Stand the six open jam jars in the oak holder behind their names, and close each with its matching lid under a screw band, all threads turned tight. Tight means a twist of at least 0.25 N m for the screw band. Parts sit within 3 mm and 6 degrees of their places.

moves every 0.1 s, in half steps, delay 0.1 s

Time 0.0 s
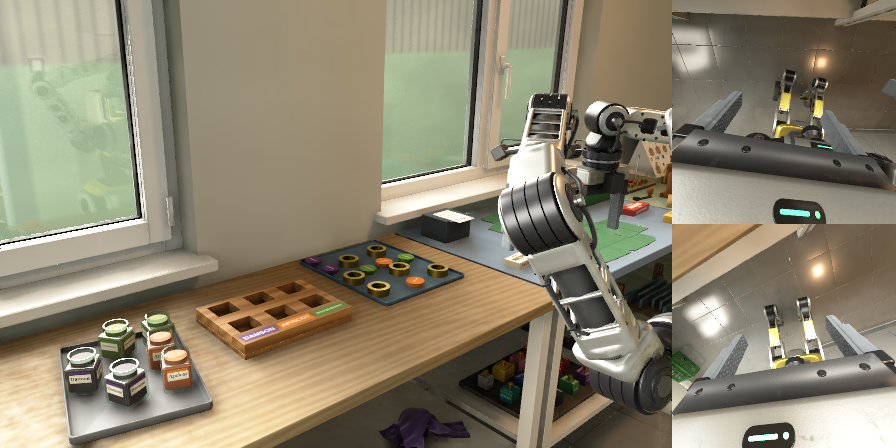C518 R627596531500600500588500547110e698556532 L588589494500600500588500548110e567556429

hold
R500496500 L500496500
R500484500e500484500 L500484500e500484500
R500470500e500468500 L500470500e500468500
R500456500e500458500 L500456500e500458500
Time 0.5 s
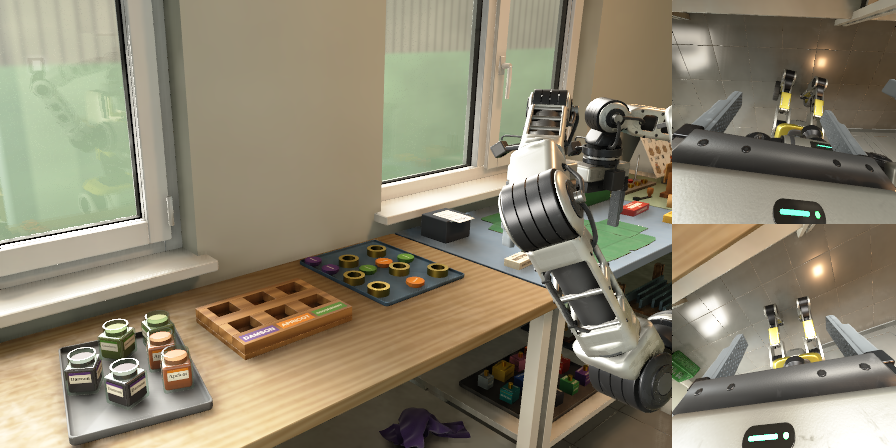C518 R627594531500600500588500547110e698555532 L588586494500600500588500548110e567555429

R500448500e497456499 L500448500e503456501
R500448500e497456499 L500448500e503454501
R500456500e500456500 L500456500e500456500
R500458500e500456500 L500458500e500458500
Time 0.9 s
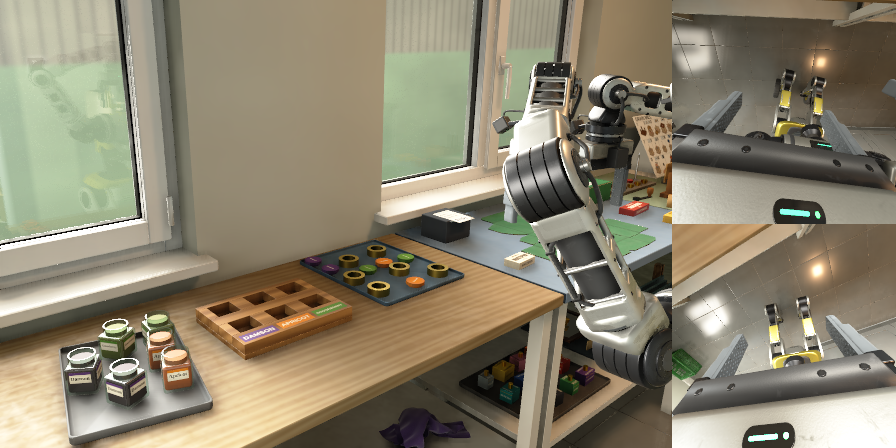C518 R627583531500600500588500547110e698545532 L588576494500600500588500548110e567545429

R500460500e500458500 L500460500e500458500
R500458500e500458500 L500458500e500458500
R500458500e500458500 L500458500e500458500
R500458500e500458500 L500458500e500458500
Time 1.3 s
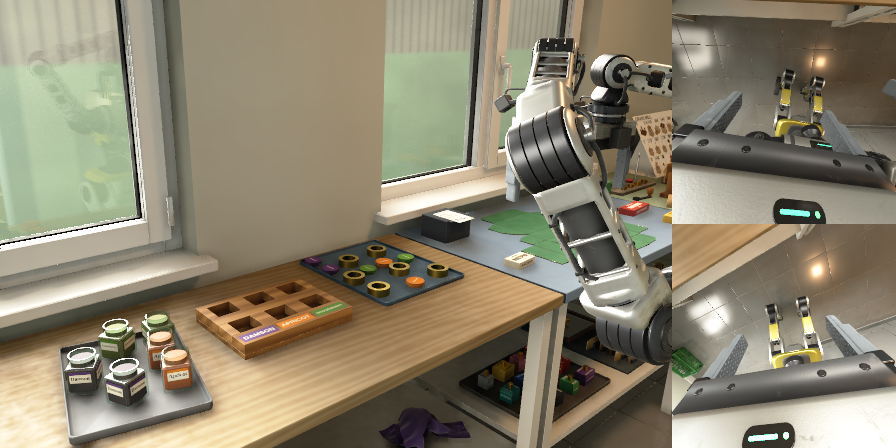C518 R627574531500600500588500547110e698536532 L588567494500600500588500548110e567536429

R500464500e501458502 L500464500e497460499
R500474500e502460504 L500474500e495462498
R500488500 L500486500
L500496500
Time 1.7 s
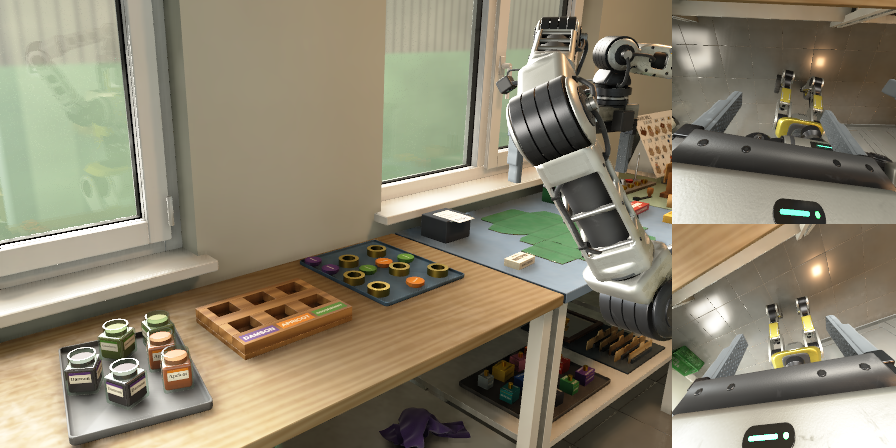C518 R627568531500600500588500547110e698527532 L588560494500600500588500548110e567528429

hold
hold
hold
hold
B500500506
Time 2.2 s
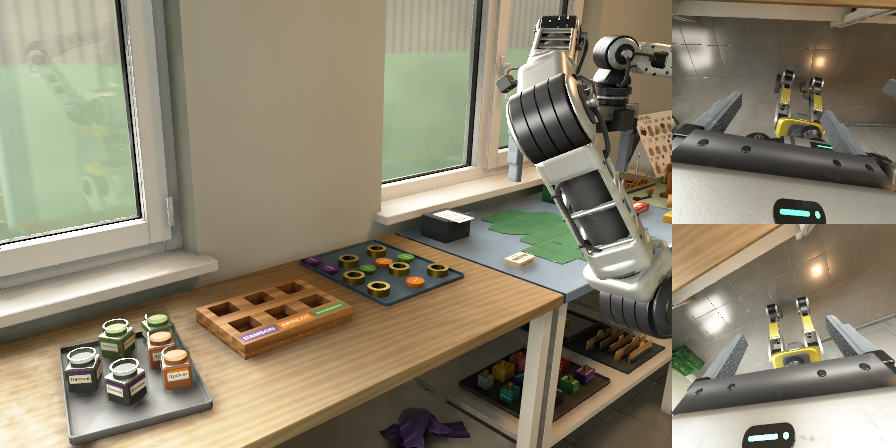C518 R627567531500600500588500547110e698527532 L588560494500600500588500548110e567527429

B500500517
B500500532
L499500498 B500500545
R497498499 B500500555
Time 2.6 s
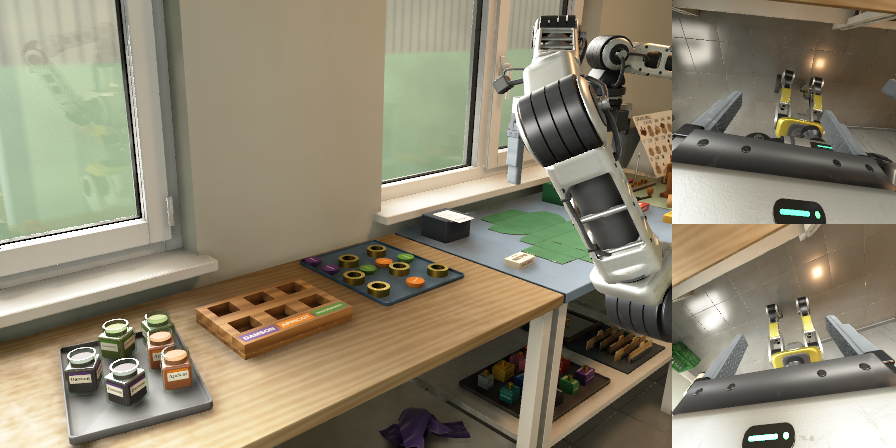C518 R622567528500600500585500553110e694527534 L586560489500600500585500553110e568527424

L499500498 B500500564
B500500571
L499500498 B500500575
B500500576
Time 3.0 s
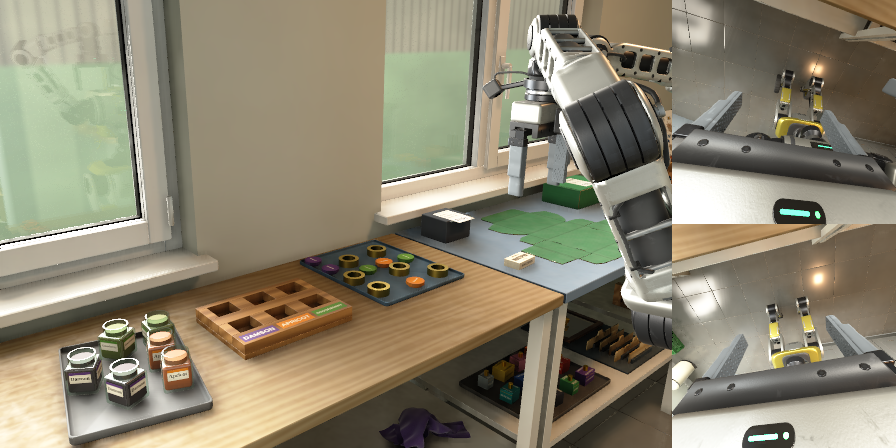C518 R608567519500600500573500568110e679527538 L580560473500600500573500569110e575527407

B500500575
R500500500 B500500572
B500500565
B500500556
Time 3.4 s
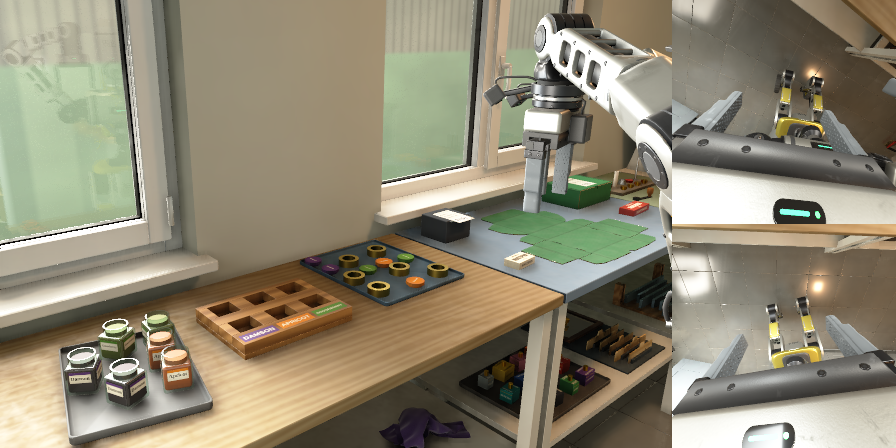C518 R595567505500600500556500583110e660527539 L578560455500600500556500583110e587527389

B500500546
B500500534
B500500520
R501500502 L499500503 B501500508
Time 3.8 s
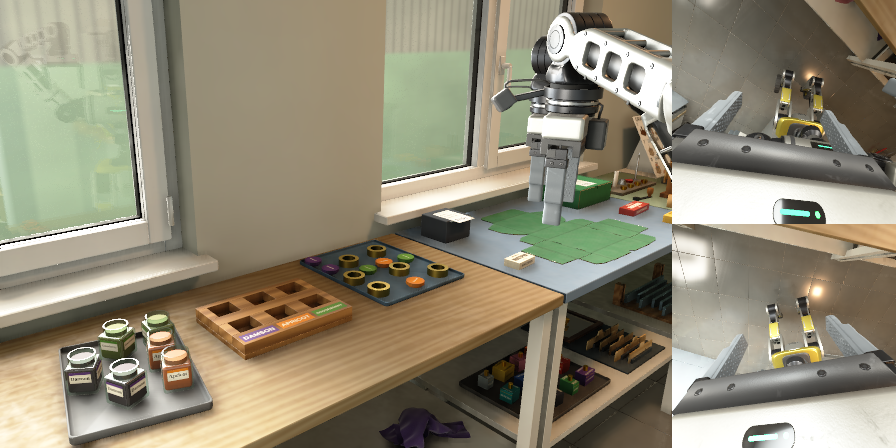C518 R589567497500600500546500589110e647527538 L578560444500600500545500589110e597527379

B504500507
R501500502 L499500503 B510500514
B517500525
B524501536
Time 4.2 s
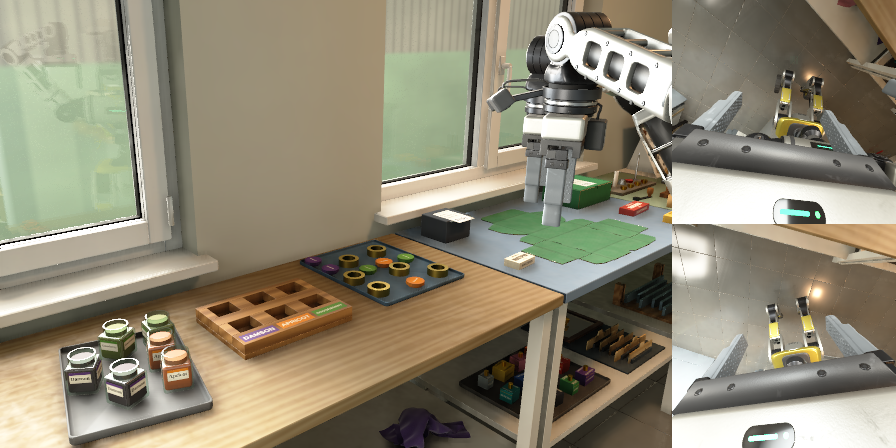C518 R587567496500600500543500590110e643527538 L577560443499600500543500590110e598527378

B530501545
L499500498 B536502553
B540502560
R497502499 B544503567
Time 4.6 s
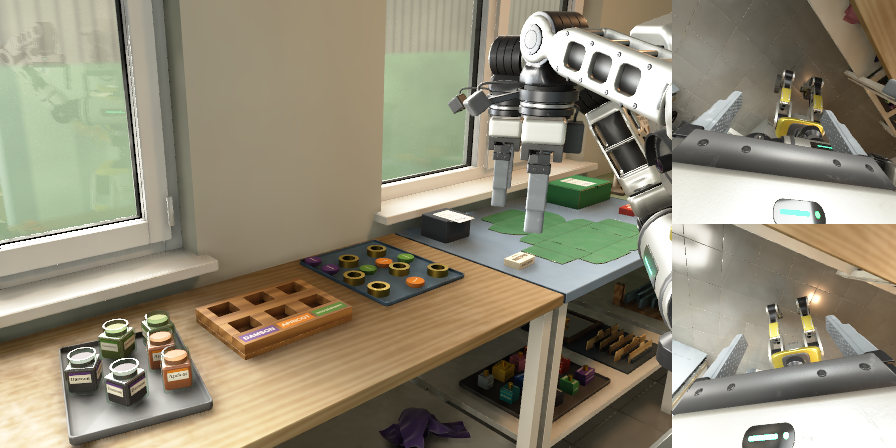C518 R569567490500600500530500596110e622527540 L566560436499600500529500596110e597527375

B548503572
R499500498 L499500498 B551504577
B553504580
B554504582
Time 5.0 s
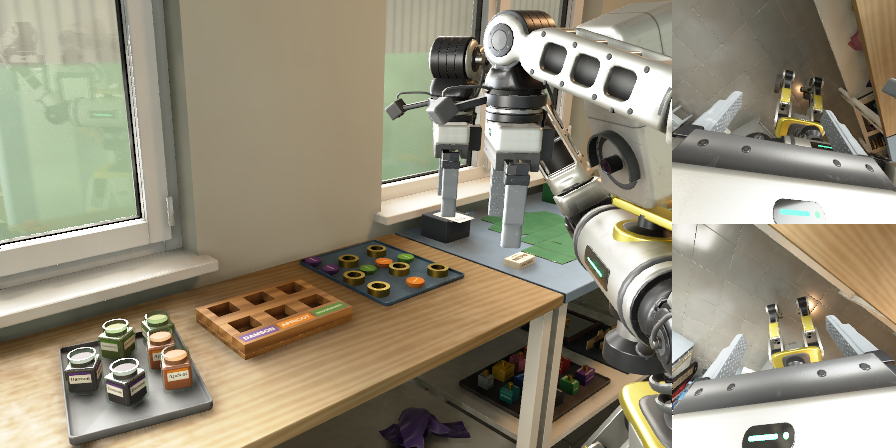C518 R543567475500600500508500600110e585527536 L553560423500600500508500600110e596527370

B555504582
B555504581
R499500498 B553504580
B551504577
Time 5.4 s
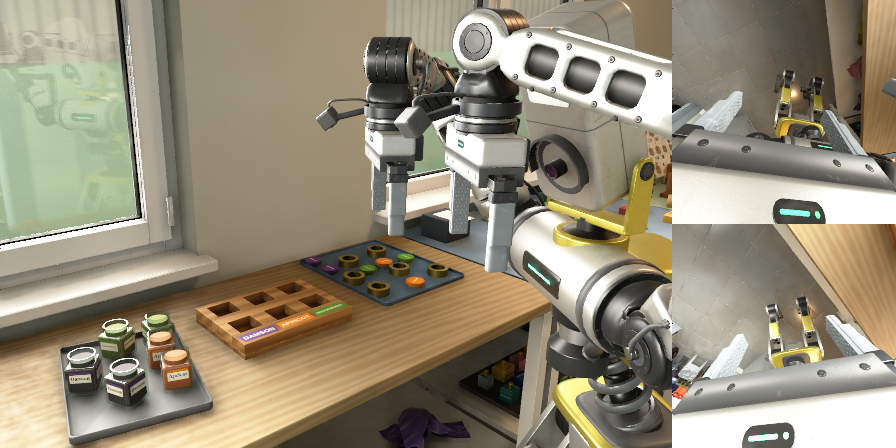C518 R519567454500600500484500599110e546527523 L541560405500600500484500599110e596527364

B548503573
B545503567
B541502561
B536502554
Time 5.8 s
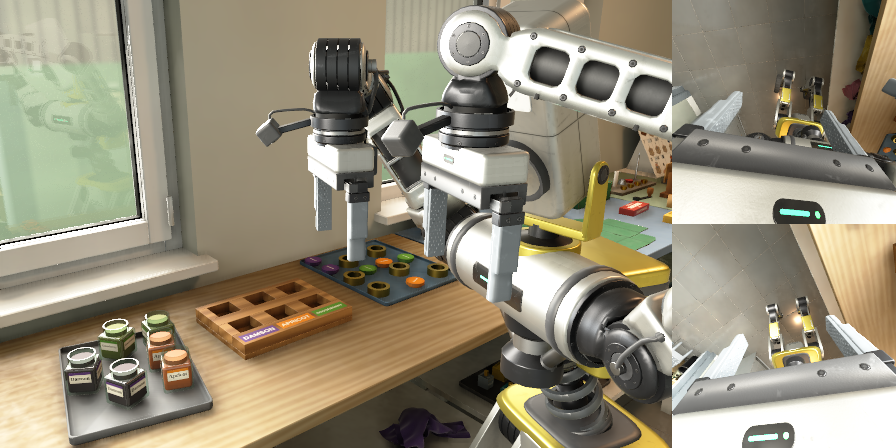C518 R504567430500600500464500593110e514527503 L536560387500600500463500593110e598527359

B530501546
B524501537
L501500502 B518501527
R501500502 B512500517
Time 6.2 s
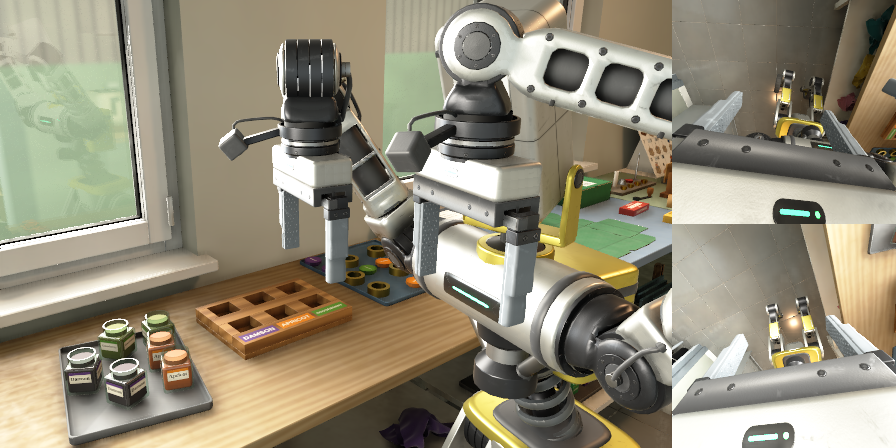C518 R497567415500600500452500588110e496527487 L534560376500600500451500587110e599527356

R500500504 B505500507
hold
R501498502
L500500500
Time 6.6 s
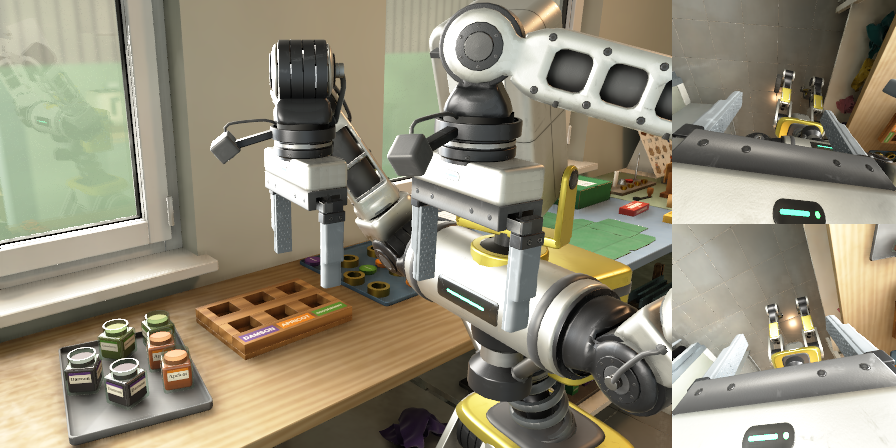C518 R496567413500600500450500587110e492527483 L534560375500600500450500586110e600527355

hold
hold
hold
R489500511500502500460
R471500525500506500460
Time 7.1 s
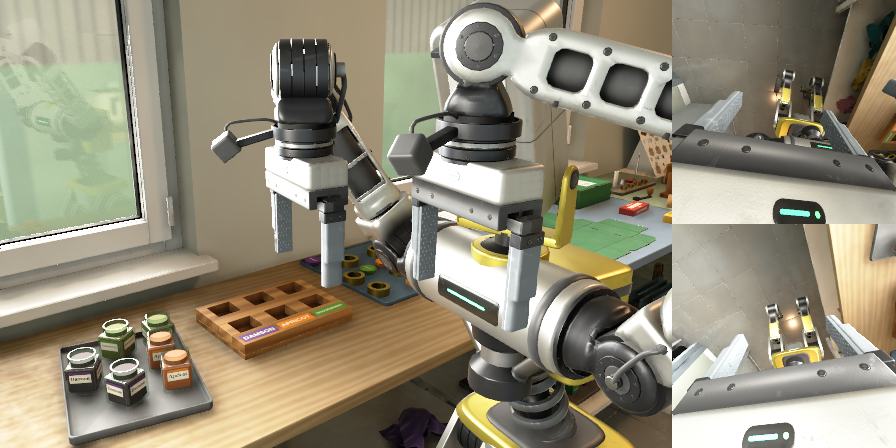C518 R496567413500600500450500587110e492527483 L534560375500600500450500586110e600527355

R446504547500512500478
R426512566500516500500e474516563
R411536578500520500500e470524578
R405560585500522500500e466536584
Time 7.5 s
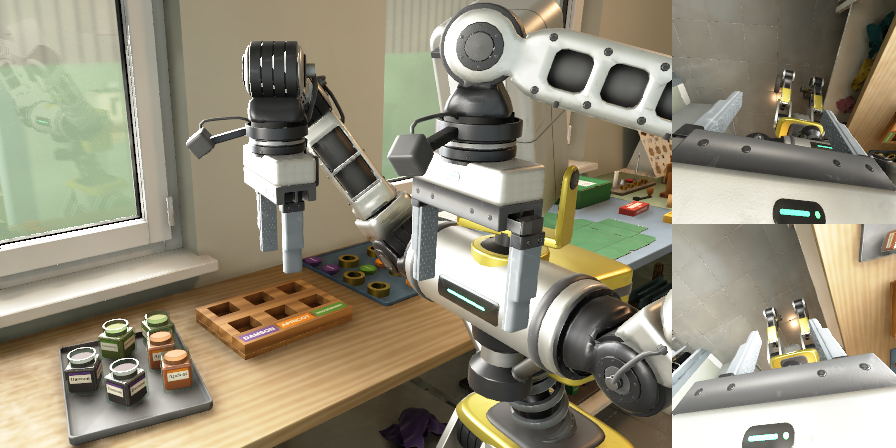C518 R485568422500600500457500590067e488529492 L534560375500600500450500586110e600527355

R402578587500522500500e463546583
R402586587500522500500e468552578
R402588587500522500500e472556572
R404588586501522502500e478558566
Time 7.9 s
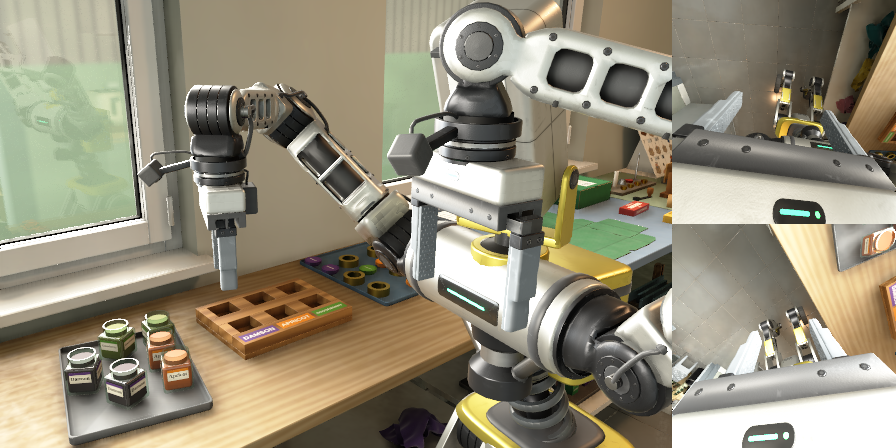C518 R465584440500600500472500596067e481538510 L534560375500600500450500586110e600527355

R403588584501520502500e475568560
R402590587501520502500e475574554
R400590587500522500500e479576548
R402590587500522500500e483570537
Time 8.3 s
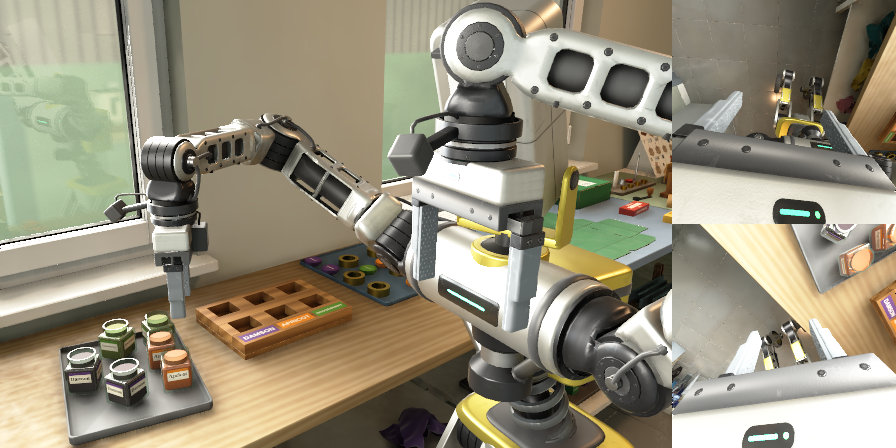C518 R444603458500600500487500599067e475553523 L534560375500600500450500586110e600527355

R402588587501522502500e486568528
R403588584501522502500e488558518
R409588579501520502500e487546505
R422584567501518502500
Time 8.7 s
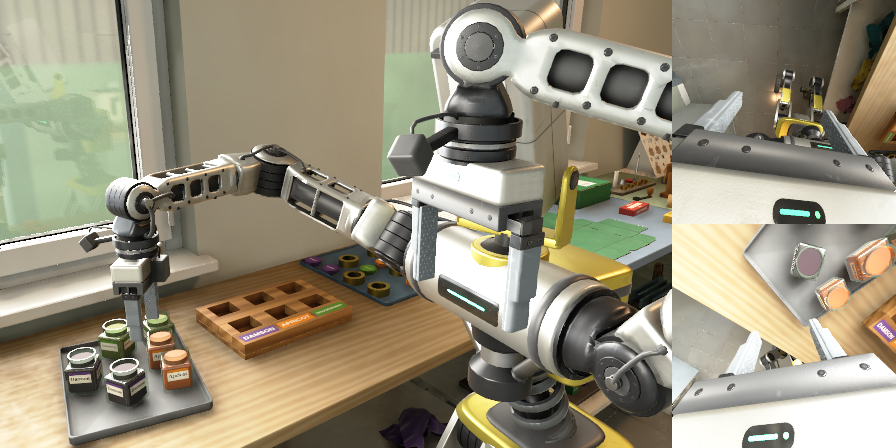C518 R423622477501600500503500600067e472567530 L534560375500600500450500586110e600527355

R446572547501512502500
R467558525501506502500
R483540507e491524495
R494524500e496520500
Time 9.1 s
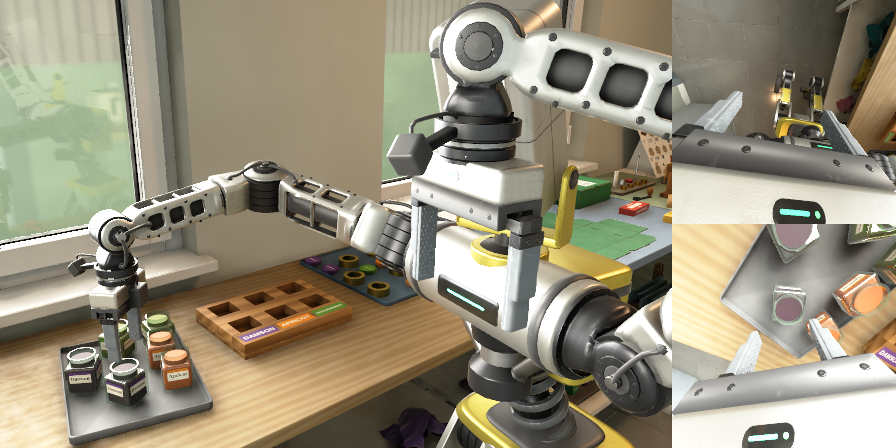C518 R411638488501600500513500599067e470574529 L534560375500600500450500586110e600527355

R499510498
R499502498
hold
hold
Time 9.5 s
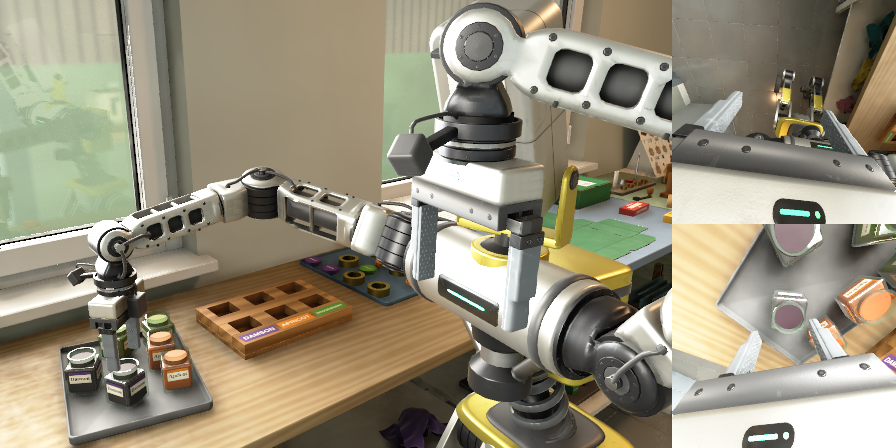C518 R411641488500600500513500599067e469576529 L534560375500600500450500586110e599527355

R497508503500520500500
R495522509498538501500
R494546511497542499500
R493562509499536498500
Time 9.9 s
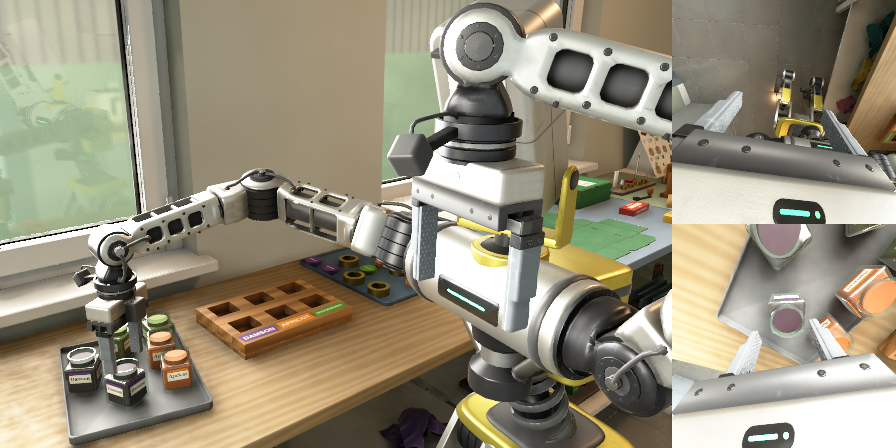C518 R410645489500600500530500595067e469577529 L534560375500600500450500586110e599527355

R496554506500522500500
R498536501500508500478
R501516502
hold
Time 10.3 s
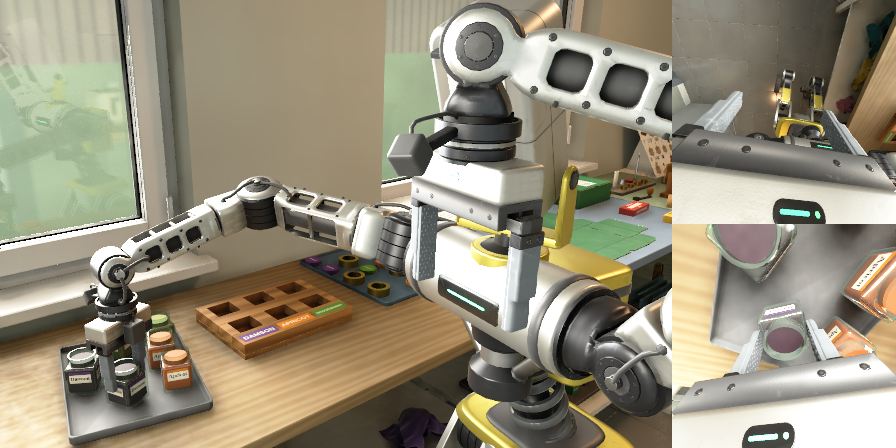C518 R409654490501600500543500590055e468581527 L534560375500600500450500586110e599527355

R500504500
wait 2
R500482500
R501456502
R501422502
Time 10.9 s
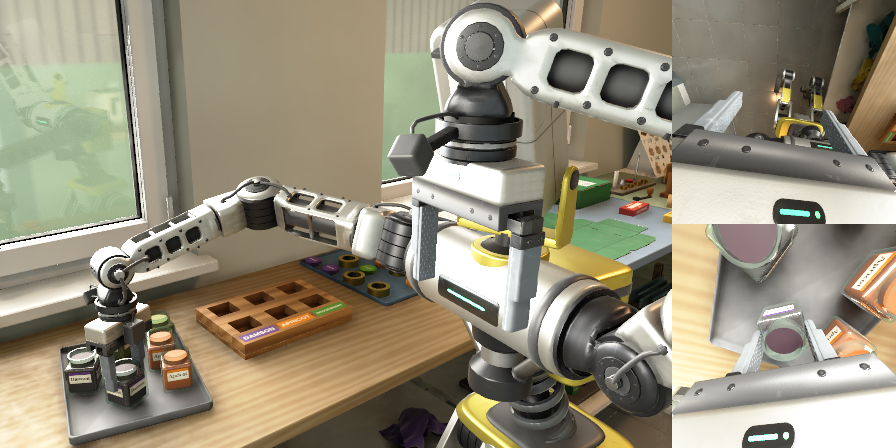C518 R409654490501600500543500590055e468581527 L534560375500600500450500586110e600527355

R504402505501502502500
R517402519500506500500e522468526
R531418539500508500500
R549450566500512500500
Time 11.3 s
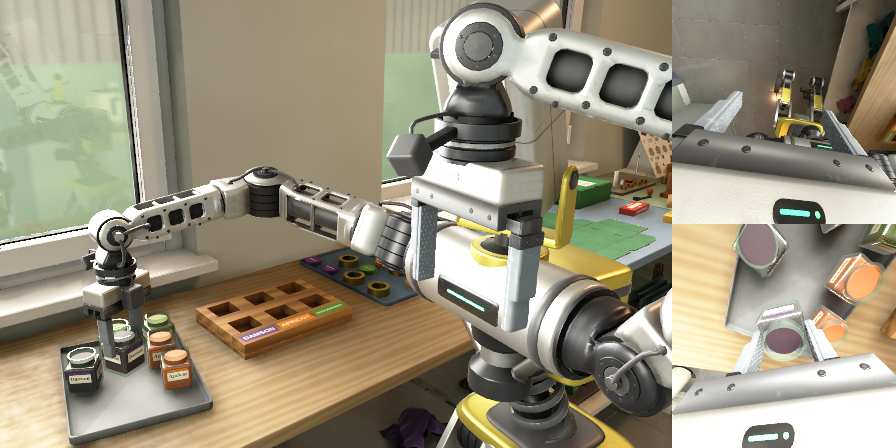C518 R410636492500600500544500590055e471575531 L534560375500600500450500586110e599527355

R564476586500518500500
R576492598499522498500
R583498604499522498500
R583500606499522498500
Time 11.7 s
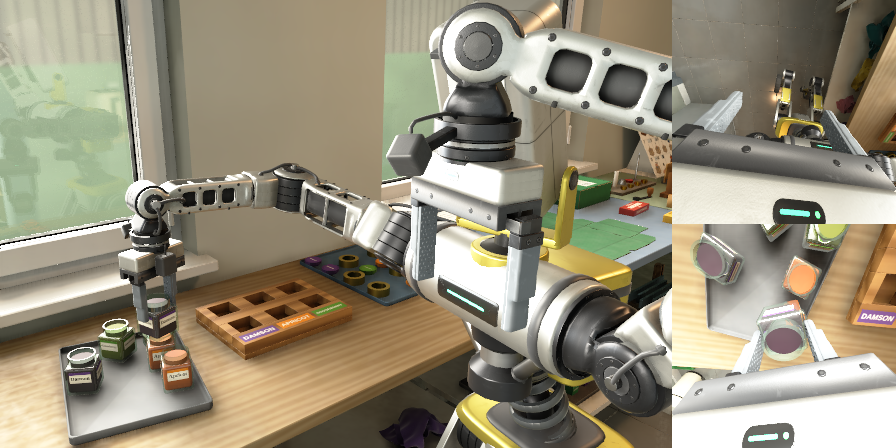C518 R423629509500600499555501584055e484580548 L534560375500600500450500586110e599527355

R584500608501524497500
R582500607502524499500
R581506605500522500500e592556533
R573526593499520498500e592528529
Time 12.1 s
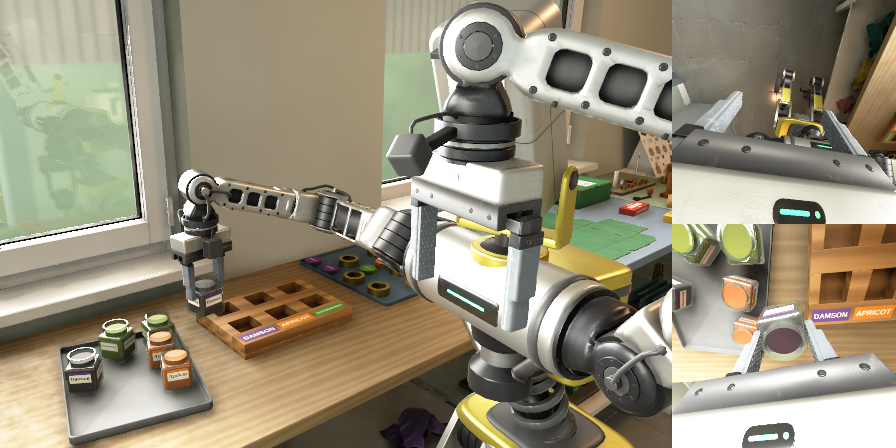C518 R441629531500600499568501573055e503597560 L534560375500600500450500586110e599527355

R560548577501516497500e588506524
R539558551502510499500e568490517
R521556530502506499500e543486510
R510542513
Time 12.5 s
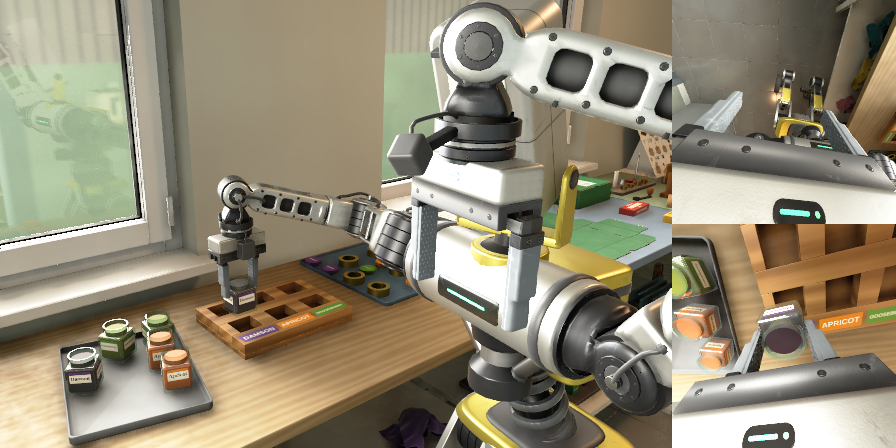C518 R453638547500600499576500565055e521600565 L534560375500600500450500586110e599527355

R502526506
R500510500
hold
hold
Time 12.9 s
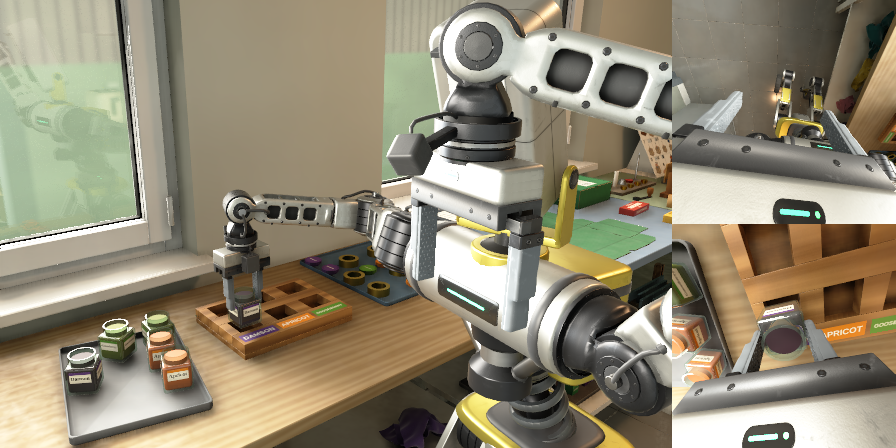C518 R454644549501600499577500564055e523599566 L534560375500600500450500586110e600527355

R500498500
hold
R500502504
R500504506501502502500
R500508506
R499508503
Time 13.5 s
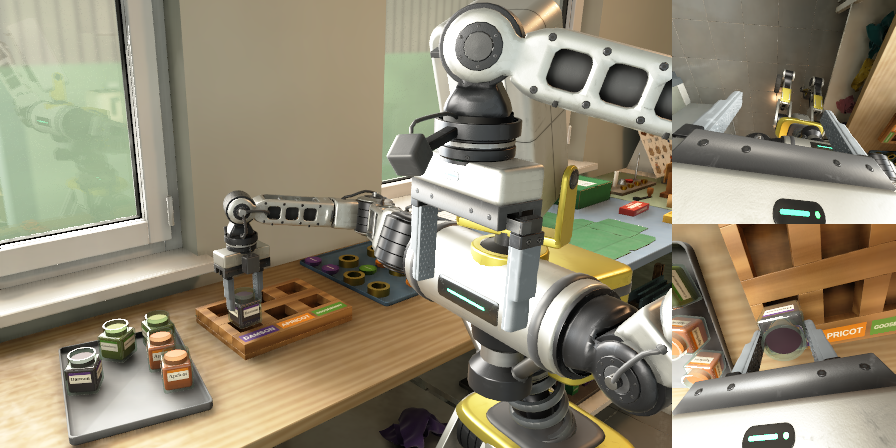C518 R454645550501600500577500564055e524599566 L534560375500600500450500586110e600527355

R500510500
R500510500
R500510500
R500508500
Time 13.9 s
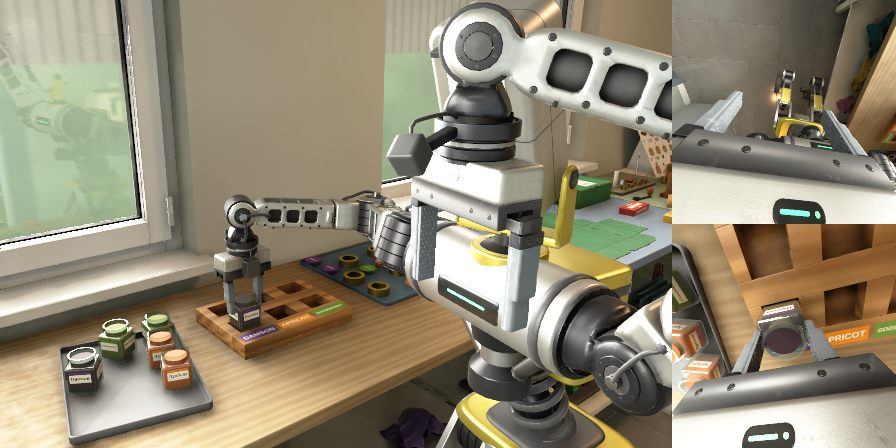C518 R454648550500600500577500563055e524599566 L534560375500600500450500586110e600527355

R500508500
R500510500
R500510500
R500510500
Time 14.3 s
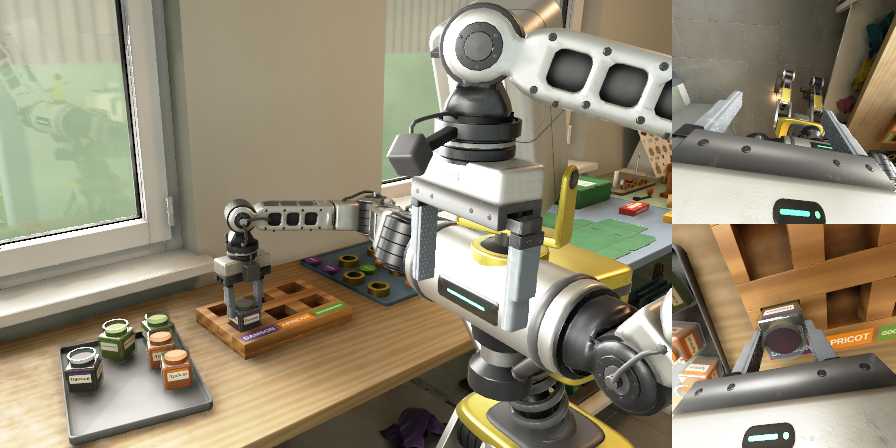C518 R454650550500600500577500563055e524599566 L534560375500600500450500586110e600527355

R502510499
R500508500e502508499
R500502500
hold
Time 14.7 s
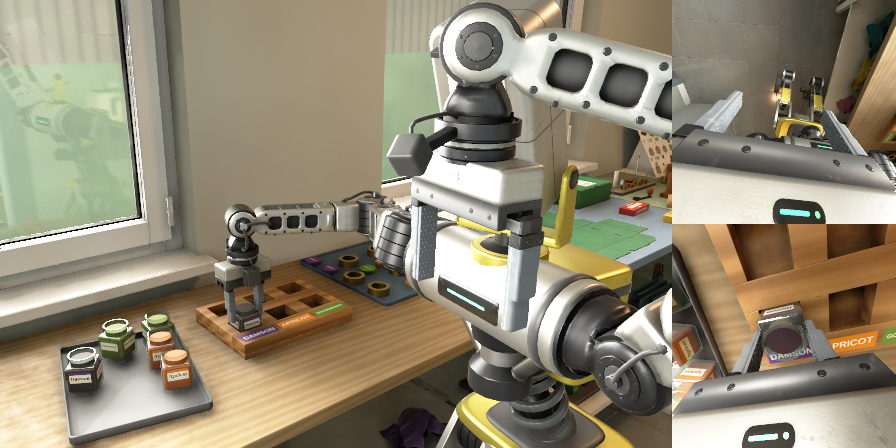C518 R454652550500600500577500563055e525599566 L534560375500600500450500586110e600527355

hold
R500500500500500500511
hold
hold
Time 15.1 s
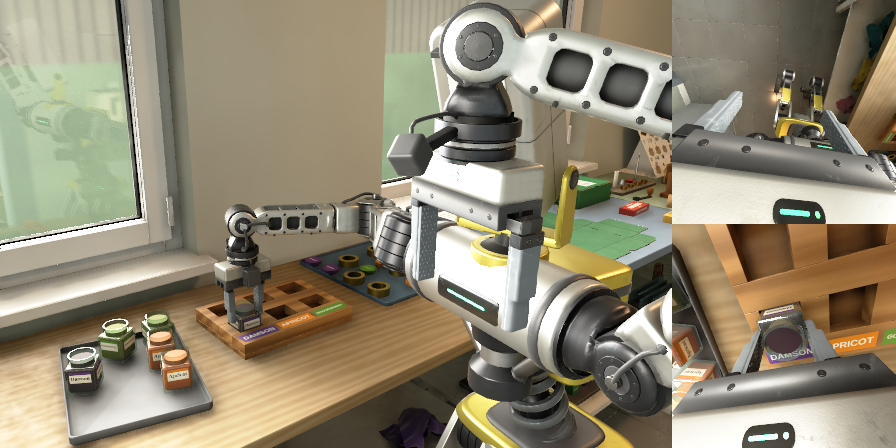C518 R454652550500600500577500563067e525600566 L534560375500600500450500586110e599527355

hold
R500494500
R500474500
R500456500
R499446498
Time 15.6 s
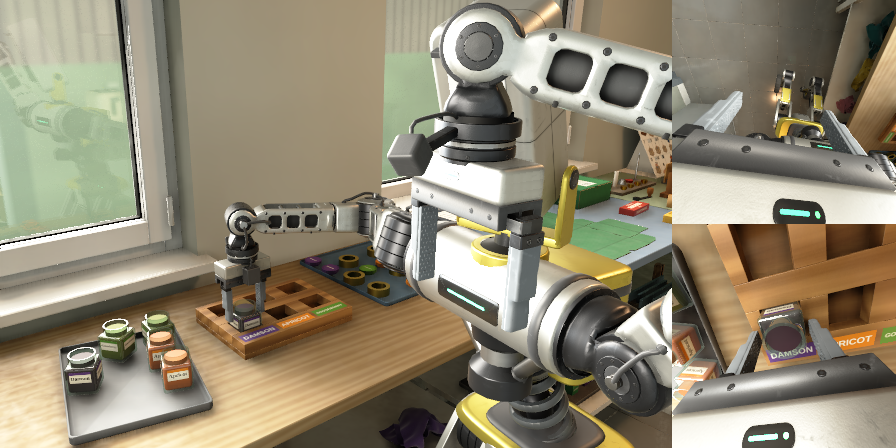C518 R454650550500600500577500563066e524600566 L534560375500600500450500586110e599527355

R491452493500502500500
R472472479500506500500e468494496
R449490461500512500500e442490490
R423498441500520500500e414474482
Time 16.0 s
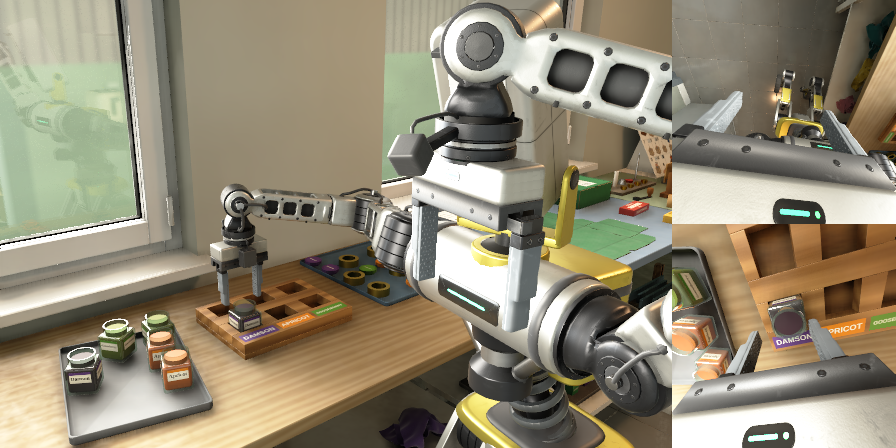C518 R452641548500600500579500562066e521598566 L534560375500600500450500586110e599527355

R405500429500524500500e399464471
R399502423500524500500e392462459
R401498424500524500500
R410500429500522500500
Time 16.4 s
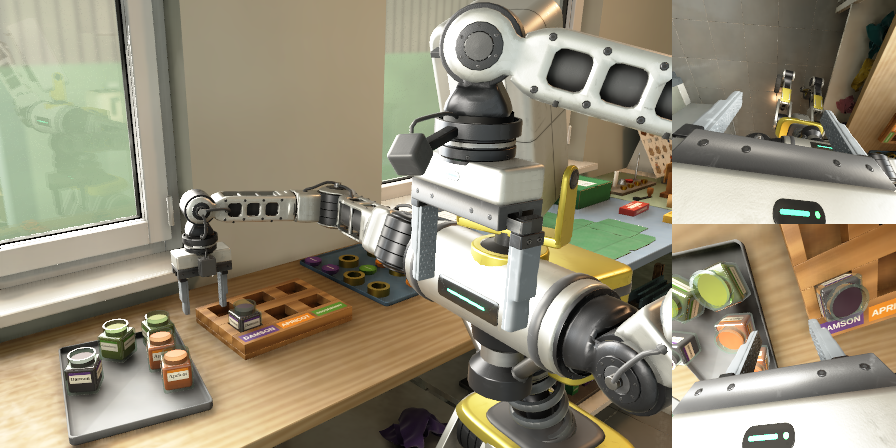C518 R433641534500600500587500549066e500591559 L534560375500600500450500586110e600527355

R426502442501518502500
R450506463501512502500
R473510481499508503500
R491514493
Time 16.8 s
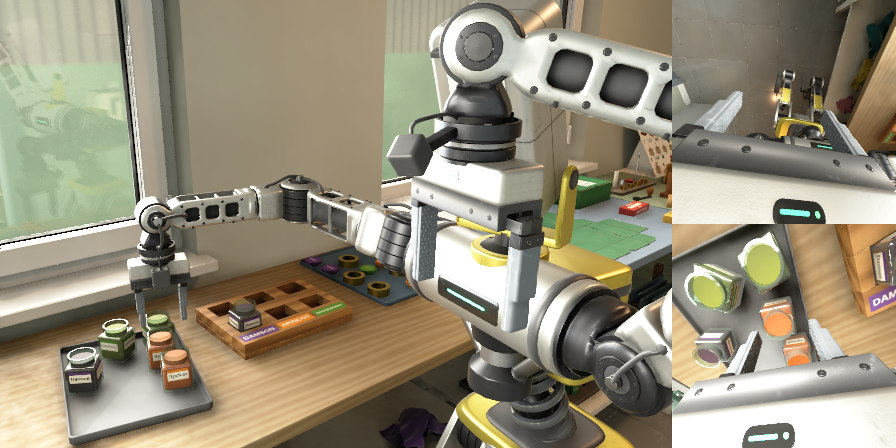C518 R417641522500600500593499537066e484586549 L534560375500600500450500586110e600527355

R497514499
hold
hold
hold
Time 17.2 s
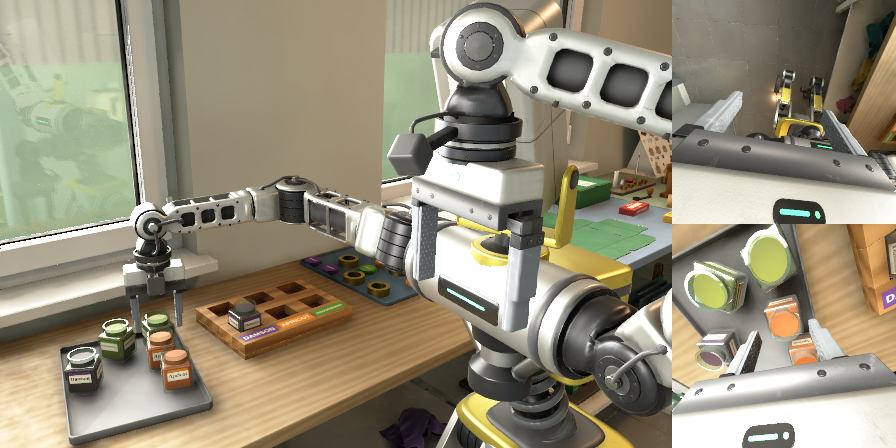C518 R416644521500600500594500535066e483586548 L534560375500600500450500586110e600527355

R501514502
R501528502502498499500
R503544501
R500552500
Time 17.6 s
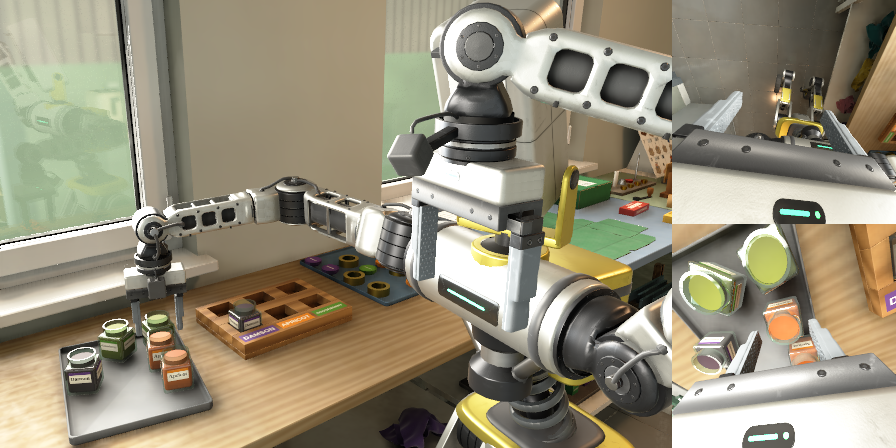C518 R416646521500600500594500535066e483586548 L534560375500600500450500586110e600527355

R500544500
R500528500
R502512499
R500504500
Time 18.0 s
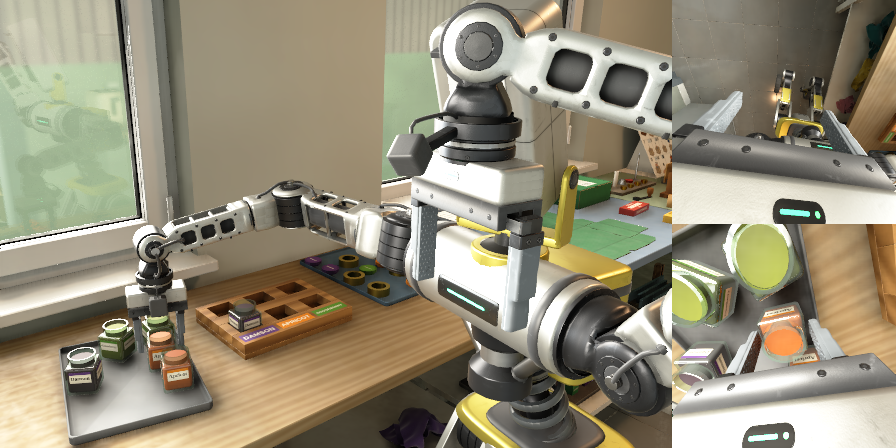C518 R416655521500600501593500536066e482587547 L534560375500600500450500586110e599527355

hold
R500500500500500500479
hold
hold
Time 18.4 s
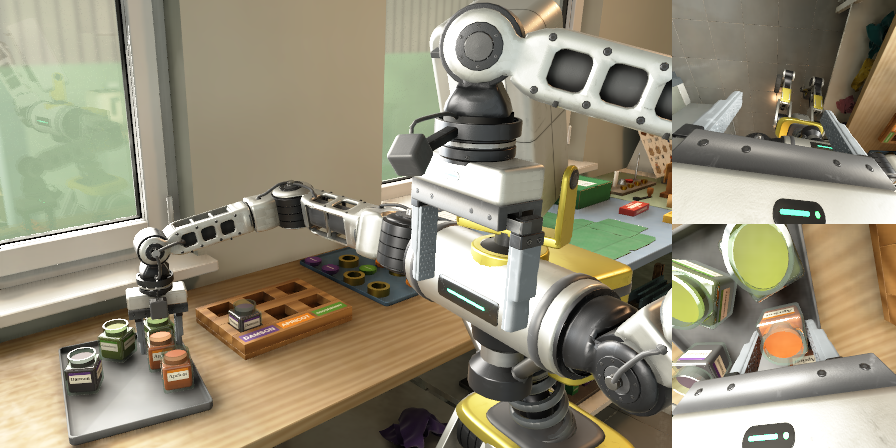C518 R416656521500600501593500536055e482587547 L534560375500600500450500586110e599527355

hold
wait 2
R510476509500498500500
R526448520498496501500
R549418538498492501500
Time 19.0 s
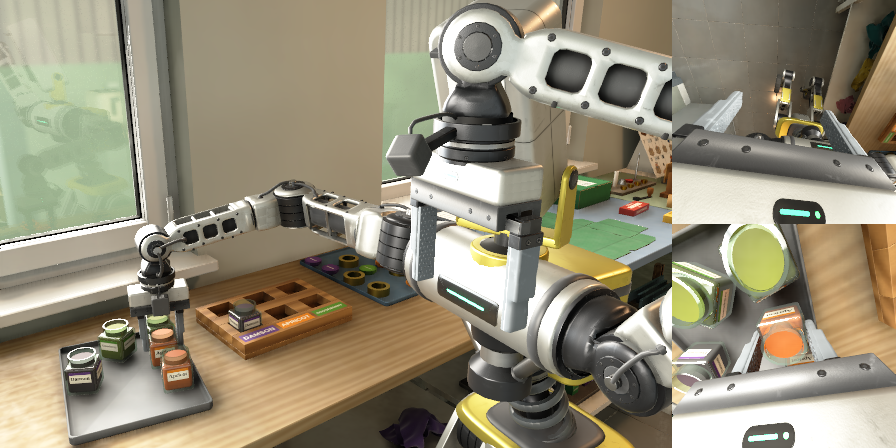C518 R418653522500600500593500537055e483587548 L533560375500600500450500586110e600527355

R571402555500488500500
R590400571500484500500
R603408580500482500500e593540546
R610438586501482497500e597538540
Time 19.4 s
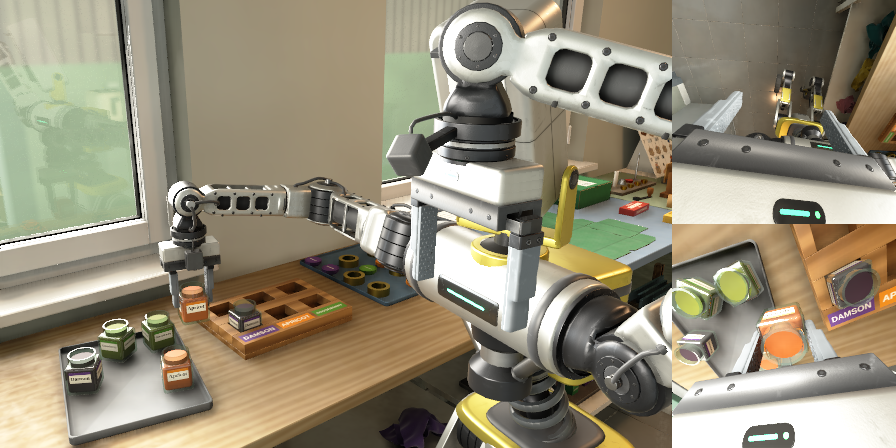C518 R434633535499600500589501545055e498590558 L534560375500600500450500586110e599527355

R610468586501482497500e603520533
R611492588501482497500e621492530
R607508585500482500500e630468521
R594538575500484500500e621454510
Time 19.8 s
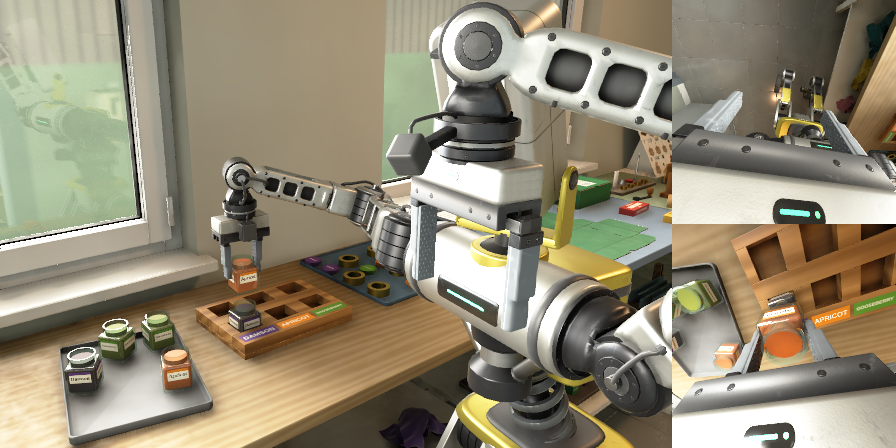C518 R457628553500600500582500557055e521594566 L534560375500600500450500586110e599527355

R578562563502486499500e600466500
R555570542
R532562526500496500500
R513544510
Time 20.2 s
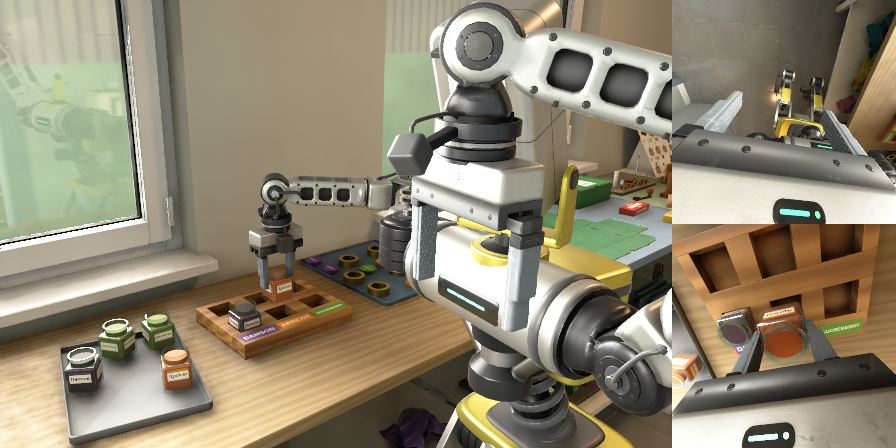C518 R471639564500600500578500563055e543588567 L534560375500600500450500586110e599527355

R505528502
R502512499
hold
hold
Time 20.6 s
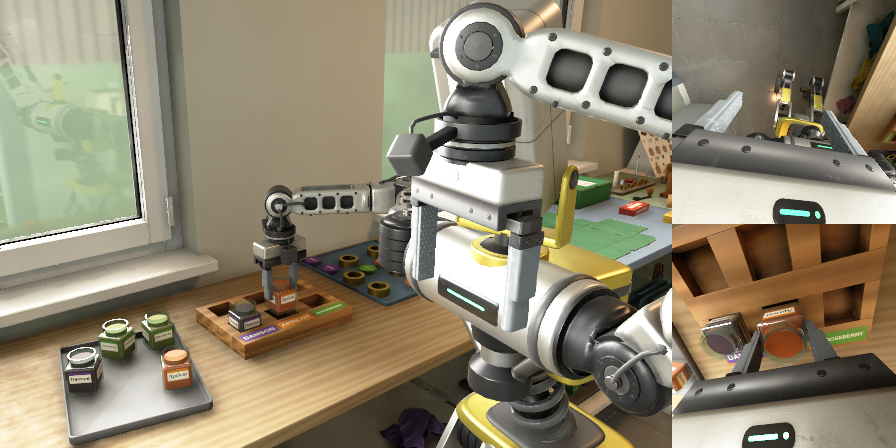C518 R472646565500600500577500564055e545589566 L534560375500600500450500586110e599527355

R500498500
R498502501
R498506501502498499500
R500508500
R502510499
R500510500
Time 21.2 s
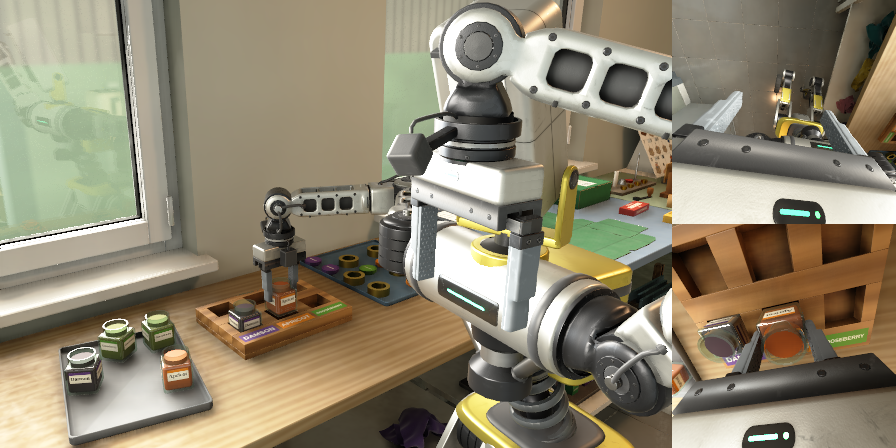C518 R472648566500600501577499564055e544589567 L534560375500600500450500586110e599527355

R500510500
R500510500
R500510500e502512499
R500508500e500508500
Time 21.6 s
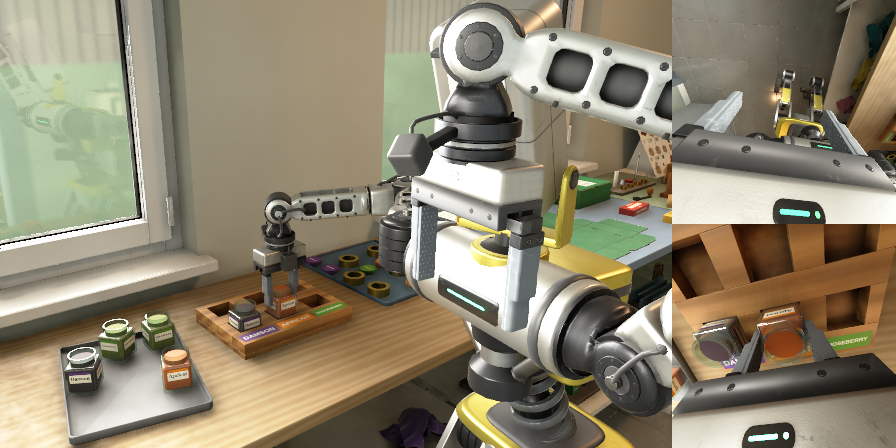C518 R472650566500600501577500564055e544589566 L534560375500600500450500586110e599527355

R500510500e500502500
R500510500e500502500
R499508498
R500508500
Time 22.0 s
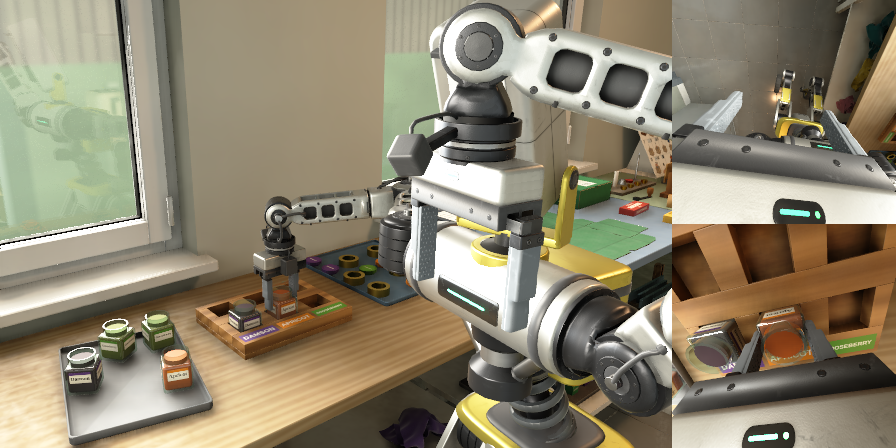C518 R472653566500600501577500564055e544591566 L534560375500600500450500586110e599527355

hold
hold
R500500500500500500510
hold
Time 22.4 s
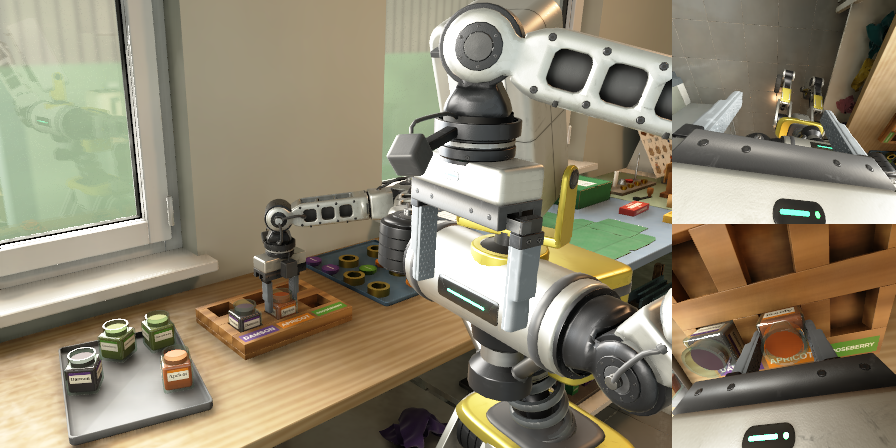C518 R472654566500600501577500564055e544591566 L534560375500600500450500586110e600527355

hold
R500484500
R499460498
R499440498498502501500
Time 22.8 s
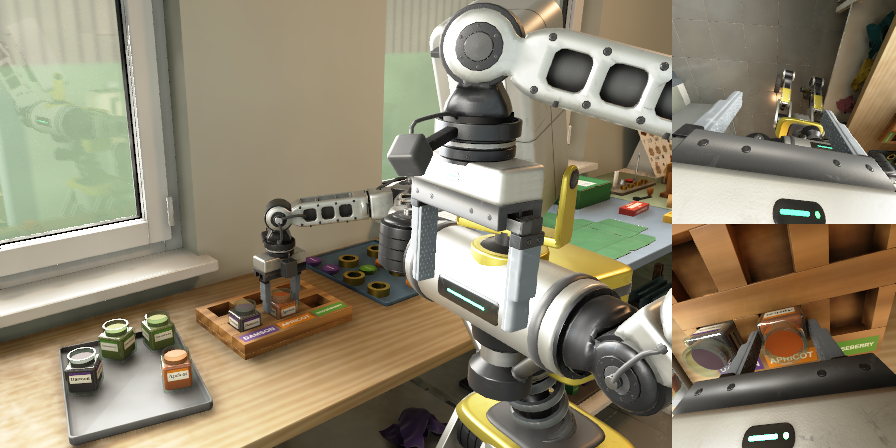C518 R472653566500600501577500564065e544590567 L534560375500600500450500586110e600527355

R497432497498504501500e496490502
R476446490500518500500e471498503
R448472479499538498503
R414490466499560498500
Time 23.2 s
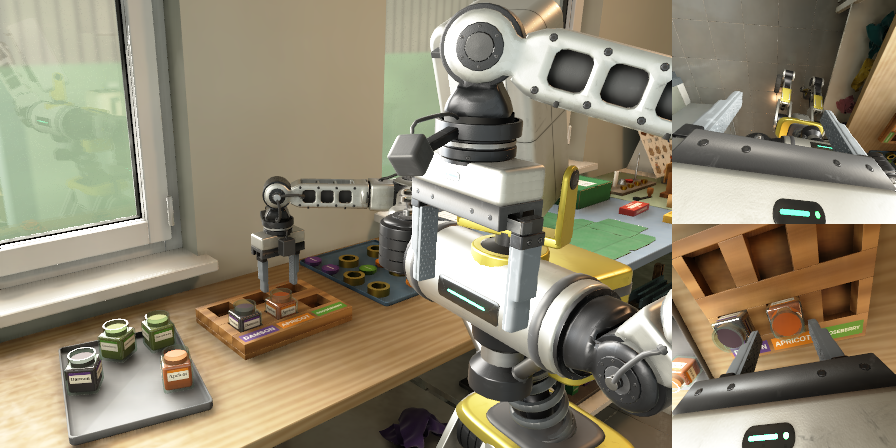C518 R470640565500600500580500560065e543589567 L534560375500600500450500586110e599527355

R391498457500578500500
R377500450500590500500e374500488
R372500447500594500500e370504474
R373500449501592502500e372502463
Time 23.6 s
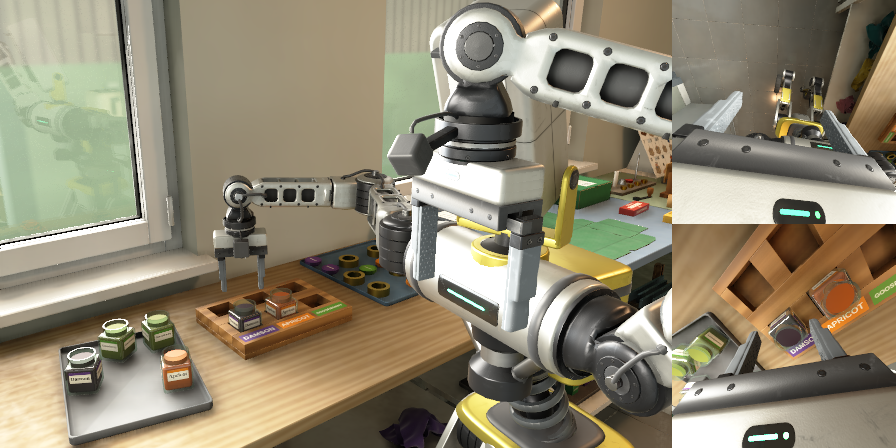C518 R449639556501600500599499511068e520587566 L534560375500600500450500586110e600527355

R373502449501592502500e377502450
R378500451501590502500
R386500455501584502500
R414508466501564502500
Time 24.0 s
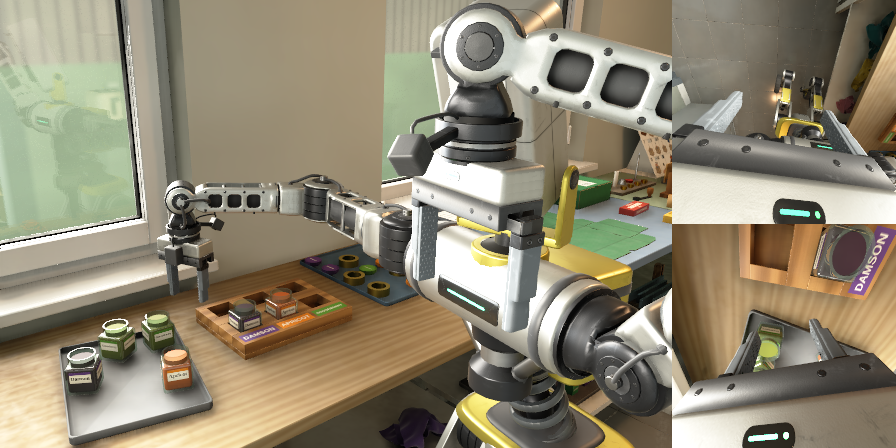C518 R422639545501600500585499447068e493588555 L534560375500600500450500586110e600527355

R446518479501540502500
R473524492501520502500
R488524498
R498514501
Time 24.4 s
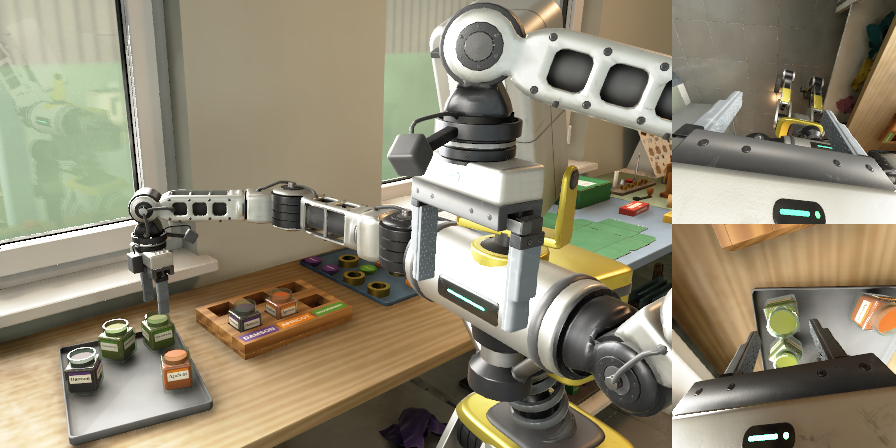C518 R410641540501600500563499422068e481589546 L534560375500600500450500586110e600527355

R501506502
hold
R501500502500500500500
hold
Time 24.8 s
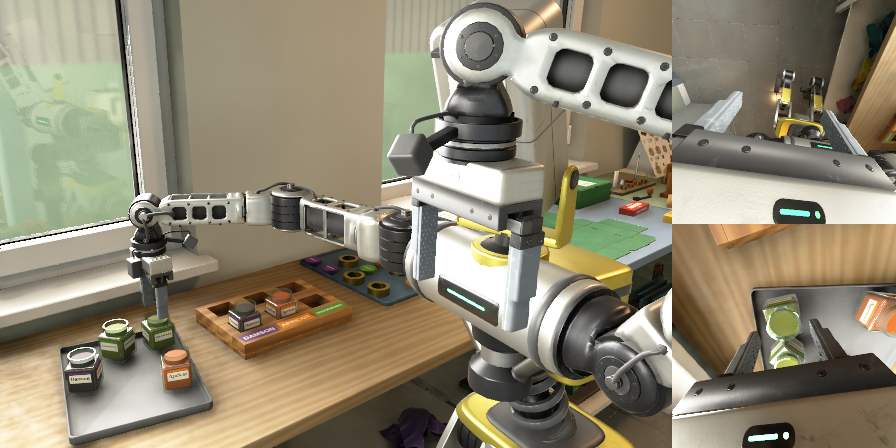C518 R409644540500600500562500421068e481589546 L534560375500600500450500586110e600527355

hold
R500512500500502500500
R501526502
R503544501500502500500
R503552501
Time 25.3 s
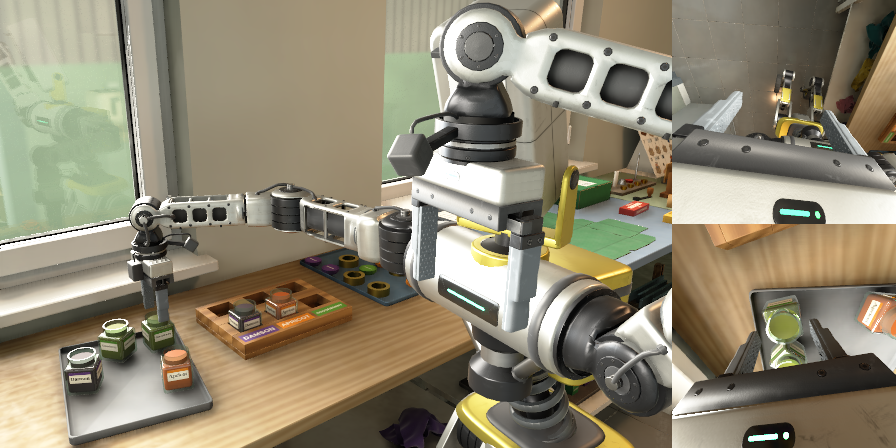C518 R409646540500600500561500421068e481590546 L534560375500600500450500586110e599527355

R501542502
R500526500
R499512498
R500504500
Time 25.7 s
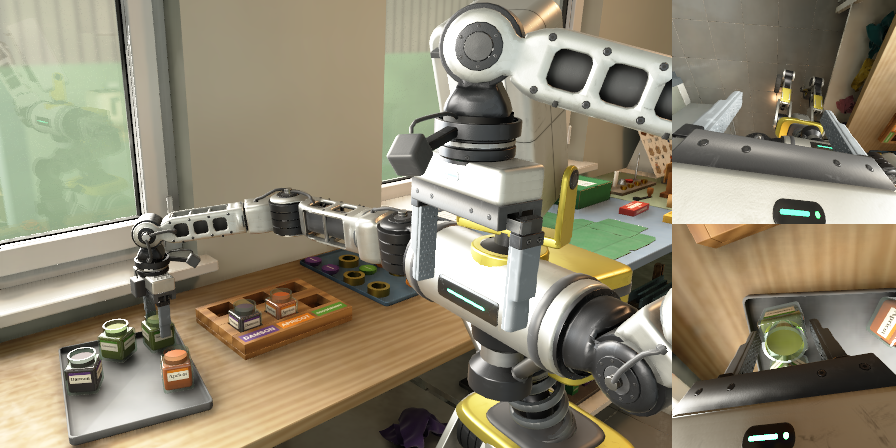C518 R409655540500600500561500421068e481591545 L534560375500600500450500586110e599527355

hold
R501500502500500500477
R500500500
hold
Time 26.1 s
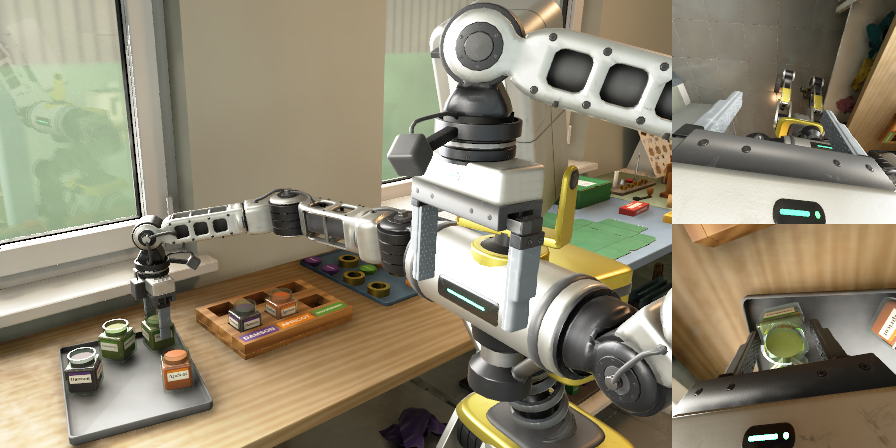C518 R409656540500600500561500421068e481592545 L534560375500600500450500586110e599527355

hold
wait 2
R503478503
R509456507
R524440522
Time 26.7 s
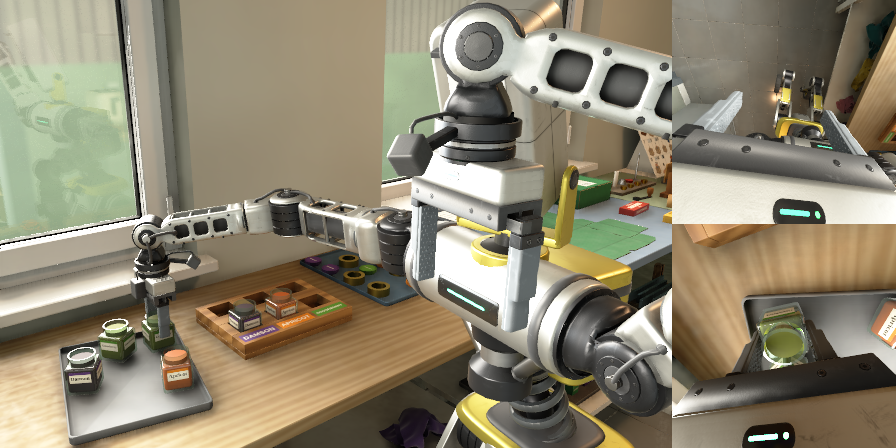C518 R410654541500600500561500421055e481591546 L533560375500600500450500586110e600527355

R544438538
R566456559
R585480575500498500500
R596494584
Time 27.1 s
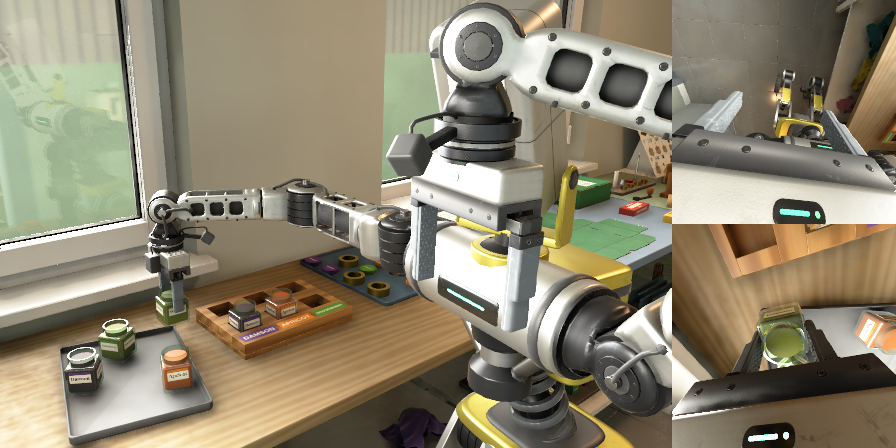C518 R418643548500600500561500421055e491588554 L534560375500600500450500586110e599527355

R598498585e595496547
R599498587500498500500e596498538
R599498587e597500529
R599498587500498500500e591496521
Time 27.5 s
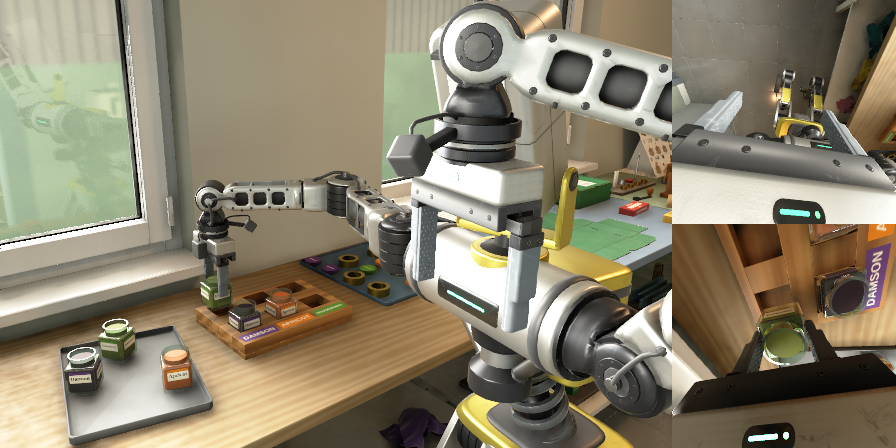C518 R439643566499600500562500421055e511587564 L534560375500600500450500586110e599527355

R599500587499498498500e582500514
R597498587
R596498584500498500500
R583498574
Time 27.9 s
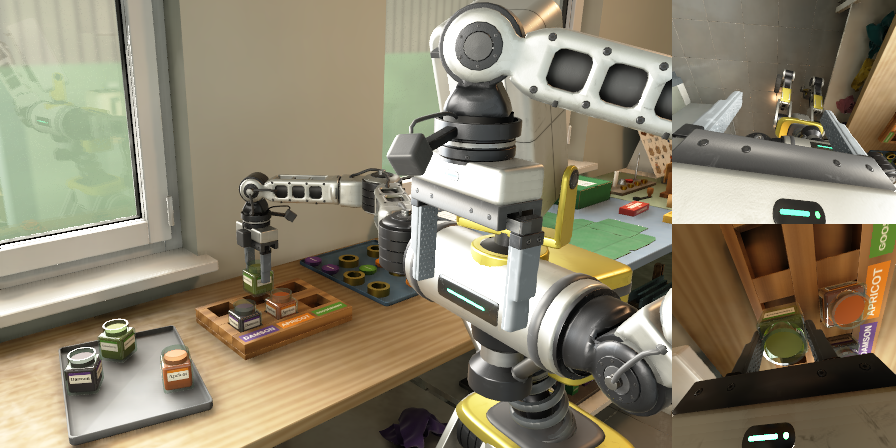C518 R460643585500600499563500422055e530587567 L534560375500600500450500586110e599527355

R568498558e543504499
R544502538
R524506522
R511512511
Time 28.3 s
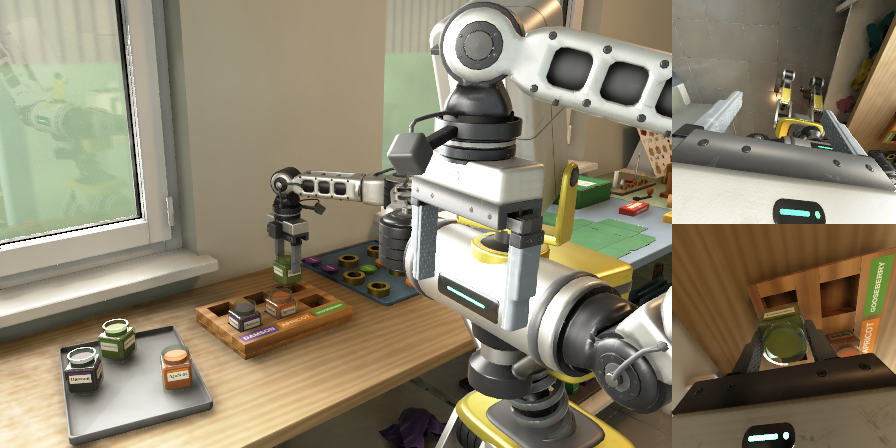C518 R474643598499600499563500423055e540587567 L534560375500600500450500586110e600526355

R503512503
R500508500
hold
hold
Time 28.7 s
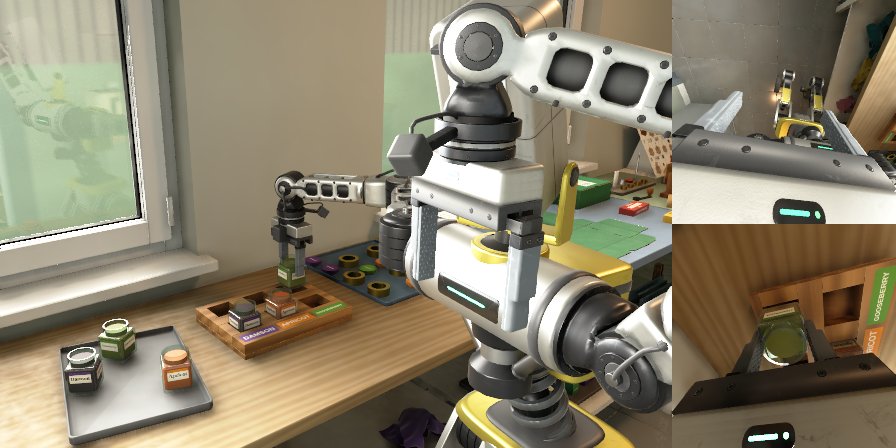C518 R476646599500600499563500423055e541587567 L534560375500600500450500586110e600526355

hold
R499500498
R499506498500498500500
R497508499
R497508499
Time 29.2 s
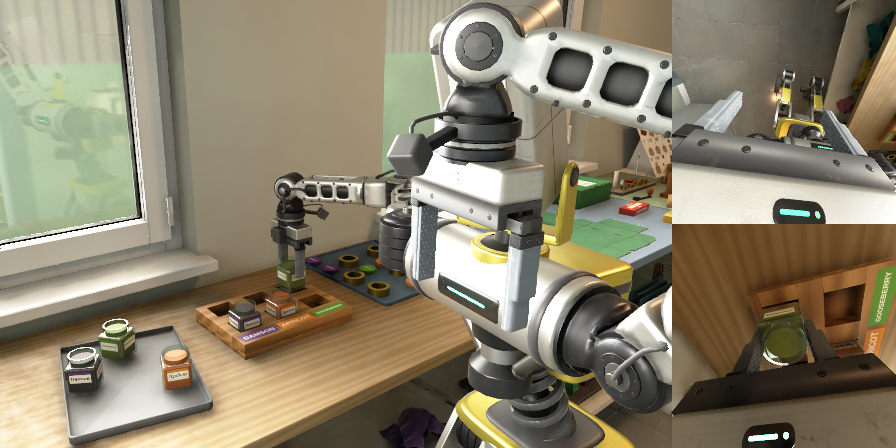C518 R476647599499600499564500423055e541587567 L534560375500600500450500586110e600526355

R500510500
R502510499
R502510499
R500510500
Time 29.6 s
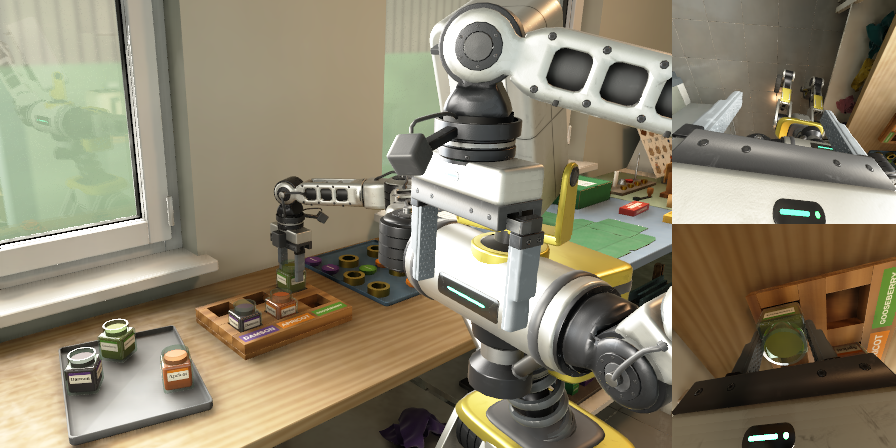C518 R476649599500600499564500423055e540588567 L534560375500600500450500586110e600526355

R500510500
R500508500
R500508500
R500510500
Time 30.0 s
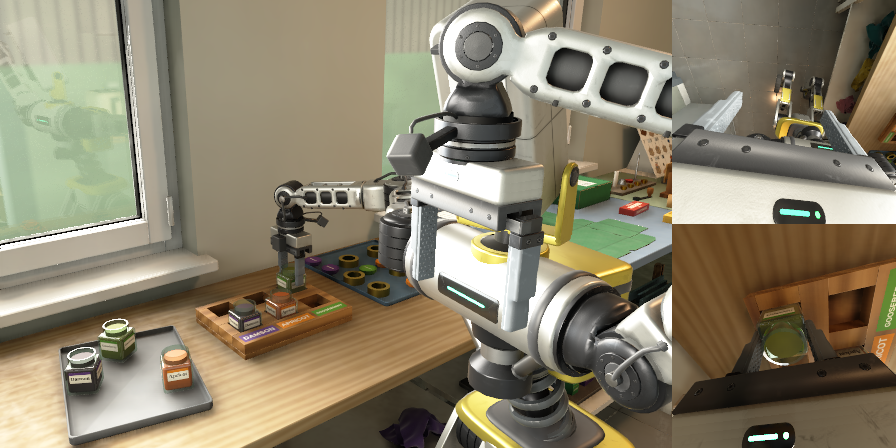C518 R476652599500600499564500423055e540589567 L534560375500600500450500586110e600526355

R500510500
R500506500
hold
hold
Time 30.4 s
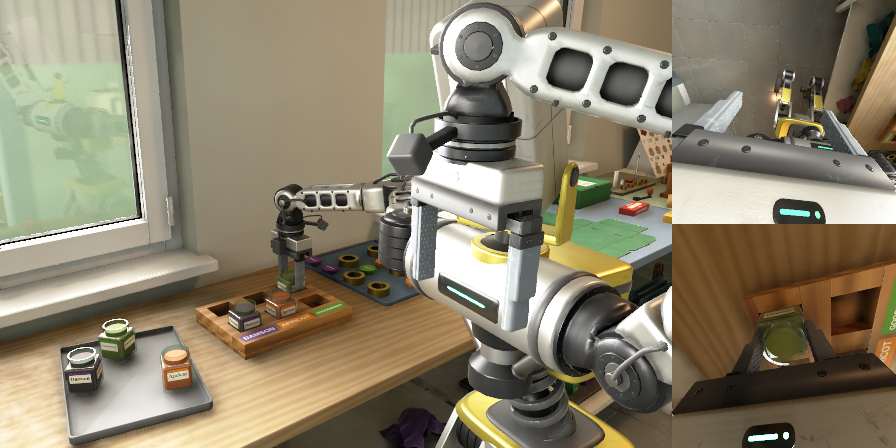C518 R476654599500600499564500423055e540589567 L534560375500600500450500586110e600526355

R500500500500500500510
hold
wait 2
R502498499
R501482497
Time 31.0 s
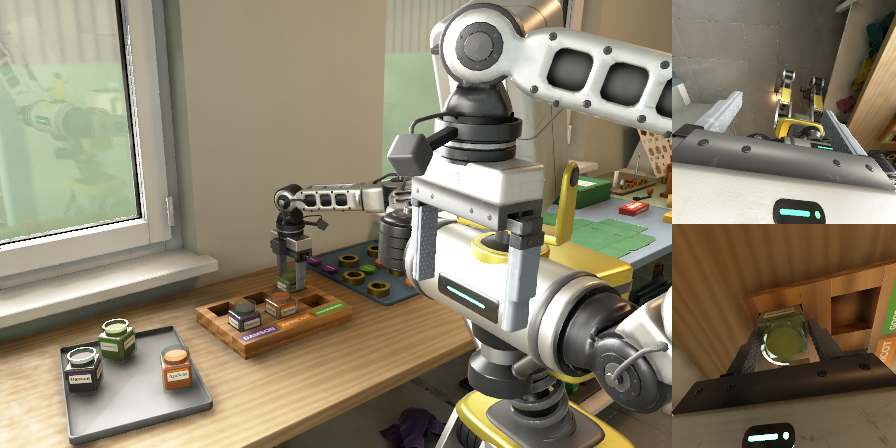C518 R475654599500600499564500423065e540589567 L534560375500600500450500586110e600526355

R498460496
R490432482500502500500e502484499 Le500502500
R482410462500504500500e502482499
R466410430500508500500
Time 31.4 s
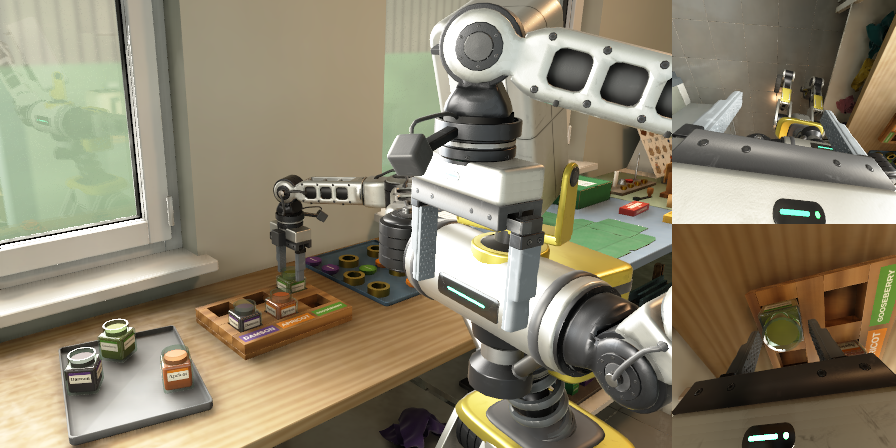C518 R475646597499600500564500423065e540587567 L534560375500600500450500586110e600526355

R453422403500510500503
R443448385499512498500
R439474380499512498500e457496501
R438494378500512500500e444504500
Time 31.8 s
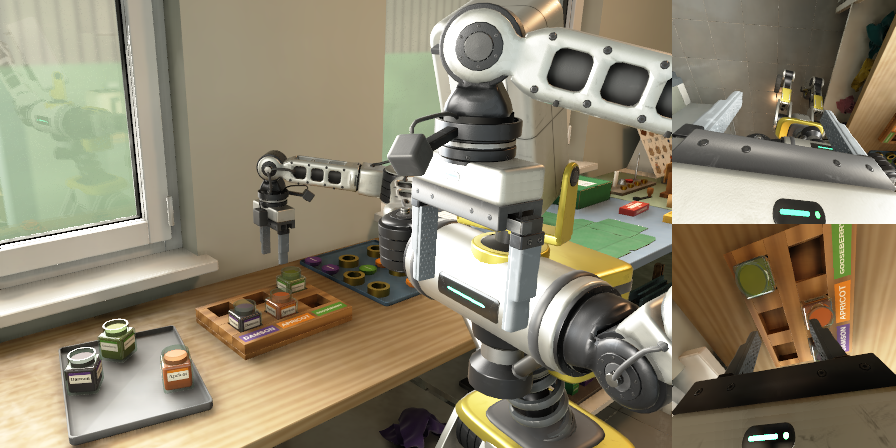C518 R466629579500600500558500419068e537582567 L534560375500600500450500586110e600526355

R440500378500514500500e438506498
R441500379498514501500e428502493
R441500379498514501500e419506488
R441500379498514501500e410510481
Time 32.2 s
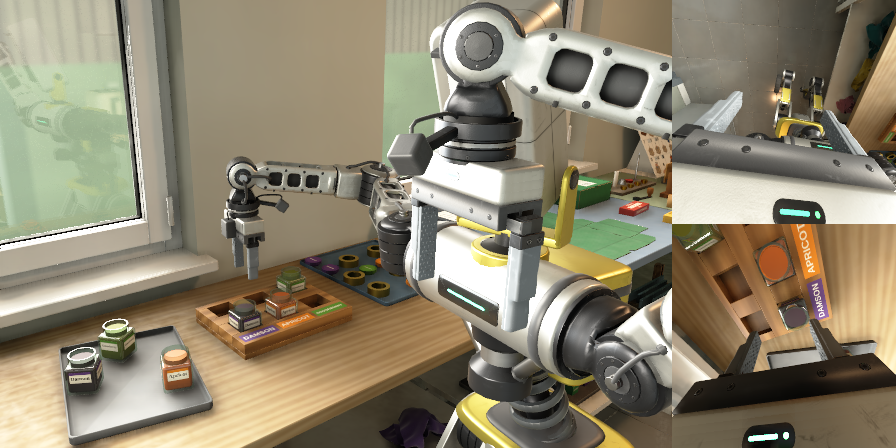C518 R453628553500600500550501414068e523583566 L534560375500600500450500586110e599527355

R440500378500514500500
R441502379500514500500
R441504379497512499500
R444522387498512501500
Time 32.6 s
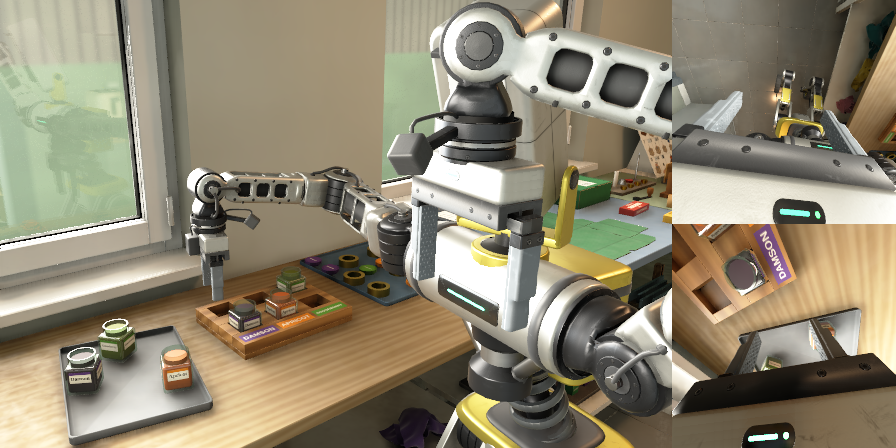C518 R441628527500600501542501409068e503585561 L534560375500600500450500586110e599527355

R450544395500512500500
R463560422500508500500
R476562454500504500500
R490548480
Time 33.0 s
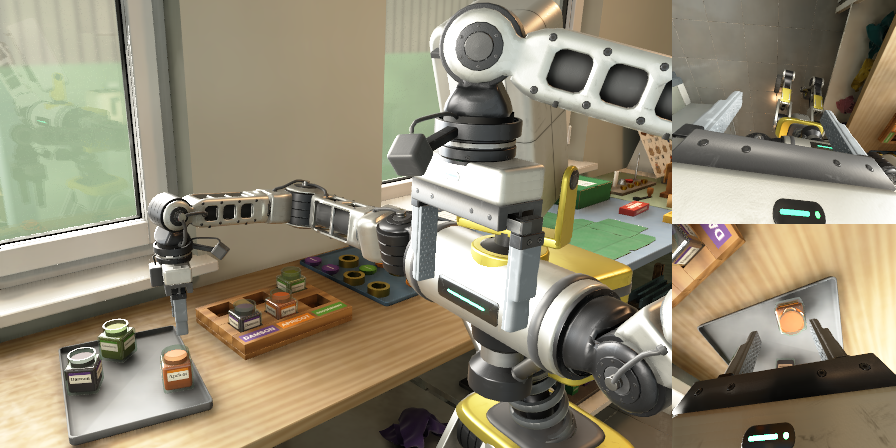C518 R430636505501600500534500406068e486590550 L534560375500600500450500586110e599527355

R498530494
R500514500
hold
hold
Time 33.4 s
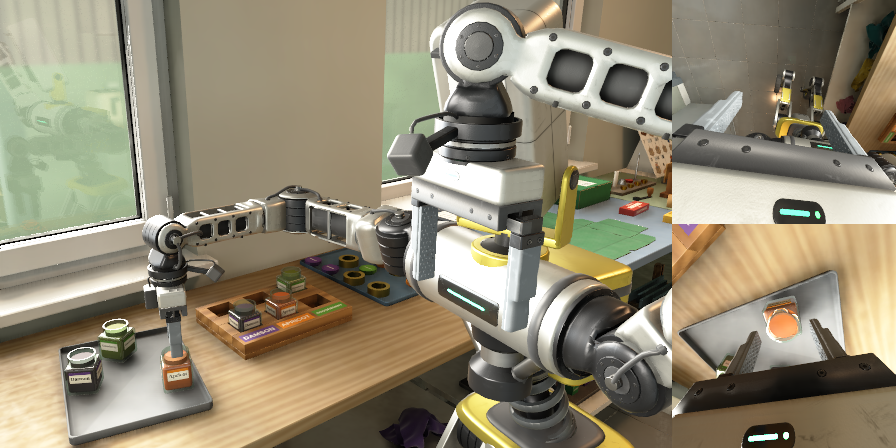C518 R429644503501600500534500406068e484591549 L534560375500600500450500586110e599527355

hold
hold
R498512501498502501500
R498528501
R499544503
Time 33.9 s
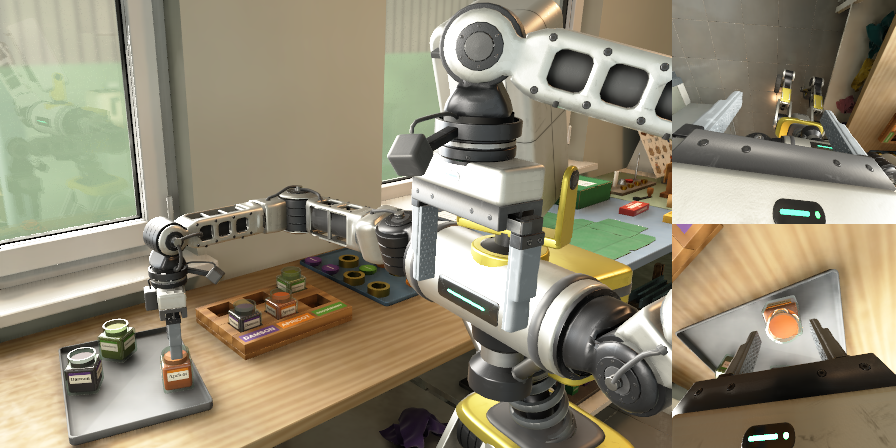C518 R429645503500600500533500406068e484591549 L534560375500600500450500586110e599527355

R498552501
R498544501
R500528500
R500512500
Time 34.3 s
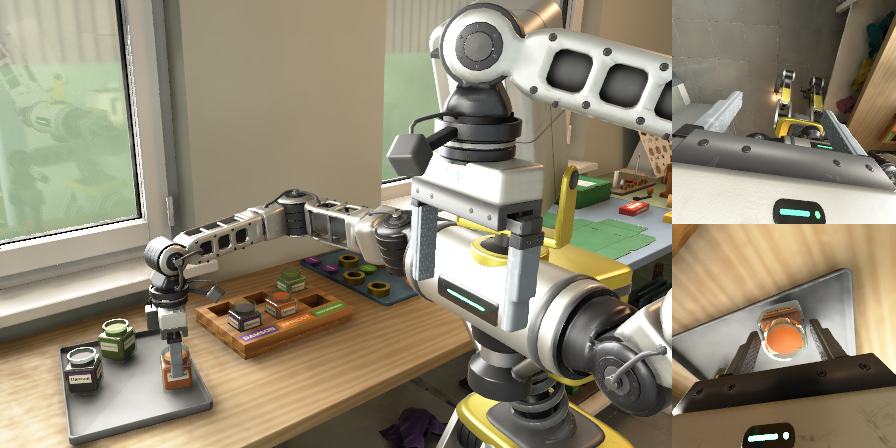C518 R428655503500600500533500406068e484593548 L534560375500600500450500586110e599527355

hold
R500500500
R500500500500500500477
hold
hold
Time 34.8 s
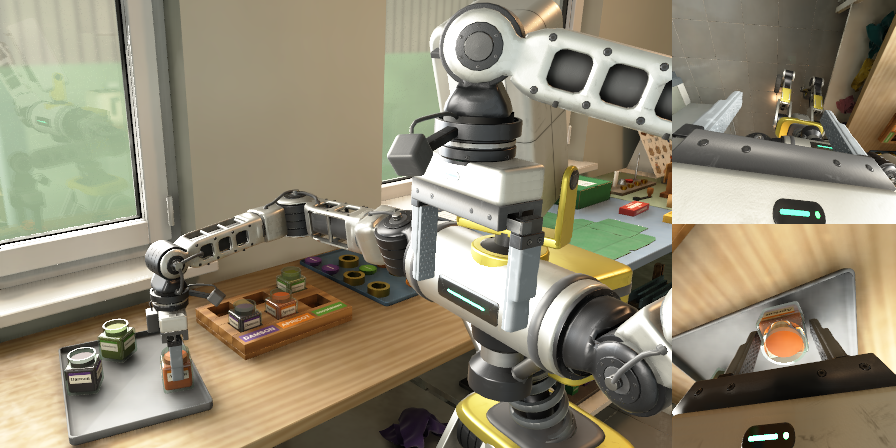C518 R428656503500600500533500406067e484593548 L534560375500600500450500586110e599527355

hold
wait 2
R505476513500498500500
R510450530501496502500
R520420559501494502500
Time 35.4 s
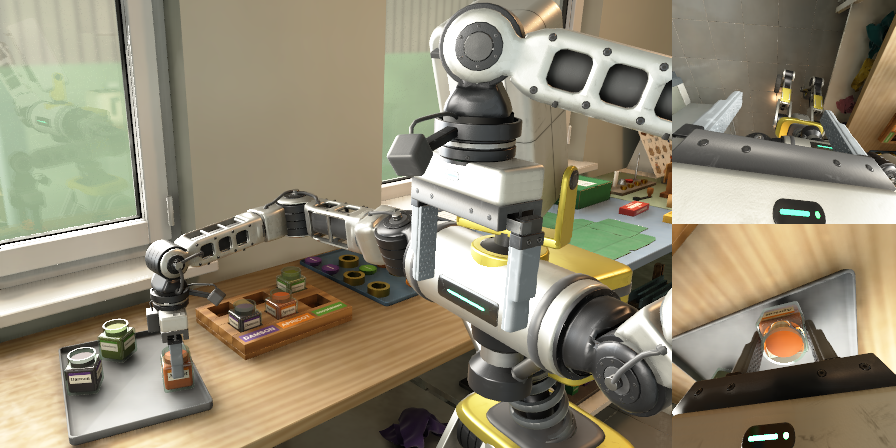C518 R429654504500600500534500406055e485592549 L533560375500600500450500586110e599527355

R530404583500490500500
R538406607500486500500
R545424622500484500500e579476545
R547454628499484498500e583486539
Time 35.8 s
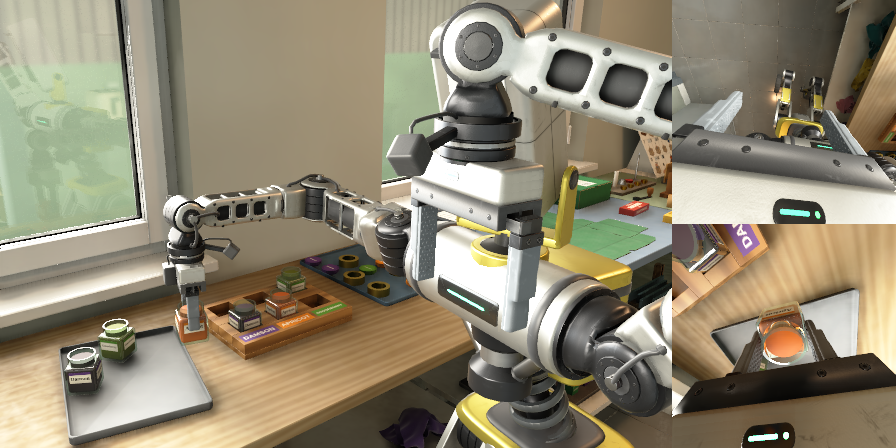C518 R435636521499600500540500408055e497586558 L534560375500600500450500586110e599527355

R547480628499484498500
R546494630502484499500
R546498630503484501500
R548500630502484499500
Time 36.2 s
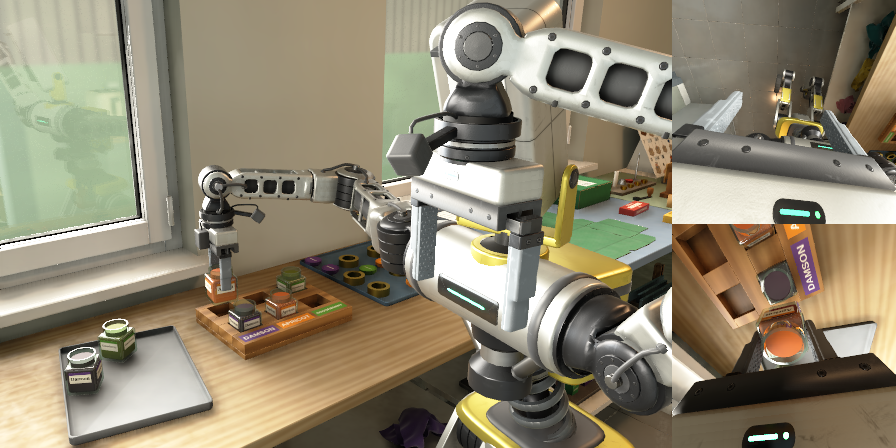C518 R444630548500600499551499414055e514583565 L534560375500600500450500586110e599527355

R546504626502484499500
R540522611500486500500e535502505
R534544592500488500500e523508503
R522558562500492500500e512510502
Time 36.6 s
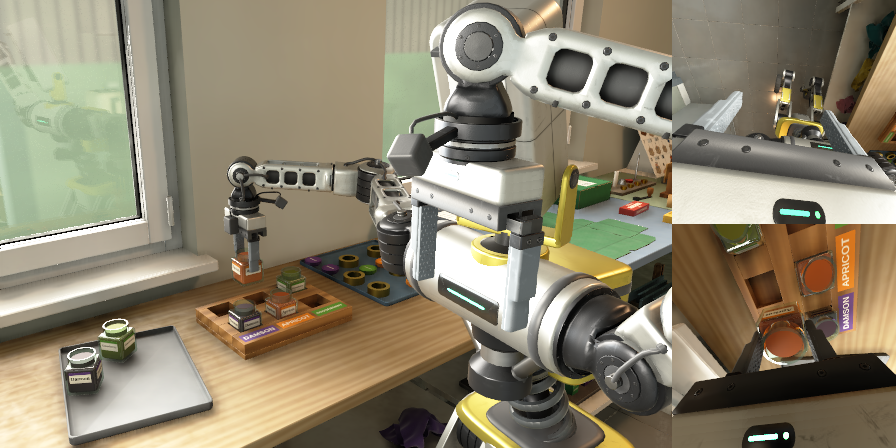C518 R454633574500600499560499420055e525581567 L534560375500600500450500586110e599527355

R513558536503494501500e505512502
R504544514e503508501
R502526504
R499510498
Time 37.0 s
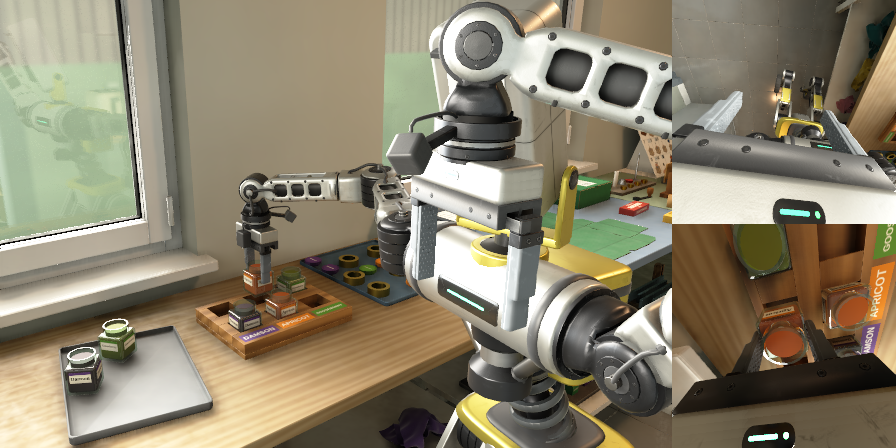C518 R457644584500600500563500423055e527583567 L534560375500600500450500586110e599527355

R499502498
hold
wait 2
R500500500
R500506500
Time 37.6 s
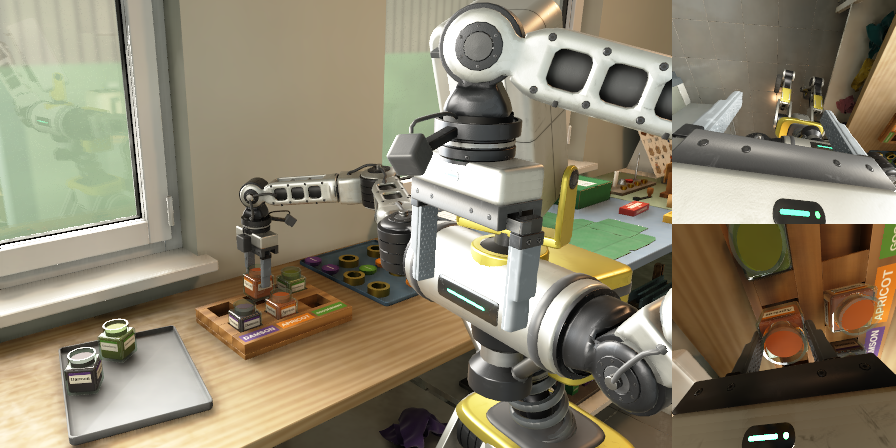C518 R457646584500600500563500423055e527584567 L534560375500600500450500586110e599527355

R500510500
R500510500497500499500
R499508498
R499508498500500500500
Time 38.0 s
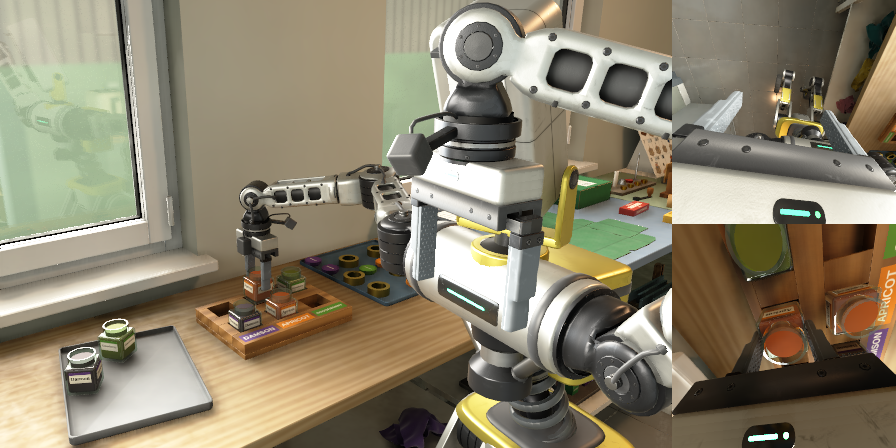C518 R457648584500600499563500423055e527584567 L534560375500600500450500586110e599527355

R500510500
R500510500
R500510500
R500508500
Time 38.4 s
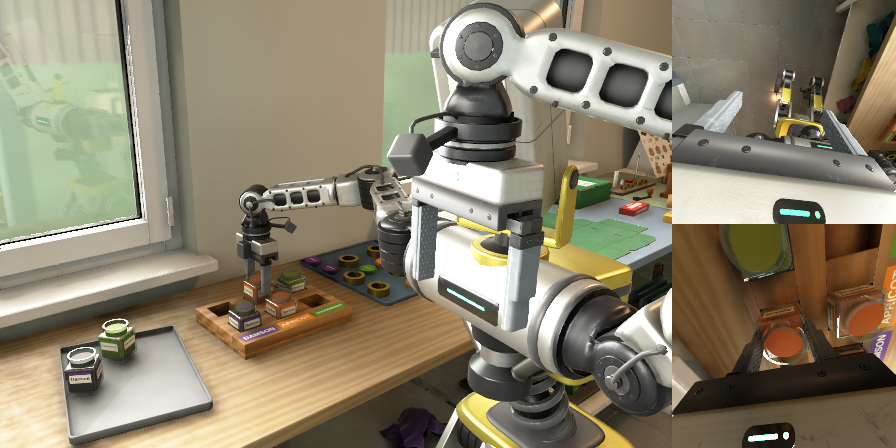C518 R457651584500600499563500423055e526584567 L534560375500600500450500586110e599527355

R502510499
R502510499
R500508500
hold
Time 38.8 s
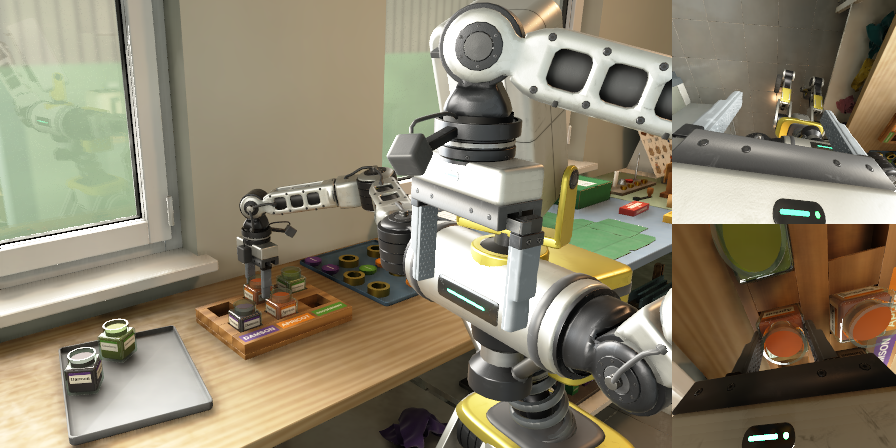C518 R457653584500600499563500423055e526584567 L534560375500600500450500586110e599527355

hold
R500500500500500500510
hold
R500498500
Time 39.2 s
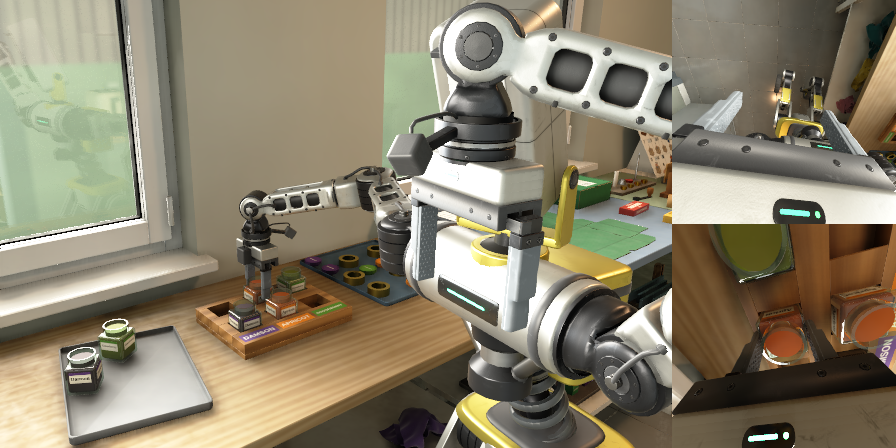C518 R457654584500600499563500423066e526584567 L534560375500600500450500586110e599527355

R498482496500498500500
R494462492502492499500
R478446472504474498500
R457440449505454496500e470498495
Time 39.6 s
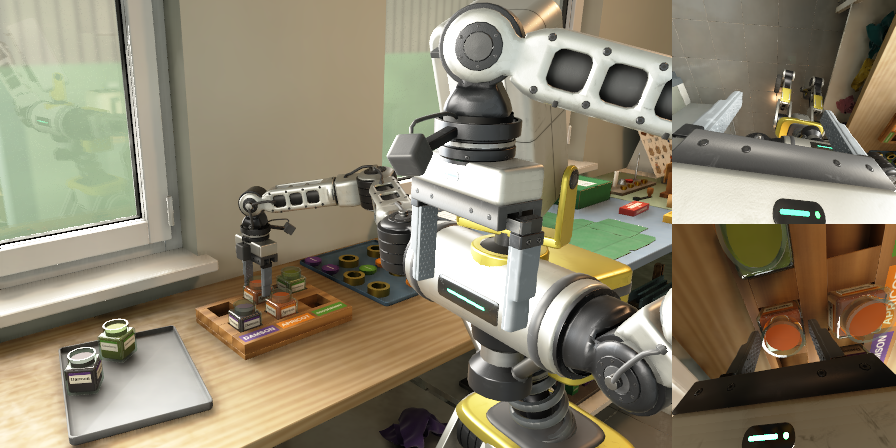C518 R456650583500600500565500424065e526584567 L534560375500600500450500586110e599527355

R437456427507434495500e442506492
R424478411508418494503e427508485
R417494405511410495500e415510479
R413498402512408497500
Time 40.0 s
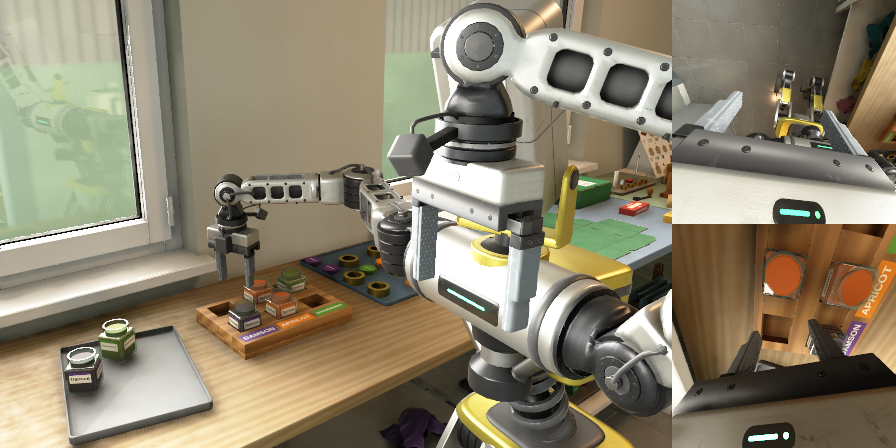C518 R444641569502600505592500461065e515584565 L534560375500600500450500586110e599527355

R413500402513410499500
R413500402512410502500
R411500401510410504500
R411500401509408507500
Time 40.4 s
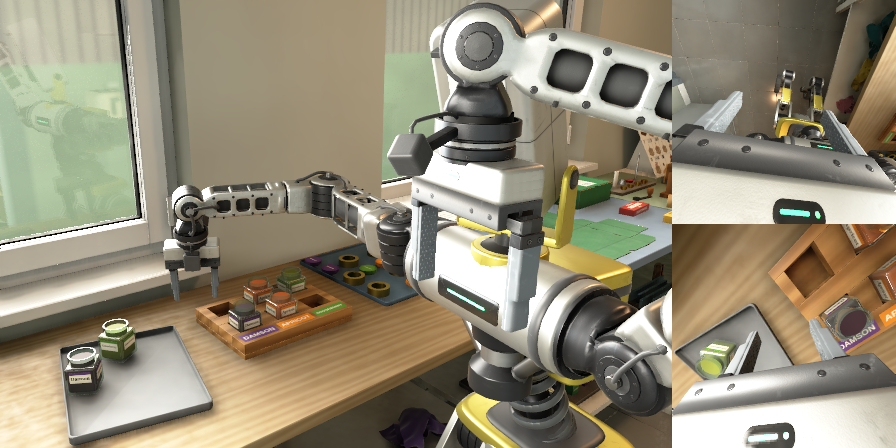C518 R426640548496599514596500527068e498587558 L534560375500600500450500586110e599527355

R410500399510408509500
R410498399508410510500
R409498397506410510500
R411498396505408511500e446506443
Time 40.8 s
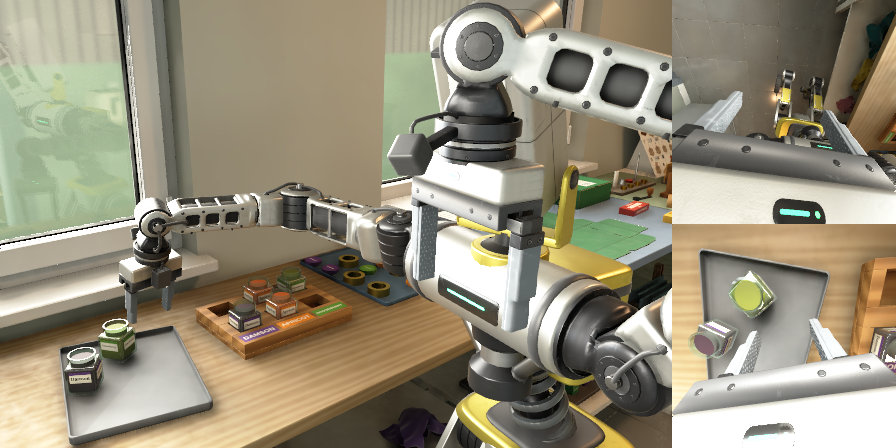C518 R407640526482597513559500581068e483590548 L534560375500600500450500586110e600527355

R418500402503414512500
R426498412503424512500
R446502434501444508500
R468506459500464504500
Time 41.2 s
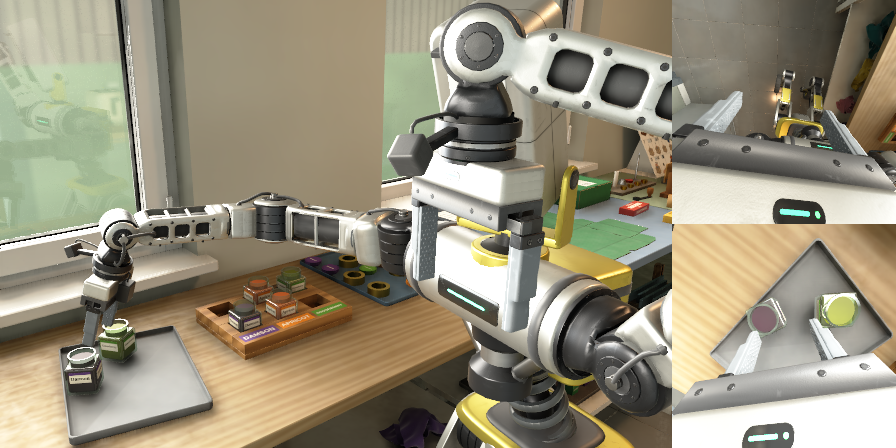C518 R391640508471596502507500600068e472592534 L534560375500600500450500586110e600527355

R487512484499484503500
R496516495
R501512502
R501506502500500500500
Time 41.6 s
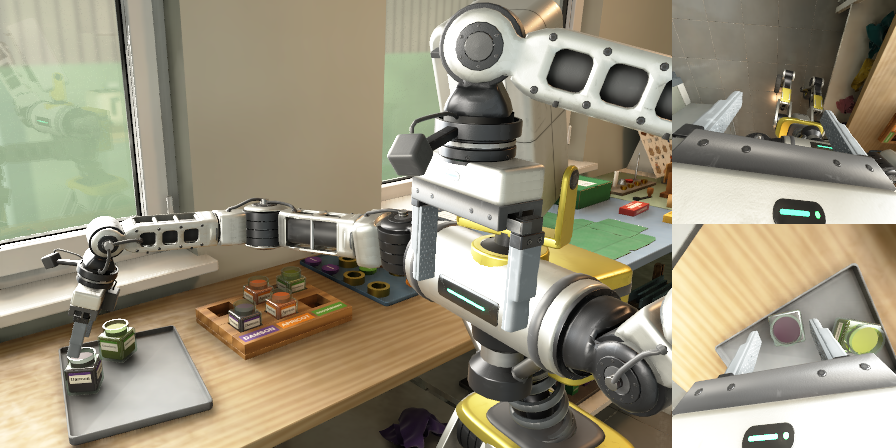C518 R385642500468595495484500599068e469593530 L534560375500600500450500586110e599527355

hold
hold
R498512501
R498528501
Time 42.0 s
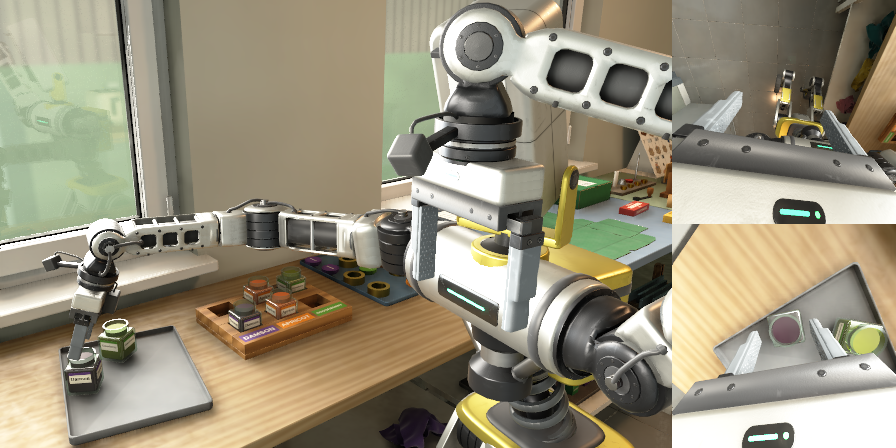C518 R385643500468595495484500599068e469593530 L534560375500600500450500586110e599527355

R499546503
R501554502
R500546500
R499528498
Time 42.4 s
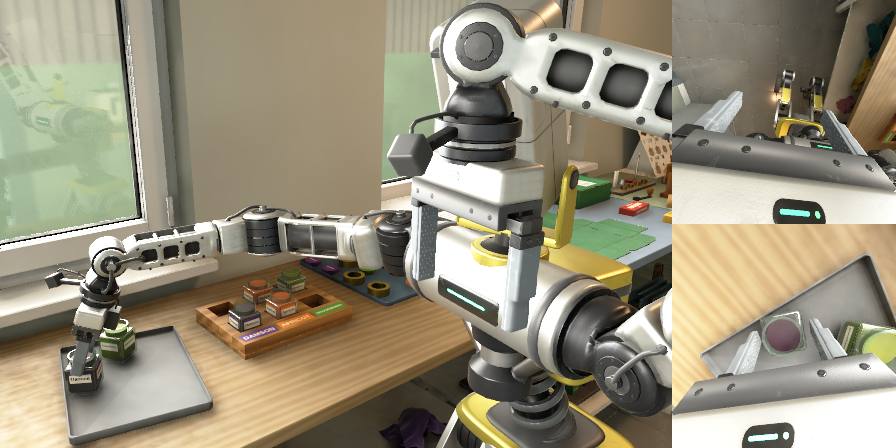C518 R385653500468595495484500599068e469596530 L534560375500600500450500586110e599527355

R500512500499500503500
hold
hold
R499500498500500500477
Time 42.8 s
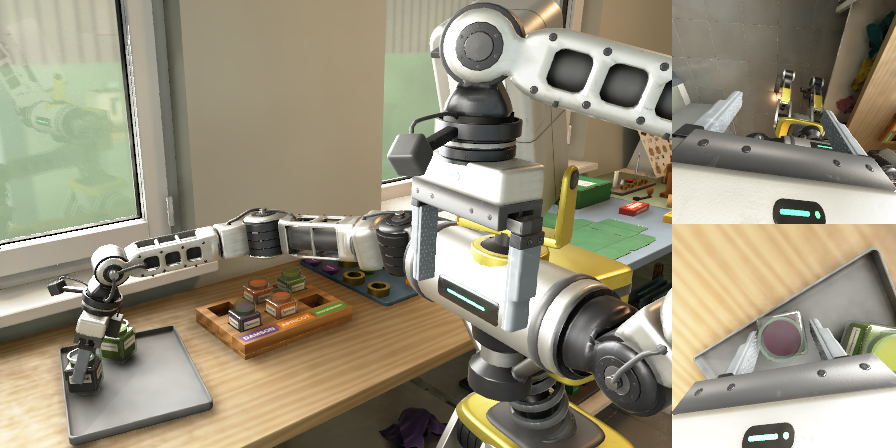C518 R385655500467594495484500599068e470598530 L534560375500600500450500586110e599527355

hold
R500500500
hold
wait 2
R503480503
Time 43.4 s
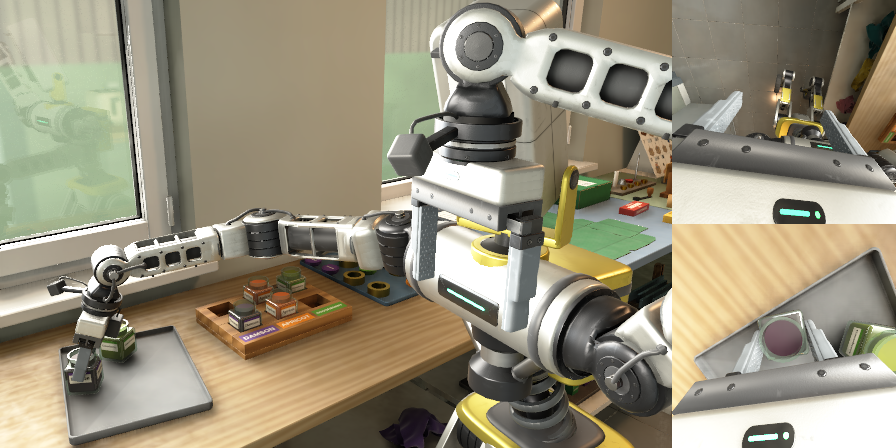C518 R385655500467594495484500599055e470598530 L534560375500600500450500586110e599527355

R508456510500504500500
R518424527500512500500
R534406544500520500500
R553406569500530500500
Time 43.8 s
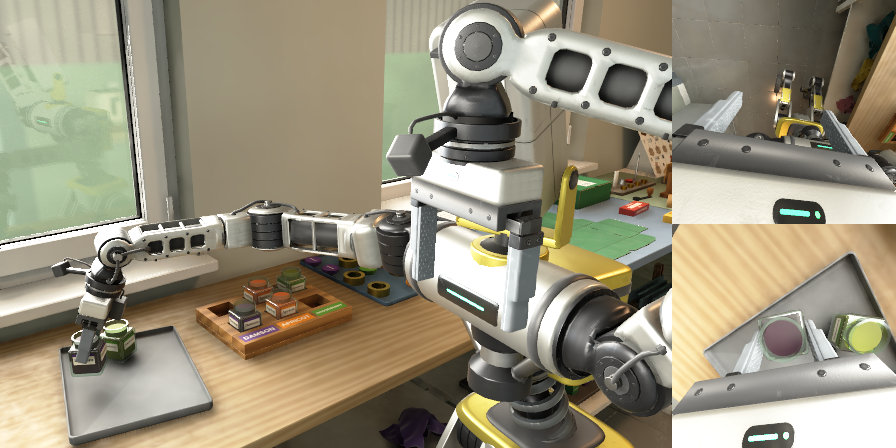C518 R388645504467594497490500599055e471595533 L533560375500600500450500586110e599527355

R567420587500538500500
R575448601500542500500
R580472603500544500500
R582490607500546500500
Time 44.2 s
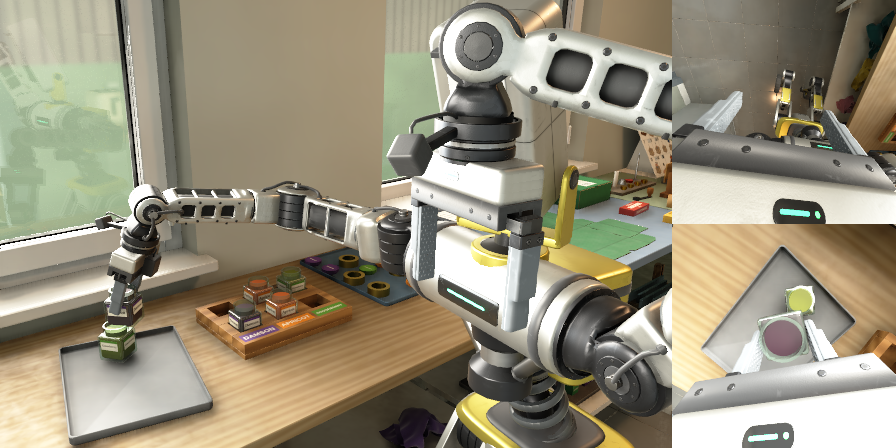C518 R402631523467594506517500598055e483589547 L534560375500600500450500586110e599527355

R583496606500546500500
R583500606499546498500
R583500604499546498500e580492540
R580502603500546500500
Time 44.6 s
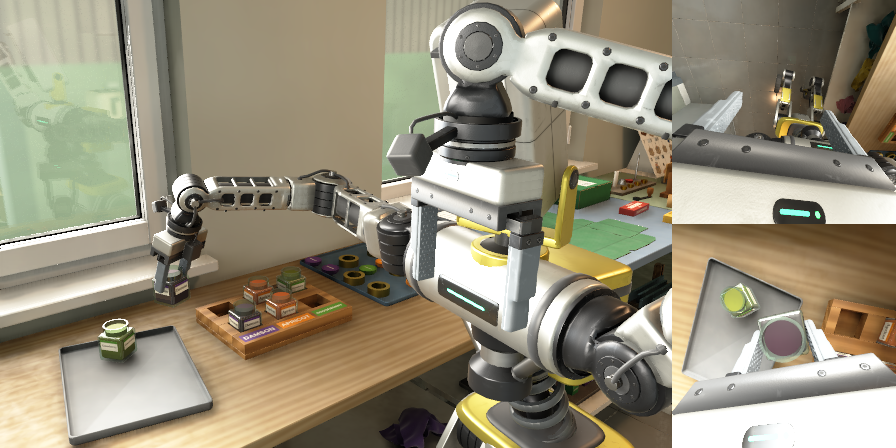C518 R419630545471594516549500587055e500586559 L534560375500600500450500586110e599527355

R578506599500544500500
R569528586500538500500
R554550566500530500500
R536558544502518499500
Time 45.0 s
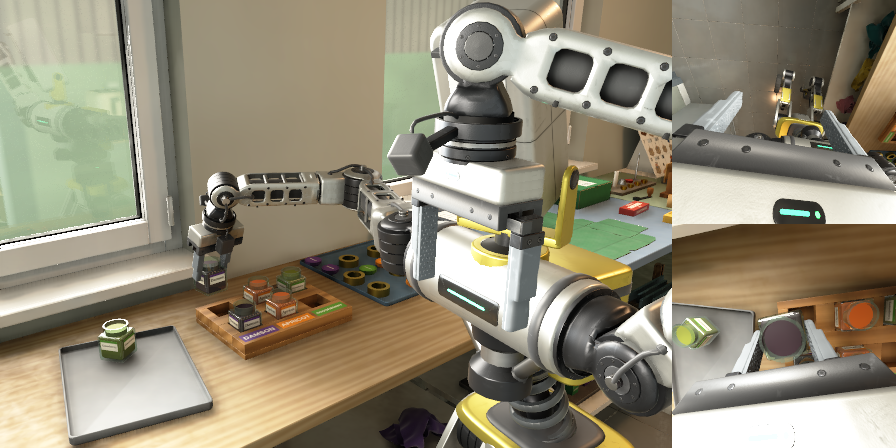C518 R434634565477594524573501569055e517584565 L534560375500600500450500586110e599527355

R521552524502510499500e514502503
R508538510500504500500e503508501
R503524501
R500510500
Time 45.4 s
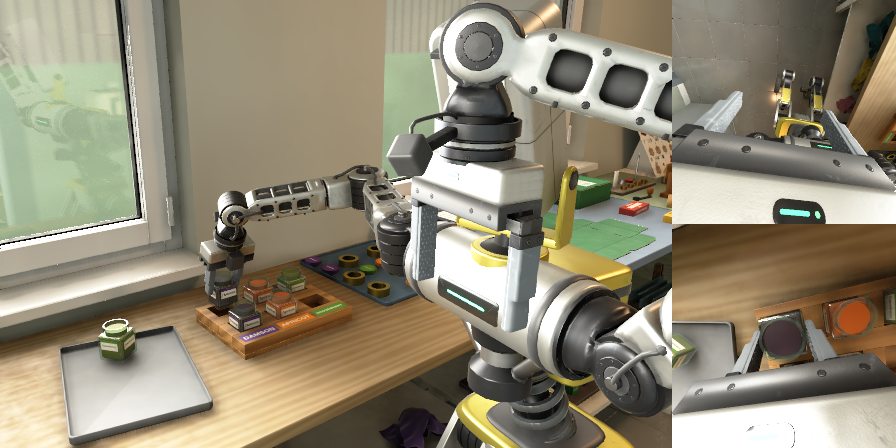C518 R438645569479594526577500563055e521584566 L534560375500600500450500586110e599527355

hold
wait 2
R500498500
R500502500
R500508500
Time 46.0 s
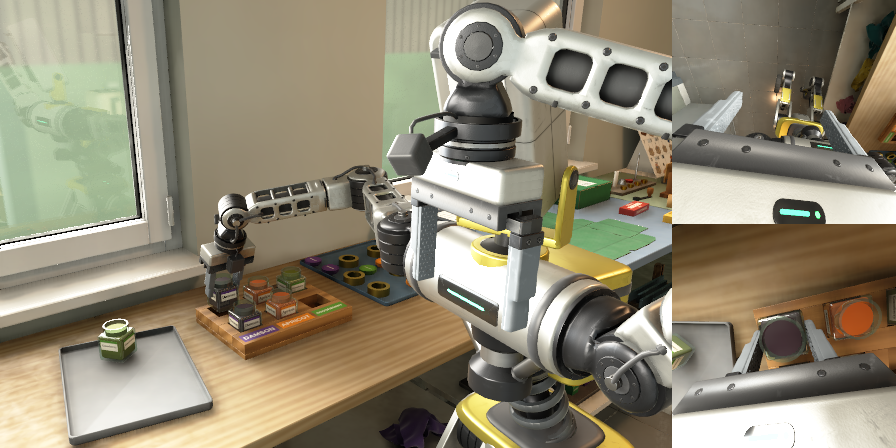C518 R438646569479594526577500563055e521584566 L534560375500600500450500586110e599527355

R500510500
R500510500
R500510500
R500510500
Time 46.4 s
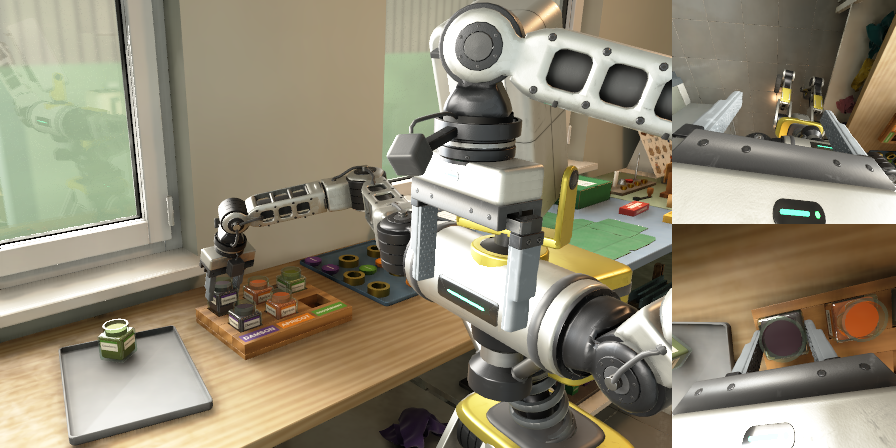C518 R438648570479594526577500563055e520584566 L534560375500600500450500586110e599527355

R500508500
R500512500
R500510500
R500510500
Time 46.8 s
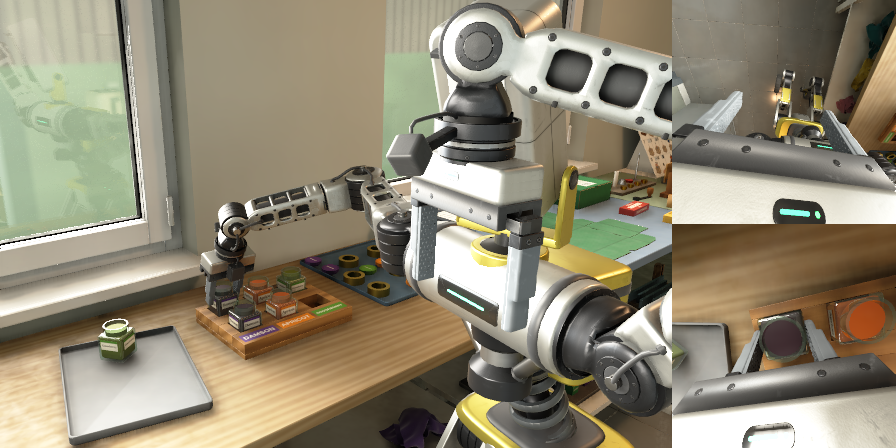C518 R438651570479594526577500563055e520584566 L534560375500600500450500586110e599527355

R500510500
R500510500
hold
hold
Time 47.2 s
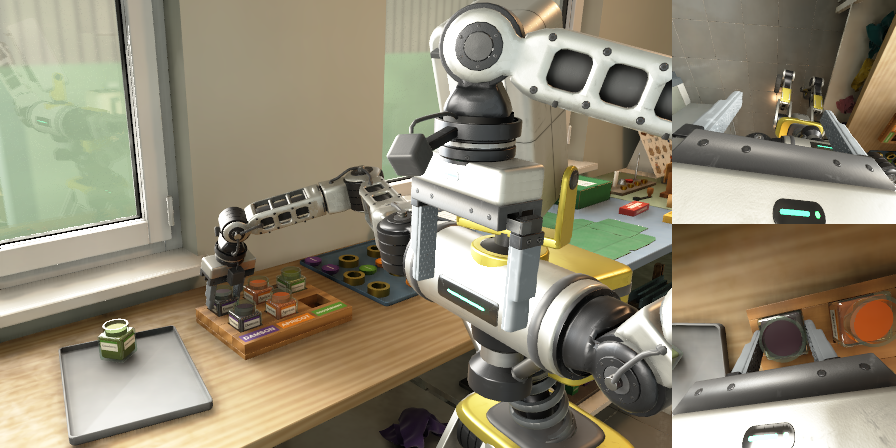C518 R438653570479594526577500563055e519584566 L534560375500600500450500586110e599527355

hold
R500500500500500500511
hold
hold
hold
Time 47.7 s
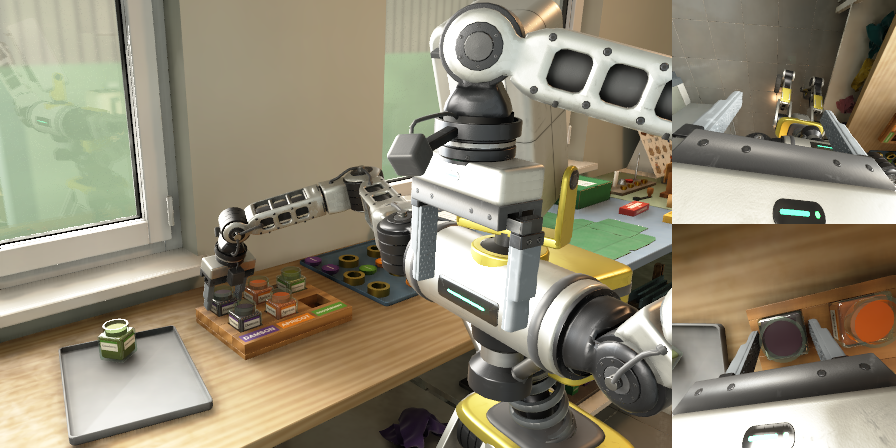C518 R438653570479594526577500563066e519584566 L534560375500600500450500586110e599527355

R502494499
R502474499
R500454500
R497442499
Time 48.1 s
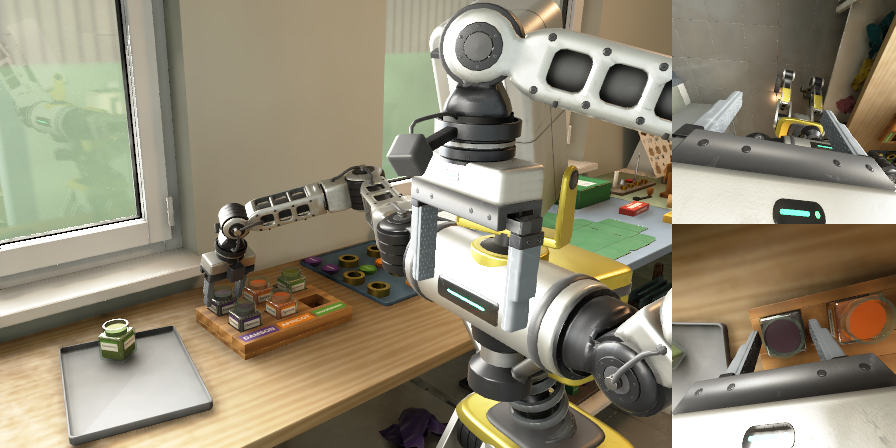C518 R438650569479594526577500564066e520584566 L534560375500600500450500586110e599527355

R490446491500498500500
R473466477499490498500e481508497
R451486460497480497500e455512491
R423496441497470497500e425516481
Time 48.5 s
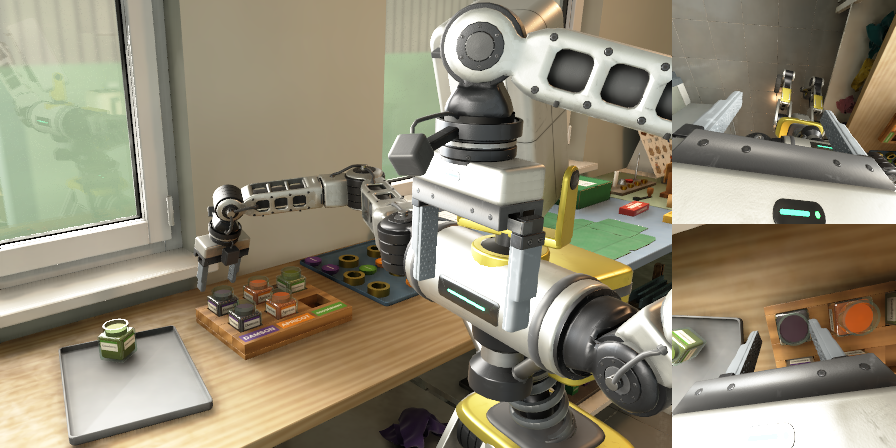C518 R434640566478595524574500567066e519584566 L534560375500600500450500586110e599527355

R407500424496464495500
R400502416496462495500
R400502416498462494500
R398500417498460494500
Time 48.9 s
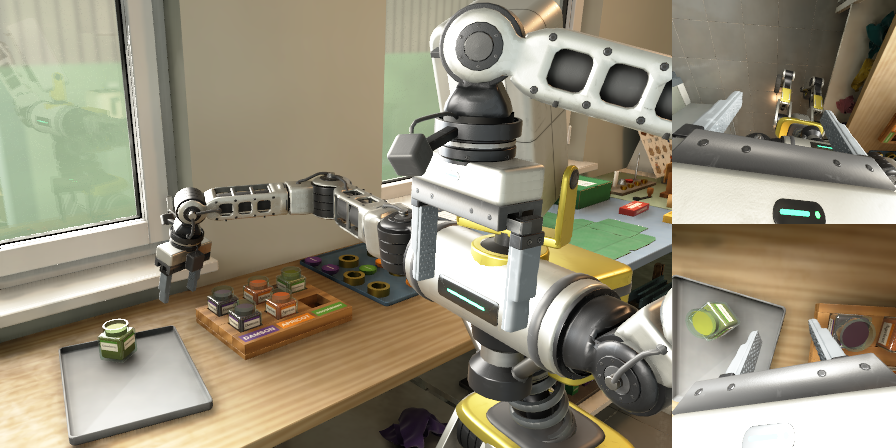C518 R415640550477596515554500584066e501587560 L534560375500600500450500586110e599527355

R403500419498462494500
R413500426498466496500
R430502441498472496500
R451504462499480498500
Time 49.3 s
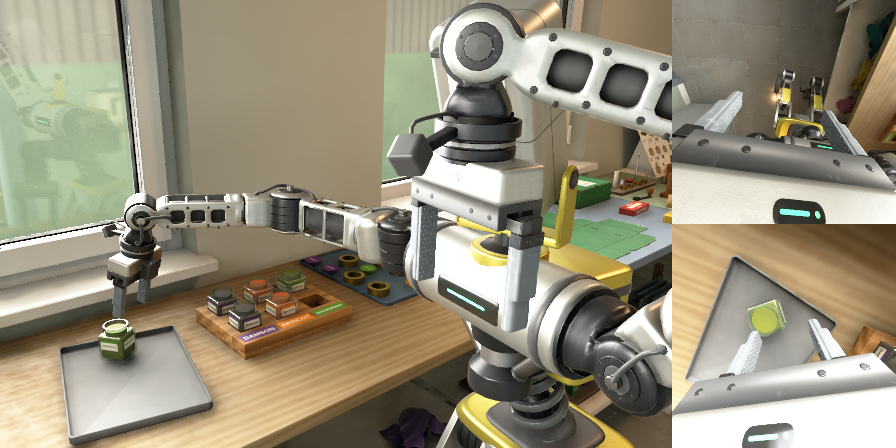C518 R395640534478597507530500595066e480590545 L534560375500600500450500586110e600527355

R474508480500490500500
R491514493
R498516501
hold
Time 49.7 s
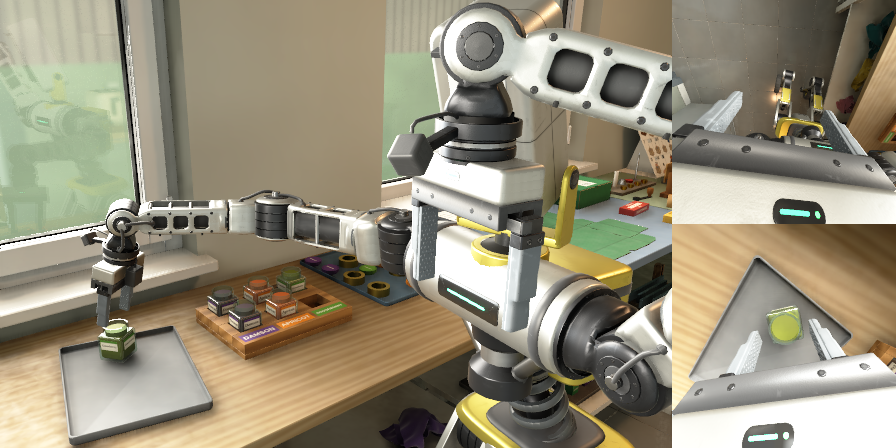C518 R391643530478597505523500597066e474591537 L534560375500600500450500586110e599527355

hold
hold
R500512500
R500528500
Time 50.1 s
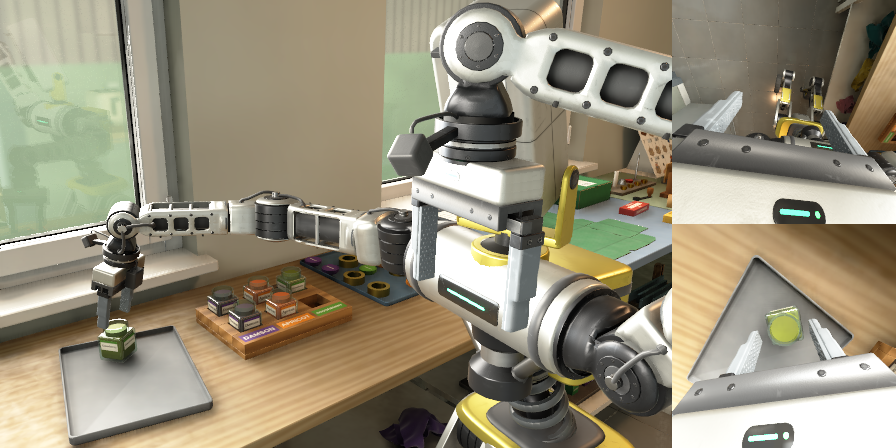C518 R391643530478597505523500597066e474592537 L534560375500600500450500586110e599527355

R500546500
R500554500
R500544500
R500528500
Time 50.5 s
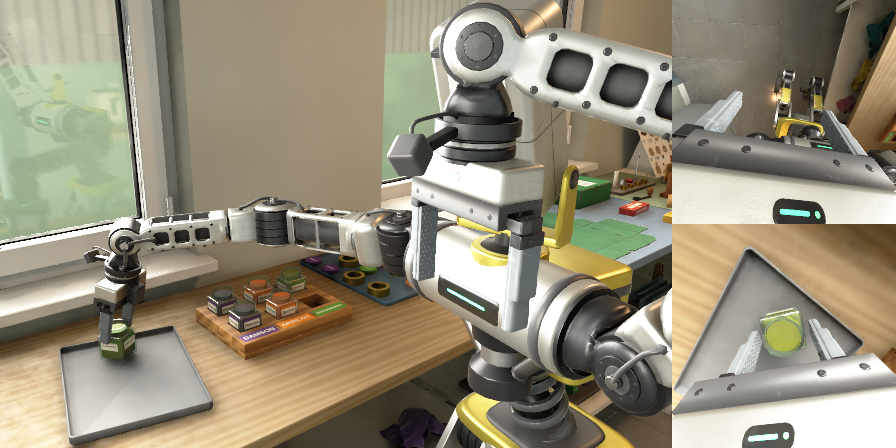C518 R391652530478597506524500597066e474594537 L534560375500600500450500586110e599527355

R500512500
R500504500
hold
R500500500498500501479
hold
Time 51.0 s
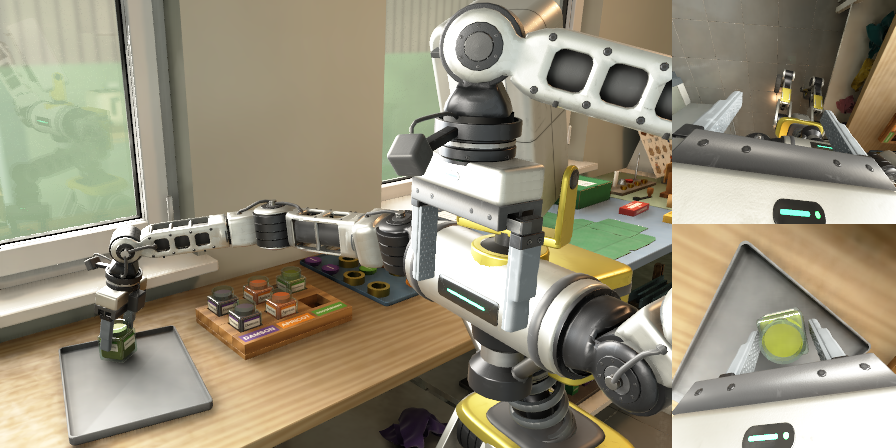C518 R390656530478597505523500597066e474595537 L534560375500600500450500586110e599527355

hold
hold
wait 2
R512478502500502500500
R527456502500506500500
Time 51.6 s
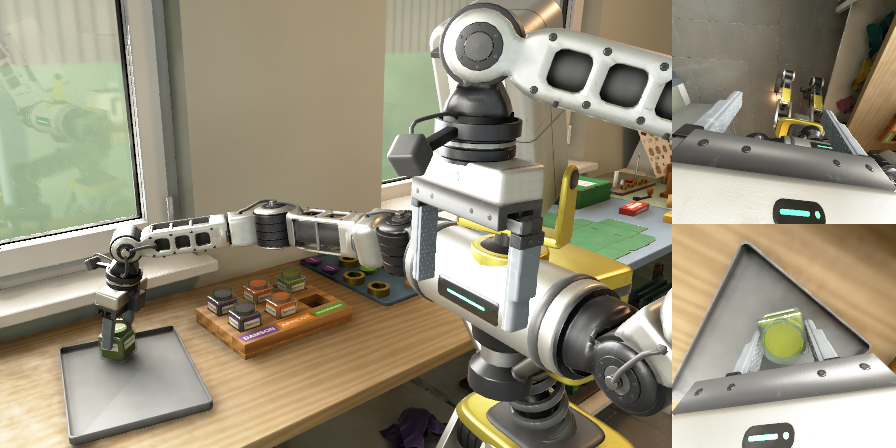C518 R391656530478597505523501597055e474595537 L534560375500600500450500586110e599527355

R552426504500514500500
R578410504500520500500
R602408510500526500500
R619420511500532500500
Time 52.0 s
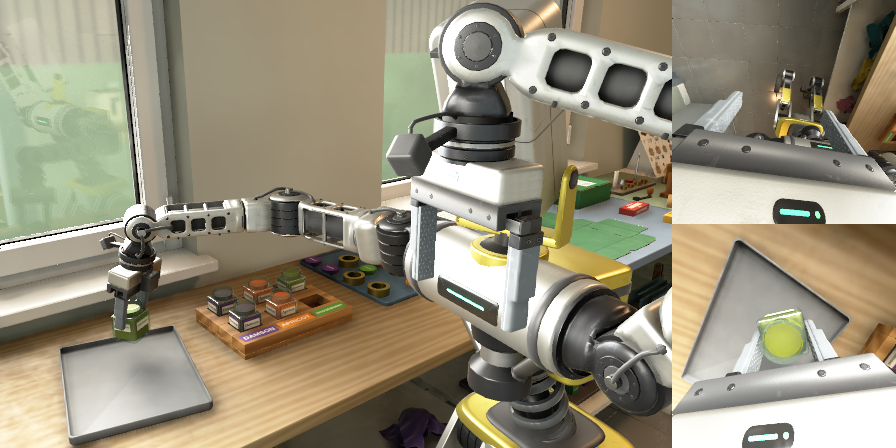C518 R398645531478597507530500595055e482591547 L533560375500600500450500586110e599527355

R628444511499534498500
R625468508499532498500e587490553
R612488508499528498500e577498539
R594498506499524498500
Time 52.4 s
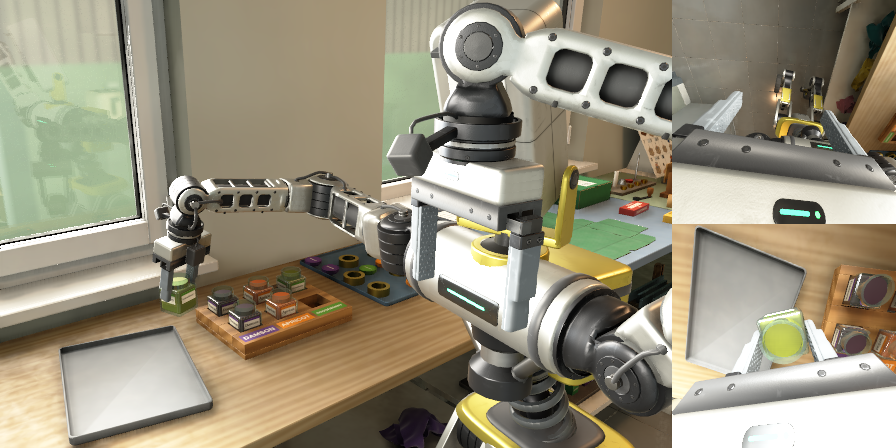C518 R426630533480597512553500585055e500586560 L534560375500600500450500586110e599527355

R565500505499518498500
R540500503499512498500
R518498501
R506498500
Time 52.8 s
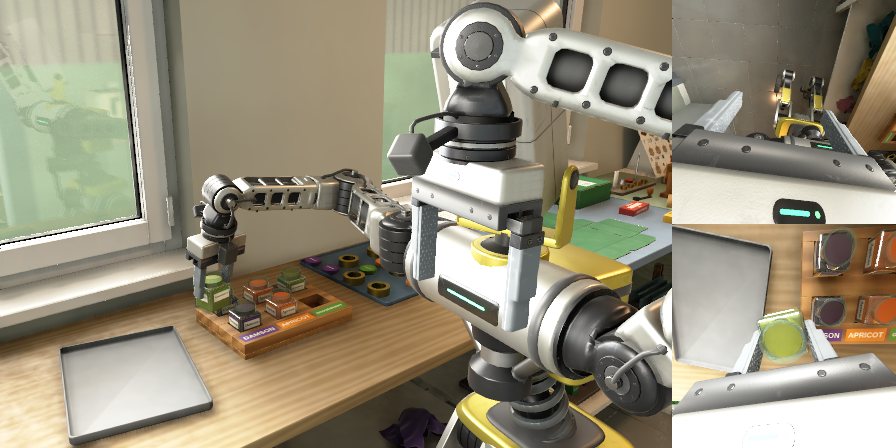C518 R441630534483597514564500577055e511586564 L534560375500600500450500586110e599527355

hold
hold
B499500501
B491500508
B478500522
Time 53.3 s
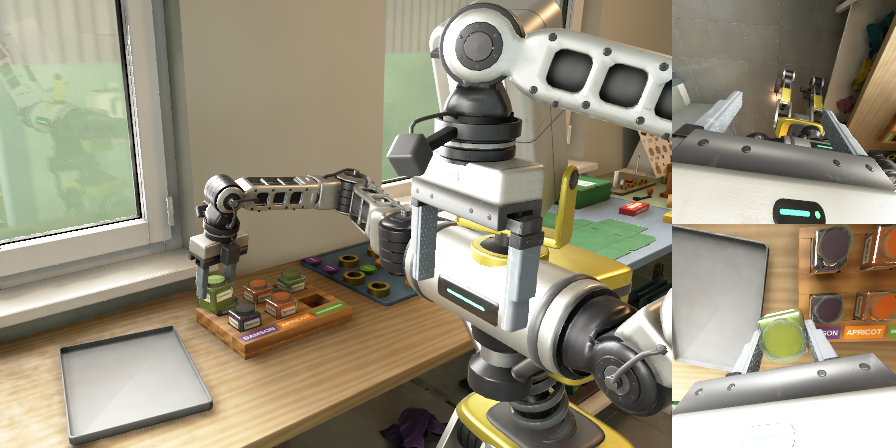C518 R442630534483598514565500576055e512586564 L534560375500600500450500586110e600527355

R502496499501500502500 B463499539
L507498501 B451498551
R501498497 B443497558
B442497559
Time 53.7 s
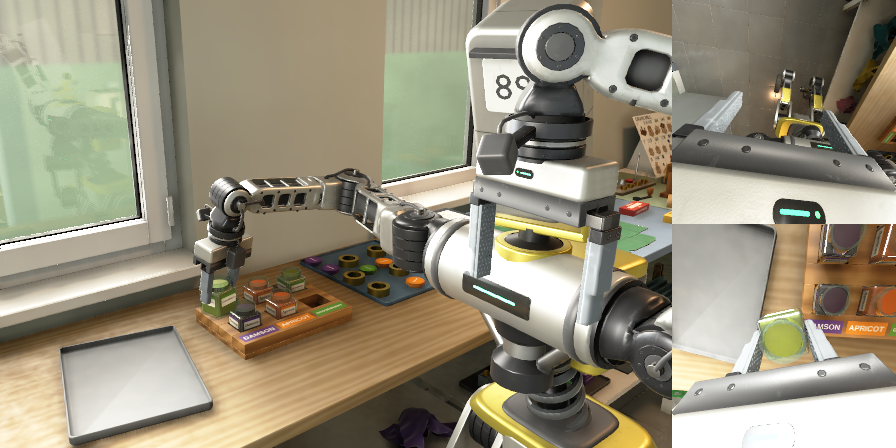C518 R446630528481597513557500582055e512586565 L553560378500600500441500581110e621527366

L503500501 B446497555
B456498546
B469499532
R498498501 L495500498 B485499516
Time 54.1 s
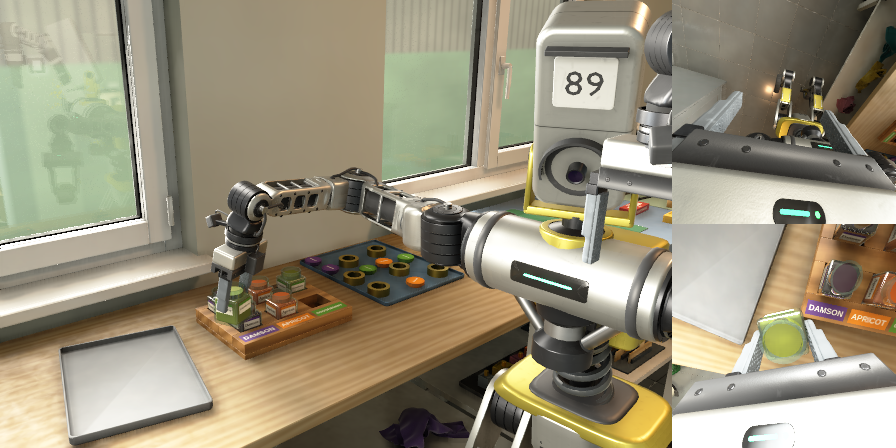C518 R454630519479597510543500590055e513586567 L585560390500600500429500570110e653527388

R499500503 B497499499
R498500501 L495502498 B502500482
B501500466
R503496503 L501500502 B500500453
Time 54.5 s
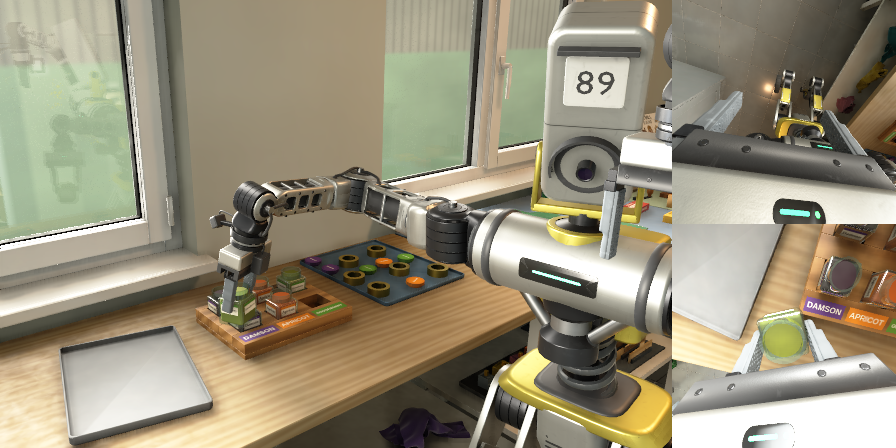C518 R456630521479597510542500591055e516586569 L587560392500600500428500570110e656527391

R502498506 B500500442
B500500433
L499500498 B499500428
B499500427
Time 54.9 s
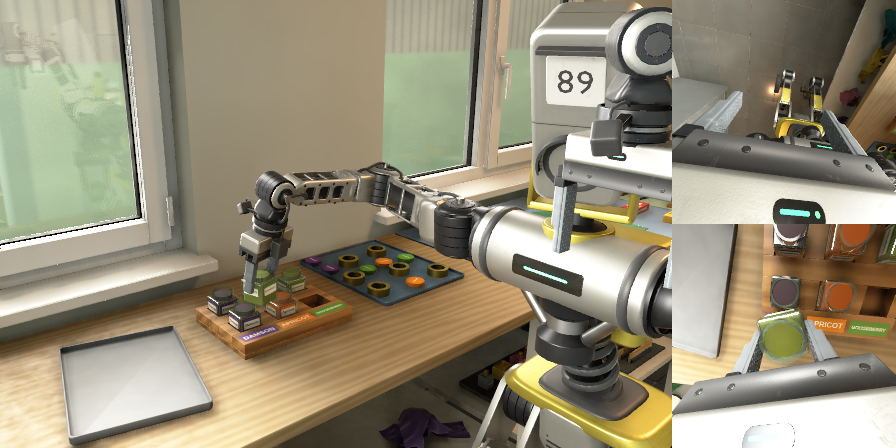C518 R465630545481597513556500583055e532586582 L573560396500600500441500581110e641527384

B499500430
B500500436
B500500446
B500500458
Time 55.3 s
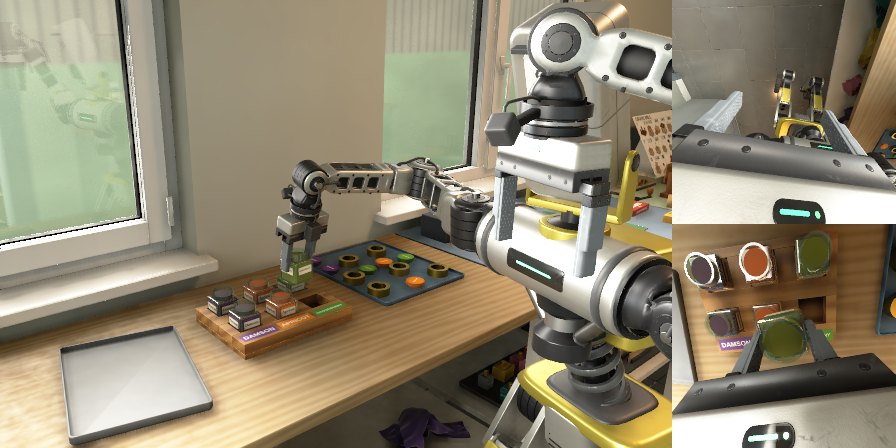C518 R483630572484597516572500569055e556586595 L558560404500600500459500591110e621527378

L502500499 B500500472
R499498498 B500500487
R497498497
L501500497
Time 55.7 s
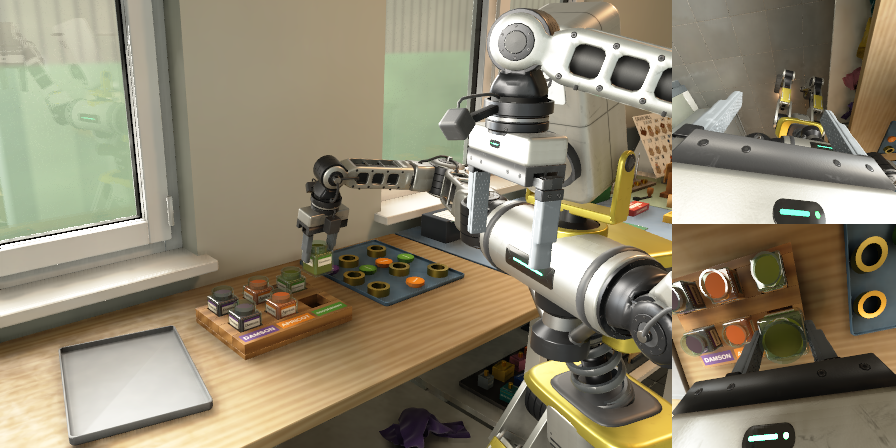C518 R492630583486597518578500563055e567586599 L551560409500600500467500594110e612527377

hold
hold
hold
R499510498
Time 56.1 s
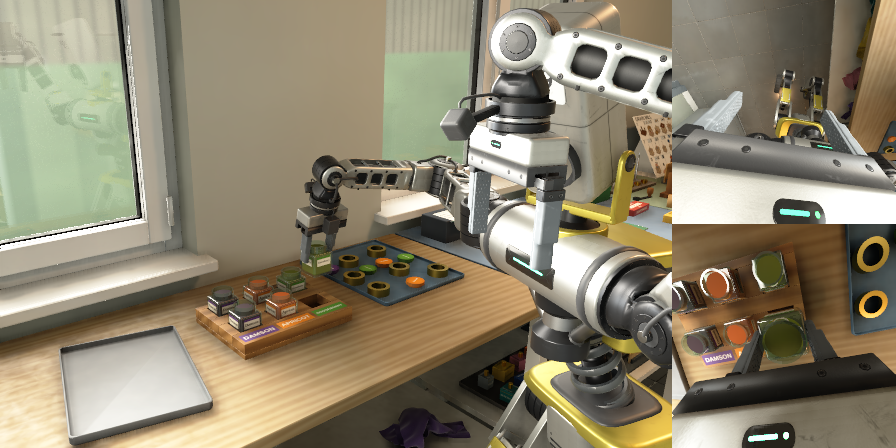C518 R492630583486597518578500563055e566586599 L552560409500600500467500594110e613527377

R498522494
R497540493
R494552492500498500500
R495552493
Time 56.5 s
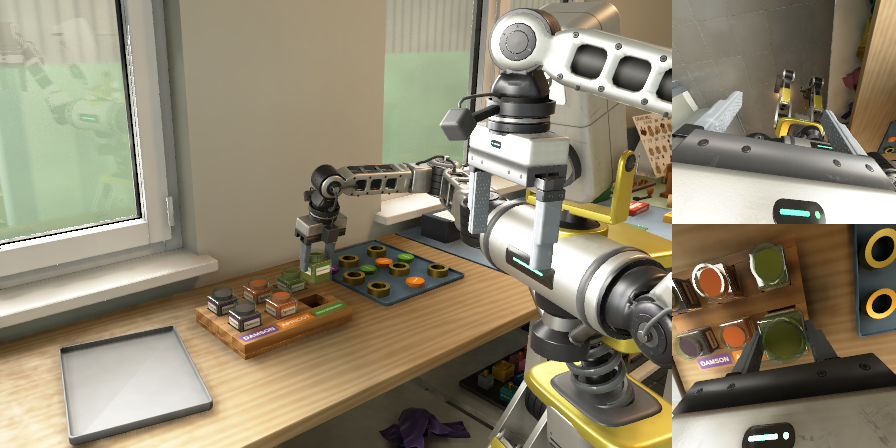C518 R491637582486597518578500563055e566586599 L552560409500600500467500594110e613527377

R498542496
R501528497
R500516500
R500506500
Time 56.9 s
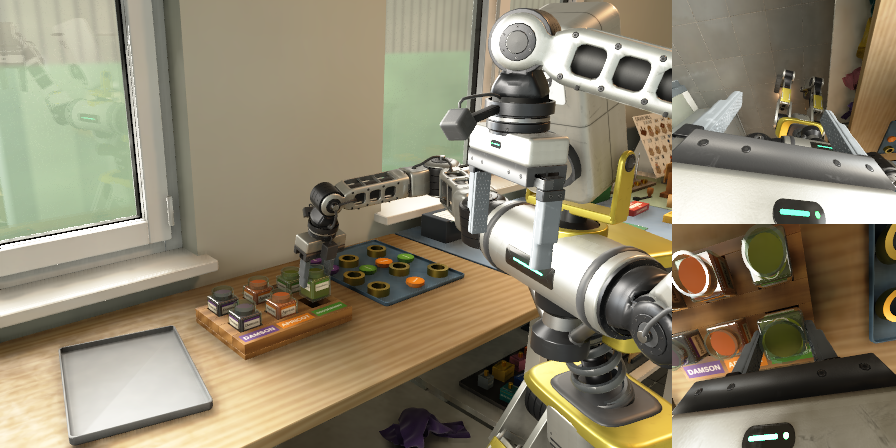C518 R491645581486597518577500563055e565585598 L552560409500600500467500594110e613527377

hold
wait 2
R500502500
R500508500
R500510500
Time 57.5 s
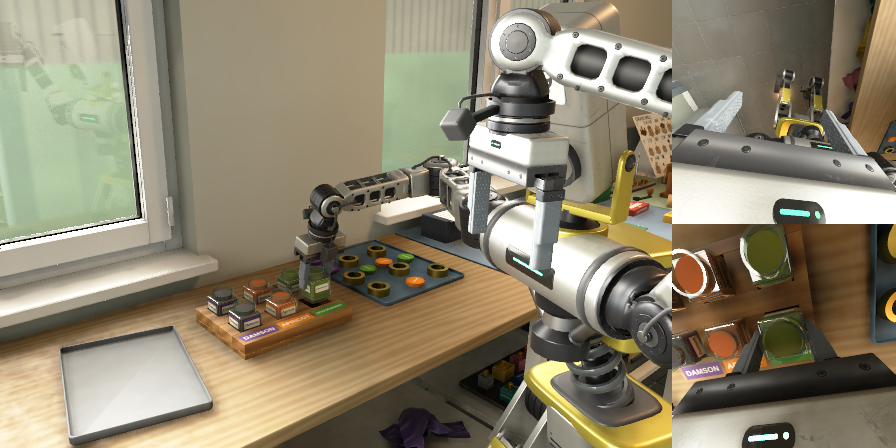C518 R490646581486597518577500563055e565585598 L552560409500600500467500594110e613527377

R500510500
R500510500
R500510500
R500510500
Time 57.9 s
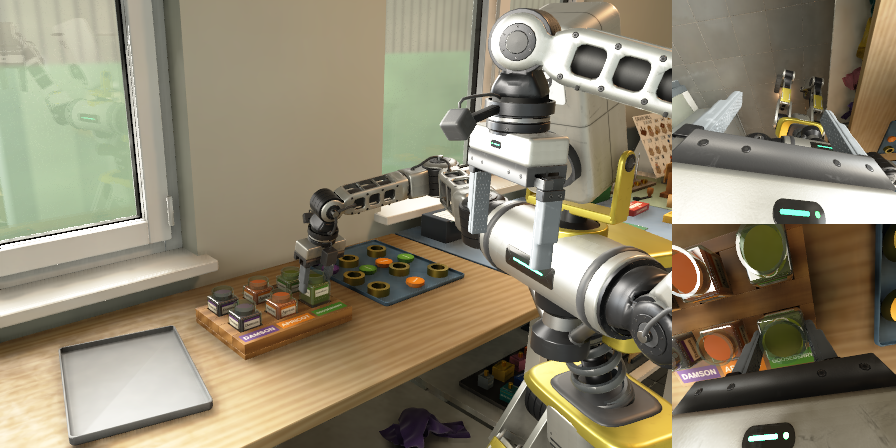C518 R490648581486597518577500563055e564585598 L552560409500600500467500594110e613527377

R502510499
R500508500
R500508500
R500510500
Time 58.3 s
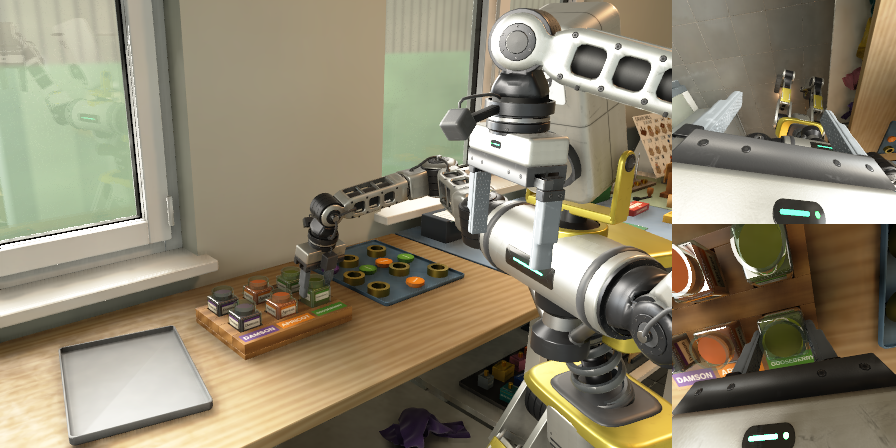C518 R490651581486597518577500563055e564585598 L552560409500600500467500594110e613527377

R502510499
R501508497
hold
R500500500
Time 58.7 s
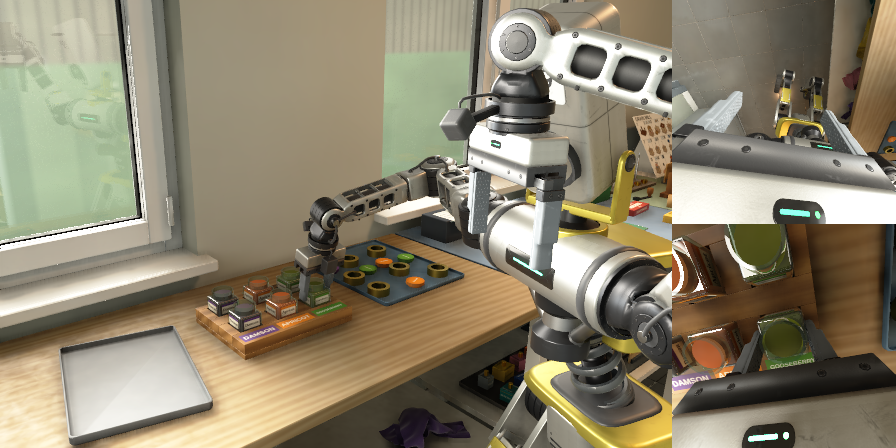C518 R490654581486597518577500563055e564585598 L552560409500600500467500594110e613527377

hold
hold
R500500500500500500511
hold
hold
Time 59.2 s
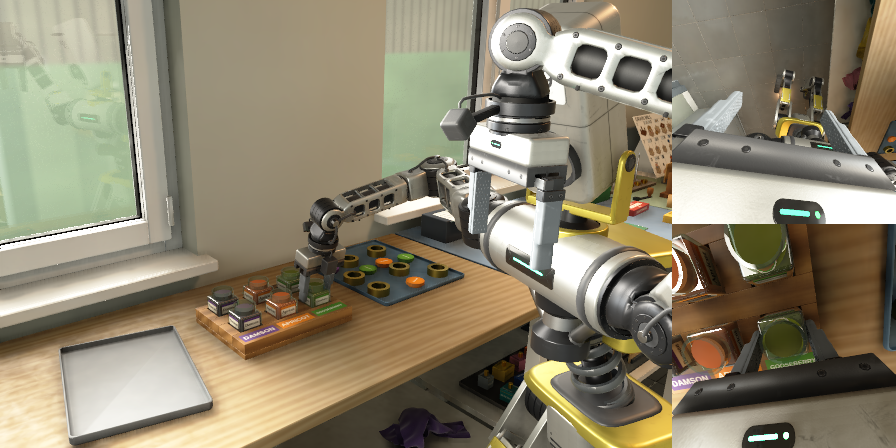C518 R490654581486597517577500563067e564585598 L552560408500600500467500594110e613527377

hold
R500492500
R500474500
R500452504e510508502
R500432511
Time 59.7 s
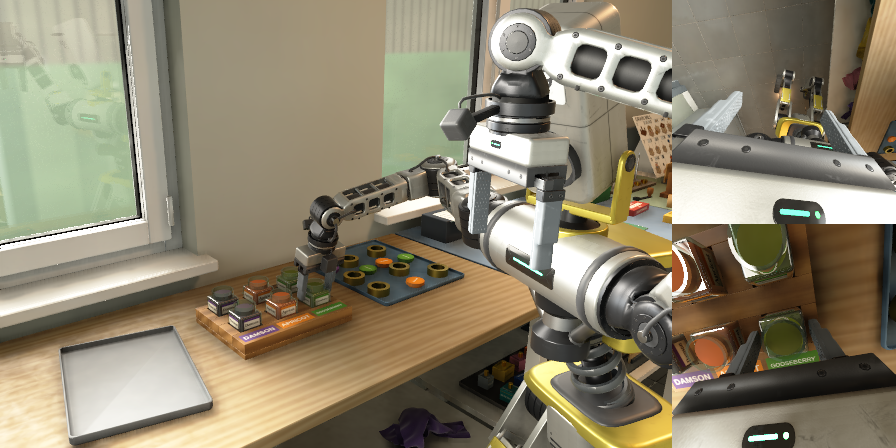C518 R490651581486597517577500563066e564585598 L552560409500600500467500594110e613527377

R499430529501502502500
R496450558503504503500
R494472589506504504493
R493490613506506504500
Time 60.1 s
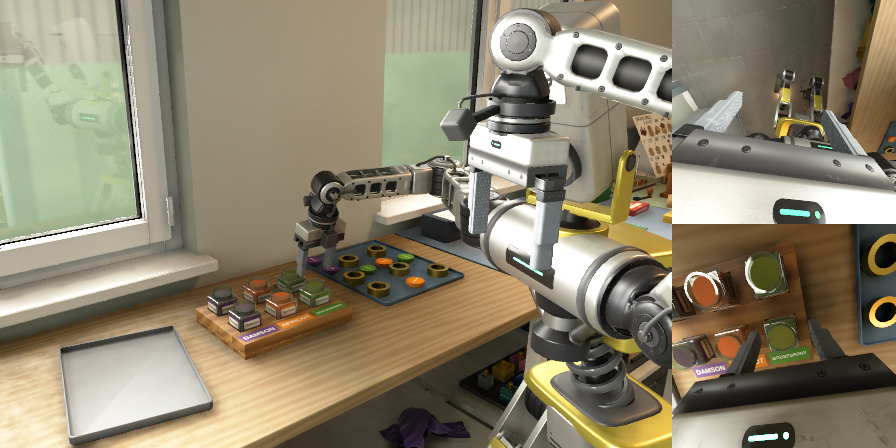C518 R490638587485597519578501562066e567586599 L552560408500600500467500594110e613527377

R492498625509508505500e513500501
R493500629509508505500e504504500
R492500631509506505500e496502500
R492500631509506507500e485500500
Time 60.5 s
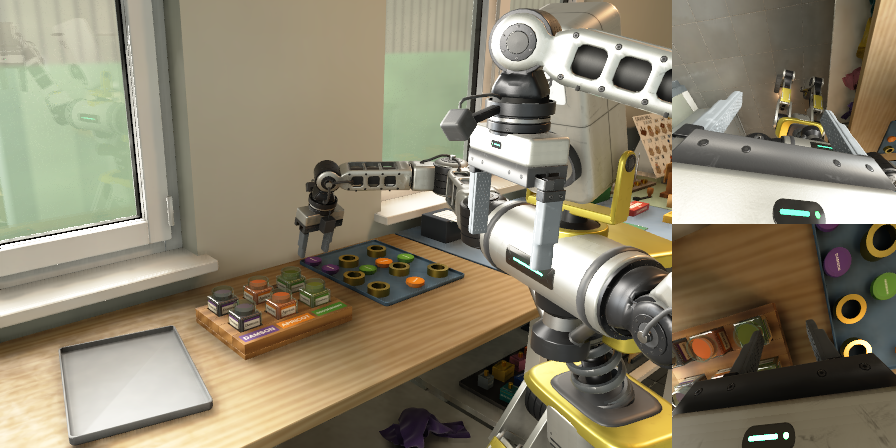C518 R488637613483596524581500558059e570585599 L552560408500600500467500594110e613527377

R491504629509508507500e476504499
R491514629509508505500e466510497
R492532625509506505500
R493558613509506505500
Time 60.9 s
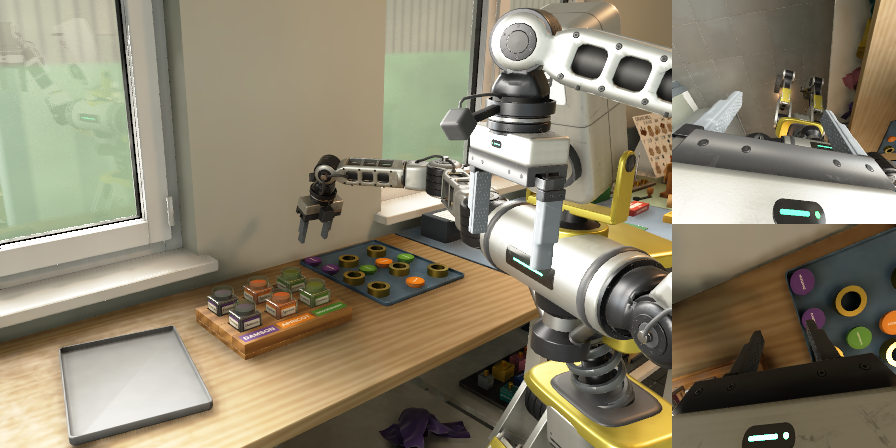C518 R487638640480593530584500554059e565586598 L552560408500600500467500594110e613527377

R493572592508506503500
R495566561508504503500
R496552532
R499536513
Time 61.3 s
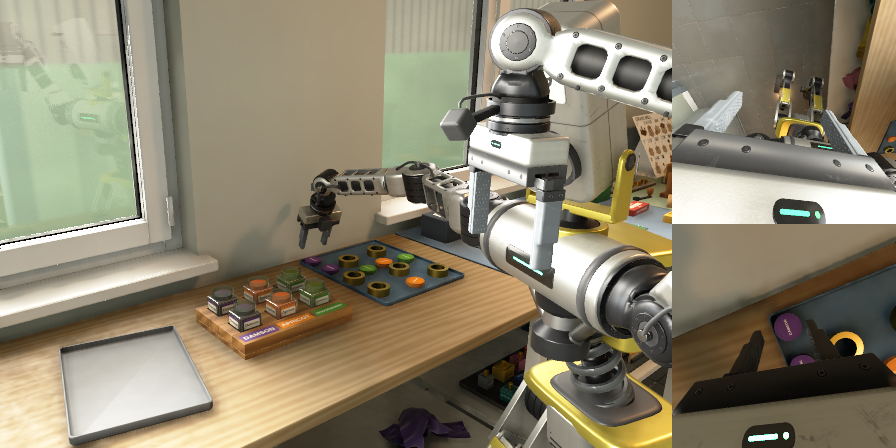C518 R486651660479591535586500551059e553588596 L551560409500600500467500594110e613527377

R497520503
hold
R499502498
hold
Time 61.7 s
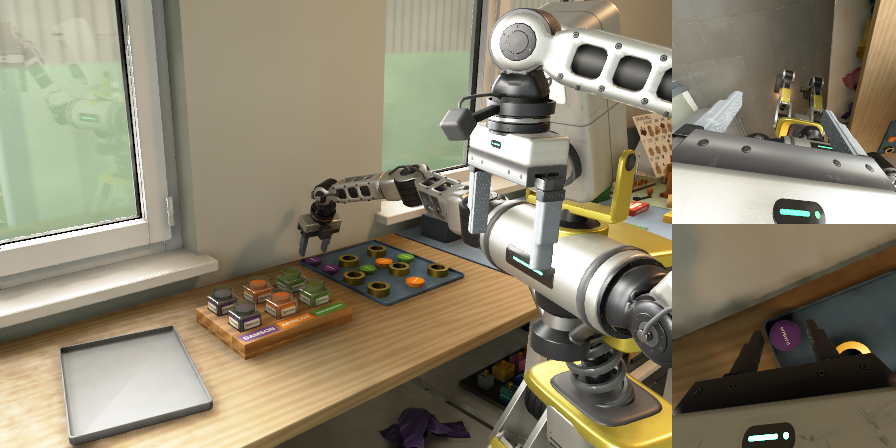C518 R486656662479591536586500551059e550589595 L552560408500600500467500594110e613527377

hold
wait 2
R499500498
hold
hold
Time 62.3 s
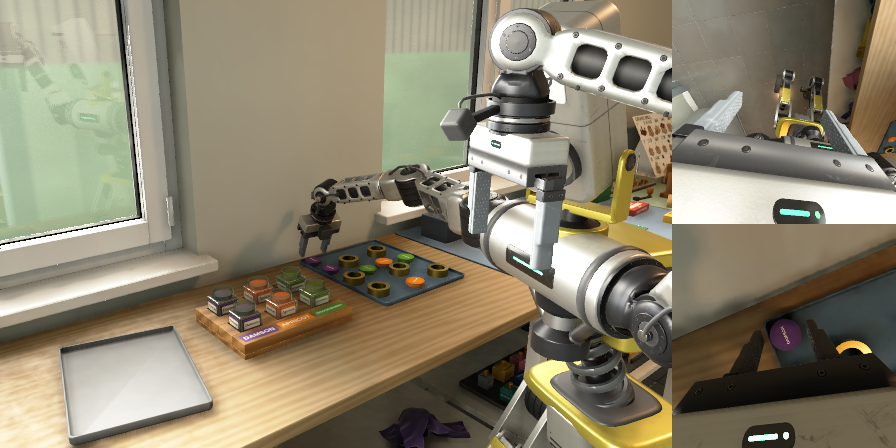C518 R486656661479591536586500551059e550589595 L552560408500600500467500594110e613527377

hold
R497502499500492500500
R497504499500484500500
R497512499500484500500
R497522499500490500500
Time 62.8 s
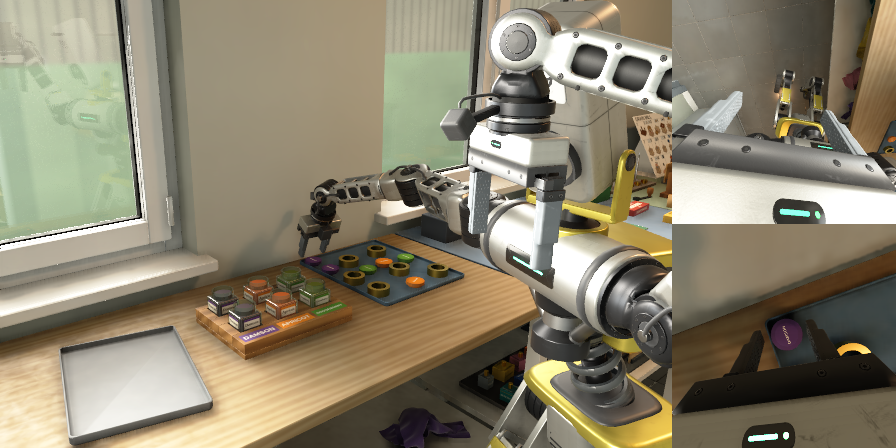C518 R485657661477591535583500555059e550589595 L552560408500600500467500594110e613527377

R497522499
R500516500
R503508501
hold
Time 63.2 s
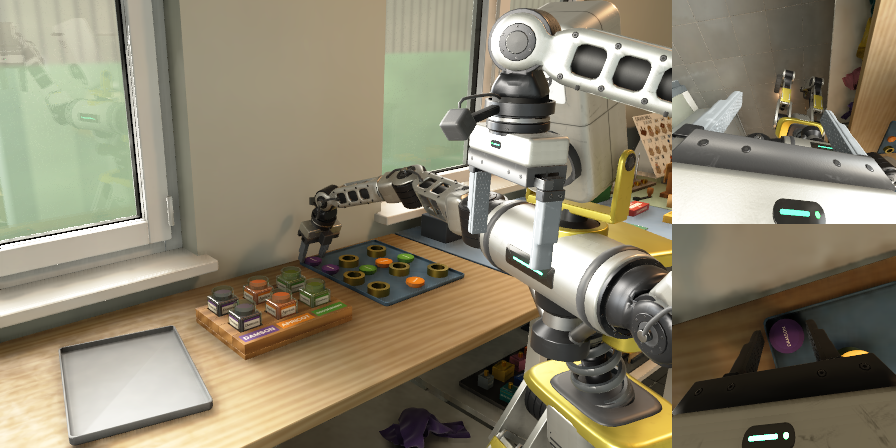C518 R485660661475591534581500559059e548590594 L552560409500600500467500594110e613527377

hold
R500500500501500502485
hold
R500500500
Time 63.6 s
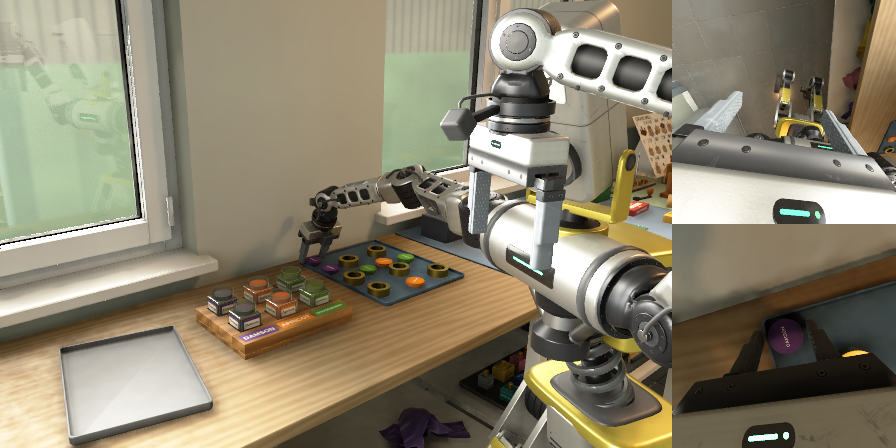C518 R485661661475591534581500559059e549590595 L552560408500600500467500594110e613527377

hold
hold
hold
hold
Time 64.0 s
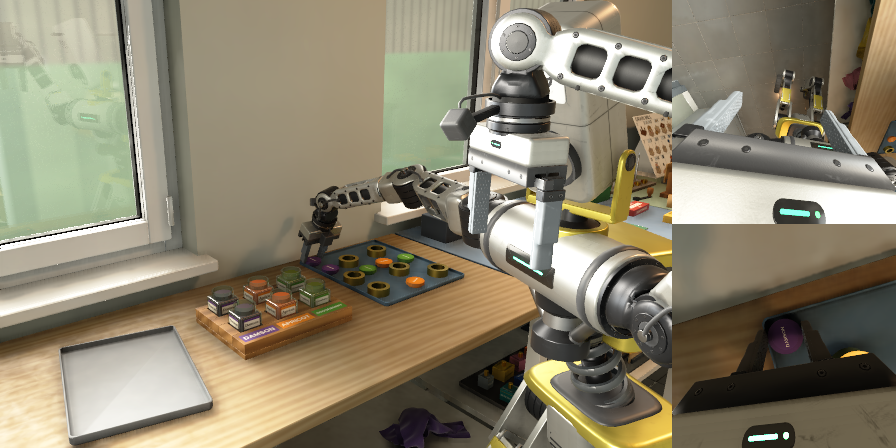C518 R485661661475591534581500559047e549590595 L552560408500600500467500594110e613527377

hold
R497478493
R495454483499498498500
R485424454
R477408425
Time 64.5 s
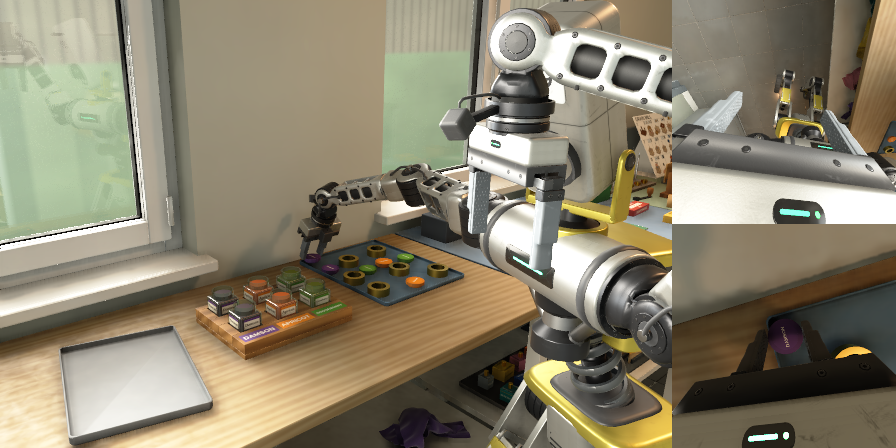C518 R484656659475591534580500560047e552589596 L552560409500600500467500594110e613527377

R468408396e545490509
R464428378500498500500e528500506
R461458371
R460484367500498500500
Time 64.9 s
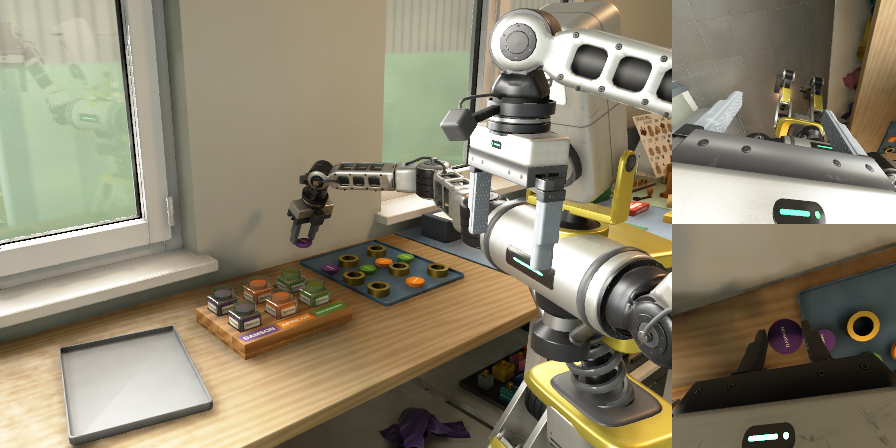C518 R479639639475591534580500560047e561587598 L552560408500600500467500594110e613527377

R461498365
R461502365498498501500
R462502368
R460500369497498499500
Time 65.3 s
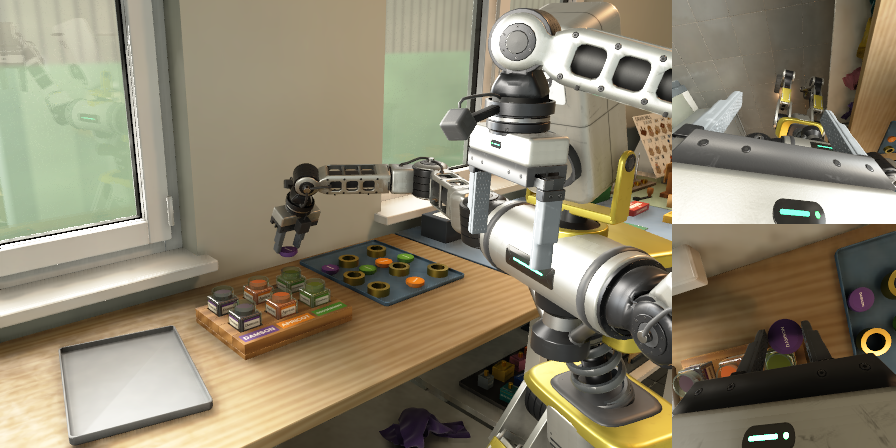C518 R471636615474590534579500561047e557587597 L552560409500600500467500594110e612527377

R460500369499498498500
R462500368500496500500
R462502368
R461500371
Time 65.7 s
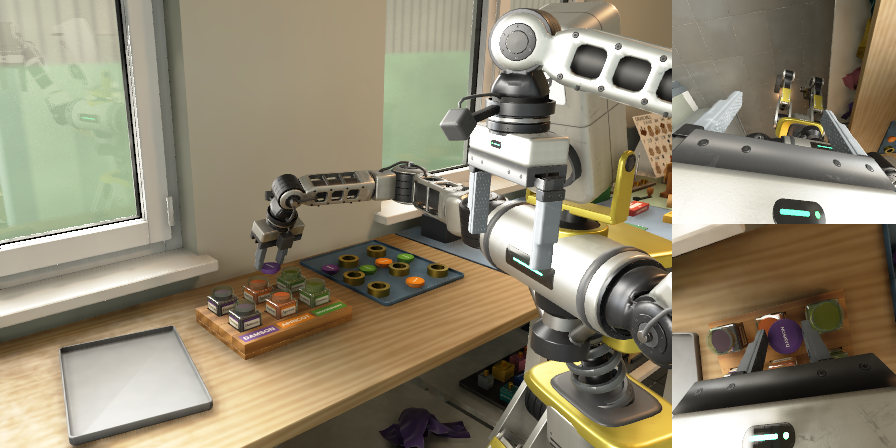C518 R462636583474591533578500562047e543588592 L552560408500600500467500594110e613527377

R464500378e422504453
R468500392498498501500
R477502423
R487508453499498498500
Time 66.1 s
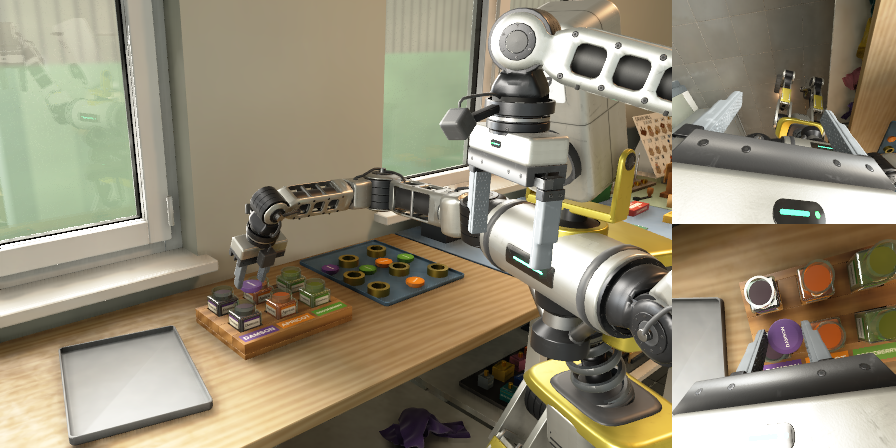C518 R455636558473590533578500563047e527590583 L552560408500600500467500594110e613527377

R494512481
R500516494
R500512500
hold
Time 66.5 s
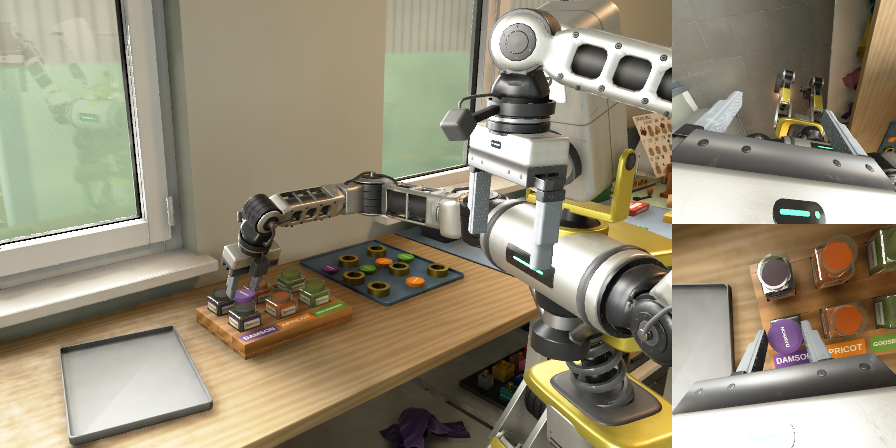C518 R453638551474591533577500564047e523591579 L552560408500600500467500594110e613527377

hold
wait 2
R501504502501500502500
R501508502
R501512502
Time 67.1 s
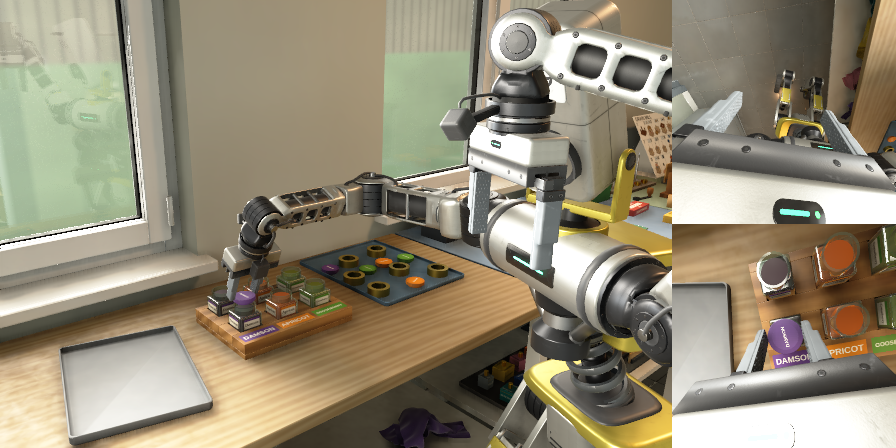C518 R453639552473591532577500564047e524591579 L552560408500600500467500594110e613527377

R500512500
R500510500
R500508500
hold
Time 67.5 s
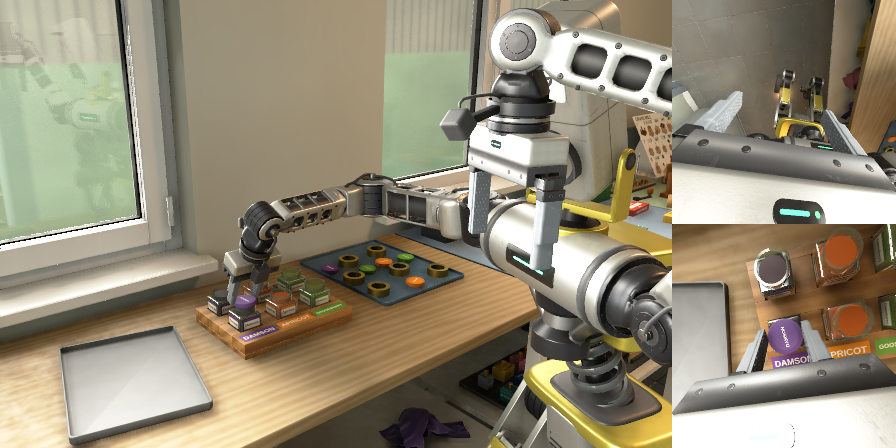C518 R453642552473590533577500564047e524592580 L552560408500600500467500594110e613527377

hold
hold
R500500500500500500515
hold
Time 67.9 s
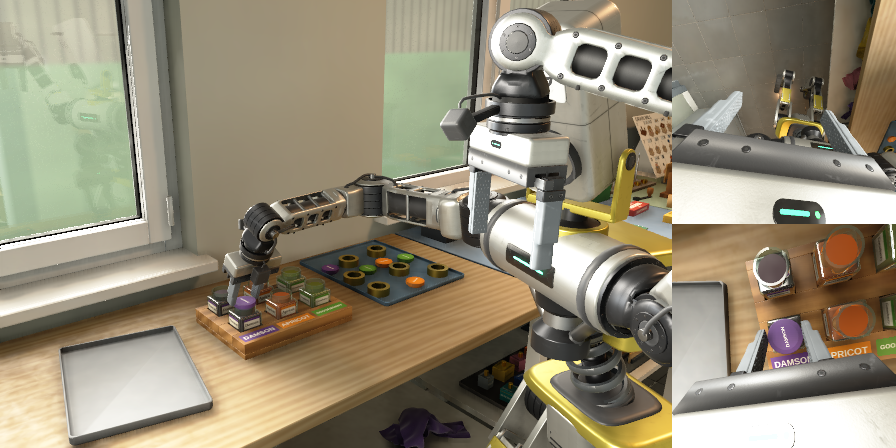C518 R453642552473590533577500564048e524592580 L552560408500600500467500594110e613527377

hold
hold
R501492502
R503480507500504500500
R513476525497512499500
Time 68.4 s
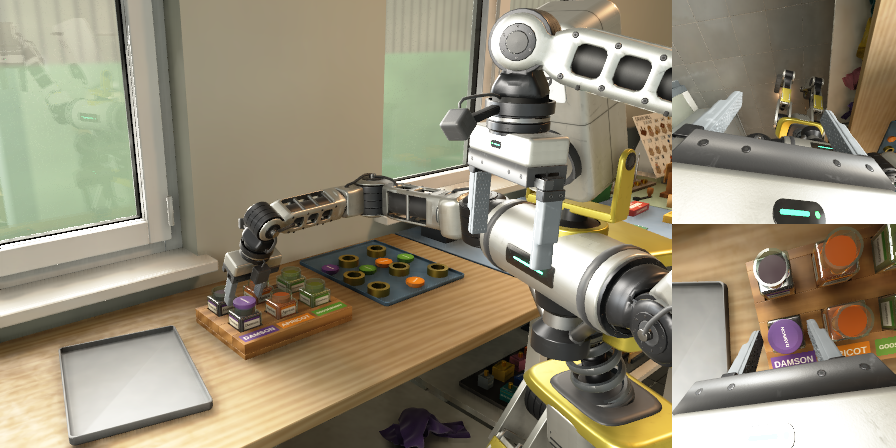C518 R453641552473590533577500564062e524592580 L552560408500600500467500594110e613527377

R525486550494522496500
R541494576491534493500
R552500599488544492500
R558502612486548493503
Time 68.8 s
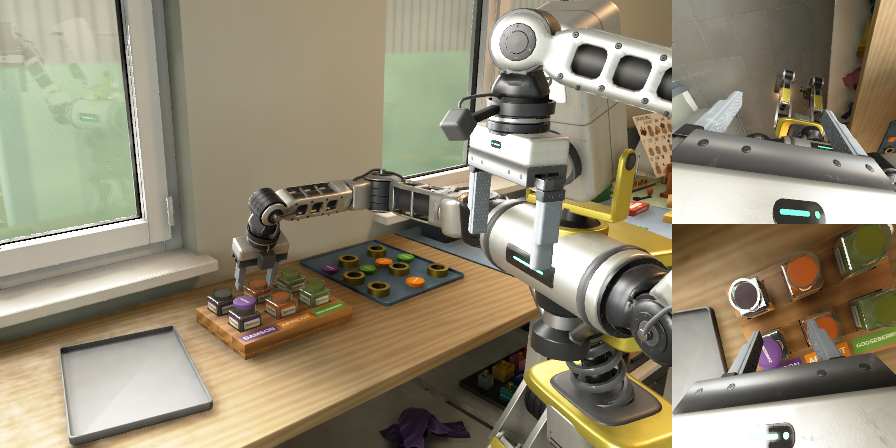C518 R459638564482593532588500547062e529590584 L552560408500600500467500594110e613527377

R559502614487550495500
R558502612485552495500
R560502612486552497500
R558502612485552500500
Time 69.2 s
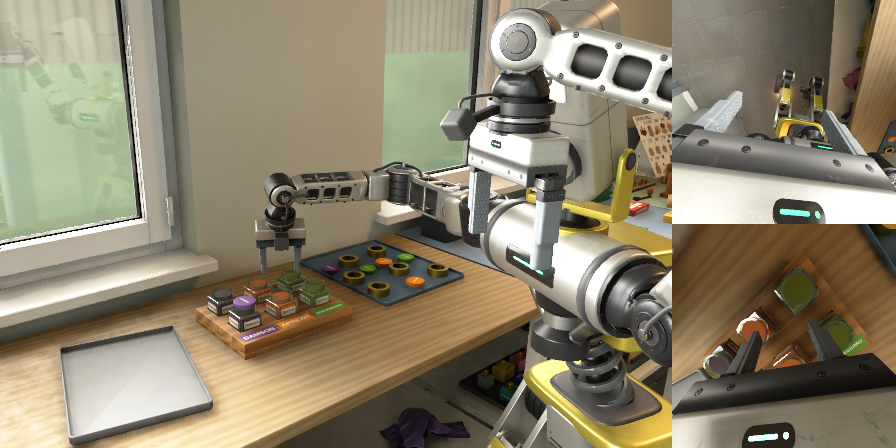C518 R472639588497597526599500512065e542588592 L552560408500600500467500594110e613527377

R556500613485552500500e550496520
R555500611486552502500e541500515
R555502611486550502500e533502512
R555504611484550504500
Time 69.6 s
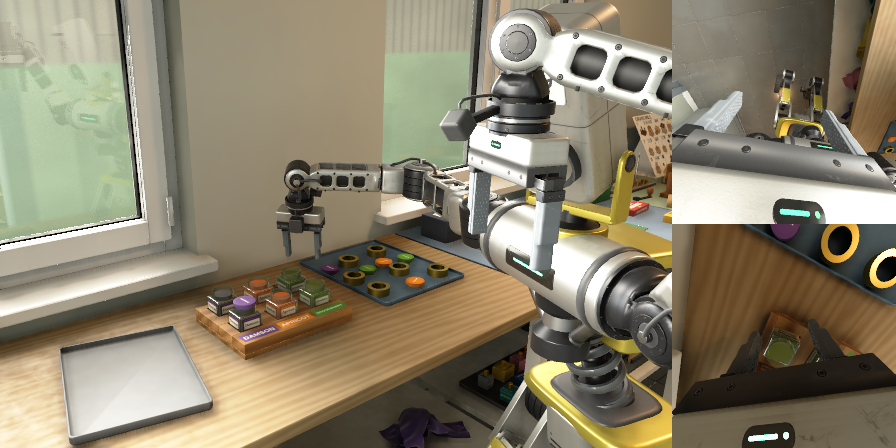C518 R484639612504599514596500473065e552587596 L552560408500600500467500594110e613527377

R553510610485552506500
R550528605488548507500
R544556594490544508500
R536568576494534507500
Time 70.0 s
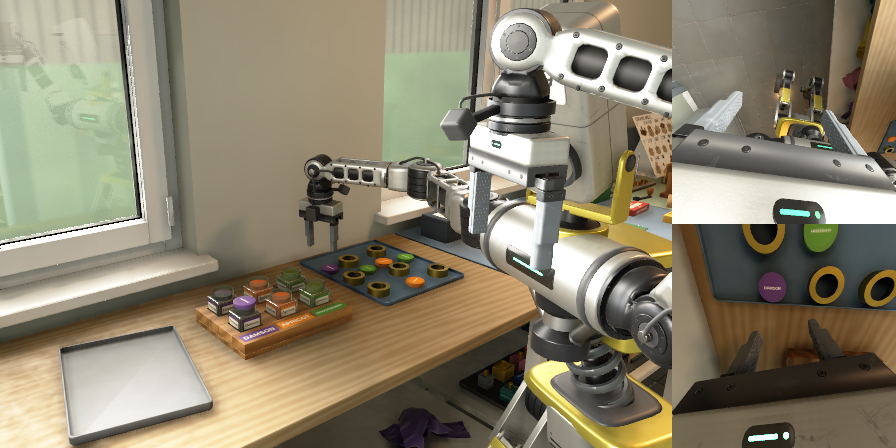C518 R495644635503600502581499441065e555587597 L552560408500600500467500594110e613527377

R523562549497522503500
R510548524499510503500
R502532510
R501516502
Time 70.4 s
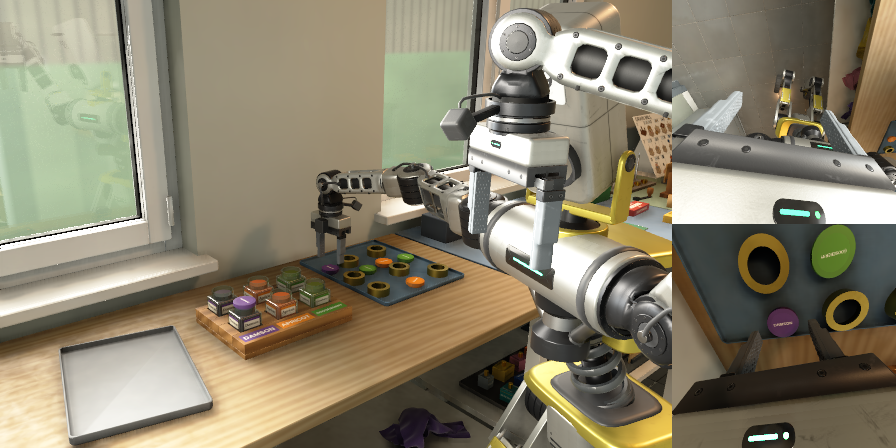C518 R499656644500600499571499430065e551589595 L552560408500600500467500594110e613527377

R500506500
hold
hold
hold
R499512498502494499500
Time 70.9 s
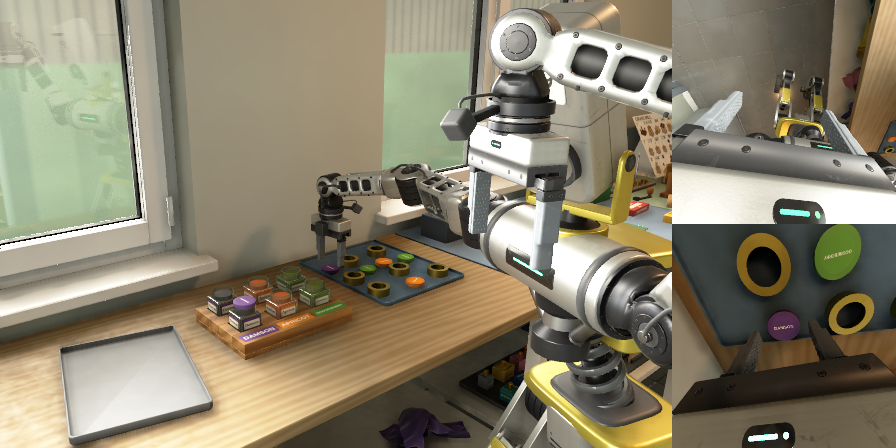C518 R499657644500600499571500430065e550589595 L552560408500600500467500594110e613527377

R497522499502490499500
R497526499
R498524501
R500514500
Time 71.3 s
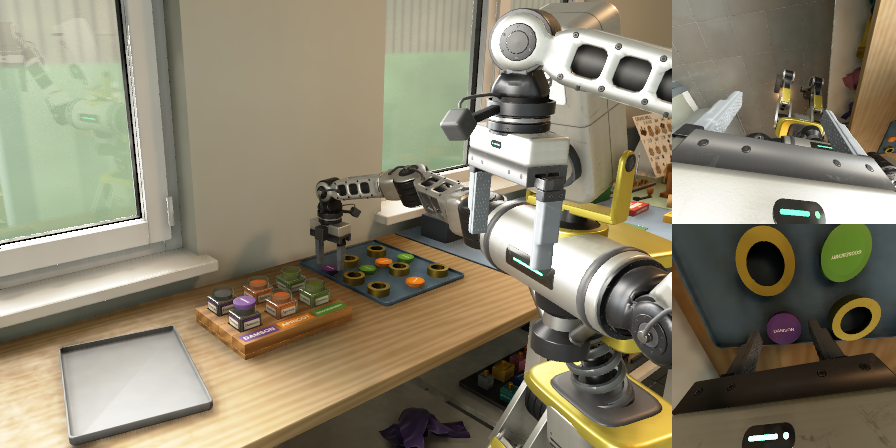C518 R499660644500600500574500433065e549590595 L552560408500600500467500594110e613527377

R500504500500498500500
hold
R500500500500500500480
hold
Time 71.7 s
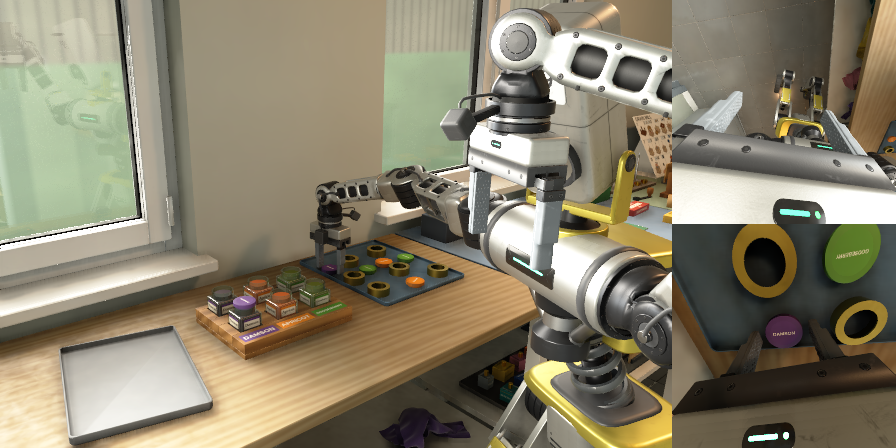C518 R499663644500600500575500434065e548590594 L552560408500600500467500594110e613527377

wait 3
R500500500500500500497
hold
hold
R496478495
R490454487
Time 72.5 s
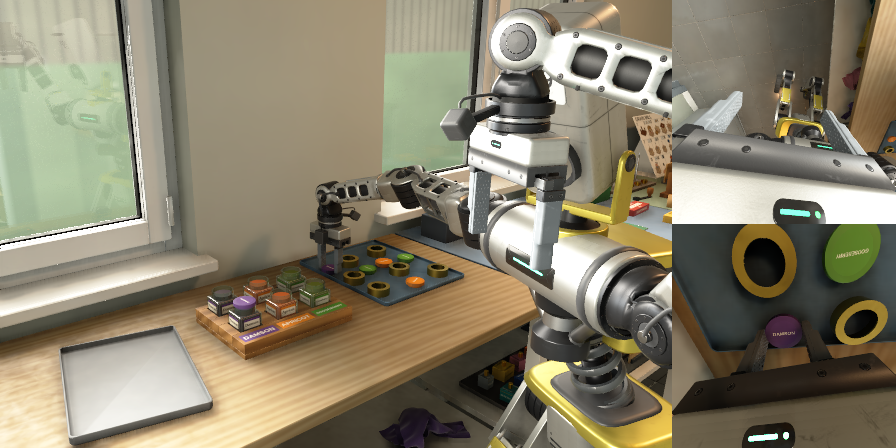C518 R499663644500600500575500434047e548590594 L552560408500600500467500594110e613527377

R474426463
R454410441499498498500
R434412419
R421430403500498500500
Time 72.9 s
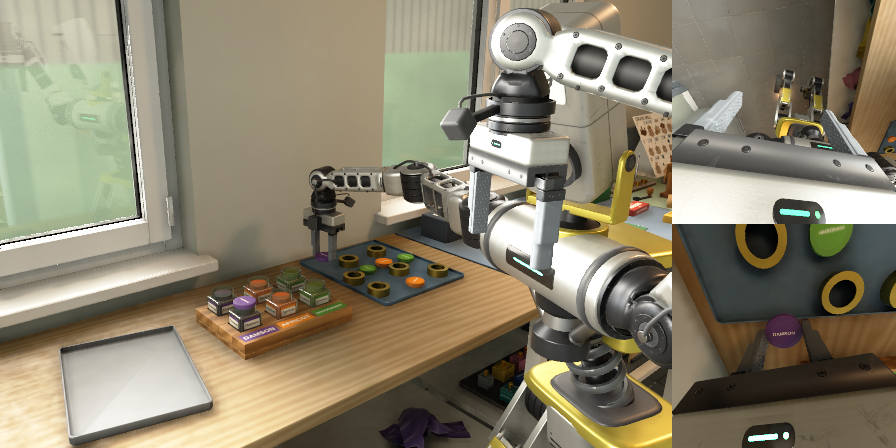C518 R493648637500600500575500434047e552588596 L552560409500600500467500594110e613527377

R415456395
R417480394498498501500
R417496394
R417500396500498500500
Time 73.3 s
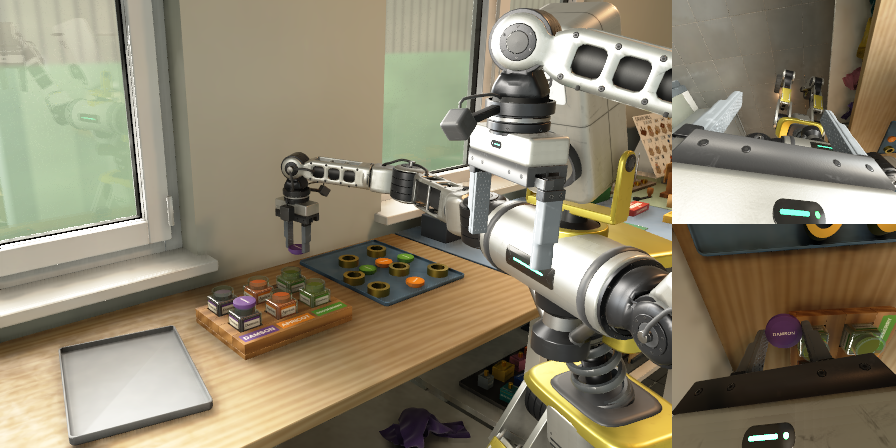C518 R476638616500600500576500435047e544588593 L552560408500600500467500594110e613527377

R417500394500498500500e431498459 Le500500500
R417500396498496501500
R417498396
R420502397500498500500
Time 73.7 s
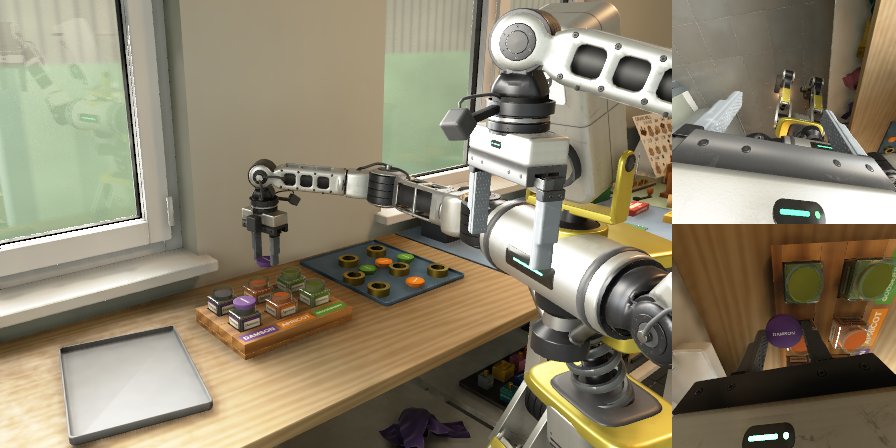C518 R458638594500600500577500436047e530588584 L552560408500600500467500594110e613527377

R423502404
R432500416500498500500
R453502439
R472506464
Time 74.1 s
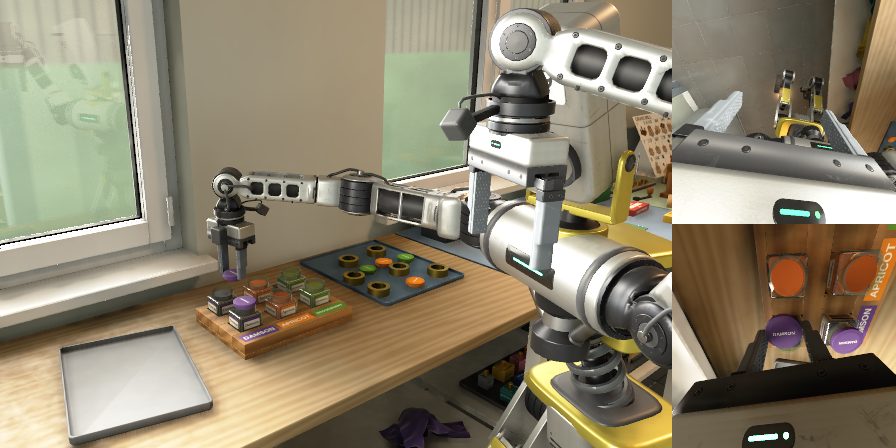C518 R442638573501600500578499437047e514588569 L552560408500600500467500594110e613527377

R488512488
R497516497
R500512500
hold
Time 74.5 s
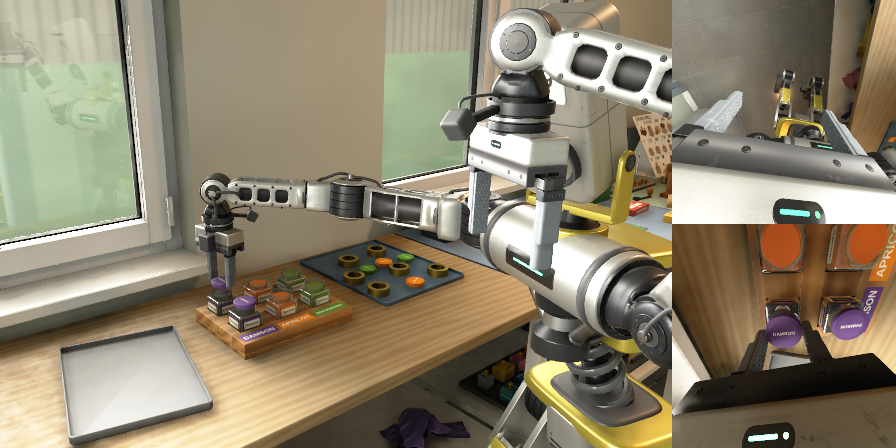C518 R439640568501600500578499438047e510589564 L552560408500600500467500594110e613527377

hold
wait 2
R499504503
R500508504
R499512503
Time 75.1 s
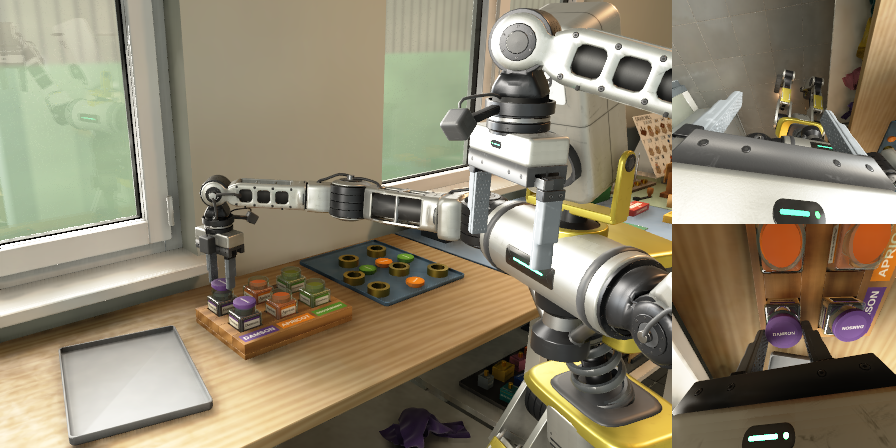C518 R439641569500600500578499438047e510589564 L552560408500600500467500594110e613527377

R498512501
R499510498
R500506500
hold
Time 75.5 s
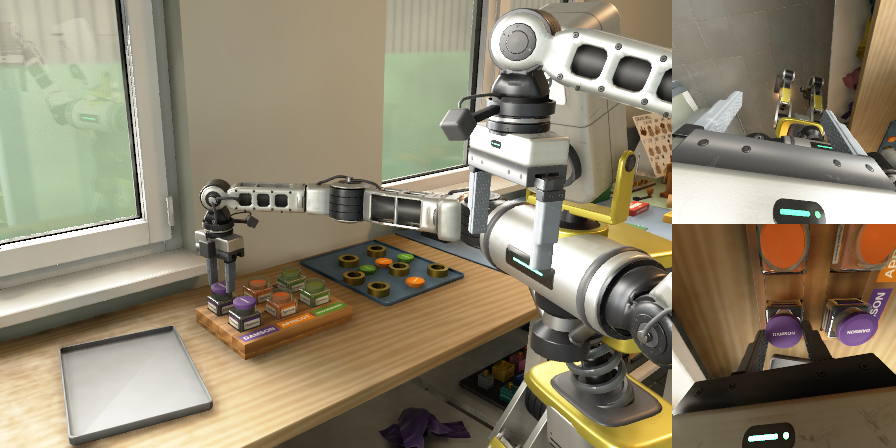C518 R439644569500600500578499438047e510590563 L552560408500600500467500594110e613527377

R500500500
hold
hold
R500502500500500500515
hold
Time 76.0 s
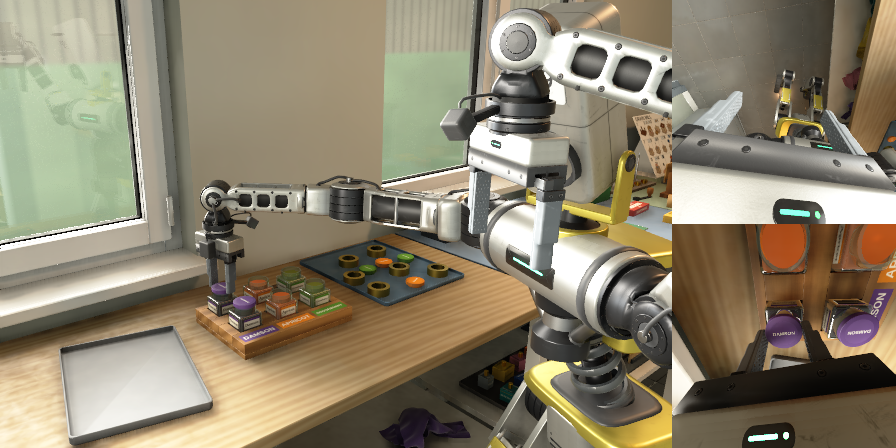C518 R439644569500600500578500438048e510590563 L552560408500600500467500594110e613527377

R500500500
hold
R506492504
R519480514
R541476531
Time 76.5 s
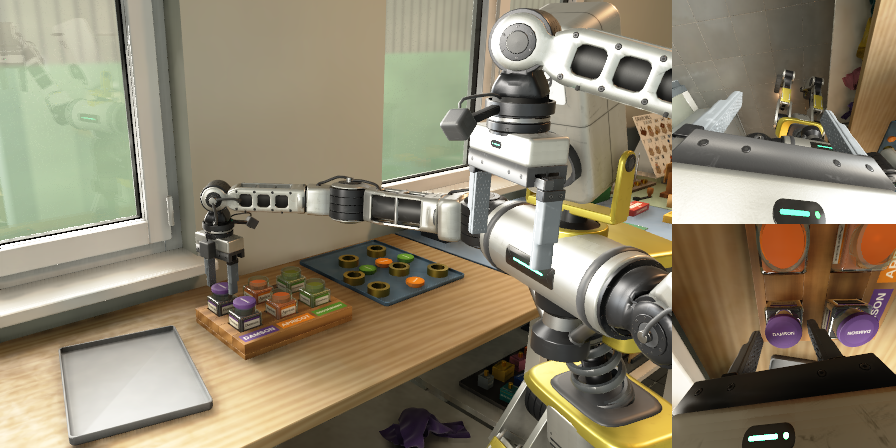C518 R439644569500600500578500438062e511590564 L552560408500600500467500594110e613527377

R565484551500498500500
R584494567500498500508
R596498575500498500500
R601500577
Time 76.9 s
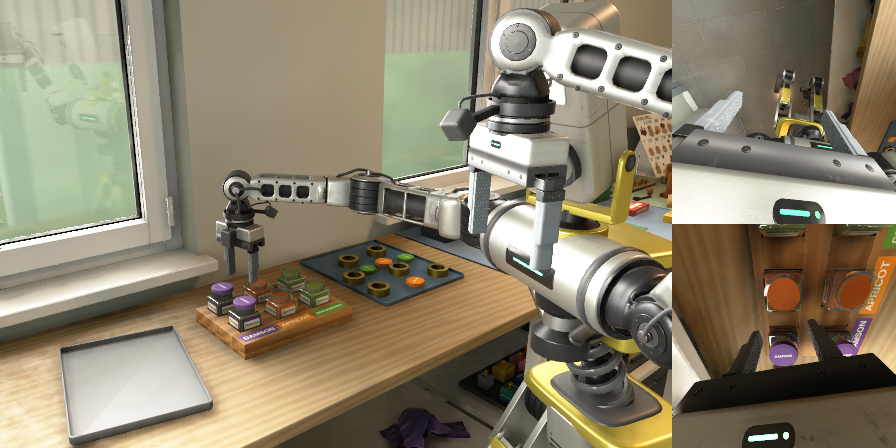C518 R451640579500600500579500438071e523589579 L552560408500600500467500594110e613527377

R601500577499498498500
R601500577499498498500
R600500578
R600500578500498500500e598490533
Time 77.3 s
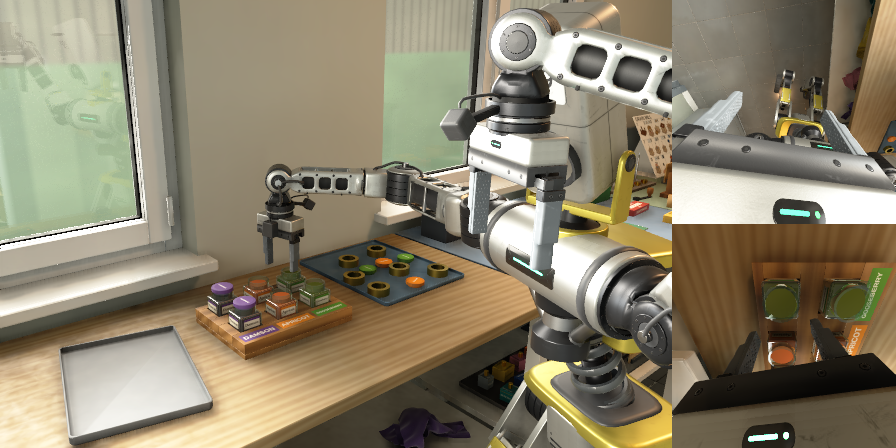C518 R473640595500600500580500439070e545588593 L552560408500600500467500594110e613527377

R601500577e592494524
R601502577499498498500e591500516
R600508578499498498500
R596524575500498500500
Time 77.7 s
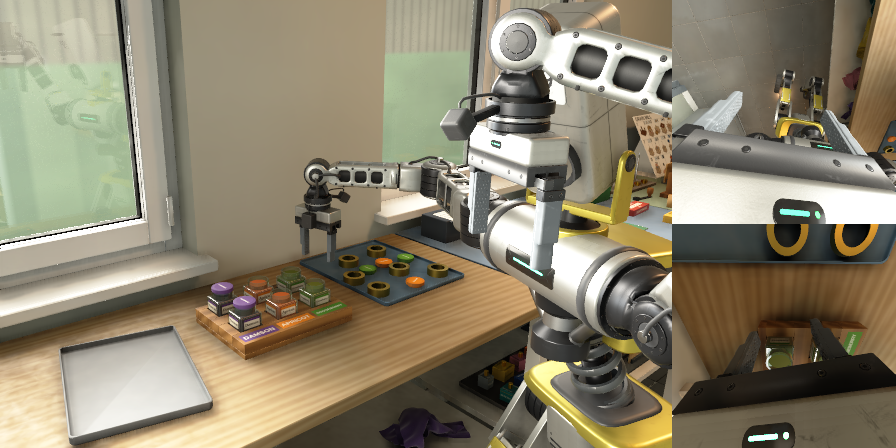C518 R494640612500600500580500440070e565587598 L552560408500600500467500594110e613527377

R587548568500498500500
R567562550
R542562532
R520550516e507514501
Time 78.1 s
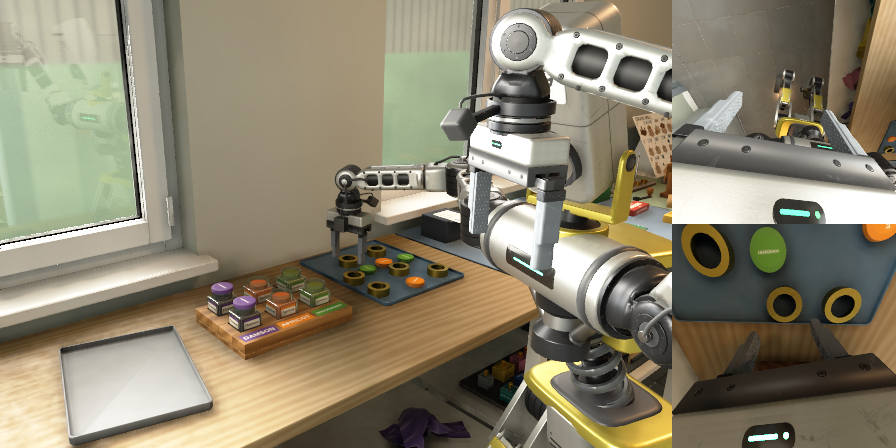C518 R512649626500600499581500442070e579586599 L552560409500600500467500594110e613527377

R507532506e500512500
R501516502
R500506500
hold
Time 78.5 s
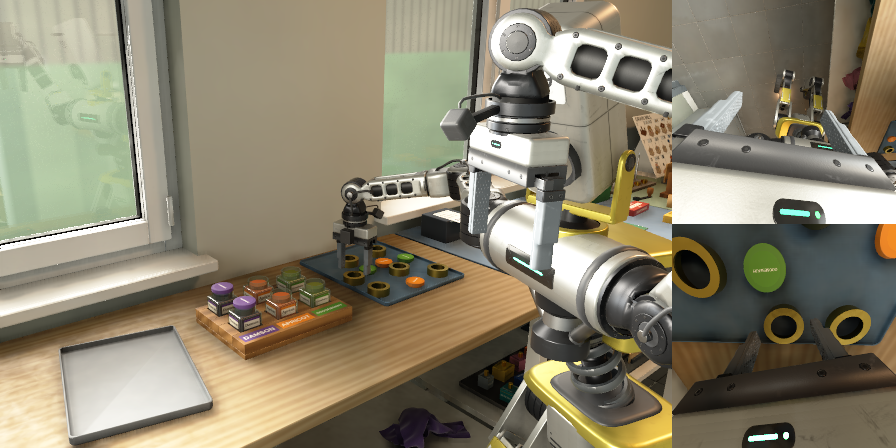C518 R515657628500600500581500442070e579588599 L552560408500600500467500594110e613527377

hold
R499502498500490500500
R499508498500482500500
R500520500500484500500
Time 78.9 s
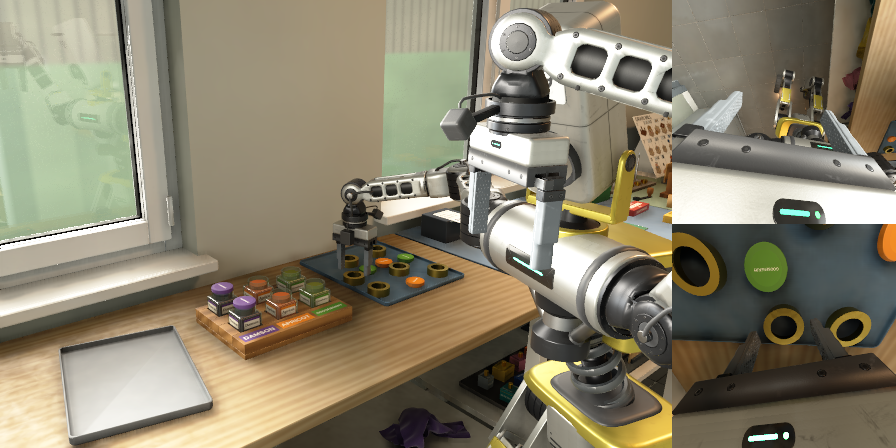C518 R515657628500600500584500445070e579588599 L552560408500600500467500594110e613527377

R500530500500490500500
R500528500
R500518500
R500508500
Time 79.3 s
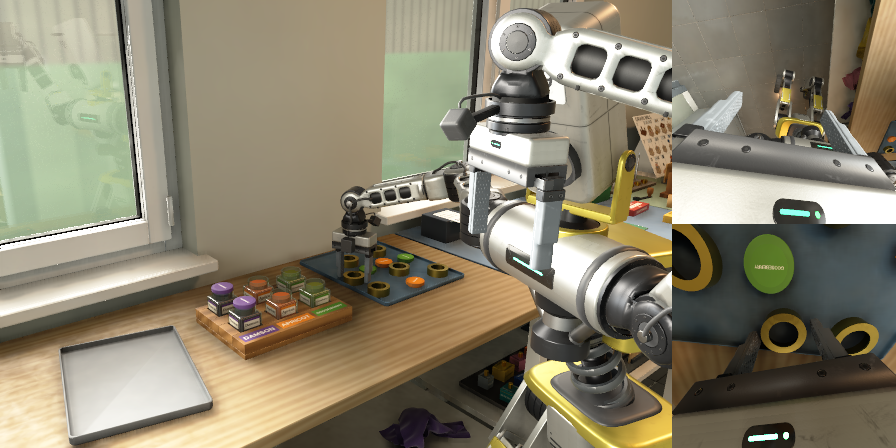C518 R515663628500600500587499451070e578588599 L552560409500600500467500594110e613527377

R500504500
hold
R500500500500500500475
hold
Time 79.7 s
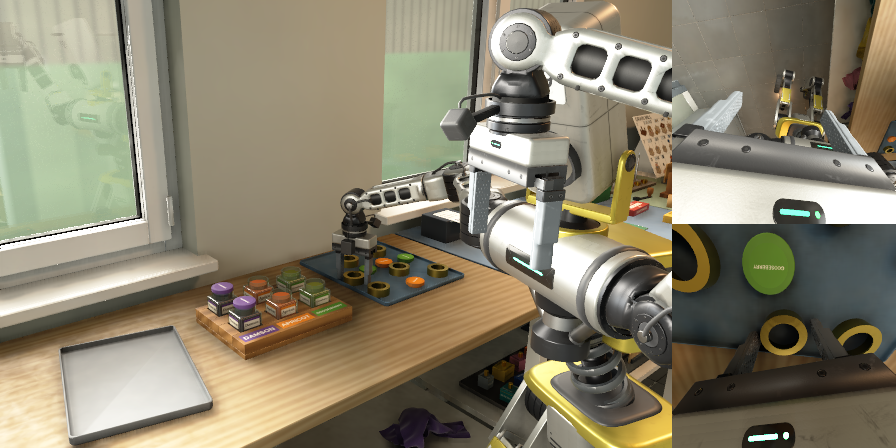C518 R515664628500600500587500451070e578588599 L552560408500600500467500594110e613527377

hold
hold
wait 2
R500480500
R497456499500498500500
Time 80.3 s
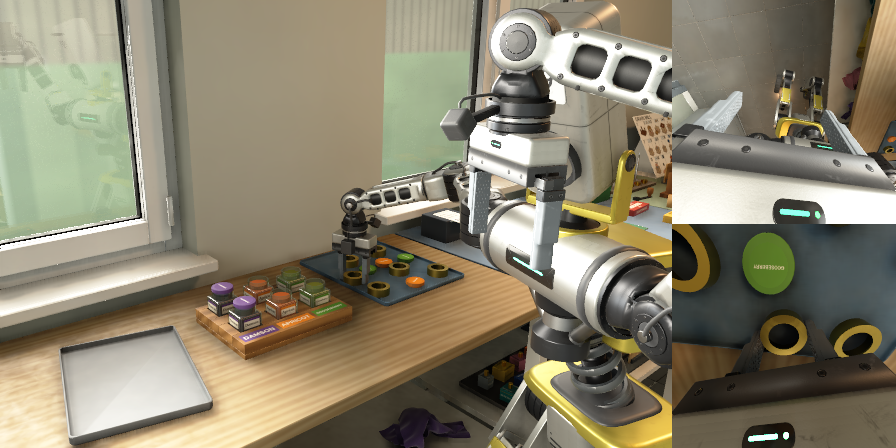C518 R515663628500600500587500451056e578588599 L552560409500600500467500594110e613527377

R485432489500490500500e504492498
R468416474500480500500e494496500
R442412455500466500500e468496500
R420420438500452500500e442492501
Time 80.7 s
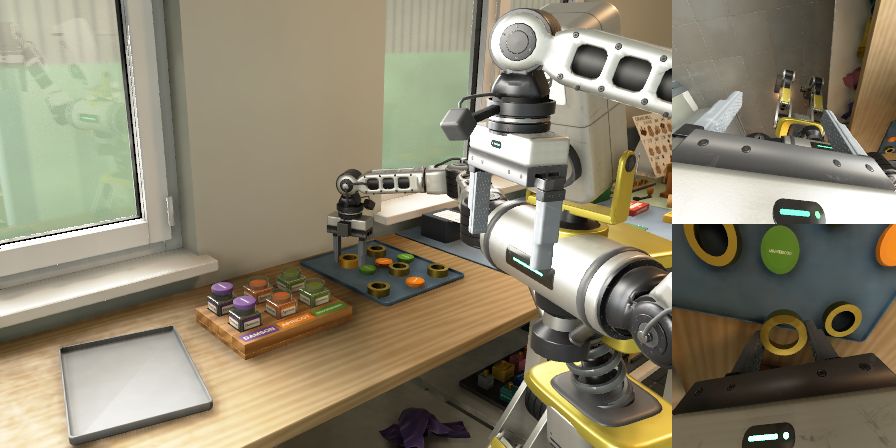C518 R510648624500600500592500460056e578587599 L552560409500600500467500594110e613527377

R407444428499444498500e423498497
R401468424500440500500e415506494
R400488422500440500500
R400496422500440500500
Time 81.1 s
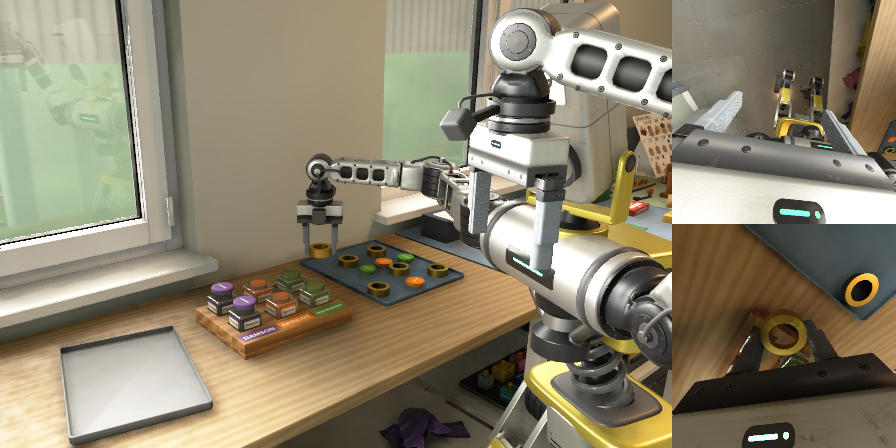C518 R491637609500600500600500500056e564587598 L552560409500600500467500594110e613527377

R400500422500438500500
R399502423499438503500
R400502422499440503500
R400500422500440500500
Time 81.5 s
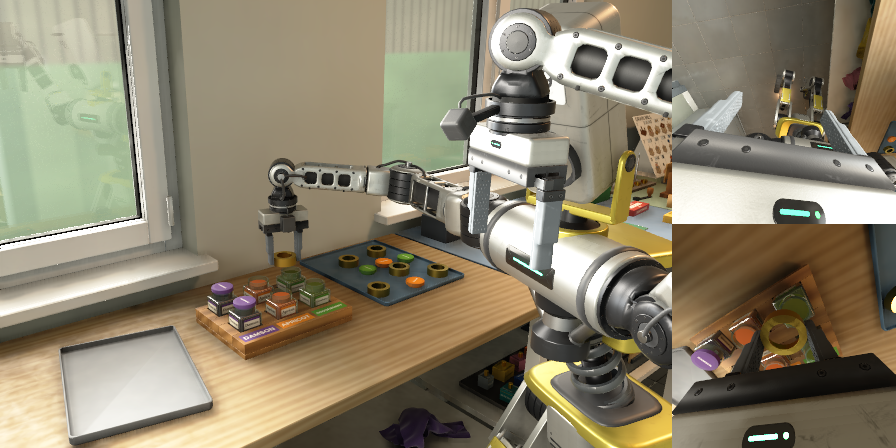C518 R469637592500600499590500544056e544588593 L552560409500600500467500594110e613527377

R400500422500440500500
R401500424501440502500
R411500431501446502500e414492419
R423500441501454502500
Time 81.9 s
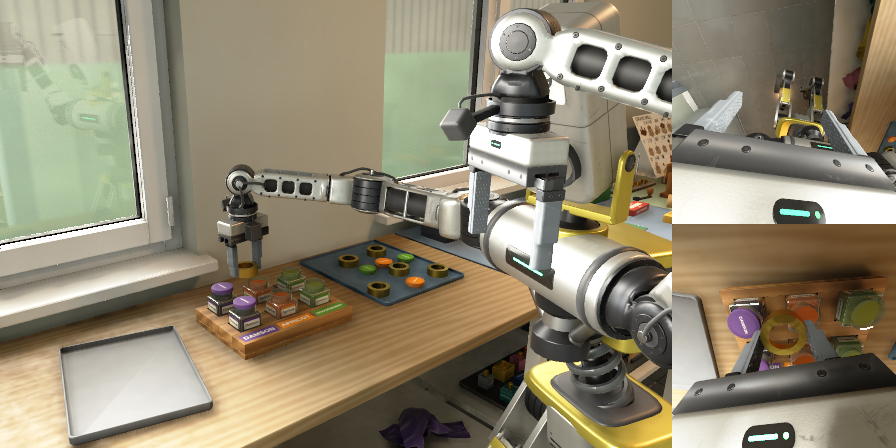C518 R449637576501600499562500578056e522589578 L552560409500600500467500594110e613527377

R449502461501468502500
R472508479500482500500
R489512494500492500500
R497516497
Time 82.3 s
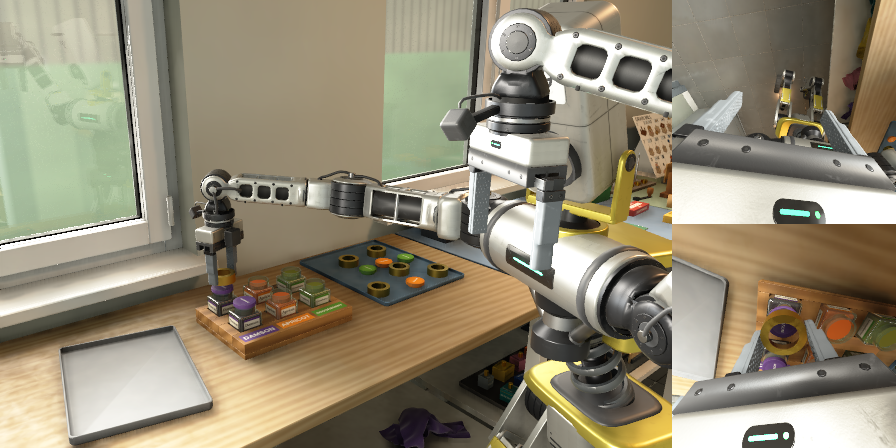C518 R439638569501600499545500589056e511588564 L552560408500600500467500594110e613527377

R500514500
hold
hold
R500500500
hold
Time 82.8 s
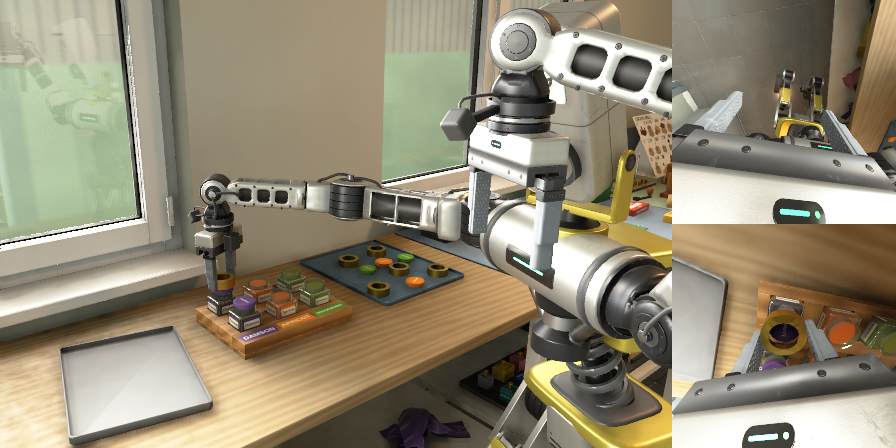C518 R439640569501600499545500589056e510589563 L552560408500600500467500594110e613527377

hold
R501502502
R499504503501500502500
R499506503
R501510502
R501510502
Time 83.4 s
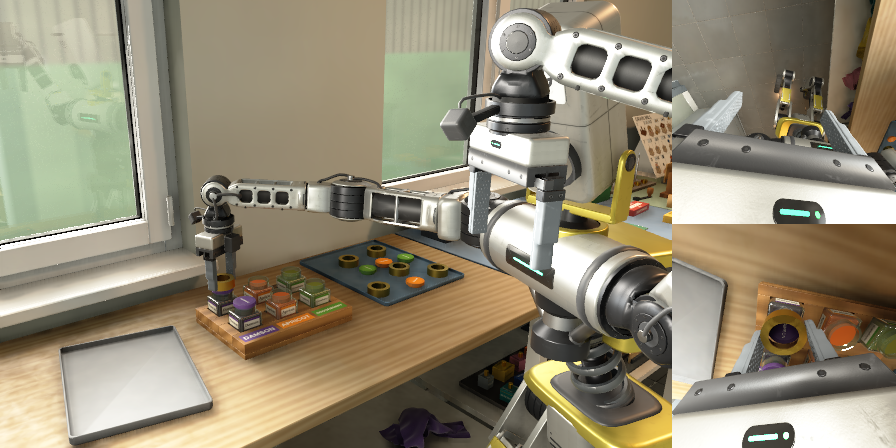C518 R439641569500600500545500590056e511589564 L552560408500600500467500594110e613527377

R500510500
R499510498
R499512498
R500512500
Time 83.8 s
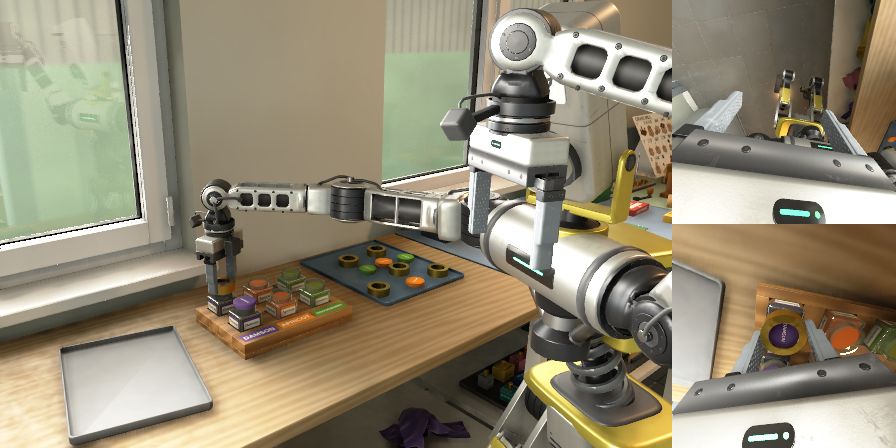C518 R439644569500600500545500589056e511590564 L552560408500600500467500594110e613527377

R500508500
R500504500
hold
hold
R500504500500548500500
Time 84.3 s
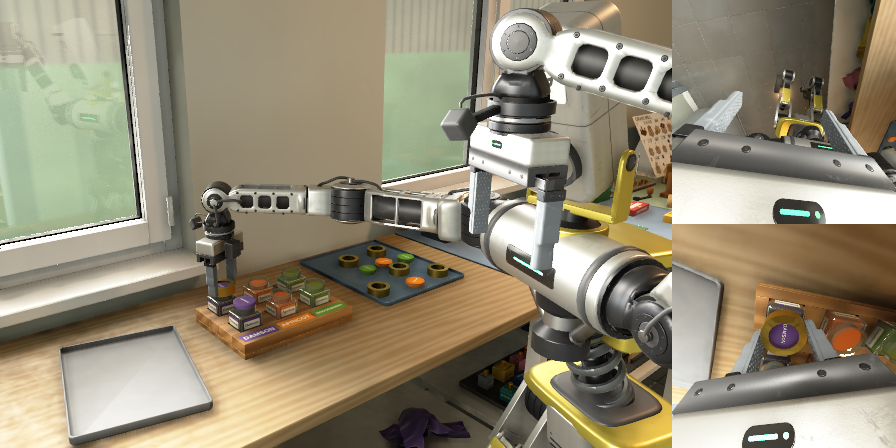C518 R439645569500600500545500589056e511591564 L552560408500600500467500594110e613527377

R500506500498596501500
R498506501497616499500
R498506501497618499500
R498506501500620500500
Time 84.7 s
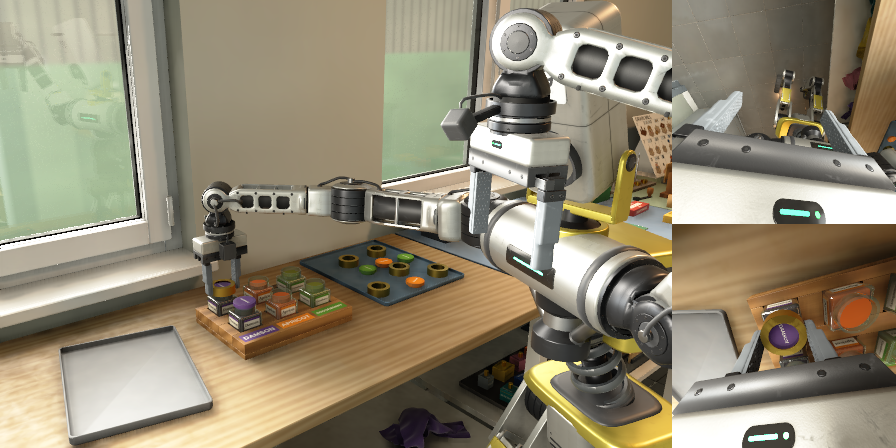C518 R439645569500600500584500554056e511591564 L552560408500600500467500594110e613527377

R500506500500620500500
R500506500500620500500
R501506502500620500500
R501506502499620498500
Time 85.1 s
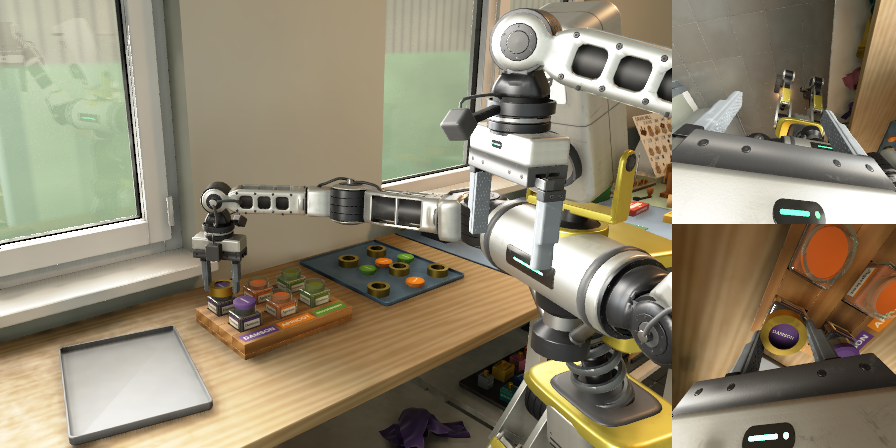C518 R439645569500600500596500471056e511591564 L552560408500600500467500594110e613527377

R501506502499620498500
R501506502499620498500
R501506502499618498500
R501506502499618498500
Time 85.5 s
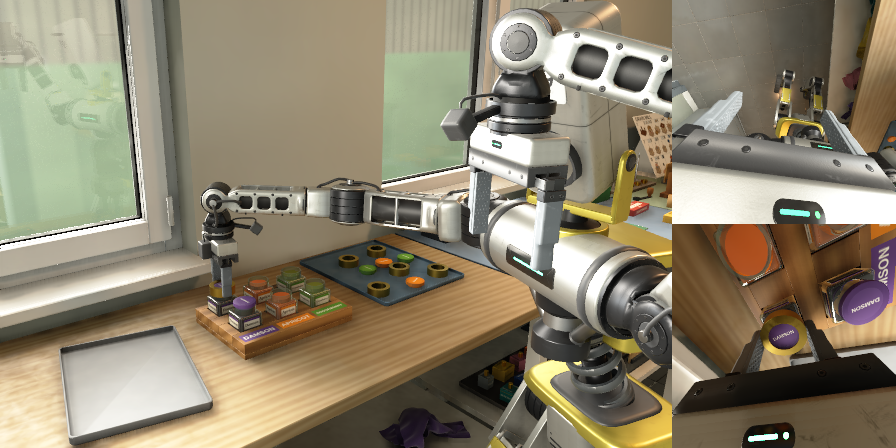C518 R438645569500600500540500408056e510592563 L552560408500600500467500594110e613527377

R501506502499620498500
R501506502499620498500
R502506499500620500500
R502506499500620500500
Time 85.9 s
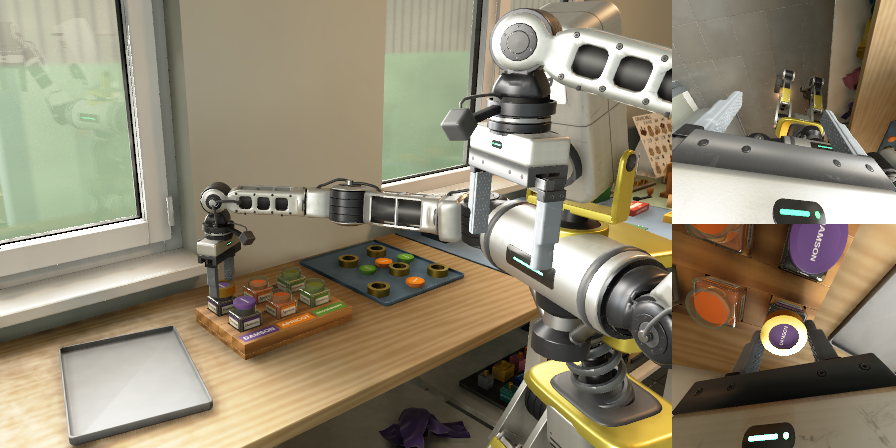C518 R438645569500600500457500410056e510592563 L552560408500600500467500594110e613527377

R500506500497620499500
R500506500497620499500
R500506500500620500500
R500506500500618500500
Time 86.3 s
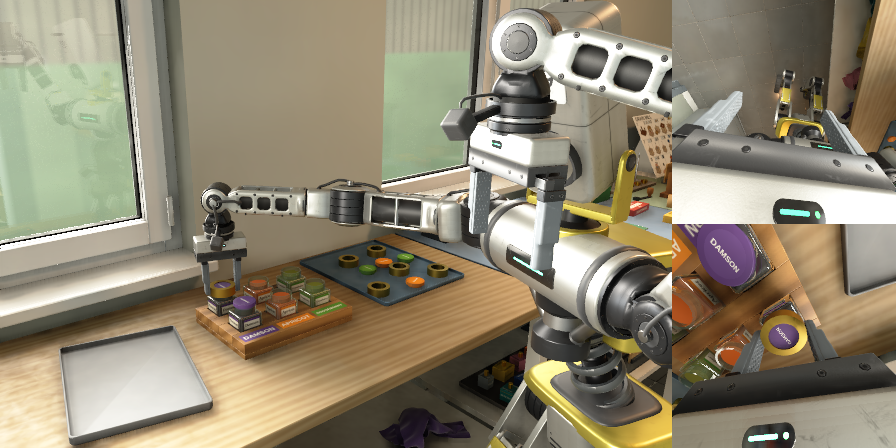C518 R439645569500600499403500475056e510592563 L552560408500600500467500594110e613527377

R500506500499618498500
R500506500499620498500
R500506500500620500500
R500506500500620500500
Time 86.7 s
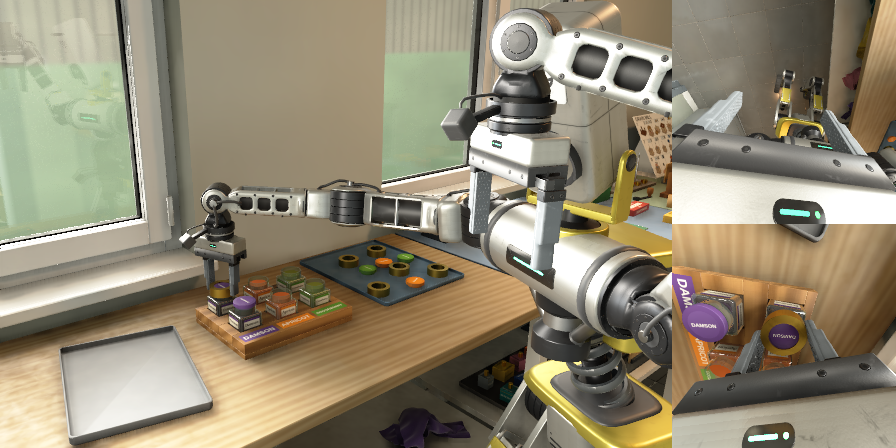C518 R439645569500600499418500557056e510593563 L552560408500600500467500594110e613527377

R500506500499612498500
R500506500499572498500
R500506500500528500500
hold
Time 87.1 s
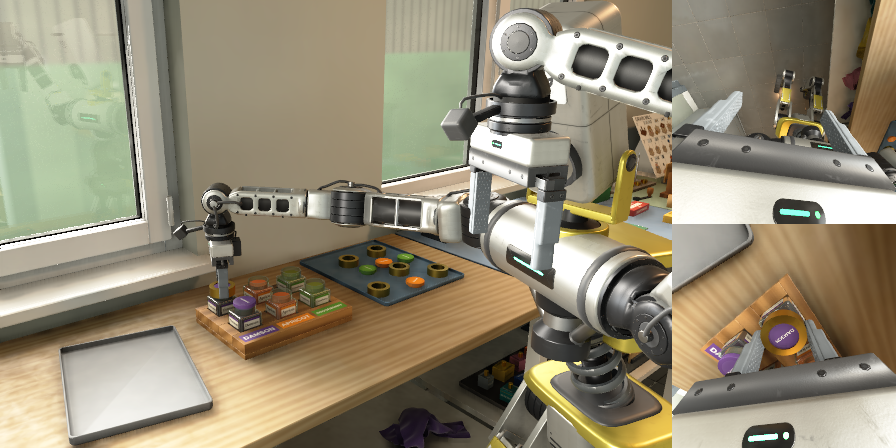C518 R439646569500600500476500597056e511593564 L552560408500600500467500594110e613527377

hold
R500502500
hold
hold
hold
R500500500
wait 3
R500500500500500500510
hold
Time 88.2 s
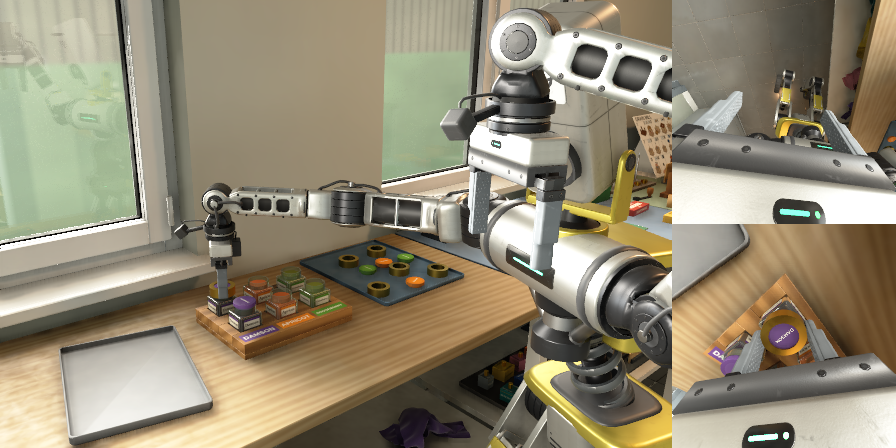C518 R439646569500600500479500598056e511593564 L552560408500600500467500594110e613527377

hold
hold
hold
R500502500500470500500
R500504500497424499500
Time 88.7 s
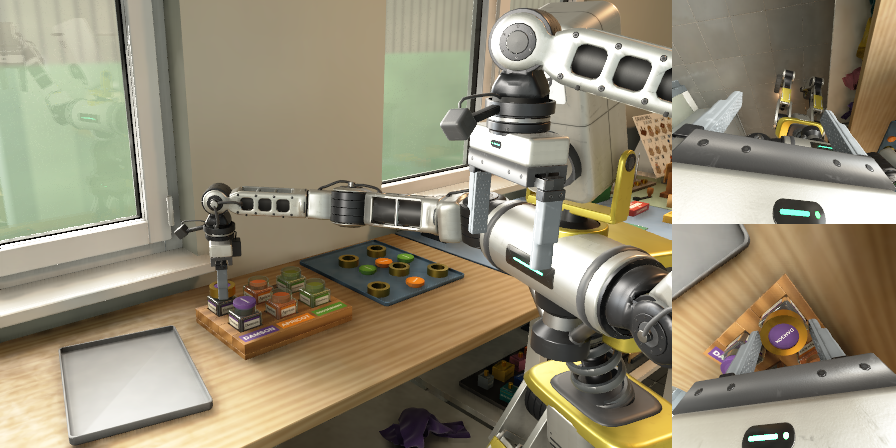C518 R439646569500600500479500598066e511593564 L552560408500600500467500594110e613527377

R500506500497392499500
R499502498500382500500
R499502498501380502500
R498500501501380502500
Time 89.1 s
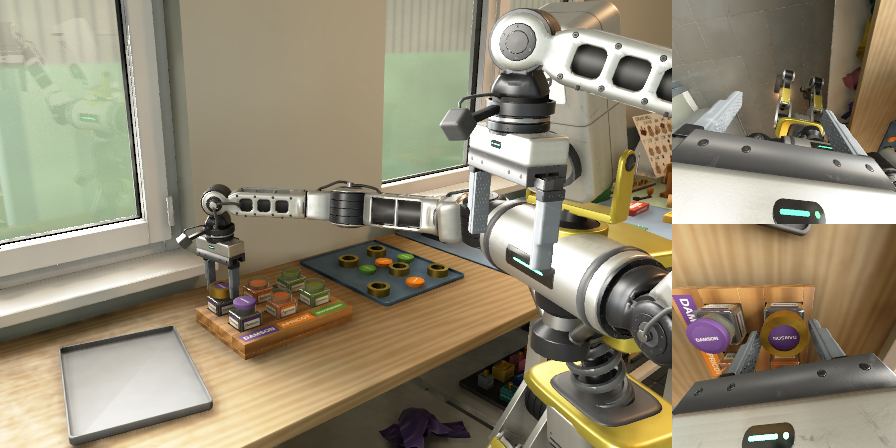C518 R439646569501600499415501553066e510593563 L552560408500600500467500594110e613527377

R499502503500382500500
R500500500500382500500
R499500498500380500500
R500500500499380503500
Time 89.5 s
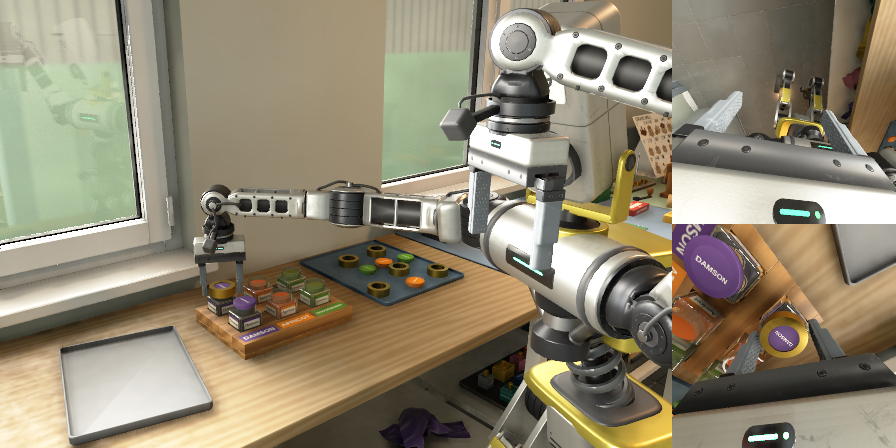C518 R439647569501600499402501481066e510593563 L552560408500600500467500594110e613527377

R500502500499380503500
R501502502500382500500
R500502500500396500500
R499500498500416500480
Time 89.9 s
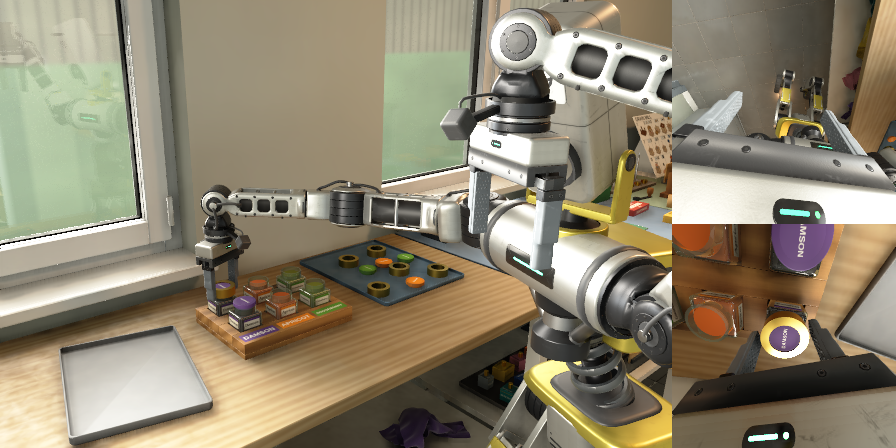C518 R439647569501600499461500408066e510593563 L552560409500600500467500594110e613527377

R500502500500446500500
R500500500500476500500
hold
hold
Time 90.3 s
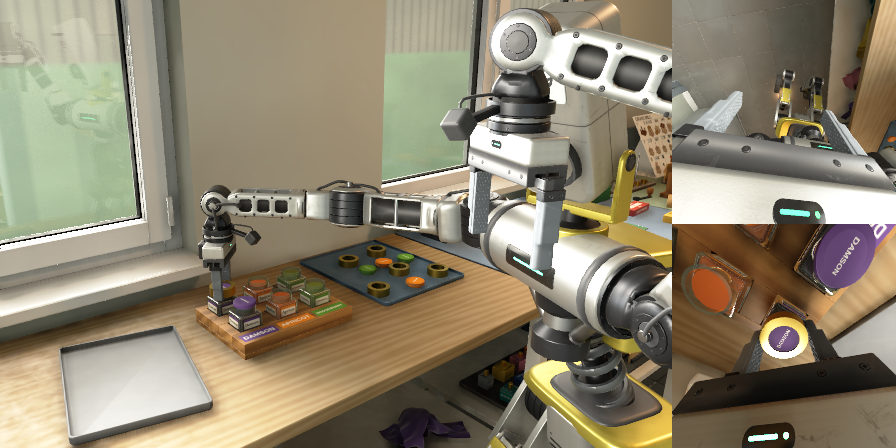C518 R439647569501600499493499400057e510593563 L552560408500600500467500594110e613527377

R500502500500530500500
R500502500500574500500
R500502500500602500500
R500502500500610500500
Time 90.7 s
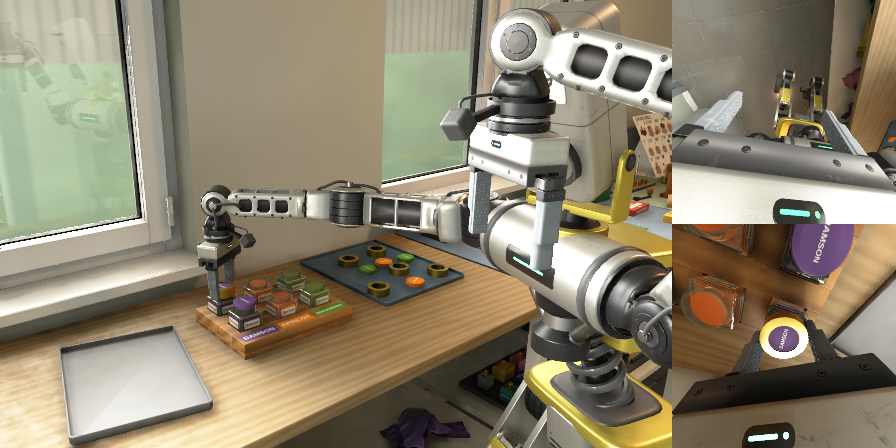C518 R439647569500600499459500409057e510593563 L552560408500600500467500594110e613527377

R500502500500612500500
R500502500500614500500
R500502500499614498500
R500502500499612498500
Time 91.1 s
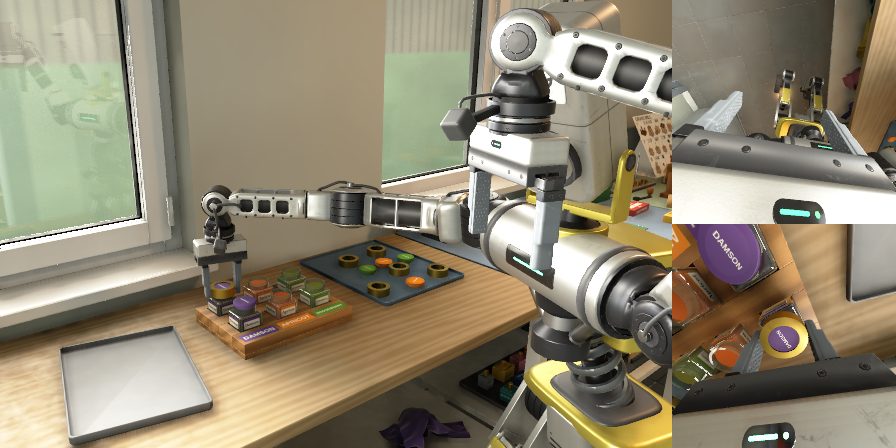C518 R439647569500600499405500468057e511593563 L552560408500600500467500594110e613527377

R500502500499612498500
R500502500501614497500
R500502500501614497500
R500502500499612498500
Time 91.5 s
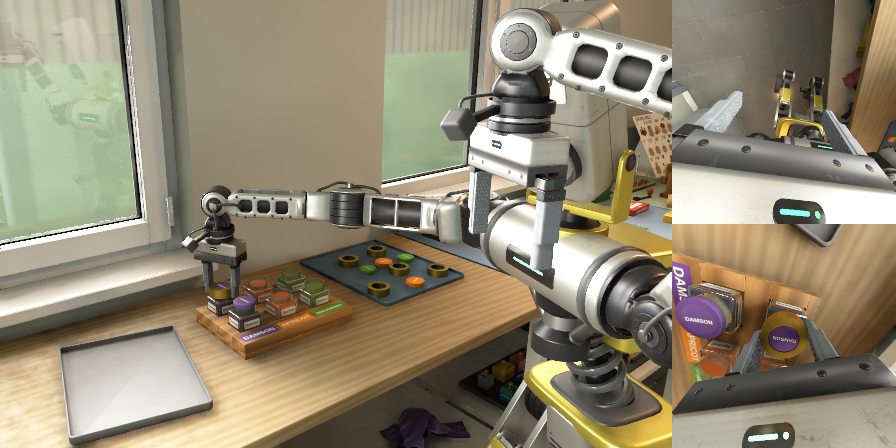C518 R439647569500600499412501547057e510594563 L552560408500600500467500594110e613527377

R500502500500596500500
R500502500500572500500
R500502500500544500500
R500502500500524500500
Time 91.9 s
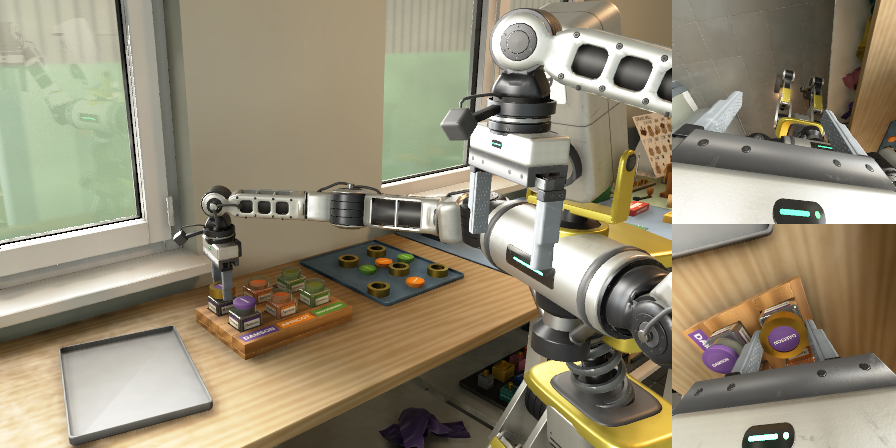C518 R439647569500600500454500589057e510594563 L552560408500600500467500594110e613527377

hold
hold
R500502500499504498512
hold
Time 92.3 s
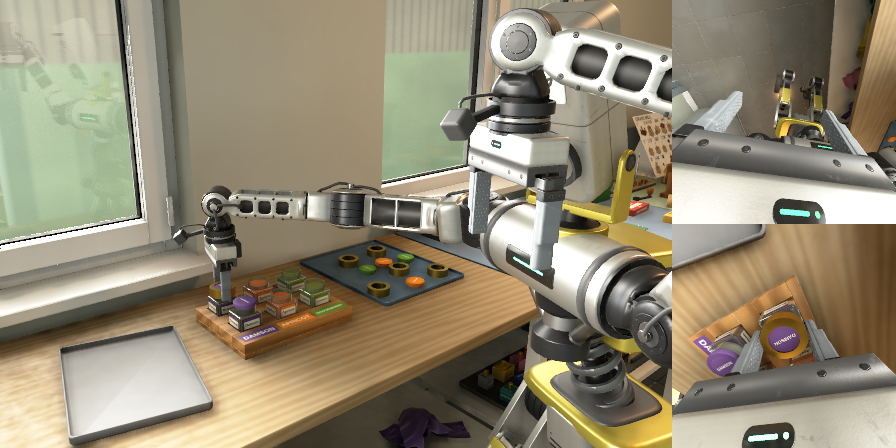C518 R439647569500600500458500591057e511594563 L552560408500600500467500594110e613527377

R498502501500504500500
hold
R500494500
R500478500
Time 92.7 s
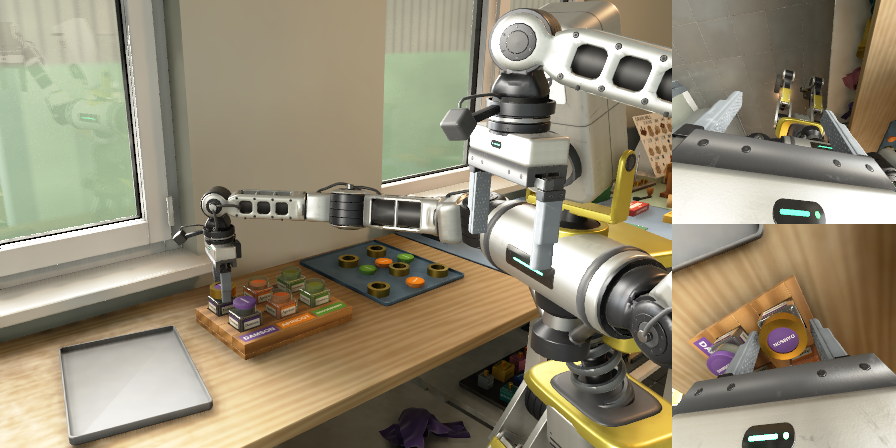C518 R439647569500600500460500592069e510594563 L552560408500600500467500594110e613527377

R503460503
R520458516500494500500
R538466534500488500500
R564482560500480500500
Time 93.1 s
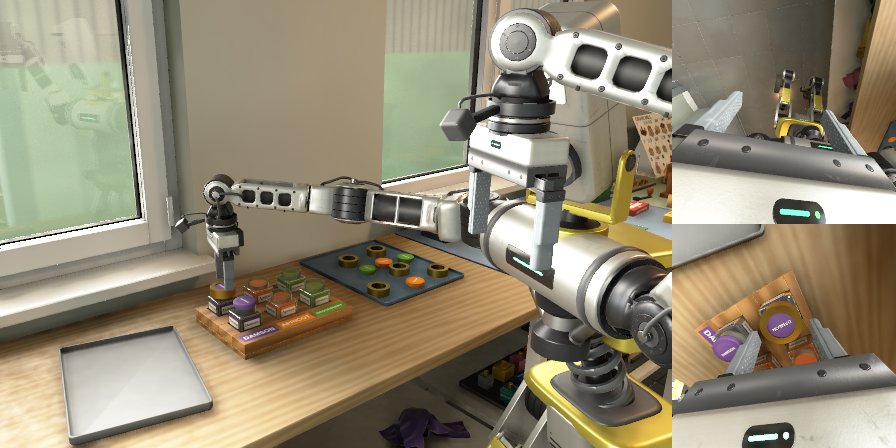C518 R441640571500600500458500591069e512592566 L552560408500600500467500594110e613527377

R584494576500474500495
R596500585500470500500
R597500587500470500500
R597500587499470498500
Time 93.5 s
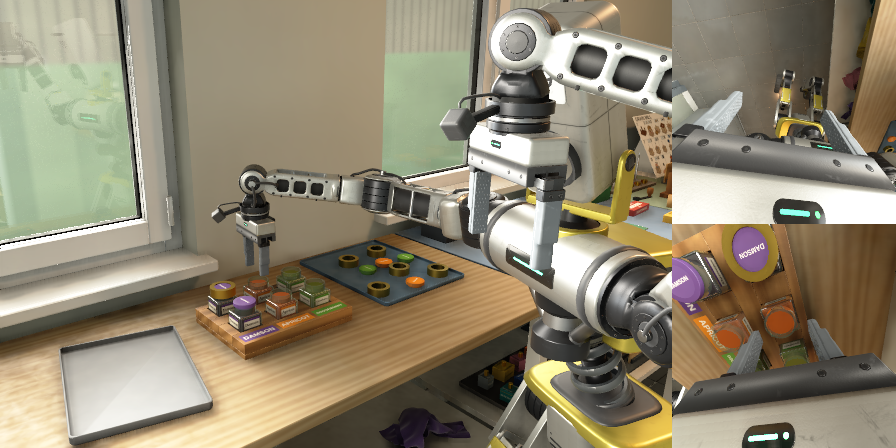C518 R459639587500600500441500581064e528591583 L552560409500600500467500594110e613527377

R599500587499470498500
R600500588500468500500
R598500589500468500500
R598500589499470498500e587482522
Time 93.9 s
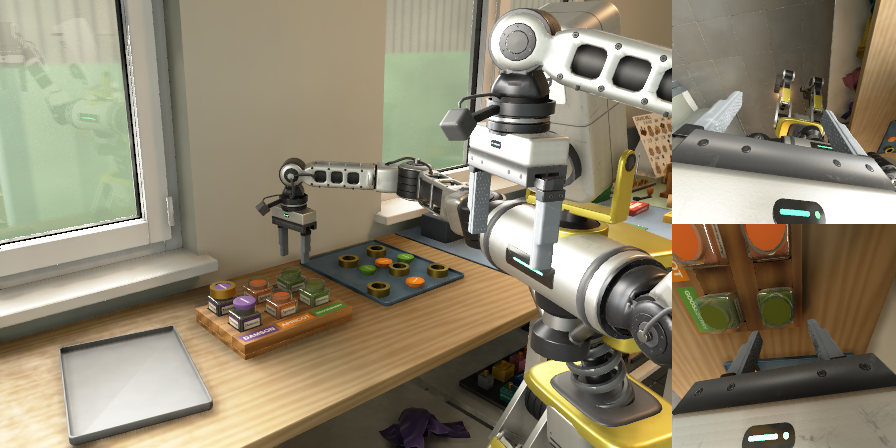C518 R480639606500600500424500565064e549586595 L552560409500600500467500594110e613527377

R597500587499470498500
R599500587500470500500
R600500588500468500500
R598500589500468500500e557490502
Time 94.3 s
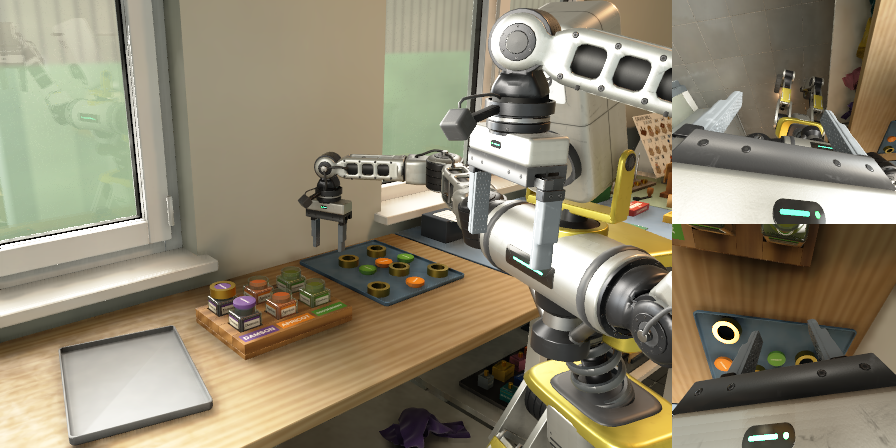C518 R501639625500600500412500547064e566582598 L552560409500600500467500594110e613527377

R598502589500468500500e548500501
R598506589500470500500e540500498
R597518587502470499500e530502498
R590542580502470499500e514518503
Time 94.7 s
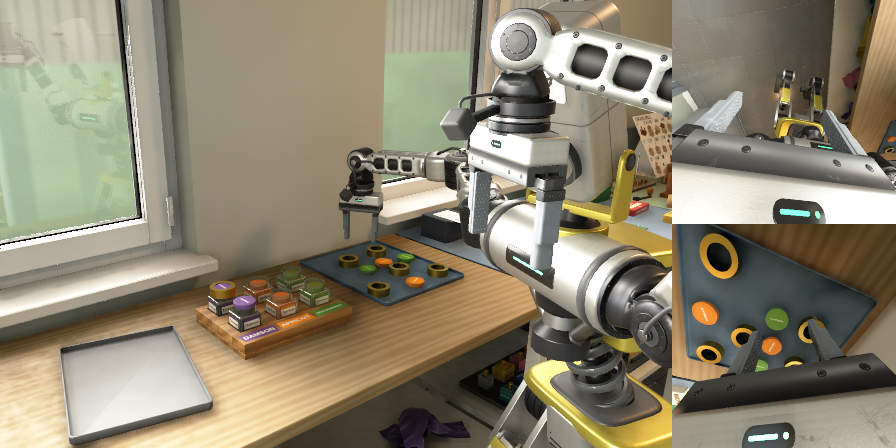C518 R522640644500600499403500526064e577581599 L552560408500600500467500594110e613527377

R576564568500474500500
R553570549500482500500
R531558528502490499500
R511540511
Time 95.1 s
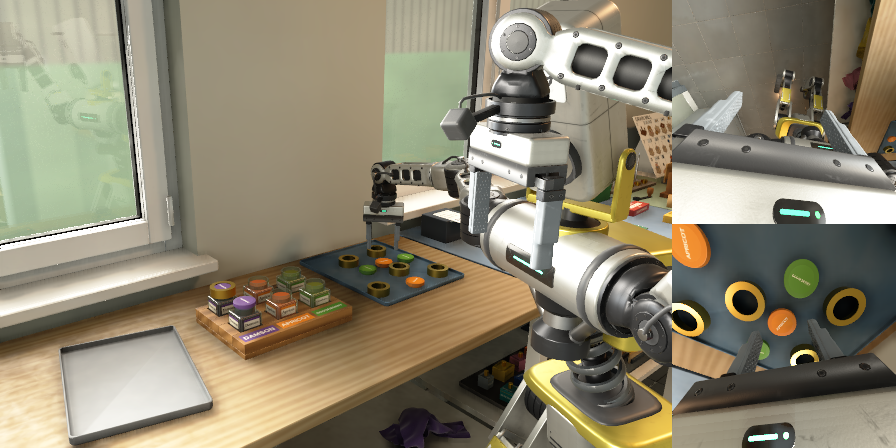C518 R536653656500600499401500510064e578586599 L552560409500600500467500594110e613527377

R503524503
R500510500
hold
R500500500
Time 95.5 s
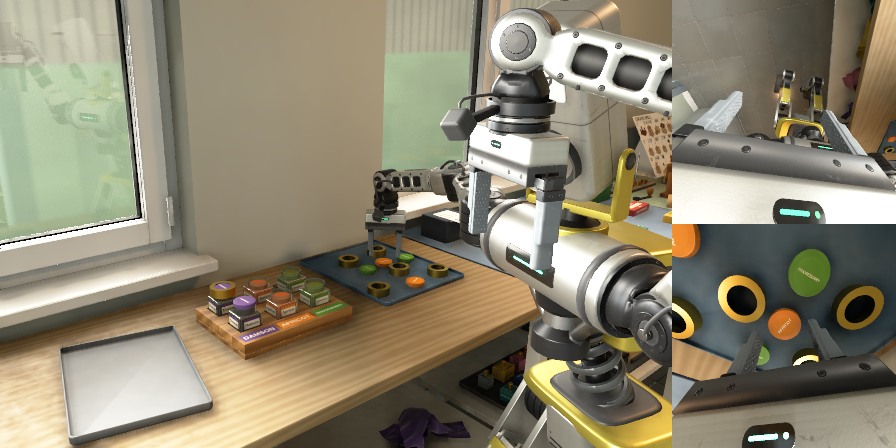C518 R537657657500600500400500509064e577588599 L552560408500600500467500594110e613527377

hold
R498504501
R497514499
R497524499
R498526501
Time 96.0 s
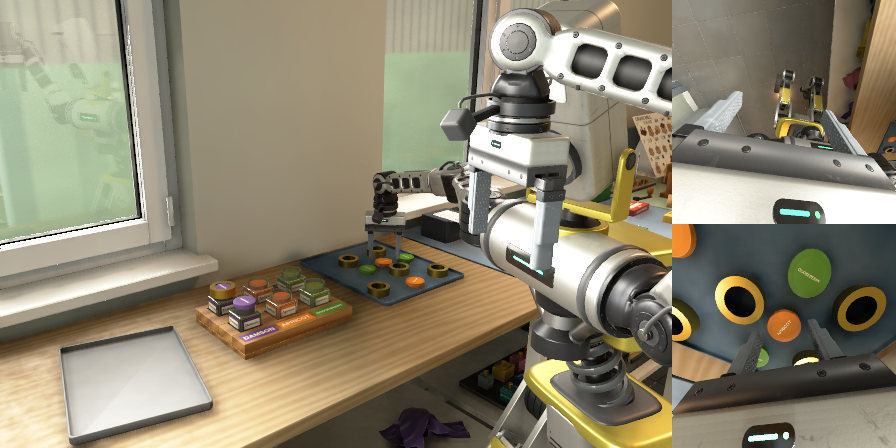C518 R537659657500600500400500510064e577589599 L552560408500600500467500594110e613527377

R500520500
R500512500
hold
R500500500
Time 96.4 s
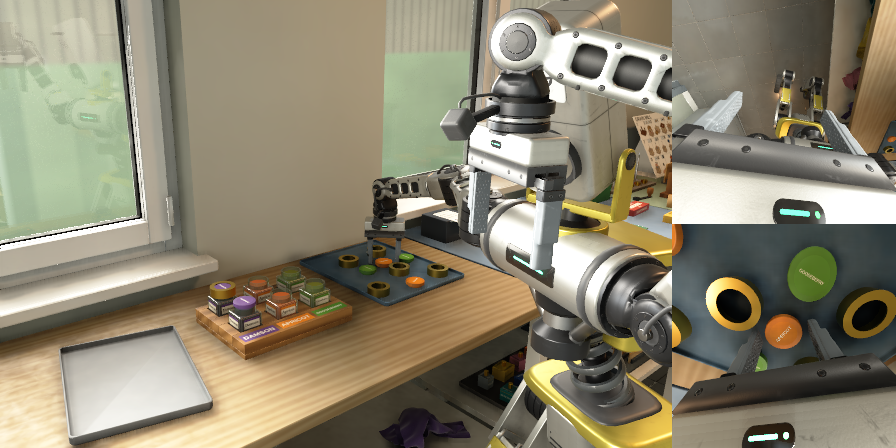C518 R537663657500600500400500509064e576590599 L552560408500600500467500594110e613527377

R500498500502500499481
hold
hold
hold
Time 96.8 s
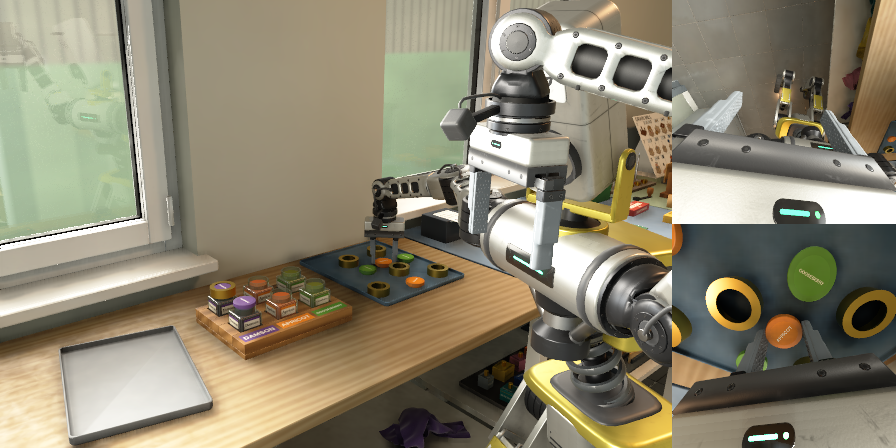C518 R537663657500600501400500509048e576590599 L552560408500600500467500594110e613527377

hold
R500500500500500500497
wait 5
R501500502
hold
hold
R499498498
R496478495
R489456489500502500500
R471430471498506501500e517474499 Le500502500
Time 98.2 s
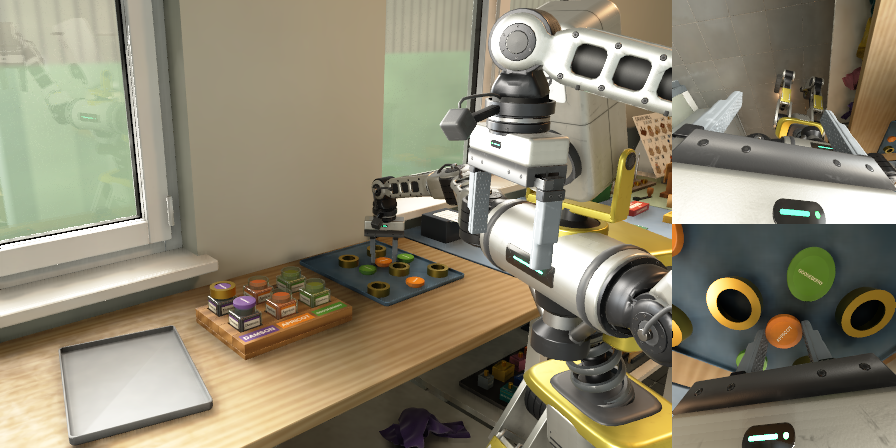C518 R536661657500600501400500509048e576589599 L552560409500600500467500594110e613527377

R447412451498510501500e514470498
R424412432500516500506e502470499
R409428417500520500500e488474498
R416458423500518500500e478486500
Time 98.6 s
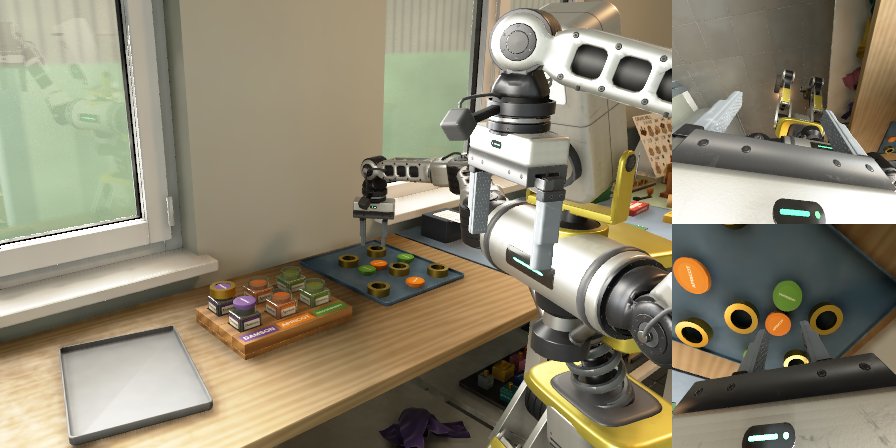C518 R529646650500600500401500515045e579583599 L552560408500600500467500594110e613527377

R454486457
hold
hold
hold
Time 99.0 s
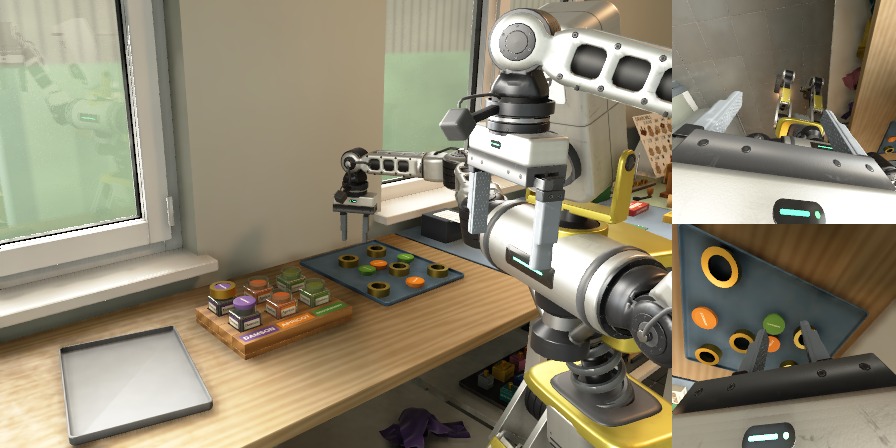C518 R516639638500600501403500525045e576581599 L552560409500600500467500594110e613527377

R500500500500500500519
hold
hold
hold
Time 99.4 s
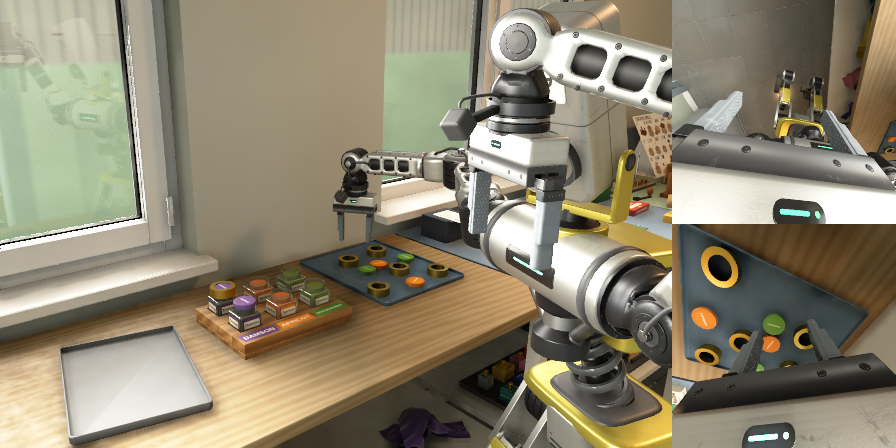C518 R516639638500600501403500525064e576581599 L552560408500600500467500594110e613527377

hold
R507500506500510500500
R515500515500528500500
R532504530500556500500
R549508545498584501500
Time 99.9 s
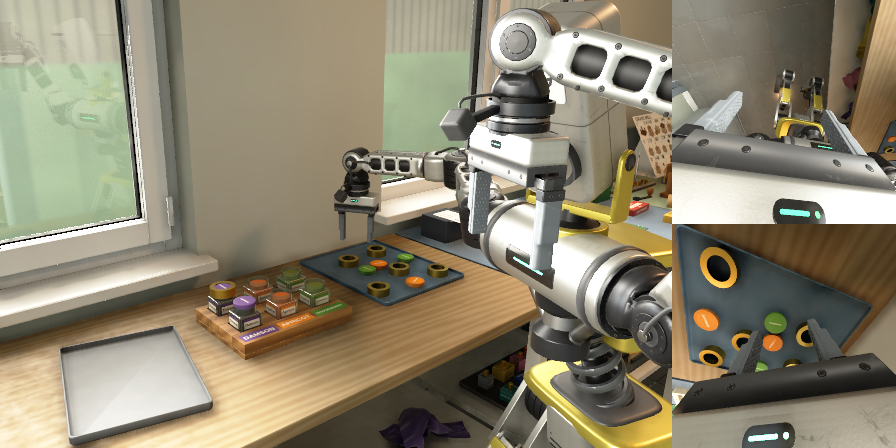C518 R517639639500600501406500533064e577581599 L552560408500600500467500594110e613527377

R558528556498600501500e510506498
R558554556500604500500e504520500
R545568546500584500500
R530566531500556500500
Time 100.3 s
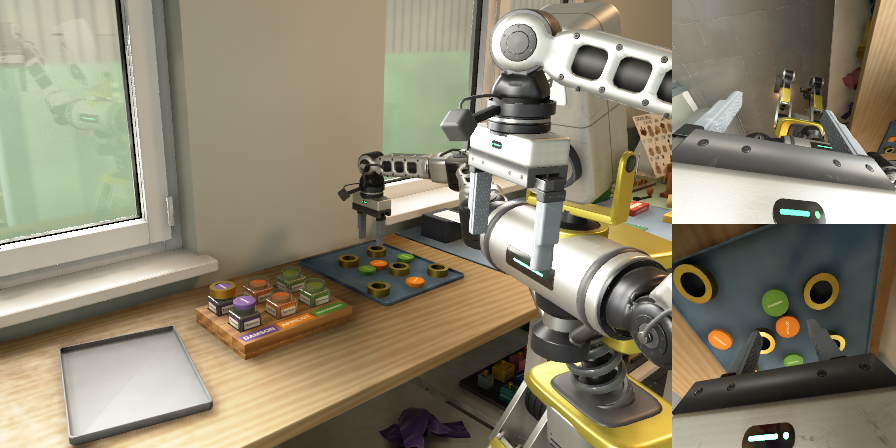C518 R528645650500600500448500585064e578582599 L552560408500600500467500594110e613527377

R517550515502530499500
R506532504
R500516500500502500500
R500506500
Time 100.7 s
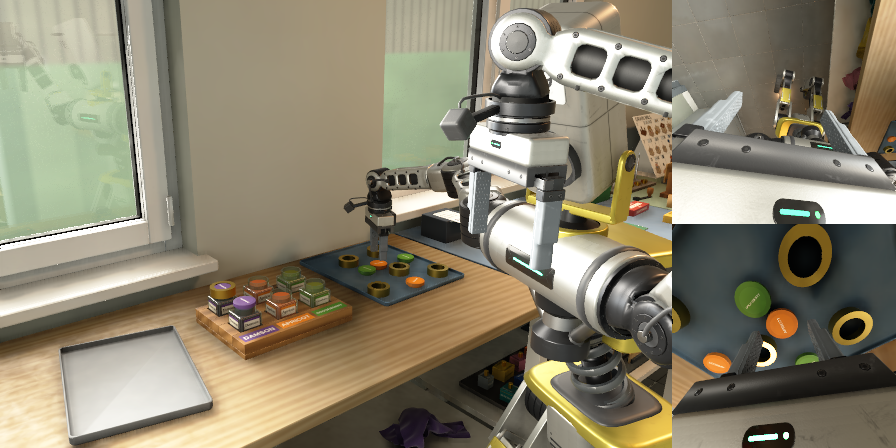C518 R533655654500600500473500596064e577586599 L552560409500600500467500594110e613527377

hold
R500500500
hold
R501508497
R503520497501500502500
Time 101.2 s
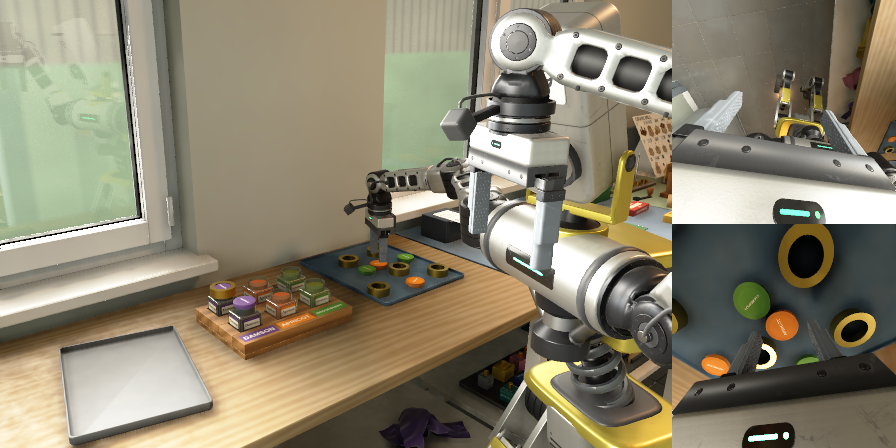C518 R533657654500600500473500596064e576586599 L552560408500600500467500594110e613527377

R503528497
R501526497
R499516498
R500506500
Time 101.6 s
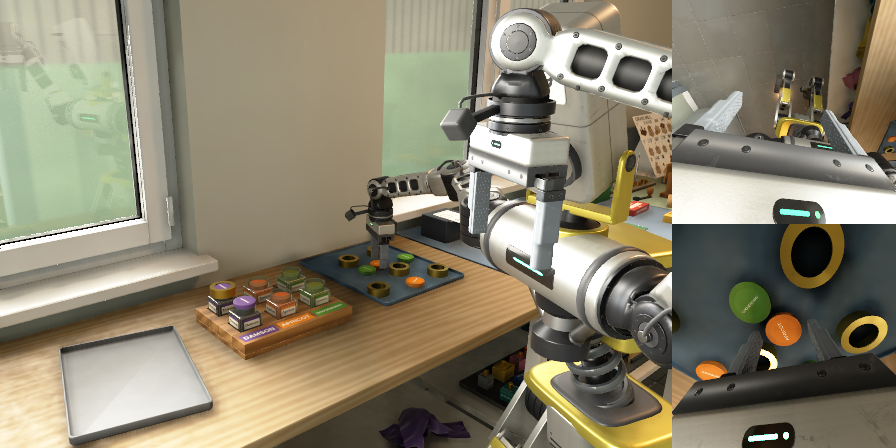C518 R533662653499600500473500596064e577587599 L552560409500600500467500594110e613527377

hold
R500500500500500500481
hold
hold
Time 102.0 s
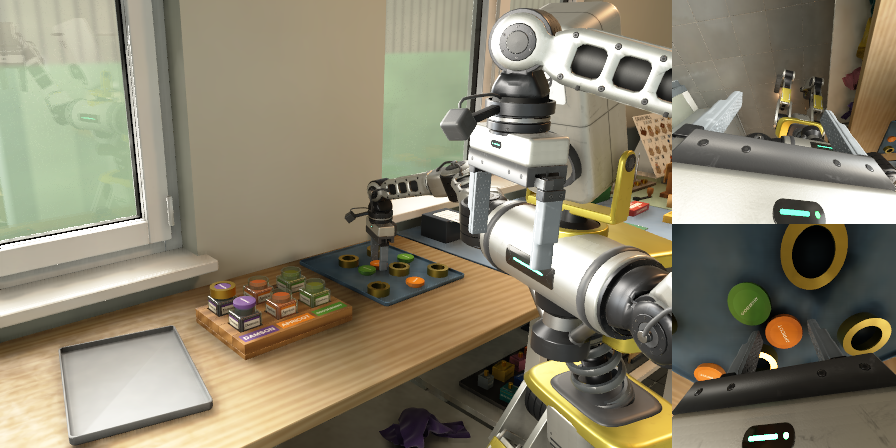C518 R533663653499600500473500596062e577588599 L552560408500600500467500594110e613527377

hold
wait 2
R500478500
R497454497
R485428485500496500500e516474498
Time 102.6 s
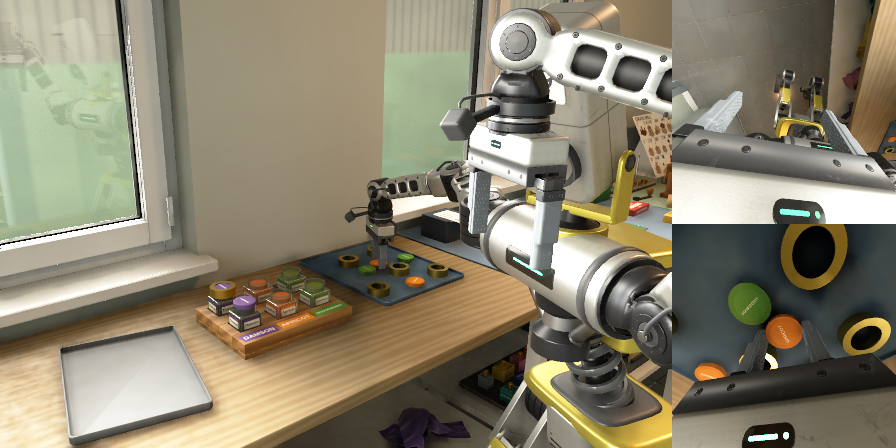C518 R533661653499600500473500596048e577587599 L552560409500600500467500594110e613527377

R467412468500494500500e514472498
R441412447500490500500e502474499
R419428425500488500500e490476498
R407456413500486500500e476486499
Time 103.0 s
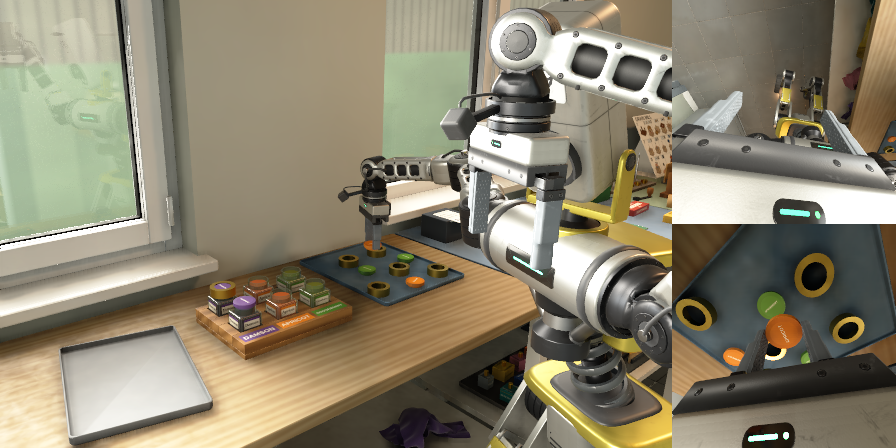C518 R526644647499600500469499595048e580581598 L552560409500600500467500594110e613527377

R405480412500484500500e462502503
R400494412498484501500
R400500412498486501500
R404502410500486500500
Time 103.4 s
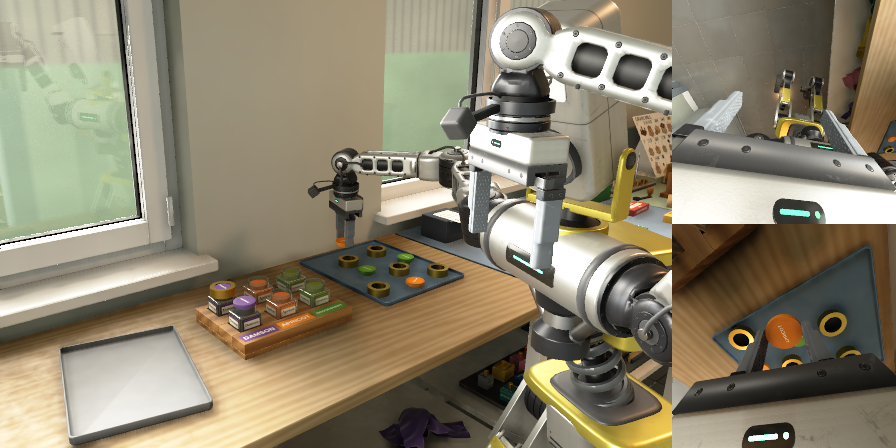C518 R506638628499600500459499591048e572580599 L552560409500600500467500594110e613526377

R404500410500484500500
R402500411498484501500
R403500413500484500500
R405500412500484500500
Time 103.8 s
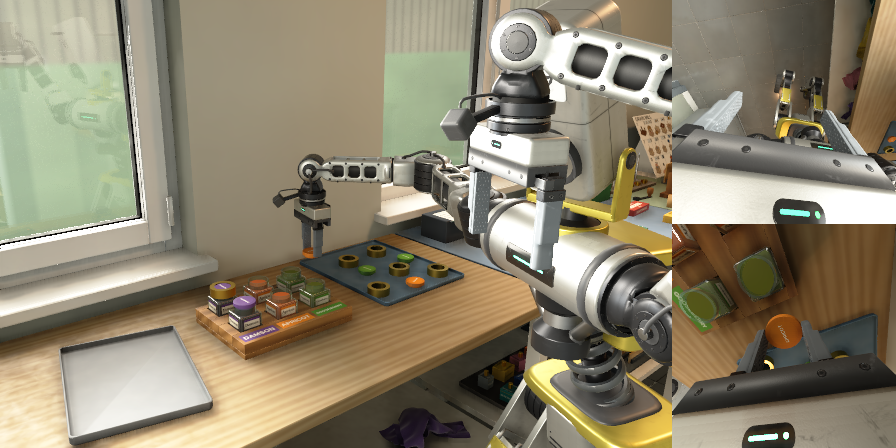C518 R485638609499600500449500586048e557583597 L552560408500600500467500594110e613526377

R405500412500486500500
R410500419498486501500
R421500429498488501500
R446504449501492502500
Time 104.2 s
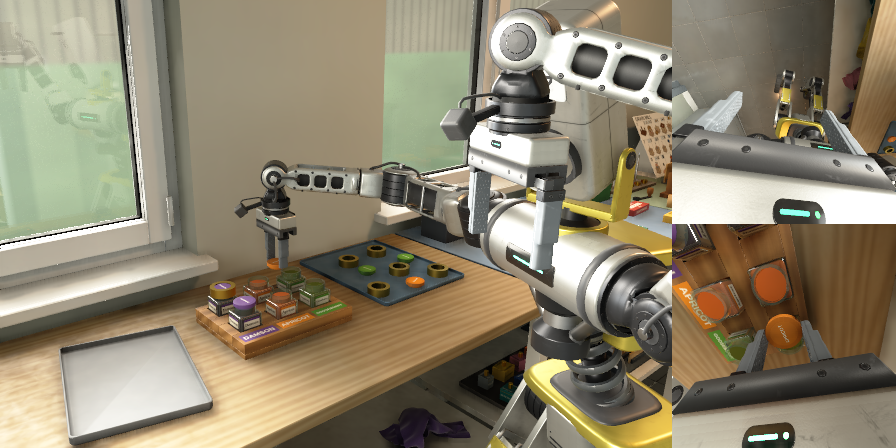C518 R465638591500600500440500580048e537589589 L552560408500600500467500594110e613526377

R468508470501494502500
R487512490
R497516497
R500512500
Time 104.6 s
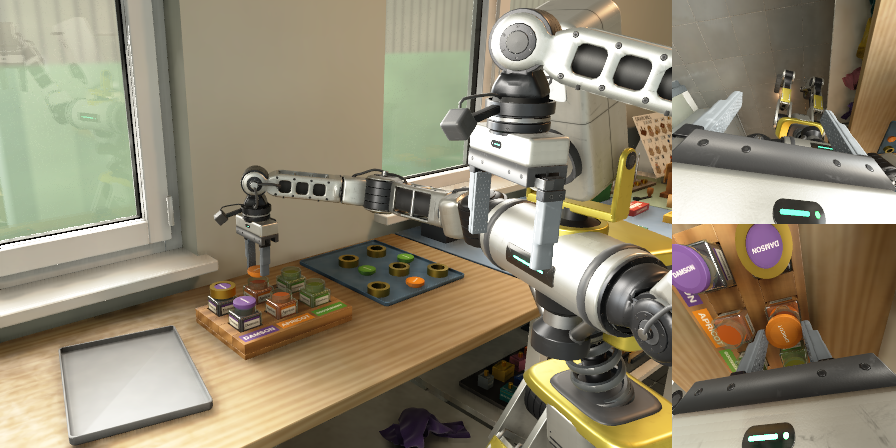C518 R457639584499600500436500577048e529592584 L552560408500600500467500594110e613526377

hold
hold
hold
R501502502
R501506502
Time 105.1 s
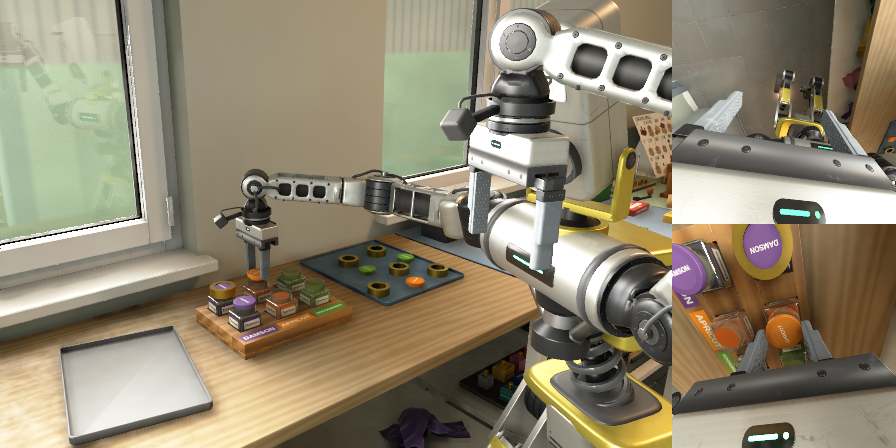C518 R457641584499600500436500577048e529592584 L552560408500600500467500594110e613526377

R501512502
R498512501
R500510500
R500508500
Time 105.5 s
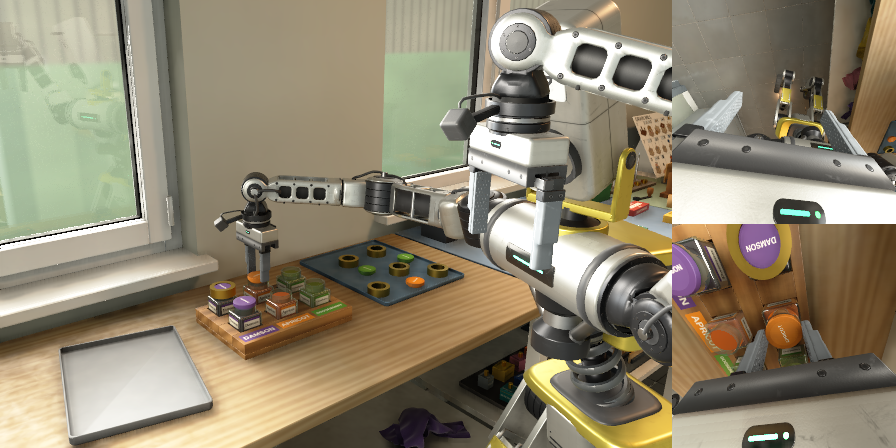C518 R457643584499600500436500577048e530592584 L552560409500600500467500594110e613526377

hold
R500500500
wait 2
R500500500500500500515
hold
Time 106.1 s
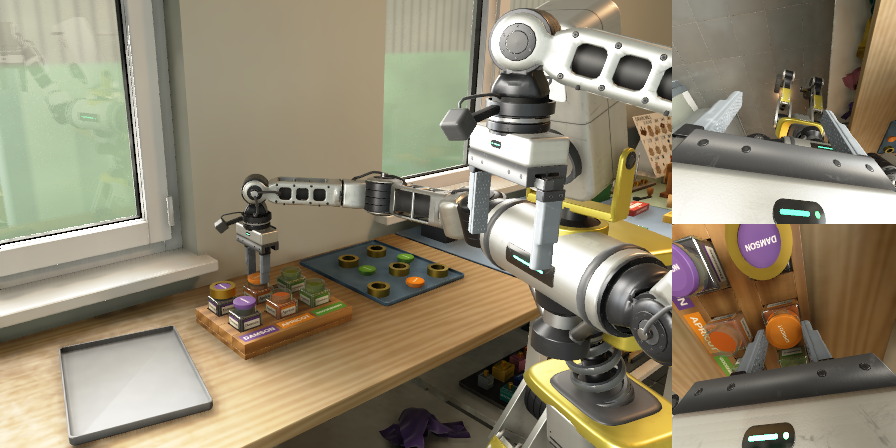C518 R457644584499600500436500577048e530593584 L552560408500600500467500594110e613526377

hold
hold
R501498502500502500500
R510486513500506500500
R524474531499514503500
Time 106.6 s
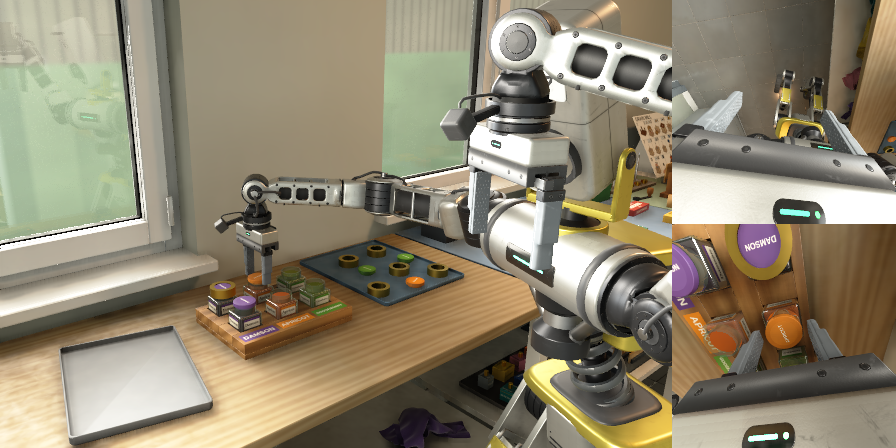C518 R457644584499600500436500577063e530593584 L552560408500600500467500594110e613526377

R545478561497526503500
R564490586496536506508
R576498603495542509500
R580498608495546509500e587472537
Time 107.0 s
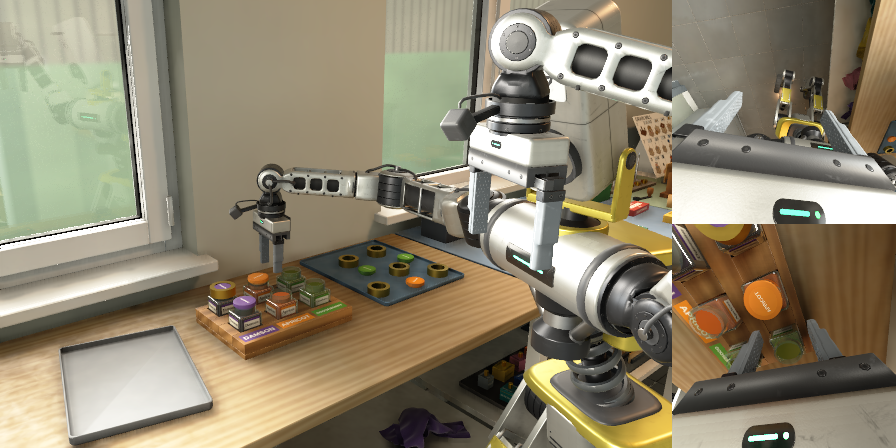C518 R466640596496600498451500587070e540589591 L552560408500600500467500594110e613526377

R580498609497548508500e581480529
R580500609498546510500
R581500611498546510500
R582500613499546509500
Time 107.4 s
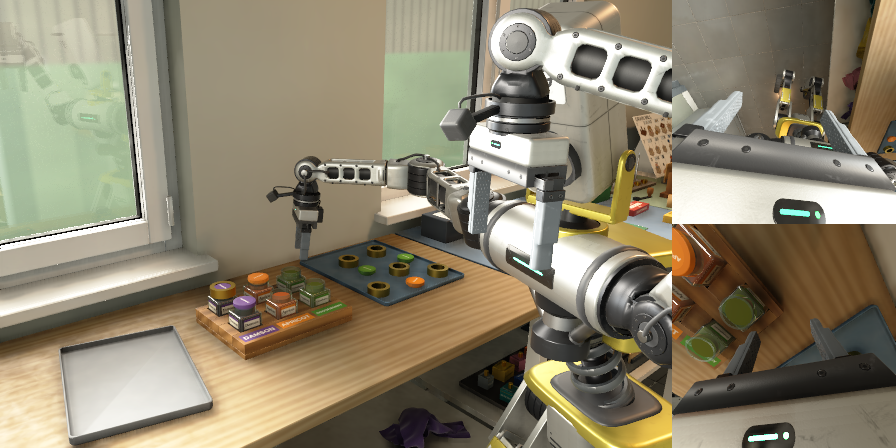C518 R481640616490599498479500598071e557584597 L552560408500600500467500594110e613527377

R581500611501548508500
R580506609501546508500
R576528605501544508500
R568550595503540507500e510520502
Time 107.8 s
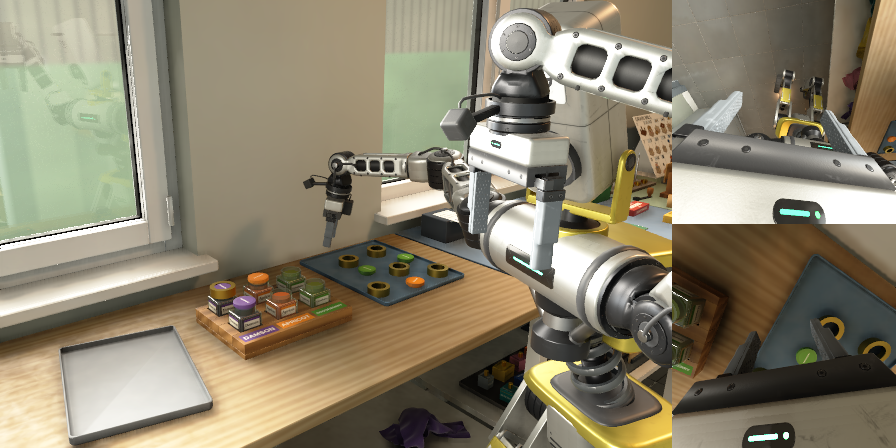C518 R500640643482598503517500598071e568581598 L552560408500600500467500594110e613527377

R549562571502528506500
R529562542502516504500
R512546519503508501500
R504528505
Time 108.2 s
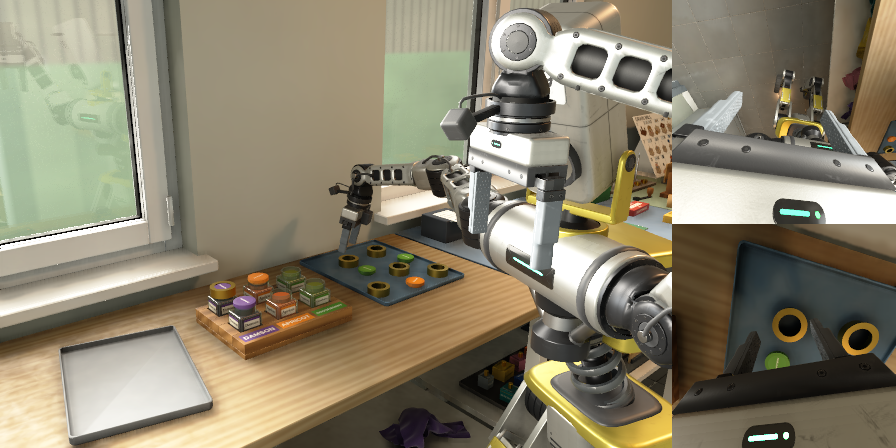C518 R511652658479597508538501592071e567585599 L552560409500600500467500594110e613527377

R500514500
hold
hold
hold
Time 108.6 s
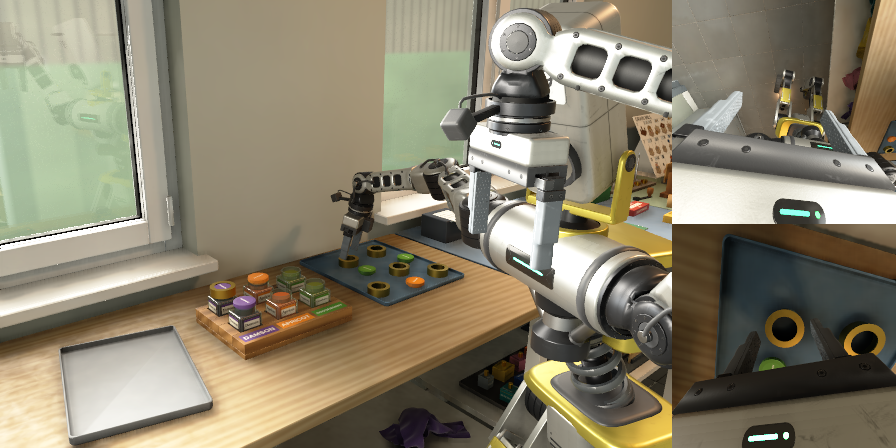C518 R512656659479597509540500592071e567586599 L552560409500600500467500594110e613527377

R499504498500490500500
R500510500499482498500
R500522500499484498500
R500532500500492500500
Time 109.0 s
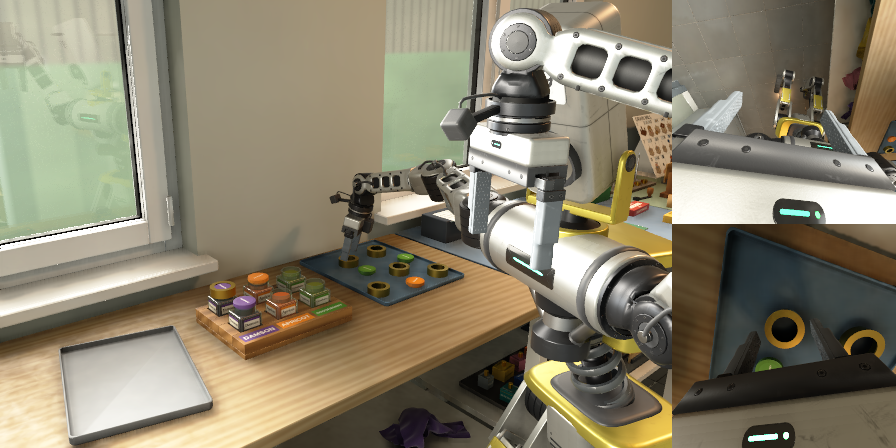C518 R512658659479598507532500595071e565587599 L552560408500600500467500594110e613527377

R500528500500496500500
R500518500
R498508501
hold
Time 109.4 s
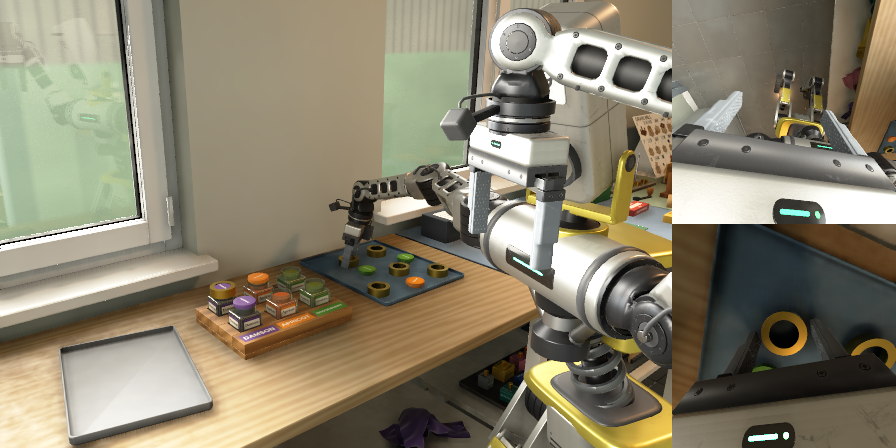C518 R512663659479598506529500596071e563589598 L552560408500600500467500594110e613527377

hold
R502500499500500500475
hold
hold
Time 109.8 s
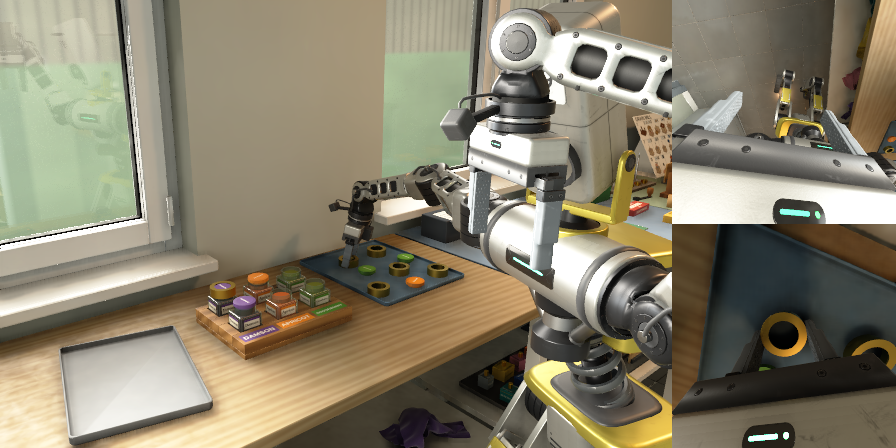C518 R511663659479598506529500596056e562589598 L552560408500600500467500594110e613527377

hold
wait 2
R489478485500494500500
R475452467500486500500
R454424437500472500500e534472503
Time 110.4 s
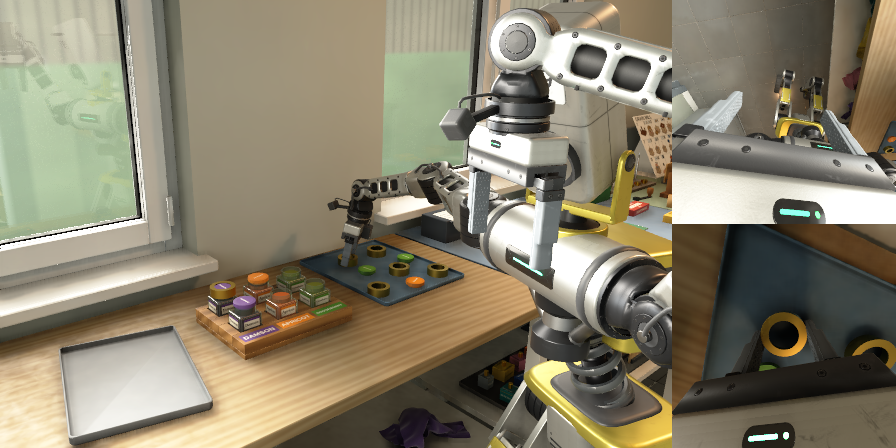C518 R510660657479598506526500596056e564589598 L552560409500600500467500594110e613527377

R435406412500460500500e527476502
R422406396500452500500
R419420389500450500500
R415450386498448501500
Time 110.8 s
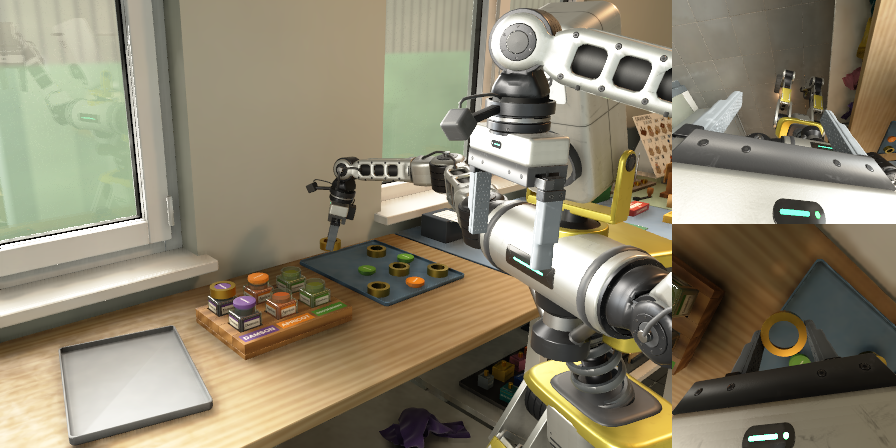C518 R496641638478598500497499600056e569583599 L552560408500600500467500594110e613527377

R418476387498448501500
R417494385498448501500
R418500387500448500500
R418500387500448500500
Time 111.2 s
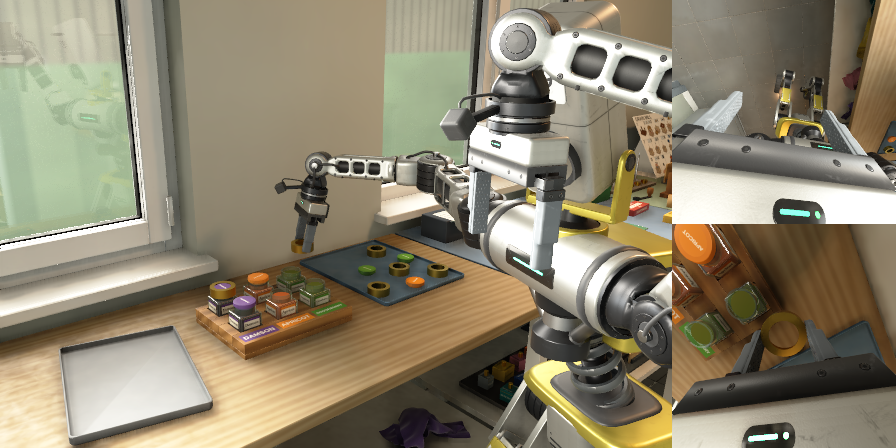C518 R479636614480598491460500592056e561583598 L552560409500600500467500594110e613527377

R419500389500450500500
R424502395500452500500
R433502407500458500500
R452502431498470501500
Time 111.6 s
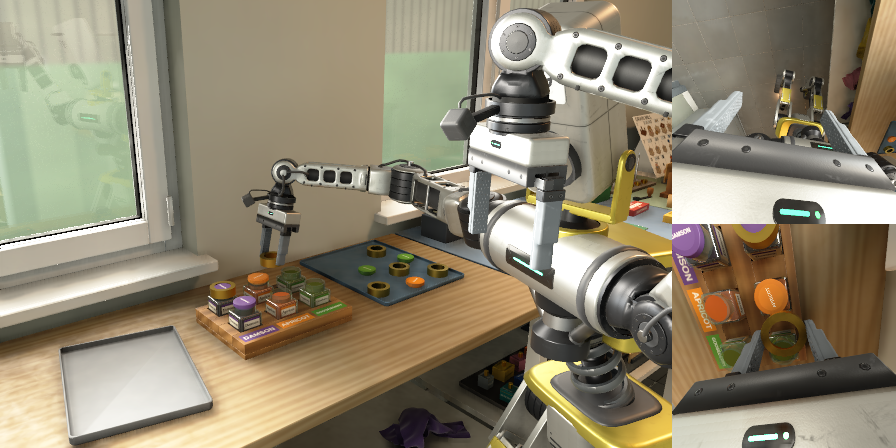C518 R464636594484598486433500574056e545588593 L552560408500600500467500594110e613527377

R470506460498482501500
R487512484500492500500
R496518495
R500514500
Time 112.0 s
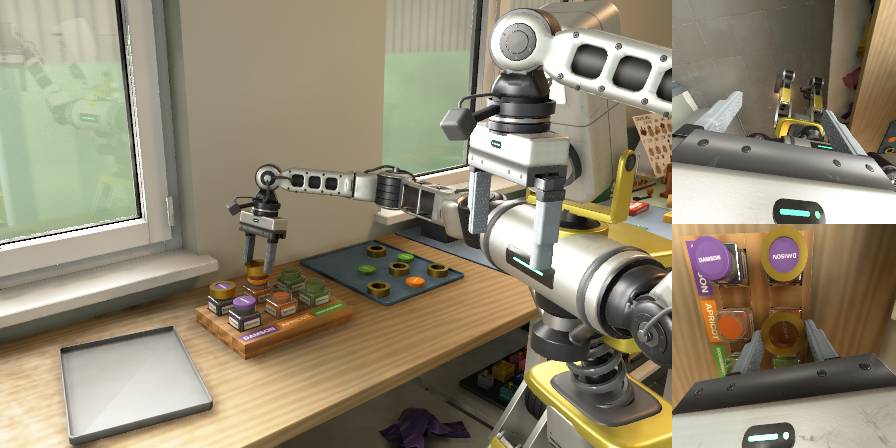C518 R457638583486598483422500562056e536590589 L552560409500600500467500594110e613527377

hold
R503502501
hold
hold
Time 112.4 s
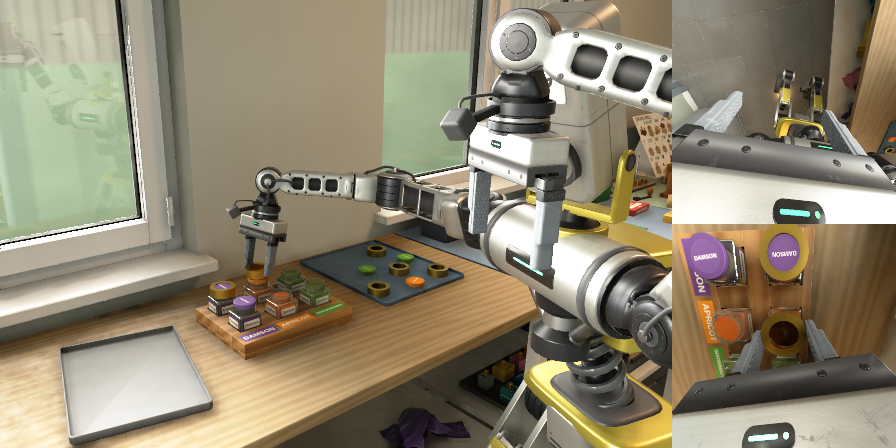C518 R457640583486598483422500562056e536591589 L552560408500600500467500594110e613527377

hold
R500502500
R498504501
R499506503
R500510500
R500512500
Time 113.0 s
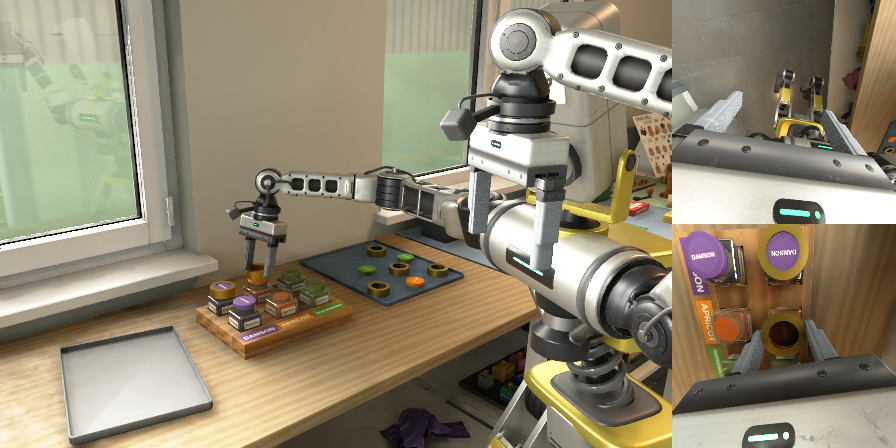C518 R457641584486598483422500562056e536591589 L552560408500600500467500594110e613527377

R500510500
R500508500
R500510500
R500512500
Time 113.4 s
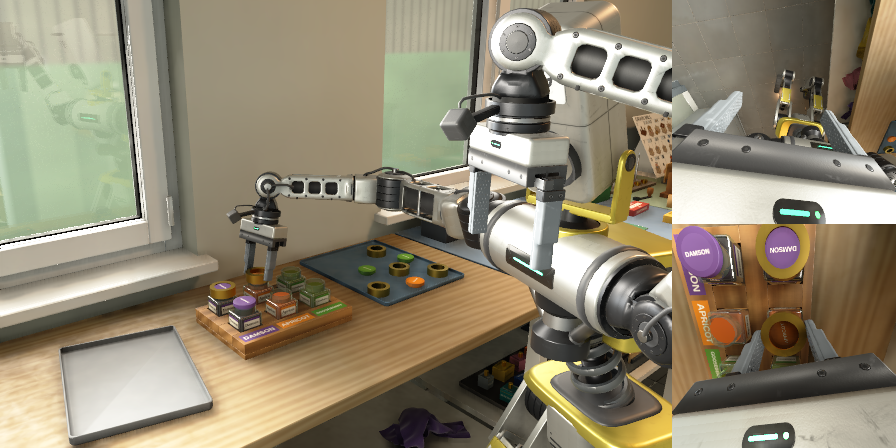C518 R457643583486598483422500562056e536591589 L552560408500600500467500594110e613527377

R500508500
hold
hold
R500502500500500500510
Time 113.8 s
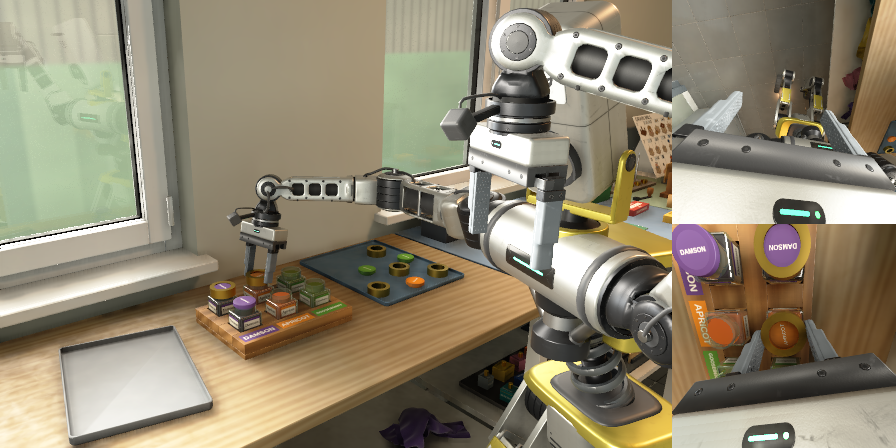C518 R457644583486598483422500563056e537591589 L552560408500600500467500594110e613527377

hold
hold
hold
R500500500500486500500
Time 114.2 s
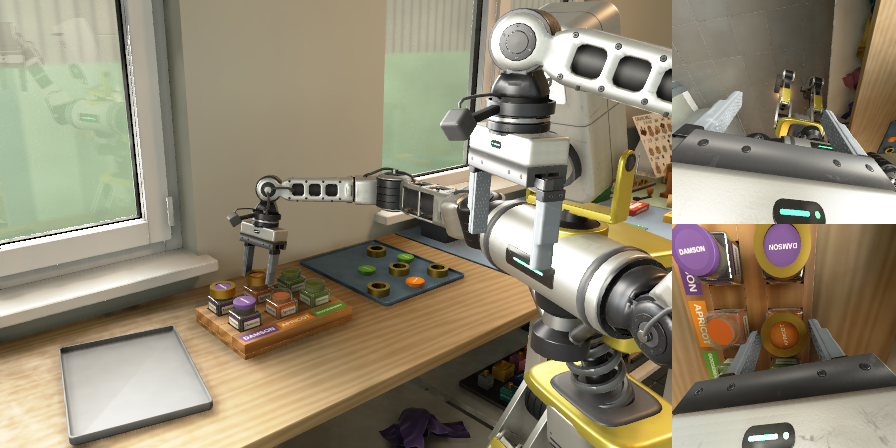C518 R457645583486598483422500562066e537591589 L552560408500600500467500594110e613527377

R502500499502446499500e478498490
R504500498504408498500
R506500498506390498500
R506504498506388500500
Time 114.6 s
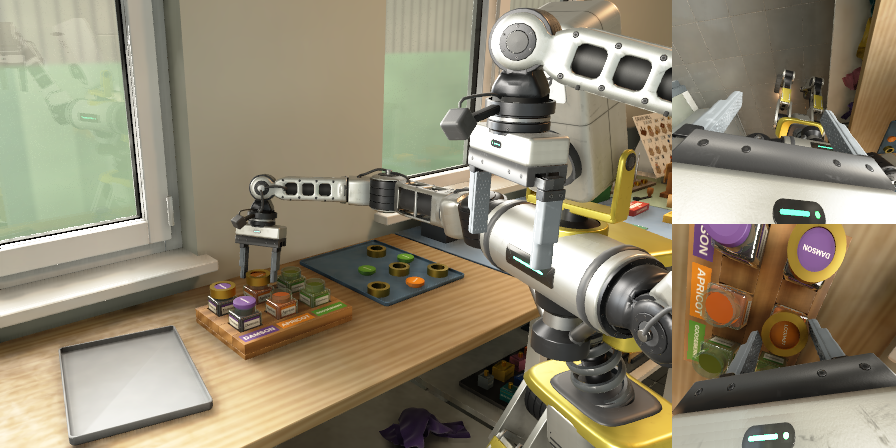C518 R458644583496598480402500521066e533591586 L552560409500600500467500594110e613527377

R504502500505388502500
R503500503505388502500
R503500503505388502500
R501502502503388503500
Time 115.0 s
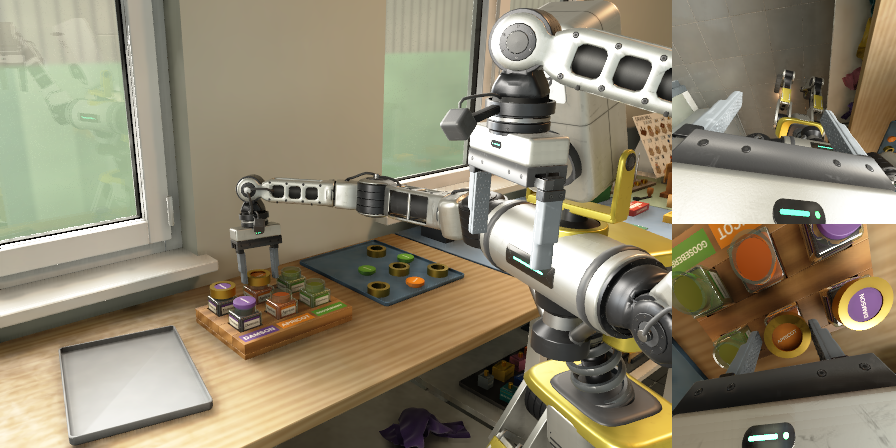C518 R458645584509599486418500443066e525592581 L552560409500600500467500594110e613527377

R502502504502388504500
R500502504502388506500
R500500504502388506500
R499500503500388506500
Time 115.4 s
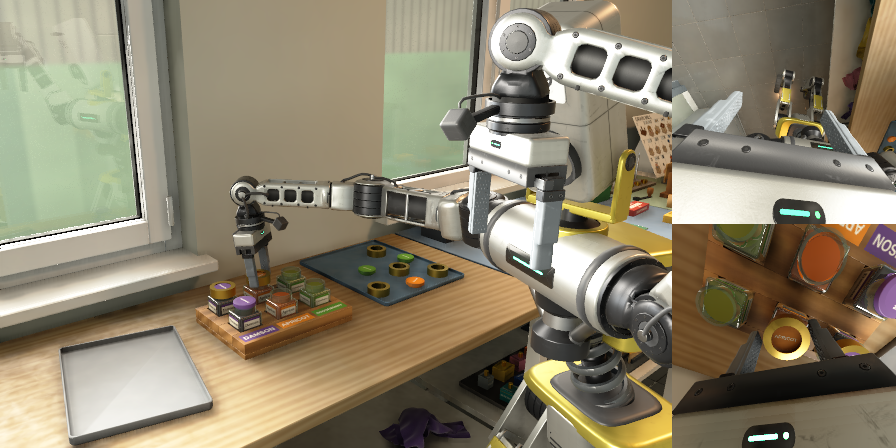C518 R459645584513599498486500401066e523592579 L552560408500600500467500594110e613527377

R496502502498388505500
R496502502497388503500
R496500502497388503500
R498500501497388503500
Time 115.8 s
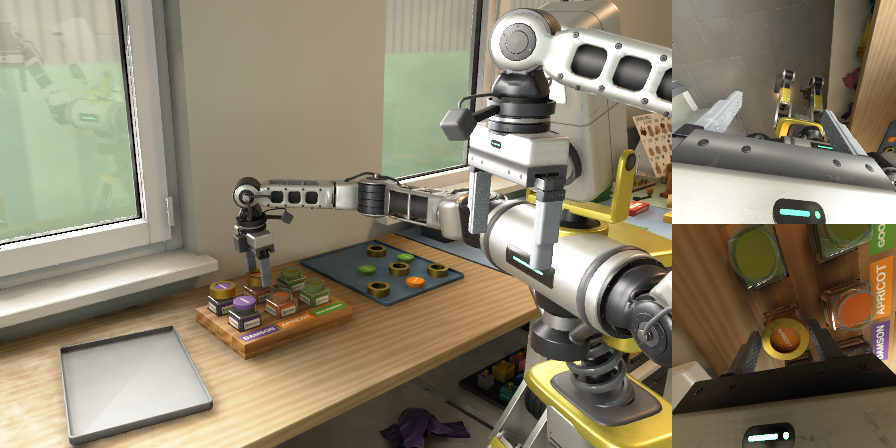C518 R458645585508600506563499422066e525592581 L552560408500600500467500594110e613527377

R497502499497388503500
R497502499496390502500
R497500497494390500500e511488511
R497500499494388500500
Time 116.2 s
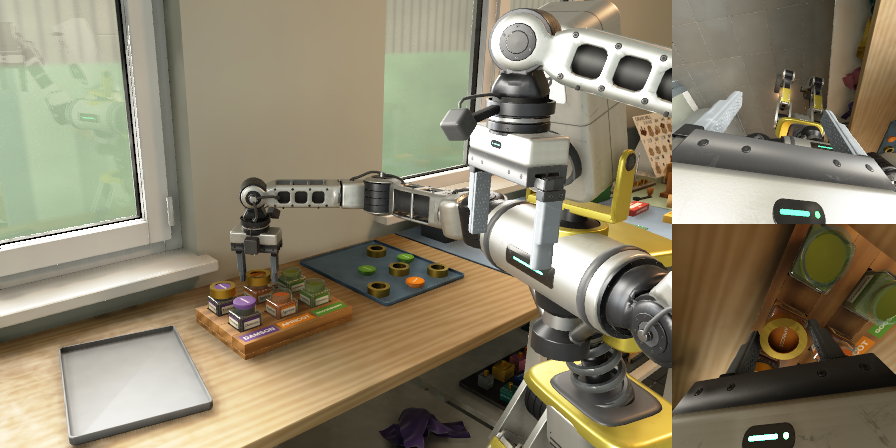C518 R457646585501600506600500492066e529592584 L552560408500600500467500594110e613527377

R499500498496388500500
R501502497497388497500
R499502498497388497500
R499500498497394497500
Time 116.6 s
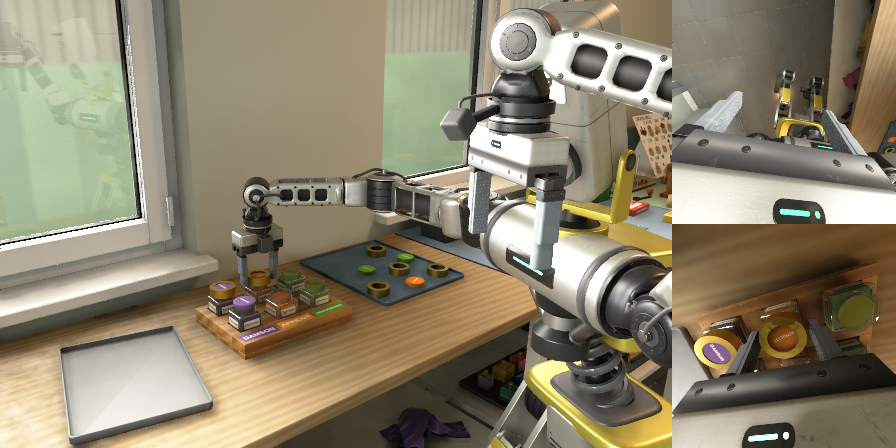C518 R457646584498600502574500567066e530591585 L552560409500600500467500594110e613527377

R499500498498412496500
R499500498500436496480
R500502500499468498500
R500500500500490500500
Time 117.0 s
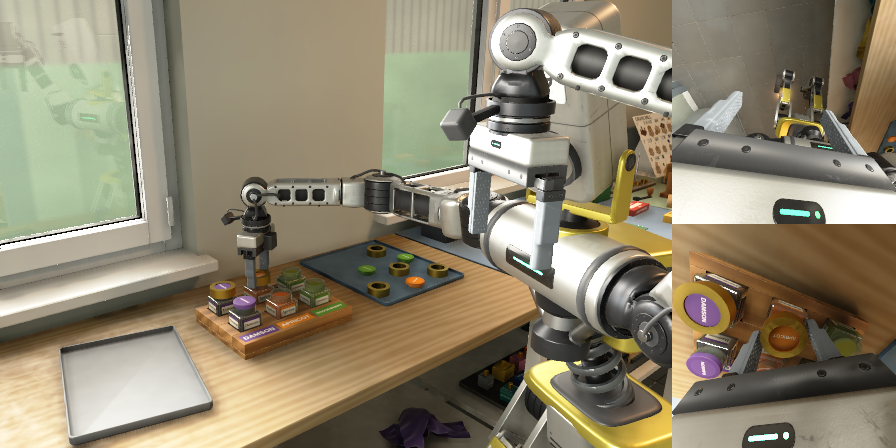C518 R457646584500600500526500597056e529591584 L552560408500600500467500594110e613527377

hold
R500500500500514500500
R500502500500556500500
R500502500500594500500
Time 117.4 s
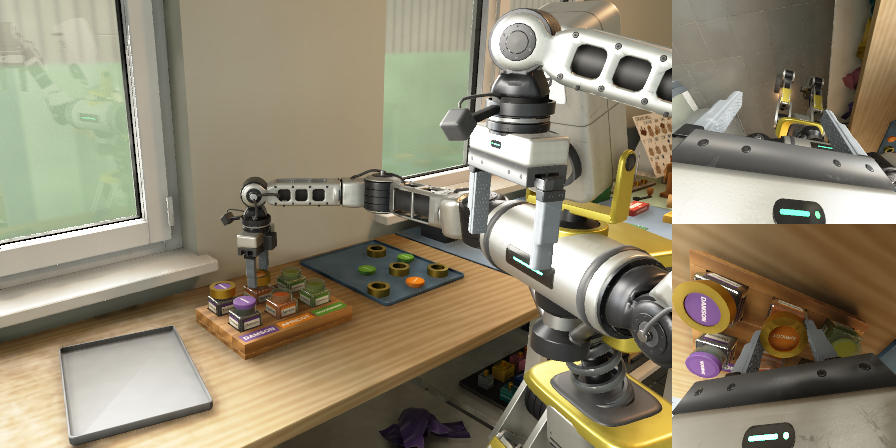C518 R457646584500600500532500595056e529591584 L552560408500600500467500594110e613527377

R500502500500610500500
R500502500500612500500
R500502500500612500500
R500502500500612500500
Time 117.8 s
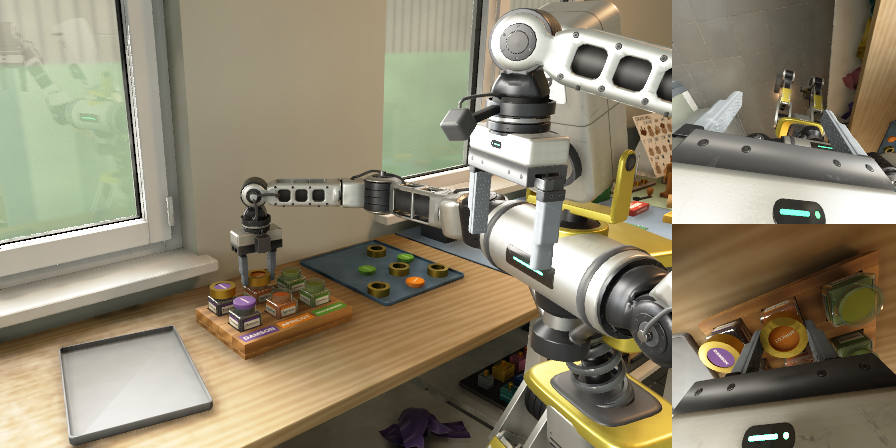C518 R457646584500600500590500543056e529592584 L552560408500600500467500594110e613527377

R500502500500612500500
R500502500500612500500
R500502500500614500500
R500502500500614500500
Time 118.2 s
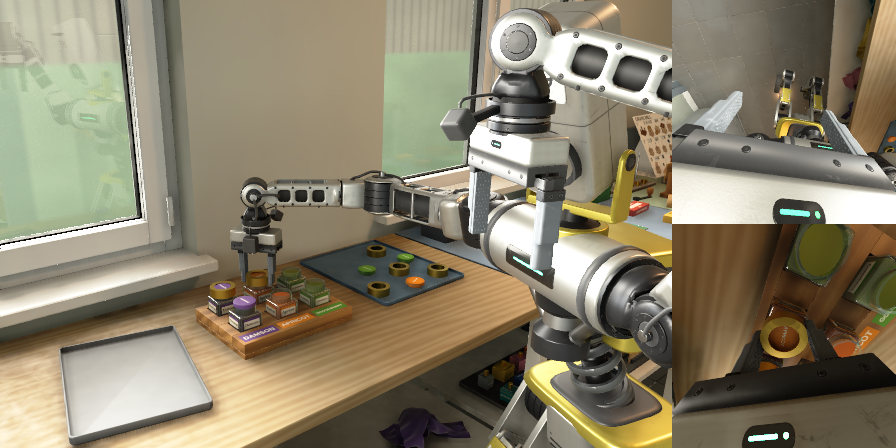C518 R457646584500600500593500464056e529592584 L552560408500600500467500594110e613527377

R500502500500612500500e501494502
R500502500500612500500
R500502500500612500500
R500502500500612500500
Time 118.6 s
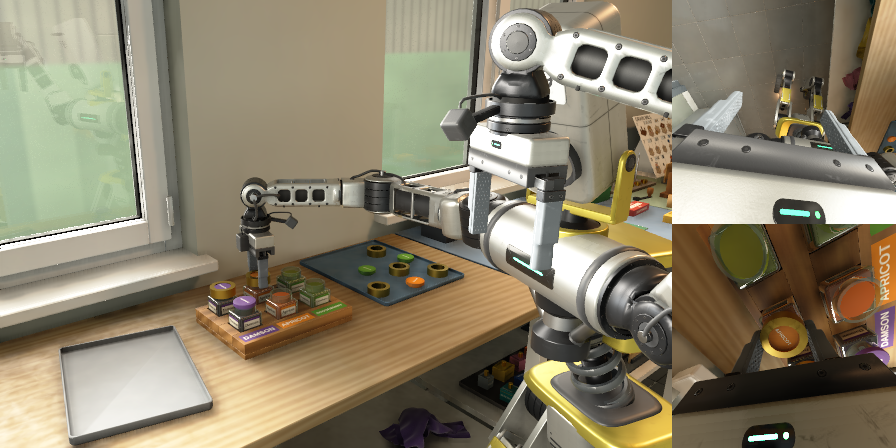C518 R457646584500600500537500407056e529591584 L552560408500600500467500594110e613527377

R500502500500614500500
R500502500500614500500
R500502500500612500500
R500502500500612500500
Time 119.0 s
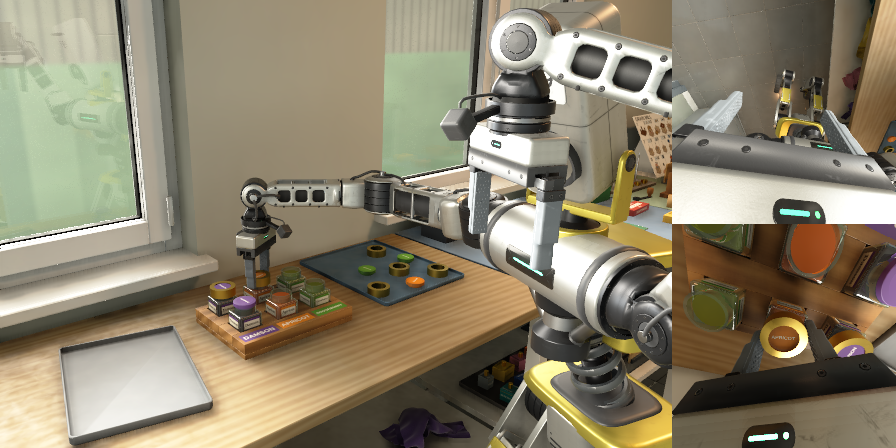C518 R457646584500600500457500410056e529592584 L552560408500600500467500594110e613527377

R500502500500612500500
R500502500500614500500
R500502500500614500500
R500502500500612500500
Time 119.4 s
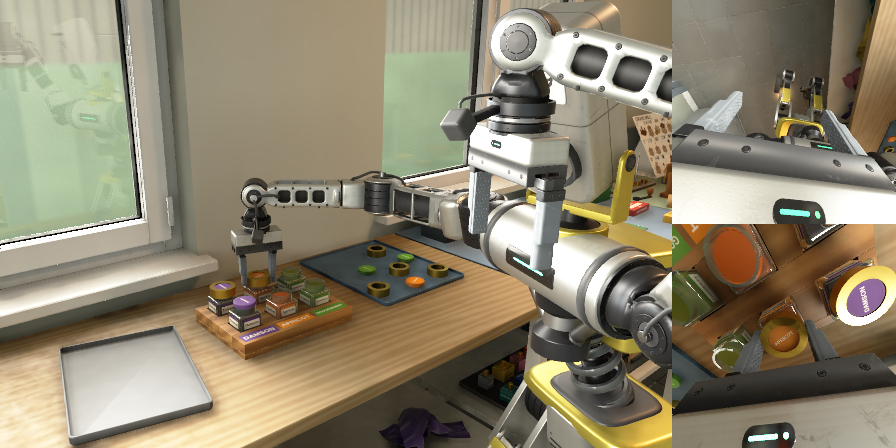C518 R457646584500600500404500471056e529592584 L552560408500600500467500594110e613527377

R500502500500612500500
R500502500500612500500e501492502
R500502500500612500500
R500502500500614500500
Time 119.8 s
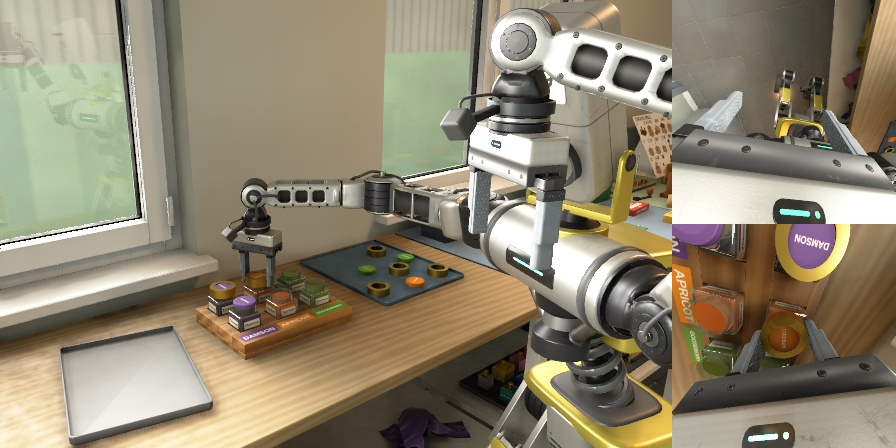C518 R457647584500600500413500549056e529592584 L552560408500600500467500594110e613527377

R500502500500614500500
R500502500500600500500
R500502500500558500500
hold
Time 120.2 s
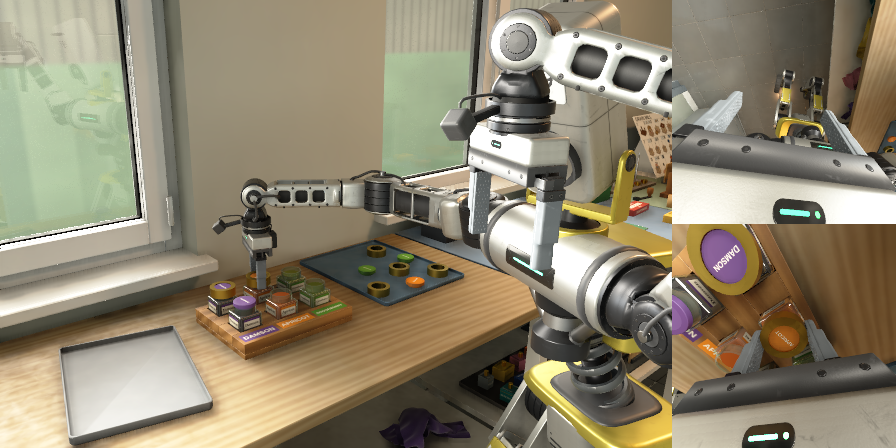C518 R457647584500600500470500595056e529592584 L552560408500600500467500594110e613527377

hold
R500502500500500500510
hold
hold
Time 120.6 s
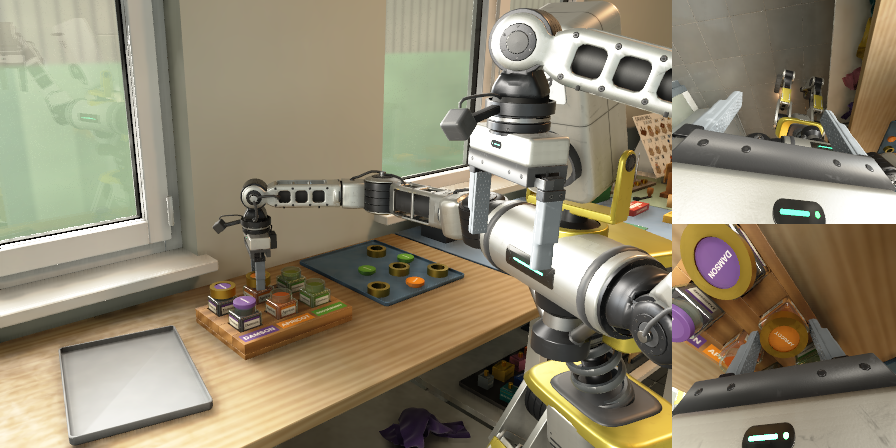C518 R457647584500600500473500596066e529592584 L552560408500600500467500594110e613527377

R500500500500466500500
R500500500500420500500
R500500500500394500500
R500500500500386500500
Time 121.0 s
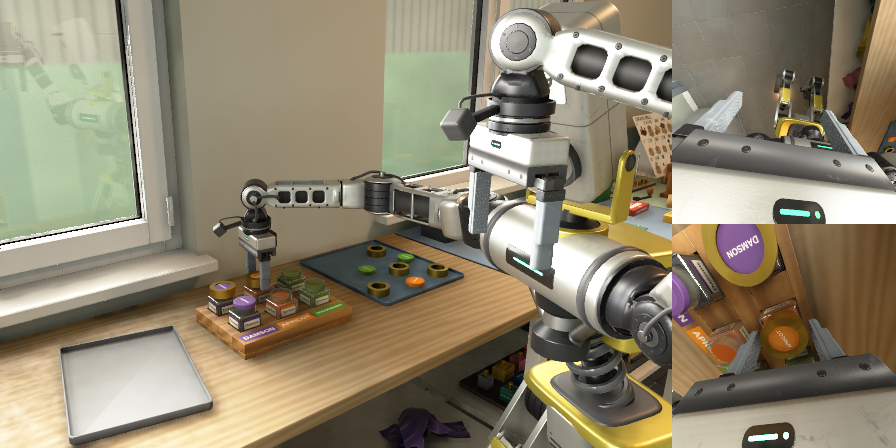C518 R457647584500600500448500585066e529592584 L552560408500600500467500594110e613527377

R500500500500384500500
R500500500501384502500
R500498500501386502500
R500498500500386500500
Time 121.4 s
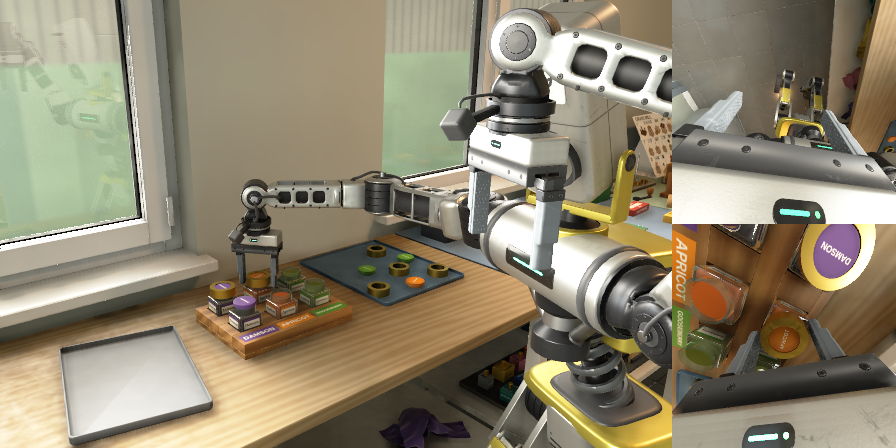C518 R457647584500600500400500508066e529592584 L552560408500600500467500594110e613527377

R500500500500384500500
R500502500500384500500
R500500500500386500500
R500500500500386500500
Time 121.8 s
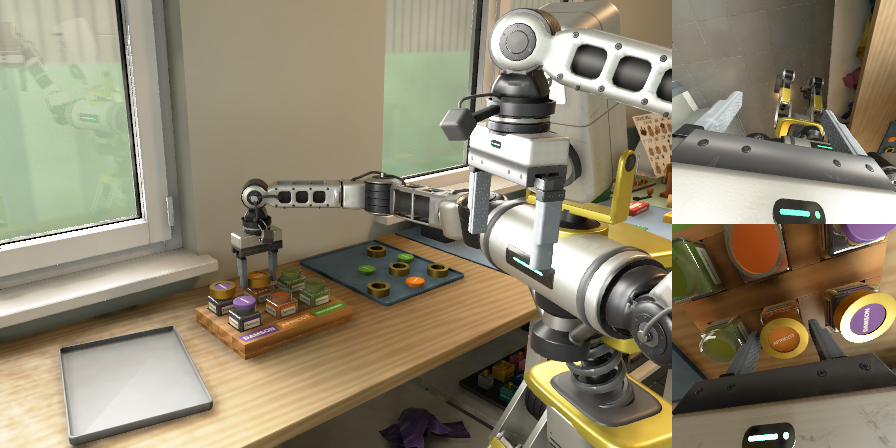C518 R457647584500600500427500431066e530592584 L552560408500600500467500594110e613527377

R500500500501400502500e502490504
R500500500501420502480
R500498500500452500500
R500500500500480500500
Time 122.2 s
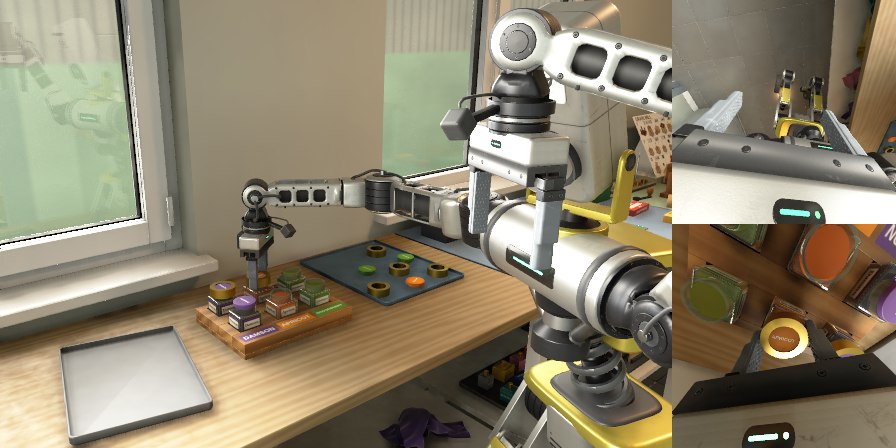C518 R457647584499600500485500401057e530591584 L552560409500600500467500594110e613527377

hold
R500500500500502500500
R500502500500532500500
R500502500500574500500
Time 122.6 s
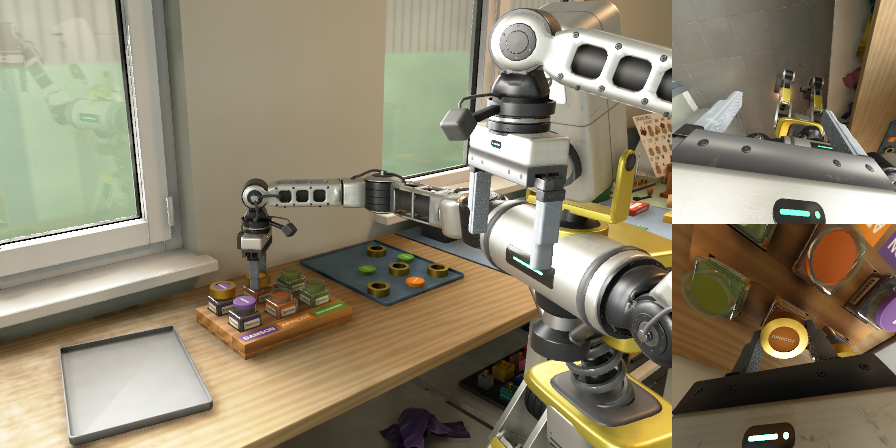C518 R457647584500600500487499401056e530591584 L552560408500600500467500594110e613527377

R500502500499600498500
R500502500499606498500
R500502500500608500500
R500502500500608500500
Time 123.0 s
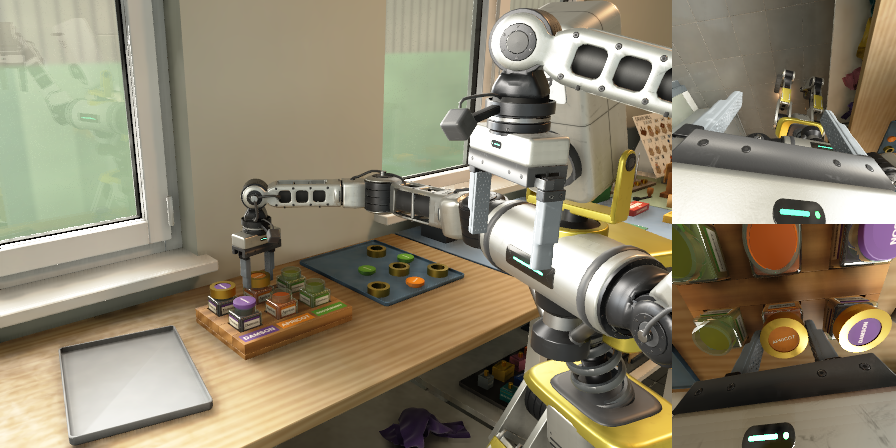C518 R457647584500600500425500433056e529592584 L552560408500600500467500594110e613527377

R500502500497608499500
R500502500497608499500
R500502500497608499500
R502502499500608500500
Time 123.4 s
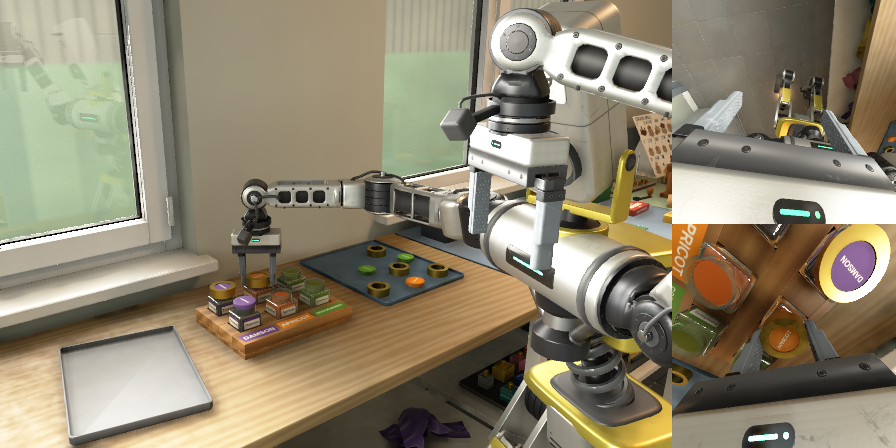C518 R457647584500600500400500496056e529592584 L552560408500600500467500594110e613527377

R502502499500608500500
R500500500497608499500
R500500500497592499500
R502500499500568500500
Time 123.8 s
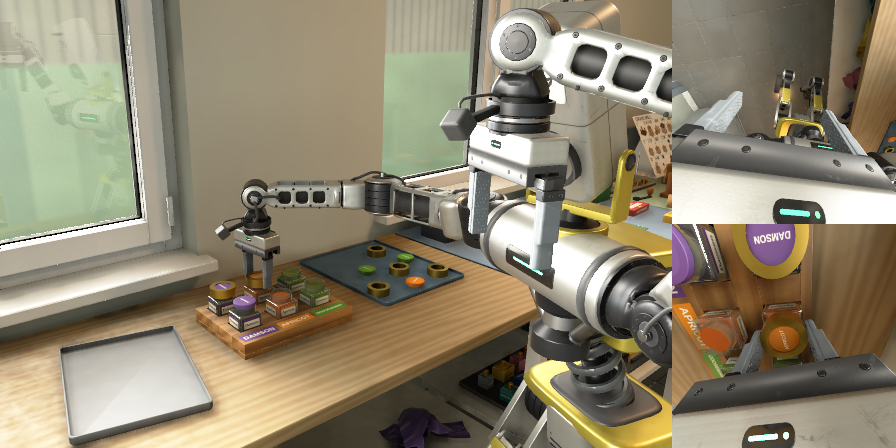C518 R457647584500600500433500574056e529592584 L552560409500600500467500594110e613527377

R500500500500540500500
hold
hold
R500500500498506501512
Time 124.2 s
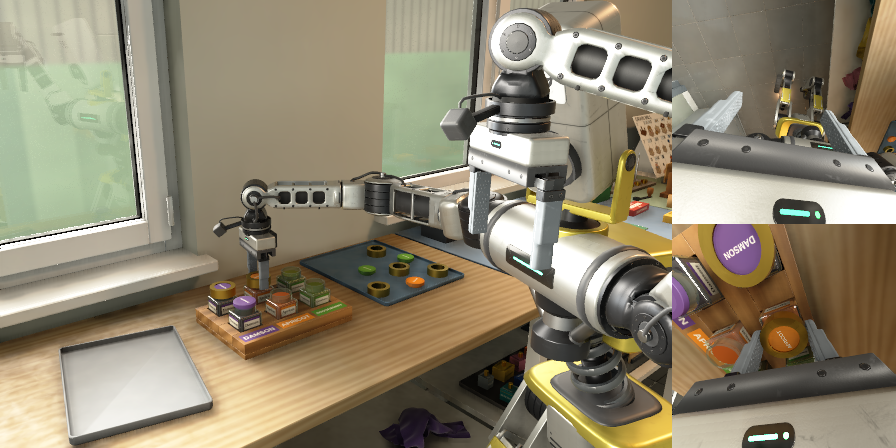C518 R457647584500600500450500587057e529592584 L552560408500600500467500594110e613527377

hold
hold
hold
hold
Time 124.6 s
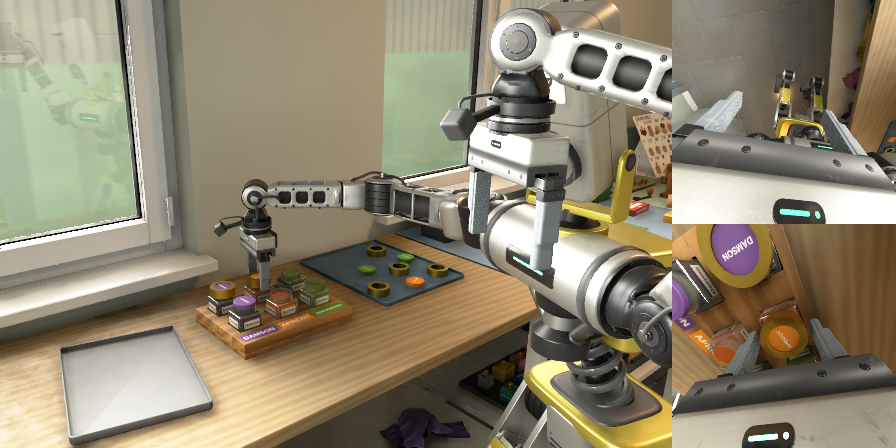C518 R457647584500600499452500588069e529592584 L552560408500600500467500594110e613527377

R500486500
R500466500
R513456510
R530462526
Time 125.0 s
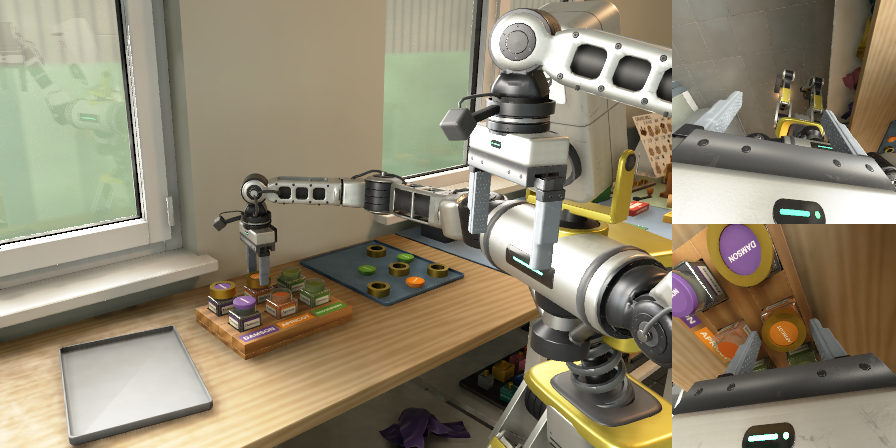C518 R457643584500600499453501588069e529592584 L552560408500600500467500594110e613527377

R555476549
R576490568500500500495
R591498583502498499500
R597500587
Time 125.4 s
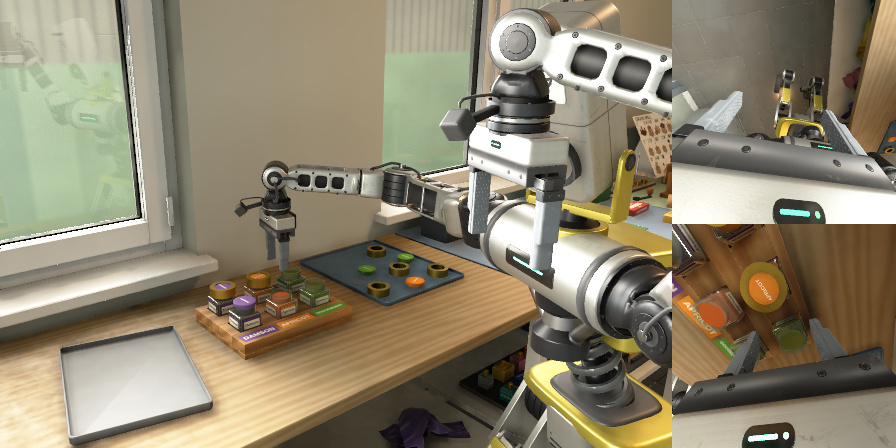C518 R468638593500600500453500588069e540589591 L552560408500600500467500594110e613527377

R599500587e593482531
R599500587e592488522
R599500587
R600500588500498500500
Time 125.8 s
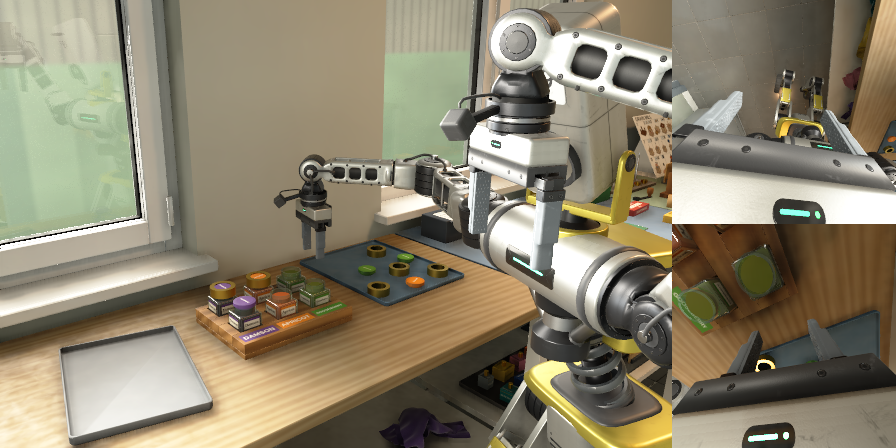C518 R491638614500600500452500588064e560585598 L552560409500600500467500594110e612527377

R600506588
R597510587e557494502
R593532583499498498500e546506500
R585558575
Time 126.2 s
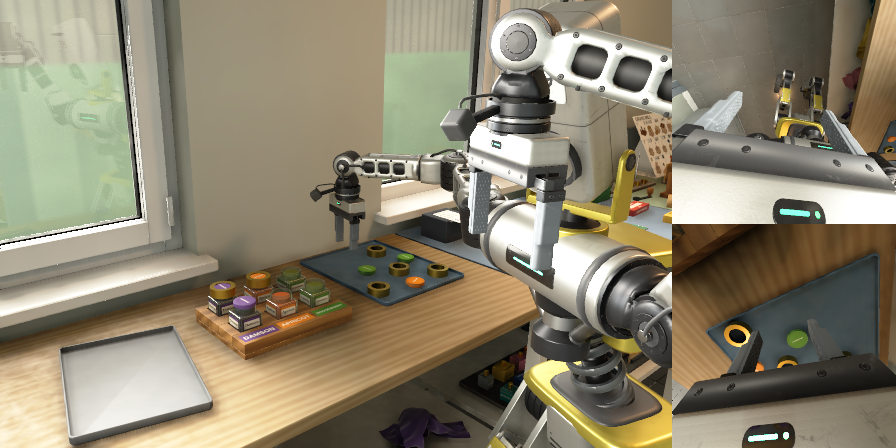C518 R512640633500600500451500587064e575582599 L552560408500600500467500594110e613527377

R563570558
R541566537502500499500
R518548516
R504530505
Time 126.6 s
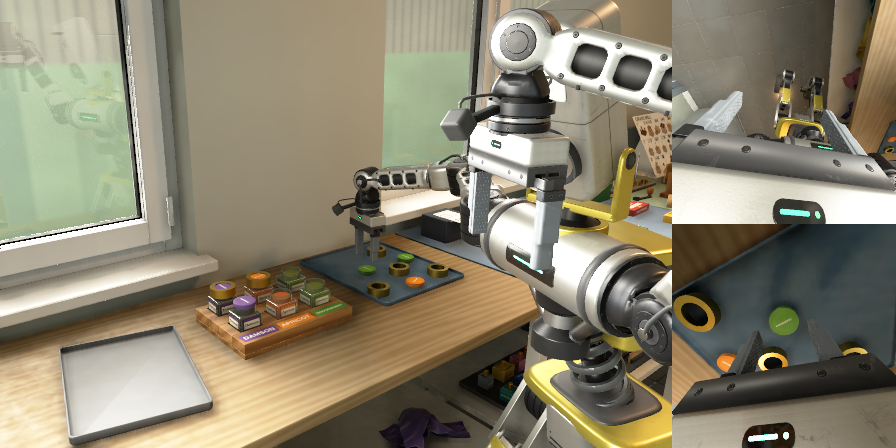C518 R524654643500600500450500587064e579585599 L552560408500600500467500594110e613526377

R500516500
hold
R500500500
hold
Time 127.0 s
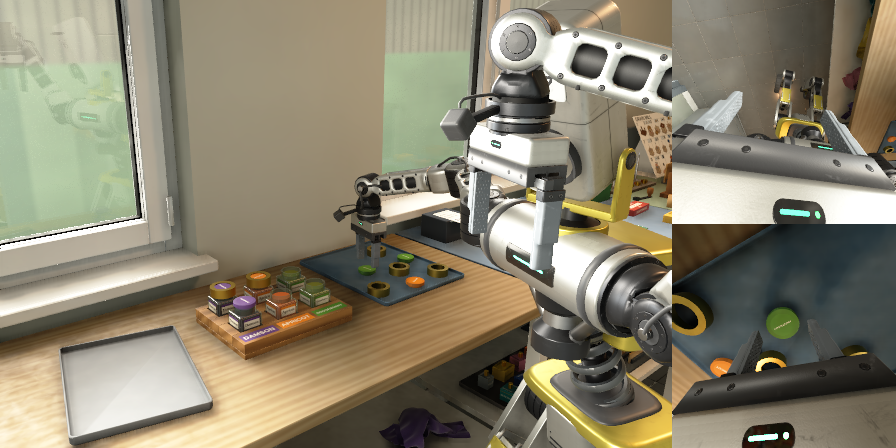C518 R525657644500600500450500587064e579586599 L552560408500600500467500594110e613526377

hold
R499500498500494500500
R498504496500484500500
R498514496500484500500
R499524498500490500500
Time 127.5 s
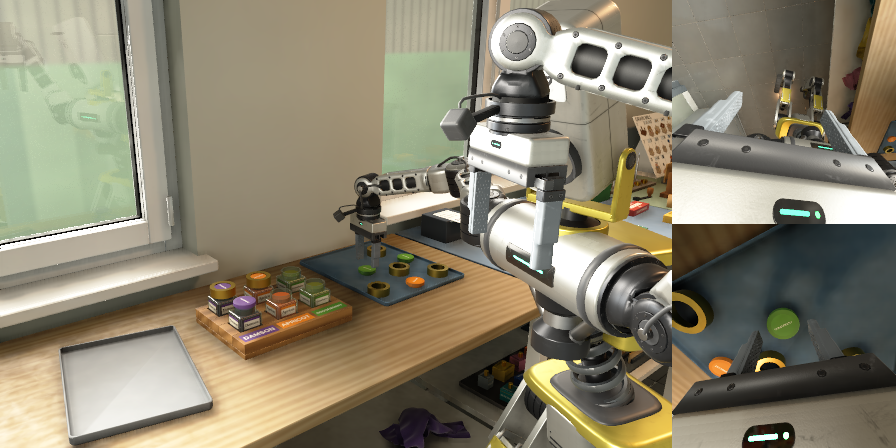C518 R525657643500600500446500584064e579586599 L552560408500600500467500594110e613526377

R498526501500494500500e497512499
R500520500e500512500
R500512500
hold
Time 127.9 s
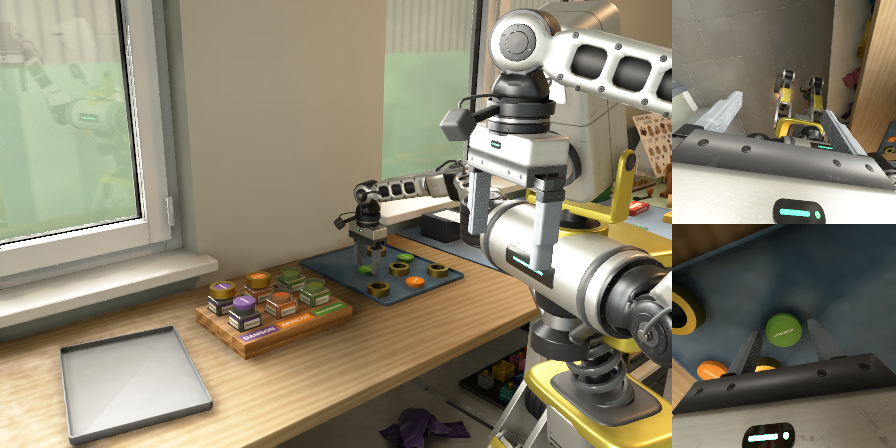C518 R524662643500600500441500581064e578588599 L552560408500600500467500594110e613527377

hold
R500500500500500500481
hold
hold
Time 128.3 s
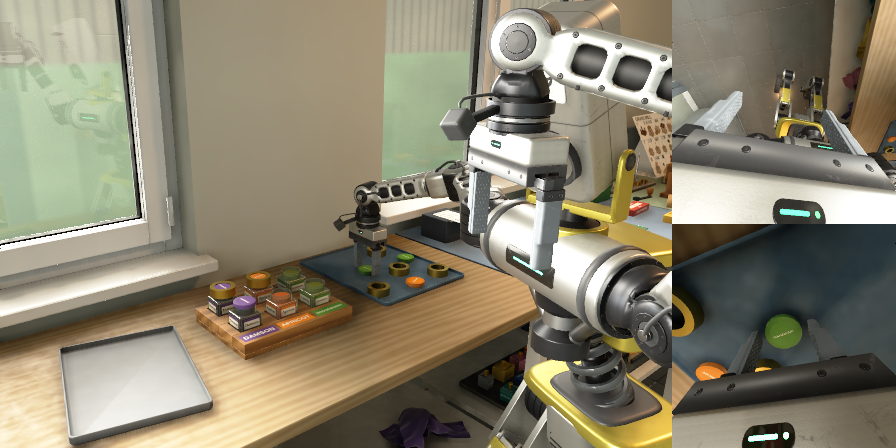C518 R524662643500600500441500581053e578588599 L552560409500600500467500594110e613527377

hold
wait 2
R491482489
R477458477
R452432457500498500500
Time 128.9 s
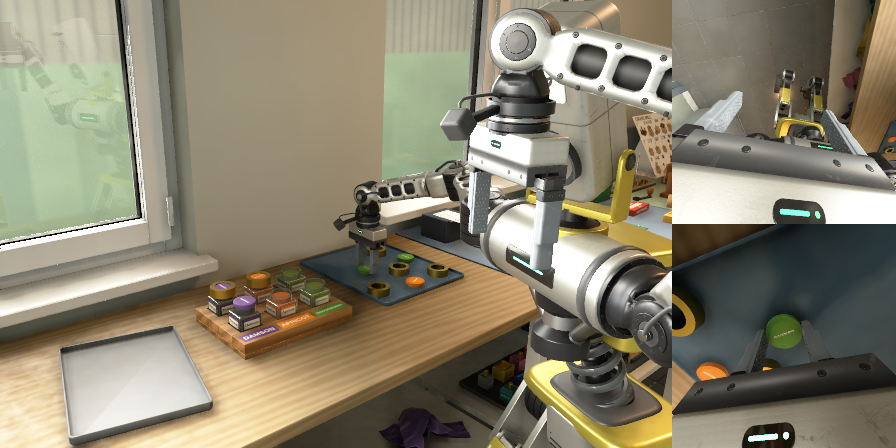C518 R524661642500600500441500581047e578587599 L552560409500600500467500594110e613527377

R431418440
R417416426500496500500e474494500
R412426420
R409448417500496500500
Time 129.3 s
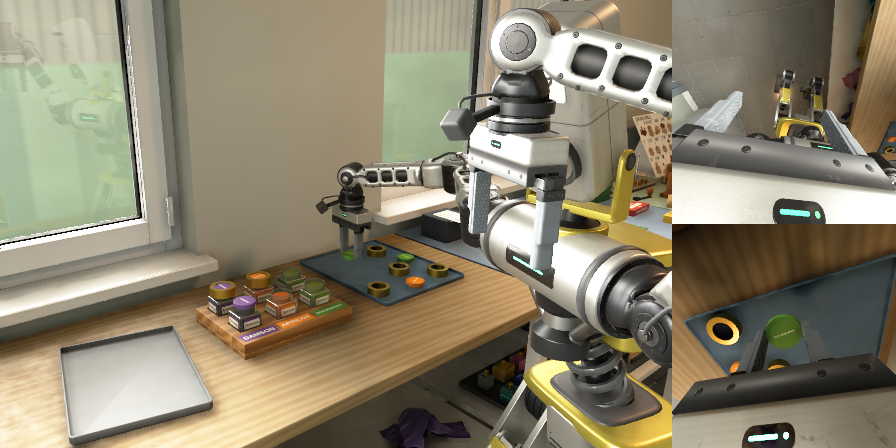C518 R511645631500600500440500580047e575584599 L552560408500600500467500594110e613527377

R409472417
R407490417500496500500
R410498419
R419500425498498501500
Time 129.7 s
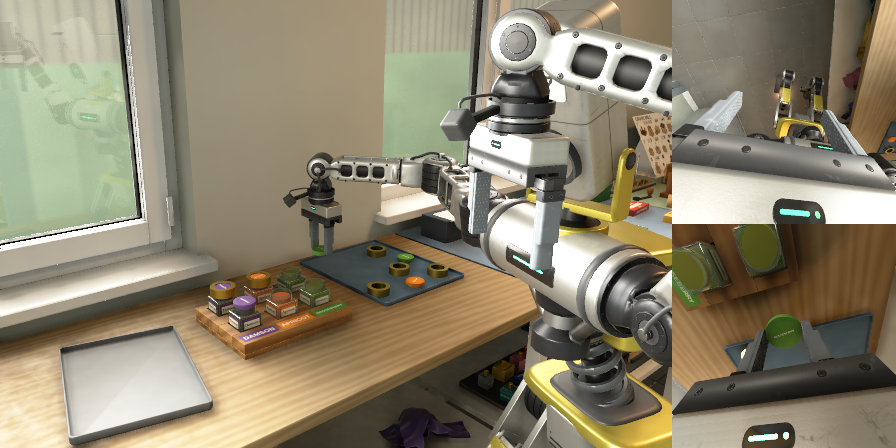C518 R491638613500600501438500578047e562584598 L552560408500600500467500594110e613527377

R433502439498498501500
R455506460500498500500
R476508478500498500500
R490512491
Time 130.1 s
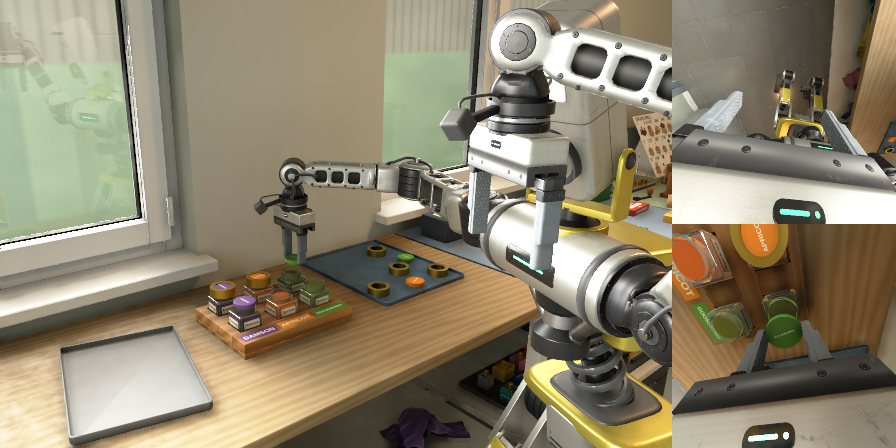C518 R477638600501600500437500578047e549586595 L552560408500600500467500594110e613527377

R497514499
R500510500
hold
hold
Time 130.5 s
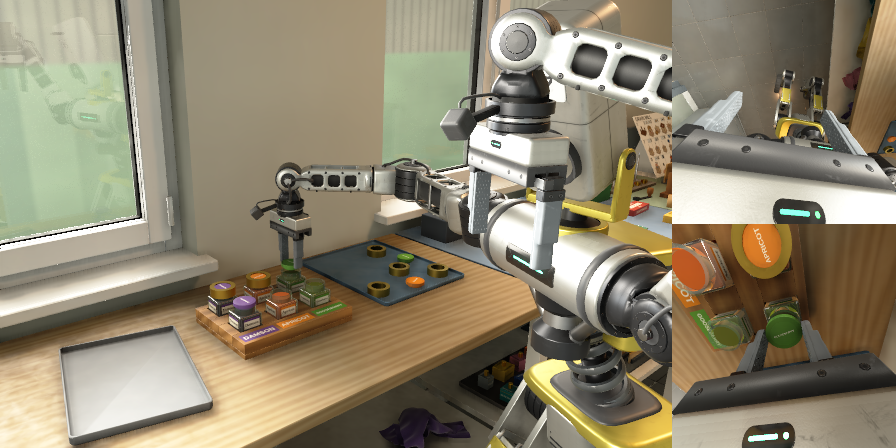C518 R476641599500600500436500577047e547587594 L552560409500600500467500594110e613527377

R500500500
hold
R500504500
R500510500
R500512500
R500512500
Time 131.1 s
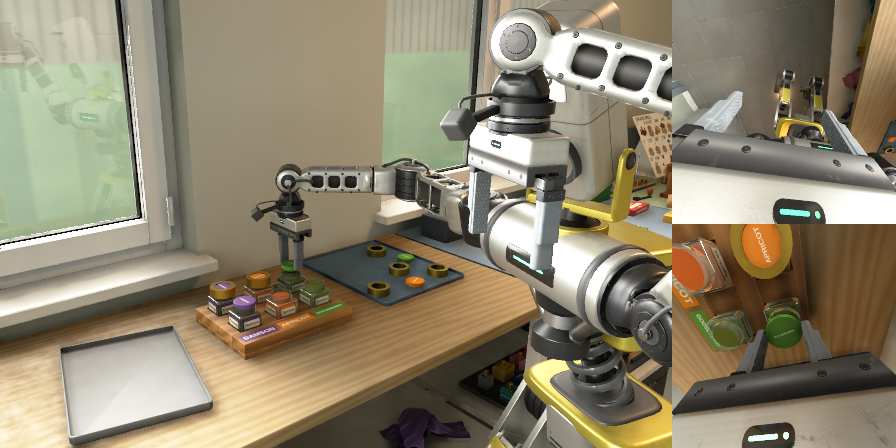C518 R476642599500600500436500577047e548587594 L552560408500600500467500594110e613527377

R500510500
R501508502
hold
R500500500500500500497
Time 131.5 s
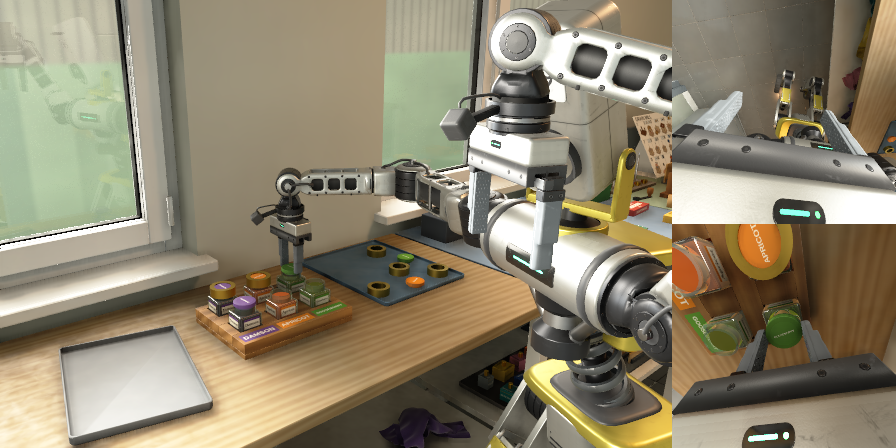C518 R476644599500600500436500577047e547587594 L552560409500600500467500594110e613527377

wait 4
R500500500500500500515
hold
hold
hold
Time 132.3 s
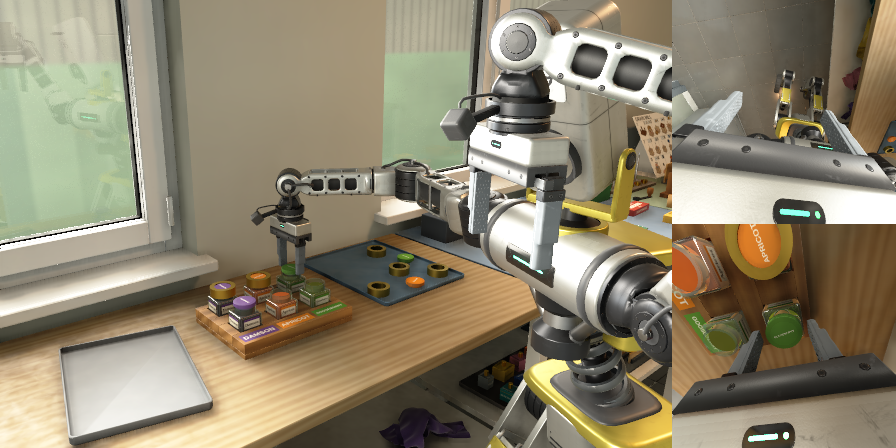C518 R476644599500600500436500577062e548587594 L552560408500600500467500594110e613527377

R504492498
R507474497500498500500
R526466489497494503509
R553472476494486507500e565494521
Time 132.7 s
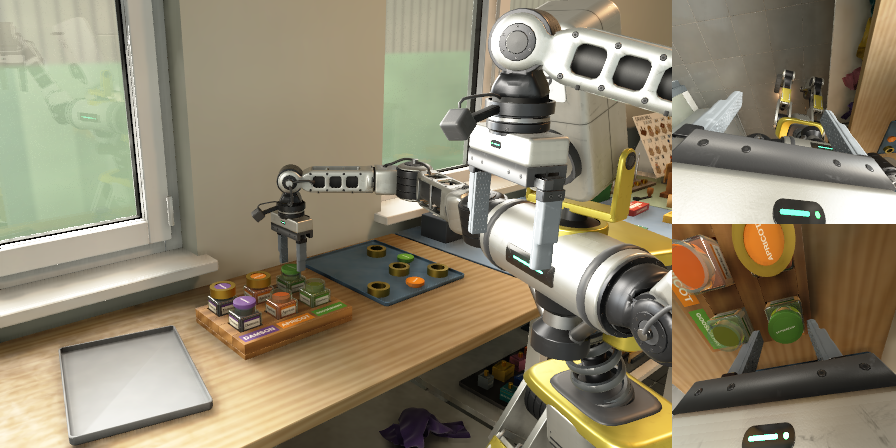C518 R477641598500600500435500576065e548587594 L552560408500600500467500594110e613527377

R579484465493480509500
R594494456490478508500
R587502459490480506500
R563512469492484506500
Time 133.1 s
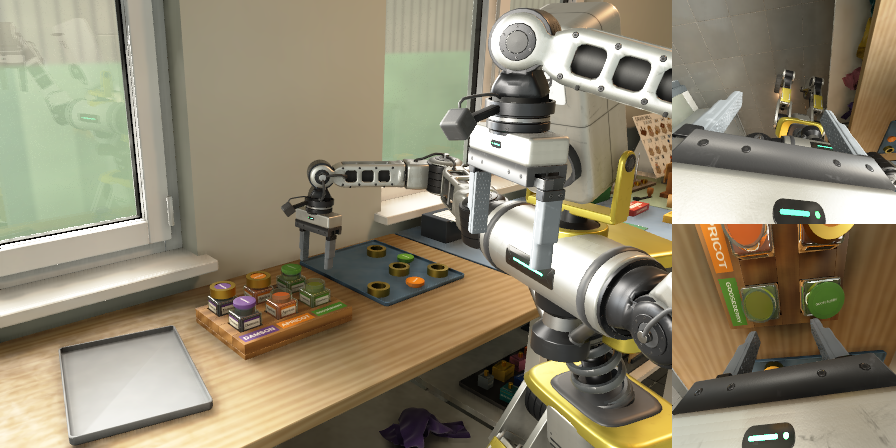C518 R494638591494600494426499567071e566584598 L552560409500600500467500594110e612527377

R535514481494490502500
hold
hold
hold
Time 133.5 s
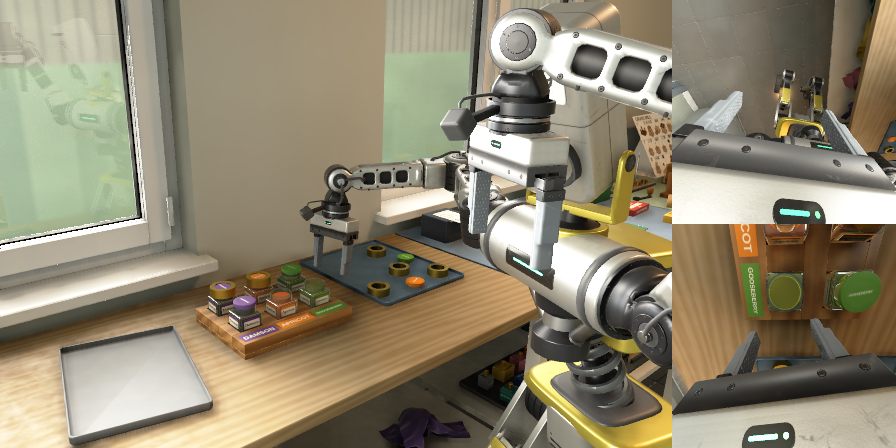C518 R500640587492599491422500562071e576583599 L552560408500600500467500594110e612527377

B500500495
B500500482
R501500502 B500500464
R503500503 L499500503 B500500448
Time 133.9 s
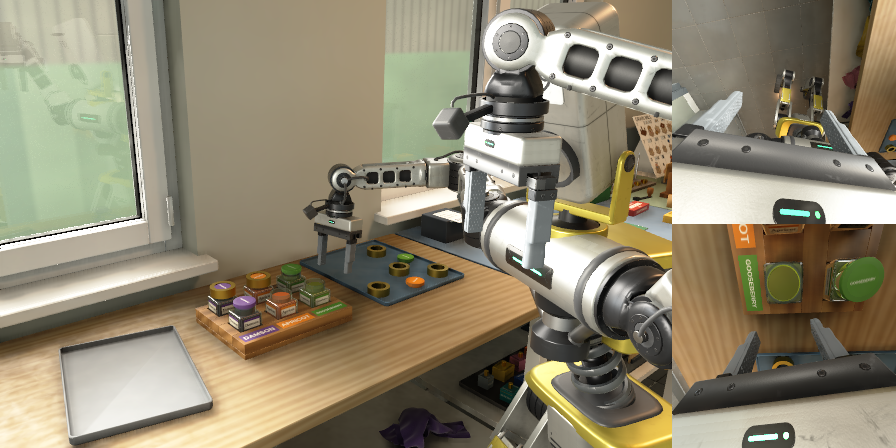C518 R504639591492599491424500565071e578583599 L549560410500600500470500595110e611527377

B500500440
B500500441
R500500500 B500500450
B500500465
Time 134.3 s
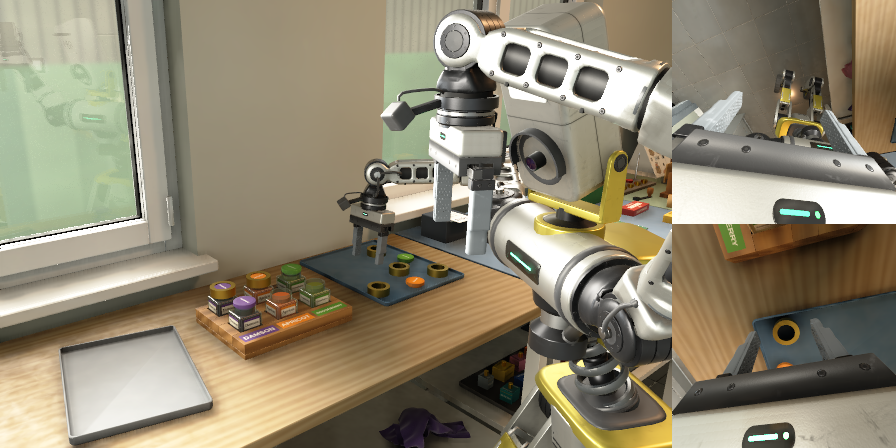C518 R525640606491599492436500577071e599583602 L539560421500600500487500599110e594527377

B500500484
R497500497 L501500497
hold
hold
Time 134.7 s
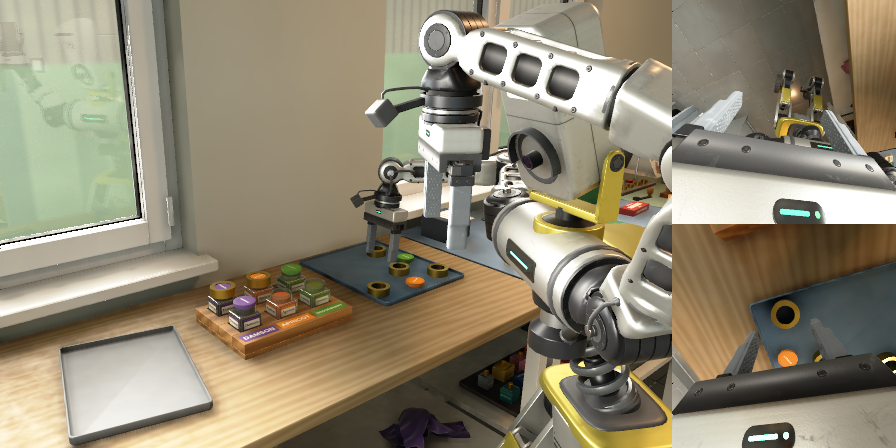C518 R531640609491599493439500580071e607583602 L537560423500600500491500600110e588527378

hold
R500512500
R497528499
R497548499
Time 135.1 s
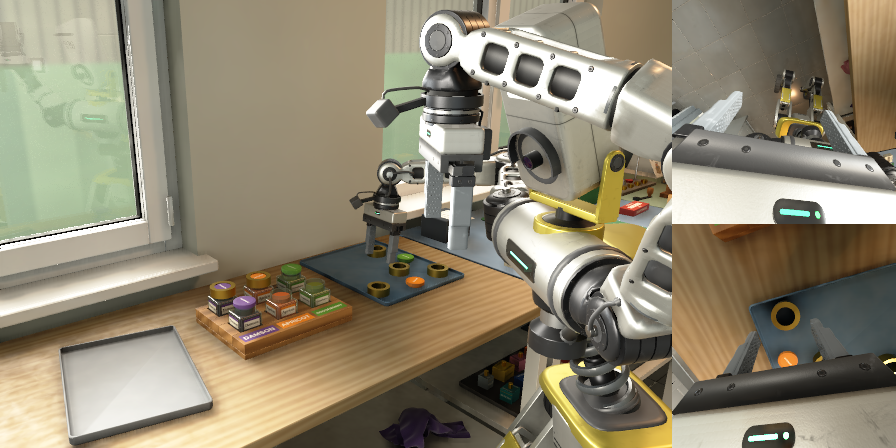C518 R531641609491599493439500580071e607583602 L537560423500600500491500600110e588527378

R497560499
R497558499
R498548501
R500532500
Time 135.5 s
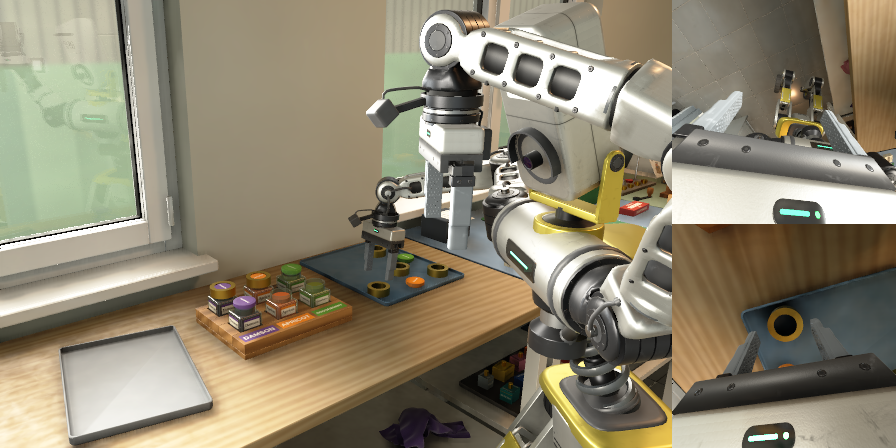C518 R530652609491599493439500580071e605583602 L537560423500600500491500600110e588527378

R500518500
R500508500
hold
hold
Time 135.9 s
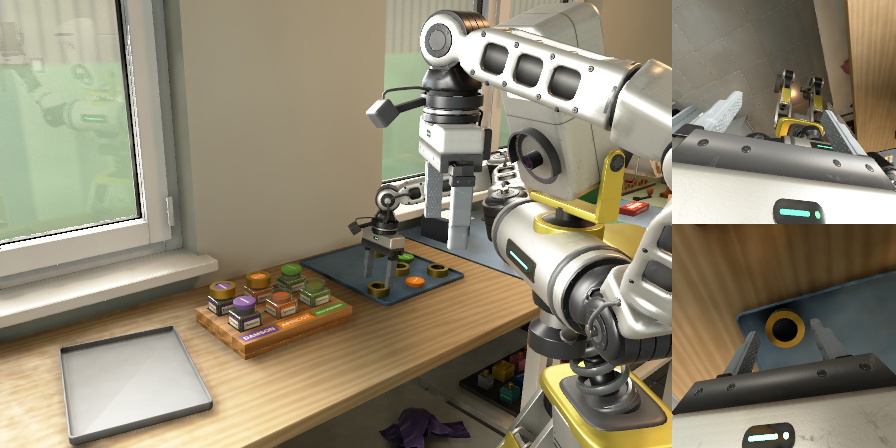C518 R530657609491599493439500580071e604583603 L537560423500600500491500600110e588527378

hold
R503516503
R504530505501500502500e498506501
R503534503e496508502
R500526500
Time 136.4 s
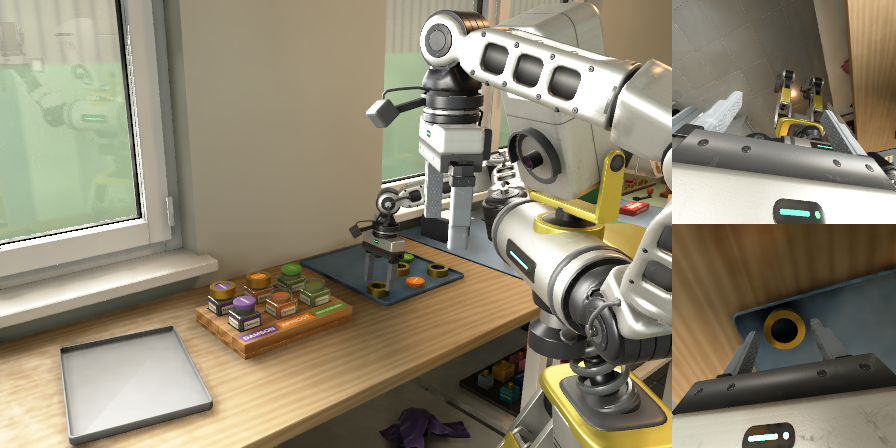C518 R530660610490599493439500580071e604583603 L537560423500600500491500600110e588527378

R500514500
hold
hold
R500500500500500500475
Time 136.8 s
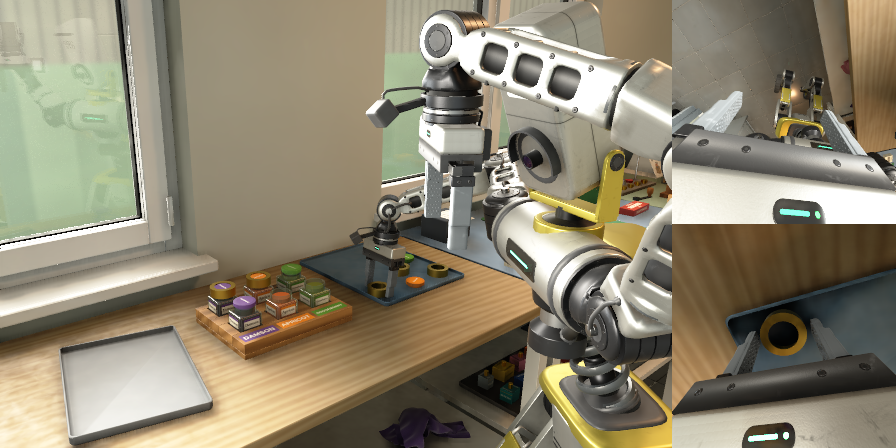C518 R531663610490599493439499580071e603584603 L537560423500600500491500600110e588527378

hold
hold
hold
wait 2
R499480498
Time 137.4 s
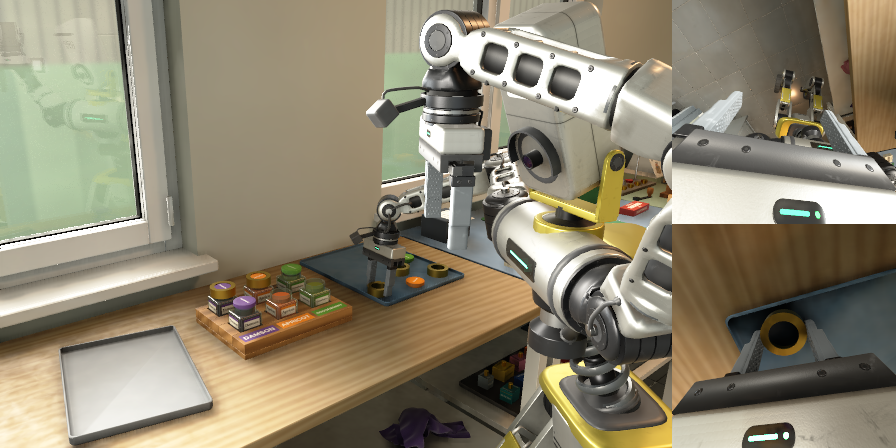C518 R531663610490599493439499580057e603584603 L537560423500600500491500600110e588527378

R495456498
R481430495
R459414491
R427410485499498498500
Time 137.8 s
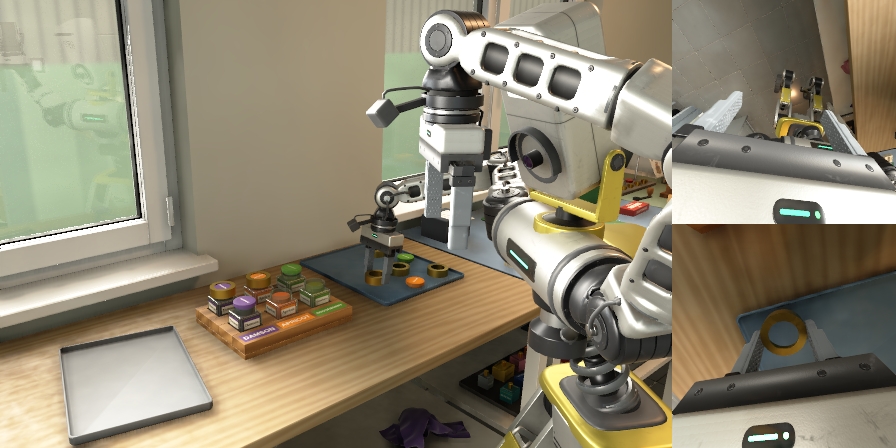C518 R528652609490599493439499580057e604583603 L537560423500600500491500600110e588527378

R398420480
R382444476500498500500
R376470474500498500500
R374488474500496500500
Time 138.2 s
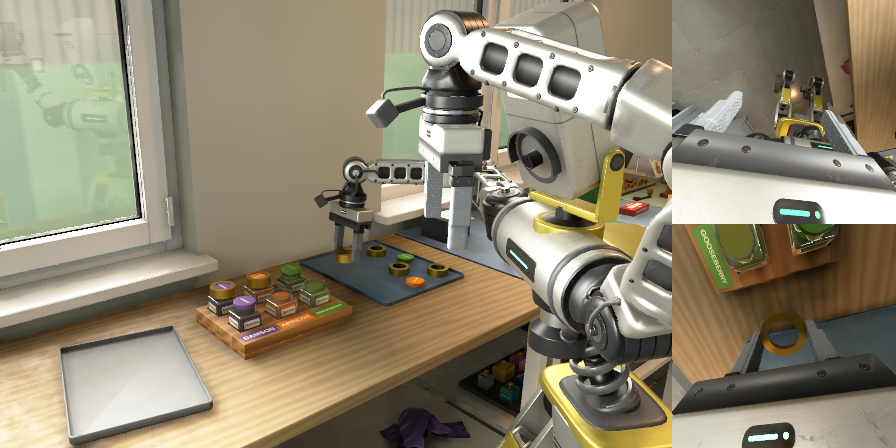C518 R506638605491599493438500579057e587585605 L537560423500600500491500600110e588527378

R374498474
R386500476
R403502480503498501500e403502465
R432504487e438498470
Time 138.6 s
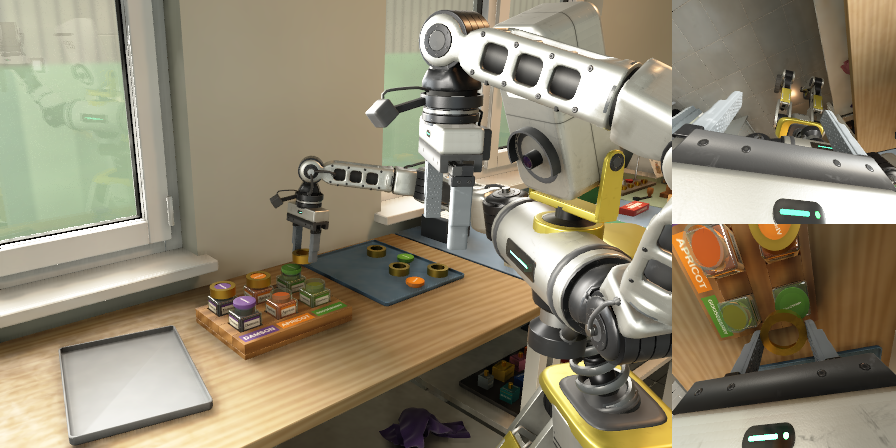C518 R481637599492599492437501578057e560590600 L537560423500600500491500600110e588527378

R461508495
R485514500501500502500
R494516502
R499512503
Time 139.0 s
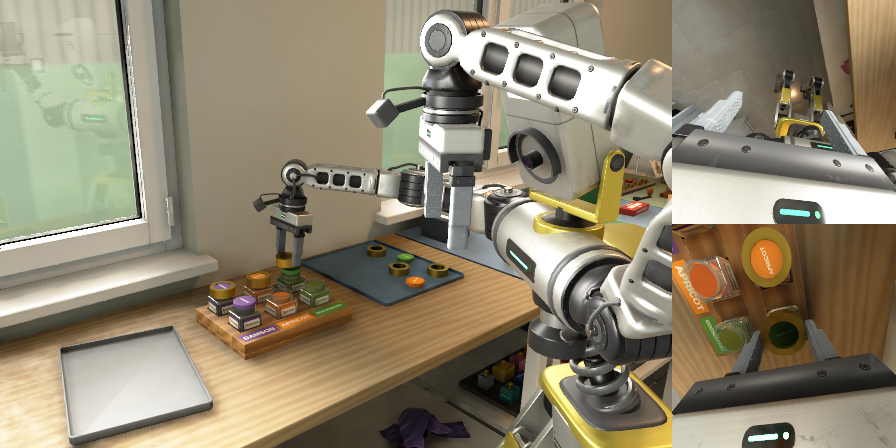C518 R474639598491599493436500577057e550591595 L537560423500600500491500600110e588527378

R501508502
hold
R502500499
hold
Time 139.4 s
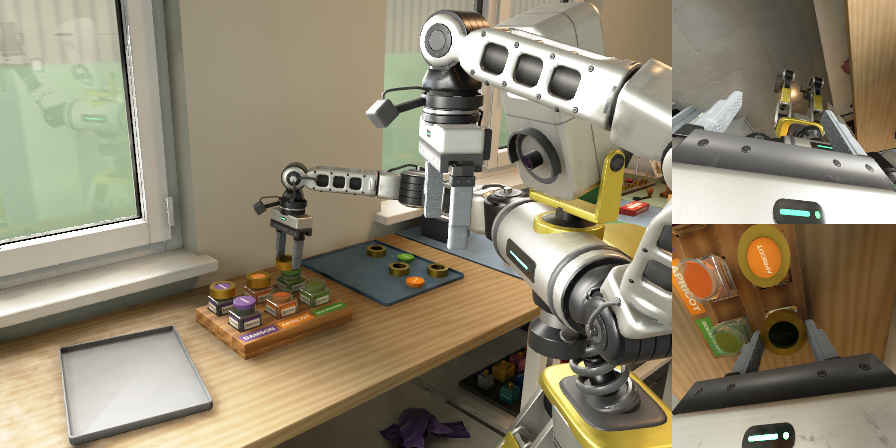C518 R474640598491599493436500577057e550591595 L537560423500600500491500600110e588527378

hold
hold
R503500503
R508502503498500501500
R510502504
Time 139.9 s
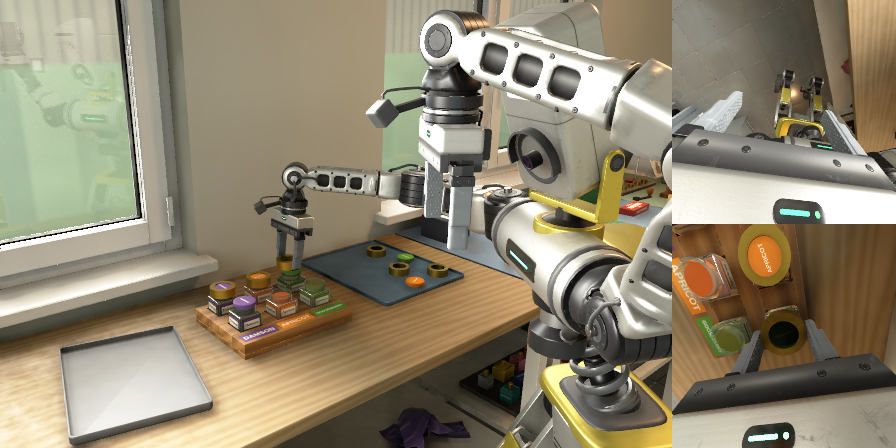C518 R474640598491599493436500577057e551591596 L537560423500600500491500600110e588527378

R508502503
R505506502
R503510501
R500512500
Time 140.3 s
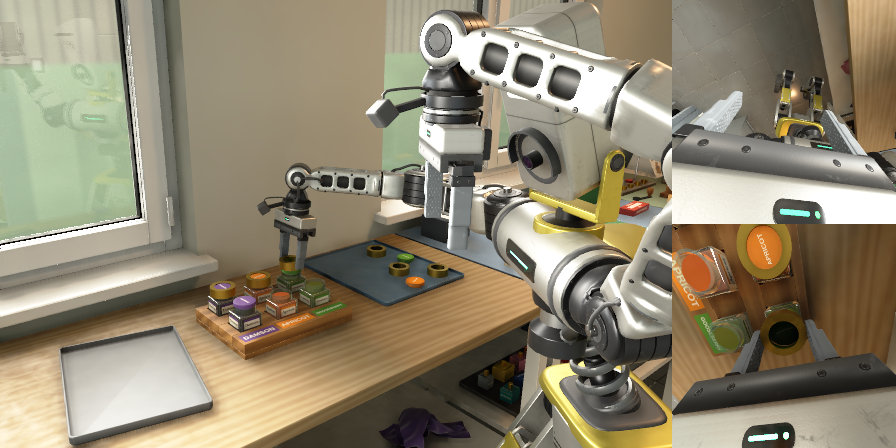C518 R476641599490599492436500577057e553591597 L537560423500600500491500600110e588527378

R500512500
R500512500
R500512500
R500510500
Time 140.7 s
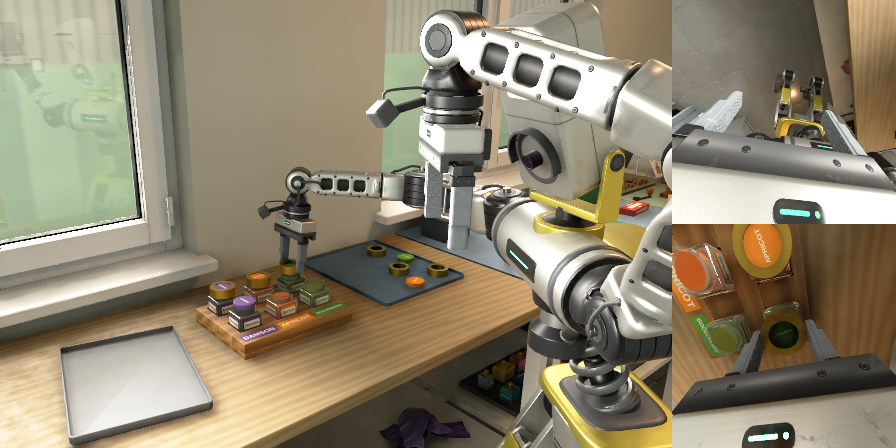C518 R476644599490599492436500577057e553592597 L537560423500600500491500600110e588527378

hold
R500502500
hold
hold
R500502500500500500510
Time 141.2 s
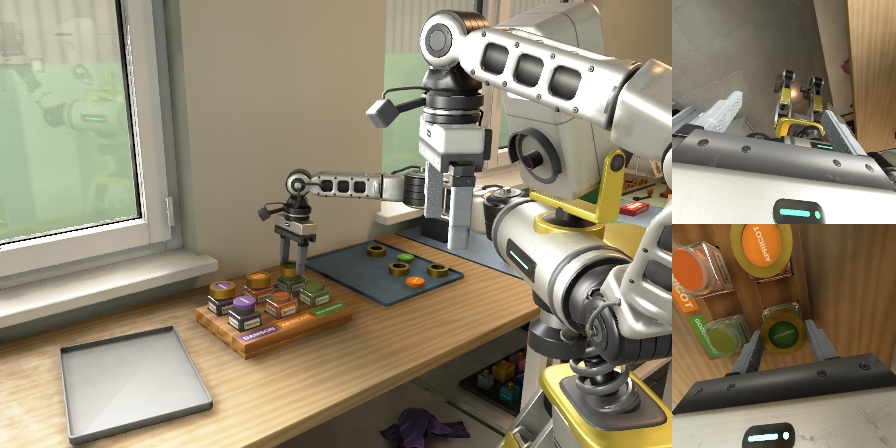C518 R476644599490599492436500577057e553592597 L537560423500600500491500600110e588527378

R500502500500500500509
hold
hold
R500500500500482500500
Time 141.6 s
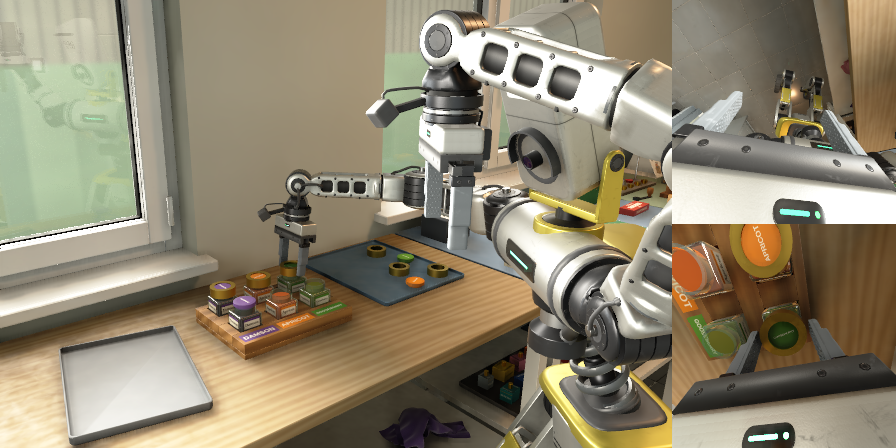C518 R476645599490599492436500577066e553592597 L537560423500600500491500600110e588527378

R501500497501440497500
R501500497501402497500
R501500497502388499500
R502502499503386501500
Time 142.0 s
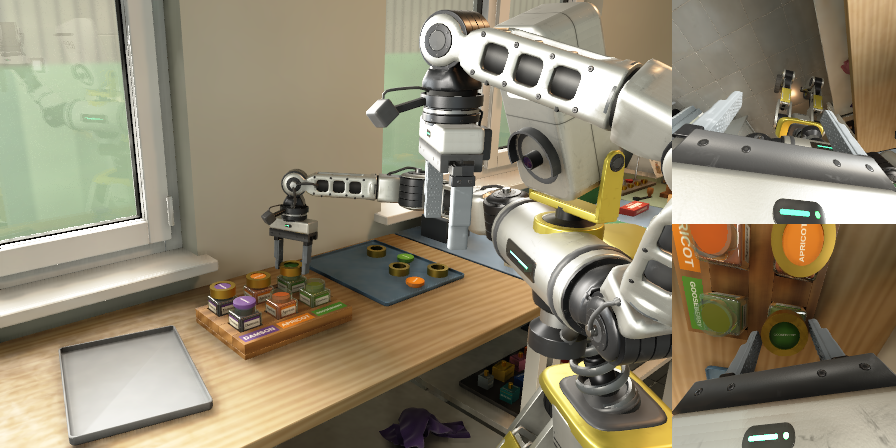C518 R476645599496599489407501537066e550592595 L537560423500600500491500600110e588527378

R503502501503384501500
R503500501503384501500
R502500499503384501500
R501500502503386503500
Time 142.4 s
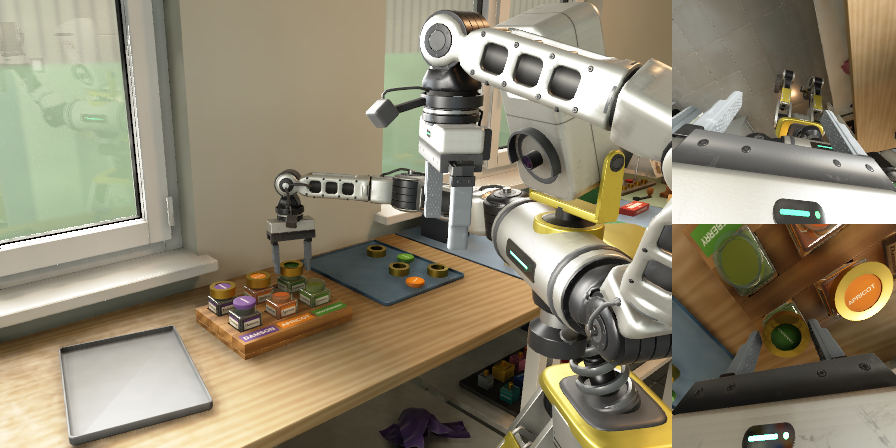C518 R477645599504600491410500456066e546593593 L537560423500600500491500600110e588527378

R501502502503386503500
R501502502503386503500
R499500503501384502500e500490500
R499500503499384503500
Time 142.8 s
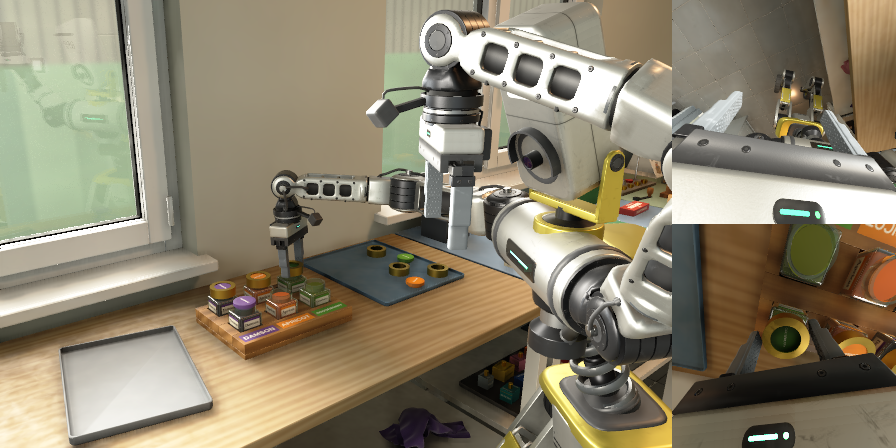C518 R477645599507600498473500404066e544593592 L537560423500600500491500600110e588527378

R499500503499386503500
R498502501499386503500
R498500501499386503500
R497500499499384503500
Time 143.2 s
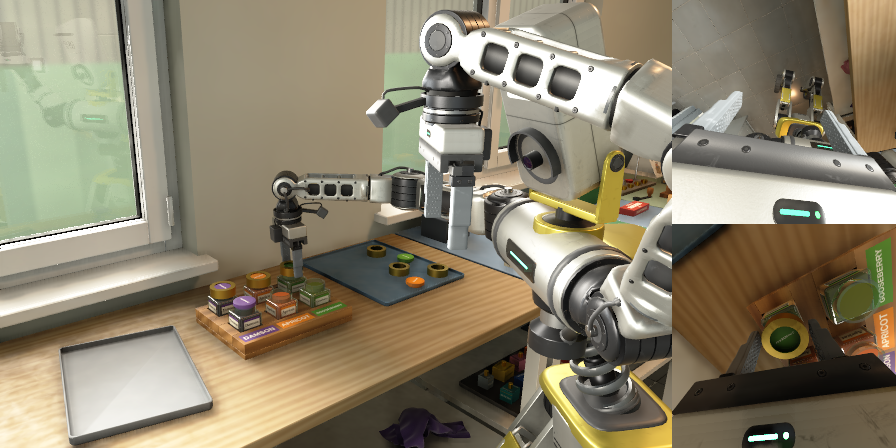C518 R476645599505600503554499416066e545592592 L537560423500600500491500600110e588527378

R498502501497384503500
R498502501496386502500
R497500499498386501500
R498500496498384501500
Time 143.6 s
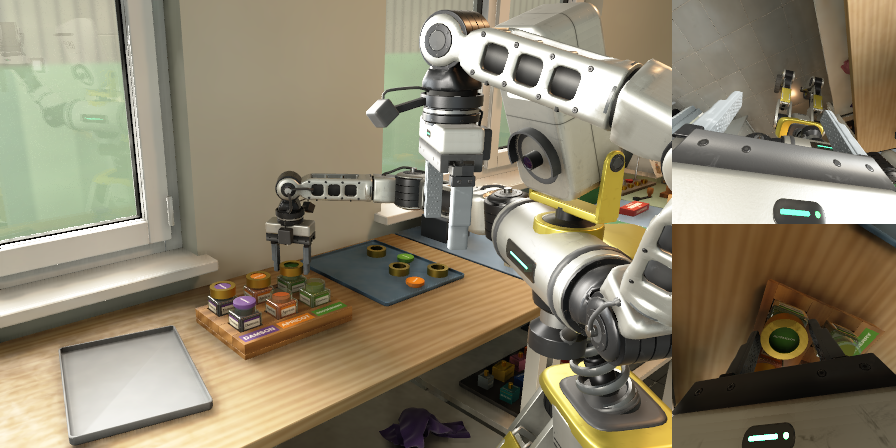C518 R476646599501600503599500484066e547592594 L537560423500600500491500600110e588527378

R499500498497384499500
R500502500497386499500
R499502498497386499500
R500500500499394498500
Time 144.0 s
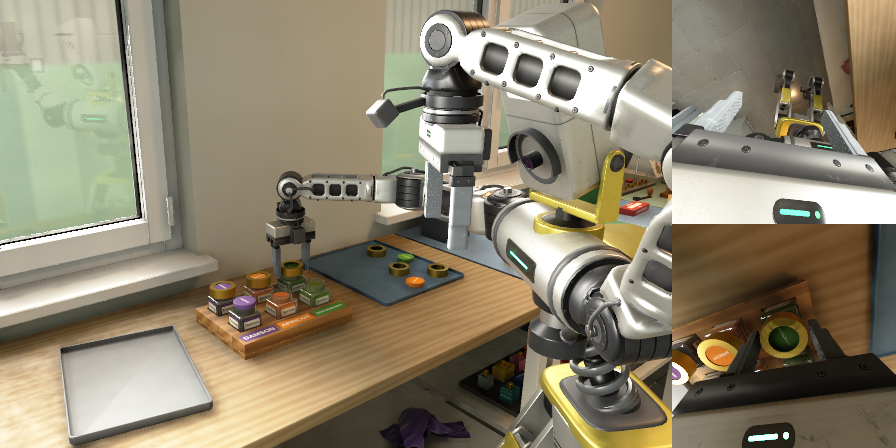C518 R476646599499600501578500563066e548592594 L537560423500600500491500600110e588527378

R500500500499412498500
R500500500499438498480
R500500500500468500500
hold
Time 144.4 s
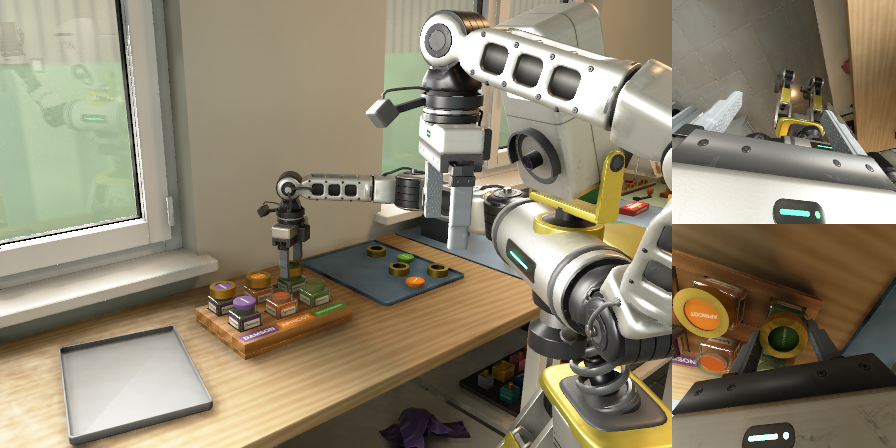C518 R476646599500600500532500595057e548592594 L537560423500600500491500600110e588527378

R500500500
R500500500500518500500
R500502500500560500500e498494501
R499502498500596500500
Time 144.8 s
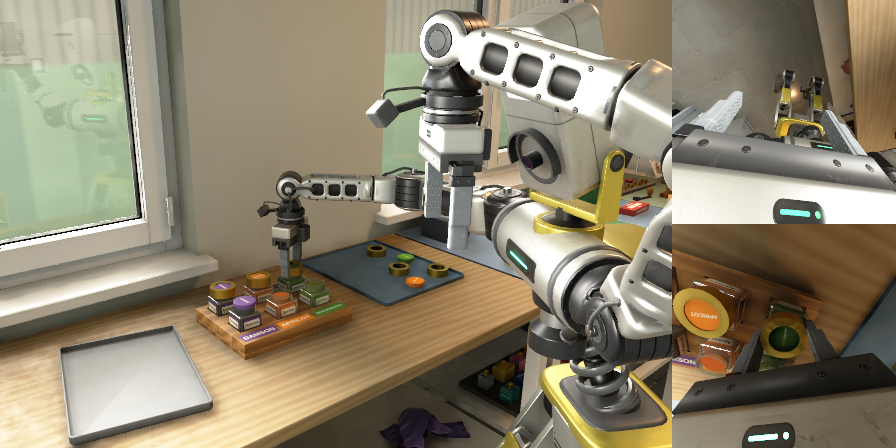C518 R476646599500600500540500592056e548592594 L537560423500600500491500600110e588527378

R499502498500610500500
R499502498500612500500
R499502498498612501500
R499502498498612501500
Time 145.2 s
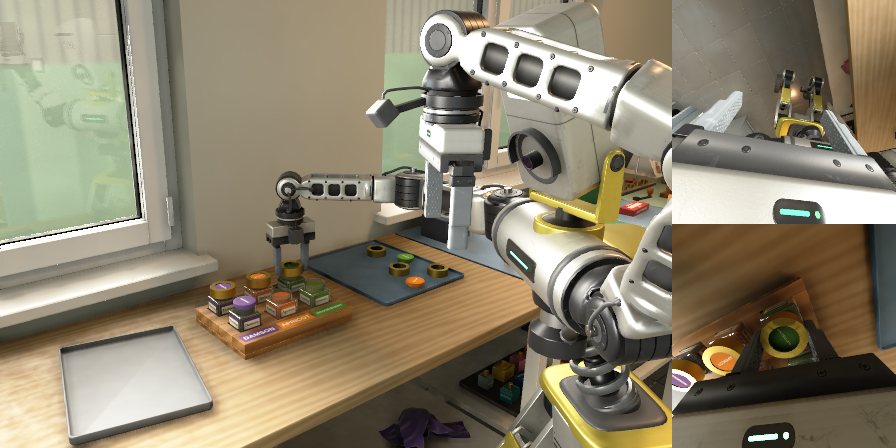C518 R476646599500600500593500536056e548592594 L537560423500600500491500600110e588527378

R499502498498614501500
R499502498500614500500
R499502498500612500500
R499502498498612501500
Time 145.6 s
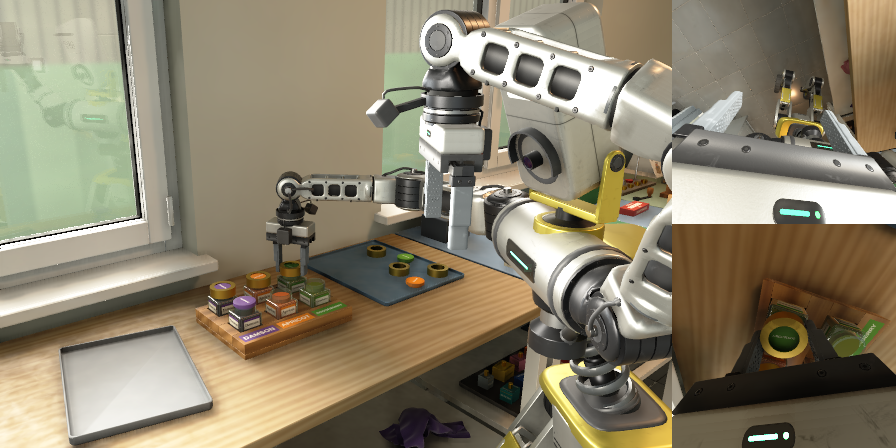C518 R476646599500600500589500455056e548592594 L537560423500600500491500600110e588527378

R499502498498612501500e498498501
R499502498498612501500
R499502498500612500500
R499502498500614500500
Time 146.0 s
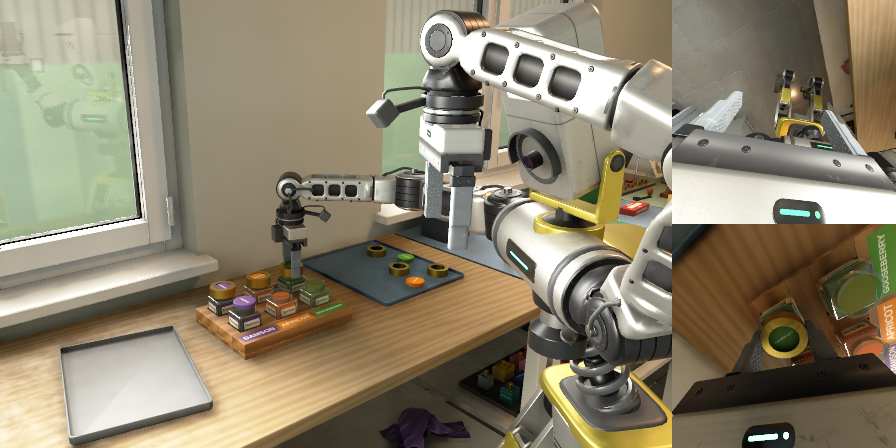C518 R476646599500600500529500404056e548592594 L537560423500600500491500600110e588527378

R499502498498614501500
R499502498498612501500
R499502498498612501500
R499502498498612501500e501492502
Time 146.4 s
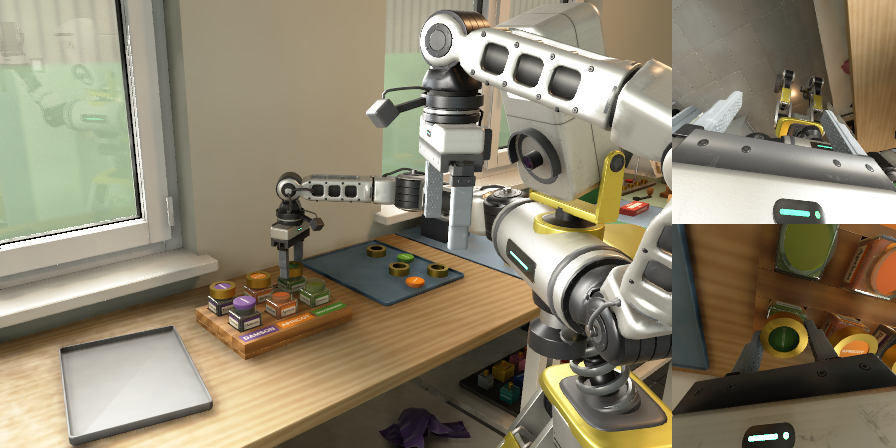C518 R476646599500600500458500409056e548593594 L537560423500600500491500600110e588527378

R497502499498612501500
R498502501498614501500
R500502500500614500500
R500502500500612500500
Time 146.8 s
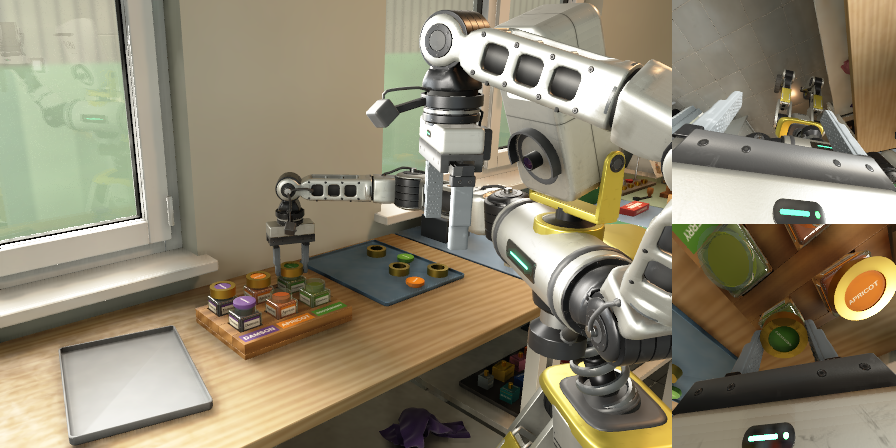C518 R476646599500600500402500479056e547592594 L537560423500600500491500600110e588527378

R500502500500612500500
R500502500500614500500
R500502500500614500500
R500502500500612500500
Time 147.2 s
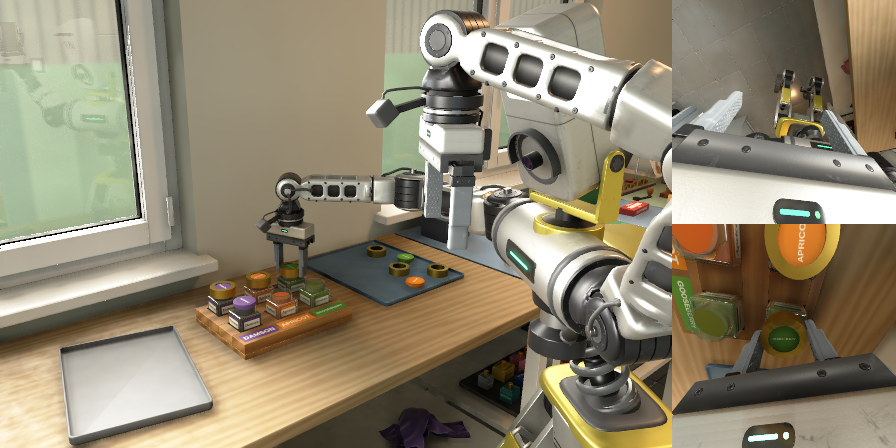C518 R476647599500600500418500557056e547592593 L537560423500600500491500600110e588527378

R500502500500612500500
R500502500500596500500
R500502500500554500500
hold
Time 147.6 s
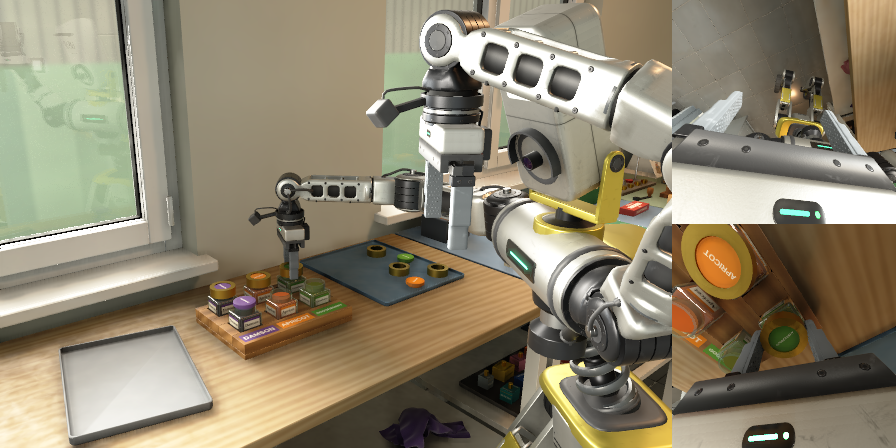C518 R476647599500600500472500596056e547593593 L537560423500600500491500600110e588527378

hold
R502502499500500500510
hold
R500500500
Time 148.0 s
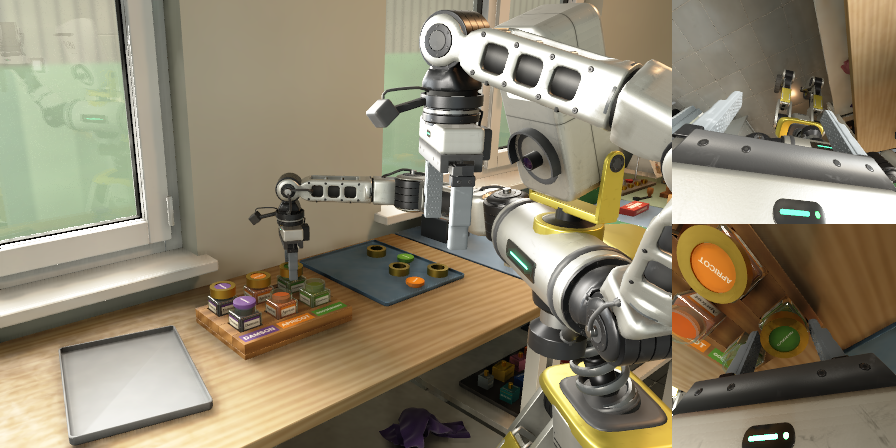C518 R476647599501600500479500598066e547593593 L537560423500600500491500600110e588527378

hold
R498498501500496500500
R500500500500462500500
R500500500501420502500
R500500500501394502500
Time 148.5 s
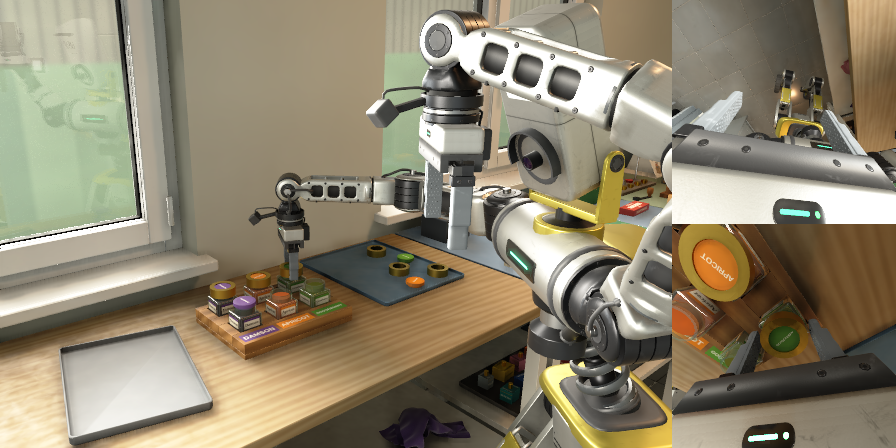C518 R476647599501600500469500595066e547593593 L537560423500600500491500600110e588527378

R500500500500388500500
R500500500500386500500
R500500500500386500500
R500500500501386502500e499490503
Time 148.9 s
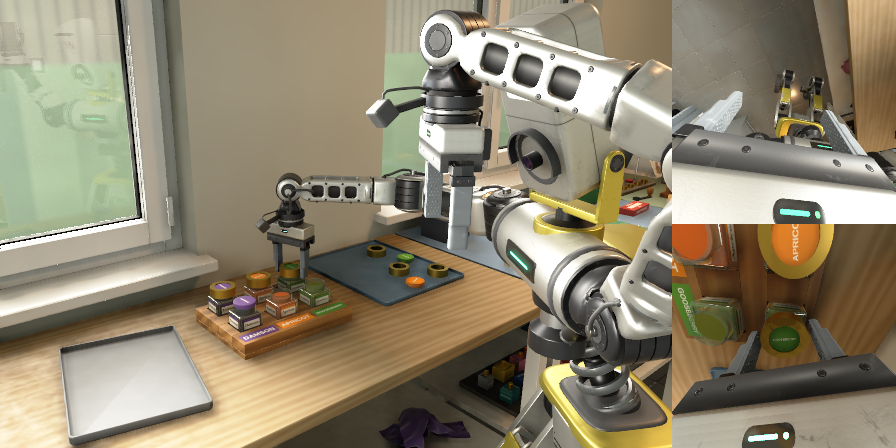C518 R476647599500600500410500544066e548593594 L537560423500600500491500600110e588527378

R500500500501388502500
R500500500503388501500
R500500500502386499500
R500500500500386500500
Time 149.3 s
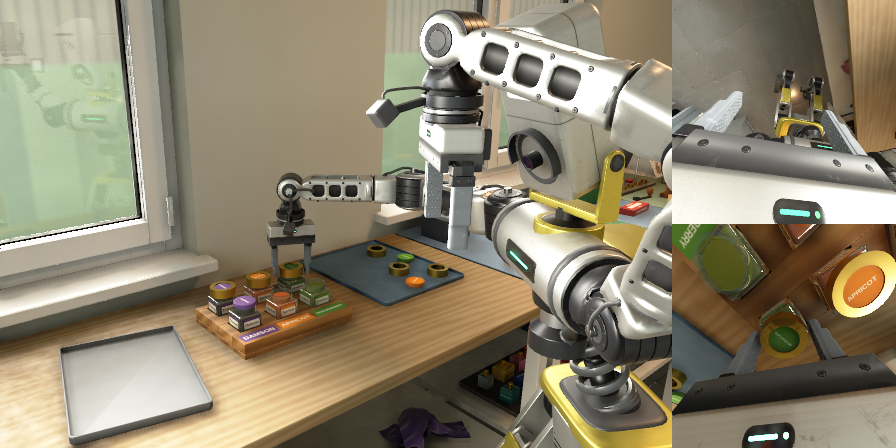C518 R476647599499600500407499464066e548592594 L537560423500600500491500600110e588527378

R500500500500388500500
R500500500500404500500
R500500500500424500480
R500500500500456500500
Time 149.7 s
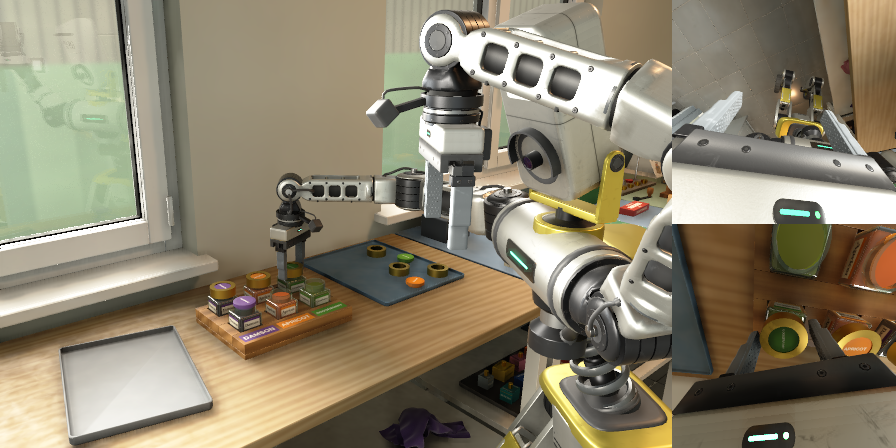C518 R476647599500600500459500409066e548592594 L537560423500600500491500600110e588527378

R500500500500482500500
hold
R500500500500504500500
R500500500500536500500
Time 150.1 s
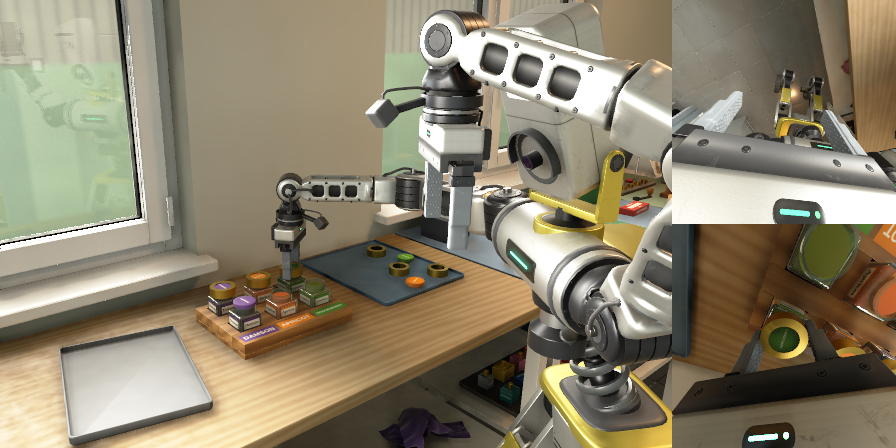C518 R476647599500600500479500402057e548592594 L537560423500600500491500600110e588527378

R500502500500576500500
R500502500500600500500
R500502500500606500500
R500502500500606500500
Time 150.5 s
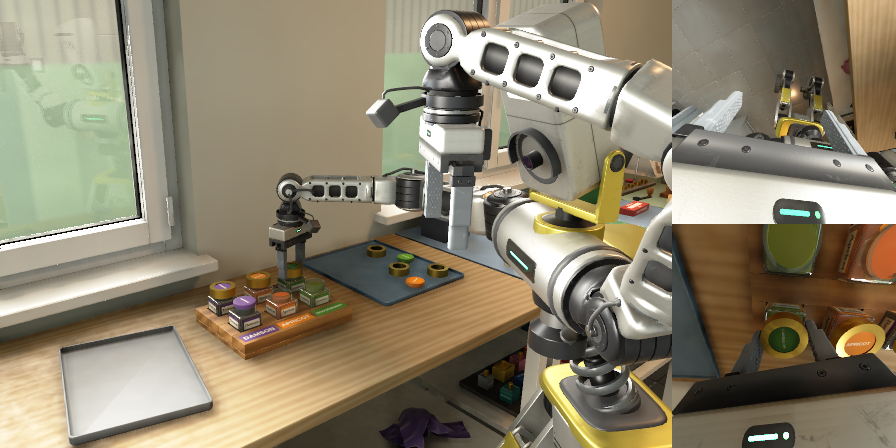C518 R476647599499600500438499422057e548593594 L537560423500600500491500600110e588527378

R500502500499606498500
R500502500499606498500
R500500500499608498500
R500500500500608500500e500496500
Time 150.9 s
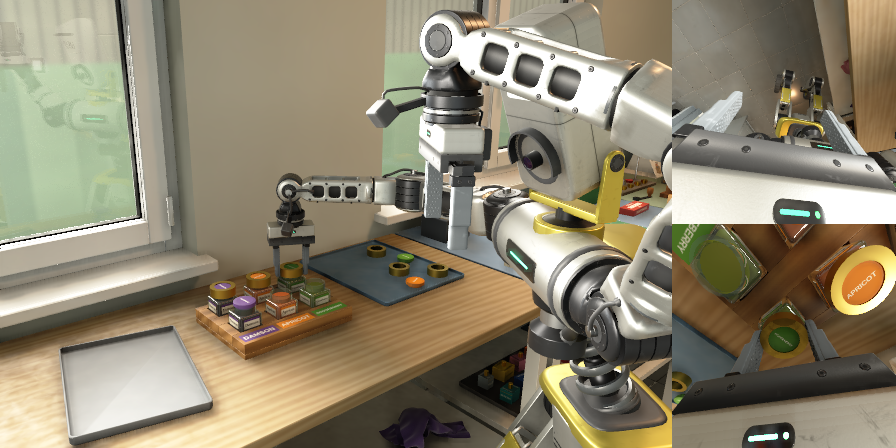C518 R476647599500600500401500488057e548593594 L537560423500600500491500600110e588527378

R500500500498606501500
R500500500498606501500
R500500500497606499500
R500500500497588499500
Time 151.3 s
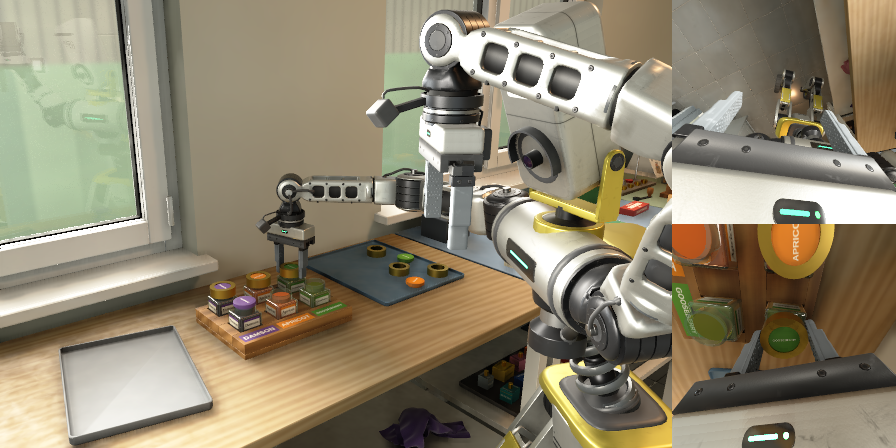C518 R476647599499600500421499561057e548593594 L537560423500600500491500600110e588527378

R502500499500564500500
R502500499500538500500
hold
hold
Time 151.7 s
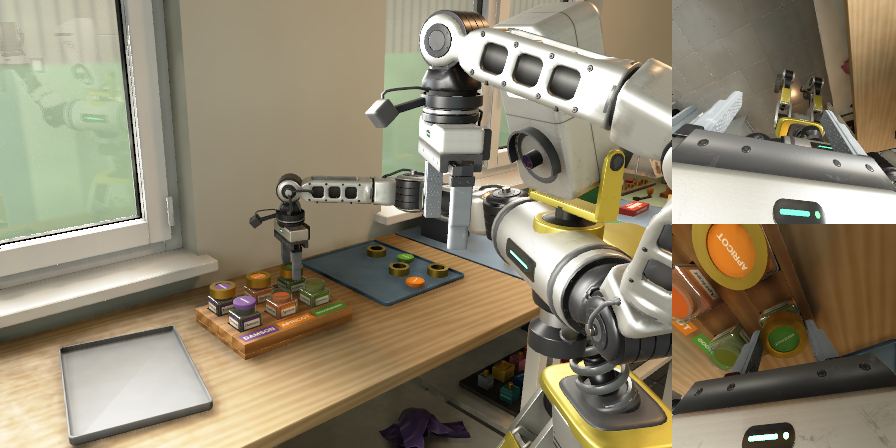C518 R476647599500600500458500591057e548593594 L537560423500600500491500600110e588527378

R499500498500502500512
hold
hold
hold
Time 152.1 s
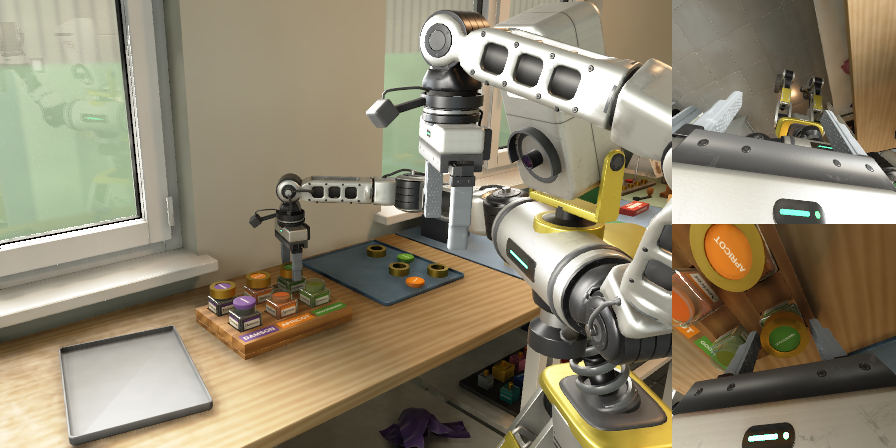C518 R476647599500600500459500591069e548593594 L537560423500600500491500600110e588527378

R501500502
R512500508500490500500
R526500515500476500500
R551498533500452500500
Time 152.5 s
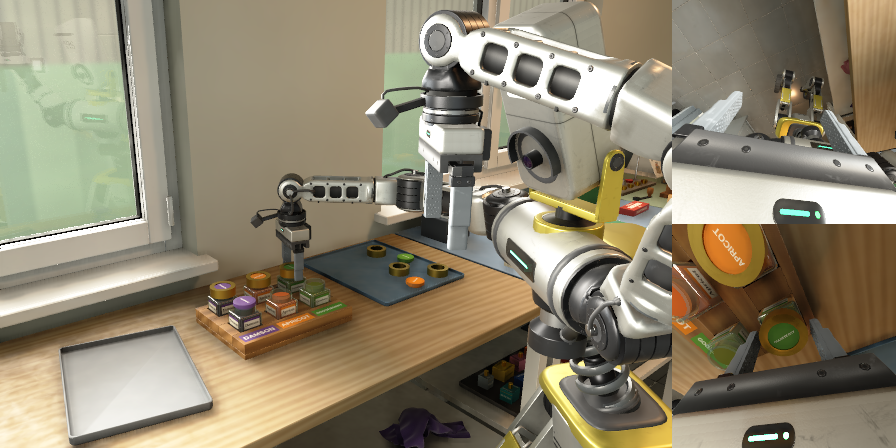C518 R477647600500600500455500589069e549593594 L537560423500600500491500600110e588527378

R575498551500428500503
R596500564500412500500
R606500566500402500500
R608500567500398500500
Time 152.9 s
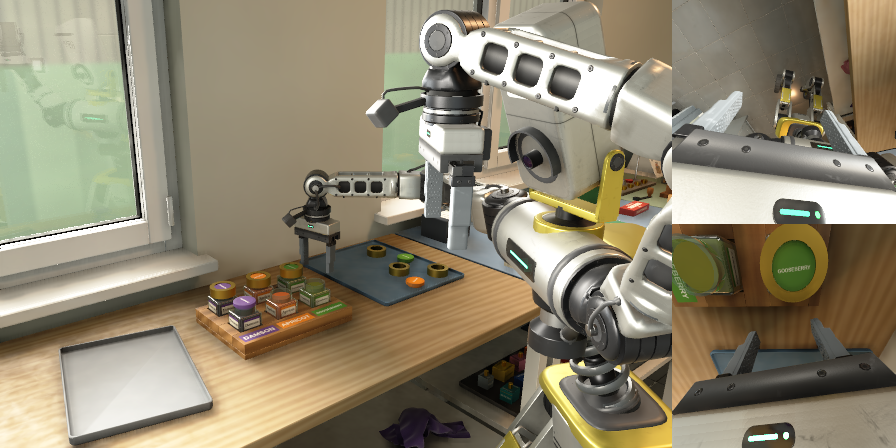C518 R494647611500600500416500554072e563591601 L537560423500600500491500600110e588527378

R609498569499396498500
R609500569501396497500e591480510
R609500569502396499500e588482502
R609500569500398500500e584488498
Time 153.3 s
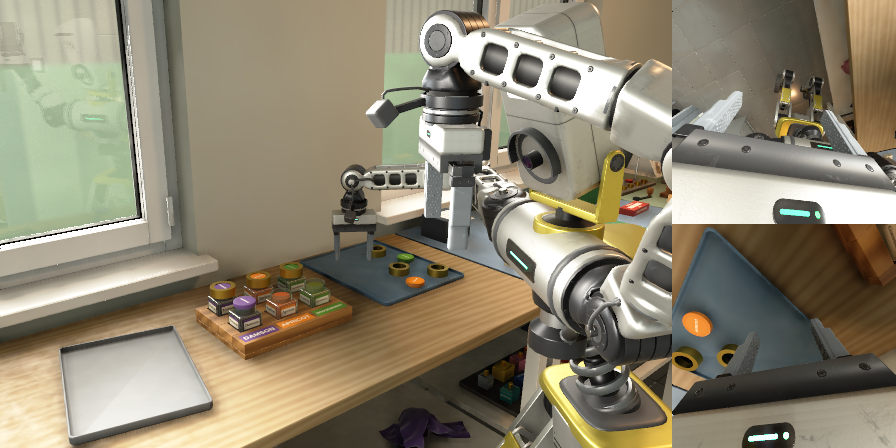C518 R514647624500600500400500490072e584586605 L537560423500600500491500600110e588527378

R609500569499398498500
R601506564500404500500
R589514558502412499500
R565530542502436499500
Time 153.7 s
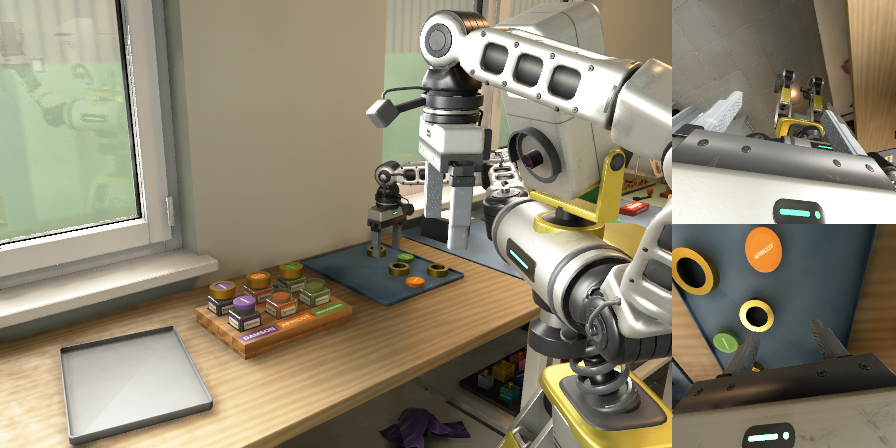C518 R537647638500600500432500427072e600583604 L537560423500600500491500600110e588527378

R539544525502462499500
R515540511500482500500
R506528504
R500514500
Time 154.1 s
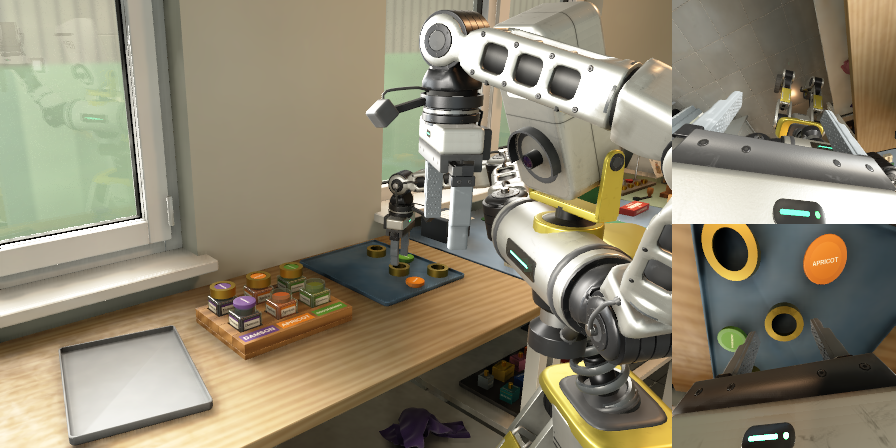C518 R547656644500600500460500408072e604583603 L537560423500600500491500600110e588527378

hold
hold
hold
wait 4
R497502499499490498500
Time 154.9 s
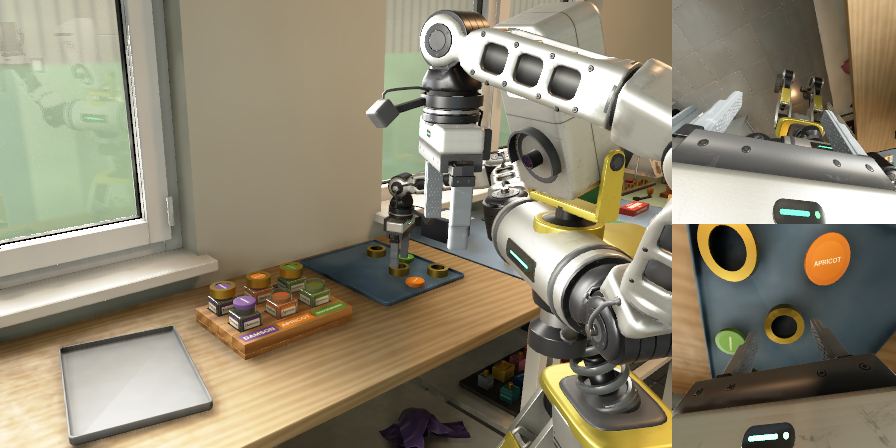C518 R547657644500600500460500409072e603583603 L537560423500600500491500600110e588527378

R497508499499482498500
R499522498500484500500e496508502
R502532499500492500500e496512502
R500528500500496500500
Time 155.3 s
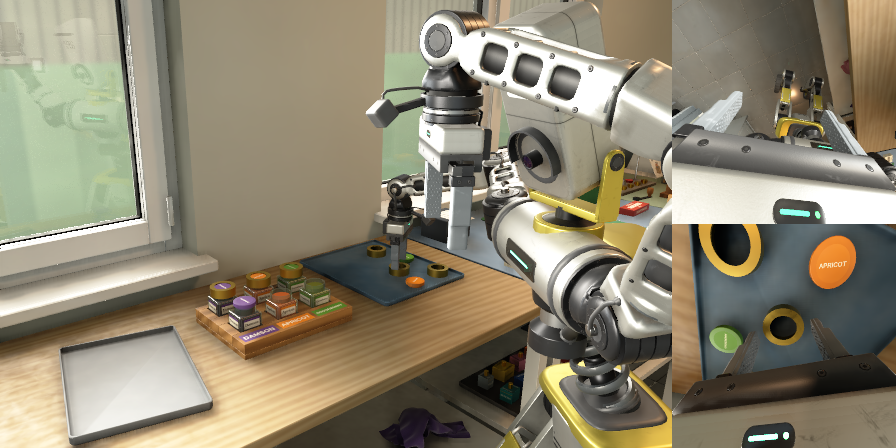C518 R546659644500600500468500405072e602584603 L537560423500600500491500600110e588527378

R500520500
hold
hold
hold
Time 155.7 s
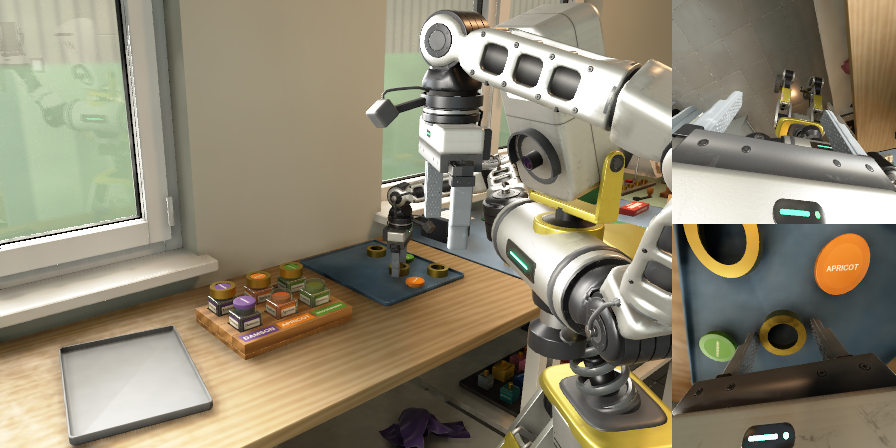C518 R547663644500600500470500405072e601585603 L537560423500600500491500600110e588527378

R500500500500500500474
hold
hold
hold
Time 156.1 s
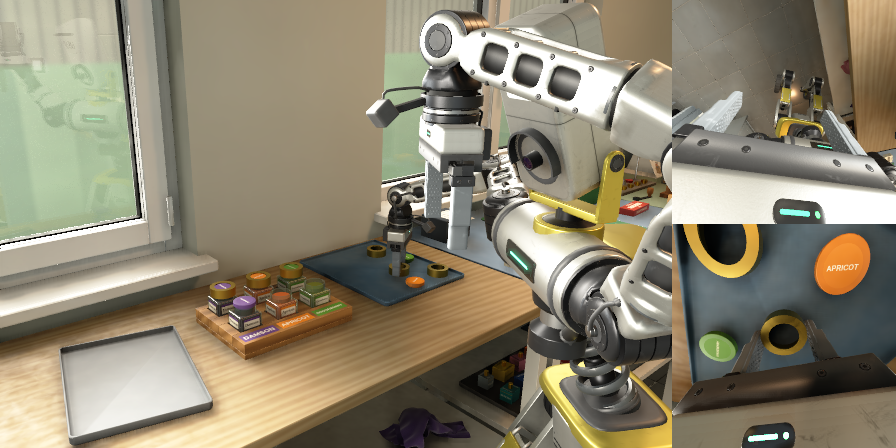C518 R547663644500600500470500405056e601585603 L537560423500600500491500600110e588527378

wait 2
R489478489500490500500
R471452473500478500500
R448426448500456500500
R428410426500438500500
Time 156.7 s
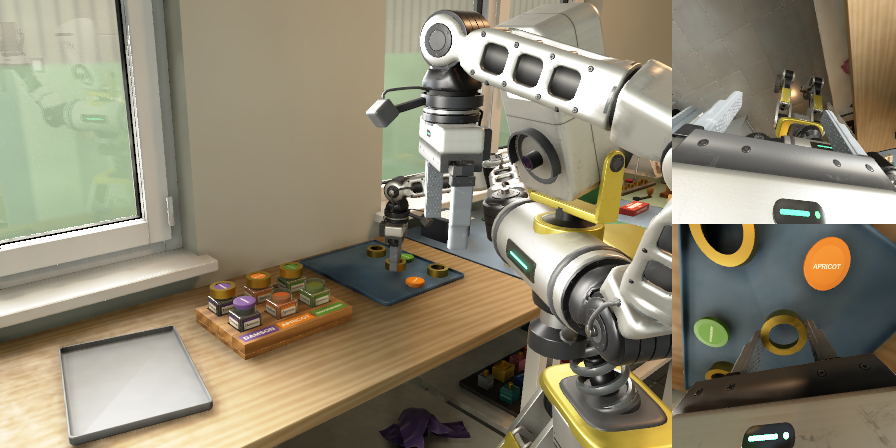C518 R543657640500600500481500402056e602584603 L537560423500600500491500600110e588527378

R414410413500426500500
R409420406499420498500
R405448403499418498500
R405474403500420500500
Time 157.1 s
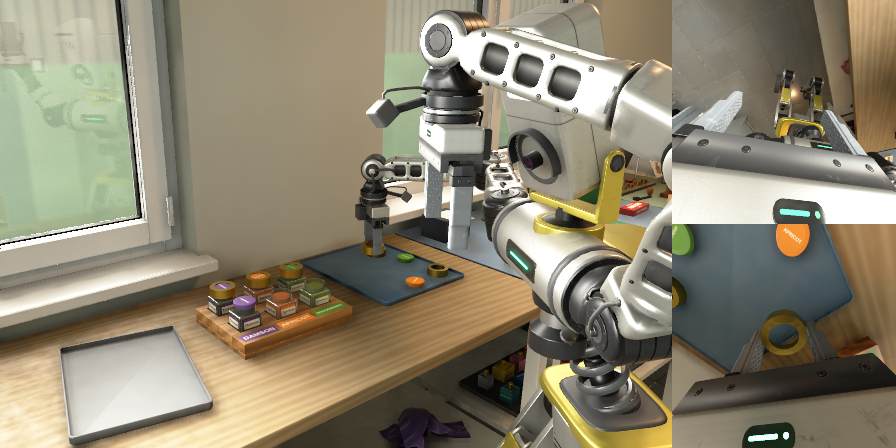C518 R524639621500600501535501406056e596584604 L537560423500600500491500600110e588527378

R403492404500420500500
R405498403498418501500
R405502403497418499500
R406502405500420500500
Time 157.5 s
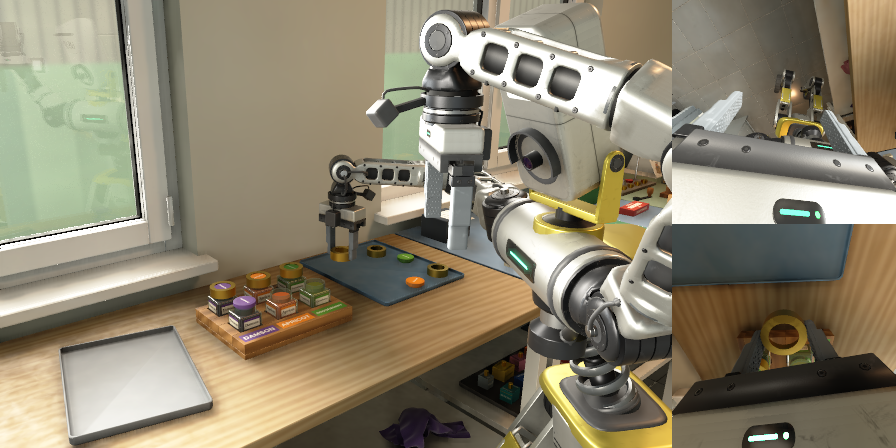C518 R504637601500600500582500443056e579587604 L537560423500600500491500600110e588527378

R406502405500420500500e395512472
R406500405500418500500e398508463
R406500405500418500500e396502453
R406502405500420500500e400508442
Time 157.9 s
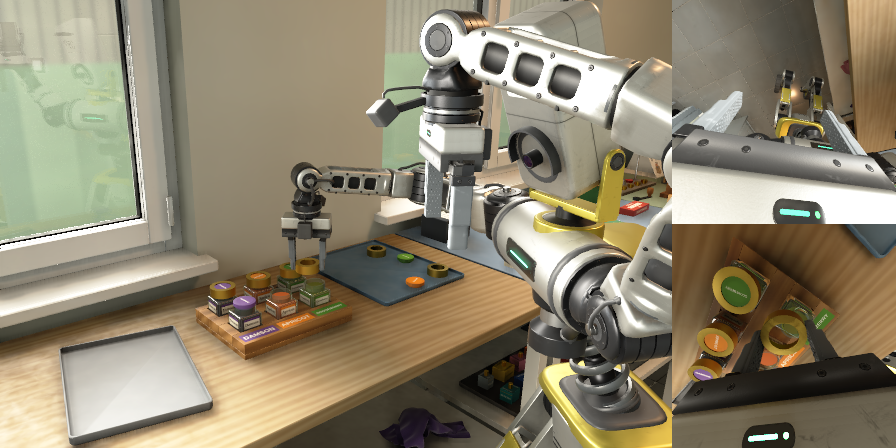C518 R484637580501600501600499500056e556590598 L537560423500600500491500600110e588527378

R404500406499420503500e402506432
R406500405499420503500e407500424
R413500411500424500500
R424500421500432500500
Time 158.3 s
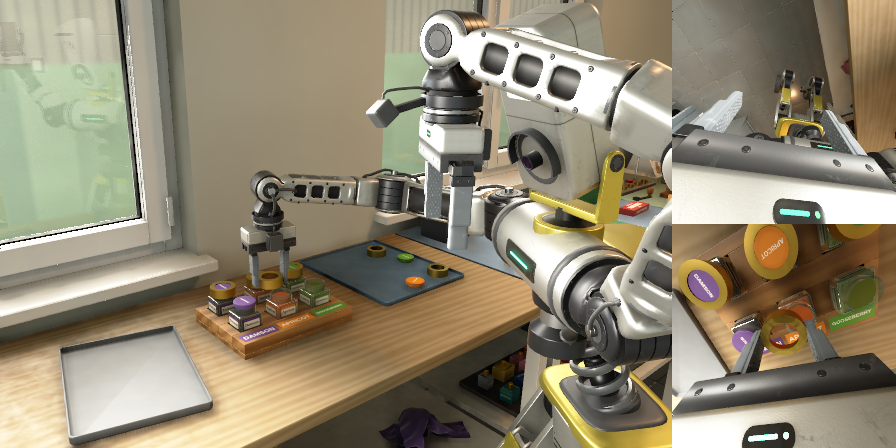C518 R464637560500600500584500555056e535591584 L537560423500600500491500600110e588527378

R446502444501452502500
R467508468501472502500
R486514486498486501500
R496518495
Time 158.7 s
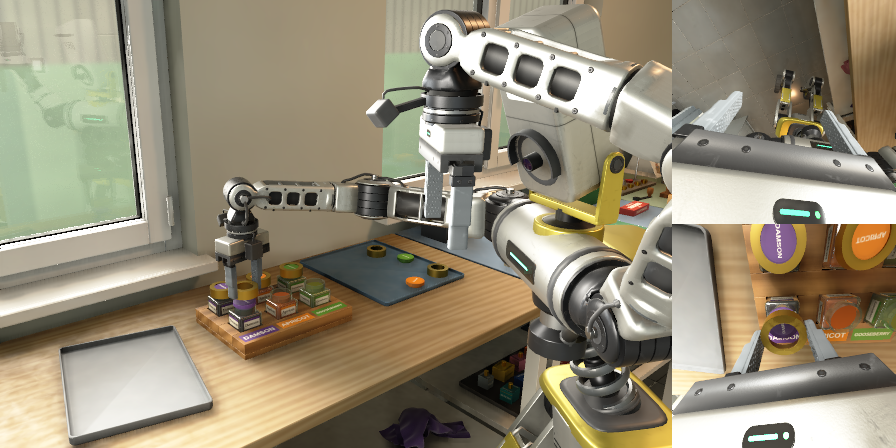C518 R454638550500600501563499578056e523590570 L537560423500600500491500600110e588528378

R500512500
R501506502
hold
hold
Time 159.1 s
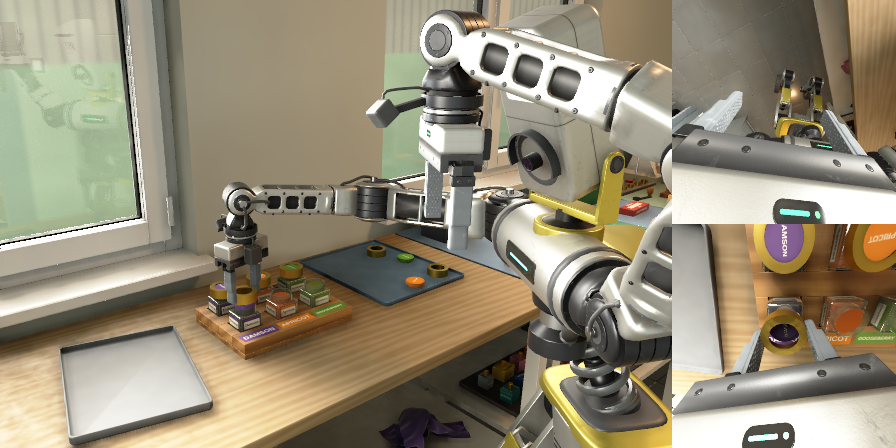C518 R454640550500600500562500579056e523591569 L537560423500600500491500600110e588528378

hold
hold
hold
R502500499
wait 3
R501502502
R500504504
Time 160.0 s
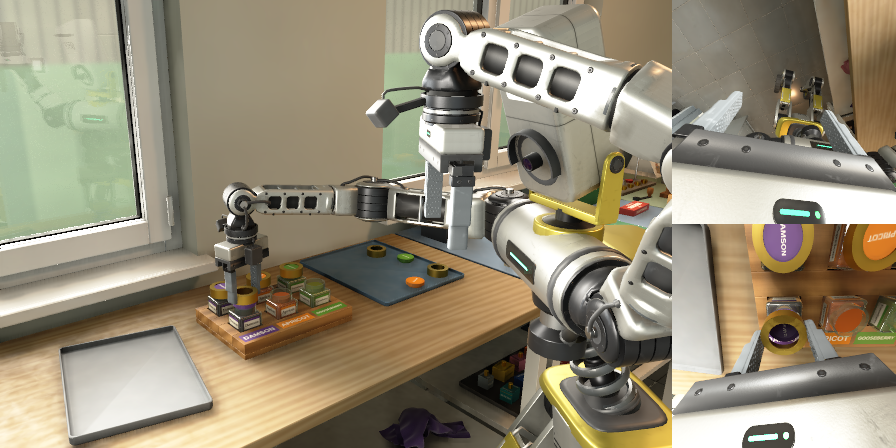C518 R454640550500600500562500579056e523592570 L537560423500600500491500600110e588528378

R500506504503500501500
R499508503
R500510500500500500500
R499512498
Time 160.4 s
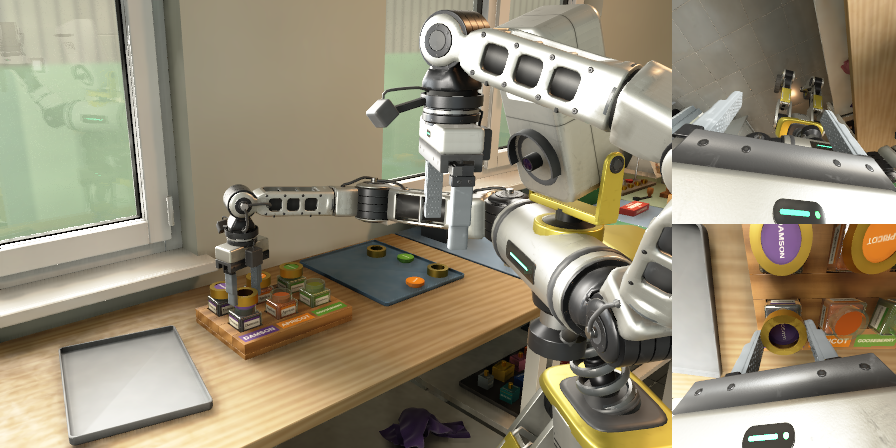C518 R454642551500600501562499578056e524592570 L537560423500600500491500600110e588528378

R499510498
R500510500
R500510500
R500508500
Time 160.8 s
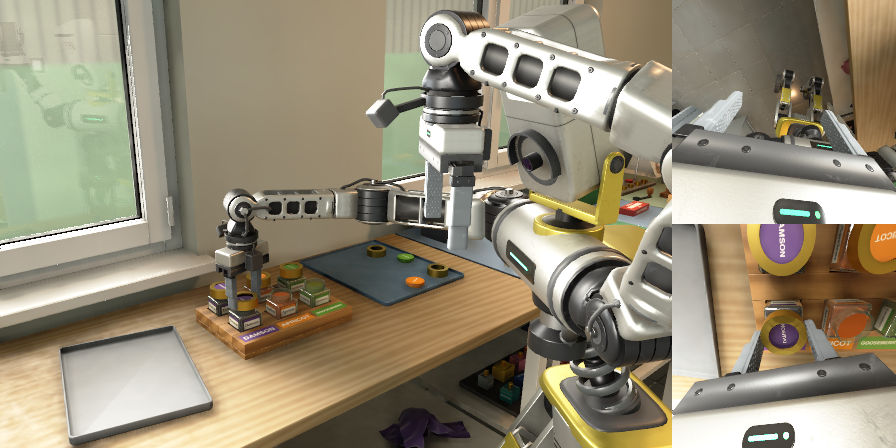C518 R454644550500600500562500578056e524593570 L537560423500600500491500600110e588528378

hold
hold
R500506500500546500500
R500506500500594500500
R500506500500616500500
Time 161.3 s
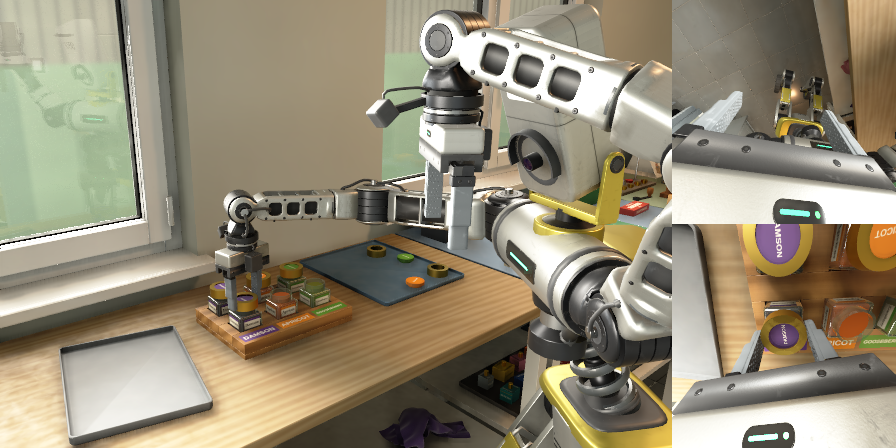C518 R454645550500600500571500571056e524593570 L537560423500600500491500600110e588528378

R500506500500616500500
R502506499500616500500
R502506499500618500500
R500506500500618500500
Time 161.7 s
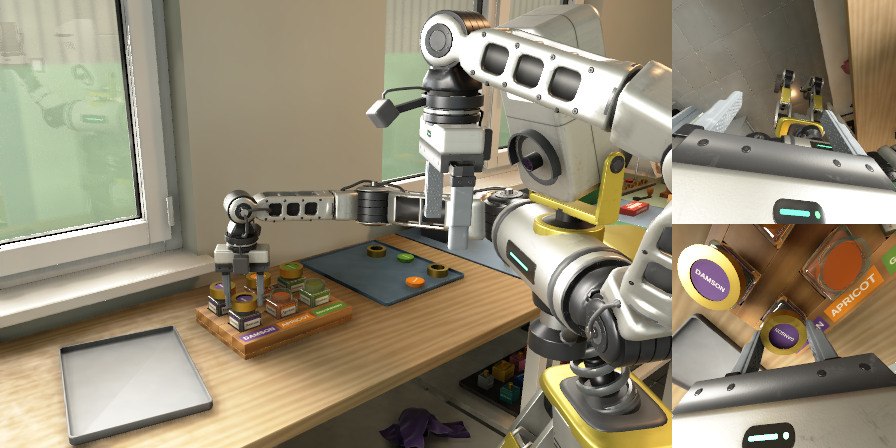C518 R454645550500600500600500495056e524594570 L537560423500600500491500600110e588528378

R500506500499616498500
R502506499500616500500
R502506499500618500500
R502506499500618500500
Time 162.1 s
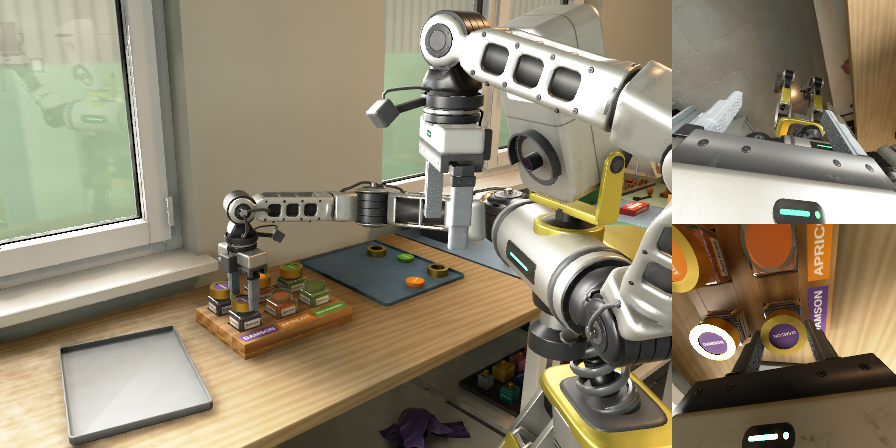C518 R454645550500600501563501422056e523595569 L537560423500600500491500600110e588528378

R502506499499616498500
R502506499500616500500
R502506499500618500500
R502506499498618501500
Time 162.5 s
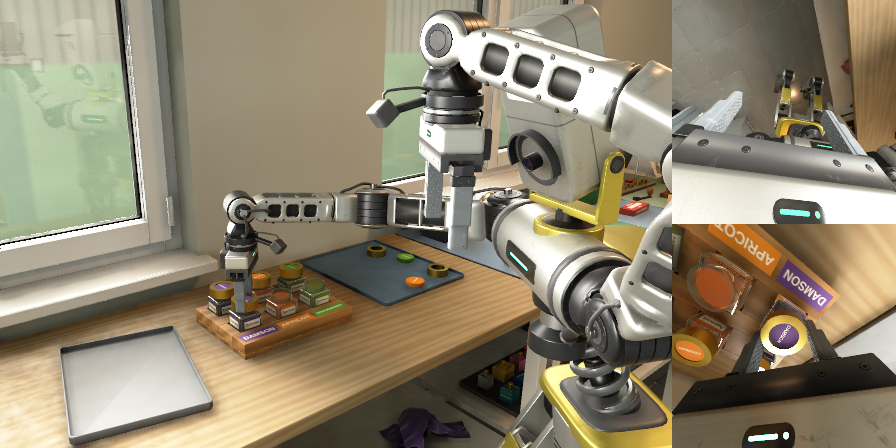C518 R454645550500600501484501401056e523595569 L537560423500600500491500600110e588528378

R502506499498616501500
R502506499500616500500
R502506499499616498500
R502506499498618501500
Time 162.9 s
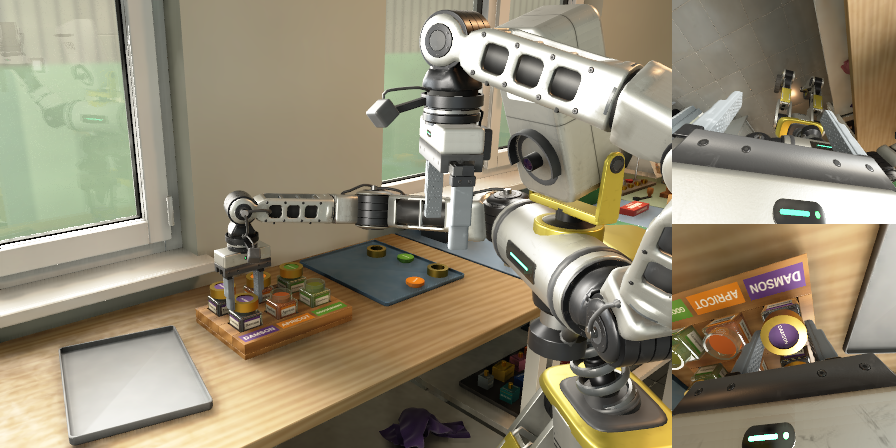C518 R454645551500600501415500447056e524596569 L537560423500600500491500600110e588528378

R501506497500618500500
R501506497500616500500
R500506500498616501500
R500506500498616501500
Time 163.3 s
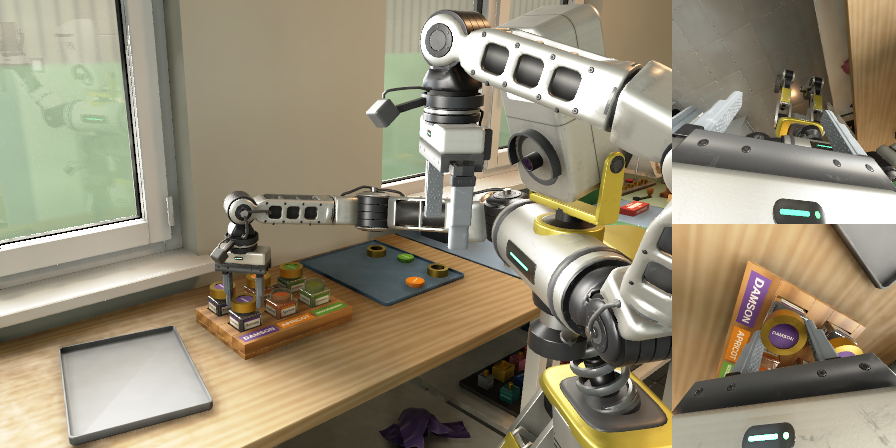C518 R454645551500600501402500518056e524597569 L537560423500600500491500600110e588528378

R500506500500610500500
R499506498500570500500
R499506498500528500500
hold
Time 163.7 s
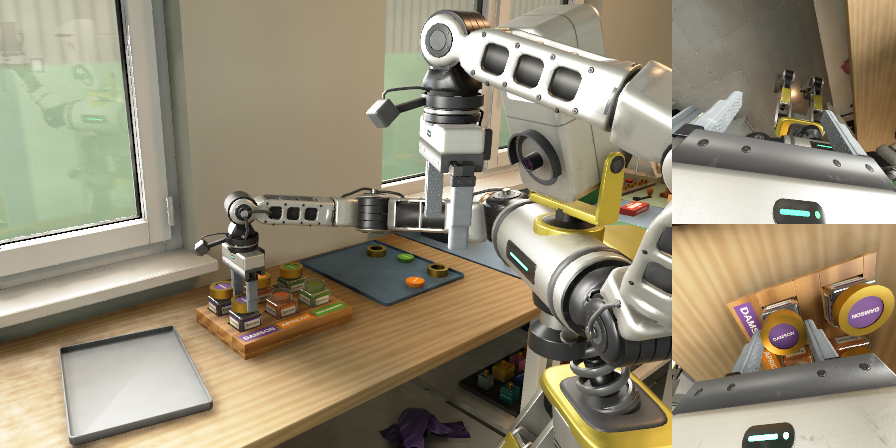C518 R454645550500600500445500584056e524598569 L537560423500600500491500600110e588528378

hold
R500500500
hold
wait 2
R500500500500500500510
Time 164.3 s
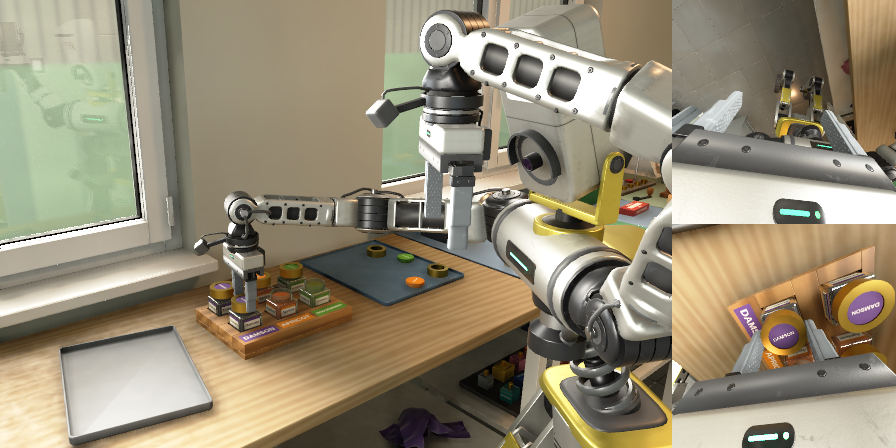C518 R454645551500600500447500585056e524598569 L537560423500600500491500600110e588528378

hold
R500500500500496500500
R500502500500460500500
R499506498500414500500
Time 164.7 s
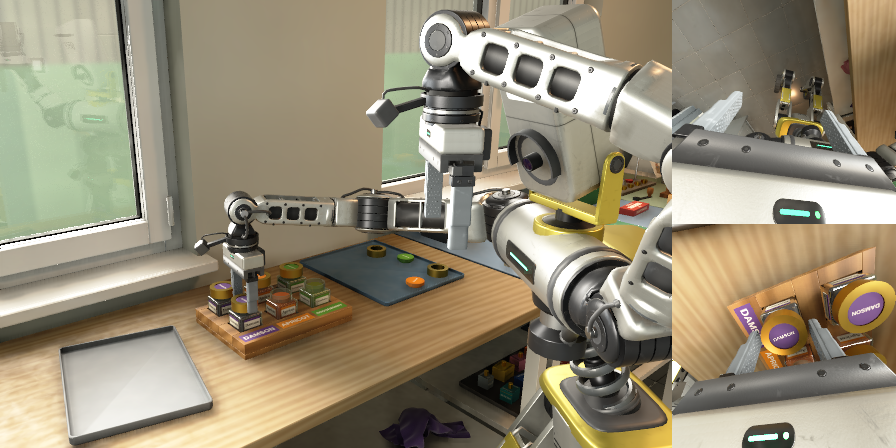C518 R454645550500600500444500583066e524598569 L537560423500600500491500600110e588528378

R499506498502388499500
R499502498502380499500
R500500500500380500500
R500500500500380500500
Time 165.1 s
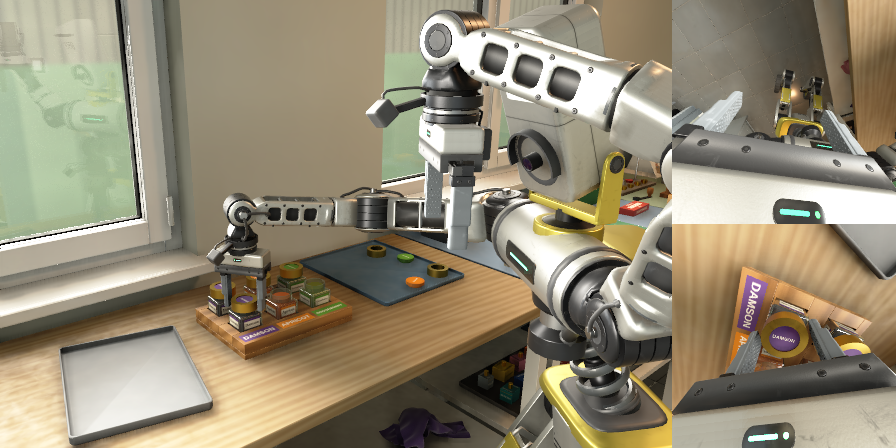C518 R454646550500600501401500517066e523598569 L537560423500600500491500600110e588528378

R500502500500378500500
R500502500500378500500
R500502500500380500500
R500500500500380500500
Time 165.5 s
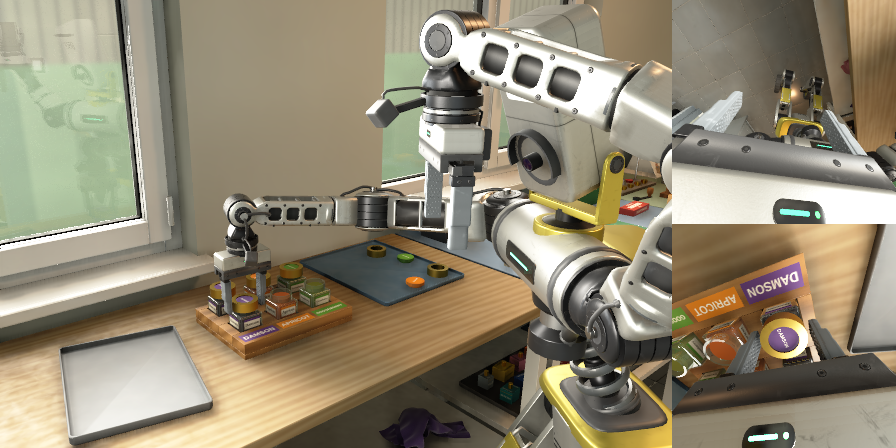C518 R454647550500600501418501443066e523597569 L537560423500600500491500600110e588528378

R500500500500380500500
R500500500500378500500
R500502500500378500500
R500502500500380500500
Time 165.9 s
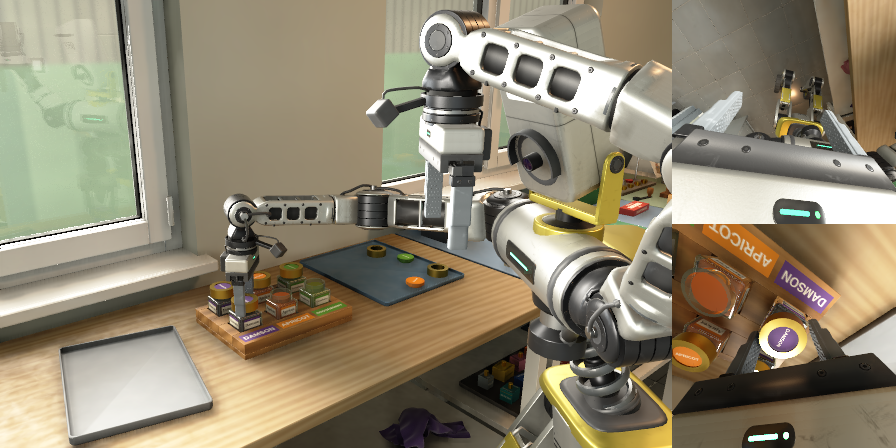C518 R454647550500600501503501400066e524596569 L537560423500600500491500600110e588528378

R500500500500398500500
R500500500500420500480
R501500502500452500500
hold
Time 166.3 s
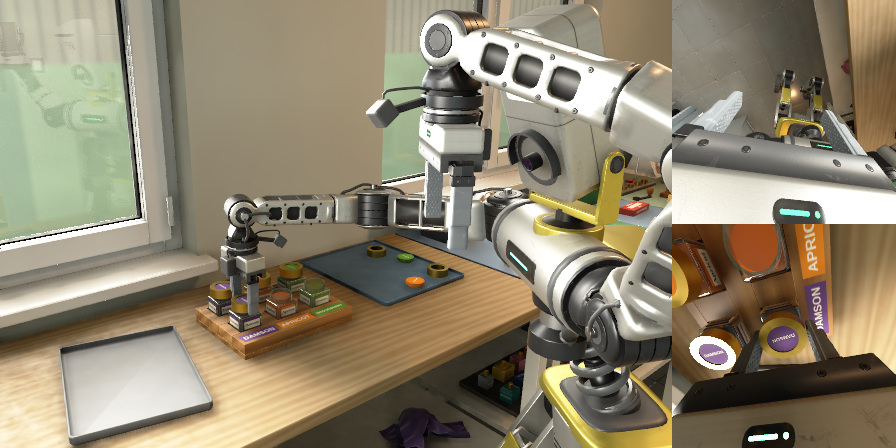C518 R454647550500600500562500421059e524596570 L537560423500600500491500600110e588528378

hold
R500502500500504500500
R500502500500538500500
R500502500500582500500
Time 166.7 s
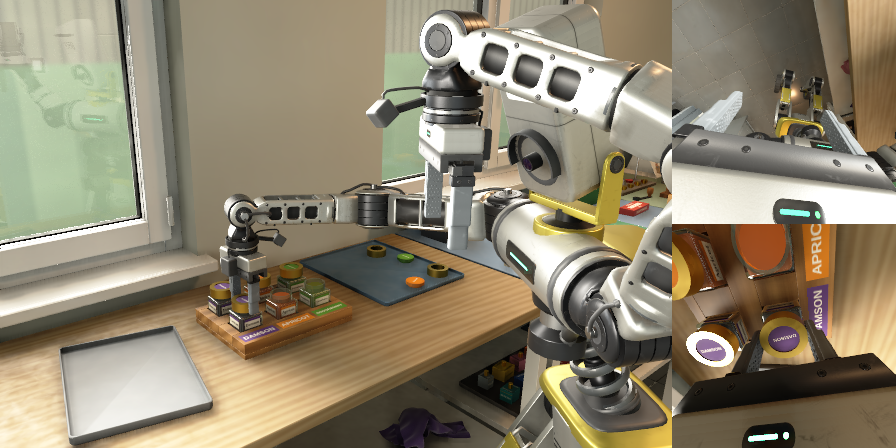C518 R454647550500600500565500424056e524596570 L537560423500600500491500600110e588528378

R500502500500608500500
R500502500500614500500
R500502500500616500500
R500502500500616500500
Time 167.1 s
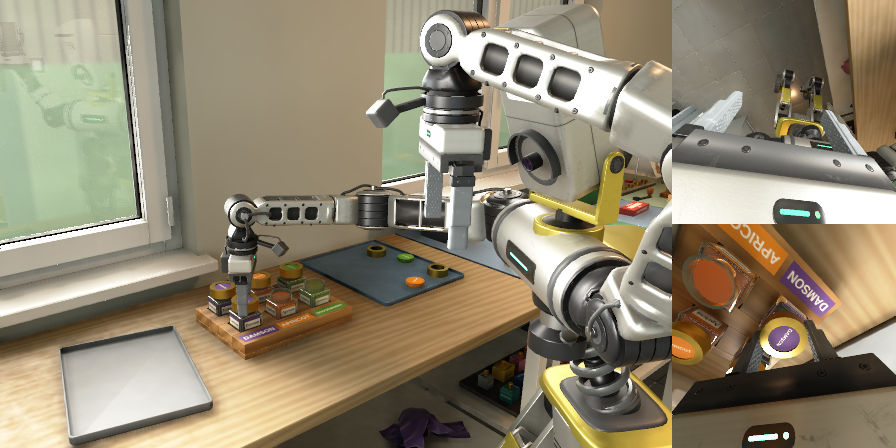C518 R454647550500600500494500400056e524596570 L537560423500600500491500600110e588528378

R502502499500616500500
R502502499499616498500
R502502499499616498500
R501502497499616498500
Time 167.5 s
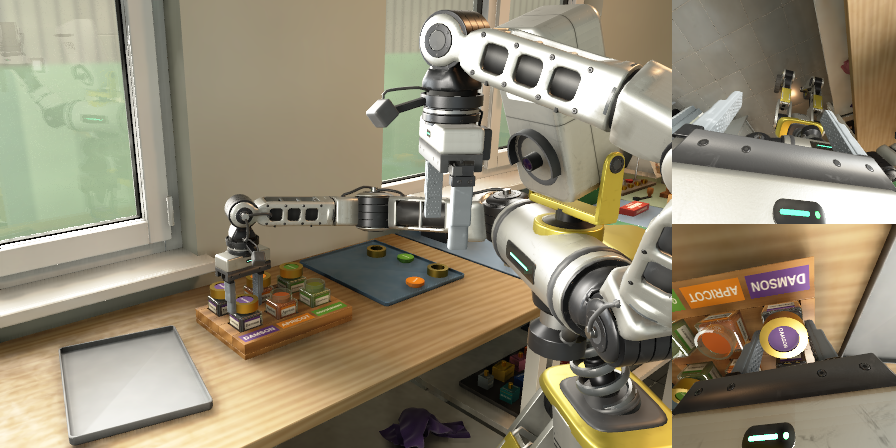C518 R454647550499600500421500439056e524597570 L537560423500600500491500600110e588528378

R501502497499614498500
R501502497499614498500
R501502497500616500500
R501502497500614500500
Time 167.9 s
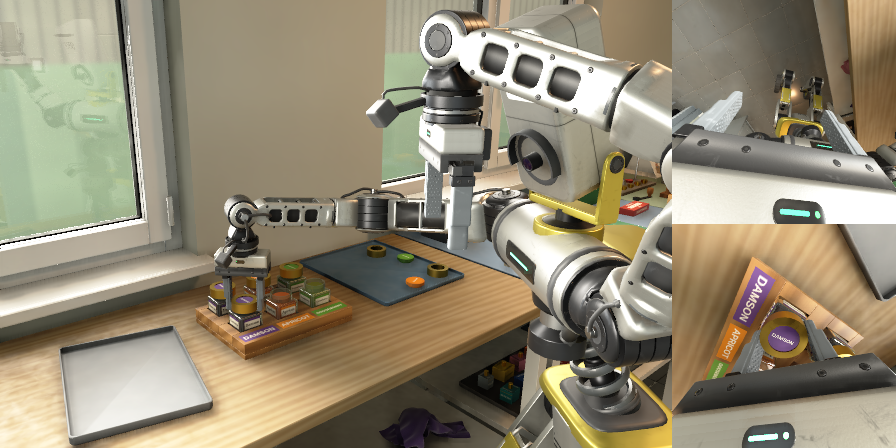C518 R454647550500600501402500518056e524598569 L537560423500600500491500600110e588528378

R499502498497594499500
R499502498497570499500
R501502497500540500500
hold
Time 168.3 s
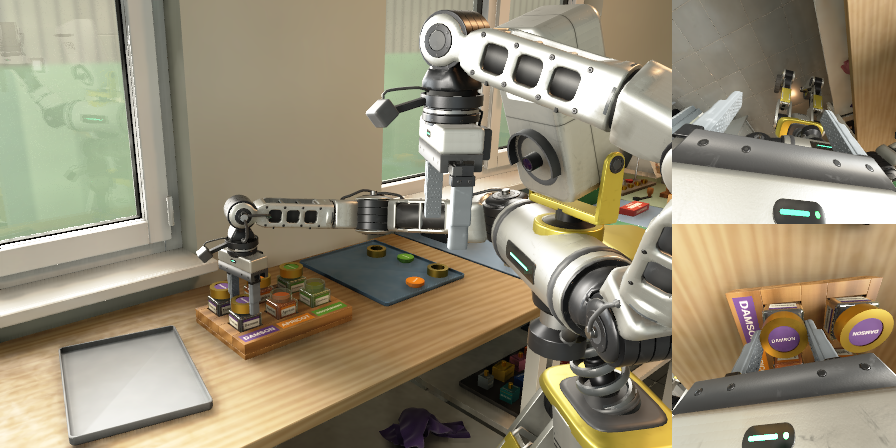C518 R454647550500600501429499570056e524599569 L537560423500600500491500600110e588528378

hold
R500500500500500500500
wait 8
R500500500500500500513
hold
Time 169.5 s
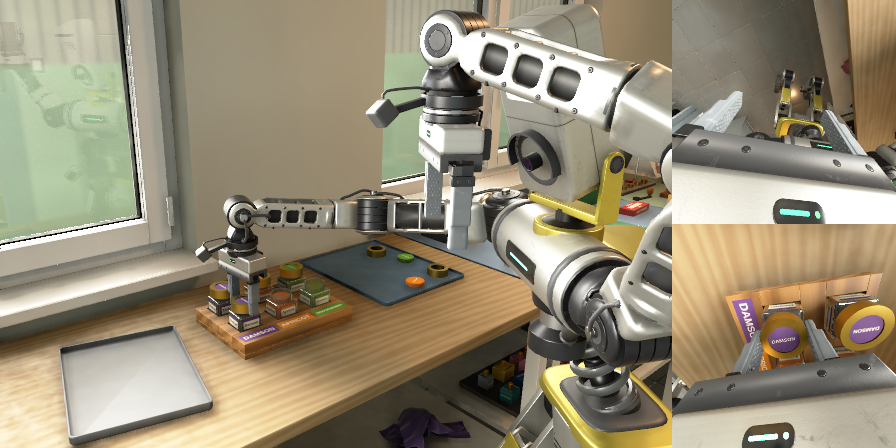C518 R454647550500600501430499571056e523599568 L537560423500600500491500600110e588528378

hold
hold
R506492504500504500500
R520474511
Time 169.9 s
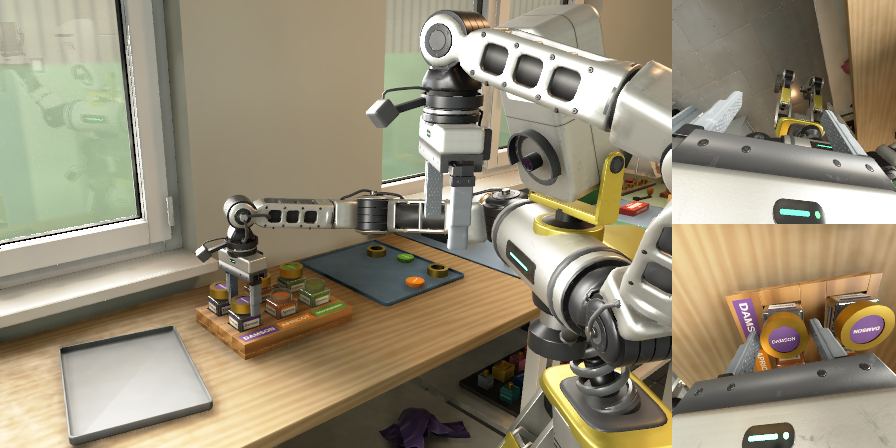C518 R454647550500600501430499571069e523599568 L537560423500600500491500600110e588528378

R539460527498494501500
R565458547498484501500
R587470563499476498495
R599486571499472498500
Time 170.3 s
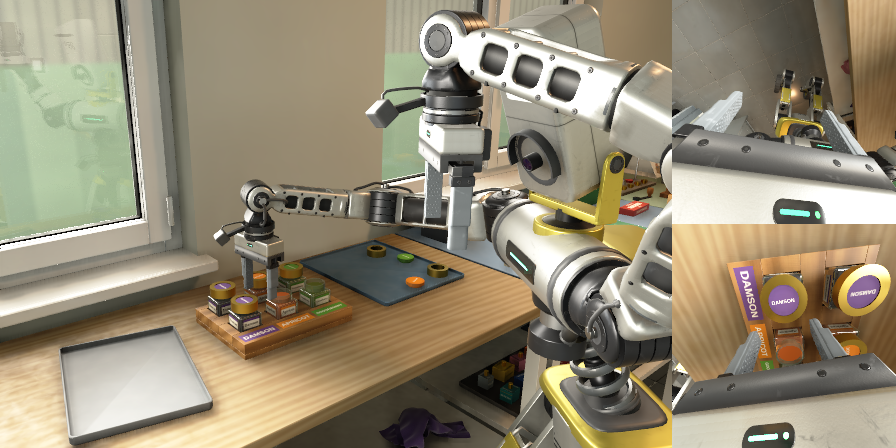C518 R464640558499600500426499567068e530598578 L537560423500600500491500600110e588528378

R604498573499472498500
R605500575500470500500
R605500575500470500500
R607500574501470497500
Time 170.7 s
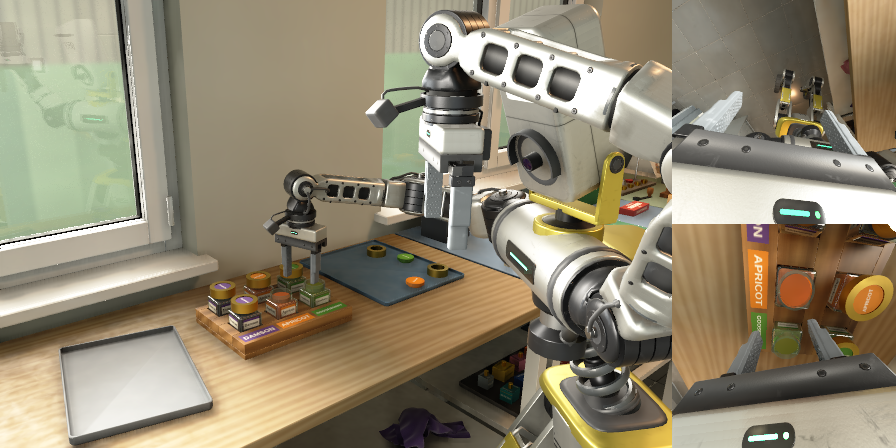C518 R483639571499600500415499552064e551596595 L537560423500600500491500600110e588528378

R607500574501470497500
R604500573499472498500
R604500573499472498500
R604500573499472498500
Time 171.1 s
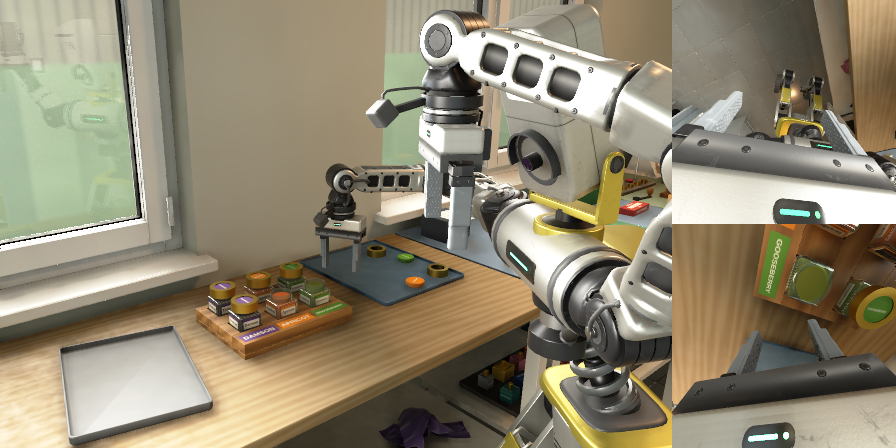C518 R509639589500600500405500530064e576588604 L537560423500600500491500600110e588528378

R605500575500470500500e612460492
R603498576500470500500
R603502576500470500500
R605510575501472497500
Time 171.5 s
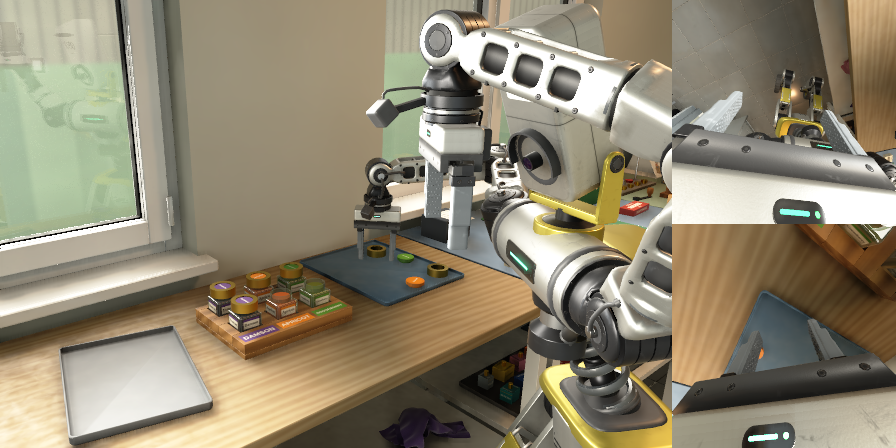C518 R531638605500600500400500509064e600579603 L537560423500600500491500600110e588527378

R601528570501472497500
R592554565502474499500e559496475
R572568552500480500500e537506485
R547564535500486500500e515508494
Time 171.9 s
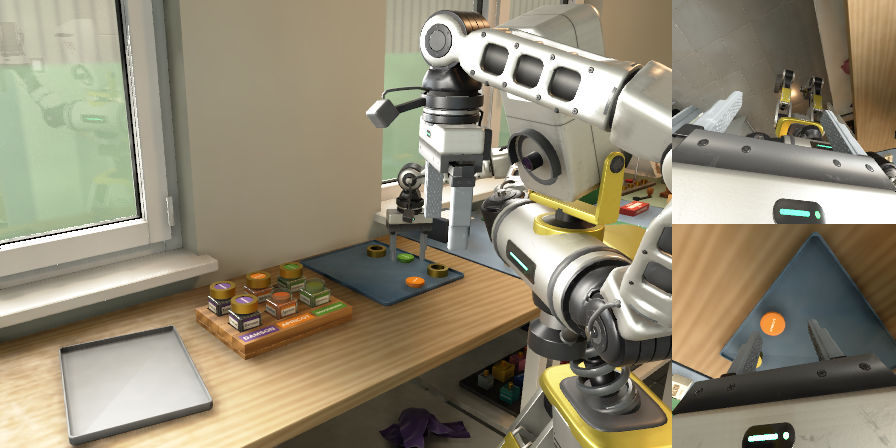C518 R551647619500600500401500490064e617575597 L537560423500600500491500600110e588527378

R525550518e503510501
R509534505
R500520500
hold
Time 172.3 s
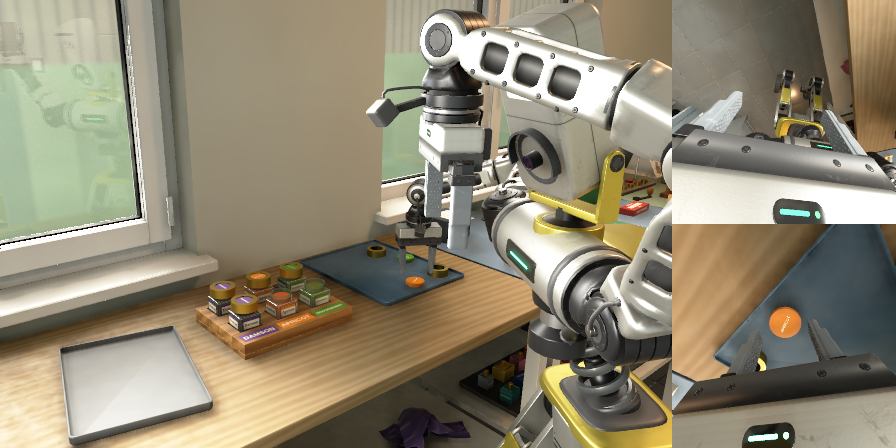C518 R556656623500600500401500486064e619576597 L537560423500600500491500600110e588527378

hold
hold
R498512501
R496526502
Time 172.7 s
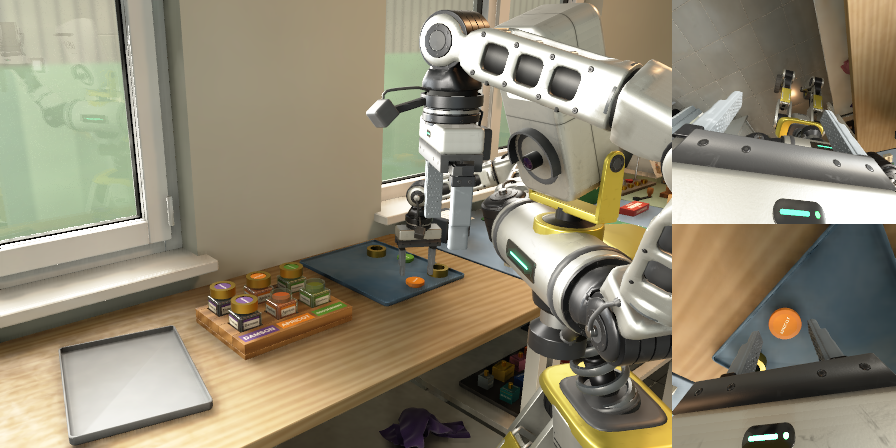C518 R556657623500600500401500486064e618577597 L537560423500600500491500600110e588527378

R496528502
R497522499
R499512498
hold
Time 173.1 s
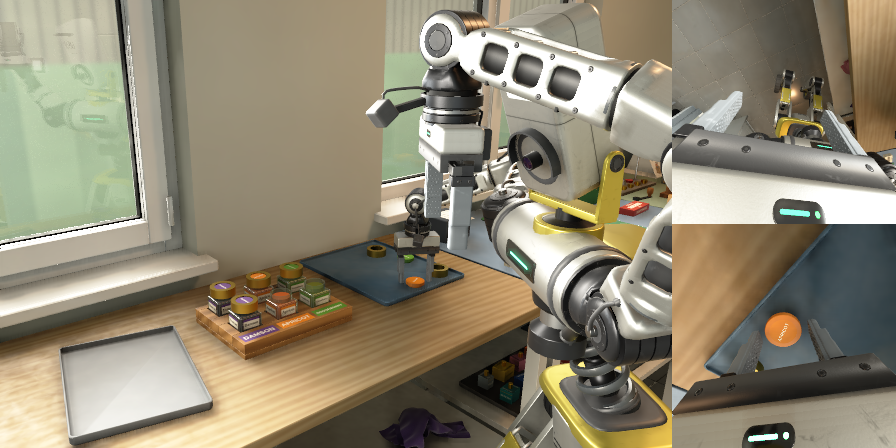C518 R555662623500600500401500486064e616577598 L537560423500600500491500600110e588527378

hold
R500500500500498500481
hold
R500500500500500500500
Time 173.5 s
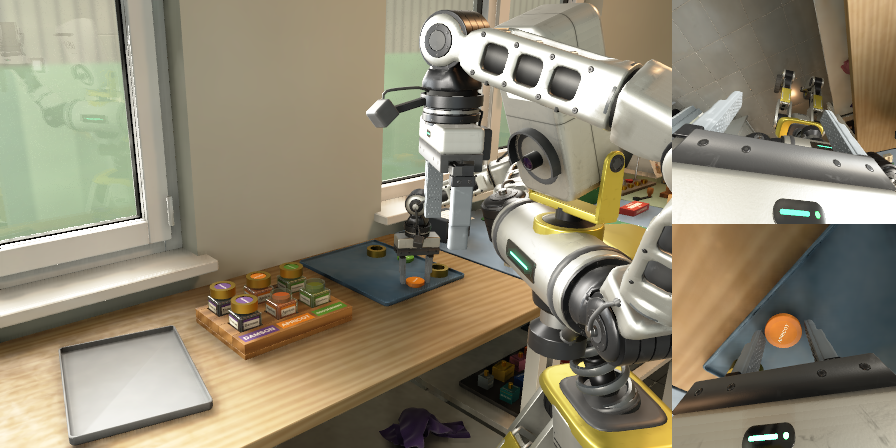C518 R555662623500600500401500485048e616577598 L537560423500600500491500600110e588527378

hold
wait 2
R487478490500502500500
R469454478500506500500
R442428459500512500500
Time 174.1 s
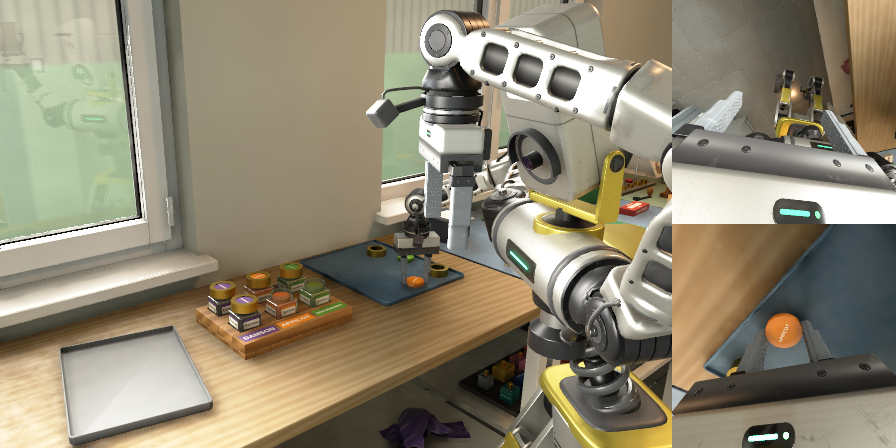C518 R554661622500600500401500486048e616577598 L537560423500600500491500600110e588527378

R418414443500518500500e467506514
R401414433500522500500e442516522
R394426427500522500500e422522526
R390454424499522498500
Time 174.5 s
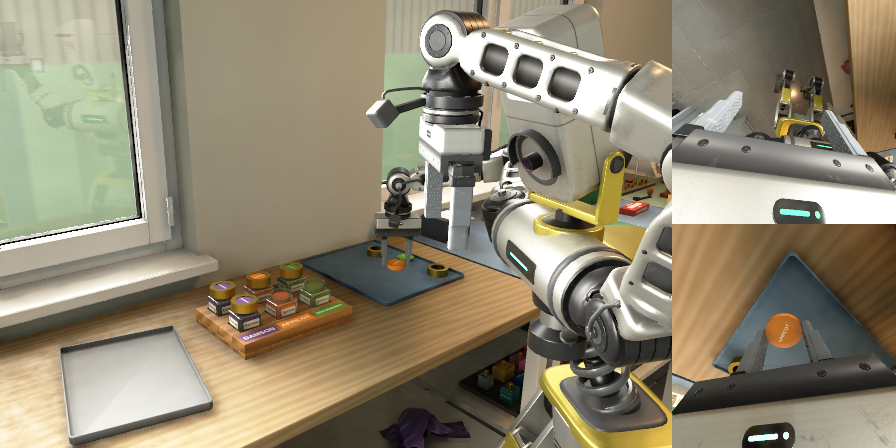C518 R539644611500600501400500498048e609578601 L537560423500600500491500600110e588528378

R390480424500524500500
R390496424498524501500
R391500426498524501500
R391500426500524500500
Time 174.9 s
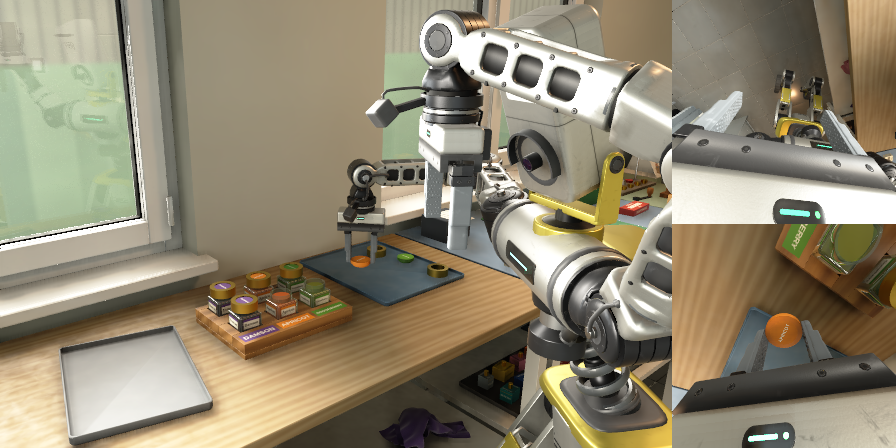C518 R516638595501600501401500514048e587584605 L537560423500600500491500600110e588528378

R391500426501522502500
R390500424501522502500
R393502426500522500500e385528453
R402502431500522500500e395516446
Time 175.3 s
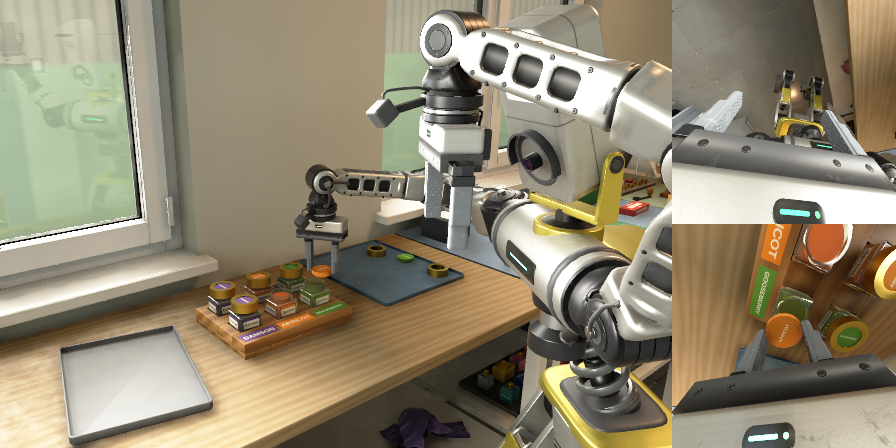C518 R492638580501600501405500531048e560594600 L537560423500600500491500600110e588528378

R414500439501518502500e413506447
R439504458501512502500e439508458
R464506476501508502500e468508474
R485514491e490504491
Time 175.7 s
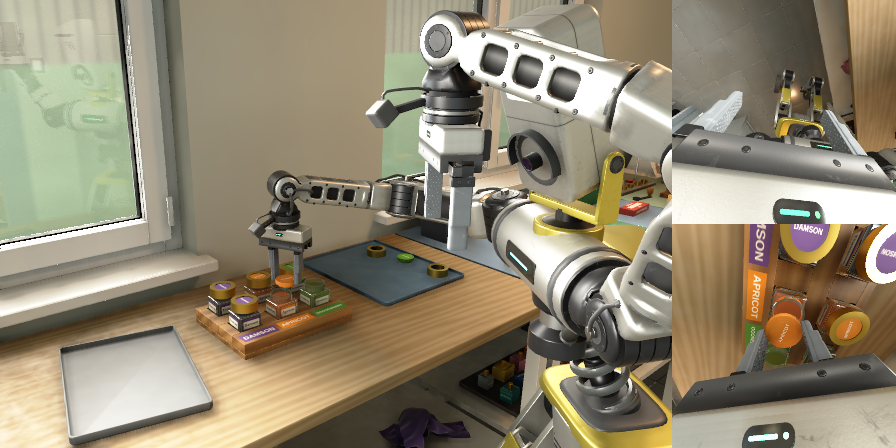C518 R474638567501600501410500543048e541596589 L537560423500600500491500600110e588528378

R495516498
R501510502
R501504502
hold
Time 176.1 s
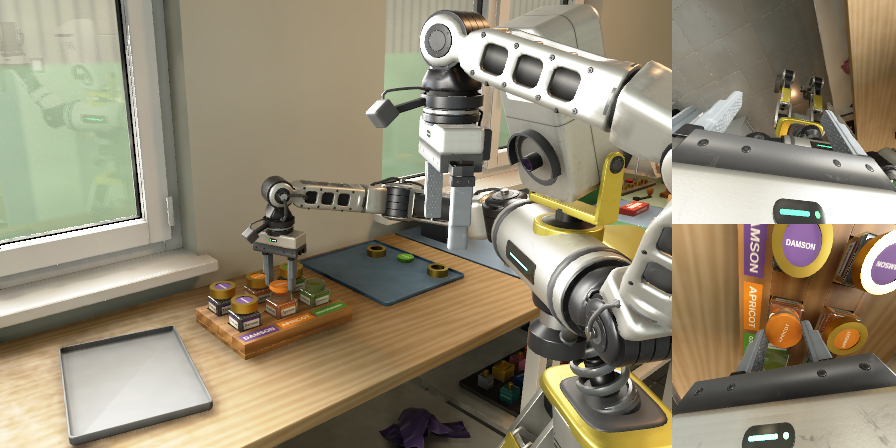C518 R472641566500600501411500545048e540597588 L537560423500600500491500600110e588528378

hold
R499504498
R499508498498500501500
R499510498
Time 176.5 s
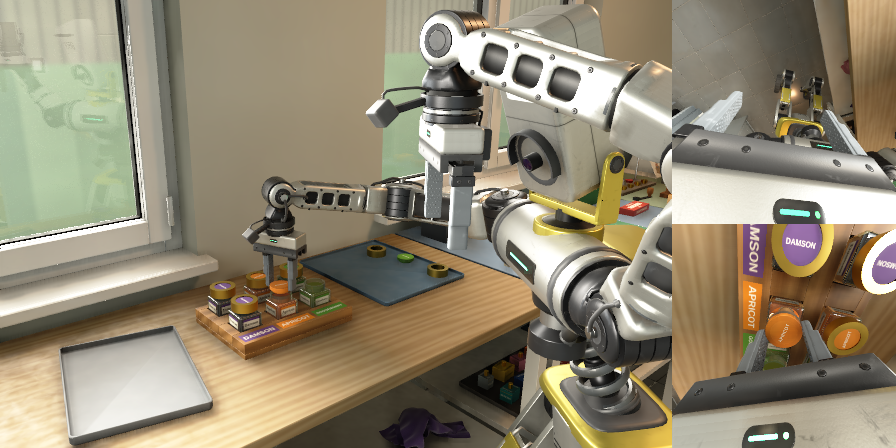C518 R472641566500600501411500545048e540597588 L537560423500600500491500600110e588528378

R500512500
R502510499
R502508499
hold
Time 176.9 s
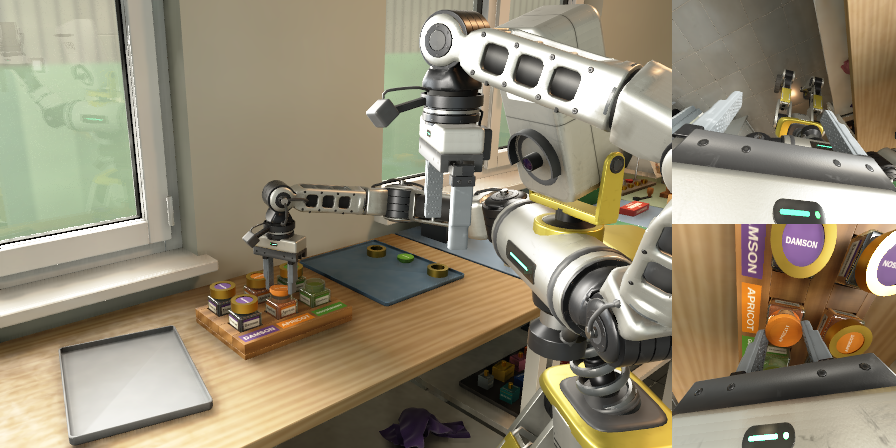C518 R472643566500600500411500545048e540598588 L537560423500600500491500600110e588528378

hold
R499504498508500494500
R498504496515500489500
R498504494
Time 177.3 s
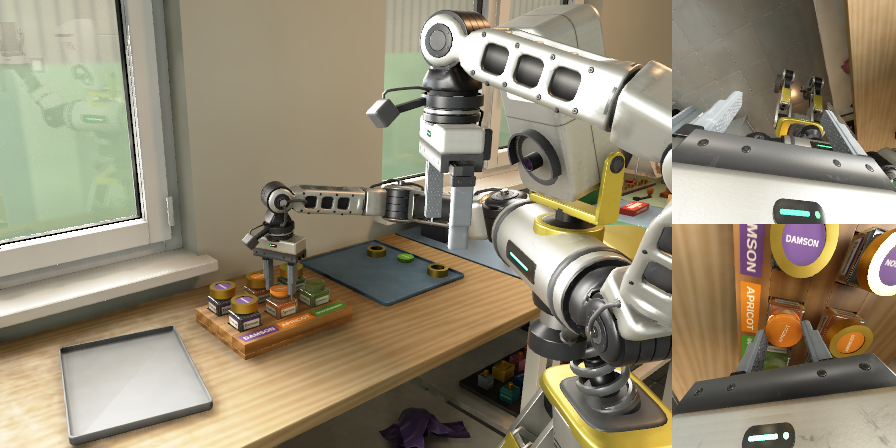C518 R472644566502600504411500545048e540598587 L537560423500600500491500600110e588528378

R500506496
R502510499
hold
R500510496499498498500
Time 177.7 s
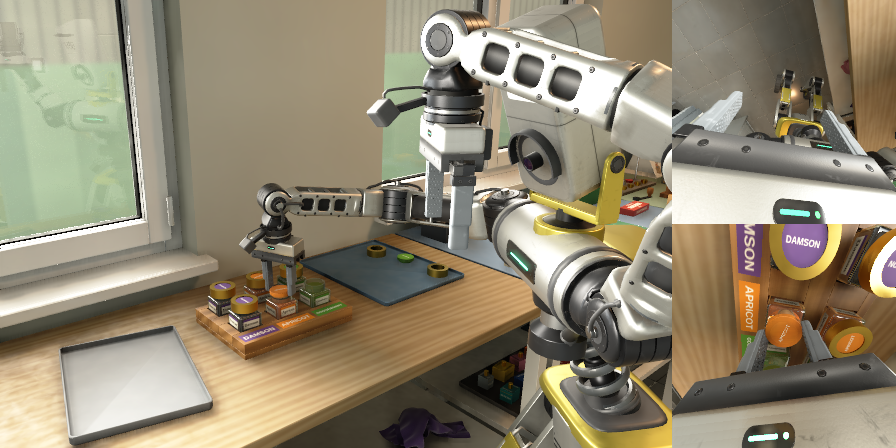C518 R472644566504600507411500545048e538598586 L537560423500600500491500600110e588528378

hold
hold
R500500500500500500500
hold
hold
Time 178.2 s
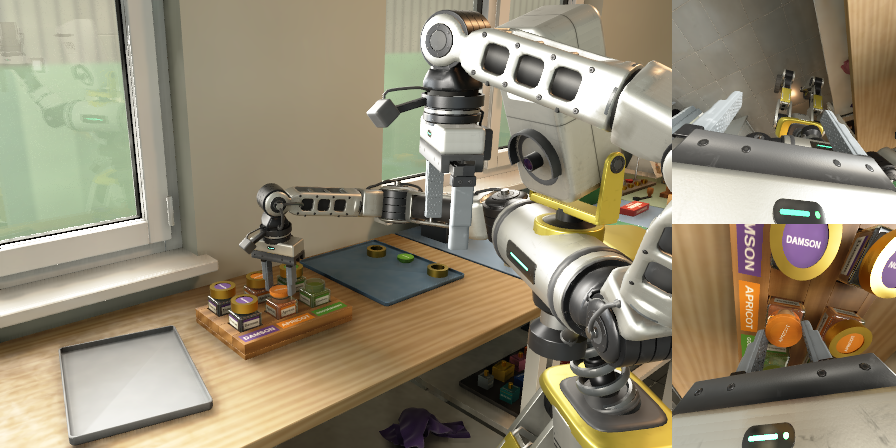C518 R472644566504600508411500545048e537598586 L537560423500600500491500600110e588528378

hold
R497500499500500500514
hold
hold
hold
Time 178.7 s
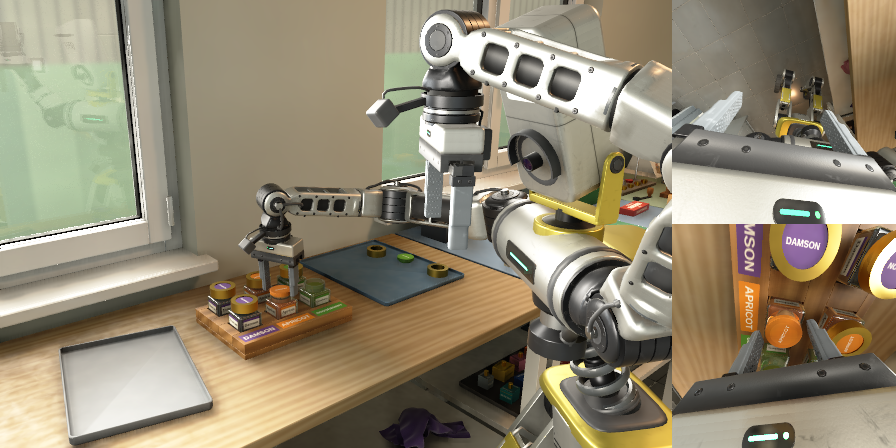C518 R472644565504600508411500545062e537598585 L537560423500600500491500600110e588528378

R503494501498498501500
R508480503498494501500
R521468513500482500500
R544464532500458500500
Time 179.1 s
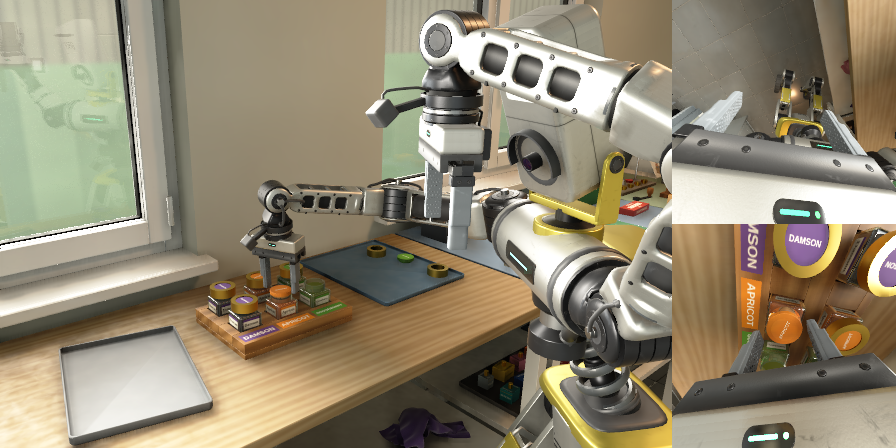C518 R473641566503600507409500542062e538597586 L537560423500600500491500600110e588528378

R568470554498434501509
R590484571497416499500
R602496579497404499500
R606500582497400499500
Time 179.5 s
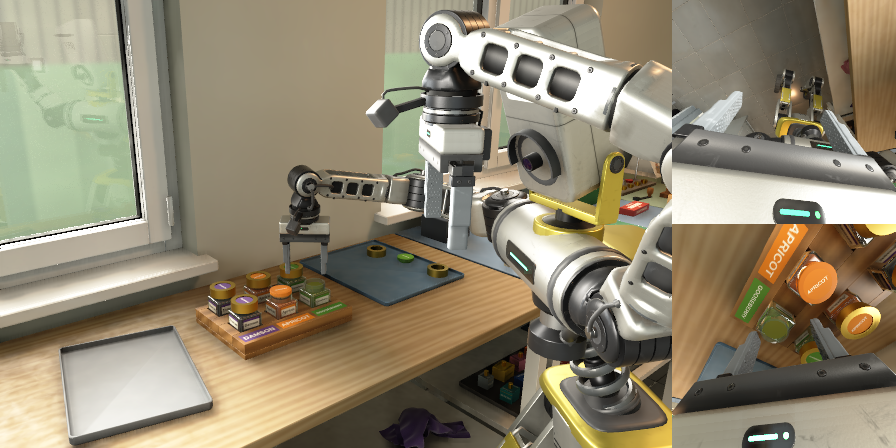C518 R489636578500600507400500492071e553594596 L537560423500600500491500600110e588528378

R606500582497398499500
R607500581499398498500
R607500581498398496500
R605498580498400496500e615468495
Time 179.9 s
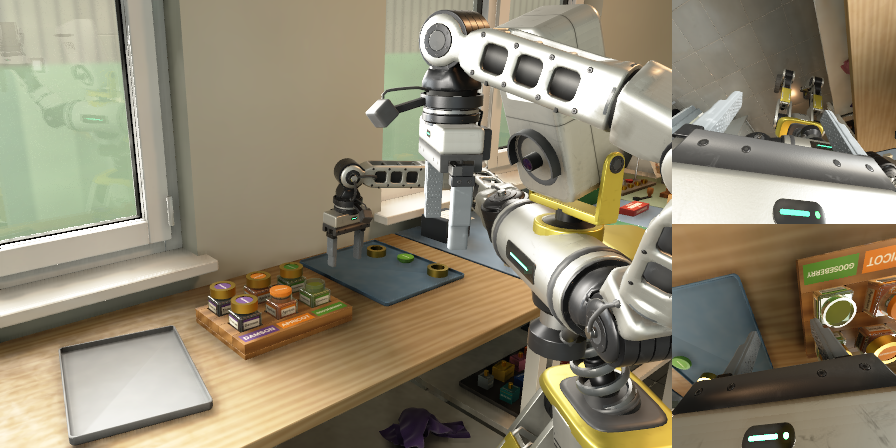C518 R511636595496600504432500427071e581586605 L537560423500600500491500600110e588528378

R602498579501402497500
R601500577501404497500
R604500578500404496500
R602500579500402496500e574492475
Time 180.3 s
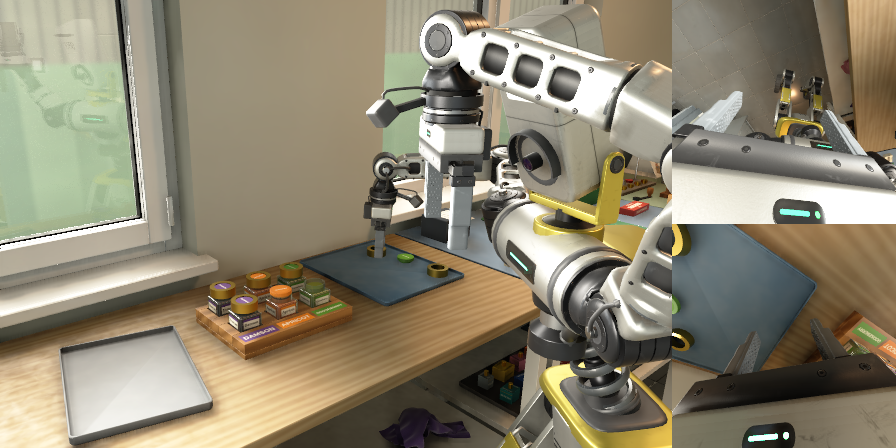C518 R533636612497600501496500400071e604580602 L537560423500600500491500600110e588528378

R602502579501402497500e565500475
R602510579501402497500e555504477
R602520579503402497500e547506478
R599544576503406497500e534510483
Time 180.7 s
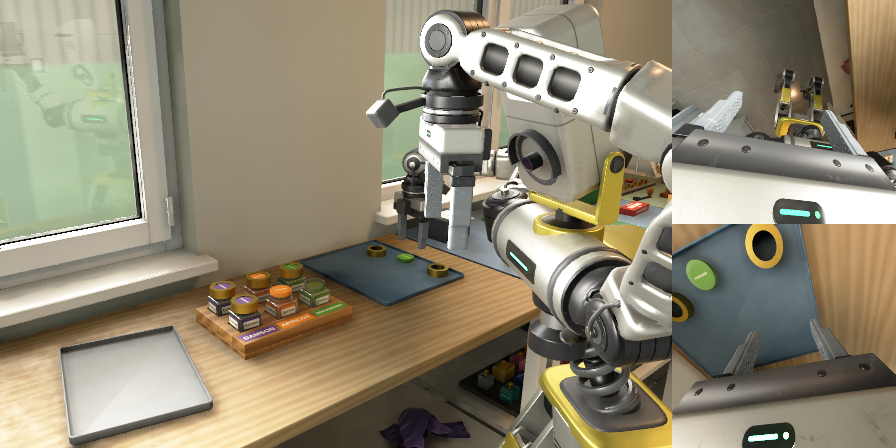C518 R555637629498600499562500422071e619579597 L537560423500600500491500600110e588527378

R591570568503414497500e527516487
R567574550502436499500e515520494
R539566531502460499500e503522501
R517546515502480499500
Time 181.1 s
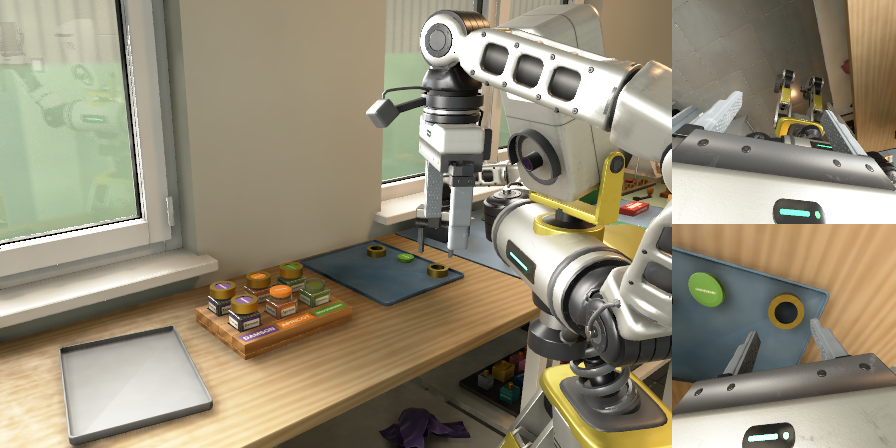C518 R572651641499600499593500464071e625582594 L537560423500600500491500600110e588528378

R504528505
R500514500
hold
hold
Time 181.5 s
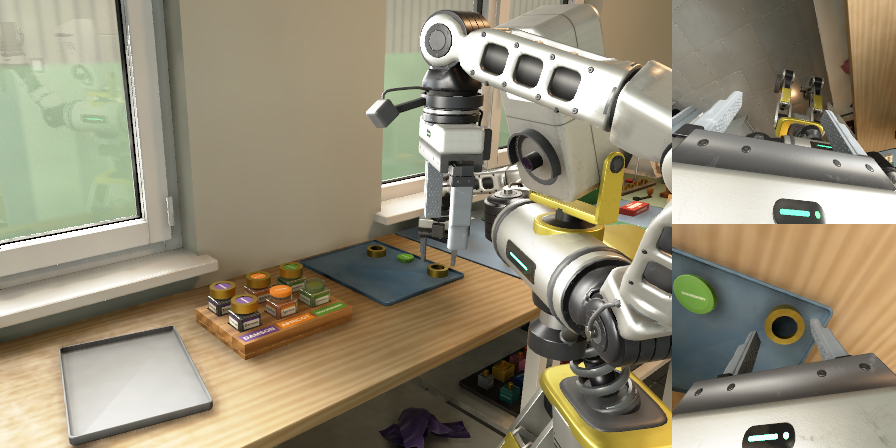C518 R573657642500600500595500470071e624584594 L537560423500600500491500600110e588527378

hold
R499502498500490500500
R501508497500482500500
R501522497500486500500
R500532500500492500500
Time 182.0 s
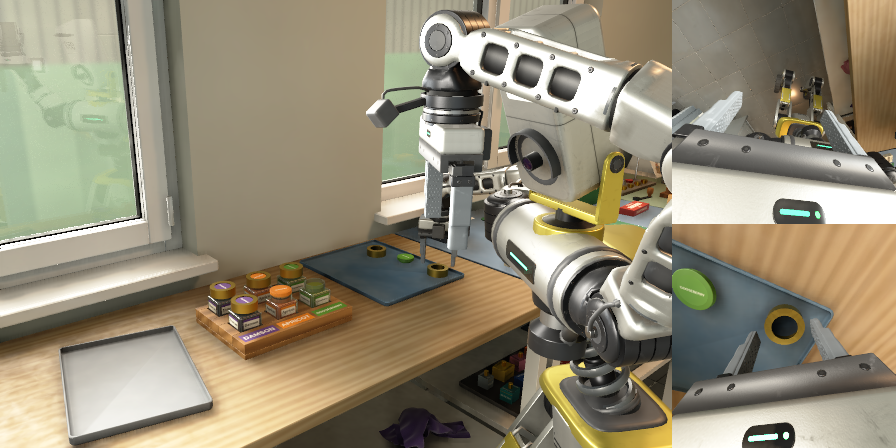C518 R573657642500600500597500476071e624584594 L537560423500600500491500600110e588527378

R498528501500496500500
R500518500
R500508500
hold
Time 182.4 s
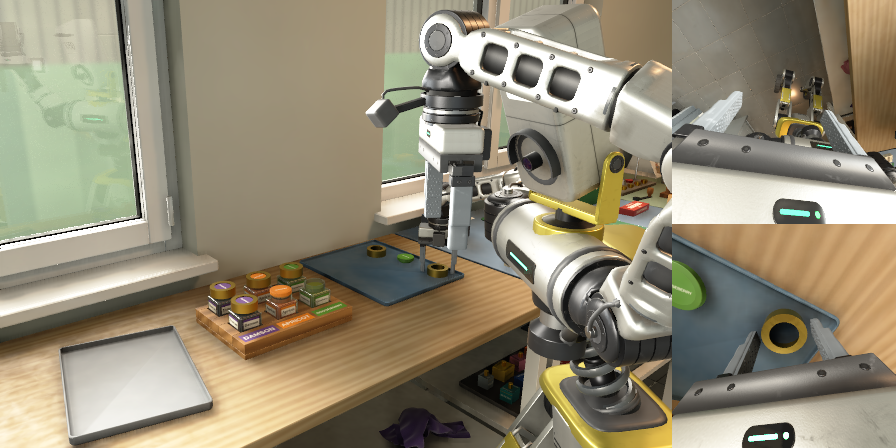C518 R573663642500600500598500480071e623586595 L537560423500600500491500600110e588527378

hold
R500500500500500500475
hold
hold
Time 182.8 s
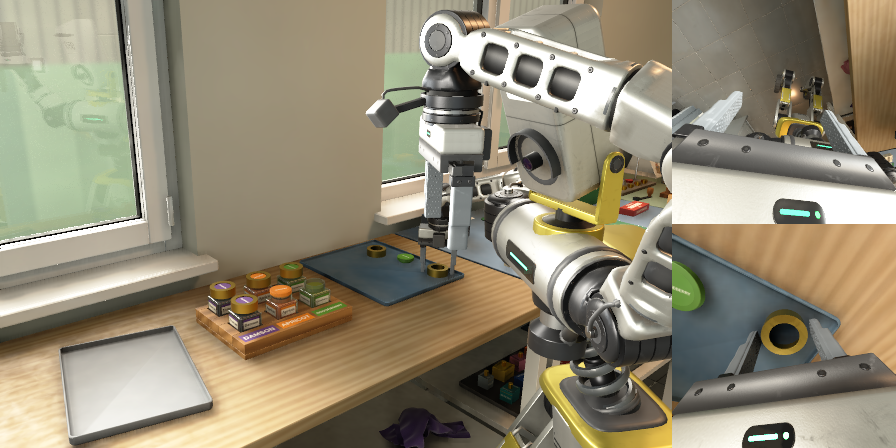C518 R573663642500600500598500480057e623586595 L537560423500600500491500600110e588527378

hold
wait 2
R487480490500494500500
R471456477500488500500e500492500
R445428458500480500500e494486502
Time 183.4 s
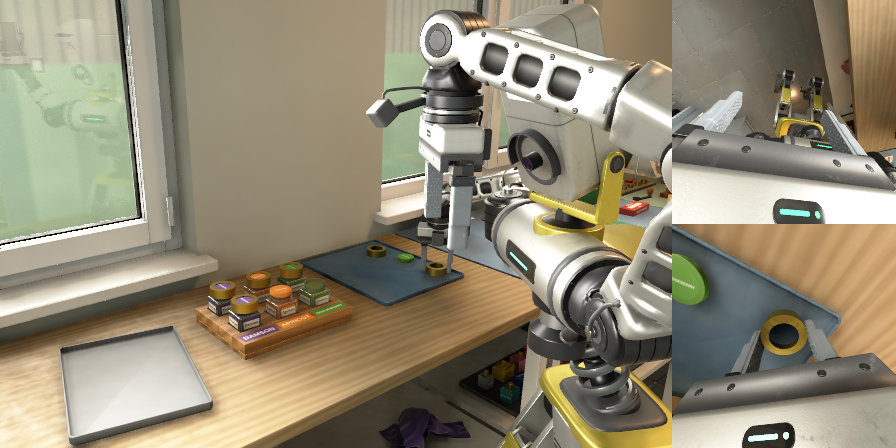C518 R571660641500600500598500483057e623585595 L537560423500600500491500600110e588527378

R423412441500472500500e487480505
R405410427499466498500e469484515
R398420421499462498500e453490522
R395444420500460500500e444500526
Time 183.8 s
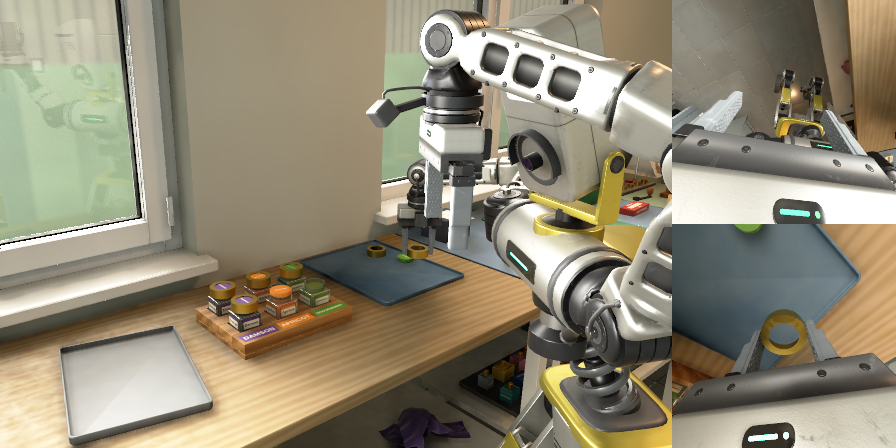C518 R554643628500600501600500504057e621582596 L537560423500600500491500600110e588527378

R395470420498460501500e434510528
R393488421498462501500
R396500422500462500500
R396502422500462500500
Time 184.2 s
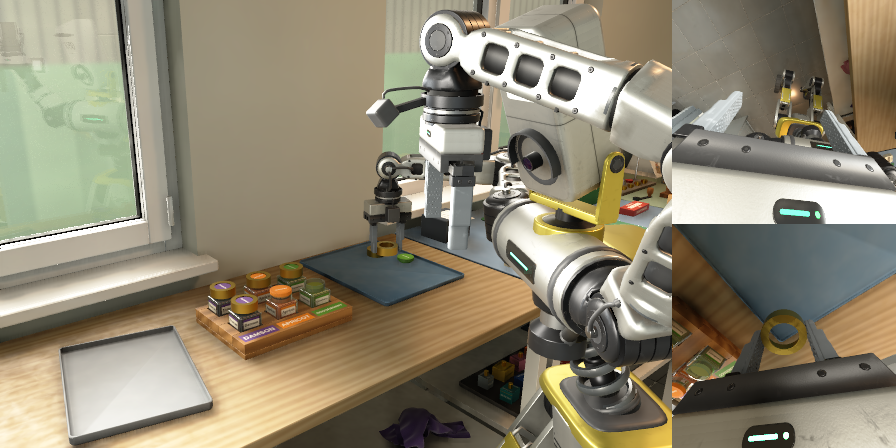C518 R532637611500600500595500532057e606583602 L537560423500600500491500600110e588527378

R396500422498462501500
R396500422498462501500
R396500422500460500500
R397500420500460500500
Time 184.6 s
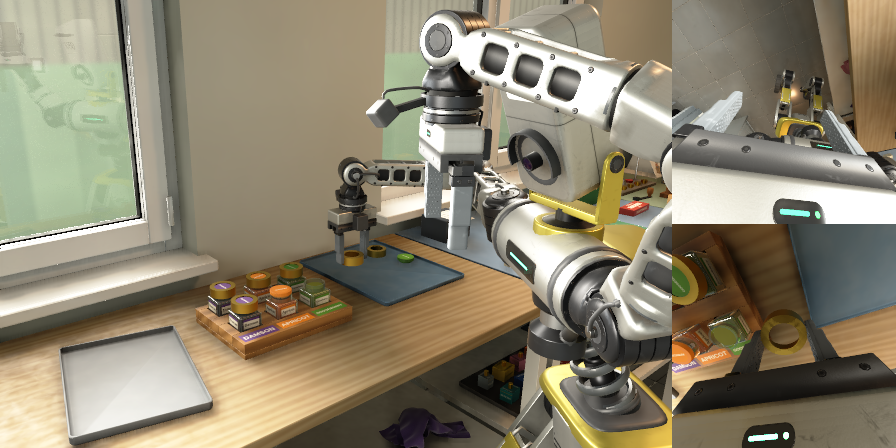C518 R513637596500600500584500554057e584586605 L537560423500600500491500600110e588527378

R397502420501462502500
R396500422501462502500
R397500424500462500500e387512454
R405500427500464500500e400506448
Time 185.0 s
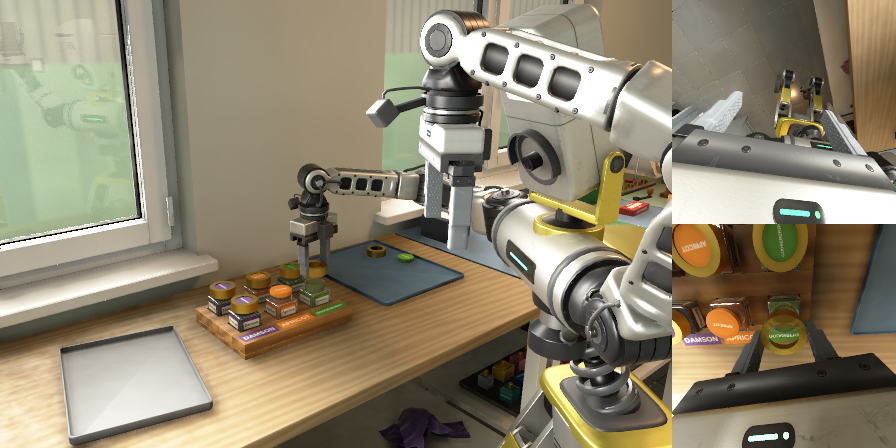C518 R488637578501600500562499578057e559592600 L537560423500600500491500600110e588527378

R417500437501470502500e418504450
R443504457501478502500e445500462
R467508477501488502500
R487514490
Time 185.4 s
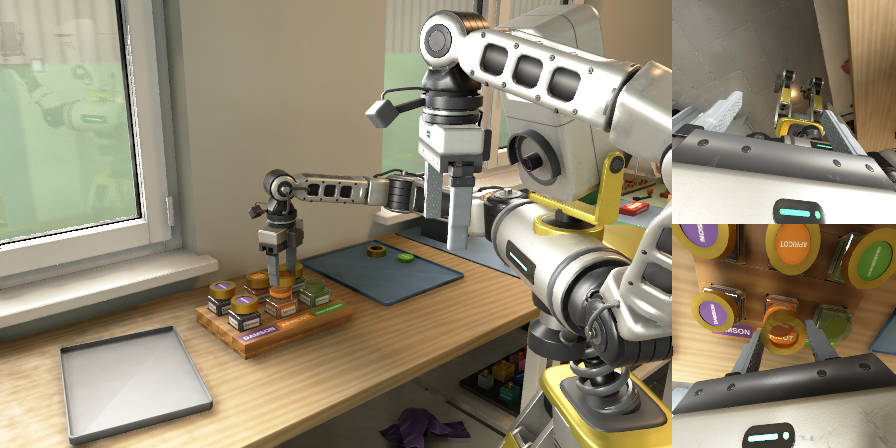C518 R473637566500600501545499589057e541593589 L537560423500600500491500600110e588528378

R497518497498498501500
R500514500
hold
hold
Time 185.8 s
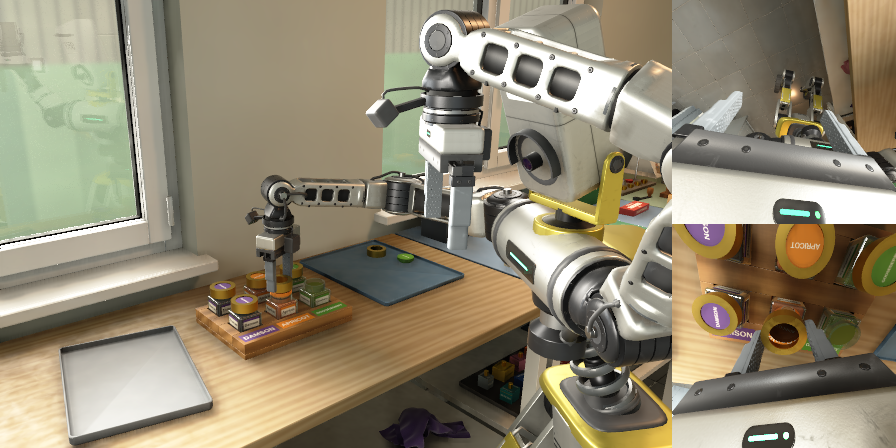C518 R472640565500600500544500590057e540593588 L537560423500600500491500600110e588527378

R500500500
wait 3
R503502501
R503506503
R503510501
R500512500
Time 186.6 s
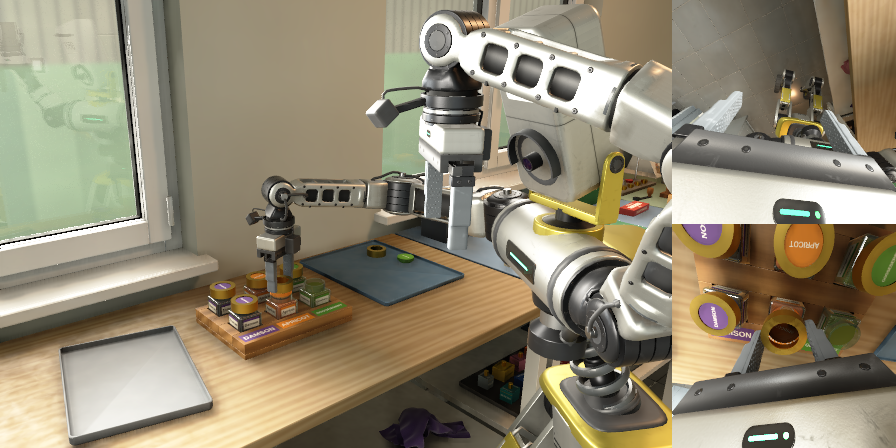C518 R472641566500600500544500590057e540594589 L537560423500600500491500600110e588528378

R498512501
R498510501
R500510500
R500512500
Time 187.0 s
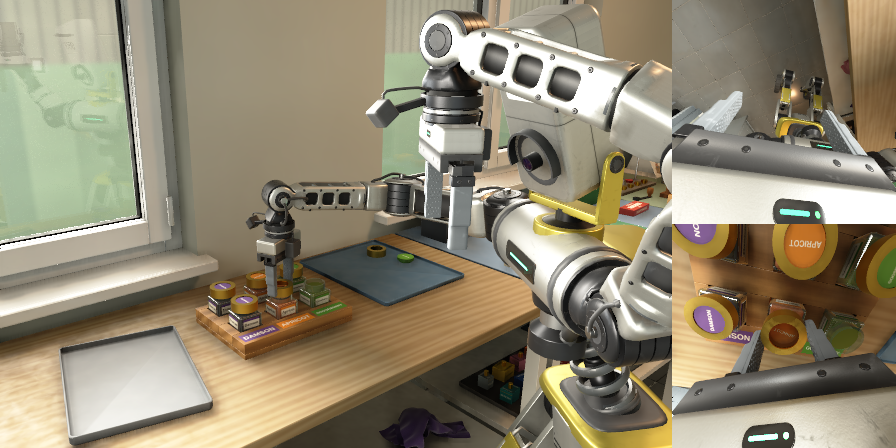C518 R472643566500600500544500590057e540594588 L537560423500600500491500600110e588528378

R500500500
hold
hold
hold
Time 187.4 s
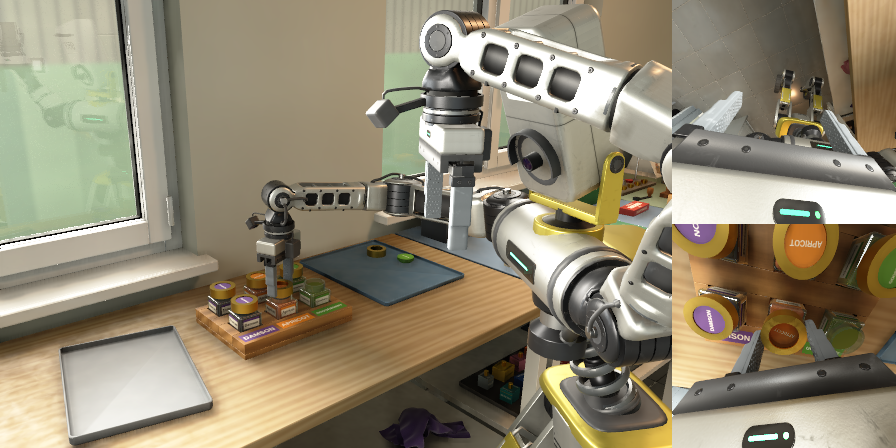C518 R472643566500600500544500590057e540594588 L537560423500600500491500600110e588528378

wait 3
R501500502
hold
R503504501
R502508499
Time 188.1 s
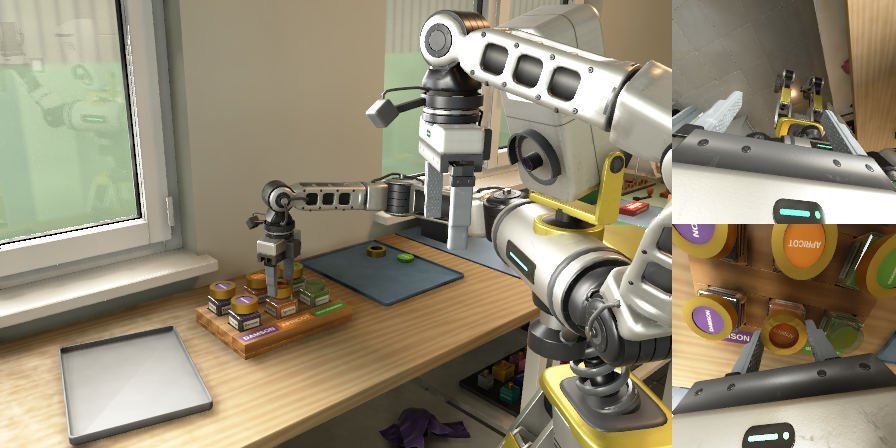C518 R472643566500600500544500590057e540594589 L537560423500600500491500600110e588528378

R500512500
hold
hold
hold
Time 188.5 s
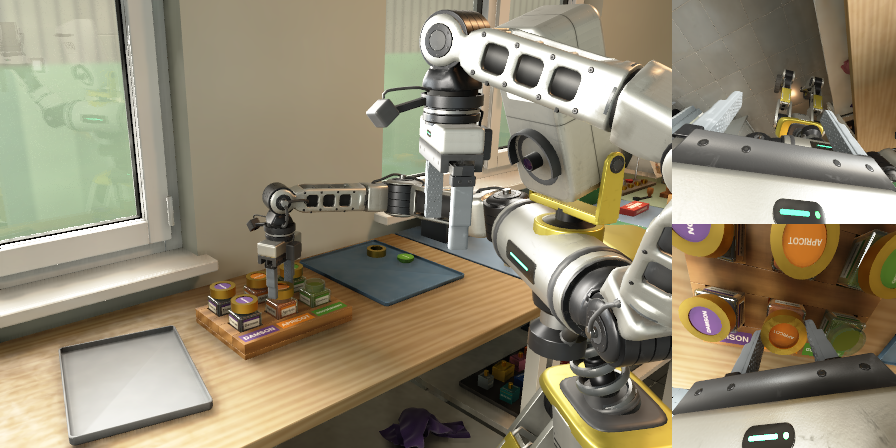C518 R473644566500600500544500590057e541595589 L537560423500600500491500600110e588527378

R500504500499548498500
R500504500499598498500
R500504500499618498500
R500504500501620497500
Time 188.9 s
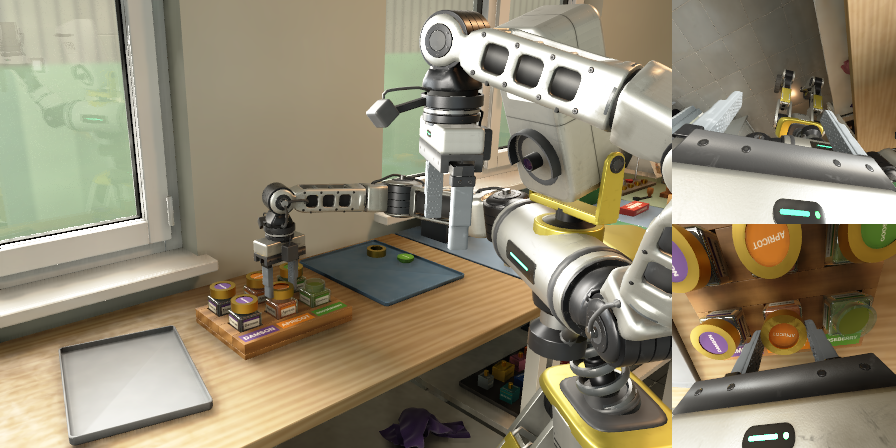C518 R472644566500600500578500562057e541595589 L537560423500600500491500600110e588527378

R500504500501620497500
R500504500500622500500
R501504502500622500500
R501504502499620498500
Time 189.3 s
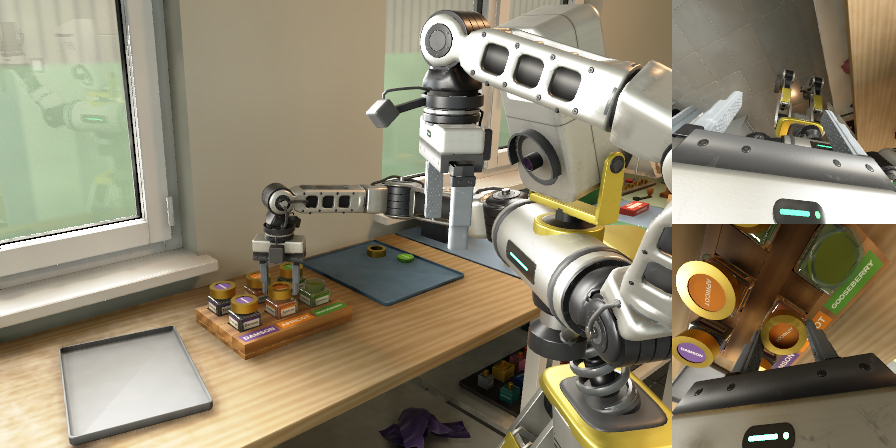C518 R472645566500600500598500480057e540596588 L537560423500600500491500600110e588528378

R501504502499620498500
R501506502500620500500
R501506502500620500500e501496502
R501506502499620498500
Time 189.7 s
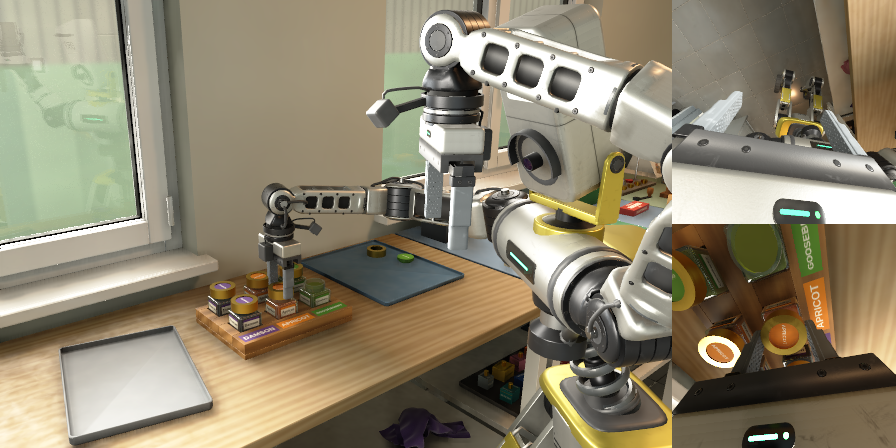C518 R472645566500600500548500412057e540597588 L537560423500600500491500600110e588527378

R501506502499620498500
R501506502500620500500
R501506502500620500500
R501504502499622498500
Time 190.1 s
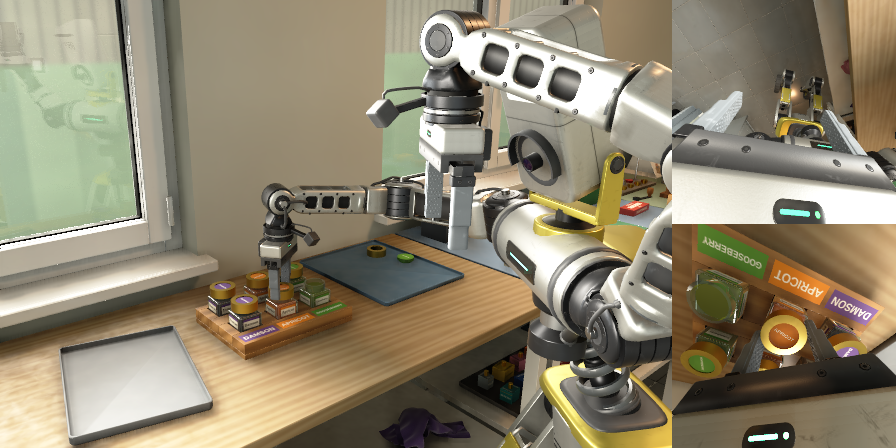C518 R472645566500600500475500403057e540596588 L537560423500600500491500600110e588528378

R501504502499622498500
R500504500500620500500
R500504500502620499500
R500504500500620500500
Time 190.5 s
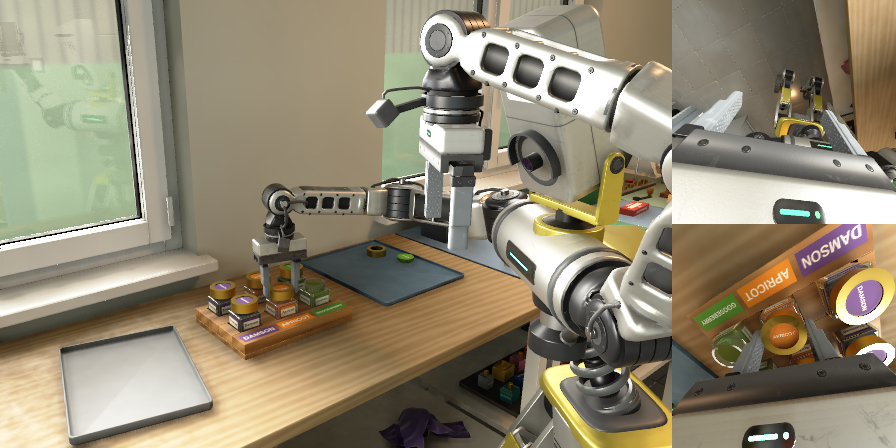C518 R472645566500600500405500468057e540597588 L537560423500600500491500600110e588528378

R501504502500620500500
R501504502500620500500
R500504500502620499500
R500504500502612499500
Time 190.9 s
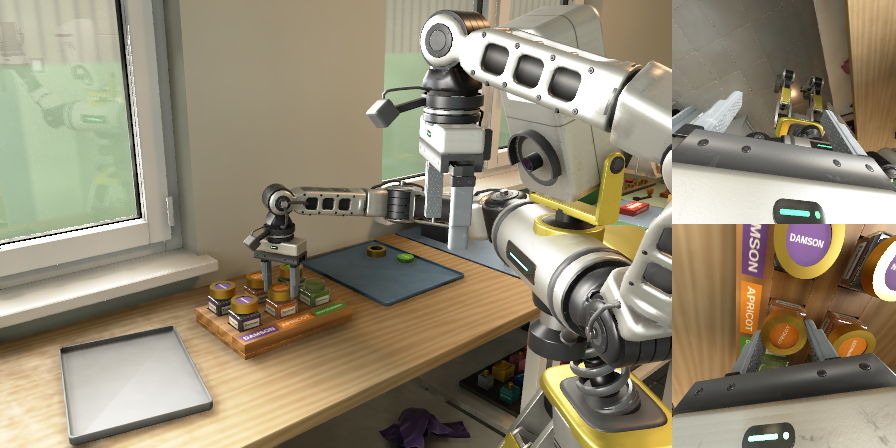C518 R472645566500600499414501551057e540598588 L537560423500600500491500600110e588528378

R500504500500572500500
R501504502500528500500
hold
hold
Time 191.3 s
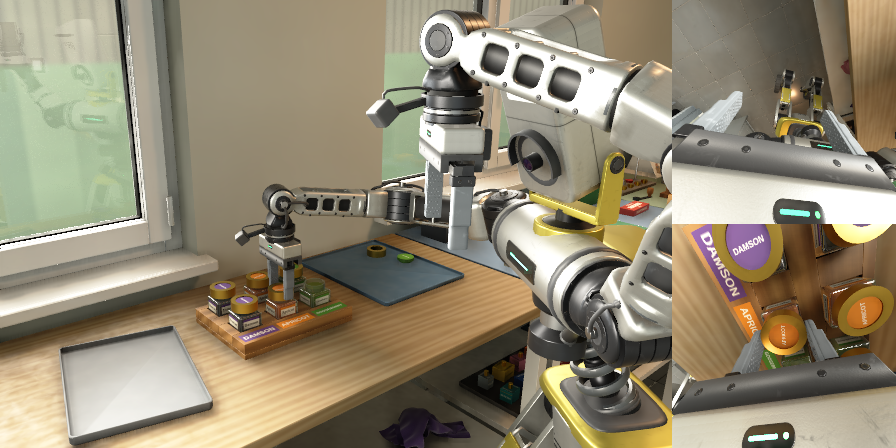C518 R472645566500600499443501582057e541599588 L537560423500600500491500600110e588528378

R500500500
hold
hold
hold
R500500500500500500510
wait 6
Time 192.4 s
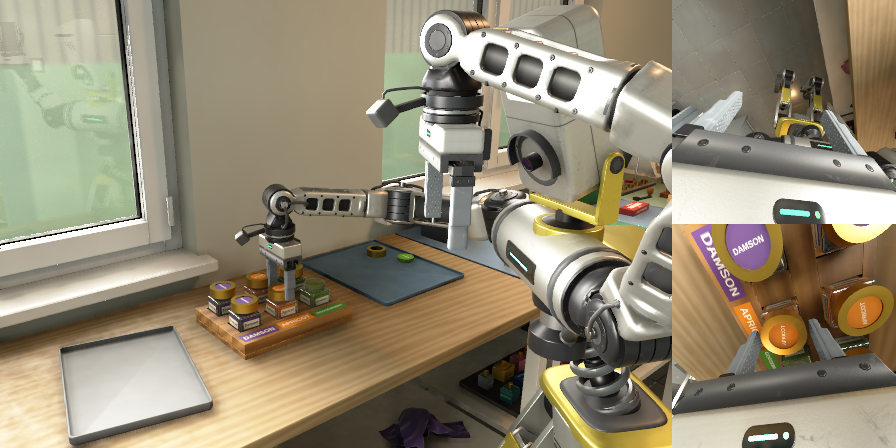C518 R473645566500600499443501582067e541599588 L537560423500600500491500600110e588528378

hold
R500502500500484500500
R500504500502440499500
R500504500502402499500
R498502501500388500500
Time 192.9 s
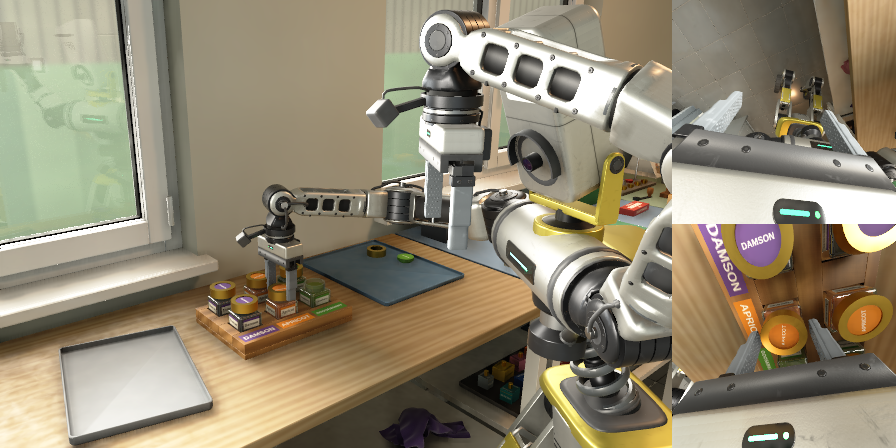C518 R473646566500600500429500570067e540599588 L537560423500600500491500600110e588528378

R500502500500386500500
R501502502500386500500
R500502500500384500500
R500502500500384500500
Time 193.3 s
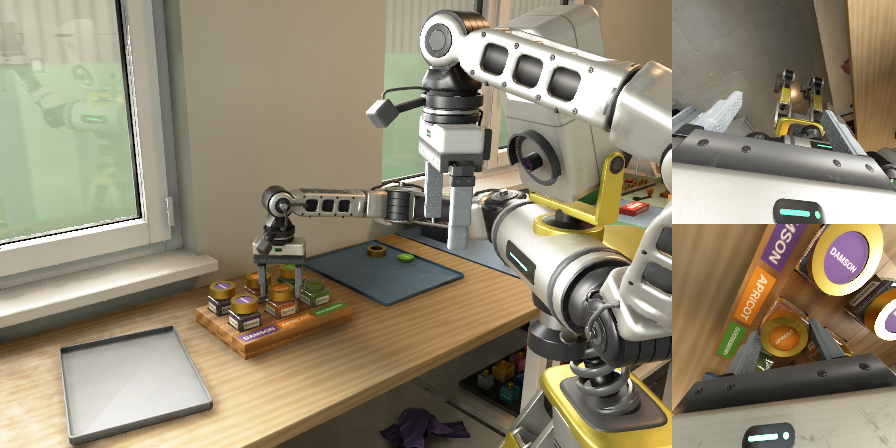C518 R472646566500600500400500495067e540599588 L537560423500600500491500600110e588528378

R500502500500386500500
R500500500500386500500
R500500500500384500500
R500502500500384500500
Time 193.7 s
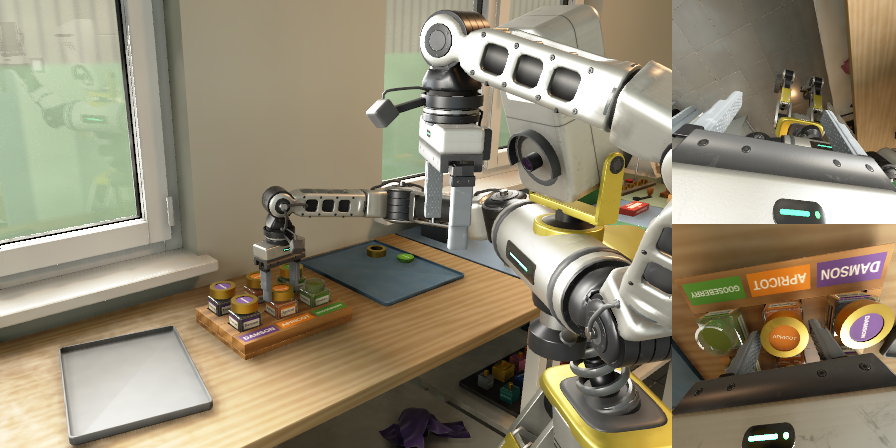C518 R472646566500600500437501423067e540599588 L537560423500600500491500600110e588528378

R500502500500386500500
R500500500500386500500
R500500500500392500500
R500500500500412500500
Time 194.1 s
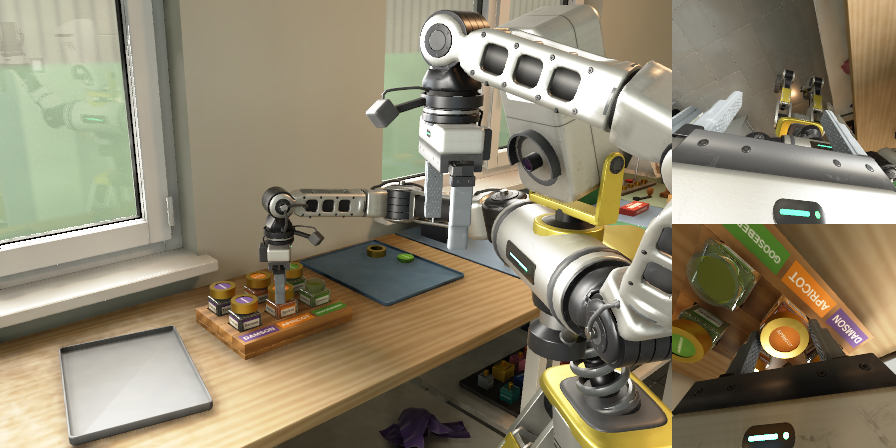C518 R472647566500600501516500401067e540598588 L537560423500600500491500600110e588528378

R500500500500438500479
R500500500500470500500
R498502501500492500500
hold
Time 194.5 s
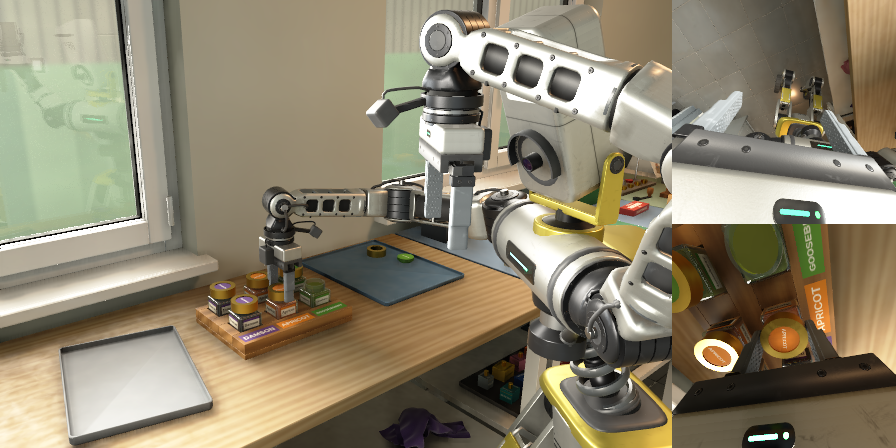C518 R473647566500600501559500419057e541598588 L537560423500600500491500600110e588528378

R500502500500516500500
R500502500500558500500e501492502
R500502500500594500500
R498502501500608500500
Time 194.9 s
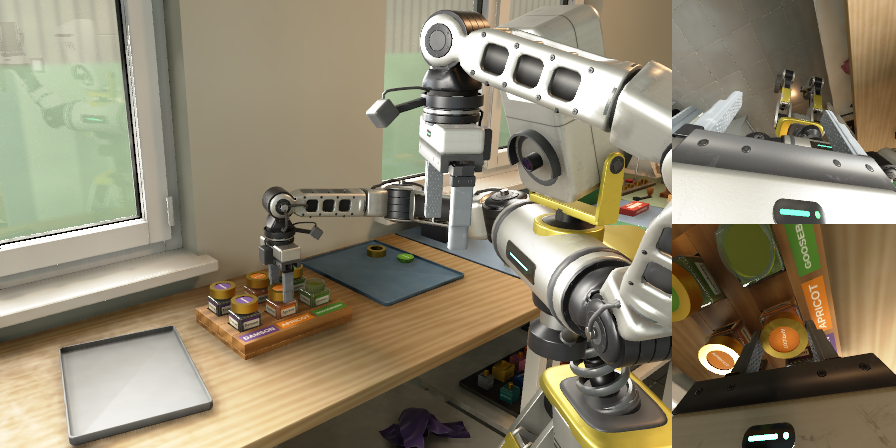C518 R473647566500600501544500410057e541597588 L537560423500600500491500600110e588528378

R500502500500608500500
R500502500498610501500
R498502501500610500500
R499502503500610500500
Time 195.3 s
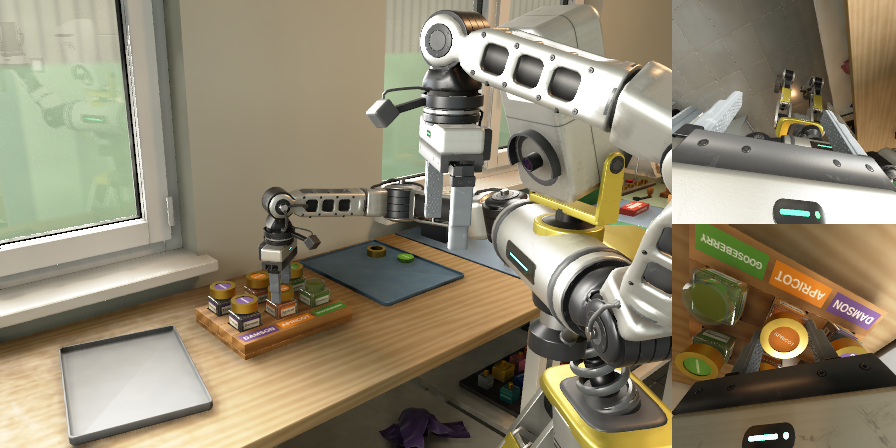C518 R473647566501600500467500406057e540598588 L537560423500600500491500600110e588528378

R499502503501610502500
R499502503501610502500
R499502503500610500500
R499502503500610500500
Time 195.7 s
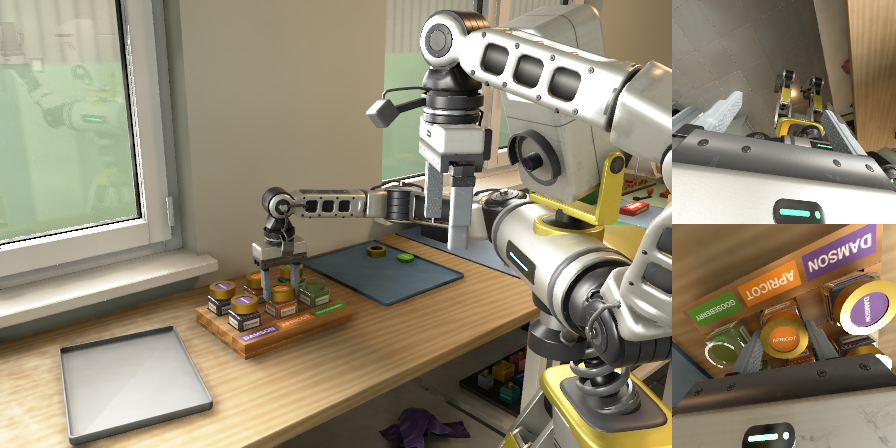C518 R472647565501600500409500458057e540599588 L537560423500600500491500600110e588528378

R501502502503610501500
R501502502503610501500
R501502502500600500500
R502502504500578500500
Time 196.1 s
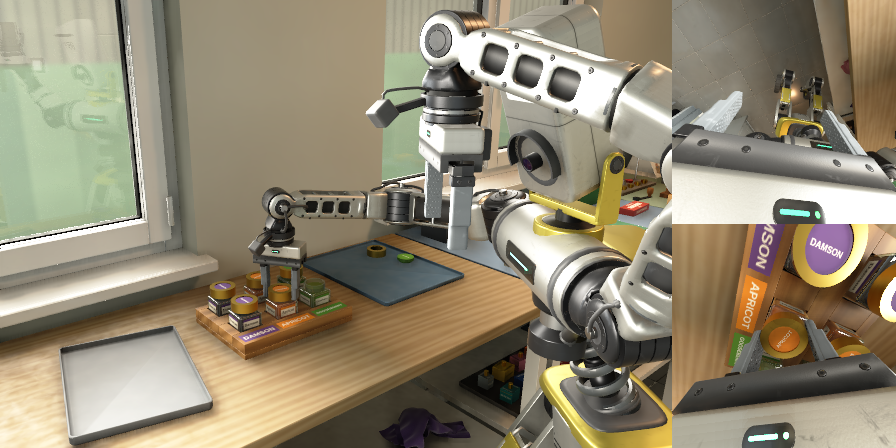C518 R472647565500600500407500536057e540600588 L537560423500600500491500600110e588528378

R501502502502550499500
R502502504502526499500
R501502502500514500500
hold
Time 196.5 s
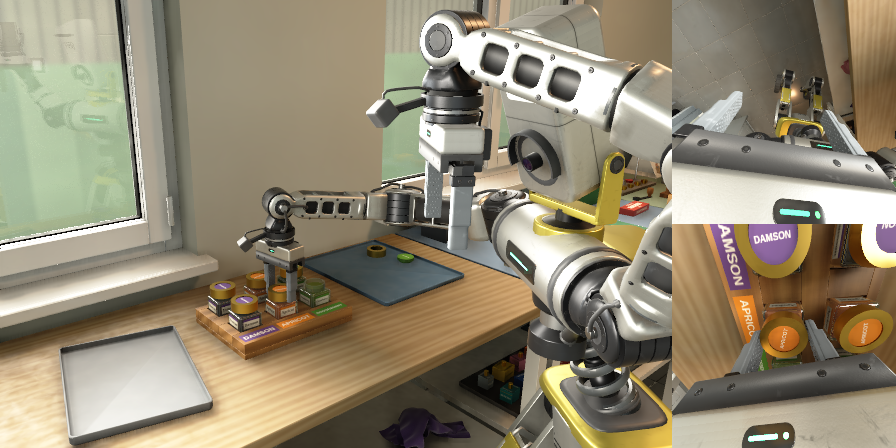C518 R472647566500600500426500568057e540600588 L537560423500600500491500600110e588528378

hold
R498502501500504500512
hold
hold
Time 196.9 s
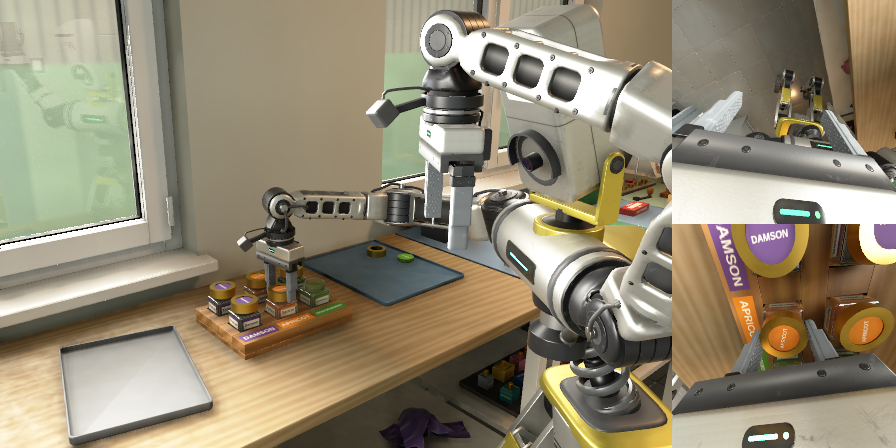C518 R473647566500600500428500569065e540600588 L537560423500600500491500600110e588528378

hold
R503492503
R513472516
R530452535
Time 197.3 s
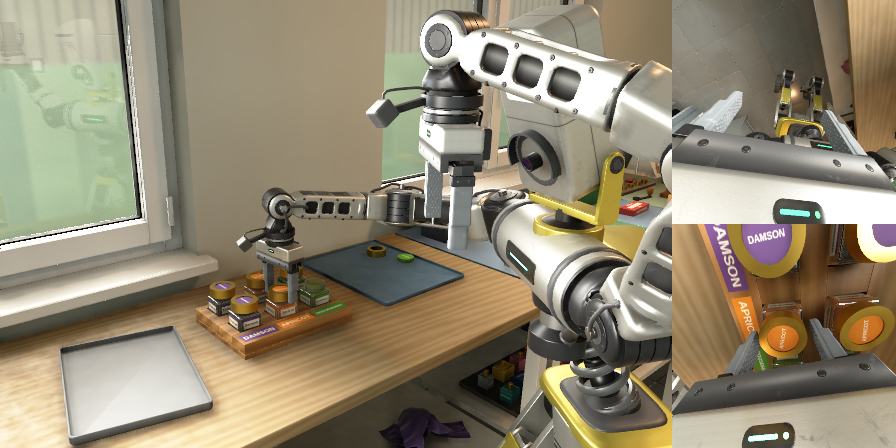C518 R473647566501600500428500570069e541600588 L537560423500600500491500600110e588528378

R551442561
R568448584500498500495
R578468598
R581488601500498500500
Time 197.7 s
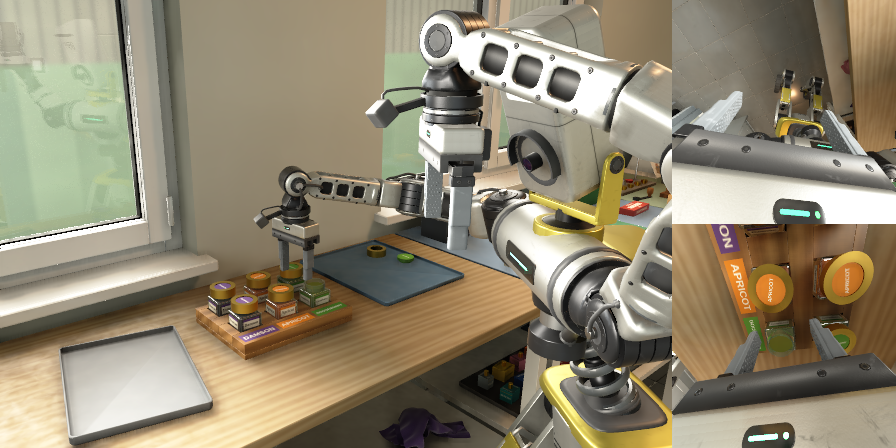C518 R482636578500600500428500570069e551595595 L537560423500600500491500600110e588528378

R582498602500498500500
R584500602
R584500602499498498500
R584500602501496497500
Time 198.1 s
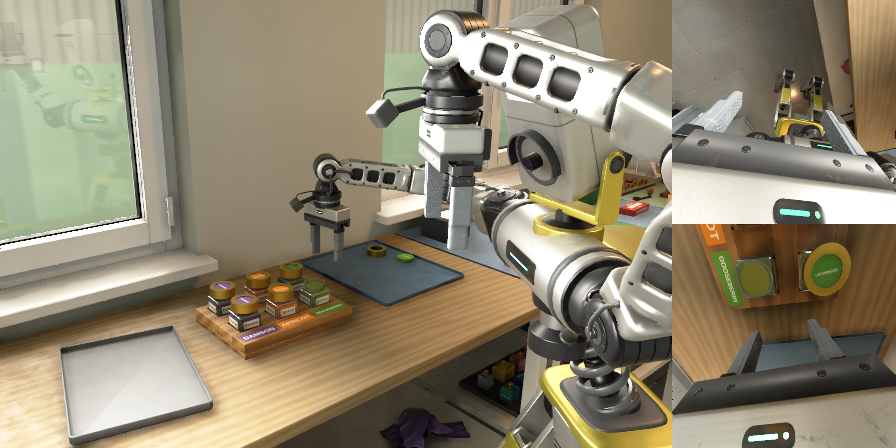C518 R500635600500600500427500569064e571590603 L537560423500600500491500600110e588528378

R583500604
R583500604500498500500e564478502
R584500602e556484498
R584500602500498500500e550490496
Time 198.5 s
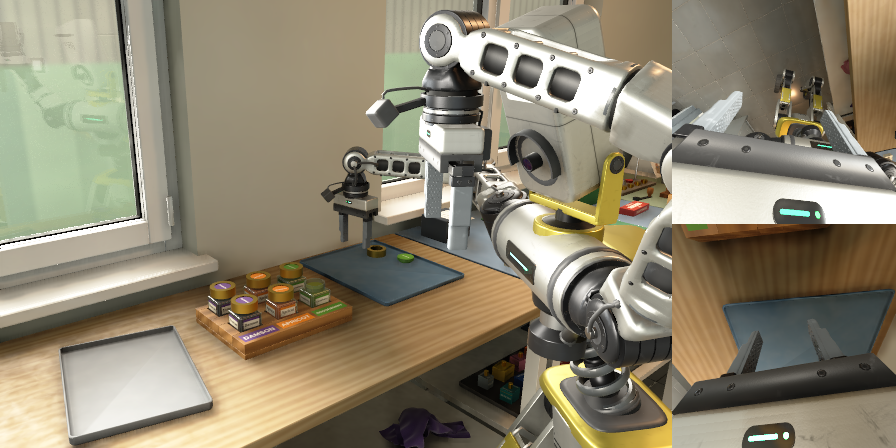C518 R518635622500600500426500567064e587584605 L537560423500600500491500600110e588528378

R584500603502498499500
R582506602
R584522602502498499500
R580540599
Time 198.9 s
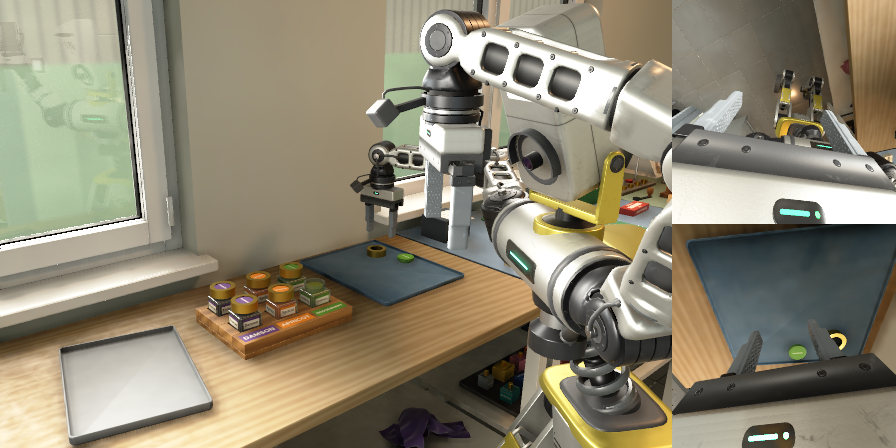C518 R535635644500600500425500567064e595582604 L537560423500600500491500600110e588527378

R575564592500498500500
R560578577
R539574551502498499500
R520558528
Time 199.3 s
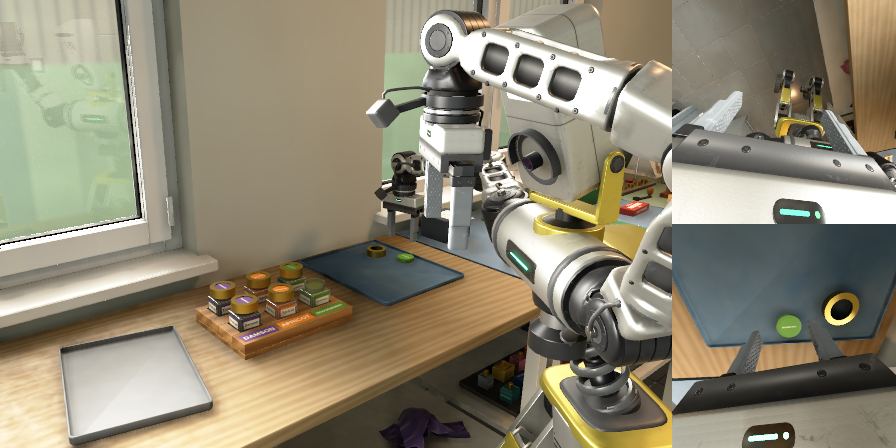C518 R551647663500600499425501566064e592584604 L537560423500600500491500600110e588527378

R506538510
R501522502
hold
hold
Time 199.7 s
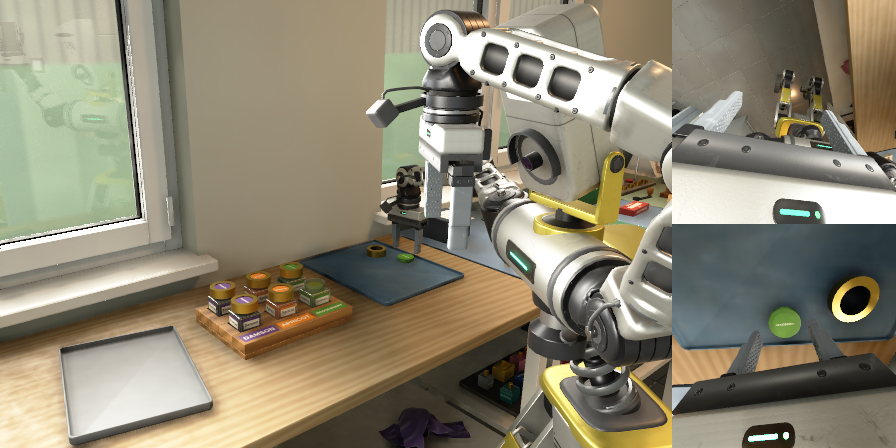C518 R554656666500600500424500565064e588586605 L537560423500600500491500600110e588527378

hold
R498514501
R496526502
R496530502
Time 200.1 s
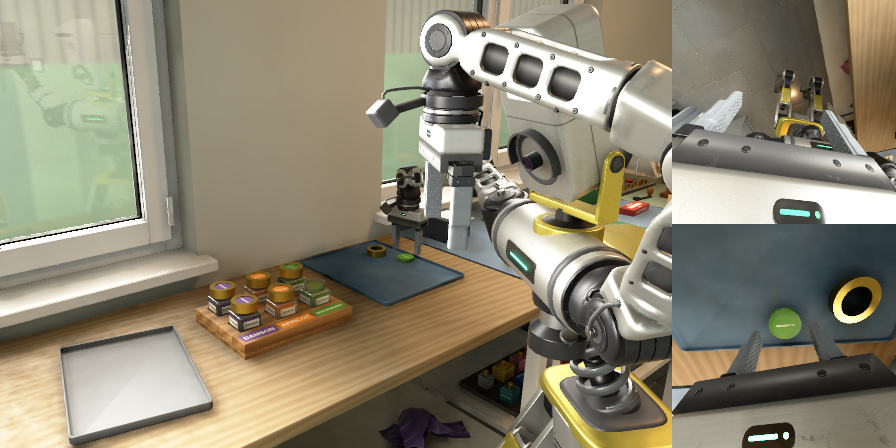C518 R554657666500600500424500565064e588586605 L537560423500600500491500600110e588527378

R498524501
R500514500
hold
hold
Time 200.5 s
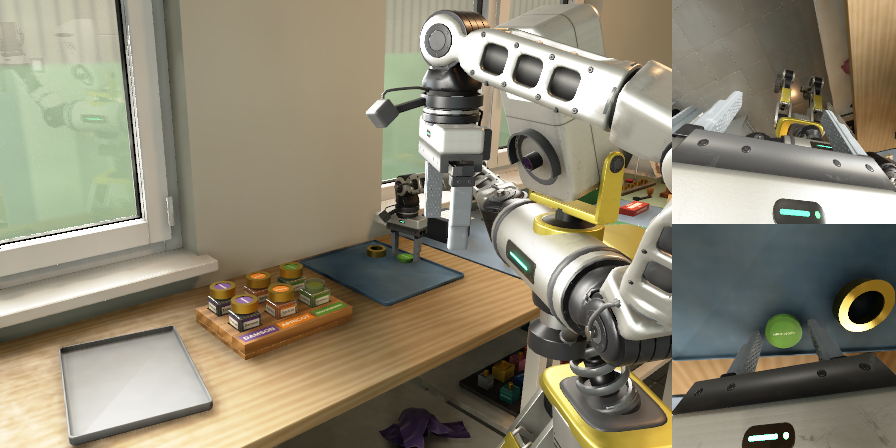C518 R553663667500600500424500565064e585588605 L537560423500600500491500600110e588527378

R500500500500500500481
hold
hold
hold
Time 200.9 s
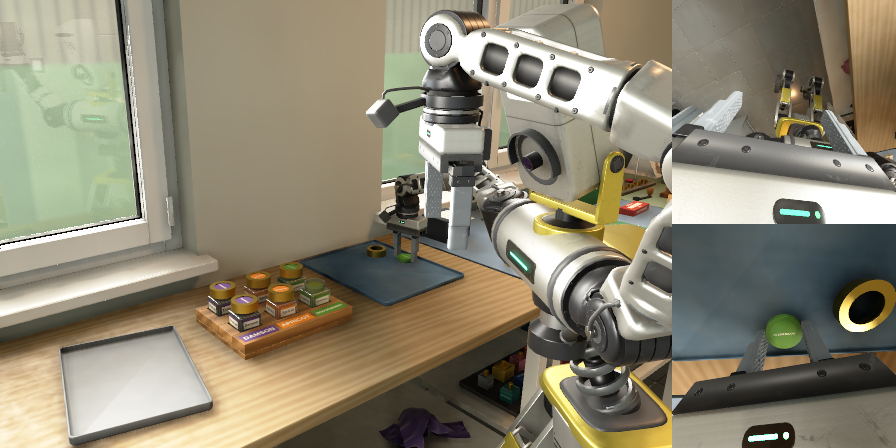C518 R553663667500600500424500565048e585588605 L537560423500600500491500600110e588527378

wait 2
R489478483
R475452465
R456422441500498500500e553478497
R439406415
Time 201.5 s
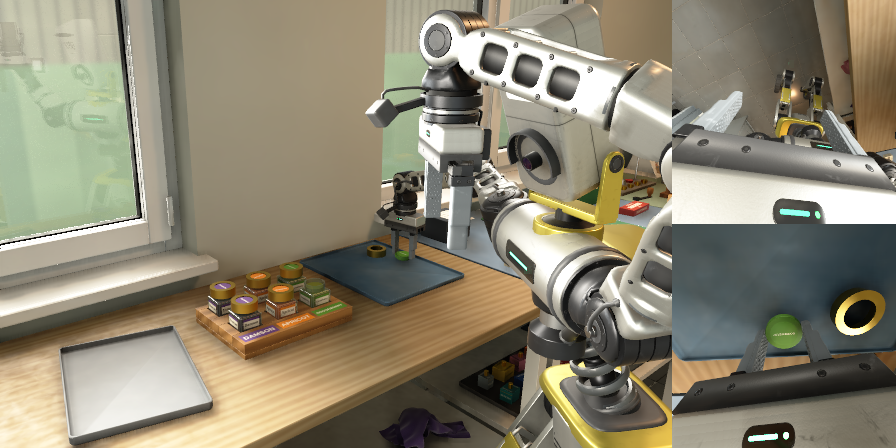C518 R551658663500600500424500565048e589585605 L537560423500600500491500600110e588527378

R425410399
R422428392
R421460388498498501500
R420484386
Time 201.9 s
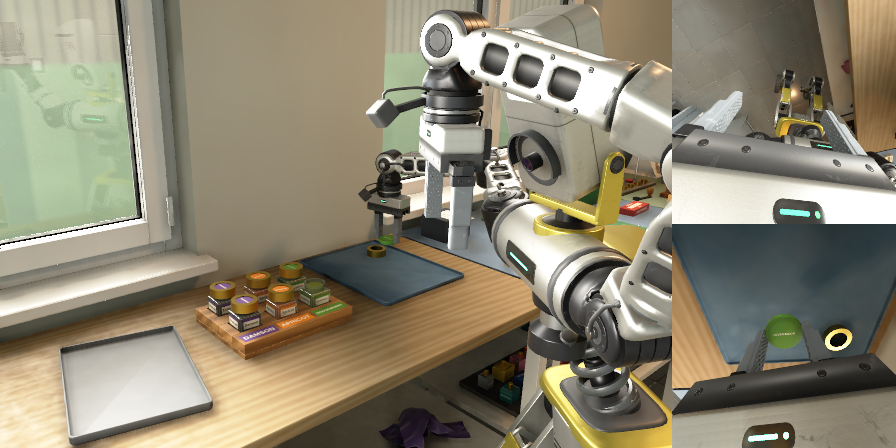C518 R536640643500600501424500564048e597581604 L537560423500600500491500600110e588528378

R418498387
R418502387499498498500
R418502387
R419502389498498501500
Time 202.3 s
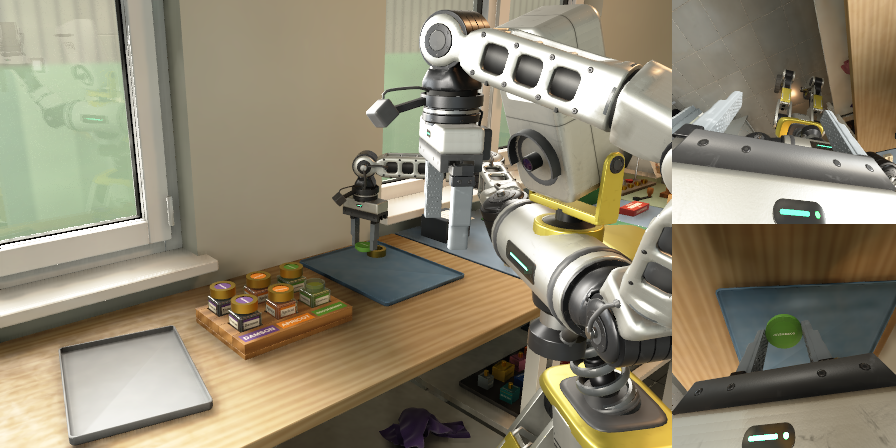C518 R519638620501600501423500563048e590583605 L537560423500600500491500600110e588528378

R421502388
R421502390
R424500397
R433500407500498500500
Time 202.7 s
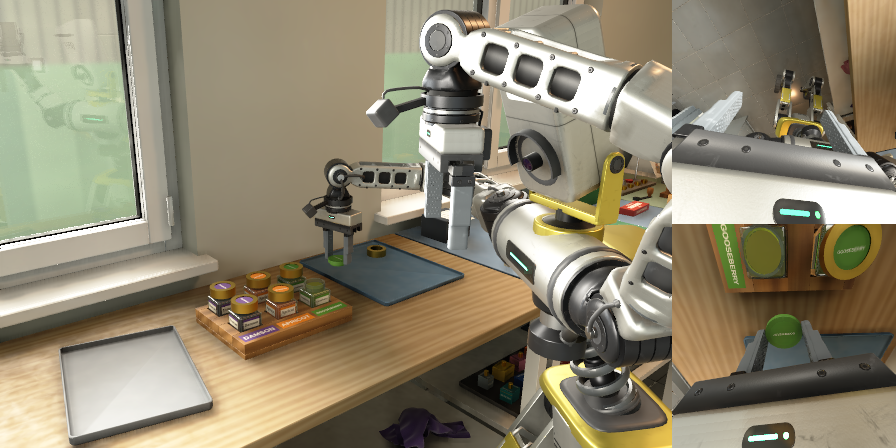C518 R502638596500600501422500563048e574589604 L537560423500600500491500600110e588528378

R453502433e438512482
R470506460
R487512484
R496518495
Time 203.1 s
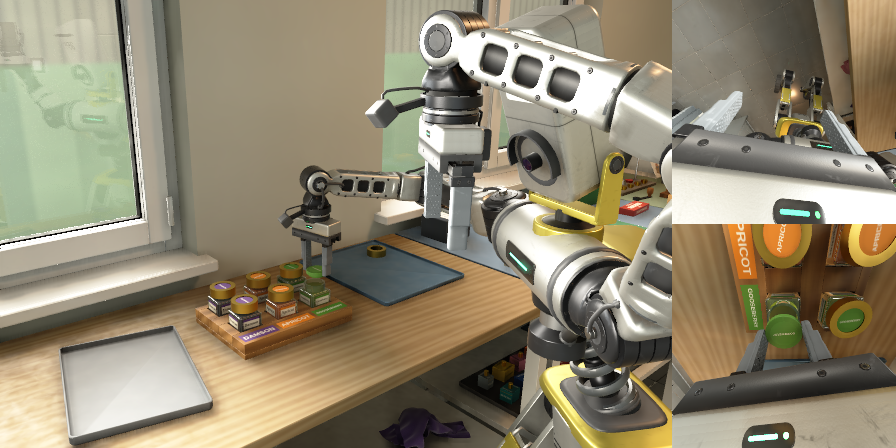C518 R492639581501600501422500562048e560593600 L537560423500600500491500600110e588528378

R500514500
hold
hold
hold
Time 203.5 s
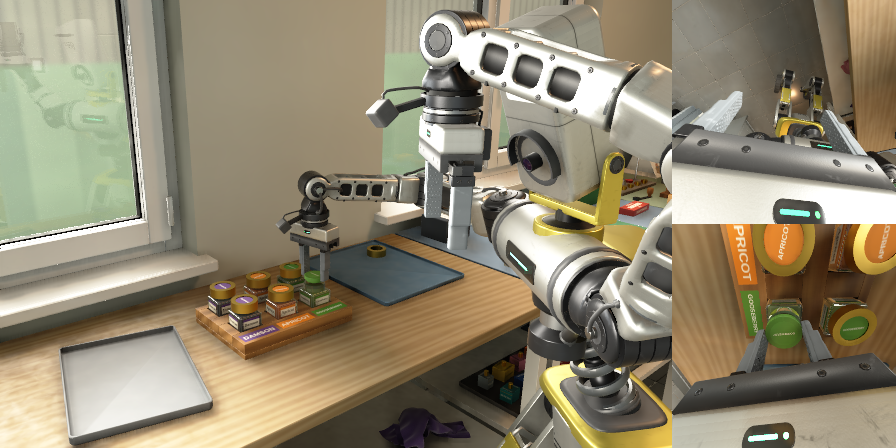C518 R491641580500600501422500562048e560593600 L537560423500600500491500600110e588528378

R500502500
R499506498
R499510498
R499512498
R500510500
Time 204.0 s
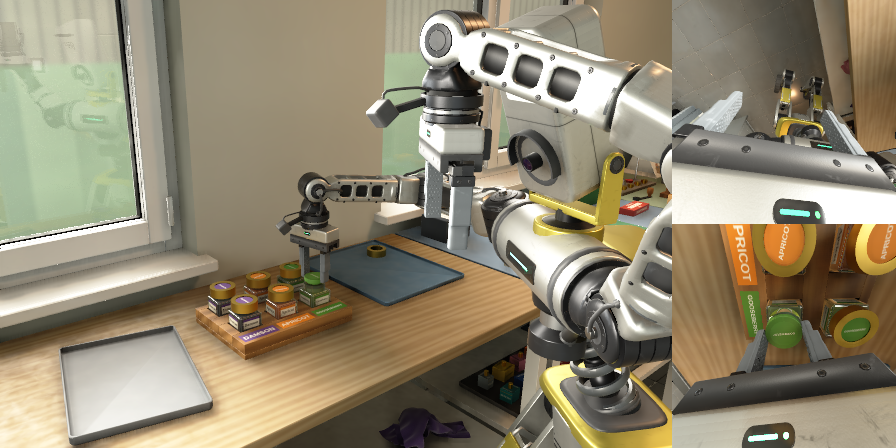C518 R491642580500600501422500562048e560594600 L537560423500600500491500600110e588528378

R500508500
hold
R499500498498500501500
hold
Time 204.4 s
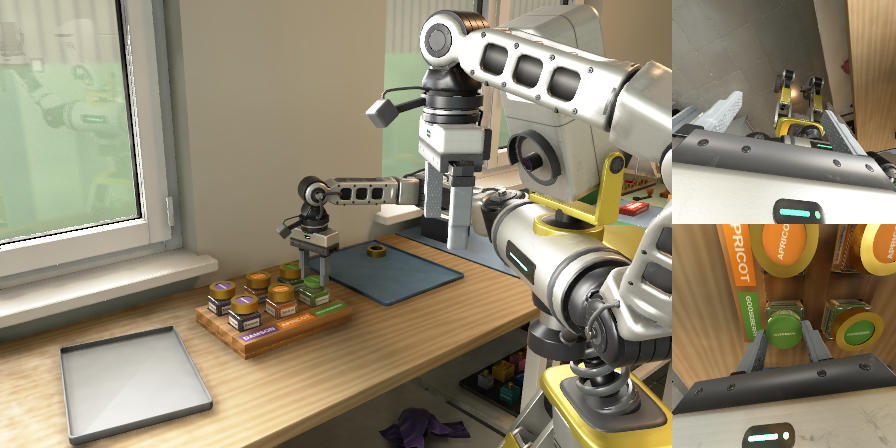C518 R491644580500600501422500562048e560594600 L537560423500600500491500600110e588528378

hold
R500500500500500500514
hold
hold
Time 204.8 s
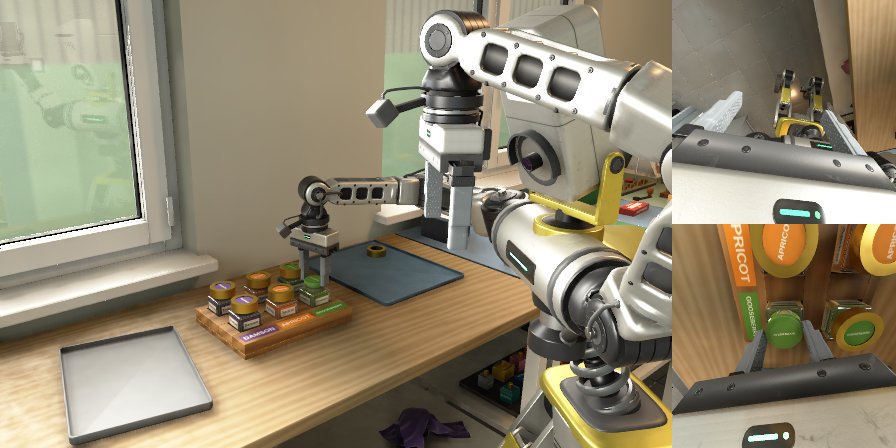C518 R491644580500600500422500562062e560594600 L537560423500600500491500600110e588528378

hold
R501498502
R506482515498508501500
R515466535497516503500
R531468569494530507500
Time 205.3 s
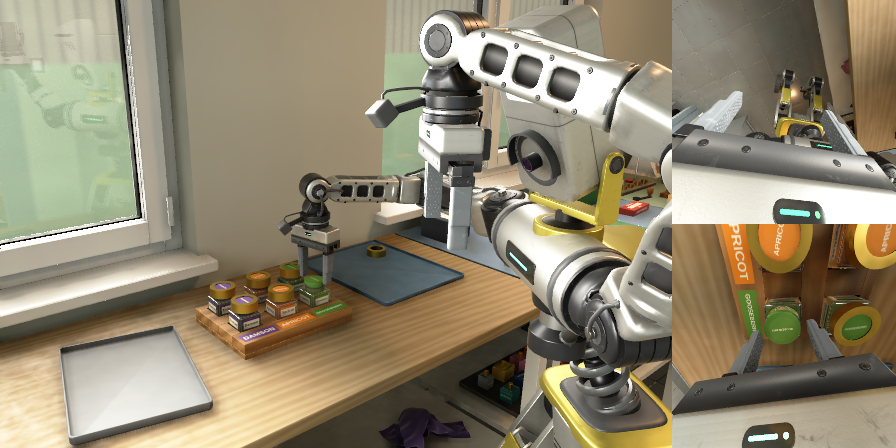C518 R492642582500600499424500565062e561594600 L537560423500600500491500600110e588528378

R543480597491544510509
R550490615489552511500
R551496622492554512500
R552500625493556514500
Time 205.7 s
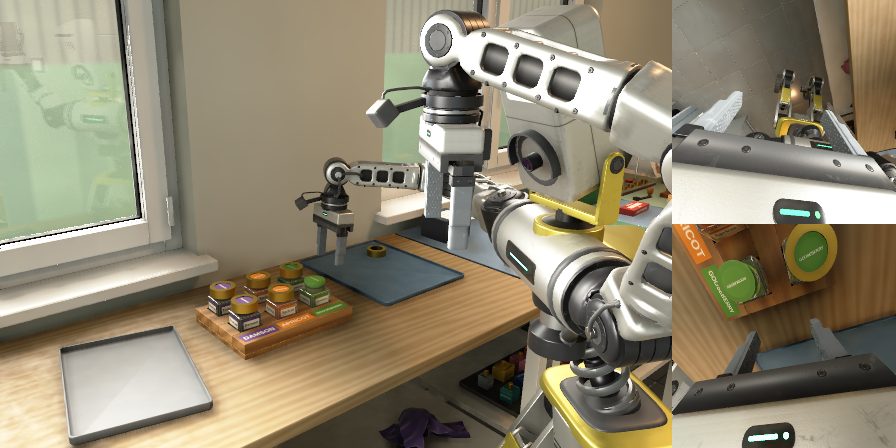C518 R501638603491599494449500586071e575589604 L537560423500600500491500600110e588528378

R553500627495556515500
R553498627496556517500
R553500627498556516500e545492499
R552498630500556515500
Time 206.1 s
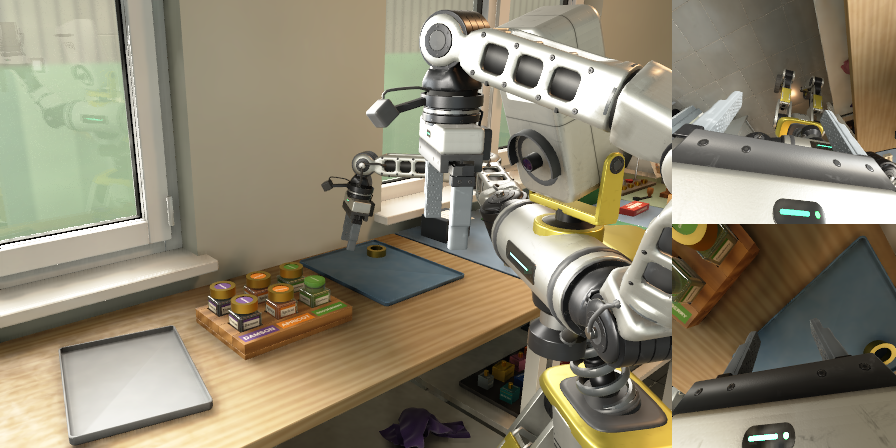C518 R512638630478598497488500599071e589583605 L537560423500600500491500600110e588528378

R552500630502556516500
R554504629504556516500
R554512629504554516500
R552538624506552515500
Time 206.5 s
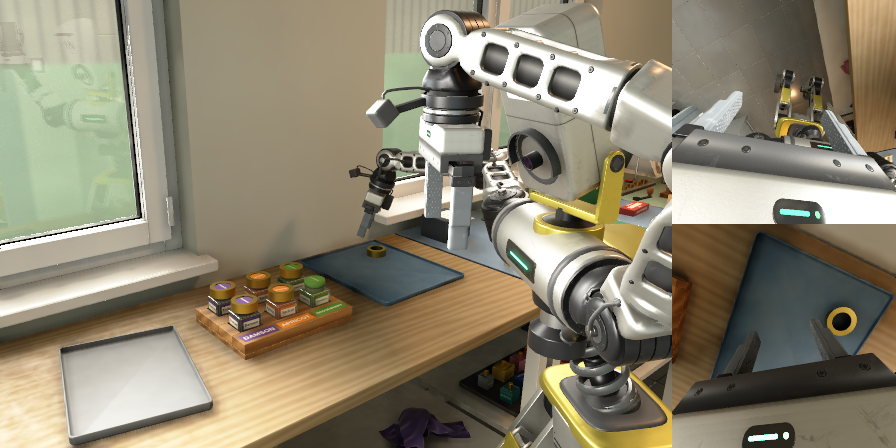C518 R523638658468594509529500596071e594582604 L537560423500600500491500600110e588527378

R546564611507548512500
R531572580506534508500
R518566549504520505500
R507548521503508501500
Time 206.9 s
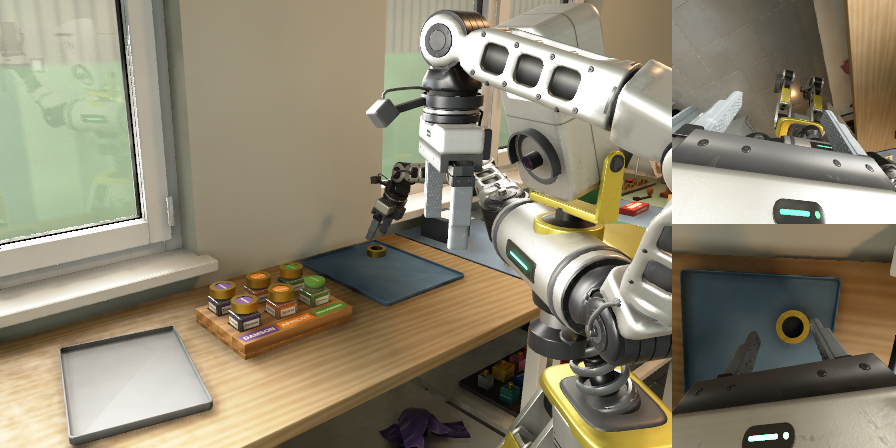C518 R532650678465591523556501583071e588586605 L537560423500600500491500600110e588527378

R500528506
R500514500
hold
hold
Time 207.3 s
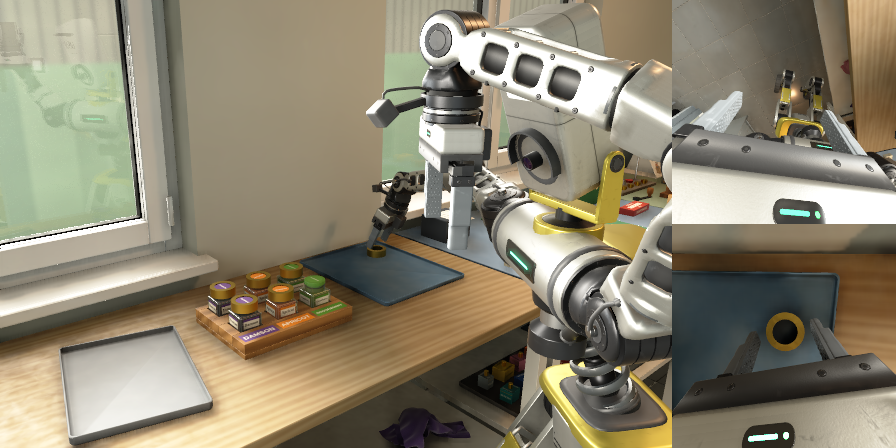C518 R533656680465591524558500582071e584588605 L537560423500600500491500600110e588527378

hold
hold
R497504499500510500500
R497510499500518500500
R500524500500514500500
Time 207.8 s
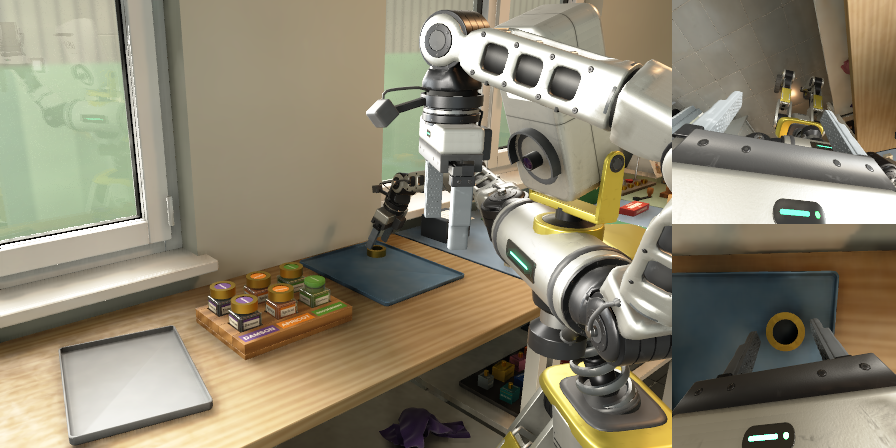C518 R532657680467591526561500579071e584588605 L537560423500600500491500600110e588527378

R500532500500508500500
R499530498500504500500
R500520500
hold
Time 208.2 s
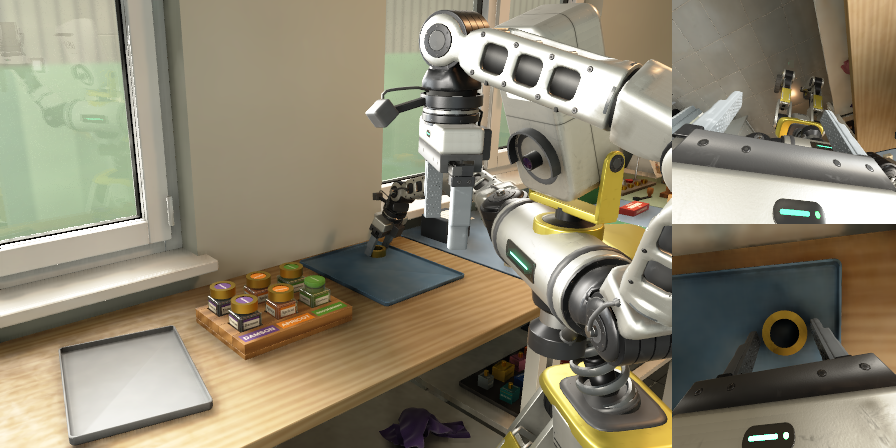C518 R533662680468591528566500575071e583589605 L537560423500600500491500600110e588527378

hold
R500500500
R500500500500500500475
hold
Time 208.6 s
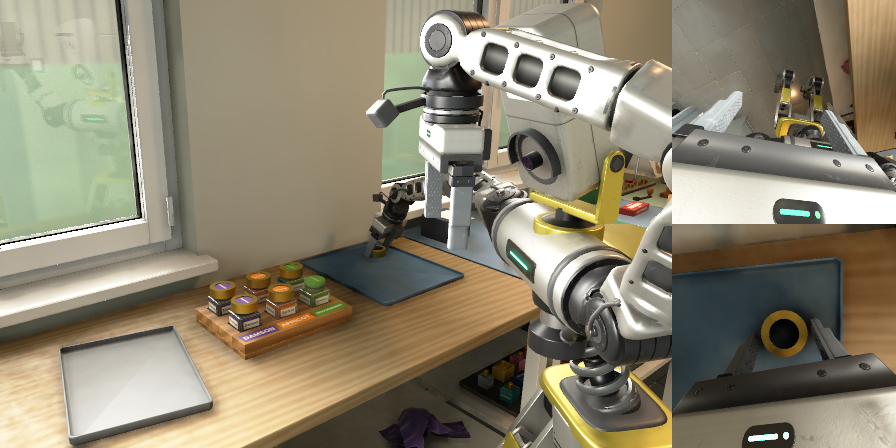C518 R532663680468591528566500575068e582589605 L537560423500600500491500600110e588527378

hold
hold
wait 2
R492478482500482500500
R481454460500464500500e548486501
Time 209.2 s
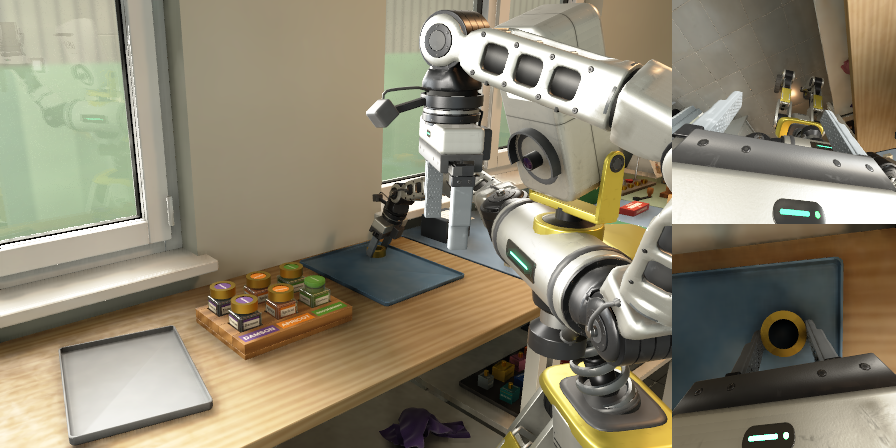C518 R532663680468591527565500576056e582589605 L537560423500600500491500600110e588527378

R467424427500454500500
R454408400500452500500
R447404383500454500500
R443418374498456501500
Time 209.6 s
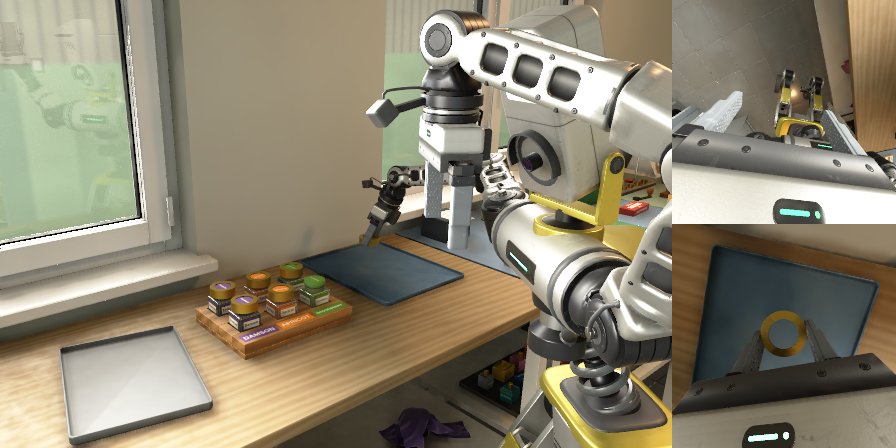C518 R525646663461591516537499593056e595584604 L537560423500600500491500600110e588528378

R443448368498452501500
R443476368498446501500e506502500
R443494368497442499500
R442500366497440499500
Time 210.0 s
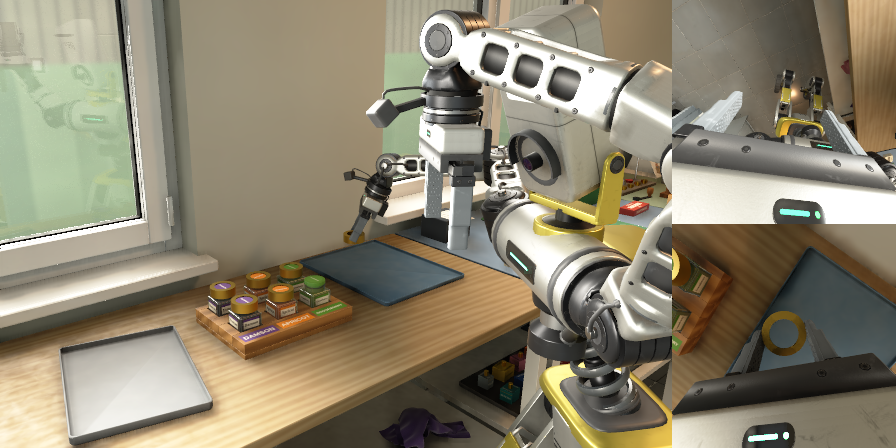C518 R513636636458591501501500600056e601580603 L537560423500600500491500600110e588528378

R444502367500438500500
R446502366500438500500
R447502368498440501500
R449500372497442499500
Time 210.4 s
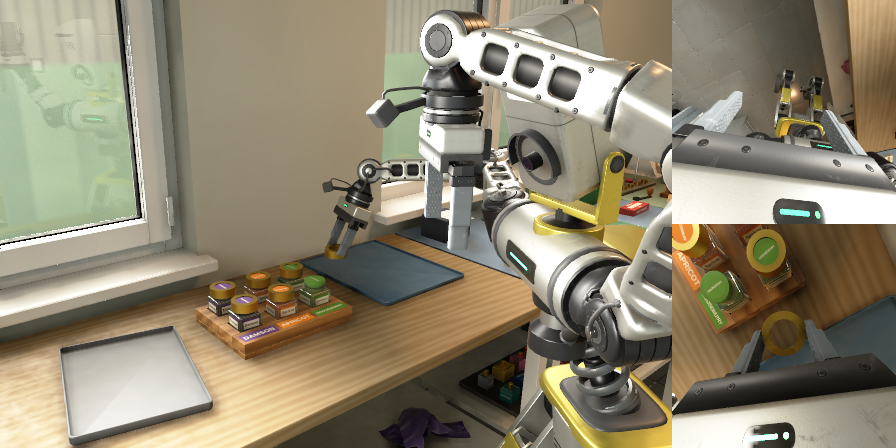C518 R501636607462591482457499590056e594582604 L537560423500600500491500600110e588527378

R452500379500444500500
R457502392500450500500
R470504424498464501500
R483506455498478501500
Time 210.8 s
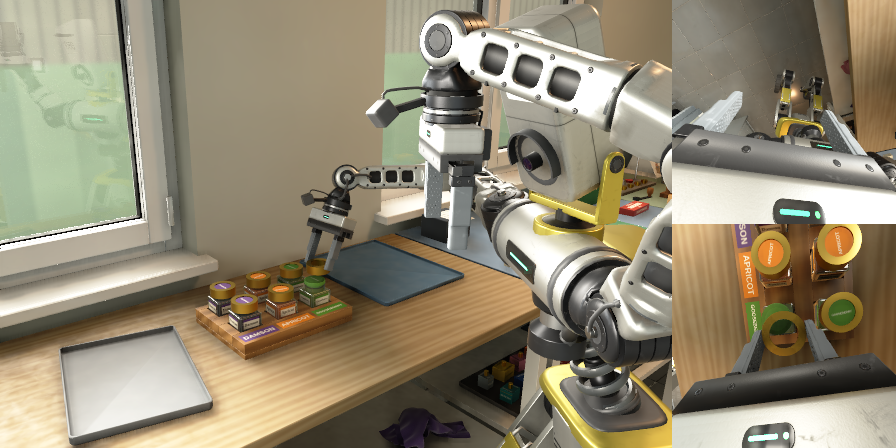C518 R492637583472591469426500567056e581587605 L537560423500600500491500600110e588527378

R494512481
R498516494
R500514500
hold
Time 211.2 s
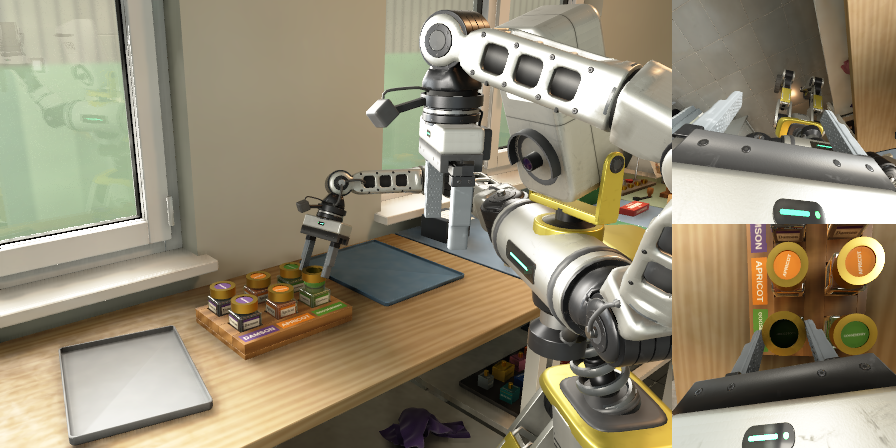C518 R490639579474591467422500562056e577588604 L537560423500600500491500600110e588527378

R500502500
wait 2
R501500502
R502498504
R502500506498500501500
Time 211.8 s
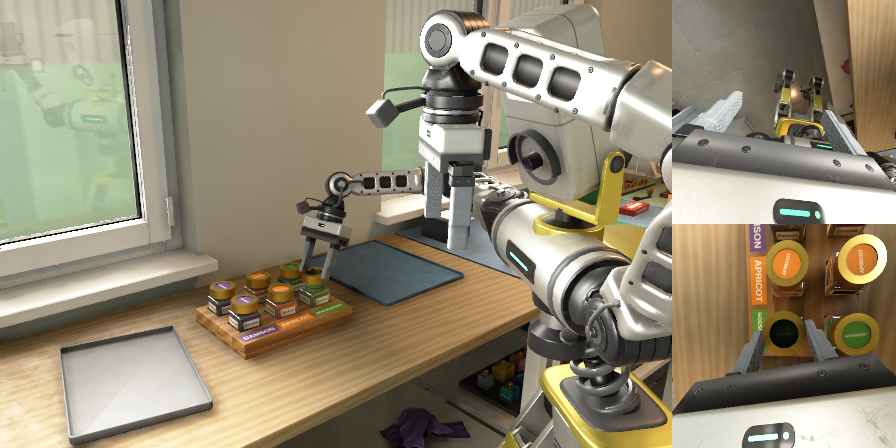C518 R490640579473591467422500563056e577588604 L537560423500600500491500600110e588527378

R500504504
R500510500
R499510498
R499510498
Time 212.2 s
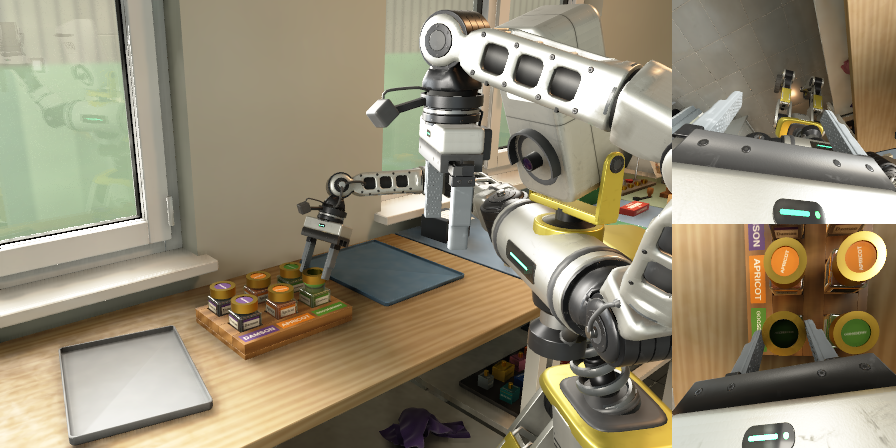C518 R490641580473590466422500563056e577588604 L537560423500600500491500600110e588527378

R500510500
R500512500
hold
hold
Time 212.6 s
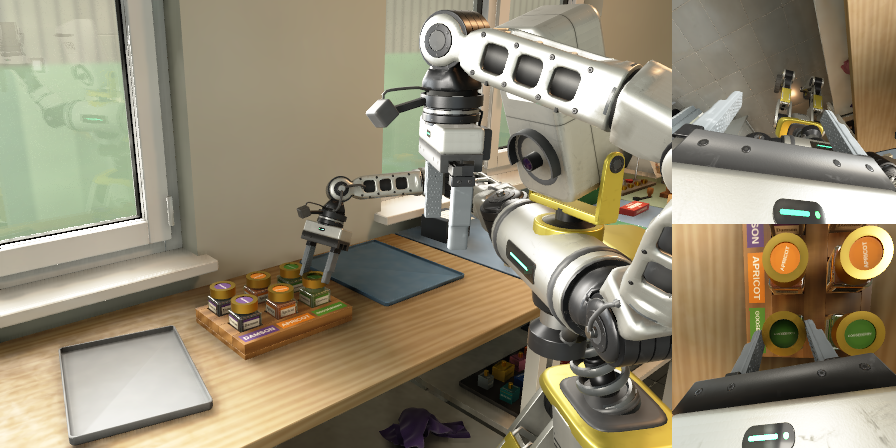C518 R490643580473590466422500563056e577588604 L537560423500600500491500600110e588527378

R500502500500500500510
hold
R500502500502494499500
R504502498506458498500
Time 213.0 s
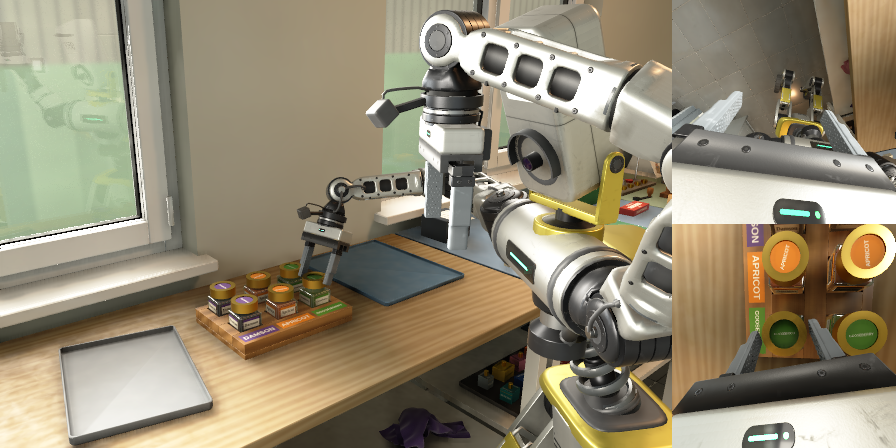C518 R490643580473590466422501562066e577588604 L537560423500600500491500600110e588527378

R507502497507414497500
R509502496507390497500
R510502498508384499500e422520479
R509502501512382502500e429512475
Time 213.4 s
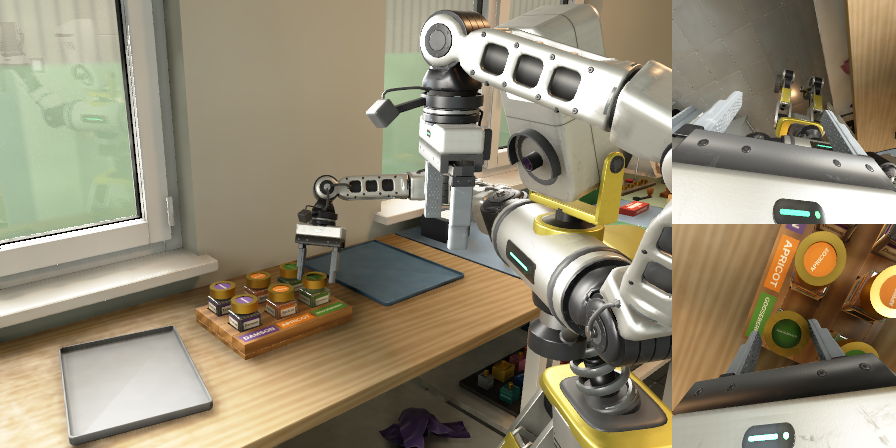C518 R492644579494592461401500516066e567592602 L537560423500600500491500600110e588527378

R510502502510382504500e438506476
R510504504510384504500
R509504505509384505500
R505504507507382506500
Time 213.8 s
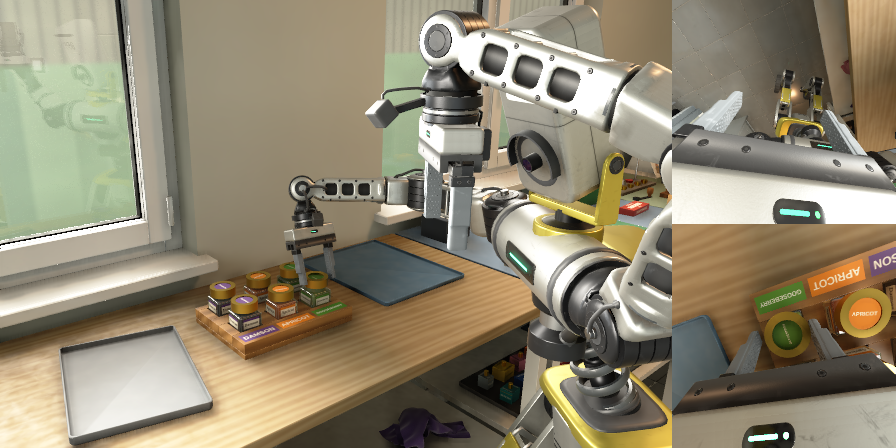C518 R493644580521595475423500436066e554594597 L537560423500600500491500600110e588528378

R501504508504382509500
R499504509502384510500
R497502508500384511500
R495502504498384510500
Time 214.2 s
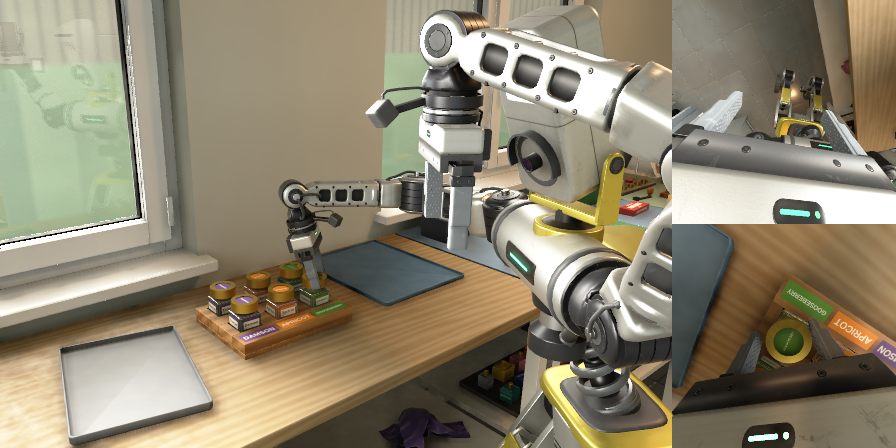C518 R494645581526597500498500400066e550594595 L537560423500600500491500600110e588528378

R493502503495384509500
R493502503494384507500
R494502500492384506500
R493502499491384504500e528486514
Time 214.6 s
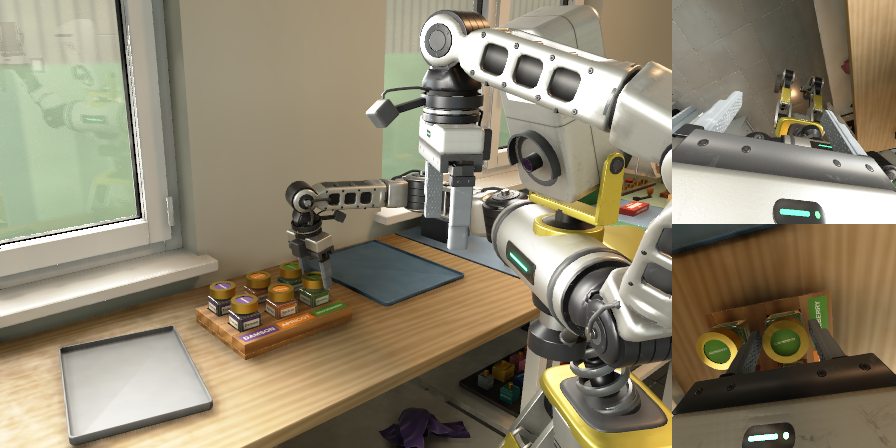C518 R492645582513598514574500433066e554594597 L537560423500600500491500600110e588528378

R493500499491384504500
R494500496489384500500
R498502494490384498500
R498502494491384495500
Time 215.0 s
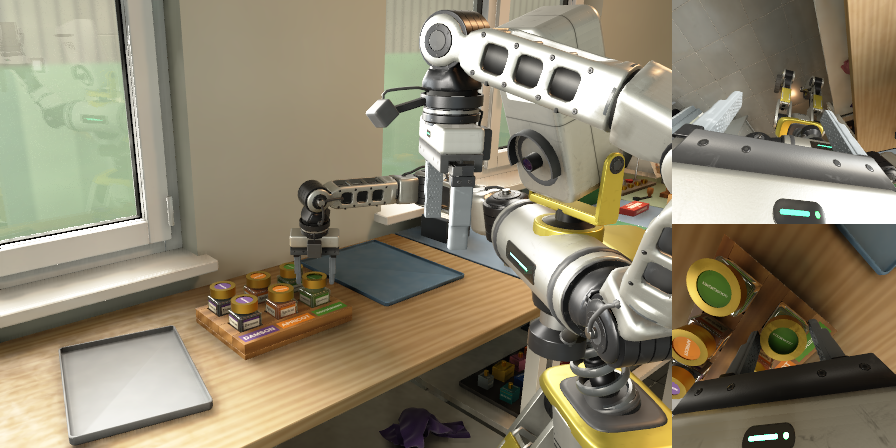C518 R491645582499599512599500511066e559592600 L537560423500600500491500600110e588528378

R498502494491384495500
R498502496492384492500
R499502498494386492500
R501502497497402493500
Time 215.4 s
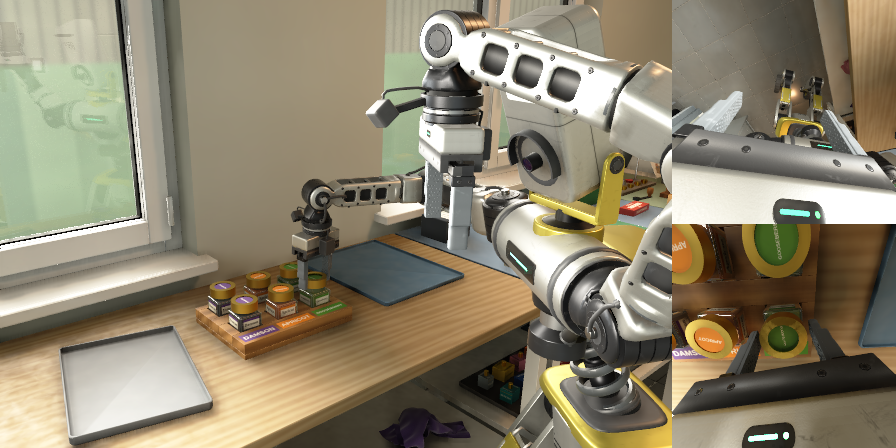C518 R491646581496600503557500582066e562592600 L537560423500600500491500600110e588528378

R501502497500426494480
R501500497500458496500
R499500498499482498500
hold
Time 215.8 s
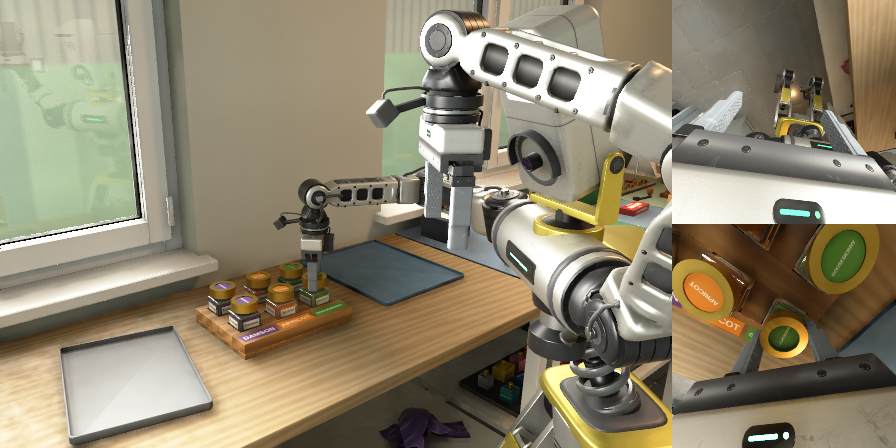C518 R491646581500600500507500600057e560593600 L537560423500600500491500600110e588528378

R499500498500500500500
R499500498500538500500
R499500498500582500500
R499502498500608500500
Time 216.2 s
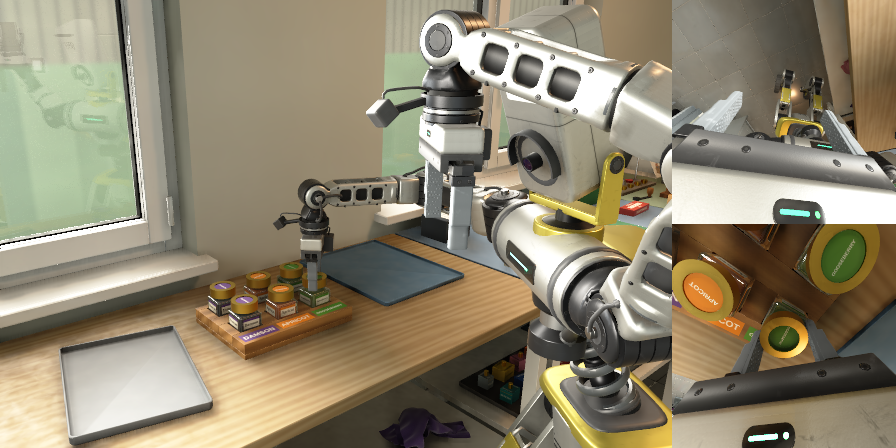C518 R491646580501600500516499599057e560593600 L537560423500600500491500600110e588528378

R500502500499612503500
R500502500501612502500e501494502
R500502500500612500500
R500502500500614500500
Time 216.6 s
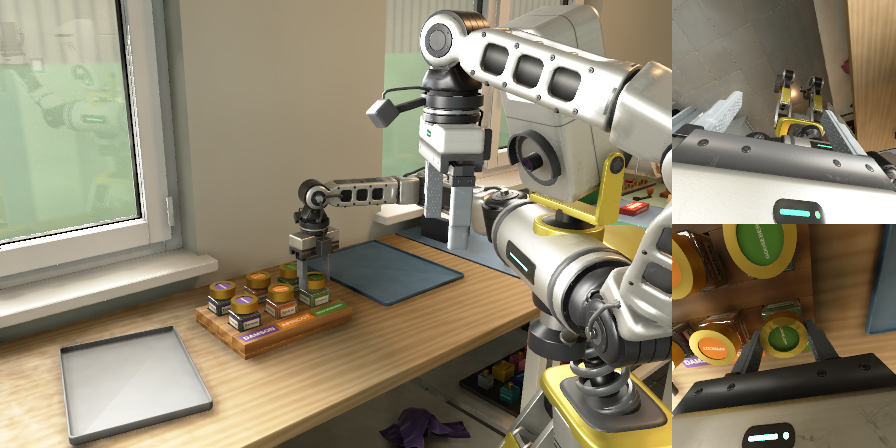C518 R491646580500600500582500558057e560593600 L537560423500600500491500600110e588528378

R500502500500614500500
R500502500500612500500
R500502500500612500500
R500502500500612500500
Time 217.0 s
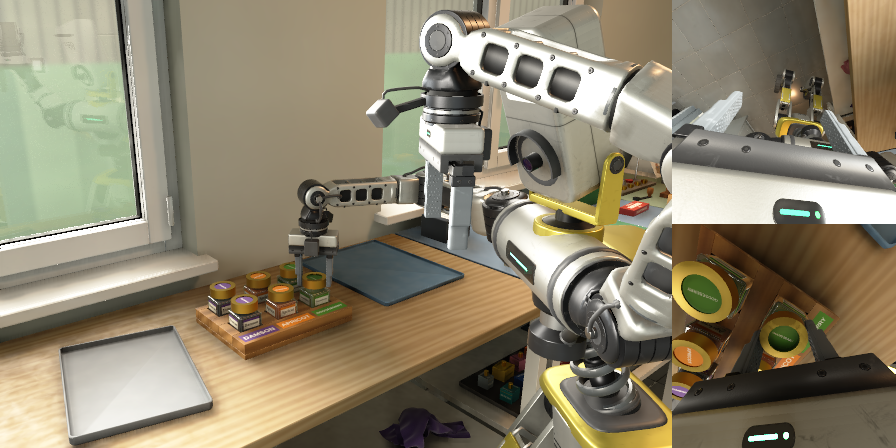C518 R491646580500600500598500479057e560593600 L537560423500600500491500600110e588528378

R500502500500614500500
R500502500500614500500
R500502500500612500500
R502502499500612500500e503492503
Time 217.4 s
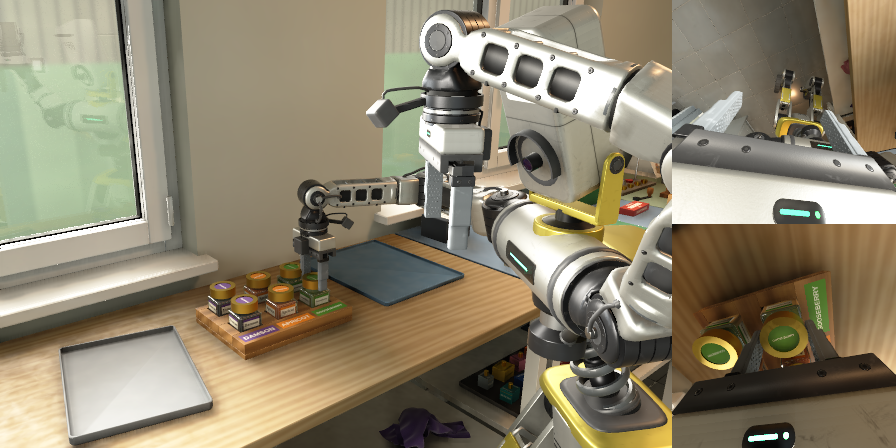C518 R491646580500600500551500414057e560593600 L537560423500600500491500600110e588528378

R502502499500612500500
R502502499500612500500
R502502499500614500500
R502502499500614500500
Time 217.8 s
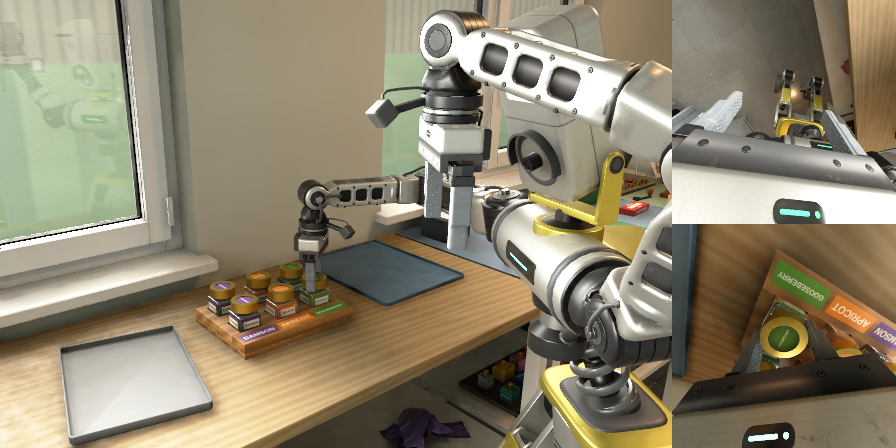C518 R491646580500600500472500404057e560592600 L537560423500600500491500600110e588528378

R502502499500612500500
R502502499500612500500
R502502499500612500500
R500502500500612500500
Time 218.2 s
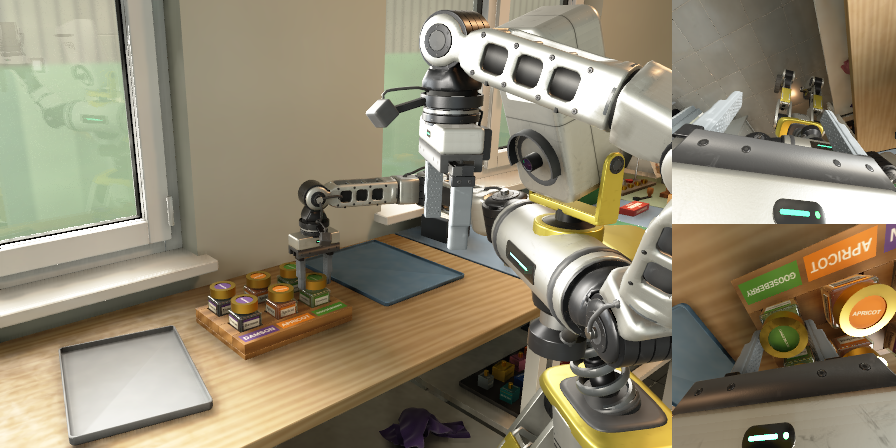C518 R491647581500600501411500455057e560593600 L537560423500600500491500600110e588528378

R499502498500614500500
R499502498500614500500
R499502498500612500500
R500502500498612501500
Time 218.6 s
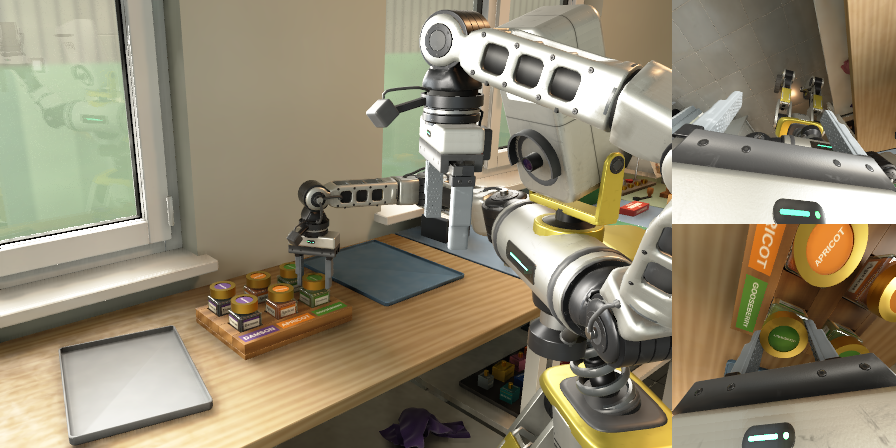C518 R491647580500600501406500535057e560593600 L537560423500600500491500600110e588528378

R500502500498608501500e501494502
R499502498500572500500
hold
R499500498500506500500
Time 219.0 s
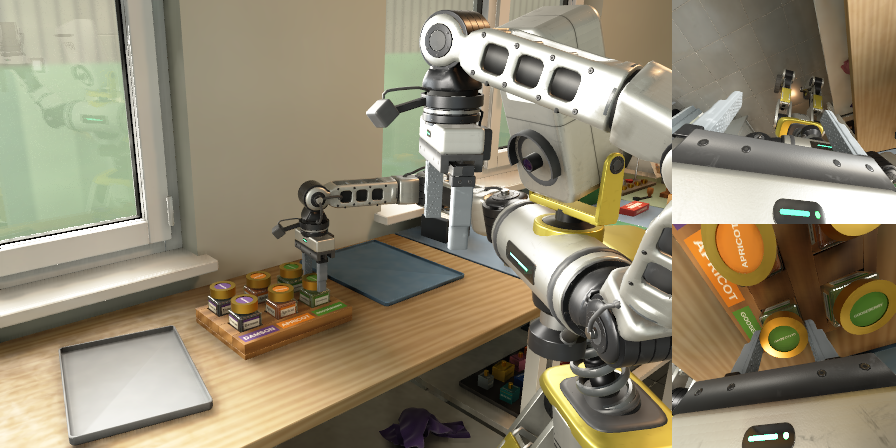C518 R491647580500600500452500588057e560593600 L537560423500600500491500600110e588528378

hold
hold
R500500500500498500510
R500500500500498500509
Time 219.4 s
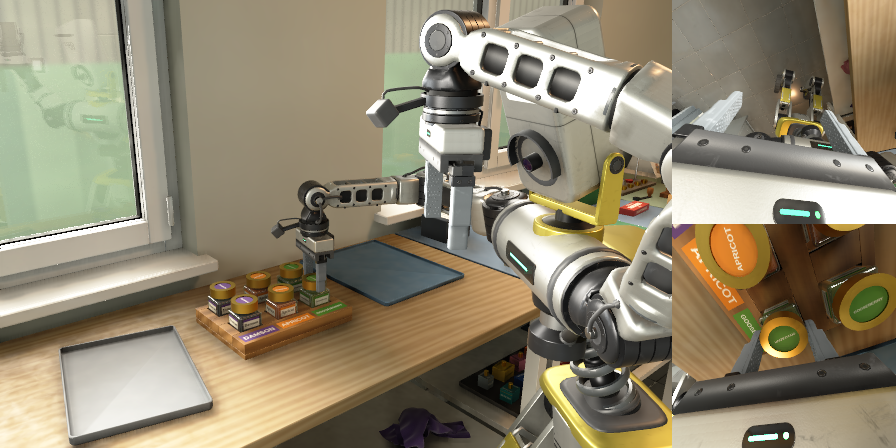C518 R491647580500600501454500589057e560593600 L537560423500600500491500600110e588528378

hold
R500500500
R500500500500496500500
R500500500500458500500
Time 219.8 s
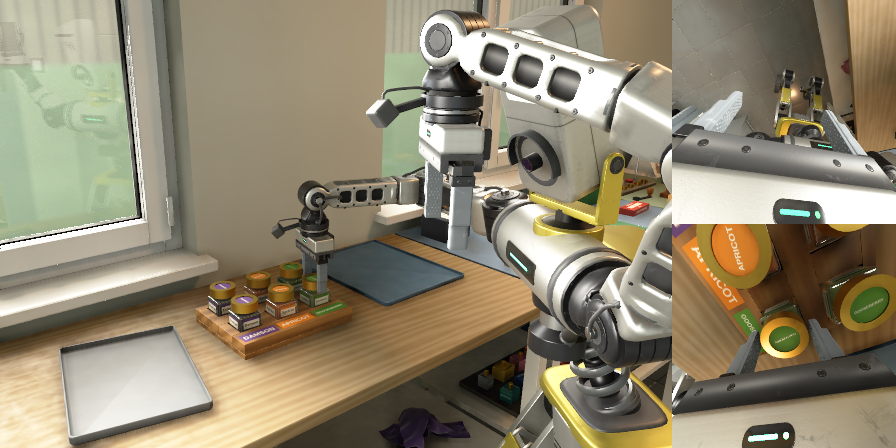C518 R491647580500600501453500588066e560593600 L537560423500600500491500600110e588528378

R500500500498412501500
R500500500500390500500
R500500500500386500500
R500500500500384500500
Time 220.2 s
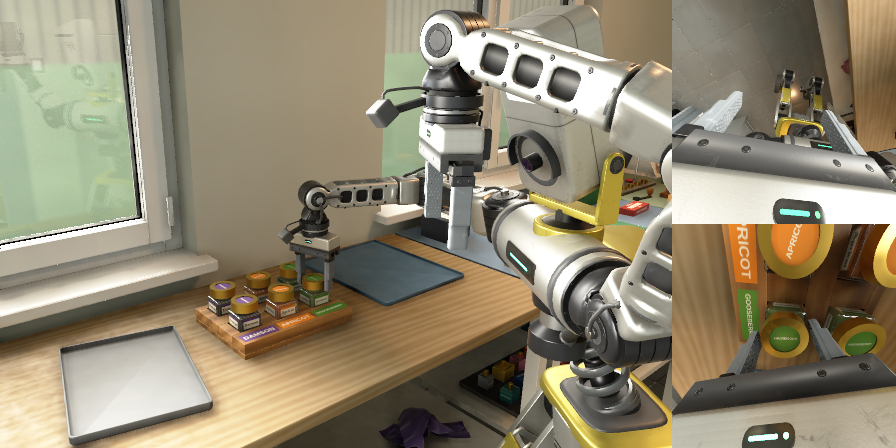C518 R491647580500600500416500554066e560593600 L537560423500600500491500600110e588528378

R500500500501382502500
R500500500501384502500
R500500500500384500500
R498500501500384500500
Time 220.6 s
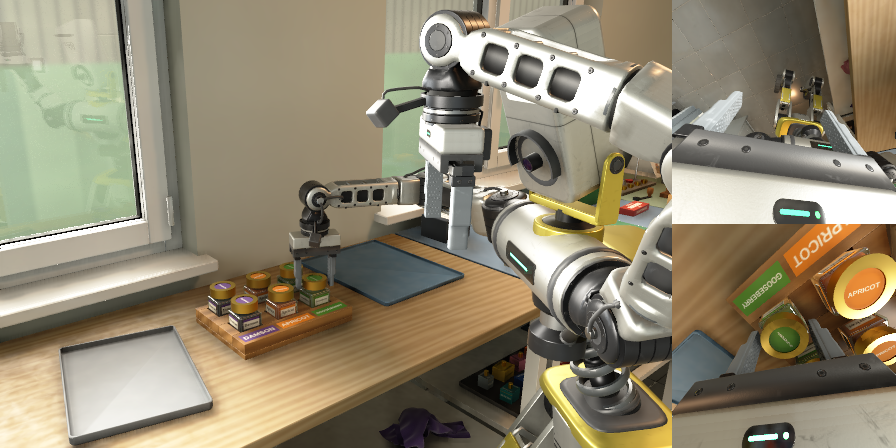C518 R491647580499600500404499472066e561593600 L537560423500600500491500600110e588528378

R500500500500384500500e501492502
R500500500500384500500
R500500500501386502500
R500502500500402500500
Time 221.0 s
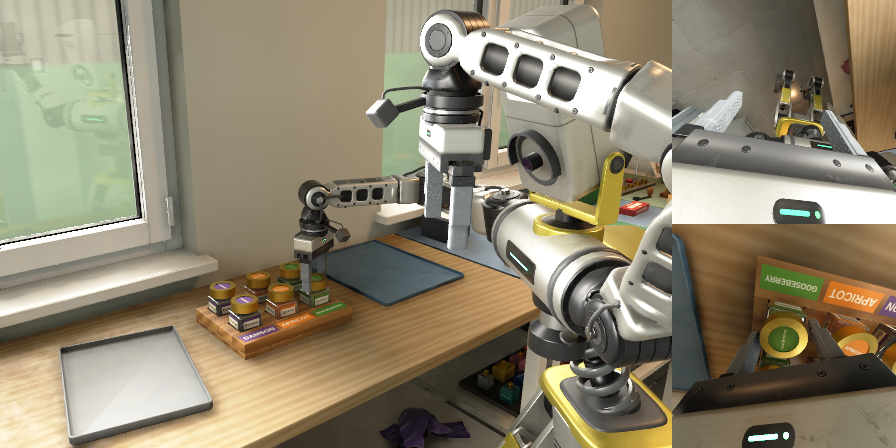C518 R491647580500600499467499406066e560592600 L537560423500600500491500600110e588528378

R500500500500426500480
R500500500500458500500
R500500500
hold
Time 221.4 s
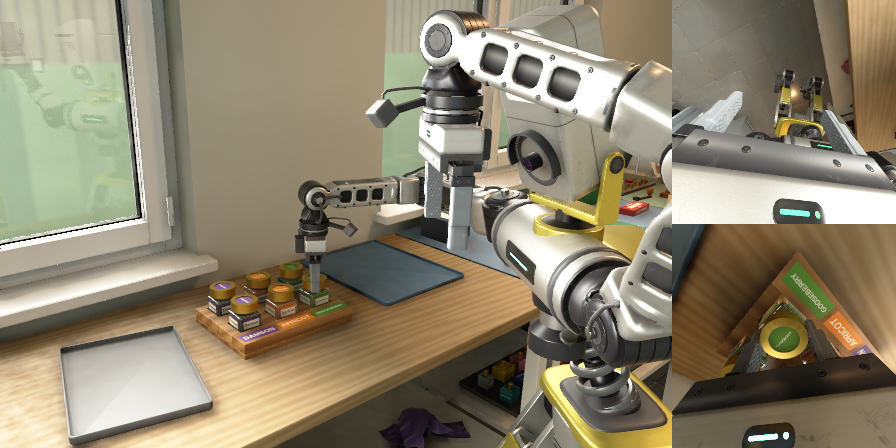C518 R491647580500600499512499401057e560593600 L537560423500600500491500600110e588528378

R500500500500504500500
R500500500500538500500
R500500500500578500500
R500500500500600500500
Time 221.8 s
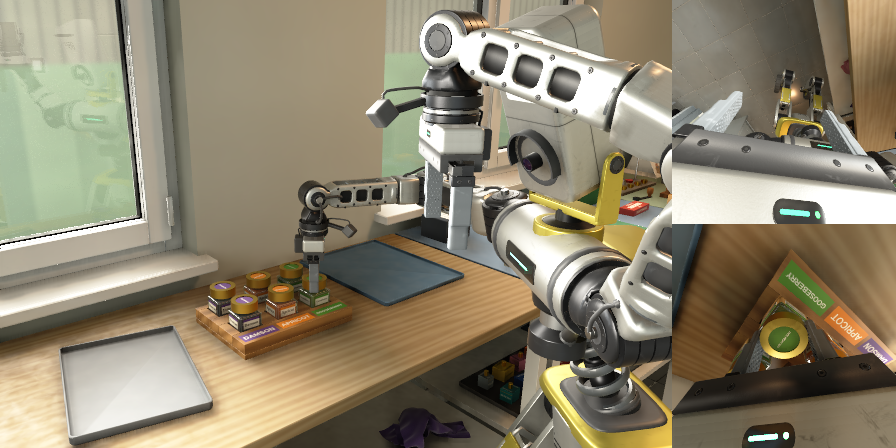C518 R491647580500600499493499400057e560593600 L537560423500600500491500600110e588528378

R500500500500606500500
R500500500500606500500
R500500500500606500500
R500500500499606498500
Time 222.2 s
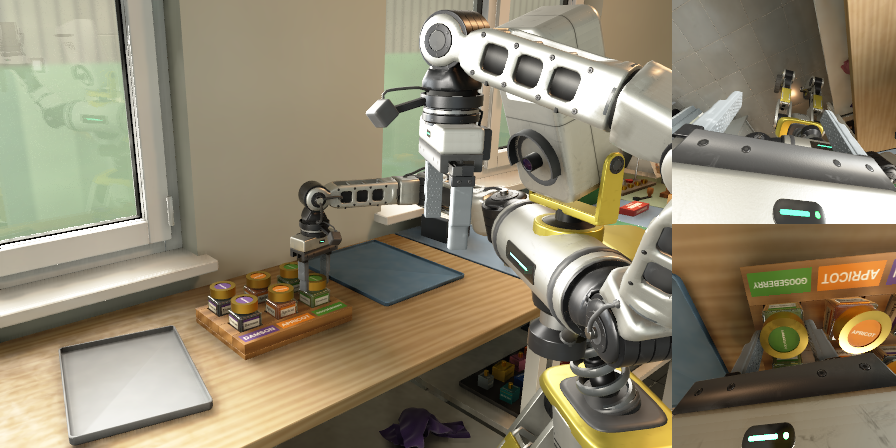C518 R491647580500600500426499433057e560593600 L537560423500600500491500600110e588528378

R500500500499606498500
R500500500500606500500
R502500499500606500500e501494502
R502500499498606501500
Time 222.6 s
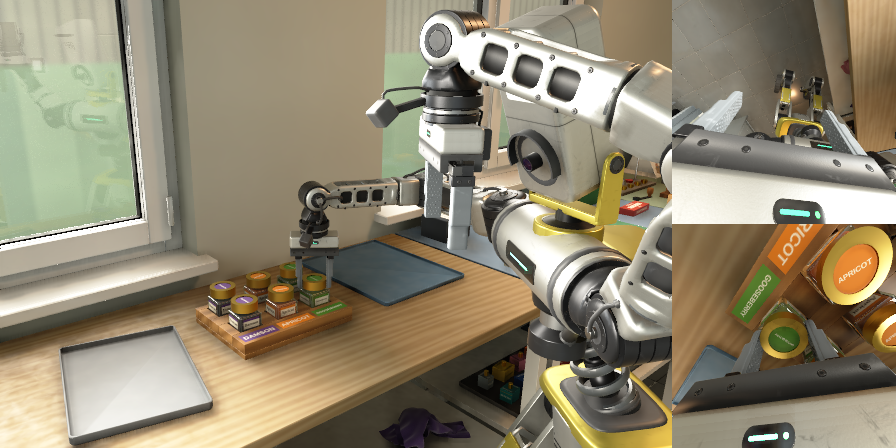C518 R491647580500600500400500504057e560593600 L537560423500600500491500600110e588528378

R500498500497604499500
R500498500497584499500
R499498498499560498500
R501498497500534500500
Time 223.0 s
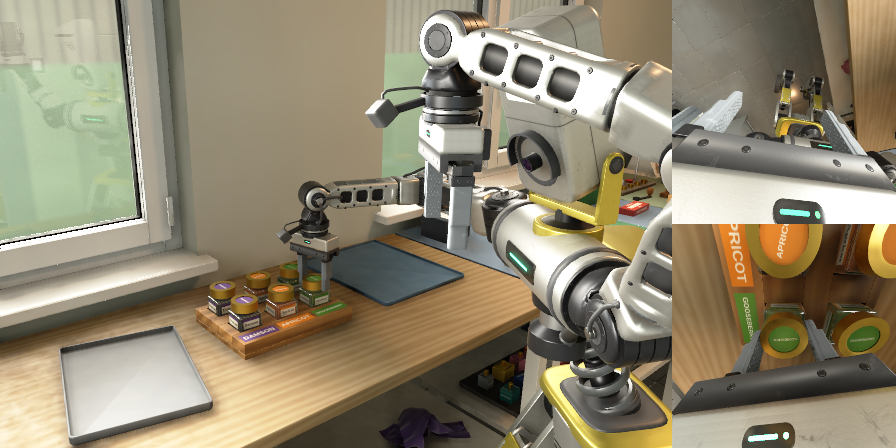C518 R491647581500600500424500564057e560593600 L537560423500600500491500600110e588528378

hold
hold
R503498501500502500513
hold
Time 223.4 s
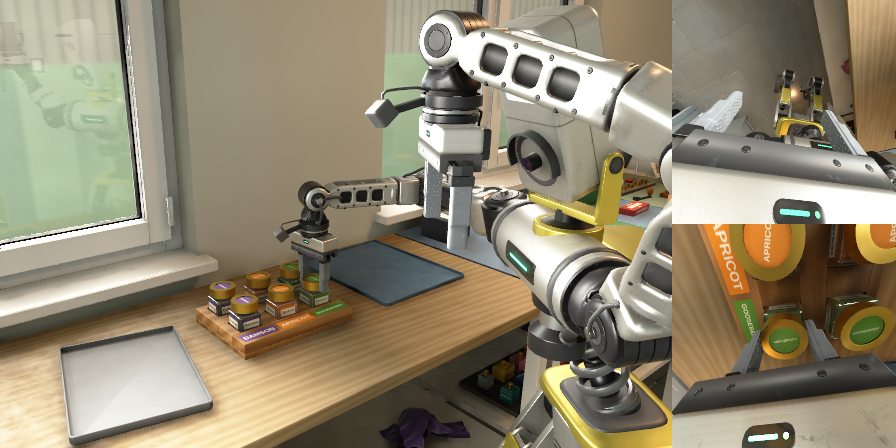C518 R490647580500600500430500571056e560593600 L537560423500600500491500600110e588528378

hold
R500500500
hold
R500486500
R499466498
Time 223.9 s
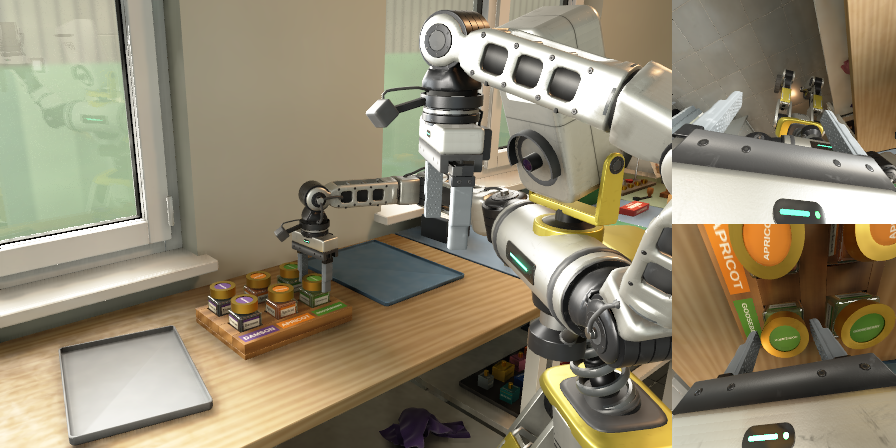C518 R491647580500600500430500572069e560593600 L537560423500600500491500600110e588528378

R501440487500492500500
R503424471500484500500
R506424448499474498500
R508438432499464498500
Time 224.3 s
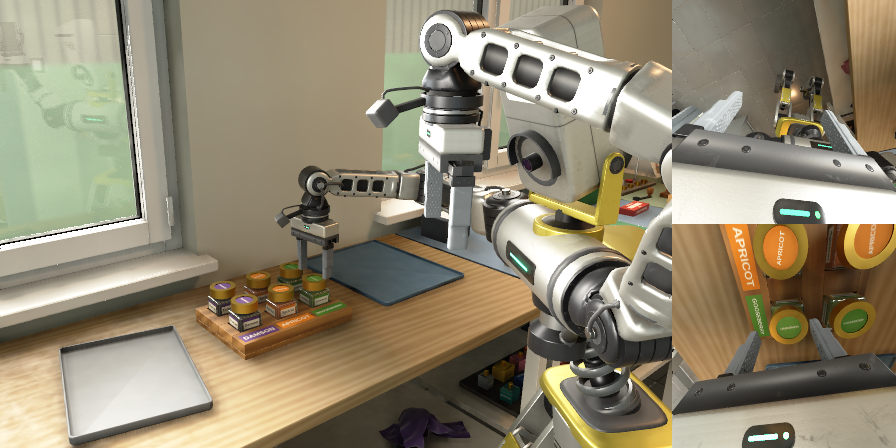C518 R491636577499600500427500568069e559591600 L537560423500600500491500600110e588528378

R508462440500468500500
R506482458500478500500
R504494479
R501500493500496500500
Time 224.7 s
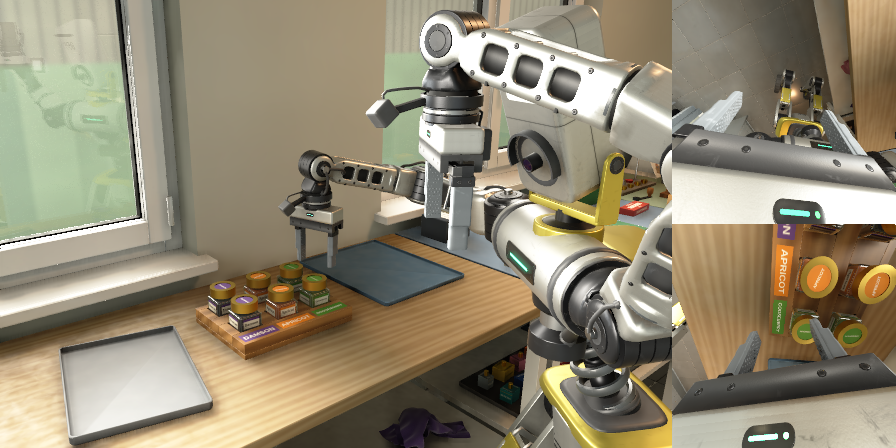C518 R493626566500600500414500551069e555590598 L537560423500600500491500600110e588528378

hold
hold
hold
hold
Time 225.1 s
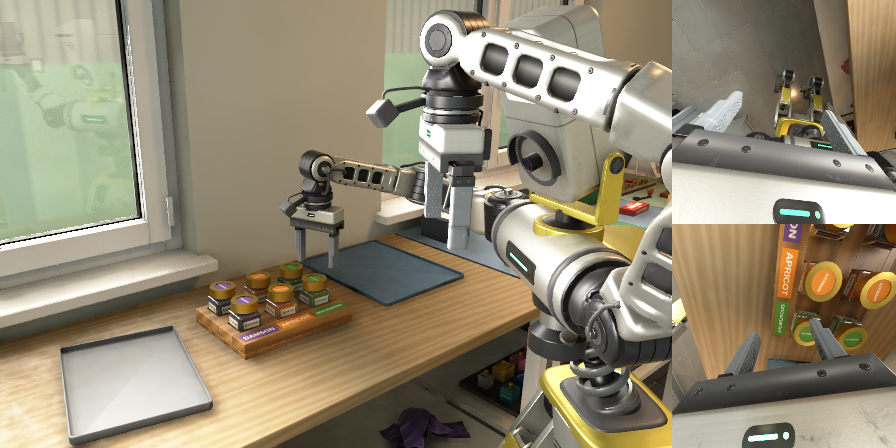C518 R493626565500600500413500549069e554590598 L537560423500600500491500600110e588528378

hold
hold
hold
hold
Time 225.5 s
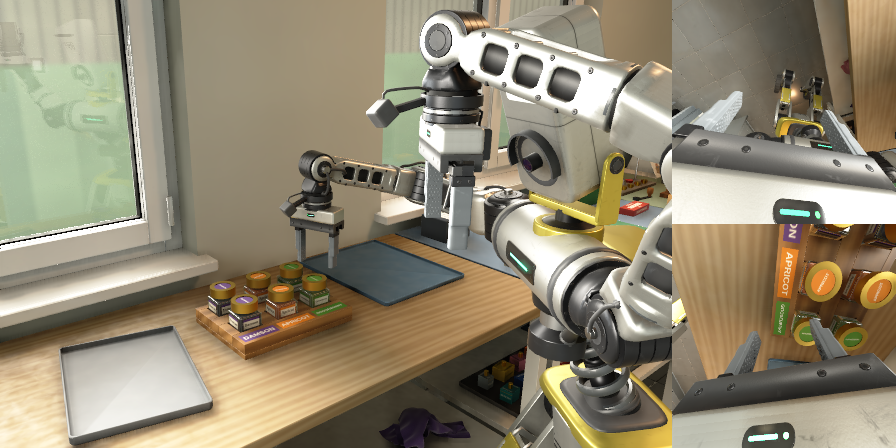C518 R493626565500600500413500549069e554590598 L537560423500600500491500600110e588528378

hold
hold
hold
hold
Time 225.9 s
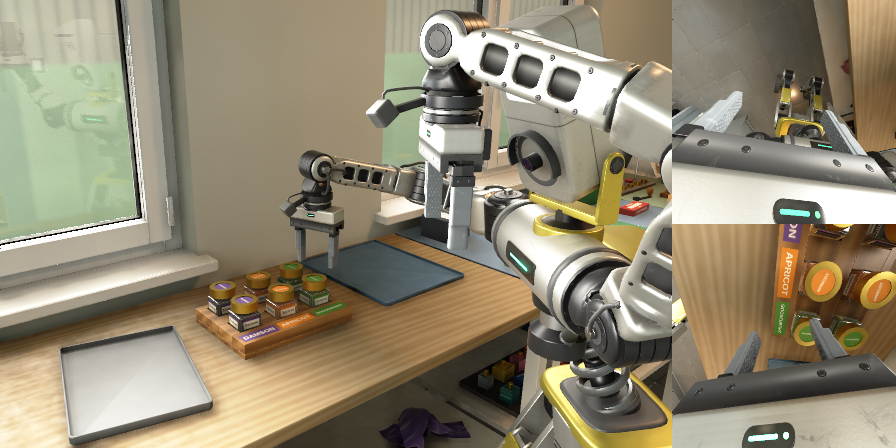C518 R493626565500600500413500549069e554590598 L537560423500600500491500600110e588528378

done
